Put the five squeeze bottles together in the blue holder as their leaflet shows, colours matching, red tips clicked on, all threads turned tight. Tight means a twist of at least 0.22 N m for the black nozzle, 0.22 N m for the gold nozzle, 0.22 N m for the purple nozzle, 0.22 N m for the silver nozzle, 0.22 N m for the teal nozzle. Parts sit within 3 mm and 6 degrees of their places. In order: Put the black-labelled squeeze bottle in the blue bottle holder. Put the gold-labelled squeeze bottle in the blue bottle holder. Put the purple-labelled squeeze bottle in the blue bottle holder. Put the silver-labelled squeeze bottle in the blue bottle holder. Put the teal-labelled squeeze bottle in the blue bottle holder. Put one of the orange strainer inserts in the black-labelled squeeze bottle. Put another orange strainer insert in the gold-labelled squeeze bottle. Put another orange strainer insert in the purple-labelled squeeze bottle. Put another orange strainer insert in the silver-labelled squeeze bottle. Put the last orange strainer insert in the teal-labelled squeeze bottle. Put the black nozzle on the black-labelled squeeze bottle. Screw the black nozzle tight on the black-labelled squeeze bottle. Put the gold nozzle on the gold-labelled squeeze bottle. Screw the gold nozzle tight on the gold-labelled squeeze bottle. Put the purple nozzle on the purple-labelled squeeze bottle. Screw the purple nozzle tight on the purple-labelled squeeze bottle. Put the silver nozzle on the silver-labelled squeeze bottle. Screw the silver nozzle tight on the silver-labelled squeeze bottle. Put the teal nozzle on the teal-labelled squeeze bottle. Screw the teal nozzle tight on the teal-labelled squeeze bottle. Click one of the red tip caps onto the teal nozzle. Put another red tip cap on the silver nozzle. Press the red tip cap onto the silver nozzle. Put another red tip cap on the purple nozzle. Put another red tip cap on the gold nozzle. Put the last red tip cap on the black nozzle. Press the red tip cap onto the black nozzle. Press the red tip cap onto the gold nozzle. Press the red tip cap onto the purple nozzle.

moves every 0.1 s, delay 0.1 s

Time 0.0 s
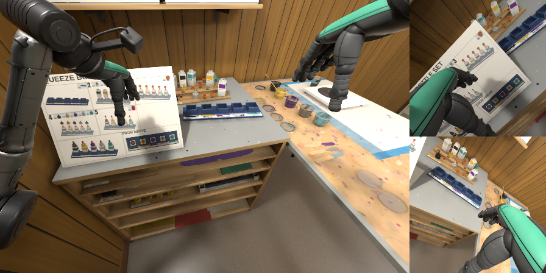C543 R551530320499600501495499600096t515488623i521606624m504606625r487607622l472604602e616493238 L449554338500600500506500400096t515512623i521394624m504394625r487393622l472396602e410568274 E497532

hold
E492500
E471501
E439502
E405504
E376505
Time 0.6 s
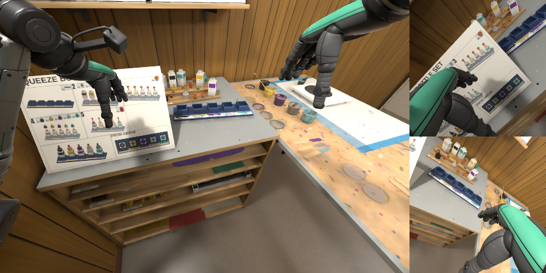C543 R543530325499600500486500599096t515488623i521606624m504606625r487607622l472604602e615493249 L439554333500600500516500401096t515512623i521394624m504394625r487393622l472396602e406568266 E492532

E356506
E346506
E347506
E360505
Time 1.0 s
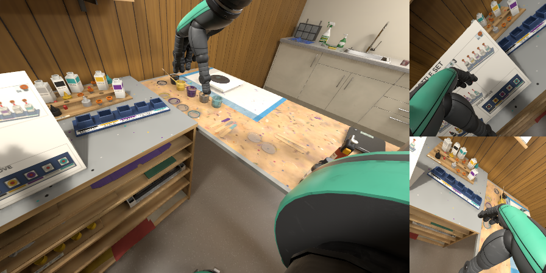C541 R486530333499600500436500577096t515488623i521606624m504606625r487607622l472604602e587493305 L393554286500600500565500424096t515512623i521394624m504394625r487393622l472396602e400568211 E460534

E383504
E416503
hold
hold
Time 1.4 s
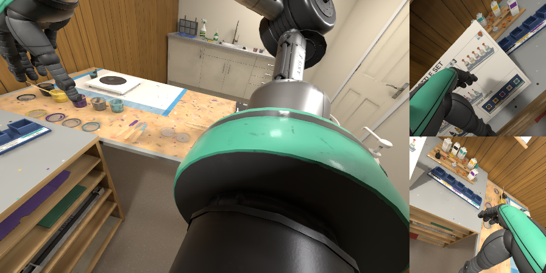C538 R434531311499600500406500534096t515488623i521606624m504606625r487607622l472604602e535494339 L379556223500600500595500468096t515512623i521394624m504394625r487393622l472396602e422569162 E429535

hold
hold
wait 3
E503498
E522490
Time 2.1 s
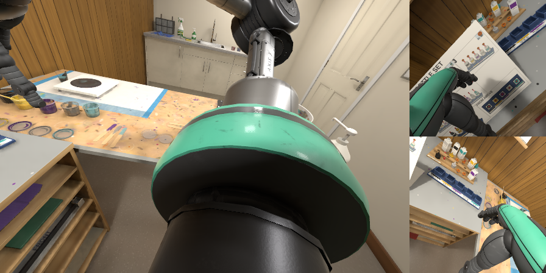C537 R428532306499600500404500526096t515488623i521606624m504606625r487607622l472604602e527495341 L380556214500600500597500475096t515512623i521394624m504394625r487393622l472396602e428570157 E425535

E553476
E588461
E617448
E632441
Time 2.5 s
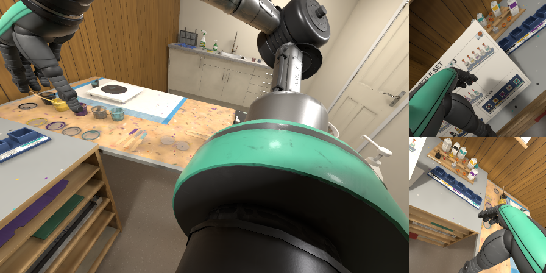C534 R442533316499600500409500542096t515488623i521606624m504606625r487607622l472604602e546496335 L379557234500600500591500459096t515512623i521394624m504394625r487393622l472396602e417571169 E435531

E630442
E612450
E579464
hold
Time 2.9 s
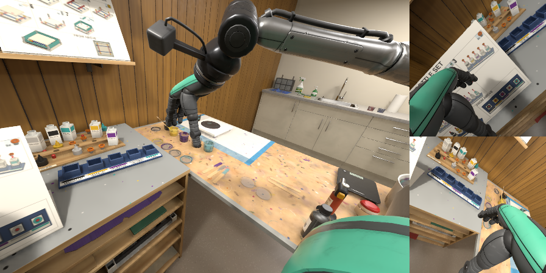C525 R496536331499600500444500583096t515488623i521606624m504606625r487607622l472604602e594499294 L400561293500600500557500418096t515512623i521394624m504394625r487393622l472396602e399574218 E465517

hold
hold
hold
hold
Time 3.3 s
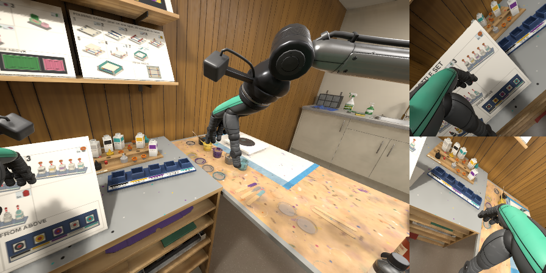C522 R512538330499600500457500590096t515488623i521606624m504606625r487607622l472604602e604501279 L411562307500600500544500410096t515512623i521394624m504394625r487393622l472396602e399575233 E474513

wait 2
B501496500
B503486500
B505472500
B508458500
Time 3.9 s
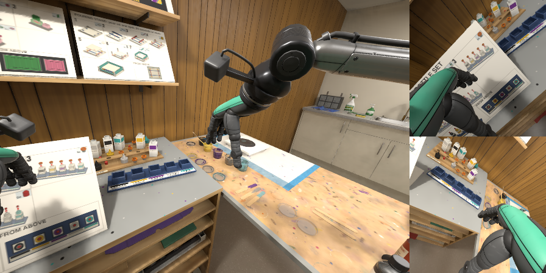C522 R512537330500600501457499590096t515488623i521606624m504606625r487607622l472604602e605501280 L411562307501600500544500410096t515512623i521394624m504394625r487393622l472396602e400576234 E474513

B510447500
B512441500
B512441500
B511444500
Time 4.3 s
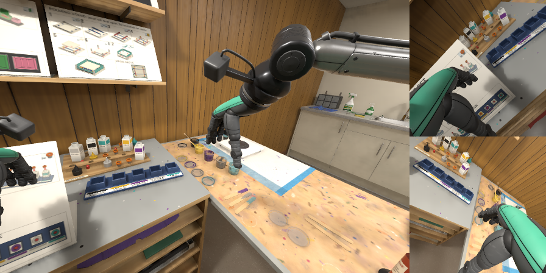C522 R512538330499600500457500590096t515488623i521606624m504606625r487607622l472604602e603501279 L411562307500600500544500410096t515512623i521394624m504394625r487393622l472396602e399576233 E474513

B509451500
B507462500
B504477500
hold
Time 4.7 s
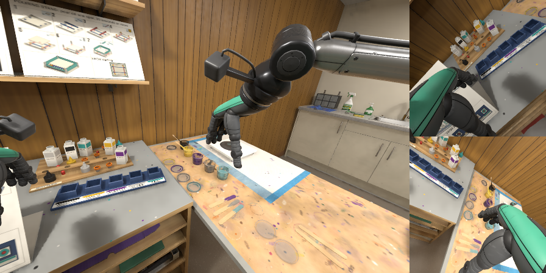C522 R512538330499600500457500590096t515488623i521606624m504606625r487607622l472604602e603501278 L411562307500600499544500410096t515512623i521394624m504394625r487393622l472396602e398575232 E474513

R495498496
L496500497
hold
hold
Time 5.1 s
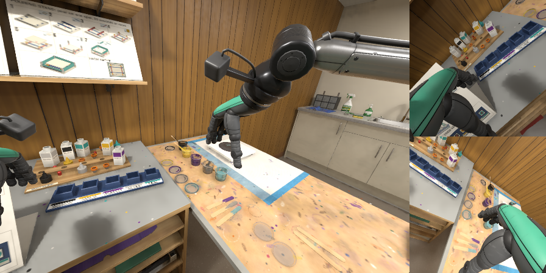C522 R512537330500600500457499590096t515488623i521606624m504606625r487607622l472604602e605501279 L411562307500600500544500410096t515512623i521394624m504394625r487393622l472396602e400576234 E474513

hold
hold
hold
L496491501503501501500e493492497
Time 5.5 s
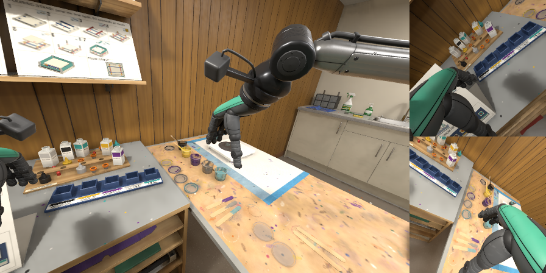C522 R512538330499600500457500590096t515488623i521606624m504606625r487607622l472604602e604501279 L411562307500600500544500410096t515512623i521394624m504394625r487393622l472396602e399575233 E474513

L492480503506503503500e486483493
L487466505509506505500e478473488
L484456506513507506500e476467485
L482450506515508507500e482471488
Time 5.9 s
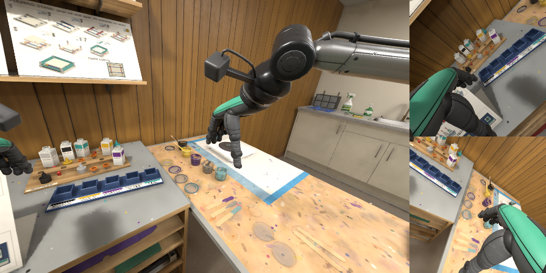C522 R512538330499600500457500590096t515488623i521606624m504606625r487607622l472604602e604501279 L408554309496600507540508409096t515512623i521394624m504394625r487393622l472396602e394569230 E474513

L483448507516508507500e490480494
L486447507516508507500
L489447507516508507500
L491446506516508506500
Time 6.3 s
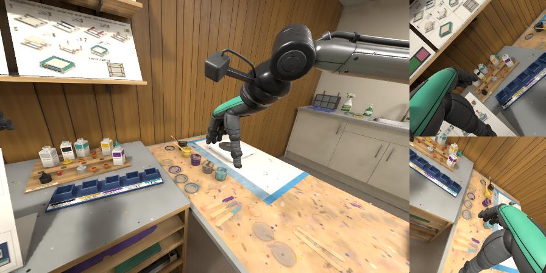C522 R512538330499600500457500590096t515488623i521606624m504606625r487607622l472604602e604501279 L401533313488595529528531409096t515512623i521394624m504394625r487393622l472396602e389559228 E474513

L493446506516508506500
L497447506516508506500
L500447506516507506500
L503446506515507505500
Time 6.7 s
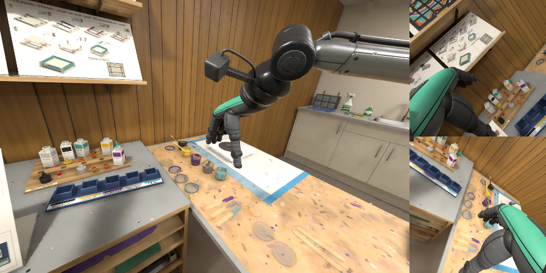C522 R512538330499600500457500590096t515488623i521606624m504606625r487607622l472604602e604501279 L398510316484585551513553416096t515512623i521394624m504394625r487393622l472396602e389553231 E474513

L506446506513506505500
L509447506512505505500
L511447506511504505500
L513447507509503505500
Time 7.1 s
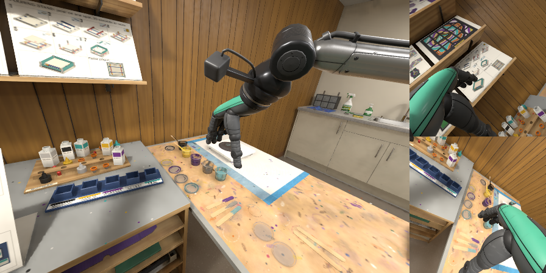C522 R512538330499600500457500590096t515488623i521606624m504606625r487607622l472604602e604501279 L400488319484573567502568427096t515512623i521394624m504394625r487393622l472396602e391544236 E474513

L514447508508502505500
L515447509506501505500
L514447510504500505500
L513447511502498506500
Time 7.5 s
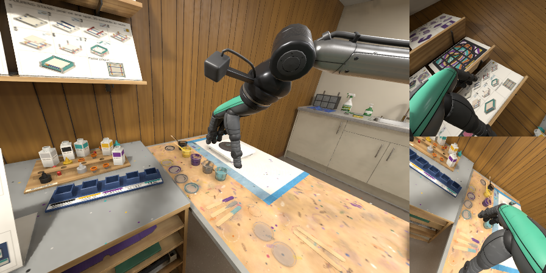C522 R512538330499600500457500590096t515488623i521606624m504606625r487607622l472604602e604501279 L405465323481564575494575434096t515512623i521394624m504394625r487393622l472396602e397530243 E474513

L512448512501497507500
L509451513500497507500
L506457513499497506500
L503469509499498505500
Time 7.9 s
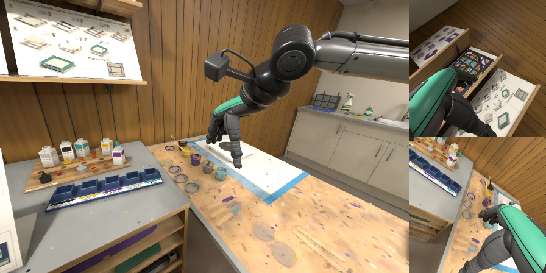C522 R512538330499600500457500590096t515488623i521606624m504606625r487607622l472604602e604501279 L409444329474562574489574434096t515512623i521394624m504394625r487393622l472396602e408509246 E474513

L501480506499498503500
L499491503
L499497501
hold
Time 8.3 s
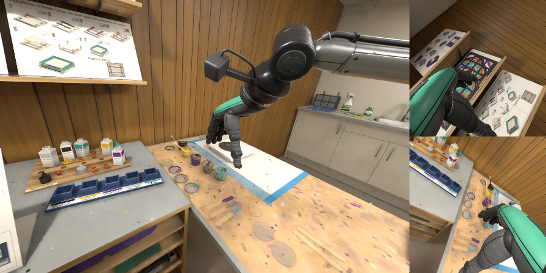C522 R512538330499600500457500590096t515488623i521606624m504606625r487607622l472604602e604501279 L410435331469562572487572432096t515512623i521394624m504394625r487393622l472396602e418497245 E474513

hold
hold
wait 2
L500499500
hold
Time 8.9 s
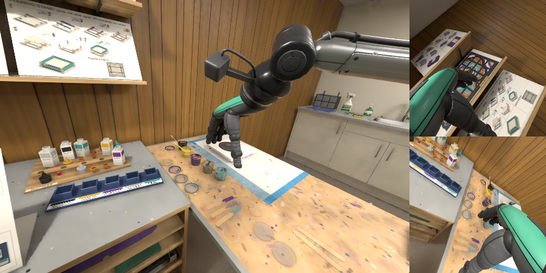C522 R512538330499600500457500590096t515488623i521606624m504606625r487607622l472604602e604501279 L410435332469562572488573432096t515512623i521394624m504394625r487393622l472396602e418497245 E474513

L501499500
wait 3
Ri501500500r500492501l500499501
Ri502500500m501500500r500462496l502480507
Rm502500500r502437471l505448498
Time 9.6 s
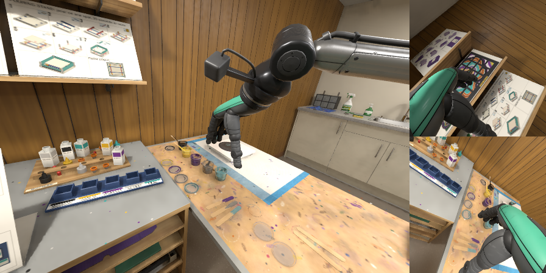C522 R512538330499600500457500590096t515488623i521606624m504606625r487605622l472604602e604501279 L410434332469562572488573432096t515512623i521394624m504394625r487393622l472396602e418497245 E474513

Ri502500500m502500500r502447450l507438471
Rr502474452l505459452
Rr501496473l502486462
Rl500500483
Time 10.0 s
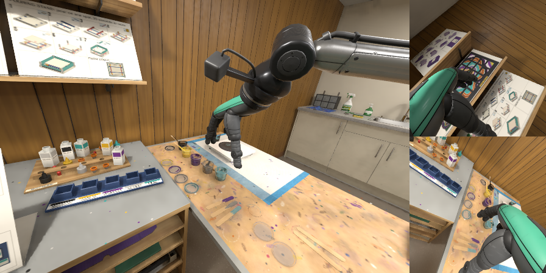C522 R512538330499600500457500590096t515488623i524605624m506606625r489540576l479538578e604501279 L410434332469562572488573432096t515512623i521394624m504394625r487393622l472396602e418497245 E474513

hold
R500502500r500500499l500501498 L500503501
R500509501r500500499l501501499e499507501 L499510502e499511505
R499518502499500500500l501501499e499517503 L498519504e500520509
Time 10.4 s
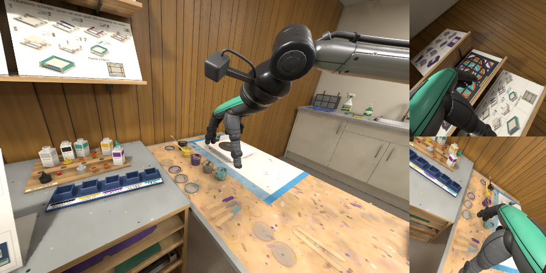C522 R512538330499600500457499590096t515488623i524605624m506606625r490540567l478538561e604501279 L410435332469562572487573432096t515512623i521394624m504394625r487393622l472396602e418497245 E474513

R499526502e499527505 L497528506499500500500e499529513
R499529502e500529505 L498530505e496533514
R500526501e500528505 L499526502e496530512
R500521500e499527505 L500521499e498525509
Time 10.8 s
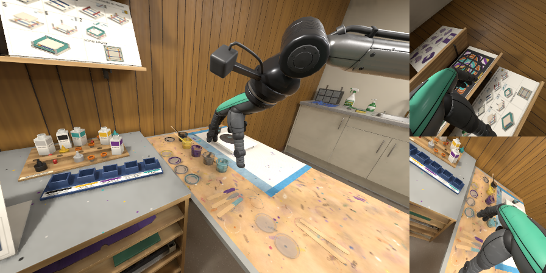C524 R514538326499600499457500590096t515488623i524605624m506606625r490540566l479539560e606500276 L412436330470563572487572432096t515512623i521394624m504394625r487393622l472396602e418499246 E474513

R500520498500500499500e499528506 L501519497e499523508
R500521499e499530506 L501521498e500524509
R500522500e500533506 L501522499e500525510
R500521500e501534505 L501521498e501524510
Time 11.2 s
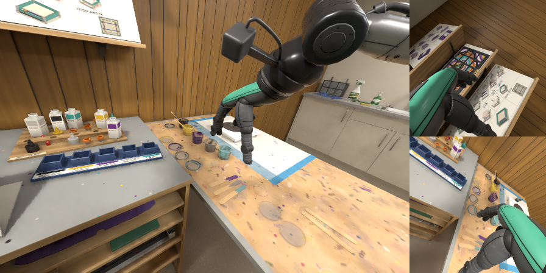C527 R517535321500600499458501591096t515488623i524605624m506606625r490540566l479539560e609500272 L415432325470562572487572432096t515512623i521394624m504394625r487393622l472396602e420497245 E474513

R501517498500500501500e501533505 L502516496e503520507
R501508497e500525502 L503506493e506511503
R501500497501500500500 L504498493501500501500
hold
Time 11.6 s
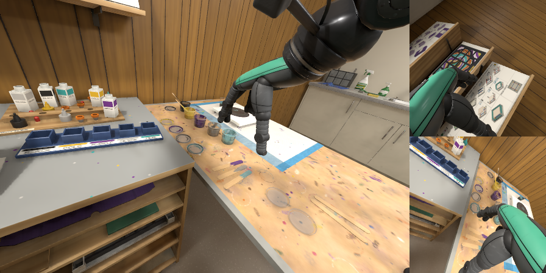C531 R521528314499600499458500591096t515488623i524605624m506606625r490540566l479539560e612499267 L419426318471563572487572432096t515512623i521394624m504394625r487393622l472396602e424492242 E474513

L500498497
hold
R500502501
hold
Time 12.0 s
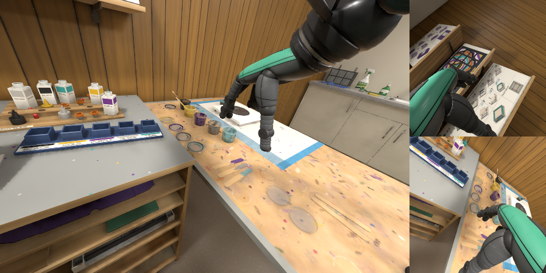C531 R521527314500600500458499591096t515488623i524605624m506606625r490540566l479539560e612499266 L419424316470562573486573433096t515512623i521394624m504394625r487393622l472396602e424491242 E474513

R502499501500500501500
R504497504500502503500
R508495510500503504500e505508498
R513493515499505506500e507511497
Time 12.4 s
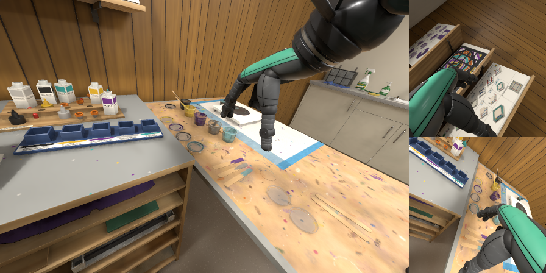C531 R522527314498600500459499591096t515488623i524605624m506606625r490540566l479539560e613500266 L419424317470562573486573433096t515512623i521394624m504394625r487393622l472396602e425491242 E474513

R517491519499506509500e509516498
R520491523498507510500e512521500
R523493527498508512500e511524501
R525496530497509513500e510529504
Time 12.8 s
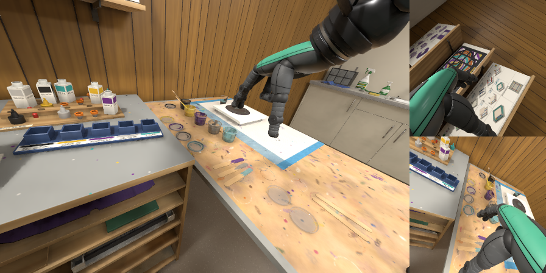C531 R528523322486599499467496594096t515488623i524605624m506606625r490540566l479539560e617506266 L419424317470562573486573433096t515512623i521394624m504394625r487393622l472396602e425491242 E474513

R526499532496508514500e508532507
R524504534495508514500e506535510
R520509535495507514500e502534513
R514515536494505513500e498536518
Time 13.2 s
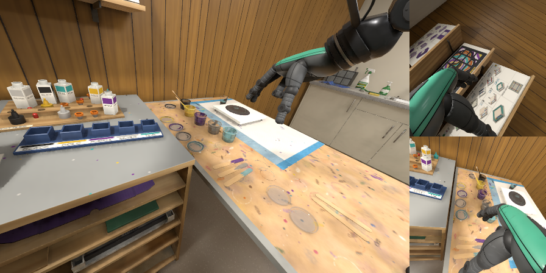C531 R538522335466594496479497598096t515488623i524605624m506606625r490540566l479539560e620520268 L419424317470562573486573433096t515512623i521394624m504394625r487393622l472396602e424491242 E474513

R506519536493503511500e493536523
R496525536492502510500e487534528
R485526535493500508500e482528529
R473527532494498505500e476522533
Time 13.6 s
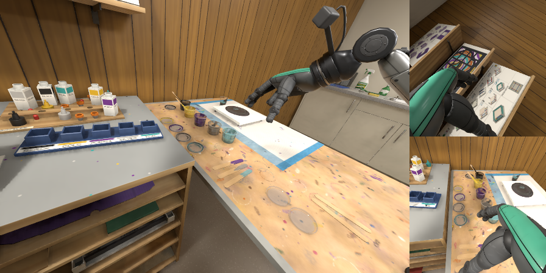C531 R540531350450586489485504599096t515488623i524605624m506606625r490540566l479539560e617535278 L419425317470562573486573433096t515512623i521394624m504394625r487393622l472396602e424492242 E474513

R463524529494496502500e470515536
R456522525496495499500e467508535
R451519521498494496500e464500533
R449515517500494493500e462492531
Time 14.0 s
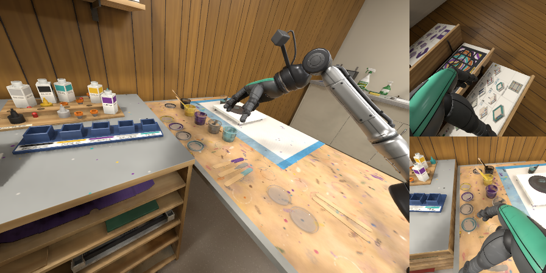C531 R527540362447582478479512597096t515488623i524605624m506606625r490540566l479539560e605541292 L420424317470562573486573433096t515512623i521394624m504394625r487393622l472396602e425490241 E474513

R449510514501494490500e460486528
R451506512504495488500e461480524
R456502510506496487500e463476519
R462498509508497486500e465473514
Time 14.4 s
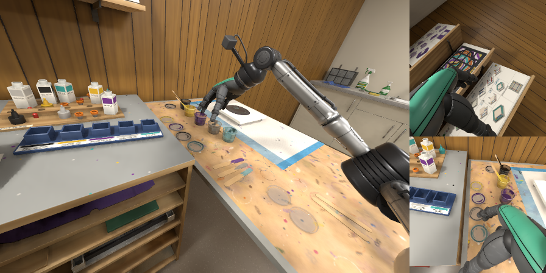C531 R506546368461588474472515595096t515488623i524605624m506606625r490540566l479539560e588536304 L419424317470562573486573433096t515512623i521394624m504394625r487393622l472396602e425491242 E474513

R469493509509498486500e467472510
R475489509510499486500e470472506
R482488509510500487500e473473504
R487486508510501488500e478476501
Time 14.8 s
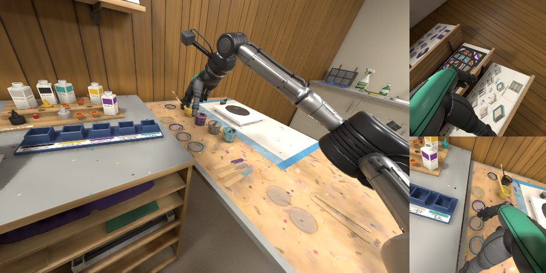C531 R493545373480597483471511595096t515488623i524605624m506606625r490540566l479539560e574525309 L419424317470562573486573433096t515512623i521394624m504394625r487393622l472396602e424491242 E474513

R491486508509501490500e482479499
R493486506508501491500e485479497
R496487505507501493500e489483497
R498491503505501495500
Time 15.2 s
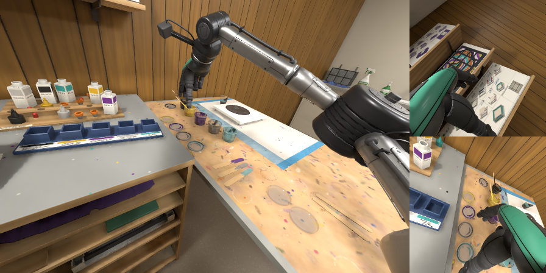C531 R489539376495600496473503596096t515488623i524605624m506606625r490540566l479539560e565515308 L419424317470562573486573433096t515512623i521394624m504394625r487393622l472396602e425491242 E474513

R499496502
R500498501
hold
hold
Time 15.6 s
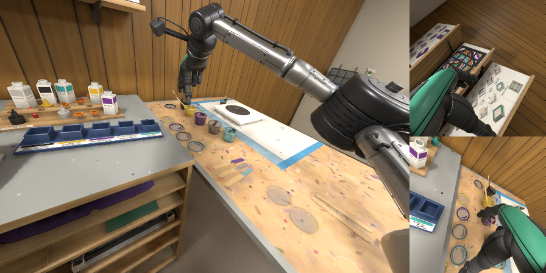C531 R489537377500600500474500597096t515488623i524605624m506606625r490540566l479539560e563513308 L419424317470562573486573433096t515512623i521394624m504394625r487393622l472396602e425491242 E474513

hold
hold
R500500500
B501499501
B504499503
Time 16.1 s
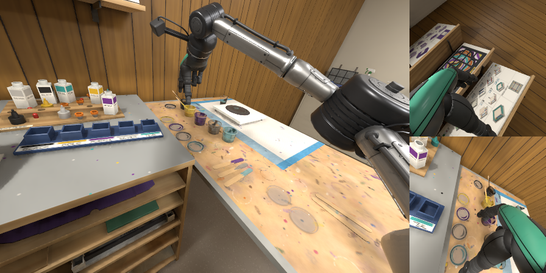C531 R489537378500600500474500597096t515488623i524605624m506606625r490540566l479539560e563513308 L419424317470562573486573433096t515512623i521394624m504394625r487393622l472396602e424491242 E474513

B508499507
B512500510
B516499514
B520499517
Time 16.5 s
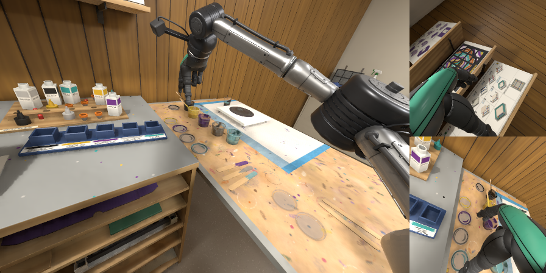C531 R489536378500600500474500597096t515488623i524605624m506606625r490540566l479539560e564513307 L419424317470562573486573433096t515512623i521394624m504394625r487393622l472396602e425491242 E474513

B524499521
B527499523
B529499525
B532499527
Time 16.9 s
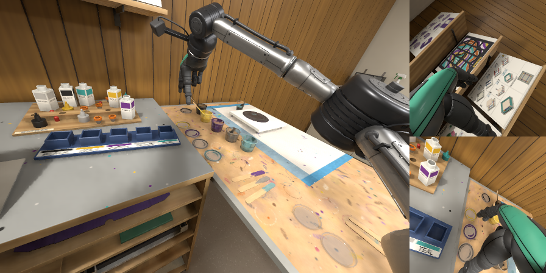C531 R489536378500600500474500597096t515488623i524605624m506606625r490540566l479539560e565513306 L419424317470562573486573433096t515512623i521394624m504394625r487393622l472396602e425491241 E474513

B534499529
B535498531
B536498532
B537498532
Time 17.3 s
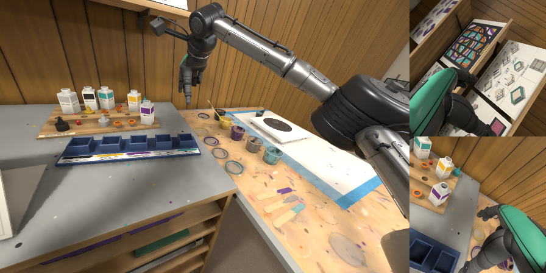C531 R489537378500600500474500597096t515488623i524605624m506606625r490540566l479539560e565513306 L419424317470562573486573433096t515512623i521394624m504394625r487393622l472396602e426491241 E474513

B537499531
B536499531
B535499531
B534499530
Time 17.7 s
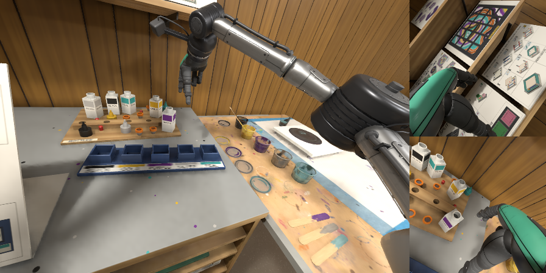C531 R489537377500600500474500597096t515488623i524605624m506606625r490540566l479539560e565513306 L419424317470562573486573433096t515512623i521394624m504394625r487393622l472396602e426491241 E474513

B532499527
B530498525
B527498523
B524499521
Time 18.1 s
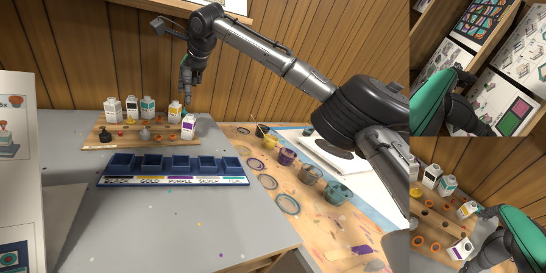C531 R489537377500600500474500597096t515488623i524605624m506606625r490540566l479539560e565513306 L419424317470562573486573433096t515512623i521394624m504394625r487393622l472396602e426491241 E474513

B520500518
L500499498 B516499514
B512499511
B508499507
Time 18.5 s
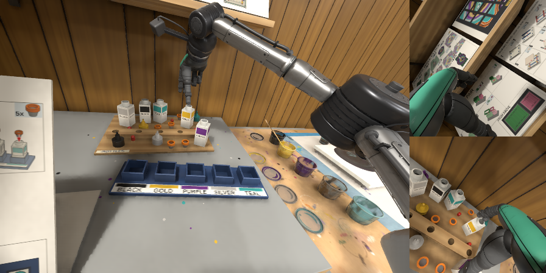C531 R489537377500600500474500597096t515488623i524605624m506606625r490540566l479539560e564513307 L419424317470562573486573433096t515512623i521394624m504394625r487393622l472396602e425491241 E474513

B504500504
hold
hold
hold
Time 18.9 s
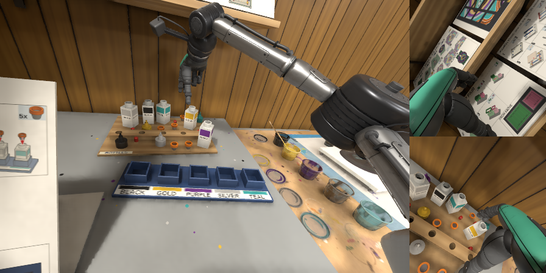C531 R489537378500600500474500597096t515488623i524605624m506606625r490540566l479539560e563513308 L419424317470562573486573433096t515512623i521394624m504394625r487393622l472396602e425491242 E474513

hold
hold
hold
hold
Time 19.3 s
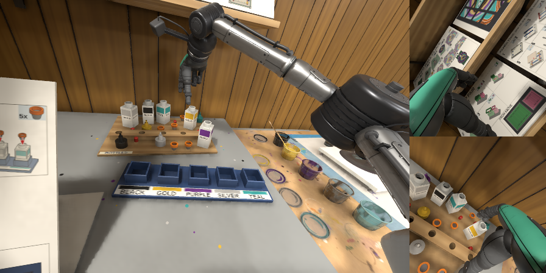C531 R489537378500600500474500597096t515488623i524605624m506606625r490540566l479539560e563513308 L419424317470562573486573433096t515512623i521394624m504394625r487393622l472396602e425491242 E474513

hold
hold
R493501504501500500500t500501500i500497501m500499500
R484504509503500501500t500506501i500490501m500493500
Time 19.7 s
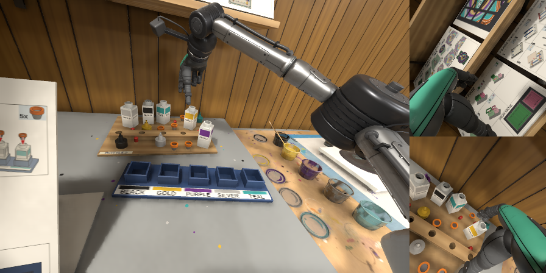C531 R489537378500600500474500597096t515488623i524605624m506606625r490540566l479539560e563513308 L419424317470562573486573433096t515512623i521394624m504394625r487393622l472396602e424491242 E474513

R471508516507501502500t500511501i500486501m500488500
R463511521510502502500t500514501i500488500m500488500
R458514523511502502500t500513500i500490500m500488500
R458514523511501503500t500512500i500491500m500488500
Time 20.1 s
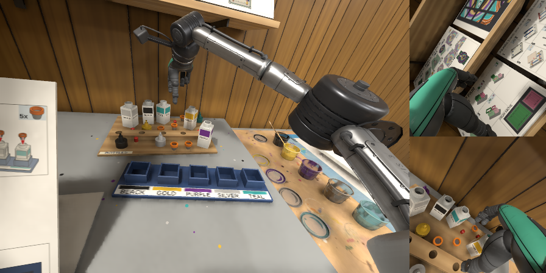C531 R476540385498600510476490597076t515501624i524590626m506594625r490540566l479539560e554514309 L419424317470562573486573433096t515512623i521394624m504394625r487393622l472396602e424491242 E474513

R458514524512501503500t500506500i500496500m500494500
R459514524512502503500t500505500i500497500m500495500
R461514522512501503500t500503500m500499500
R466514519510501503500t500510499i499495499m500495499r500500498l500500498
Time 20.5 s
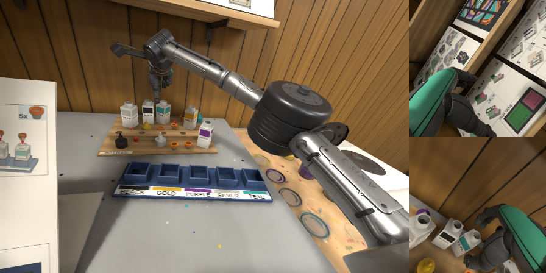C531 R459546395495597524478475594059t515510624i524584626m506584625r490540566l479539560e535519307 L419424317470562573486573433096t515512623i521394624m504394625r487393622l472396602e424491242 E474513

R476511513508501502500t500501500i500499500m500499500r500500499l500500499
R486508507m500499500r500500501
R495504504r500500501l500500501
hold
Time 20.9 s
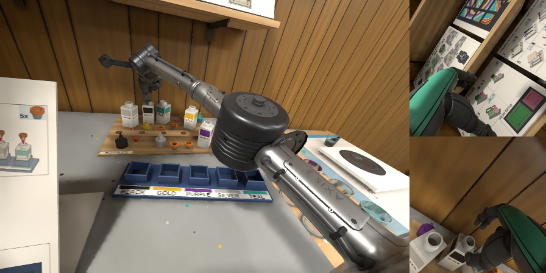C531 R451551400493594532480467592055t515513624i524582626m506582625r490540566l479539559e519524302 L419424317470562573486573433096t515512623i521394624m504394625r487393622l472396602e425491242 E474513

R500500500501500500500
hold
hold
R500507500
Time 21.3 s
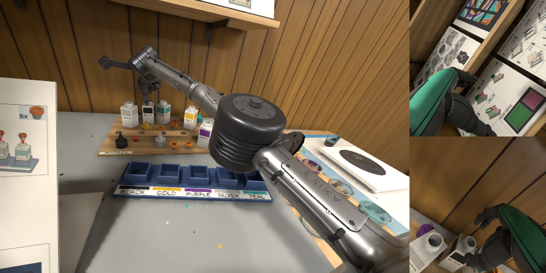C531 R450551401493594533480466592056t515512624i524582626m506582625r490540566l479539560e518525301 L419424317470562573486573433096t515512623i521394624m504394625r487393622l472396602e425491242 E474513

R501515500
R502522500
R501523500
R500520500e504505502
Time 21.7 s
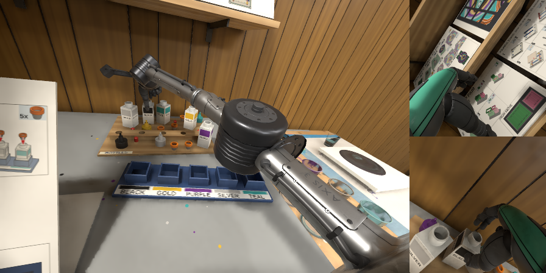C531 R451558401493594533480466592056t515512624i524582626m506582625r490540566l479539560e521527303 L419424317470562573486573433096t515512623i521394624m504394625r487393622l472396602e425491242 E474513

R500513500
R500504500
hold
hold
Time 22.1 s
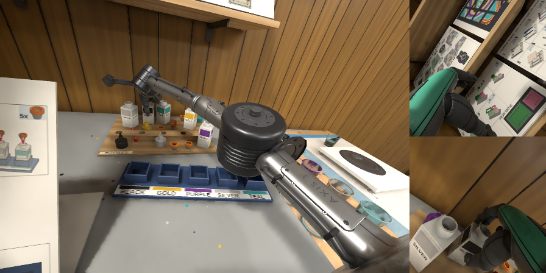C531 R451563401493594533480466592056t515512624i524582626m506582625r490540566l479539560e522528304 L419424317470562573486573433096t515512623i521394624m504394625r487393622l472396602e425491242 E474513

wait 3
R500499499
hold
hold
Rt500503500i500498500m500497500
Rt500509500i500492500m500492500
Rt500504500i500499500m500499500
Rt501514498i499493499m500494499r500500498l500500498
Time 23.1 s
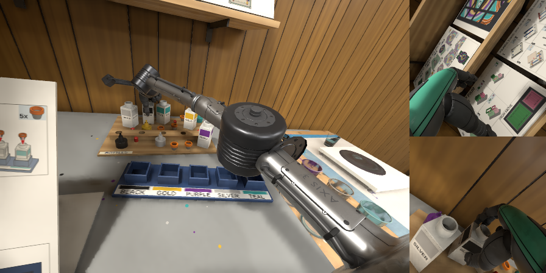C531 R451563401493594533480466592050t515515624i524580626m506579625r490540566l479539560e522528304 L419424317470562573486573433096t515512623i521394624m504394625r487393622l472396602e425491242 E474513

Rt500502500i500496500m500496500r499500500l500499500
Rt500499500i500495500r500500501
Rt500510498i500495499m500496499r500501500l501500500
Rt502526494i499490498m500491497r500500497l501501498
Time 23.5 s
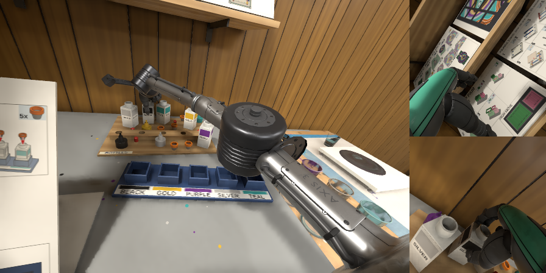C531 R451562401493594533480466592042t515518624i524575626m506575625r490540566l478539559e522528304 L419424317470562573486573433096t515512623i521394624m504394625r487393622l472396602e425491242 E474513

R500498500t503535489i498486497m500487496r500500497
R500489500t503531490m500487496r500500497l501500497
R501479498t503530491i499484497m500485496r500500497l501500498
R502468491500498500500t502527492i499485497m500486496l500500498
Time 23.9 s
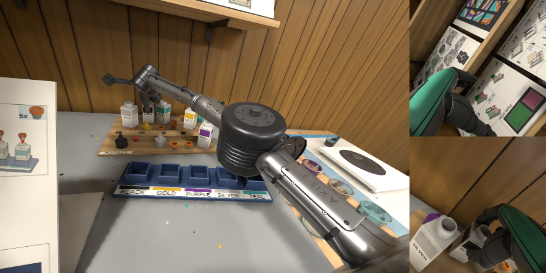C531 R451561401493594533480466592038t515522624i523575625m506575625r490540563l479540557e521528303 L419424317470562573486573433096t515512623i521394624m504394625r487393622l472396602e425491242 E474513

R505463483500495500500t502524493i499486497m499488497r500500497l500500498
R507468476500490500500t502521495i499489498m499490498l500500498
R509480470500484500500t502518496i499491499m499492498r500501497l500501498
R509490466500481500500t501516497i499492499m500493499r500501497l500501498e554491510
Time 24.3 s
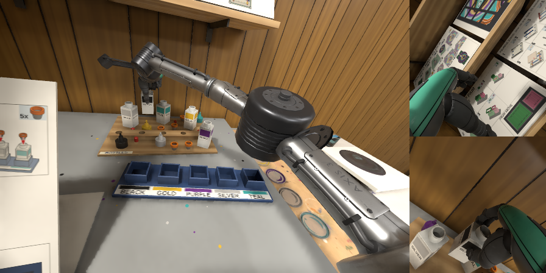C531 R452548395490594533473466590038t515522624i524574625m506575625r490540560l479540554e532521307 L419424317470562573486573433096t515512623i521394624m504394625r487393622l472396602e425491242 E474513

R510494465499480500500t501514497i499493499m500494499l500501498e549494506
R509497464499480500500t501513497i499494499m500495499r500501498e544499503
R509499464499480500500l500501499e540502501
R509502464499480500500r500501499
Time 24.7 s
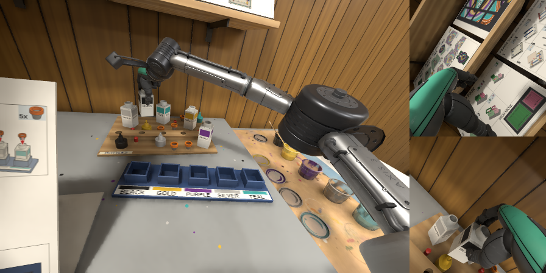C531 R455545381482594530450465579039t515521624i524575625m506575625r490541557l478541552e553519310 L419424317470562573486573433096t515512623i521394624m504394625r487393622l472396602e424491242 E474513

R509502465499480500500t501516497i500493499m500494498r499502499
R509503465499480500500t501518496i500492499m500493498
R509504465499480500500
R509504465499480500500m500492498
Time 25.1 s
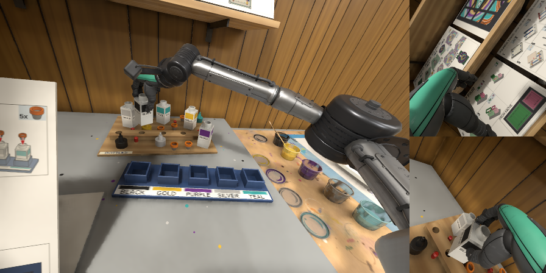C531 R459545366475594524430465562039t515521624i524575626m506575625r490543556l478542551e567521310 L419424317470562573486573433096t515512623i521394624m504394625r487393622l472396602e424491242 E474513

R508503465499480500500
R508504465499480500500e521507495
R508504465499480500500e519507495
R508503465499480500500e515508496
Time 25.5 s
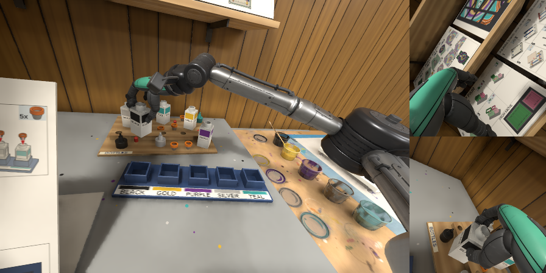C531 R462547352469594516416465541039t515521624i524575626m506575625r489543556l478542551e576525308 L419424317470562573486573433096t515512623i521394624m504394625r487393622l472396602e424491242 E474513

R508504465499480500500e514509496
R508505465499480500500t502517496m499493498
R508504466499480500500
R507505468499481500500
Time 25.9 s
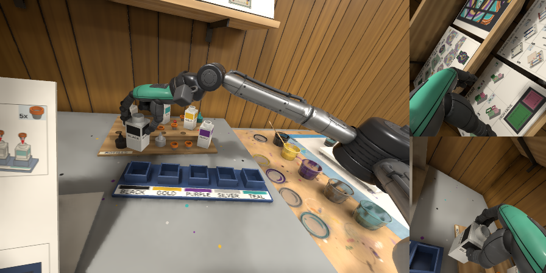C531 R465548337466594507408465516039t515521624i524575626m506575625r489543556l478542551e582528306 L419424317470562573486573433096t515512623i521394624m504394625r487393622l472396602e425491242 E474513

R506505473499484500500
R504506480499489500500
R503505487499493500500
hold
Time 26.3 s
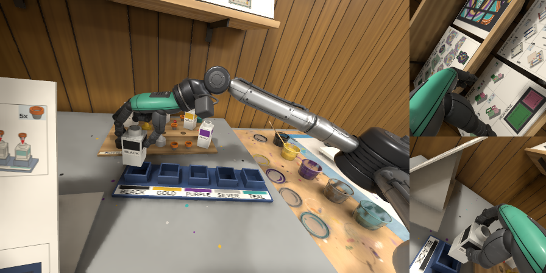C531 R468551326465594499406465496039t516521624i524575626m506575625r489543556l478542551e585532306 L419424317470562573486573433096t515512623i521394624m504394625r487393622l472396602e425491242 E474513

hold
hold
R500500499
R500500499500500499500
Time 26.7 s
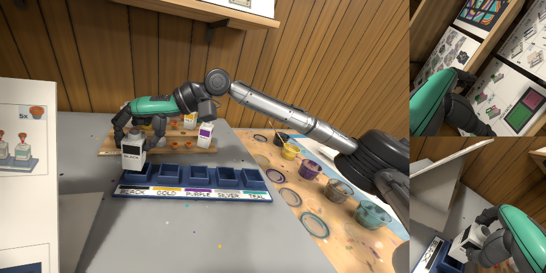C531 R468551324465594498406465493039t516521624i524575626m506575625r489543556l478542551e585532305 L419424317470562573486573433096t515512623i521394624m504394625r487393622l472396602e425491242 E474513

R501501500500499497500
R501502501500499495500
R501503501501499495500
R501503501501499496500
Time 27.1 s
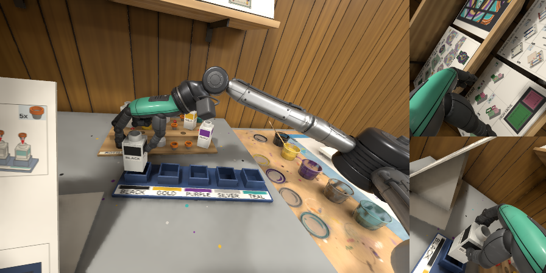C531 R468552324470595497405470492039t516521624i524575626m506575625r489543556l478542551e584532306 L419424317470562573486573433096t515512623i521394624m504394625r487393622l472396602e425491242 E474513

R500503500
R500505499
R500508499
R501509500
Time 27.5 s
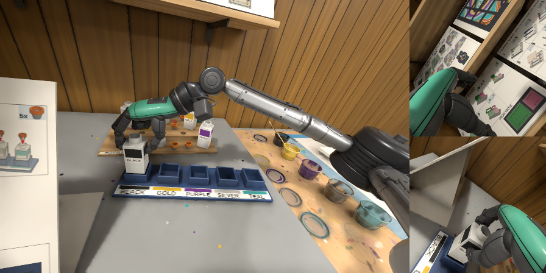C531 R468554324472596498404472491039t516521624i524575626m506575625r489543556l478542551e583532306 L419424317470562573486573433096t515512623i521394624m504394625r487393622l472396602e425491242 E474513

R501510500
R500511500e502501499
R500510500
R500507500
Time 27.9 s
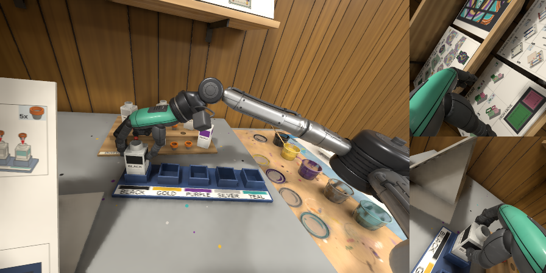C531 R469559324472596498404472492039t516521624i524575626m506575625r489543556l478542551e583533306 L419424317470562573486573433096t515512623i521394624m504394625r487393622l472396602e424491242 E474513

R500506499
R500504499
hold
hold
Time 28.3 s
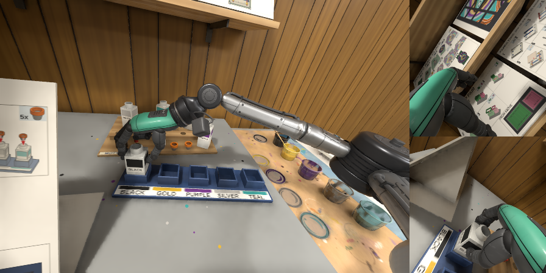C531 R469561325472596498404472492039t516521624i524575626m506575625r489543556l478542551e584534306 L419424317470562573486573433096t515512623i521394624m504394625r487393622l472396602e424491242 E474513

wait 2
Rt500509498i499496499m500496499
Rt500499500i500499500m500499500
Ri500501500m500501500
Rt500499500i500502500m500502500
R500500500t500498500i500502500m500502500
Rt500497500i500503500m500503500
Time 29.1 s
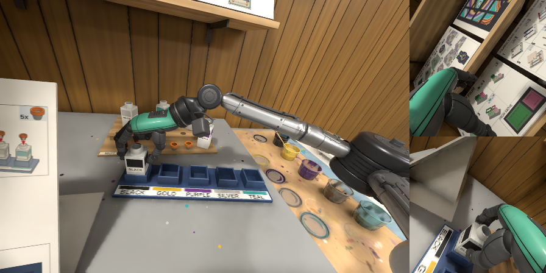C531 R469562324472596498404472492043t515519624i524577626m506577625r489543556l478542551e584534306 L419424317470562573486573433096t515512623i521394624m504394625r487393622l472396602e424491242 E474513

Rt500492500i500506500m500506500r500498504l501498502
Ri500505500m500504500r500499503l501498503
Rr500498507l501498505
Rr500500504
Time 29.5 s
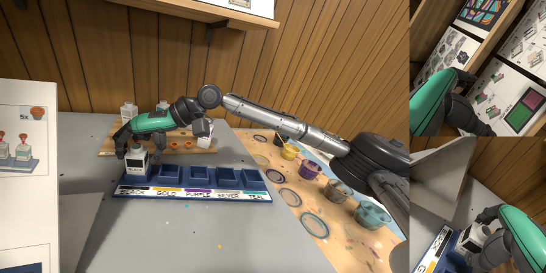C531 R469562325472596498404472492055t515512624i524582626m506582625r490542559l479540554e584534306 L419424317470562573486573433096t515512623i521394624m504394625r487393622l472396602e424491242 E474513

Rr500500504
Rr500500502l500500502
R500494500r500500502
R500484501r500500502l500500502
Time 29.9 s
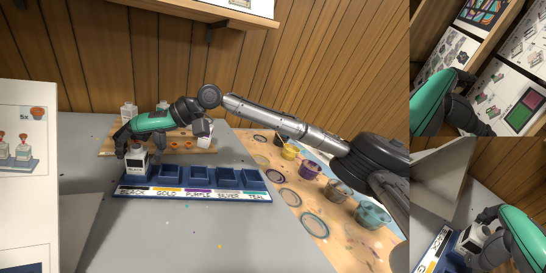C531 R469562325472596498404472492056t515511624i524583626m506582625r490541564l479539557e584534306 L419424317470562573486573433096t515512623i521394624m504394625r487393622l472396602e424491242 E474513

R504475510501502499500
R509472526502504498500r500499501l501500501
R514476540503507498500
R517485549504508497500i500499500r500499501e498490500
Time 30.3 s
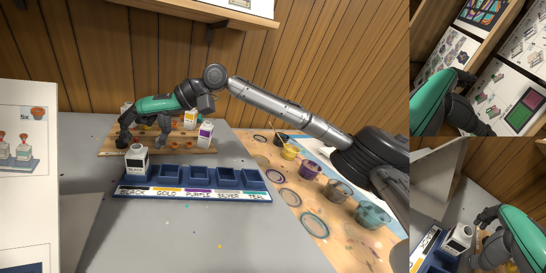C531 R471552332474596500404474495056t515511624i524583626m506582625r490541565l479539559e583531307 L419424317470562573486573433096t515512623i521394624m504394625r487393622l472396602e424491242 E474513

R518492552505509497500
R518496553505510496500
R518498552505510496500
R518499552506509496500
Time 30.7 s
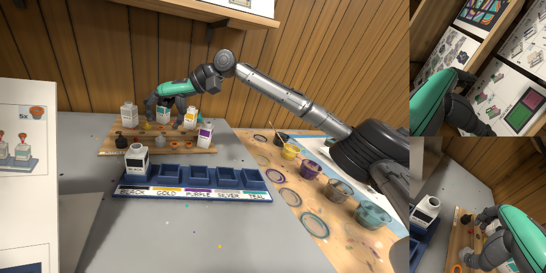C531 R479549354479597509403479506056t515511624i524582626m506582625r490540566l479539559e581528307 L419424317470562573486573433096t515512623i521394624m504394625r487393622l472396602e424491242 E474513

R518500553506509496500
R518501553505510495500e484493504
R518501553505510495500e480492505
R518500553505509495500e475493505
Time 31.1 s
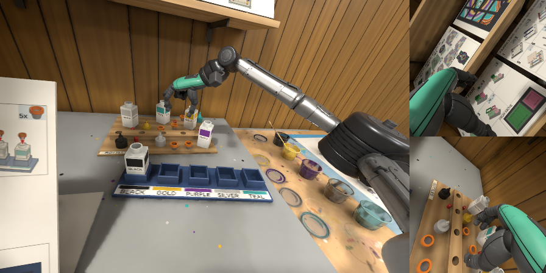C531 R487549376487598518403484518056t515511624i524582626m506582625r490540566l479539559e575527309 L419424317470562573486573433096t515512623i521394624m504394625r487393622l472396602e425491242 E474513

R517501551505509495500
R515502546505508496500
R511503536504506497500
R507504524503504498500
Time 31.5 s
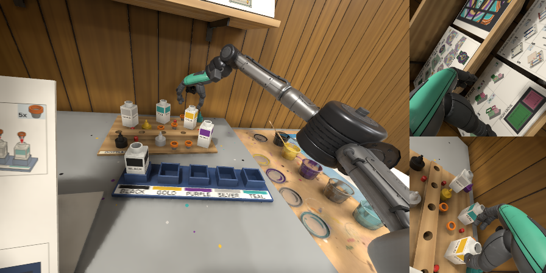C531 R494550396495597524405488528056t515511624i524582626m506582625r490540566l479539559e563524311 L420424317470562573486573433096t515512623i521394624m504394625r487393622l472396602e425491242 E474513

R504504513502503498500
R502502506
hold
hold
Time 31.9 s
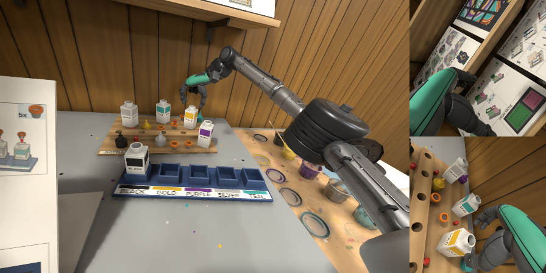C531 R495551401498597526406490531056t515511624i524582626m506582625r490540566l479539559e556524311 L420424317470562573486573433096t515512623i521394624m504394625r487393622l472396602e425491242 E474513

hold
R500507501
R501515502
R501522501
R500523500
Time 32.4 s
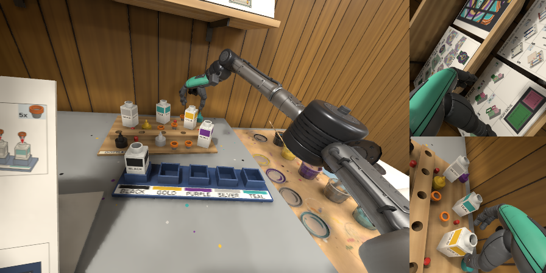C531 R495554401498597526406490531056t515511624i524582626m506582625r490540566l479539559e557525311 L419424317470562573486573433096t515512623i521394624m504394625r487393622l472396602e425491242 E474513

R499519500
R500512499
R501506499
hold
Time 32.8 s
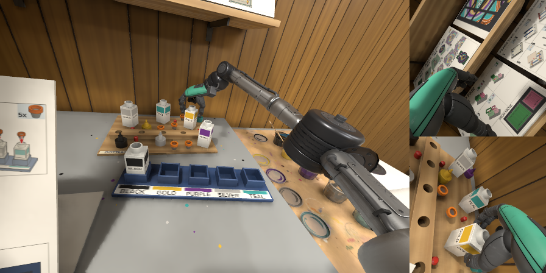C531 R495562401498597526406490531056t515511624i524582626m506582625r490540566l479539559e559529311 L419424317470562573486573433096t515512623i521394624m504394625r487393622l472396602e425491242 E474513

hold
R499499500
hold
hold
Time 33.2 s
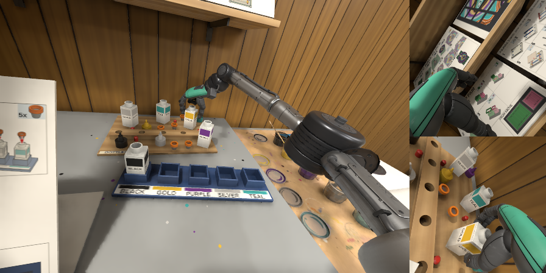C531 R496563402498597526406490531056t515511624i524582626m506582625r490540566l479539559e559530312 L420424317470562573486573433096t515512623i521394624m504394625r487393622l472396602e425491242 E474513

Rt500503500i500497500m501497500
Rt500509500i500492500m501492500
Rt500504500i500498500m500499500
Rt501515498i499493499m500494499r500500498l500500499
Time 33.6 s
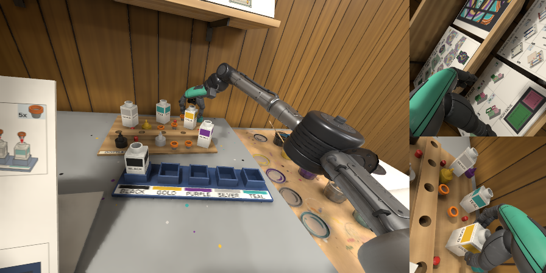C531 R495562402498597526406490531046t515516624i524577626m507577625r490540566l479539559e559530312 L419424317470562573486573433096t515512623i521394624m504394625r487393622l472396602e425491242 E474513

Rt500502500i500495500m500496500r501500500l500500501
Rt500503500r500500501l500500501
Rt500505500i500497500m500498500r500500501
Rt501521496i499492498m499493498r500500497l500500498
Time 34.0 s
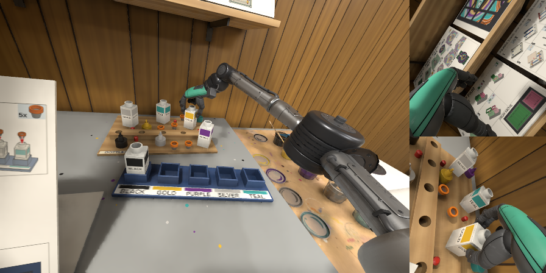C531 R495562402498597526406490531040t515519624i524573626m507574625r490540566l479539560e559530312 L419424317470562573486573433096t515512623i521394624m504394625r487393622l472396602e425491242 E474513

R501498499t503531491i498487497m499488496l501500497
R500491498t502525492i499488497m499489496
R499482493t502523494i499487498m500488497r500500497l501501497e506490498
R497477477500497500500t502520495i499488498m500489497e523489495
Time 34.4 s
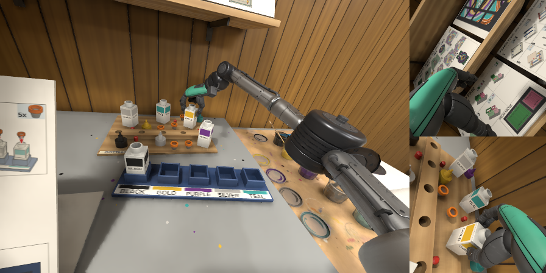C531 R495560401498597526406490531036t515523624i524574625m506574625r490540563l479539557e559529311 L420424317470562573486573433096t515512623i521394624m504394625r487393622l472396602e425491241 E474513

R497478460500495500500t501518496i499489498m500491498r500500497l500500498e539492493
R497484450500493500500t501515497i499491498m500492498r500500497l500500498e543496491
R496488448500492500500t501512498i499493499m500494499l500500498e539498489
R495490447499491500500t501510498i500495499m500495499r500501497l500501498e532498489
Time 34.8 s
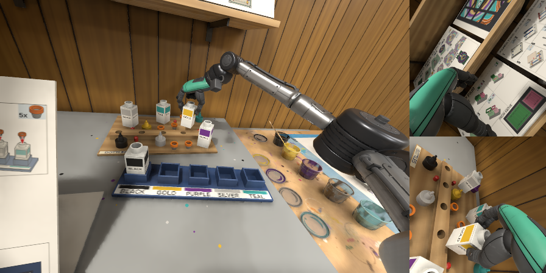C531 R494552385496596527403490524037t515521624i524573626m506573625r491540559l479540554e572526309 L419424317470562573486573433096t515512623i521394624m504394625r487393622l472396602e425491242 E474513

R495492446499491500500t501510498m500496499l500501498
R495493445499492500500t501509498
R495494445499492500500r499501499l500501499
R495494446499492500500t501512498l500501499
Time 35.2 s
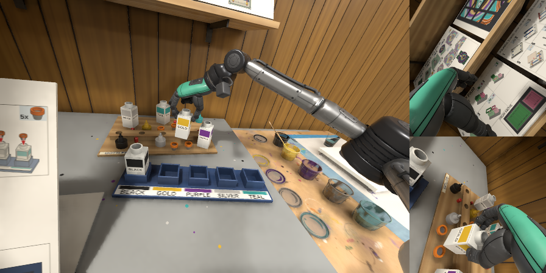C531 R491550363493596527401490512038t515521624i524573625m507574625r491541557l479541552e584526305 L419424317470562573486573433096t515512623i521394624m504394625r487393622l472396602e424491242 E474513

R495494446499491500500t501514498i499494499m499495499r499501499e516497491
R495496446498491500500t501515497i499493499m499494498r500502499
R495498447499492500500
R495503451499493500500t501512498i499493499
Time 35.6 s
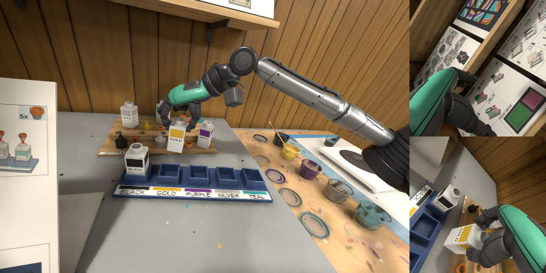C531 R489548341490596525401489501037t515521624i524574626m506574625r490542556l478542551e592525301 L419424317470562573486573433096t515512623i521394624m504394625r487393622l472396602e424491242 E474513

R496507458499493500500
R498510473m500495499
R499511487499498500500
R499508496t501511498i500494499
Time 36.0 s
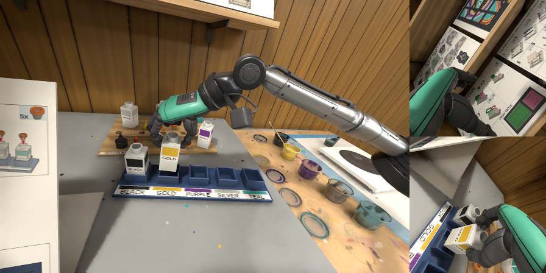C531 R488551326488596524401489493037t515521624i523573626m506574625r490543556l478542551e596527299 L419424317470562573486573433096t515512623i521394624m504394625r487393622l472396602e424491242 E474513

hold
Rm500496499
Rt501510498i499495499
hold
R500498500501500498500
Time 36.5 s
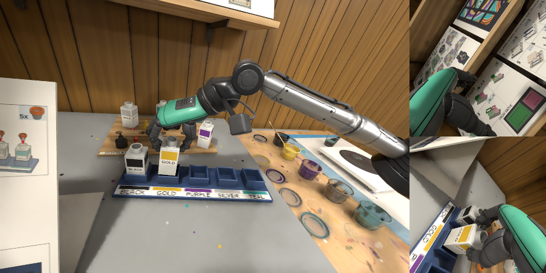C531 R488552326488596524401490493038t515521624i524573626m506574625r490543556l478542551e596527299 L419424317470562573486573433096t515512623i521394624m504394625r487393622l472396602e424491242 E474513

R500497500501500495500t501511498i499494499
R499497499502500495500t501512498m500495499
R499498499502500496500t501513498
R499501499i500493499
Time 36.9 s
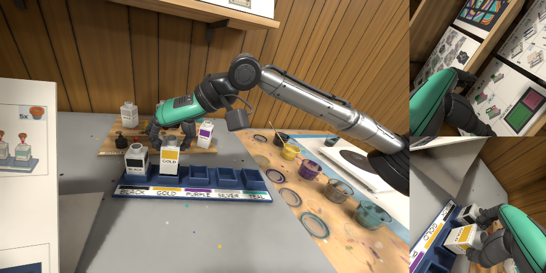C531 R488552326493597525400494493038t516521624i523574626m506574625r490543556l478542551e594526300 L419424317470562573486573433096t515512623i521394624m504394625r487393622l472396602e425491242 E474513

R500504500t501512498e499498500
R500508499e501499499
R500509499t501510498i499494499
R500510499m500496499
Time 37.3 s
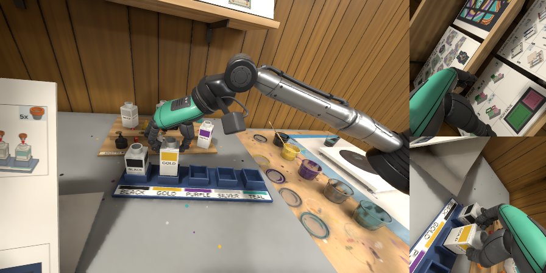C531 R487553326495596526400496493037t516521625i524574626m506574625r490543556l478542551e593525300 L419424317470562573486573433096t515512623i521394624m504394625r487393622l472396602e424491242 E474513

R501511500t501509498i499495499
R501510500
R500508500
R500505499t501512498i500494499m500495499
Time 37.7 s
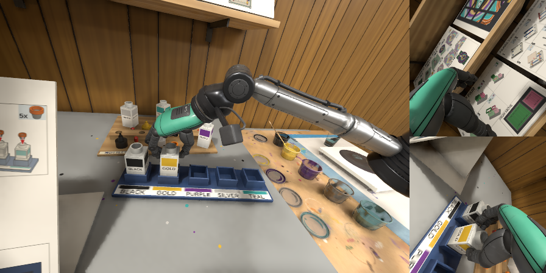C531 R488558326495596526400496493038t516521624i523574626m506574625r490543556l478542551e594527300 L419424317470562573486573433096t515512623i521394624m504394625r487393622l472396602e425491242 E474513

R500504499t501513497i499493499m500494498
Rt501514497
Ri499493499
hold
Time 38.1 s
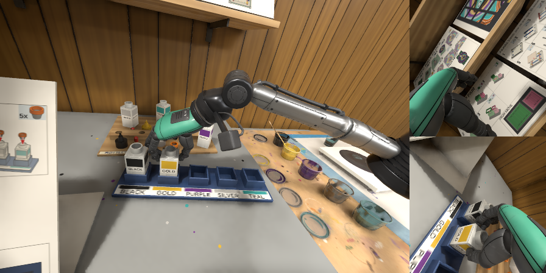C531 R488559326494596526400496493037t516522624i523574626m506574625r490543556l478542551e594527300 L419424317470562573486573433096t515512623i521394624m504394625r487393622l472396602e425491242 E474513

hold
Rt501507499i500496500m500497500
Rt500501500i499500500m500500501
Rt500499500i500501500m500501500
Rt500498500i500502500m500502500
Rt500498500i500502500m500502499
Rt500497500i500503500m500503500
R500499500t500492500i500507500m500507500r500499504l500499503
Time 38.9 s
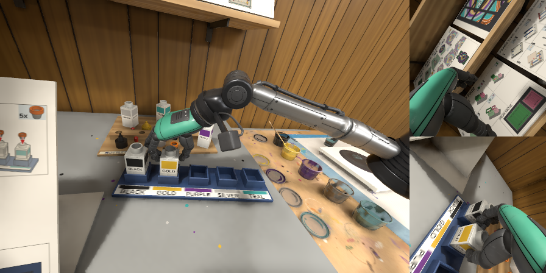C531 R488560325495596526400496493042t515519624i523576626m507576625r490543556l478542551e595527300 L419424317470562573486573433096t515512623i521394624m504394625r487393622l472396602e425491242 E474513

Rm500505500
Rr500498507l501498506
Rm500501500r500500504
Rr500501503l500500503
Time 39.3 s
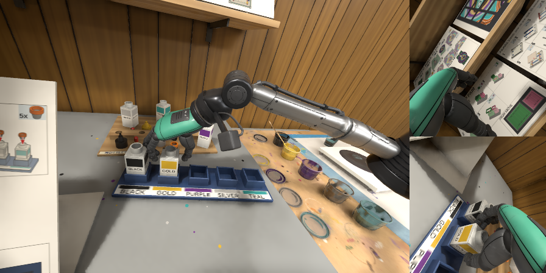C531 R488559326495596526400496493055t515512624i523582626m507582625r490542560l478540555e594527300 L419424317470562573486573433096t515512623i521394624m504394625r487393622l472396602e425491242 E474513

R500499500r500500502l500500502
R500494500l500500502
R500485500
R504477508499501500500r500499501
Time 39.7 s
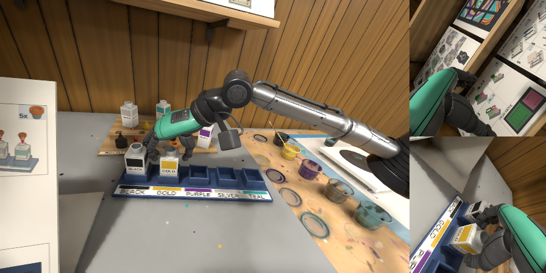C531 R488559326495596526400496493056t515511624i523583626m507582625r490541564l479540559e594527300 L419424317470562573486573433096t515512623i521394624m504394625r487393622l472396602e425491242 E474513

R511473521497504499500r500499501
R517477534495506499500r500499501
R521485542493508499500e497495501
R523493546492509499500e496497502
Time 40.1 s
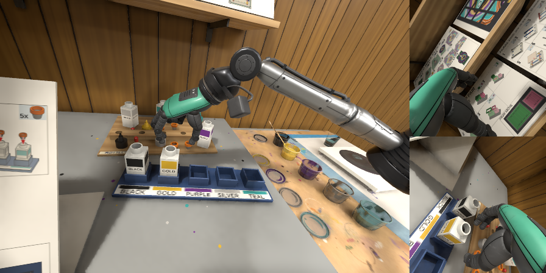C531 R492549333496597522400497498056t515511624i523583626m507582625r490540565l479540559e593525300 L419424317470562573486573433096t515512623i521394624m504394625r487393622l472396602e425491242 E474513

R524498547492510499500e493498504
R523502547493510499500e492501505
R523502547493510500500e490500506
R523503544493510500500
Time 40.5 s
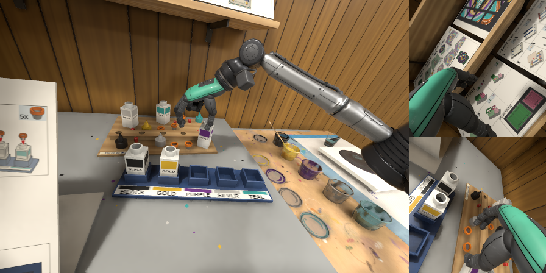C531 R501548352500599511401498511056t515511624i523583626m507582625r490540566l479540559e591525302 L419424317470562573486573433096t515512623i521394624m504394625r487393622l472396602e424491242 E474513

R521504540494509500500
R516504532496507500500
R510505521497504500500
R505504511499502500500
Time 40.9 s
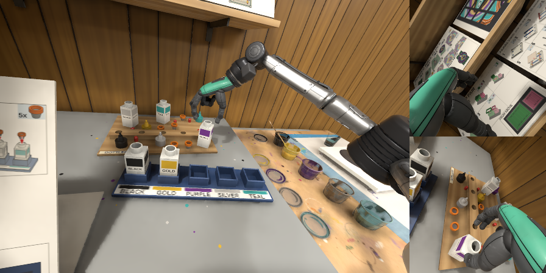C531 R510550368500600501403500524056t515511624i523583626m507582625r490540566l479540559e585525304 L420424317470562573486573433096t515512623i521394624m504394625r487393622l472396602e425491242 E474513

R502502504
hold
hold
hold
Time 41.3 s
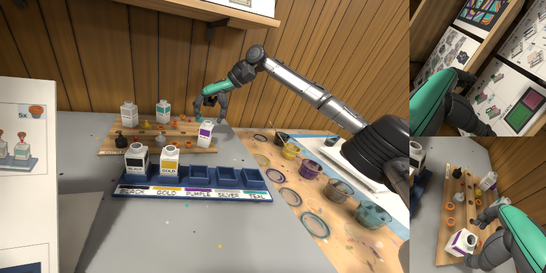C531 R511551371500600500403500525056t515511624i523583626m507582625r490540566l479540559e584525305 L419424317470562573486573433096t515512623i521394624m504394625r487393622l472396602e425491242 E474513

R500507499
R500515499
R501521500
R501522500
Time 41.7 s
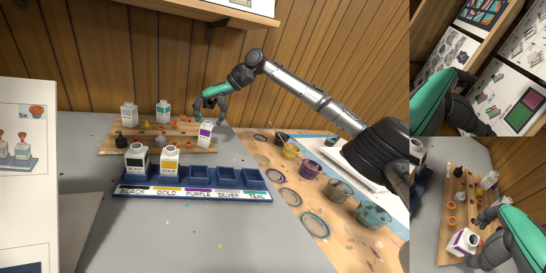C531 R511554371500600500403500525056t515511624i523583626m507582625r490540566l479540559e585526305 L419424317470562573486573433096t515512623i521394624m504394625r487393622l472396602e425491242 E474513

R500518500
R499512499
R500506499e502499499
hold
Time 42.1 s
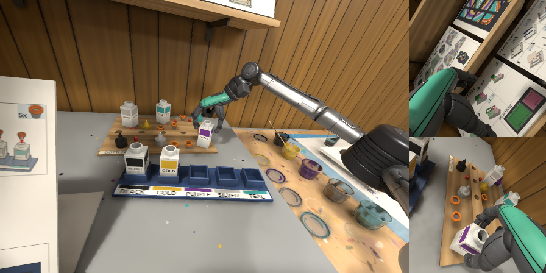C531 R511561371500600500403500525056t515511624i523583626m507582625r490540566l479540559e586529304 L419424317470562573486573433096t515512623i521394624m504394625r487393622l472396602e425491242 E474513

R500499500500501500500
hold
hold
Rt500503500i501498500m500497500
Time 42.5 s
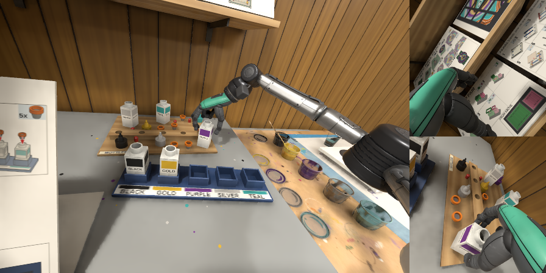C531 R511562371500600500403500526056t515511624i523583626m507582625r490540566l479540559e587529304 L419424317470562573486573433096t515512623i521394624m504394625r487393622l472396602e425491242 E474513

Rt500509500i501492500m500491500
Rt500503500i500496500m500496500
Rt500510499i499496499m500496499r500500499l500500499
Rt499501500i500497500m500498500r500500501l500499500
Rt499503500i500495500m500495500r500500501
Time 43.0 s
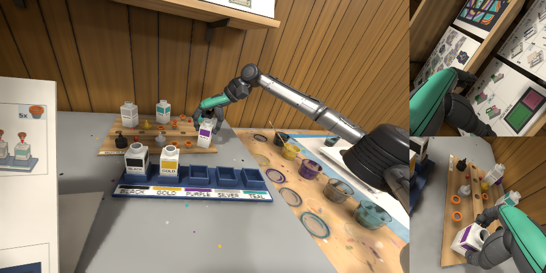C531 R511562371500600500403500526044t516517624i523577626m507576625r490540565l479540559e587529304 L419424317470562573486573433096t515512623i521394624m504394625r487393622l472396602e425491242 E474513

Rt500498500i500495500m500501500
Rt501511498i499495499m500496499r500500499l501500499
Rt502525494i499491498m499491497r500500497l501501498
Rt503531491i499488497m499487496l501501497
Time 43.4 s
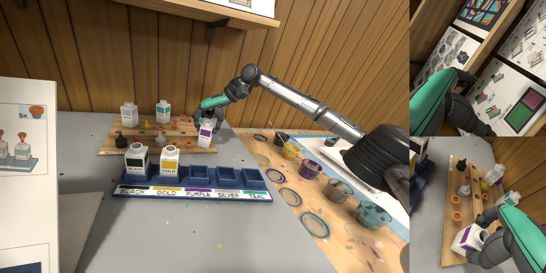C531 R511562371500600500403500526040t515519624i523573625m507574625r490540566l479539559e587529304 L419424317470562573486573433096t515512623i521394624m504394625r487393622l472396602e425491242 E474513

R500499499t502526493r500500497
R500493494500499500500t502524494i499486497m500487496r500500497l500500498
R499486487500498500500t501521495i499488498m500488497r500500497l500500498
R498480472500494500500t501519495i499490498m500490497r500500497l500500498
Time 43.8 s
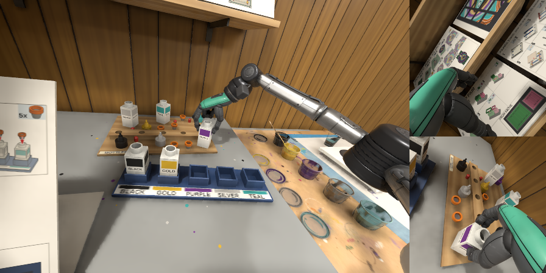C531 R511561370500600500403500526037t515522624i524573625m506573625r490540562l479540556e587528304 L419424317470562573486573433096t515512623i521394624m504394625r487393622l472396602e425491242 E474513

R496479458500491500500t501517496i499492498m500492498r500500497l500501498
R496481450500489500500t501514497i499493498m500493498l500501498
R495482449499488500500t501512498i500493499r500501497l500501498e516495489
R495484448499488500500i500494499l500501498
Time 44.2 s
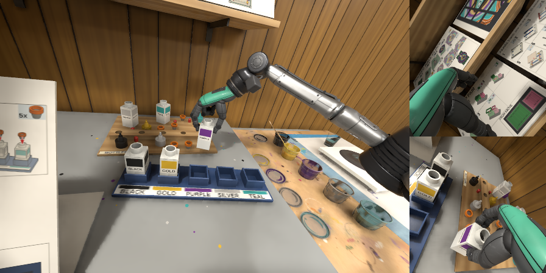C531 R510553356500600501401500515037t515521624i523573625m507573625r490540559l479540553e593527301 L419424317470562573486573433096t515512623i521394624m504394625r487393622l472396602e425491242 E474513

R495486448499488500500
R496494451499489500500t501514497r499501499l500501499
R496500459499491500500
R497506473499494500500
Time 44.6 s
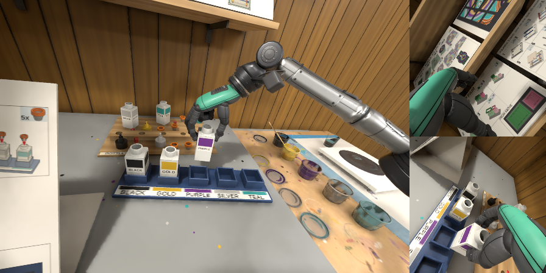C531 R508549335500600501400500498037t515521624i524573625m507573625r490541557l478542551e599527297 L419425317470562573486573433096t515512623i521394624m504394625r487393622l472396602e424491242 E474513

R499509487i499494499r500502499
R500507495
Rt501515497i499493499m499493498
R500500500
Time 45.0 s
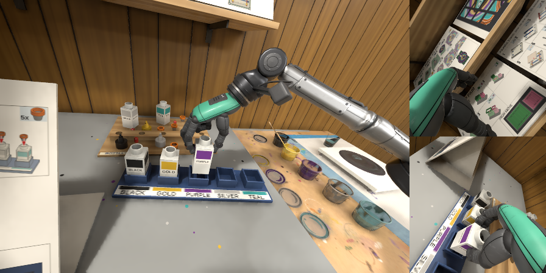C531 R507552328500600501400500493037t515521624i524573625m507573625r490543556l478542551e601528295 L419425317470562573486573433096t515512623i521394624m504394625r487393622l472396602e424491242 E474513

hold
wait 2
R500502499
R499505499500501500500
R499506499
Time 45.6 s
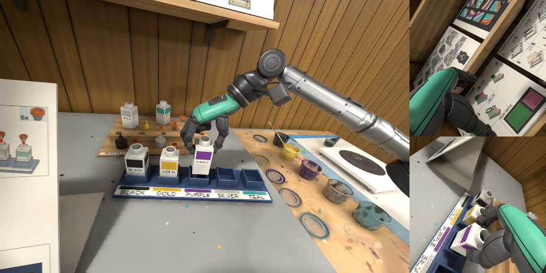C531 R507552328500600500400500493037t515521624i524573625m506573625r490543556l478542551e601529295 L419425317470562573486573433096t515512623i521394624m504394625r487393622l472396602e424491242 E474513

R500506500
R500508500
R500509499
R500510499
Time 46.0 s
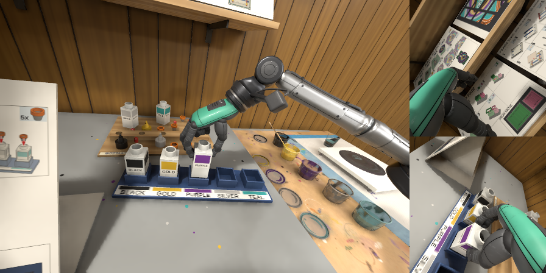C531 R507555328500600500400500494037t515521624i524573625m506573625r490543556l478542551e602530295 L419425317470562573486573433096t515512623i521394624m504394625r487393622l472396602e424491242 E474513

R500511500
R500510500
R500508499
R500506499
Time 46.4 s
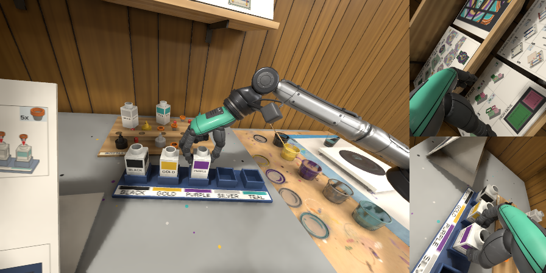C531 R507560328500600500400500494037t515521624i524573625m506573625r490543556l478542551e602531295 L419425317470562573486573433096t515512623i521394624m504394625r487393622l472396602e424491242 E474513

R501504500
hold
hold
hold
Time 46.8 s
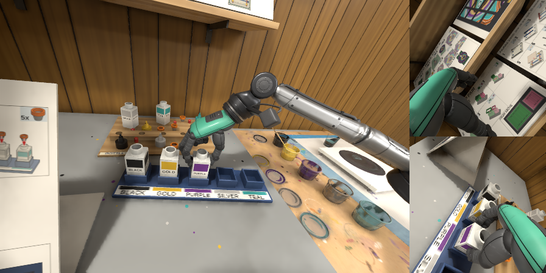C531 R507561328500600500400500494037t515521624i524573625m506573625r490543556l478542551e603531294 L419425317470562573486573433096t515512623i521394624m504394625r487393622l472396602e424491242 E474513

Rt500507499i500497499m500497499
Rt499500500i500499500m500499500
Rt500499500i500501500m500501500
Rt500498500i500502500m500502500
Rt500498500i500502500m500502500
Rt500498500i500503500m500503500
Rt500493500i500507500m500507500r500498504l501498502
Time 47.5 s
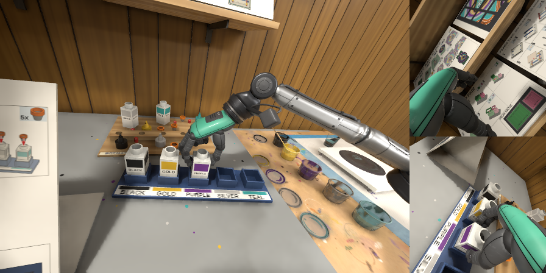C531 R507562328500600500400500494043t515518624i524576625m506576625r490543556l478542551e603531294 L419425317470562573486573433096t515512623i521394624m504394625r487393622l472396602e424491242 E474513

Rm500506500r500499504l500499503
Rr500498507l501498506
Rl500499504
Rr500500504
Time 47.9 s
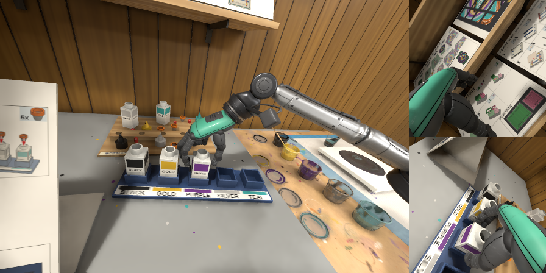C531 R507562328500600500400500494055t515512624i524582625m506582625r490541562l479540556e603531294 L419424317470562573486573433096t515512623i521394624m504394625r487393622l472396602e424491242 E474513

Rr500500502l500500502
Rr500500502l501499502
Rl500500502
R500494500r500500502
R500485500l500500501e497493502
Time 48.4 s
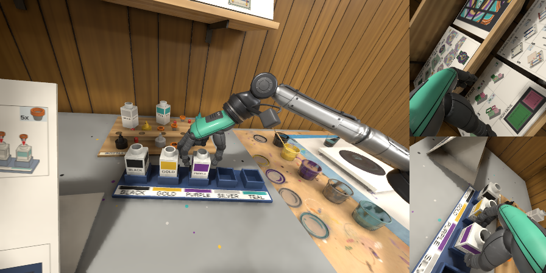C531 R507562328500600500400500494056t515511624i524582625m506582625r490541565l478539559e603531294 L419425317470562573486573433096t515512623i521394624m504394625r487393622l472396602e424491242 E474513

R496474503500501500500e493489505
R490465508499503500500
R484466513498508501500
R481476517498514502500
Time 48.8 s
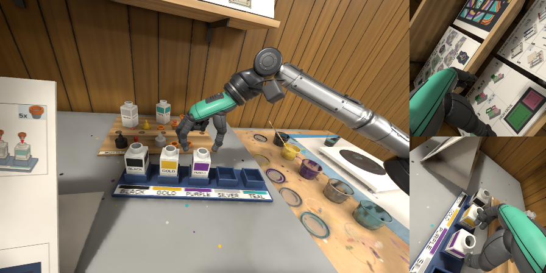C531 R504550330500600499400500497056t515511624i524582625m506582625r490541566l478539560e600527296 L420424317470562573486573433096t515512623i521394624m504394625r487393622l472396602e425491242 E474513

R479486520497517502500
R477492521497518503500
R476496522497518503500
R476498522498519503500e484494508
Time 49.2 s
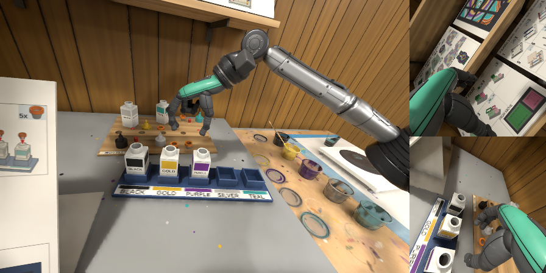C531 R495544338496600495402497521056t515511624i524582625m506582625r490541566l478539560e592524301 L419424317470562573486573433096t515512623i521394624m504394625r487393622l472396602e425491242 E474513

R476499522498519503500e484493507
R477501521498519504500e485493506
R477502521498518504500
R477503522499518504500
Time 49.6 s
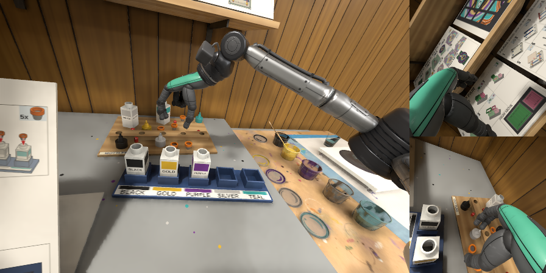C531 R485544347490599492412494546056t515511624i524582625m506582625r490541566l478539560e585522304 L419424317470562573486573433096t515512623i521394624m504394625r487393622l472396602e424491242 E474513

R476504522499519505500
R476504521499519505500
R476503521499519505500
R476503521500518504500
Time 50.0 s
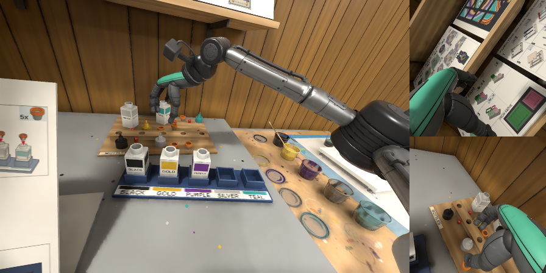C531 R475546356482598493427491568056t515511624i524582625m506582625r490541566l478539560e577520307 L419424317470562573486573433096t515512623i521394624m504394625r487393622l472396602e424491242 E474513

R476503521500518504500e477493504
R476503521500519505500
R476503522501519505500
R476503521501519505500
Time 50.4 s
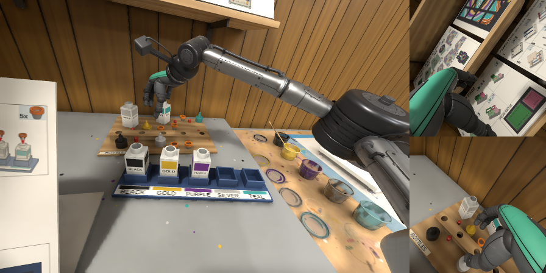C531 R465546365474597498448488585056t515511624i524582625m506582625r490541566l478539560e567518309 L419424317470562573486573433096t515512623i521394624m504394625r487393622l472396602e425491242 E474513

R476503521501519505500
R476503521502519505500
R476503521502518504500e464498499
R475504521502518504500e461497496
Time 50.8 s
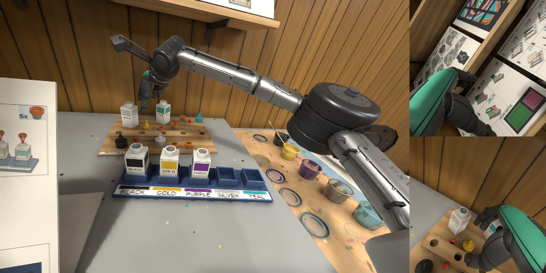C531 R454547374468595506473485595056t515511624i524582625m506582625r490541566l478539560e554517310 L419424317470562573486573433096t515512623i521394624m504394625r487393622l472396602e425491242 E474513

R475504521503519504500
R475504521503519504500
R476504520503518504500
R478505518503516504500
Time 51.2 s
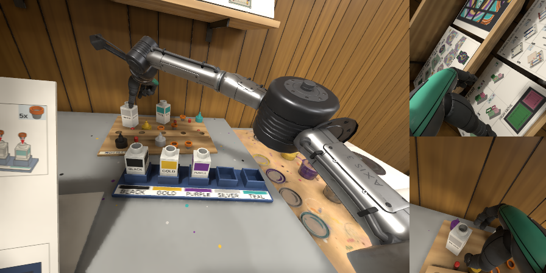C531 R444549383466593517499482598056t515511624i524582625m506582625r490541566l478539560e536517307 L419424317470562573486573433096t515512623i521394624m504394625r487393622l472396602e425491242 E474513

R482505514503513503500
R488506510502509501500
R494504505502505501500
R498503502
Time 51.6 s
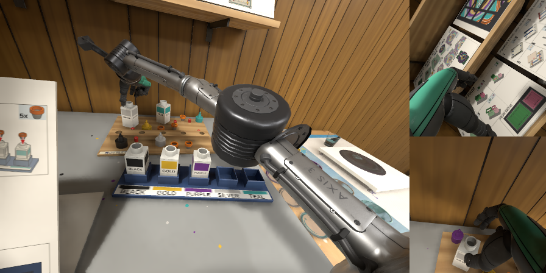C531 R438551389466591524516480597056t515511624i524582625m506582625r490541566l478539560e518521301 L419424317470562573486573433096t515512623i521394624m504394625r487393622l472396602e425491242 E474513

hold
hold
hold
R499507499
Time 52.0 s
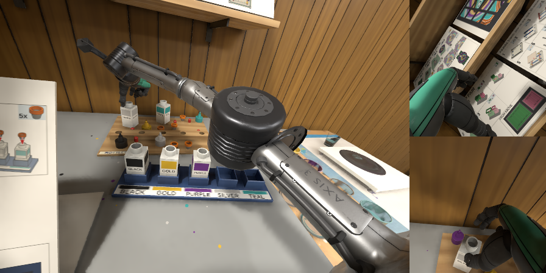C531 R437552389466591526516479596056t515511624i524582625m506582625r490541566l478539560e517522300 L419424317470562573486573433096t515512623i521394624m504394625r487393622l472396602e425491242 E474513

R499514498
R500521498
R500523499500501500500
R500520499
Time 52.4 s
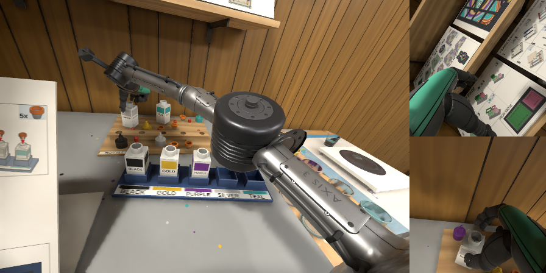C531 R437558389466591526517479596056t515511624i524582625m506582625r490541566l478539560e518524301 L419424317470562573486573433096t515512623i521394624m504394625r487393622l472396602e425491242 E474513

R500513499
hold
hold
R500499500
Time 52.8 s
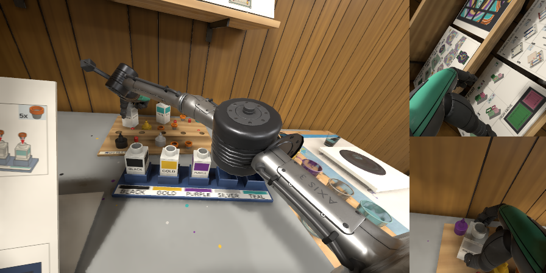C531 R437563389466591526517479596056t515511624i524582625m506582625r490541566l478539560e519527302 L419424317470562573486573433096t515512623i521394624m504394625r487393622l472396602e425491242 E474513

hold
hold
Rt500503500i500497500m500497500
Rt500509500i500492500m500492500
Rt500503500i500499500m500499500
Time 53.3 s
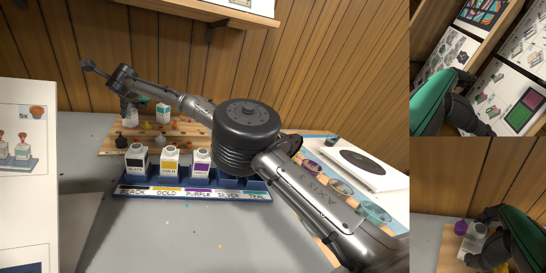C531 R437563389466591526517479596055t515512624i524582625m506582625r490541566l478539560e518527302 L419424317470562573486573433096t515512623i521394624m504394625r487393622l472396602e425491242 E474513

Rt501514498i499494499m500494499r500500498l500500498
Rt500502500i500496500m500496500r500499500l501500500
Rt500503500
Rt500504500i500498500m500499500
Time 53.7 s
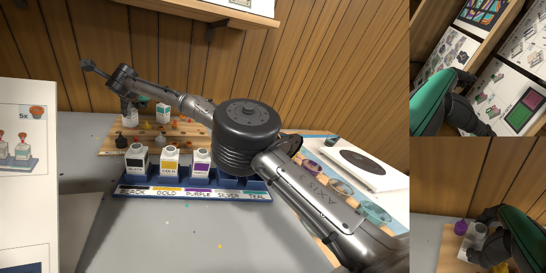C531 R437563389466591526517479596040t515521624i523576625m506576625r490540565l479539559e518527302 L419424317470562573486573433096t515512623i521394624m504394625r487393622l472396602e425491242 E474513

Rt502520496i499493499m500494498r500501498l500501498
R500498500t503532490i499487497m499488496r500500497l500500497
R500490500i499486497m499487496r500500497
R502478499500499500500t502528491i499484497m499485496r500500497l501500498
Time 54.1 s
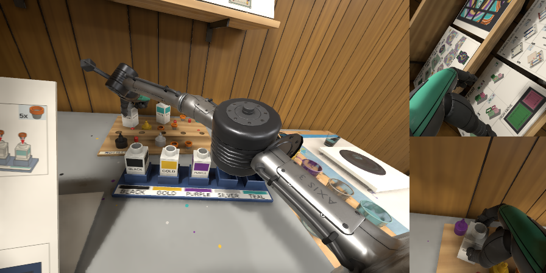C531 R437563389466591526517479596038t515523624i524576625m506575625r490540564l479540558e518527302 L419424317470562573486573433096t515512623i521394624m504394625r487393622l472396602e425491242 E474513

R508466495500497500500t502525493i499485497m500486496r500500497l501501498e515479505
R515459490500494499500t502523494i499487498m500488497r500500497l501501498e531473509
R524463486500489499500t502520495i499489498m500490497r500500497l500500498e550475514
R529472482499483500500t502517496i499491499m500492498r500500497l500500498e560482516
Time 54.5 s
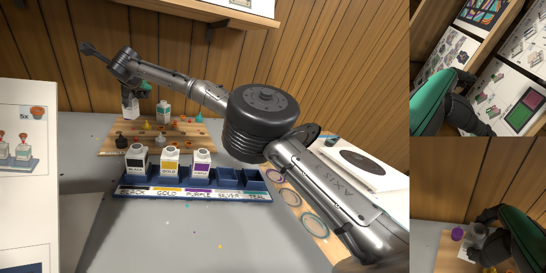C531 R440551387466591525513479597037t515523624i524575625m506574625r490540561l479540555e525520303 L419424317470562573486573433096t515512623i521394624m504394625r487393622l472396602e425491242 E474513

R533481481499480500500t502514497i499493499m500493499l500500498
R535484479499479500500t502513497m500494499r500501498l500501498
R536488477499479500500t501512498i499493499
R536490476499479500500r499501499
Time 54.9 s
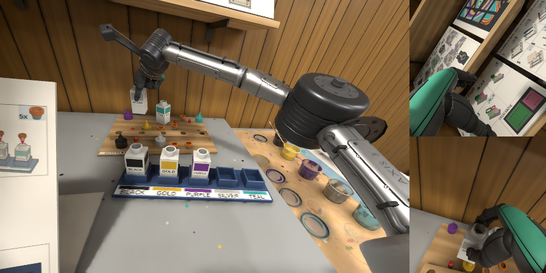C531 R452541379461591515488479597038t515522624i524575625m507574625r491540558l479540552e550515309 L419424317470562573486573433096t515512623i521394624m504394625r487393622l472396602e424491242 E474513

R536492477499479500500t501513497r499501499l500501499
R536493477499479500500t501514497e548508493
R536494477499479500500i499494499r500501499e543508491
R536493477499479500500e539510490
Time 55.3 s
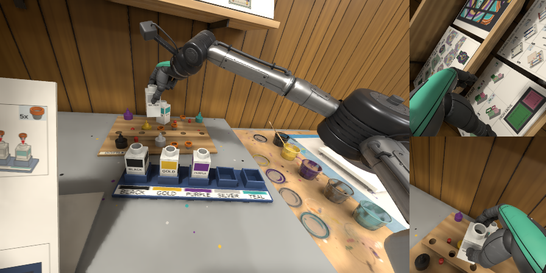C531 R467538369458591503461479590038t515521624i524575625m507574625r490541557l478542551e571517308 L419424317470562573486573433096t515512623i521394624m504394625r487393622l472396602e424491242 E474513

R536493477499479500500t501515497i499493499r500502499e535511489
R535494477499479500500
R535493478499479500500
R536494478499479500500
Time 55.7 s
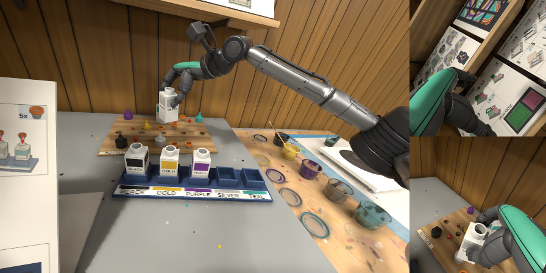C531 R482535359459591491437479575038t515521624i523575625m507574625r490543556l478542551e586521303 L419424317470562573486573433096t515512623i521394624m504394625r487393622l472396602e425491242 E474513

R536494477499479500500
R535493477499479500500
R535493477499479500500
R535494478499479500500
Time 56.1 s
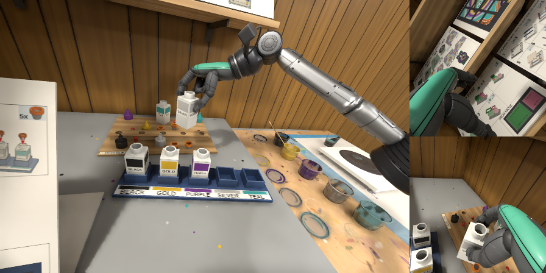C531 R496533349463591480419479554038t515521624i523575625m507574625r490543556l478542551e595526299 L419424317470562573486573433096t515512623i521394624m504394625r487393622l472396602e424491242 E474513

R536497478499479500500
R536500478499479500500e511502492
R535505478499479500500e511502491
R533510478499479500500
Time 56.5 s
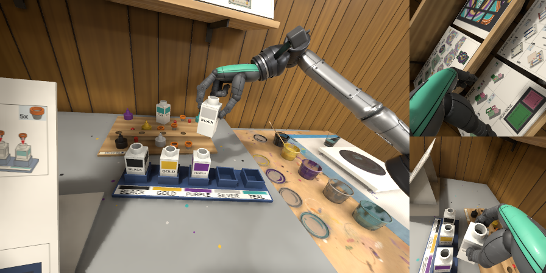C531 R511531340470591470407479529038t515521624i523575625m507574625r490543556l478542551e601528295 L419424317470562573486573433096t515512623i521394624m504394625r487393622l472396602e424491242 E474513

R529519480499479499500
R525527484499480499500
R517535490499485500500
R510537494499491500500
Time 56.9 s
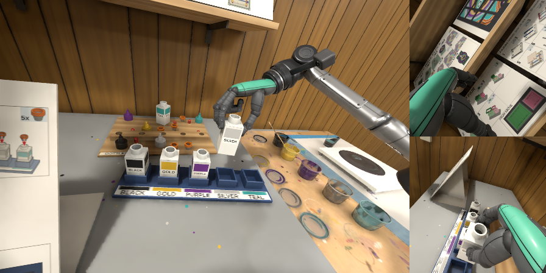C531 R524539332480591463402479501038t515521624i523575625m507574625r490543556l478542551e605531292 L419425317470562573486573433096t515512623i521394624m504394625r487393622l472396602e424492242 E474513

R505531496
R502520498
R500509500
R500503500
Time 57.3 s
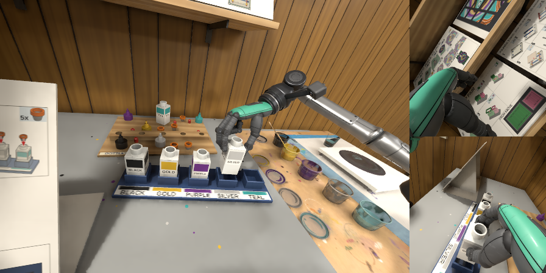C531 R527552330483591461402479493038t515521624i523575625m507574625r490543556l478542551e607534290 L419425317470562573486573433096t515512623i521394624m504394625r487393622l472396602e424491242 E474513

hold
hold
R501502499501501499500
R501504498502502498500
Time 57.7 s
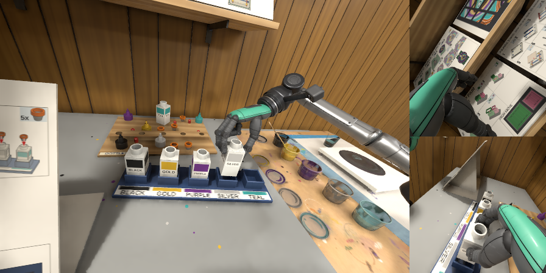C531 R527552330484591461402479493038t515521624i523575625m507574625r490543556l478542551e607534290 L419425317470562573486573433096t515512623i521394624m504394625r487393622l472396602e424491242 E474513

R501506498
R500506499
R500508500
R500509500
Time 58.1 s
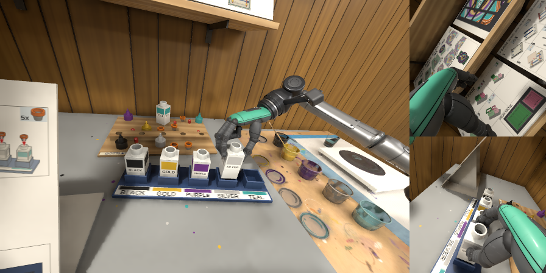C531 R527555330484592463402481495038t515521624i523575625m507574625r490543556l478542551e608534289 L419425317470562573486573433096t515512623i521394624m504394625r487393622l472396602e424491242 E474513

R500510499
R500511499
R500510500
R501508500
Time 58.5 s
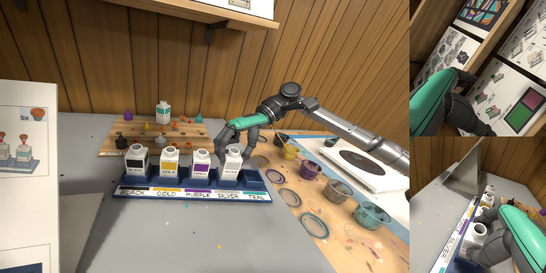C531 R527559329485592463402481495038t515521624i523575625m507574625r490543556l478542551e609535288 L419425317470562573486573433096t515512623i521394624m504394625r487393622l472396602e424491242 E474513

R501505500
R500503500
R500502500
hold
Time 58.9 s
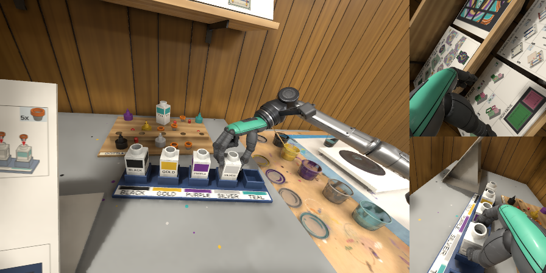C531 R527562330485592463402481495038t515521624i523575625m507574625r490543556l478542551e609536288 L419425317470562573486573433096t515512623i521394624m504394625r487393622l472396602e424491242 E474513

R500500499
hold
Rt501511498i500495499m499495499
Rt500504500i500498500m500498500
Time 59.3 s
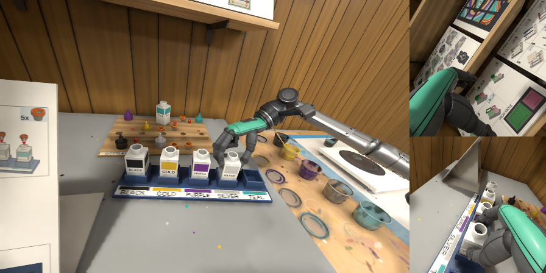C531 R527562330485592463402481495038t515521624i523575625m506574625r490543556l478542551e609536288 L419425317470562573486573433096t515512623i521394624m504394625r487393622l472396602e424491242 E474513

Rt500499500i500501500m500501500
Rt500499500i500501500
Rt500498500i500502500m500502500
Rt500498500i500502500m500503500
Rt500493500i500505500m500506500r500499501l500499501
Rt500492500i500506500m500506500r500499502
Rt500494500i500504500r500498506l500498505
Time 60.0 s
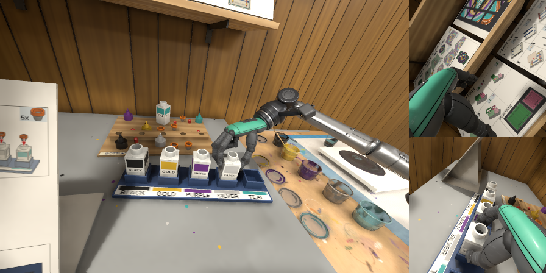C531 R527562329485592463402481495049t515515625i523580626m506580626r490542556l478541551e609536288 L419425317470562573486573433096t515512623i521394624m504394625r487393622l472396602e424491242 E474513

Ri500501500r500499504l500499504
Rr500499507l501498504
R500499500l501499504
R500497500r500499503l501500504
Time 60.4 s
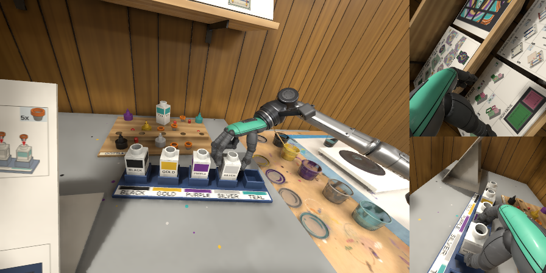C531 R527562329485592463402481495056t515511625i523582626m506583625r490541563l478539556e609536288 L419425317470562573486573433096t515512623i521394624m504394625r487393622l472396602e424491242 E474513

R500489500r500500502l500500502
R499480501
R495469506501502500500
R489464513501506500500e489490512
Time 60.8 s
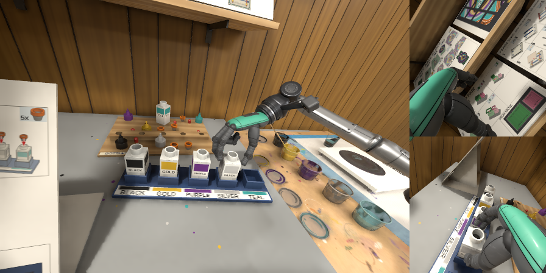C531 R527557330484592463402481495056t515511625i523582626m506583625r490540566l478539559e609535289 L419425317470562573486573433096t515512623i521394624m504394625r487393622l472396602e424491242 E474513

R485471518500511499500e489490511
R483481521500516499500
R482490523500519500500
R481494523500520500500
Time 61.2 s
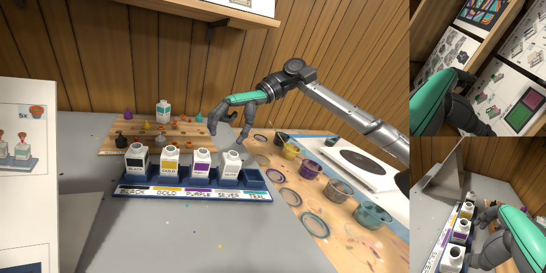C531 R520545338479592466402482512056t515511625i523582626m506583625r490540566l478539559e605531292 L419424317470562573486573433096t515512623i521394624m504394625r487393622l472396602e425491242 E474513

R481497524500520500500
R480498524501520500500
R480500525501520500500
R481501524501520500500
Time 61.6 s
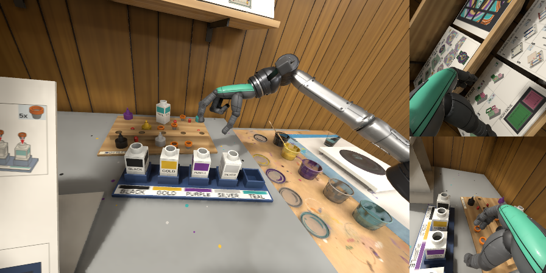C531 R512544348471592473410483539056t515511625i523582626m506583625r490540566l478539559e602531295 L419424317470562573486573433096t515512623i521394624m504394625r487393622l472396602e425491242 E474513

R481502524500520500500e493495505
R480503524500520500500e491494506
R480503524501520500500e490494507
R480504524501520500500
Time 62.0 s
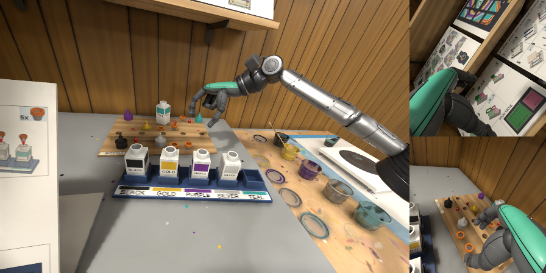C531 R503545359464592481424483563056t515511625i523582626m506583625r490540566l478539559e598529298 L419425317470562573486573433096t515512623i521394624m504394625r487393622l472396602e424491242 E474513

R480503524501520500500
R480502524501519500500
R480503524500519500500
R480503524500520500500
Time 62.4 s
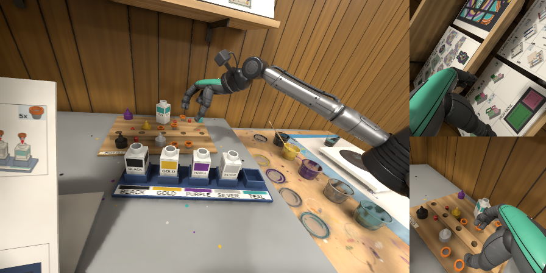C531 R495546369461592492444483581056t515511625i523582626m506583625r490540566l478539559e593527301 L419424317470562573486573433096t515512623i521394624m504394625r487393622l472396602e425491242 E474513

R479503524501520500500
R479503524501520500500e476489509
R479503524501520500500
R480502524501520500500
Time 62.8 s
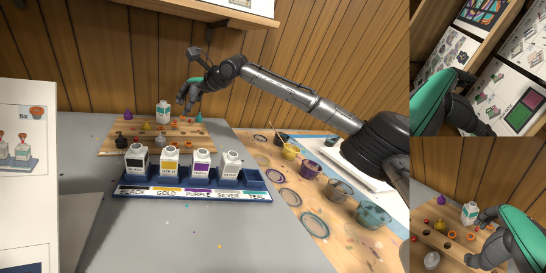C531 R487547379460592502468484593056t515511625i523582626m506583625r490540566l478539559e583524305 L419424317470562573486573433096t515512623i521394624m504394625r487393622l472396602e424491242 E474513

R480503524500520499500
R479503524500520499500
R479503524501520500500
R479504524501520500500
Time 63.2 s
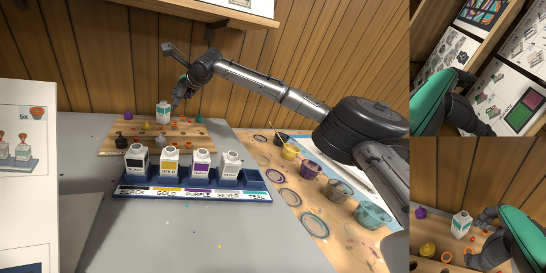C531 R478548390462592512495485599056t515511625i523582626m506583625r490540566l478539559e568521309 L419424317470562573486573433096t515512623i521394624m504394625r487393622l472396602e424491242 E474513

R479504524501520500500
R479504524500520500500
R481505522500518500500
R483505519501516500500
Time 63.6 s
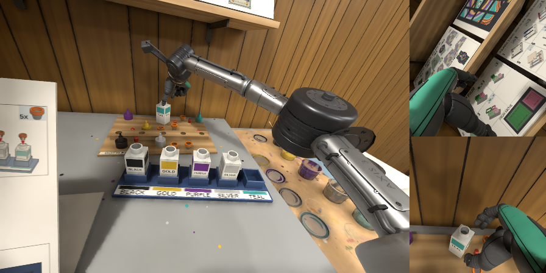C531 R470549400467592522522485596056t515511625i523582626m506583625r490540566l478539559e548520310 L419424317470562573486573433096t515512623i521394624m504394625r487393622l472396602e424491242 E474513

R487505514501512499500
R492505508501507499500
R497504503
hold
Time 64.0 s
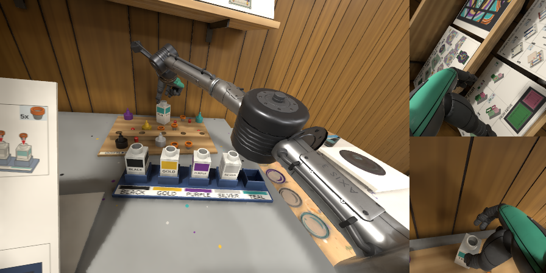C531 R465551405470592527535484592056t515511625i523582626m506583625r490540566l478539559e528522306 L419424317470562573486573433096t515512623i521394624m504394625r487393622l472396602e425491242 E474513

R501501501500501500500
R500500500
hold
R500501499
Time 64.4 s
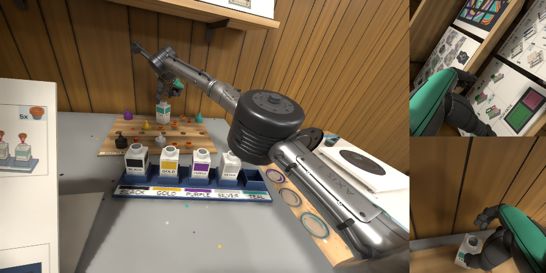C531 R465552406471592527536484592056t515511625i523582626m506583625r490540566l478539559e526523305 L419424317470562573486573433096t515512623i521394624m504394625r487393622l472396602e424491242 E474513

R500507500
R499515500500501500500
R499522500
R499523499
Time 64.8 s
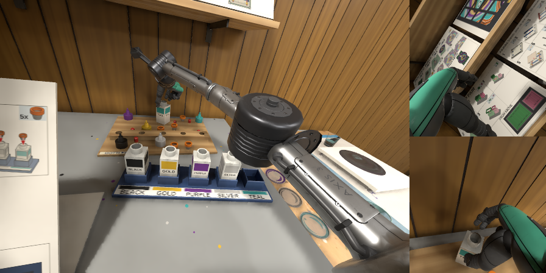C531 R465556406471592527537484592056t515511625i523582626m506583625r490540566l478539559e526524305 L419424317470562573486573433096t515512623i521394624m504394625r487393622l472396602e424491242 E474513

R501519500
R501512500e502502501
R500506499e501499500
hold
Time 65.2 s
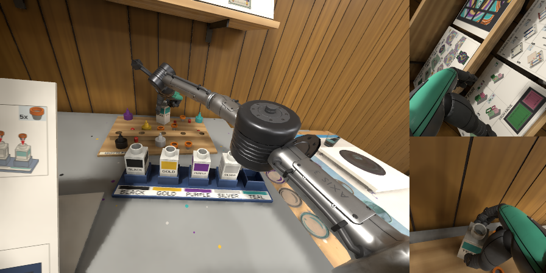C531 R465563406471592528537484591056t515511625i523582626m506583625r490540566l478539559e528527306 L419424317470562573486573433096t515512623i521394624m504394625r487393622l472396602e424491242 E474513

hold
hold
Rt500502500i500498500m500497500
Rt500508500i500492500m500491500
Rt500501500i500499500m500499500
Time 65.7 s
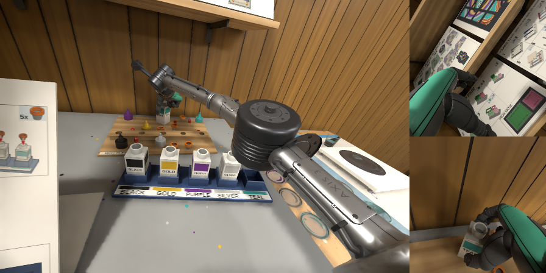C531 R465563405471592528537484592054t515512625i523581626m506581626r490540566l478539559e528527306 L419424317470562573486573433096t515512623i521394624m504394625r487393622l472396602e424491242 E474513

Rt501510499i500495500m500496499r500500499l500501499
Rt500501500m500497500r500499500l500500501
Rt500504500i500495500m500495500
Rt500503500i500495500m500495500
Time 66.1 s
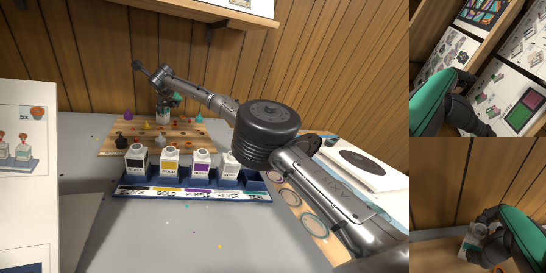C531 R465563406471592528537484592042t515519624i523576626m506575625r490540566l478539559e528527306 L419424317470562573486573433096t515512623i521394624m504394625r487393622l472396602e424491242 E474513

Rt500512498i500494499m500496499r500501499l501500499
Rt502524494i499489497m499491497r500500497l501500497
Rt502529492i499487497m499489496
R501498500t502524494i499489498m500490497r500500497l501500497
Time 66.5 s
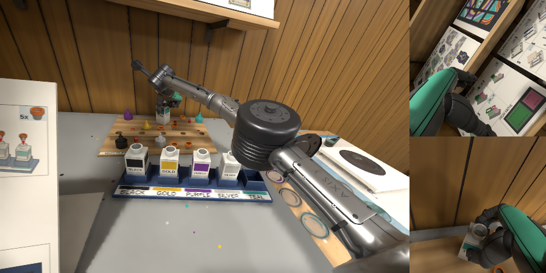C531 R465563405471592528537484592037t515521624i524573625m506573625r490540564l479539558e528527306 L419424317470562573486573433096t515512623i521394624m504394625r487393622l472396602e424491242 E474513

R502490498t502523494i499487498m500489497r500500497l501501497
R505481496t502520495i499488498m500490497r500500497
R513477490500494500500t502518496i499490498m500492498r500500497l500500498
R521479483500487500500t502515497i499492498m500494498r500500497l500500498
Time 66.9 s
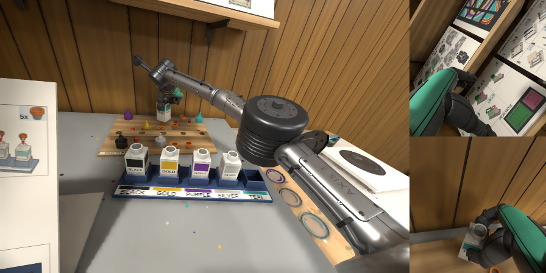C531 R466559404471592527536484592037t515521624i524573626m506573625r491540561l479540555e530525307 L419424317470562573486573433096t515512623i521394624m504394625r487393622l472396602e425491242 E474513

R527482478500483500500t501513498i499493499l500500498
R528485476499481500500t501512498m499495499r500501498l500501498e564491502
R528487475499480500500e560494497
R528487474499479500500i499494499l500501499e555498494
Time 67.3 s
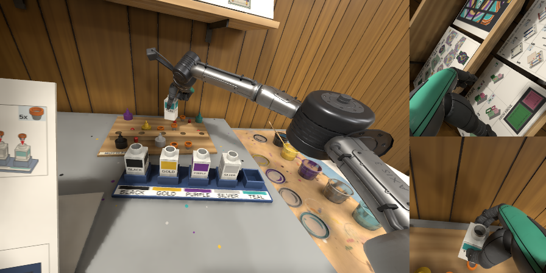C531 R476551395465592520513484598038t515520624i524573626m506573625r491540558l479540552e555520310 L419424317470562573486573433096t515512623i521394624m504394625r487393622l472396602e424491242 E474513

R529489474499479500500t501512498r499501499l500501499e553503490
R529490475499479500500t501511498
R529490475499479500500m500496499r499501499l500501499
R528490475499479501500r500502499
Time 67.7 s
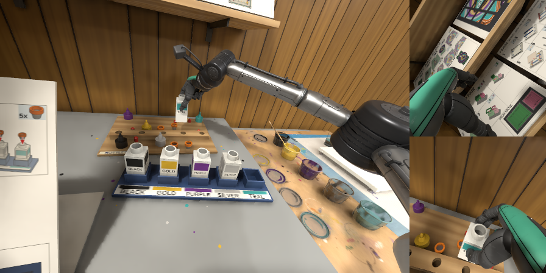C531 R488547385461592510485484597038t515520624i523573626m506573625r490541557l478541551e577520307 L419424317470562573486573433096t515512623i521394624m504394625r487393622l472396602e424491242 E474513

R528490475499479501500
R529491475499479500500
R529490475499479500500
R528490475499479500500
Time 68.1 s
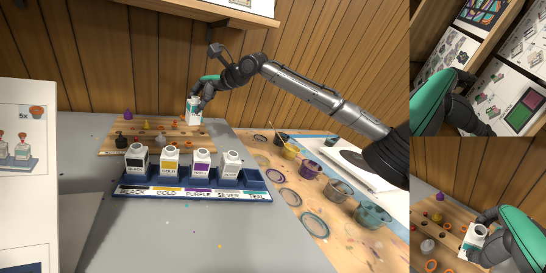C531 R500543374460592498458484589038t515520624i523573626m506573625r490543556l478542551e591524301 L419424317470562573486573433096t515512623i521394624m504394625r487393622l472396602e425491242 E474513

R528490475499479500500e521503486
R528491475499479500500
R528490475499480500500
R528489475499480500500
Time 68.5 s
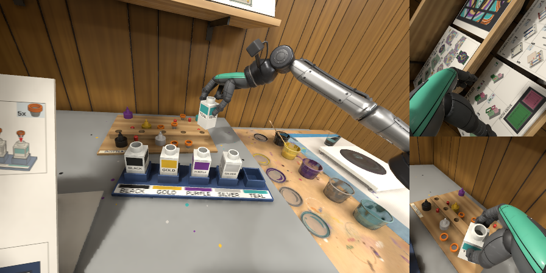C531 R511539363462592486434484574038t515520624i523573626m506573625r490543556l478542551e600525295 L420423317470562573486573433096t515512623i521394624m504394625r487393622l472396602e425490241 E474513

R528490475499479500500
R528491475499479500500
R528491475499479500500
R528491475499479500500
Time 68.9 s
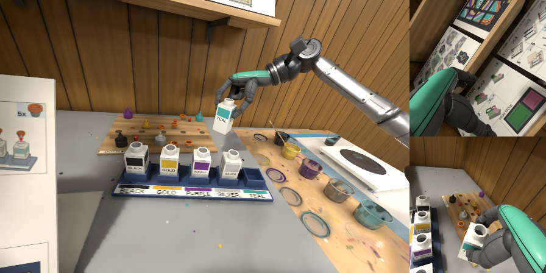C531 R523535352468592476416484552038t515520624i523573626m506573625r490543556l478542551e605527291 L420423317470562573486573433096t515512623i521394624m504394625r487393622l472396602e425490241 E474513

R528493475499479500500
R528496475499479500500
R528501475499479500500e507500493
R527506475499480500500
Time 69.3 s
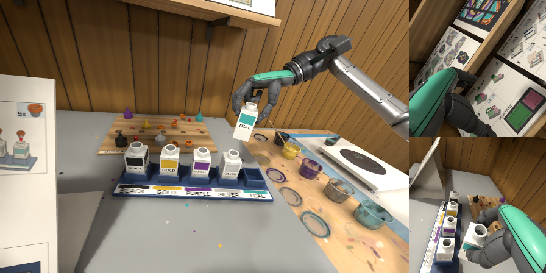C531 R535533341476592468405484526038t515520624i523573626m506573625r490543556l478542551e608528289 L420423317470562573486573433096t515512623i521394624m504394625r487393622l472396602e425490241 E474513

R525513477499480500500
R521523480499480500500
R515531486499484500500
R509536491499490500500
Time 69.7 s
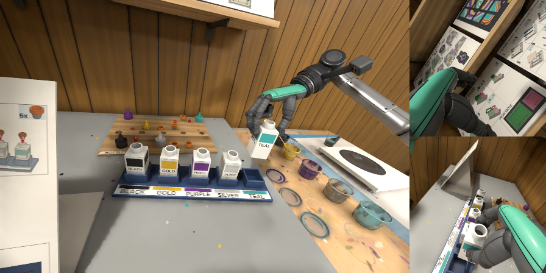C531 R544540333486592463401484499038t515520624i523573626m506573625r490543556l478542551e611530286 L419424317470562573486573433096t515512623i521394624m504394625r487393622l472396602e425491242 E474513

R505531496
R502521498500498500500
R501511499
hold
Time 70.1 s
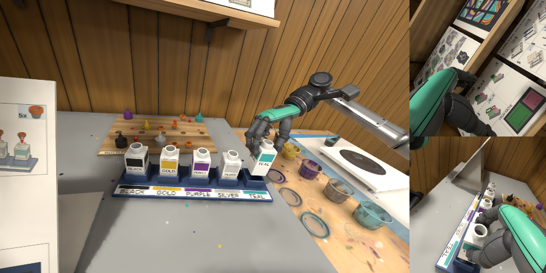C531 R546552331488592462402484493038t515520624i523573626m506573625r490543556l478542551e613533284 L419424317470562573486573433096t515512623i521394624m504394625r487393622l472396602e425491242 E474513

hold
hold
R499502499501502499500
R498504498501503498500
R499505498
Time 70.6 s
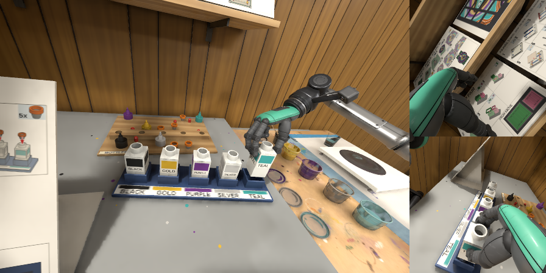C531 R546553331488592462401485493038t515520624i523573626m506573625r490543556l478542551e613533283 L419424317470562573486573433096t515512623i521394624m504394625r487393622l472396602e425491242 E474513

R500506499
R500508500
R500509500
R500510500
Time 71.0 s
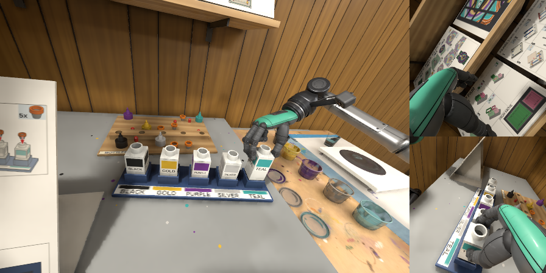C531 R546556330489592463401486495038t515520624i523573626m506573625r490543556l478542551e614533282 L419424317470562573486573433096t515512623i521394624m504394625r487393622l472396602e425491242 E474513

R500511499
R500510499
R500508500
R500505500
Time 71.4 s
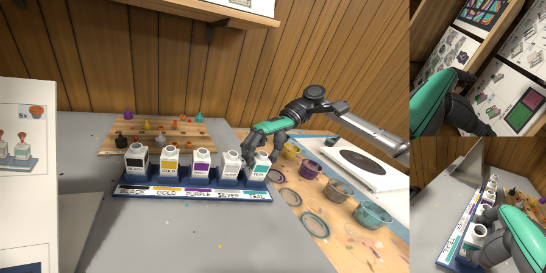C531 R546560330489592463401486495038t515520624i523573626m506573625r490543556l478542551e614534282 L419424317470562573486573433096t515512623i521394624m504394625r487393622l472396602e425491242 E474513

R500503500
hold
hold
R500501499t501508498i500495499m500497499
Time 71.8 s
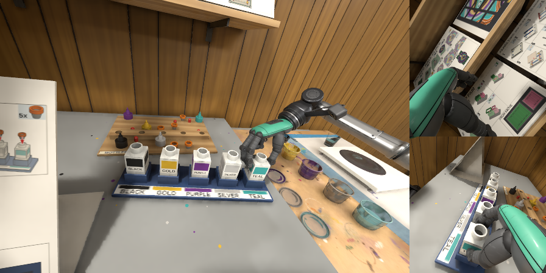C531 R546562330489592463401486495038t515520624i523573626m506573625r490543556l478542551e614534282 L419424317470562573486573433096t515512623i521394624m504394625r487393622l472396602e425491242 E474513

Rt500503500i500498500m500499500
R500500500t500499500i500501500m500501500
Rt500499500i500502500
Rt500498500i500502500m500502500
Rt500498500i500502500m500503500
Rt500495500i500505500m500506500r500499501l500499501
Rt500493500i500507500m500507500r500497503
Rt500495500m500505500r500498506l500499504
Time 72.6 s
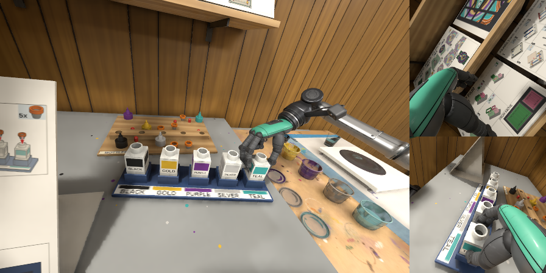C531 R546562331489592463401486495046t515516624i524577626m506577625r490543556l478541551e614534282 L419424317470562573486573433096t515512623i521394624m504394625r487393622l472396602e425491242 E474513

Rl500499503
Rr500500503l501499506
Rr500500502l501500503
R500497499r500500502l500500503
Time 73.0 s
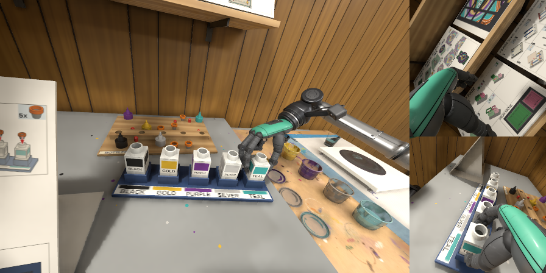C531 R546562331489592463401486495056t515511624i524582626m506582625r490540562l478540555e614534282 L419424317470562573486573433096t515512623i521394624m504394625r487393622l472396602e425491242 E474513

R500489499r500500502l500500502
R499479501r500500502l500499502
R490468507502500500500r500500502
R479464513503500499500
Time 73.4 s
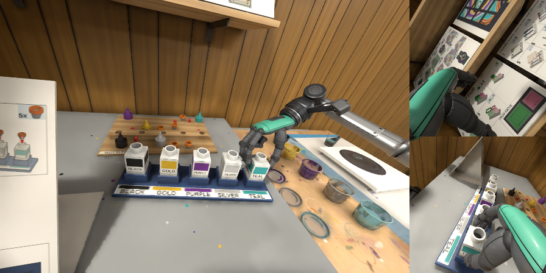C531 R546558331489592463401486495056t515511624i524582626m506582625r490540564l478539559e614534282 L419424317470562573486573433096t515512623i521394624m504394625r487393622l472396602e425491242 E474513

R467472521506500499500r500500501e478487525
R459485526509500499500e473488527
R455496529511500499500e472491525
R454503529511500499500
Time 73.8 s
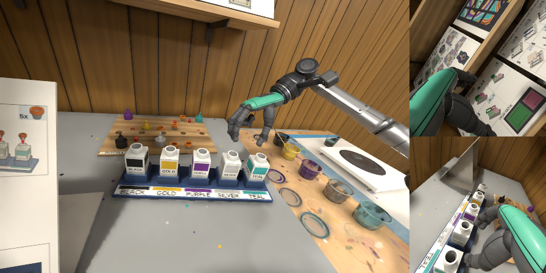C531 R534547339490595470401487494056t515511624i524583626m506582625r490540566l478539559e605530292 L419424317470562573486573433096t515512623i521394624m504394625r487393622l472396602e424491242 E474513

R454507530511500500500
R454508530512500500500
R454509530512500500500
R454510529512500500500
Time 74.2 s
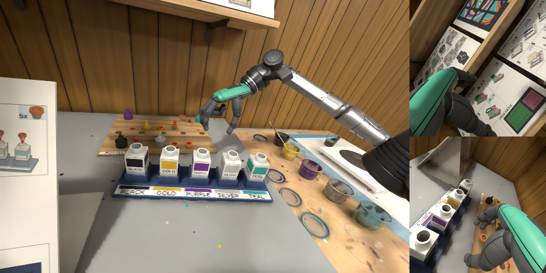C531 R515549352491598484401490492056t515511624i524583626m506582625r490540566l478539559e591528302 L419424317470562573486573433096t515512623i521394624m504394625r487393622l472396602e425491242 E474513

R454511530511500500500e461495516
R455510530512500500500e460494514
R455510530512499500500e456496512
R455512529512499500500
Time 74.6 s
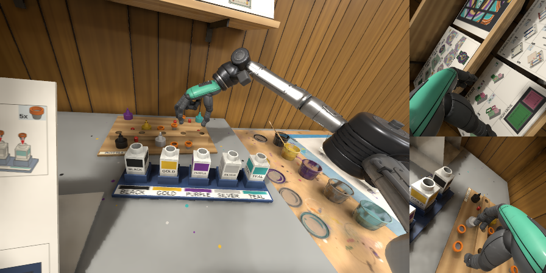C531 R496553365491600499401491490056t515511624i524583626m506582625r490540566l478539559e575526309 L419424317470562573486573433096t515512623i521394624m504394625r487393622l472396602e425491242 E474513

R454513530512500500500
R456515529512500500500
R461517526511499500500
R467519522510499500500
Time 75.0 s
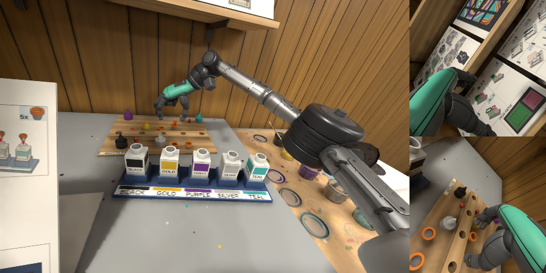C531 R477558377492599514401494488056t515511624i524583626m506582625r490540566l478539559e554526311 L419424317470562573486573433096t515512623i521394624m504394625r487393622l472396602e424491242 E474513

R479519514
R490516507
R498510503502500500500
hold
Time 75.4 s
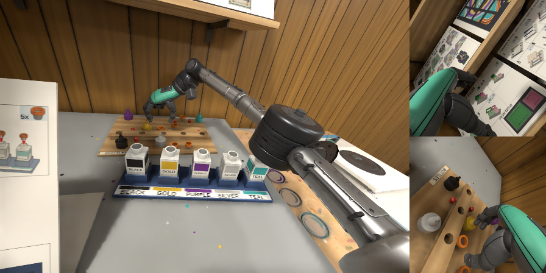C531 R468565383492597522401495487056t515511624i524583626m506582625r490540566l478539559e539529310 L419424317470562573486573433096t515512623i521394624m504394625r487393622l472396602e425491242 E474513

hold
hold
Rt500503500i500498500m500497500
Rt500508500i500492500m500492500
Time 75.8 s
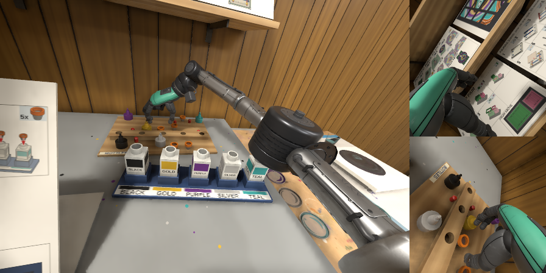C531 R467566384492597524401495486056t515511624i524583626m506582625r490540566l478539559e540530310 L419424317470562573486573433096t515512623i521394624m504394625r487393622l472396602e424491242 E474513

Rt500511500i500489500m500489500
Rt501509499i500496499m500496499r500500499
Rt501500500i500498500m500499500r500500501
Rt500502500i500497500m500498500
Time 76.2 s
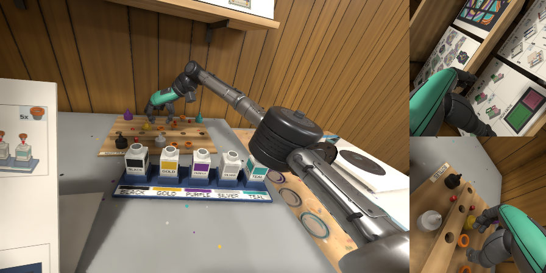C531 R467566384492597524401495487037t515522624i524574625m506573625r490540565l478539559e540530310 L419424317470562573486573433096t515512623i521394624m504394625r487393622l472396602e424491242 E474513

Rt500510498i500493499m500494499r500500499l501500499
Rt499501500i500498500m500499500r499500500l501500500
R501500500t500505499i500497499m500498499r500500499
R502504500500502500500t500496501i500502501m500501501r500500501l500500501
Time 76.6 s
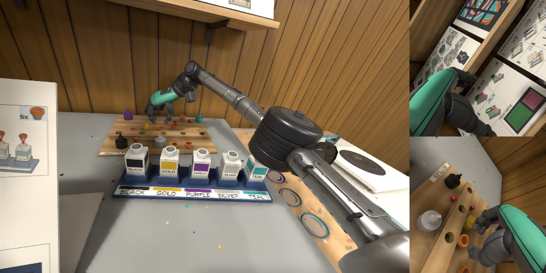C531 R467566384492597523401495487030t515525624i524570625m506571625r490540566l479539559e540530310 L419424317470562573486573433096t515512623i521394624m504394625r487393622l472396602e424491242 E474513

R502509499500503500500
R502514499500503500500
R501516499500503501500
R500513500
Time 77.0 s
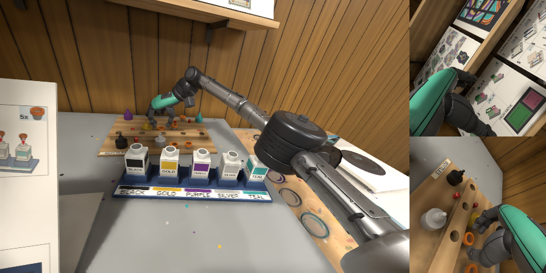C531 R468571384493597524401495490033t515523624i524571626m506571625r490540566l479539560e543531311 L419424317470562573486573433096t515512623i521394624m504394625r487393622l472396602e424491242 E474513

R500508500e503500501
R500503499
hold
hold
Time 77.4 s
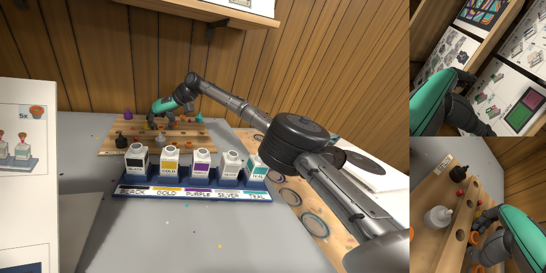C531 R468574384493597524401495491033t515523624i524571626m506571625r490540566l479539560e546532311 L419424317470562573486573433096t515512623i521394624m504394625r487393622l472396602e425491242 E474513

hold
Rt500503500i500495500m500497500
Rt500505500i500493500m500495500
Ri500493499m500495500
Rt500504500m500495500
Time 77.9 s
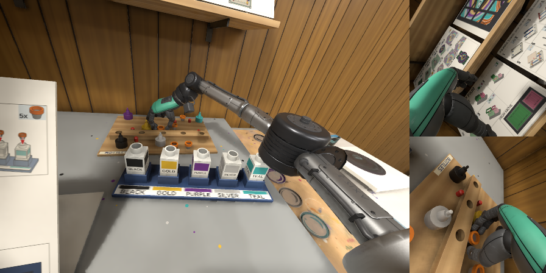C531 R468573384492597524401494491028t515525624i524567626m506568625r490540566l479539560e546532311 L419424317470562573486573433096t515512623i521394624m504394625r487393622l472396602e425491242 E474513

Rt500503499i500497499m500498499
Rt501511497i499494498m500496498r500500497l500501498
R500498500t501510497l501500497
R500491498t501508498i499494499r500500497l501500497
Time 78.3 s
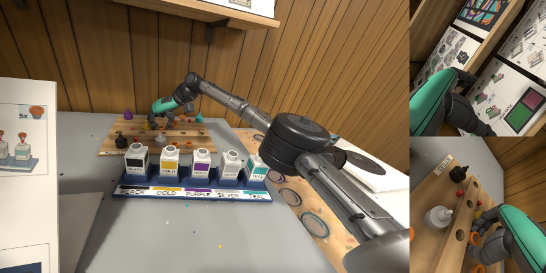C531 R468573384492597524401494491021t515529624i524564625m506564624r490540566l479539559e546532311 L419424317470562573486573433096t515512623i521394624m504394625r487393622l472396602e425491242 E474513

R500481494t501510498i499492499m500496499r500500497l501501497
R500473481t502512497i499491498m500495498r500500497l501500498
R501470467500499499500r500500497l500500498
R501471458t502513497i499491498m500495499r500500497l500500498
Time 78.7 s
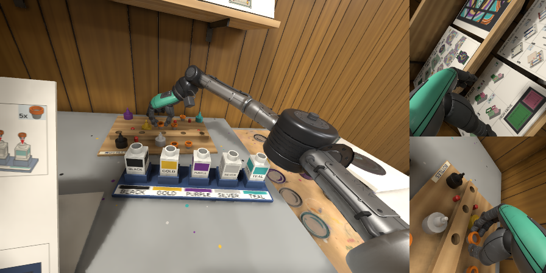C531 R468567380492597524401494491019t515529624i524563626m506563624r490540562l479540555e550529311 L419424317470562573486573433096t515512623i521394624m504394625r487393622l472396602e425491242 E474513

R501473454499499500500l500500498
R500476452r500501497l500501498e530486495
R500478451499499500500t502511497i498492497m500496498l500501498e526485494
R500479451499498500500t502508498i498494498m500498499e521486494
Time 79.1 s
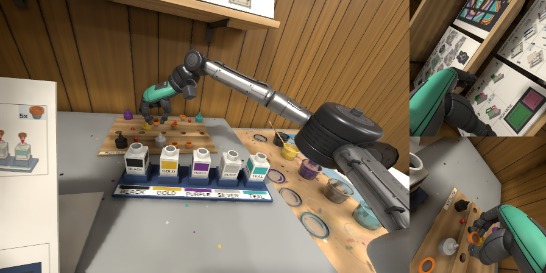C531 R468556362492597524401495490019t515529624i525563626m506563625r490540559l479540553e564524310 L419424317470562573486573433096t515512623i521394624m504394625r487393622l472396602e425491242 E474513

R501480451t502506498i499495498m500499499r499501499l500501499
R501481450t501505499i499496499r499502500l500501500
R500483450499499500500t501504499r500501501l500500501
R500488453t501507499i499495499e512489494
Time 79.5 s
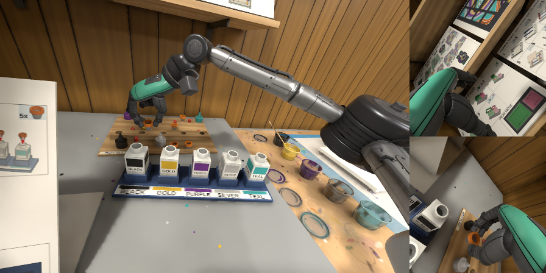C531 R469547342492597524401494488020t515528624i524563626m506563624r490542557l478541551e573519308 L419424317470562573486573433096t515512623i521394624m504394625r487393622l472396602e425491242 E474513

R500494460499499499500t501509498i499494498m500498500
R500502473r500501499l500500499
R500508487t501508498
R500507496
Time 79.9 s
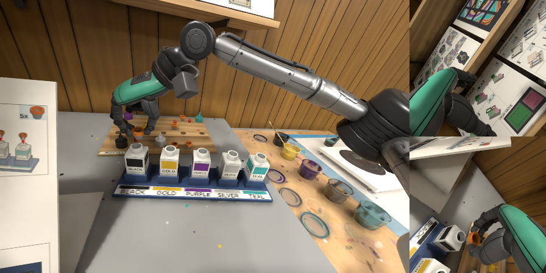C531 R468545326492597524401495487020t515529624i524563626m506563625r490542558l478541552e576516306 L419424317470562573486573433096t515512623i521394624m504394625r487393622l472396602e425491242 E474513

Rt502507499
R500500499
Ri499495499l501500501
Rt501506499m500499500r500499501
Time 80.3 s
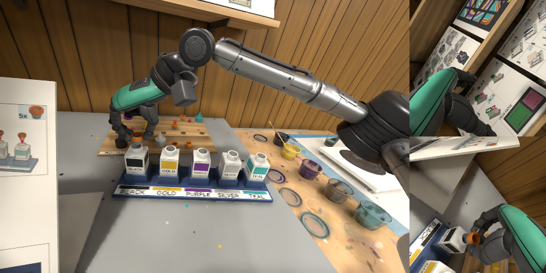C531 R468546325492597523401495487020t516528625i524563625m506563625r490543557l478541551e577516306 L419424317470562573486573433096t515512623i521394624m504394625r487393622l472396602e425491242 E474513

R499500500498500500500t501505499i499496499l501500502
R498501500496500499500t500504499m499500500r500499502
R497501500495500498500t500503499i500496499r500499502l500499502
R498501500496500498500i500497499m500501500r500499503l500499502
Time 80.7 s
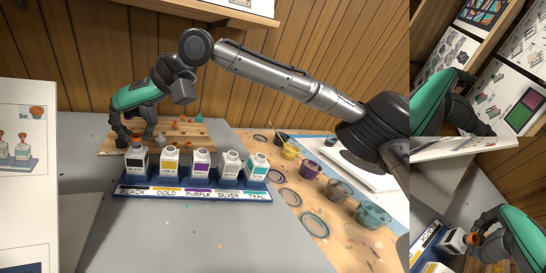C531 R468547325493598520401495487020t516528625i524563626m506563625r490542558l479541553e576517306 L419424317470562573486573433096t515512623i521394624m504394625r487393622l472396602e425491242 E474513

R499503500t501503499l500499503
R500506499499500500500t501504499i499497499m501499499r500500502
R500508499t501506499i499496499l500500501
R501508500t501508498i499495499m500497499r500501499l500500499
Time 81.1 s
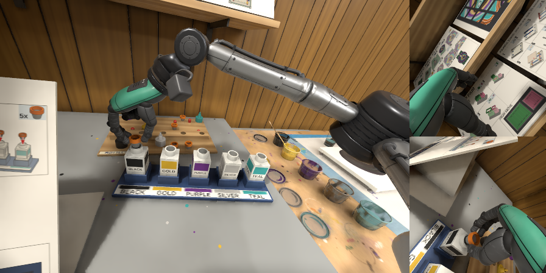C531 R467548324494598516401496487021t515528624i524563626m506564625r490541561l478540556e574517307 L419424317470562573486573433096t515512623i521394624m504394625r487393622l472396602e425491242 E474513

R500508500t502509498i499494499r500500497l501501498
R500507500l501501498
R500505500t501506499m500498500r499500497l501501498
Rt501504499i499496499m500499500r499501499
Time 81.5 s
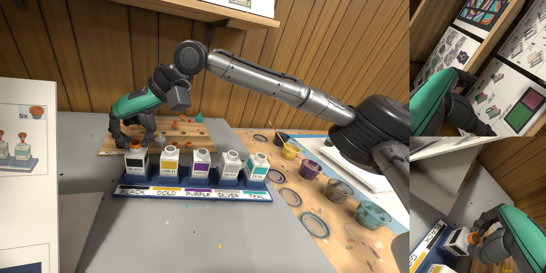C531 R467552324494598516401496487020t516528624i524563626m506563625r490541560l479541554e575519307 L419424317470562573486573433096t515512623i521394624m504394625r487393622l472396602e425491242 E474513

hold
Rr500500501l500499501
Rt501504500i500497499m500500499l500500501
Rt500501500i500499500m500500499l501500500
Rt500499500i500501500m500501500r500500499l500501499
R500501500i500502500m500501501l500500499
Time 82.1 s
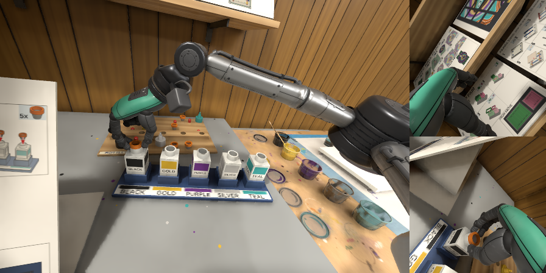C531 R467552324494598516401496488021t515527625i524563626m506563624r490541559l479541554e575519307 L419424317470562573486573433096t515512623i521394624m504394625r487393622l472396602e424491242 E474513

Rt500498500i500502500m500502501
Rt500498500i500503500m500503500
Rt500494500i500507500m500506500r500500501l501500501
Rt500494500i500508500m500507500r500500503l500500502
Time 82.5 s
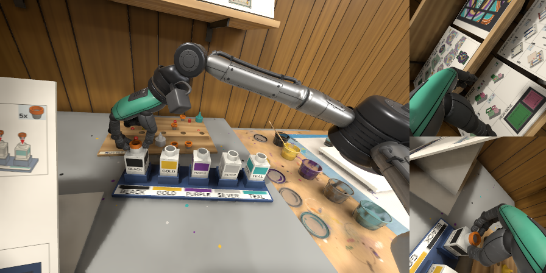C531 R467552324494599516401496488025t515525624i524566626m506565625r490541558l478541553e575519307 L419424317470562573486573433096t515512623i521394624m504394625r487393622l472396602e425491242 E474513

Rt500496500m500506500r500500504
Rt500499500i500502499r500500504
Rl500500502
Rr500500502
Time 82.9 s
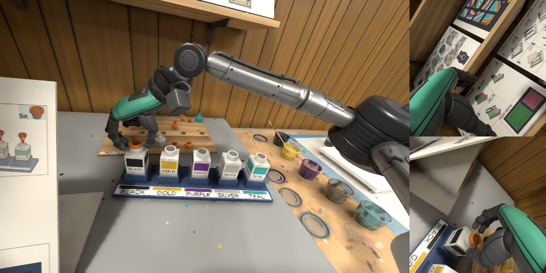C531 R467552324494598516401496488038t515520624i524573626m506573625r490541562l478541555e575519307 L419424317470562573486573433096t515512623i521394624m504394625r487393622l472396602e425491242 E474513

Rr500500502
Rl500500501
R501498500
R501491503r500499501l500500501
R502485510r500499501l501498502
R504489527499505500500e496495500
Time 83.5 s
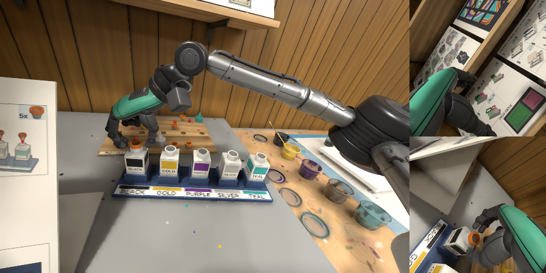C531 R468551325494598516401496488038t515520624i524573625m506573625r490541565l478541558e575519307 L419424317470562573486573433096t515512623i521394624m504394625r487393622l472396602e425491242 E474513

R507497544497510500500l501499501e496500501
R509506553496513500500e493504503
R510511555496514501500e492507504
R510513555497514501500e490506504
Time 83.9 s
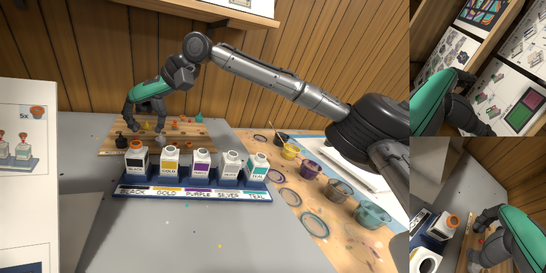C531 R470549340496599513400496499038t515520624i524573625m506573625r490540566l479539559e573518308 L419424317470562573486573433096t515512623i521394624m504394625r487393622l472396602e425491242 E474513

R509513554497514501500e487506504
R509515553497514501500e483506505
R509516553497514501500
R509516554497514501500
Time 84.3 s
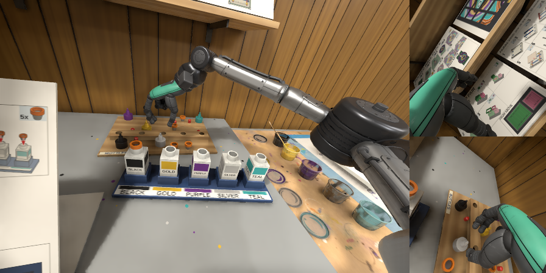C531 R474555363497600508402495519038t515520624i524573625m506573625r490540566l479539559e567521310 L419424317470562573486573433096t515512623i521394624m504394625r487393622l472396602e424491242 E474513

R509515553498514502500
R508514549498513502500
R507514542498512501500
R504512529499508501500
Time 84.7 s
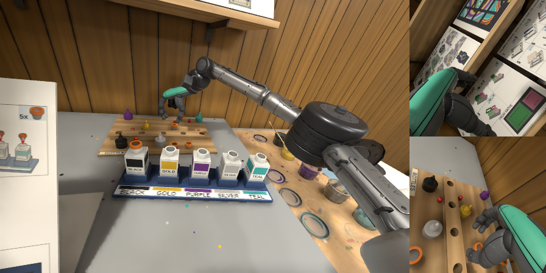C531 R478562384496600503408495538038t515520624i524573625m506573625r490540566l479539559e555526311 L419424317470562573486573433096t515512623i521394624m504394625r487393622l472396602e424491242 E474513

R503509518500505500500
R501504508
R500501503501501500500
hold
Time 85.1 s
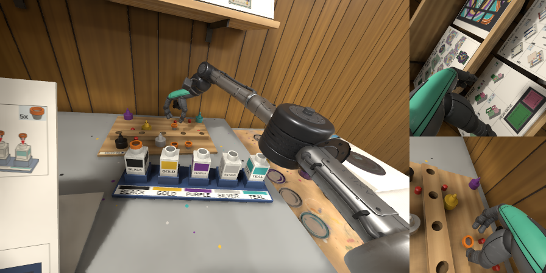C531 R480566393496600501411496546038t515520624i524573625m506573625r490540566l479539559e544528311 L419424317470562573486573433096t515512623i521394624m504394625r487393622l472396602e425491242 E474513

hold
R500504500
R500509500
R500514500
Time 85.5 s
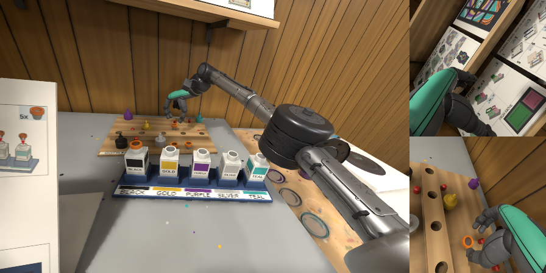C531 R480567393495600502411495546038t515520624i524573625m506573625r490540566l479539559e544528311 L419424317470562573486573433096t515512623i521394624m504394625r487393622l472396602e424491242 E474513

R500515500
R500513499
R500508499
hold
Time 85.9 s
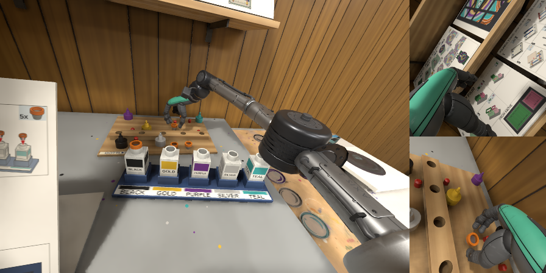C531 R480573393496600502411495546038t515520624i524573625m506573625r490540566l479539559e546531311 L419424317470562573486573433096t515512623i521394624m504394625r487393622l472396602e424491242 E474513

hold
hold
R500500500t500505500i500495500m500495500
Ri500490500
Rt500505500i500496500m500495500
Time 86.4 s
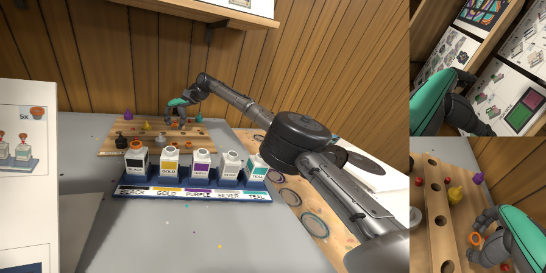C531 R480574393496600502411495546036t515521624i524572625m506572625r490540566l479539559e546531311 L419424317470562573486573433096t515512623i521394624m504394625r487393622l472396602e424491242 E474513

Rt500504500i500496500m500495500
Rt500504500i500498500m500495500
Rt500504500i500497500
Rt501507498i499497499m500497499r500500499
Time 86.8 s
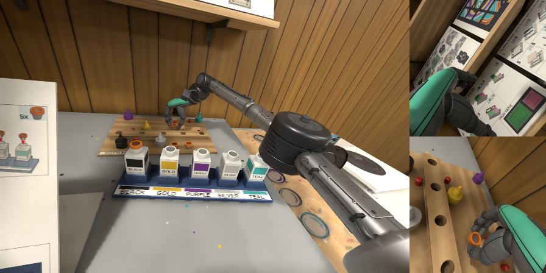C531 R480574393496600502411495546023t515527624i524565625m506565625r490540566l479539559e546532311 L419424317470562573486573433096t515512623i521394624m504394625r487393622l472396602e424491242 E474513

Rt501516495i499493498m500494497r500500497l500500498
R500495499t502519493i499491497m499492496
R500486497t501516495i499492498r500500497l501500497
R502478489i498491498r500500497e520486501
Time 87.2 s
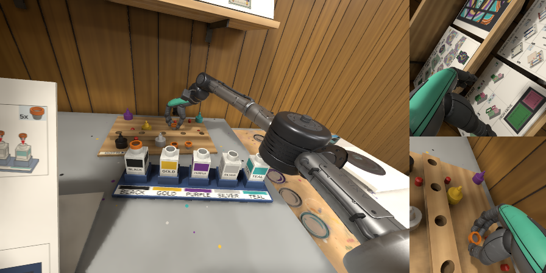C531 R480573393496600502411495546018t515531624i524564625m506564625r490540564l479539558e546531311 L419424317470562573486573433096t515512623i521394624m504394625r487393622l472396602e424491242 E474513

R504473476t501514496r500500497l501501498
R506473464m500493498r500500497l500500498
R506474457t501513496i499492497r500500497l500500498
R506478454t501512497i499493498m501494499l500500498
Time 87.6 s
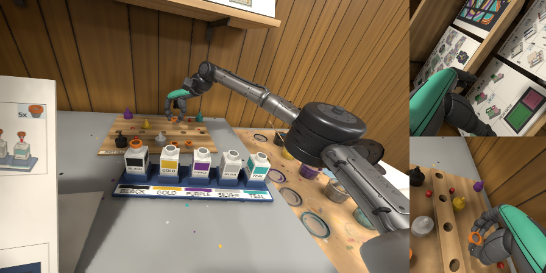C531 R481563384495600503411495546018t515530624i523564625m505563624r490540560l479540555e559525311 L420424317470562573486573433096t515512623i521394624m504394625r487393622l472396602e425490241 E474513

R506480453t501511497i499494498m501495498r500501498l500501498e537487490
R506481453t501510497m500495498r500501498l500501498e532487489
R506481452t501510498i499495499e530490488
R506481452t501509498m500496499r499501499l500501499e526490489
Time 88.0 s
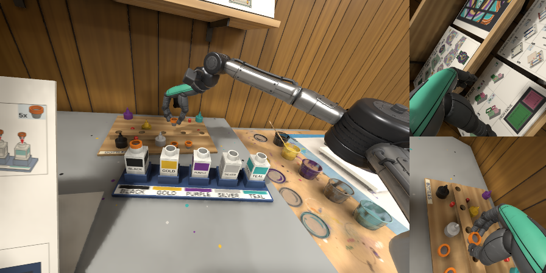C531 R483555366495600503411494546019t515530624i523563625m506563625r490541558l479540552e575520307 L419424317470562573486573433096t515512623i521394624m504394625r487393622l472396602e425491242 E474513

R506482452
R506483452t501509498r500501499l500501499
R506484452t501508498i500496498m500496498r500502499
R506488453t501507499i500496499m500497499
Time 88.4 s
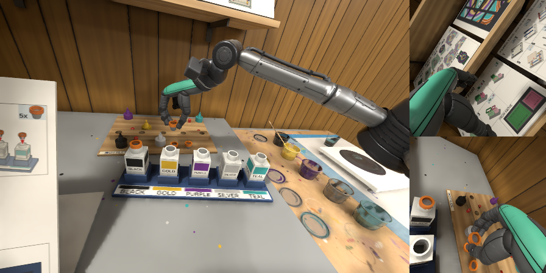C531 R485547346495600503411494546019t515529624i523564625m507564625r490541557l478541551e586517302 L419424317470562573486573433096t515512623i521394624m504394625r487393622l472396602e425491242 E474513

R505493457t501506499i500497499
R504499466t501507498e511496492
R503505480e507499495
R501507491t500506498l500500501
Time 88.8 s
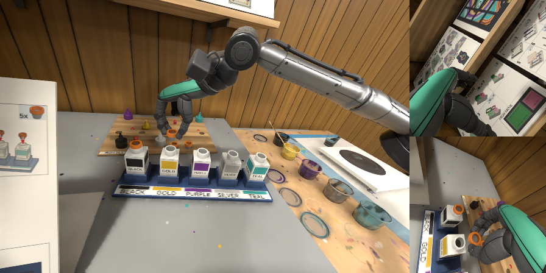C531 R488544329495600503411494546020t515529624i524564625m507564625r490543556l478542551e592516299 L419424317470562573486573433096t515512623i521394624m504394625r487393622l472396602e424491242 E474513

R500506498r500500501
Rt501508498i499496499m499496498
Rt501509498
Rt501510498i499495499m500495498r500500499
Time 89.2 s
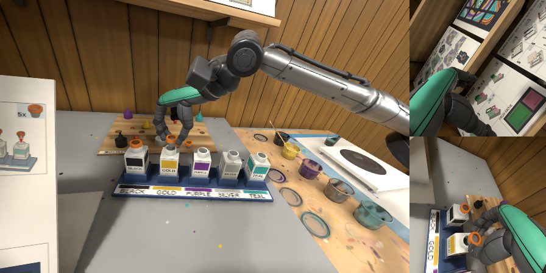C531 R488546326495600502411495546020t515529624i524564625m506564625r490543557l478542551e593516298 L420424317470562573486573433096t515512623i521394624m504394625r487393622l472396602e425490241 E474513

R500500499t501511497i499494498l501500499
R499501498m500495498
R498502497
R499502498t501510498i499495499
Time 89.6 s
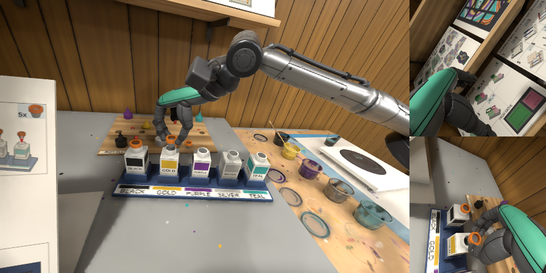C531 R488546326495600502411495546019t515529624i524563625m506563625r490543556l478542551e593516298 L420424317470562573486573433096t515512623i521394624m504394625r487393622l472396602e425490242 E474513

R500503499
R500504500
R500505500
R500507500t501509498m500496499
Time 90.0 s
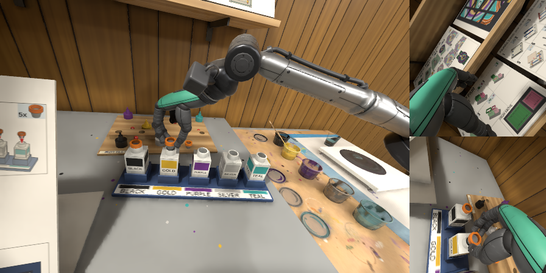C531 R487548325495600502411495546019t515529624i524563625m506563625r490543556l478542551e593516298 L420424317470562573486573433096t515512623i521394624m504394625r487393622l472396602e425490242 E474513

R500508500t501507498i499496499m500497499
R500508500
R500506500t501506499i499497499r500500501l500500501
Rm500497499
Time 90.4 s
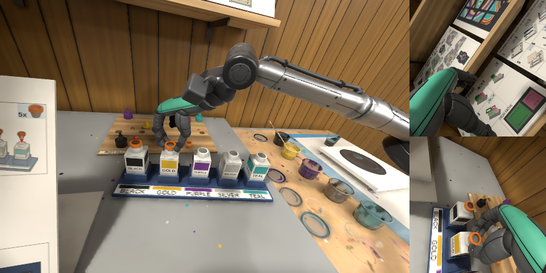C531 R487551325495600502411495546020t515529624i523563625m506563625r490543556l478542551e594518298 L420424317470562573486573433096t515512623i521394624m504394625r487393622l472396602e425490242 E474513

R501501499
Rt501507498
hold
R500501500t501504499i500498499m500498499
Rt500500501i500499500m500499500
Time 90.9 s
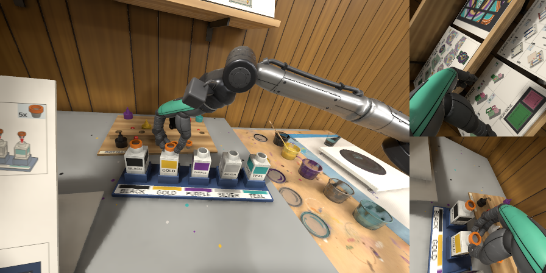C531 R487552325495600502411494546021t515528625i523564625m506564625r490543557l478542552e594518298 L420424317470562573486573433096t515512623i521394624m504394625r487393622l472396602e425491242 E474513

Rt500499500i500501500m500501500
Rt500498500i500502500m500502500
Rt500498500i500503500m500503500
Rt500497500i500503500m500503500
Rt500494500i500507500m500507500r500499502l500499501
Rr500498504l501497503
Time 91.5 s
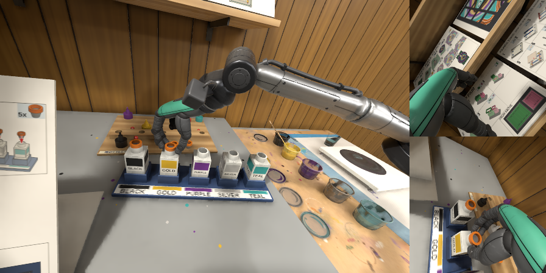C531 R487552325495600502411495546027t515525625i523567625m506567625r490543557l478542552e594518298 L420424317470562573486573433096t515512623i521394624m504394625r487393622l472396602e425490242 E474513

Rr500497504l500499503
Rr500499506l501498503
Rl500500505
hold
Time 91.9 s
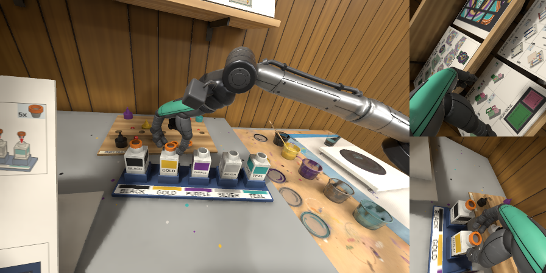C531 R487552325495600502411495546037t514521625i524573625m506572625r490540563l479539555e594518298 L420424317470562573486573433096t515512623i521394624m504394625r487393622l472396602e425490242 E474513

R500495501r500500502
R500487504
R500485515501503500500
R499490533501508501500e493494503
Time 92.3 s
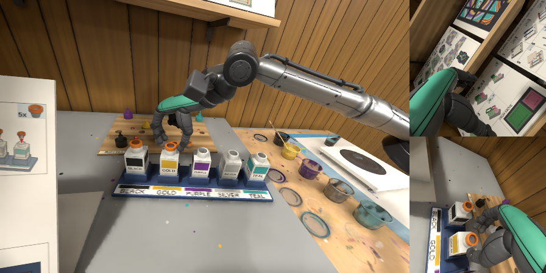C531 R487549327495600502411495546037t514521625i524573625m506572625r490540566l478540559e593517298 L420424317470562573486573433096t515512623i521394624m504394625r487393622l472396602e425490242 E474513

R499498548501512502500
R499503553502514502500
R500509554502516502500
R499510553503516503500e485501508
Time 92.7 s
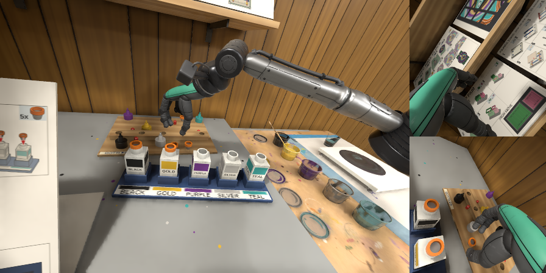C531 R487549346494600505420492560037t514521625i523573625m506572625r490540566l478540559e589517301 L419424317470562573486573433096t515512623i521394624m504394625r487393622l472396602e424491242 E474513

R499511553503516503500e483499508
R500511553503516502500
R500511553503516502500
R499512553503515502500
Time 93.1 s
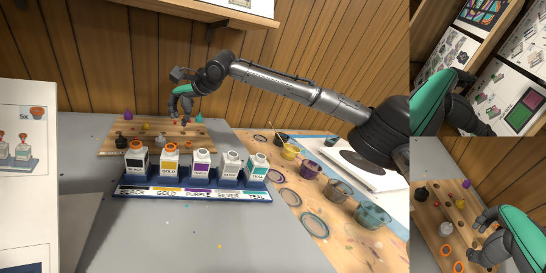C531 R487554369492599509436488576037t514521625i523573625m506572625r490540566l478540559e581517305 L419424317470562573486573433096t515512623i521394624m504394625r487393622l472396602e424491242 E474513

R498511553504515502500
R499511553504516501500e467504509
R499511553504516501500e462503508
R499512553504516501500e456506507
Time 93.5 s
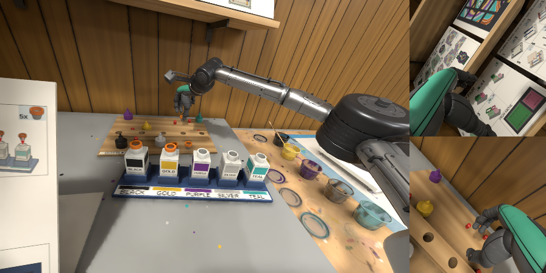C531 R486558391493599514455485588037t514521625i524573625m506572625r490540566l478540559e569519309 L419424317470562573486573433096t515512623i521394624m504394625r487393622l472396602e424491242 E474513

R498512551504515502500
R498511547504514501500
R498510537503511501500
R498509524503508500500
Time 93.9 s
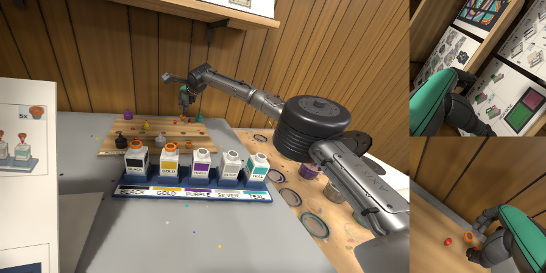C531 R486563411495598518473481595037t514521625i524573625m506572625r490540566l478540559e549523311 L419424317470562573486573433096t515512623i521394624m504394625r487393622l472396602e425491242 E474513

R499507514
R500503506502502500500
hold
hold
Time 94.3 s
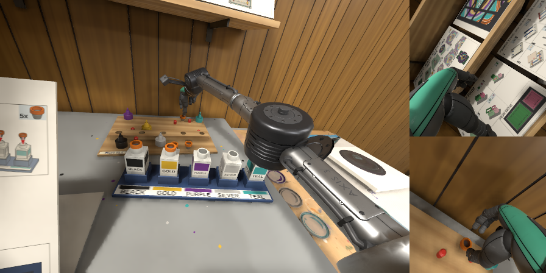C531 R486566416495598520479479595037t514521625i523573625m506572625r490540566l478540559e535528309 L419424317470562573486573433096t515512623i521394624m504394625r487393622l472396602e425491242 E474513

hold
R500505500
R499510500
R500515500
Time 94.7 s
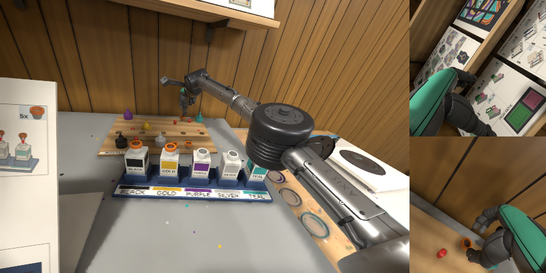C531 R486567416495598521479479595037t514521625i524573625m506572625r490540566l478540559e536528309 L419424317470562573486573433096t515512623i521394624m504394625r487393622l472396602e425491242 E474513

R499515499
R500513499
R500509499
R500504500
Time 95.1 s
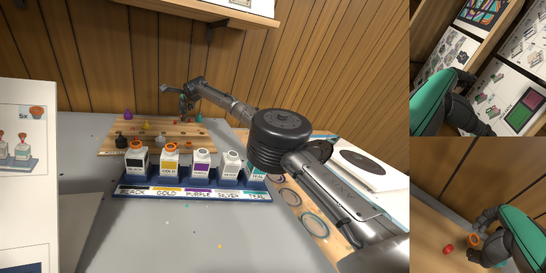C531 R485573416496598521479479595037t514521625i524573625m506572625r490540566l478540559e537531310 L419424317470562573486573433096t515512623i521394624m504394625r487393622l472396602e425491242 E474513

hold
hold
hold
Rt501504500i500498500m500498500
Rt501506500i500493500m500493500
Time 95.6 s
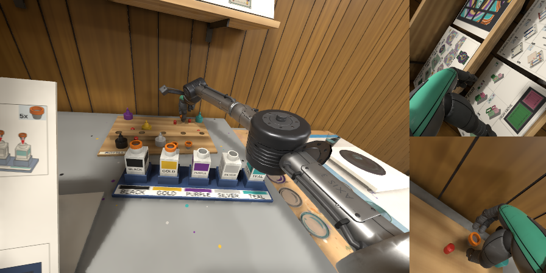C531 R485574416495598521479479595037t515521625i524573625m506572625r490540566l478540559e537531310 L419424317470562573486573433096t515512623i521394624m504394625r487393622l472396602e425491242 E474513

Rm500496501
Rt500505500m500496500
Rt500504500i500496500m500496500
Rt500507498i500497499m500496498
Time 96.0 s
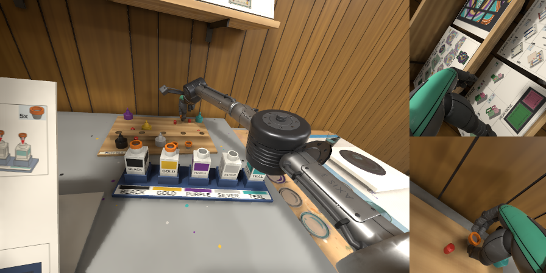C531 R485574416495598521479479595024t515527625i524566625m506567625r490540566l478540559e537531310 L419424317470562573486573433096t515512623i521394624m504394625r487393622l472396602e425491242 E474513

Rt501518495i499492498m500491497r500500497l501500498
Rt502525491i498489497m500489496
R501498499t502522493r500500497l501501497
R502493494t502520493r500500497
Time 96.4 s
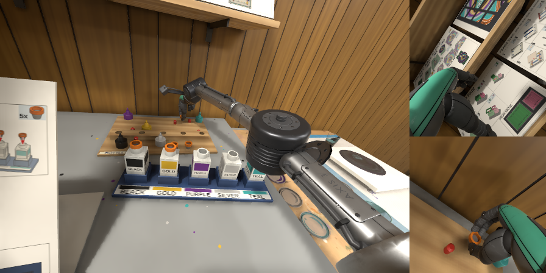C531 R485574416495598521479479595018t515531624i523564625m506564625r490540563l479540557e537531310 L419424317470562573486573433096t515512623i521394624m504394625r487393622l472396602e425491242 E474513

R504486486500501500500t502517495i499490497m499491497r500500497l500500498
R507483475500504500500t501515496i499492498m499493498r500500497l500500498e542475503
R510482465500506500500t501512496i499494498m500494498r500500497l500500498e545470499
R512483457499508500500t501510497i499495498m500495498l500501498
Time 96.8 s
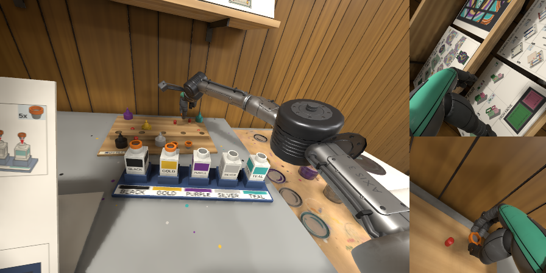C531 R487568409496598521482478596019t515530624i524564625m506564625r490540560l479540554e548525311 L419424317470562573486573433096t515512623i521394624m504394625r487393622l472396602e425491242 E474513

R512481452499508500500t501508498i500496499m500496499r500501498l500501498
R512482448499509500500m500497499l500501498
R513482447499509499500t501509498m500496499r499501498l500501498
R513482447499509499500r499501499e525482489
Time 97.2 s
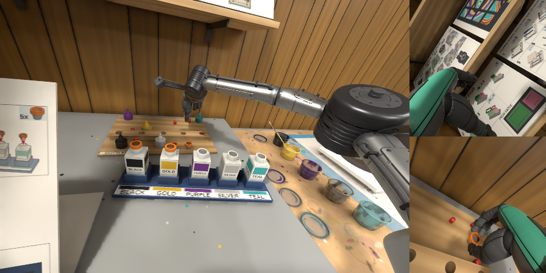C531 R492561389498598522494478597019t515530624i524564625m506564625r491541557l478541552e565516309 L419424317470562573486573433096t515512623i521394624m504394625r487393622l472396602e424491242 E474513

R513481448499509499500
R513481448499510499500t500507498m500497499r500502499
R513481448498510500500i499497499
R512482448498509500500t500506498r500501500e512487490
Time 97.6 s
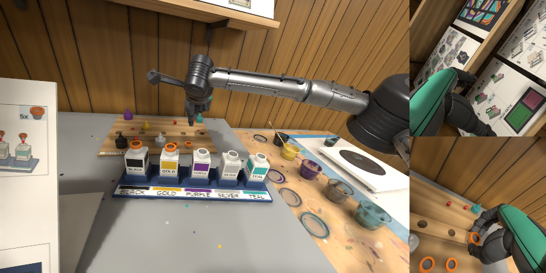C531 R497553367501597522507478597020t515529624i524564625m506564625r490542556l478542551e575510304 L419424317470562573486573433096t515512623i521394624m504394625r487393622l472396602e424491242 E474513

R512482447499509499500e510486490
R512483447499509499500t501508498e507487491
R513484447499510499500t501510498i499496499m500496498e505488492
R513488449499509499500t501511497i499495499m500495498e503490493
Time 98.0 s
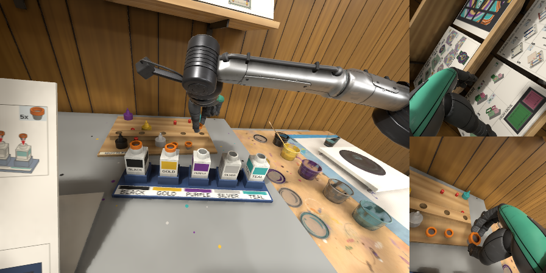C531 R503546346503598522519478596020t515529624i524564625m506564625r490543556l478542551e581505300 L419424317470562573486573433096t515512623i521394624m504394625r487393622l472396602e424491242 E474513

R511493453499508499500e501491494
R508500464498506499500t501511497i499494498
R505507479
R502508491499502499500
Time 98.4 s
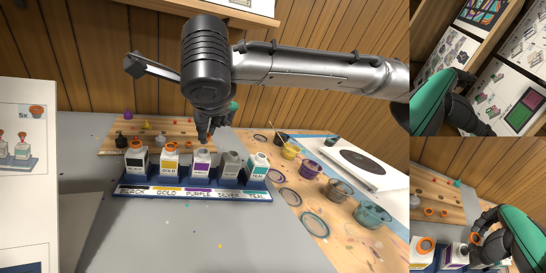C531 R507544329505598521529478593019t515530624i523564625m506564625r490543556l478542551e582501297 L419424317470562573486573433096t515512623i521394624m504394625r487393622l472396602e425491242 E474513

R500505497
hold
hold
hold
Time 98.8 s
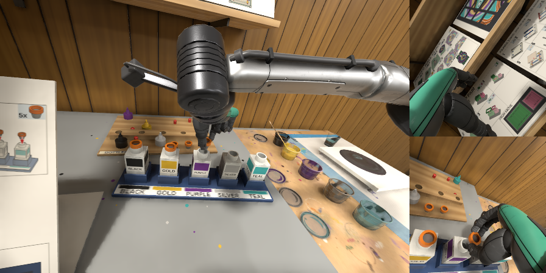C531 R507546327506598520529479593019t515530624i523564625m506564625r490543556l478542551e582502298 L419424317470562573486573433096t515512623i521394624m504394625r487393622l472396602e425491242 E474513

R499501500497500500500
R498502500495500501500
R498502500495500501500
R499502499496499501500
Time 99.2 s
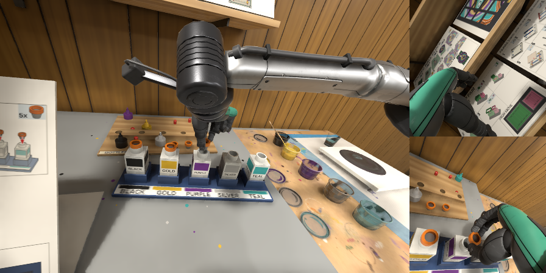C531 R507547327506599516530483594019t515530624i523564625m506564625r490543556l478542551e582502298 L419424317470562573486573433096t515512623i521394624m504394625r487393622l472396602e425491242 E474513

R499503499
R500506500
R500508500
R500509500
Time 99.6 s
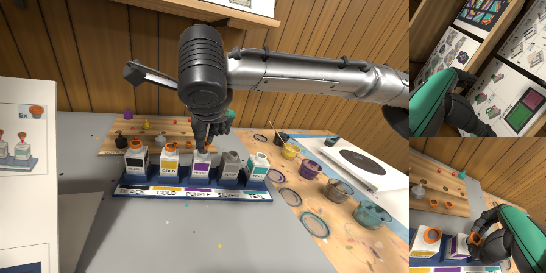C531 R506549327505599513529486595019t515530624i523564625m506564625r490543556l478542551e582503299 L419424317470562573486573433096t515512623i521394624m504394625r487393622l472396602e425491242 E474513

R500508499
R500507499
R500504500
hold
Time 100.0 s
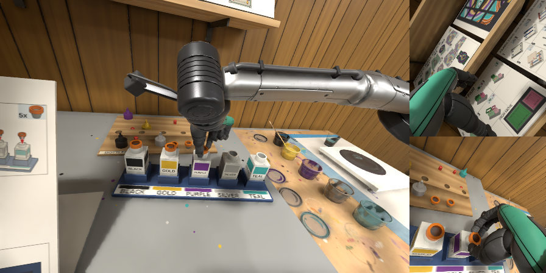C531 R506552327505599514529486595019t515530624i523564625m506564625r490543556l478542551e582504299 L419424317470562573486573433096t515512623i521394624m504394625r487393622l472396602e425491242 E474513

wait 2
Rt501506499i500497500m500497499
Rt501500500i500500501m500500501
Rt500499500i500501500m500501500
Rt500499500i500502500m500502500
Rt500498499i500502499m500502499
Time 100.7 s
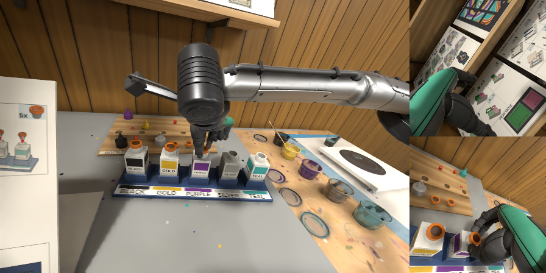C531 R506552327505599513529486595022t515528624i524565625m506565625r490543556l478542551e582504299 L419424317470562573486573433096t515512623i521394624m504394625r487393622l472396602e425491242 E474513

Rt500497500i500503500m500503500
Rt500493500i500506500m500506500r500499502l501498502
Rm500506500r500498506l500499502
Ri500504500r500499505l501498506
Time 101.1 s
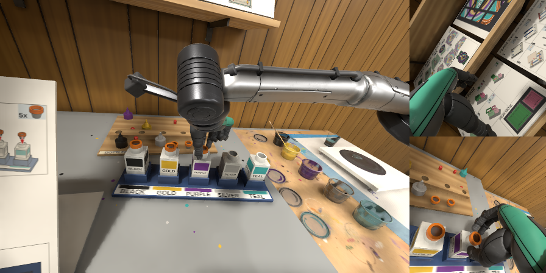C531 R506552327505599513529486595031t515523624i524570625m506570625r490542557l479541552e582504299 L419424317470562573486573433096t515512623i521394624m504394625r487393622l472396602e425491242 E474513

Ri500502500r500499503l500500504
Rr500500502l500499502
R500499499r500500502l500500502
R500494499r500500502
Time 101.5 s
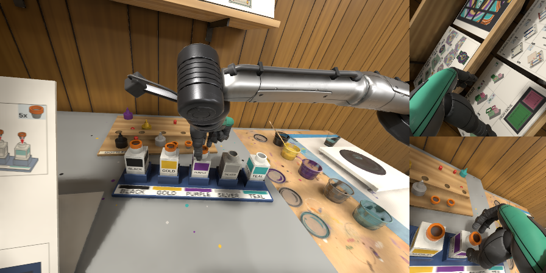C531 R506552327505599513529486595037t515521624i524572625m506573625r490541562l478540556e582504299 L419424317470562573486573433096t515512623i521394624m504394625r487393622l472396602e425491242 E474513

R500485500r500500502e500492496
R495481509499501500500r500500502l500500502
R485486523
R477500534498500501500r500499501
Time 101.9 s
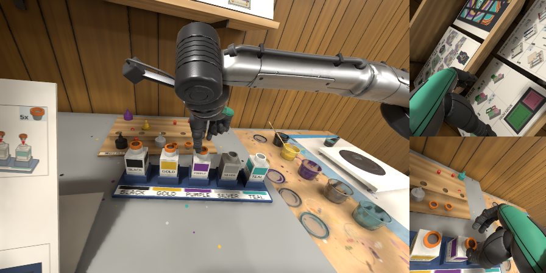C531 R504547330505599513530486595037t515521624i524572625m506573625r490541565l478540559e581503299 L419424317470562573486573433096t515512623i521394624m504394625r487393622l472396602e424491242 E474513

R474515540497499502500r500499501l501499501
R474526540497500502500e474509512
R475530539498500502500e472509511
R476529536498500502500
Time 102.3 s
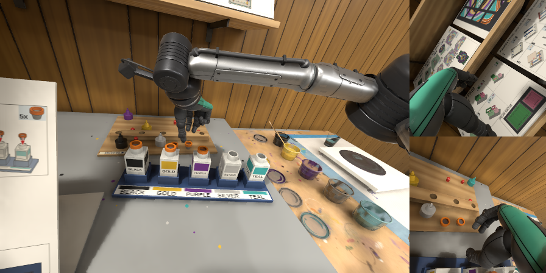C531 R494554345504600508530491595037t515521624i524573625m506573625r490540566l479539560e571504303 L419424317470562573486572433096t515512623i521394624m504394625r487393622l472396602e424491242 E474513

R479527533498500502500
R484523526
R490518516500500501500
R495511508
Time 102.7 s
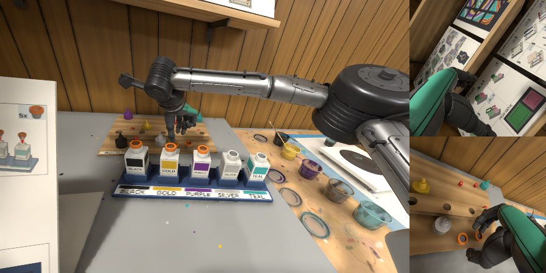C531 R486564357502600505530495595037t515521624i524573625m506573625r490540566l479539560e560509307 L419424317470562573486573433096t515512623i521394624m504394625r487393622l472396602e425491242 E474513

hold
hold
hold
hold
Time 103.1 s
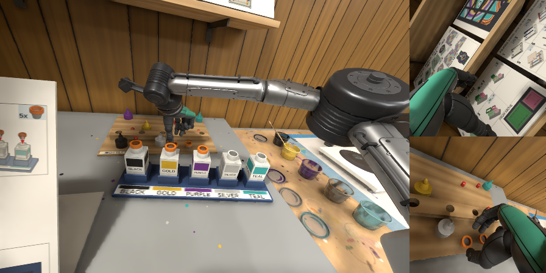C531 R485566359502600505530494595037t515521624i524573625m506573625r490540566l479539560e559511308 L419424317470562573486573433096t515512623i521394624m504394625r487393622l472396602e425491242 E474513

R499505499
R498510499
R498514499
R499514499e499503501
R500512499e499503501
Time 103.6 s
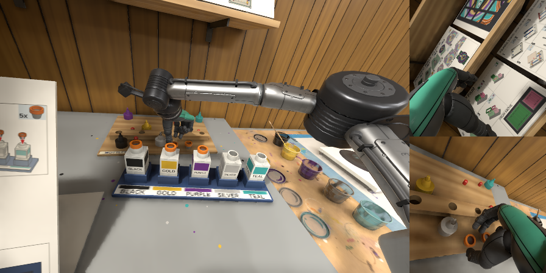C531 R485569358502600505530494595037t515521624i524573625m506573625r490540566l479539560e558512308 L419424317470562573486573433096t515512623i521394624m504394625r487393622l472396602e425491242 E474513

R501508500e500500500
R501504500499500500500e501501500
hold
hold
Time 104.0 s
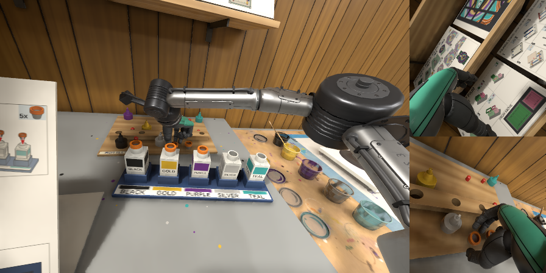C531 R485574358502600505530495595037t515521624i524573625m506573625r490540566l479539560e558513308 L419424317470562573486573433096t515512623i521394624m504394625r487393622l472396602e425491242 E474513

hold
Rt500502500i500498500m500498500
Rt500508500i500496500m500492500
Rt500509500i500496500m500496500
Rt500504500i500496500m500496500
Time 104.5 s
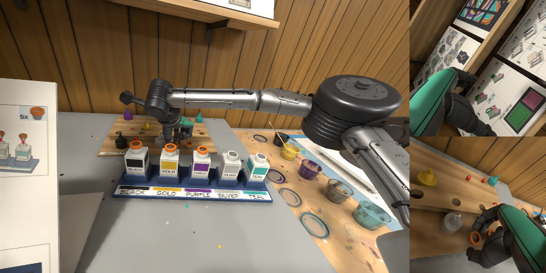C531 R485574358502600505530495595032t515523624i524571625m506570625r490540566l479539560e558513309 L419424317470562573486573433096t515512623i521394624m504394625r487393622l472396602e424491242 E474513

Rt500503500i500496500m500496500
Rt500502500i500496500
Rt500505499m500498499l500500499
Rt501516495i499494498m500495497r500500498l500500498
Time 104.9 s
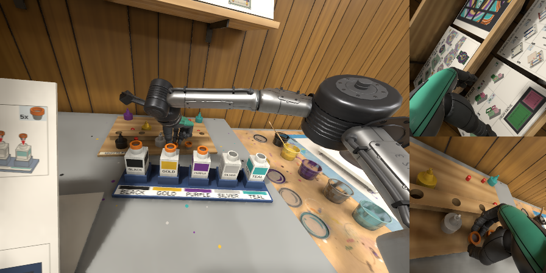C531 R485574358502600505530495595022t515528624i524566625m506565625r490540566l479539560e558513309 L419424317470562573486573433096t515512623i521394624m504394625r487393622l472396602e424491242 E474513

R500498500t502522492i498491497m500491496r500500497l501500497
R500491500t502519494m500492497r500500497
R500481499i499489497m500491497r500500497l501500497
R505469496i499489497r500500497
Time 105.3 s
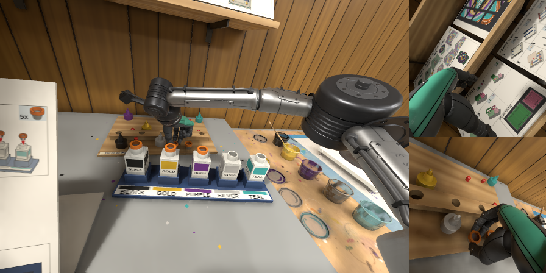C531 R485572358502600504530495595018t515532623i523566625m506564624r490540563l479539557e558513308 L419424317470562573486573433096t515512623i521394624m504394625r487393622l472396602e424491242 E474513

R511460492t501517495m500492498r500500497l500500497
R520461486500502500500t501515495i498490497m500494498r500500497e521483491
R527467481500504500500l500500498e526485490
R533475476500505500500t502513496i498491498m500495498r500501498l500501498e531489489
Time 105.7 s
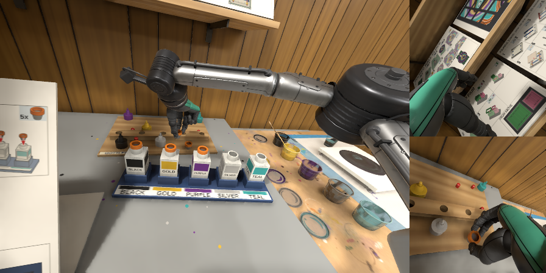C531 R489558355501600505531495595018t515531624i524566625m506563625r490539560l479539554e563508306 L419424317470562573486573433096t515512623i521394624m504394625r487393622l472396602e424491242 E474513

R537481474500505500500t501512496i498492498r500501498
R539487472499505499500t501511497m500496498
R540489472499505499500i499493498r499501499l500501499
R540491472499505499500t501510497m500497499
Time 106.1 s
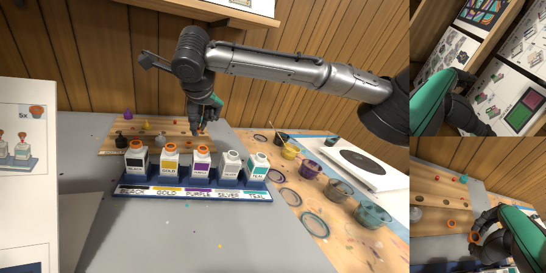C531 R504549345501600505537495593018t515531624i524566625m506563624r491540558l479540552e577505301 L419424317470562573486573433096t515512623i521394624m504394625r487393622l472396602e425491242 E474513

R539493472499505500500r500501499l500501499e535504484
R536494474499504500500r500501499l500501499
R532496477500504499500
R523500483
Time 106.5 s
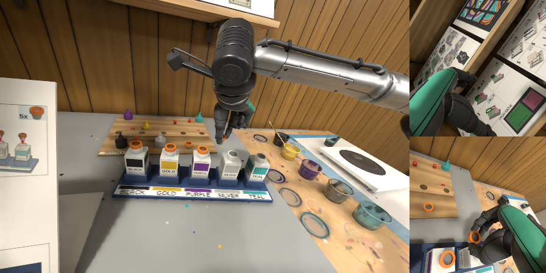C531 R519546334501600505543495590019t515531624i524566625m506564625r490541557l478541551e592507295 L419424317470562573486573433096t515512623i521394624m504394625r487393622l472396602e424491242 E474513

R514502490499502499500t501511497r500502499
R507502495
hold
hold
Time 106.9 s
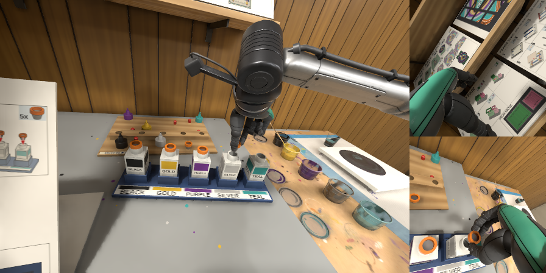C531 R527547329502600505546495589019t515531624i524566625m506564625r490543556l478542551e598510293 L419424317470562573486573433096t515512623i521394624m504394625r487393622l472396602e424491242 E474513

hold
R498502498
R498503497
R498503498
R499502499
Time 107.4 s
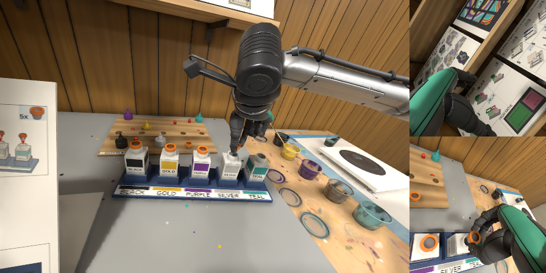C531 R526547328502600504546495589019t515531624i524566625m506564625r490543555l478542551e597510293 L419424317470562573486573433096t515512623i521394624m504394625r487393622l472396602e424491242 E474513

R500503499
R500505499
R500507500
R500508500
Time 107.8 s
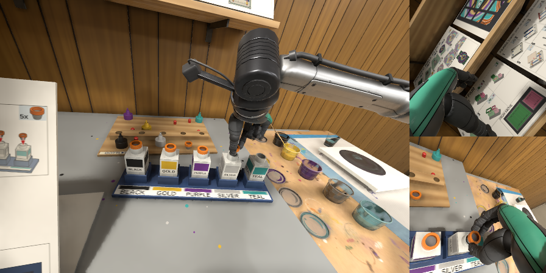C531 R526549328503600504546495589019t515531624i524566625m506564625r490543555l478542551e597511293 L419424317470562573486573433096t515512623i521394624m504394625r487393622l472396602e424491242 E474513

R501508500
R501507500
R500504500
hold
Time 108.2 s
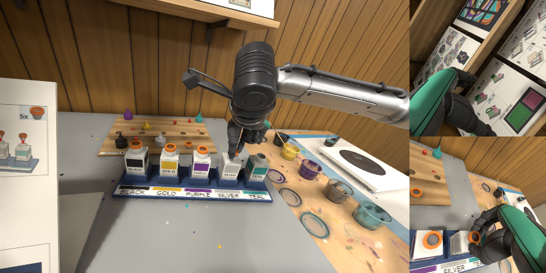C531 R526552328502600505546495589019t515531624i524566625m506563624r490543555l478542551e598512293 L419424317470562573486573433096t515512623i521394624m504394625r487393622l472396602e424491242 E474513

R500503499t502512497i499492498
hold
Rt501510497i499494498
Rt500503499i499498499m500499500
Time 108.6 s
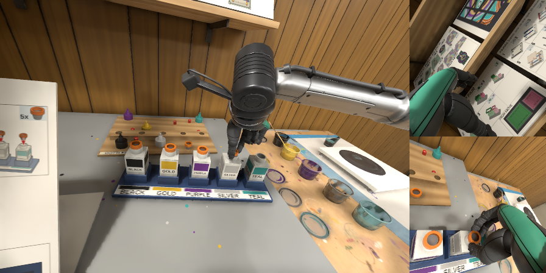C531 R526552328502600505546494589019t515531624i524566625m506563624r490543555l478542551e597512294 L419424317470562573486573433096t515512623i521394624m504394625r487393622l472396602e424491242 E474513

Rt500499500i500501500m500501500
Rt500499500i500501500
Rt500498500i500502500m500502501
Rt500498500i500503500m500503501
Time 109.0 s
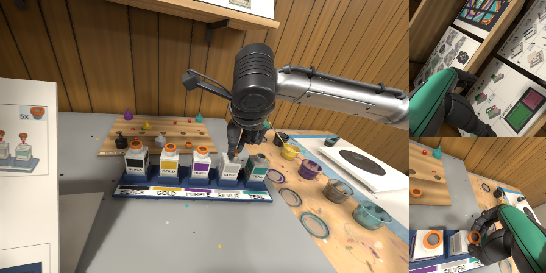C531 R526552328503600505546494589021t515529624i524567625m506564623r490543555l478542551e598512294 L419424317470562573486573433096t515512623i521394624m504394625r487393622l472396602e424491242 E474513

R500502500t500494500i500506500m500507501r500499501l500499501
Rt500494500m500510502r500499502
Rt500495500m500512503r500498506l501498505
Rt500497500m501510503r500499504
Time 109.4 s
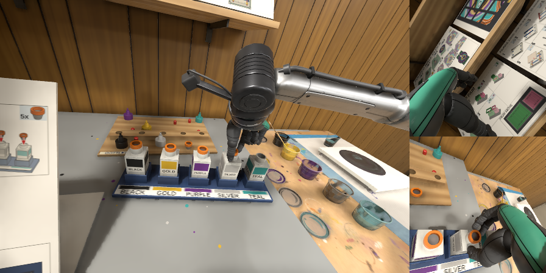C531 R526552328502600505546495589031t515524624i524572625m506568623r490542556l478541551e597512294 L419424317470562573486573433096t515512623i521394624m504394625r487393622l472396602e424491242 E474513

Rm500501500r500498507
Rm500497500r500499505l500500502
R500498499l500500502
R499491501
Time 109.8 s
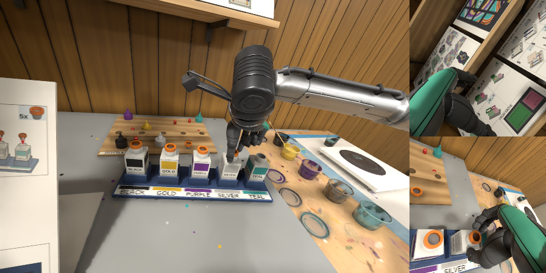C531 R526553328502600504546495589038t515521624i524573625m506575625r491540564l479539556e598512294 L419424317470562573486573433096t515512623i521394624m504394625r487393622l472396602e424491242 E474513

R495485505r500500501l500500502
R485488517499498499500e485488506
R475496528498497499500l500500502e475486511
R470504535498496498500e469490515
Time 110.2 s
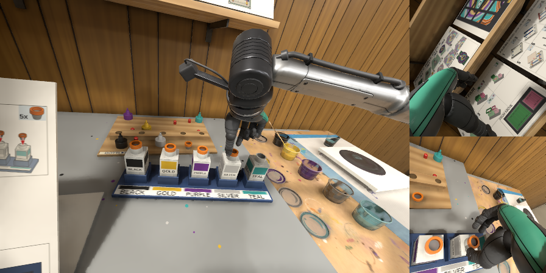C531 R523549331503600504545495589037t515521624i524573625m506573625r490540566l478539558e594509295 L419424317470562573486573433096t515512623i521394624m504394625r487393622l472396602e424491242 E474513

R469510536498495497500e466494516
R470514536498494497500e467498515
R470515535498494498500e467501514
R470517534498495498500e465502513
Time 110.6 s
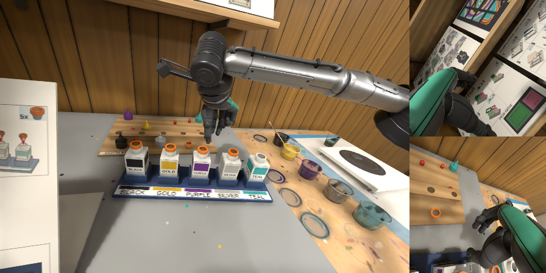C531 R511552345507600500539497592037t515521624i524573625m506573625r490540566l478539560e581506301 L419424317470562573486573433096t515512623i521394624m504394625r487393622l472396602e424491242 E474513

R471519533498495498500
R475521529498495498500
R480523523499496498500
R488520514500497499500
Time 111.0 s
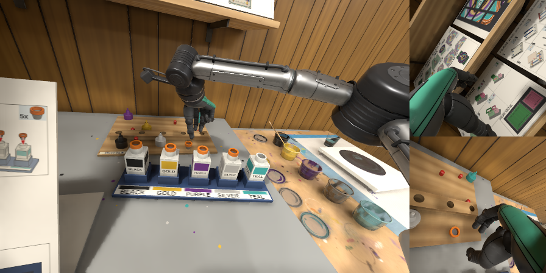C531 R499559359511599496532500595037t515521624i524573625m506573625r490540566l478539560e566508306 L419424317470562573486573433096t515512623i521394624m504394625r487393622l472396602e425491242 E474513

R495515506
R499508501
hold
hold
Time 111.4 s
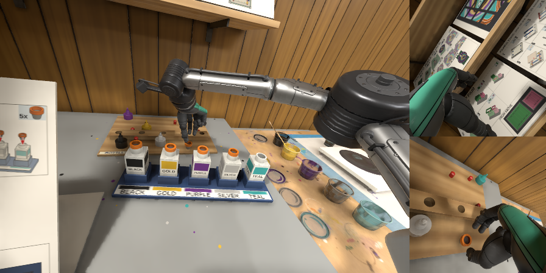C531 R496566362512599496529500596037t515521624i524573625m506573625r490540566l478539560e562511307 L419424317470562573486573433096t515512623i521394624m504394625r487393622l472396602e425491242 E474513

hold
R501505500
R501510500
R501514500
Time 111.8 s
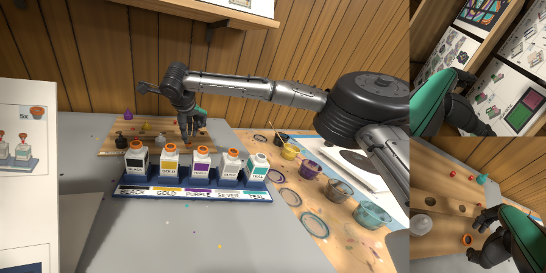C531 R496567362512599496529500596037t515521624i524573625m506573625r490540566l478539560e562512308 L419424317470562573486573433096t515512623i521394624m504394625r487393622l472396602e425491242 E474513

R500514500
R500512500
R500508500e499499500
R501504500e498498500
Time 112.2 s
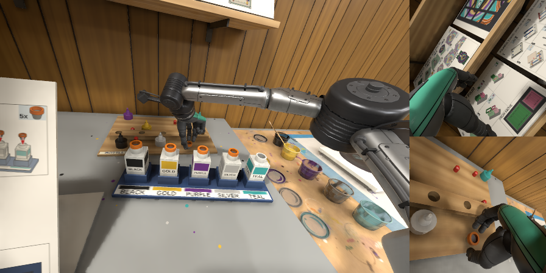C531 R496573363512599496529500596037t515521624i524573625m506573625r490540566l478539560e562514308 L419424317470562573486573433096t515512623i521394624m504394625r487393622l472396602e425491242 E474513

hold
R500500499
hold
Rt500502500i499498500m500497500
Rt500507500i499492500m500495500
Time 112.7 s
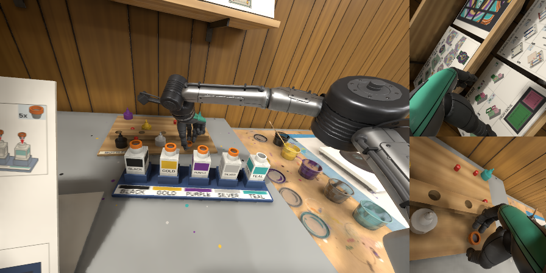C531 R496573362512599497529500596037t515521624i524573625m506573625r490540566l478539560e562513308 L419424317470562573486573433096t515512623i521394624m504394625r487393622l472396602e425491242 E474513

Rt500509500i500490500m500495500
Rt500503500i500496500m500495500
Rt500503500i500497500m500495500
Rt501504499i499497499m500497499
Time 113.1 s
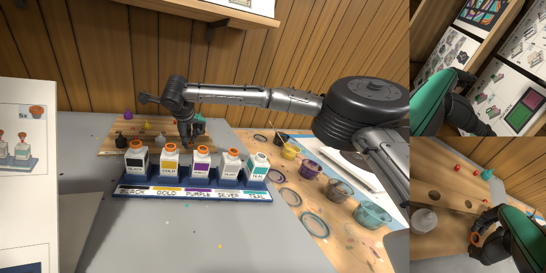C531 R496573362512599497529500596024t515527624i524566625m506567626r490540566l478539560e562513308 L419424317470562573486573433096t515512623i521394624m504394625r487393622l472396602e425491242 E474513

Rt502518495i499490498m500493497r500500498l501500498
Rt503528489i498486495m500488494r500500497
R501498500t502524492i498487496m500490496l501500497
R504492497t502521493i498486496r500500497
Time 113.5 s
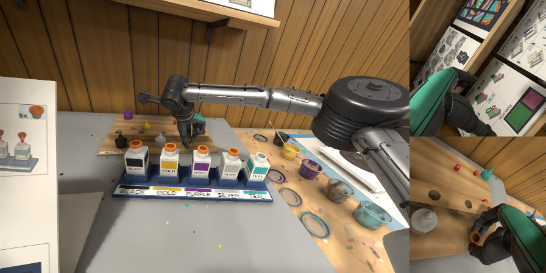C531 R496573362512599496529500596018t516531623i524564625m506564624r491540564l479539558e562513308 L419424317470562573486573433096t515512623i521394624m504394625r487393622l472396602e425491242 E474513

R510484493t501518494i498487496r500500497l501500498
R521476486t501516495i499490497m500493498l500500498
R531471480t501514496i498491497m500495498r500500497l500500498
R537469476t500511497i499492498m500496499l500500498
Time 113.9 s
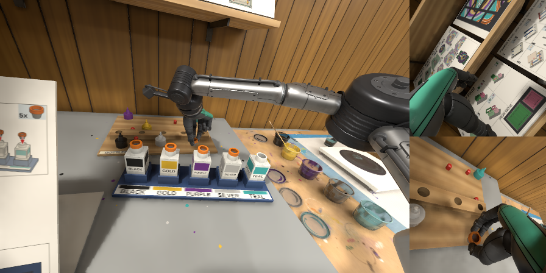C531 R502566359511599497529500596018t515531624i524564625m506564625r491540561l479539555e568511307 L419424317470562573486573433096t515512623i521394624m504394625r487393622l472396602e425491242 E474513

R539470474t500510497i499493498r499500497l500501498e539492483
R539471474t500509498i499494498m500497499r499501498l500501498
R539471474t501508498l500501498
R540471474t501507498r500501499
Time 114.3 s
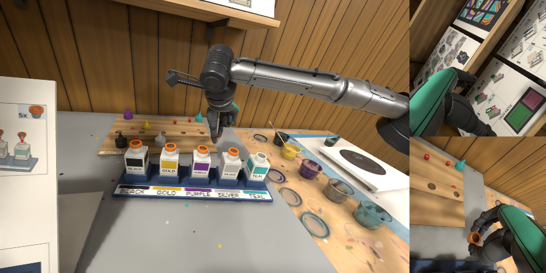C531 R518554348511599497529499596019t515530624i524564625m507564625r490540558l479540553e585509300 L419424317470562573486573433096t515512623i521394624m504394625r487393622l472396602e425491242 E474513

R540473474i499495499m500498499r500501499l500501499
R541475473t501508498r500501499l500501499
R541479473499501499500t501510498i499494499m500497499r500501499
R537491475t501511497i499493498m499496499r500502499
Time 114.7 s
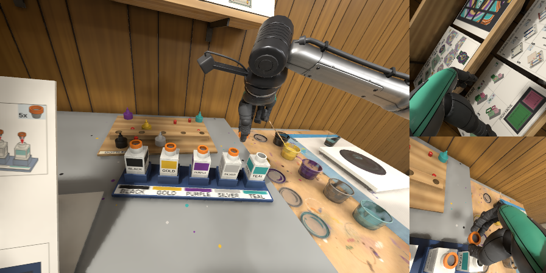C531 R535543337511599497529499596020t515529624i524564626m507564625r490541557l478541551e600512291 L419424317470562573486573433096t515512623i521394624m504394625r487393622l472396602e425491242 E474513

R531503479i498492498m499495499
R519511487
R508512495t501509498i499493498m500496499
R501508499
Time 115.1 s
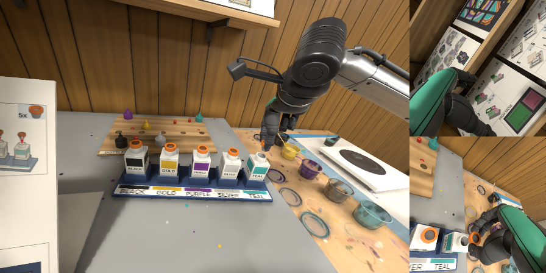C531 R546545330511599497530500595019t515530624i524564626m506564625r490543556l478542551e610520284 L420424317470562573486573433096t515512623i521394624m504394625r487393622l472396602e424491242 E474513

R500503500t501508498i499494498m501497499
Rt501508498m500498499
Rt501507498i499495498
Ri499495499r500500501
Rl500500501
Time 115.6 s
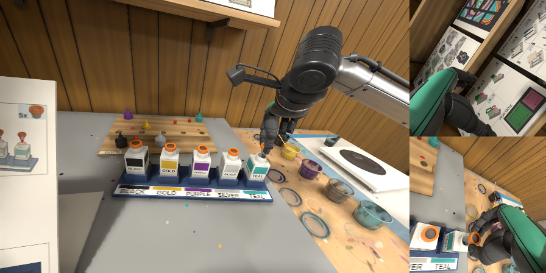C531 R546546330512599496530500595020t515529624i524563625m506564625r490543556l478542551e611521284 L419424317470562573486573433096t515512623i521394624m504394625r487393622l472396602e425491242 E474513

R500500499500500501500t502510498i499494499m500497499
R499502499501500503500i499493498
R499502499502500505500t501510498r500500499l501500499
R499502499502500505500t500508498i499494498
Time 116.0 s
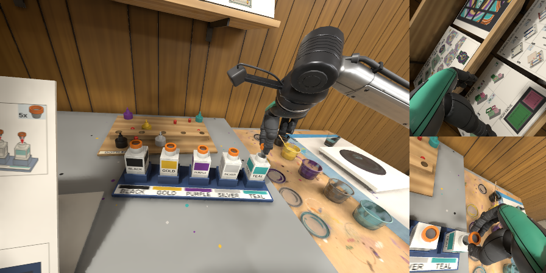C531 R546546330510599497530500595019t516529624i524564626m506564625r490543557l478542552e612522283 L419424317470562573486573433096t515512623i521394624m504394625r487393622l472396602e425491242 E474513

R500503499502500503500m500498499
R500505499t500507499
R500507500t501506499i499495499m501499500r499500501l500500501
R500508500
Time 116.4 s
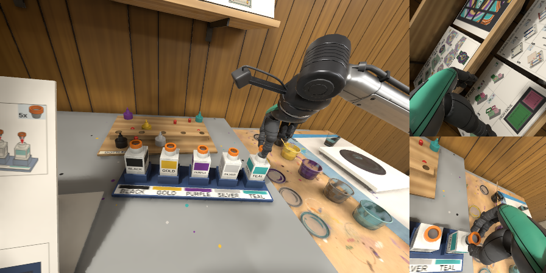C531 R545548330505600499530499595020t515529624i524563625m506564625r490543556l479542551e613524282 L419424317470562573486573433096t515512623i521394624m504394625r487393622l472396602e425491242 E474513

R500509500
R500508499t501505499i499496499m500499500r500499501l501499501
R500506499t500504499r500499502l501499502
Rt500503499i499497499r500499503l501499503
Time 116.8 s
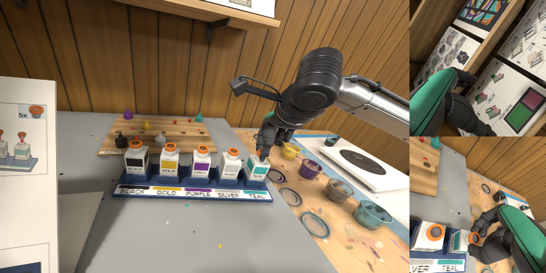C531 R545552330505600499530499595020t515529625i524564626m507564625r490543557l478541552e614526281 L419424317470562573486573433096t515512623i521394624m504394625r487393622l472396602e425491242 E474513

Rt500501500i500499500m500500499r500499503
Rt501502499i500498499r500499503l500499503
Rt501505499i500497499m500499499
Rt500503499i500498499m500499500r500501500l501500500
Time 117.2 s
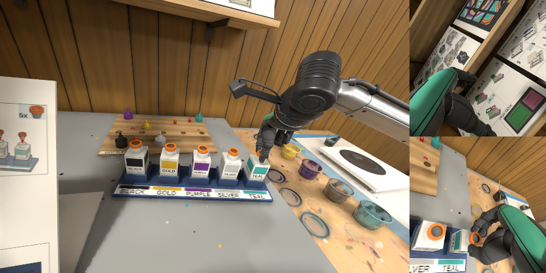C531 R545552330505600500530499595021t515528624i524564626m506565625r490541561l479540555e614526281 L419424317470562573486573433096t515512623i521394624m504394625r487393622l472396602e425491242 E474513

Rt500500501i499500500m500500501r500501498l500501499
R500500500t500498500i499501500m500501500
Rt500498500i500502500m500502500r500500499l500500499
Rt500497500i500503500m500503500
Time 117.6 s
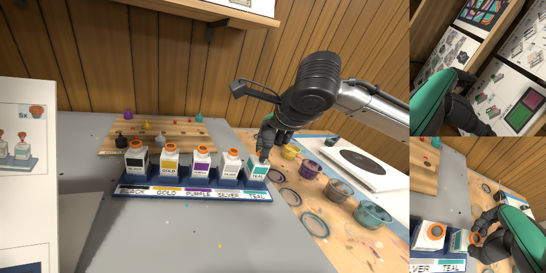C531 R545552330505600499530499595023t515527625i524565626m506565625r490542560l478540555e614526281 L419424317470562573486573433096t515512623i521394624m504394625r487393622l472396602e425491242 E474513

Rt500497500i500503500m500503500
Rt500492500i500509500m500508500r500500502l500500502
Rt500490500i500511500m500510500
Rr500500503l500500503
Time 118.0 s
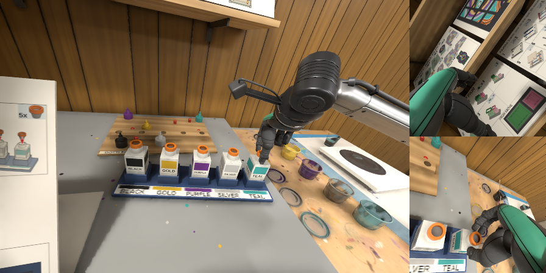C531 R545552330505600499530499595035t515522625i524572626m507572625r490542561l478540556e614526281 L419424317470562573486573433096t515512623i521394624m504394625r487393622l472396602e425491242 E474513

Ri500504500
Rr500500502
Rr500500502l501500501
hold
R500499500r500499501
R500493500r500499501l500499501
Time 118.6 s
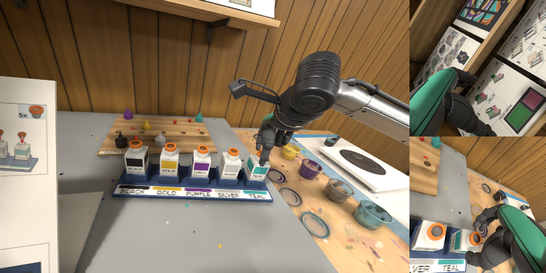C531 R545552330505600499530499595048t515515625i524578626m507578625r490542565l479540558e614526281 L419424317470562573486573433096t515512623i521394624m504394625r487393622l472396602e425491242 E474513

R499484500
R491478501500497500500
R478477505500492500500
R468482508500487500500
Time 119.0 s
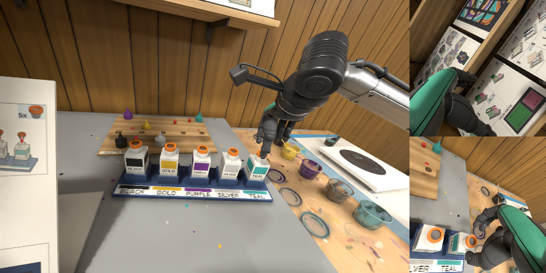C531 R543546331505600500527499596048t515515625i524578626m507578625r490541566l478539559e612523283 L420424317470562573486573433096t515512623i521394624m504394625r487393622l472396602e425491242 E474513

R464490509500483501500
R464497508500480501500
R464500508500479501500
R464502509500480501500
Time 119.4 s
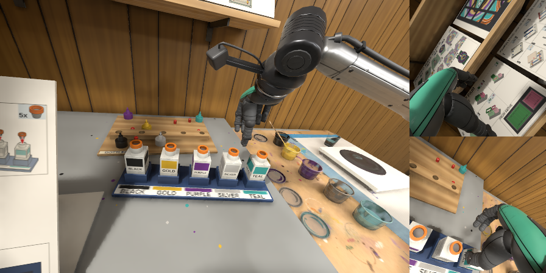C531 R528542334505600500503499600048t515515625i524578626m507578625r490541566l478539559e606517288 L419424317470562573486573433096t515512623i521394624m504394625r487393622l472396602e425491242 E474513

R464503509500480501500
R463504509500480502500
R464505508500480502500
R464505508500480501500
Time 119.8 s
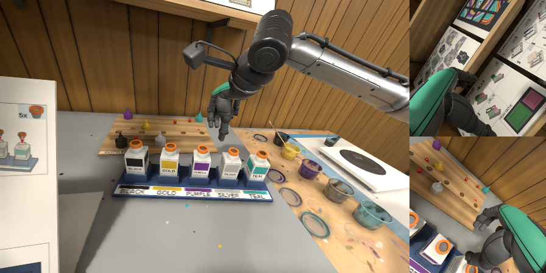C531 R513543338504600501474500597048t515515625i524578626m507578625r490541566l478539559e599514293 L419424317470562573486573433096t515512623i521394624m504394625r487393622l472396602e425491242 E474513

R464505509500480501500
R464505509500480501500
R464505509500479502500
R463505509500479502500
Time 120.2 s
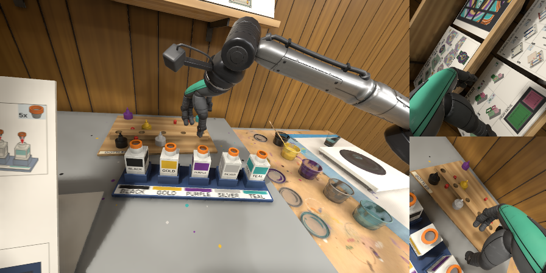C531 R498545341503600502448500585048t515515625i524578626m507578625r490541566l478539559e591513298 L419424317470562573486573433096t515512623i521394624m504394625r487393622l472396602e425491242 E474513

R463505509500480501500e476499512
R464506509500480501500e476500511
R464505509500480501500e474501511
R464506509499480501500e471505512
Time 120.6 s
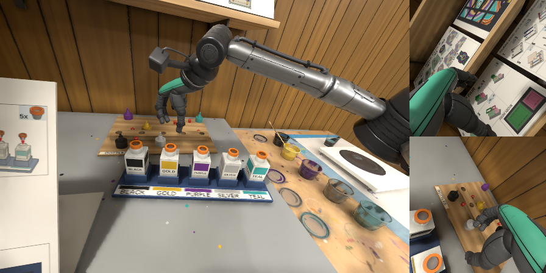C531 R482547345502600502426500567048t515515625i524578626m507578625r490541566l478539559e581513303 L419424317470562573486573433096t515512623i521394624m504394625r487393622l472396602e425491242 E474513

R463504509499480501500e468505511
R464506509500480501500e468509510
R464506509500480501500e464509509
R464507509500480501500e461508507
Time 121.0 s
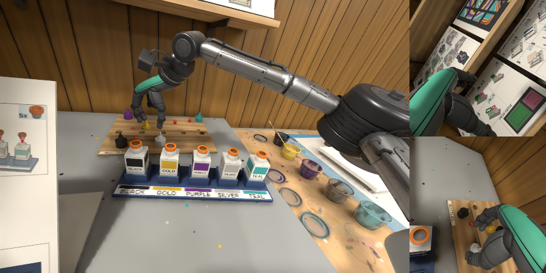C531 R467550349501600501410500543048t515515625i524578626m507578625r490541566l478539559e568515308 L419424317470562573486573433096t515512623i521394624m504394625r487393622l472396602e425491242 E474513

R464508508500480501500
R465511509500480501500
R466514509499480500500
R470518507500482500500
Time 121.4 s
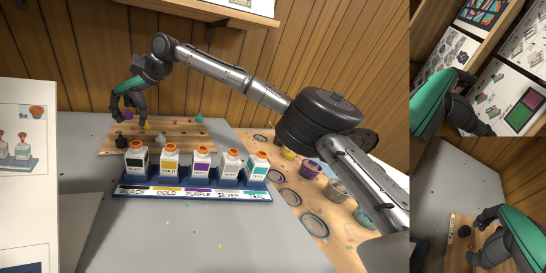C531 R452554353500600500401500515048t515515625i524578626m507578625r490541566l478539559e550520310 L419424317470562573486573433096t515512623i521394624m504394625r487393622l472396602e425491242 E474513

R476521505500485501500
R485521504500489501500
R492518502
R498512501501499500500
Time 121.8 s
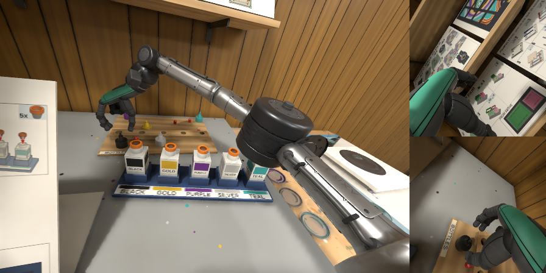C531 R443562354500600499400500495048t515515625i524578626m507578625r490541566l478539559e532526308 L419424317470562573486573433096t515512623i521394624m504394625r487393622l472396602e425491242 E474513

hold
hold
R500500500
hold
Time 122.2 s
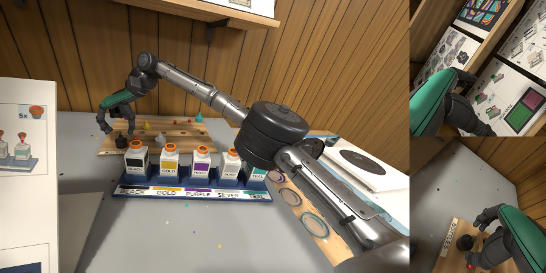C531 R443565355500600500400500495048t515515625i524578626m507578625r490541566l478539559e531528308 L419424317470562573486573433096t515512623i521394624m504394625r487393622l472396602e425491242 E474513

hold
hold
R501506500
R502513500
R502519500
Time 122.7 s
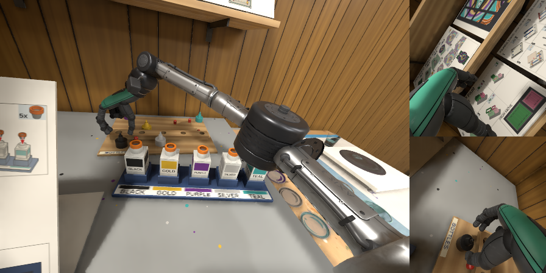C531 R443566355500600500400500495048t515515625i524578626m507578625r490541566l478539559e532528308 L419424317470562573486573433096t515512623i521394624m504394625r487393622l472396602e425491242 E474513

R501520500
R500517500
R500512500
hold
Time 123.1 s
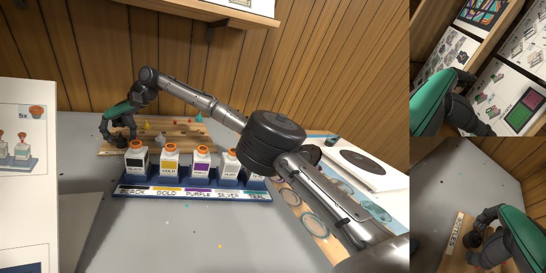C531 R443574355500600500400500495048t515515625i524578626m507578625r490541566l478539559e533532309 L419424317470562573486573433096t515512623i521394624m504394625r487393622l472396602e425491242 E474513

hold
R500500499
hold
hold
Rt500503500i500497500m500497500
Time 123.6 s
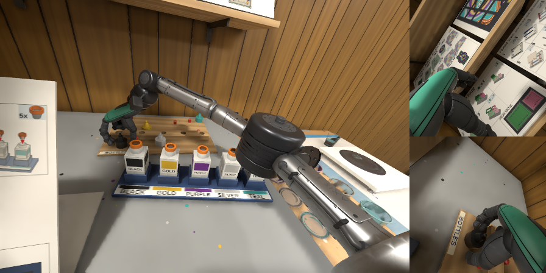C531 R443575355500600500400500495048t515515625i524578626m507578625r490541566l478539559e533533309 L419424317470562573486573433096t515512623i521394624m504394625r487393622l472396602e425491242 E474513

Rt500509500i500495500m500495500
Rt500505500i500495500m500495500
Rt500505500i500494500m500495500
Rt500504500i500494500m500495500
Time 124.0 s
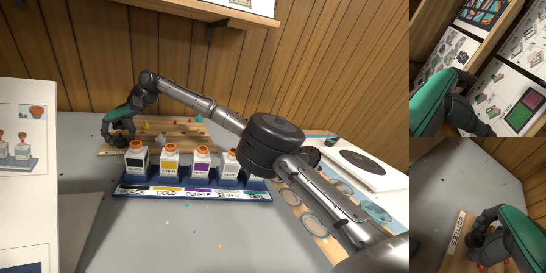C531 R443575355500600500400500496037t515521625i524573626m506573625r490541566l478539559e533533309 L419424317470562573486573433096t515512623i521394624m504394625r487393622l472396602e425491242 E474513

Rt500503500i500498500m500499500
Rt501513497i499494498m500495498r500500499l501500499
Rt502521494i499490497m499491497r500500497l501500497
R501498500t502518495
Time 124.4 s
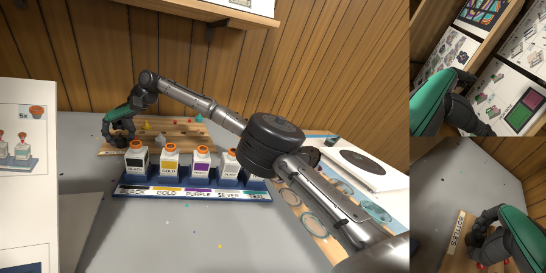C531 R443575355500600500400500496029t515525624i524569625m506570625r490541565l479539559e533533309 L419424317470562573486573433096t515512623i521394624m504394625r487393622l472396602e425491242 E474513

R502491498500499500500r500500497l501500497e503493500
R505483494500497500500t501515496m500492498r500500497l501501497e507489501
R509477488500491500500t501514496i499492498
R513475484500486500500t501513497m500493498r500500497l500500498
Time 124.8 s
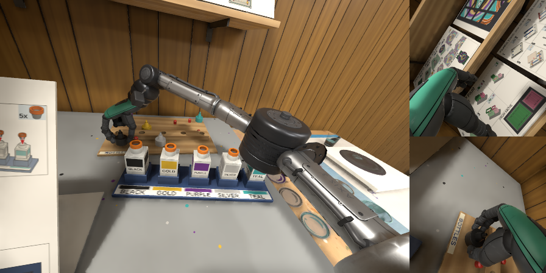C531 R445571353500600500400500492028t515526624i524569625m506569625r490540561l479540555e535531309 L419424317470562573486573433096t515512623i521394624m504394625r487393622l472396602e425491242 E474513

R515473482500483500500t501512497i499493499m500494498l500500498
R516473480500482500500t500511497r500501497
R517473479499481500500i499494499l500501498
R517474479499481500500t500510498m500495499
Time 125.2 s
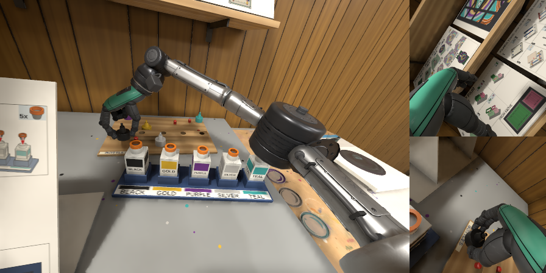C531 R451560346500600501405500469029t515525624i524568625m506569625r490541558l479540552e540528310 L419424317470562573486573433096t515512623i521394624m504394625r487393622l472396602e425491242 E474513

R517474480500482499500i499495499r500501499l500501499
R516474479500482499500t501510498l500501499e505488499
R516474479499482499500r499501499e504488498
R517475479499482500500t501509499m500496499r499501499e504490499
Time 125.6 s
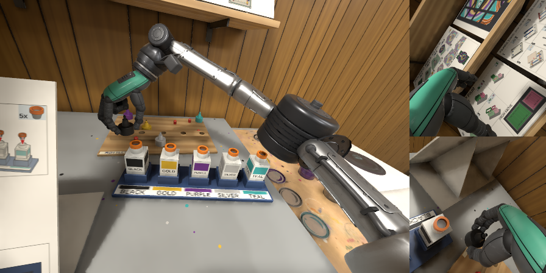C531 R458550337500600501416500445029t514525624i524568625m506569625r490542557l478541551e543524310 L419424317470562573486573433096t515512623i521394624m504394625r487393622l472396602e425491242 E474513

R518477478499481500500t501508499i499496499
R518480477500482500500
R517492478500485499500t501507498i499497499m500497499
R514504482499488499500t500506499l500500501
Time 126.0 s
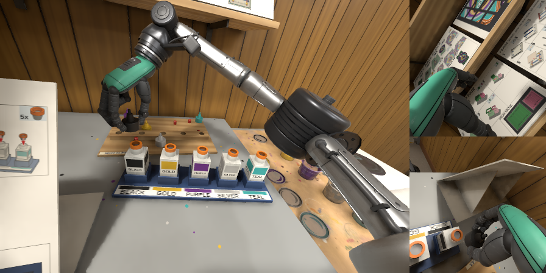C531 R465541328499600501433500426029t515524625i523569625m506569625r490543556l478541551e545521310 L419424317470562573486573433096t515512623i521394624m504394625r487393622l472396602e424491242 E474513

R509513489499493499500t500505499m500498499r500500501
R504513496t500507499m500497499l501500502
R501508499t500509498i500496499l501500501
Rt500510498m500496499r500500499
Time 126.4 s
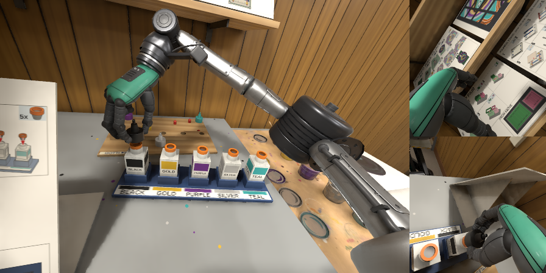C531 R468546324500600500439500421030t515524624i523569625m506569625r490542557l478541552e549524311 L419424317470562573486573433096t515512623i521394624m504394625r487393622l472396602e424491242 E474513

Ri500495499m500495499l500500499
Rr500501499
R500500499t501509498r500501499
R500502499501500502500
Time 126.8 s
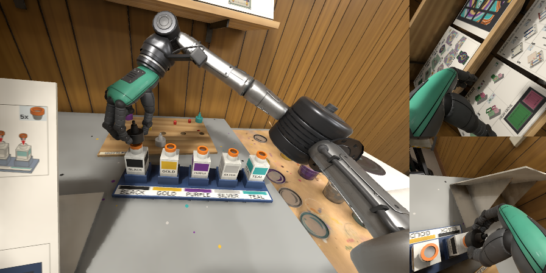C531 R468546325500600500439500421029t514525624i524568625m506569625r490543556l478541551e549524311 L419424317470562573486573433096t515512623i521394624m504394625r487393622l472396602e424491242 E474513

R501505498501499503500
R502506499501499502500t501508498m500496498
R501506499
R500506500
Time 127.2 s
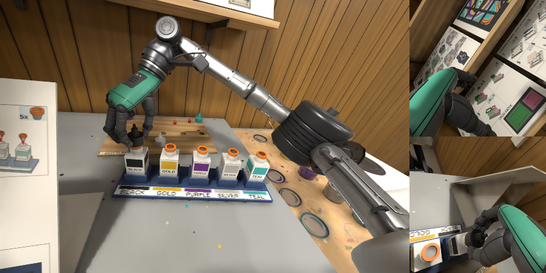C531 R468548324497600502440500420029t514524624i524568625m506569625r490543556l478541551e551526311 L419424317470562573486573433096t515512623i521394624m504394625r487393622l472396602e424491242 E474513

R500507500t501510498i499495499e504500500
R500506500t501512498i499494499m500495499
R500504500t501513497m500494498
R500502499
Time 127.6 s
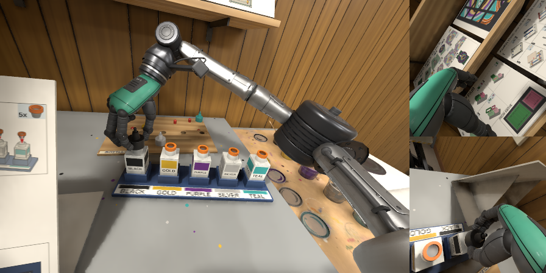C531 R468550324497600502440500420029t514525624i524568625m506569625r490543556l478541551e552526311 L419424317470562573486573433096t515512623i521394624m504394625r487393622l472396602e425491242 E474513

Rt501511498
Rt501510498m500495499
Ri499495499
R500501500500504500500t501509498m500496499
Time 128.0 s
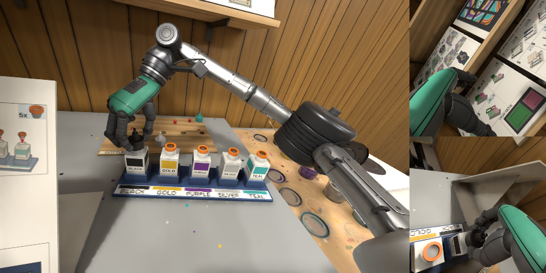C531 R468551324497600502440500420029t514525624i524568625m506569625r490543556l478541551e552526311 L420424317470562573486573433096t515512623i521394624m504394625r487393622l472396602e425491242 E474513

R500501499500520500500i499496499
R500501499500538500500
R500501499500547500500e542495495
R500502499501549501500
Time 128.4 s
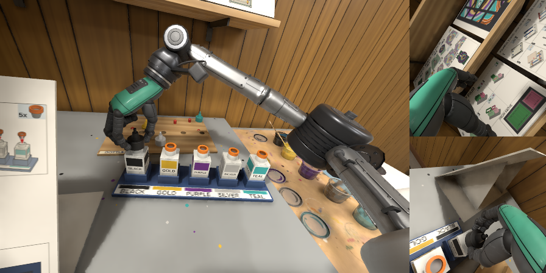C531 R468551324499600502416500446029t514524624i523568625m506569625r490543556l478541551e559526311 L419424317470562573486573433096t515512623i521394624m504394625r487393622l472396602e425491242 E474513

R499502499501550501500t502510498
R499502499500550501500t503511498e522483492
R499502499500550500500i499495499m500495499
R499502500500550500500
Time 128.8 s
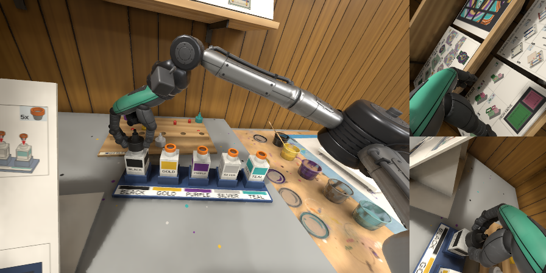C531 R468551324500600503401500513029t513524624i523568625m506569625r490543556l478541551e572522309 L419424317470562573486573433096t515512623i521394624m504394625r487393622l472396602e424491242 E474513

R499502500501550500500
R499502500501547500500e484478497
R499501500501531500500
hold
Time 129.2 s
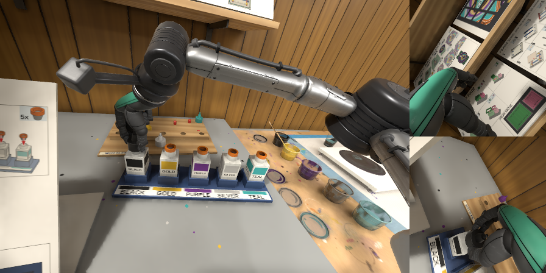C531 R467551324502600502430500571029t514524624i523568625m506569625r490543556l478541551e570513307 L419424317470562573486573433096t515512623i521394624m504394625r487393622l472396602e424491242 E474513

hold
hold
R500501500500499500500t501505499i500498499m500498499
R500502499500497500500t499500500i500499500m500499500
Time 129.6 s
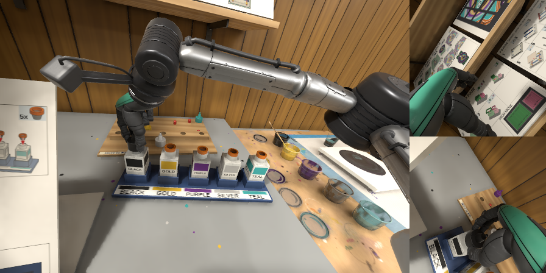C531 R467551324502600502433499574029t514524624i523568625m506569625r490543556l478541551e568511307 L419424317470562573486573433096t515512623i521394624m504394625r487393622l472396602e424491242 E474513

R500501499500491500500t500499500i500501500m500501500
R500501500500483500500t500499500i500502500m500502500
R501501500499469500500t500498500i500503500m500503500
R501500500498456500500t500497500i500503500m500503500
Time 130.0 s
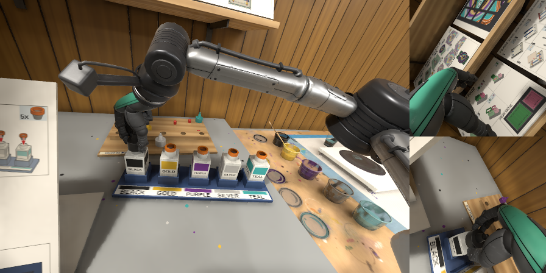C531 R467552324502600503421500561033t514522624i524570625m506570625r490543556l478541551e570513307 L419424317470562573486573433096t515512623i521394624m504394625r487393622l472396602e424491242 E474513

R501499501498449500500t500497500i500503500m500503500e505520504
R500499501499448501500i500503500r500500503l500499503
R499498501499448501500t501499500r500498506
R499499500498448500500r500499504l501498504
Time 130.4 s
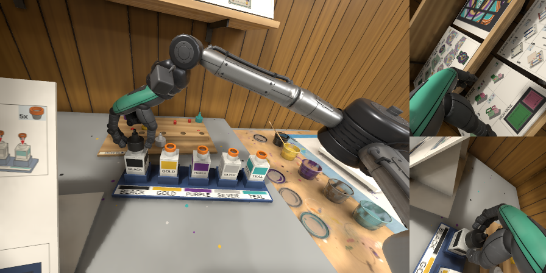C531 R468551324500600502400500495039t514519624i524573625m506574625r490543558l478541553e571521309 L419424317470562573486573433096t515512623i521394624m504394625r487393622l472396602e424491242 E474513

R500499500498448500500r500498505l501499504e463510507
R500499500499448500500r500499504l501499504
R500498501499449500500r500498503l500500504
R500498500499450499500r500500502l500500502e446497497
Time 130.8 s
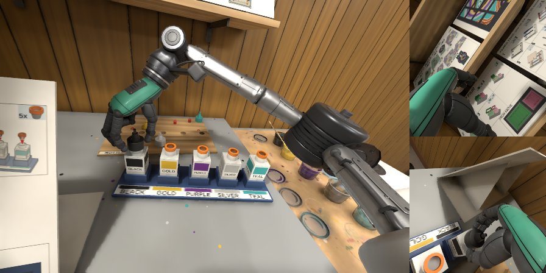C531 R468551324498600501430500429040t515519624i524574625m506574625r490541564l479539558e557526311 L419424317470562573486573433096t515512623i521394624m504394625r487393622l472396602e425491242 E474513

R500499500500458498500r500500502l500500501
R500498499500468498500
R500499500500473499500
R500499500500476499500e475484490
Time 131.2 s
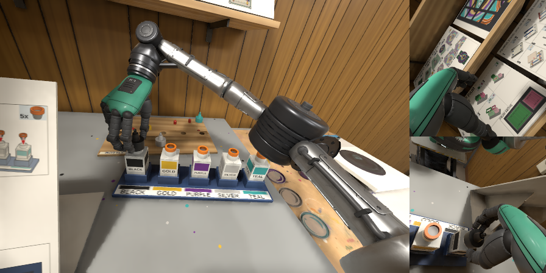C531 R468551324499600499477499403040t515519624i524574625m506574625r490540566l478539559e539525310 L419424317470562573486573433096t515512623i521394624m504394625r487393622l472396602e425491242 E474513

R500500500501485499500
hold
hold
hold
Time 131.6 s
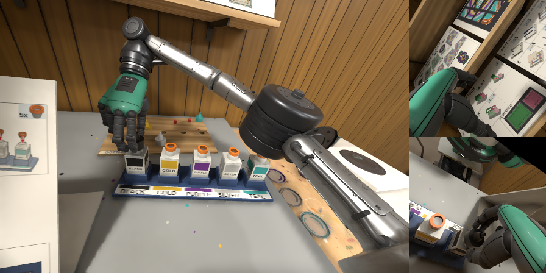C531 R468551324499600500495500400040t515519624i524574625m506574625r490540566l478539559e532521307 L419424317470562573486573433096t515512623i521394624m504394625r487393622l472396602e425491242 E474513

Rt500503500i500498500m500497500
Rt500505500i500496500m500495500
Ri500496500
Rt500504500i500496500m500497500
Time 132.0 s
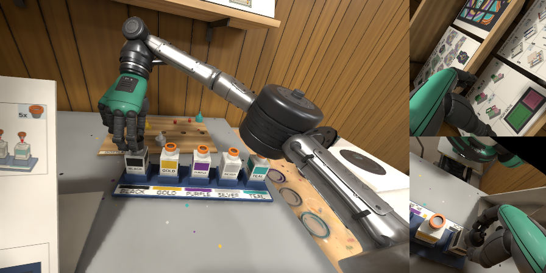C531 R468551324500600500495500400033t515523624i524571625m506571625r490540566l478539559e532521307 L419424317470562573486573433096t515512623i521394624m504394625r487393622l472396602e425491242 E474513

Rt501507499m500497499r500500499
Rt502517495i499493498m500492497r500500497l501501498
R501500500500503500500t502523493i499490497m500489496
R501500500500521500500t502519494m500490496r500500497l501500497e524499506
R501500500500542500500t501518495i499490498m500489497r500500497l500500498
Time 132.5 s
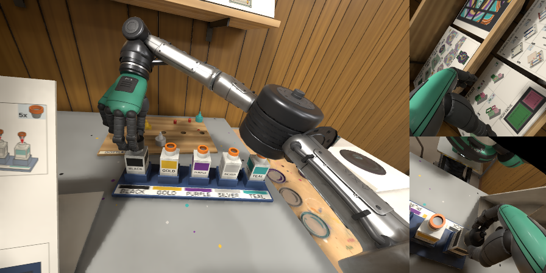C531 R468551324500600500494500400029t515526624i524570625m506569625r490540564l479540558e533521307 L419424317470562573486573433096t515512623i521394624m504394625r487393622l472396602e425491242 E474513

R502500499500553500500m500490497l500500498
R501500499500555501500t502517496i498491498r500500497l500500498e562498504
R500500499500556501500t503516496i498492498m500491497l500501498
R501501499500556501500t503514497i499494499m500492498r500501497l500501498
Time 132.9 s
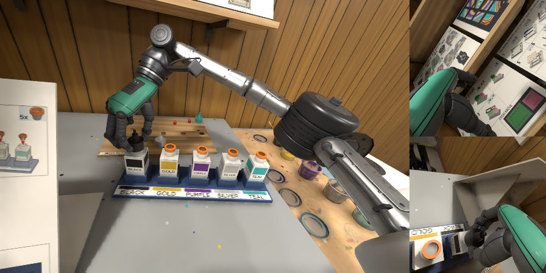C531 R468551325501600500434501425028t514526624i524569625m506569625r490540561l479540555e553521311 L419424317470562573486573433096t515512623i521394624m504394625r487393622l472396602e424491242 E474513

R501501499501556501500t503513497m500493498r500501497l500501498e545485490
R501501499501556501500i499495499m500494498l500501498
R500501499501555501500t503512497r500501498l500501498
R500501499500553501500t503511498i499496499e510472487
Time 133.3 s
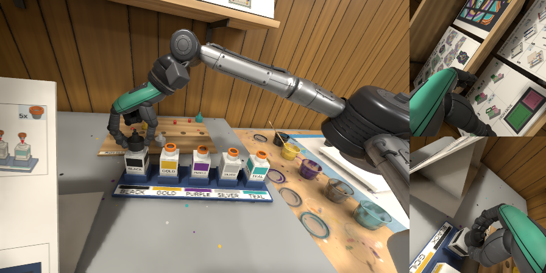C531 R468551325501600500400501495029t514525624i524569625m506569625r490541558l478541552e571515307 L419424317470562573486573433096t515512623i521394624m504394625r487393622l472396602e424491242 E474513

R500501499500553500500t503510498r500501499
R500501500501552500500t503511498r499501499
R500501500502537500500i499495499
Rt503512497
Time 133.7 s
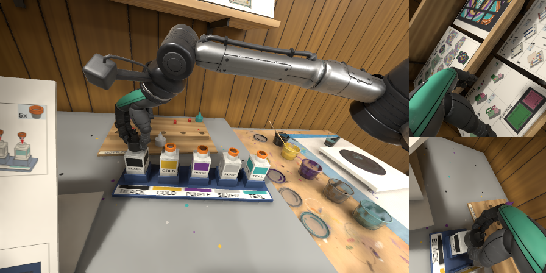C531 R468551324500600499423500564029t514525624i524569625m506569625r490542556l478542551e572503302 L419424317470562573486573433096t515512623i521394624m504394625r487393622l472396602e425491242 E474513

Rr500501500
hold
Rt503511498m500495499
Rt501504500i500498500m500498500
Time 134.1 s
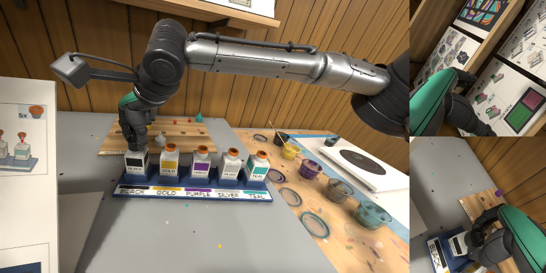C531 R468551324500600500433500574029t515525624i524569625m506569625r490543556l478542551e570501302 L419424317470562573486573433096t515512623i521394624m504394625r487393622l472396602e425491242 E474513

R500501500500498500500t500499500i500501500m500501500r500499500
R500501500500492500500t500499500i500501500e503501500
R500501500500485500500t500499500i500502500m500502500
R500500499499471499500t500498500i500502500m500502500
R500500499499458499500t500497500i500503500m500503500
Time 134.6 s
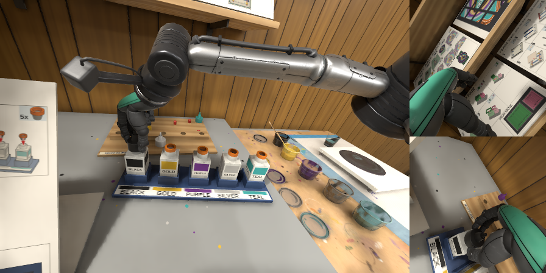C531 R468552324500600500425500566033t515523624i524571625m506570625r490542556l478542551e571503302 L419424317470562573486573433096t515512623i521394624m504394625r487393622l472396602e424491242 E474513

R500500501499451500500i500502500
R500499501499449501500r500500501l500500501e495527511
R500499500499448501500m500501500r500500503l501498502
R499499500499448501500i500501500r500499503l500499503
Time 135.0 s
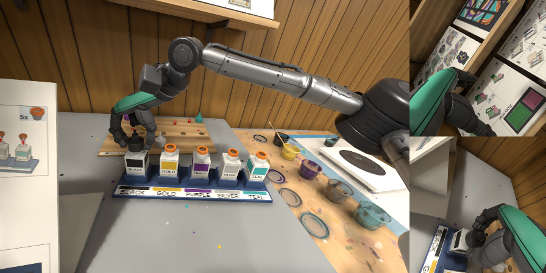C531 R468552324501600500400501508038t515520624i524573625m506573625r490542556l478542551e572513306 L419424317470562573486573433096t515512623i521394624m504394625r487393622l472396602e424491242 E474513

R499499500499448500500r500498507l501498505e464515510
R499499500499448500500l500499503
R500499500499448500500
R500499500499448500500r500500502l500500502e446503499
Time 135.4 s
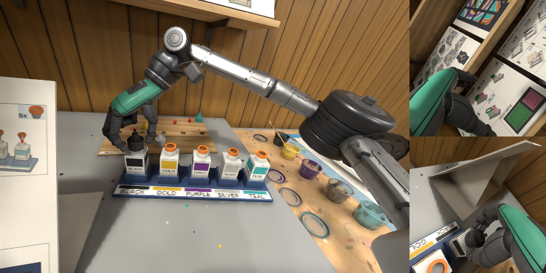C531 R468551324500600501421500439039t515520624i524574625m506574625r490540563l478539556e559520310 L419424317470562573486572433096t515512623i521394624m504394625r487393622l472396602e425491242 E474513

R500499499500448499500r500500502
R499499499500450499500
R499500499500465499500l501500502
R500499499500484498500
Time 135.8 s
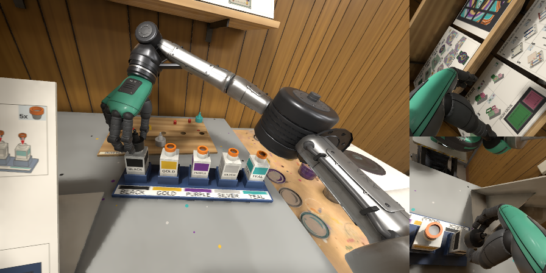C531 R468552325499600500482500402039t515520624i524574625m506574625r490540566l478539558e537521308 L419424317470562573486573433096t515512623i521394624m504394625r487393622l472396602e425491242 E474513

hold
R501499500
hold
Rt500502500i500499500m500498500
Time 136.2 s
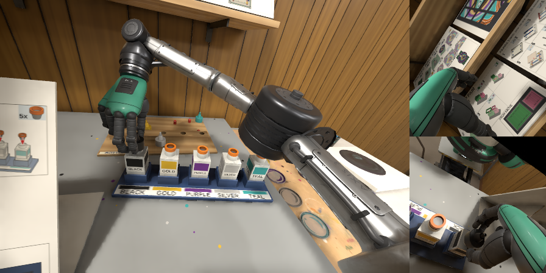C531 R468551324500600500496500400039t515520624i524574625m506574625r490540566l479539559e532521307 L419424317470562573486573433096t515512623i521394624m504394625r487393622l472396602e424491242 E474513

Rt500505500i500495500m500495500
hold
Rt500504500i500495500m500496500
Rt501505499i499498499m500498499
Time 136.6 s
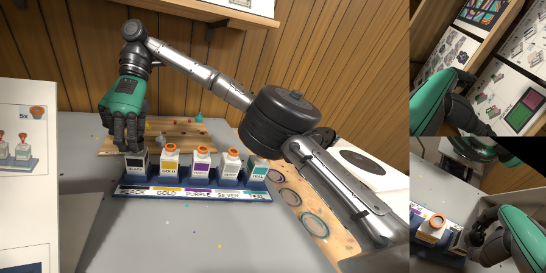C531 R468551324500600500496500400032t515523624i524571625m506570625r490540566l479539559e532521307 L419424317470562573486573433096t515512623i521394624m504394625r487393622l472396602e425491242 E474513

Rt501514497i499495499m500495498r500500498l500500498
R500500500500502500500t502521494i499492498m500492497r500500497
R501500500500518500500t502518495l501500497e522498505
R501500500501539501500i499490498m499491497r500500497
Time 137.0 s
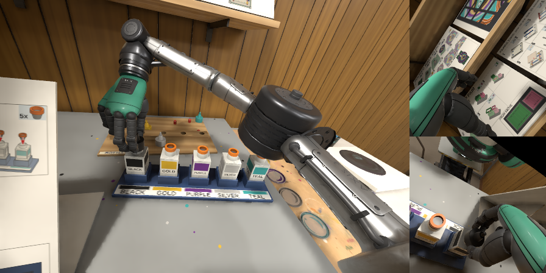C531 R468551324501600500495500400029t515526624i524570625m506569625r490540564l479539558e532521307 L419424317470562573486573433096t515512623i521394624m504394625r487393622l472396602e425491242 E474513

R502500500501551501500t501516496r500500497l501500498
R501501499500555501500t501515496r500500497l500500498e562499505
R501501499500556501500t502514496i499492498m500493498r500500497l500500498
R500501499500556501500t503513497i499493499r500500497l500500498
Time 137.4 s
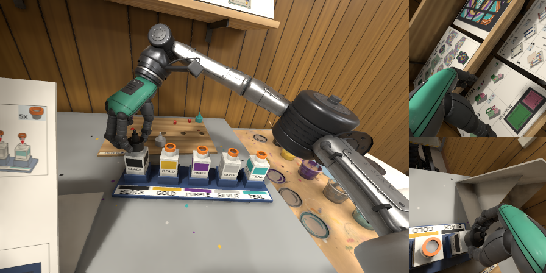C531 R468552325501600501437501423028t514526624i524569625m506568625r490540561l479540555e552521310 L419424317470562573486573433096t515512623i521394624m504394625r487393622l472396602e424491242 E474513

R500501499500556501500i499494499m500494499l500501498e545487491
R501501499501556501500t503513497m500495499r500501498l500501498
R501501499501555501500i499495499e526475486
R500502499501553501500t502511498l500501499
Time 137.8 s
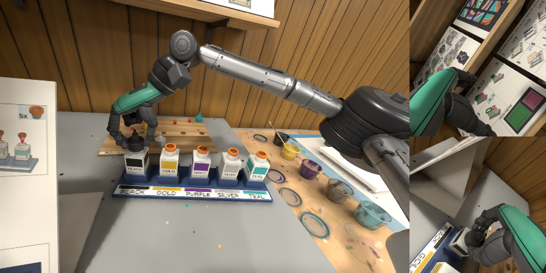C531 R468551325501600500400501491029t514525624i524569625m506568625r490540558l479540553e571515307 L419424317470562573486573433096t515512623i521394624m504394625r487393622l472396602e424491242 E474513

R500502499501553500500i499495499m500496499r500501499l500501499e500468487
R501502499501553500500
R500501500501540500500t503510498r499501499
R500501500501520500500r499501499
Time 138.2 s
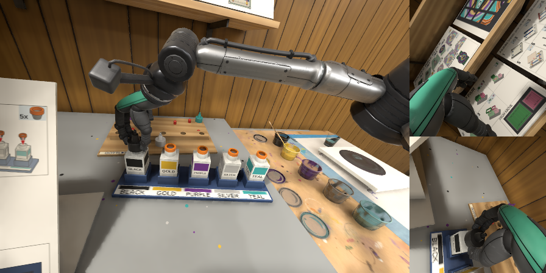C531 R468551324500600500421500562029t514525624i523569625m506569625r490541557l478541551e572503302 L419424317470562573486573433096t515512623i521394624m504394625r487393622l472396602e424491242 E474513

Ri500495499r499502499
hold
Rt502509498
Rt501504499i499498499m500498499
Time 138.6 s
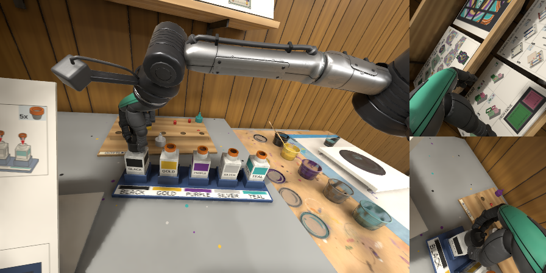C531 R468551324499600500433500574029t514525624i524569625m506569625r490543556l478542551e570501302 L419424317470562573486573433096t515512623i521394624m504394625r487393622l472396602e424491242 E474513

R500501500500499499500t499500500i499500500m499500500r500499500e500498499
R500501500500493500500t500499500i500501500m500501500e503500499
R500501500500486500500t500498500i500502500m500502500
R500501500500474500500t500498500i500502500m501503500
R500500500499460499500t500497500i500503500m500504500
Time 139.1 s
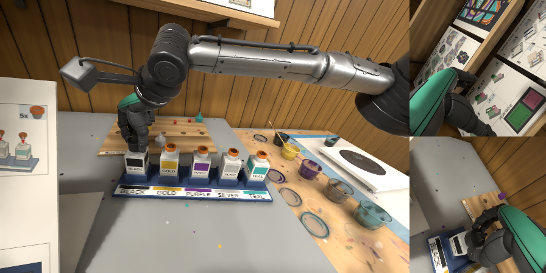C531 R468552324500600500426500568033t514523624i524571625m506570625r490542556l478542551e571501301 L419424317470562573486573433096t515512623i521394624m504394625r487393622l472396602e425491242 E474513

R500499500499452500500r500500501l500499501
R500499501499449501500t501498500r500499502e497528512
R500499501499448501500r500499506l501498505
R499499500499448500500t501499500r500499504l501499504
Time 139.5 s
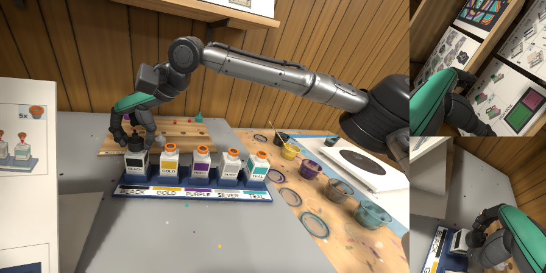C531 R468552324501600500401501512038t514520624i524574625m506574625r490541557l478541552e573512306 L419424317470562573486573433096t515512623i521394624m504394625r487393622l472396602e424491242 E474513

R499500500499448500500e465517511
R499499500499448500500r500500502l500500502
R499499500499448500500
R499499500499448500500r500500502l500500502e446504500
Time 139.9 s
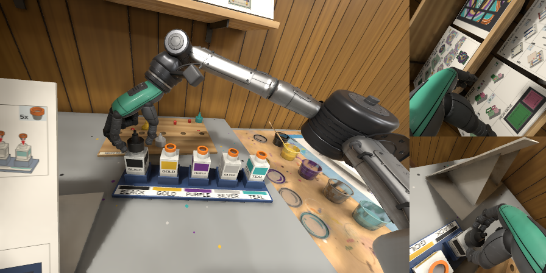C531 R468552325500600500419500442039t515520624i524574625m506574625r490540562l478540556e560520310 L419424317470562573486573433096t515512623i521394624m504394625r487393622l472396602e424491242 E474513

R500499500500448500500r500500502
R500499500500449499500r500500502l500500502
R500499499500462498500r500500502
R500499499500481498500r500500502l501500501
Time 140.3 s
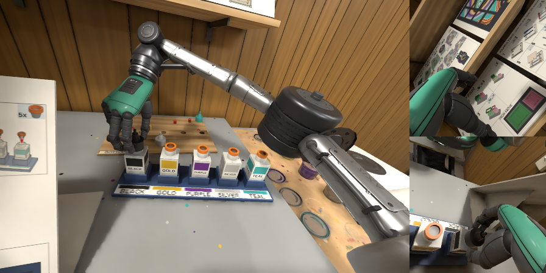C531 R468552325499600500479500402039t515520624i524574625m506574625r490540564l478539558e538521308 L420424317470562573486573433096t515512623i521394624m504394625r487393622l472396602e425491241 E474513

hold
R501499500
hold
Rt500505500i500495500m500495500
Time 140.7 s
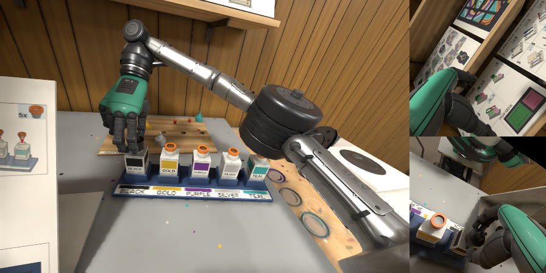C531 R468552325500600499495499400039t515520624i524574625m506574625r490540566l479539559e532521307 L420424317470562573486573433096t515512623i521394624m504394625r487393622l472396602e425491242 E474513

hold
Ri500495500m500495500
Ri500499500m500499500
Rt501512497i499495499m500495498r500500498l500500499
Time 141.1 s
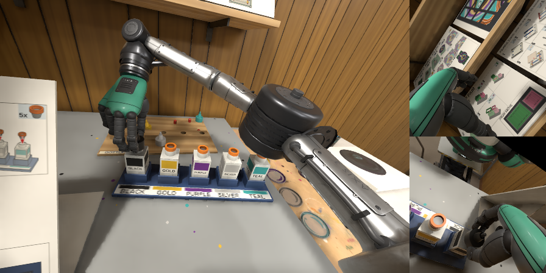C531 R468551324501600500495500400032t515523624i524570625m506570625r490540566l479540559e532521307 L419424317470562573486573433096t515512623i521394624m504394625r487393622l472396602e425491242 E474513

Rt502522494i499491498m500491497r500500497l500500497
R500500500500513501500i499490497m500491496e516498504
R500500500501535501500i499488497m500490497r500500497l501500497
R501500500501550500500t502517495i498489497r500500497e557499510
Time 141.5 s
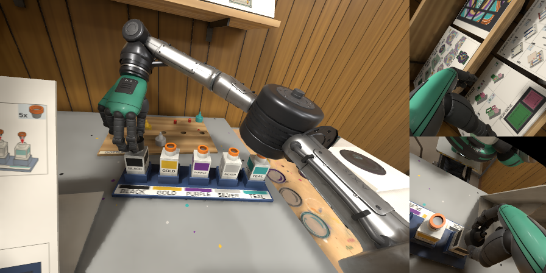C531 R468552325500600500489500401028t515526624i524569625m506569625r490540563l479540557e534521307 L419424317470562573486573433096t515512623i521394624m504394625r487393622l472396602e425491242 E474513

R502501499500555501500t502516496i498491498m500491498l501501498
R501501499500556501500t502515496m500492497r500500497l500500498e560496501
R501501499500556501500t502514497i499492499m500493498l500500498
R501501499500556501500t502513497i499493499r500501497l500500498e547486491
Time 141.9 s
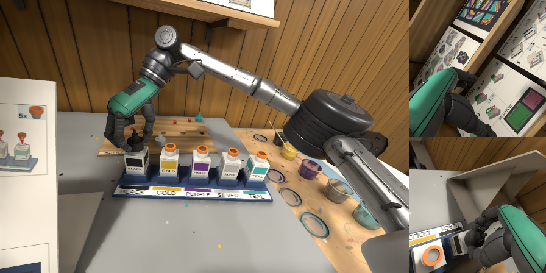C531 R468552325501600501425501434028t514526624i524569625m506568625r490540560l479540554e557520310 L419424317470562573486573433096t515512623i521394624m504394625r487393622l472396602e424491242 E474513

R501501500501556501500m500494498l500501498
R500501500501555501500t502512498i499495499m500495499r500501498e528476486
R500502499501554501500t502510498m500496499r500501498l500501499
R500502499501553501500t503509498i499496499l500501499e503468486
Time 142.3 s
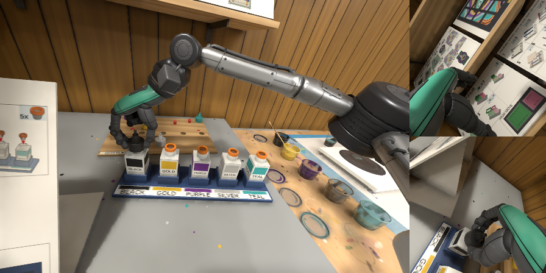C531 R468552325501600500400501507029t514525624i524568625m506568625r490541557l479541552e572513306 L419424317470562573486573433096t515512623i521394624m504394625r487393622l472396602e424491242 E474513

R501502500501553500500t503508498m500496499r499501499
R501501500501543500500t503507499i499497499m500497499r499502499
R500501500501524500500t502508499i499496499m500496499
Rt502511498i499495499r500501500
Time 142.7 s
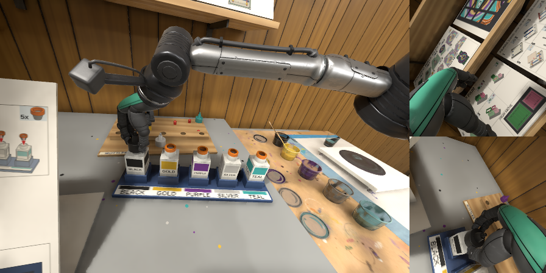C531 R468552325500600500428500570029t515525624i524569625m506569625r490542556l478542551e571501302 L419424317470562573486573433096t515512623i521394624m504394625r487393622l472396602e424491242 E474513

Rm500495499
hold
Rt501506499i500497499m500497499
R500501500500499500500t500501500i500499500m500500499
R500501500500494500500t500499500i500501500m500501500e502500499
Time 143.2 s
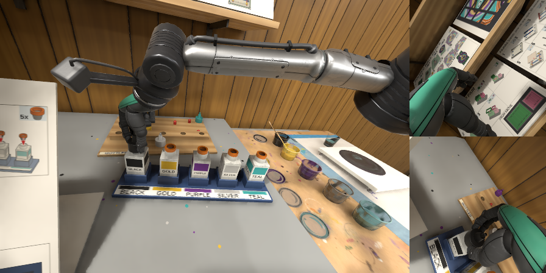C531 R468552324500600500433499575029t515525624i524569625m506569625r490543556l478542551e570500301 L419424317470562573486573433096t515512623i521394624m504394625r487393622l472396602e424491242 E474513

R500501500500488500500t500498500i500502500m500502500
R500501500500477499500t500498500i500502500m500502500
R500500500499463499500t500497500i500503500m500503500
R500500500499453500500t500497500m500503500
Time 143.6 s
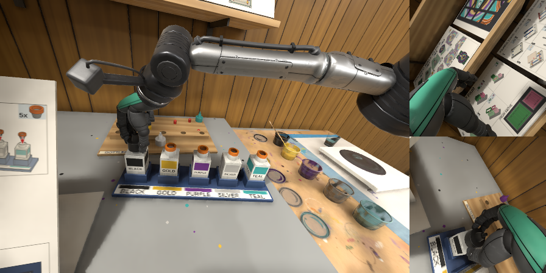C531 R468552324500600501421500562034t515522624i524571625m506571625r490543556l478542551e572502301 L419424317470562573486573433096t515512623i521394624m504394625r487393622l472396602e425491242 E474513

R500499500499449501500i500502500r500499502l500499502e499528512
R500499500499448500500r500496504l500499503
R499499500499448500500m500501500r500499505l501498506
R499499500499448500500r500499503l500499504e468520512
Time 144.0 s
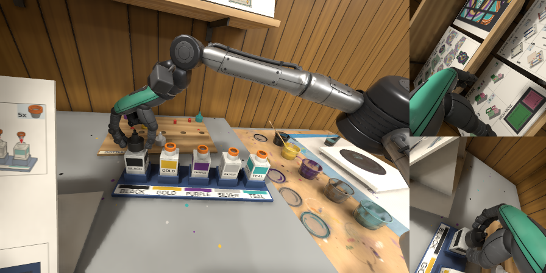C531 R468552324501600501400501497039t515520624i524573625m506574625r490541558l478541553e572513306 L420424317470562573486573433096t515512623i521394624m504394625r487393622l472396602e425491242 E474513

R499499499499448500500r500500502l500500503
R499498499499448500500r500500502l500500502e453507505
R500500499499448500500r500500502
R500499500499448499500r500500502
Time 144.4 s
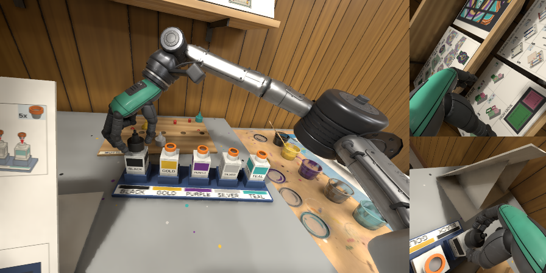C531 R468552324500600501428500431040t515519624i524574625m506574625r490540562l478540557e556520310 L419424317470562573486573433096t515512623i521394624m504394625r487393622l472396602e425491242 E474513

R500500500500448499500r500500502l501500501
R499499499500458499500r500500502e452497489
R499499499500477499500r500500502
R501498499l500499501
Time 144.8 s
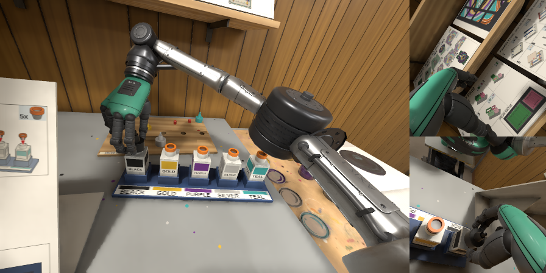C531 R468552324499600500489500401040t515519624i524574625m506574625r490541564l479540559e535521308 L419424317470562573486573433096t515512623i521394624m504394625r487393622l472396602e425491242 E474513

hold
hold
Rt500505500i500495500m500495500
R499500500500500499500
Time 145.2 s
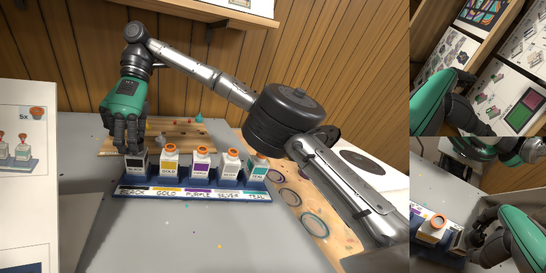C531 R468552324499600500495500400040t515519624i524574625m506574625r490540566l478539560e533520307 L419424317470562573486573433096t515512623i521394624m504394625r487393622l472396602e424491242 E474513

Rt500505500i500495500m500495500
Rt500504499m500498499
Rt501514497i499494499m500495498r500500498l501501498
Rt502522493i498490497m499491496r500500497
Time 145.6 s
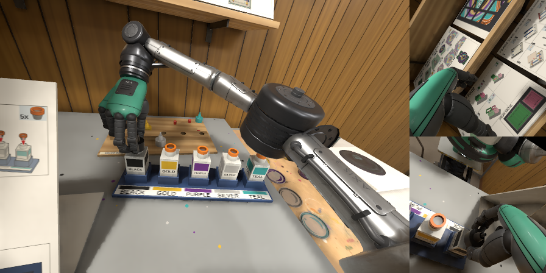C531 R468552325500600500495500400031t515523624i524569626m506570625r490540566l478539560e532520307 L419424317470562573486573433096t515512623i521394624m504394625r487393622l472396602e424491242 E474513

R500500499501510500500t502520494m499491497l501501497
R500500499501530500500t501518495i498489497r500500497
R501500500501547501500t501517496r500500497l500500498e553500511
R502500500500554501500i499490498m500492498l500500498
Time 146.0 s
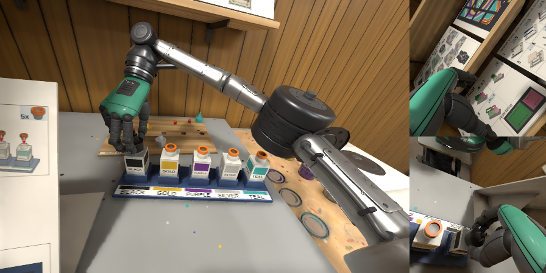C531 R468552324501600501469501405029t515525624i524569625m506569624r490540562l479540556e538521309 L419424317470562573486573433096t515512623i521394624m504394625r487393622l472396602e425491242 E474513

R502500499500556501500t502516496i499491498r500500497l500500498e561493501
R501501499500556501500t503516496i499492498m500493498l500501498
R500501499501556501500t503515497m500494499r500501497l500501498
R500501499501556501500t503514497i499493499l500501498e540482487
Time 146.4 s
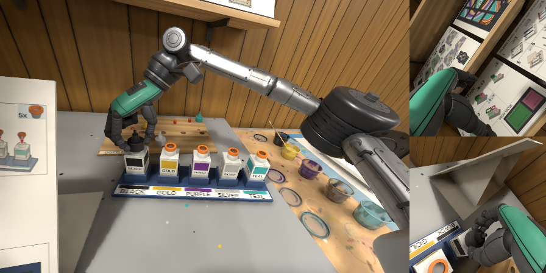C531 R468552324501600501411501455029t514525624i524568625m506569625r490540559l478541554e561518310 L419424317470562573486573433096t515512623i521394624m504394625r487393622l472396602e425491242 E474513

R500501499501555501500t502513497i499494499m500495499r500501498l500501498
R501501499501554501500t503513497r500501498l500501498
R501502500501553501500t502511498i499495499m500496499e505468485
R500502500501553501500t503510498r499501499
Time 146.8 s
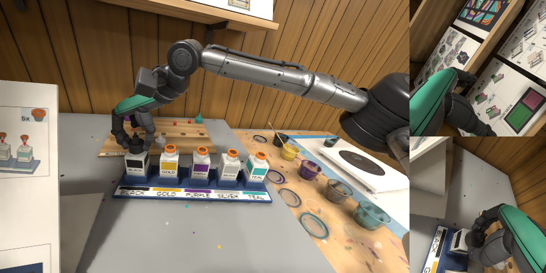C531 R468552325501600500405501531029t514525624i524568625m506569625r490542556l478542551e573510305 L419425317470562573486573433096t515512623i521394624m504394625r487393622l472396602e424492242 E474513

R500501500501547500500t503509498r499501500
R501501500501529500500i499496499m500496499
Rr500501500
Ri500495499
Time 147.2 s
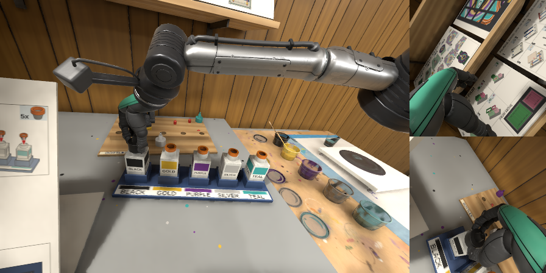C531 R468552324499600500433500574030t515524624i523569625m506569625r490543556l478542551e570499301 L419424317470562573486573433096t515512623i521394624m504394625r487393622l472396602e425491242 E474513

Rt502511498i500494499m500495499
R500501500t501507499i500496499m500497499
R500501500500499499500t500502500i499499500m500499500
R500501500500496499500t500499500i499501500m500501500
R500501500500489499500t500499500i499502500m500502500
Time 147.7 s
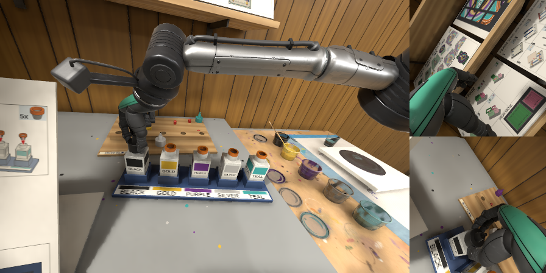C531 R468552324500600500433500574030t515524624i524569625m506569625r490543556l478542551e570499300 L419424317470562573486573433096t515512623i521394624m504394625r487393622l472396602e425491242 E474513

R500501500500480500500t500498500i500502500m500502500e509510503
R500500500499466500500t500497500i500503500m500503500
R500500500499454500500m500503500
R500499501499449500500i500502500r500499502l500499501
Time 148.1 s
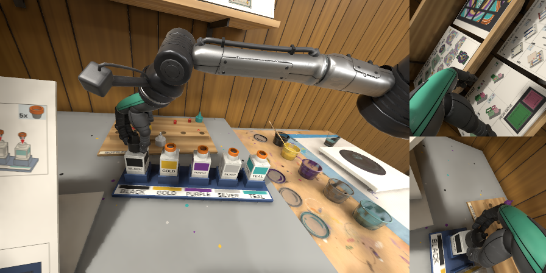C531 R468552324501600500415501552035t515522624i523572626m506572625r490543556l478542551e573503302 L419424317470562573486573433096t515512623i521394624m504394625r487393622l472396602e425491242 E474513

R500499501499448500500t500499500r500500504l501497503e491527513
R500499500499448500500t500499500r500499504l500499504
R499499500499448500500r500497504l500499503
R499500500499448500500r500498504l500501504e462517510
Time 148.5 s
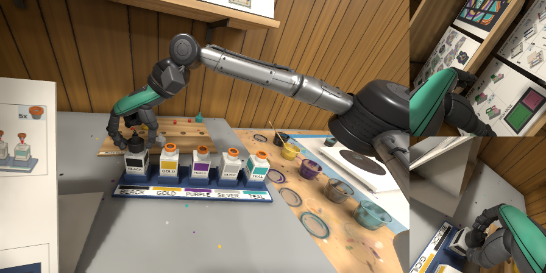C531 R468552324501600501402501482039t515520624i523574626m506574625r490542559l478540554e570514307 L419424317470562573486573433096t515512623i521394624m504394625r487393622l472396602e424491242 E474513

R499499500499448500500r500498504l501499504
R500499500499449500500r500500502l501499504e449506503
R500500499499449499500r500500502
R500499499500448499500
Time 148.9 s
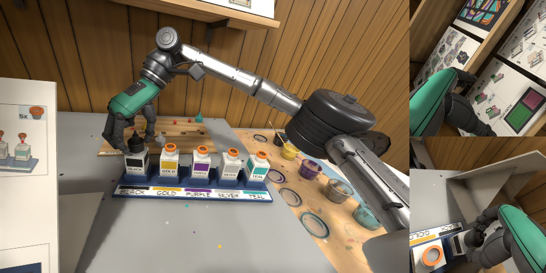C531 R468552325499600501439500421040t515520624i523574626m506574625r490540564l479539558e552520310 L419424317470562573486573433096t515512623i521394624m504394625r487393622l472396602e425491242 E474513

R500499499500454498500r500500502e446497489
R500499499500473498500
hold
hold
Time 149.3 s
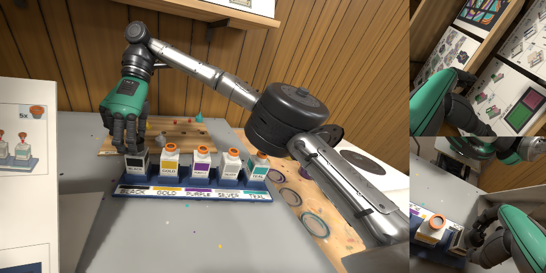C531 R468552324499600500494500400040t515520624i523574626m506574625r490540566l479539559e534520307 L419424317470562573486573433096t515512623i521394624m504394625r487393622l472396602e425491242 E474513

hold
hold
R500500500500499500500t500501500i500498500m500499500
Rt500505500i500494500m500495500
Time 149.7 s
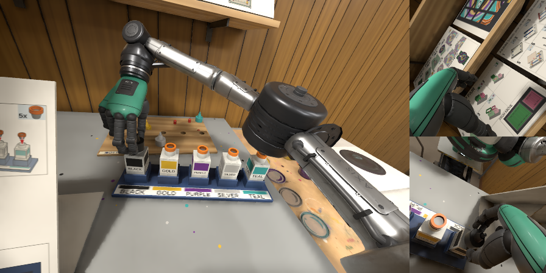C531 R468552324500600500495500400040t515520624i523574626m506574625r490540566l479539559e533520307 L419424317470562573486573433096t515512623i521394624m504394625r487393622l472396602e425491242 E474513

R500499500500500500500
Rt500505500m500495500
Rt501506499i500497499m500498499r500501499
Rt501513497i499493498m500495498r500500497l500500498
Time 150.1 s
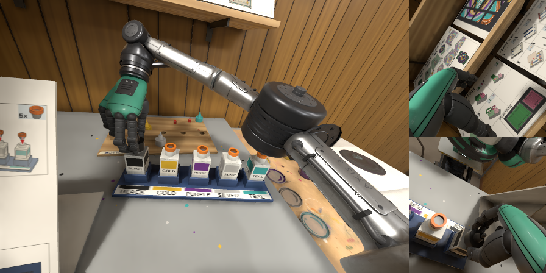C531 R468552324500600500495500400032t515523625i524570626m506569625r490540566l479539559e533520307 L419424317470562573486573433096t515512623i521394624m504394625r487393622l472396602e425491242 E474513

Rt501513497l501500497
R500500500500516500500t501513497i499492498m500494498r500500497
R500501500501537500500t501511497r500500497l501501497
R502500500501551500500t502512497r500500497e557499510
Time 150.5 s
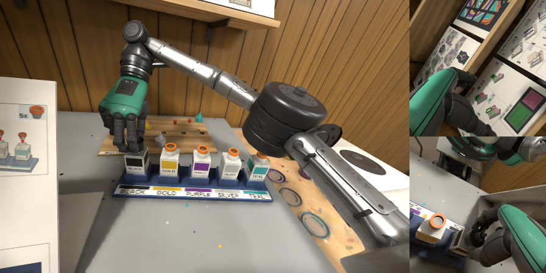C531 R468552324500600500488500401029t514525624i524569625m506569625r490540563l479539557e535520307 L419424317470562573486573433096t515512623i521394624m504394625r487393622l472396602e425491242 E474513

R502500499500555501500t502513497i499492498m500494498r500500497l500500498
R501500499500556501500t502514497r500500497l500500498e560493499
R501500499501556501500
R501501499501556501500r500501498l500501498e547484490
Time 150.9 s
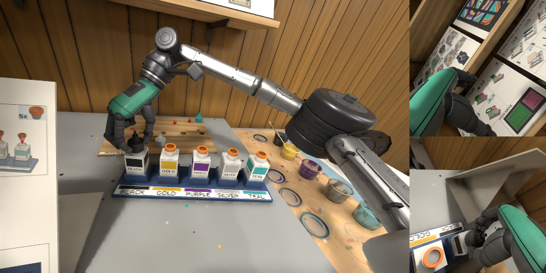C531 R468552325502600501424502435029t514525624i524568625m506568625r490540560l479540554e557519310 L419424317470562573486573433096t515512623i521394624m504394625r487393622l472396602e424491242 E474513

R501501500501556502500
R501501500501555501500t503513497i499493499r500501498l500501498e526474485
R501501500501554501500
R501501499501553501500e501465484
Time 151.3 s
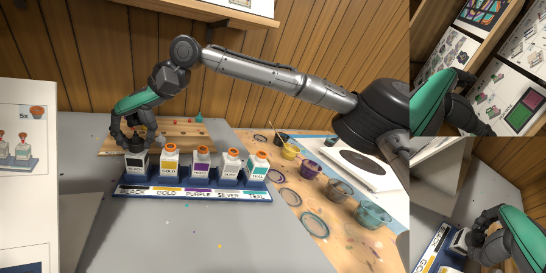C531 R468552325501600500400501508028t514525624i524568625m506568625r490541557l478541552e572511305 L419424317470562573486573433096t515512623i521394624m504394625r487393622l472396602e424491242 E474513

R501501499501553501500t502511498m500495499r499502499l500501499
R501501500501542500500
R500501500501522500500t502510498i499493498
R500501500501507500500t503509498i499494499m500496499r500501500
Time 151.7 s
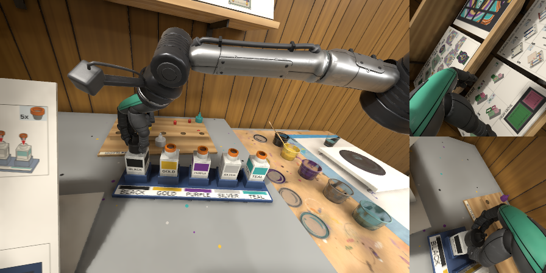C531 R468552324500600500429500570029t515525624i524568625m507569625r490542556l478542551e570499300 L419424317470562573486573433096t515512623i521394624m504394625r487393622l472396602e424491242 E474513

hold
Rt503509498
Rt502508498
Rt501504499i499497499m500498499
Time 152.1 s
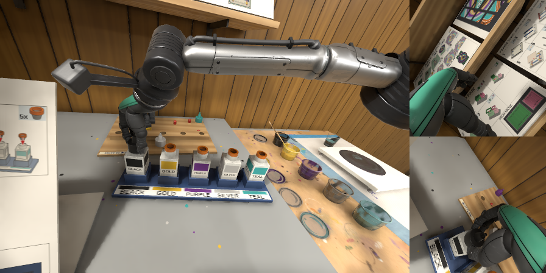C531 R468552324500600500433499574029t516525624i524569626m507569625r490543556l478542550e569498300 L419424317470562573486573433096t515512623i521394624m504394625r487393622l472396602e424491242 E474513

R501501500500499499500t499500500i500500499m500499500
R501501500500494499500t500499500i500501500m500501500
R500500500500487500500t500499500i500502500m500502500
R500500500499475500500t500498500i500502500m500503500e511514505
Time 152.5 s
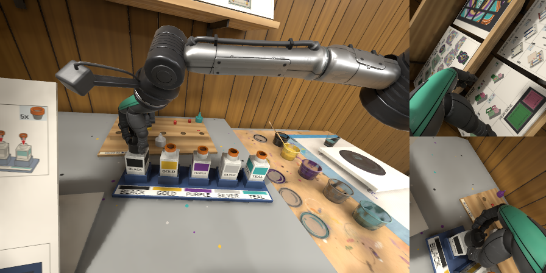C531 R468553324501600501429500571032t515523624i524570625m507570625r490543556l478542550e570498300 L419424317470562573486573433096t515512623i521394624m504394625r487393622l472396602e425491242 E474513

R500500500499462500500t500497500i500503500m500503500
R500500500499452500500t500497500i500503500m500503500
R500500500499449500500i500503500r500498502l500499502
R499499501499448500500r500497504l500499503e487528514
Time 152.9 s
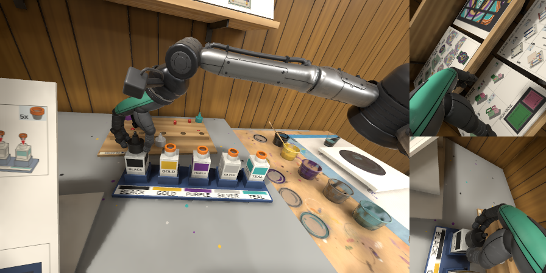C531 R468553324501600500403501522038t515520624i524573625m507573625r490543556l478542550e574507304 L419424317470562573486573433096t515512623i521394624m504394625r487393622l472396602e424491242 E474513

R499499500499448500500r500498506l501498506
R499499500499448500500i499500500l501499503e468517511
R499499499499448500500
R499499500499448500500r500500502l500500502
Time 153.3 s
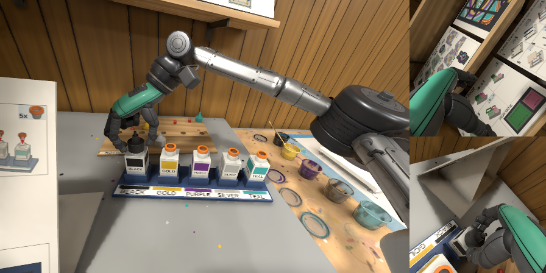C531 R468552325501600501413501451040t515520624i524575625m507574625r490540562l478540556e565516309 L419424317470562573486573433096t515512623i521394624m504394625r487393622l472396602e425491242 E474513

R500499500499448500500r500500502e446506502
R500500500499448499500r500500502
R499499499500448499500r500500502l500500502
R499500499500459498500r500500502
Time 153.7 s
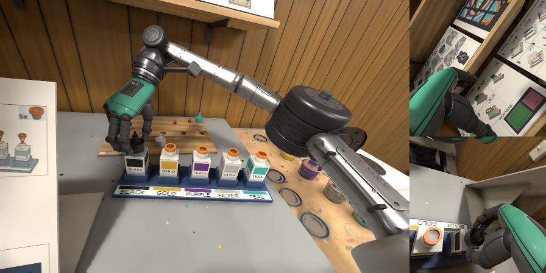C531 R468553325499600500468500405040t515520624i523574625m507574625r490540564l478540557e545520310 L419424317470562573486573433096t515512623i521394624m504394625r487393622l472396602e425491242 E474513

R500499499500479498500
hold
Rl501499501
hold
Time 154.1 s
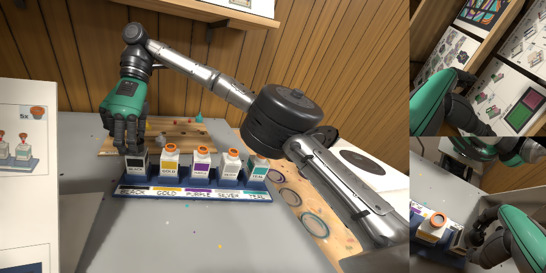C531 R468553325500600500496500400040t515520624i523574625m507574625r490540566l478540559e532521307 L419424317470562573486573433096t515512623i521394624m504394625r487393622l472396602e425491242 E474513

Rt500504500i500495500m500495500
hold
Rt500504500i500495500m500495500
Rt500503500i500497500
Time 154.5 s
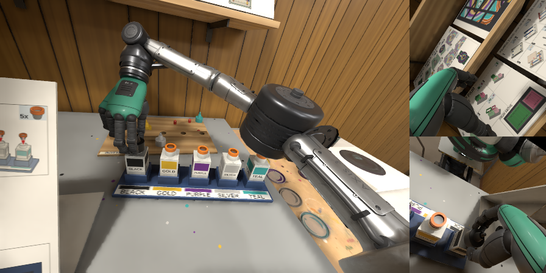C531 R468553325501600500495500400033t515523624i523570625m507570625r490540566l479539560e532520307 L419424317470562573486573433096t515512623i521394624m504394625r487393622l472396602e425491242 E474513

Rt501509498i500496499m500496499r500500499l500500499
Rt501520495i499491498m499491497r500500497l500500497
R500500500500512500500t502524493i499489497m499489496l501500497e513497503
R500500500501533500500t502521494i499490497m499490496r500500497
R501500500501549501500t502520495i499489497m500489496r500500497l501501497e555498511
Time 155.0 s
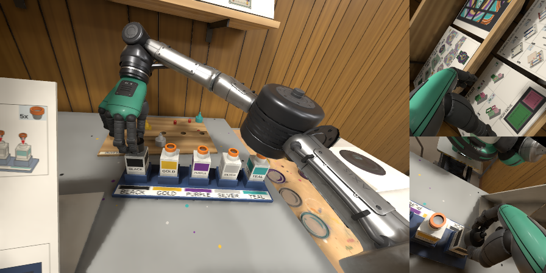C531 R467553325501600500490500401029t515525624i524569625m506569625r490540564l479539557e534520307 L419424317470562573486573433096t515512623i521394624m504394625r487393622l472396602e425491242 E474513

R502501500500555501500t502517496i498490498m500490497
R502501500500556501500t502516496i498491498m500491497r500500497l500500498e560494501
R501500499501556501500t503515497i498492499m500493498r500501497l500500498
R500501499501556501500t503513497i499493498l500500498e548485491
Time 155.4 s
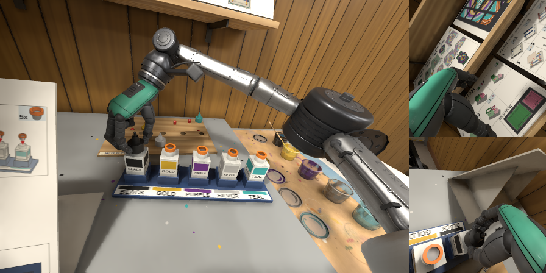C531 R468553325501600501426501432028t514525624i524568625m506568625r490540560l479540554e556519310 L419424317470562573486573433096t515512623i521394624m504394625r487393622l472396602e424491242 E474513

R500501500501556502500t503512498i499494499m500494499r500501497l500501498
R501501500501554502500t503511498i499495499m500495499e528475485
R501501499501552501500t502510498i499496499m500496499r500501498l500501499
R500502499501551501500t502508498m500496499l500501499
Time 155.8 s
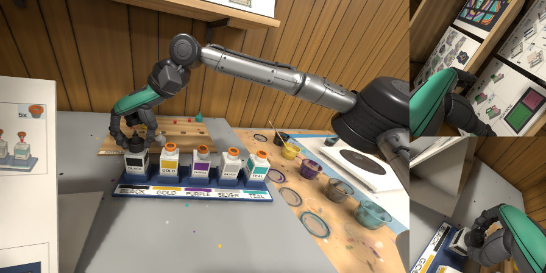C531 R468552325501600501400501504029t515524624i524568625m506568625r490541557l479540552e572510305 L420424317470562573486573433096t515512623i521394624m504394625r487393622l472396602e425491242 E474513

R500502500501552500500i499496499m500496499r499501499e491465485
R501501500501547500500r499501500e483473490
R500501500501528500500t503510498i499495499m500495498
R500501500501510500500t503512498i499494499m500494498r500501500
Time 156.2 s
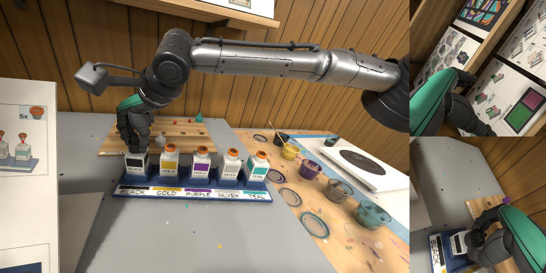C531 R468553325500600500427500568029t515524624i524569625m506568625r490542556l478541551e571498300 L419424317470562573486573433096t515512623i521394624m504394625r487393622l472396602e424491242 E474513

Rt503513498
hold
Rt501508498i499496499m500496499
R500501500500499500500t500502500i500499500m500499500
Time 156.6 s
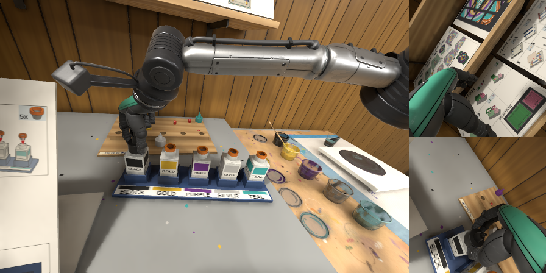C531 R468553324500600501433500574029t515525624i524569625m506568625r490543556l478541551e569498300 L419424317470562573486573433096t515512623i521394624m504394625r487393622l472396602e424491242 E474513

R500501500500496500500t500499500i500501500m500501500
R500501500500489500500t500498500
R500501500499479499500t500498500i500502500m500502500
R500500500499465499500t500498500i500503500m500503500
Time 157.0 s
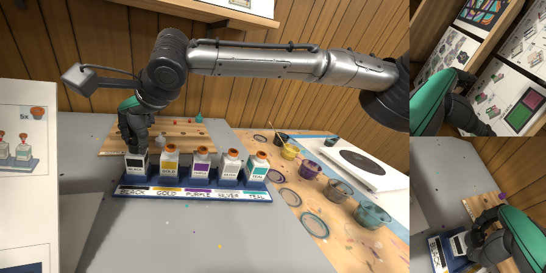C531 R468553324500600501426500567033t515522624i524570625m506570625r490543556l478541551e570499300 L419424317470562573486573433096t515512623i521394624m504394625r487393622l472396602e424491242 E474513

R500500500499454500500t500497500i500503500m500503500e510526510
R500499500499450500500t500498500i500503500m500503500r500499502l500499501
R500499500499449500500m500502500r500500504l501497503
R499499500499448501500r500499504l501498505
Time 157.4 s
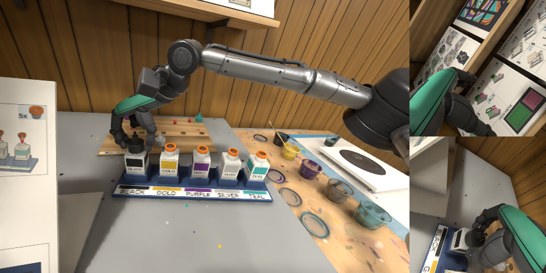C531 R468553324501600501401501510039t515519624i524574626m506573625r490542557l478541552e573508304 L419424317470562573486573433096t515512623i521394624m504394625r487393622l472396602e424491242 E474513

R499499500499448501500r500497504l500499503e472521512
R500499500499448500500r500498504l500500502
R500499499499448500500r500498503l500500502
R499500499499448499500r500500502e448509503
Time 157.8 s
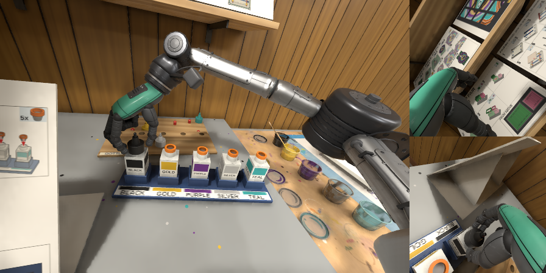C531 R468553325500600501420501441040t515519624i524574626m506574625r490540563l478539556e562518310 L419425317470562573486573433096t515512623i521394624m504394625r487393622l472396602e424491242 E474513

R499499500499448499500r500500502l501500502
R499499500499448499500l501500502e441499492
R500499499500454499500r500500502
R500498499500473498500
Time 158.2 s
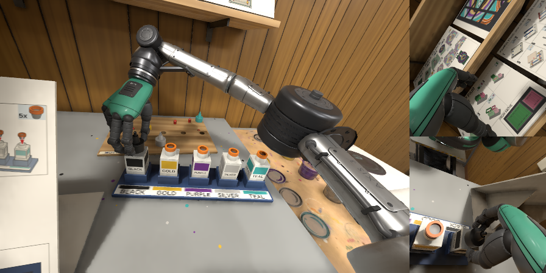C531 R468553325499600500480500402040t515519624i524574626m506574625r490540565l479539558e541520309 L419424317470562573486573433096t515512623i521394624m504394625r487393622l472396602e425491242 E474513

Rl500500501
hold
R501500499501500500500
hold
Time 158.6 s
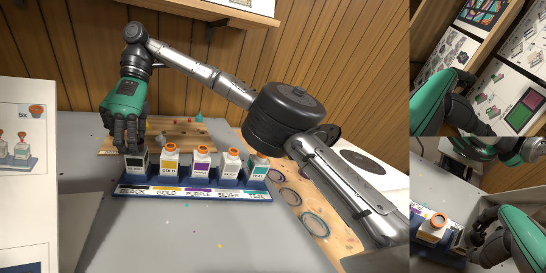C531 R468552324500600500495500400040t515519624i524574626m506574625r490540566l479539559e532520307 L420424317470562573486573433096t515512623i521394624m504394625r487393622l472396602e425491242 E474513

hold
R500499500t500504500i500496500m500496500
Rt500505500i500494500m500495500
Rt500505500m500495500
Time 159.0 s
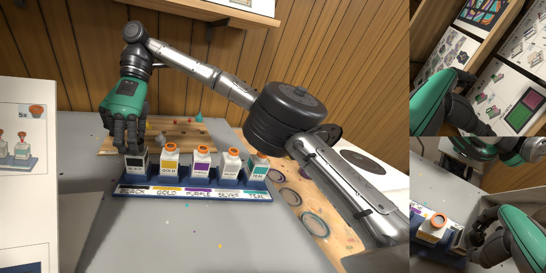C531 R468552324500600500495500400036t515521624i524572626m506572625r490540566l479539559e533520307 L420424317470562573486573433096t515512623i521394624m504394625r487393622l472396602e425491242 E474513

Rt500502500i499498500m500499500
Rt501509498i499496499m500497499r500501498l500501499
Rt501516496i499493498m500494497r500500497l501500497
R500500500500506500500t501516496i499492498m500493497r500500497l501500497
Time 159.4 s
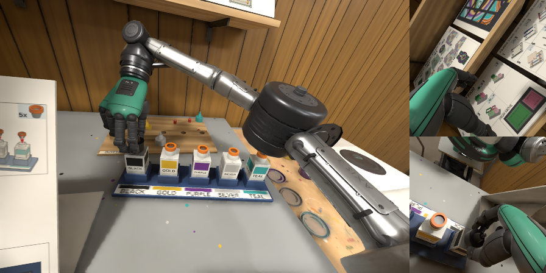C531 R468552324500600500495500400030t515524624i524570626m506569625r490540565l478539559e533520307 L419424317470562573486573433096t515512623i521394624m504394625r487393622l472396602e425491242 E474513

R500500500500526500500i499491498m500492498r500500497l501501497
R501500500500545500500m500493498r500500497l501501497e549499510
R502501500500554501500t502514497r500500497
R502501499501555501500t502513497i499492498r500500497l500500498e561494502
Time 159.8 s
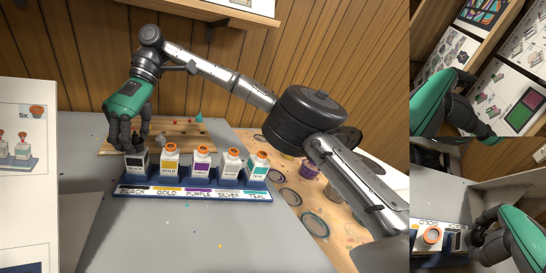C531 R468553325501600501454501411029t514525624i524569625m506568625r490540561l479540555e543520309 L419424317470562573486573433096t515512623i521394624m504394625r487393622l472396602e425491242 E474513

R501501499501556501500t502512497i499493498m500494498r500500497l500500498
R500501500500556501500t502511498l500500498e550488492
R501501500500556501500i499494499m500495499r500501498l500501498
R501501500501555501500t502512497e532475485
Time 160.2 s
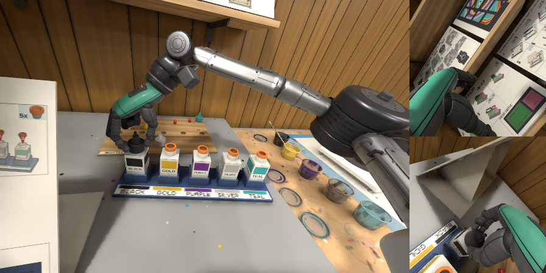C531 R468553325501600500405501470029t514524624i524568625m506568625r490540558l479540552e565517309 L419424317470562573486573433096t515512623i521394624m504394625r487393622l472396602e425491242 E474513

R501501499501553501500
R501501499501552501500t502511498r499501499l500501499
R500502500501552500500e495466485
R500501500501550500500t503510498r500501499
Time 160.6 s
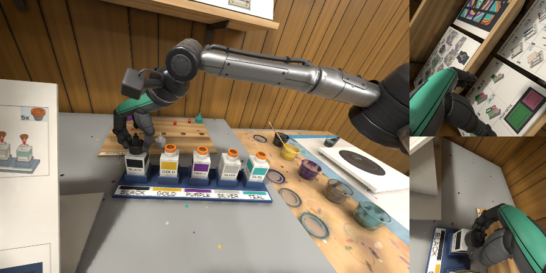C531 R468553325500600500410500543029t514525624i524569625m506569625r490541557l478541551e574506303 L419425317470562573486573433096t515512623i521394624m504394625r487393622l472396602e424491242 E474513

R501501501501534500500i499494499r500502499
R501501501501515500500t503509498m500495499
Rt502509498i499495499m500496499
hold
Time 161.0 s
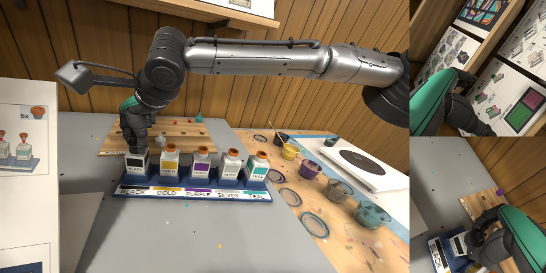C531 R468553324499600500433500574029t516524624i524569626m506568625r490543556l478542551e570497300 L419424317470562573486573433096t515512623i521394624m504394625r487393622l472396602e425491242 E474513

Rt501507499i499496499m500497499
R500501500500499499500t500503500i500498500m500499500
R500501500500497499500t500499500i500501500m500501500
R501501500500492499500t500499500
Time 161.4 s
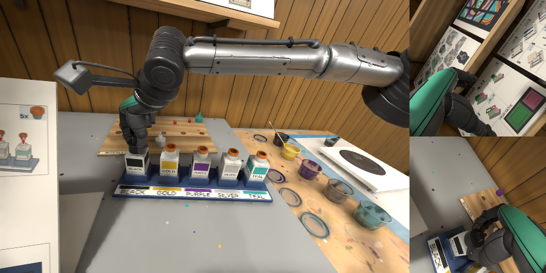C531 R468553324500600500433500574030t515524624i524570626m507569625r490543556l478542551e570497300 L419424317470562573486573433096t515512623i521394624m504394625r487393622l472396602e425491242 E474513

R501501500500484500500t500498500i500502500m500502500
R500501500500470500500t500498500i500502500m500503500e511516506
R499500499499457500500t500497500i500504500m500504500
R499499500499450500500m500504500r500499502l500499501
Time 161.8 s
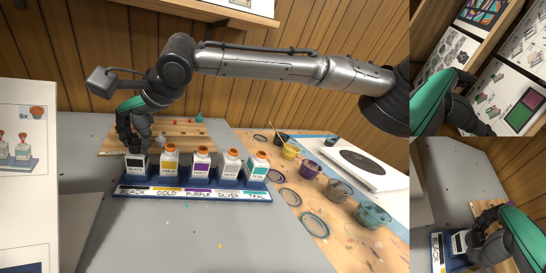C531 R468553324501600500413501549035t515522624i524572626m507572625r490543556l478542551e572501301 L419424317470562573486573433096t515512623i521394624m504394625r487393622l472396602e425491242 E474513

R500499500499448500500m500502500r500497503l500498505
R500499501499448500500r500499505l500499504e484527514
R499499500499448501500r500499503l501498504
R499499499499448501500r500500502l501499504e465517511
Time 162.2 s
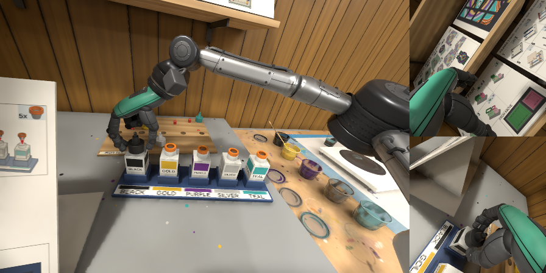C531 R468553325501600501402501479040t515520624i524575626m507574625r490541560l478540555e571513307 L419424317470562573486573433096t515512623i521394624m504394625r487393622l472396602e424491242 E474513

R499499499499448500500i500499500r500500502l501499504
R499499500499448499500r500500502
R499500500499448499500r500500502e443505500
R499499499499448499500r500500502l500500501
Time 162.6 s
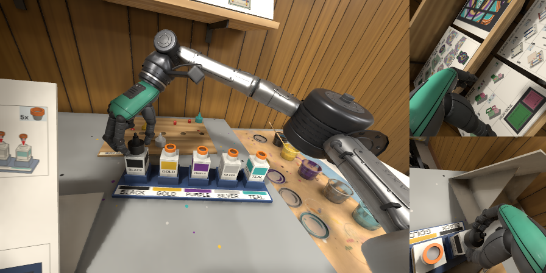C531 R468553325500600501442500419040t515520624i524574626m507574625r490541563l479539559e554520310 L419424317470562573486573433096t515512623i521394624m504394625r487393622l472396602e424491242 E474513

R500498499500450499500r500500502
R500499499500467499500r500500502
R500499499500486499500
Rr500499501
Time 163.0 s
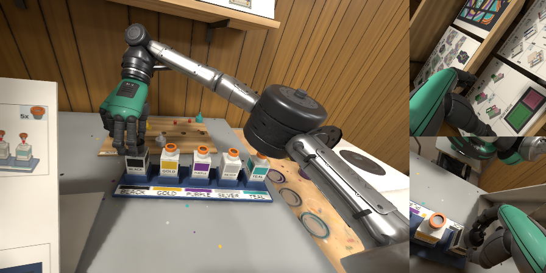C531 R468553325499600500494500400040t515520624i524574626m507574625r490541565l479539559e534521307 L419424317470562573486573433096t515512623i521394624m504394625r487393622l472396602e425491242 E474513

hold
Rt500502500i500497500m500497500r500500501
Rt500508500i500494500m500495500
Rt500507500i500494500m500495500
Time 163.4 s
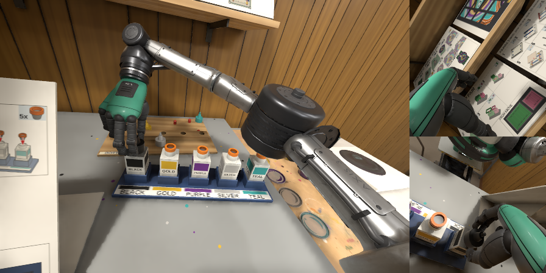C531 R468553324500600500496500400037t515521624i524572626m507573625r490540566l479539560e533520307 L419424317470562573486573433096t515512623i521394624m504394625r487393622l472396602e425491242 E474513

Ri500494500m500495500
Rt500499500i500499500m500494500
Rt500506499i499495499m500497499
Rt501521494i498490497m499493497r500500497l500501498
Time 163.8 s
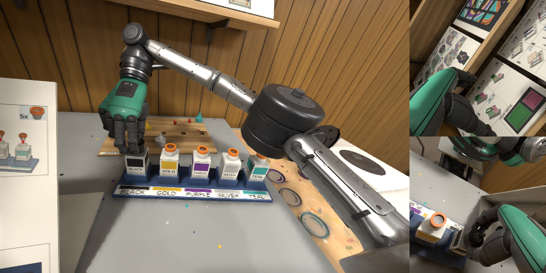C531 R467553324500600500495500400031t515522625i524569626m507568626r490540566l479539560e533520307 L419424317470562573486573433096t515512623i521394624m504394625r487393622l472396602e424491242 E474513

Rt502527492i498487497m499491496l501500497
R500500500500502500500i498488496r500500497l501501497
R500500500500516500500i498487496m500490496r500500497l501501497e518497504
R501500499501534500500t503523493r500500497
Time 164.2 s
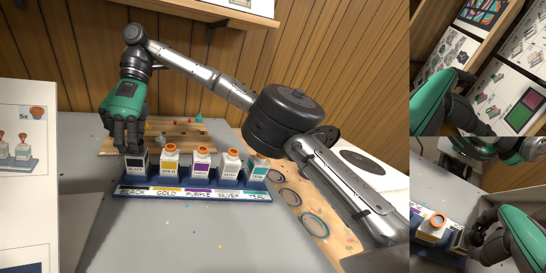C531 R467553324500600500492500400028t514525624i524568626m506568625r490540563l479540556e533520307 L419424317470562573486573433096t515512623i521394624m504394625r487393622l472396602e425491242 E474513

R502501500501544500500t504525492i498486496m500489496r500500497l500500498
R502501500500546501500t504528491i498485496m500488496r500500497l500500498e553498505
R500501499500547501500t505531489i498483495m500487495l500500498
R500501499500547501500t505532488m500486494r500501497l500501498
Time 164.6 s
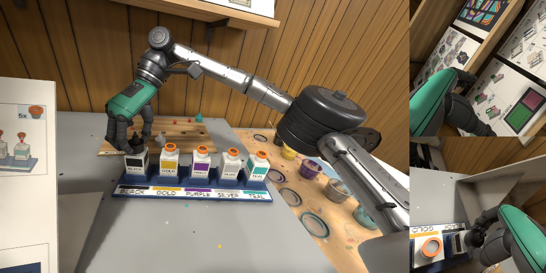C531 R468553325501600501437501422027t514525624i524568625m506567625r490540559l479540554e550519310 L420424317470562573486573433096t515512623i521394624m504394625r487393622l472396602e424491242 E474513

R501501499500546501500l500501498e542489494
R501501499500546501500t505530489i498484495m499487495
R500502499501542501500t505529490i497485496r499501499l500501499
R500502499501538501500t506528491m500488496
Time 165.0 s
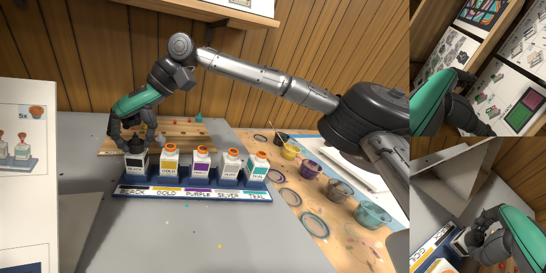C531 R468553324501600500403501477027t513526624i525567625m506567625r490541557l478541551e567515308 L419424317470562573486573433096t515512623i521394624m504394625r487393622l472396602e424491242 E474513

R500502499500535500500t507527491i497487496m500489496r499501499e514480489
R500502500500535500500t509525492r500501499
R500502501501535500500t512524493i498489497m499489496
R501502501501534500500t515523493
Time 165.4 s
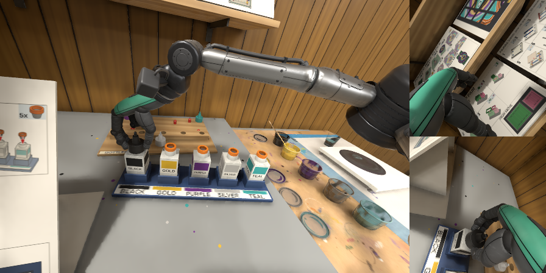C531 R468553324500600500403500526026t507526623i524567625m506568625r490542556l478542551e573507304 L419424317470562573486573433096t515512623i521394624m504394625r487393622l472396602e425491242 E474513

R501501500501523500500t516522494
Rt517521494i497488497m500492497
R500501498500503499500
Rt518521494
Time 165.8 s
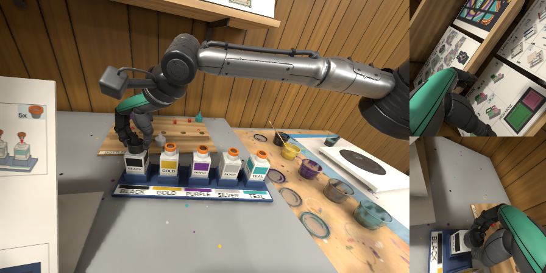C531 R468553324500600501413500549025t507527623i525568626m506566625r490543556l478542551e573502301 L419424317470562573486573433096t515512623i521394624m504394625r487393622l472396602e425491242 E474513

hold
R500501498500502500500
R500501498500510499500
R500501498500520499500e491484494
R500501498501517499500t518519495i496486496
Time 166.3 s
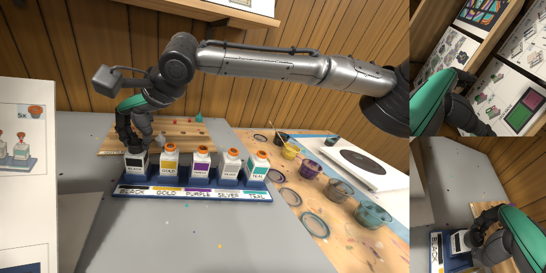C531 R468553324500600500417500556023t510528623i525568626m506564624r490543556l478542551e573501301 L420424317470562573486573433096t515512623i521394624m504394625r487393622l472396602e425491242 E474513

R499502498501508500500i497484495m500499500
hold
hold
Rt511514496i497487496
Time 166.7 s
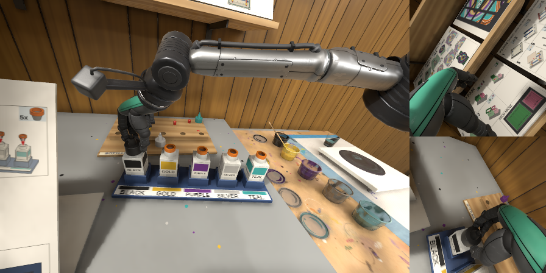C531 R468553325500600501424499565021t511529623i524569626m506562623r490543556l478542551e571498300 L419425317470562573486573433096t515512623i521394624m504394625r487393622l472396602e424491242 E474513

R499502498500498499500t504505499i499495499
R499502498500491499500t500499500i500501500m500501500
R499502498499483500500
R499502498499472500500t501498500i500501500m500502500
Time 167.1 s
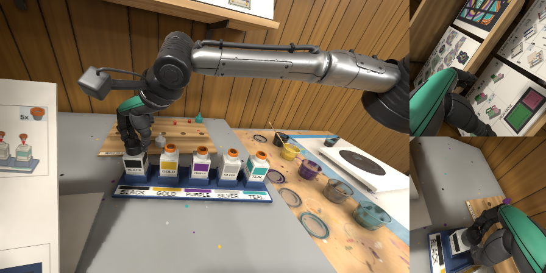C531 R468553325501600501419500559023t510528623i524571626m506562623r490543556l478542551e572499300 L419424317470562573486573433096t515512623i521394624m504394625r487393622l472396602e424491242 E474513

R500501498499463500500t501498500i500502500m500503500
R500500498499458499500t501495500i500504499m500507500r500500501l500500501e500524511
R500499497499459500500t502493501i500504499m501511502r500500503l501498503
R499499498499473501500t503494501m501511502r500499503l501497504
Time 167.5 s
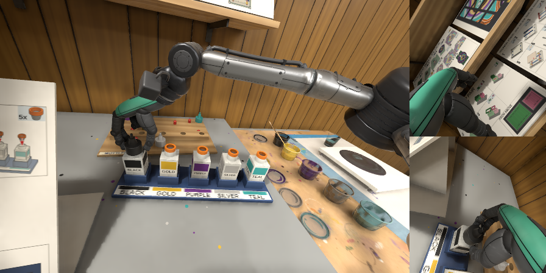C531 R468554324501600501401501511032t511524623i524575626m505568623r490542557l478542551e574508304 L419424317470562573486572433096t515512623i521394624m504394625r487393622l472396602e424491242 E474513

Ri500499500m501509502r500498507l500499504
Rt502498500m500502500l500499503
Rm500498500r500500504
Rr500500502l500500502
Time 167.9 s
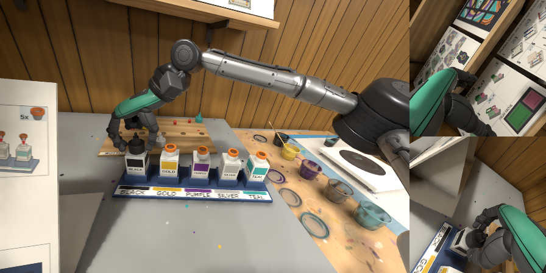C531 R468553324500600500400500495041t514520624i524575625m506577625r490540564l478539556e572512306 L419424317470562573486573433096t515512623i521394624m504394625r487393622l472396602e424491242 E474513

Rr500500502
Rl501500502
R501500500
hold
R500500500l500500501
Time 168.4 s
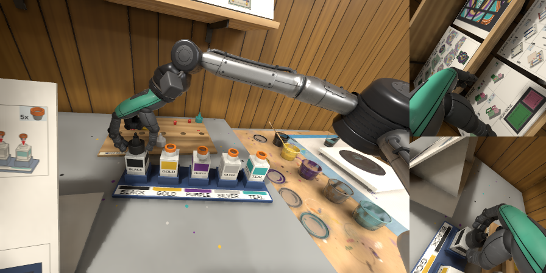C531 R468554324500600500400500496040t514519624i524575625m506575625r490540566l479539559e572512306 L419424317470562573486573433096t515512623i521394624m504394625r487393622l472396602e424491242 E474513

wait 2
Rt501504501i500494500m500495500
Rt501510501i500489500m500489500
Rt500511500i500488500m500488500
Rt500503499i499499499m500499499
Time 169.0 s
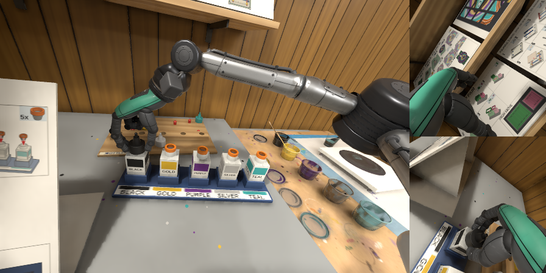C531 R468554325500600500400500496030t515523625i524568626m506569626r490540566l479539559e572512306 L419424317470562573486573433096t515512623i521394624m504394625r487393622l472396602e424491242 E474513

Rt501516495i498495498m500495497r500500498l500500498
Rt503529490i498489496m499489495r500500497
Rt504534487i498484495m499485494l501500497
Rt503532488m500484493r500500497
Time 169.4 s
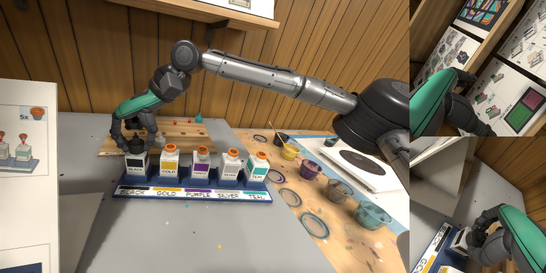C531 R468554325500600500400500496027t515526624i524568625m506569625r490540564l478539558e572512306 L419424317470562573486573433096t515512623i521394624m504394625r487393622l472396602e424491242 E474513

Rt503532488i497481494m500482493r500500497l501501498
Rl501501498
R500499500501505499500r500500497l500500498
R500500500501514500500t504533487m500483493l500500498
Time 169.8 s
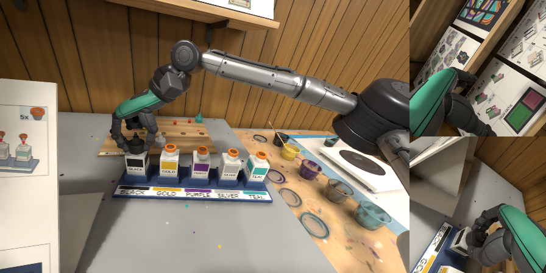C531 R468554325500600500400500496027t515526624i524567625m506568625r490540561l479540555e572512306 L419424317470562573486573433096t515512623i521394624m504394625r487393622l472396602e424491242 E474513

R501500500501521500500e506484492
R501500500500524500500i498483495r500501498l500501498
R501500500500525500500
R501500501501525500500t511533487r500501498l500501498
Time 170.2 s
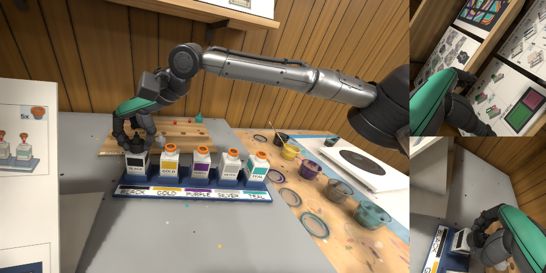C531 R468554324500600500403500525026t508526623i525566625m507569625r490541558l479540553e574507304 L419424317470562573486573433096t515512623i521394624m504394625r487393622l472396602e425491242 E474513

R501500502501520500500
R501500502500511499500t517533487i496486495m498480492r499501499l500501499
R502500502500505499500t520533487
hold
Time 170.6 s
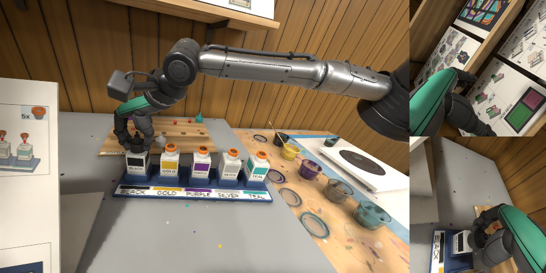C531 R468554324500600500410500545025t504527623i525564625m508569625r490542556l478542551e574503302 L419424317470562573486573433096t515512623i521394624m504394625r487393622l472396602e425491242 E474513

Rt522533487r500501499
hold
Rt512518496i498493498m499490497
Rt499500500i500499500m500499500r500499500
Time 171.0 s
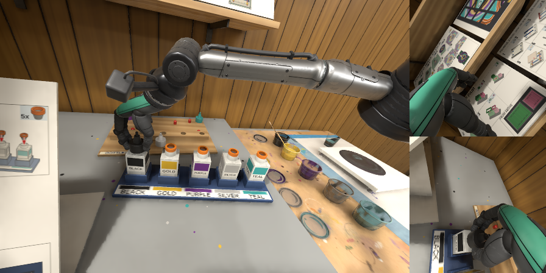C531 R468554324500600500411500545025t506527623i525565625m507569625r490543556l478542551e574503302 L419424317470562573486573433096t515512623i521394624m504394625r487393622l472396602e425491242 E474513

Rt499499500i500501500m500501500
Rt500499500i499501500m500501500
Rt501499500i499502500m500502500
R500500500t501498500i500502500m500502500
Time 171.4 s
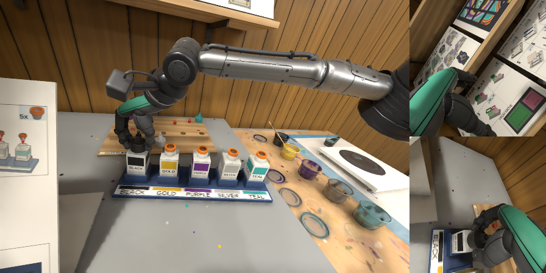C531 R468554325500600500411500546030t504524623i526567625m508572626r490542556l478542551e574503301 L419424317470562573486573433096t515512623i521394624m504394625r487393622l472396602e424491242 E474513

Rt505491500i500509500m500508500r500499502l500499503
Rt508490501i500512500m499509500r500499506
Rt508493501i498508500m499505500r500499505l501498506
Rt505498501m499500500l500499503
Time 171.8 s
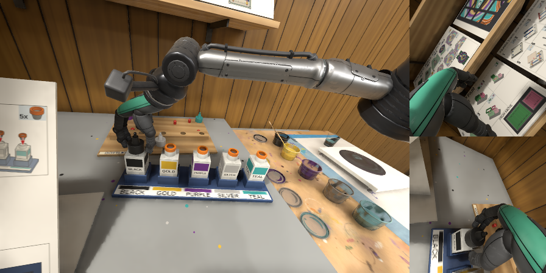C531 R468554325501600500411500546048t510516624i526577625m507580626r490540560l478541554e573502301 L419424317470562573486573433096t515512623i521394624m504394625r487393622l472396602e425491242 E474513

Rt503501500r500500502l500500503
Rt502501500r500500502l500500502
Rr500500502
Rr500500502
Rr500500502l501500501
R500499500r500500502
R500494500
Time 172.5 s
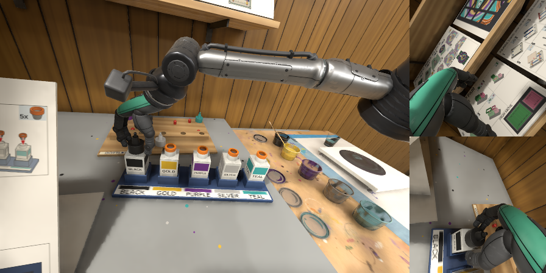C531 R468554324501600500411500546048t515516624i524578625m506579626r490540564l478540558e573502301 L419424317470562573486573433096t515512623i521394624m504394625r487393622l472396602e424491242 E474513

R500485500r500500501l500499501
R498479510501498500500
R494479526503494500500e490499502
R491488540504490501500e485506507
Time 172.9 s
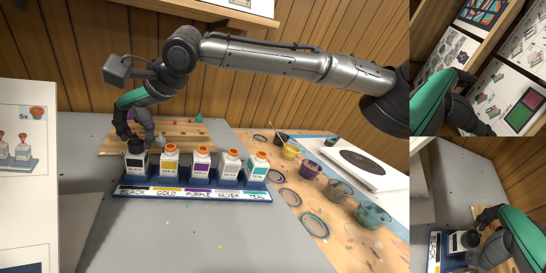C531 R468548326500600501411500545048t515516624i524578625m506579626r490540566l479539559e573502301 L419424317470562573486573433096t515512623i521394624m504394625r487393622l472396602e424491242 E474513

R489498547506487502500e484514511
R489507549507485502500e482520513
R490512549507484502500e480523513
R490514548507484503500e478524513
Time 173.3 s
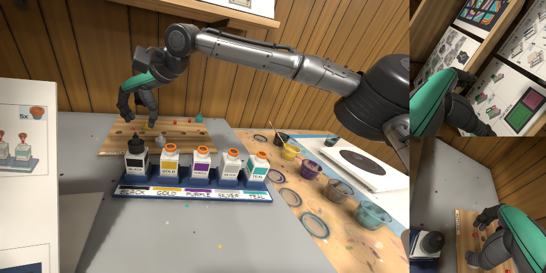C531 R463546344498600508404496529048t515516624i524578625m506579626r490540566l479539560e566506305 L419424317470562573486573433096t515512623i521394624m504394625r487393622l472396602e425491242 E474513

R489514548508485504500
R490517548508485504500
R490518548507485504500
R491519542506486504500
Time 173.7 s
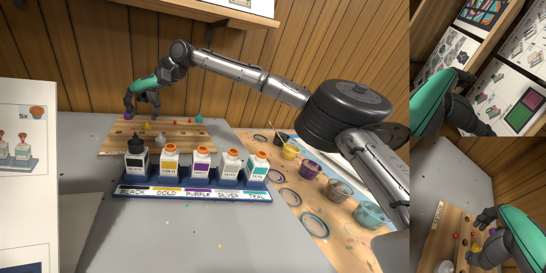C531 R459553365491598517401490507048t515516624i524578625m506579626r490540566l479539560e555517310 L419424317470562573486573433096t515512623i521394624m504394625r487393622l472396602e424491242 E474513

R493519533505488504500
R495517526505491503500
R497515517504495502500
R498514508502498501500
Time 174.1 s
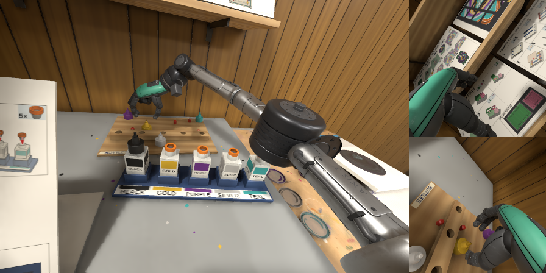C531 R456561380483596521402485489048t515516624i524578625m506579626r490540566l479539560e536527309 L419424317470562573486573433096t515512623i521394624m504394625r487393622l472396602e425491242 E474513

R500508504
R500503501
hold
hold
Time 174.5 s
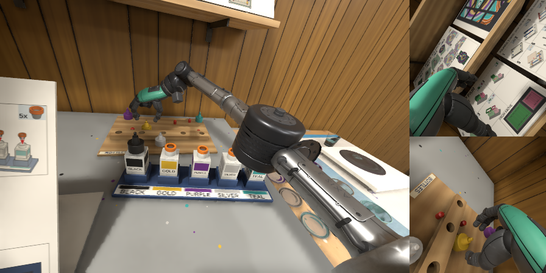C531 R455565382482596522402484487048t515516624i524578625m506579626r490540566l479539560e531529308 L419424317470562573486573433096t515512623i521394624m504394625r487393622l472396602e425491242 E474513

hold
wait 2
R500498500
hold
hold
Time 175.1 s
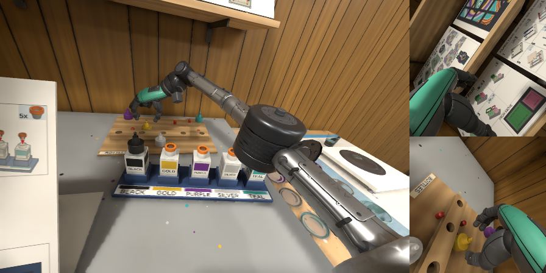C531 R455565382482596522402485487048t515516624i524578625m506579626r490540566l479539560e531529308 L419424317470562573486573433096t515512623i521394624m504394625r487393622l472396602e425491242 E474513

hold
R500507500500499500500t500501500m500499499
R500514500500497500500t501506500i500497500m500496499r500500499l500500499
R500520499500497500500t500502500i500498500m500498500r499500500l501500500
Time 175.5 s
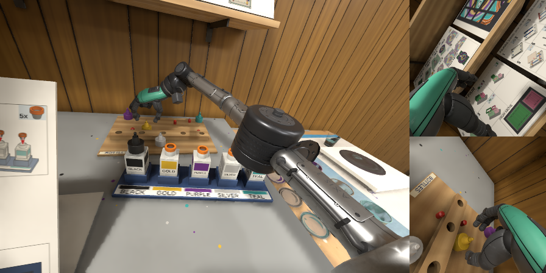C531 R455567382482596522402485486047t515516624i524578625m506578625r490540566l479539560e530529308 L419424317470562573486573433096t515512623i521394624m504394625r487393622l472396602e425491242 E474513

R500521499500497500500t500504500i500498500m500498500r500500499
R501518500t500499500r500500501
R500512499
hold
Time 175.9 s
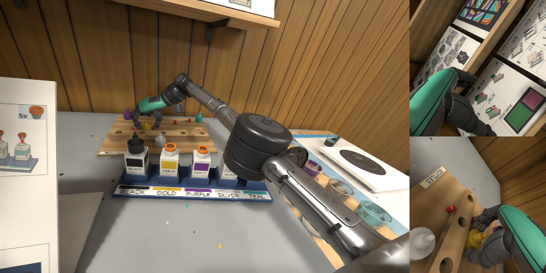C531 R455574382481596521403485483041t515519624i524576625m506575625r490540566l479539560e527533306 L419424317470562573486573433096t515512623i521394624m504394625r487393622l472396602e425491242 E474513

R500501500
Rt500499500
hold
Rt500502500i500498500m500498500
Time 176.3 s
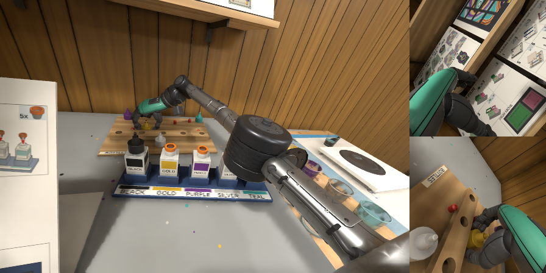C531 R455575382481596521403485483042t515518624i524576625m506575625r490540566l479539560e527534307 L419424317470562573486573433096t515512623i521394624m504394625r487393622l472396602e425491242 E474513

Rt500504500i500495500m500495500
hold
Rt500504500i500496500m500496500
Rt500504500i500496500m500497500
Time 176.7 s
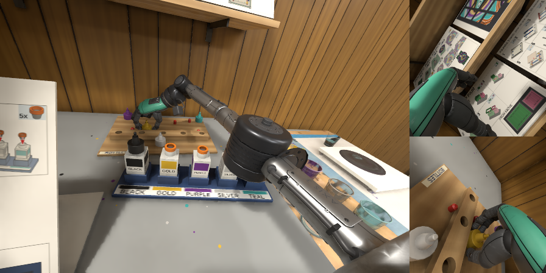C531 R455575382481596521403485483035t515521624i524571625m506571625r490540566l479539560e527534307 L419424317470562573486573433096t515512623i521394624m504394625r487393622l472396602e425491242 E474513

hold
Rt501505499m500498499r500500499
Rt502517496i499493498m500492497r500500497l500500498
R500499500t503527491i498488496m499487495l500500497
R501491499t502518495i499492497m499491497r500500497l501500497
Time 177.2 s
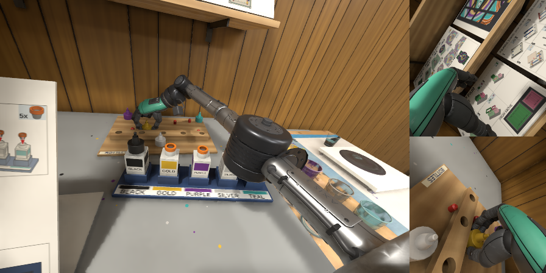C531 R455575382481596521403485483029t515524624i524568625m507569625r490540565l479539559e527534307 L419424317470562573486573433096t515512623i521394624m504394625r487393622l472396602e425491242 E474513

R502483497t501513497i499494498m500494498r500500497l501500497
R506479491t501511498i499494499r500500497e536489511
R509482485m500495498r500500497l500500498e546488511
R511483482r500500497l500500498
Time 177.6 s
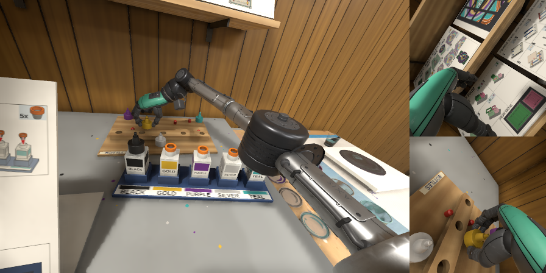C531 R456569380481596522403485483029t515524624i524569625m506568624r490540561l479539555e534532309 L419424317470562573486573433096t515512623i521394624m504394625r487393622l472396602e425491242 E474513

R512482478t501515496i499493498m500494498l500500498
R517479471500501500500i499492499m500493499r500501497l500501498
R521478464t500512497i500493499m500494499
R523478460499501500500t500514497l500501499
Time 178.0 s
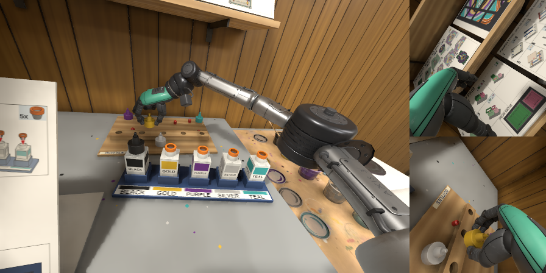C531 R462561370481596523403485484029t515525624i523569625m506568625r490540558l479540553e554527311 L419424317470562573486573433096t515512623i521394624m504394625r487393622l472396602e425491242 E474513

R523479459i499492498m500493498r499501499l500501499e544485491
R523480460499501500500t500513497
R523480460t500512497i499494498m500494498r500502499l500501499
R523480460t500511498l500501499
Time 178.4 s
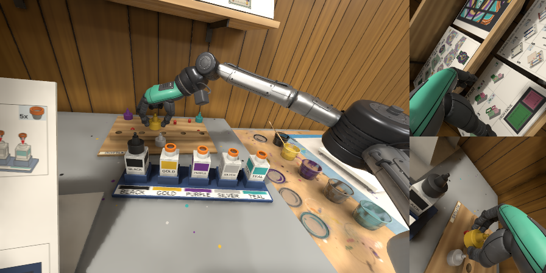C531 R472553353481596523402484485029t514524624i524568625m506568625r490541557l478541551e573521308 L419424317470562573486573433096t515512623i521394624m504394625r487393622l472396602e425491242 E474513

R524481459499501499500i499495499m500495499
R524482459t501511498e531494484
R523485460e529494482
R521490463t501510498
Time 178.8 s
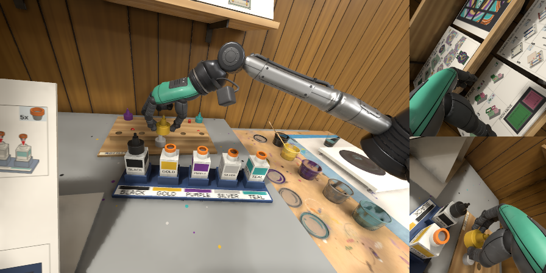C531 R481545336482596523402485486029t514524624i524568625m506568625r490543556l478542551e588520302 L419425317470562573486573433096t515512623i521394624m504394625r487393622l472396602e424492242 E474513

R517499470m500495498
R510504483t500509498i499496499m500496498
R505507492r499501500
R501505497499501500500t500507498m500497499
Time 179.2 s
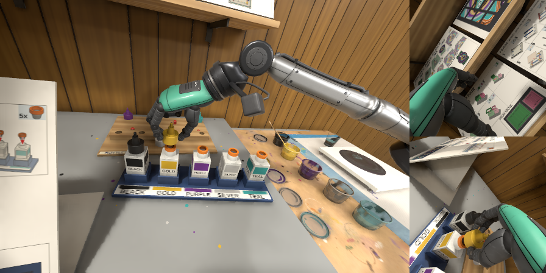C531 R487545326482596522402485486030t514524624i523568625m506568625r490543556l478542551e597519297 L419424317470562573486573433096t515512623i521394624m504394625r487393622l472396602e425491242 E474513

Rt500507499l500500501
Rt501508498i500496499
Rt501510498m500496499
R500500501500500499500l501500500
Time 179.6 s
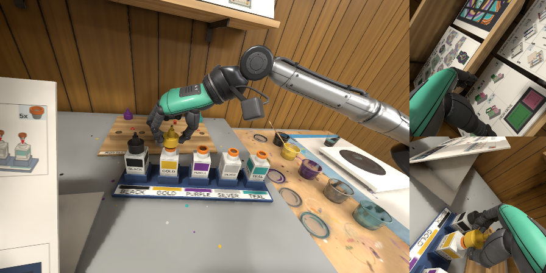C531 R487546325482596522402484487030t514523624i524568625m506568625r490543556l478542551e597520296 L419424317470562573486573433096t515512623i521394624m504394625r487393622l472396602e425491242 E474513

R500502501498500497500i499495499
R500503501497500496500m500495499
R500505501497500497500
R500506500
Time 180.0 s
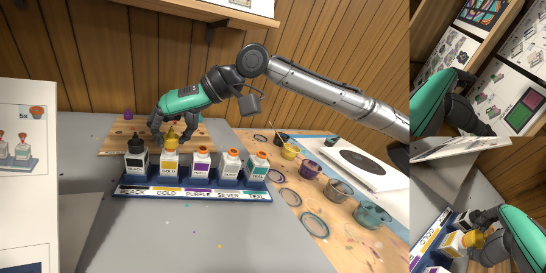C531 R488547326486597519402488487030t514524624i524568625m506568625r489543556l478542551e596519297 L419424317470562573486573433096t515512623i521394624m504394625r487393622l472396602e425491242 E474513

R500507499
R500507499
R500507500t501511498
R500504501t501509498i500496499
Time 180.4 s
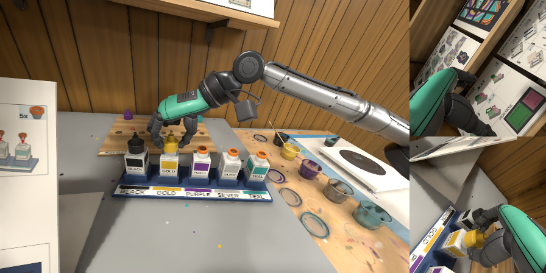C531 R487550325486597518401488488030t514524624i524568625m506568625r489543556l478542551e596520298 L419424317470562573486573433096t515512623i521394624m504394625r487393622l472396602e425491242 E474513

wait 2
Rm500496499
hold
R500500500500503500500
R500500499500510500500t501510498i499495499m500495498
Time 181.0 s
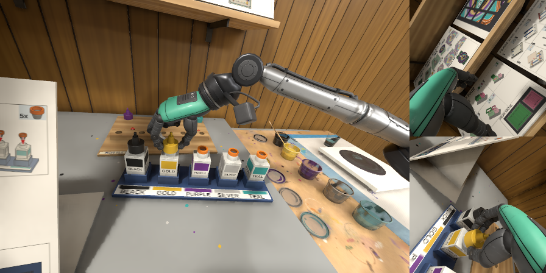C531 R487550326486597518401488488029t514524624i524568625m506568625r489543556l478542551e596521298 L419424317470562573486573433096t515512623i521394624m504394625r487393622l472396602e425491242 E474513

R499500499501517500500t501508498m500496498
R499500499501520500500t501510498m500495498e502491496
R499500500500520500500t502509499
R499500500500520500500t502511498
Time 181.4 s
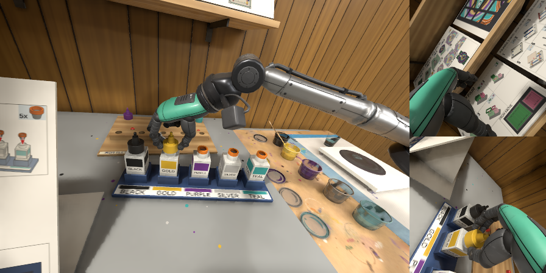C531 R487551326490597521401488508030t514524624i524568625m506568625r489543556l478542551e597519297 L419424317470562573486573433096t515512623i521394624m504394625r487393622l472396602e425491242 E474513

R499500500501521500500
R499500500501521500500t502510498
R499500500500520500500
R499500500500520500500t502511498i499495499e490489503
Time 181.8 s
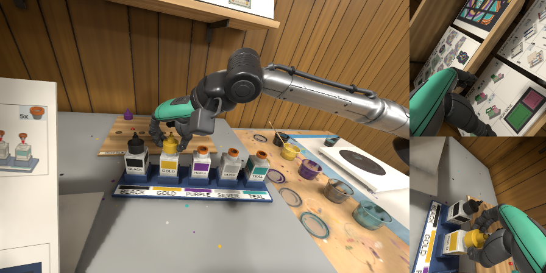C531 R487551326497597523407488536029t514524624i524568625m506568625r489543556l478542551e595515297 L419424317470562573486573433096t515512623i521394624m504394625r487393622l472396602e424491242 E474513

R499500500501520500500t502510498
R499500501501521500500
R499500500500518500500t502509498
R499500500500510500500t503510498
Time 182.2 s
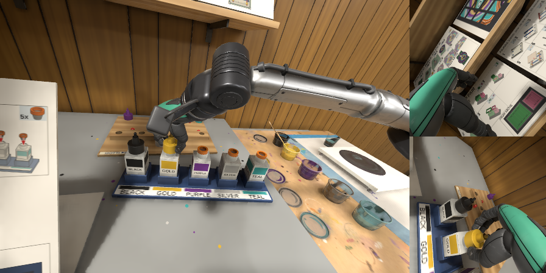C531 R487551326503597523421488561029t514524624i524568625m507568625r489543556l478542551e590511298 L419424317470562573486573433096t515512623i521394624m504394625r487393622l472396602e424491242 E474513

R500500500t503509498i499496499m500496499
hold
Rt502511498i499495499m500495499
Rt502513498i499494499m499494498
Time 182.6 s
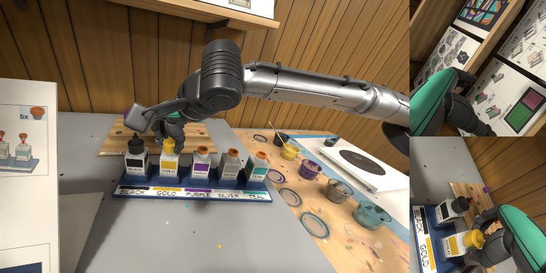C531 R487551326505597523427488567030t515524624i524568625m507568625r489543556l478542551e588510299 L419424317470562573486573433096t515512623i521394624m504394625r487393622l472396602e424491242 E474513

Rt502515497i499493499m499493498
R500501500t502514497
R500502500t502513497m500494498
Rt502511497i499494498m500495498
Rt502510498i499495498
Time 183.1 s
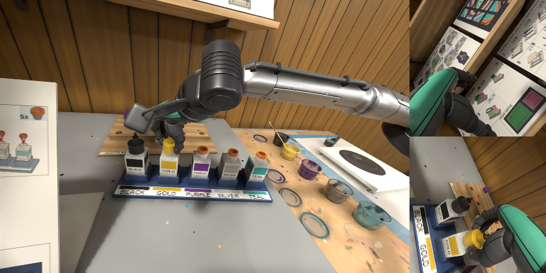C531 R487551326505597523427488567029t515524624i524568625m506568625r489543556l478542551e588510299 L419424317470562573486573433096t515512623i521394624m504394625r487393622l472396602e424491242 E474513

Ri499495499m500496499
Rt501509498i499496499
Rt501504500i500498500m500498500
Rt500499500i501500500m500500499
Rt500499500i500501500m500501500
Rt500498500i500502500m500502500
Rt500498500i499503500m500503500
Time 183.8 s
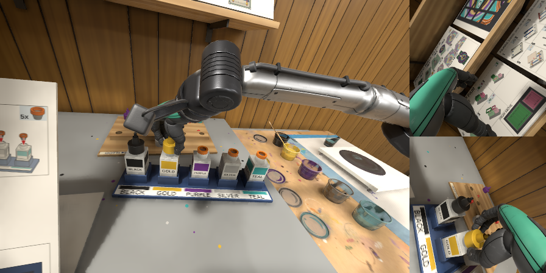C531 R487551326505597523427488567032t514522624i524569625m506569625r489543556l478542551e588510299 L419424317470562573486573433096t515512623i521394624m504394625r487393622l472396602e424491242 E474513

Rt500497500i500503500m500503500
Rt500498500i500503500m500503500
Rm500503500r500500503l500500503
Rt501500500r500498506l500499504
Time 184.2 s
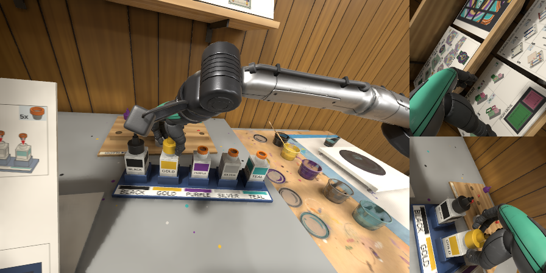C531 R487551326505597523427488567038t514519624i524573625m506573625r489543556l478542551e588510299 L419424317470562573486573433096t515512623i521394624m504394625r487393622l472396602e424491242 E474513

Ri500501500r501496505l501497504
R500499500499495500500r500498505l501498504
R500499500499488500500r500499503l500500503e508503496
R501499500498484500500l500500503
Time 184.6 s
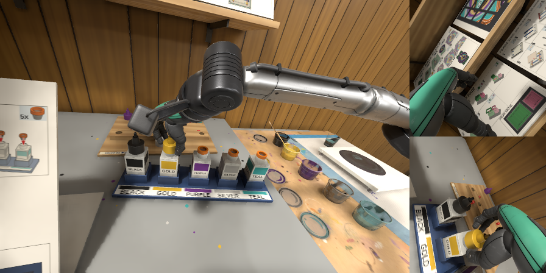C531 R487551326504597522424489564040t515519624i524574625m506574625r490540563l479539557e588510299 L419424317470562573486573433096t515512623i521394624m504394625r487393622l472396602e425491242 E474513

R501499500498484500500r500500502
R501500500498484501500r500500502
R501500500498483500500l501500501
R501500500496474499500
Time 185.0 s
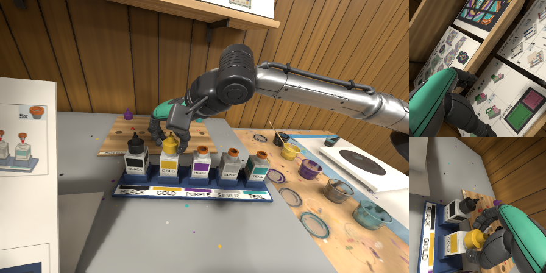C531 R487551326499598521411490545040t515519624i524574625m506574625r490540566l478539559e593513297 L419424317470562573486573433096t515512623i521394624m504394625r487393622l472396602e425491242 E474513

R501500501495463499500
R501499502494455498500
R501499502494452497500e483509514
R500499501495451497500
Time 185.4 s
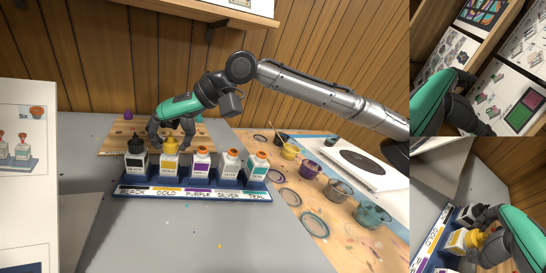C531 R487551326494599512400494494040t515519624i524574625m506574625r490540566l479539559e593519299 L419424317470562573486573433096t515512623i521394624m504394625r487393622l472396602e424491242 E474513

R499499501496451496500e462503520
R499499501496451495500
R499499501497451494500e449498517
R499499500498451494500
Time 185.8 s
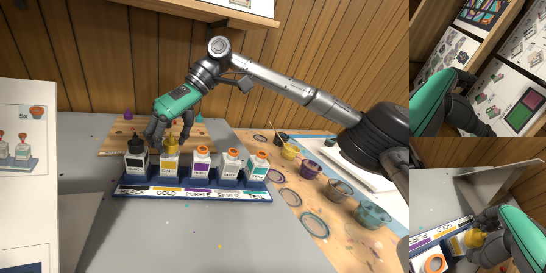C531 R487551326494600503427497431040t515519624i524574625m506574625r490540566l479539560e579520306 L419424317470562573486573433096t515512623i521394624m504394625r487393622l472396602e424491242 E474513

R499499500499451493500
R500499499500465495500e458495505
R500500499500483497500
hold
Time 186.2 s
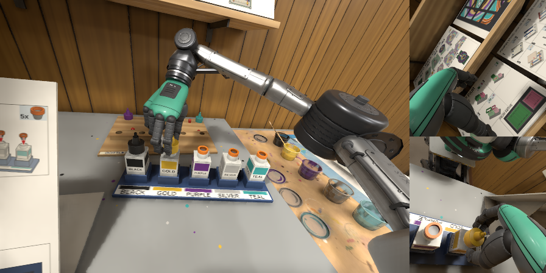C531 R487551326499600500475500403040t515519624i524574625m506574625r490540566l479539560e559519310 L419424317470562573486573433096t515512623i521394624m504394625r487393622l472396602e425491242 E474513

hold
hold
hold
Rt500504500i500496500m500497500
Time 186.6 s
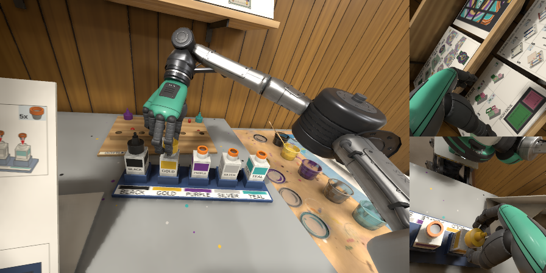C531 R487551326500600500477500403040t515519624i524574625m506574625r490540566l479539560e558519310 L419424317470562573486573433096t515512623i521394624m504394625r487393622l472396602e424491242 E474513

Rt500505500i500495500m500496500
Rm500496500
Rt500501500i500499500m500499500
Rt501509498i499496499m500497499r500500499l500500499
Rt502520495i499490498m500492497r500500497l500500497
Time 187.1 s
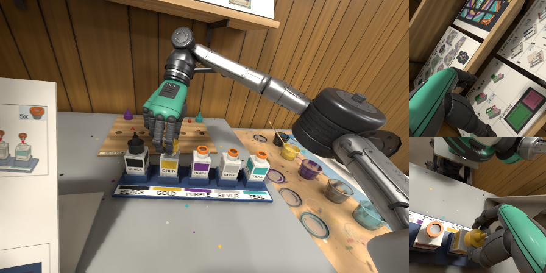C531 R487551326500600500477500403032t515523624i524571625m506570625r490540566l479539559e558519310 L419424317470562573486573433096t515512623i521394624m504394625r487393622l472396602e424491242 E474513

R500499500500507500500t502526492i499487496m500489496
R500500500501526500500t502522493r500500497l501500497
R501500499501544500500t502521494i498486497m500489497r500500497l501501498e543499494
R502500499501553501500t503519494i498488497m500490497l501501498
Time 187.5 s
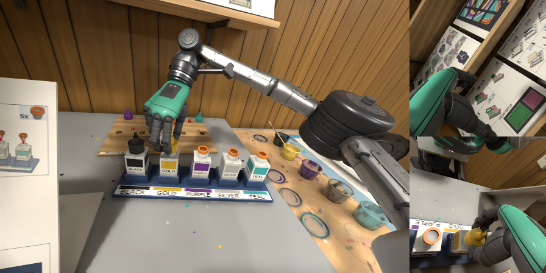C531 R487551326501600501455501411028t514527624i524570625m506569624r490540563l479539556e562519310 L419424317470562573486573433096t515512623i521394624m504394625r487393622l472396602e425491242 E474513

R501500500501555501500t503518495r500500497l500500498
R501500500500556501500t503516496i499491498m499493498l500500498e547495484
R501500500500556501500t503514497i499492499r500501497l500500498
R501501500501555501500t503512497i499493498m499495498l500501498
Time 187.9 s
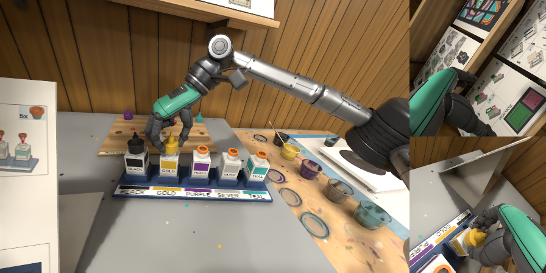C531 R487551326501600500405501468028t514526624i524569625m506569625r490540559l479540554e581518305 L419424317470562573486573433096t515512623i521394624m504394625r487393622l472396602e425491242 E474513

R500501500502555501500t502511498m500495499r500501498e524487483
R500501500501555500500t502510498i498493498m500496499r500501498l500501499
R500501499501555500500l500501499
R500501500501555500500t502512497r500501499e489476496
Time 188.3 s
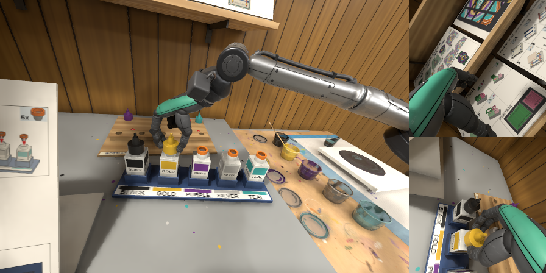C531 R487551326501600500410501544029t515525624i524569625m506569625r490541557l478541552e591513299 L419424317470562573486573433096t515512623i521394624m504394625r487393622l472396602e424491242 E474513

R500501500502555500500m500495499r499501499
R501500501502555500500t502513497i499492499r499502499e468477505
R500500500501555500500t502514497
R500500501501555500500m500494498
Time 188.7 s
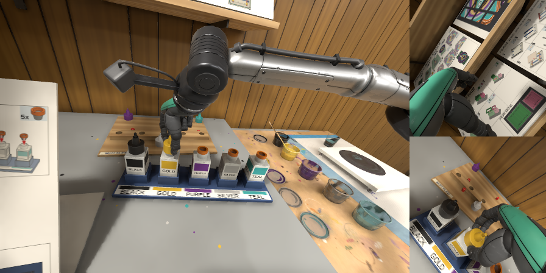C531 R487551326500600500467500594029t515525624i523570625m506569625r490543556l478542551e583504298 L419424317470562573486573433096t515512623i521394624m504394625r487393622l472396602e424491242 E474513

R500501501501555499500t501512497m500495498
R500501500501555499500t501511497i499493498e446480499
R500500500501555499500t501510498m500496499
R500500500501555499500t502511498e450490496
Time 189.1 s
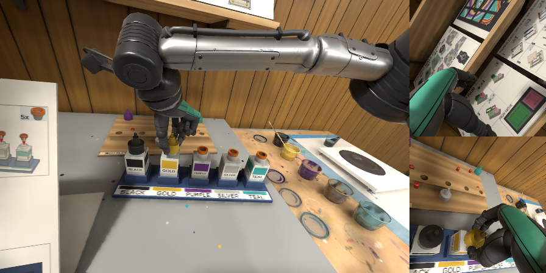C531 R487551326500600500543500590029t514525624i523569625m506568625r490543556l478542551e564496300 L419424317470562573486573433096t515512623i521394624m504394625r487393622l472396602e424491242 E474513

R500500500500549499500t503513497e458494495
R500500499500529499500m500495498
R500500499
Rt503510499i499494499m500496499
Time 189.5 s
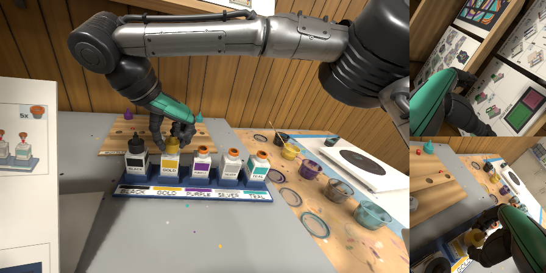C531 R487551326500600501584499555029t514525624i524569625m506569625r490543556l478542551e549493298 L419424317470562573486573433096t515512623i521394624m504394625r487393622l472396602e425491242 E474513

Rt502509499m500497499
Ri500495499
Rt502508498
Rt501504499i500498499m500499499
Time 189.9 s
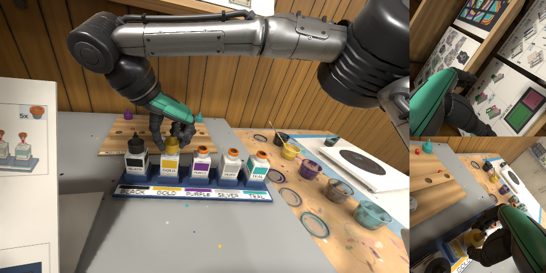C531 R487551326500600500584499555029t515525624i524569626m506569625r490543556l478542551e548493298 L419424317470562573486573433096t515512623i521394624m504394625r487393622l472396602e425491242 E474513

R501500500500499500500t500499500i499500500m500501500
R500500500500493500500i499501500
R500500500500486500500t500498500i500502500m500502500
R500500500500473500500t500498500i500503500m500503500
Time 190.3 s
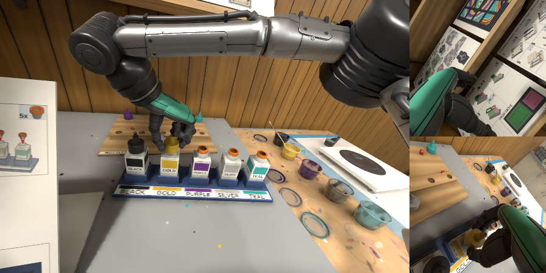C531 R487551326500600500580499560032t515523624i523570626m506570625r490543556l478542551e549493298 L419424317470562573486573433096t515512623i521394624m504394625r487393622l472396602e425491242 E474513

R501500500499459500500t500497500i500504500m500504500e534498499
R501499499499450500500t500497500
R501499499499448500500t500498500
R500500499499448500500e550524505
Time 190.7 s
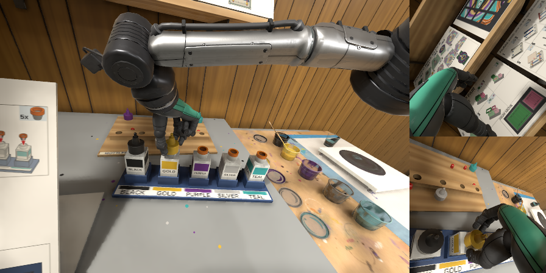C531 R487552326501600500533500595040t515519624i523574625m506574625r490543556l478542551e561493298 L419424317470562573486573433096t515512623i521394624m504394625r487393622l472396602e424491242 E474513

R499501500499448500500r500498504l501498503
R500501500499448501500r500499503l500499503
R500499499499447501500r500498507l501498505
R501499499499447501500r500500504l500499503e533527496
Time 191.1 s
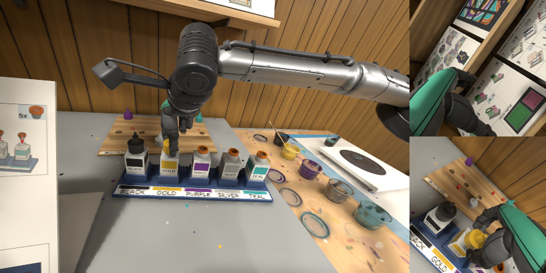C531 R487551326501600500460501592040t515519624i523575625m506574625r490542559l478541554e580503299 L419424317470562573486573433096t515512623i521394624m504394625r487393622l472396602e425491242 E474513

R500500500499448501500r500500504
R500500500499448501500r500500502l500500502
R500501500499448501500r500500502e503517504
R499500501498448501500r500500502
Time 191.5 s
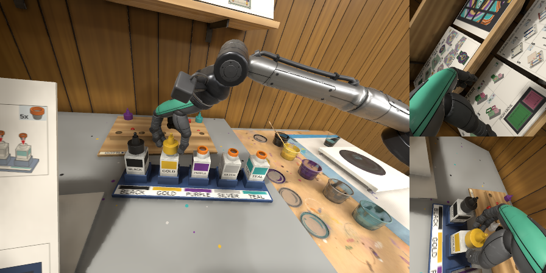C531 R487552326501600501408501540040t515519624i523575625m506574625r490541564l478539557e591514299 L419424317470562573486573433096t515512623i521394624m504394625r487393622l472396602e424491242 E474513

R499499501498447501500l501500502
R499499500498447500500r500499501
R499499500498448500500e466507517
R499499499498448500500
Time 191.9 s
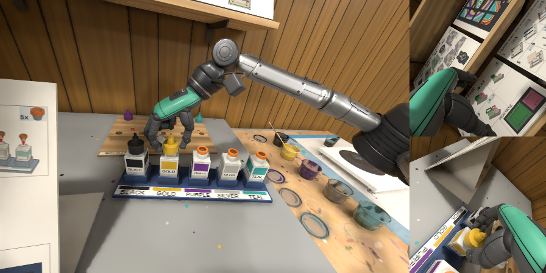C531 R487552326501600501406501467040t515519624i523575625m506574625r490541566l479539559e585519304 L419424317470562573486573433096t515512623i521394624m504394625r487393622l472396602e424491242 E474513

R500499499499447500500e454501515
R500500499499447500500
R499500500499448499500e449497508
R499499500499462499500
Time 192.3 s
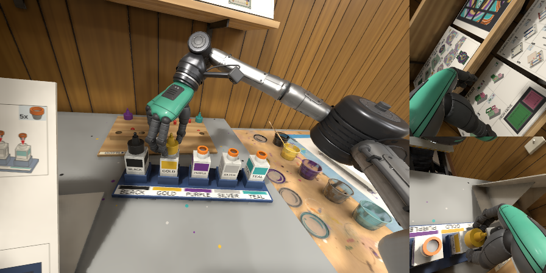C531 R487552326499600501454500411040t515519624i523575625m506574625r490540566l479539559e568520309 L419424317470562573486573433096t515512623i521394624m504394625r487393622l472396602e424491242 E474513

hold
R501499499500496499500
hold
Rt500501500i500499500m500499500
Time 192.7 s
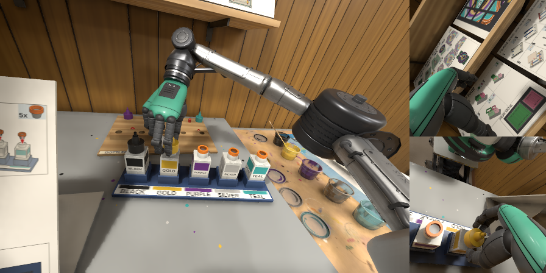C531 R487551326500600500477500403040t515519624i523575625m506574625r490540566l479539559e558519310 L420424317470562573486573433096t515512623i521394624m504394625r487393622l472396602e425491242 E474513

Rt500505500i500495500m500495500
hold
Rt500505500i500495500m500496500
Rt501504499
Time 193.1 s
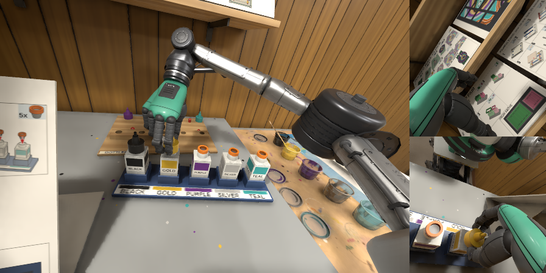C531 R487551326500600500477500403032t515523624i523571626m506570625r490540566l479539559e558519310 L419424317470562573486573433096t515512623i521394624m504394625r487393622l472396602e425491242 E474513

Rt501513497i499494498m500495498r500500498l500500498
R500500500500501500500t502521494i499490497m500491496r500500497
R500500500500516500500t502519495m500491497l501500497e516499498
R500500499500536500500i499490498r500500497
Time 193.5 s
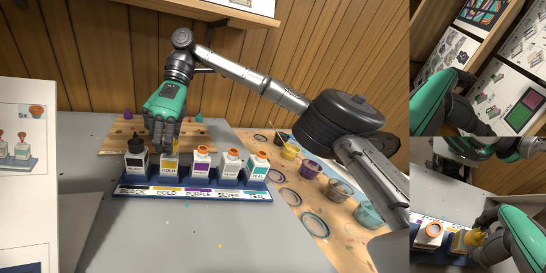C531 R487551326500600500474500403028t515525624i524569625m506568624r490540564l479539558e558519310 L419424317470562573486573433096t515512623i521394624m504394625r487393622l472396602e425491242 E474513

R501500499501550500500r500500497l501501498e548496491
R501500499501555501500t502517496l500500498
R501500499501555501500t502515496i499492498m500493498r500500497l500500498
R501501499500555501500t502514496i499493498m500494498l500500498e543496483
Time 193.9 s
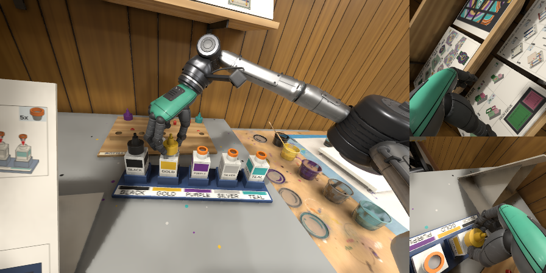C531 R487552326501600501418501442028t514525624i524569625m506568625r490540561l479540555e574519307 L419424317470562573486573433096t515512623i521394624m504394625r487393622l472396602e424491242 E474513

R501501500501555501500t502513497r500501497l500501498
R501500499501555501500t503512498i499494499m500495499l500501498e529487481
R500501499501555501500r500501498l500501498
R500501499501554500500t503513497r500501498
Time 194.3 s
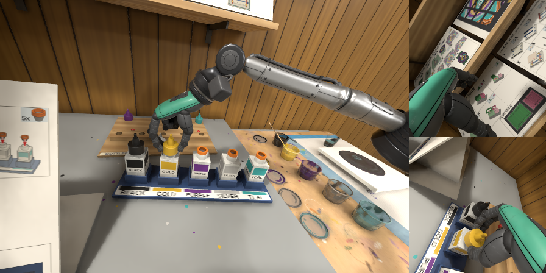C531 R487552326501600500401501516029t514525624i524569625m507568625r490541558l478541552e589515301 L419424317470562573486573433096t515512623i521394624m504394625r487393622l472396602e424491242 E474513

R500501499501553500500t503512497l500501499
R500501499501554500500t503511498i499494499r500501499e485474497
R500501500502555500500t503510498i499495499r500502499
R500501500502555499500t503509498m499495499e463478507
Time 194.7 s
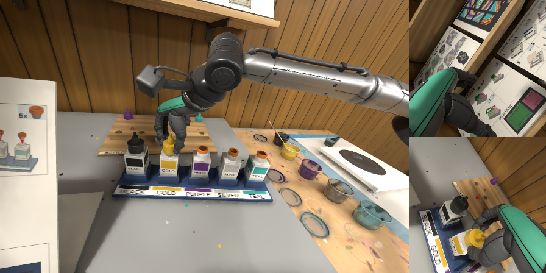C531 R487551326500600499440501580029t514525624i524569625m507569625r490542556l478542551e588507297 L420424317470562573486573433096t515512623i521394624m504394625r487393622l472396602e424491242 E474513

R500500500501555499500m499496499
R500501500501556500500t502509498
R500500500502556499500e447480502
R500500500501555499500e446480497
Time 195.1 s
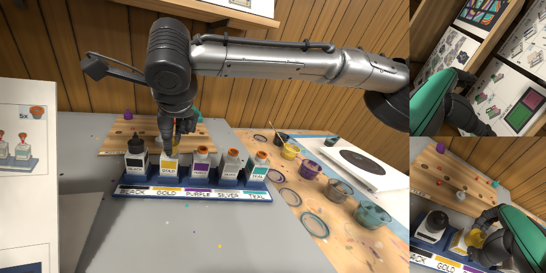C531 R487552326499600499513501599029t515525624i524569625m506568625r490543555l478542551e572499300 L419424317470562573486573433096t515512623i521394624m504394625r487393622l472396602e425491242 E474513

R500500501501555499500
R500500501501555499500e452493496
R500500500501542499500t502510498
R500499500501521499500e482496496
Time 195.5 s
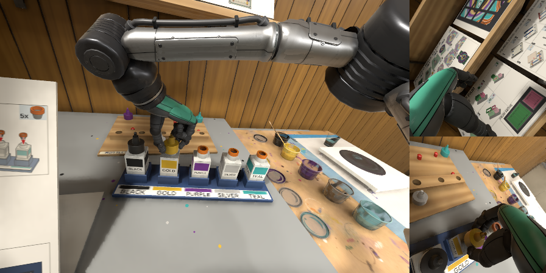C531 R487552326500600500578500562029t515525624i524569625m506568625r490543555l478542551e552493299 L419424317470562573486573433096t515512623i521394624m504394625r487393622l472396602e425491242 E474513

hold
hold
R500500499
R500500500500499500500t501504499i499498499m500498499
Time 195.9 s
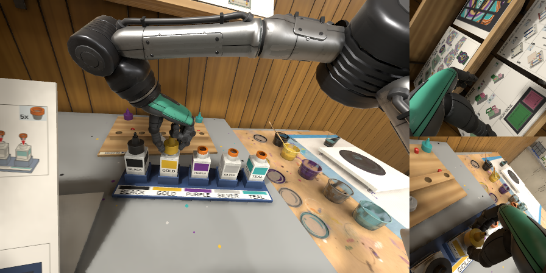C531 R487552326500600500584500554029t515525624i524569625m506568625r490543555l478542551e548493298 L419424317470562573486573433096t515512623i521394624m504394625r487393622l472396602e424491242 E474513

R500500500500497500500t500499500i500501500m500501500
R500500500500491500500
R500500499500482500500t500499500i500502500m500502500
R501500500499468500500t500498500i500502500m500502500
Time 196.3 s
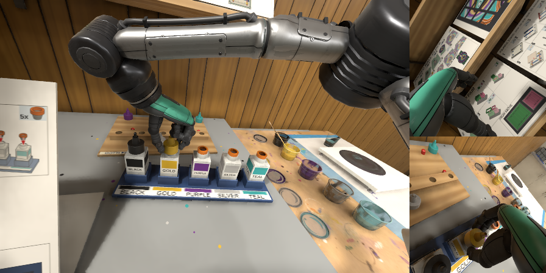C531 R487552326500600500579500561032t515523624i524570625m506569625r490543555l478542551e549493298 L419424317470562573486573433096t515512623i521394624m504394625r487393622l472396602e424491242 E474513

R501500500499456500500t500497500i500503500m500503500e536500499
R501499500499450500500t500496500i500503500m500503500
R501500499500448500500t500498500m500502500
R500499499500447500500m500502500r500499502l500499501e551525505
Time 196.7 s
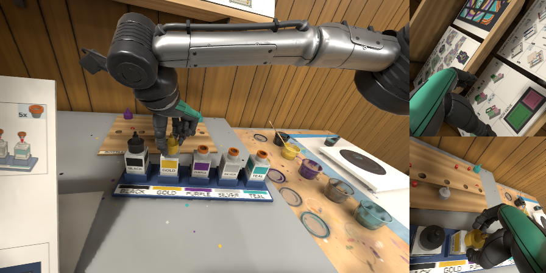C531 R487552326501600499528500596039t515520624i524574625m506573625r490543555l478542551e562493298 L420424317470562573486573433096t515512623i521394624m504394625r487393622l472396602e425491242 E474513

R500500499499447500500r500498506l501498505
R500500500499448500500r500498504l500499503
R500501500499448501500m501500500r500497504l501499506e540528496
R500500500499448501500r500498504
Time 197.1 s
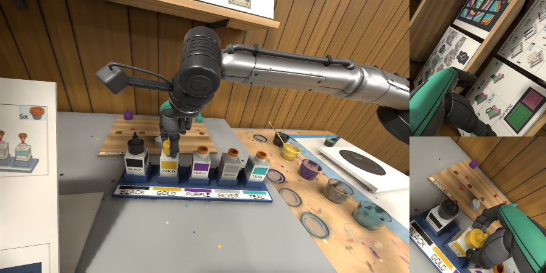C531 R487552326502600500454501589040t515519624i524574625m506574625r490541560l478540555e581504299 L419424317470562573486573433096t515512623i521394624m504394625r487393622l472396602e424491242 E474513

R501500500498448501500
R501500500498448501500
R500500500498448501500r500500502l500499501e501516505
R499499500498448501500
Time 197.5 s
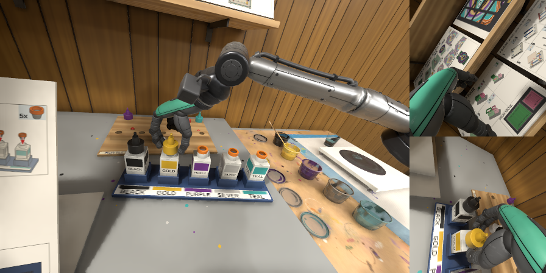C531 R487552326501600501406501534040t515519624i524574625m507574625r490539564l479540559e591514299 L419424317470562573486573433096t515512623i521394624m504394625r487393622l472396602e424491242 E474513

R499499500498447501500
R500500500498447500500r500501501
R500500500498447500500e464505517
R499499500498447500500
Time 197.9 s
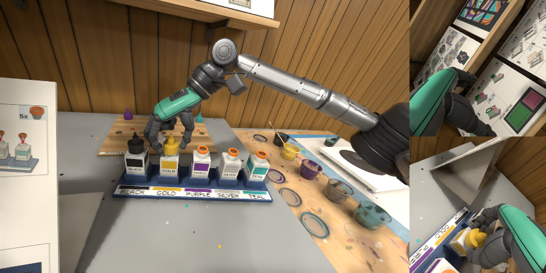C531 R488552326501600501408501462040t515519624i524574625m507574625r490540566l479539559e584519304 L419424317470562573486573433096t515512623i521394624m504394625r487393622l472396602e424491242 E474513

R499499499499448500500
R499500499499448499500e451502511
R500500499499451499500e452496507
R500499499498468499500
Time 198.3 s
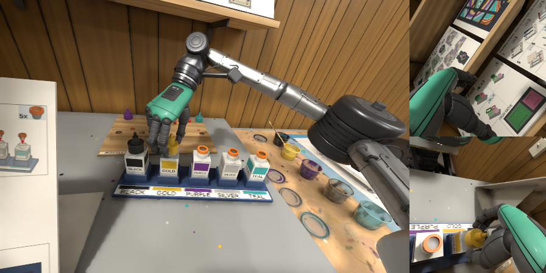C531 R487552326500600501458501409040t515519624i524574625m507574625r490540566l479539559e566521309 L419424317470562573486573433096t515512623i521394624m504394625r487393622l472396602e425491242 E474513

R500499499499487499500
hold
hold
hold
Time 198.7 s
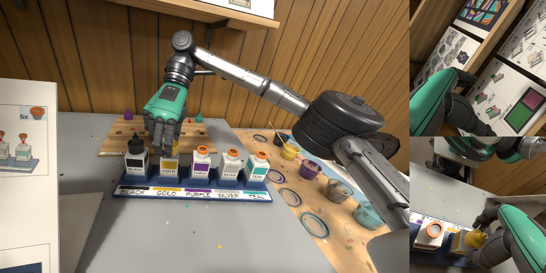C531 R487552326500600500477500403040t515519624i524574625m507574625r490540566l479539559e558520310 L419424317470562573486573433096t515512623i521394624m504394625r487393622l472396602e424491242 E474513

hold
Rt500504500i500495500m500495500
hold
Rt500504500i500495500m500495500
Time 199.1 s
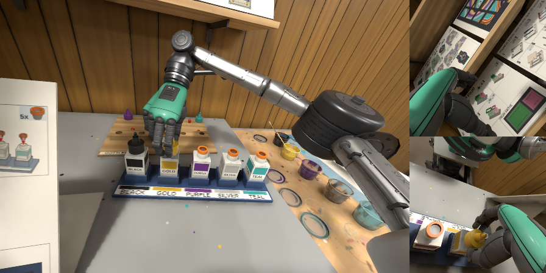C531 R487552326500600500477500403036t515521624i524572625m507572625r490540566l479539559e558520310 L419424317470562573486573433096t515512623i521394624m504394625r487393622l472396602e424491242 E474513

Rt500504500i500497500
Rt501509498i499496499m500496498r500500499
Rt502519496i499491498m499491497r500500497l501501498
R500500500500512500500t502523493i499489497m499489496
R500500500501532500500t502520495m499490497r500500497l501501497e531498496
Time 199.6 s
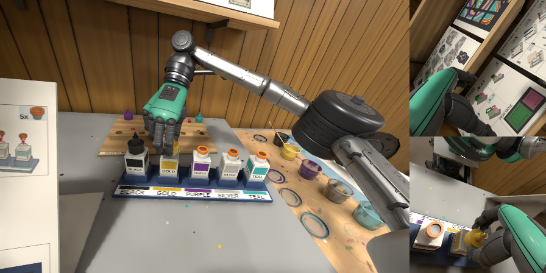C531 R487552326500600500477500403030t515524624i524569625m506569625r491540565l479539559e558520310 L419424317470562573486573433096t515512623i521394624m504394625r487393622l472396602e424491242 E474513

R501500500501548500500t502519495m500490497r500500497
R502500499500554500500t502517496i498491498m500491497l500500498e551497488
R501500499500555501500t502515496i498492498r500500497l500500498
R501500499501555501500t502513497i499493499m500493498l500500498e545494482
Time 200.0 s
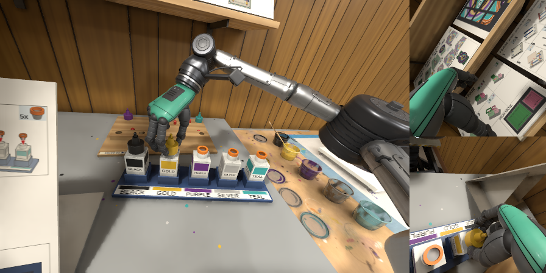C531 R487552326502600500427501432029t515525624i524568625m506568625r491540561l479540556e573519308 L419424317470562573486573433096t515512623i521394624m504394625r487393622l472396602e424491242 E474513

R501501500501555501500t502512498i499494499r499500497l500500498
R501501499501555501500t502511498m500494499l500501498e529487481
R501501499501554500500t501510498r500501498l500501498
R501501500501553500500t501509498i499495499m499495499l500501498
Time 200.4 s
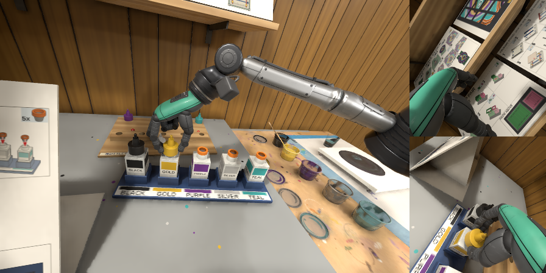C531 R487552326501600500400501503029t514524624i524568625m507569625r490540558l479540553e589516301 L419424317470562573486573433096t515512623i521394624m504394625r487393622l472396602e424491242 E474513

R500501500501553500500t502508499i500496499
R501501499502554500500t502507499m500496499r499501499l500501499e487474496
R501501500502555499500r499502499e475475502
R500501500501556499500
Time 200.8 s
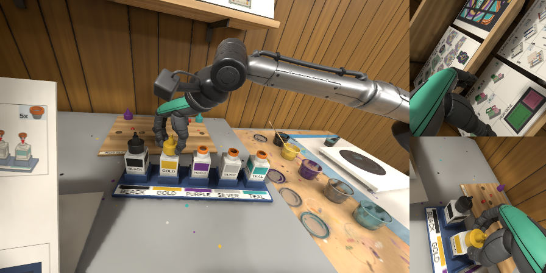C531 R487552326500600499429501571030t514524624i524568625m506569625r490541557l478541551e589508297 L419424317470562573486573433096t515512623i521394624m504394625r487393622l472396602e424491242 E474513

R500501500501555499500r500501500l500500501
R500501500502555499500t501507499r500500501
R501500500501555499500i499497500
R500500500501555499500e446481499
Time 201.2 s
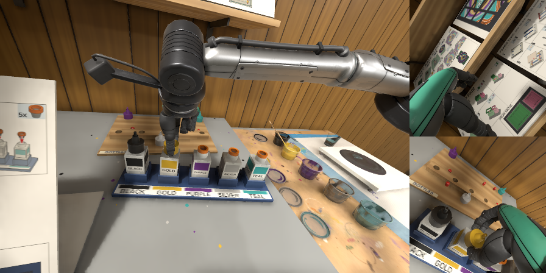C531 R487552326499600500499500600030t515524625i524568625m507569625r490542557l478542552e574498299 L420424317470562573486573433096t515512623i521394624m504394625r487393622l472396602e425491242 E474513

R500500500501555499500e447484496
R500500500501555498500t502506499l501499501
R500500500501545499500t502505499i499498499m499497499r500500501e462497497
R500500500500524499500l501499501
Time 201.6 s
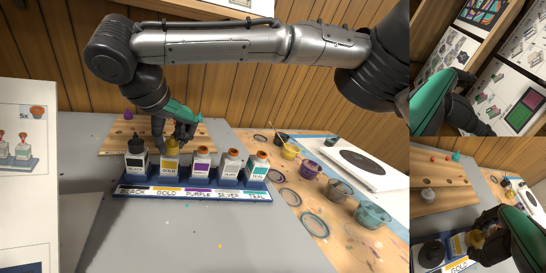C531 R487552326500600500570500571030t514523625i524568626m507569626r490542557l478541552e553493299 L419424317470562573486573433096t515512623i521394624m504394625r487393622l472396602e425491242 E474513

Rt502504499m500498499r500499502l501500501
R501500499500501500500t502507499m500497499
Rt502511498i500496499m500495499r500500499
R500500500t501513497i500495499m500494498r500501498l500500499
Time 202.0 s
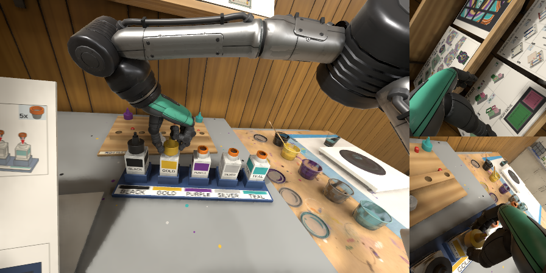C531 R487552326500600500584500554031t515523624i523568625m506569625r490541559l479541553e548493298 L419424317470562573486573433096t515512623i521394624m504394625r487393622l472396602e425491242 E474513

R500500500500499500500t501507499i500497500m500497499r500500499
R501500500500498500500t500499500i499500500m500500499r500500501l500500501
R501500500500495500500t500498500i499501500m500501500l500500501
R500500500500488500500t500498500i500502500m500502500r500500501
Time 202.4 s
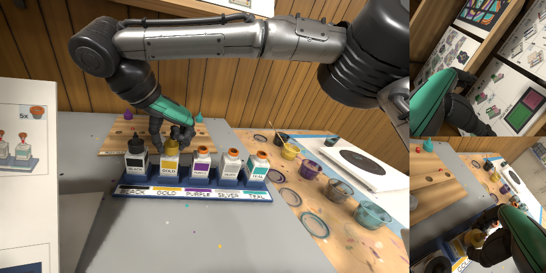C531 R487552326500600500583500556032t515522624i523569626m506569625r490542559l478541553e548493298 L419424317470562573486573433096t515512623i521394624m504394625r487393622l472396602e425491242 E474513

R500500500500477500500t500498500i500503500m500503500e516496498
R501500500499463500500t500497500i500503500m500503500
R501499500499453500500i500503500m500504500r500499501l501500501
R501499500499448500500t500499500r500498503l500500502e546507500
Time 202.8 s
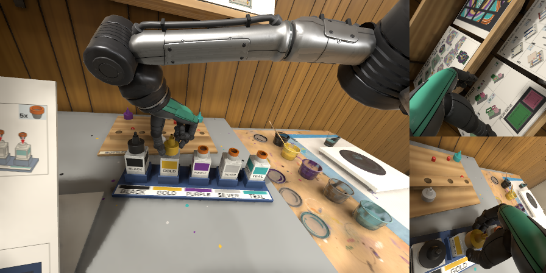C531 R487553326500600499555500584038t515520624i523572626m506572625r490542559l478541554e555492298 L419424317470562573486573433096t515512623i521394624m504394625r487393622l472396602e425491242 E474513

R500499499500448500500i500502500r500499505l500500503e549520504
R500500499500448500500l500500502
R500501500499448500500r500501503l500500502
R500500500499448501500r500500502e543528497
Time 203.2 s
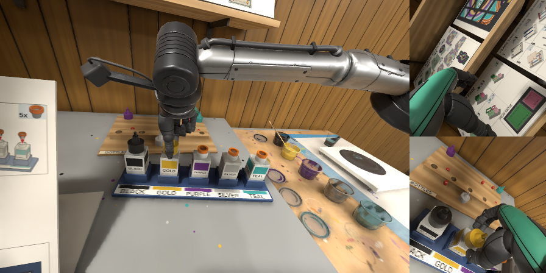C531 R487552326501600500483500599040t515519624i523574626m506575625r490540564l478541557e574499299 L419424317470562573486573433096t515512623i521394624m504394625r487393622l472396602e425491242 E474513

R500500500499448501500
R500499500499447501500l500499501
R500500500498447500500e517521499
R500500501498448501500
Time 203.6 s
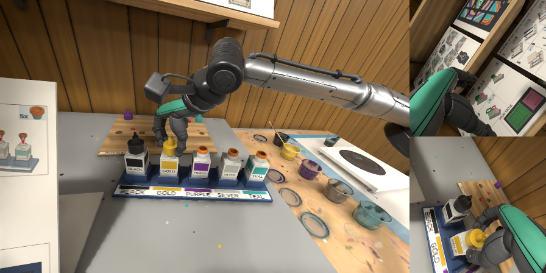C531 R487552326501600501420501560041t515519624i523574626m506575625r490540566l478540558e589511299 L419424317470562573486573433096t515512623i521394624m504394625r487393622l472396602e424491242 E474513

R499499501498448501500l501500501
R499499500498448501500
R499499500498448501500l501500501e477510515
R499500500498447500500l500499501
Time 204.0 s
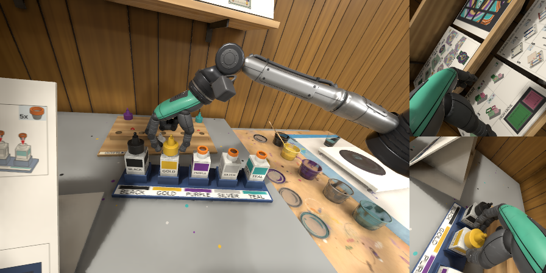C531 R487552326501600501400501491041t515519624i523574626m506575625r490540566l479540559e588518301 L419424317470562573486573433096t515512623i521394624m504394625r487393622l472396602e424491242 E474513

R499499500499447500500
R499500500498447500500e457504515
R500499500498448500500
R500499499499448499500e449499510
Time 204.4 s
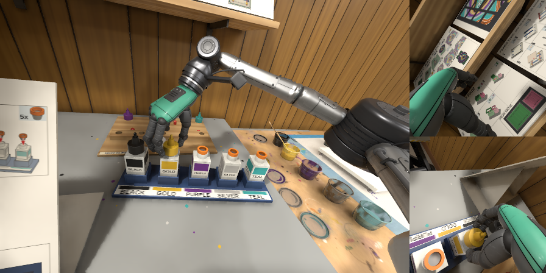C531 R487553327500600501434501425041t515519624i523574626m506575625r490540566l479539560e574520308 L419424317470562573486573433096t515512623i521394624m504394625r487393622l472396602e424491242 E474513

R499499499499457499500e456494505
R499499499499476499500
hold
hold
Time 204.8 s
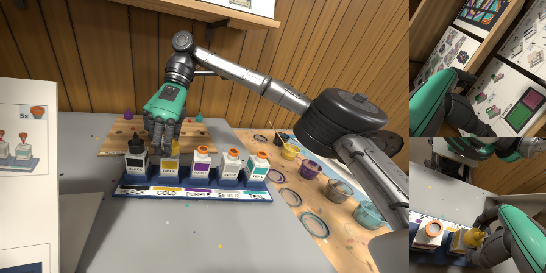C531 R487552326500600500476500403041t515519624i523574626m506575625r490540566l479539560e559519310 L419424317470562573486573433096t515512623i521394624m504394625r487393622l472396602e425491242 E474513

hold
hold
Rt500502500i500497500m500498500
Rt500505500i500494500m500495500
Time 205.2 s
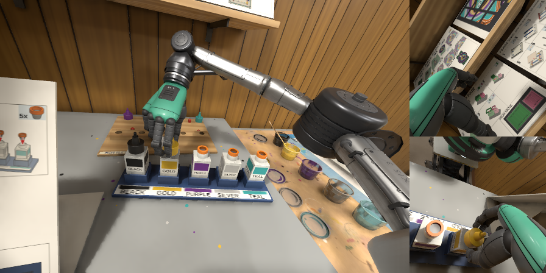C531 R487552326500600500476500403040t515519624i523574626m506575625r490540566l479539560e558519310 L419424317470562573486573433096t515512623i521394624m504394625r487393622l472396602e425491242 E474513

Rt500505500m500495500
Rt500505500i500496500m500495500
Rt500505499i500497499m500498499l500500499
Rt501513497i500492498m500495498r500500498l501500497
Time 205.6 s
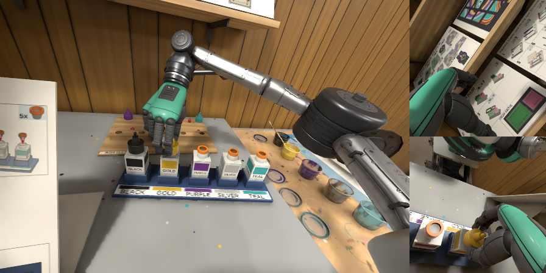C531 R487552326500600500476500403031t515523625i523570626m506569625r490540566l479539560e558519310 L419424317470562573486573433096t515512623i521394624m504394625r487393622l472396602e425491242 E474513

R500500500500502500500t502519495i499490497m500493497r500500497
R501500500500519500500t502516496r500500497l501501497
R501500499501540500500i499490498m499493498r500500497l501500497
R502500499501552500500r500500497l500500498e550499491
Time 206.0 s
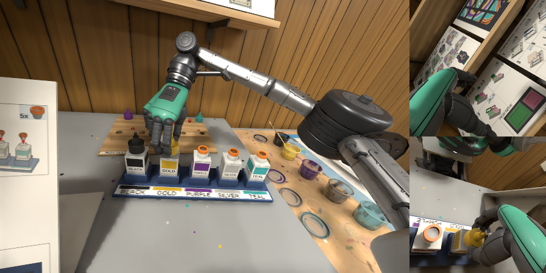C531 R487552326501600500460500409028t514525624i524569625m507568624r490540563l479540556e561519310 L419424317470562573486573433096t515512623i521394624m504394625r487393622l472396602e425491242 E474513

R501500499501555501500t503514497m499494499r500500497l500500498
R501500500500555501500t503513497i498491498m500495499r500500497l500500498e549494483
R501501500500555501500t503511498i498493499m500496499l500501498
R501501499501555501500t503510498i499494499r500501498l500501498
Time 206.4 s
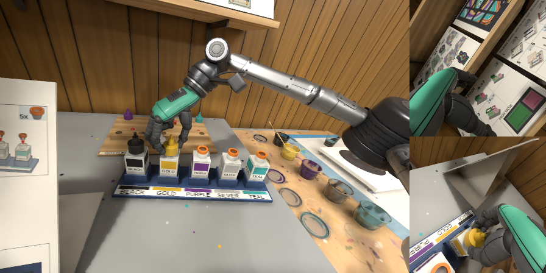C531 R487552326501600500407501463028t514525624i524569625m506568625r491540559l479539554e580518305 L419424317470562573486573433096t515512623i521394624m504394625r487393622l472396602e424491242 E474513

R501501499501555500500t503508498m500497499e527488482
R501501499501554500500t503507499i499495499m500498500r499501498l500501499
R500501499501554500500t503506499r499501499
R500501499502554500500r499502499e494477494
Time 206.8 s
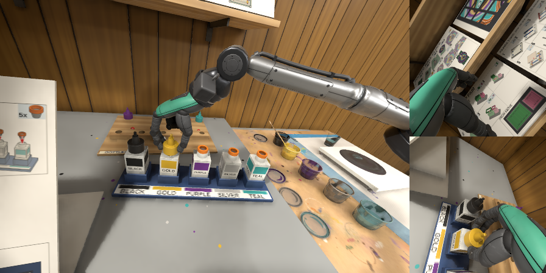C531 R487552326501600499407501538029t514525624i524569626m506568625r490541557l478541552e591513299 L419424317470562573486573433096t515512623i521394624m504394625r487393622l472396602e425491242 E474513

R500501499502554500500m500498499
R500501500502555500500r500501500e472478505
R500501500501556500500r500500501l500500501
R499501500501556500500
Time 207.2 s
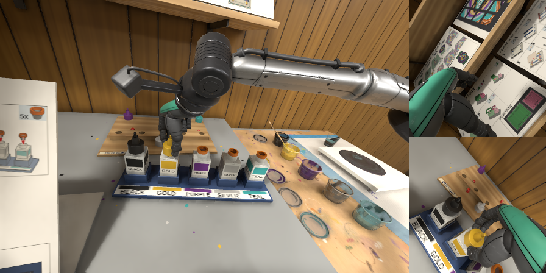C531 R487553326500600500460500592029t515524624i523569626m506568625r490542557l478541552e585505298 L419424317470562573486573433096t515512623i521394624m504394625r487393622l472396602e424491242 E474513

R499500500502555499500t503507499e448477503
R499500500502555499500t503508499r500501499l501500500e446479500
R500500501501555499500i500494499l501500499e447482497
R500500501501555499500
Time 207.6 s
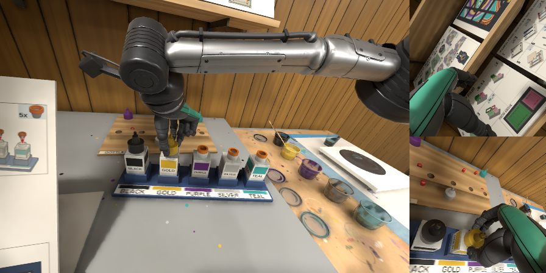C531 R487552326499600500536500593029t515524624i523569626m506568625r490543557l478541552e566496299 L419424317470562573486573433096t515512623i521394624m504394625r487393622l472396602e425491242 E474513

R500500500501554499500e454497498
R500500500501538499500
R500500500t503506499i499495499m500499500
R501500500500504499500i499496499r500499501l500500501
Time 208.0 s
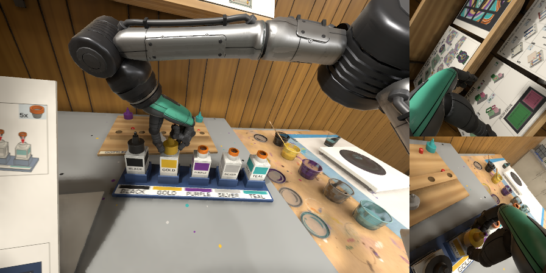C531 R487552326500600500583500555029t515524624i524569626m506568625r490543557l479541552e549493298 L419424317470562573486573433096t515512623i521394624m504394625r487393622l472396602e425491242 E474513

Rt503505499
Rm500499500r500499502l500500502
Rt502504499i499496499
R500500500500499500500t501502500i500499500m500499500r500501500l501500500
R500500500500498500500t500500501i500501500m500501500r500500499l500500499
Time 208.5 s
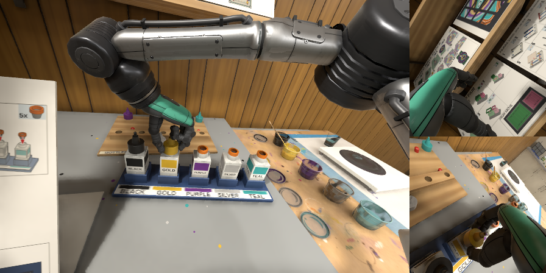C531 R487553326501600500584499554030t515524624i524569626m506568625r490542559l478541553e548494298 L419424317470562573486573433096t515512623i521394624m504394625r487393622l472396602e425491242 E474513

R500500500500492500500t500499500i500501500
R500500500500485500500t500498500i500502500m500503500r500500499
R500500500500471500500t500498500i500502500m500503500
R500500500499458500500t500496500i500504500m500504500e534499500
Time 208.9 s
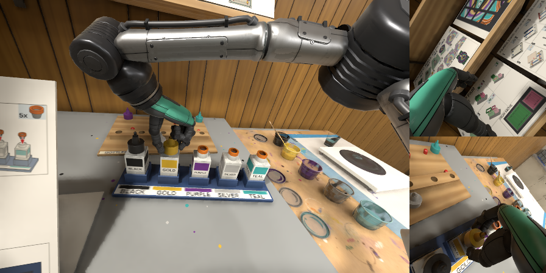C531 R487553326501600500577499563033t515522625i524571626m506570625r490542558l478541552e550493299 L419424317470562573486573433096t515512623i521394624m504394625r487393622l472396602e425491242 E474513

R501500499499450500500m500503500
R501499499499448500500e549508499
R501500499499448500500t500500499i500502500m500501500r500500502l500500502
R500500500499448501500t500501500i500501500r500500504e550521498
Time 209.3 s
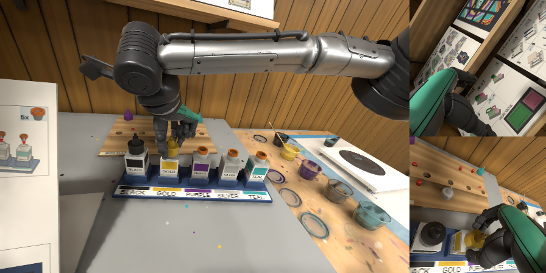C531 R487553326501600500522500598041t515519625i524574626m506574625r490542557l478541552e566495299 L419424317470562573486573433096t515512623i521394624m504394625r487393622l472396602e424491242 E474513

R500500500499448501500i500500499r500499503l501498503
R500500499499448501500l501499503
R500500499499447501500r500500502l500500503e535527496
R501500500499447500500r500500502l500500503
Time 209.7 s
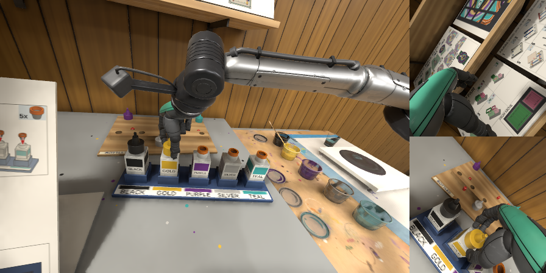C531 R487553326501600500450500587040t515519625i524575625m506574625r490541561l478540556e584505298 L419424317470562573486573433096t515512623i521394624m504394625r487393622l472396602e424491242 E474513

R500499500499448501500
R500500500498448501500r500500502
R500500501498448501500r500500502l501500501e493514509
R500500501498447500500
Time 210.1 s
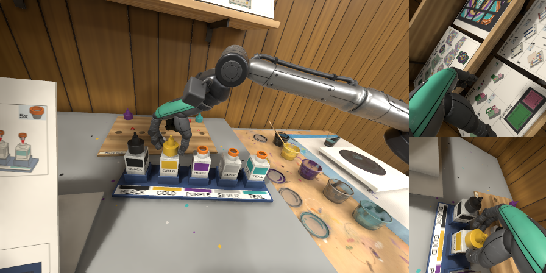C531 R487553326501600501404501529040t515519625i524575625m506574625r490541563l478540558e591514299 L419424317470562573486573433096t515512623i521394624m504394625r487393622l472396602e424491242 E474513

R499499500498447500500r500499501l500499501
R499500499498447500500r500499501
R499499499498448500500e460507517
R500499500498448500500
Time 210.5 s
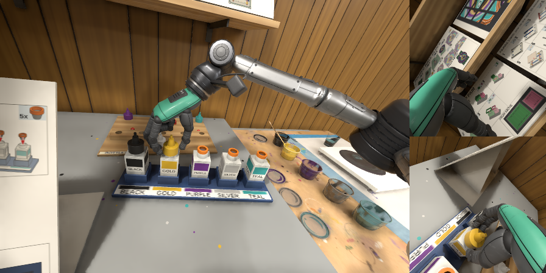C531 R487553326501600501410501456040t515519625i524575625m506574625r490541565l478539560e581519305 L419424317470562573486573433096t515512623i521394624m504394625r487393622l472396602e424491242 E474513

R500499500499447500500r500500501e451501512
R500500499499449500500
R499499499499464499500
hold
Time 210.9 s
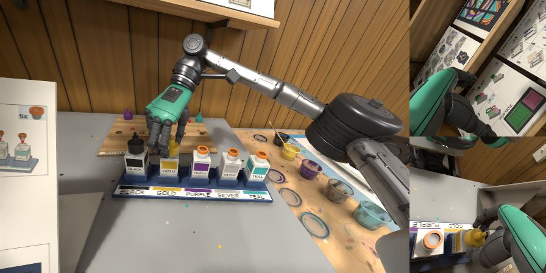C531 R487553326499600501463500407040t515519625i524575625m506574625r490540566l478539560e563520310 L419424317470562573486573433096t515512623i521394624m504394625r487393622l472396602e425491242 E474513

hold
hold
hold
hold
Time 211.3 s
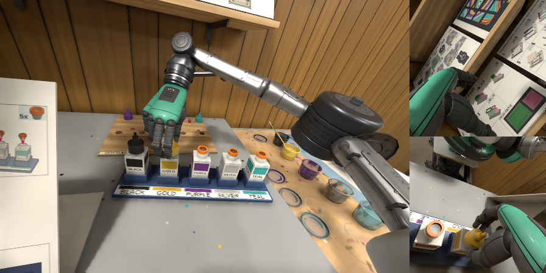C531 R487553326500600500476500403040t515519625i524575625m506574625r490540566l478539560e558520310 L419424317470562573486573433096t515512623i521394624m504394625r487393622l472396602e424491242 E474513

Rt500505500i500496501m500495500
Rt500511500i500491501m500490500
Rt500512500i500488500m500488500
Rt500504499i499498499m500499499
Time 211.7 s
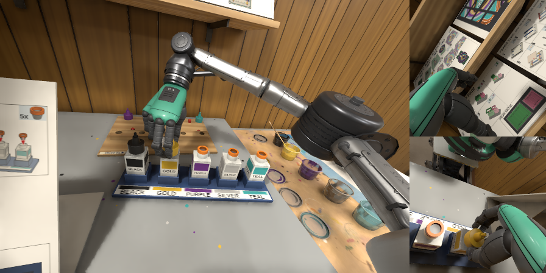C531 R487553326501600500476500403032t515524625i524571626m506570626r490540566l478539560e558520310 L419424317470562573486573433096t515512623i521394624m504394625r487393622l472396602e425491242 E474513

Rt501516495i499495498m500495497r500500498l501501498
Rt503527490i498491496m500490494r500500497
R501500500500508500500t503531488i498486496m500485494l501501497e508497499
R501500499501529500500t503529489i498485495r500500497
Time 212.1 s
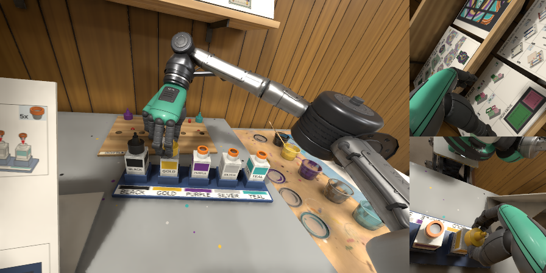C531 R487553326501600500476500403028t515527624i524570625m506569625r490540565l479540558e558520310 L419424317470562573486573433096t515512623i521394624m504394625r487393622l472396602e425491242 E474513

R501500499501547500500t503530489i498483495m499483493r500500497l500500498e547498492
R501500499501556501500t504533487i497481495m499481493r500500497l500500498
R501500499500557501500i497482495r500500497l500500498e551495484
R501500499500558501500m500482493r500500497l500501498
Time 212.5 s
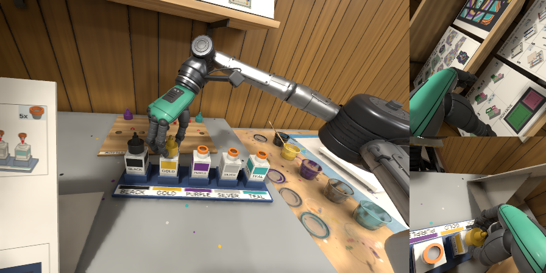C531 R487553326501600501428502431027t514527624i524569625m506568625r490540561l479540555e573519308 L419424317470562573486573433096t515512623i521394624m504394625r487393622l472396602e424491242 E474513

R500501499501557501500l500501498
R500501499501556501500r500501497l500501498
R500501499501555500500e519483484
R501501499501554500500
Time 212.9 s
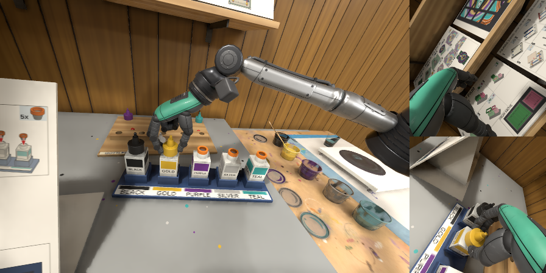C531 R487553326501600500400501504027t514527624i524568625m506568625r490541558l478541553e589517301 L419424317470562573486573433096t515512623i521394624m504394625r487393622l472396602e424491242 E474513

R500501499501553500500t506534486r499501499l500501499
R500501499501555500500
R500501500501557500500
R500501500502557499500
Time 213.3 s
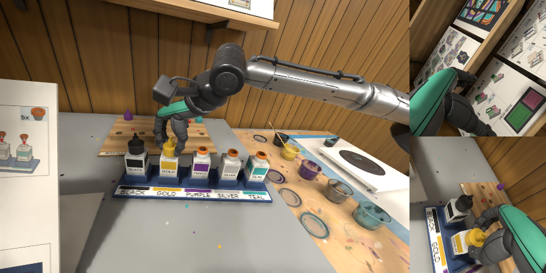C531 R487553326500600499431501572027t514527624i524569625m506568625r490542556l478542551e589509298 L419425317470562573486573433096t515512623i521394624m504394625r487393622l472396602e424491242 E474513

R500500500502556499500
R500500500502549499500
R500500501501541499500
R501500501501536499500
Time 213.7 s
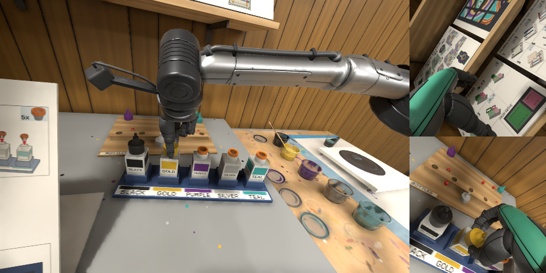C531 R487554326499600500499500600027t514527624i524568625m506568625r490542556l478542551e573499300 L419425317470562573486573433096t515512623i521394624m504394625r487393622l472396602e424491242 E474513

R501500500500535499500e466487498
R501500500500535499500t512534486i497485495r500501499
R501500500501532499500e470492497
R502500500501521499500t518534487m498481492
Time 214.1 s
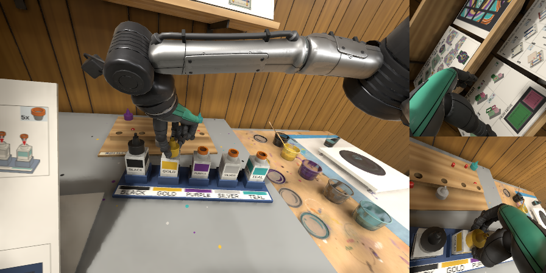C531 R487554326500600500547500588025t506527623i525566625m507569625r490542556l478542551e560495300 L419425317470562573486573433096t515512623i521394624m504394625r487393622l472396602e425491242 E474513

R502499499500509500500t519534486m498481492
R501499500
Rt519534486i496484495m500486494
R499500501500503500500
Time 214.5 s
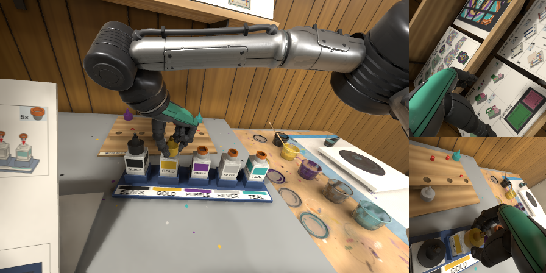C531 R487554326500600500562500578024t508528623i525568625m505565624r490543556l478542551e555494299 L419424317470562573486573433096t515512623i521394624m504394625r487393622l472396602e424491242 E474513

R499500501500512500500
R500500501500519500500t519534485i496483494
R499499501500516500500
R499500501t517532486i496479493m500492496
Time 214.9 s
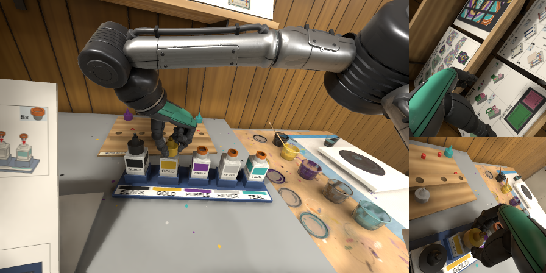C531 R487554326500600500572500569020t511530623i524569625m505561623r490543556l478542551e552495300 L419424317470562573486573433096t515512623i521394624m504394625r487393622l472396602e424491242 E474513

hold
Rm500494498
Rt512524491i498483495m500496498
Rt505508498i499494499m500499500
Rt500499500i500501500m500501500
Rm500502500
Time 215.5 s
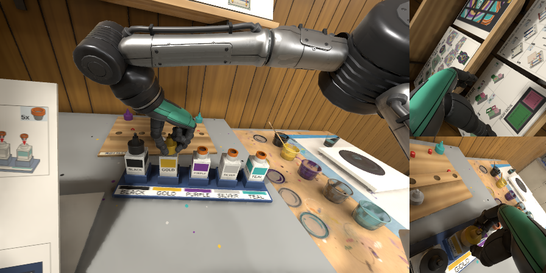C531 R487554326500600500576500565020t511530623i524570625m505560622r490543556l478542551e551495300 L419424317470562573486573433096t515512623i521394624m504394625r487393622l472396602e424491242 E474513

Rt501499500i500502500m500502500
Rt502499500i500503500m500503500
Rt503493500i500506500m500507501r500499501l500499501
Rt505487501i500509500m501516502r500497503l500500503
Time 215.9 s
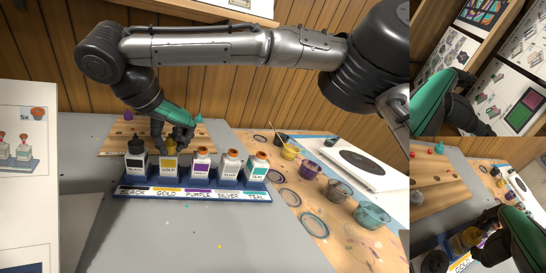C531 R487554326500600500577500564025t509527623i524572625m505562623r490543556l478542551e551495300 L419424317470562573486573433096t515512623i521394624m504394625r487393622l472396602e424491242 E474513

Rt506487501i500506500m501515502r500498506l500499504
Rt503493501i500502500m501509502r500499504l501498506
Rt501499501i500498500m500502501r500500503l501498504
Rt500502500r500501504l500500502
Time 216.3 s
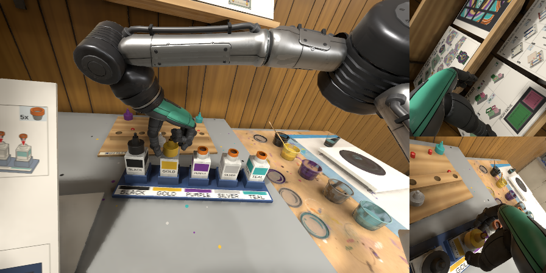C531 R487554326500600500577500564050t515514624i524580625m506578625r490540561l478541556e551495300 L419424317470562573486573433096t515512623i521394624m504394625r487393622l472396602e424491242 E474513

Rr500500504l500500502
Rr500501503
Rr500500502l501499502
hold
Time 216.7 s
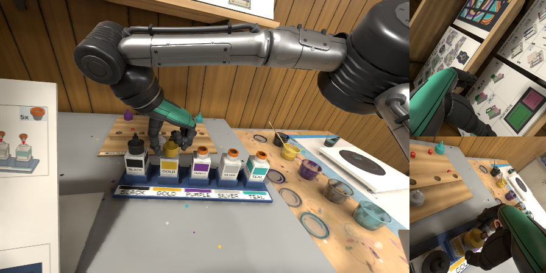C531 R487554326500600500577500564047t515516624i524578625m506578625r490541565l478540559e551495300 L419424317470562573486573433096t515512623i521394624m504394625r487393622l472396602e424491242 E474513

R500497500
R500490500
R500480501
R501469507500498499500e502489492
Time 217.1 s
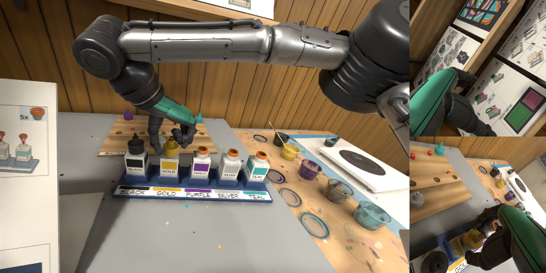C531 R487551326500600500577500564047t515516624i524578625m506578625r490540566l479539560e551495299 L419424317470562573486573433096t515512623i521394624m504394625r487393622l472396602e424491242 E474513

R502463514500495499500
R503470519500490499500
R504481523500485498500
R505489526499482498500
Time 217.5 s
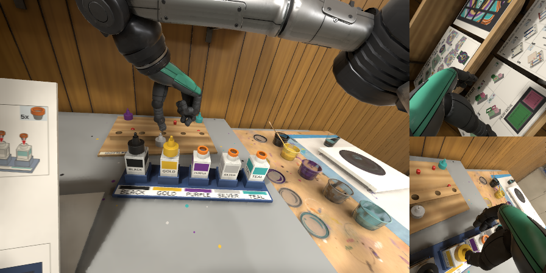C531 R488538332501600500570499572047t515516624i524578625m506578625r490540566l479539560e552491297 L419424317470562573486573433096t515512623i521394624m504394625r487393622l472396602e424491242 E474513

R504492528499482498500
R504495528500482498500
R504497528501482498500e511503502
R505500528501482498500e512504502
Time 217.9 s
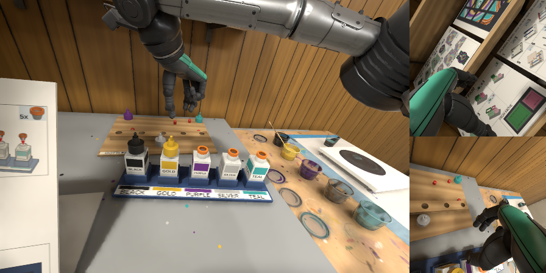C531 R490535344505600499549498587047t515516624i524578625m506578625r490540566l479539560e556492298 L419424317470562573486573433096t515512623i521394624m504394625r487393622l472396602e424491242 E474513

R505501528501481498500e512505503
R504502528500481498500
R504501529500482498500
R504502528501482498500
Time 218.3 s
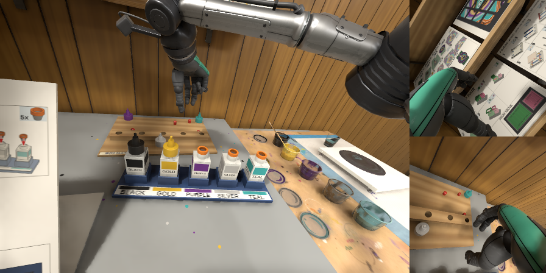C531 R492536356508600501524497597047t515516624i524578625m506578625r490540566l479539560e561495299 L419424317470562573486573433096t515512623i521394624m504394625r487393622l472396602e424491242 E474513

R505502528501482498500
R504502528501482499500
R504501528501482499500
R504502525501483499500
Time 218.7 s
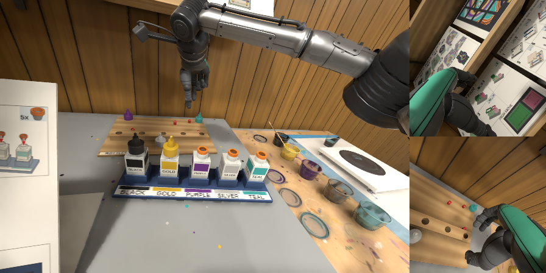C531 R494537368511599505498495600047t515516624i524578625m506578625r490540566l479539560e564499301 L419424317470562573486573433096t515512623i521394624m504394625r487393622l472396602e424491242 E474513

R503501522502485499500
R503501516501489499500e503503501
R501500510501493500500
R500500504
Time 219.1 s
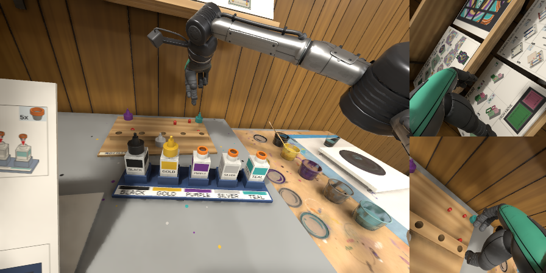C531 R495537376512599508479495598047t515516624i524578625m506578625r490540566l479539560e566502303 L419424317470562573486573433096t515512623i521394624m504394625r487393622l472396602e424491242 E474513

hold
hold
hold
B500500504
B500500517
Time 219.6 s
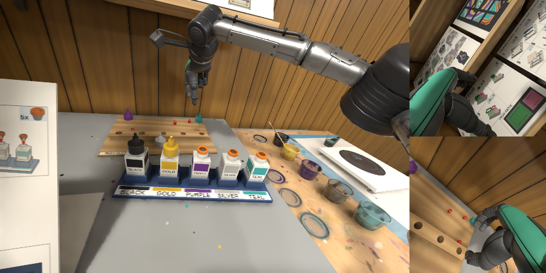C531 R495537377511599509478494597047t515516624i524578625m506578625r490540566l479539560e567502303 L419424317470562573486573433096t515512623i521394624m504394625r487393622l472396602e424491242 E474513

B500500535
B500500551
B500500561
B500500566
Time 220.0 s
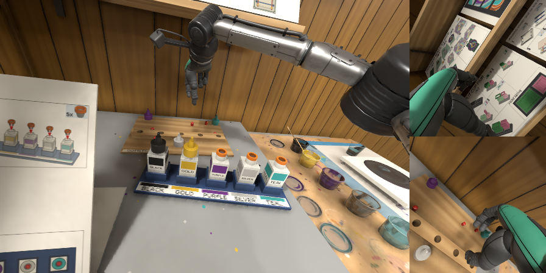C531 R495537377511599509478494597047t515516624i524578625m506578625r490540566l479539560e569502302 L419424317470562573486572433096t515512623i521394624m504394625r487393622l472396602e425491244 E474513

B500500564
B500500555
B500500541
B500500523
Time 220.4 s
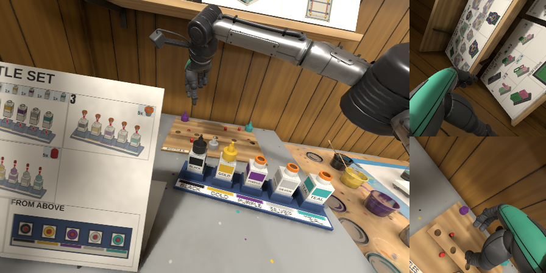C531 R495537377511599509478494597047t515516624i524578625m506578625r490540566l479539560e568502302 L419424317470562573486573433096t515512623i521394624m504394625r487393622l472396602e425491243 E474513

hold
hold
hold
hold
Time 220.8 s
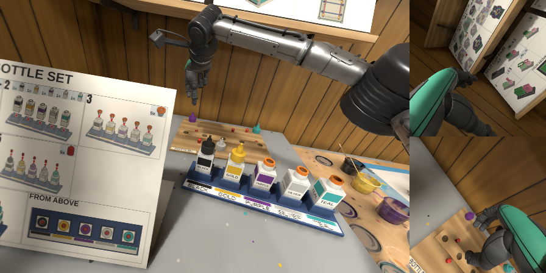C531 R495537377511599509478494597047t515516624i524578625m506578625r490540566l479539560e566502303 L419424317470562573486573433096t515512623i521394624m504394625r487393622l472396602e424491242 E474513

R499500501
R500504508501498499500
R500510517501495498500
R500518529503490496500
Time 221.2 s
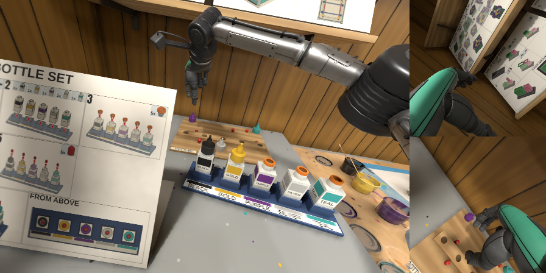C531 R495538380512599510476493597047t515516624i524578625m506578625r490540566l479539560e566503303 L419424317470562573486573433096t515512623i521394624m504394625r487393622l472396602e424491242 E474513

R500524539505485494500
R500528544506483494500
R500529545507482494500
R500530544507482495500e481523509
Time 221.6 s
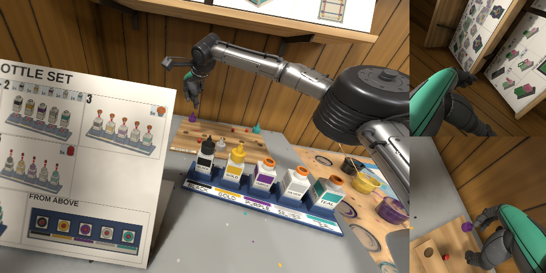C531 R495548396516597518456491589047t515516624i524578625m506578625r490540566l479539560e561510307 L419424317470562573486573433096t515512623i521394624m504394625r487393622l472396602e424491242 E474513

R500529544508482495500
R500527541508484496500
R500525535507486497500
R500520524506490498500
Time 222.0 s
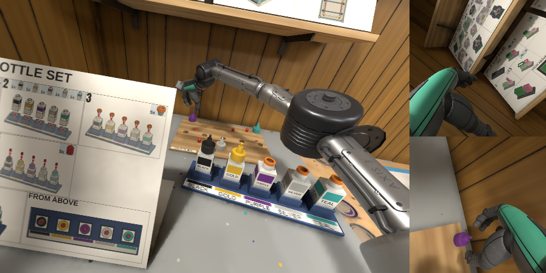C531 R495560413517593531435487575047t515516624i524578625m506578625r490540566l479539560e551520310 L419424317470562573486573433096t515512623i521394624m504394625r487393622l472396602e425491242 E474513

R500514514504494499500
R500506507
hold
hold
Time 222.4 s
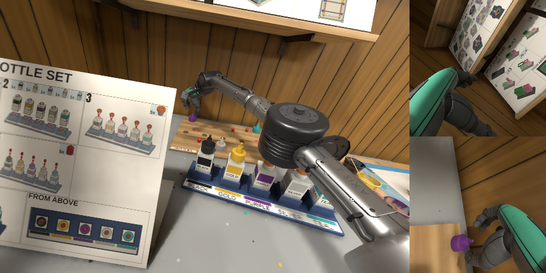C531 R495565419516592536430485570047t515516624i524578625m506578625r490540566l479539560e542527310 L419424317470562573486573433096t515512623i521394624m504394625r487393622l472396602e425491242 E474513

hold
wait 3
R500498499
hold
hold
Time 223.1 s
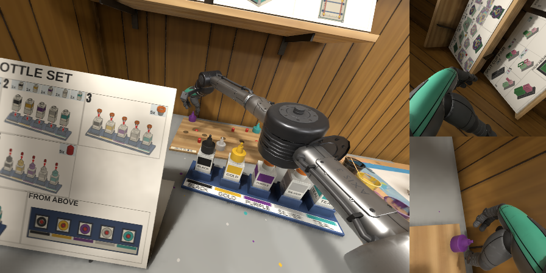C531 R495565419516592537430484570047t515516624i524578625m506578625r490540566l479539560e542527310 L419424317470562573486573433096t515512623i521394624m504394625r487393622l472396602e425491242 E474513

hold
R502506501
R504513501
R504520501
R502522500
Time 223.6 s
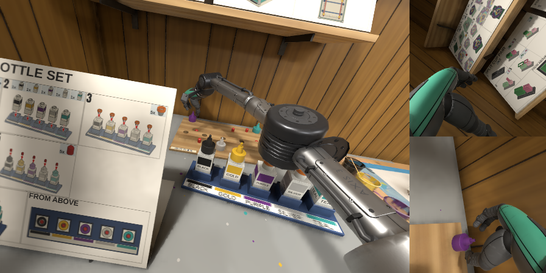C531 R496567419516592537430485570047t515516624i524578625m506578625r490540566l479539560e543528311 L419424317470562573486573433096t515512623i521394624m504394625r487393622l472396602e425491242 E474513

R500519500
R500512500
R500505499
R501501499
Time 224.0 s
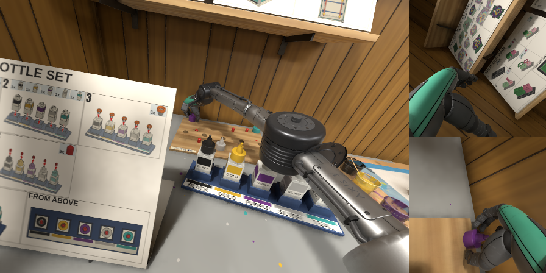C531 R496575419516592537430485570047t515516624i524578625m506578625r490540566l479539560e544532311 L419424317470562573486573433096t515512623i521394624m504394625r487393622l472396602e425491242 E474513

hold
hold
Rt500502501i500497500m500497500
Rt500504501i500495500m500495500
Ri500495500m500495500
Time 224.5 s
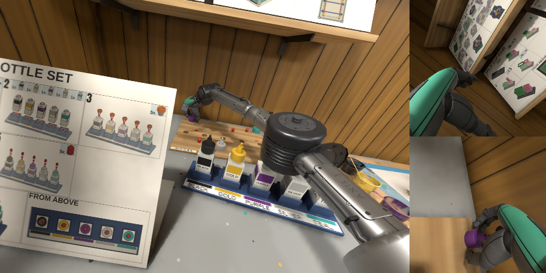C531 R497575419516592537430485570044t515517624i524576625m506576625r490540566l479539560e545532311 L419424317470562573486573433096t515512623i521394624m504394625r487393622l472396602e425491242 E474513

R500501501t501505500i500495500m501495500
Rt501506500i500495500m501495500
Rt501502500i500499500m500499500
Rt502510498i500496499m500496499r500500499l500500499
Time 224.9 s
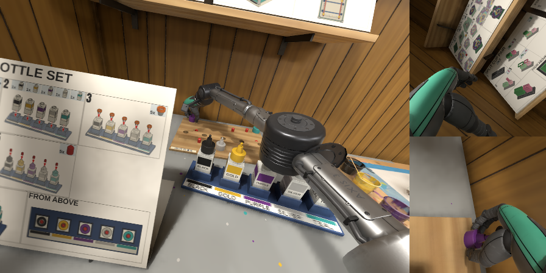C531 R497575419516592537430485570033t514522625i524570625m507570625r490540566l479539560e544532311 L419424317470562573486573433096t515512623i521394624m504394625r487393622l472396602e425491242 E474513

Rt502517495i499493498m499493497r500500497l500500497
R500499500t502519495i499491498m500491497l501500497
R500490499t501510498i499494499m500494498r500500497
R500479497501499500500r500500497l501501497
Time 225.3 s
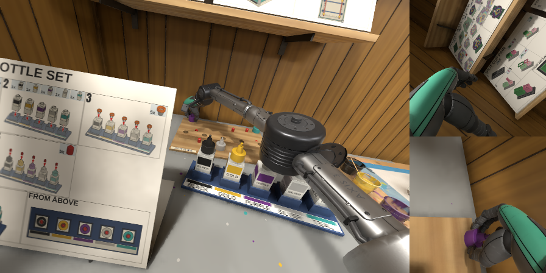C531 R497575419516592536430485570029t514525624i524569625m506569625r490540563l479539557e544532311 L419424317470562573486573433096t515512623i521394624m504394625r487393622l472396602e425491242 E474513

R501466487501496500500e526477500
R502460475500493500500i499495499m500495499r500500497l500500498e541471498
R503459464499490500500r500501497l500500498e548471495
R502464458499488500500
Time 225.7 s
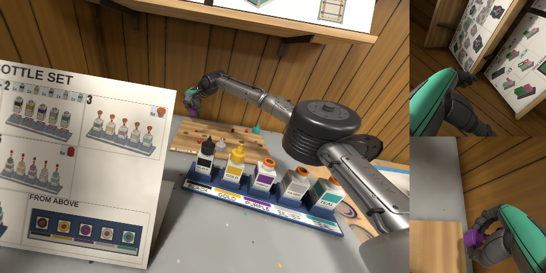C531 R497562413514591539425484564030t514524624i524569625m506569625r490540560l479540555e554524311 L419425317470562573486573433096t515512623i521394624m504394625r487393622l472396602e424491242 E474513

R502466455499487500500t501512497i499494499r500501497l500501498
R502468454499487500500l500501498
R502468453499487500500r500501498
R502469453499487500500t501511498l500501499e530491487
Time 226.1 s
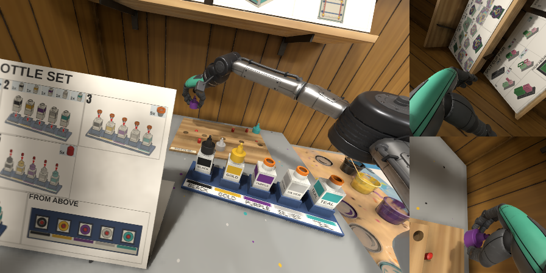C531 R497548395507591541415484550029t514525624i523569625m507569625r490541557l478541552e573517307 L419424317470562573486573433096t515512623i521394624m504394625r487393622l472396602e424491242 E474513

R502472457499488500500t501510498r499501499e525492488
R501476463499490500500i500495499r499501499e520494489
R500482473499492500500t500510498
R500489482498495500500t500509498r500501500
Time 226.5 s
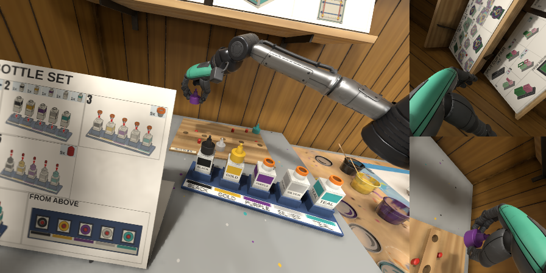C531 R497537378500591542408483536030t514524624i524569625m507569625r490542556l478542551e584514302 L419424317470562573486573433096t515512623i521394624m504394625r487393622l472396602e424491242 E474513

R500494492m500496498
R500498497499499500500t500505499i499497499m500497499
hold
Rt501506499r500500501
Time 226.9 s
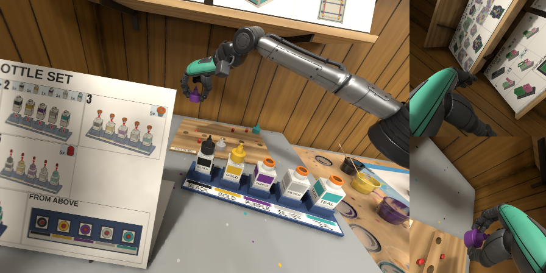C531 R497535375499592540407484533030t514524624i524569625m507569625r490543556l478542551e586514301 L419425317470562573486573433096t515512623i521394624m504394625r487393622l472396602e424491242 E474513

Rt501509498
Ri500496499m500496499r499500500 B500500492
Rt501510498i499495499m499495499r500500499 B500500477
Rt501510498 B500500460
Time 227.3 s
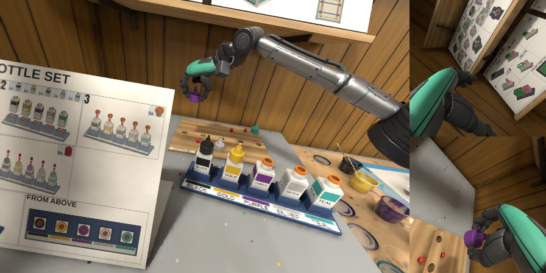C531 R497535375499592540407484533030t514524624i524569625m507569625r490543557l478542551e586514302 L419425317470562573486573433096t515512623i521394624m504394625r487393622l472396602e424491241 E474513

R502500500500500500500 B500500446
Rm500495498 B500500436
B500500430
B500500429
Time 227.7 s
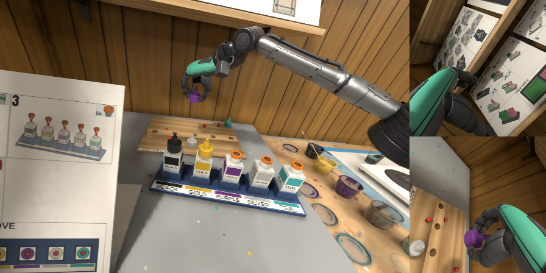C531 R497535375499592540407484533030t514524624i523569625m506569625r490543556l478542551e583514303 L419425317470562573486573433096t515512623i521394624m504394625r487393622l472396602e423491240 E474513

B500500432
B500500441
B500500453
B500500469
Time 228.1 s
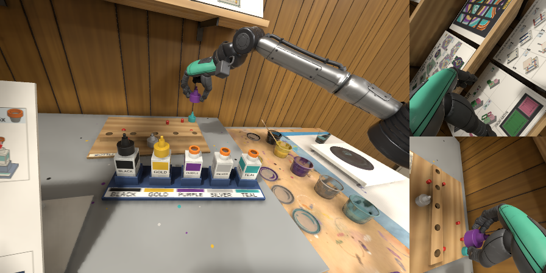C531 R497535375499592540407484533030t514524624i523569625m506569625r490543556l478542551e584514302 L419424317470562573486572433096t515512623i521394624m504394625r487393622l472396602e423491240 E474513

B500500486
hold
hold
Rt500510498
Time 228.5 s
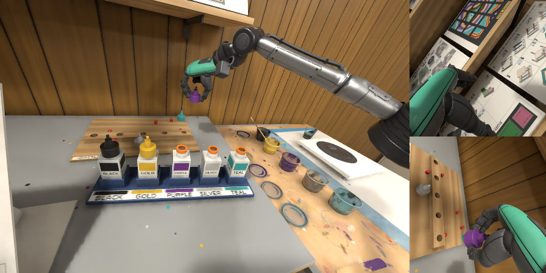C531 R497535375499592540407484533030t514524624i523569625m506569625r490543556l478542551e586514301 L419424317470562573486573433096t515512623i521394624m504394625r487393622l472396602e424491242 E474513

hold
hold
hold
hold
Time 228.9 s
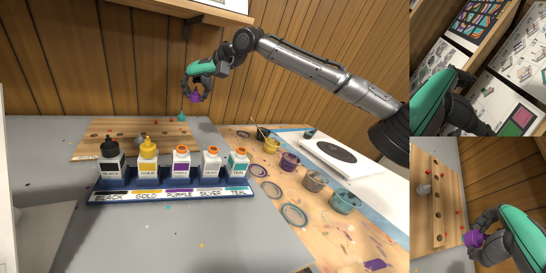C531 R497535375499592540407484533030t514524624i523569625m506569625r490543556l478542551e586514301 L419424317470562573486573433096t515512623i521394624m504394625r487393622l472396602e424491242 E474513

R499496493
R499494485500499500500
R498497472500497500500
R497503460500494500500
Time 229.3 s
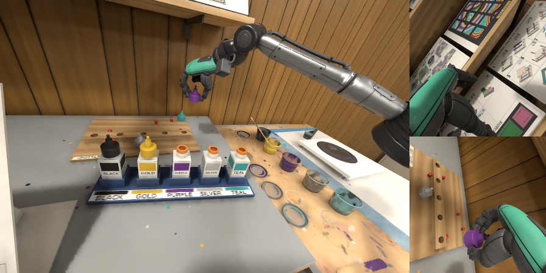C531 R497534371498592540407484532030t514524624i523569625m506569625r490543556l478542551e587513301 L419425317470562573486573433096t515512623i521394624m504394625r487393622l472396602e424491242 E474513

R496507454500493500500
R496509453499493500500t500511498i500494499e517504490
R496511453499493500500t500513497m500494498e516504490
R496512453499493500500t500514497i499493498e514505491
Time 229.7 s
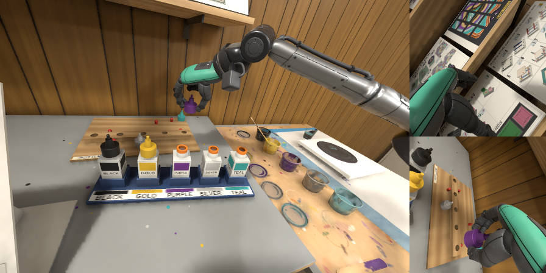C531 R495537352495591540404484523029t513524624i524568625m506569625r490543556l478542551e595515297 L419424317470562573486573433096t515512623i521394624m504394625r487393622l472396602e424491242 E474513

R495512453499492500500e512505492
R495512454499492500500t501513497
R496512458500493500500i499494499
R497512464500495500500t502513497
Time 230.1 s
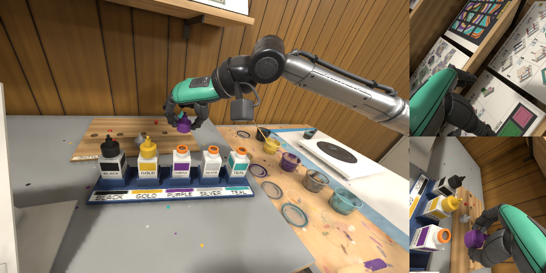C531 R493542333490591539402484513029t512524624i523568625m506569625r490543556l478542551e601518293 L419424317470562573486573433096t515512623i521394624m504394625r487393622l472396602e424491242 E474513

R498510474499496500500
R499508485
R499505493t502508499i500496499m500497499
hold
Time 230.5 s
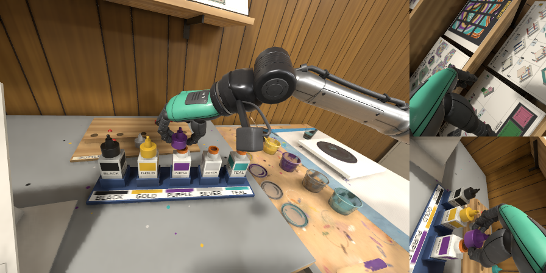C531 R492546324488591539402484508029t513524624i523568625m506569625r490543556l478542551e603520292 L419424317470562573486573433096t515512623i521394624m504394625r487393622l472396602e424491242 E474513

hold
hold
Rt501508498i499497499
hold
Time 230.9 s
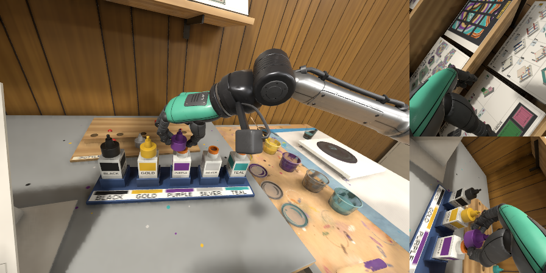C531 R492546324488592538402484508030t514524624i524568625m506569625r490543556l478542551e603520292 L419424317470562573486573433096t515512623i521394624m504394625r487393622l472396602e424491242 E474513

R501500500t500507499
Rt500508498i499496499
Rt501510498i499495499m500496499
hold
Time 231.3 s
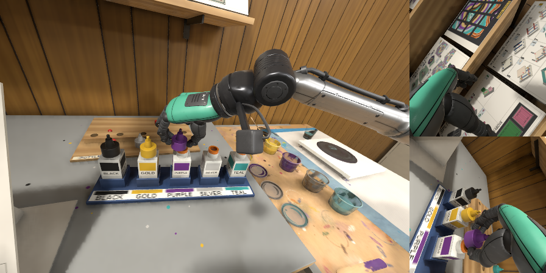C531 R492546324488592538402484508030t513524624i523569625m506569625r490543556l478542551e603520292 L419424317470562573486573433096t515512623i521394624m504394625r487393622l472396602e424491242 E474513

hold
R502500501499499499500m500495499
R503500503497499499500
R504501504496500498500
R504501504495500498500
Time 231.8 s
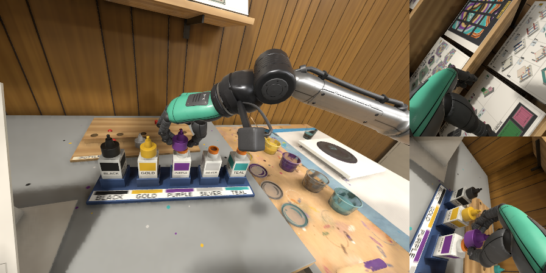C531 R493546324489592537401485508030t514524624i523569625m506569625r490543556l478542551e603520292 L419424317470562573486573433096t515512623i521394624m504394625r487393622l472396602e424491242 E474513

R503501503496500499500
R502501503498500499500
R501503501
R501505500
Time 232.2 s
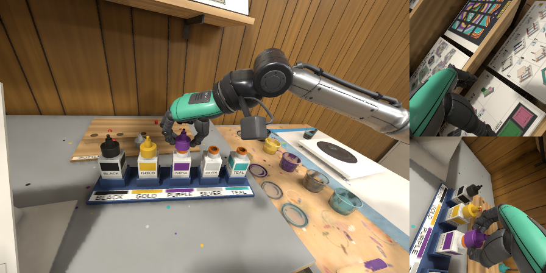C531 R494547326491594532401488509030t514524624i523569625m506569625r490543556l478542551e603520292 L419424317470562573486573433096t515512623i521394624m504394625r487393622l472396602e424491242 E474513

R501507500t500509498i500495499m500496498
R500507500
R500506499m500496499
R500505499t501510498
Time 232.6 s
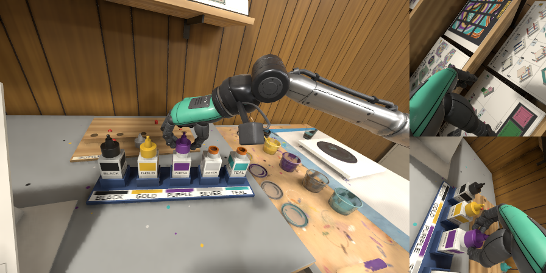C531 R495550326491594532401488509030t513524624i524568625m506568625r490543556l478542551e603521292 L419424317470562573486573433096t515512623i521394624m504394625r487393622l472396602e424491242 E474513

hold
hold
R500500500499500500500
hold
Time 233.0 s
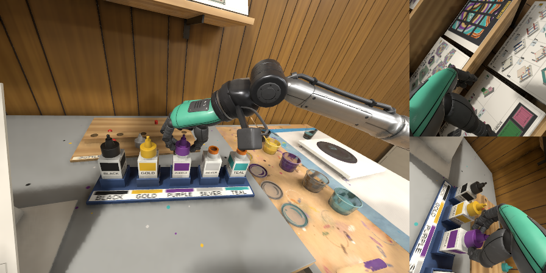C531 R495551326491594532401488509029t513524624i524568625m506569625r490543556l478542551e603522292 L419424317470562573486573433096t515512623i521394624m504394625r487393622l472396602e424491242 E474513

hold
R500500500500508500500
R499500500500516500500e496491501
R499500499501520500500
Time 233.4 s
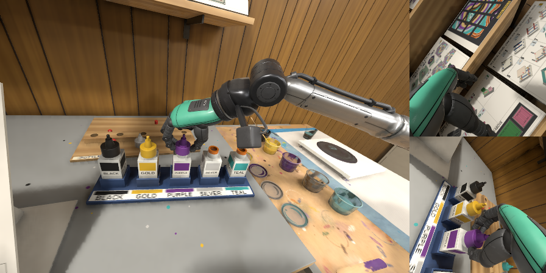C531 R495551326492595531402488513029t513524624i524568625m506569625r490543556l478542551e603521292 L419424317470562573486573433096t515512623i521394624m504394625r487393622l472396602e424491242 E474513

R499500499501521500500
R499500500501521500500t503509498
R499500500500520500500t503510498i499495499m500495498
R499500501500520500500t504511498i499494499m500494498
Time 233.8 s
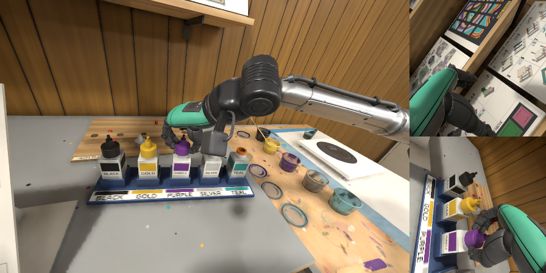C531 R494551326501595533409488540029t513524624i524568625m506569625r490543556l478542551e600517294 L419425317470562573486573433096t515512623i521394624m504394625r487393622l472396602e424492242 E474513

R499500500500521500500t503512498
R499500500501521499500e480484508
R499500500501520499500
R499500501500520500500
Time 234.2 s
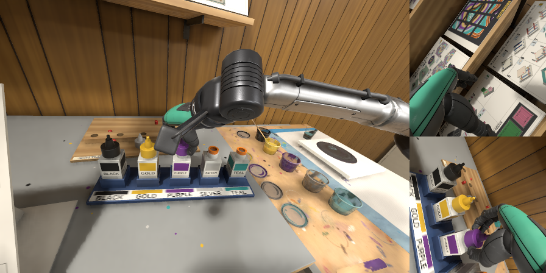C531 R494551326511595531425488565029t514525624i524569625m506569625r490543556l478542551e593512297 L419425317470562573486573433096t515512623i521394624m504394625r487393622l472396602e424491242 E474513

R499500501500519500500t502509499i499494499m500495499
R500500501501512500500t502507499i499495499m500496499
R500500500t502506499i499497499m500497499
Rt502506499m500498499r500500501
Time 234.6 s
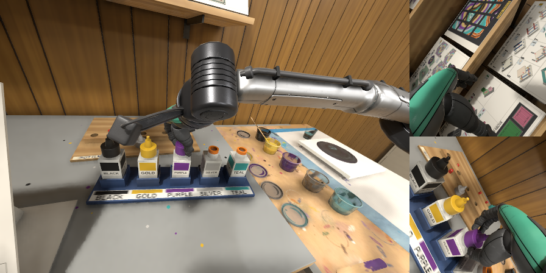C531 R494551326518595527443487581029t514524625i524568625m506568625r490543556l478542551e585508300 L419424317470562573486573433096t515512623i521394624m504394625r487393622l472396602e425491242 E474513

Rl501499501
Rt502504499i499498500m500498499
Rt501501500i500499500m500499500l500500501
Rt500499500i500501500m500501500r500500499l500501499
Rt500499500
Rt500498500i500502500m500502500
Rt500498500i500502500m500503500
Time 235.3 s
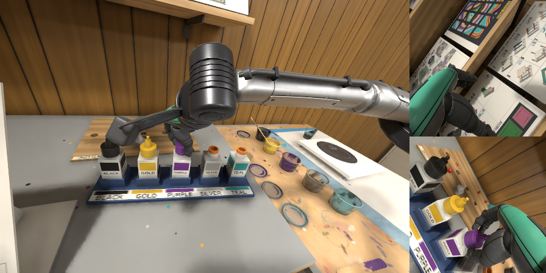C531 R494551326518594527443487581033t513522625i524570625m506570625r490543556l478542551e585508300 L419424317470562573486573433096t515512623i521394624m504394625r487393622l472396602e424491242 E474513

Rt500496500i500504500m500504500
Ri500503500l500500501
Rt501498500r500499504l500499501
Rt501500500l501498505
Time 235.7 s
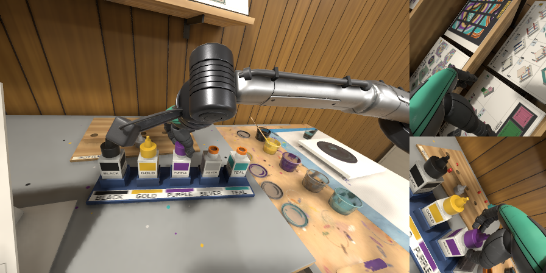C531 R494551326518594527443487581040t513519625i524573625m506574625r490543556l478542551e585508300 L419424317470562573486573433096t515512623i521394624m504394625r487393622l472396602e424491242 E474513

Rt501501500r500498507l500499503
R500500500499494500500t501501500l501499506
R501500499498487500500r500499505
R501499499498483501500r500500502e520510493
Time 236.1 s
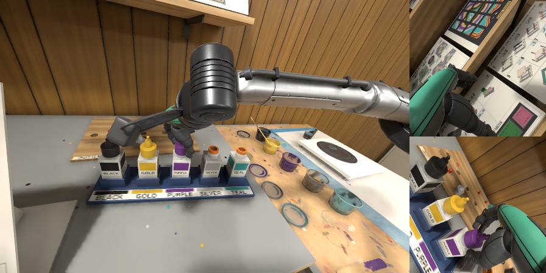C531 R494551326517595528441488580040t514519625i524574625m506574625r490540563l478540556e586508299 L419424317470562573486573433096t515512623i521394624m504394625r487393622l472396602e424491242 E474513

R501499500498483501500r500500502
R501499500498483501500l500500501
R501500500498483501500
R501500500498483501500
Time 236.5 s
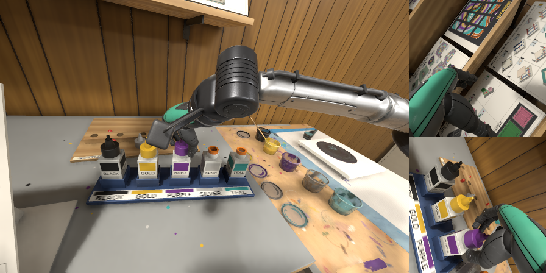C531 R494551326510595528423489563040t515519625i524574625m506574625r490540566l479540559e593513297 L419425317470562573486573433096t515512623i521394624m504394625r487393622l472396602e424491242 E474513

R501500500498483501500
R501499500497483500500
R501500500497483500500
R500499500498483501500e507504495
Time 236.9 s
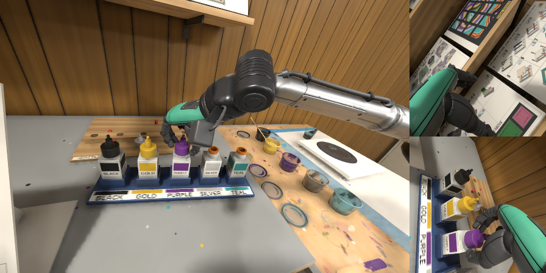C531 R494551326503596527410490543040t515519625i524574625m506574625r490540566l479540559e599517295 L419425317470562573486573433096t515512623i521394624m504394625r487393622l472396602e424491242 E474513

R501499500498483501500
R501499500498484500500
R501500500498483499500
R500500500498483499500
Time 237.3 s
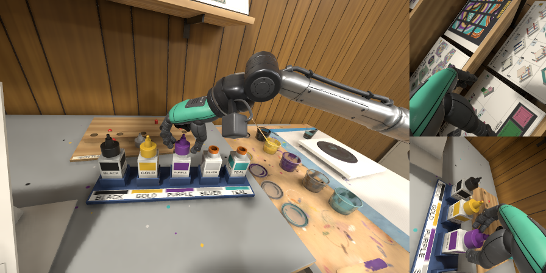C531 R494551326496597524403491521040t515519625i524574625m506574625r490540566l479540559e601519293 L419424317470562573486573433096t515512623i521394624m504394625r487393622l472396602e424491242 E474513

R500500501497483500500
R500499501498483500500
R501500500498481499500
R501500501497470497500
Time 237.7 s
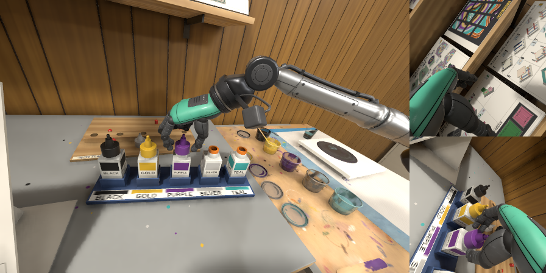C531 R494551326491598520400492497040t515519625i524574625m506574625r490540566l479540559e600521294 L419424317470562573486573433096t515512623i521394624m504394625r487393622l472396602e424491242 E474513

R501500502495458496500e474499519
R500499502495451496500
R499498502496449496500
R499499501497448494500e447494523
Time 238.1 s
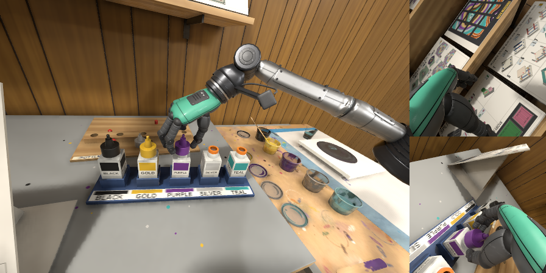C531 R494551326488599509416495446040t515519625i524574625m506574625r490540566l479540559e591521301 L419424317470562573486573433096t515512623i521394624m504394625r487393622l472396602e424491242 E474513

R499499501499449493500
R499499501500449493500
R499500500501450493500e444496510
R499500500501457494500e455482501
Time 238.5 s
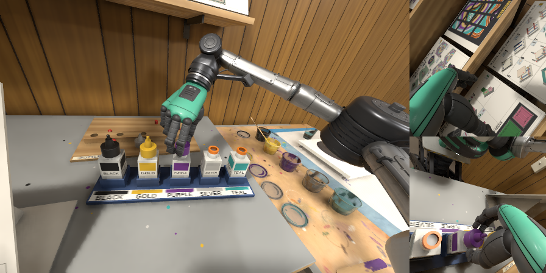C531 R494551326492600500473497404040t515519625i524574625m506574625r490540566l479540559e569520309 L419424317470562573486573433096t515512623i521394624m504394625r487393622l472396602e424491242 E474513

R500499499502465495500e464460490 Le500499500
R501499499503469495500e468448482
R502498500502479497500e476460483
R501498501501490498500
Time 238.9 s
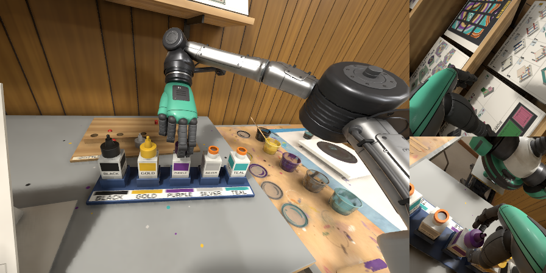C531 R494551326499600499527500404040t515519625i524574625m506574625r490540566l479540559e553507306 L419425317470562573486572433096t515512623i521394624m504394625r487393622l472396602e424491242 E474513

hold
hold
Rt500502500m500499500
Rt500506500i500496500m500495500
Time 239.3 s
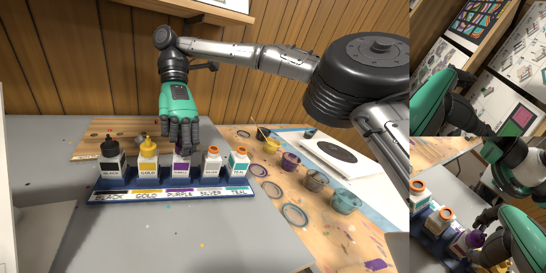C531 R495551326500600500536500407040t515519625i524574625m506574625r490540566l479540559e550502304 L419424317470562573486572433096t515512623i521394624m504394625r487393622l472396602e424491242 E474513

hold
Ri500496500m500495500
Ri500501500m500499499
Rt501512497i499496499m500494498r500500498l500500499
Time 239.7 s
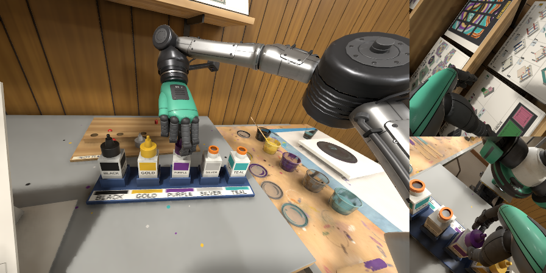C531 R494551326501600500536500407032t515523625i524570625m506570626r490540566l479540559e550502304 L419424317470562573486573433096t515512623i521394624m504394625r487393622l472396602e424491242 E474513

R500500500500501500500t502521494i499492498m500490496r500500497l500500497
R500500500500516501500t502521494
R500500500501538501500t501519495i499491499m499489497r500500497l501501497
R501500500501552500500t501517496i499492499r500500497l501501498e543513505
R501500499500556500500t501516496i499493499m499490497r500500497l501501498e552520504
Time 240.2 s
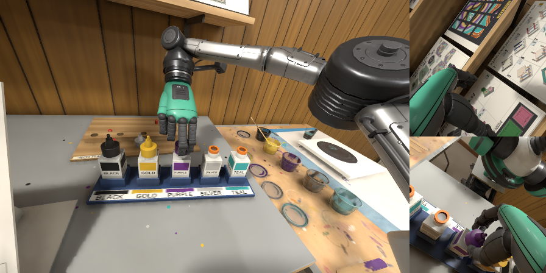C531 R494551326500600501512501401028t515526624i524569625m507570625r490540563l479540556e555503304 L419424317470562573486573433096t515512623i521394624m504394625r487393622l472396602e425491242 E474513

R501501500500556501500t502514497i499495499m500492498r500500497l500500498e555518498
R501501500501556501500t502511497i499496499m500493498l500500498
R501501500501557501500t501509498i499497499m500494498r500501497l500500498
R501501500501557501500t501508498i500498499m500495498l500501498
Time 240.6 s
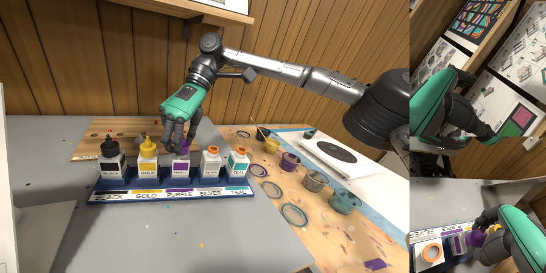C531 R494551326501600500437501422029t515526624i524569625m506570625r490540559l479541554e576509304 L419424317470562573486572433096t515512623i521394624m504394625r487393622l472396602e424491242 E474513

R501502500501557501500
R501501500501557501500t501509498i500497500m500494499r499501499l500501499
R500501500501554501500t501512497i499495499m500492498r499501499
R500502500501551500500t501514497i499494499m499491498e516499488
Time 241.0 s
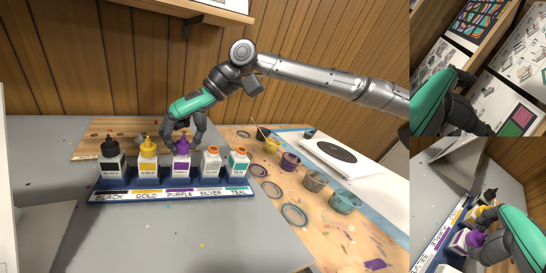C531 R495551326500600500400500492029t515526624i524569625m507570625r490541557l479542552e593509295 L419424317470562573486573433096t515512623i521394624m504394625r487393622l472396602e424491242 E474513

R500502499501550500500t501513497r500501499e507505497
R501502500501551500500i499495499e499506504
R501501501501552500500t501511497m500492498r500501499e489501509
R501501501501554499500i499496499m500493498
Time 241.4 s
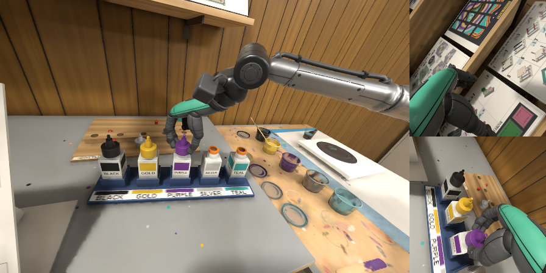C531 R494551326500600500420500560029t515526624i524569625m506570625r490542556l478542551e597510293 L419425317470562573486573433096t515512623i521394624m504394625r487393622l472396602e424492242 E474513

R500501500501556499500e465484515
R500501501501557499500
R500501501501557499500t501513497i500495499m500492498
R500501500501556499500t502514497e446474506
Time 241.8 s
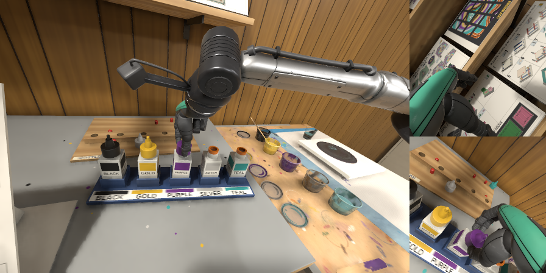C531 R494551326499600500485500599029t515525624i523569625m506570625r490543556l478542551e584505298 L419425317470562573486573433096t515512623i521394624m504394625r487393622l472396602e424491242 E474513

R500501500500556499500e446476502
R501500500500557498500
R501500500500557498500t502513497e450487498
R500501500500556498500t502512497i499496499e453482490
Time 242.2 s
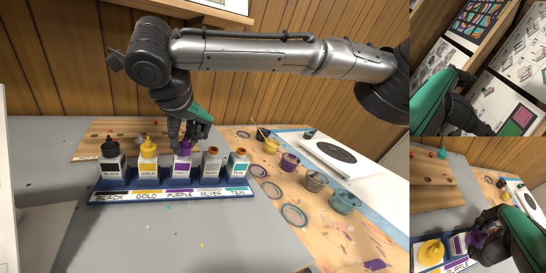C531 R494551327498600500561501579029t515526624i524569625m507570626r490543556l478542551e564496300 L419425317470562573486573433096t515512623i521394624m504394625r487393622l472396602e424492242 E474513

R500500500500550499500e462486490
R500499499501530499500t502511498
hold
R501500500500501500500
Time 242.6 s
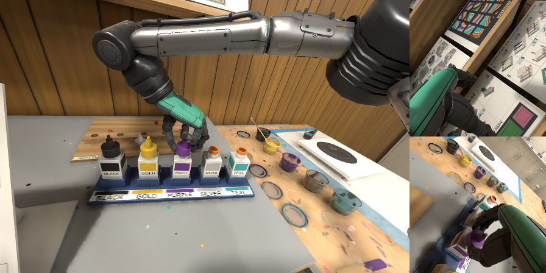C531 R494551326500600501597500525029t515525624i524569625m507570626r490543556l478542551e549491297 L419425317470562573486573433096t515512623i521394624m504394625r487393622l472396602e424491242 E474513

R501500500m499493498
Rt501508499i500498500m500496499
R501500500500499500500t500502500i500499500m500499500
R501500500500496500500t500499500i500501500m500501500
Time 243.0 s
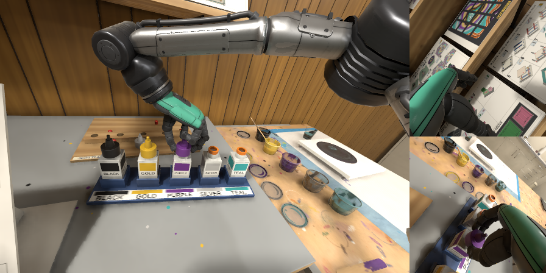C531 R494551326500600500597500525029t515525624i524569625m506570626r490543556l478542551e549491297 L419425317470562573486573433096t515512623i521394624m504394625r487393622l472396602e424491242 E474513

R500500500500489499500t500499500i500502500m500502500
R500500500500480499500t500498500i500502500m500502500
R500500499499465500500t500498500i500503500m500503500
R500500499499452500500t500497500m500503500e534497497
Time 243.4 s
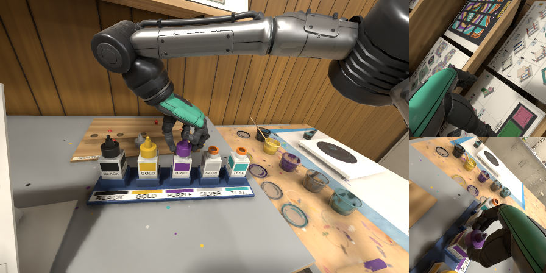C531 R494552327500600500592499539033t515523625i524570625m506572626r490543556l478542551e551491297 L419425317470562573486573433096t515512623i521394624m504394625r487393622l472396602e424491242 E474513

R501500499500447500500i500501500
R500500499500446500500e548513502
R499500499499446500500e552528507
R500501500499446500500r500500501l500500501
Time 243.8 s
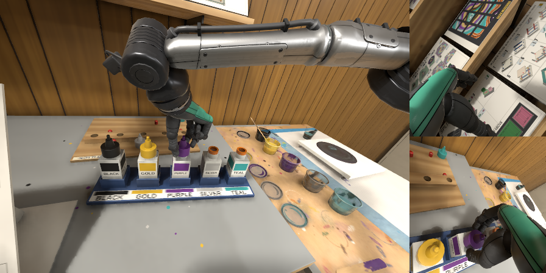C531 R494552326500600500543500590039t515520625i524572625m506575626r490543556l478542551e567493297 L419425317470562573486573433096t515512623i521394624m504394625r487393622l472396602e424492242 E474513

R500501500499446501500i500501500r500500503l500498503
R500500500499446501500r500499503l500499503
R500500500499446501500r500498506l501498505
R500500500499445501500i500501501r500499504l500500503
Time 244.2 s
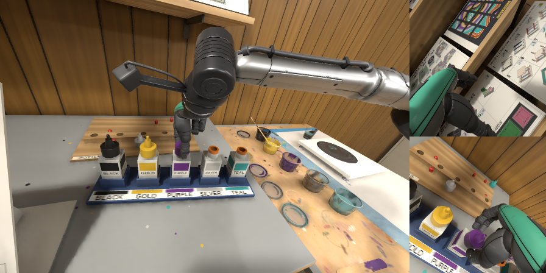C531 R494552326501600500468501595039t515520625i524573625m506575626r490542559l478540554e587506297 L419424317470562573486573433096t515512623i521394624m504394625r487393622l472396602e424491242 E474513

R500500500499445501500r500500504l500500503e522523494
R500500500499446501500i500501500r500500502l500500502
R500499501499446501500r500500502
R499499501498446501500r500500502
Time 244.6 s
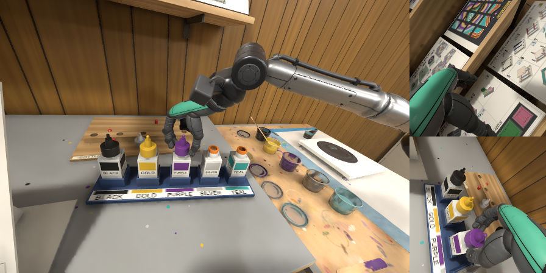C531 R494551326501600501410501545040t515520625i524574626m506575626r490541564l478540558e597515295 L419424317470562573486573433096t515512623i521394624m504394625r487393622l472396602e424491242 E474513

R499500500498446501500r500500502l501500501e480506515
R499500500498446500500r500499501
R499499500499445500500r500499501l500499501
R499500500498445500500l500499501e457501520
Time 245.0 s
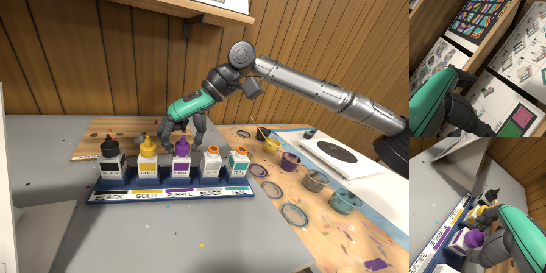C531 R494552326501600501405501470040t515520625i524574625m506575626r490541566l479540559e589519301 L419424317470562573486573433096t515512623i521394624m504394625r487393622l472396602e424491242 E474513

R499500500498445500500
R499499499498445499500
R499500499499446499500e449497511
R499500499499448499500e452492506
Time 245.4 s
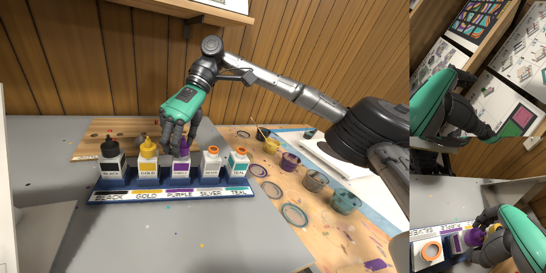C531 R494552327499600501454501411040t515520625i524574625m506575626r490540566l479539560e571520308 L419424317470562573486573433096t515512623i521394624m504394625r487393622l472396602e424491242 E474513

R499499499499454499500e460481499
R499500499499460498500e464462489 Le500499500
R500498500500468498500e470453482
R501498500500482499500
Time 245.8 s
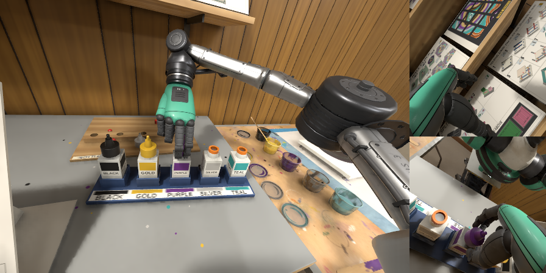C531 R494552326499600500519500402040t515520625i524574625m506575626r490540566l479539560e555511308 L419424317470562573486572433096t515512623i521394624m504394625r487393622l472396602e424491242 E474513

R501499500500493500500e494490495
hold
hold
Rt500504500i500496500m500495499
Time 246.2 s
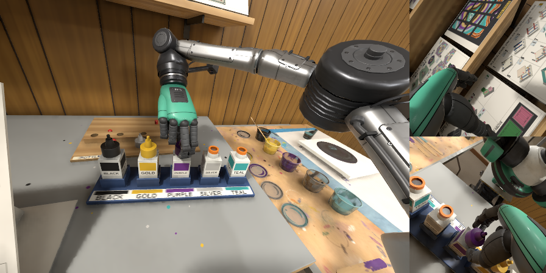C531 R494552327500600500535500406040t515520625i524574625m506575626r490540566l479539560e550504305 L419424317470562573486573433096t515512623i521394624m504394625r487393622l472396602e424491242 E474513

Rt500506500i500495500m500494499
Ri500495500m500494500
Ri500499500m500499500
Rt501512497i499495499m500495498r500500498l500501498
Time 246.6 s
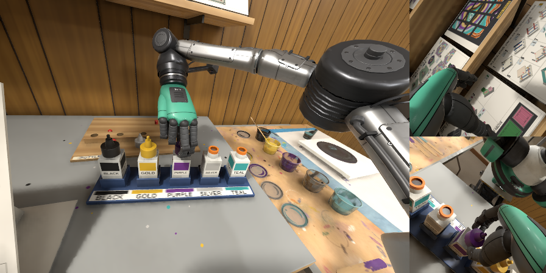C531 R494552327500600500535500406032t515524625i524570625m507570625r490540566l479539560e550504305 L419424317470562573486573433096t515512623i521394624m504394625r487393622l472396602e424491242 E474513

Rt502520494i499492498m499492496r500500497l501500497
R500500499500507500500t502517495m499492497l501501497
R500500499500527500500t501515496i499491498m500491498r500500497l501501497
R501500500501546500500t501514497m500492498r500500497
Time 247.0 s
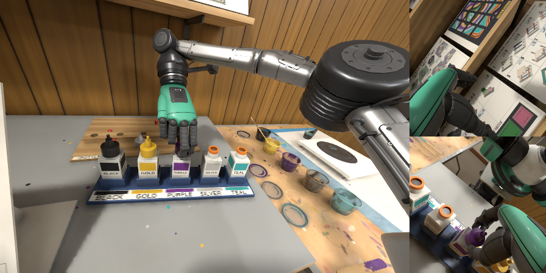C531 R494552326500600500532500405029t515526624i524570625m506570625r490540564l479539557e551504305 L419424317470562573486573433096t515512623i521394624m504394625r487393622l472396602e424491242 E474513

R501500500501555500500t501513497r500500497l500500498e547511502
R501500499500556501500t501513497i499493499r500500497l500500498e553518501
R501500499500556501500t501512497i499494499m500494498l500500498e556520496
R500500500501556501500t501511498i499495499r500501497l500501498
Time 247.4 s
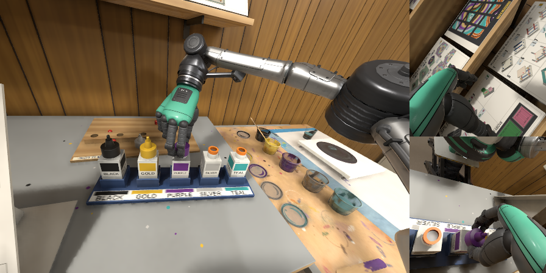C531 R494552327501600501463501407029t515525624i524569625m506569625r490540560l479540554e567508306 L419425317470562573486573433096t515512623i521394624m504394625r487393622l472396602e424491242 E474513

R500500500501557501500t502510498m500495499l500501498
R500501499501557501500t502509498l500501498e544497478
R501501499501557501500i499496499m500496499r500501499e539500478
R500501499501555501500t501509498
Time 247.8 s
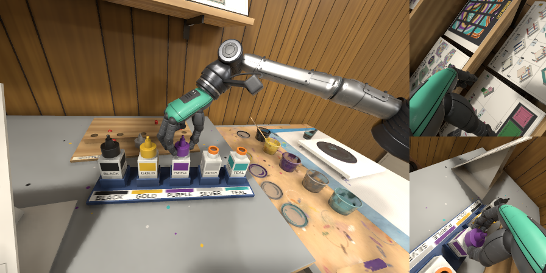C531 R494552327501600500407501463029t515525624i524569625m507569625r490541557l478541552e587511300 L419425317470562573486573433096t515512623i521394624m504394625r487393622l472396602e424491242 E474513

R500501500501553501500r499501499
R500501499501550500500t501510498r499501499e511496490
R500501499501550500500t502511498m499496499e502503500
R499501500501551500500m499495498r500501499e491503508
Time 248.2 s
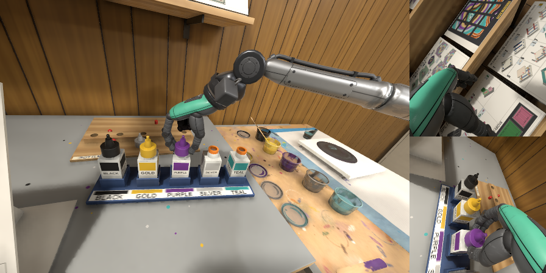C531 R494552326501600500407501537030t514524624i524569625m507569625r490542557l478541551e597509293 L419424317470562573486573433096t515512623i521394624m504394625r487393622l472396602e424491242 E474513

R500501501501553500500
R500500500501555500500e469486513
R499500500501556499500t502512497i500495499
R499500501501557499500
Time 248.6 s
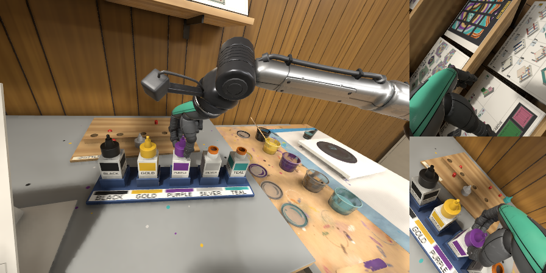C531 R494552326499600500457500590029t515525624i524569625m506569625r490543556l478541551e590507296 L419424317470562573486573433096t515512623i521394624m504394625r487393622l472396602e424491242 E474513

R500500501501557499500e447474508
R500500500501557499500t502513497e445474503
R500500500501557498500i499494499m500494498
R500500500500557498500t503514497e448487500
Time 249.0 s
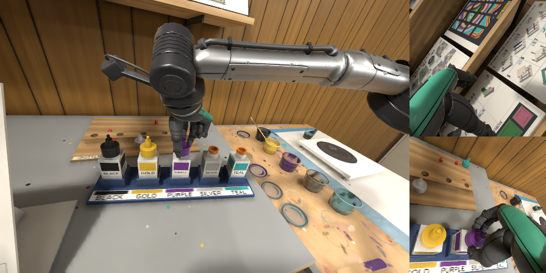C531 R494552326498600500535501594029t514525624i524569625m506569625r490543556l478541551e571498300 L419424317470562573486573433096t515512623i521394624m504394625r487393622l472396602e424491242 E474513

R500500500500557499500e452487495
R500499500500556499500t503513497e456485490
R500499499500541499500
R500499499500519499500
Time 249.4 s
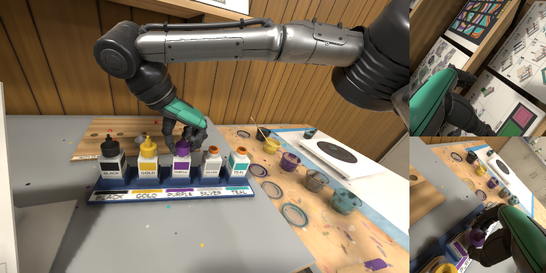C531 R494553326499600500592501540029t515525624i524569625m506569625r490543556l478541551e552492298 L419424317470562573486573433096t515512623i521394624m504394625r487393622l472396602e424491242 E474513

hold
hold
hold
hold
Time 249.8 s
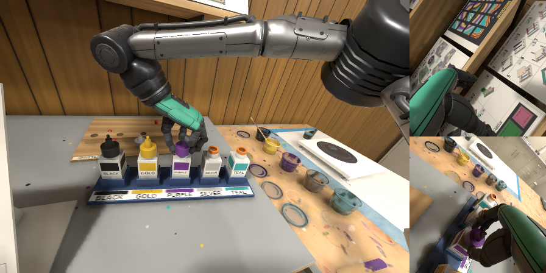C531 R494553326500600500597500524029t515525624i524569625m506569625r490543556l478541551e548492297 L419425317470562573486573433096t515512623i521394624m504394625r487393622l472396602e424491242 E474513

R500499500500499500500t501508498i499496499m500496499
R500499500500497500500t500502500i500499500m500499500
R501499500500491500500t500499500i500501500m500501500e504496497
R501500500499483500500t500499500i500501500m500502500
R501500499499468500500t500498500i500502500m500502500
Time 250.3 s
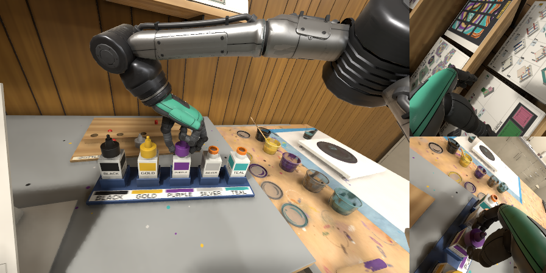C531 R494552326500600500595500530031t515524624i524570626m506570625r490543556l478541551e549491297 L419424317470562573486573433096t515512623i521394624m504394625r487393622l472396602e424491242 E474513

R500500499500454500500t500498500i500503500m500503500e531496497
R500500499500447500500t500497500i500503500m500503500
R500500499499446500500m500502500
R500500499499446500500i500501500e552527508
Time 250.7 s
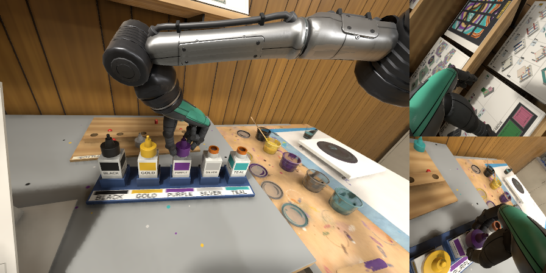C531 R494552326500600500563500578037t515521624i524573625m506573625r490543556l478541551e561490296 L419424317470562573486573433096t515512623i521394624m504394625r487393622l472396602e424491242 E474513

R500499500500446500500r500500503l500500503
R501500501500446501500r500499504l500499503
R500500499499446501500m500501500r500498507l501498506
R500500499499446501500t500499500r500499504l500499503
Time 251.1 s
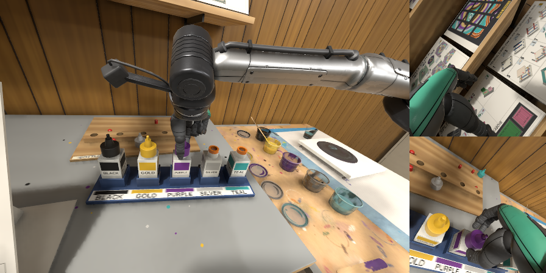C531 R494552326501600500491500600039t515520624i524574625m506574625r490542558l478541553e582501298 L419424317470562573486573433096t515512623i521394624m504394625r487393622l472396602e424491242 E474513

R500500499499446500500r500501503l500500503
R500500500499445501500r500500502l500500502e525523493
R500500501499445501500r500500502
R500500501499446501500
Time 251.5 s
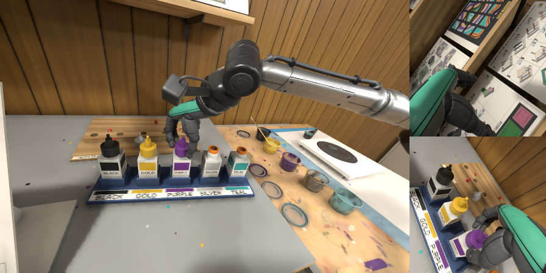C531 R494552326502600500423501564040t515519624i524574625m506575625r490542563l478540557e595513296 L419424317470562573486573433096t515512623i521394624m504394625r487393622l472396602e424491242 E474513

R500500500498446501500r500499501l501500501
R500499500498446501500r500499501
R500499500498446500500e473505518
R499500500498445500500r500500501l500499501
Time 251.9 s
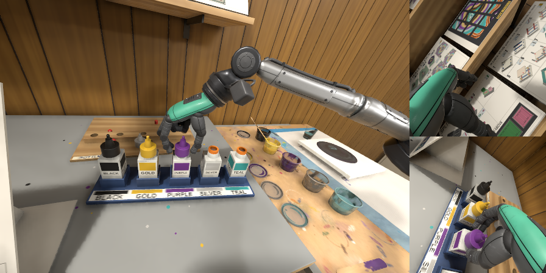C531 R494552326501600501400501492040t515519624i524574625m506575625r490541565l479540559e593519299 L419424317470562573486573433096t515512623i521394624m504394625r487393622l472396602e424491242 E474513

R499499500498445500500e459502520
R499500499498445500500
R499499499498445499500e449499516
R499499499498445499500e448493511
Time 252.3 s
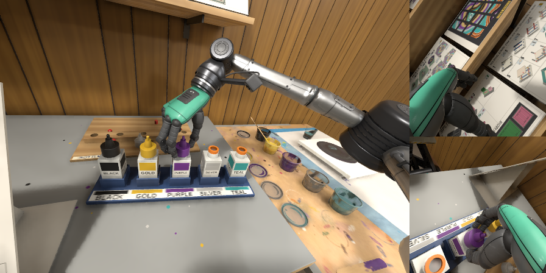C531 R494552326500600501434501425040t515519624i524574625m506575625r490540566l479539560e578520307 L419424317470562573486572433096t515512623i521394624m504394625r487393622l472396602e424491242 E474513

R499499499499447499500
R499499499499453499500e458489502
R499500499499459498500e465469493
R500499499500465498500e469454484
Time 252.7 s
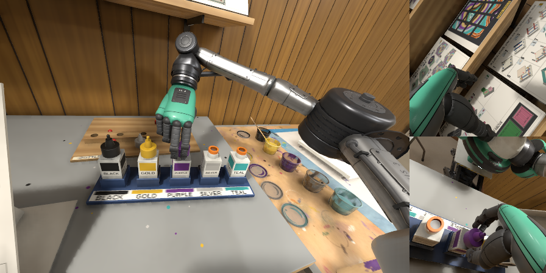C531 R494553326499600500503500400040t515519624i524574625m506575625r490540566l479539560e559517310 L419424317470562573486573433096t515512623i521394624m504394625r487393622l472396602e424491242 E474513

R501498500500479499500e481466486
R502500500
R501499501500499500500
hold
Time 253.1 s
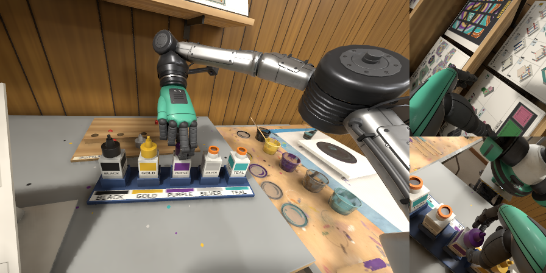C531 R494552326500600500535500406040t515519624i524574625m506575625r490540566l479539560e551505306 L419425317470562573486573433096t515512623i521394624m504394625r487393622l472396602e424491242 E474513

Rt500503500i500497500m500497500
Rt500505500i500495500m500495500
Ri500495500
Rt500504500i500496500m500496500
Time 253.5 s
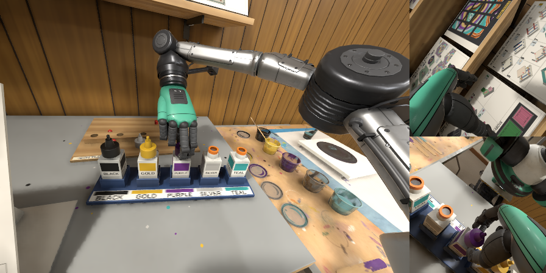C531 R494553326500600500535500406035t515522624i524572626m506572625r490540566l479539560e551505305 L419425317470562573486573433096t515512623i521394624m504394625r487393622l472396602e424491242 E474513

Rt501506499i499496499m500498499r500500499l500500499
Rt501515496i499492498m500494498r500500497l501500498
R500500500500503500500t502521494i498489497m500492497l501500497
R500500500500522500500t502518495i499490497r500500497e513498499
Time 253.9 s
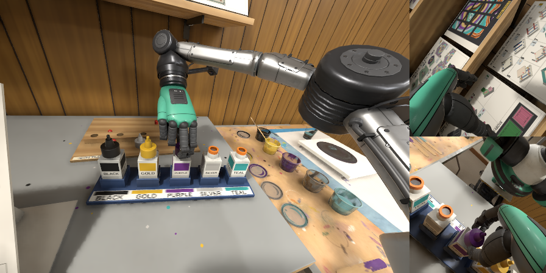C531 R494553326500600500534500406029t515525624i524569625m506569625r490540564l479539558e551505305 L419425317470562573486573433096t515512623i521394624m504394625r487393622l472396602e424491242 E474513

R500500500501543500500i499489498m500492498r500500497l501500497
R501500499501554500500t502516496r500500497e545510502
R501500499500556501500t502515496i498490498m500493498r500500497l501501498e554518501
R501500500500557501500t502514497i498492498m500494498r500500497l500500498
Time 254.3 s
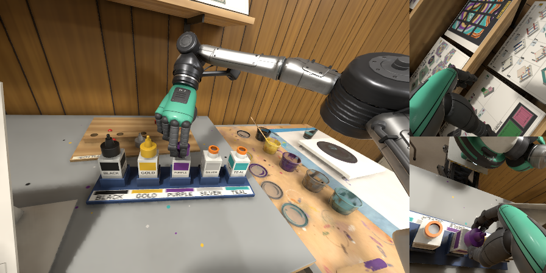C531 R494552326501600501476501403028t514525624i524569626m506568625r490540561l480539555e561506305 L419424317470562573486573433096t515512623i521394624m504394625r487393622l472396602e424491242 E474513

R501500500501557501500t503512497i499493498m500496498l500500498
R501501499501557501500t503510498i499494499m500496499r500501497l500500498
R500501499501557501500m500497499
R500501499501557501500t503510498i499495499l500501499
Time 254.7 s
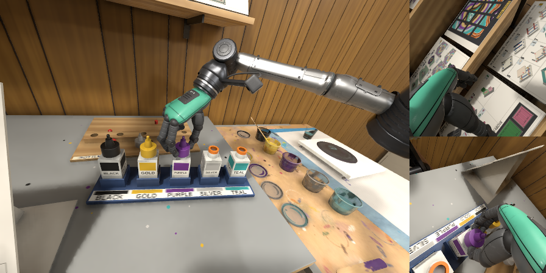C531 R494553326501600500413501450029t514524624i524569625m507568625r490541558l479539553e582509302 L419424317470562573486573433096t515512623i521394624m504394625r487393622l472396602e424491242 E474513

R501501499501556501500r499501499
R501501498501553501500l500501499
R500501498501551500500r499501499l500501499e513499490
R500501498501550500500e504506500
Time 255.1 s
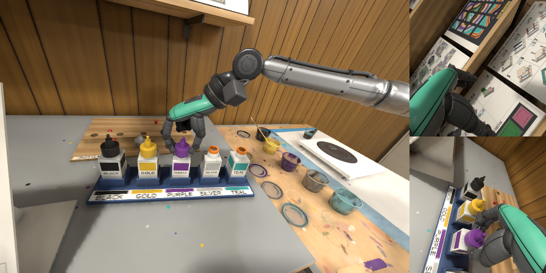C531 R494552326501600500403501525029t514525624i524569625m507568625r490542557l479540552e595508293 L419424317470562573486573433096t515512623i521394624m504394625r487393622l472396602e424491242 E474513

R500501500501551500500e495508508
R499501500501553500500
R499501500501555500500t503511498i499494499r500501500l500501500e472488513
R499501500502556499500
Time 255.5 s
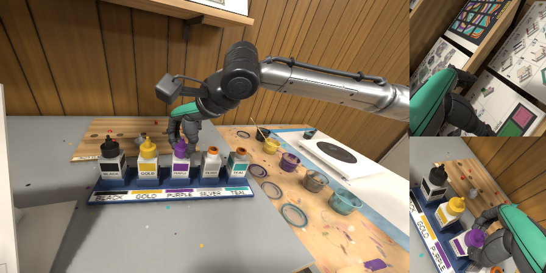C531 R494553326500600499445501583029t514525624i524569625m507568624r490542556l478541551e594509295 L419425317470562573486573433096t515512623i521394624m504394625r487393622l472396602e424492242 E474513

R499501500502557499500
R499500500501557499500m499496499
R500500499501557499500e446478506
R500500500501557499500e446481502
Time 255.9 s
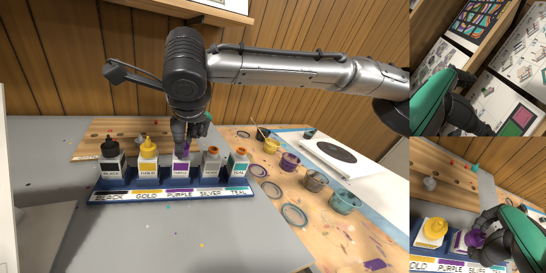C531 R494553326499600499522501598029t514525624i524569626m506568625r490543556l478542551e577501300 L419424317470562573486573433096t515512623i521394624m504394625r487393622l472396602e424491242 E474513

R499500500501556499500t504510498
R499500500501556499500t504509498e452487496
R500500500500557499500m500497499e454482489
R500499500501545499500
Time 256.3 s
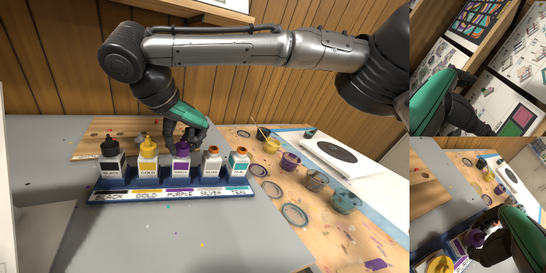C531 R494553326499600500585501552029t515525624i524569626m506568625r490543556l478542551e557495299 L419424317470562573486573433096t515512623i521394624m504394625r487393622l472396602e424491242 E474513

R500499500500523499500
hold
R501500500500501500500
Rt502510498i499493498
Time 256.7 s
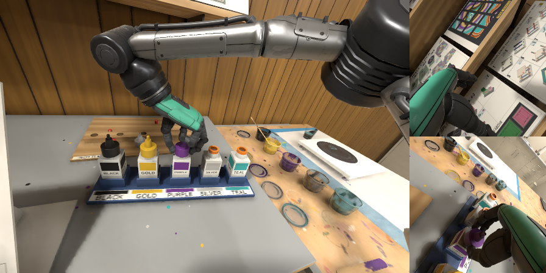C531 R494553326500600500597500524029t516525624i524569626m506568625r490543556l478542551e549492297 L419424317470562573486573433096t515512623i521394624m504394625r487393622l472396602e424491242 E474513

hold
Rt501505499i500497499m500498500
R500500500500499500500t501500500i500500501m500499500
R500499500500494500500t500499500i500501500m500501500
R500500500500487500500t500498500i500501500m500502500
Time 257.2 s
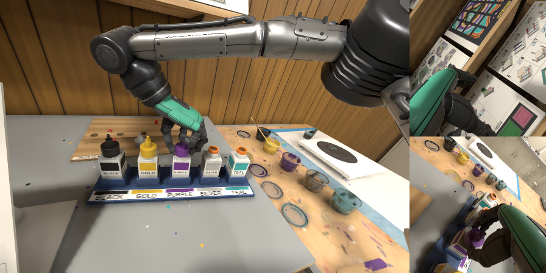C531 R494553326500600500597500525030t516524624i524570626m506568625r490543556l478542551e549492298 L419424317470562573486573433096t515512623i521394624m504394625r487393622l472396602e424491242 E474513

R500500500500475500500t500498500i500502500m500503500e513495497
R500500500499460500500t500497500i500503500m500503500
R501499500499450500500i500503500m500503500e536496496
R501500499500447500500i500503500r500500501l500500501
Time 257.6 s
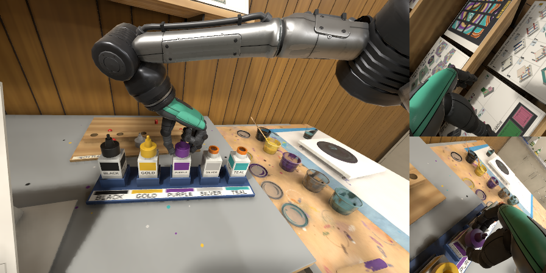C531 R494553326500600500583500557035t516522624i524572626m506572625r490543556l478542551e555491297 L419424317470562573486573433096t515512623i521394624m504394625r487393622l472396602e425491242 E474513

R501500499500446500500r500499502l501498503e549516503
R500500499499445500500r500498506l501497504e553533509
R500500500499446500500t499499500i500500499m500501500r500499504l500499504
R500500501500446501500l500500503
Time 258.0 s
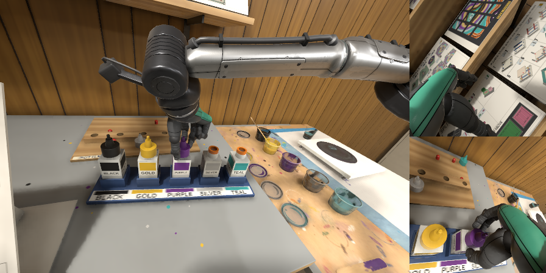C531 R494553326501600500519500598039t516520624i524575626m506573625r490541559l478540554e574497298 L419424317470562573486573433096t515512623i521394624m504394625r487393622l472396602e424491242 E474513

R500500500499446501500r500500502l500500503
R501500499499446500500
R501501500499446500500r500500502e529526492
R500501500499446501500r500500502l501500501
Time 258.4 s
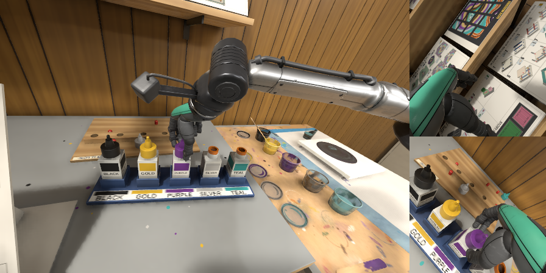C531 R494553326501600500445501584040t515519624i524575625m506574625r490541563l478539558e592510297 L419425317470562573486573433096t515512623i521394624m504394625r487393622l472396602e424492242 E474513

R500500501498446501500r500500502l501500501
R500499501498446501500r500500502l501500501e498513506
R500499500498445501500
R499499500498445501500r500499501
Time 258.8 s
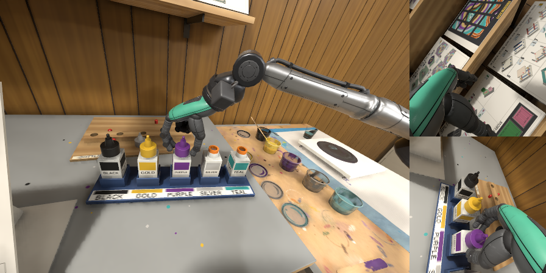C531 R494553326501600501402501522040t515519624i524575625m506574625r490541565l479539559e596517297 L419424317470562573486573433096t515512623i521394624m504394625r487393622l472396602e424491242 E474513

R499500500498445500500m501500500e470505519
R499500500498445500500
R499499500498445500500e456500519
R500500499498446500500
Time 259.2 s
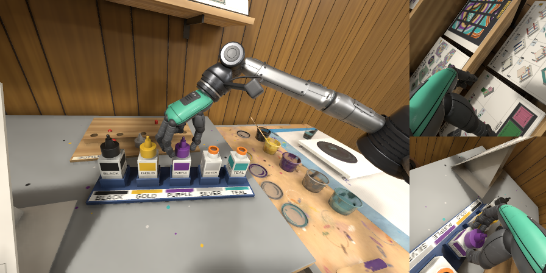C531 R494553326500600502416501446040t515519624i524575625m506574625r490540566l479539559e584520304 L419424317470562573486573433096t515512623i521394624m504394625r487393622l472396602e424491242 E474513

R500499499499446499500e449496514
R499500500499445499500e449494509
R499499500499449498500
R499499499499456498500e462481498
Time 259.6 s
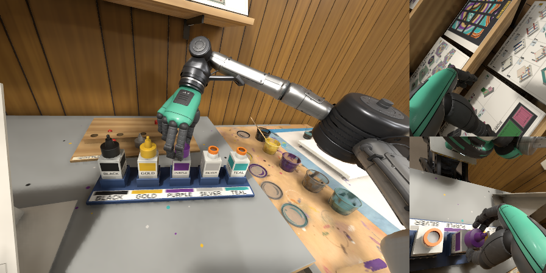C531 R494553327499600501477501403040t515519624i524575625m507574625r490540566l479539559e565519309 L419425317470562573486573433096t515512623i521394624m504394625r487393622l472396602e424491242 E474513

R500500498499461498500e466460489 Le500501500
R501498499499472499500e474459486
R501498500500486499500
hold
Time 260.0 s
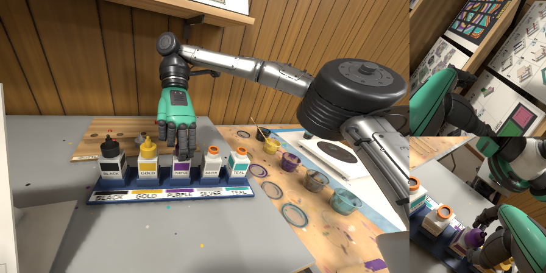C531 R494554326500600500532500405040t515519624i524575625m507574625r490540566l479539559e552507306 L419425317470562573486573433096t515512623i521394624m504394625r487393622l472396602e424491242 E474513

hold
hold
Rt500505500i500495500m500495500
Rt500511500i500490500m500489500
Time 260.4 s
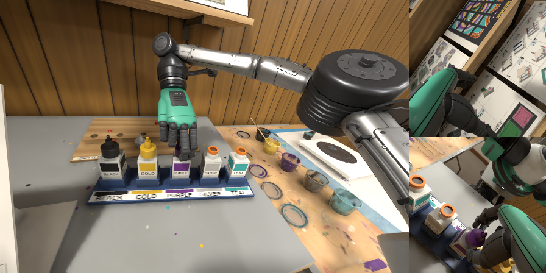C531 R494554327500600500535500406040t515519624i524575625m507574625r490540566l479539559e551506306 L419425317470562573486573433096t515512623i521394624m504394625r487393622l472396602e424492242 E474513

Rt500511500i500489500m500488500
Rt500501500i499500500m499500500
Rt501514496i498497499m499496497r500500498l500500499
R500500500t503528490i498490496m499490494r500500497l500500497
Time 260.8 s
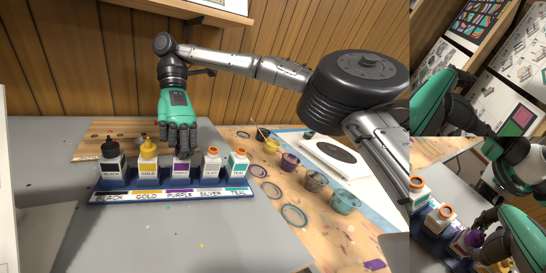C531 R494554327500600500535500406030t515523625i525568626m507568626r490540566l479539559e551506306 L419425317470562573486573433096t515512623i521394624m504394625r487393622l472396602e424492242 E474513

Rt504533487i498485495m500485493
Rt503530488i498484495r500500497l501501497
R500499500500511500500t503531488i498481495m500482494r500500497e506497498
R501500500500531500500l501501498
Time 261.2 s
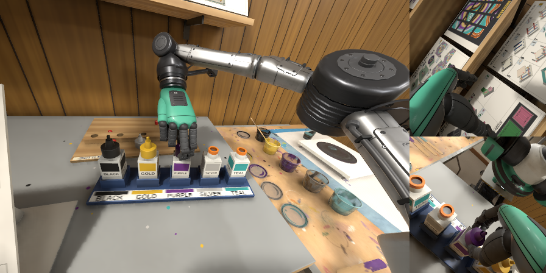C531 R494554326500600500535500406027t515527624i524570625m506569625r490540563l479540556e551506306 L419425317470562573486573433096t515512623i521394624m504394625r487393622l472396602e424492242 E474513

R501500500500547500500r500500497l500500498
R501500500501552501500e546510501
R501500499501553501500t504533487i497483495m499482493r500501497l500500498e551517500
R501500499501553501500
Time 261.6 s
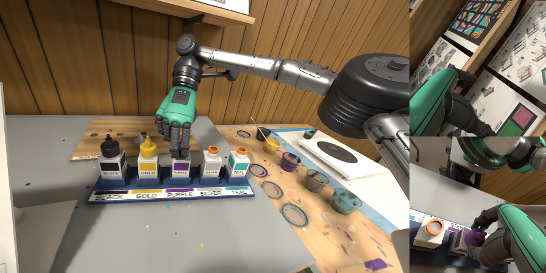C531 R494553326501600500480501402027t514527624i525568625m507568625r490540559l479540554e563507306 L419424317470562573486573433096t515512623i521394624m504394625r487393622l472396602e424491242 E474513

R501501500500554501500
R500501500500554501500t505533487r500501499l500501499
R501501499501553500500
R501501499501553500500
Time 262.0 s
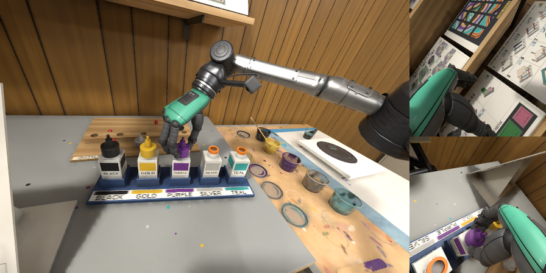C531 R494553326501600500418500443027t514527624i525568625m507568625r490541557l479541552e583511302 L419424317470562573486573433096t515512623i521394624m504394625r487393622l472396602e424491242 E474513

R500501499501553501500t506533487r500501499l500501499e532504482
R500501499501553501500
R501501499501552500500
R500502499501550500500e504497495
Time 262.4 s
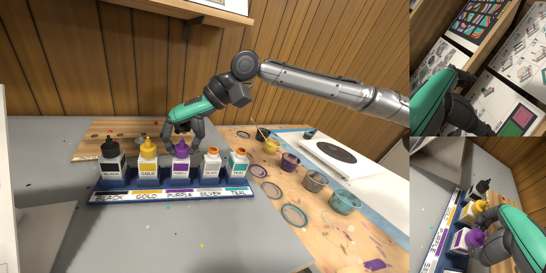C531 R494554326500600500401500514027t514527624i525568625m507568625r490542556l478542551e596511295 L419425317470562573486573433096t515512623i521394624m504394625r487393622l472396602e424492242 E474513

R499502499501550500500e495502504
R500501500501552499500e484499511
R500501500501553499500
R499501500501553499500
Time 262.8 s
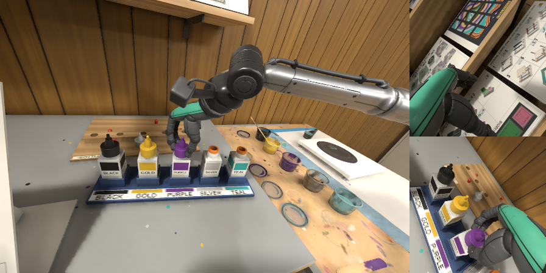C531 R494553326500600499435501576027t514527624i525568625m507568625r490542556l478542551e595510295 L419424317470562573486572433096t515512623i521394624m504394625r487393622l472396602e424491242 E474513

R500501500502553499500
R500501500501553499500
R500501501501551499500e451479507
R500501501501544499500e456480502
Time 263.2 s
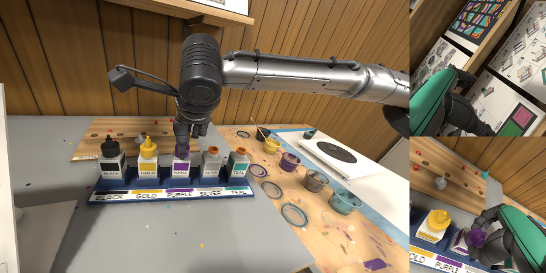C531 R494554326499600499504501600027t515526624i525568625m507568625r490542556l478542551e579502299 L419424317470562573486573433096t515512623i521394624m504394625r487393622l472396602e424491242 E474513

R500500500501538499500
R500500500500535499500e466491501
R500500501500535499500t508533487i496483495r499501500
R501500501500535499500t511533487
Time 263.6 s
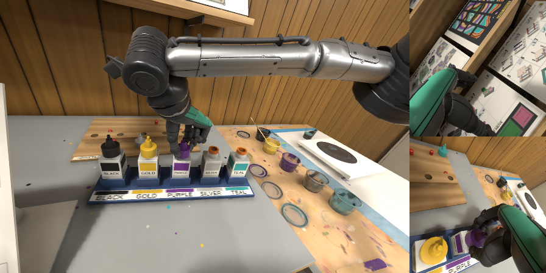C531 R494554326499600500558501582026t511527624i526567625m508569625r490542556l478542551e564496300 L419425317470562573486573433096t515512623i521394624m504394625r487393622l472396602e424492242 E474513

R501500500500529499500t516533487i496485495m497481492e477496498
R501500499500517499500
Rt520533487
hold
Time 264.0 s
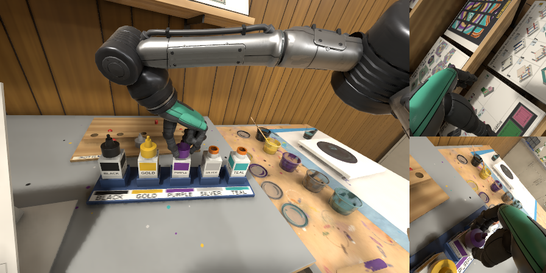C531 R494554326500600500584500554025t507527623i525567625m505567625r490543556l478542551e555494299 L419425317470562573486572432096t515512623i521394624m504394625r487393622l472396602e424491242 E474513

Rt519533486i496484494m500485493
R500500501500505500500
R500500501500515500500t520533486e490496497
R500500501501519500500e486492494
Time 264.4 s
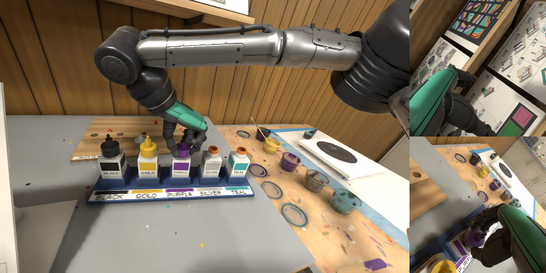C531 R494554326500600500585500552024t508527623i525567625m505566625r490543556l478542551e554494299 L419424317470562573486573433096t515512623i521394624m504394625r487393622l472396602e424491242 E474513

R500499501501514500500t520534486i495482494
hold
R500500502t522534485
hold
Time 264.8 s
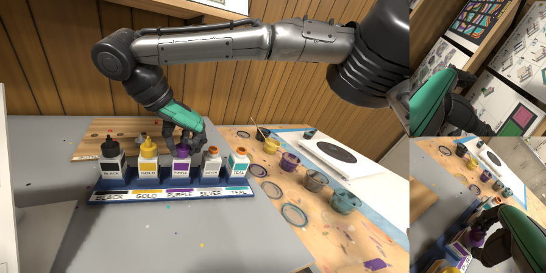C531 R494554326500600500593500537024t508527623i525568625m505566624r490543556l478542551e551492298 L419424317470562573486573433096t515512623i521394624m504394625r487393622l472396602e424491242 E474513

Rt518532486i497479493m501492497
Rt511520494i498487497m501496499
Rt501503499i500497499m499500500
Rt499499500i501500500m499502500
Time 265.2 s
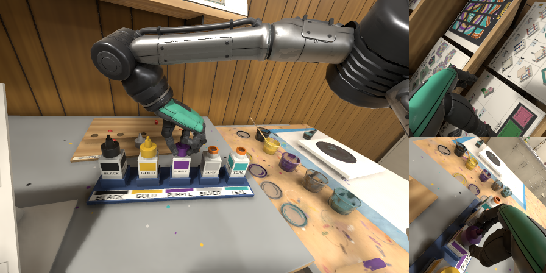C531 R494554326500600500593500536022t513529623i523570626m505561623r490543556l478542551e550492298 L419424317470562573486573433096t515512623i521394624m504394625r487393622l472396602e424491242 E474513

Rt499498500i500501500m500502500
Rt501498500i500502500m500503500
Rt502498500i500503500m500503500
Rt503492500i500507500m501509501r500499502l500499502
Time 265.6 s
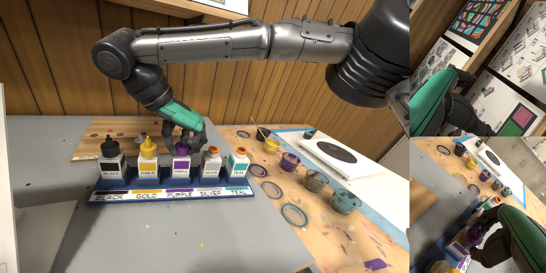C531 R494554326500600500593500536028t510525623i523572625m504564623r490543556l478542551e550492298 L419424317470562573486573433096t515512623i521394624m504394625r487393622l472396602e424491242 E474513

Rt504488501i500508500m501515502r500497504
Rt503491501i500505500m502515502r500498506l501498505
Rt502496501i501500500m501507502r500499504l501497504
Rt501501500i500498500m501500501l501499505
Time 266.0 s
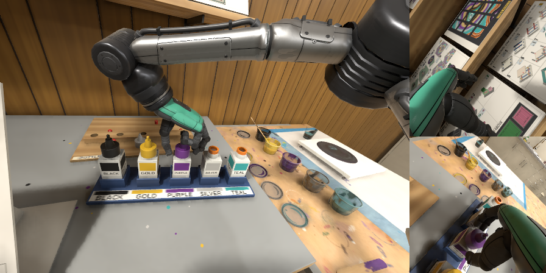C531 R494554326500600500593500536050t514514624i523579626m506579625r490540561l478540555e550492298 L419424317470562573486573433096t515512623i521394624m504394625r487393622l472396602e424491242 E474513

Rr500500502l501499504
R500499500t500501500l500500503
Rr500500502
R500495500r500500502l500500501
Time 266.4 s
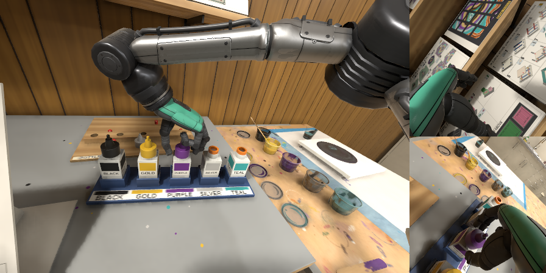C531 R494554326500600500593500536047t515516624i523578626m506578626r490540564l478539559e550492298 L419424317470562573486573433096t515512623i521394624m504394625r487393622l472396602e424491242 E474513

R500486499r500500502
R498477501500499500500
R493470506500496500500e495491492
R489472510500492500500e492491492
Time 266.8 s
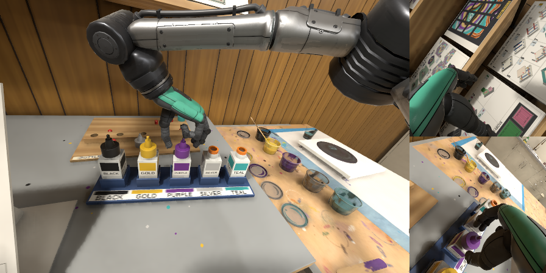C531 R493547327500600500593500537047t515516624i523578626m506578626r490540566l478539560e550491297 L419424317470562573486573433096t515512623i521394624m504394625r487393622l472396602e424491242 E474513

R489483510500486500500
R490494508500482500500
R491500508500481500500
R491501508500480500500
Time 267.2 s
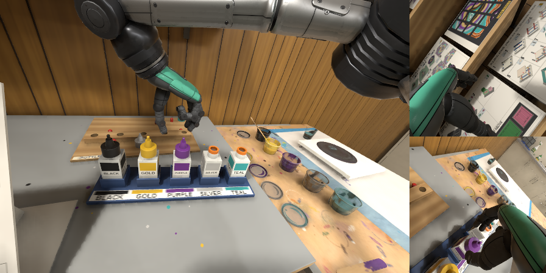C531 R489541331500600500583500555047t515516624i523578626m506578626r490540566l478539560e549489295 L419424317470562573486573433096t515512623i521394624m504394625r487393622l472396602e424491242 E474513

R491502508500480500500
R491503508500480501500
R492504508500481501500e508500501
R492504507500481500500
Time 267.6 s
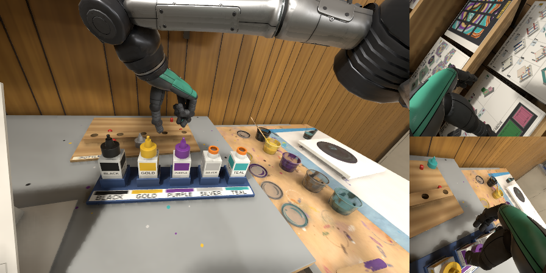C531 R485542334500600500564500577047t515516624i523578626m506578626r490540566l478539560e551490296 L419424317470562573486573433096t515512623i521394624m504394625r487393622l472396602e424491242 E474513

R492504507500480500500
R492505507500480500500
R492505508500480501500
R492505507500481501500
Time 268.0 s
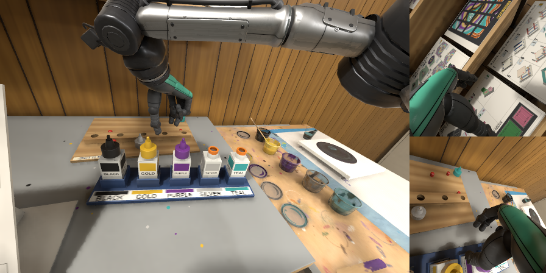C531 R481545337501600500540500592047t515516624i523578626m506578626r490540566l478539560e554491297 L419425317470562573486573433096t515512623i521394624m504394625r487393622l472396602e424492242 E474513

R492505507500481501500
R492505506500480500500e509504502
R492505507500480500500
R492505507500480500500
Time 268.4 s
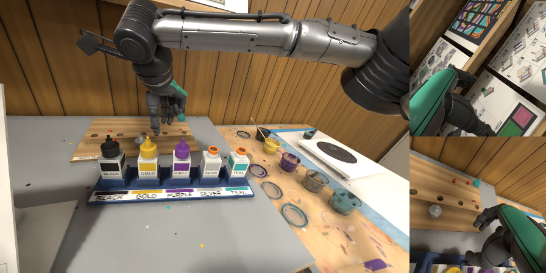C531 R478547340501600500513500599047t515516624i523578626m506578626r490540566l478539560e558493299 L419425317470562573486573433096t515512623i521394624m504394625r487393622l472396602e424491242 E474513

R492506507500481501500
R492506507500481501500
R492506507500480500500
R492506507500480500500
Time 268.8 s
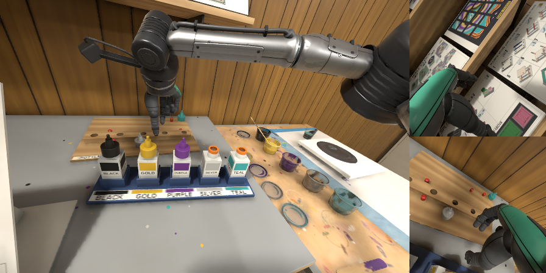C531 R474549343500600500485500599047t515516624i523578626m506578626r490540566l478539560e562497301 L419424317470562573486573433096t515512623i521394624m504394625r487393622l472396602e424491242 E474513

R492506507500480501500e507508504
R492506507500481501500
R493506507500481500500
R492506506500480500500
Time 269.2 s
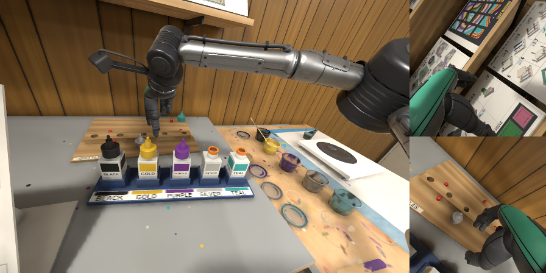C531 R471552347501600500457500591047t515516624i523578626m506578626r490540566l478539560e564501303 L419425317470562573486573433096t515512623i521394624m504394625r487393622l472396602e424492242 E474513

R492506507500480501500
R492506507499481501500
R492506507499481500500
R492505507500480500500
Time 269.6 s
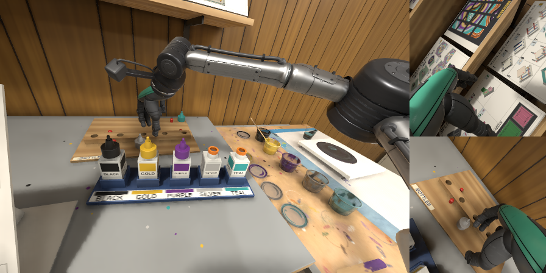C531 R468555350501600500434501575047t515516624i523578626m506578626r490540566l478539560e565507305 L419425317470562573486573433096t515512623i521394624m504394625r487393622l472396602e424492242 E474513

R492506507500480501500e497510504
R492506507500480501500e495511505
R492506507500480500500
R492505506500480500500
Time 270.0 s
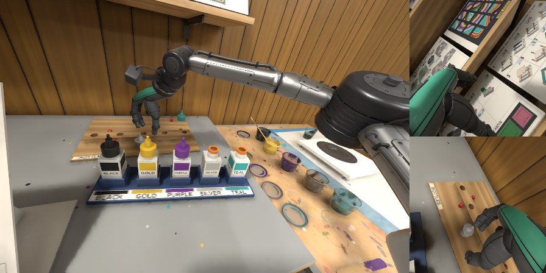C531 R464557353500600500415500553047t515516624i523578626m506578626r490540566l478539560e563511307 L419425317470562573486573433096t515512623i521394624m504394625r487393622l472396602e424492242 E474513

R493507506500481500500
R492506507500480501500
R492506507500480501500
R492506507500480500500
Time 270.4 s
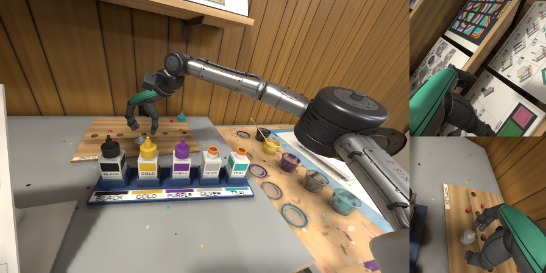C531 R461560356500600500404500527047t515516624i523578626m506578626r490540566l478539560e558518310 L419425317470562573486573433096t515512623i521394624m504394625r487393622l472396602e424492242 E474513

R492506506500480500500
R492506506500481500500
R494506506500483500500
R495506505500486500500
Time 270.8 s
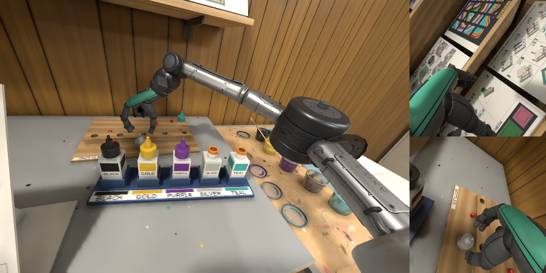C531 R458563358500600500400500500047t515516624i523578626m506578626r490540566l478539560e548524311 L419425317470562573486573433096t515512623i521394624m504394625r487393622l472396602e424492242 E474513

R496506503500490500500
R497504502501494500500
hold
R500500500500499500500
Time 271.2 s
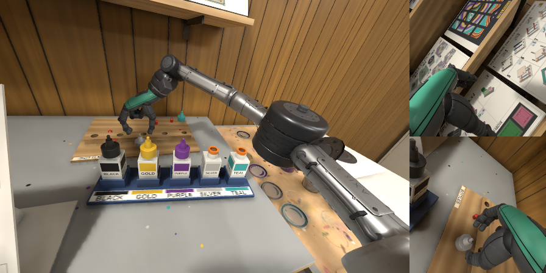C531 R456565360500600500401500487047t515516624i523578626m506578626r490540566l478539560e541527310 L419425317470562573486573433096t515512623i521394624m504394625r487393622l472396602e424492242 E474513

hold
hold
R501507499
R502514499e506503502
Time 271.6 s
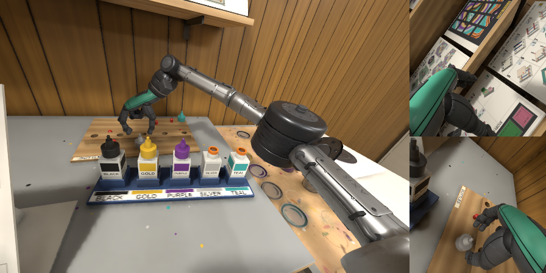C531 R456565360500600500401500486047t515516624i523578626m506578626r490540566l478539560e540527310 L419425317470562573486573433096t515512623i521394624m504394625r487393622l472396602e424492242 E474513

R502520500
R501521500
R500518499
R500512500
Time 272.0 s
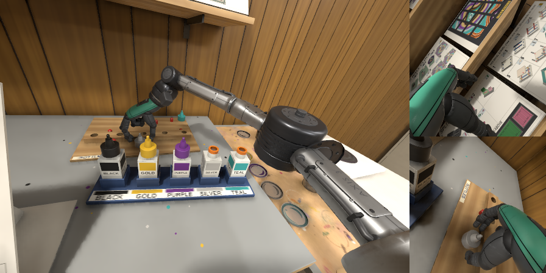C531 R457573359500600500401500486047t515516624i523578626m506578626r490540566l478539560e542529311 L419424317470562573486573433096t515512623i521394624m504394625r487393622l472396602e424491242 E474513

R500505500
hold
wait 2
Rt500506500i500495500m500495500
Rt500510500
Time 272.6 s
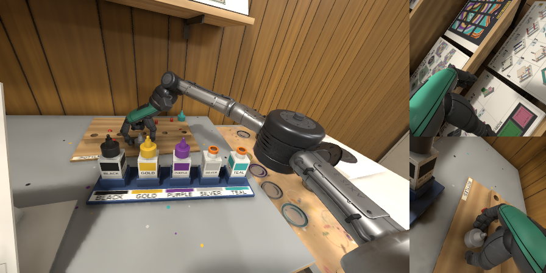C531 R457575359500600500401500486047t515516624i523578626m506578626r490540566l478539560e542531311 L419424317470562573486573433096t515512623i521394624m504394625r487393622l472396602e424491242 E474513

Rt500505500i500495500m500494500
Rt500504500i500495500m500494500
Rt500502499i500498499m500498499
Rt501513497i500493499m500494498r500500498l501501498
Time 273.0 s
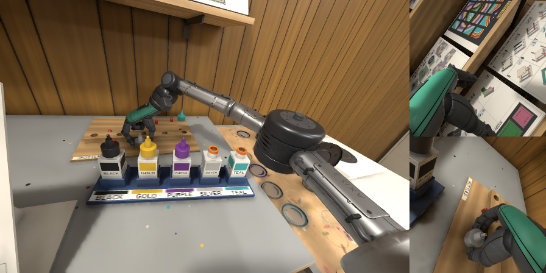C531 R457575359500600500401500486033t515523625i523571626m506571626r490540566l478539560e542531311 L419424317470562573486573433096t515512623i521394624m504394625r487393622l472396602e424491242 E474513

Rt502523493i499490497m500491496r500500497
Rt501518495i499491498m500492497l501500497
R503496499t501516496i499490498m499491497r500500497l501500497
R507489499i499491498m499492498r500500497
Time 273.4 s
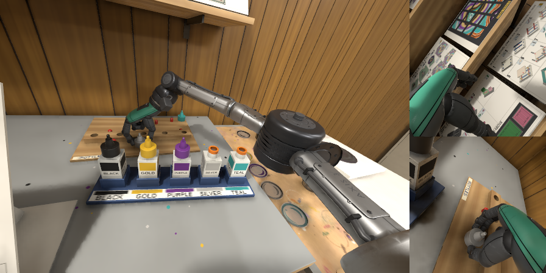C531 R457575359500600500401500487029t515526624i524570625m507569625r490540563l479540558e542531311 L419424317470562573486573433096t515512623i521394624m504394625r487393622l472396602e424491242 E474513

R518481499t501515496l500500498
R531477499m500493498r500501497l500500498
R542476499l500500498e541488500
R546477498r500501497l500501498
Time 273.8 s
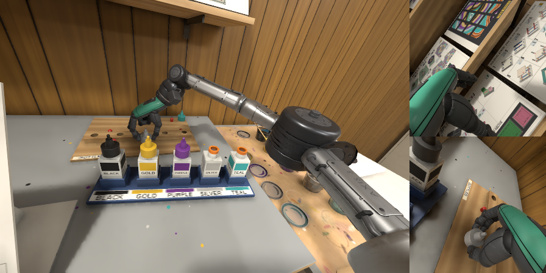C531 R464569359500600500401500487029t515526624i524570625m506569625r490540560l479540555e550528312 L419424317470562573486573433096t515512623i521394624m504394625r487393622l472396602e424491242 E474513

R546477496l500501498
R545477492r500501498l500501498
R544477487
R542476481t501514497i499492498r500501499l500501499e541493488
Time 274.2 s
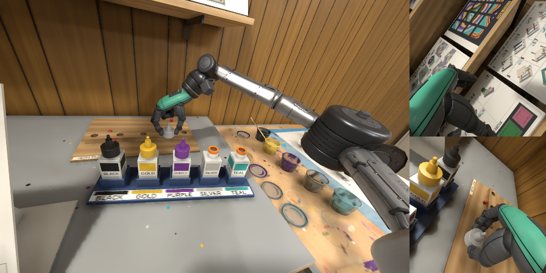C531 R483560358500600501401500487029t515526624i524570625m506569625r490541557l478541552e568525310 L419425317470562573486573433096t515512623i521394624m504394625r487393622l472396602e424491242 E474513

R539477475e542493484
R535477469
R531478465
R528478462
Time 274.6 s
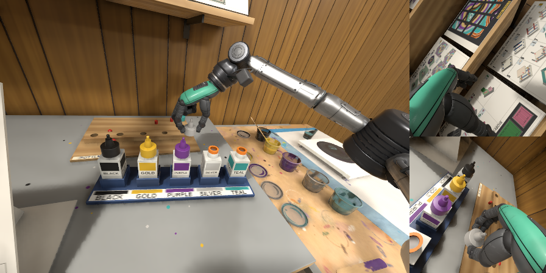C531 R499550348500600501401500487029t515525624i523569625m506569625r490542556l478542551e585523304 L419424317470562573486573433096t515512623i521394624m504394625r487393622l472396602e424491242 E474513

R526484462t501513497i499493499m500494499r500501499
R524491465
R518500473t501512497m500495498
R510507485
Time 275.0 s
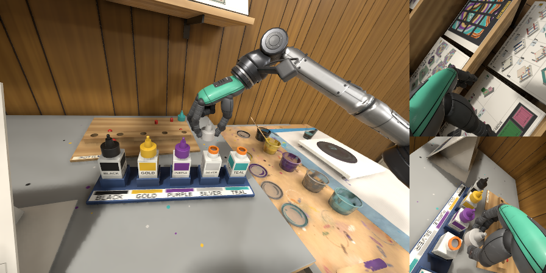C531 R510544333500600501401500487029t515525624i523570625m506569625r490543556l478542551e599524296 L419424317470562573486573433096t515512623i521394624m504394625r487393622l472396602e424491242 E474513

R503508494t501510498i500494498e506500496
R501505498m500496499
hold
Rt501512497i499494499m500495499
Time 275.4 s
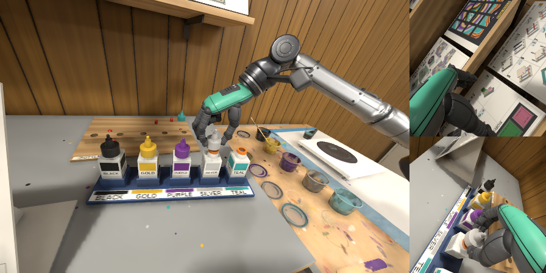C531 R513546329500600500401500486029t515525624i524569625m506569625r490543556l478542551e602525293 L419424317470562573486573433096t515512623i521394624m504394625r487393622l472396602e424491242 E474513

Rt501513497
R501501501t502514497i499492499m500494498
R503502501
R504503501
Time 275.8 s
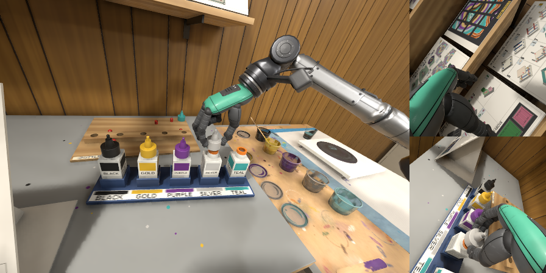C531 R513547329500600500401500486029t515526624i524570625m506569625r490543556l478542551e603525293 L419424317470562573486573433096t515512623i521394624m504394625r487393622l472396602e424491242 E474513

R502502500t501511497i499493498
R500503500t501510498m500495499
R500503500i499494499m500496499
R500505500
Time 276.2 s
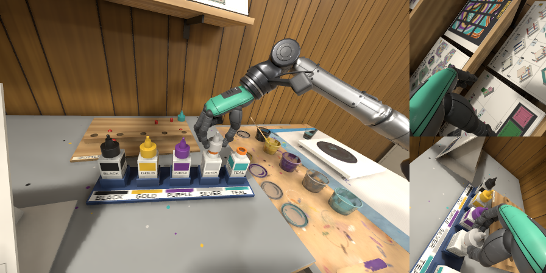C531 R514548329500600500401500486029t515525624i524569625m506569625r490543556l478542551e603526293 L419424317470562573486573433096t515512623i521394624m504394625r487393622l472396602e424491242 E474513

R500506500
R500507499
R500505499t501509498
R500503499i499495498
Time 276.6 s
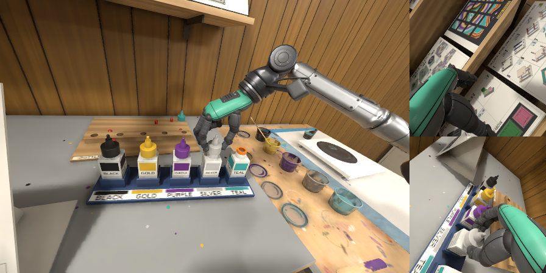C531 R514550330500600500401500486029t515525624i524569626m507569625r490543556l478542551e604526293 L419424317470562573486573433096t515512623i521394624m504394625r487393622l472396602e424491242 E474513

Rt501508498m500497499
R500501500i499496499
Rt501511498i499494499m500496499
Rt501515497i499492499m500494499
R500501499500505500500t501516496m500493498
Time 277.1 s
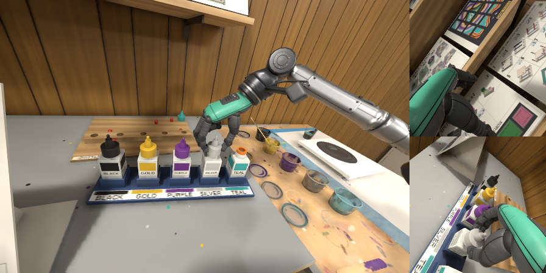C531 R514551330500600500401500486029t515525624i523569625m507569625r490543556l478542551e604527293 L419425317470562573486573433096t515512623i521394624m504394625r487393622l472396602e424491242 E474513

R500501499500524500500
R500501500500543500500t502514497m500494498
R500501500501552500500t503512497i499494498m499495498
R500502499501554500500t503511498m499496499
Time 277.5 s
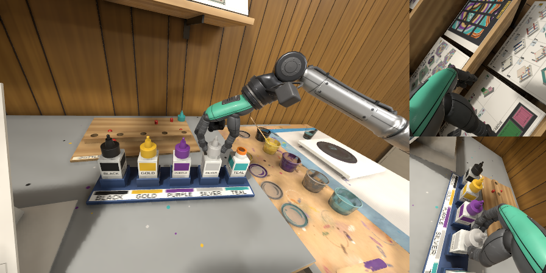C531 R514551330500600500404500526029t514525624i523569625m507569625r490543556l478542551e607527289 L419425317470562573486573433096t515512623i521394624m504394625r487393622l472396602e424491242 E474513

R500502499501554500500t502510498i500495499e499494499
R500501500501554500500t502511498m500496499
R500501500501554500500t502512498i499494499m500495499e482484514
R500501500501555500500
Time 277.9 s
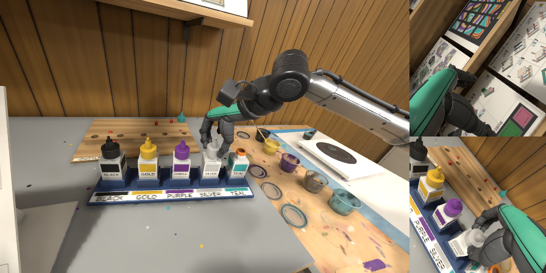C531 R514552330500600500448500586029t515525624i524569625m506569625r490543556l478542551e608526289 L419425317470562573486573433096t515512623i521394624m504394625r487393622l472396602e424492242 E474513

R500501501501555499500t502511498
R499501501501555499500t502510498e459478526
R500501500500555499500t502509498i500494499m500496499e454472521
R500501500500554499500i500495499m500497499e455463512
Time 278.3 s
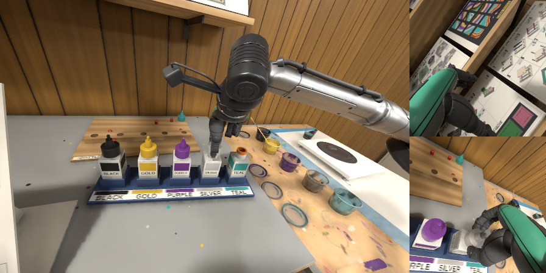C531 R513551329499600500523501597029t515525624i523569625m506569625r490543556l478542551e595518298 L419425317470562573486573433096t515512623i521394624m504394625r487393622l472396602e424491242 E474513

R500501501501554499500t501508498e456454502
R501500501501555499500e456455496
R502500501501555499500t502509498e458465495
R501500501500550499500t502511498i499495499m500496499e464475495
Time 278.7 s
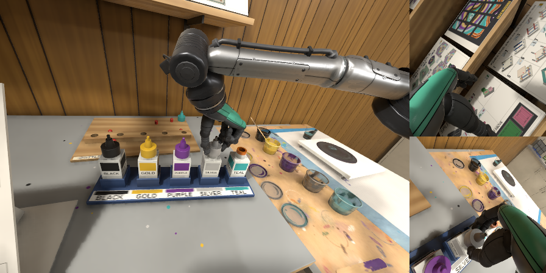C531 R513552329499600500584501554030t515524624i524569625m506569625r490543556l478542551e577501300 L419424317470562573486573433096t515512623i521394624m504394625r487393622l472396602e424491242 E474513

R501500501500531499500t502513498i499494499
Rt503513497
Rm500495498
Rt503511498
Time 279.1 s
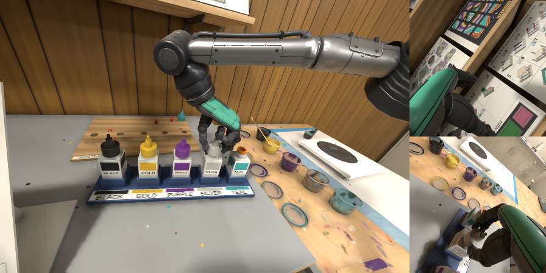C531 R514551329500600500598500520029t515525624i524569625m506569625r490543556l478542551e568495298 L419424317470562573486573433096t515512623i521394624m504394625r487393622l472396602e425491242 E474513

Rt502507499i499496499m500497499
R500500500500499500500t500503500i500499500m500499500
R500500500500497500500t499500500i500501500m500501500
R501500500500491500500t500499500i500502500m500502500
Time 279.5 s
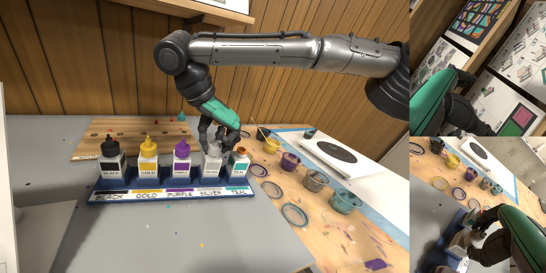C531 R514551329500600500598500521031t515524625i524570626m506569625r490543556l478542551e568495298 L419424317470562573486573433096t515512623i521394624m504394625r487393622l472396602e424491242 E474513

R501500500500482500500t500499500i500502500m500502500e510498496
R500500500500467500500t500498500i500503500m500503500
R500500500500453500500t500496500i500503500m500504500e532503492
R500500499500446500500t500497500
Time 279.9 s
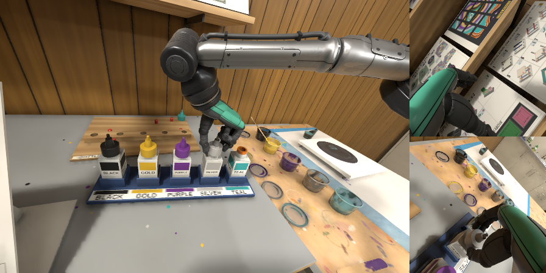C531 R514552330500600500585500553036t515522625i524573626m506572625r490543556l478542551e572494297 L419424317470562573486573433096t515512623i521394624m504394625r487393622l472396602e425491242 E474513

R500499499500444500500e548526494
R500500499499444500500r500499501l500499501e550541496
R500500500499444500500r500499502l500500503e549548493
R500500500500444501500r500498506l500499503
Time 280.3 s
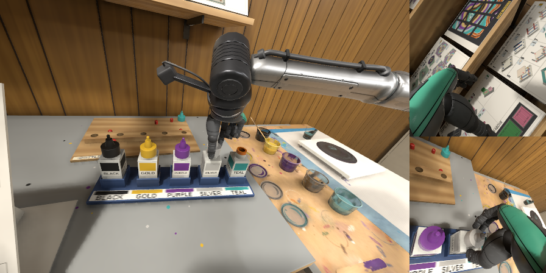C531 R513552330501600499521501598040t515519625i524574626m506575625r490542556l478541552e590504295 L419425317470562573486573433096t515512623i521394624m504394625r487393622l472396602e424491242 E474513

R501500500500444501500r500499504l501497504
R501499499500444501500r500497504l501498505
R500499500499444501500r500498503l500500503
R500499501499444501500r500499503l500501503
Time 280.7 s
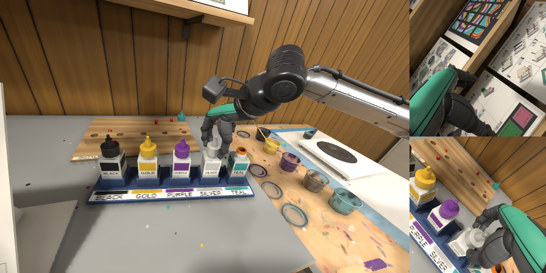C531 R514552329501600500444500583040t515519625i524574626m506575625r490540562l478539557e606520289 L419424317470562573486573433096t515512623i521394624m504394625r487393622l472396602e424491242 E474513

R500499501499444501500r500500502e503506497
R500499500499444501500r500500502
R499499500498444501500r500500502
R499499500498444501500r500501501
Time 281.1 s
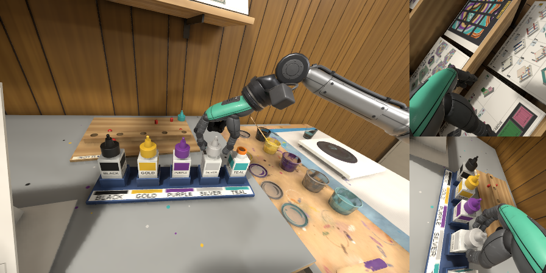C531 R514551330501600501402501518040t515519625i524574626m506575625r490539565l478540559e609523287 L419424317470562573486573433096t515512623i521394624m504394625r487393622l472396602e424491242 E474513

R499499500498444501500r500501501l501499501e471490524
R500499500498444501500
R500499500499444500500
R499500500499444500500e456493526
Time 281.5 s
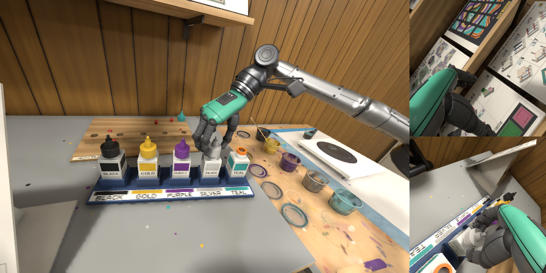C531 R514551330500600501419500442040t515519625i524574626m506575625r490540566l479539560e598521296 L419425317470562573486573433096t515512623i521394624m504394625r487393622l472396602e424491242 E474513

R499499500499445499500e455489521
R499498500499452499500
R500499499499460499500e467493512
R500500499499465499500e472485504
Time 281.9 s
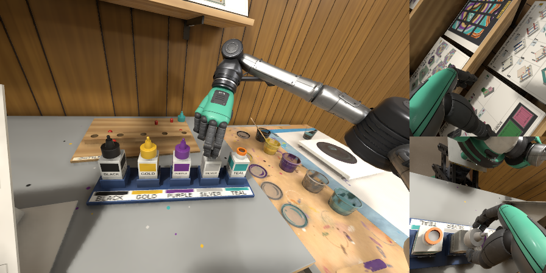C531 R514552330499600500478500403040t515519625i524574626m506575625r490540566l479539560e581518305 L419425317470562573486573433096t515512623i521394624m504394625r487393622l472396602e424492242 E474513

R500499500500476499500
Re491489499
R501501499500498499500
hold
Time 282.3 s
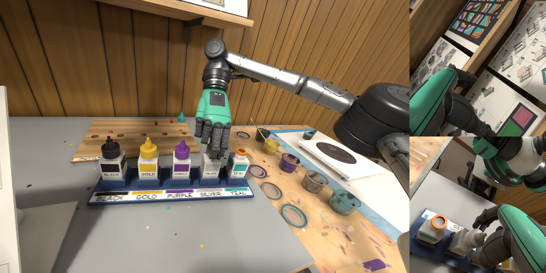C531 R513552330499600500505500400040t515519625i524574626m506575625r490540566l479539560e573513306 L419425317470562573486573433096t515512623i521394624m504394625r487393622l472396602e424492242 E474513

R500499500t500502500i500498500m500498500
Rt500506500i500494500m500495500
Rm500495500
Rt500502500i500499500m500499500
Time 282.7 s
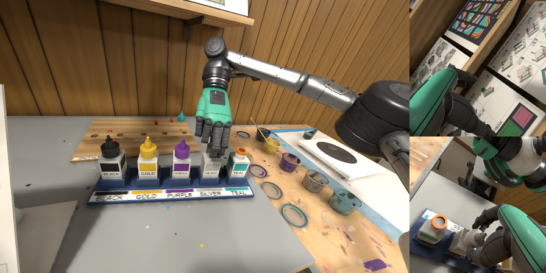C531 R514552330500600500506500400033t515523625i524570626m506571625r490540566l479539560e573513306 L419425317470562573486573433096t515512623i521394624m504394625r487393622l472396602e424492242 E474513

Rt501509498i500496499m500496499r500500498l500501498
Rt501515496i499493498m500493497r500500497l500500497
R500500500500502500500t501515496i499492498m500492497l501500497
R500500500500518500500i499492498m500492497r500500497l501500497
R501500499500538500500r500500497e529502490
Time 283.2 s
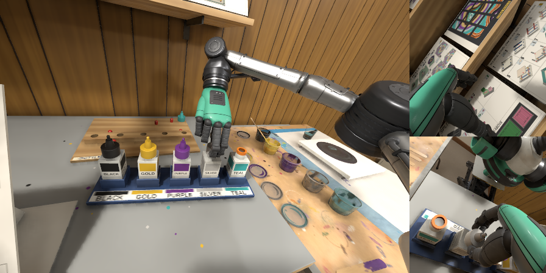C531 R513552330500600500502500400029t515526624i524569625m507570625r491540563l479539557e573513306 L419425317470562573486573433096t515512623i521394624m504394625r487393622l472396602e424492242 E474513

R501500499501551500500m499492498l500500498
R501500500501554500500t502514497r499500497l500500498
R501500500501555501500e545508478
R501500499500555501500r500501497l500501498
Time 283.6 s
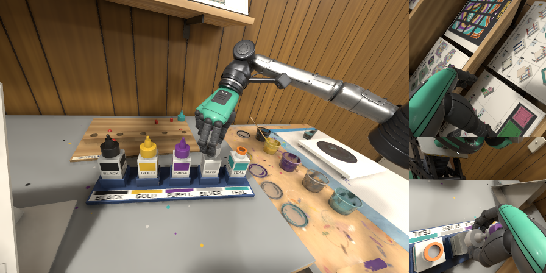C531 R514551330501600500437501422029t514525624i524568625m506570625r490540560l479539554e587514301 L419424317470562573486573433096t515512623i521394624m504394625r487393622l472396602e424491242 E474513

R501501499501555501500t502513497m500493498l500501498e541508472
R500501500501555501500t502512497i499494499r500501498
R500501500501555501500m500494498r499501499l500501498e530516477
R500501499501555500500t502511497
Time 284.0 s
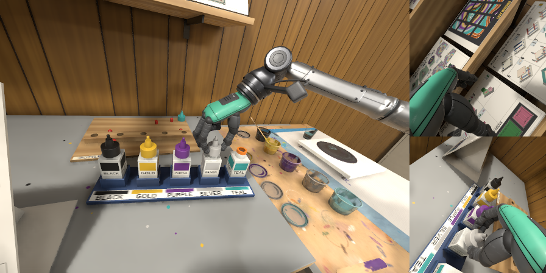C531 R514551330501600500401501490029t514525624i524568625m506570625r490541557l479540552e603517291 L419424317470562573486573433096t515512623i521394624m504394625r487393622l472396602e424491242 E474513

R500501500501555500500t502511498i499495499r500501499l500501499
R500501500501555500500r500502499e507508495
R500501500501555500500
R500501500501556500500
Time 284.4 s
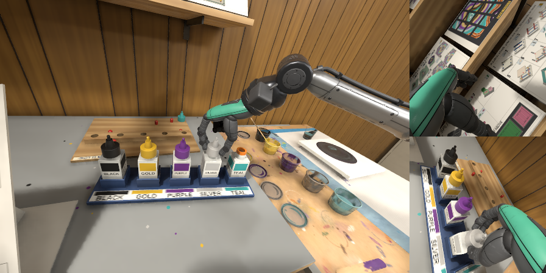C531 R514552330500600500422501563029t515525624i524568625m506570625r490542556l478542551e610522286 L419425317470562573486573433096t515512623i521394624m504394625r487393622l472396602e424492242 E474513

R500500500501556500500
R501501500501555500500
R500501500501555499500e462468521
R500500500500555499500t501511498m500495499
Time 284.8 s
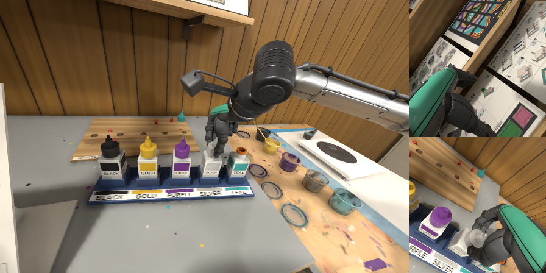C531 R514552329499600500489500599029t515525624i524568625m506570625r490543556l478542551e603516291 L419425317470562573486573433096t515512623i521394624m504394625r487393622l472396602e424491242 E474513

R500500501500555499500t501510498e453467517
R500500500500555499500e451471514
R501500500500555498500e451474510
R501501500500554498500t502509498e455478506
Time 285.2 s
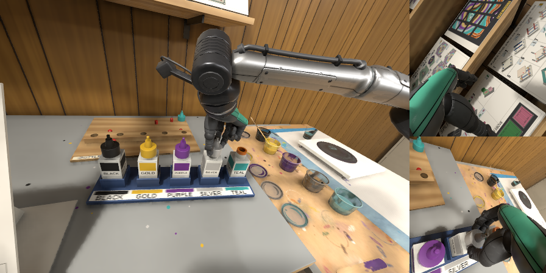C531 R513552330499600500562501578029t514525624i524568625m507570625r490543556l478542551e585504298 L419424317470562573486573433096t515512623i521394624m504394625r487393622l472396602e424491242 E474513

R500500500500538499500i500496499
hold
R501500500500503500500
hold
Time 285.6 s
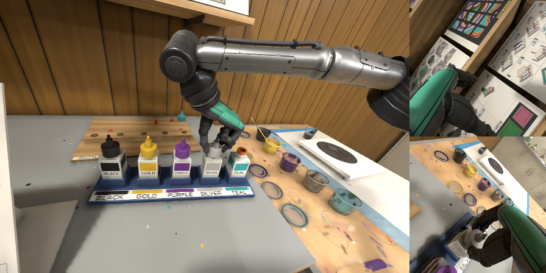C531 R513552330500600500590500545029t514525624i524568625m507570625r490543556l478542551e573498299 L419425317470562573486573433096t515512623i521394624m504394625r487393622l472396602e424491242 E474513

Rt502509498
Rt501504499i500498499m500498499
R501500500500498500500t500499500i500501500m500501500
R501500500500493500500t500499500
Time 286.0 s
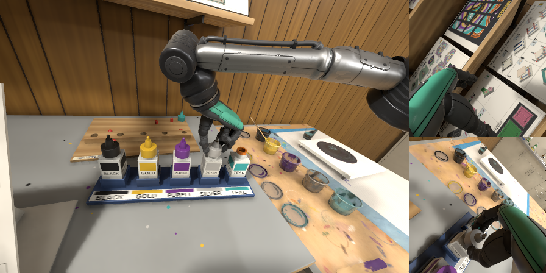C531 R513552330500600500589500545030t514524624i524568625m507570625r490543556l478542551e572498299 L419425317470562573486573433096t515512623i521394624m504394625r487393622l472396602e424491242 E474513

R501500499500486500500t500499500i500502500m500502500
R500500499500473500500t500498500i500502500m500503500
R500500500500458500500t500497500i500504500m500504500e531506491
R500499500500450500500t500497500m500502500
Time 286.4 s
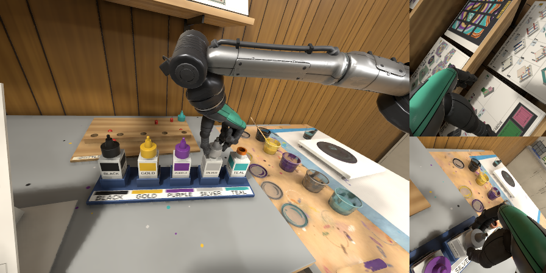C531 R513552330500600499573500568035t515522624i524571625m507573625r490543556l478542551e577499299 L419425317470562573486573433096t515512623i521394624m504394625r487393622l472396602e424491242 E474513

R500499499500448500500m500501500
R500500499499447500500e546533488
R499500500499447500500r500499502l500499502e544541488
R500500500500447501500r500497504l500499503
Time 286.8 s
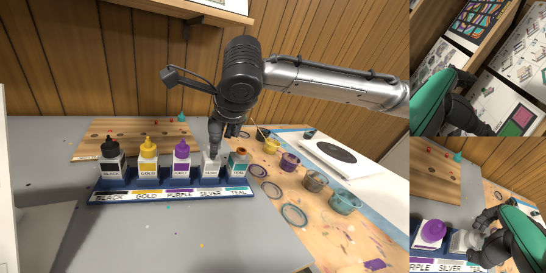C531 R513552330501600499507501600039t514520624i524574625m507574625r490543556l478542551e594507294 L419425317470562573486573433096t515512623i521394624m504394625r487393622l472396602e424491242 E474513

R500500500500447501500r500498506l501497504
R501500499499447501500r500499504l501499505
R500499500499448501500
R500499501499448502500r500500502l500500503
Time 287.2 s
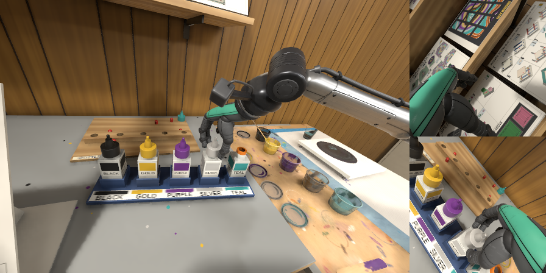C531 R513552329502600500437501577040t515520624i524574625m507574625r490540562l479539556e607521288 L419424317470562573486573433096t515512623i521394624m504394625r487393622l472396602e424491242 E474513

R500500501499447501500r500500502
R500500500499447501500i499501500r500500502l500500502e492498507
R499499500499447501500r500500502
R499498500499447501500r500500502
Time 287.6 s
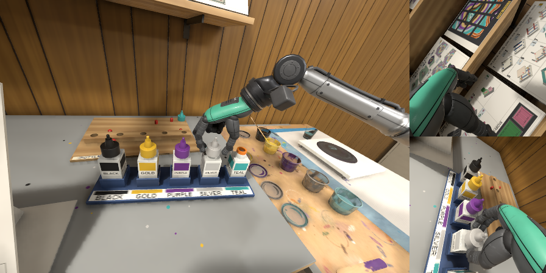C531 R514552329501600501401501513040t515520624i524574625m507574625r490540564l478539559e608524288 L419424317470562573486573433096t515512623i521394624m504394625r487393622l472396602e424491242 E474513

R499499500498447501500
R500500500498447500500e466491525
R500500501499447500500
R499499500499447500500
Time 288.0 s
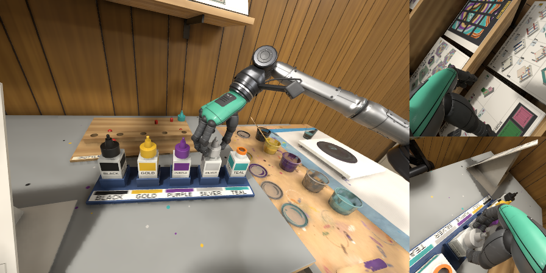C531 R514552330500600501419500442040t515520624i523575625m507574625r490540566l478539559e597521297 L419425317470562573486573433096t515512623i521394624m504394625r487393622l472396602e424491242 E474513

R499500500499448499500e457491521
R499500500499452499500
R500499500500459499500e466492512
R500499499500464499500e473487507
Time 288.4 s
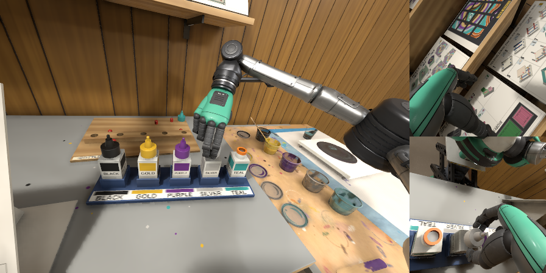C531 R513552330499600500476500403040t515520624i523575625m507574625r490540566l478539559e581518305 L419425317470562573486573433096t515512623i521394624m504394625r487393622l472396602e424491242 E474513

R501499499500475499500e480483501
hold
hold
R500500501500500500500
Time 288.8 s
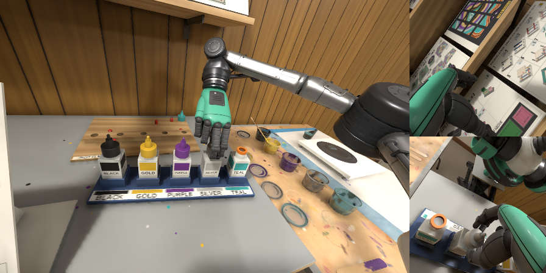C531 R513552329500600500505500400040t515520624i523575625m507574625r490540566l478539559e573514306 L419424317470562573486573433096t515512623i521394624m504394625r487393622l472396602e424491242 E474513

hold
hold
Rt500501500m500499500
Rt500505500i500496500m500495500
hold
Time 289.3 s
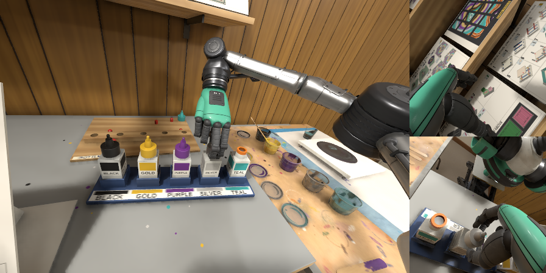C531 R513552330500600500505500400039t515520624i523574625m507574625r490540566l478539559e573514306 L419424317470562573486573433096t515512623i521394624m504394625r487393622l472396602e424491242 E474513

Rt500504500i500496500m500495500
Rt501500500i501500500m500499500
Rt501511497i500495499m499494498r500500499l501500499
Rt502522494i499491498m499490496r500500497l501500497
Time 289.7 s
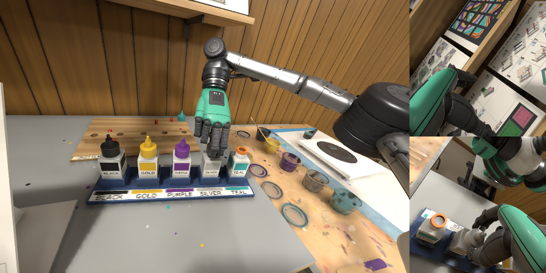C531 R513552330500600500505500400033t515523624i524571625m507570626r490540566l478539559e573514306 L419424317470562573486573433096t515512623i521394624m504394625r487393622l472396602e424491242 E474513

R501500499500515500500t502524492i499489497m499488495
R501500499501537500500t502522494i499489498m500488496r500500497e527500491
R501500499501551500500t502521494r500500497l500500498
R501500499500554500500t502520495m500489497l501500498
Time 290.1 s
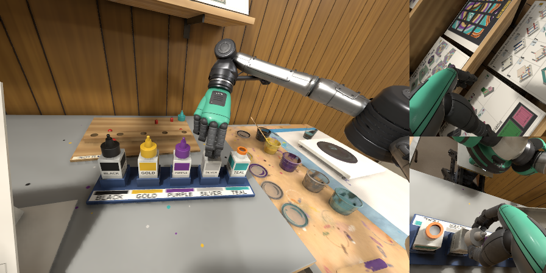C531 R513552330501600501472501404028t515526624i524569625m506569625r490540562l479539556e578514305 L419424317470562573486573433096t515512623i521394624m504394625r487393622l472396602e424491242 E474513

R501500499500555501500t502518495i498492498m500491497r500500497l501501498e545507478
R500500500501555501500t502516496i499494498m500492497l500501498
R500500499501555501500t502513497i499495499m500493498r500501497l500500498
R500500499501555501500t502512497i499496499m500494498l500500498
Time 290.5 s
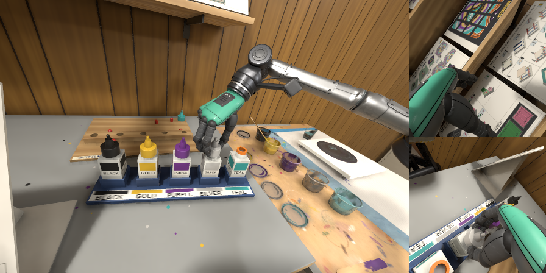C531 R513552330501600500413501451029t514525624i524569625m507569625r490540559l479540554e595516297 L419424317470562573486573433096t515512623i521394624m504394625r487393622l472396602e424491242 E474513

R500501499501555501500r500501498l500501498
R500501499501555500500t502511497
R500501499501555500500t502512497r499501499
R499500499501555500500t502514497i499494499m499493498l500501499
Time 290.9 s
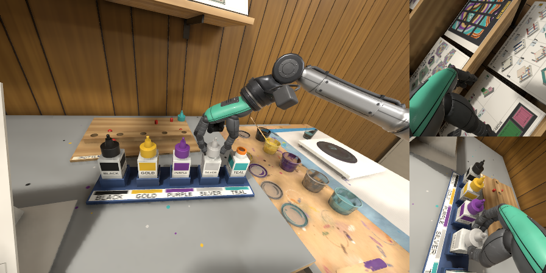C531 R513552330501600500404501526029t514525624i523569625m507569625r490541557l478541552e608521287 L419424317470562573486573433096t515512623i521394624m504394625r487393622l472396602e424491242 E474513

R499500499501556500500t502517496m499492498r500501499
R500501499501556500500i499493499r500502499e490492509
R500500499502555500500
R499500500501555499500t502515496
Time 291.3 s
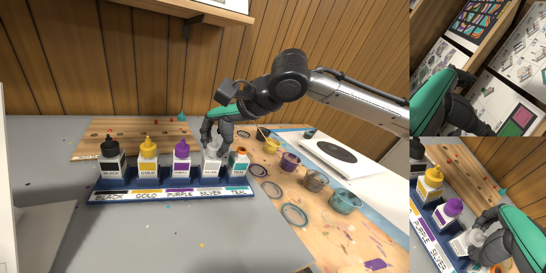C531 R514552329500600499451501587029t514525624i523569625m506569625r490543556l478542551e608520287 L419424317470562573486573433096t515512623i521394624m504394625r487393622l472396602e424491242 E474513

R499500500501555499500t502514497i500494499
R499500500501556499500t502513497m500493497
R500500500501556499500m500493498e451469519
R500500501501555499500t502512498i499495499m500494498
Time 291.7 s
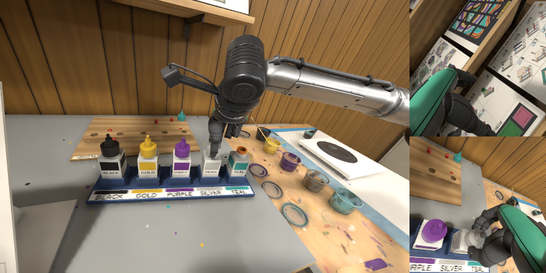C531 R513552329499600500526501596029t514525624i524569625m506569625r490543556l478542551e594511295 L419424317470562573486573433096t515512623i521394624m504394625r487393622l472396602e424491242 E474513

R500500500501555498500t502511498e452473510
R500500500500554498500e453471503
R500499500500540498500t502511498i499496499e466475497
R501499500500519499500t502510498
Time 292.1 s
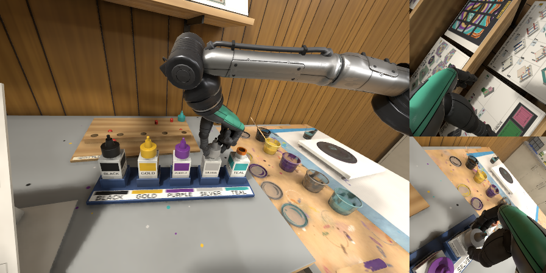C531 R513553329500600500585500552029t514525624i524569625m506569625r490543556l478542551e576500299 L419425317470562573486573433096t515512623i521394624m504394625r487393622l472396602e424491242 E474513

R501499500m500495499
hold
hold
Rt501505499i500498499m500497499
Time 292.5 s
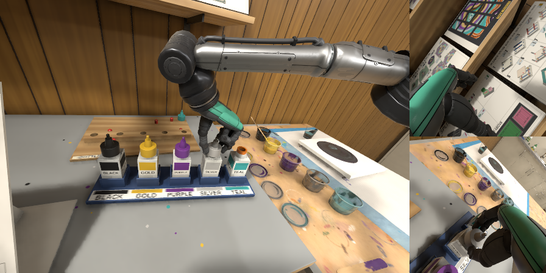C531 R513552329500600500590500544030t514525624i523569625m506569626r490543556l478542551e572496298 L419424317470562573486573433096t515512623i521394624m504394625r487393622l472396602e424491242 E474513

R500500500500499500500t500499500i499500500m500500499
R500500500500494500500i500501500m500501500
R500500500500486500500t500498500i500502500m500502500
R501500500500474500500t500498500i500503500m500503500
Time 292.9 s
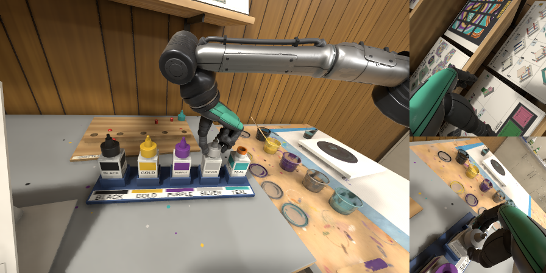C531 R513552329500600500587500550033t514523624i523570625m506570625r490543556l478542551e572497298 L419424317470562573486573433096t515512623i521394624m504394625r487393622l472396602e425491242 E474513

R501500500500460500500t500497500i500503500m500504500e531506492
R500500499500451500500r500498502l500499502
R500499499500447500500t501498500r500499504l500499503e546526491
R500500499499447500500r500498507l501498506e547537491
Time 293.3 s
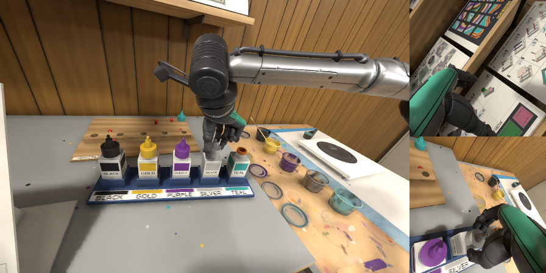C531 R513553330500600500545500589039t514520624i523574625m506574626r490542557l478541552e584500296 L419424317470562573486573433096t515512623i521394624m504394625r487393622l472396602e424491242 E474513

R500500500499447500500l500499504
R500500500499447501500r500500504l500500502
R500499499500447501500r500500502l500500502
R501500499500448501500r500500502
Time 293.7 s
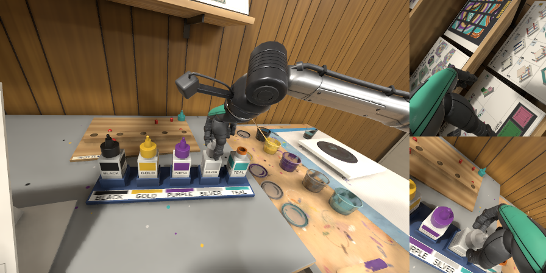C531 R513552329501600500471501596040t515520624i523574625m506575626r490541563l478540556e601514291 L419424317470562573486573433096t515512623i521394624m504394625r487393622l472396602e424491242 E474513

R500500500499448501500
R500500501498447501500r500499501l500500501
R500500500499447501500r500499501
R500500500499447501500e494499506
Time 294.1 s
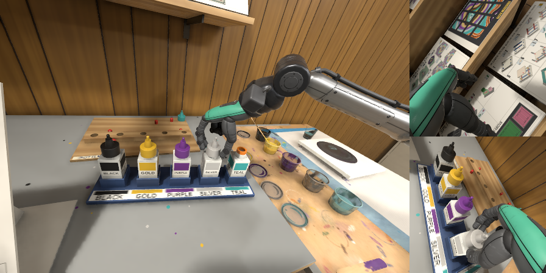C531 R513553329502600500414501550040t515520624i523574625m506575626r490541565l478540558e609523286 L419424317470562573486573433096t515512623i521394624m504394625r487393622l472396602e424491242 E474513

R500499500498447501500r500500501
R500498500498447501500l501499501
R499499500498447501500
R499500500499447501500e466490525
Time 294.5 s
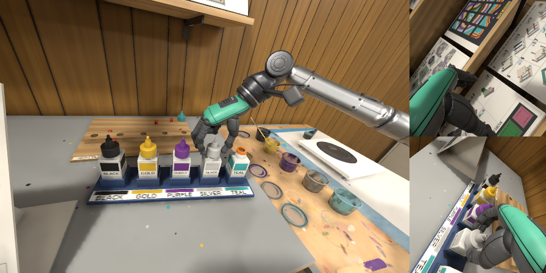C531 R513553329501600501403501477040t515520624i523574625m506575626r490540566l478539559e604522291 L419425317470562573486573433096t515512623i521394624m504394625r487393622l472396602e424491242 E474513

R499500500499447500500
R500499500499447499500
R500499500499447499500e457492522
R499499500499448499500e457490517
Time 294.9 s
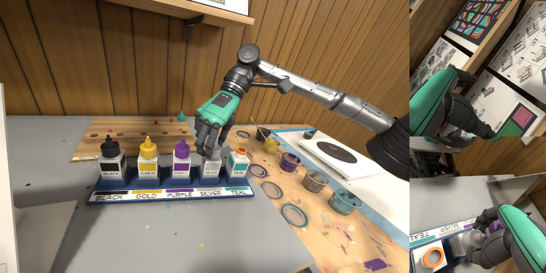C531 R513553330500600501445501417040t515520624i523574625m506575626r490540566l479539559e590519301 L419425317470562573486573433096t515512623i521394624m504394625r487393622l472396602e424491242 E474513

R499499500499449499500e459489513
R500500499499460499500e469489508
R500499499500480499500
hold
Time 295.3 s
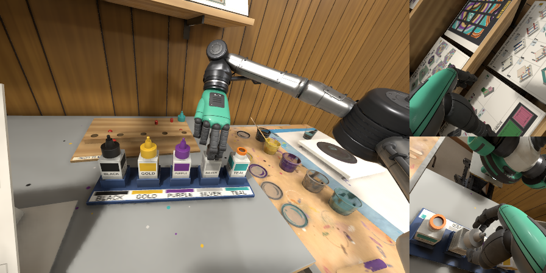C531 R513553330499600500504500400040t515520624i523574625m506575626r490540566l479539559e575516307 L419425317470562573486573433096t515512623i521394624m504394625r487393622l472396602e424492242 E474513

R501500500500500499500
hold
Rt500505500i500496500m500494500
hold
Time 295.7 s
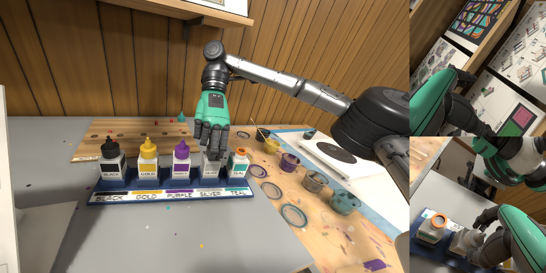C531 R513553330500600500505500400040t515520624i523574625m506574626r490540566l479539559e573515307 L419425317470562573486573433096t515512623i521394624m504394625r487393622l472396602e424492242 E474513

Ri500496500m500494500
Ri500499500m500498499
Rt501511498i500495499m500495498r500500498l500500498
Rt502516496i499493498m500494497r500500497
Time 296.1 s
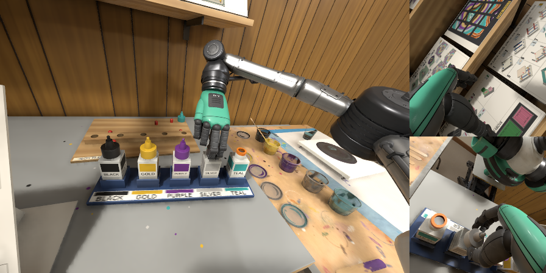C531 R513553330500600500505500400032t515523624i523570625m506569625r490540566l479539559e573515307 L419425317470562573486573433096t515512623i521394624m504394625r487393622l472396602e424492242 E474513

R500499500500511500500t501514497l501500497
R500500499501532500500t501513497i499493499m500493498r500500497e522500492
R501500499501548500500r500500497l501501497
R502500499500554500500t502515496i499492498r500500497e543503482
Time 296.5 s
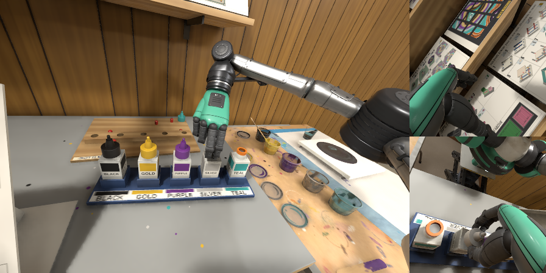C531 R513553330501600501476501403029t514525624i523569625m506568625r490540563l479539556e577515305 L419425317470562573486572433096t515512623i521394624m504394625r487393622l472396602e424491242 E474513

R501500499500555501500m500493498r500500497l500500498
R500500499501555501500t503514497i499493499r500500497l500500498
R501500499501555501500t503513497i500494499m500494498l500500498e542509473
R501500499501555501500t503512497r500501498l500501498
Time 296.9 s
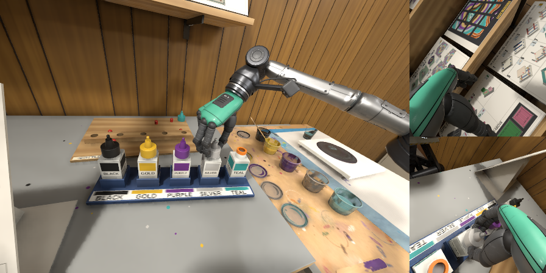C531 R513553330501600500415501447028t514525624i523569625m506568625r490540559l479540553e594517298 L419425317470562573486573433096t515512623i521394624m504394625r487393622l472396602e424491242 E474513

R500501499501555500500t502511498i499495499m500495499r500501498
R500501498501555500500t502510498i499495499l500501499
R500501498501555500500m500496499r499501499l500501499
R500501499501555500500t502510498i500496499e509507492
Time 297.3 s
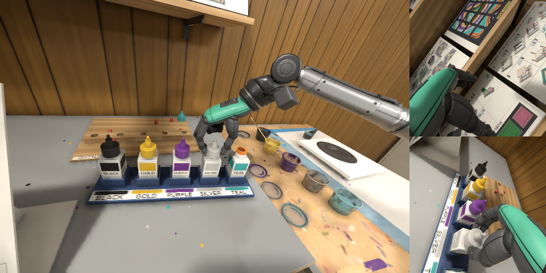C531 R513553329501600500403501523029t514524624i524569625m506568625r490541557l479541552e607521288 L419424317470562573486573433096t515512623i521394624m504394625r487393622l472396602e424491242 E474513

R499501499501556500500t503509498r499501499
R499501499502556500500r500502499
R499501499502555499500
R500501500501555499500t503510498i499496499
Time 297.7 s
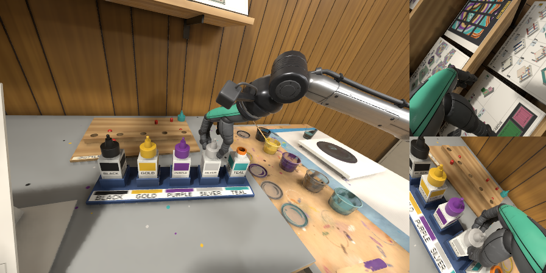C531 R513553329500600500447500585029t514524624i524569625m507568625r490542556l478542551e608521287 L419424317470562573486573433096t515512623i521394624m504394625r487393622l472396602e424491242 E474513

R500501500501555499500t503511498i499495499e464467520
R499500500501555499500
R499500500501556499500t502512498
R499500500501556499500e450472516
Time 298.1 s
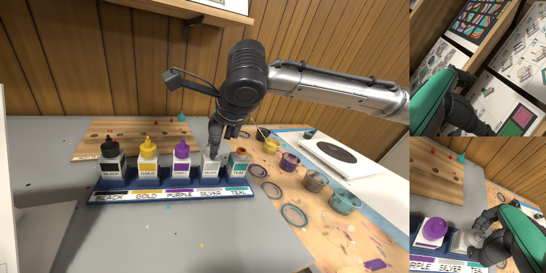C531 R513553329499600499522501598029t515525624i524569625m507568625r490543556l478542551e595510294 L419425317470562573486573433096t515512623i521394624m504394625r487393622l472396602e424491242 E474513

R500500500501555498500t502511498
R500500500501555498500t503510498e453477507
R500500500500543499500t503509498i499495499e464482502
R500499500500523499500t503508498i499496499m499496499
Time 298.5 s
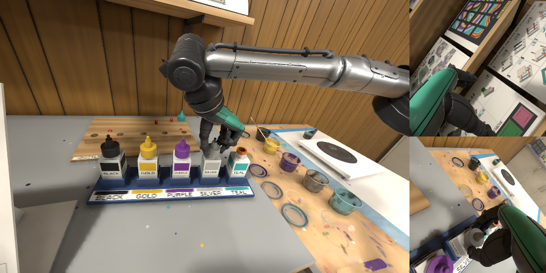C531 R513553329500600500584500554029t515525624i524569625m507568625r490543556l478542551e576500299 L419425317470562573486573433096t515512623i521394624m504394625r487393622l472396602e424491242 E474513

R501500500500507499500t502508498m499497499
hold
Rt502510498i499495499m500496499
Rt501506499i500497499m500498499
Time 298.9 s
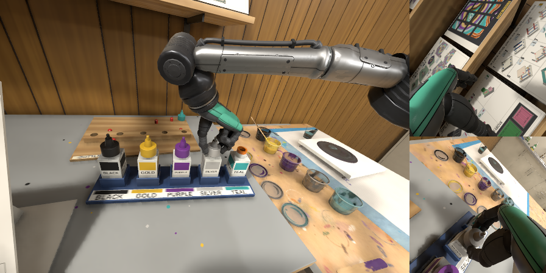C531 R513553329500600500590500544029t515525624i524570625m506568625r490543556l478542551e572497299 L419424317470562573486573433096t515512623i521394624m504394625r487393622l472396602e424491242 E474513

R500499500500499500500t500501500i500499500m500499500
R500499500500495500500t500499500i500501500m500501500
R500500500500488500500t500498500i500502500m500502500
R500500499500477500500t500498500i500502500m500503500
R500500500499462500500t500497500i500503500m500503500e529505493
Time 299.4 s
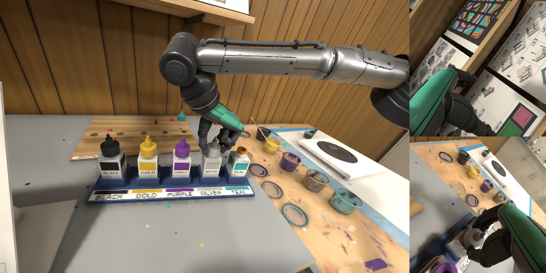C531 R513553329500600500586500551032t515523624i524571625m506569625r490543556l478542551e573498299 L419424317470562573486573433096t515512623i521394624m504394625r487393622l472396602e425491242 E474513

R500500500499452500500i500502500m500503500
R501500499499448500500t500498500
R500500499499447501500m500502500r500499502l500499501e548533489
R500500500500447501500t500499500r500498506l500498505e546542488
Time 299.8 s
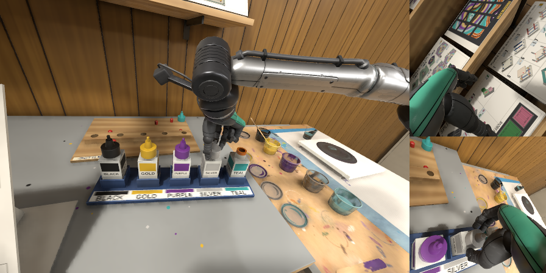C531 R513553330501600499540500592038t515520624i524574625m506573625r490543556l478542551e587503296 L419425317470562573486573433096t515512623i521394624m504394625r487393622l472396602e424492242 E474513

R500500500500447501500r500499504l500499504
R501500500500447500500r500497504l500499503
R501499500499447501500r500498504l501498503
R500500499499448501500l501499503
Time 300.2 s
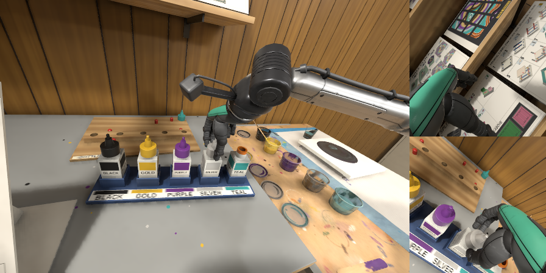C531 R513553329501600500466501594039t515520624i524574625m506574625r490541561l478540555e604518290 L419424317470562573486573433096t515512623i521394624m504394625r487393622l472396602e424491242 E474513

R500500500499448501500
R500500501499447501500r500501502l500500502e503507498
R500500501498447501500
R500499500498447501500l500500501
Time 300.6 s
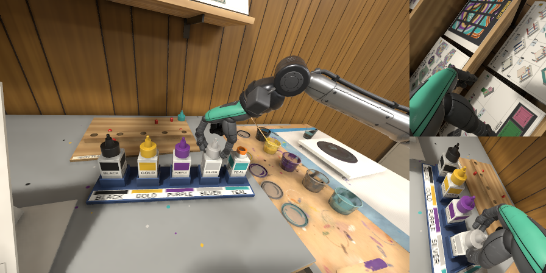C531 R513553329502600501411501545039t515520624i524574625m506574625r490539565l479539558e609524287 L419424317470562573486573433096t515512623i521394624m504394625r487393622l472396602e424491242 E474513

R500500500498447501500e480493518
R500499501499447501500
R500499501499447500500
R500499500498447500500e463492526
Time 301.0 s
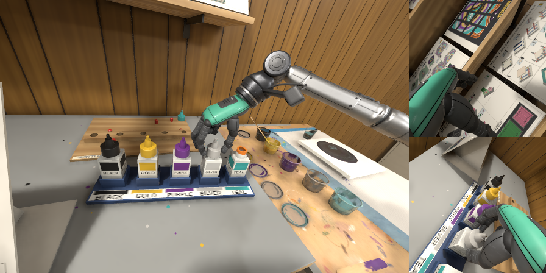C531 R514553330501600501404501472039t515520624i524574625m506574625r490540566l478539559e602522293 L419424317470562573486573433096t515512623i521394624m504394625r487393622l472396602e424491242 E474513

R499500500498447500500
R499500500499447500500e456492523
R500500500499450499500e458490518
R500499500499454499500
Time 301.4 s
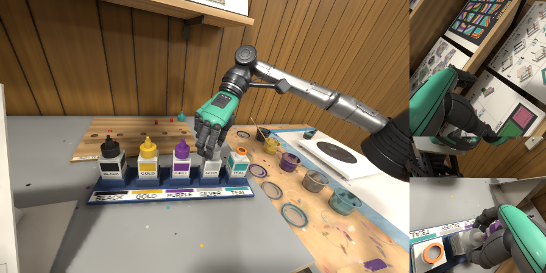C531 R513553330499600501449500414039t515520624i524574625m506574625r490540566l478539559e586520303 L419425317470562573486573433096t515512623i521394624m504394625r487393622l472396602e424492242 E474513

R500499500499459499500e468489509
R500500499500472499500e478487502
hold
R501499499500497499500
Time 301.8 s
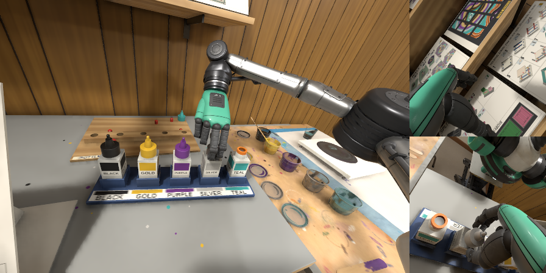C531 R513553330499600500503500400039t515520624i524574625m506574625r490540566l478539559e574515306 L419425317470562573486573433096t515512623i521394624m504394625r487393622l472396602e424491242 E474513

R501500500
hold
Rt500501500i500499500m501498500
Rt500507500i500493500m501493500
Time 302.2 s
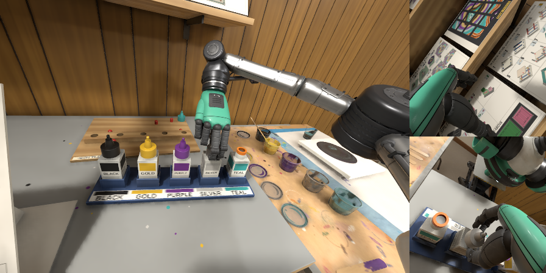C531 R513553330500600500506500400039t515520624i524574625m506574625r490540566l478539559e573514307 L419425317470562573486573433096t515512623i521394624m504394625r487393622l472396602e424491242 E474513

Rt500512500i500489500m500488500
Rt500508500i500492500m500492500
Rt501510498i499497499m500497498r500500499
Rt502524492i498492497m499492495r500500497l501501498
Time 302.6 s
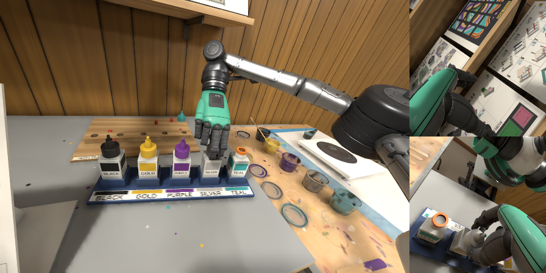C531 R513553330500600500506500400030t515523625i524568626m506567626r490540566l478539559e573514307 L419425317470562573486573433096t515512623i521394624m504394625r487393622l472396602e424491242 E474513

R500500500500502500500t504535486i498485495m499486493
R500500500500519500500t503532487i498483494r500500497l501501497
R501500500501540500500t503533487i498480494m500481493r500500497e529501490
R501500499501553500500t503532487i497480494l500500498
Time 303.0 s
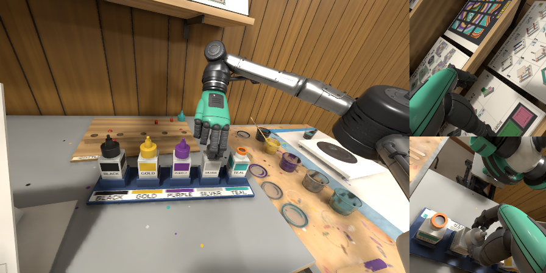C531 R513553330501600500496500400027t515527624i524569625m506569625r490540563l479540557e575515306 L419425317470562573486573433096t515512623i521394624m504394625r487393622l472396602e424491242 E474513

R501500499501557500500r500500497l500500498
R501500500501558501500e547507476
R501500500501558501500m499483493r500501497l500501498
R501500499501557501500
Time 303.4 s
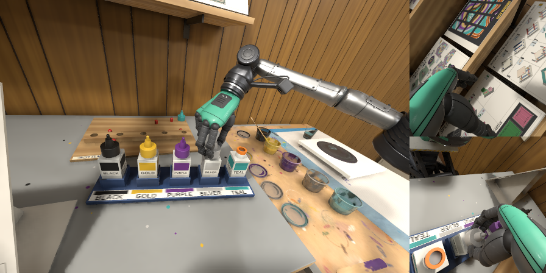C531 R513553330501600500427501432027t515526624i525568625m507568625r490540560l479540554e592516299 L419424317470562573486573433096t515512623i521394624m504394625r487393622l472396602e424491242 E474513

R500501500501557501500t505534486r500501498l500501498e536511472
R500501500501557501500
R500501499501555500500
R500501499501554500500r499501499l500501499
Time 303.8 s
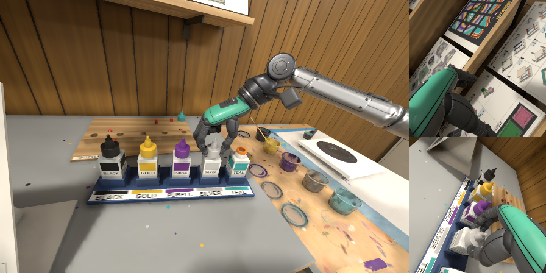C531 R514553330501600500400501506027t515526624i524568625m506568625r490541557l478541552e607521288 L419424317470562573486573433096t515512623i521394624m504394625r487393622l472396602e424491242 E474513

R499501500501554500500e504504497
R500501500501556500500
R500501500501557500500
R500501500501557499500
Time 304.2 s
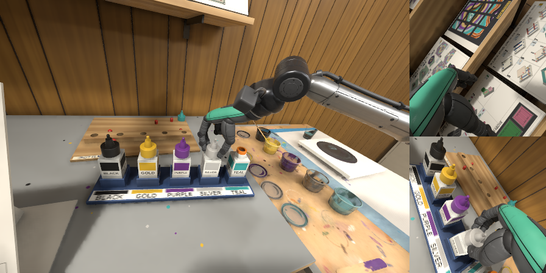C531 R514553330500600499433500574027t515526624i524568625m506568625r490542556l478542551e609522286 L419424317470562573486573433096t515512623i521394624m504394625r487393622l472396602e424491242 E474513

R500501501501557499500
R500500501501552499500e461469521
R500500501501543499500
R501500501500537498500
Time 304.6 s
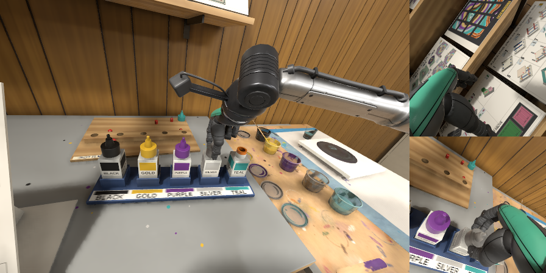C531 R513553330499600500505500600027t513526624i524568625m506568625r490542556l478542551e598512294 L419424317470562573486573433096t515512623i521394624m504394625r487393622l472396602e424491242 E474513

R501500500500535499500e468478509
R501500500500535499500t511534487m499482493r500501499
R501500500500535499500t514535487i497484495
R501500500500527499500t517535487m498481492
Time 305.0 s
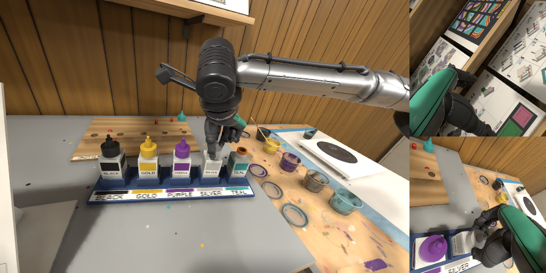C531 R513554330499600500553500585026t506526623i525566625m507569625r490542556l478542551e585504298 L419425317470562573486573433096t515512623i521394624m504394625r487393622l472396602e424491242 E474513

R501500499500514499500t520534487
hold
Rt522534487m499483493
hold
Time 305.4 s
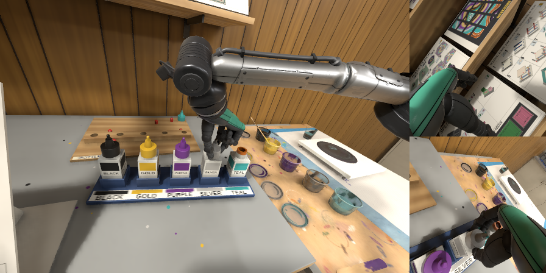C531 R513554330500600500571500571025t505527623i525565625m506567625r490543556l478542551e579502300 L419424317470562573486573433096t515512623i521394624m504394625r487393622l472396602e424491242 E474513

R501500500500508500500t523533487m500485494e494496500
R501500500500518500500
R500500500500519500500e484492501
R500500501t523533487i495484494m499486494
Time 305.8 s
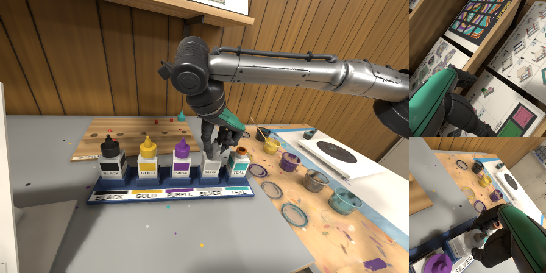C531 R513554330500600500578500563025t506526623i526566625m506566625r490543556l478542551e577501300 L419424317470562573486573433096t515512623i521394624m504394625r487393622l472396602e424491242 E474513

R501500500500504500500t519533487
R501500500500502500500
Rt519535485m499484493
Rt515535486m499485494
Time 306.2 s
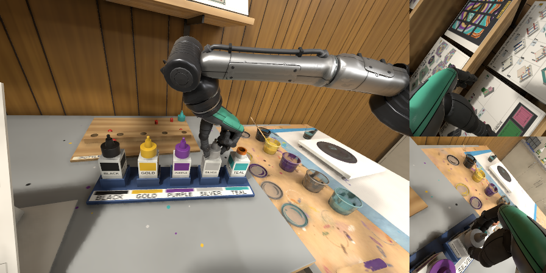C531 R513554330500600500583500556027t513525624i524567625m506567625r490543556l478542551e575500300 L419424317470562573486573433096t515512623i521394624m504394625r487393622l472396602e424491242 E474513

Rt509517496i498492498m500493498
Rt499500500i500499500m501500500
Rt500499500i500501500m501501500
Rt501499500i500502500m500502500
Rt502499500i500502500m500502500
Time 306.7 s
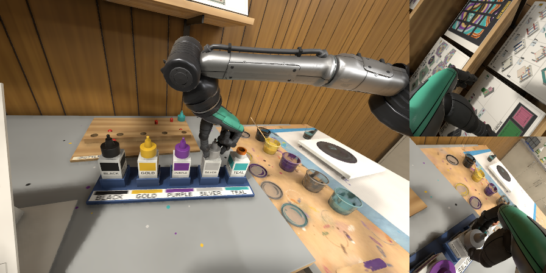C531 R513554330500600500583500556030t511523625i524568625m506568625r490543556l478542551e574500300 L419424317470562573486573433096t515512623i521394624m504394625r487393622l472396602e424491242 E474513

Rt502497500i500503500m500503500
Rt502491500i500508500m500509500r500499502l500500502
Rt502492500i500508500r500498506l501498505
Rt501496500i500505500r500499505l501497505
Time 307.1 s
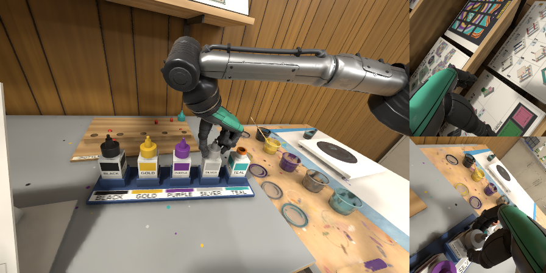C531 R513554330500600500583500555038t513519625i524572625m506572625r490542556l478542551e574500300 L419424317470562573486573433096t515512623i521394624m504394625r487393622l472396602e424491242 E474513

Rt501500500r500499503l501498505
Rr500500502l500500503
Rr500500502l500500502
Rr500500502l500500502
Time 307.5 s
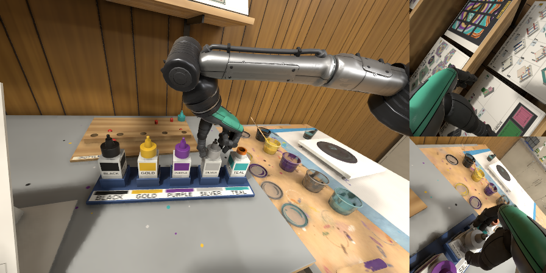C531 R513554330500600500583500555048t515515625i524577625m506578625r490541562l478540558e574500300 L419424317470562573486573433096t515512623i521394624m504394625r487393622l472396602e424491242 E474513

Rr500500502
R500499500r500500502
R500498500r500500502
R500493500
R500484499
R497473499500499500500e498489494
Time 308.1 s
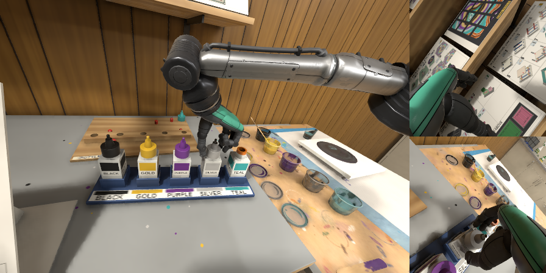C531 R513553330500600500583500555048t515515625i524577625m506578625r490541565l478539560e574499300 L419424317470562573486573433096t515512623i521394624m504394625r487393622l472396602e424491242 E474513

R491465498500496500500e492481490
R485468497500492500500e490480489
R482478496500486500500
R481488497500482500500
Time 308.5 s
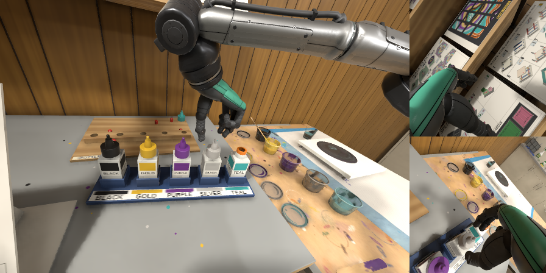C531 R510540329500600500580500560048t515515625i524577625m506578625r490541565l478539560e572493296 L419424317470562573486573433096t515512623i521394624m504394625r487393622l472396602e424491242 E474513

R480494497500481500500
R479497497500482500500
R478499496500482500500
R478501496500481500500
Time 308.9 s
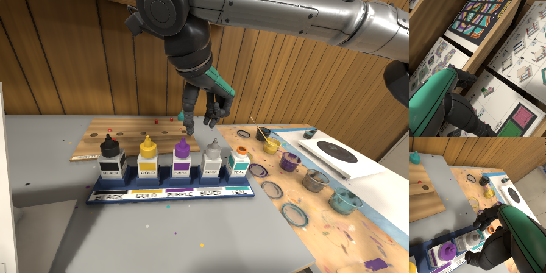C531 R502537328501600500562500578048t515515625i524577625m506578625r490541565l478539560e569492296 L419424317470562573486573433096t515512623i521394624m504394625r487393622l472396602e424491242 E474513

R479503496500481500500e496499500
R479503497500481501500e497499500
R479503497500482501500
R478503496500482500500
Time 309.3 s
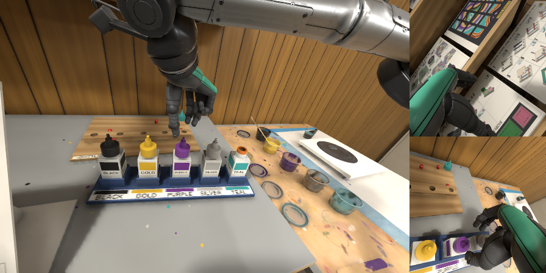C531 R492538326501600500539499592048t515515625i524577625m506578625r490541566l478539560e567491296 L419424317470562573486573433096t515512623i521394624m504394625r487393622l472396602e424491242 E474513

R478504496499481500500
R479504496499481500500
R480505497500482501500
R481505497500483501500
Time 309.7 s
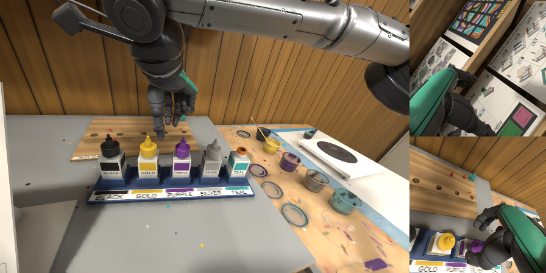C531 R483539325501600500513500599048t515515625i524577625m506578625r490541566l478539560e565493298 L419424317470562573486573433096t515512623i521394624m504394625r487393622l472396602e424491242 E474513

R482505497500484501500e498502502
R486505497500487500500
R491505498500492500500
R495504499500496501500
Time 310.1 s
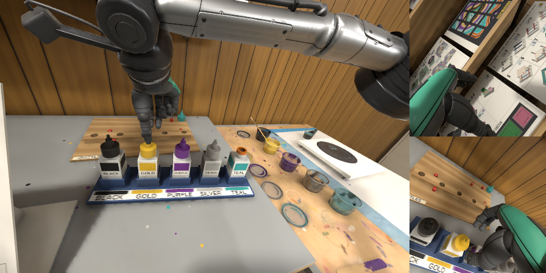C531 R476542324501600500490500600048t515515625i524577625m506578625r490541566l478539560e564494299 L419424317470562573486573433096t515512623i521394624m504394625r487393622l472396602e424491242 E474513

hold
hold
hold
R500506497
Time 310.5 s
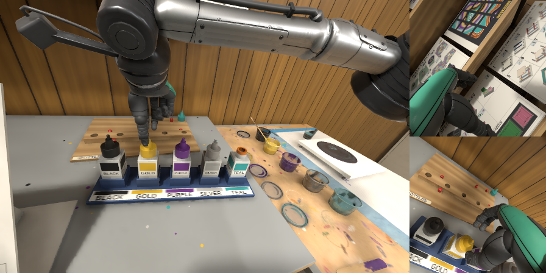C531 R475543324500600500487500599048t515515625i524577625m506578625r490541566l478539560e564495299 L419425317470562573486573433096t515512623i521394624m504394625r487393622l472396602e424491242 E474513

R501513495
R501520496
R501521499
R500517500
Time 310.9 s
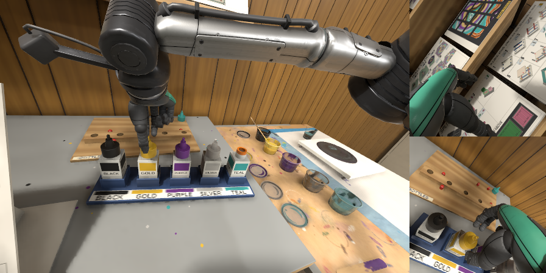C531 R475548322500600500487500599048t515515625i524577625m506578625r490541566l478539560e564497300 L419425317470562573486573433096t515512623i521394624m504394625r487393622l472396602e424491242 E474513

R500512500
hold
hold
hold
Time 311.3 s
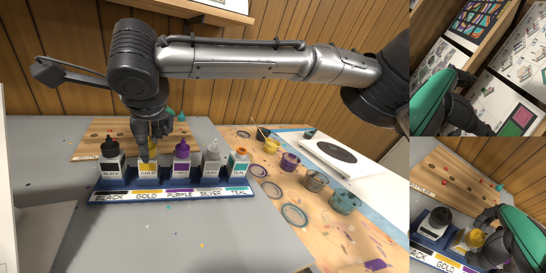C531 R475553322500600500487500599048t515515625i524577625m506578625r490541566l478539560e564499302 L419425317470562573486573433096t515512623i521394624m504394625r487393622l472396602e424491242 E474513

Rt500506500i500494500m500494500
Rt500512500i500489500m500489500
Rt500512500i500488500m500488500
Rt500512500i500489500m500489500
Rt500505499i500497499m500498499
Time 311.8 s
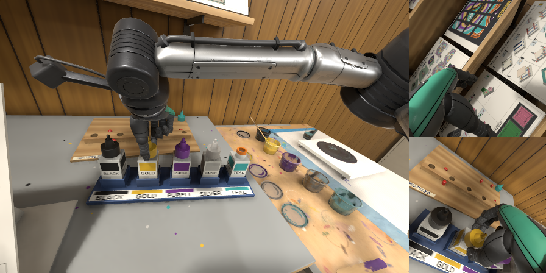C531 R475553322500600500487500599031t515523625i524569626m506569626r490541566l478539560e564499301 L419425317470562573486573433096t515512623i521394624m504394625r487393622l472396602e424491242 E474513

Rt502520494i499492497m500493496r500500498l501500498
Rt503532488i498486495m499487494r500500497
Rt504535486i497483494m499484493l501500497
Rt504535486i497481494m499481493r500500497
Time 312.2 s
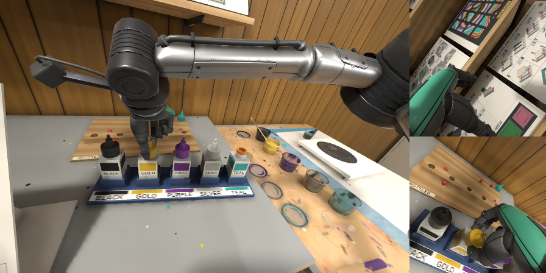C531 R475553322500600500487500599028t515525624i524568625m506569625r490541564l479539558e564499301 L419425317470562573486573433096t515512623i521394624m504394625r487393622l472396602e424491242 E474513

Rr500500497l501500498
R500500499500506500500l500500498
R500500500500516500500r500500497l500500498e484492497
R500500500500524500500
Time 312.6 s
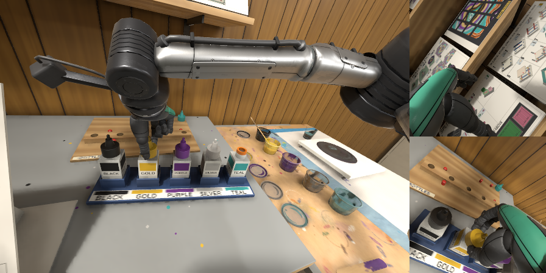C531 R475553322500600500490500599027t515526624i524568625m505568626r490540561l479540555e563498301 L419424317470562573486573433096t515512623i521394624m504394625r487393622l472396602e424491242 E474513

R500500499500527500500m500481492r500501497l500501498
R501500499500528499500
R501500499500528499500
R501500499501522499500t514533488i496484495r500501498l500501498e479496496
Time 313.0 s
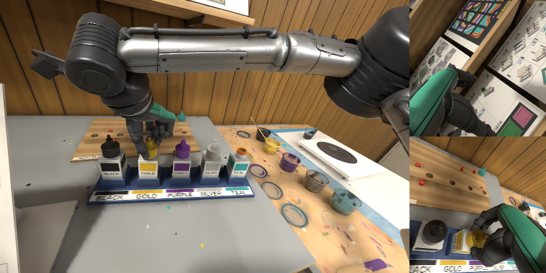C531 R475553322500600500525500597026t508527624i525565625m507569626r490541558l478540553e553496300 L419425317470562573486573433096t515512623i521394624m504394625r487393622l472396602e424491242 E474513

R501499499500512500500t517532488
Rt520531488i496487495r500501499
Rt521531489i496487496r499501500
Rt522530489i496488496
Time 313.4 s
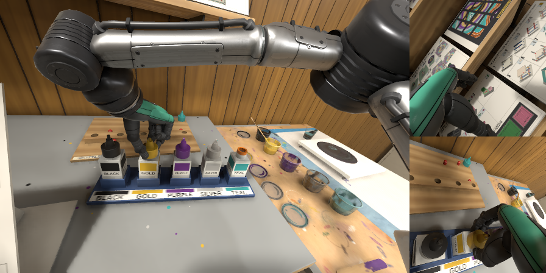C531 R474553323500600500544500590024t504527623i525564625m507570626r490542556l478541551e548495299 L419425317470562573486573433096t515512623i521394624m504394625r487393622l472396602e424491242 E474513

Rt512516497i498494499m499490497
Rt498500500i500499500m500499500r501500500
Ri500501500m500501500
R502500499t499499500m500501500
Rt501499500i500502500m500502500
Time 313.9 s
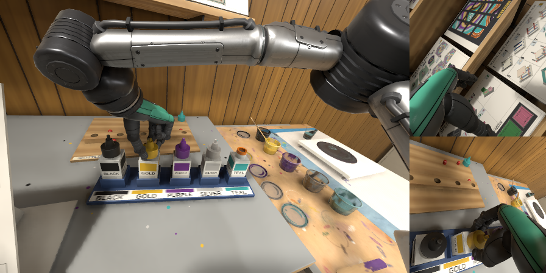C531 R474553323500600500544500590028t503525624i525565625m507571626r490543556l478541551e548495299 L419425317470562573486573433096t515512623i521394624m504394625r487393622l472396602e424491242 E474513

Rt501498500i500503500m500502500
Rt506491500i500509500m500507499r500498503l500500502
Rt508490500i500513499m499508499r499499504l500499503
Rt508493501i499509500m499504500r499499503l501498506
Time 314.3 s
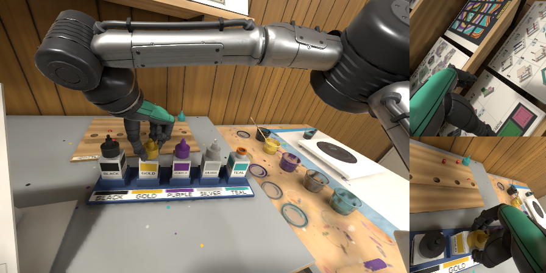C531 R475553322500600500544500590035t505522624i525569625m507575626r491542557l478541551e548495299 L419425317470562573486573433096t515512623i521394624m504394625r487393622l472396602e424491242 E474513

Rt506498501m499500500r500499506
Rr500499505l500500503
Rt502501500i499499500r500500504l500500502
Rr500500502l500500502
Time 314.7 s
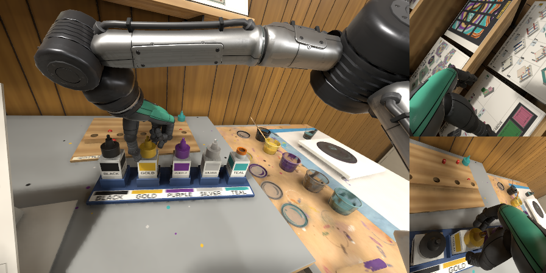C531 R475553322500600500544500590048t514515625i524578625m506578626r490540563l479539557e548495299 L419425317470562573486573433096t515512623i521394624m504394625r487393622l472396602e424491242 E474513

Rr500500502
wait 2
R500493500
R500484500
R501474506
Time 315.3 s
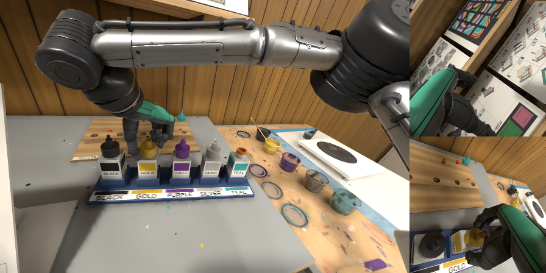C531 R475553322500600500544500590047t514516624i524578625m506578626r490540566l478539559e548495299 L419425317470562573486573433096t515512623i521394624m504394625r487393622l472396602e424491242 E474513

R502466518501500501500
R504470533503500502500
R505484545504499503500e508501501
R506500552505499504500e508507505
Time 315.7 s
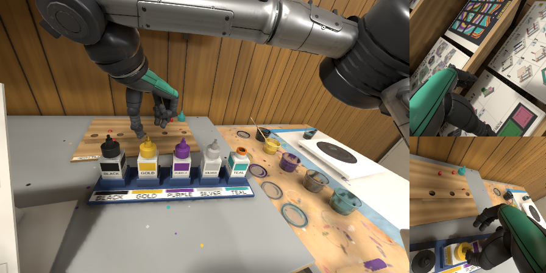C531 R475541330499600501544499590047t514516624i524578625m506578626r490540566l478539559e550493298 L419425317470562573486573433096t515512623i521394624m504394625r487393622l472396602e424491242 E474513

R507509554506499505500e509511508
R507514554506498505500e508513509
R507515553506498505500
R507516552506498505500
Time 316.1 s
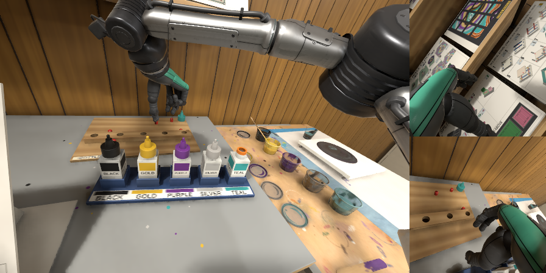C531 R478543352493599508542496590047t514516624i524578625m506578626r490540566l478539559e553497301 L419425317470562573486573433096t515512623i521394624m504394625r487393622l472396602e424491242 E474513

R506517552506498505500
R506518553506499505500
R506518553506499506500e495516508
R506517552506498506500
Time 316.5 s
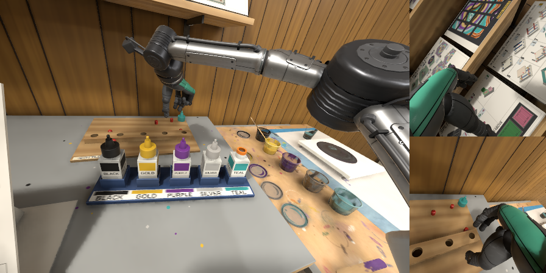C531 R480549374486598515541492591047t514516624i524578625m506578626r490540566l478539559e553504305 L419425317470562573486573433096t515512623i521394624m504394625r487393622l472396602e424491242 E474513

R506516552506498505500
R506517553506498505500
R505518553506498505500
R505518550505498506500
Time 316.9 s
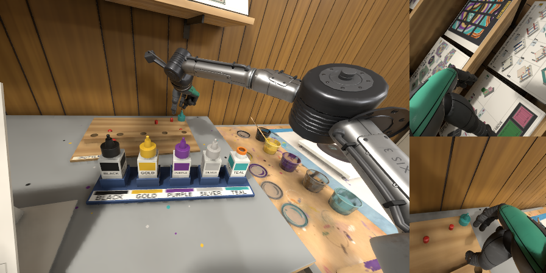C531 R482556396479595521539488591047t514516624i524578625m506578626r490540566l478539559e549512308 L419424317470562573486573433096t515512623i521394624m504394625r487393622l472396602e424491242 E474513

R504516545505498505500
R503514535505498504500
R501512523
R500508512
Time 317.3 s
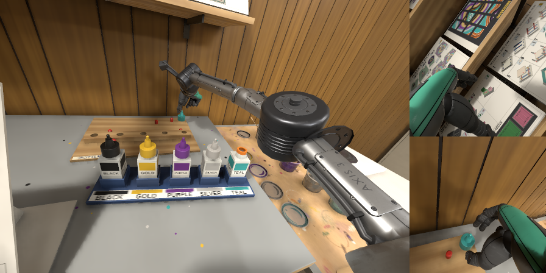C531 R485563415473593526538486592047t514516624i524578625m506578626r490540566l478539559e538524309 L419424317470562573486573433096t515512623i521394624m504394625r487393622l472396602e424491242 E474513

R499503504502500501500
hold
hold
R500500500
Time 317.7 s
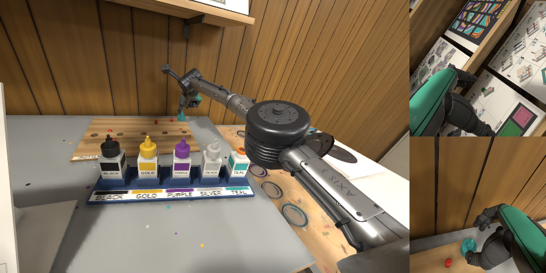C531 R485565418471592528537484591047t514516624i524578625m506578626r490540566l478539559e534527309 L419424317470562573486573433096t515512623i521394624m504394625r487393622l472396602e424491242 E474513

R499504500
R498511500
R498518499
R499522499
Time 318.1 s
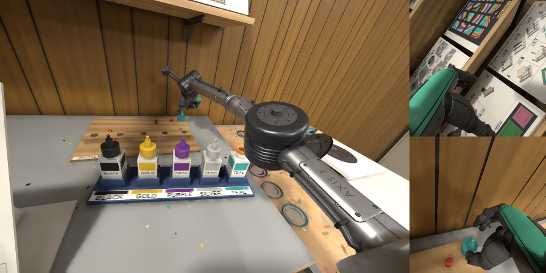C531 R484567418471592528537484591047t514516624i524578625m506578626r490540566l478539559e534528309 L419424317470562573486573433096t515512623i521394624m504394625r487393622l472396602e424491242 E474513

R501521500
R500516500
R500509499
hold
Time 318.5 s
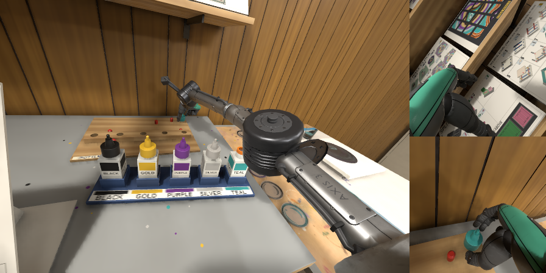C531 R484575418471592528537484591047t514516624i524578625m506578626r490540566l478539559e534532309 L419424317470562573486573433096t515512623i521394624m504394625r487393622l472396602e424491242 E474513

Rt500499500
hold
Rt499498500
Rt499504500i500495500m500495500
R500502501500500500500i500490500
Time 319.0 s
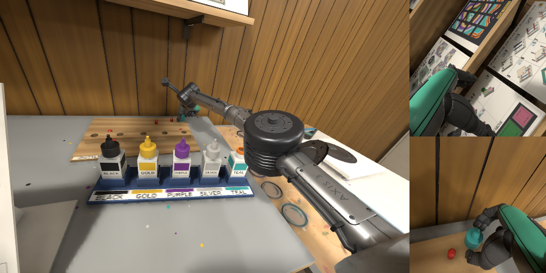C531 R484575418471592528537484591045t516517624i524577625m506578626r490540566l478539559e535532309 L419424317470562573486573433096t515512623i521394624m504394625r487393622l472396602e424491242 E474513

Ri500495500m500495500
Rt500504500i500495500m500494500
Rm500495500
Rt499504500
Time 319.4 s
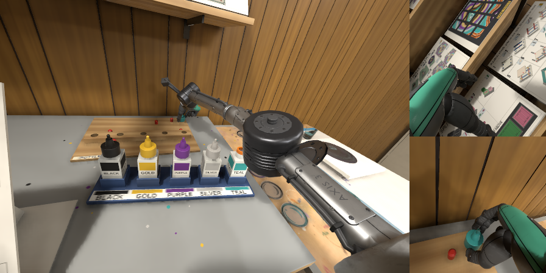C531 R484576418471592527537485591035t516521624i524570625m506570626r490540566l478539559e534532309 L419424317470562573486573433096t515512623i521394624m504394625r487393622l472396602e424491242 E474513

Rt499501500i500499500
Rt500512498i499494499m500494498r500500498l501500499
Rt501523494i498488497m500490496r500500497l501500497
Rt501525492i498487496m500489495
R500496499t501522494m500490497r500500497
R500487499t501519495i499489497m500491497r500500497l500500498
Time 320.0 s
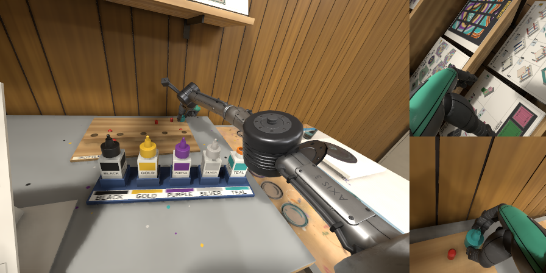C531 R484576418471592528537484591028t516524624i523568625m506566624r490540564l479540557e534532309 L419424317470562573486573433096t515512623i521394624m504394625r487393622l472396602e424491242 E474513

R503477494t501514497i499491498m500494498l500500498e515479502
R508472484t500510498i500494499m500496499r500500497l500501498
R514470474i499495499l500501498
R517472466t501510498r500501497l500501498
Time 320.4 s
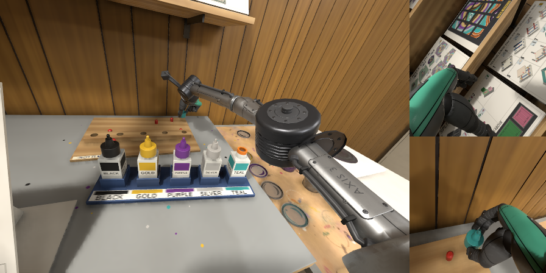C531 R485568415471592528537484591029t515523624i524568625m506566625r490540561l479540554e542524310 L419424317470562573486573433096t515512623i521394624m504394625r487393622l472396602e425491242 E474513

R518474461l500501498
R519476458t501509498m500496499r500501498l500501498e547475490 Le500499500
R519478457e543479488
R520479456t501508499m500497499r499501499e540484487
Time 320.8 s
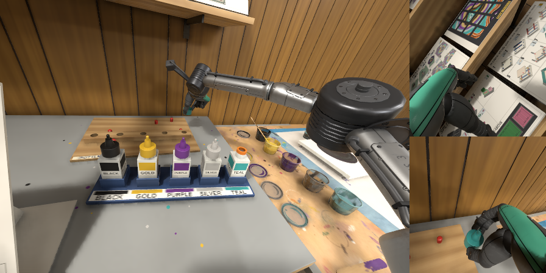C531 R492557400471591529538483591030t515523624i524568625m507567625r490541558l478541552e562513308 L419424317470562573486573433096t515512623i521394624m504394625r487393622l472396602e424491242 E474513

R520480455e539490486
R520481455t501509498r499501499e537492484
R520481456e534495484
R519481456e533501485
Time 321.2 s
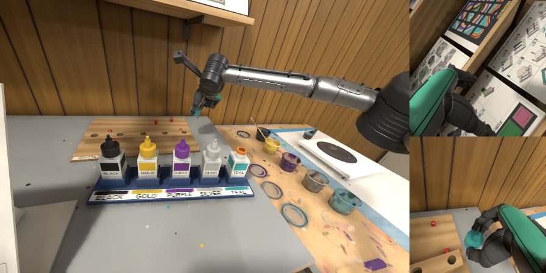C531 R500549382470591529537483591030t516522624i524568625m507566625r490542557l478542551e579507302 L419424317470562573486573433096t515512623i521394624m504394625r487393622l472396602e424491242 E474513

R519479456e531506486
R520480456t501511498m499496499r500501499e528510487
R519481457t501512498i499494499e526513488
R517483460m500495499
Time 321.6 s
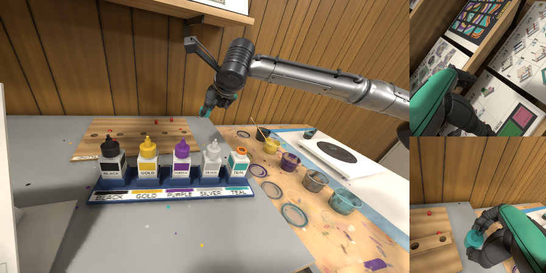C531 R508541364470591528537484591030t516523624i524568625m506567625r490542556l478542551e593510296 L419424317470562573486573433096t515512623i521394624m504394625r487393622l472396602e424491242 E474513

R515485466
R511488475t501510498m500496498e510507494
R507493484t501509499i500494499
R504497493t501508499i500495499m500497499
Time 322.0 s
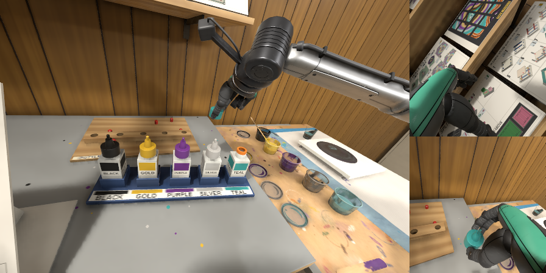C531 R515535350470591528537484591029t516523624i523568626m506566625r490543556l478542551e600513292 L419424317470562573486573433096t515512623i521394624m504394625r487393622l472396602e424491242 E474513

R501498498t501506499i500496499m500498500r500500501
Rt501505499i499497499m500499500r500500502l501499501
Rr500499503l501499502
Rt500505499i499497499l501499503 B500500498
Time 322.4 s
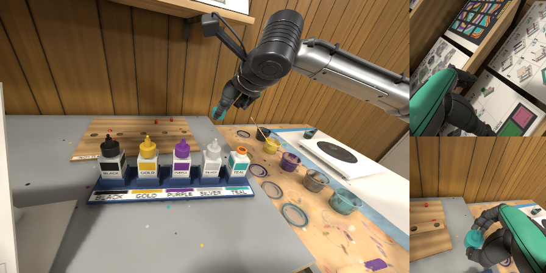C531 R516534348471591528537484591030t516522625i524568626m506567625r490543557l478541551e601514291 L419424317470562573486573433096t515512623i521394624m504394625r487393622l472396602e424491242 E474513

Rr500499502 B500500488
Rt500506499 B500500474
Rt501507499 B500500467
Rr500500499l500500499 B500500473
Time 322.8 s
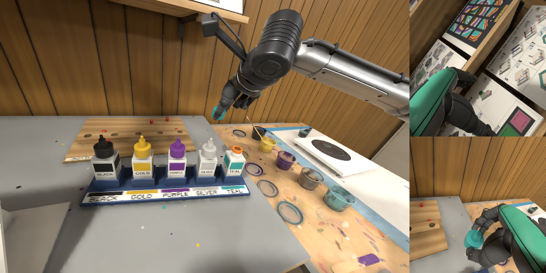C531 R516534348471592528537484591030t516522624i524568625m506567625r490541560l479540554e601514291 L419424317470562573486573433096t515512623i521394624m504394625r487393622l472396602e425491242 E474513

Ri500496499m500498499r500501499
hold
Rt500507499r500501499
hold
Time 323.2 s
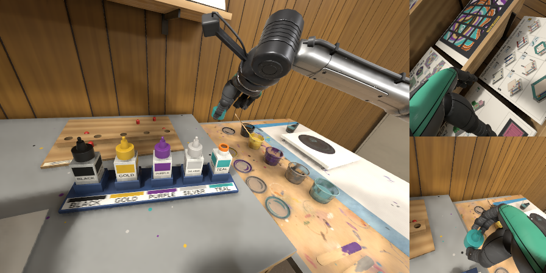C531 R516534348471591528537484592030t516522624i524568625m506567625r490542559l479540553e601514291 L419424317470562573486573433096t515512623i521394624m504394625r487393622l472396602e424491242 E474513

hold
hold
hold
hold
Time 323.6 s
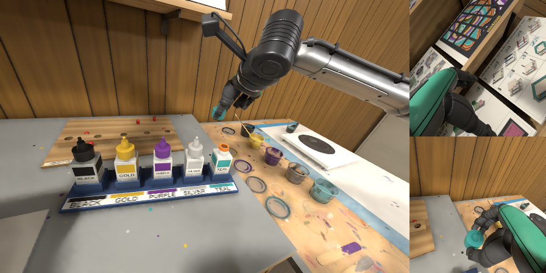C531 R516534348471592528537484592030t515522624i524568625m506567625r490542558l479540553e601514291 L419424317470562573486573433096t515512623i521394624m504394625r487393622l472396602e424491242 E474513

R501497495
R504496489
R507504479
R509516471
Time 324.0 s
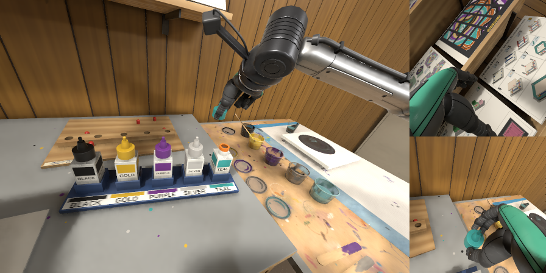C531 R516533346471591528537484591030t515522624i524568625m506567625r490542558l479540553e602514291 L419424317470562573486573433096t515512623i521394624m504394625r487393622l472396602e424491242 E474513

R509522470
R508521475t501508499m500498500l500501499
R505517483t501509498i499495499r500500499
R503512491t501507499i499496500
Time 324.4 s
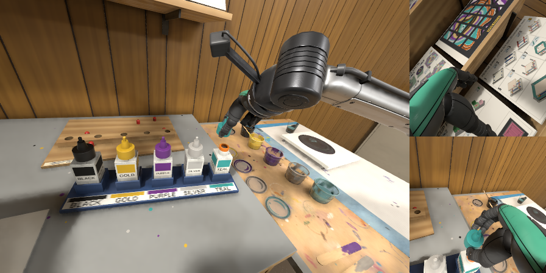C531 R520541335470591528537484591030t515522625i524568625m506567625r490542558l478541553e607519287 L419424317470562573486573433096t515512623i521394624m504394625r487393622l472396602e424491242 E474513

R501506496t501506499
R500502499t501505499i499496499r500500501l501500501
Rm500498500
Rt501504499m500499500r500499502l500499502
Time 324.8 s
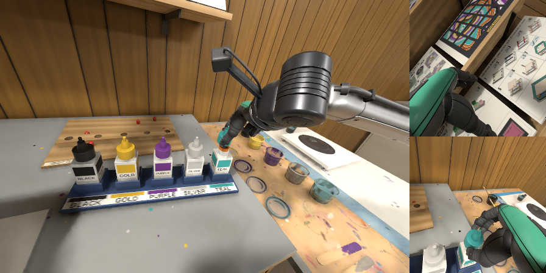C531 R520544332471591528537484591030t516522624i524568626m506567625r490542558l478541552e608521287 L419424317470562573486573433096t515512623i521394624m504394625r487393622l472396602e424491242 E474513

Rt501505499i500497499
R501502500498500497500l500499501
R502504501496500495500t501506499
R501504502496500495500t500507499i499496499m500498499
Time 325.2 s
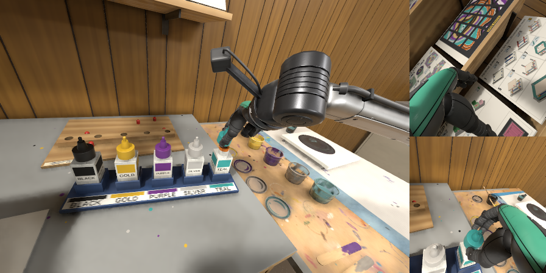C531 R521545333472592527537485592030t516522624i524568625m506567626r490541560l478540554e608521287 L419424317470562573486573433096t515512623i521394624m504394625r487393622l472396602e424491242 E474513

R501503502497500496500t500508499m500497499r500501499l501501499
R501504501i499495499
R501506500499500499500l500501499
R500507499
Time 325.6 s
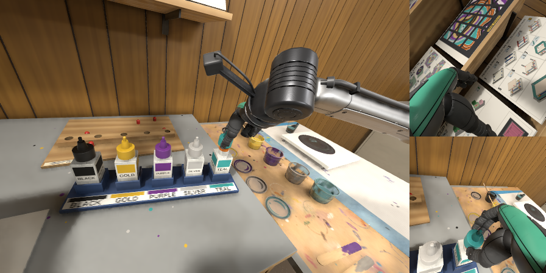C531 R521547333477595523536487592030t516522624i524568625m506567625r490542559l479541554e607520288 L419424317470562573486573433096t515512623i521394624m504394625r487393622l472396602e424491242 E474513

R500507499
R500506500
R500504500t501506499i500496500m500498500
R500502500
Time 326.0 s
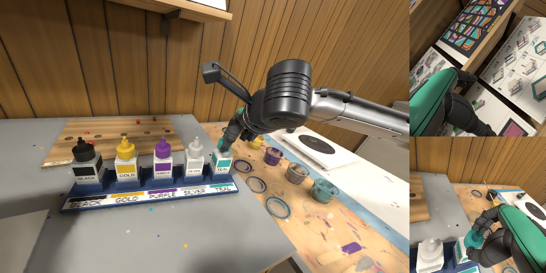C531 R521550333478595522536487592030t516522625i524568625m506567625r490542559l478541553e607521288 L419424317470562573486573433096t515512623i521394624m504394625r487393622l472396602e424491242 E474513

Rr500499501l501499501
Rt501505499i499497499m500499499
hold
R500500499500501500500t500503499r500500501l500500501
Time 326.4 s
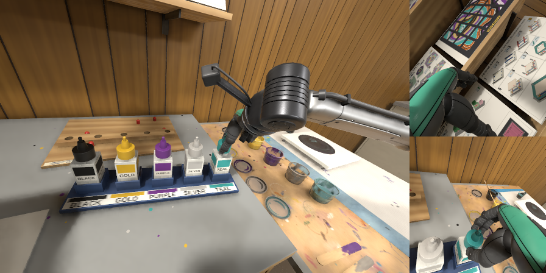C531 R521550333478595522536487592030t516522625i524568626m506567626r490541560l479540554e607521288 L419424317470562573486573433096t515512623i521394624m504394625r487393622l472396602e424491242 E474513

R500499499500508500500t500504499r500500502l500500502e492490505
R499499499500516500500t500505499r500500501l500500501
R499499499500520500500t501508499i499496499m500497499
R499500499500520500500t502509499i499495499m500496499r500500498l500501498
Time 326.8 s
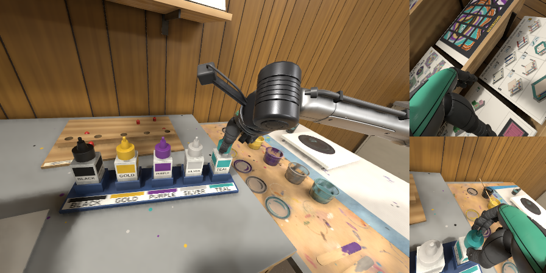C531 R521550333480595524546487588031t515522624i524568626m506567625r490541561l479540555e603518291 L419424317470562573486573433096t515512623i521394624m504394625r487393622l472396602e424491242 E474513

R499499499500520500500r500500497
R499499499500520500500t502508499l500501498e475485512
R499499499501520499500t502507499m500497499r499501498
R499499499500520499500t502506499i500496499m500498499e475479506
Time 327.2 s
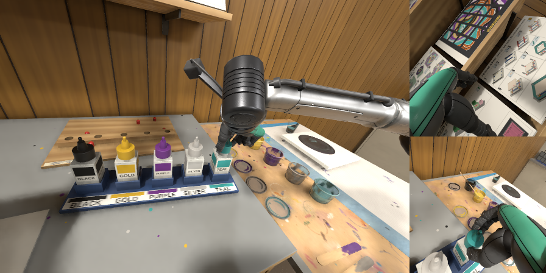C531 R521550333487595529569488571030t515523624i524568626m506567625r490541559l478541553e594512296 L419424317470562573486573433096t515512623i521394624m504394625r487393622l472396602e424491242 E474513

R499500499500520500500t502505499r500500501e475473501
R500499499500521500500i500497499l501499501e475470497
R500499499500521500500i499497499e475473497
R499499500500519500500t502506499r500500501e476478497
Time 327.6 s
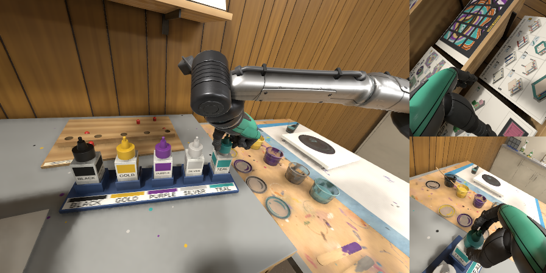C531 R521550333496595531587487548030t515522624i524568625m506567625r490542559l478541553e584502297 L419424317470562573486573433096t515512623i521394624m504394625r487393622l472396602e424491242 E474513

R499499500500512500500t502507499i499496499
Rt502508499r500500499
Ri499495499m500497499l500501499
Rr500501498
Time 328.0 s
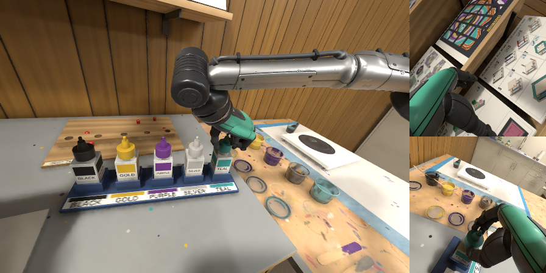C531 R521550333502595531594487532030t516522624i524568625m506567625r490542559l479540554e577496296 L419424317470562573486573433096t515512623i521394624m504394625r487393622l472396602e425491242 E474513

Rt501506499i499496499m500498499r500501499
Rt500502500i500499500m500499500r500500501l500499500
Rt500499500i500501500m500501500l500499501
Rt500499500i500501500m500502500
Rt500498500i500502500m500502500
Rt500498500i500503500m500503500
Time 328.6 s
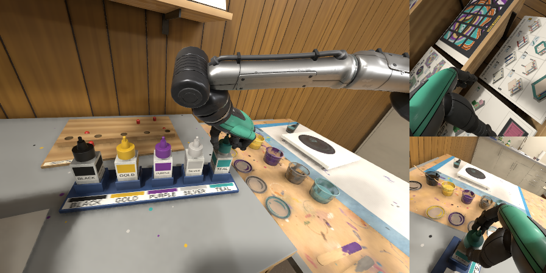C531 R521550333502595531594488532033t515521625i524569626m506568625r490542559l478540554e577496296 L419424317470562573486573433096t515512623i521394624m504394625r487393622l472396602e424491242 E474513

Rt500496500i500504500m500504500
Rt500498500m500503500
Rt500500499i500502500m500504500r500500502l500500502
Rt500501500r500500503l500500503
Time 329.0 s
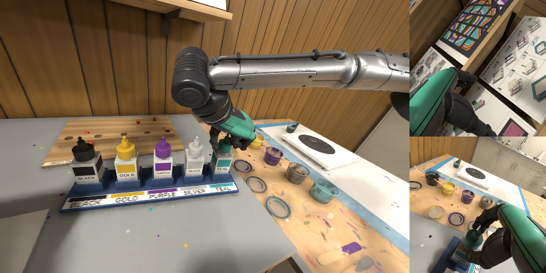C531 R521550333502595531594487532040t515518625i524573626m506572625r490542559l478540554e577496297 L419424317470562573486573433096t515512623i521394624m504394625r487393622l472396602e424491242 E474513

R500499500500499500500r499500503
R501499500500493500500
R501500500499487500500r500500502l500500502
R501500499499483500500r500500502
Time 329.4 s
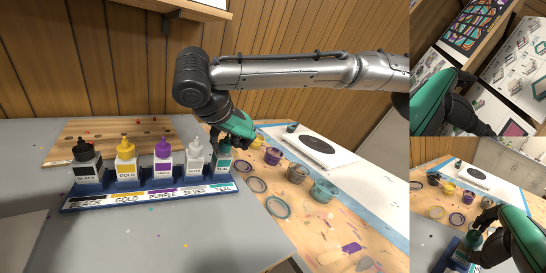C531 R521550333501595531593487535040t515519624i524574626m506575625r490542563l478540557e579497296 L419424317470562573486573433096t515512623i521394624m504394625r487393622l472396602e425491242 E474513

R501500499499483500500e518503493
R501499500499483499500r500499501
R501499500498483499500r500499501l501499501e520511496
R501500500498483500500
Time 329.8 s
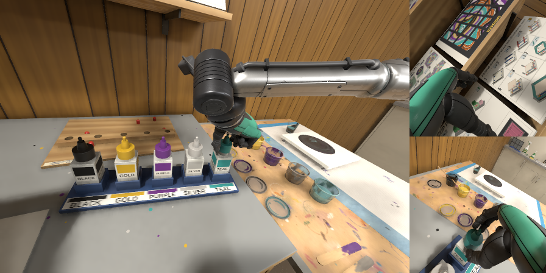C531 R521551333494595529581488557040t515519625i524574626m506575625r490541564l478540558e586498294 L419424317470562573486573433096t515512623i521394624m504394625r487393622l472396602e424491242 E474513

R501500500499483500500r500499501e521518497
R500500500499483500500
R500500500499483500500e520522497
R500499501499483500500
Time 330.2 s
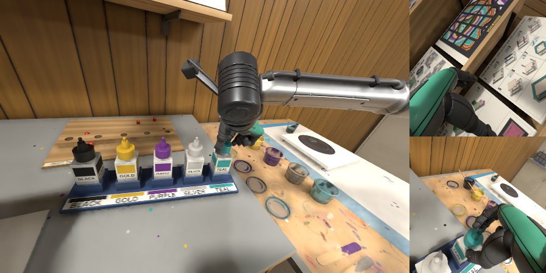C531 R521551333488596525565489575040t515519625i524574626m506575625r490540566l479539559e594505293 L419425317470562573486573433096t515512623i521394624m504394625r487393622l472396602e424491242 E474513

R501500501499483499500e519523495
R501499500499483499500
R501500500499483499500
R500499500499483500500
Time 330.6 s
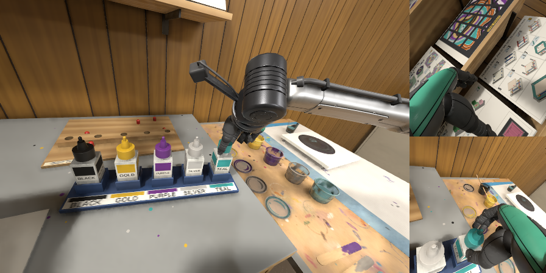C531 R521550333484597520544489589040t515519625i524574626m506575625r490540566l479539559e602514290 L419424317470562573486572433096t515512623i521394624m504394625r487393622l472396602e424491242 E474513

R500500500499483499500e515519492
R500500500499483499500
R500500501499483499500
R500499501499483500500
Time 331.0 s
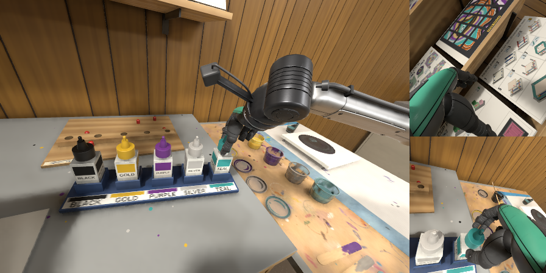C531 R521550333481597514521490597040t515519625i524574626m506575625r490540566l479539559e608521287 L419424317470562573486573433096t515512623i521394624m504394625r487393622l472396602e424491242 E474513

R500500500499483499500
R500500500499483499500
R500500500499483499500
R500499501500483499500
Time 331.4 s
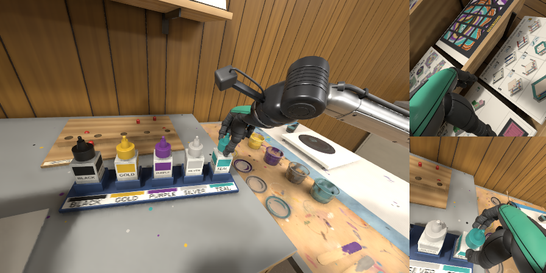C531 R521550333480598508497491600040t515519625i524574626m506575625r490540566l479539559e612525283 L419424317470562573486573433096t515512623i521394624m504394625r487393622l472396602e424491242 E474513

R500499501500481499500
R500500501499469498500
R500500500499456497500
R500499501500450497500
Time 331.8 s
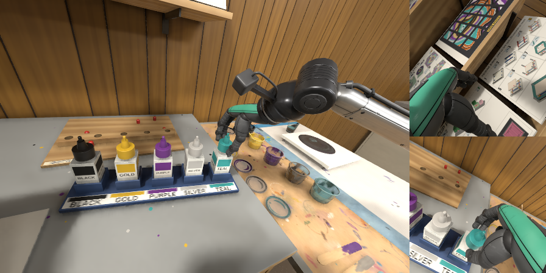C531 R521550333481598501465493593040t515519625i524574626m506575625r490540566l479539559e615529280 L419424317470562573486573433096t515512623i521394624m504394625r487393622l472396602e425491242 E474513

R499499501501448497500
R498499501502448497500e488489514
R498500501502448497500
R499499501502448498500e477481523
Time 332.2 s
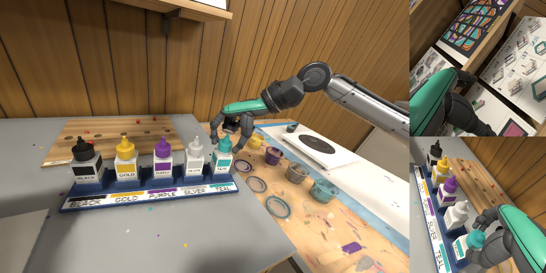C531 R521550333490599492412495546041t515519625i524574626m506575625r490540566l479539559e614528282 L419424317470562573486573433096t515512623i521394624m504394625r487393622l472396602e424491242 E474513

R499500500503447499500
R499499500504448500500
R499500499504448500500
R499499499504448500500e463488526
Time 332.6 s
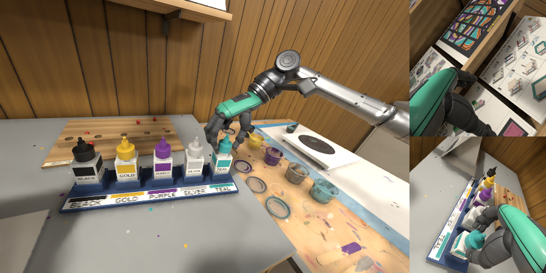C531 R521551333498600492403496474040t515519625i524574626m506575625r490540566l479539559e603522292 L419424317470562573486573433096t515512623i521394624m504394625r487393622l472396602e424491242 E474513

R499499499504447500500
R500499499503447501500e461489520
R500501500503451501500
R500500500502469501500e478494509
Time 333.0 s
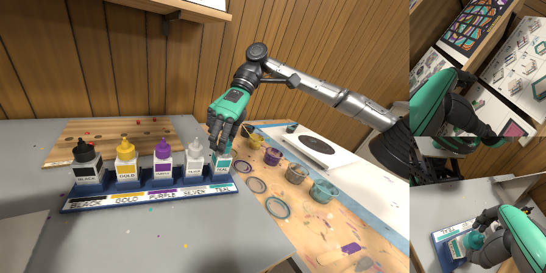C531 R521551333500600498447499415041t515519625i524574626m506575625r490540566l479539559e588518302 L419425317470562573486573433096t515512623i521394624m504394625r487393622l472396602e424491242 E474513

hold
R502499499500498499500
hold
R500500500
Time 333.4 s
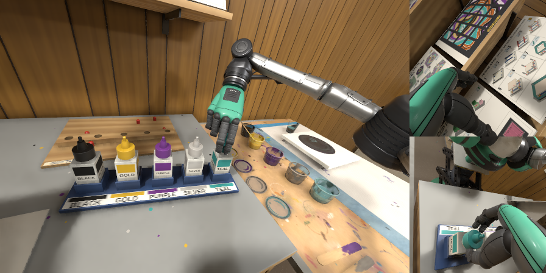C531 R521550333499600500472499404041t515519625i524574626m506575625r490540566l479539559e583516304 L419424317470562573486573433096t515512623i521394624m504394625r487393622l472396602e424491242 E474513

Rt500503500i500496500m500497500
Rt500506500i500494500m500495500
Rm500495500
Rt500501500i500499500m500499500
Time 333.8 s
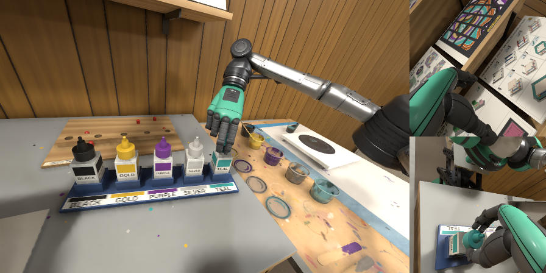C531 R521550333500600499473499404035t515521625i524571626m506572625r490540566l479539559e583516304 L419424317470562573486573433096t515512623i521394624m504394625r487393622l472396602e424491242 E474513

Rt500509498i499495499m500496499r500500499l500500499
Rt501518495i499490497m500493497r500500497l501500497
R500500500500503500500t502519495i499489497m500492497
R500500500501522500500i499488497m500493498r500500497l501501497
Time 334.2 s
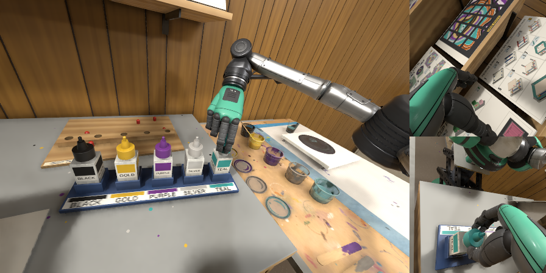C531 R521550333500600500472500404029t515525624i524569626m506568625r490540565l479539558e583516304 L419424317470562573486573433096t515512623i521394624m504394625r487393622l472396602e424491242 E474513

R501500499501542500500t502515496i498489497r500500497l501500498e533504484
R502500499501552500500t503514497i498490498m500495499l500500498
R501500499501555501500t503513497i498492498r500500497l500500498
R500500499501555501500t503512497m500496499l500500498e540510471
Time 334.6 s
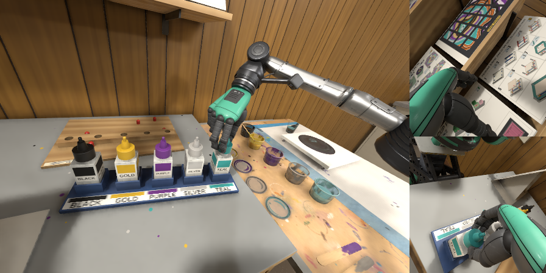C531 R521551333501600500431501428028t514525624i524568625m506567624r490540561l479539555e593518299 L419424317470562573486573433096t515512623i521394624m504394625r487393622l472396602e424491242 E474513

R500500499501555501500t503511498i499493499m500497499r500501497l500501498
R500501499500555501500t504510498i499494499l500501498
R500501499501556501500m500498500r500501498
R500501499501556500500t504509499r500501499l500501499
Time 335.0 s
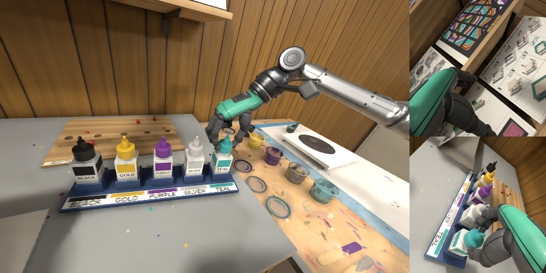C531 R521550333501600500400501497029t514524624i524568626m506567624r490541558l478540552e608523288 L419424317470562573486573433096t515512623i521394624m504394625r487393622l472396602e424491242 E474513

R500501499501555500500r500501499l500501499
R499501499501555500500i500495499r500501499
R499501499501555500500t503508498m500499499r499502499
R499501499501555500500t503506499i499496499r499501500l501500501
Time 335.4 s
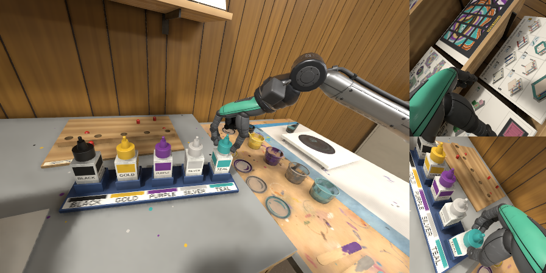C531 R521550333500600500427500569029t515524625i524568626m506568625r490542557l478542551e612525283 L419424317470562573486573433096t515512623i521394624m504394625r487393622l472396602e424491242 E474513

R500501500501556499500t503505499m499500500r500500502l501499502
R500501500501556499500m500499500e469469523
R499500500501555499500t503508499i499494499m500498500
R499500500501555499500t503509498r500500499l500500499e456466522
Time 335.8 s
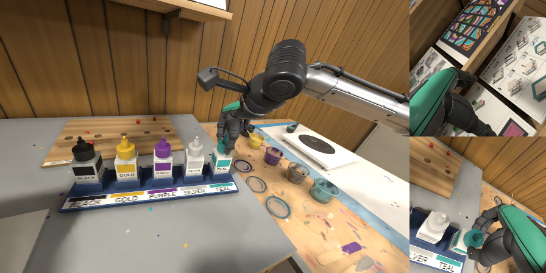C531 R521551333499600500497500600030t515524624i524569625m506568625r490542558l479541553e604517290 L419424317470562573486573433096t515512623i521394624m504394625r487393622l472396602e424491242 E474513

R500500500501555499500m500497499r500501498l500501499
R500500500501556499500e453475517
R500499500500552499500t503507499e457472509
R500499500500534499500
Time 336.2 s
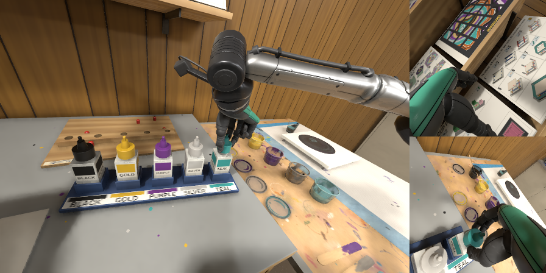C531 R521551333499600500568500573029t515525624i524569626m506568625r490543557l478541552e587506298 L419424317470562573486573433096t515512623i521394624m504394625r487393622l472396602e424491242 E474513

hold
Rm500499500
hold
R500499499t501505499i500496499
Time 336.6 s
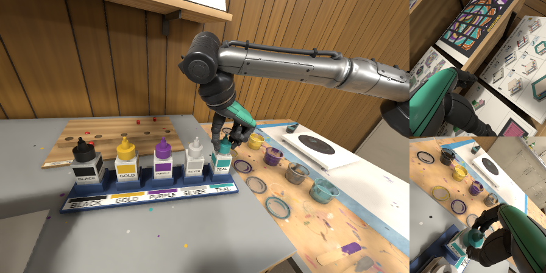C531 R520551333500600500587500550029t516524625i524569626m506568625r490543557l478542552e580501299 L419425317470562573486573433096t515512623i521394624m504394625r487393622l472396602e424491242 E474513

Rt500502500i500498500m500499500
R500500499500497500500t500499500i500501500m500500499e500497498
R500500500500491500500t500499500m500501500
R500500500500482500500t500498500i500502500m500502500
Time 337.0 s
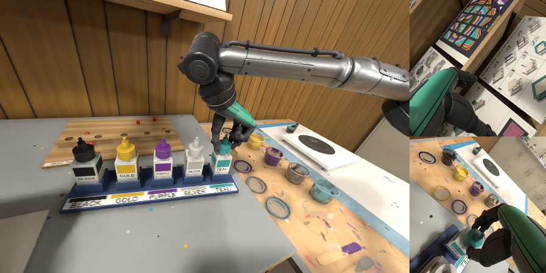C531 R520551333500600500585500553031t516523625i524570626m506568625r490543557l478542552e580501298 L419425317470562573486573433096t515512623i521394624m504394625r487393622l472396602e424491242 E474513

R500500500500468500500t500498500i500503500m500503500
R501500500499456500500t500496500i500504500m500504500e536514487
R501500499499449500500
R500500499500447500500r500500501e544535485
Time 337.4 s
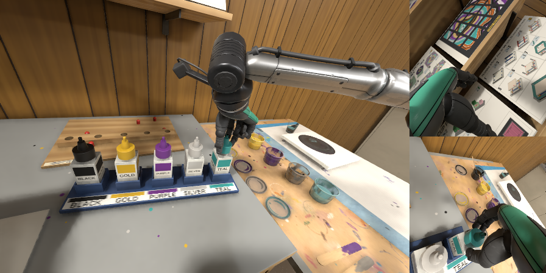C531 R521551333500600500550500587038t516520625i524574626m506572625r490543557l478542552e589504295 L419424317470562573486573433096t515512623i521394624m504394625r487393622l472396602e424491242 E474513

R500500500500447500500
R501501500499448500500r500499501l500499501
R500500500499448501500
R500500500499448501500r500499501l500500501
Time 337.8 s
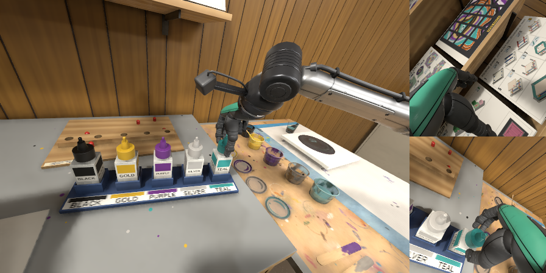C531 R520551333501600500477501597041t516518625i524575626m506573625r490542558l478541552e605518289 L419424317470562573486573433096t515512623i521394624m504394625r487393622l472396602e424491242 E474513

R501500501499448501500r500500502l500500502
R501501501499447501500t500501500m500501500r500500503l501499504
R500500501499447502500t499501500r500500504l500499503
R500500500499448501500l500500503
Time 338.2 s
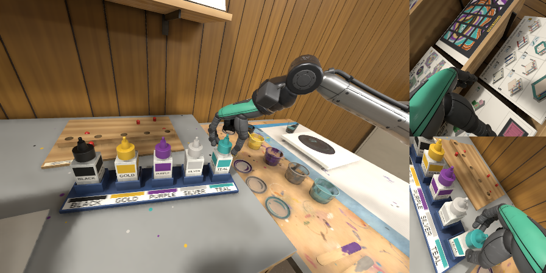C531 R521552334502600500416501555041t516519625i524575626m506573625r490542560l479540555e612526283 L419424317470562573486573433096t515512623i521394624m504394625r487393622l472396602e424491242 E474513

R500500500499448501500l500500502
R500499501498447501500r499500502e479488520
R500500501498447500500l500500501
R499499501499447500500r500500502l500500501
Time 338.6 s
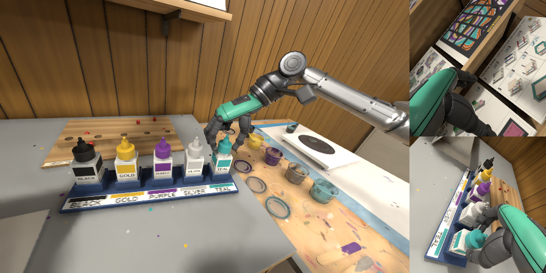C531 R521552334500600500401500484040t515519625i524575626m506574625r490542563l478540558e607524289 L419424317470562573486573433096t515512623i521394624m504394625r487393622l472396602e424491242 E474513

R499500500499447500500
R500500500499448500500r500499501e461490524
R500500500499448500500r500499501l501499501
R500499500499451499500e461489519
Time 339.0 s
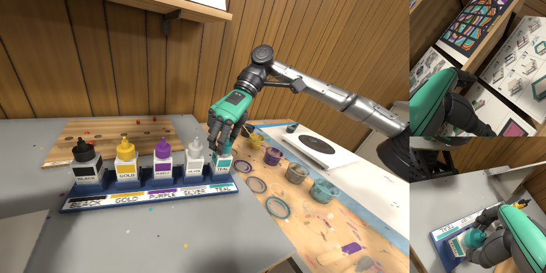C531 R521552334499600501439500421040t515519625i524575626m506574625r490541565l478540559e593520299 L419424317470562573486573433096t515512623i521394624m504394625r487393622l472396602e424491242 E474513

R500500500499468499500
R500499499500487499500
hold
hold
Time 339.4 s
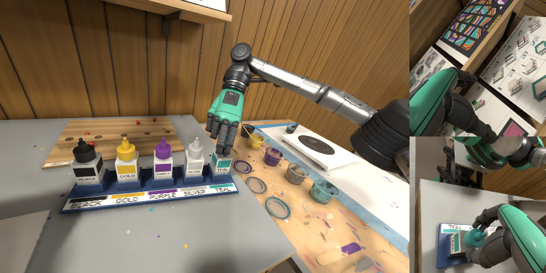C531 R521552334499600500473500404040t515519625i524575626m506574625r490541566l479539559e583518304 L419425317470562573486573433096t515512623i521394624m504394625r487393622l472396602e424492242 E474513

R500500500t500504500i500495500m500498501
Rt500506500i500493500m500496501
Rm500495500
Rt500503499i500497499m500498499
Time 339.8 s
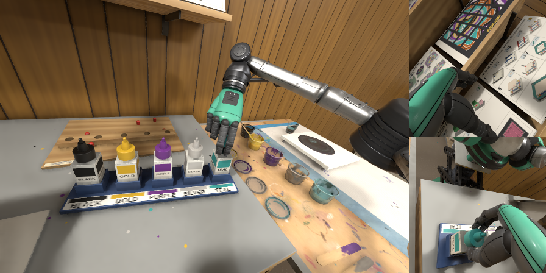C531 R521552334500600500473500404033t515523625i524570626m506571626r490541566l479539559e583518304 L419425317470562573486573433096t515512623i521394624m504394625r487393622l472396602e424492242 E474513

Rt501509498i499495498m500497498r500500499l500500499
Rt501513497i499493498m500496498r500500497l501500497
R500499500500504500500t501513497m500495498
R500499500500522500500t501514496i499492498m500495498r500500497l501500497
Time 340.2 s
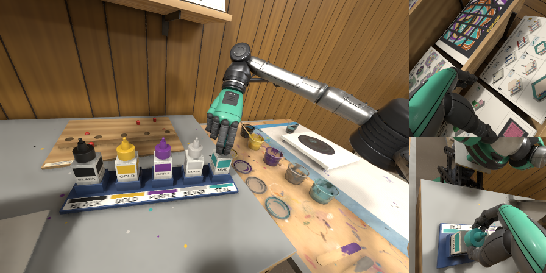C531 R521552334500600500472500404029t515525624i524569625m506569624r490541564l479539558e583518304 L419425317470562573486573433096t515512623i521394624m504394625r487393622l472396602e424492242 E474513

R501500499501541500500t501513497m500495499r500500497l500500497e531504484
R502500499501552500500t502514497i499491498m500494499
R501500499501555501500m500493498r500500497l500500498
R500500499501556501500r500501497l500501498e540510471
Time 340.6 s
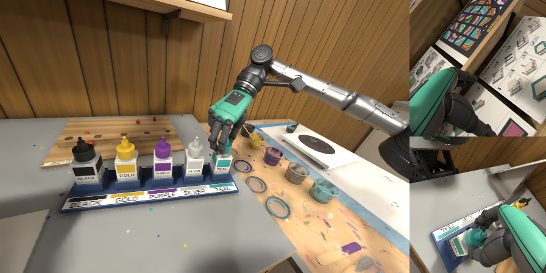C531 R521552334501600500424501435028t514525624i524569625m506569625r490540560l479539554e593519299 L419424317470562573486573433096t515512623i521394624m504394625r487393622l472396602e424491242 E474513

R500500499501555501500t504513497m500495499
R500500499501555501500t504512497i498493499r500501498l500501498
R500500500501555501500t504511498i498494499m500496499
R500500499501555501500t503510498r499501498l500501499
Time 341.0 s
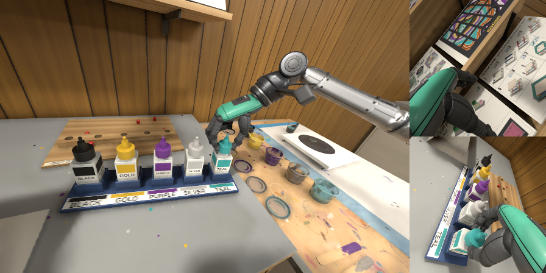C531 R521552334501600500400501507029t514525624i524568625m506569625r490541557l478540552e608524288 L419424317470562573486573433096t515512623i521394624m504394625r487393622l472396602e424491242 E474513

R500500499501555500500t503509498i499495499m500497499l500501499
R500500499501556500500r500501499
R499500500501556500500t503508498m500498499r500501499
R499500500501555500500
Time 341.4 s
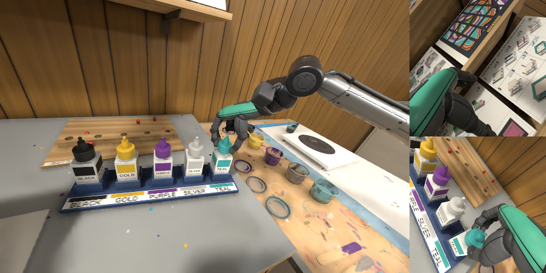C531 R521552334500600499434501576029t515525624i524569626m506569625r490542556l478541551e612526283 L419424317470562573486573433096t515512623i521394624m504394625r487393622l472396602e424491242 E474513

R499500500501555499500t503509498m500497499e477475520
R500500500502556499500t503511498i499494499m500496499
R500500500502556499500t503513497i499493498m500495499e461469525
R500500500501555499500e457469523
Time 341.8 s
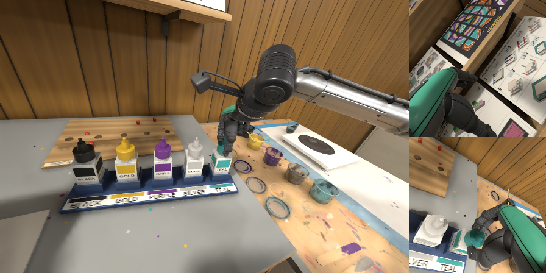C531 R521553334500600500507500600029t515525624i524569626m506569625r490543556l478541551e604519290 L419425317470562573486573433096t515512623i521394624m504394625r487393622l472396602e424491242 E474513

R500499501501555499500
R500499501501555499500t502512498e453474517
R500499500501552499500e456471509
R500498500501534499500
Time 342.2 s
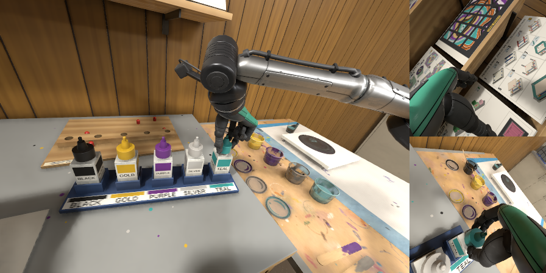C531 R521552334499600500574501567029t515525624i524569625m506569625r490543556l478541551e587507298 L419424317470562573486573433096t515512623i521394624m504394625r487393622l472396602e424491242 E474513

R500499500500514499500
Rt503509498i499495499m500497499
R501499500t503506499i499496500m500498500
Rt502505499i499497499m500499499r500500501l500500501
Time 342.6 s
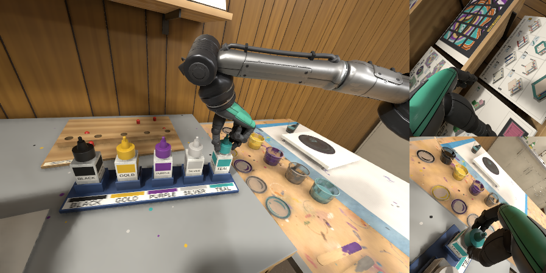C531 R521552334500600500587500550029t515525624i524569625m506569625r490543556l478541551e580502299 L419424317470562573486573433096t515512623i521394624m504394625r487393622l472396602e424491242 E474513

Rt500502500i500498500m500499500r500500501
R500500500500498500500t499500500i500500499m500500499r500500499l500500499
R500500500500491500500t500499500i500501500m500501500r500500499l500500499e505497496
R500500499500483500500t500499500i500502500m500502500
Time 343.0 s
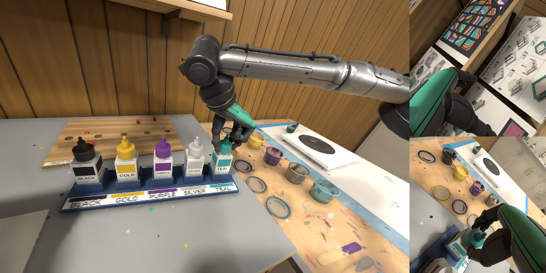C531 R521552334500600500586500552031t515523625i524570625m506570625r490543556l478541551e580502299 L419424317470562573486573433096t515512623i521394624m504394625r487393622l472396602e424491242 E474513

R501499499500470500500t500498500i500502500m500503500
R501499500499457500500t500496500i500503500m500504500
R501500500499449500500m500502500
R500501499500447500500i500502500m500501500r500499502l501500501
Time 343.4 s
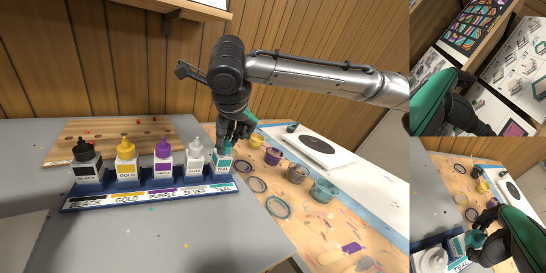C531 R521552334501600499551500586038t515520625i524573625m506573625r490542555l478541550e589505296 L419424317470562573486573433096t515512623i521394624m504394625r487393622l472396602e424491242 E474513

R499500499500447501500r500498506l501498505e542538482
R499500499499448501500r500499505l501499504
R501500500499448500500m500501500r500499503l501498506
R501500500500447501500r500500502
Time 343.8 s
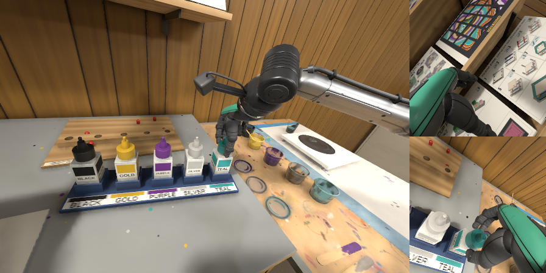C531 R521552334501600499479501598040t515519625i524574625m506574625r490541561l478540555e605518289 L419424317470562573486573433096t515512623i521394624m504394625r487393622l472396602e424491242 E474513

R501500500500447501500r500500502l500499504
R500500500499448501500r500500502l500500502
R500499501499448501500r500500502
R500499501498447501500r500500502
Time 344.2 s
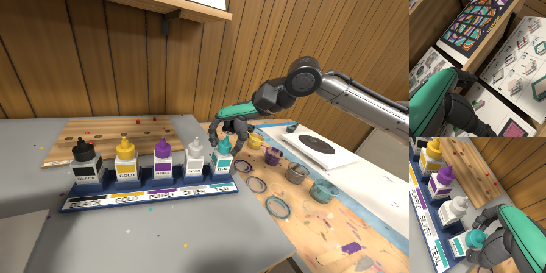C531 R521552334502600501418501557041t515519625i524574625m506575625r490541563l478539559e612526283 L419424317470562573486573433096t515512623i521394624m504394625r487393622l472396602e424491242 E474513

R500499500498447501500r500500502e486492514
R500499500498447501500r500500502
R500499500499448501500
R499500500499448501500e469489526
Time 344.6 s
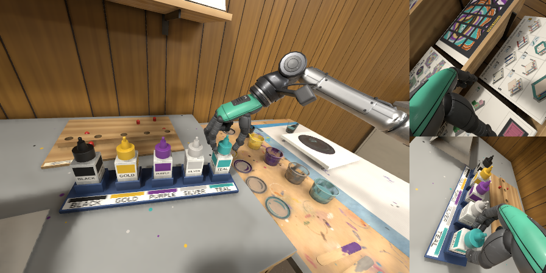C531 R521552334501600501401501485041t515519625i524574625m506575625r490540565l479539559e608524288 L419424317470562573486573433096t515512623i521394624m504394625r487393622l472396602e424491242 E474513

R499500500499447500500
R500499500499447500500
R500499500499447499500e458489525
R500499500499450499500e460487520
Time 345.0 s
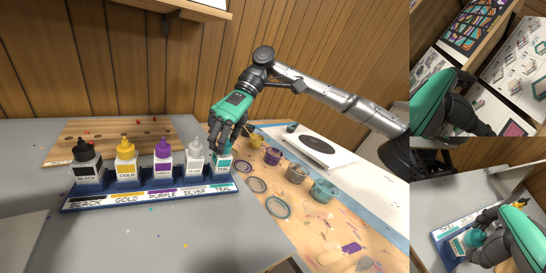C531 R521552334499600501438500422041t515519625i524574625m506575625r490540566l479539559e594521299 L419424317470562573486573433096t515512623i521394624m504394625r487393622l472396602e424491242 E474513

R499499500499467499500
R500500499499486499500
R501500500
hold
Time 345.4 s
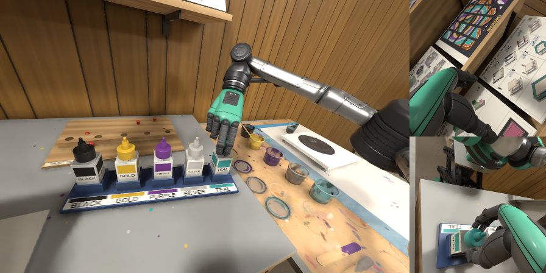C531 R521552334500600500473500404041t515519625i524574625m506575625r490540566l479539559e583518304 L419425317470562573486573433096t515512623i521394624m504394625r487393622l472396602e424491242 E474513

Rt500503500i500497500m500498500
Rt500506500i500495500m500496500
Ri500495500m500496500
Rt500504500i500496500m500496500
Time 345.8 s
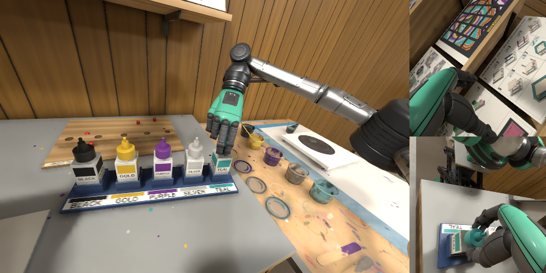C531 R521552334500600500472500404034t515523625i524571625m506572625r490540566l479539559e583518304 L419425317470562573486573433096t515512623i521394624m504394625r487393622l472396602e424491242 E474513

Rt500504499m500499500
Rt501512497i499494499m500496499r500500498l500500498
R500500500500502500500t502519494i498491497m500493497r500500497l501500497
R500500499501519500500t501516496m500494498
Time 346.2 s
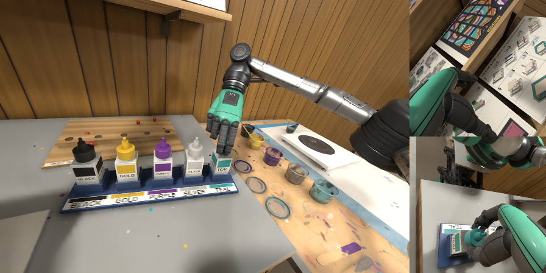C531 R521552334500600500472500404030t515525624i524570626m506570625r490540565l478539558e583518304 L419425317470562573486573433096t515512623i521394624m504394625r487393622l472396602e424491242 E474513

R500500499501540500500i499490498m500493498r500500497l501501497e530503484
R501499499501552500500i499490498r500500497
R501500499501555501500l500501498
R501500500501555501500t503514497i498491498r500500497l500500498
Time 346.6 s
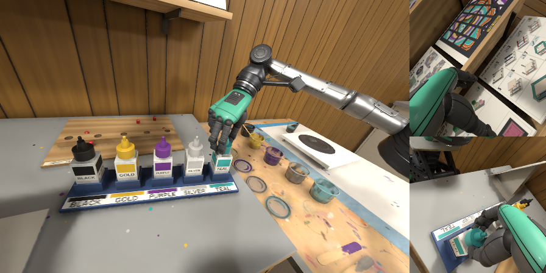C531 R521552334501600500426501433029t514525624i524569625m507570625r490540561l479540555e593519299 L419424317470562573486573433096t515512623i521394624m504394625r487393622l472396602e424491242 E474513

R500500500501555501500t503513497i498492498l500500498e536511471
R500500500501555501500m499495499r500501497l500501498
R500500499501555501500t502512498i499493499
R500501499501555500500l500501499
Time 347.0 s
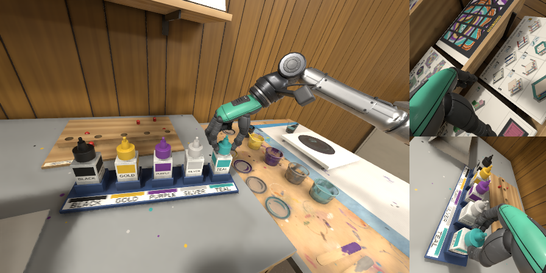C531 R521552334501600500400501505029t515525624i524569625m506569625r490541558l479541552e608524288 L419424317470562573486573433096t515512623i521394624m504394625r487393622l472396602e424491242 E474513

R500501499501555500500m500496499r499501499l500501499
R500501500501555500500t502510498i499494499r499501499
R500500500501555500500t502509498i499495499m500497499e494490504
R500500500501555500500t502507499m500498500r500501499
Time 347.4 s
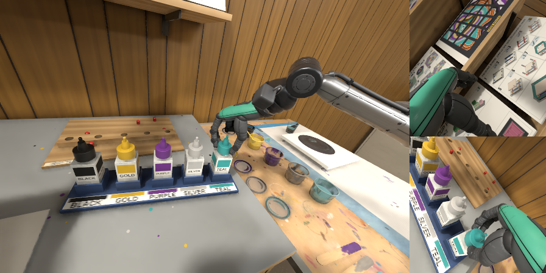C531 R521552334501600500433500574029t515525625i524569626m506569625r490542557l478542551e613527283 L419424317470562573486573433096t515512623i521394624m504394625r487393622l472396602e424491242 E474513

R500501500501555500500i499496499r500501500
R500501500501556499500t502506499r500500501l500499501
R500500501500556499500m500499499
R500500501500555499500t502506499i500497499r500499502l501499502e455469525
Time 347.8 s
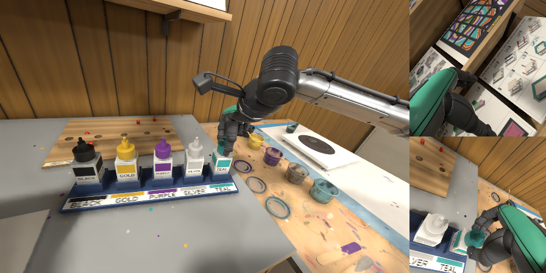C531 R521553334500600500505500600030t515524625i524569626m506569625r490542557l478541552e605519290 L419424317470562573486573433096t515512623i521394624m504394625r487393622l472396602e424491242 E474513

R500500500500555499500
R500500500500555498500t502508498i500496499m500498499e453472517
R500500500500553498500t502510498i499494499m500496499e455470510
R501499500500536498500t502511498r500501498l500501499
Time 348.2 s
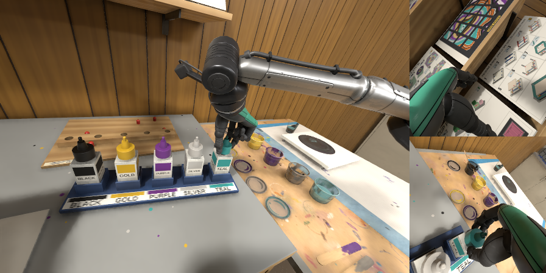C531 R521553334499600500573500568030t515524624i524569625m506570625r490542559l479541553e588508298 L419424317470562573486573433096t515512623i521394624m504394625r487393622l472396602e424491242 E474513

R501499500500516499500t502513497i499493498m500495499
Rr500501498l500501498
Rt502512498
Rt502510498i499495499m500496499
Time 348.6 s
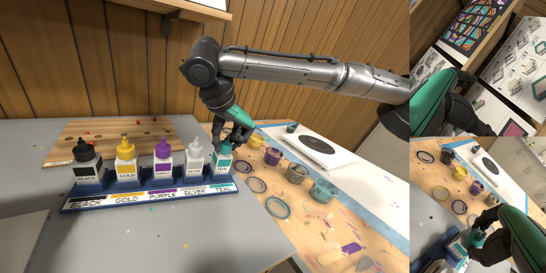C531 R521553334500600500587500549029t515525624i524569625m506569625r490543557l478542551e580503299 L419424317470562573486573433096t515512623i521394624m504394625r487393622l472396602e424491242 E474513

R500500499500499499500t501504500i499498500m500498500
R500500499500498499500t500499500i500501500m500501500l500500501e500497498
R500500500500492500500i500501500m500501500r500500501e504497496
R500500500500485500500t500499500i500502500m500502500
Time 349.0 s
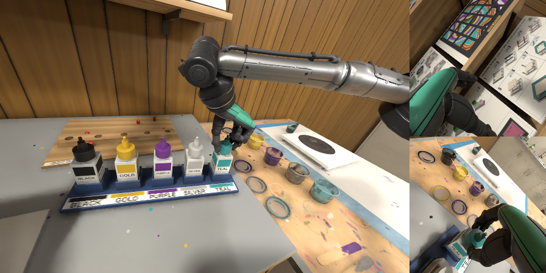C531 R521552334501600500586499552032t514523625i524570625m506570625r490543557l478542551e580502299 L419424317470562573486573433096t515512623i521394624m504394625r487393622l472396602e424491242 E474513

R501500500499471500500t500498500i500502500m500503500
R501500500499457500500t500497500i500503500m500504500
R501500499499450500500m500502500
R500500499499448501500i500502500
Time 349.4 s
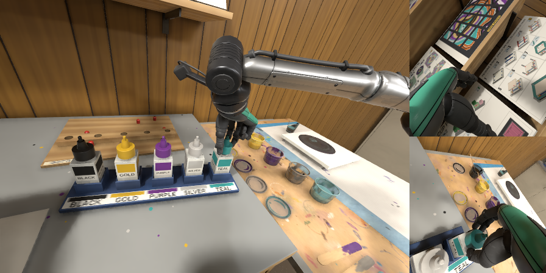C531 R521552334501600500553500585038t514521625i524573625m506574625r490543558l478542552e589505296 L419424317470562573486573433096t515512623i521394624m504394625r487393622l472396602e425491242 E474513

R499500499499447501500r500499501l500499501
R500500500500447501500r500500503e538539480
R500500500500448501500r500498506l501498503
R501500500500448501500l501499502
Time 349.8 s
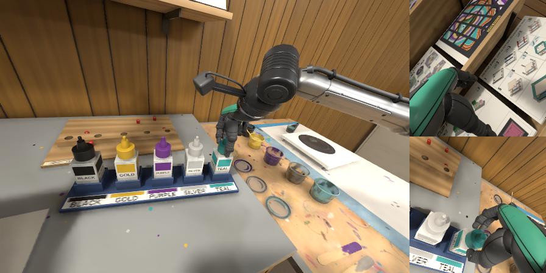C531 R521552334501600500480501598039t514520625i524574625m506574625r490542560l478541553e605518289 L419424317470562573486573433096t515512623i521394624m504394625r487393622l472396602e424491242 E474513

R500499500499447501500r500500503l501498503
R500500500499447501500m500501500r500500502l501498503
R500500500499447501500r500500502
R500500500499448501500l500500502
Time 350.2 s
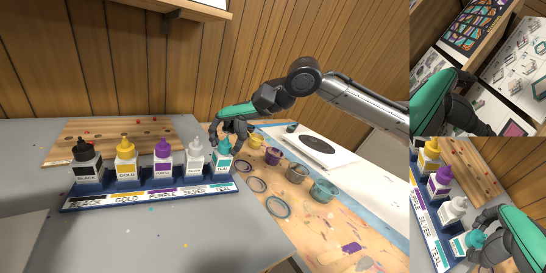C531 R521553334501600500419501558039t514520625i524574625m506574625r490541564l479538557e612526283 L419424317470562573486573433096t515512623i521394624m504394625r487393622l472396602e424491242 E474513

R500499500499448501500e487491512
R500499500498447501500r500500501
R500498501499447501500l500501501
R500500500499447500500
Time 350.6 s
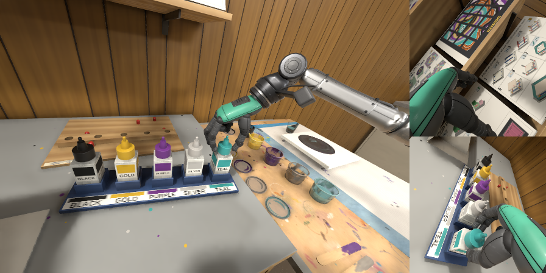C531 R521553334501600500401501487040t514520625i524574625m506575625r490541566l479538558e608524288 L419424317470562573486573433096t515512623i521394624m504394625r487393622l472396602e424491242 E474513

R499500500499448500500e465490527
R499500500499448500500l500500501
R500499500499447500500e459488525
R500499500499448499500
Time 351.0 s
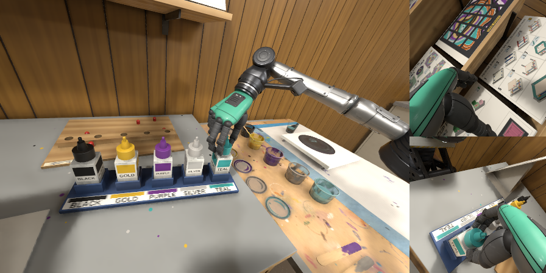C531 R521553334499600501436500423040t514520625i524574625m506575625r490541566l478539559e595521299 L419424317470562573486573433096t515512623i521394624m504394625r487393622l472396602e424491242 E474513

R500499500499464499500e471491514
hold
R501499500500497499500
hold
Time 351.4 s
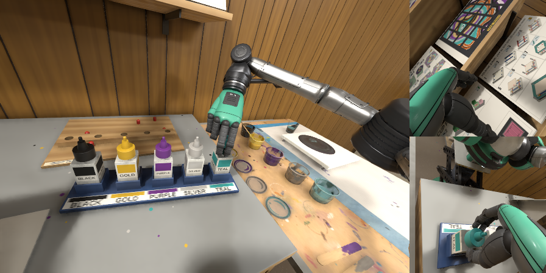C531 R521553334500600500472500404040t514520625i524574625m506575625r490541566l478539560e583518304 L419424317470562573486572433096t515512623i521394624m504394625r487393622l472396602e424491242 E474513

Rt501502500i499498500m500498500
Rt501506500i499495500m500495500
Ri500495500
Ri500496500m500495500
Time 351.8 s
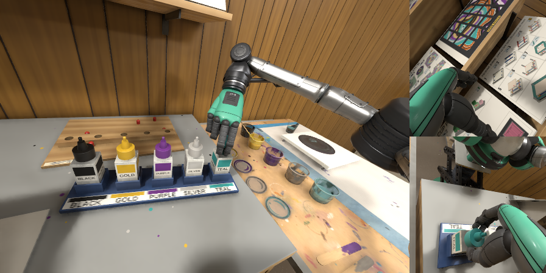C531 R521553334500600500472500404033t515523625i523571626m506572625r490541566l478539560e583517304 L419424317470562573486573433096t515512623i521394624m504394625r487393622l472396602e424491242 E474513

Rt500507498i500496499m500498499r500500499l501500499
Rt501514496i499493498m500495498r500500497l501500497
R500500500500501500500t501515496i499493498m500495498
R500500499500517500500i499492498m500493498r500500497l501500497
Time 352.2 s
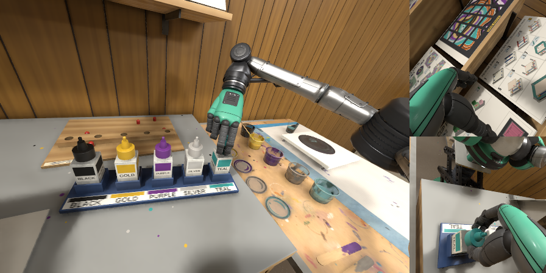C531 R521553334500600500472500404029t515526624i524570625m506570625r490541564l479539558e583517304 L419424317470562573486573433096t515512623i521394624m504394625r487393622l472396602e424491242 E474513

R500500499501539500500r500500497l501500497
R501500499501552500500e541505477
R501500500501555500500t502514496r500500497l500500498
R501500500501555501500t502514497r500500497l500500498
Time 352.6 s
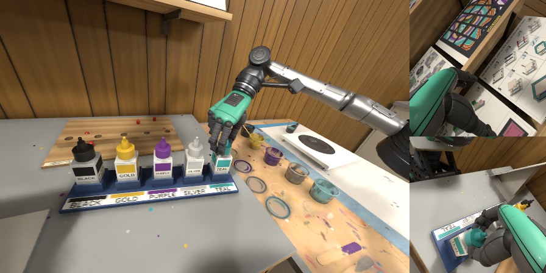C531 R521553334501600500427501432029t514526624i524569625m507569625r490540561l480539555e593519299 L419424317470562573486573433096t515512623i521394624m504394625r487393622l472396602e424491242 E474513

R500501499501555501500
R500500499501555501500t502513497m499494498r500501497l500501498
R500500500501555501500t502512497
R500501500501555501500i499494499m500495499
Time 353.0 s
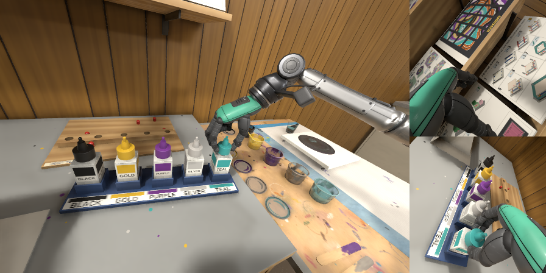C531 R521553334501600500400501504029t515526624i524569625m506569625r491541558l479540552e607524289 L419424317470562573486573433096t515512623i521394624m504394625r487393622l472396602e424491242 E474513

R500501499501555500500m500496499r499501499l500501499
R500501499501555500500e503497493
R500500500501555500500t503511498r499501499
R500500500501555500500r500501499l500501500
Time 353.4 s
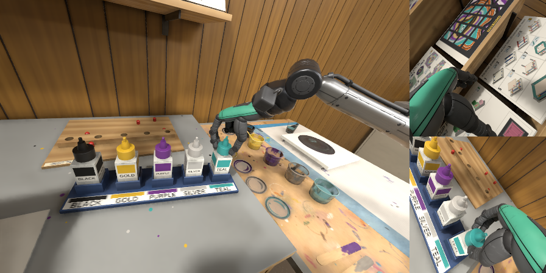C531 R521553334500600500432500573029t515526624i524569625m506569625r490542557l478541551e613527283 L419425317470562573486573433096t515512623i521394624m504394625r487393622l472396602e424491242 E474513

R499501501501555500500
R500501501501555499500e470470523
R500500501500555499500
R500500501500556499500t502510498r500501500
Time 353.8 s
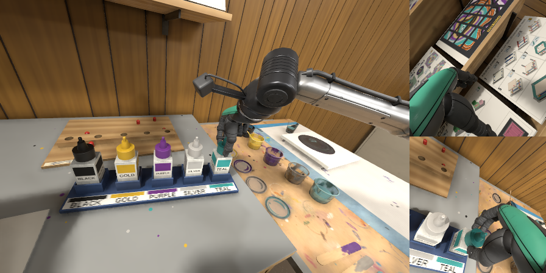C531 R521553334500600501502499600029t516525624i524569625m506569625r490543556l478542551e605518289 L419424317470562573486573433096t515512623i521394624m504394625r487393622l472396602e424491242 E474513

R500500500500556499500t501510498m500497499e453472523
R500500500500555499500i499495499
R501500500500554498500e455475513
R501500500500538498500e469479505
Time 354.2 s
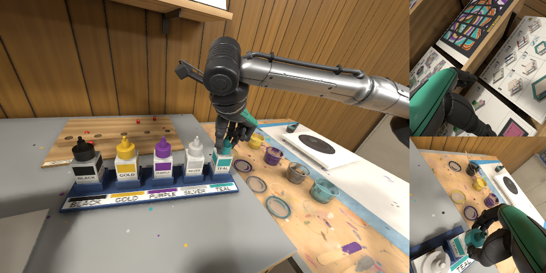C531 R521553334499600500572500569029t515525624i524569625m506569625r490543556l478542551e588507298 L419424317470562573486573433096t515512623i521394624m504394625r487393622l472396602e425491242 E474513

R501499500500517498500
hold
hold
R500500500500499500500t502508498
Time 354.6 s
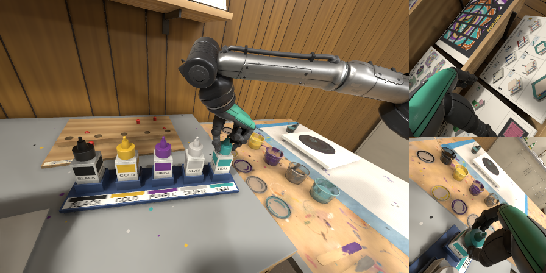C531 R521553334501600500587499550029t515525624i524569625m506569625r490543556l478542551e580502299 L419424317470562573486573433096t515512623i521394624m504394625r487393622l472396602e424491242 E474513

R500500500500497500500t501504500i499498500m500499500
R500500500500491500500t500499500i500501500m500501500
R501500500499483500500i500501500
R501500499499468500500t500499500i500502500m500502500
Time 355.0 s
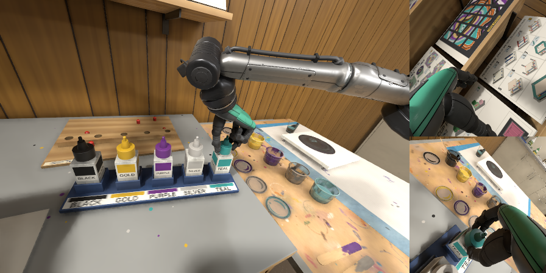C531 R521553334500600500582499558031t515524625i524570626m506570625r490543556l478542551e581502299 L419424317470562573486573433096t515512623i521394624m504394625r487393622l472396602e425491242 E474513

R500500499499456500500t500498500i500502500m500503500e535512487
R500500499500449500500t500497500i500504500m500504500
R500500499500447500500t500497500i500502500m500502500
R500500499500447500500e541539482
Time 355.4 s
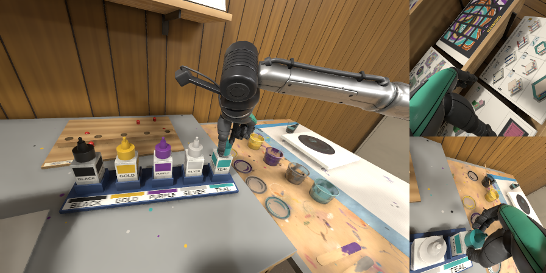C531 R521553334501600500532500595037t515521625i524574626m506574625r490543556l478542551e594508294 L419424317470562573486573433096t515512623i521394624m504394625r487393622l472396602e424491242 E474513

R500500500499448501500t500498500r500500503l500500502
R501500500499448501500t500499500r500498506l500499503
R500499500499447501500r500499504l501497504
R500499500499447501500r500498505l501498505
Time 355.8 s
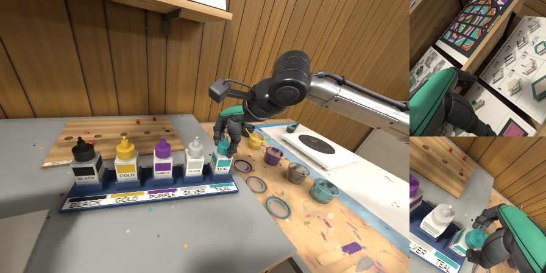C531 R521553334501600500459501591039t515520625i524574626m506574625r490542560l478541553e609522286 L419424317470562573486573433096t515512623i521394624m504394625r487393622l472396602e424491242 E474513

R500500500499448501500r500498504l500500503
R500500500499448501500l500500503
R500499501499447501500r500500502
R500499501499447501500e486492514
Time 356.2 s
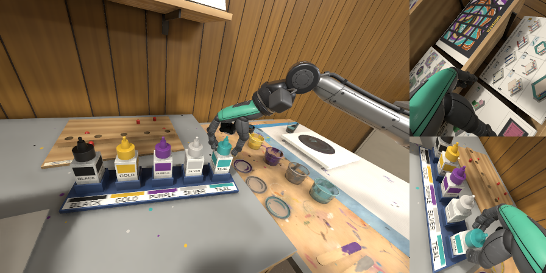C531 R521553334502600501408501539039t515519625i524574626m506574625r490540565l478540558e612527283 L419424317470562573486573433096t515512623i521394624m504394625r487393622l472396602e424491242 E474513

R500499500498447501500r500500501l500500501
R499499500498448501500
R499500500498448500500
R499499500499447500500e463489527
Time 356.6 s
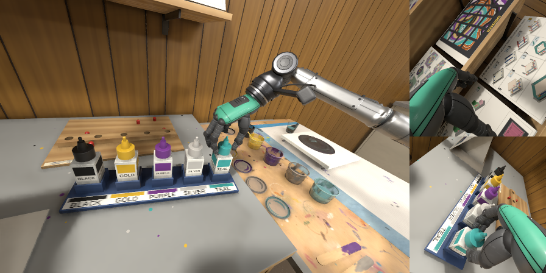C531 R521553334500600501406501466039t515519625i524574626m506574625r490540566l478539559e605524291 L419424317470562573486573433096t515512623i521394624m504394625r487393622l472396602e424491242 E474513

R500499500499447500500
R500499500499447499500e459488524
R500499499499451499500e460489520
R499498499499468499500
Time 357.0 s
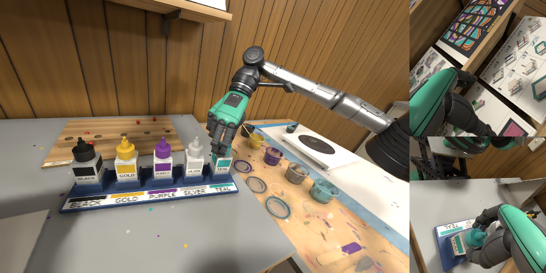C531 R521553334500600501455501411039t515519625i524574626m506574625r490540566l478539559e590520301 L419424317470562573486573433096t515512623i521394624m504394625r487393622l472396602e424491242 E474513

hold
R501500500
hold
hold
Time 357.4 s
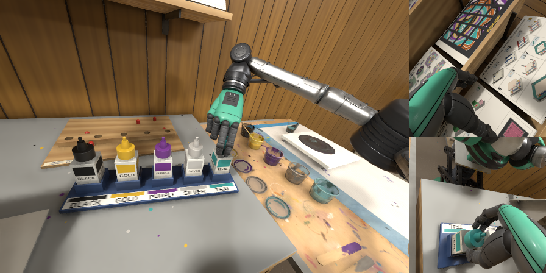C531 R521553334500600500472500404039t515519625i524574626m506574625r490540566l478539559e583518304 L419424317470562573486573433096t515512623i521394624m504394625r487393622l472396602e424491242 E474513

hold
Rt500506500i500494500m500495500
Rt500512500i500488500m500489500
Rt500512500i500489500m500488500
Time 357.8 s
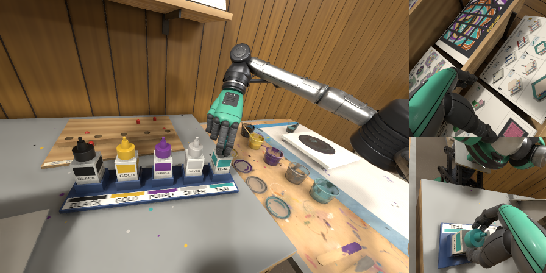C531 R521553334501600500472500404034t515522625i524571626m506571625r490540566l478539559e583518304 L419424317470562573486573433096t515512623i521394624m504394625r487393622l472396602e424491242 E474513

Rt501509498i499497499m500497499r500500499
R500500500t502523492i498492496m500492495r500500497l501500498
Rt504534486i498486494m499487493
R500500500500512500500m499485493r500500497l501501497
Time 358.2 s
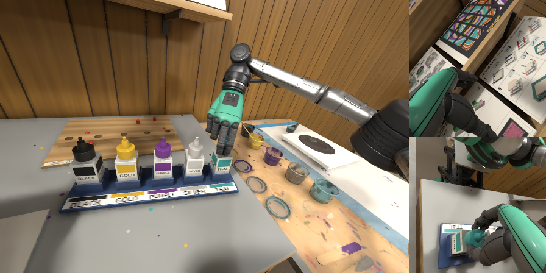C531 R521553334501600500472500404028t515526624i524569625m506569625r490540564l479539558e583518304 L419424317470562573486573433096t515512623i521394624m504394625r487393622l472396602e424491242 E474513

R500500499501533500500i498483495r500500497e526503488
R501500499501550500500t503530488m500484494r500500497l500500498
R501500499501557501500r500500497l500500498e543506473
R501500499501558501500
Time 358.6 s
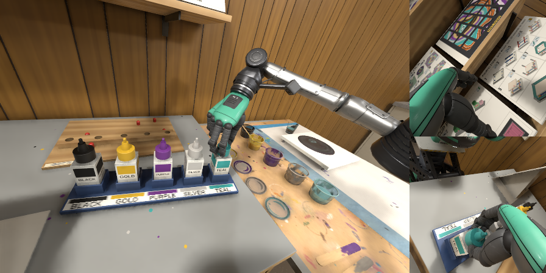C531 R521554334502600500429501429027t514527624i525568625m505569625r490540561l479540555e591520300 L419425317470562573486573433096t515512623i521394624m504394625r487393622l472396602e424492242 E474513

R500500499501558501500r500501497l500501498
R500500500501558501500
R500500500501558501500
R500500499501557500500t505531488r499501499l500501498
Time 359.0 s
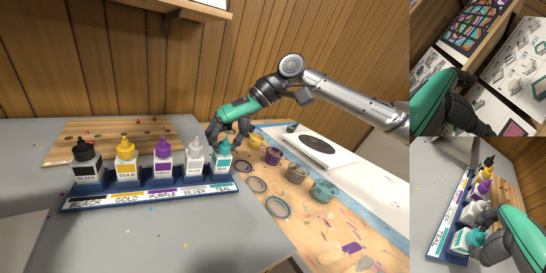C531 R521553334501600500400501504027t514527624i525568625m506569625r491541558l479541553e608524288 L419424317470562573486573433096t515512623i521394624m504394625r487393622l472396602e424491242 E474513

R500501499501557500500
R500500500501557500500e504498494
R500500500501557500500t506531488r500501499
R500500500501558500500
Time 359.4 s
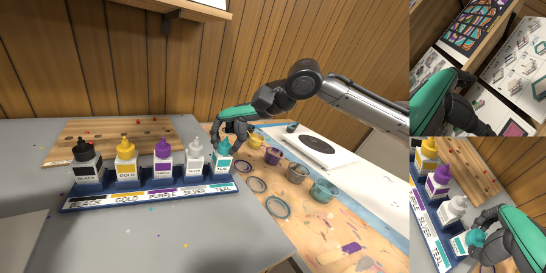C531 R521553334500600499434501575027t514527624i525568625m506569625r490541557l478542551e613527283 L419424317470562573486573433096t515512623i521394624m504394625r487393622l472396602e424491242 E474513

R499501500501558500500e475474521
R499500501501553499500
R500500501501544499500
R501500501500538499500e471477517
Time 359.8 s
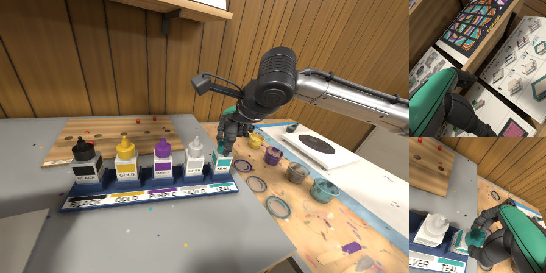C531 R521553334499600500505500600027t514527624i525568625m506569625r490542556l478542551e605518289 L419424317470562573486573433096t515512623i521394624m504394625r487393622l472396602e425491242 E474513

R501500500500535499500
R501500500500535499500
R501500500500535499500t512531488i496485495m500484493r500501499e469484513
R501500500500528499500t515531488m500483493
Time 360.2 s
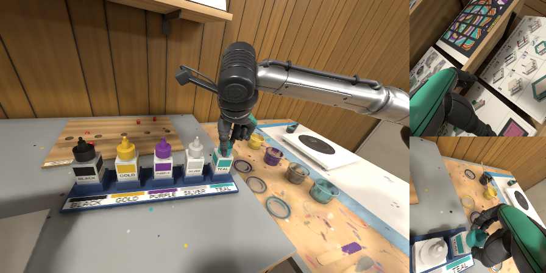C531 R521553334499600501552500586025t506528623i526566625m506570625r490542556l478542551e593510296 L419424317470562573486573433096t515512623i521394624m504394625r487393622l472396602e424491242 E474513

R502500500500515499500t518530488
Rt521531488m498481492
Rt523531487
hold
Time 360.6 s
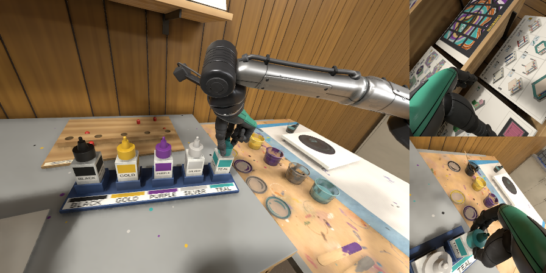C531 R521554334500600501566499575025t505528623i526565624m507570625r490543556l478542551e587507298 L419424317470562573486573433096t515512623i521394624m504394625r487393622l472396602e424491242 E474513

Rt516527491i496489496m499485494
Rt507510498i498496499m500494498
R502499499t499500500i500501500m500501500
Rt500499500m500501500
Rt501499500i500502500m500502500
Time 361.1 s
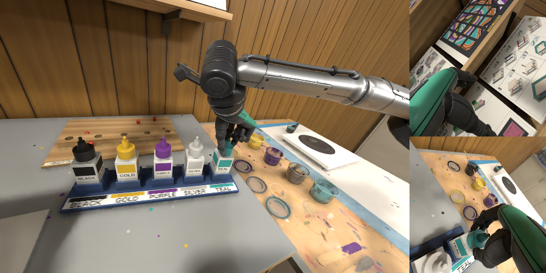C531 R521553334500600501566499575027t504526623i526565624m507571625r490543556l478542551e587507298 L419424317470562573486573433096t515512623i521394624m504394625r487393622l472396602e424491242 E474513

Rt502498500i500502500m500502500
Rt503495500i500505500m500505500r500500501l500500501
Rt507489501i500511500m500508500r500498504l501498503
Rt508491501i498509500m499506500r500499504l501497504
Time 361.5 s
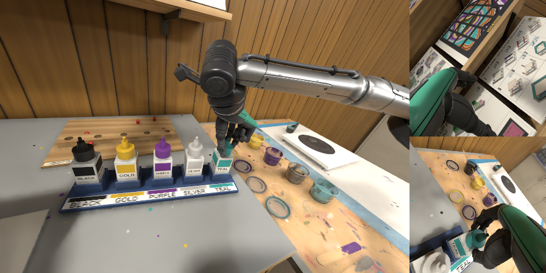C531 R521553334500600501567499574033t505523623i526569625m507574625r490543556l478542551e587507298 L419424317470562573486573433096t515512623i521394624m504394625r487393622l472396602e424491242 E474513

Rt507495501m499502500r500498506l500499503
Ri498501501m499498500l501498503
Rt502501501m500498500r500500504l500500504
Rr500500502
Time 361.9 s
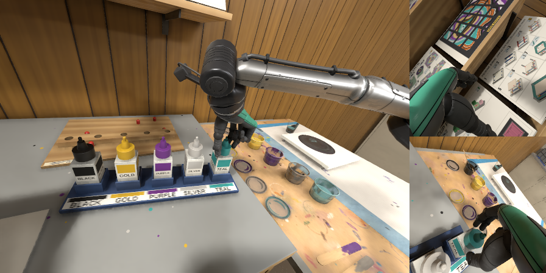C531 R521553334500600500567499574049t513515624i524578625m506579625r490540562l478539555e587507298 L419424317470562573486573433096t515512623i521394624m504394625r487393622l472396602e424491242 E474513

Rt501501500r500500502l500501503
R500498500r500500502
R498492501r500500502
R496484504
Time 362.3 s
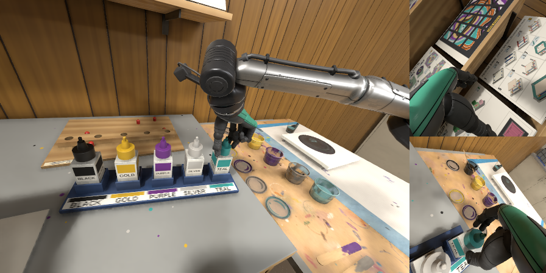C531 R521553334500600500567499574047t514516624i524578626m506578625r490540565l479539559e587507298 L419424317470562573486573433096t515512623i521394624m504394625r487393622l472396602e424491242 E474513

R488480513500495500500
R480481522501489499500
R475485528501485499500
R473488530502483499500e482493504
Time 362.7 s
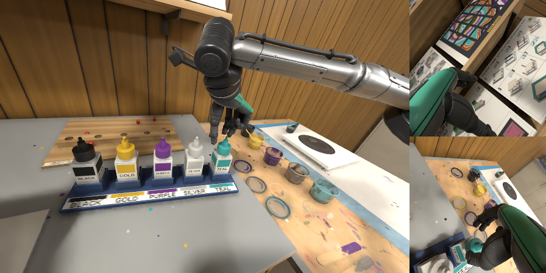C531 R516546339501600501561499579047t515516624i524578626m506578625r490540566l479539560e583505299 L419424317470562573486573433096t515512623i521394624m504394625r487393622l472396602e424491242 E474513

R473491531502482499500e482494504
R472492531503482499500e482497505
R472493531503482500500e482500506
R472494531503482500500e483500505
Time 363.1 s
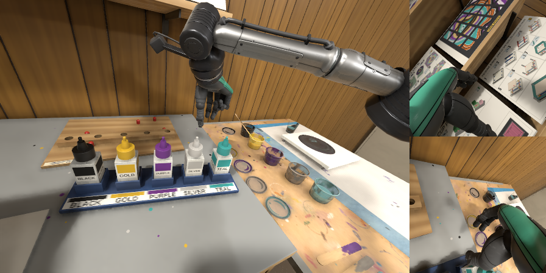C531 R505542352502600503540496591047t515516624i524578626m506578625r490540566l479539560e575502301 L419424317470562573486573433096t515512623i521394624m504394625r487393622l472396602e424491242 E474513

R473494531502482500500
R473494531503482500500
R472494531503482500500
R472495531503482500500
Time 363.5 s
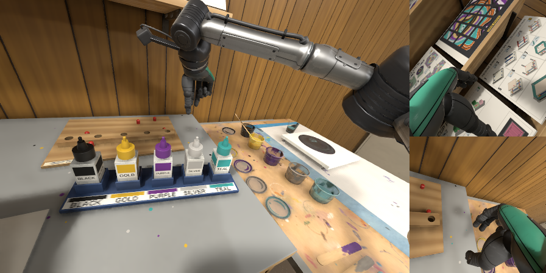C531 R494539365502600506516494598047t515516624i524578626m506578625r490540566l479539560e567503303 L419424317470562573486573433096t515512623i521394624m504394625r487393622l472396602e424491242 E474513

R474495529503483501500
R477495526502485501500e482504503
R483496519502489501500
R489498512502493501500
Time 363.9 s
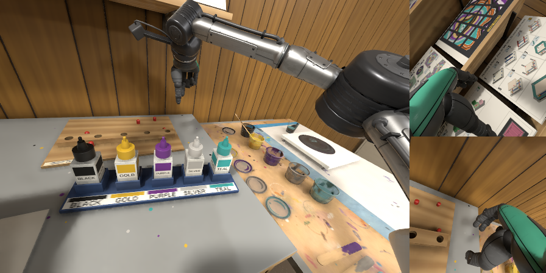C531 R483537377500600509492491599047t515516624i524578626m506578625r490540566l479539560e558505305 L419424317470562573486573433096t515512623i521394624m504394625r487393622l472396602e424491242 E474513

R495500506
hold
hold
hold
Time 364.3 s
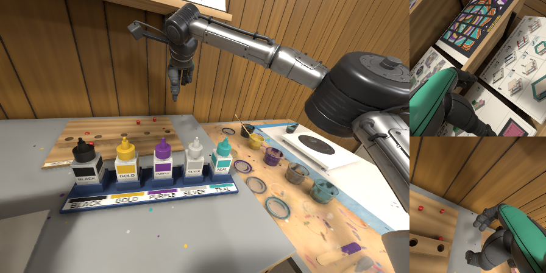C531 R480537380499599510486490599047t515516624i524578626m506578625r490540566l479539560e555506306 L419425317470562573486573433096t515512623i521394624m504394625r487393622l472396602e424491242 E474513

B500500504
B500500517
B500500535
B500500548
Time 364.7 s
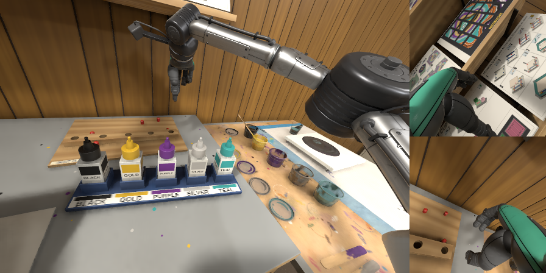C531 R480537380499599511486489599047t515516624i524578626m506578625r490540566l479539560e557506305 L419425317470562573486572433096t515512623i521394624m504394625r487393622l472396602e424491243 E474513

B500500550
B500500542
B500500524
hold
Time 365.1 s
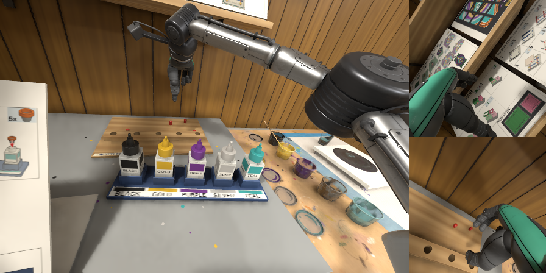C531 R480537380499599511486489598047t515516624i524578626m506578625r490540566l479539560e557506306 L419425317470562573486573433096t515512623i521394624m504394625r487393622l472396602e425491243 E474513

hold
hold
hold
R498507506t500501500i500498499m500499500
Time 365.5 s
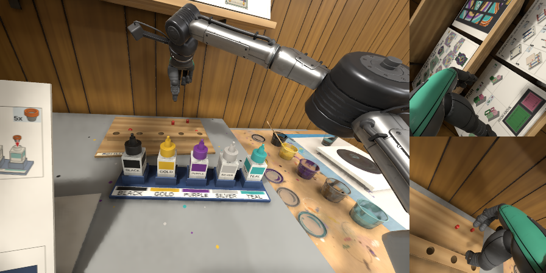C531 R480537380499599511487489599047t515516624i524578626m506578625r490540566l479539560e555506306 L419425317470562573486573433096t515512623i521394624m504394625r487393622l472396602e424491242 E474513

R497516514500499500500t500506500i500492499m500493500
R496529524500497500500t500507500i500492500m500492500
R494537530500496500500t501509499i500496500m500496499r500500499l500500499
R493542533500496500500t501500500m500499500r499500500l500499500
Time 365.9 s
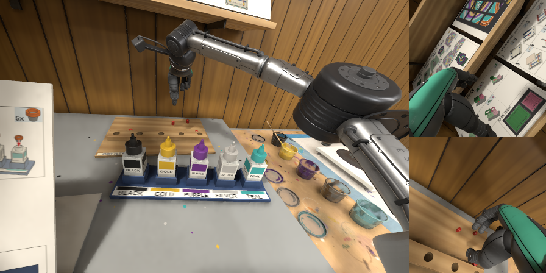C531 R479545387499599510484490598034t515522624i524570625m506571625r490540566l479539560e552510308 L419425317470562573486573433096t515512623i521394624m504394625r487393622l472396602e424491242 E474513

R492542533500496501500t500502500i500497500m500496500
R493540531501497501500t500502501m500496501
R495535527501497501500
R496526518t500504499i500498499m500498499r501500500
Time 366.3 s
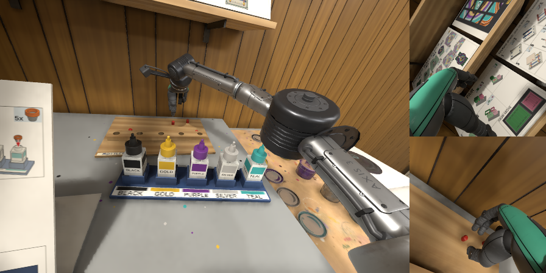C531 R476563400498600510479490597028t515525624i524568625m506568625r489540566l478539560e541521309 L419425317470562573486573433096t515512623i521394624m504394625r487393622l472396602e424491242 E474513

R498517510501499500500t501515496i499492498m500492497r501500498l501501498
R499508504t500501500i500500501m500499500r501500500l501500500
Ri500502501m500502501
Rt499493502r500500501l500500501
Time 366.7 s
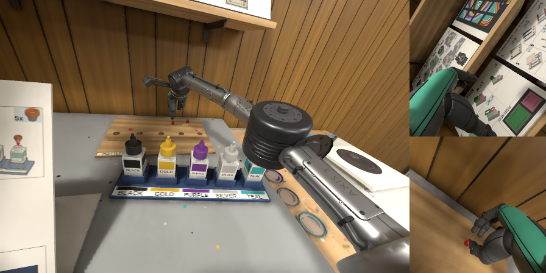C531 R475569404498599510477490597017t516532623i523564625m506564624r491540565l479539559e534527309 L419425317470562573486573433096t515512623i521394624m504394625r487393622l472396602e424491242 E474513

hold
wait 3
R499499499
hold
hold
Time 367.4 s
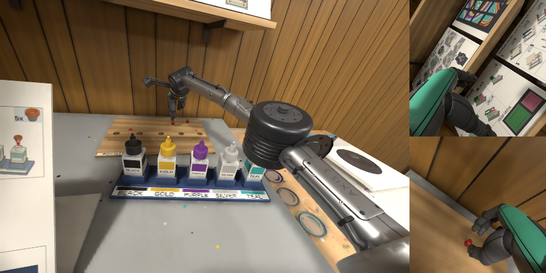C531 R475569404498599510478490597025t515527624i523567625m506567625r491540566l479539560e534527309 L419425317470562573486573433096t515512623i521394624m504394625r487393622l472396602e424491242 E474513

R500499500
hold
R501502500
R503507500
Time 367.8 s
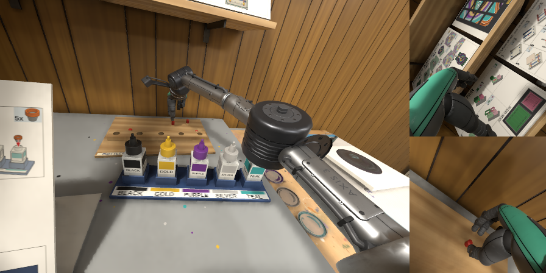C531 R475569404498599510478490597025t515527624i523567625m506567625r491540566l479539560e534527309 L419425317470562573486573433096t515512623i521394624m504394625r487393622l472396602e424491242 E474513

R504511501
R503514501
R501514500
R500510500e501501500
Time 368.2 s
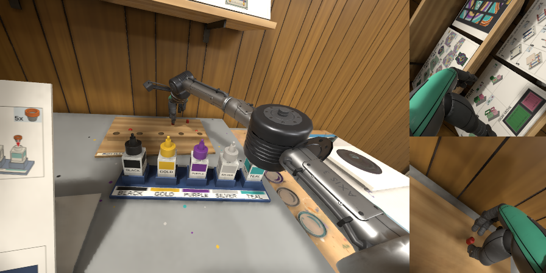C531 R476573405498599510478490597025t515527624i523567625m506567625r491540566l479539560e535529309 L419425317470562573486573433096t515512623i521394624m504394625r487393622l472396602e424491242 E474513

R500506500
hold
hold
hold
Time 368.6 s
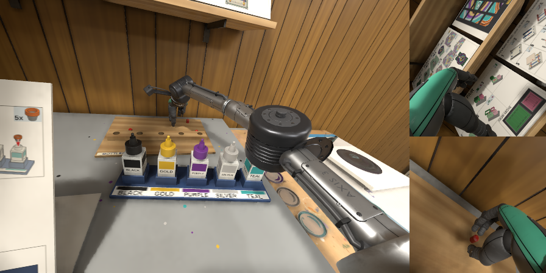C531 R476576405498599510478489597025t515527624i523567625m506567625r491540566l479539560e535529309 L419424317470562573486573433096t515512623i521394624m504394625r487393622l472396602e424491242 E474513

Rt500503500i500497500m500497500
Rt500505500i500495500m500495500
Rm500495500
Rt500505500i500495500m500495500
Rt500504500i500495500m500496500
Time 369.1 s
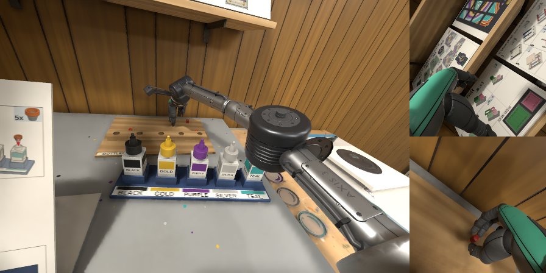C531 R476576405498599510478490597017t515531624i523563625m506562625r491540566l479539560e535529309 L419424317470562573486573433096t515512623i521394624m504394625r487393622l472396602e424491242 E474513

Rt500503499i500498499m500499499
Rt501512496i499494498m500494498r500500498l500500498
Rt502514495i499494498m500493497r500500497
R501498499t502517494i499491497m499491496l501500497
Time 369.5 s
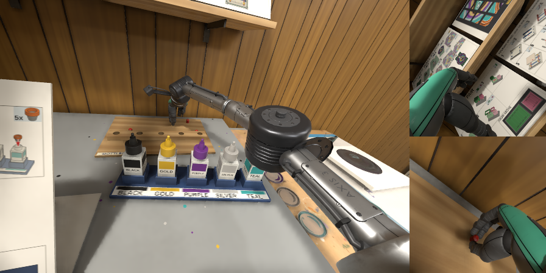C531 R476576405498599510478490597008t515536624i523558625m506559624r491540566l479539559e535529309 L419424317470562573486573433096t515512623i521394624m504394625r487393622l472396602e424491242 E474513

R504492495t502517494i499491497m499491496r500500497
R510485490500501500500t501516494r499500497l501501497
R519481480500503500500t501514495i498493497m500493497
R528480470500506500500t501511496i498494498r500500497l500500498
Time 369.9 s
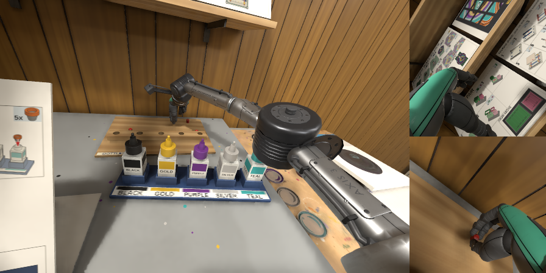C531 R478574403498599510478489597004t515538623i524557625m506557624r490540562l479539556e541527310 L419424317470562573486573433096t515512623i521394624m504394625r487393622l472396602e424491242 E474513

R534480464500508500500t501510497i499495499m500494498l500500498e558478496
R536481462499508500500t501509497m500495498r500501497l500500498e552479492
R535481461499508500500t501508497i499496498l500501498e548483489
R535482461499508500500t500507498i499497498m500496498r500501498l500501498e545488488
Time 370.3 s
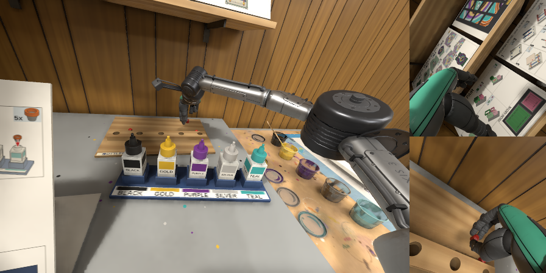C531 R490566390498599512488488599005t515537623i524557625m506558625r490540559l479540553e563518309 L419425317470562573486573433096t515512623i521394624m504394625r487393622l472396602e424491242 E474513

R536483461498508499500t500506499i499498499m500497499r500501498e540492486
R536481462498508499500t500506498l500501499e538493484
R535482461499508499500t501507497i499497499m500496498r499501499e537497483
R535482462499508500500t501506498m500496498r499502499e535499482
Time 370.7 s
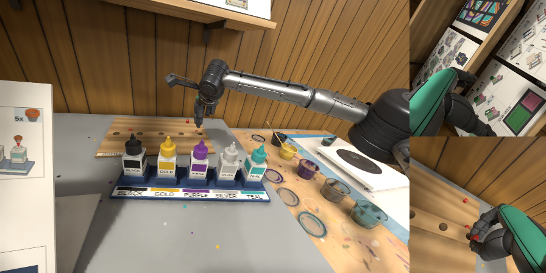C531 R505558374499599511499489599006t515537624i523557625m506558625r490542556l478541551e581514304 L419425317470562573486573433096t515512623i521394624m504394625r487393622l472396602e424491242 E474513

R535481462499508500500m500497498e533500481
R536482461498508499500t501508498i499496499m500496498r500501500e530503481
R536482461499508499500t501510497e529505480
R535482462499508499500
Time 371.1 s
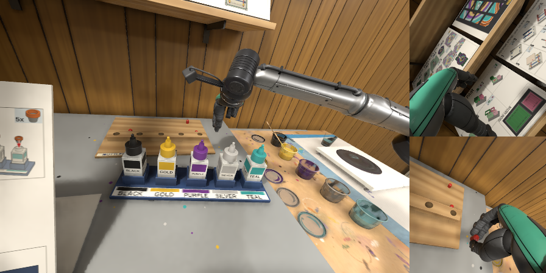C531 R519551358500599512510488599006t515537624i523557625m506557624r490543556l478542551e596515296 L419425317470562573486573433096t515512623i521394624m504394625r487393622l472396602e424492242 E474513

R535481462499508499500t501508497
R535483462498508499500
R533485465498508499500t500507498
R529487469499507499500
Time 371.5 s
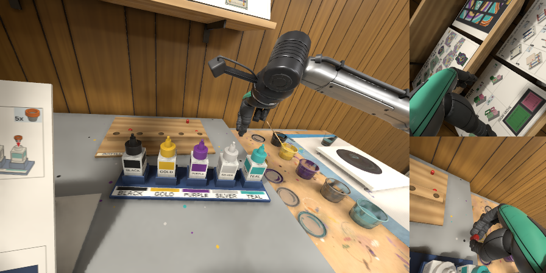C531 R534544342502599511521488597005t515537623i523558625m507557624r490543556l478542551e607519287 L419425317470562573486573433096t515512623i521394624m504394625r487393622l472396602e424491242 E474513

R522492476499505499500
R514497484t501508498
R507500493t501507498m499497499
hold
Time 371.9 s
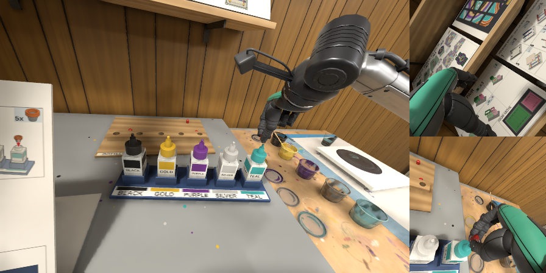C531 R543540332503599511528489595006t515537624i523557625m507557624r490543556l478542551e613524282 L419425317470562573486573433096t515512623i521394624m504394625r487393622l472396602e424491242 E474513

Rt501506498i500497499
Rt501505498
R500499499m500498499
R500500498499500502500t501504499
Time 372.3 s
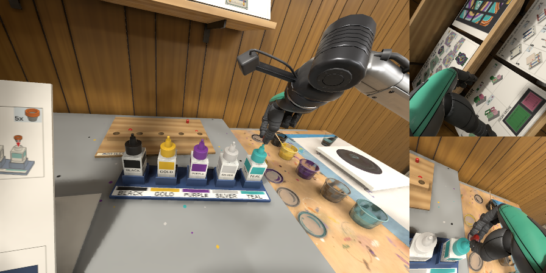C531 R544541332503599510528489595006t515537624i524557625m506557624r490543556l478542551e613524282 L419425317470562573486573433096t515512623i521394624m504394625r487393622l472396602e424491242 E474513

R500501498498500505500t501506499m500497499
R500502498497501506500t501507498i499496499
R500502499498501505500
R500503499499500503500m500496499
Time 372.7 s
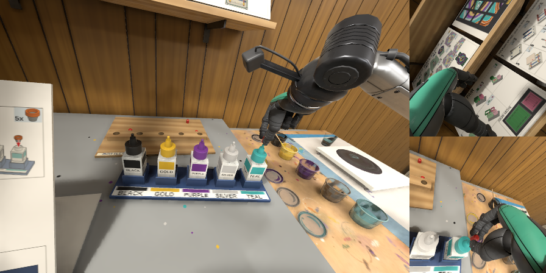C531 R544541331498600508529493595006t515537624i524557625m506557624r490543556l478542551e614525281 L419425317470562573486573433096t515512623i521394624m504394625r487393622l472396602e424491242 E474513

R500505499t501505499m500497499
R500506499
R500506500t500504499i499497499r500500501
R500504500t500503499i499498499m500499499r500499501l501500501
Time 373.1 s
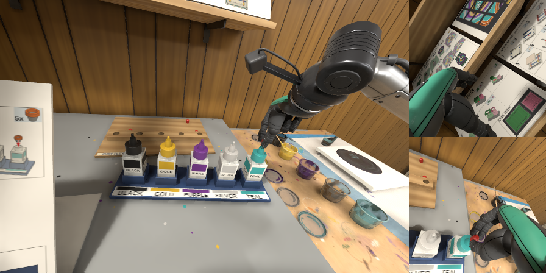C531 R544543331495600507529495595006t515536624i524557625m506557625r490543556l478542551e615527280 L419425317470562573486573433096t515512623i521394624m504394625r487393622l472396602e424491242 E474513

Rt500502499r500499502l501499502
Ri500499499m501500500r500499503l501499503
Rt501503499m501499500r500499503
R500500500t501507498i500497499m500497499
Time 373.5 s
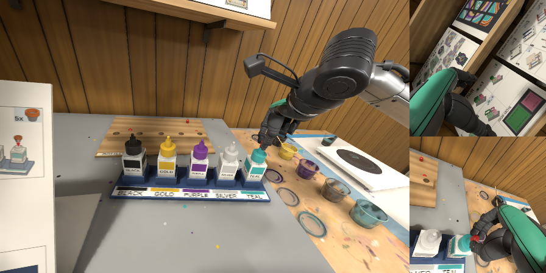C531 R544544331495600507529495595007t514536624i523557625m506557624r490542558l479541553e615527280 L419425317470562573486573433096t515512623i521394624m504394625r487393622l472396602e424491242 E474513

R500502500t502513496i499493498m499494497
R500505500t503520492i498490496m499490495r500501498l500500499
R500506500i498490496l500501498
R500506499t502518493m500492496r500501497
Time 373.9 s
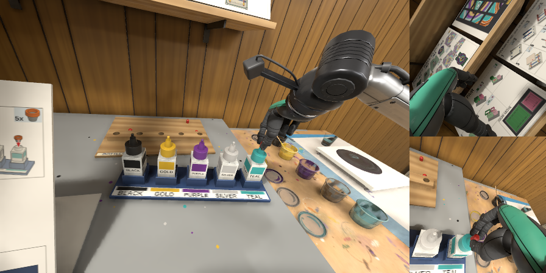C531 R544545331495600507529495595004t515538623i524556625m506557624r490542560l479541554e615527279 L419425317470562573486573433096t515512623i521394624m504394625r487393622l472396602e424491242 E474513

R500508500t502517494l500501498
R500509500r500501498
Rm500492497
hold
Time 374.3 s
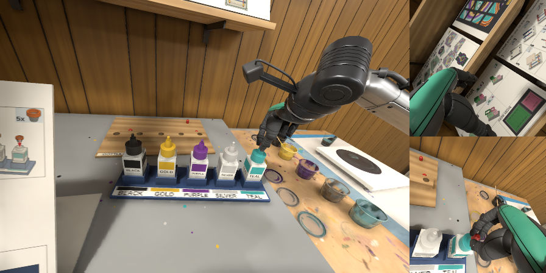C531 R544546331495600508529494595003t515538623i524556624m506556623r490543557l478542551e616528279 L419425317470562573486573433096t515512623i521394624m504394625r487393622l472396602e424492242 E474513

R500503500
R500500500t501516494i498492497m500493498
R500497500
R500495500t501515494
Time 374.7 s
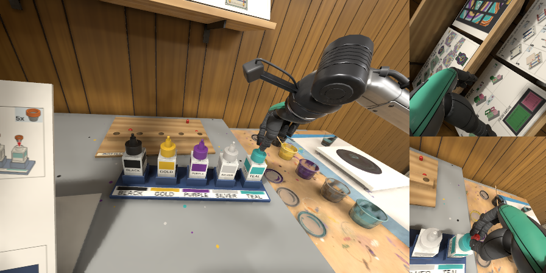C531 R544545331495600507529495595003t516538623i524556624m506556624r490543556l478542551e615528279 L419425317470562573486573433096t515512623i521394624m504394625r487393622l472396602e424492242 E474513

R500495500t501514495i498492497
Rt501513495m499494497
Rt500512496i498493498
hold
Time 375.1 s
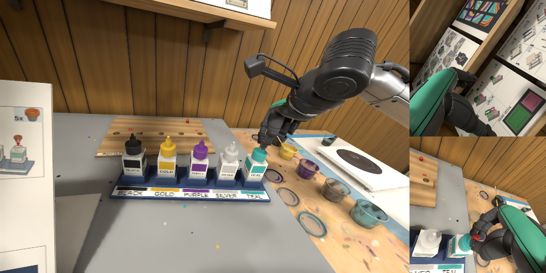C531 R544544331495600507529495595003t515538623i524556624m506556625r490543556l478542551e615527280 L419425317470562573486573433096t515512623i521394624m504394625r487393622l472396602e424491242 E474513

hold
R500502500t501511496i498494498m500495498
R500504500
Rt501510497i499494498
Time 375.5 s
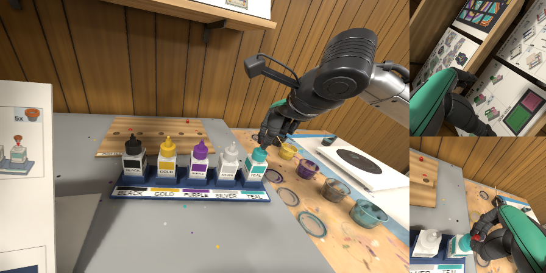C531 R544544331495600507529495595004t515537624i523556625m506556625r490543556l478542551e615527279 L419425317470562573486573433096t515512623i521394624m504394625r487393622l472396602e424491242 E474513

R500501499m500496498
hold
hold
Rt501507498i499496499m500497499
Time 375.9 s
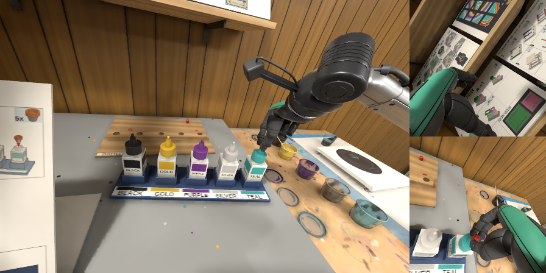C531 R544545331495600507529495595005t515537624i524556625m506556624r490543556l478542551e615528279 L419425317470562573486573433096t515512623i521394624m504394625r487393622l472396602e424491242 E474513

Rt500502499i500499499m500499499
Rt500499500i500501500m500501500
Rt500499500i500501500
Rt500498500i500502500m500502500
Rt500498500i500503500m500503500
Rt500494500i500507500m500507500r500499501l500499501
Rt500493500i500508500m500508501r500500503l500500503
Rr500498506l501498505
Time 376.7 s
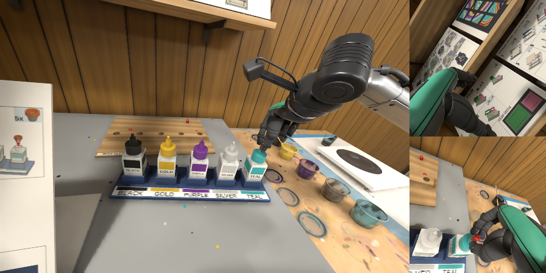C531 R544545331495600507529495595013t514533624i524560625m506561624r490543556l478542551e615528279 L419425317470562573486573433096t515512623i521394624m504394625r487393622l472396602e424491242 E474513

Rr500499503l500499503
Rm501501500r500497504l501498504
R500499500r500498504
R500497500r500499504l501499503
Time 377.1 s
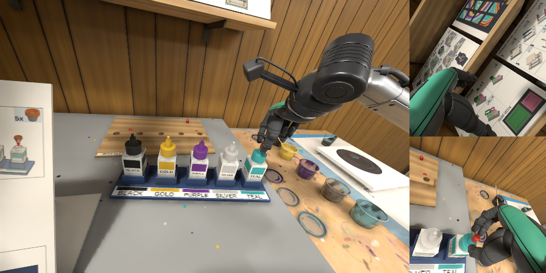C531 R544545331495600507529495595024t514528624i524566625m506566625r490541561l478540556e615528279 L419425317470562573486573433096t515512623i521394624m504394625r487393622l472396602e424491242 E474513

R499489500
R497481504l500500501
R489481518500498500500r500500501
R480486533500495499500l500500501
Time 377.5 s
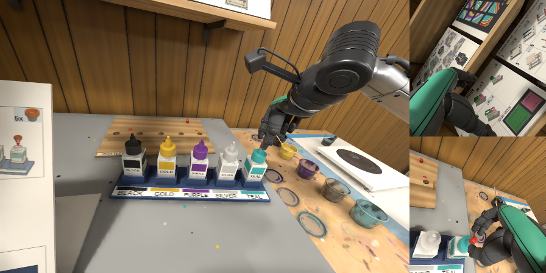C531 R543541331495600507529495595024t514527624i524566625m507567625r490540565l479539559e614526281 L419425317470562573486573433096t515512623i521394624m504394625r487393622l472396602e424491242 E474513

R473498542500493499500
R471508545501492499500
R471515545502492499500
R472517545502492499500
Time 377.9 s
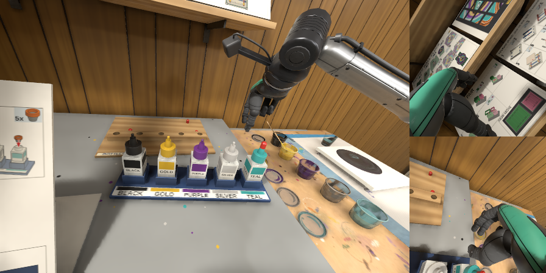C531 R534540347496600506521495598024t514527624i524566625m507567625r490540566l479539560e606519289 L419425317470562573486573433096t515512623i521394624m504394625r487393622l472396602e424491242 E474513

R472518545502492499500
R472519545502491500500
R472519545502491500500e473499518
R472519544502492500500e470499518
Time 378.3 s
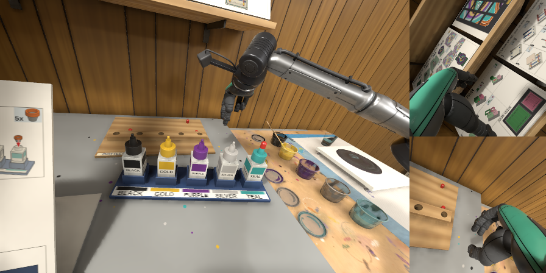C531 R522547365497600507509494599024t514527624i524566625m507567625r490540566l479539560e595518298 L419425317470562573486573433096t515512623i521394624m504394625r487393622l472396602e424491242 E474513

R472519544502492499500e467500518
R472520544502491499500e464502517
R472519545502491500500
R472519545502492500500
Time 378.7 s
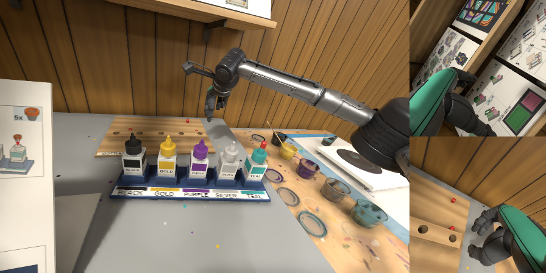C531 R510554384498600507497493600024t514527624i524566625m507567625r490540566l479539560e581517305 L419425317470562573486573433096t515512623i521394624m504394625r487393622l472396602e424491242 E474513

R472520544502492500500
R472519544503492500500
R475518540503492500500
R478516534502493500500
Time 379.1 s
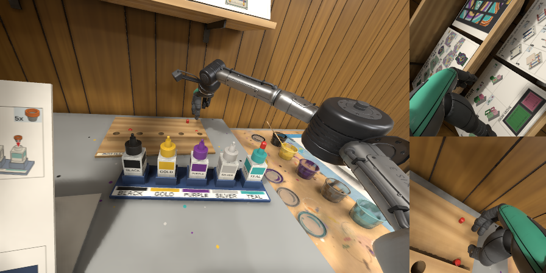C531 R499563402498600508485492599024t514527624i524566625m507567625r490540566l479539560e561523311 L419425317470562573486573433096t515512623i521394624m504394625r487393622l472396602e424491242 E474513

R484512525502495500500
R490510515
R496506508502499500500
hold
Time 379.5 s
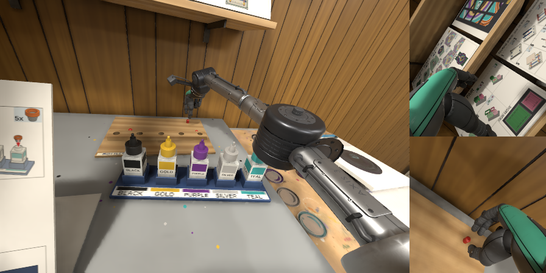C531 R492568412497600509478491597024t514527624i524566625m507567625r490540566l479539560e539529310 L419425317470562573486573433096t515512623i521394624m504394625r487393622l472396602e424491242 E474513

hold
hold
R500505500
R500511501
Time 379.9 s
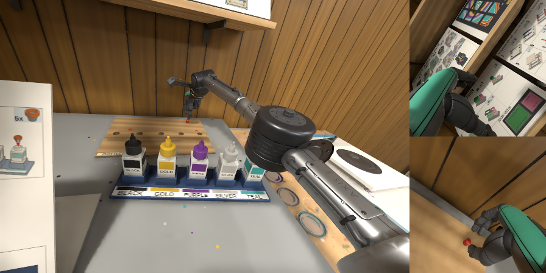C531 R491569413497599510477490597024t514527624i524566625m507567625r490540566l479539560e537529310 L419425317470562573486573433096t515512623i521394624m504394625r487393622l472396602e424491242 E474513

R501515501
R500515501
R500512500
R500508499
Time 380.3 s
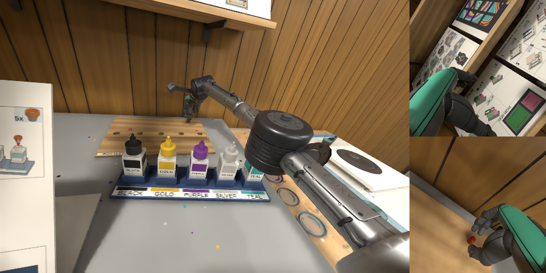C531 R491575414497599510477490597024t514527624i524566625m507567625r490540566l479539560e537532310 L419425317470562573486573433096t515512623i521394624m504394625r487393622l472396602e424491242 E474513

R501503500
R501502500
hold
Rt501498501
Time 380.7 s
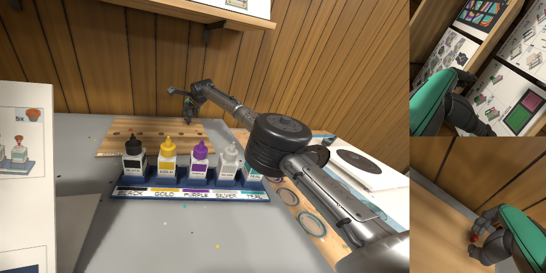C531 R491577414497599510477490597024t515528624i524566625m507567625r490540566l479539560e537533310 L419425317470562573486573433096t515512623i521394624m504394625r487393622l472396602e424492242 E474513

Rt501500501i500499501m500498501
Rt500503500i500493500m500496500
Rt500504500i500496500m500495500
Rt500504500i500494500m500494500
Rt500504500i500496500m500495500
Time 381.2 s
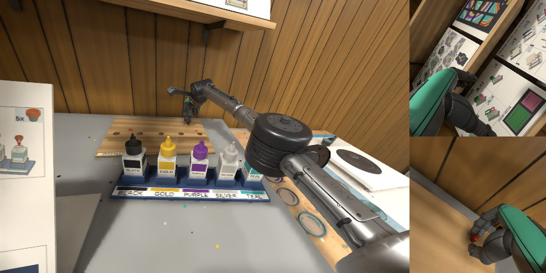C531 R491577414497599510477490597017t515530624i524562625m507562625r490540566l479539560e537533310 L419425317470562573486573433096t515512623i521394624m504394625r487393622l472396602e424492242 E474513

Rt500505500
Rt500501500i500499500m500499500
Rt501506498i499497499m499497499r500501499l500500499
R501500500t501512496i499494498m499494497r500500497l501500497
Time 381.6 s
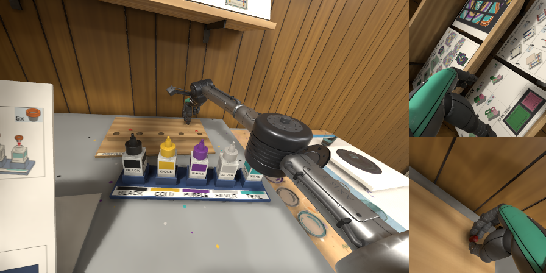C531 R491577414497599510477490597011t515532624i524558625m507558625r490540566l479539560e538533310 L419425317470562573486573433096t515512623i521394624m504394625r487393622l472396602e424492242 E474513

R502494495500501499500t502514496i499493498m499493497
R505486489501502500500r500500497l501501497e533485506
R510481477501505500500t501511497i499494498m500494498r500500497l501500497
R514482467500507500500t500509497
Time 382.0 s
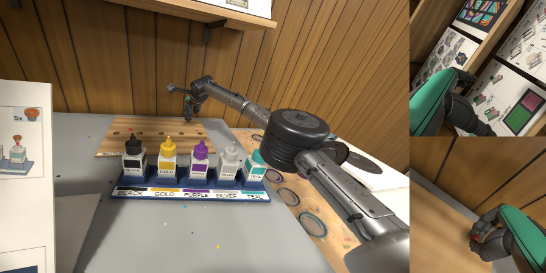C531 R493573411498599511479489597004t516537623i524556625m506556624r491540562l479539556e545530311 L419425317470562573486573433096t515512623i521394624m504394625r487393622l472396602e424491242 E474513

R515481461499509500500t500506498i499495498m500496498r500500497l500500498
R517480456499511500500t500505499i499497499m500497499l500500498
R518479452499512500500t500504499i499498499m500498499r499500497e540481490
R519479451499512500500t500504499r499501498l500501499
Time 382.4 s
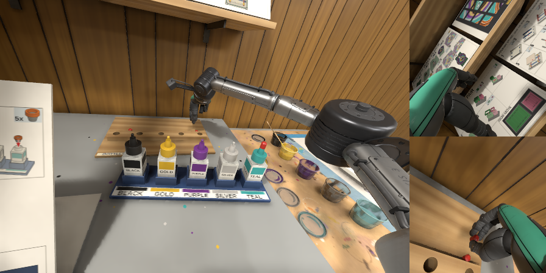C531 R499565394499599512493488599005t515536624i524556625m506556625r491540559l479539554e565522310 L419425317470562573486573433096t515512623i521394624m504394625r487393622l472396602e424491242 E474513

R519479451499512500500t500503499i499499500m500499500
R519478450499512499500t500502499r500502500
R519478450499512499500r500501501l500501501e523490488
R519479451498512499500t499501499l500500501e520489488
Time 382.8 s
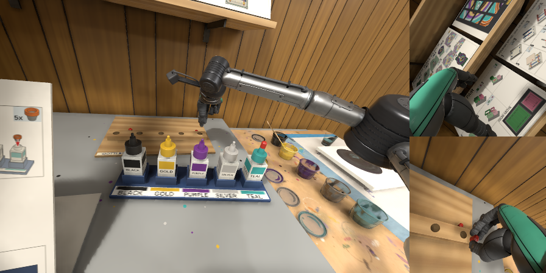C531 R507557374501599512510488599007t515535624i523557625m506557625r490541558l479540553e580517305 L419424317470562573486573433096t515512623i521394624m504394625r487393622l472396602e424491242 E474513

R519479451498512499500r500500502l500500501e517491489
R518478451499512499500t500503499e515493490
R519479451499512499500t500505499i500498499m500498499e513492490
R519480451499512500500t501507499i500497499m500497499r500501498l500500499e511492490
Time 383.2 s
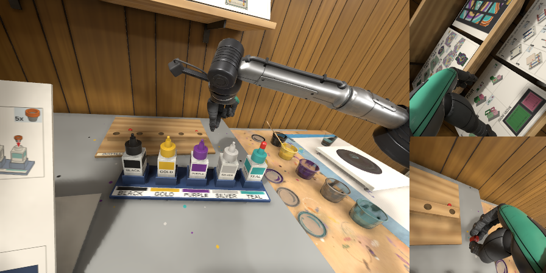C531 R515549353502599512526488596007t515535623i523556625m506556625r490541560l478540554e588514300 L419425317470562573486573433096t515512623i521394624m504394625r487393622l472396602e424491242 E474513

R518480452499512500500m500497498l500501498e510493491
R516483456498511499500r500501497e506493493
R513487464498509499500t500504499i499498499m500497499e504493494
R510493475499506499500t499502499m500498499r499500500l501500500
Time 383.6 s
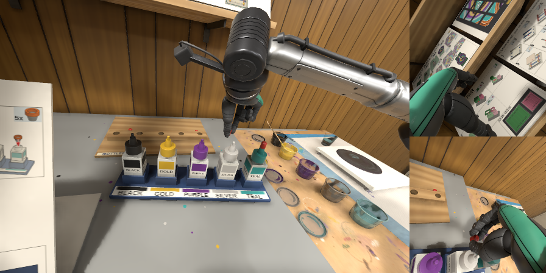C531 R522541335504599511541489590005t515536624i524556625m506556625r490542557l478541552e593511296 L419424317470562573486573433096t515512623i521394624m504394625r487393622l472396602e424491242 E474513

R506497486499503499500t499501500i500499500m500499500r500500502l501499502
R502498494t500501500r500499503
R500499498r500499503l500499503
hold
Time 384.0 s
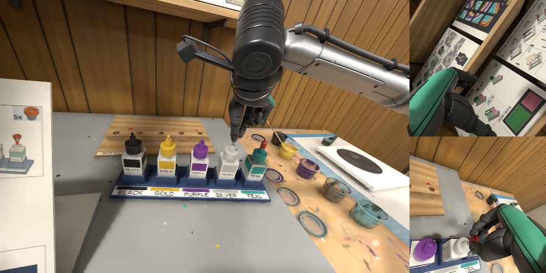C531 R524540329505599510545489589007t514534624i524556625m506557625r490542560l479540554e594510295 L419424317470562573486573433096t515512623i521394624m504394625r487393622l472396602e424491242 E474513

Rt500501500i499500500m500499500r500500502
R500500500498500500500l501500502
R500502500495500501500r500499502
R500503500494500501500t500500499m500500499r500499502
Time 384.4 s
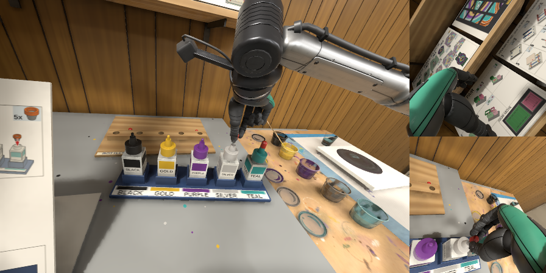C531 R524540329505600508545491589008t515534625i523556625m506557626r490541562l479540556e594510295 L419424317470562573486573433096t515512623i521394624m504394625r487393622l472396602e424491242 E474513

R500505500l500500501
R500506500r500500501
R500506500t500502500r500500501
R500505500t501507499i500498499m500498500r500500499
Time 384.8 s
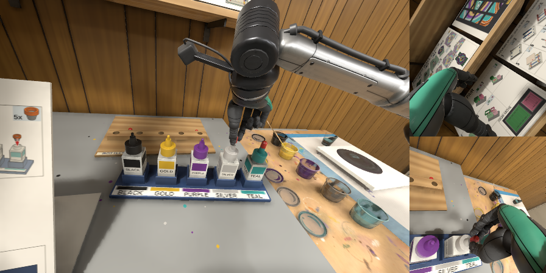C531 R524542329504600503545495589008t515533624i523556625m506557625r490540564l479540558e594511295 L419424317470562573486573433096t515512623i521394624m504394625r487393622l472396602e424491242 E474513

Rt501509498i500496499m500496499r500500497l500500498
Rt501507498i500497499
Rt500504499m500497499r500500497l501501498
Rt500503499r500501498l501501498
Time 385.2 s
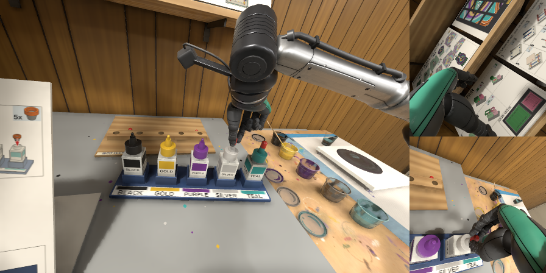C531 R524544329504600503545495589005t515536624i524556625m506556625r490540561l478540556e594511296 L419424317470562573486573433096t515512623i521394624m504394625r487393622l472396602e424491242 E474513

R501501500t500506499i499497499m500496499
R501503500t501510497i499495498m500495498r500501498l500500498
R500505500r500501498l500500498
R500506499m500495498r500501498
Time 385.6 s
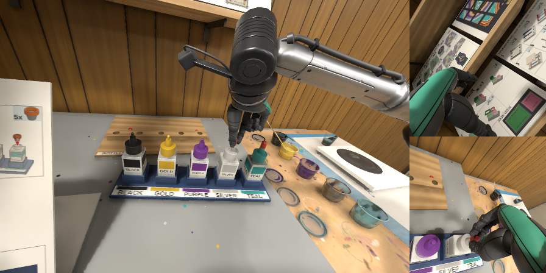C531 R524544329504600504545495589005t515536624i523555625m506556625r490541559l479541554e594511296 L419424317470562573486573433096t515512623i521394624m504394625r487393622l472396602e424491242 E474513

R500507499t500508498r499501498l500501498
R500508500499500500500
R500508501r499501498
Ri499496499r500501499
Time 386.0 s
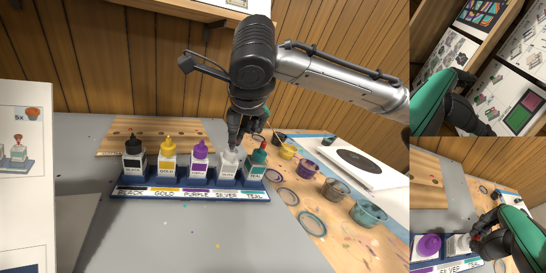C531 R524546329504600503545495589004t515536624i524555625m506555625r490542557l478542551e595512296 L419424317470562573486573433096t515512623i521394624m504394625r487393622l472396602e424491242 E474513

R499502500m500497499
R499498500t501507498i499497499
R500495500
R500493500t501506498i499497499m500497499r500500501
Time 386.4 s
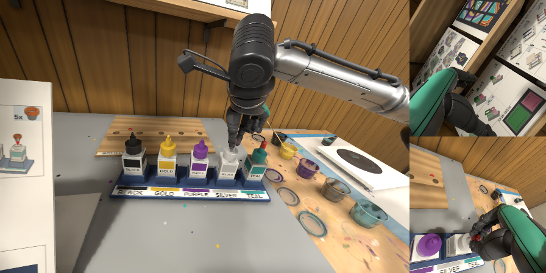C531 R524545329504600503545496589005t515536624i524555625m506555625r490543556l478542551e594512296 L419424317470562573486573433096t515512623i521394624m504394625r487393622l472396602e424491242 E474513

R500493499t501505498l500499501
Rm500498499r500499502l501499502
hold
Rt500507498m500497499
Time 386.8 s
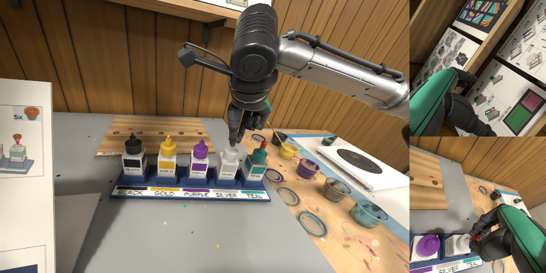C531 R524543329504600503545496589005t515535624i523555625m507555625r490542558l478541553e594512296 L419424317470562573486573433096t515512623i521394624m504394625r487393622l472396602e424491242 E474513

Rt501509498i499496499m499496499
Ri499495498m499496498r500501498l500501499
Rl500501498
R500497500t501507498i499496499
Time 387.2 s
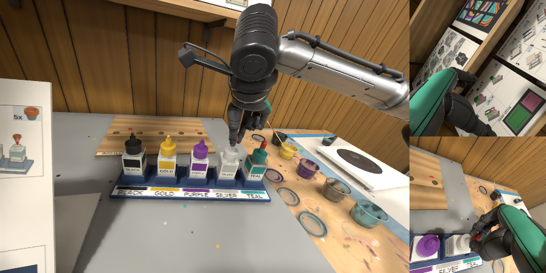C531 R524543329504600503545496589004t515536624i523555625m506555625r490543557l479541552e594511296 L419424317470562573486573433096t515512623i521394624m504394625r487393622l472396602e424491242 E474513

R500494500t500506498m500498499
R500493500t500505498i500497499r500500501l500500501
R500494500r500499501l500499501
R500496500t500504499r500499502l500499502
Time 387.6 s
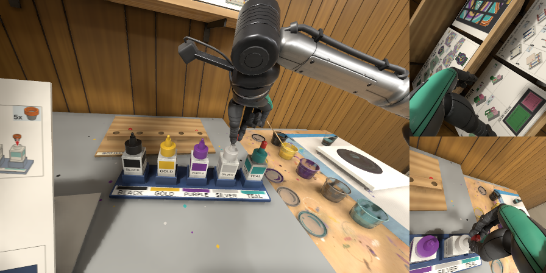C531 R524542329504600503545496589005t515535624i524555625m506555625r490543557l478542552e594511296 L419424317470562573486573433096t515512623i521394624m504394625r487393622l472396602e424491242 E474513

Rt501506498i499497499
Rt501508498i499496499m500497499
Rr500501499l501500499
Rr500501498
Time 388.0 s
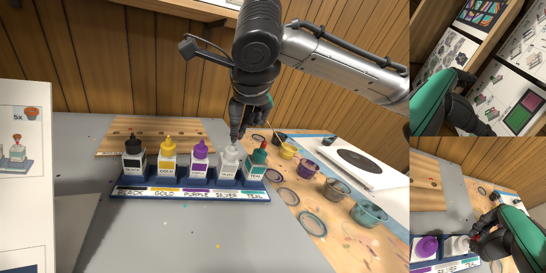C531 R524541329504600503545496589004t515536624i524555625m506555625r490542559l478541553e594511296 L419424317470562573486573433096t515512623i521394624m504394625r487393622l472396602e424491242 E474513

R500502499t501507498l500501499
R500505499t501506499e501499499
R500507500t500505499i499497499e501499499
R500506500t500504499m501498499r500499501l501499501
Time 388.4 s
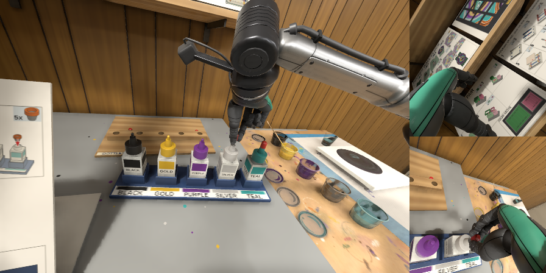C531 R524543329504600503545496589004t515536624i524555625m506555625r490543557l478542552e594511296 L419424317470562573486573433096t515512623i521394624m504394625r487393622l472396602e424491242 E474513

R500507499t500503499i499498499r500499502l501499502
R500508499m500499500r500499503
R500506500t500502499i499499499r500499503l500499503
Rm500499500r500499503
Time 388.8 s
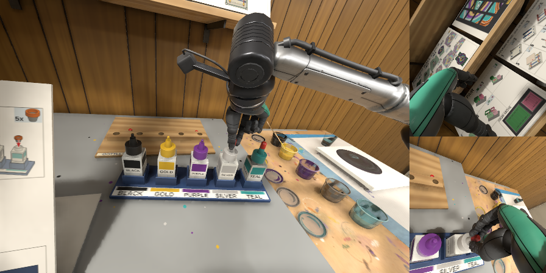C531 R524546329504600503545496589005t515535624i524555625m506556626r490542559l479541554e594512296 L419425317470562573486573433096t515512623i521394624m504394625r487393622l472396602e424492242 E474513

Rt501503499l500499502
Rt501506499i500497500m500498499
Rt501508498i499496499m500497498r499501499l501501499
Rt501508498r500500497l501501498
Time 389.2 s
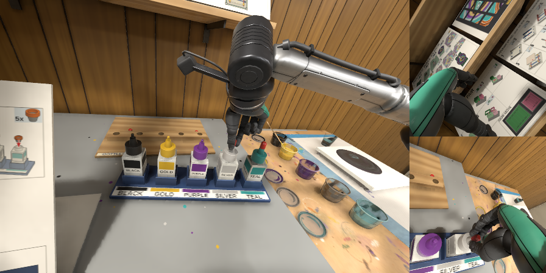C531 R524546329504600503545496589005t515535624i524555625m506555625r490541562l478539556e594512296 L419425317470562573486573433096t515512623i521394624m504394625r487393622l472396602e424492242 E474513

Rt500504499i499498499m500498499r500500499l500500499
Rt500500499i501500500m500500501r500499501l500499501
Rt500499500i500501500m500501501r500500502
Rt500498500i500502500m500502500l500500501
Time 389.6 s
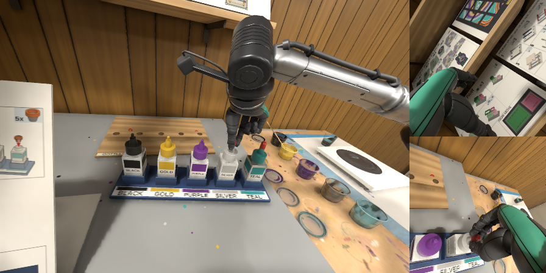C531 R524546329504600503545496589006t515535624i524556625m506556626r490541561l478539555e594512296 L419425317470562573486573433096t515512623i521394624m504394625r487393622l472396602e424492242 E474513

Rt500498500i500503500m500503500
Rt500497500i500503500m500503500
Rt500492500i500509500m500510500r500500501l500500501
Rt500494500r500500502l500500502
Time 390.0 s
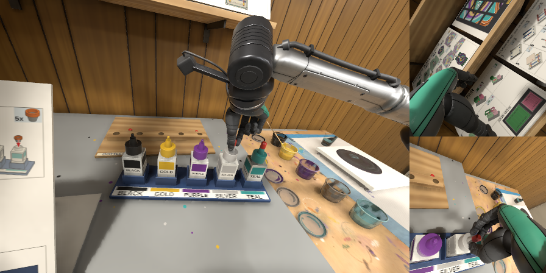C531 R524546329504600503545496589012t515532624i524559625m506559626r490541562l478540556e594512296 L419425317470562573486573433096t515512623i521394624m504394625r487393622l472396602e424492242 E474513

hold
Rm500502500r500500502l501500502
Ri500501500r500500502
hold
Rr500499501l500500501
R500499500
R500496500
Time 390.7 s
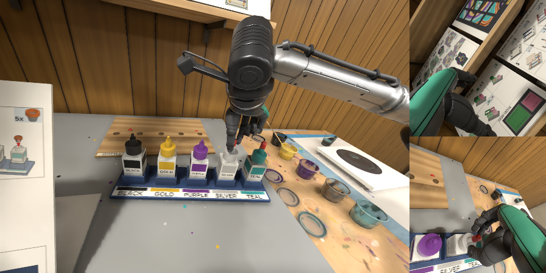C531 R524546329504600503545496589026t515526624i524567625m506567626r490541565l479539559e594512296 L419425317470562573486573433096t515512623i521394624m504394625r487393622l472396602e424492242 E474513

R500490499
R501483499499500501500
R501477499498500502500
R501479499498500503500
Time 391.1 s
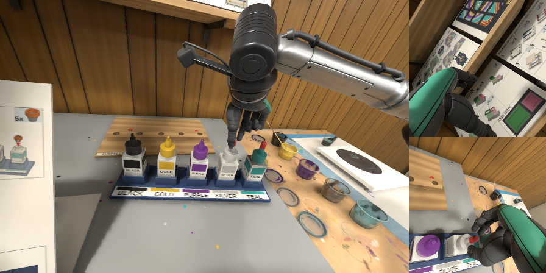C531 R524542329503600502545496589026t515526624i524567625m506567626r490540566l479539559e594511296 L419425317470562573486573433096t515512623i521394624m504394625r487393622l472396602e424492242 E474513

R501490499
R501499500499500501500
hold
hold
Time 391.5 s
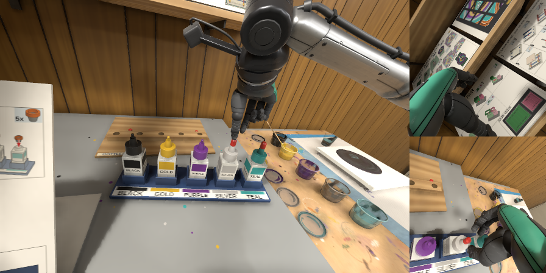C531 R524537329501600500545499589026t515526624i524567625m506567626r490540566l479539559e594510295 L419425317470562573486573433096t515512623i521394624m504394625r487393622l472396602e424492242 E474513

hold
R500504499
R499509499e502500499
R499513500
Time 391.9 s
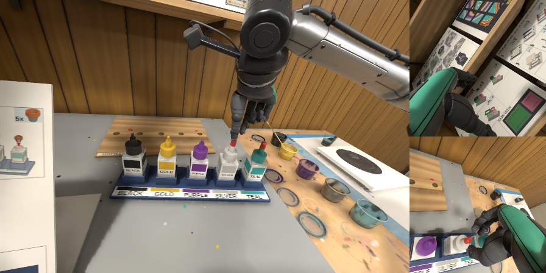C531 R524539329500600500545500589026t515526624i524567625m506567626r490540566l479539559e595510295 L419425317470562573486573433096t515512623i521394624m504394625r487393622l472396602e424492242 E474513

R500514500
R500512499
R500507499
R500503500
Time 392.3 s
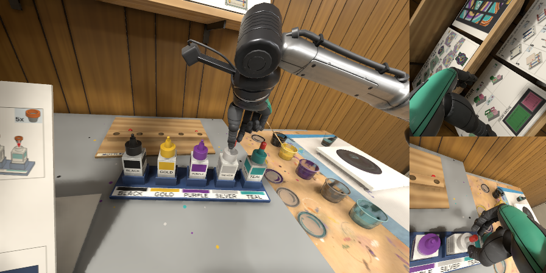C531 R524544329500600500545500589026t515526624i524567625m506567626r490540566l479539559e595512295 L419425317470562573486573433096t515512623i521394624m504394625r487393622l472396602e424492242 E474513

hold
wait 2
R500500499t500505500i500495500m500494500
hold
Ri500495500m500494500
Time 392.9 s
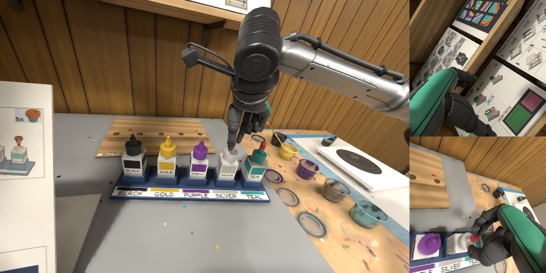C531 R524545329500600500545500589024t515527624i524566625m506566626r490540566l479539559e595512295 L419425317470562573486573433096t515512623i521394624m504394625r487393622l472396602e424492242 E474513

Rt500504500i500495500m500494500
Ri500495500m500495500
Rt500504500i500495500
Rt500504500i500497500
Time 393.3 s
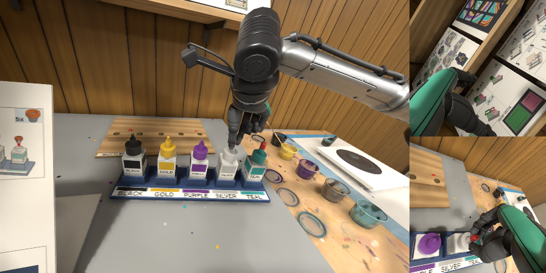C531 R524545329500600500545500589011t515533624i524559626m506558626r490540566l479539559e595512295 L419425317470562573486573433096t515512623i521394624m504394625r487393622l472396602e424492242 E474513

Rt501502499i499498499m500498499
Rt501509497i499495498m499494497r500501498l500500498
Rt502514495i498492497m499491496r500500497
R500500500m500493497l501500497
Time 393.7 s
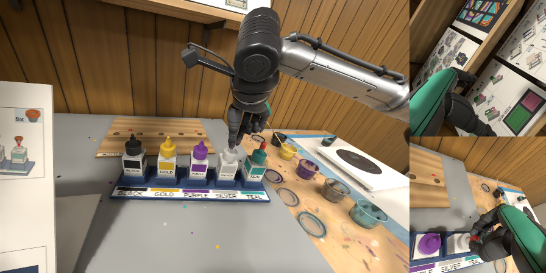C531 R524545329500600500545500589006t515535624i524556625m506556625r490540565l479539559e595512295 L419425317470562573486573433096t515512623i521394624m504394625r487393622l472396602e424492242 E474513

R500502500m500494497r500500497
R500503500r500500497l501501498
R501505499t500512496i499494498r500500497l501500498
R501506499t500511496m500495498r500500497l500500498
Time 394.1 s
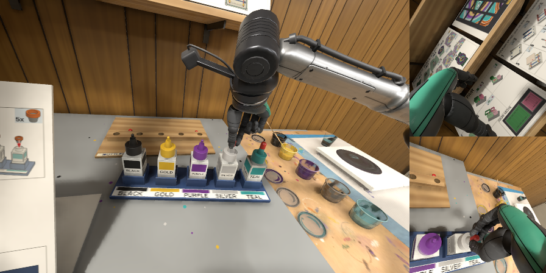C531 R524545329500600500545500589004t516536624i523556625m506554625r490540561l479540556e595512295 L419425317470562573486573433096t515512623i521394624m504394625r487393622l472396602e424492242 E474513

R500507500m500496498l500500498
R500508500r500501497l500500498
Rl500501498
R500504500499500500500t500512496i498493497m500495499
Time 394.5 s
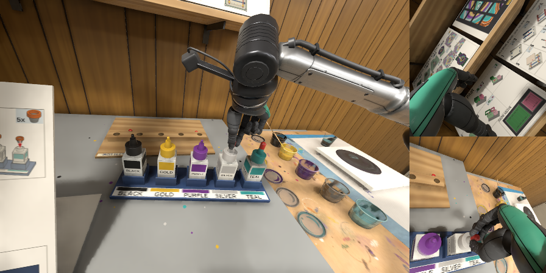C531 R524546329500600501545499589003t515537623i524556625m506555624r491540558l479540553e596513296 L419425317470562573486573433096t515512623i521394624m504394625r487393622l472396602e424492243 E474513

R499500500t500514495i498492497m500494499r499501499l500501499
R499497500l500501499
R500495499m499494498r499501499
R500495499r500502499
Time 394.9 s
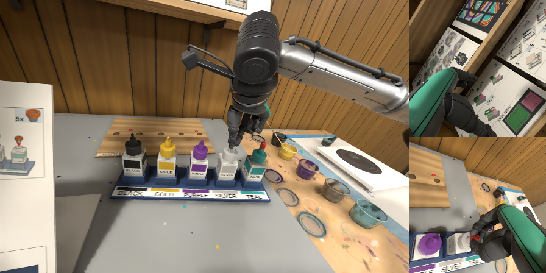C531 R524545329500600500545500589004t515537623i523556625m507555625r490541557l478541552e595513295 L419425317470562573486573433096t515512623i521394624m504394625r487393622l472396602e424492242 E474513

Rt500507498i499496498m499496498
R500498500
Rt500506498m500497498
Ri499496499
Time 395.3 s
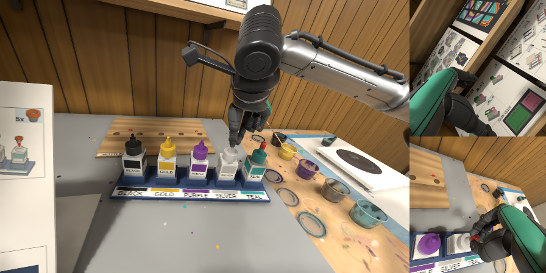C531 R524544329500600500545500589004t514536623i523556625m506555625r490543556l478542551e595512295 L419425317470562573486573433096t515512623i521394624m504394625r487393622l472396602e424492242 E474513

R500498499
R500495499t501508498m500496499
R500493500i499495498
R500494500
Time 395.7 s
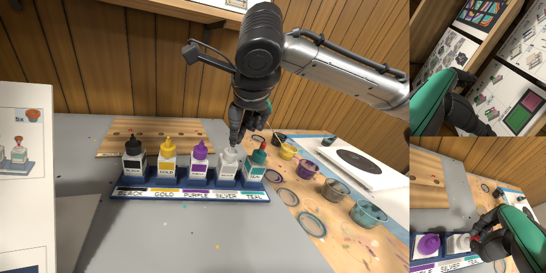C531 R524543329500600500545500589004t514536623i523556625m506555625r490543556l478542551e595512295 L419425317470562573486573433096t515512623i521394624m504394625r487393622l472396602e424492242 E474513

R500496500
Rt500507498i499496499
Ri499497499m500497498
Rt500506498
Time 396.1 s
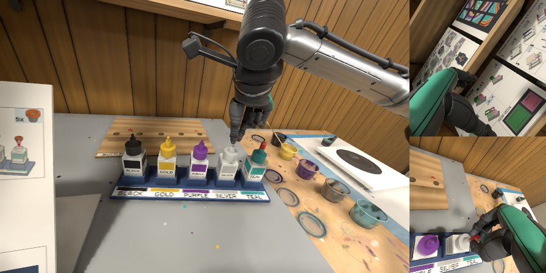C531 R524541329500600500545500589004t514536624i523556625m506555625r490543556l478542551e595512295 L419425317470562573486573433096t515512623i521394624m504394625r487393622l472396602e424492242 E474513

hold
Rt500505498i500497499m500497499
Rt500506498
hold
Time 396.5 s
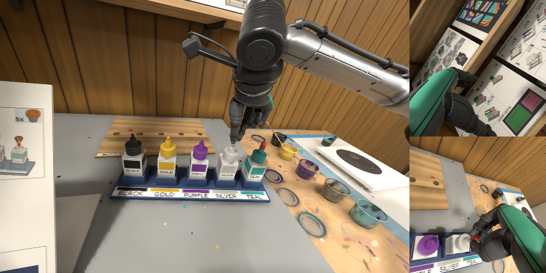C531 R524541329500600500545500589005t514536624i523556625m506555625r490543556l478542551e595512295 L419425317470562573486573433096t515512623i521394624m504394625r487393622l472396602e424492242 E474513

hold
R500501499503500500500
R500502499506500499500
R500502499506500498500
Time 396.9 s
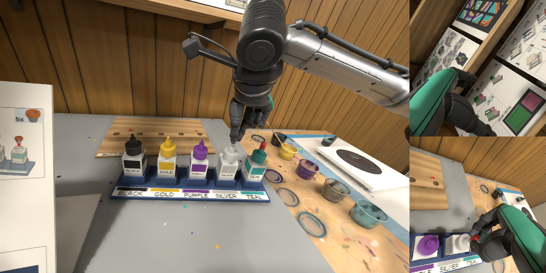C531 R524542329500600501545499589005t514536623i524556625m506555625r490543556l478542551e595512295 L419425317470562573486573433096t515512623i521394624m504394625r487393622l472396602e424492242 E474513

R500502499505500498500
R500503500
R500504500
R501506500
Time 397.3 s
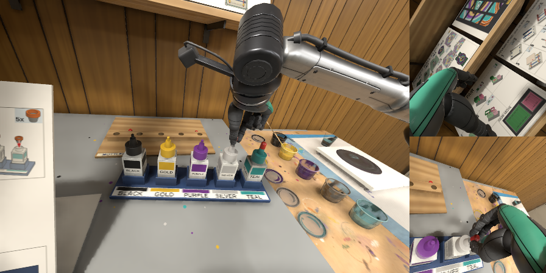C531 R524543329503600509545491589005t514536623i524556625m506555625r490543556l478542551e595512295 L419425317470562573486573433096t515512623i521394624m504394625r487393622l472396602e424492242 E474513

R501506499
R500504499e501498498
hold
hold
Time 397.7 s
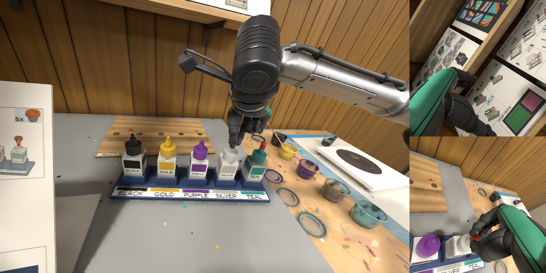C531 R524545329502600508545491589005t514536623i524556625m506555625r490543556l478542551e595512295 L419425317470562573486573433096t515512623i521394624m504394625r487393622l472396602e424491242 E474513

R500499500
hold
R500502500
R500505500
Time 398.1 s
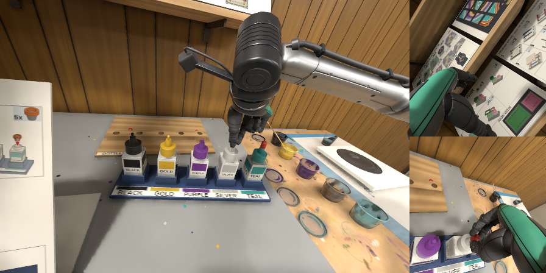C531 R524544329502600508545491589005t514536623i524556625m506555625r490543556l478542551e595511295 L419424317470562573486573433096t515512623i521394624m504394625r487393622l472396602e424491242 E474513

R500506500
R500507499t501507498i499496498m500496498
R500509500t501509497i499495498m500495498
R500510500t502511497i498494498m500494498
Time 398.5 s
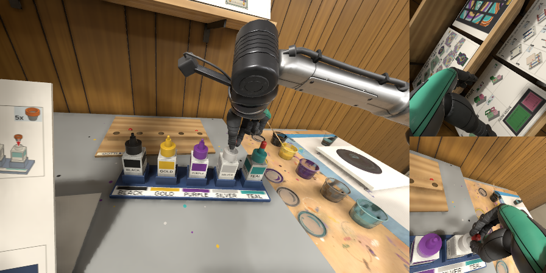C531 R524546329502600509545491589004t514537623i524556625m506555625r490543556l478542551e596512295 L419424317470562573486573433096t515512623i521394624m504394625r487393622l472396602e424491242 E474513

R500508500t502513496i498493498m500493497
R500505500m500492496
R500500500t502511496i498492497
R500495500t502510497m500493497
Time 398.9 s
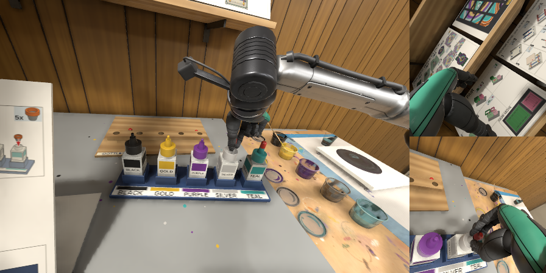C531 R524547329503600509545491589003t514538623i524556625m506556625r490543556l478542551e596513295 L419424317470562573486573433096t515512623i521394624m504394625r487393622l472396602e424491242 E474513

R500492500
R500491500t501507498i499495498m500494497
Rt501504499i499496499m500496498
Rt501504499i499497499
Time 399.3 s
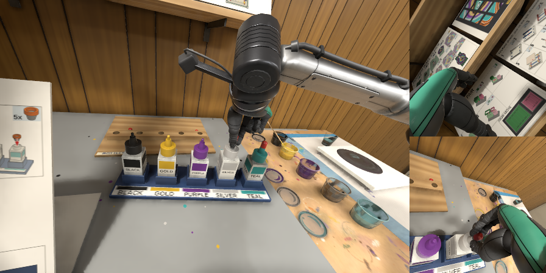C531 R524545329503600508545491589004t514537623i524556625m506555625r490543556l478542551e596512295 L419424317470562573486573433096t515512623i521394624m504394625r487393622l472396602e424491242 E474513

R500499500t501504499m500497498
Rt501503499
hold
Ri500498499m500498499r500500501
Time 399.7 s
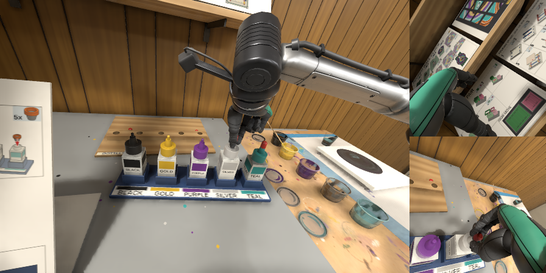C531 R524544329503600508545491589005t514536624i523556625m506555625r490543556l478542551e595512295 L419424317470562573486573433096t515512623i521394624m504394625r487393622l472396602e424491242 E474513

R500498500t501505499i500497499
R500496500t501506498m500498499
R500493499t501507498i499496499m500496499
R500493499r500500499
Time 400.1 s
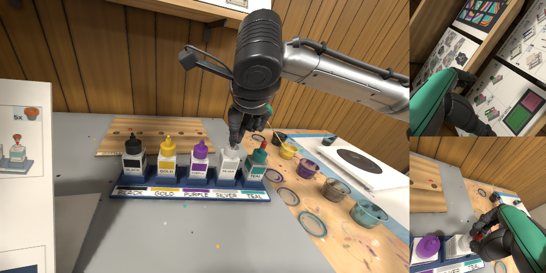C531 R524543329502600508545491589004t514536624i524556625m506555625r490543557l478542551e595511295 L419424317470562573486573433096t515512623i521394624m504394625r487393622l472396602e424491242 E474513

R500495500t501507498i499495498m499495498
R500497500t501508498
hold
Rm500496498
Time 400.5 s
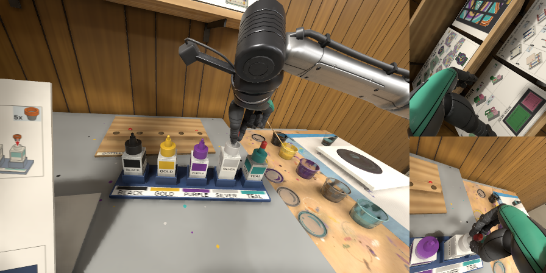C531 R524542329502600508545491589004t514536624i524555625m506554625r490543556l478542551e595511295 L419424317470562573486573433096t515512623i521394624m504394625r487393622l472396602e424491242 E474513

Rt501507498
R500501500t501506498i499496499m500497499
R500503500i499497499
R500505499t501505499
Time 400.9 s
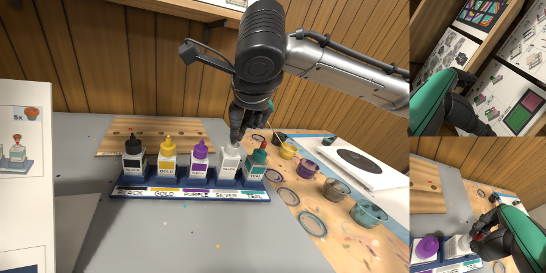C531 R524542329502600508545491589004t514536624i524555625m506555625r490543556l478542551e595511295 L419424317470562573486573433096t515512623i521394624m504394625r487393622l472396602e424491242 E474513

R500506499
R500506500t501504499m500498499r500500501l500500501
R500507500
R500506499t501503499i499498499r500499502
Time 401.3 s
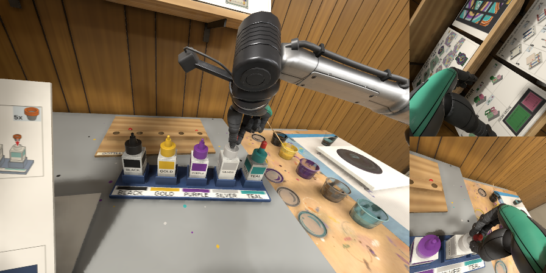C531 R524545329503600508545491589004t514536624i524555625m506554625r490543557l478542551e595512295 L419424317470562573486573433096t515512623i521394624m504394625r487393622l472396602e424491242 E474513

R500504499m500499499l501499501
R500502500r500499502l501499502
R500501500t501505499m500498499
Rt501506498i499496499r499500500
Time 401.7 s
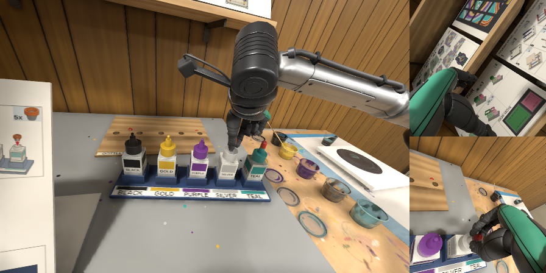C531 R524546329503600508545491589005t514536624i524556625m506555625r490542559l479541553e596513295 L419424317470562573486573433096t515512623i521394624m504394625r487393622l472396602e424491242 E474513

Rt501507498m500497499r499501498l500501499
Rt501506498l500501498
Rt501503499i499497499m500498499r500500499l500500499
Rt500501500i500499500m500499500r500499501l500499501
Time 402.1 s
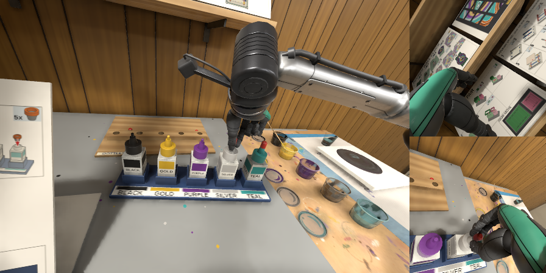C531 R524546329502600508545491589004t514536624i524556625m506555625r490543557l478541552e596513295 L419424317470562573486573433096t515512623i521394624m504394625r487393622l472396602e424491242 E474513

Rt500499500i500501500m500501500
Rt500498500i500502500m500502500
Rt500498500i500503500m500503500
Rt500497500i500503500m500503500
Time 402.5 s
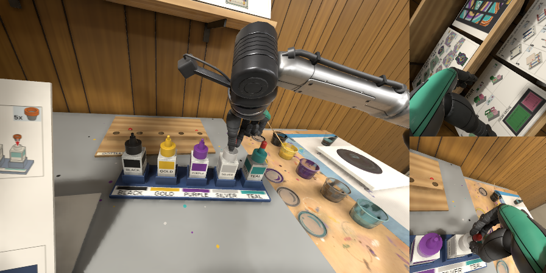C531 R524546329502600508545491589007t514534624i524557625m506556625r490541559l478540553e596513295 L419424317470562573486573433096t515512623i521394624m504394625r487393622l472396602e424491242 E474513

Rt500493500i500508500m500511500r500500502l501500502
Rt501494500i500508500r500500503
Rm500507500r500500504
Rl500500502
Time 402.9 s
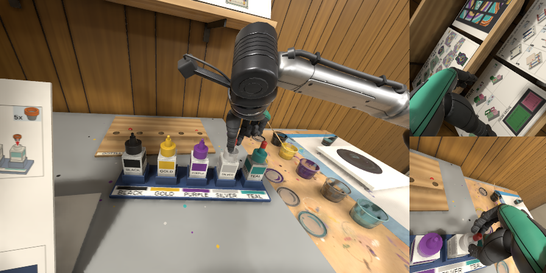C531 R524547329502600508545491589023t514528624i524565625m506566625r490541561l478540555e596513295 L419424317470562573486573433096t515512623i521394624m504394625r487393622l472396602e424491242 E474513

Rr500500502
Rr500500502l500500502
R500497500r500500502l500500502
R500492500501498500500
R500489499501494500500r500499501
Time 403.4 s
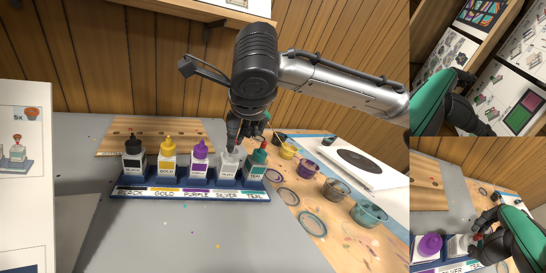C531 R524546329502600508545491589025t515527624i524567625m506567625r490541564l478540558e596513295 L419424317470562573486573433096t515512623i521394624m504394625r487393622l472396602e424491242 E474513

R500491499502487500500r500499501l501499501e512501491
R501494499502482500500
R501496500502480500500
R501496500502481501500
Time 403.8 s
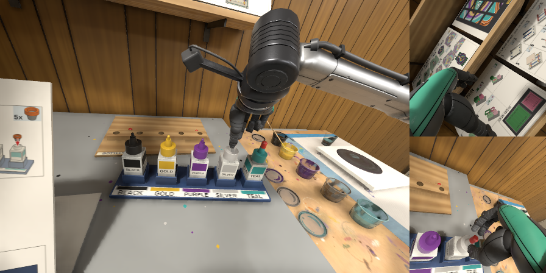C531 R524543329501599511530489595025t515527624i524567625m506567625r490540566l479539559e600513292 L419424317470562573486573433096t515512623i521394624m504394625r487393622l472396602e424491242 E474513

R500497500502481501500
R501496499502480501500
R501496499502480501500
R501497500502480501500
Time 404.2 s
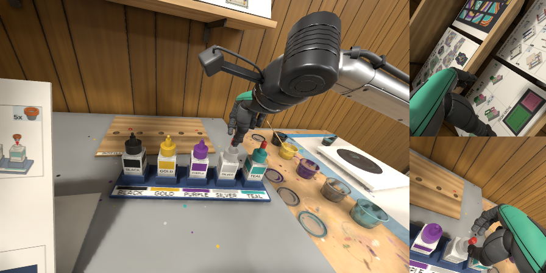C531 R524541329497599514503486599025t515527624i524567625m506567625r490540566l479539559e607519287 L419424317470562573486573433096t515512623i521394624m504394625r487393622l472396602e424491242 E474513

R501497500502480501500
R501497500502480501500
R501497500502481502500
R501497500502481502500
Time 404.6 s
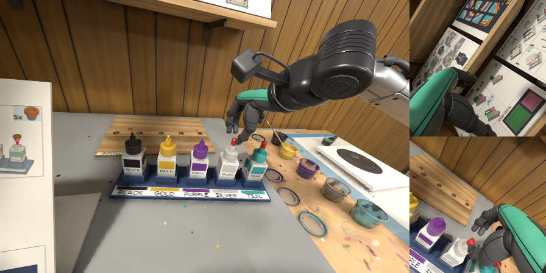C531 R524540329492598515474483595025t515527624i524567625m506567625r490540566l479539559e614526281 L419424317470562573486573433096t515512623i521394624m504394625r487393622l472396602e424491242 E474513

R501497500502480502500
R501496500502480502500
R501496500501480502500
R501497501501480502500
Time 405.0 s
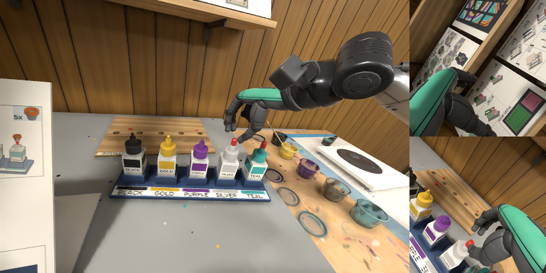C531 R524539329485598515449479584025t515527624i524567625m506567625r490540566l479539559e618531276 L419424317470562573486573433096t515512623i521394624m504394625r487393622l472396602e424491242 E474513

R501497501501480503500
R501496501501480503500
R501496500501480502500
R501497500500480502500
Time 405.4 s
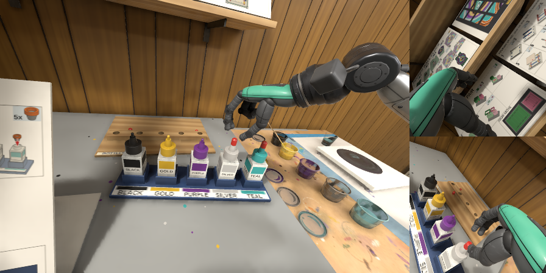C531 R525537329478597511428476566025t515527624i524567625m506567625r490540566l479539559e620534273 L419424317470562573486573433096t515512623i521394624m504394625r487393622l472396602e424491242 E474513

R501497501500481503500
R501497501500481503500
R501497501500480502500
R501497501500480502500
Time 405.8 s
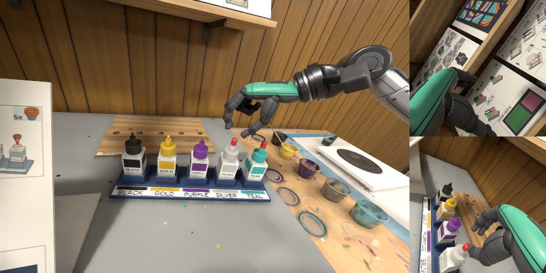C531 R525536329473596505414473543025t515527624i524567625m506567625r490540566l479539559e619533273 L419424317470562573486573433096t515512623i521394624m504394625r487393622l472396602e424491242 E474513

R500497501500480502500
R500497501500480503500
R501497501500480503500
R501497501500481502500e490490512
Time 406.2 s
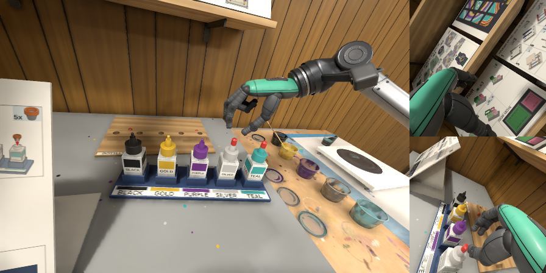C531 R525535329469595497406470517025t515527624i524567625m506567625r490540566l479539559e617531277 L419424317470562573486573433096t515512623i521394624m504394625r487393622l472396602e424491242 E474513

R500497501499483502500
R500497501499485502500
R500500500499490501500
R500499500500494500500
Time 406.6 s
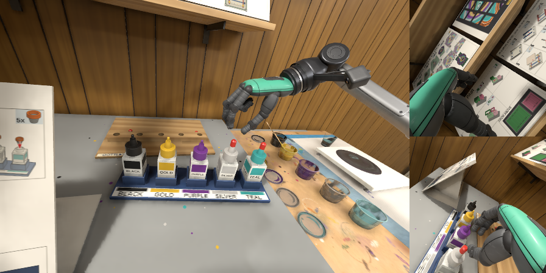C531 R525535330468594489406467493025t515527624i524567625m506567625r490540566l479539559e613529283 L419425317470562573486573433096t515512623i521394624m504394625r487393622l472396602e424492242 E474513

hold
hold
hold
hold
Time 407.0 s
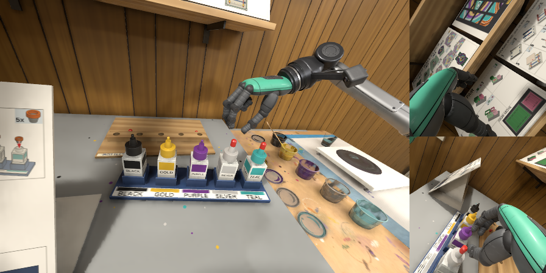C531 R525534330468594487406467488025t515527624i524567625m506567625r490540566l479539559e612528284 L419425317470562573486573433096t515512623i521394624m504394625r487393622l472396602e424492242 E474513

Rt502500501i500502500
Rt523511499i501515501m501510503r500500502l500500501
Rt544529488i503545494m501531504r499503525l500499512
Rt548548472i503566478m499561494r496537552l494515536
Rt527557459i502557472m498570477r493590538l484554541
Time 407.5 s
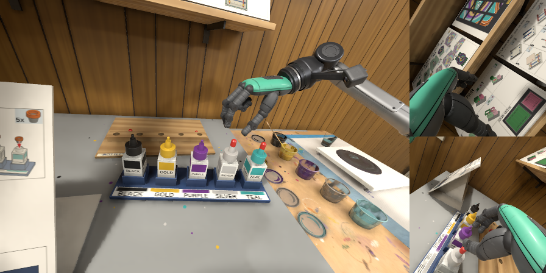C531 R525534330468594487406467489030t539537623i525585626m507579629r490539572l479538563e612528284 L419425317470562573486573433096t515512623i521394624m504394625r487393622l472396602e424492242 E474513

Rt497551461i500528482m498548477r494595508l481576517
Rt487530476i499508493l486566489
Rt490511492m499504497r500517490l494526488
Rt497496504i494484513m499487510r500499500l497506495
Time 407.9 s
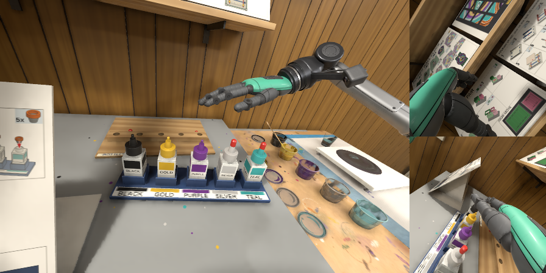C531 R525534330468594487406467489029t562600577i527640602m505647608r483635607l460610596e612528284 L419425317470562573486573433096t515512623i521394624m504394625r487393622l472396602e424492242 E474513

Rt496481512i491453526m499439518r501466515l499490507
Rt486467512i492424523m501405490r505420502l510449510
Rt473458503i497426509m502417456r506413468l518426484
Rt471463494i500454498m499458452r505442451l517439462
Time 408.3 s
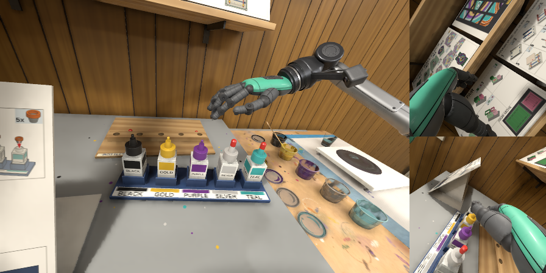C531 R525534330468594487406467489000t552585588i518595627m506586624r485598619l461599601e612528284 L419425317470562573486573433096t515512623i521394624m504394625r487393622l472396602e424492242 E474513

Rt479474493m500489474r502481460l512475463
Rm501498493
Rt495495497i500497499m501500497r500500494l501499494
R501503500t497497499l500500496
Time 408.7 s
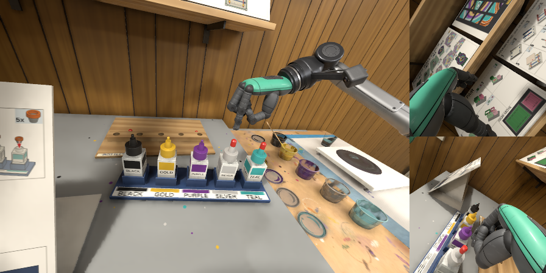C531 R525534330468594487406467489000t524547582i517550625m506543577r490540568l478538564e612528284 L419425317470562573486573433096t515512623i521394624m504394625r487393622l472396602e424492242 E474513

R503512501
R504517502
R503514501
R500509500
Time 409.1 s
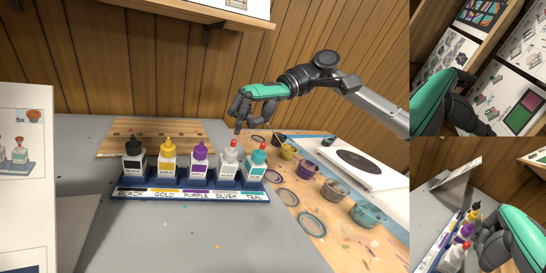C531 R526538331468594487406467489000t521544581i517548624m506544574r490540567l478538560e613529283 L419425317470562573486573433096t515512623i521394624m504394625r487393622l472396602e424492242 E474513

R499506499
R500505500
R501504500
R501504500i500501500
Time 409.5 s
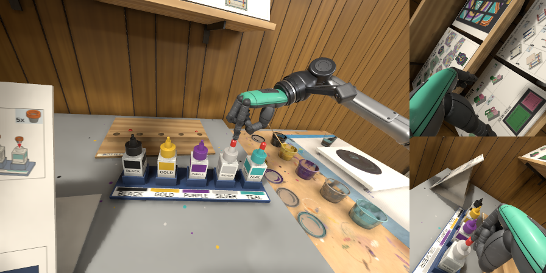C531 R526541331468594487406467488000t521544581i517548625m506544574r490540567l478538560e614530282 L419425317470562573486573433096t515512623i521394624m504394625r487393622l472396602e424492242 E474513

R500506500
Ri500501500
R500506500i499503501
Ri500497499
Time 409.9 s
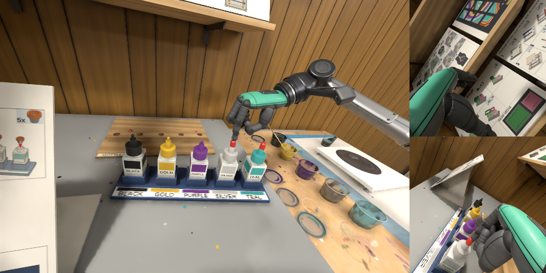C530 R526542331468594487407466489000t521544581i517550625m506544574r490540567l478538560e614530283 L419425317470562573486573433096t515512623i521394624m504394625r487393622l472396602e424492243 E474513

hold
Ri501496499
R500505501i501496499
R500503501i500499500
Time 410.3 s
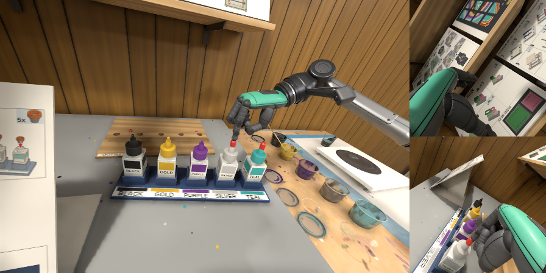C530 R526542331468594487407466489000t521544581i517549625m506544574r490540567l478538560e614530283 L419425317470562573486573433096t515512623i521394624m504394625r487393622l472396602e424492243 E474513

R501500500i500496498
R501497500i500497499
R500495500i501497499
Ri501496499
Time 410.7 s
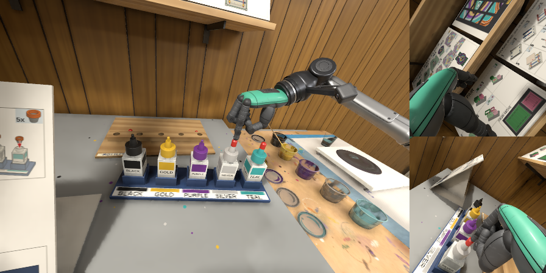C531 R526541331468594487406467489000t521544581i517547624m506544574r490540567l478538560e614530282 L419425317470562573486573433096t515512623i521394624m504394625r487393622l472396602e424492242 E474513

Ri500501500
Ri499503501
Ri499501501
Ri500502501
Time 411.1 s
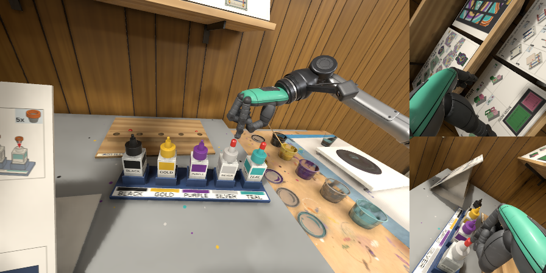C531 R526540331468594487406467489000t521543581i518545624m506544574r490540567l478538560e613530283 L419425317470562573486573433096t515512623i521394624m504394625r487393622l472396602e424492242 E474513

R498500499i500502501
R496501498
R496502499
R498503500
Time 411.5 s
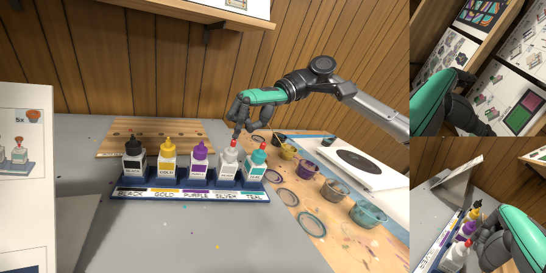C531 R525541330468594487406467489000t521544581i518548625m506544574r490540567l478538560e613530283 L419425317470562573486573433096t515512623i521394624m504394625r487393622l472396602e424492242 E474513

R500504500
R501504499
R501503499
hold
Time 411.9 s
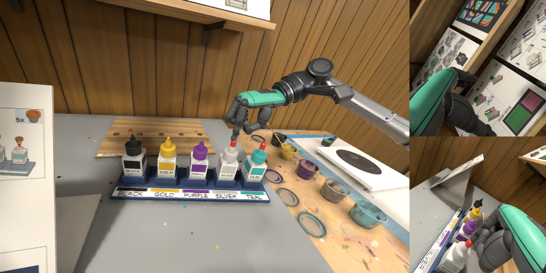C531 R525542330468594487406467489000t521544581i518547624m506544574r490540567l478538560e613530283 L419425317470562573486573433096t515512623i521394624m504394625r487393622l472396602e424492242 E474513

hold
R500503501i499501500
R501504501
hold
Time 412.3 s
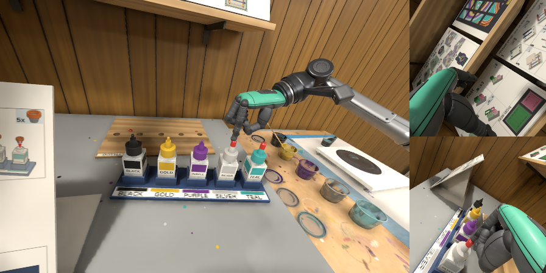C531 R525542330468594487406467489000t521544581i517548624m506544574r490540567l478538560e613530283 L419425317470562573486573433096t515512623i521394624m504394625r487393622l472396602e424492242 E474513

R502505501i499502501
R502506501
R502507501
hold
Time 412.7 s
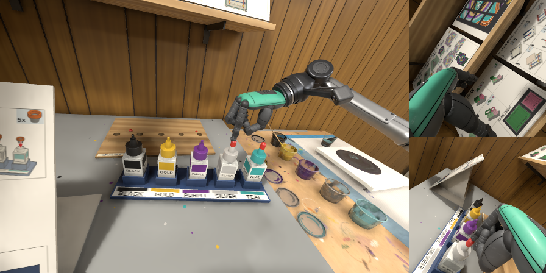C531 R525542331468594487406467489000t521544581i517549625m506544574r490540567l478538560e613530283 L419425317470562573486573433096t515512623i521394624m504394625r487393622l472396602e424492243 E474513

hold
hold
R499503500
R499500499i500498499
R498495500
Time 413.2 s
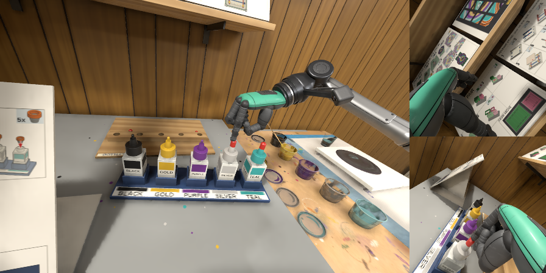C531 R525542331468594487406467489000t521544581i517549625m506544574r490540567l478538560e613530283 L419425317470562573486573433096t515512623i521394624m504394625r487393622l472396602e424492243 E474513

R499491501i500498499
R500490506i500497499
R501493513501500499500
R501501527502500495500
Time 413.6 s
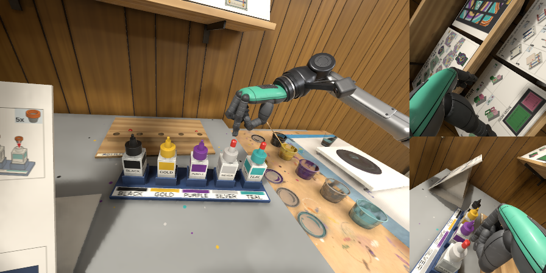C531 R525539332469594487406467488000t521544581i517546624m506544574r490540567l478538560e612529284 L419425317470562573486573433096t515512623i521394624m504394625r487393622l472396602e424492242 E474513

R501510539503501491500i500501500e479488522
R501516545504502489500e475487524
R501518545505502489500i500502501e474488523
R502519545505501489500e472490522
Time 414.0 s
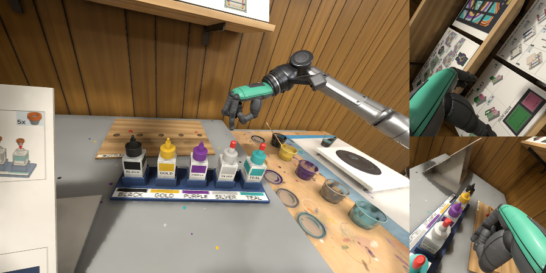C530 R526544348480598491403479489000t521544581i518547624m506544574r490540567l478538560e604526292 L419426317470562573486573433096t515512623i521394624m504394625r487393622l472396602e424492243 E474513

R502519544505501489500e469490522
R501517541505501489500
R501515536505501491500
R501511526504500493500
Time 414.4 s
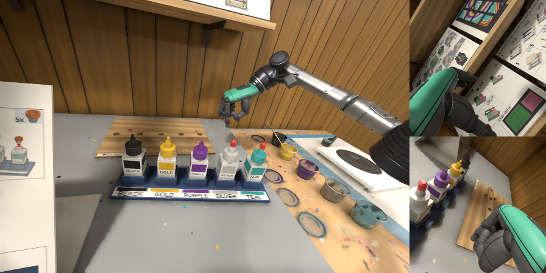C531 R527551366495600497401494489000t521544581i518548624m506544574r490540567l478538560e592521300 L419425317470562573486573433096t515512623i521394624m504394625r487393622l472396602e424492242 E474513

R501507516503500496500
R500504507
R500501502501501499500
hold
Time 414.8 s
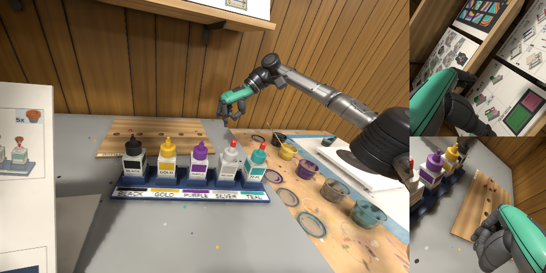C531 R527554372499600500401499489000t521544581i518548624m506544574r490540567l478538560e585521304 L419425317470562573486573433096t515512623i521394624m504394625r487393622l472396602e424492242 E474513

R500499500
Ri499501500
Rt500501507i498509502
Rt498492529i497528505
Rt496468542i498545502
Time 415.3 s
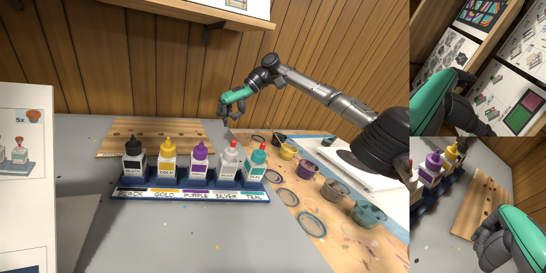C531 R527554372500600500401500490000t521544582i517550625m506544574r490540567l478538560e585521304 L419425317470562573486573433096t515512623i521394624m504394625r487393622l472396602e424492242 E474513

Rt495449534i500543498
Rt497455515i501531495l501501500
Rt498472500
hold
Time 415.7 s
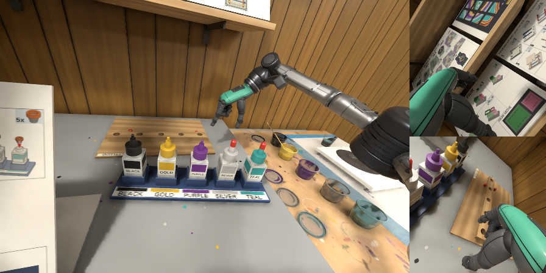C531 R527554372500600500401500490058t516499625i515599626m506544574r490540567l478539560e585521304 L419425317470562573486573433096t515512623i521394624m504394625r487393622l472396602e424492242 E474513

hold
B500500502
Rt500499500 B500500511
B500500527
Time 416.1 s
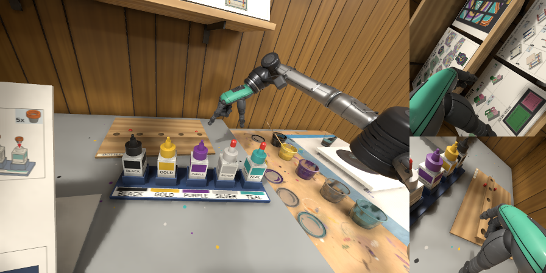C531 R527554372500600500401500490071t515488623i515605624m506544574r490540567l479539560e585521304 L419425317470562573486573433096t515512623i521394624m504394625r487393622l472396602e424492242 E474513

B500500541
B500500544
B500500534
hold
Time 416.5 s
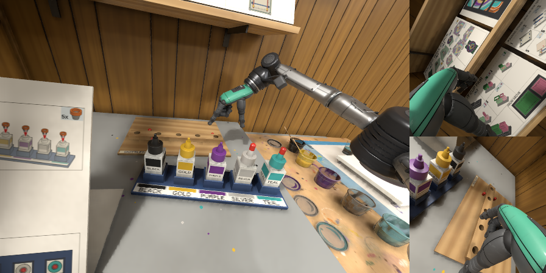C531 R527554372500600500401500490072t515488623i515605624m506544574r490540567l479539560e585521304 L419425317470562573486573433096t515512623i521394624m504394625r487393622l472396602e424492242 E474513

hold
hold
hold
hold
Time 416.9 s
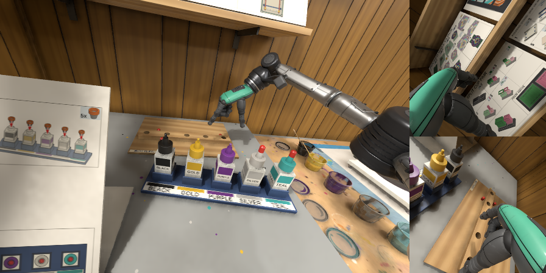C531 R527554372500600500401500490072t515488623i515605624m506544574r490540567l479539560e584521304 L419425317470562573486573433096t515512623i521394624m504394625r487393622l472396602e424492242 E474513

R500503507501500500500t500505501i499497501
R502509516502500500500t500511501i499492501
R503518527504500500500t500514501i500488501
R503524534506500501500t500512501i500488501
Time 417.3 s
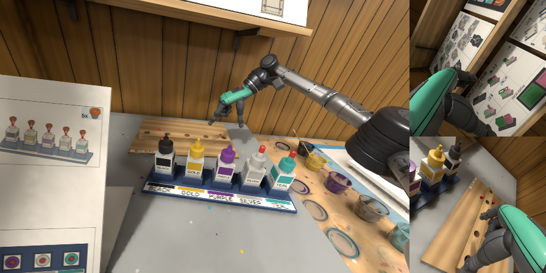C531 R527556375500600501401500490066t515492624i515601625m506544574r490540567l479539560e582521306 L419425317470562573486573433096t515512623i521394624m504394625r487393622l472396602e424492242 E474513

R502525535507500501500i500488500
R502523530507500501500i500488500
R502518520505500500500t500501498i500490500
R501513511503500500500t500507499i500488500
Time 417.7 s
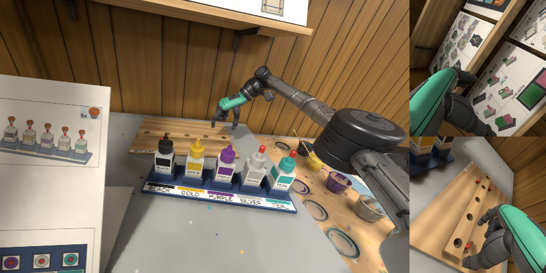C531 R528566389499600509401499490045t515505625i515585625m506544574r490540567l479539560e570526310 L419425317470562573486573433096t515512623i521394624m504394625r487393622l472396602e424492242 E474513

R500506505t500510500i500488500
Rt500511500i500488500
Rt500510500i500494500
Rt500509500i500496500
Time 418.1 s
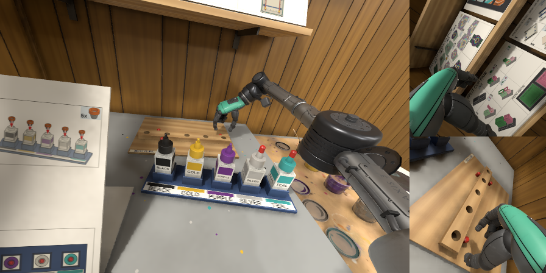C531 R529569392498599512401500490029t515513625i515571626m506544574r490540567l479539560e565528311 L419425317470562573486573433096t515512623i521394624m504394625r487393622l472396602e424492242 E474513

Rt500510500
Rt500503499i500494499r500500499l500500499
Rt501512497i502485496m500500497r500500497l500500498
R500499500t500503500i500501500m500499500r501500500l501500500
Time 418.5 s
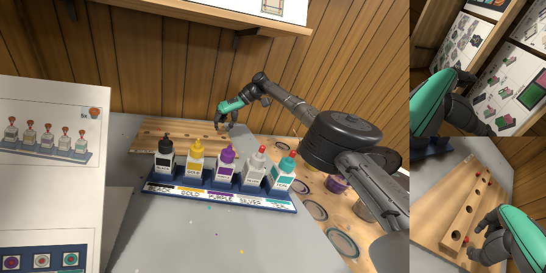C531 R529569392499599512401500490016t515524624i515566625m506544574r490540566l479539560e565528311 L419425317470562573486573433096t515512623i521394624m504394625r487393622l472396602e424492242 E474513

Rt500506499i500497499m500500499r500500499l501500500
R500499500t500497501i499508502m500500502r500500501l500500501
Ri499505501
hold
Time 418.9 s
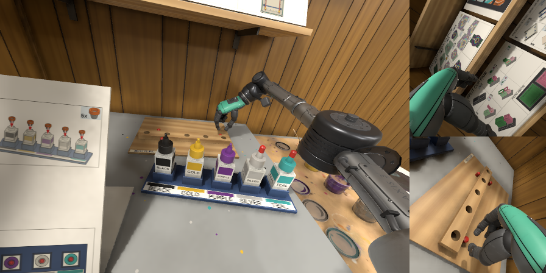C531 R529569392499599512401500490008t515530623i516561624m506544573r490540565l479539559e565528311 L419425317470562573486573433096t515512623i521394624m504394625r487393622l472396602e424492242 E474513

R500502499
R500507498
R500512498
R500515499
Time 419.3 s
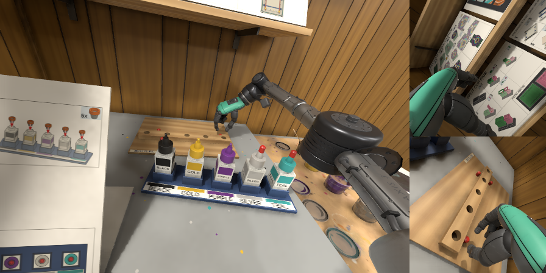C531 R529570392499599512401500490014t515527624i515567625m506544575r490540566l478539559e566528311 L419425317470562573486573433096t515512623i521394624m504394625r487393622l472396602e424492242 E474513

R500514499
R500510499
R500505500
R500502500
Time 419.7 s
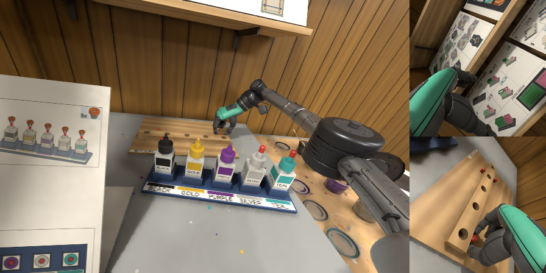C531 R529576391499599512401500490014t515527624i515567625m506544575r490540566l478539559e568531311 L419425317470562573486573433096t515512623i521394624m504394625r487393622l472396602e424492242 E474513

hold
hold
Rt499502500i500497500
Rt500504500i501495500
Rt500504500i501495500
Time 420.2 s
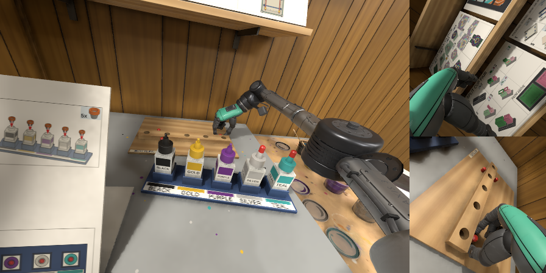C531 R529577391499599512401500490013t515527624i515566626m506544575r490540566l478539559e568531311 L419425317470562573486573433096t515512623i521394624m504394625r487393622l472396602e424492242 E474513

Rt500504500i500494500
Rt500503500i500496500
Rt500503500
Rt500503500
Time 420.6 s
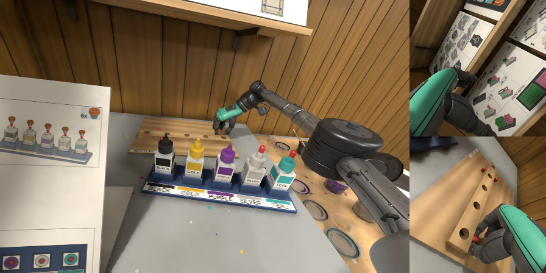C531 R529577391499599512401500490005t515531624i516560626m506544575r490540566l478539559e568531311 L419425317470562573486573433096t515512623i521394624m504394625r487393622l472396602e424492242 E474513

Ri501495499m500500499
Rt501507498i502490497m500500497r500500498l501500498
Rt501506498r500500497
R500498499i501493498m500500497l501500497
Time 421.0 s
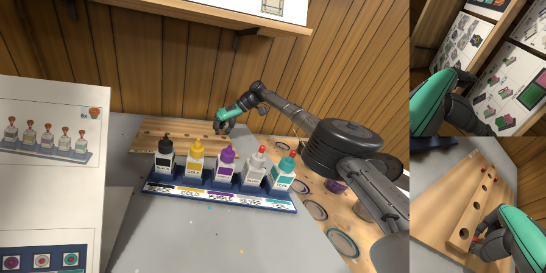C531 R529576391499599512401500490003t515533624i516557625m506544573r490540565l479539558e568531311 L419425317470562573486573433096t515512623i521394624m504394625r487393622l472396602e424492242 E474513

R500490497m500500497r500500497
R500480494m500500497r500500497l500500498e510488497
R499473482m500500497l500500498
R498470469t501504499i500495499m500500497r500501498l500501498
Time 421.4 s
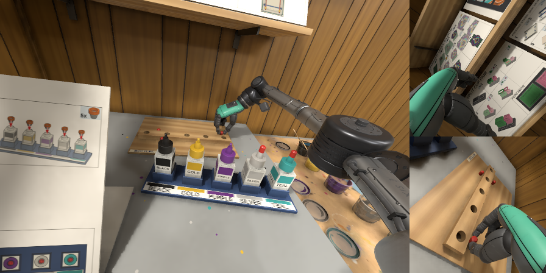C531 R528571390499599512401500490003t515533624i516557626m507544569r490540561l479539556e570529310 L419425317470562573486573433096t515512623i521394624m504394625r487393622l472396602e424492242 E474513

R497470459t501505499
R496471454500500500500
R495473451r500501499e539492478
R495475449t501504499i501495498e534494478
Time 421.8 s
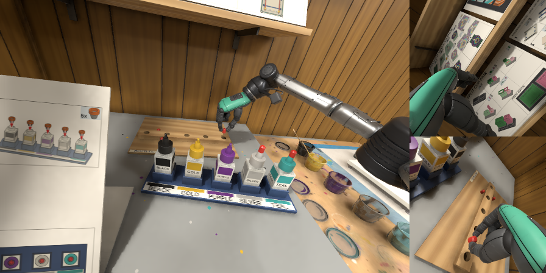C531 R527559373499599513401500490003t515533624i516557626m507544567r490541560l479540554e589524303 L419425317470562573486573433096t515512623i521394624m504394625r487393622l472396602e424492242 E474513

R495475448
R496476448t500503500i500497499m500500501r500500501
R495476448t500504499l500500501
R495476449t500506498i501495498
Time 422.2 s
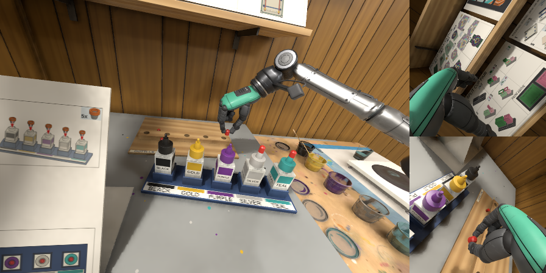C531 R525550352499599513401500490004t515532625i516557626m507544567r490541560l479540554e602523294 L419425317470562573486573433096t515512623i521394624m504394625r487393622l472396602e424492242 E474513

R495478452t500504499i501495499
R496482456i501496499
R497488466t501506498i501494498
R498493477t501505499m500500499r500500499l501500499
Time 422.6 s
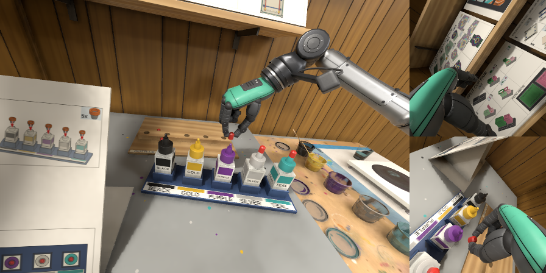C531 R523541333499599513401500490003t515532624i516557626m507544568r490541560l478540555e609524287 L419425317470562573486573433096t515512623i521394624m504394625r487393622l472396602e424492242 E474513

R499498488t500504499i500496499
R500499496
Rt500505499m500500501
Rr499500501l500500501
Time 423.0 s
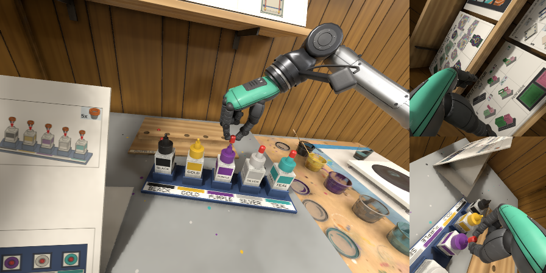C531 R522540328499599512401500490003t515532624i516557626m507544567r490541560l479540554e610525286 L419425317470562573486573433096t515512623i521394624m504394625r487393622l472396602e424492242 E474513

Rt501504499
R499500499t501503500i501497499
R499501498t500502500m500500501r500500501
R499503497i500498499m500500502r500500502l500499501
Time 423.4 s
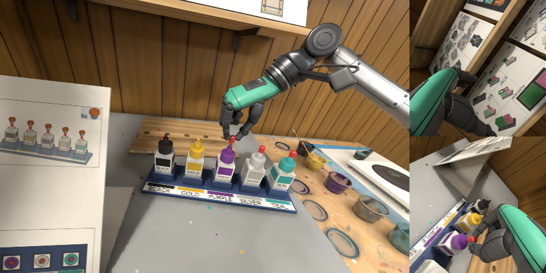C531 R522541328499599512401500489004t515532625i516557626m507544568r490541561l479540555e610525286 L419425317470562573486573433096t515512623i521394624m504394625r487393622l472396602e424492242 E474513

R500505498t500502499l500499502
R500506499m500500502r500499502
R500507500m500500502l501500502
R500506500t501504499l501500501
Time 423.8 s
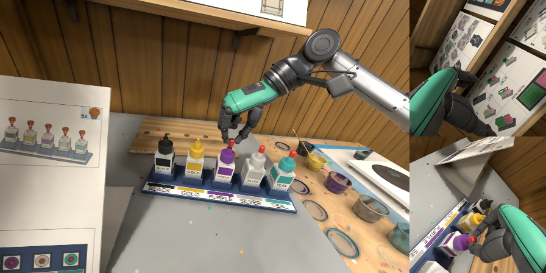C531 R522543328499599512401500490004t515532624i516558626m507544570r490541563l478539557e611526285 L419425317470562573486573433096t515512623i521394624m504394625r487393622l472396602e424492242 E474513

Rt501505499i501496499m500500499r500500499l501500499
hold
Ri501495499m500500498r500501498l500501498
Rt500504499i500496499
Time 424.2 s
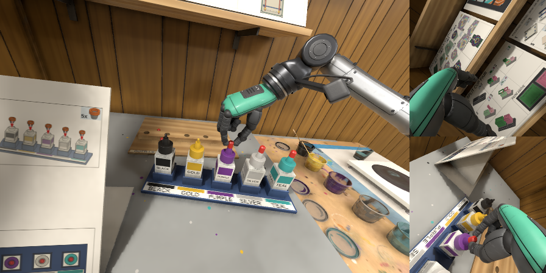C531 R522544328499599512401500490003t515533624i516558626m507544570r490540562l479539556e611526285 L419425317470562573486573433096t515512623i521394624m504394625r487393622l472396602e424492242 E474513

Rt500502499i500498499l501500500
Rt500499500i500501500m500500501r500499501l500499501
hold
Rt500498500i500502500
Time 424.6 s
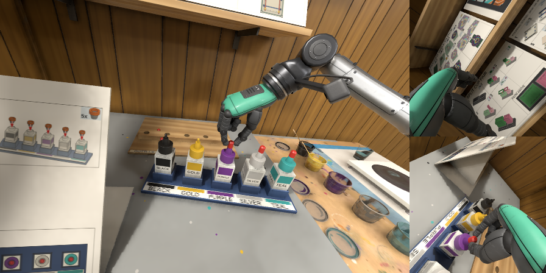C531 R522544328499599512401500490005t515532624i516558626m507544570r490540562l479540556e611526285 L419425317470562573486573433096t515512623i521394624m504394625r487393622l472396602e424492242 E474513

Rt500498500i500503500
Rt500496500i499504500
Rt500495500i499508500m500500502r500500502l501500501
Rt500498500i499506500l501500502
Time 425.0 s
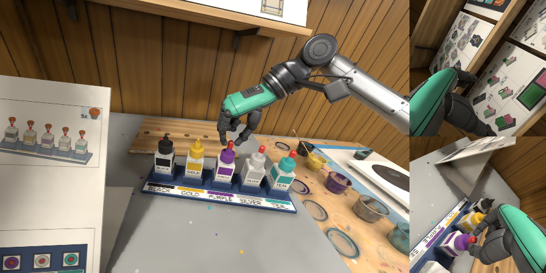C531 R522544328499599512401500490010t515528624i516562626m507544571r490540562l478539557e611526285 L419425317470562573486573433096t515512623i521394624m504394625r487393622l472396602e424492242 E474513

Rr500500502
Rm499500502r500500502l500500502
R500499500
hold
R497493502
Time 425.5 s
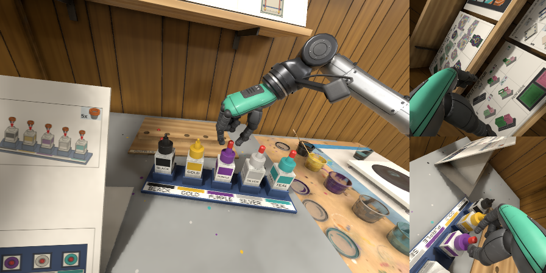C531 R522544328499599512401500490013t515527624i515567626m506544574r490540566l479539559e611526285 L419425317470562573486573433096t515512623i521394624m504394625r487393622l472396602e424492242 E474513

R494486505e492489506
R483490515499500500500
R469501526498500499500
R460512534497500499500
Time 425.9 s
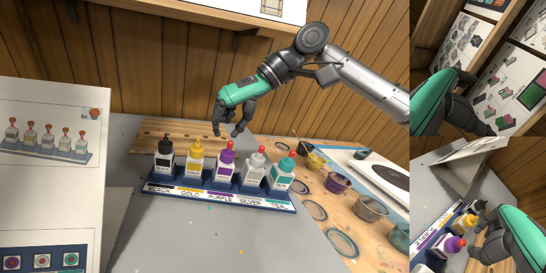C530 R517541332499599511401500489013t515527624i515567626m506544574r490540566l478539559e607523288 L419425317470562573486573433096t515512623i521394624m504394625r487393622l472396602e424492243 E474513

R458517536498500500500e461488528
R459520535498500500500e459491526
R459520534498500500500e457495524
R459521535498501500500e454499523
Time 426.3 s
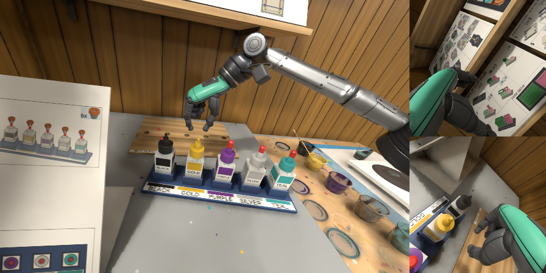C531 R500547346500600506401501489013t515527624i515567626m506544574r490540566l478539559e591517300 L419425317470562573486573433096t515512623i521394624m504394625r487393622l472396602e424492242 E474513

R460522535498501500500e451503520
R460524535498500500500e448508517
R460525534498500501500e443511515
R464527530e445514511
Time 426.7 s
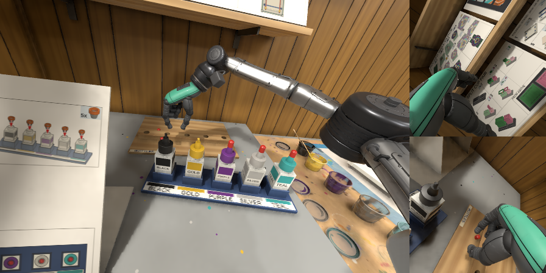C531 R484557360500600502401501489013t515527624i515567626m506544574r490540566l478539559e570518308 L419425317470562573486573433096t515512623i521394624m504394625r487393622l472396602e424492242 E474513

R470527526499500500500e447516505
R480523518
R490519509
R497511503
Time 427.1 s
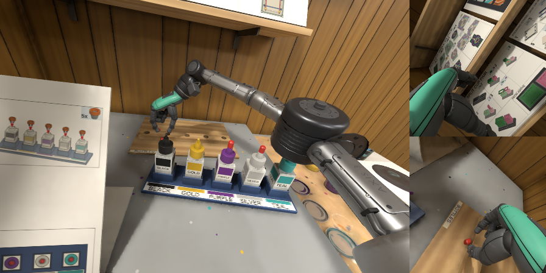C531 R473567370501600499401501489013t515527624i515567626m506544574r490540566l478539559e549524311 L419425317470562573486573433096t515512623i521394624m504394625r487393622l472396602e424492242 E474513

R499504501
hold
R500500500
hold
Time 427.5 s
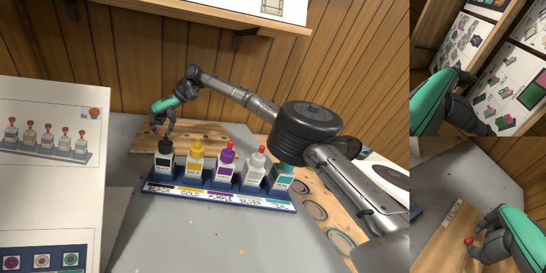C531 R472569370500600500401500489013t515527624i515567626m506544574r490540566l478539559e547526311 L419425317470562573486573433096t515512623i521394624m504394625r487393622l472396602e424492242 E474513

hold
R500504500
R500509500
R500514499
R500515500
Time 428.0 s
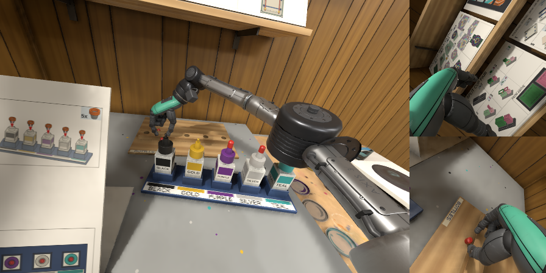C531 R472571370500600500401501490013t515527624i515567626m506544574r490540566l478539559e547527311 L419425317470562573486573433096t515512623i521394624m504394625r487393622l472396602e424492242 E474513

R500512500
R500508500
R500503499
R500501499
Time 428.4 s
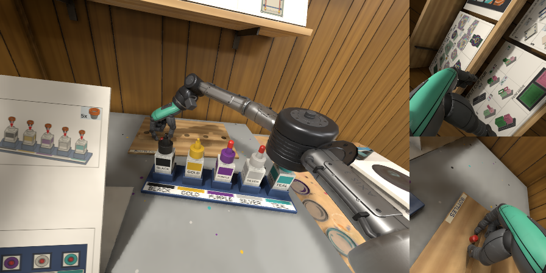C531 R472577370501600500401501490013t515527624i515567626m506544574r490540566l478539559e548529312 L419425317470562573486573433096t515512623i521394624m504394625r487393622l472396602e424492242 E474513

hold
hold
Rt500505500i501493500
hold
Rt500505500i501493499
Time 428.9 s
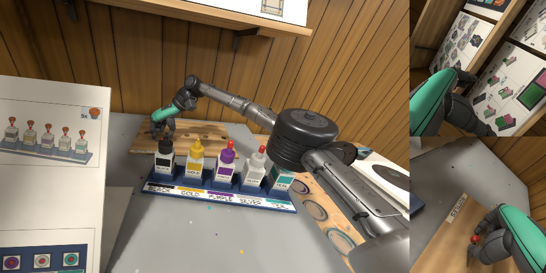C531 R472577370500600500401500490010t515529624i516564626m506544574r490540566l478539559e548529312 L419425317470562573486573433096t515512623i521394624m504394625r487393622l472396602e424492242 E474513

Rt500504500i500496499
Rt500501499i500497499
Rt501508497i501490497m500499499r500500499l500500499
Rt502515495i503483494m500500497r500500497l501500497
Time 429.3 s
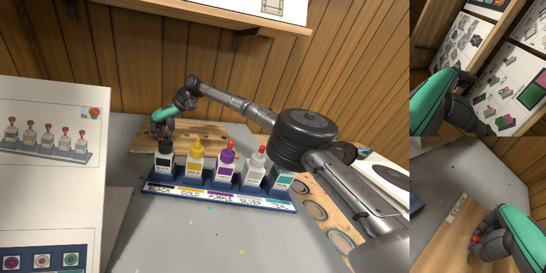C531 R472577370501600500401501490004t515533624i516559625m506544574r490540566l478539559e548529312 L419425317470562573486573433096t515512623i521394624m504394625r487393622l472396602e424492242 E474513

Rt502520493i504480492
R502495498m500500497r500500497l501501497
R505487494i500482492m500500497r500500497l501501498
R511477485t502508497i495494497m500500497l500500498e527485499
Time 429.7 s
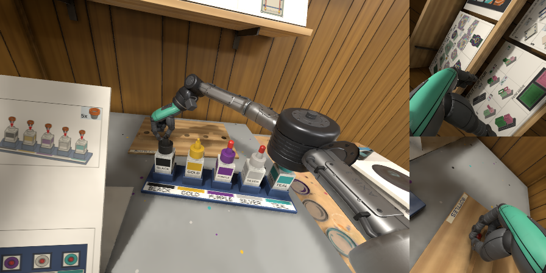C531 R473576370501600500401501490000t514543621i523547622m506544570r490540562l479540556e549529312 L419425317470562573486573433096t515512623i521394624m504394625r487393622l472396602e424492242 E474513

R519470474t502492504i495511504m500500505r500500502l500500502e542481497
R525467466m500500505r500500503e550480493
R528467462499500500500i498508503m500500505r500500503l500500502e550483489
R528467462r500500502l500500502e546485486
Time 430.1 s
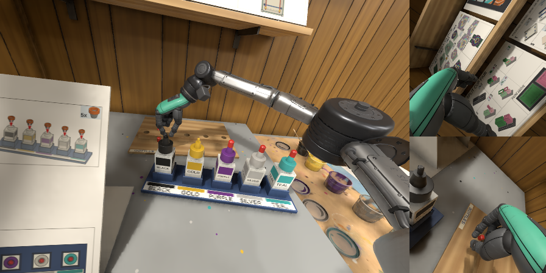C531 R480563359500600501401500490000t514537624i517557625m506544573r490540563l479540557e564522310 L419425317470562573486573433096t515512623i521394624m504394625r487393622l472396602e424492242 E474513

R525471466r500500502
R514483480
R505495493l500499501
hold
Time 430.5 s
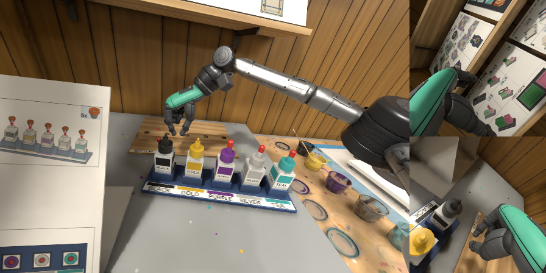C531 R488554348500600501401500490000t515535625i516558626m506544574r490540565l479540559e579518306 L419425317470562573486573433096t515512623i521394624m504394625r487393622l472396602e424492242 E474513

hold
hold
hold
R495502505t500496500i499504500
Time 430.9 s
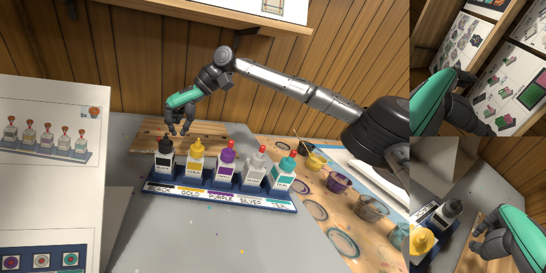C531 R489554348500600500401500490000t515535625i516558626m506544574r490540566l478539559e579518306 L419425317470562573486573433096t515512623i521394624m504394625r487393622l472396602e424492242 E474513

R489506512t500493500i499507500
R482511521
R477516528
R474518531
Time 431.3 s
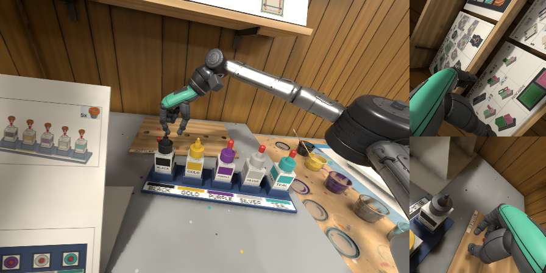C531 R483558354500600500401500489010t515529625i515564626m506544575r490540566l478539559e573519308 L419425317470562573486573433096t515512623i521394624m504394625r487393622l472396602e424492242 E474513

R474519531e455508507
R476517528
R479516524
R486513516
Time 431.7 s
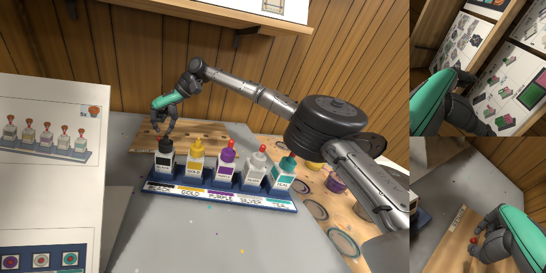C531 R473565366500600499401500489011t515529625i515564626m506544575r490540566l478539559e554522311 L419425317470562573486572433096t515512623i521394624m504394625r487393622l472396602e424491242 E474513

R493510509
R498505504
R499502501501500501500
hold
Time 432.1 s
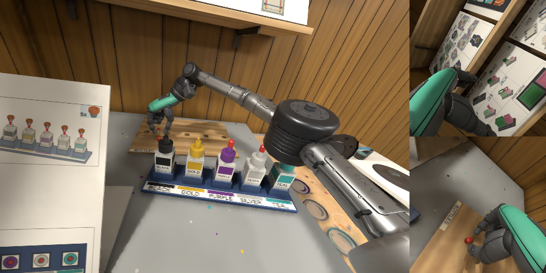C531 R470569370500600500401500489011t515529625i515564626m506544575r490540566l478539559e545526311 L419425317470562573486573433096t515512623i521394624m504394625r487393622l472396602e424491242 E474513

hold
R499504500
R498509501
R498514501
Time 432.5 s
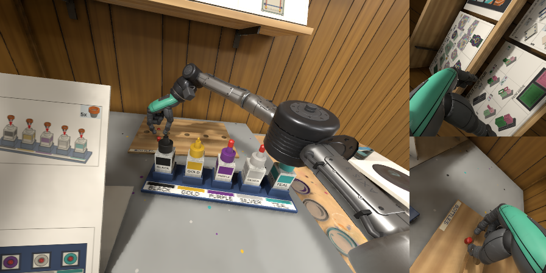C531 R470570370500600500401500490011t515529625i515564626m506544575r490540566l478539559e546526311 L419425317470562573486573433096t515512623i521394624m504394625r487393622l472396602e424491242 E474513

R499515500
R500512500
R500508500
R500503500
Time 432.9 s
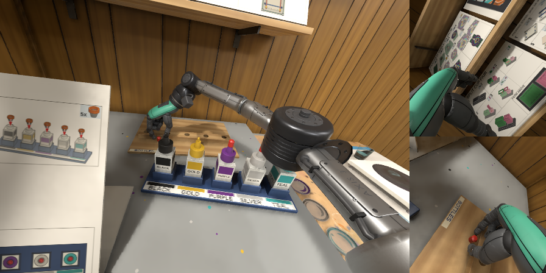C531 R469576370500600500401500490011t515529625i515564626m506544575r490540566l478539559e545529311 L419425317470562573486573433096t515512623i521394624m504394625r487393622l472396602e424491242 E474513

R500501499
hold
hold
Rt500505500i500495500
Rt500505499i500495499
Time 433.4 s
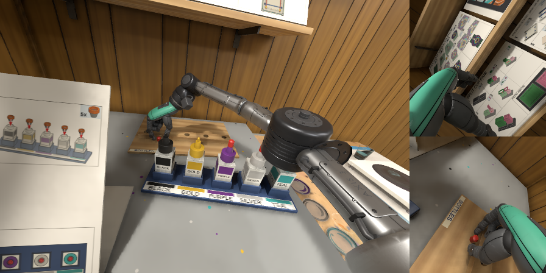C531 R469576370500600500401500490010t515529625i515564626m506544575r490540566l478539559e545529311 L419425317470562573486573433096t515512623i521394624m504394625r487393622l472396602e424491242 E474513

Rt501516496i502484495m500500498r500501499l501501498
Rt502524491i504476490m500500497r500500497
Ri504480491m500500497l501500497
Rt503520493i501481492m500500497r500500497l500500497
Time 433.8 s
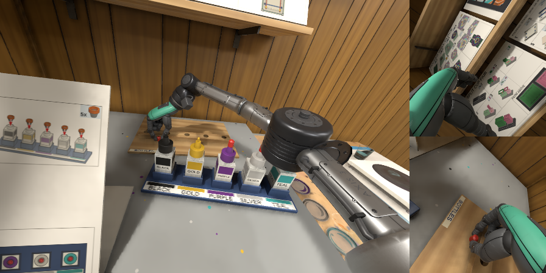C531 R469576370500600500401500490000t514536623i523556625m506544572r490540564l479540558e545529311 L419425317470562573486573433096t515512623i521394624m504394625r487393622l472396602e424491242 E474513

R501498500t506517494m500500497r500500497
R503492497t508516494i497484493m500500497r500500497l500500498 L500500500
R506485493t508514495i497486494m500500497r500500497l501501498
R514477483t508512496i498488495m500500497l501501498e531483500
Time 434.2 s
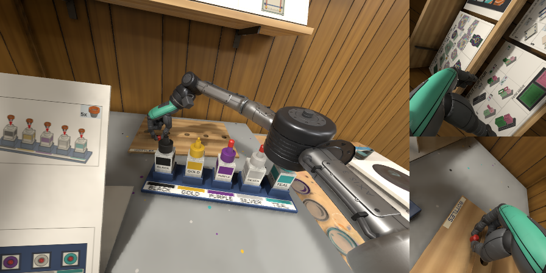C531 R470574369500600500401500490000t513536623i518557625m506544569r491540560l479539555e547529311 L419425317470562573486573433096t515512623i521394624m504394625r487393622l472396602e424491242 E474513

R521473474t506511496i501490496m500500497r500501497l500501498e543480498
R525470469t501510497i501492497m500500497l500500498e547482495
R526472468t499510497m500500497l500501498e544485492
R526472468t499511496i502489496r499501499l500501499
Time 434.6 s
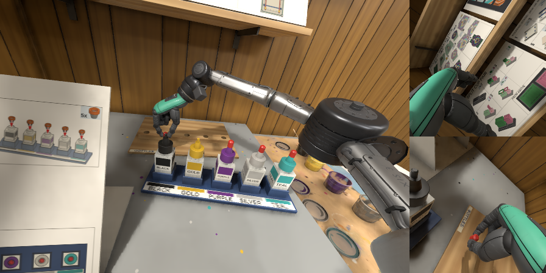C531 R478564359500600501401500489001t519535624i516558625m506544565r491541557l479540552e562522311 L419425317470562573486573433096t515512623i521394624m504394625r487393622l472396602e424492242 E474513

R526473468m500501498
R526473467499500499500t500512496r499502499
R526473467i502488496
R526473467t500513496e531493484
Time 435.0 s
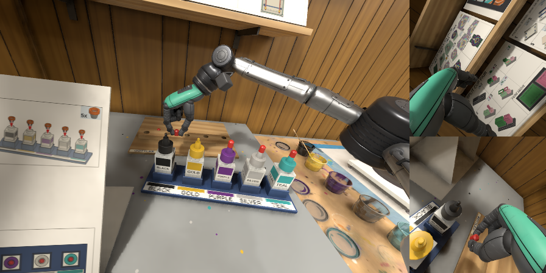C531 R489553346500600501401500490001t518535624i516558625m506545563r490542556l478542551e579518306 L419425317470562573486573433096t515512623i521394624m504394625r487393622l472396602e424492242 E474513

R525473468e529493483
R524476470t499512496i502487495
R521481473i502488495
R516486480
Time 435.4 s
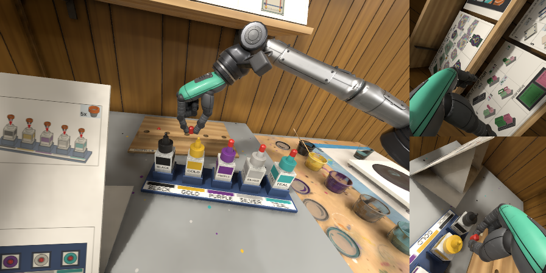C531 R499542333500600501401500490001t517536624i516558625m506545563r490543556l478542551e591515299 L419425317470562573486572433096t515512623i521394624m504394625r487393622l472396602e424492242 E474513

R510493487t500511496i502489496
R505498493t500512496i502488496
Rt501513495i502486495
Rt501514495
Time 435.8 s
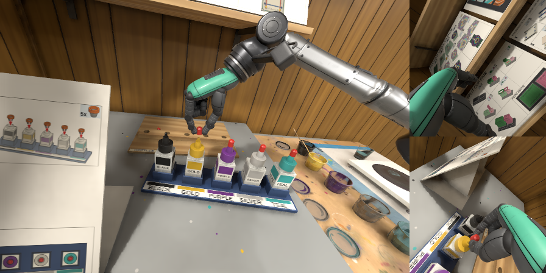C531 R503540328500600500401500490001t516536624i516558625m506545563r490543556l478542551e596516296 L419425317470562573486573433096t515512623i521394624m504394625r487393622l472396602e424491242 E474513

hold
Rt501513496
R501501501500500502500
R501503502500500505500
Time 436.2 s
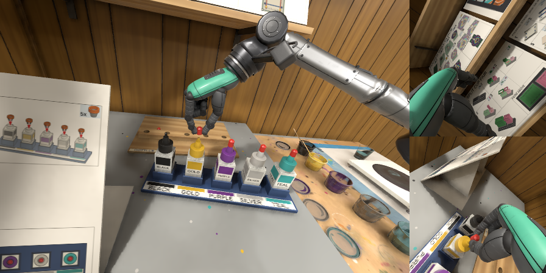C531 R503540328500600500401500489001t516536624i516558625m506545563r490543556l478542551e596516296 L419425317470562573486573433096t515512623i521394624m504394625r487393622l472396602e424491242 E474513

R502504502500500505500
R502503501500500504500
Rt501512496i502488496
hold
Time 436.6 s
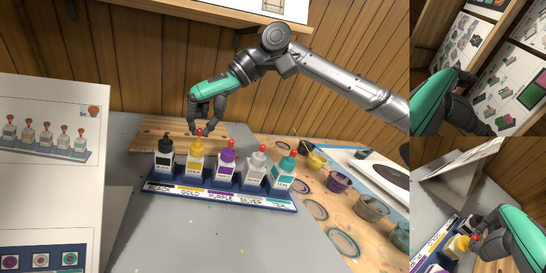C531 R503541329494600500401494489001t516535624i516558625m506545563r490543556l478542551e599519295 L419425317470562573486573433096t515512623i521394624m504394625r487393622l472396602e424491242 E474513

hold
R500501500t501511496i502489496
R499502500
R499504499t500510497
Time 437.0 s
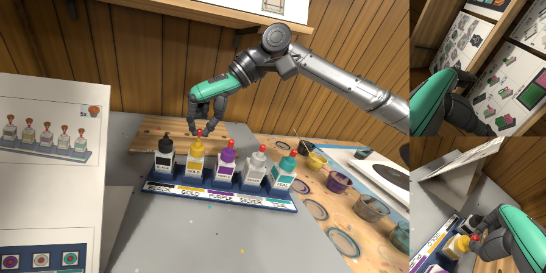C531 R503541329494600500401494490001t516536624i516558625m506545563r490543556l478542551e599519295 L419425317470562573486573433096t515512623i521394624m504394625r487393622l472396602e424491242 E474513

R500506499
R501507500t501511497
R500507500t501512496
R500505499
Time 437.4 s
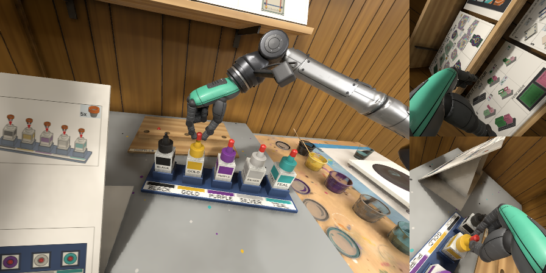C531 R503544329494600500401494490001t515535624i516558625m506545563r490543556l478542551e599520295 L419425317470562573486573433096t515512623i521394624m504394625r487393622l472396602e424491242 E474513

R500502499
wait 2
Rt501505498i501495498
Rt499500500i500499500
R500499500t500499500i500501500
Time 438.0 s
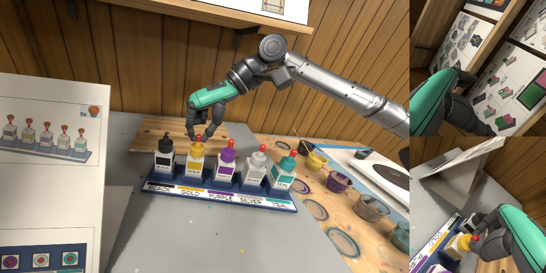C531 R503545329494600500401494490001t515535624i516558625m506545563r490543556l478542551e600520295 L419425317470562573486573433096t515512623i521394624m504394625r487393622l472396602e424491242 E474513

Rt500499500i500502500
Rt501498500i500502500
Rt500497500i499503500
Rt500495500i499505500m500499504r500500503l500499502
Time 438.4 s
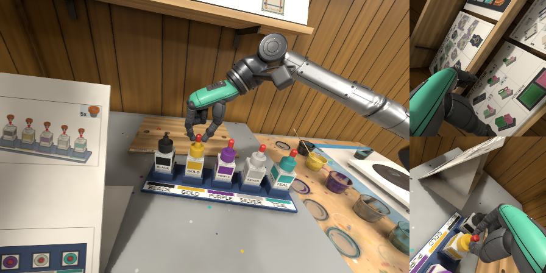C531 R503545329494600500401494490005t515533624i516560625m506545563r490543556l478542551e600520295 L419425317470562573486573433096t515512623i521394624m504394625r487393622l472396602e424491242 E474513

Ri499505500r500499504l500498505
Rt500496500m500499508r500498507l500499504
Ri500502500m500500505
Rm500501504r500501503l500500502
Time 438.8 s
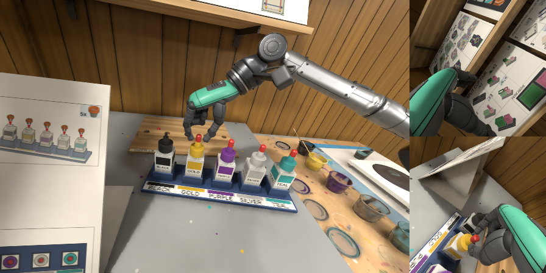C531 R503545329494600500401494490012t515528624i515566625m506544567r490541561l478540555e600520295 L419425317470562573486573433096t515512623i521394624m504394625r487393622l472396602e424491242 E474513

Rm500500502r500500502
R499498503m500500502r500500502
R499496510501500500500m500500502r500499502l501500502
R497499522502500500500m500500502e490494506
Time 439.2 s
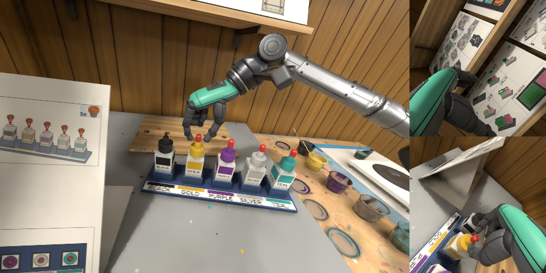C531 R503545329494600500401494490013t515527624i515567625m506544572r490541564l478540557e599520295 L419425317470562573486573433096t515512623i521394624m504394625r487393622l472396602e424491242 E474513

R495505535503501500500m500500502e485493509
R494511544504501500500l500499501
R494515547505500499500
R491516546506500499500
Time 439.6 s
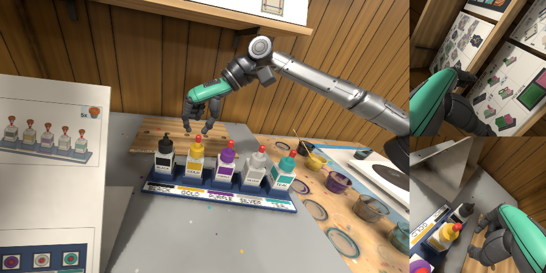C531 R501547343494600504401494490013t515527624i515567625m506544574r490540566l479540559e593518299 L419425317470562573486573433096t515512623i521394624m504394625r487393622l472396602e424492242 E474513

R487516544506500499500
R482516542506500499500e467500515
R476517540506500499500e462502515
R470517537505501499500e457504514
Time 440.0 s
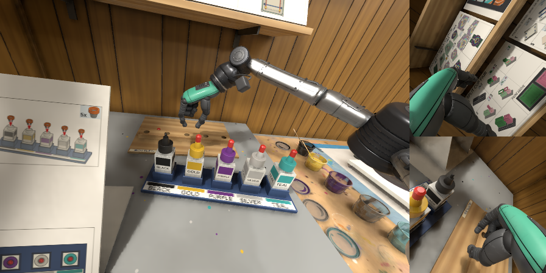C531 R496553361495599510401496489013t515527624i515567625m506544574r490540566l478539559e581519305 L419425317470562573486573433096t515512623i521394624m504394625r487393622l472396602e424492242 E474513

R466517533505501500500e455506512
R463516529506500500500e452505509
R460516526506500499500
R461516524506500499500
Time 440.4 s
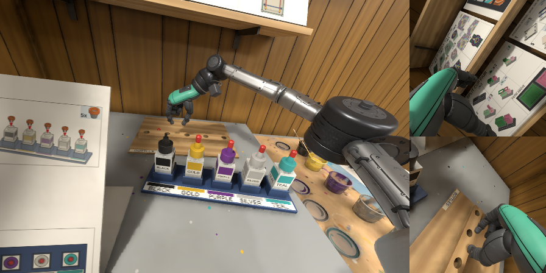C531 R483561376496599517401498490013t515527624i515567625m506544574r490540566l478539559e562521310 L419425317470562573486573433096t515512623i521394624m504394625r487393622l472396602e424492242 E474513

R464515521506500500500
R472513517
R481510511503500500500
R490507505
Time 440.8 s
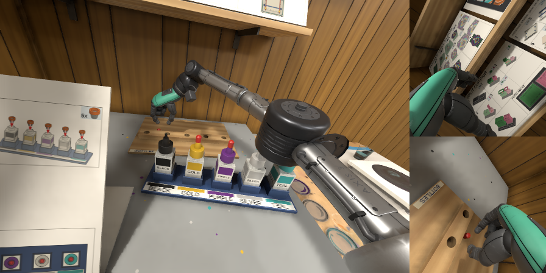C531 R469567384497597522401499489013t515527624i515567625m506544574r490540566l478539559e538526310 L419425317470562573486573433096t515512623i521394624m504394625r487393622l472396602e424492242 E474513

hold
hold
hold
hold
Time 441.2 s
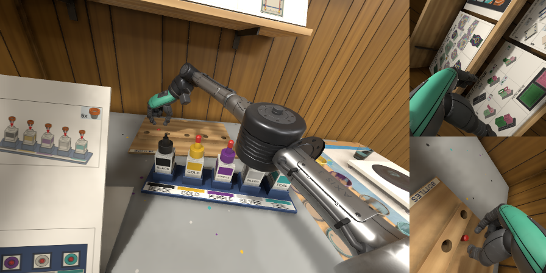C531 R466569386497597524401500490013t515527624i515567625m506544574r490540566l478539559e531528308 L419425317470562573486573433096t515512623i521394624m504394625r487393622l472396602e424492242 E474513

R499504499
R498510498
R498514498
R499515499
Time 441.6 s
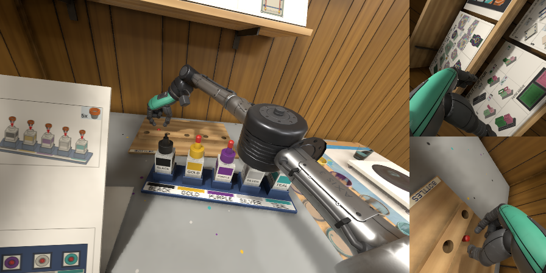C531 R466571386497597524401500490013t515527624i515567625m506544574r490540566l478539559e533529308 L419425317470562573486573433096t515512623i521394624m504394625r487393622l472396602e424492242 E474513

R500513500
R500509500
hold
hold
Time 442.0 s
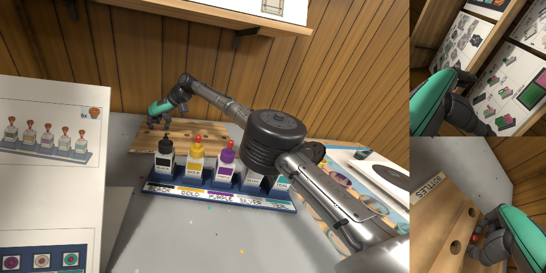C531 R466577385497597524401500490013t515527624i515567625m506544574r490540566l478539559e534531309 L419425317470562573486573433096t515512623i521394624m504394625r487393622l472396602e424492242 E474513

hold
Rt500504500i500496500
hold
Ri500496500
Rt500503500i500496500
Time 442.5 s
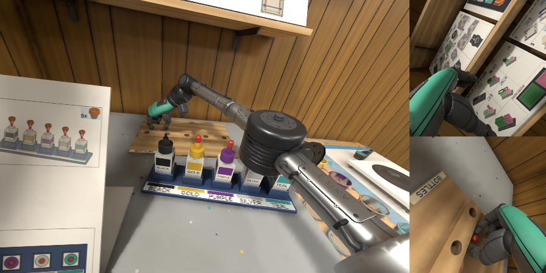C531 R465577385497597524401500490010t515529624i516564625m506544574r490540566l478539559e534531309 L419425317470562573486573433096t515512623i521394624m504394625r487393622l472396602e424492242 E474513

Rt500503500i500496500
Ri500496500
Rt500503500
Rt500508498i501491497m500500499r500500499l501500499
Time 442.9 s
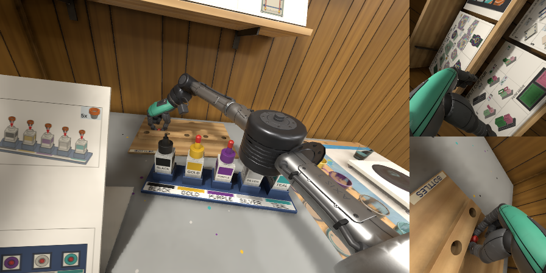C531 R465577385497597524401500490004t515533624i516560625m506544574r490540566l478539559e534531309 L419425317470562573486573433096t515512623i521394624m504394625r487393622l472396602e424492242 E474513

Rt501518493i503482492m500500497r500500497l501501497
Rt502522491i504478490
R500495499t502519492i503482492m500500497r500500497l501500497
R501486497t503520493i503482493m500500497r500500497l501500498
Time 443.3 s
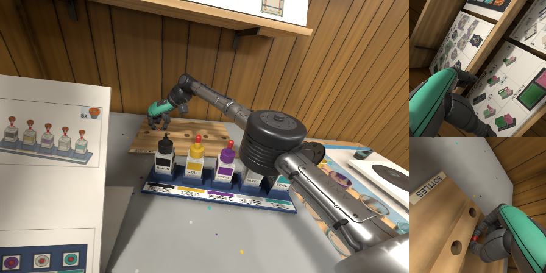C531 R465577385497597524401500490001t515535623i517557624m506544572r490540563l479540557e534531309 L419425317470562573486573433096t515512623i521394624m504394625r487393622l472396602e424492242 E474513

R503477491t504518493i502481492m500500497l500500498
R507473481t505519493i503482492m500500497r500500497l500500498e541478506
R510472472t504517494i502483493m500500497l500500498
R513472464500501499500t504516495i503485494m500500497r500501497l500501498
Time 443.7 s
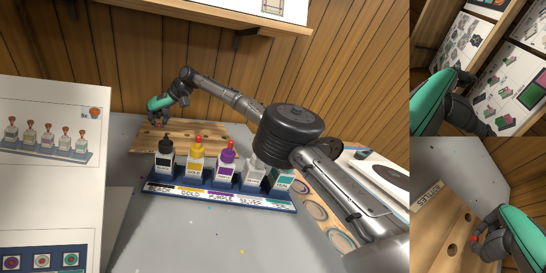C531 R466569382497597524401500490000t514535623i516557625m506544568r490540560l479540554e543526310 L419425317470562573486573433096t515512623i521394624m504394625r487393622l472396602e424492242 E474513

R514472459t503515495i502486495m500500497l500501498
R515473456t503514495i502487495m500500497r500501498
R515474455r500501498l500501499e539482491
R515474455t503513496i502488495m500501498l500501499e535483488
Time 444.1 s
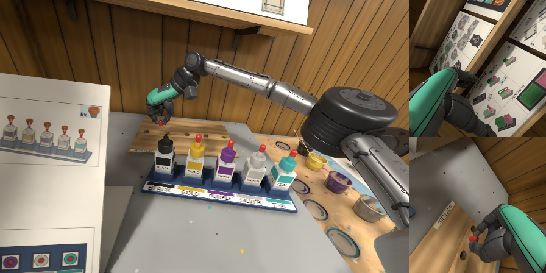C531 R472557366498597525400500490001t515535623i516557625m507544564r490541557l478541552e563517309 L419425317470562573486573433096t515512623i521394624m504394625r487393622l472396602e424492242 E474513

R515475454t502512496r500501499e533486487
R515476454r499502499e529488487
R514476455t502514495i502487495e526488486
R513478458t502515495i502485495e523491487
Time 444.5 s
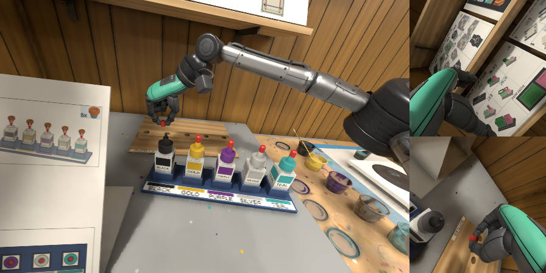C531 R478547347498597525400500490001t516535623i516557624m507545563r490542556l478542551e577511304 L419425317470562573486573433096t515512623i521394624m504394625r487393622l472396602e424492242 E474513

R512482463t502516494i503484494e519494489
R509489473
R506495483t502515495i503485494
R503498492
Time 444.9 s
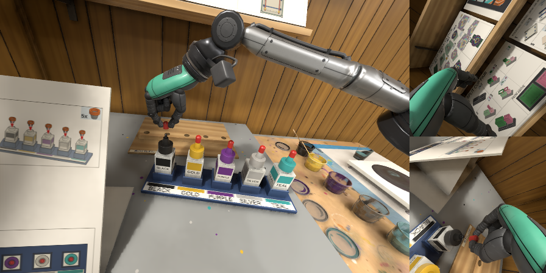C531 R483540332497597525400500490001t516535623i516558625m507545562r489543556l478542551e586508300 L419425317470562573486573433096t515512623i521394624m504394625r487393622l472396602e424492243 E474513

Rt502513496i502486495
Ri501487495
Rt502513496
R500500500t502512496i501488496
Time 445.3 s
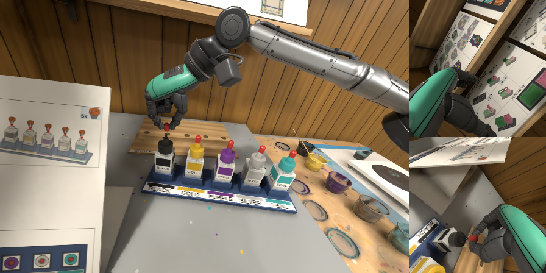C531 R483540330498597525400500490001t516535624i517557625m507545562r489543556l478542551e587508299 L419425317470562573486573433096t515512623i521394624m504394625r487393622l472396602e424492242 E474513

R500501499500500502500i502489496
R500502498501500505500
R500502498502500505500t502511497i502489496
R500502498502500504500
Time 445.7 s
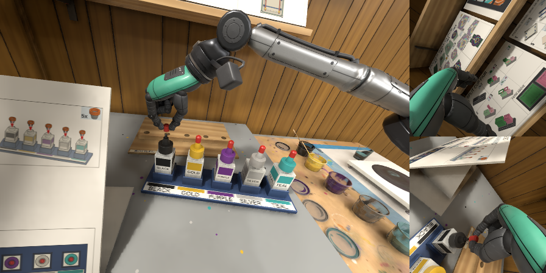C531 R483540330495597525401497490002t516535624i516558625m507545562r489543556l478542551e588509299 L419425317470562573486573433096t515512623i521394624m504394625r487393622l472396602e424492242 E474513

hold
hold
Ri501490496
Rt501510497
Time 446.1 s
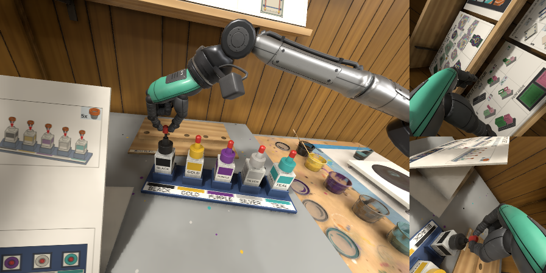C531 R483541329491596527401494490002t516535624i516557625m507545562r489543556l478542551e590511298 L419425317470562573486573433096t515512623i521394624m504394625r487393622l472396602e424492242 E474513

Ri501491497
R500500500t502511496i502490496
R500501500t502512496i502489496
R501504500t502513496i502488496
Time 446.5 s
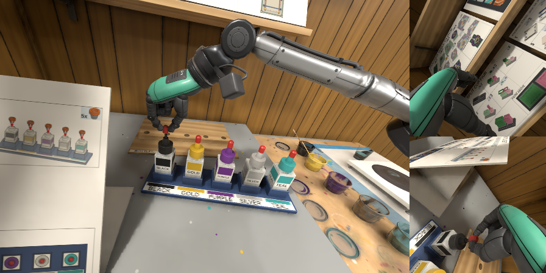C531 R483541329491596527401494490002t516535624i516558625m507545562r489543556l478542551e590511298 L419425317470562573486573433096t515512623i521394624m504394625r487393622l472396602e424492242 E474513

R501506500t501514495i502486495
R500507500
R500507500
R500505499t502513496
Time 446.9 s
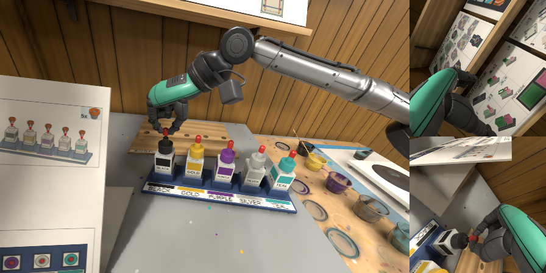C531 R483543329491596527401494490001t516535624i516558625m507545562r489543556l478542551e590512298 L419425317470562573486573433096t515512623i521394624m504394625r487393622l472396602e424492242 E474513

hold
hold
Rt502513496i502488496
Rt501510497i501491497
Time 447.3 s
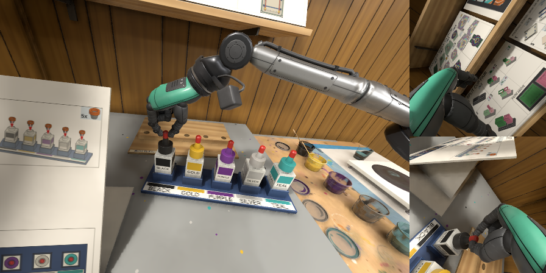C531 R483545329491596527401494490001t516535624i516557625m507545562r489543556l478542551e590512299 L419425317470562573486573433096t515512623i521394624m504394625r487393622l472396602e424492242 E474513

Rt500503499i500497499
Rt500499500i500500499
Rt500499500i500501500
Rt500498500i500502500
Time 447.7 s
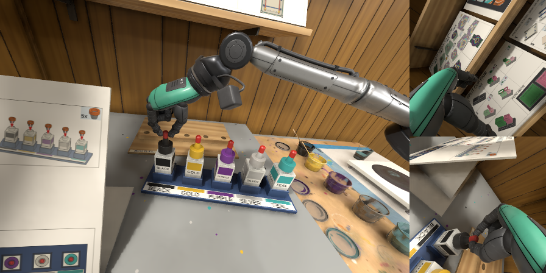C531 R483545329491596527401494490003t516534624i516559625m507545562r489543556l478542551e590512299 L419425317470562573486573433096t515512623i521394624m504394625r487393622l472396602e424492242 E474513

Rt501498500i500502500
Rt500495500i499505500m500500502r500499501l500499501
Rt500495500i499506500r500499502
Rt499496500m500499507r500498506l501498505
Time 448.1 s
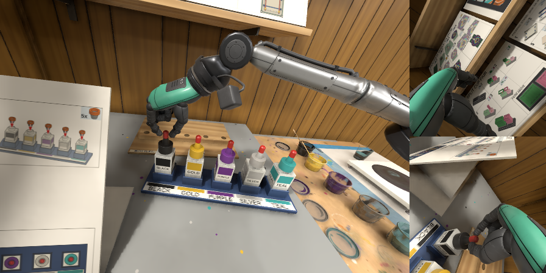C531 R483545329491596527401494490007t516531624i516561625m507545563r490543556l478541551e590512299 L419425317470562573486573433096t515512623i521394624m504394625r487393622l472396602e424492242 E474513

Rm500497506r500499504l501499504
Rm500499507r501497504
R500499500m499500505r501498504l501499504
R500498500l501499504
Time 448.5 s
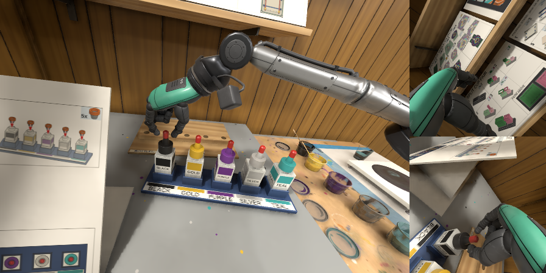C531 R483545329491596527401494490012t515527624i515566625m507543570r490541561l478540555e590512299 L419425317470562573486573433096t515512623i521394624m504394625r487393622l472396602e424492242 E474513

R500492500499500501500m500500502r500500502
R501487501496499502500r499501501
R501485502491499505500r499501501
R502487503486498508500r500501501
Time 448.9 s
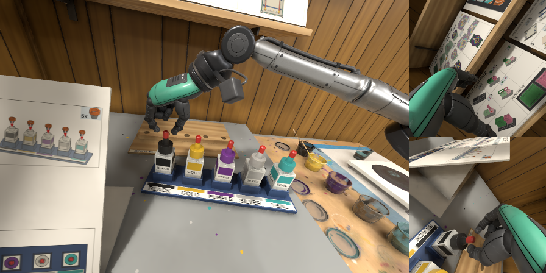C531 R483542329490596524401492490013t515527624i515567625m506543573r490539565l479539559e590512299 L419425317470562573486573433096t515512623i521394624m504394625r487393622l472396602e424492242 E474513

R502489504484497510500e502509502
R502490504483496510500r500500501e500509503
R502490504485496509500e500509503
R502492503487496508500e498509504
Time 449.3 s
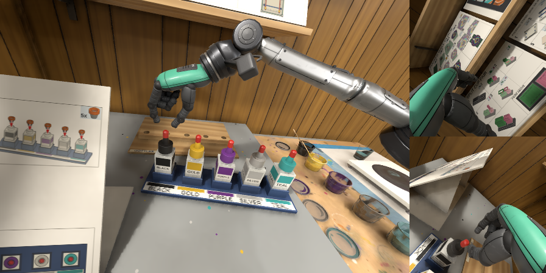C531 R484537330477597503403478489013t515527624i515567625m507543574r490540566l479539559e591515299 L419425317470562573486573433096t515512623i521394624m504394625r487393622l472396602e424492242 E474513

R501494502490497506500
R500498501493498504500
R500498501
hold
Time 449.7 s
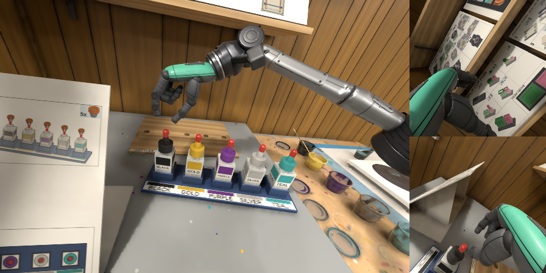C531 R484534330469594487406467489013t515527624i515567625m507543574r490540566l479539559e590518301 L419425317470562573486573433096t515512623i521394624m504394625r487393622l472396602e424492242 E474513

hold
hold
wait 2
R500500499
R500501499
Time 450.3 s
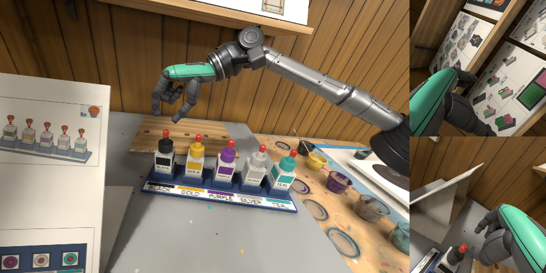C531 R484534330469594487406467489013t515527624i515567625m507543574r490540566l479539559e590518301 L419425317470562573486573433096t515512623i521394624m504394625r487393622l472396602e424492242 E474513

hold
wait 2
Rt504502501i500504501m500501502
Rt528515497i499521501m499502516r500500505l500500501
Rt547533485i501549492m496531547r498510535l500500514
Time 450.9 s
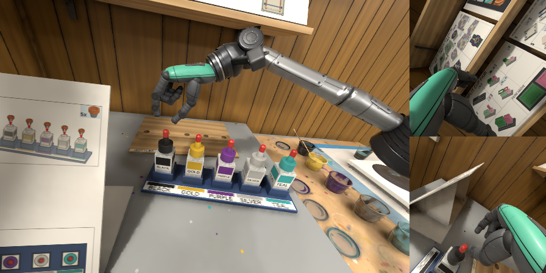C531 R484534330469594487406467489013t516527624i515567625m507543574r490540566l479539559e590518301 L419425317470562573486573433096t515512623i521394624m504394625r487393622l472396602e424492242 E474513

Rt546550469i505562479m494583543r493552554l492522540
Rt520557458i510550476m495600513r493596530l482563538
Rt494548462i509525483m502574485r495588500l481578512
Rt490525479i507509492l487561486
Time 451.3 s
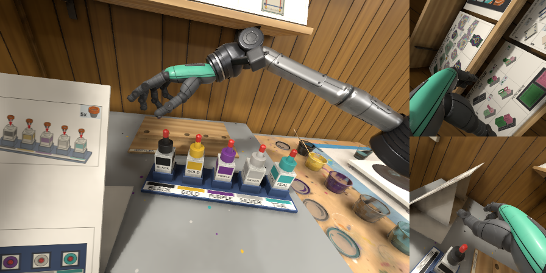C531 R484534330469594487406467489034t571576596i520631609m501618625r484589622l472561601e590518301 L419425317470562573486573433096t515512623i521394624m504394625r487393622l472396602e424492242 E474513

Rt494507496i502499501m503506495l496526484
Rt499492507i495478517m500481511r500494504l499506494
Rt493478513i491445527m499433515r502454516l503480513
Rt480467512i492422520m501404483r505413496l511439511
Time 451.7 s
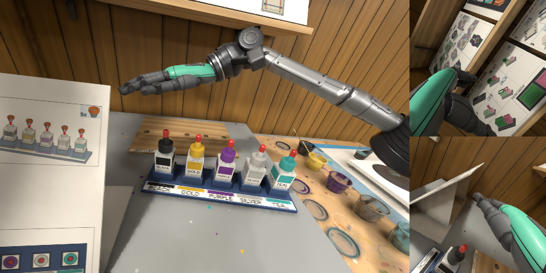C531 R484534330469594487406467489025t562598578i524634607m504643612r483636605l459620588e590518301 L419425317470562573486573433096t515512623i521394624m504394625r487393622l472396602e424492242 E474513

Rt467459501i498435506m503423457r507416458l517423481
Rt466458496i501462497m502464457r506452451l514444459
Rt469458496i501485497l509480463
Rt472459493i499491498m500498493r500499492l503498484
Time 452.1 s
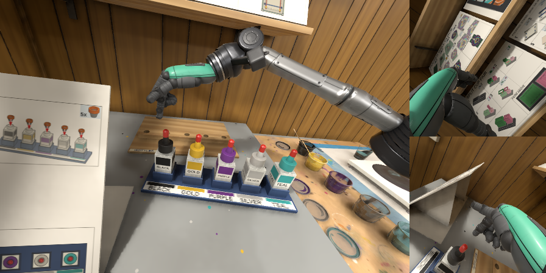C531 R484534330469594487406467489000t553587589i516559627m506545583r490541578l475541577e590518301 L419425317470562573486573433096t515512623i521394624m504394625r487393622l472396602e424492242 E474513

Rt474459491i499493498r500500494l501500495
R500502499t474459491
R499507498t475459490i498492498m500500498
R499511498t486457485i498495498m500501498
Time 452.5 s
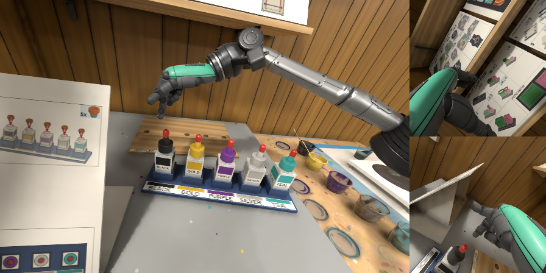C531 R484535330469594487406467489000t541589597i516555627m506543577r490540567l478539560e590518301 L419425317470562573486573433096t515512623i521394624m504394625r487393622l472396602e424492242 E474513

R499511499t488466494i498499499
R500508500t493488500
R500506500t496495499i497503501
R500505500t498498499i498499500
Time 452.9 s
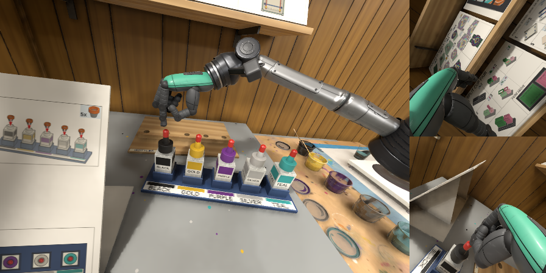C531 R483539330469594487406467489000t525546581i517550625m506544575r490540566l478539560e591520301 L419425317470562573486573433096t515512623i521394624m504394625r487393622l472396602e424492242 E474513

R500504500t498499499i499498499
R500503500
R500503499
R501504499t499500500i499503501
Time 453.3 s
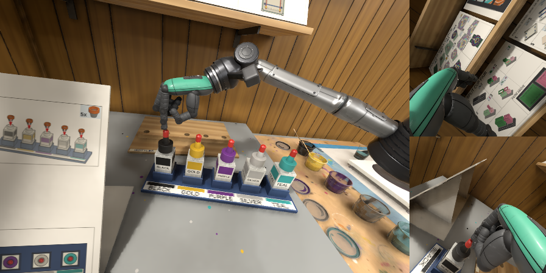C531 R483541330469594487406467489000t523544580i517549624m506544575r490540566l478539560e591521301 L419425317470562573486573433096t515512623i521394624m504394625r487393622l472396602e424492242 E474513

R502504500i499504502
R502504501t499500500i500498500
R502505501
R501506501i501495499
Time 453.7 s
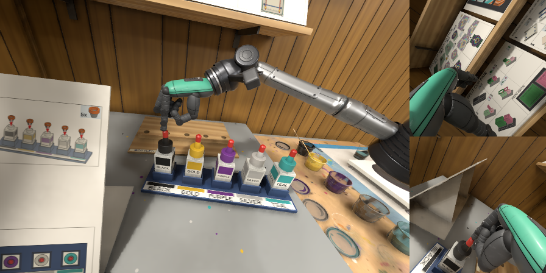C531 R484542330468594487406467489000t522544580i517551626m506544575r490540566l478539560e591521301 L419425317470562573486573433096t515512623i521394624m504394625r487393622l472396602e424492242 E474513

hold
Ri501496499
Ri501496499
R501505500
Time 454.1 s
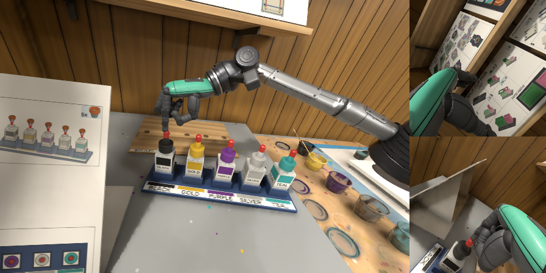C531 R484542330468594487406467489000t522544580i517549625m506544575r490540566l478539560e592521301 L419425317470562573486573433096t515512623i521394624m504394625r487393622l472396602e424492242 E474513

R500504500i500496499
R499501499
R500495499
R504488500e501494499
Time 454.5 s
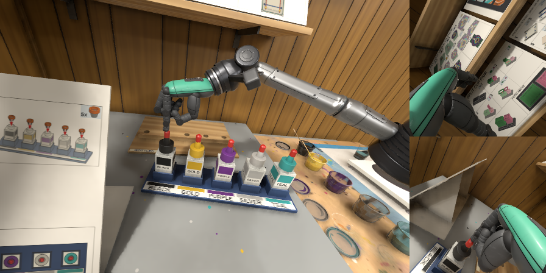C531 R484541330468594487406467489000t521544580i518546624m506544575r490540566l478539560e591521301 L419425317470562573486573433096t515512623i521394624m504394625r487393622l472396602e424492242 E474513

R513485500i500499500e507494493
R526489498i500501500
R535496498i500502501
R537498499i499504501
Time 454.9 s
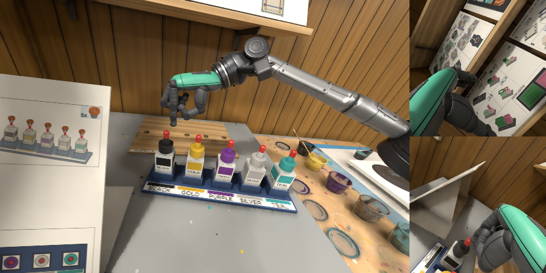C531 R489537330469594487406467489000t521544580i518544623m506544575r490540566l478539560e595520299 L419425317470562573486573433096t515512623i521394624m504394625r487393622l472396602e424492242 E474513

R531501499
R520504499
R510504499
R504502500
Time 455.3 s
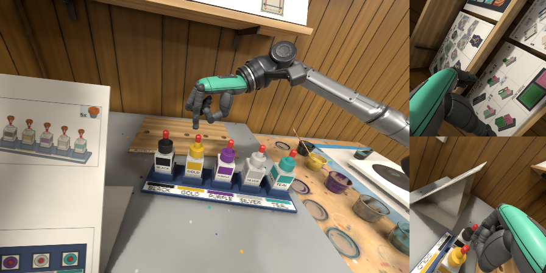C531 R502538330468594487406467489000t521544580i517548624m506544575r490540566l478539560e602524293 L419425317470562573486573433096t515512623i521394624m504394625r487393622l472396602e424492242 E474513

hold
R500500500
hold
R500501500
R500503500
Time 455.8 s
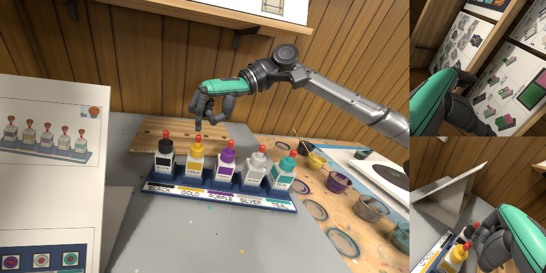C531 R503538330469594487406467489000t521544580i517548624m506544575r490540566l478539560e603524293 L419425317470562573486573433096t515512623i521394624m504394625r487393622l472396602e424492242 E474513

R500505500
R500505500
R500504500
R500504500
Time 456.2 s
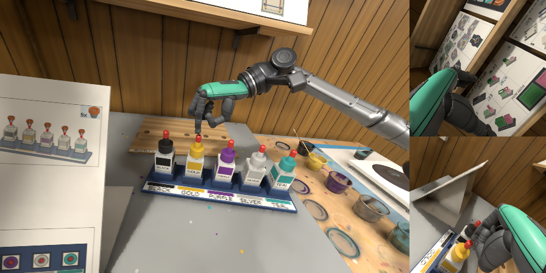C531 R503540330469594487406467489000t521544580i517548624m506544575r490540566l478539560e603525293 L419425317470562573486573433096t515512623i521394624m504394625r487393622l472396602e424492242 E474513

R501504500
R501504500
R501504500i499504501
R501504500
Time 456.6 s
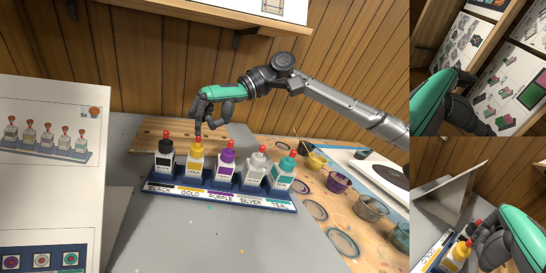C531 R503542330468594487406467489000t521544580i517549624m506544575r490540566l478539560e604525293 L419425317470562573486573433096t515512623i521394624m504394625r487393622l472396602e424492242 E474513

R502505500i499504501
R502506500i501496499
R501506500
Ri501493498
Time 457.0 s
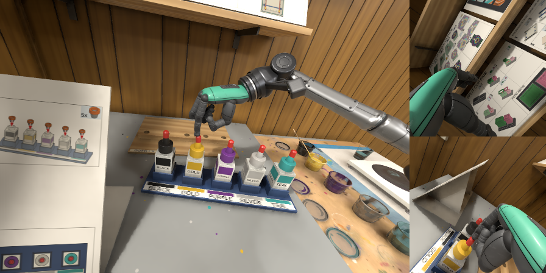C531 R504542330468594487406467489000t521544580i517552625m506544575r490540566l478539560e604526292 L419425317470562573486573433096t515512623i521394624m504394625r487393622l472396602e424492242 E474513

hold
hold
Ri501495498
Ri500499499
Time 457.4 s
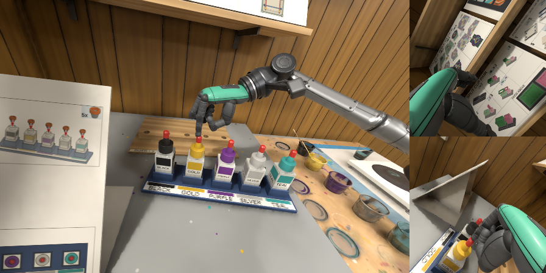C531 R504542330468594487406467489000t521544580i517549625m506544575r490540566l478539560e604526292 L419425317470562573486573433096t515512623i521394624m504394625r487393622l472396602e424492243 E474513

hold
Ri501495498
R500503500i501493498
R498500499i501491497
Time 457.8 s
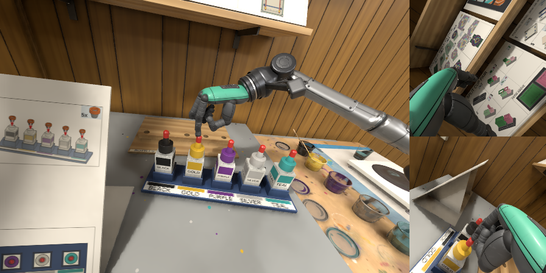C531 R504542330468594487406467489000t521544580i517549624m506544575r490540566l478539560e604526292 L419425317470562573486573433096t515512623i521394624m504394625r487393622l472396602e424492243 E474513

R501494499i501496499
R506487499i501495498
R518486499
R529491498i499503501
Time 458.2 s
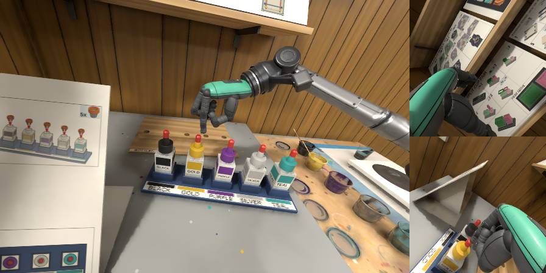C531 R505538329469594487406467489000t521544580i518541622m506544575r490540566l478539560e604525292 L419425317470562573486573433096t515512623i521394624m504394625r487393622l472396602e424492242 E474513

R536497498i499507503
R536499498
R528501498
R518503498
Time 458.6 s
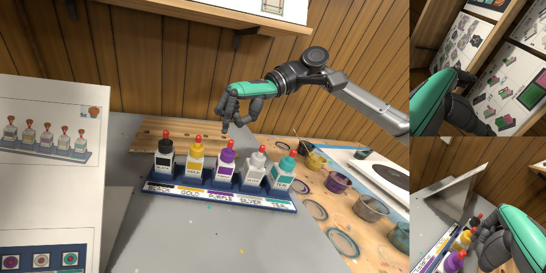C531 R519537329468594487406467489000t521544580i518547624m506544575r490540566l478539560e610528286 L419425317470562573486573433096t515512623i521394624m504394625r487393622l472396602e424492242 E474513

R508503499
R503502500
hold
R500500500
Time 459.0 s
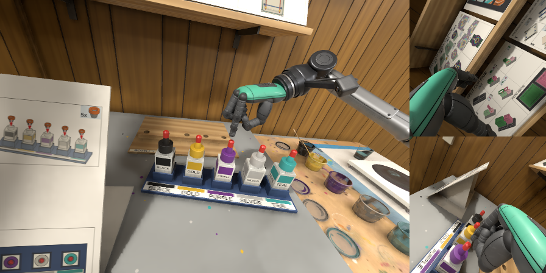C531 R523538329469594487406467489000t521544580i518548624m506544575r490540566l478539560e613529284 L419425317470562573486573433096t515512623i521394624m504394625r487393622l472396602e424492242 E474513

hold
R500501499
R501503500
R501505500
R500505500
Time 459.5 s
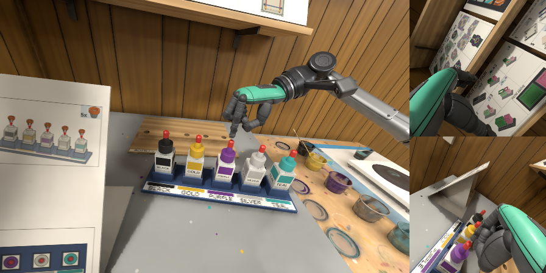C531 R523539329469594487406467489000t521544580i518548624m506544575r490540566l478539560e613530283 L419425317470562573486573433096t515512623i521394624m504394625r487393622l472396602e424492242 E474513

R500504499
R500504500
R500504500
R500504500
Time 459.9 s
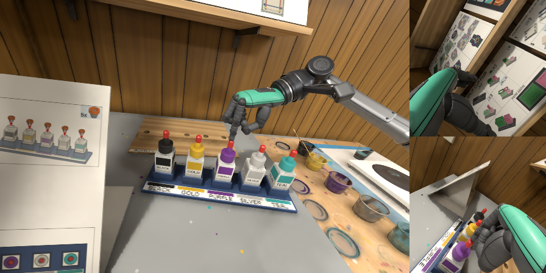C531 R523541329469594487406467489000t521544580i518548624m506544575r490540566l478539560e613530283 L419425317470562573486573433096t515512623i521394624m504394625r487393622l472396602e424492242 E474513

R501504500
R501505500
R502506501
R502506501i499499500
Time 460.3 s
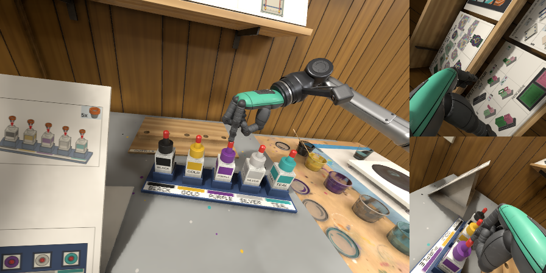C531 R523542329468594487406467489000t521544580i518548625m506544575r490540566l478539560e613530283 L419425317470562573486573433096t515512623i521394624m504394625r487393622l472396602e424492242 E474513

R502506501
hold
hold
R499503501
R498500500
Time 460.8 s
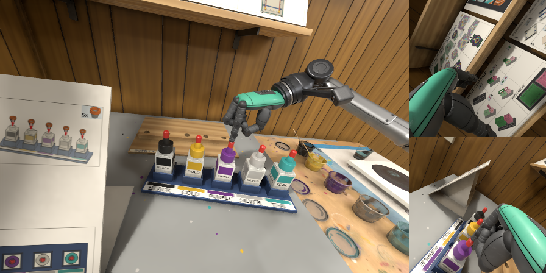C531 R523542329468594487406467489000t521544580i517548625m506544575r490540566l478539560e614531283 L419425317470562573486573433096t515512623i521394624m504394625r487393622l472396602e424492243 E474513

R498495500
R499491500
R501486501e498494503
R503482504e497493504
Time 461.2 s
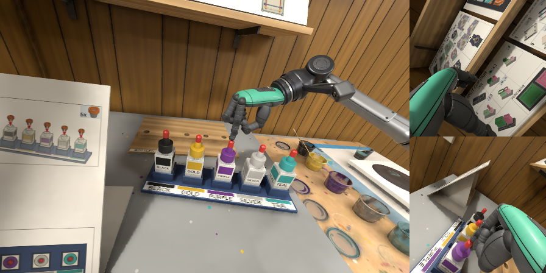C531 R523540329469594487406467489000t521544580i517546624m506544575r490540566l478539560e613530283 L419425317470562573486573433096t515512623i521394624m504394625r487393622l472396602e424492242 E474513

R509479512e493491506
R515478521i500502501e490492509
R520479527e488490511
R521482529e487490512
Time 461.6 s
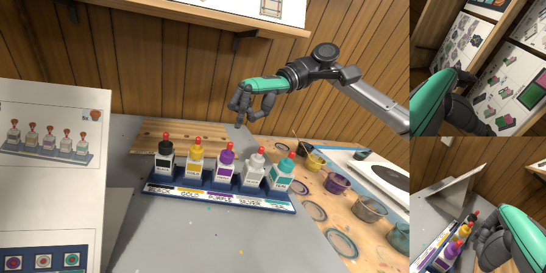C530 R526533334469594487406467489000t521544580i517546624m506544575r490540566l478539560e610528286 L419426317470562573486573433096t515512623i521394624m504394625r487393622l472396602e423493243 E474513

R520483527e487489512
R517485523
R513489517
R508494511
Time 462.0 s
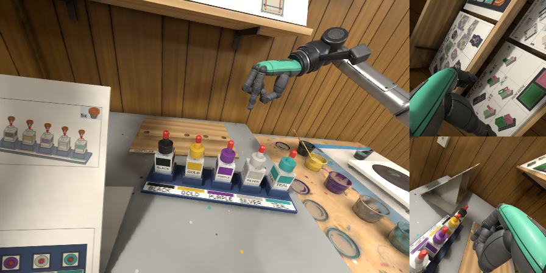C531 R534525345468594487406467489000t521544580i517548625m506544575r490540566l478539560e605523290 L419425317470562573486573433096t515512623i521394624m504394625r487393622l472396602e424492242 E474513

hold
R501499502
hold
hold
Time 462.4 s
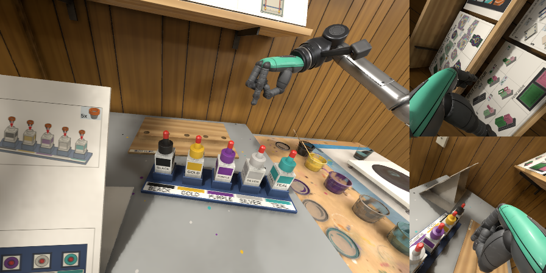C531 R537524348469594487406467489000t521544580i517548625m506544575r490540566l478539560e603522292 L419425317470562573486573433096t515512623i521394624m504394625r487393622l472396602e424492242 E474513

hold
Rt499501508i499508502m500500504r500500501
Rt498492529i499525504m499505522r500498513l500498505
Rt495468542i501544502m498528543r498511539l500500526
Rt495449533i502546498m499551543r497547553l497525546
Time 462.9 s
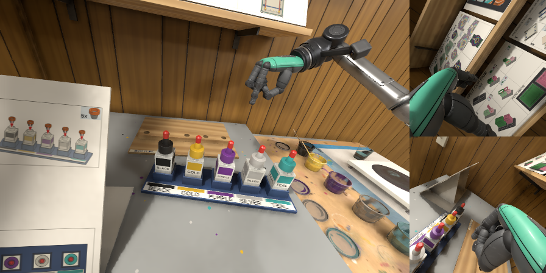C531 R536524348469594487406467489000t521544591i517557627m505543582r490539570l478538561e603522292 L419425317470562573486573433096t515512623i521394624m504394625r487393622l472396602e424492242 E474513

Rt496455515i502528497m499551527r496564540l493555540
Rt498472500i502516496m499535508r500548516l494564515
Ri503506498m500518500r501522500l498538497
Rr501511498l501515494
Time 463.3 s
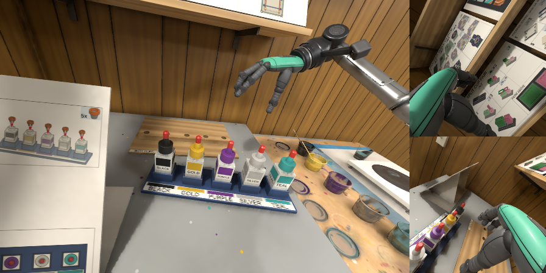C531 R537524348469594487406467489093t515492624i519601625m504598626r487596624l472587609e603522292 L419425317470562573486573433096t515512623i521394624m504394625r487393622l472396602e424492242 E474513

Rl500506497
Rt500499500i500501500m500501500
hold
Rl500502499
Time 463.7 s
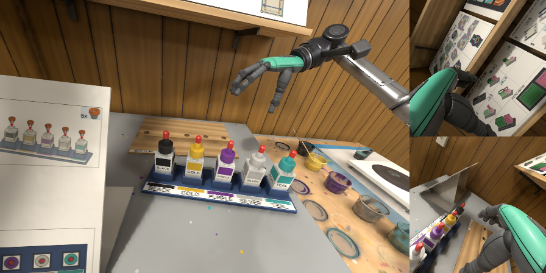C531 R536524348469594487406467489096t515488623i521606624m504606625r488607622l472603603e603522292 L419425317470562573486573433096t515512623i521394624m504394625r487393622l472396602e424492242 E474513

hold
hold
hold
hold
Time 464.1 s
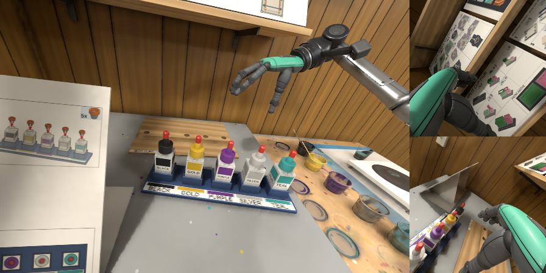C531 R536524348469594487406467489096t515488623i521606624m504607625r488607622l472605602e603522292 L419425317470562573486573433096t515512623i521394624m504394625r487393622l472396602e424492242 E474513

hold
hold
hold
hold
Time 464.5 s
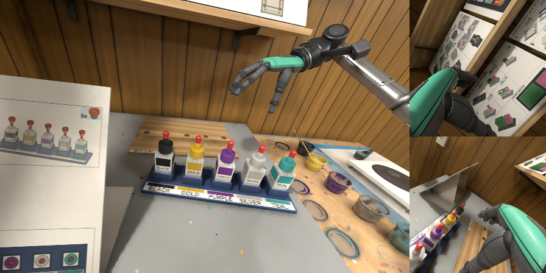C531 R536524348469594487406467489096t515488623i521606624m504607625r488607622l472605602e603522292 L419425317470562573486573433096t515512623i521394624m504394625r487393622l472396602e424492242 E474513

done
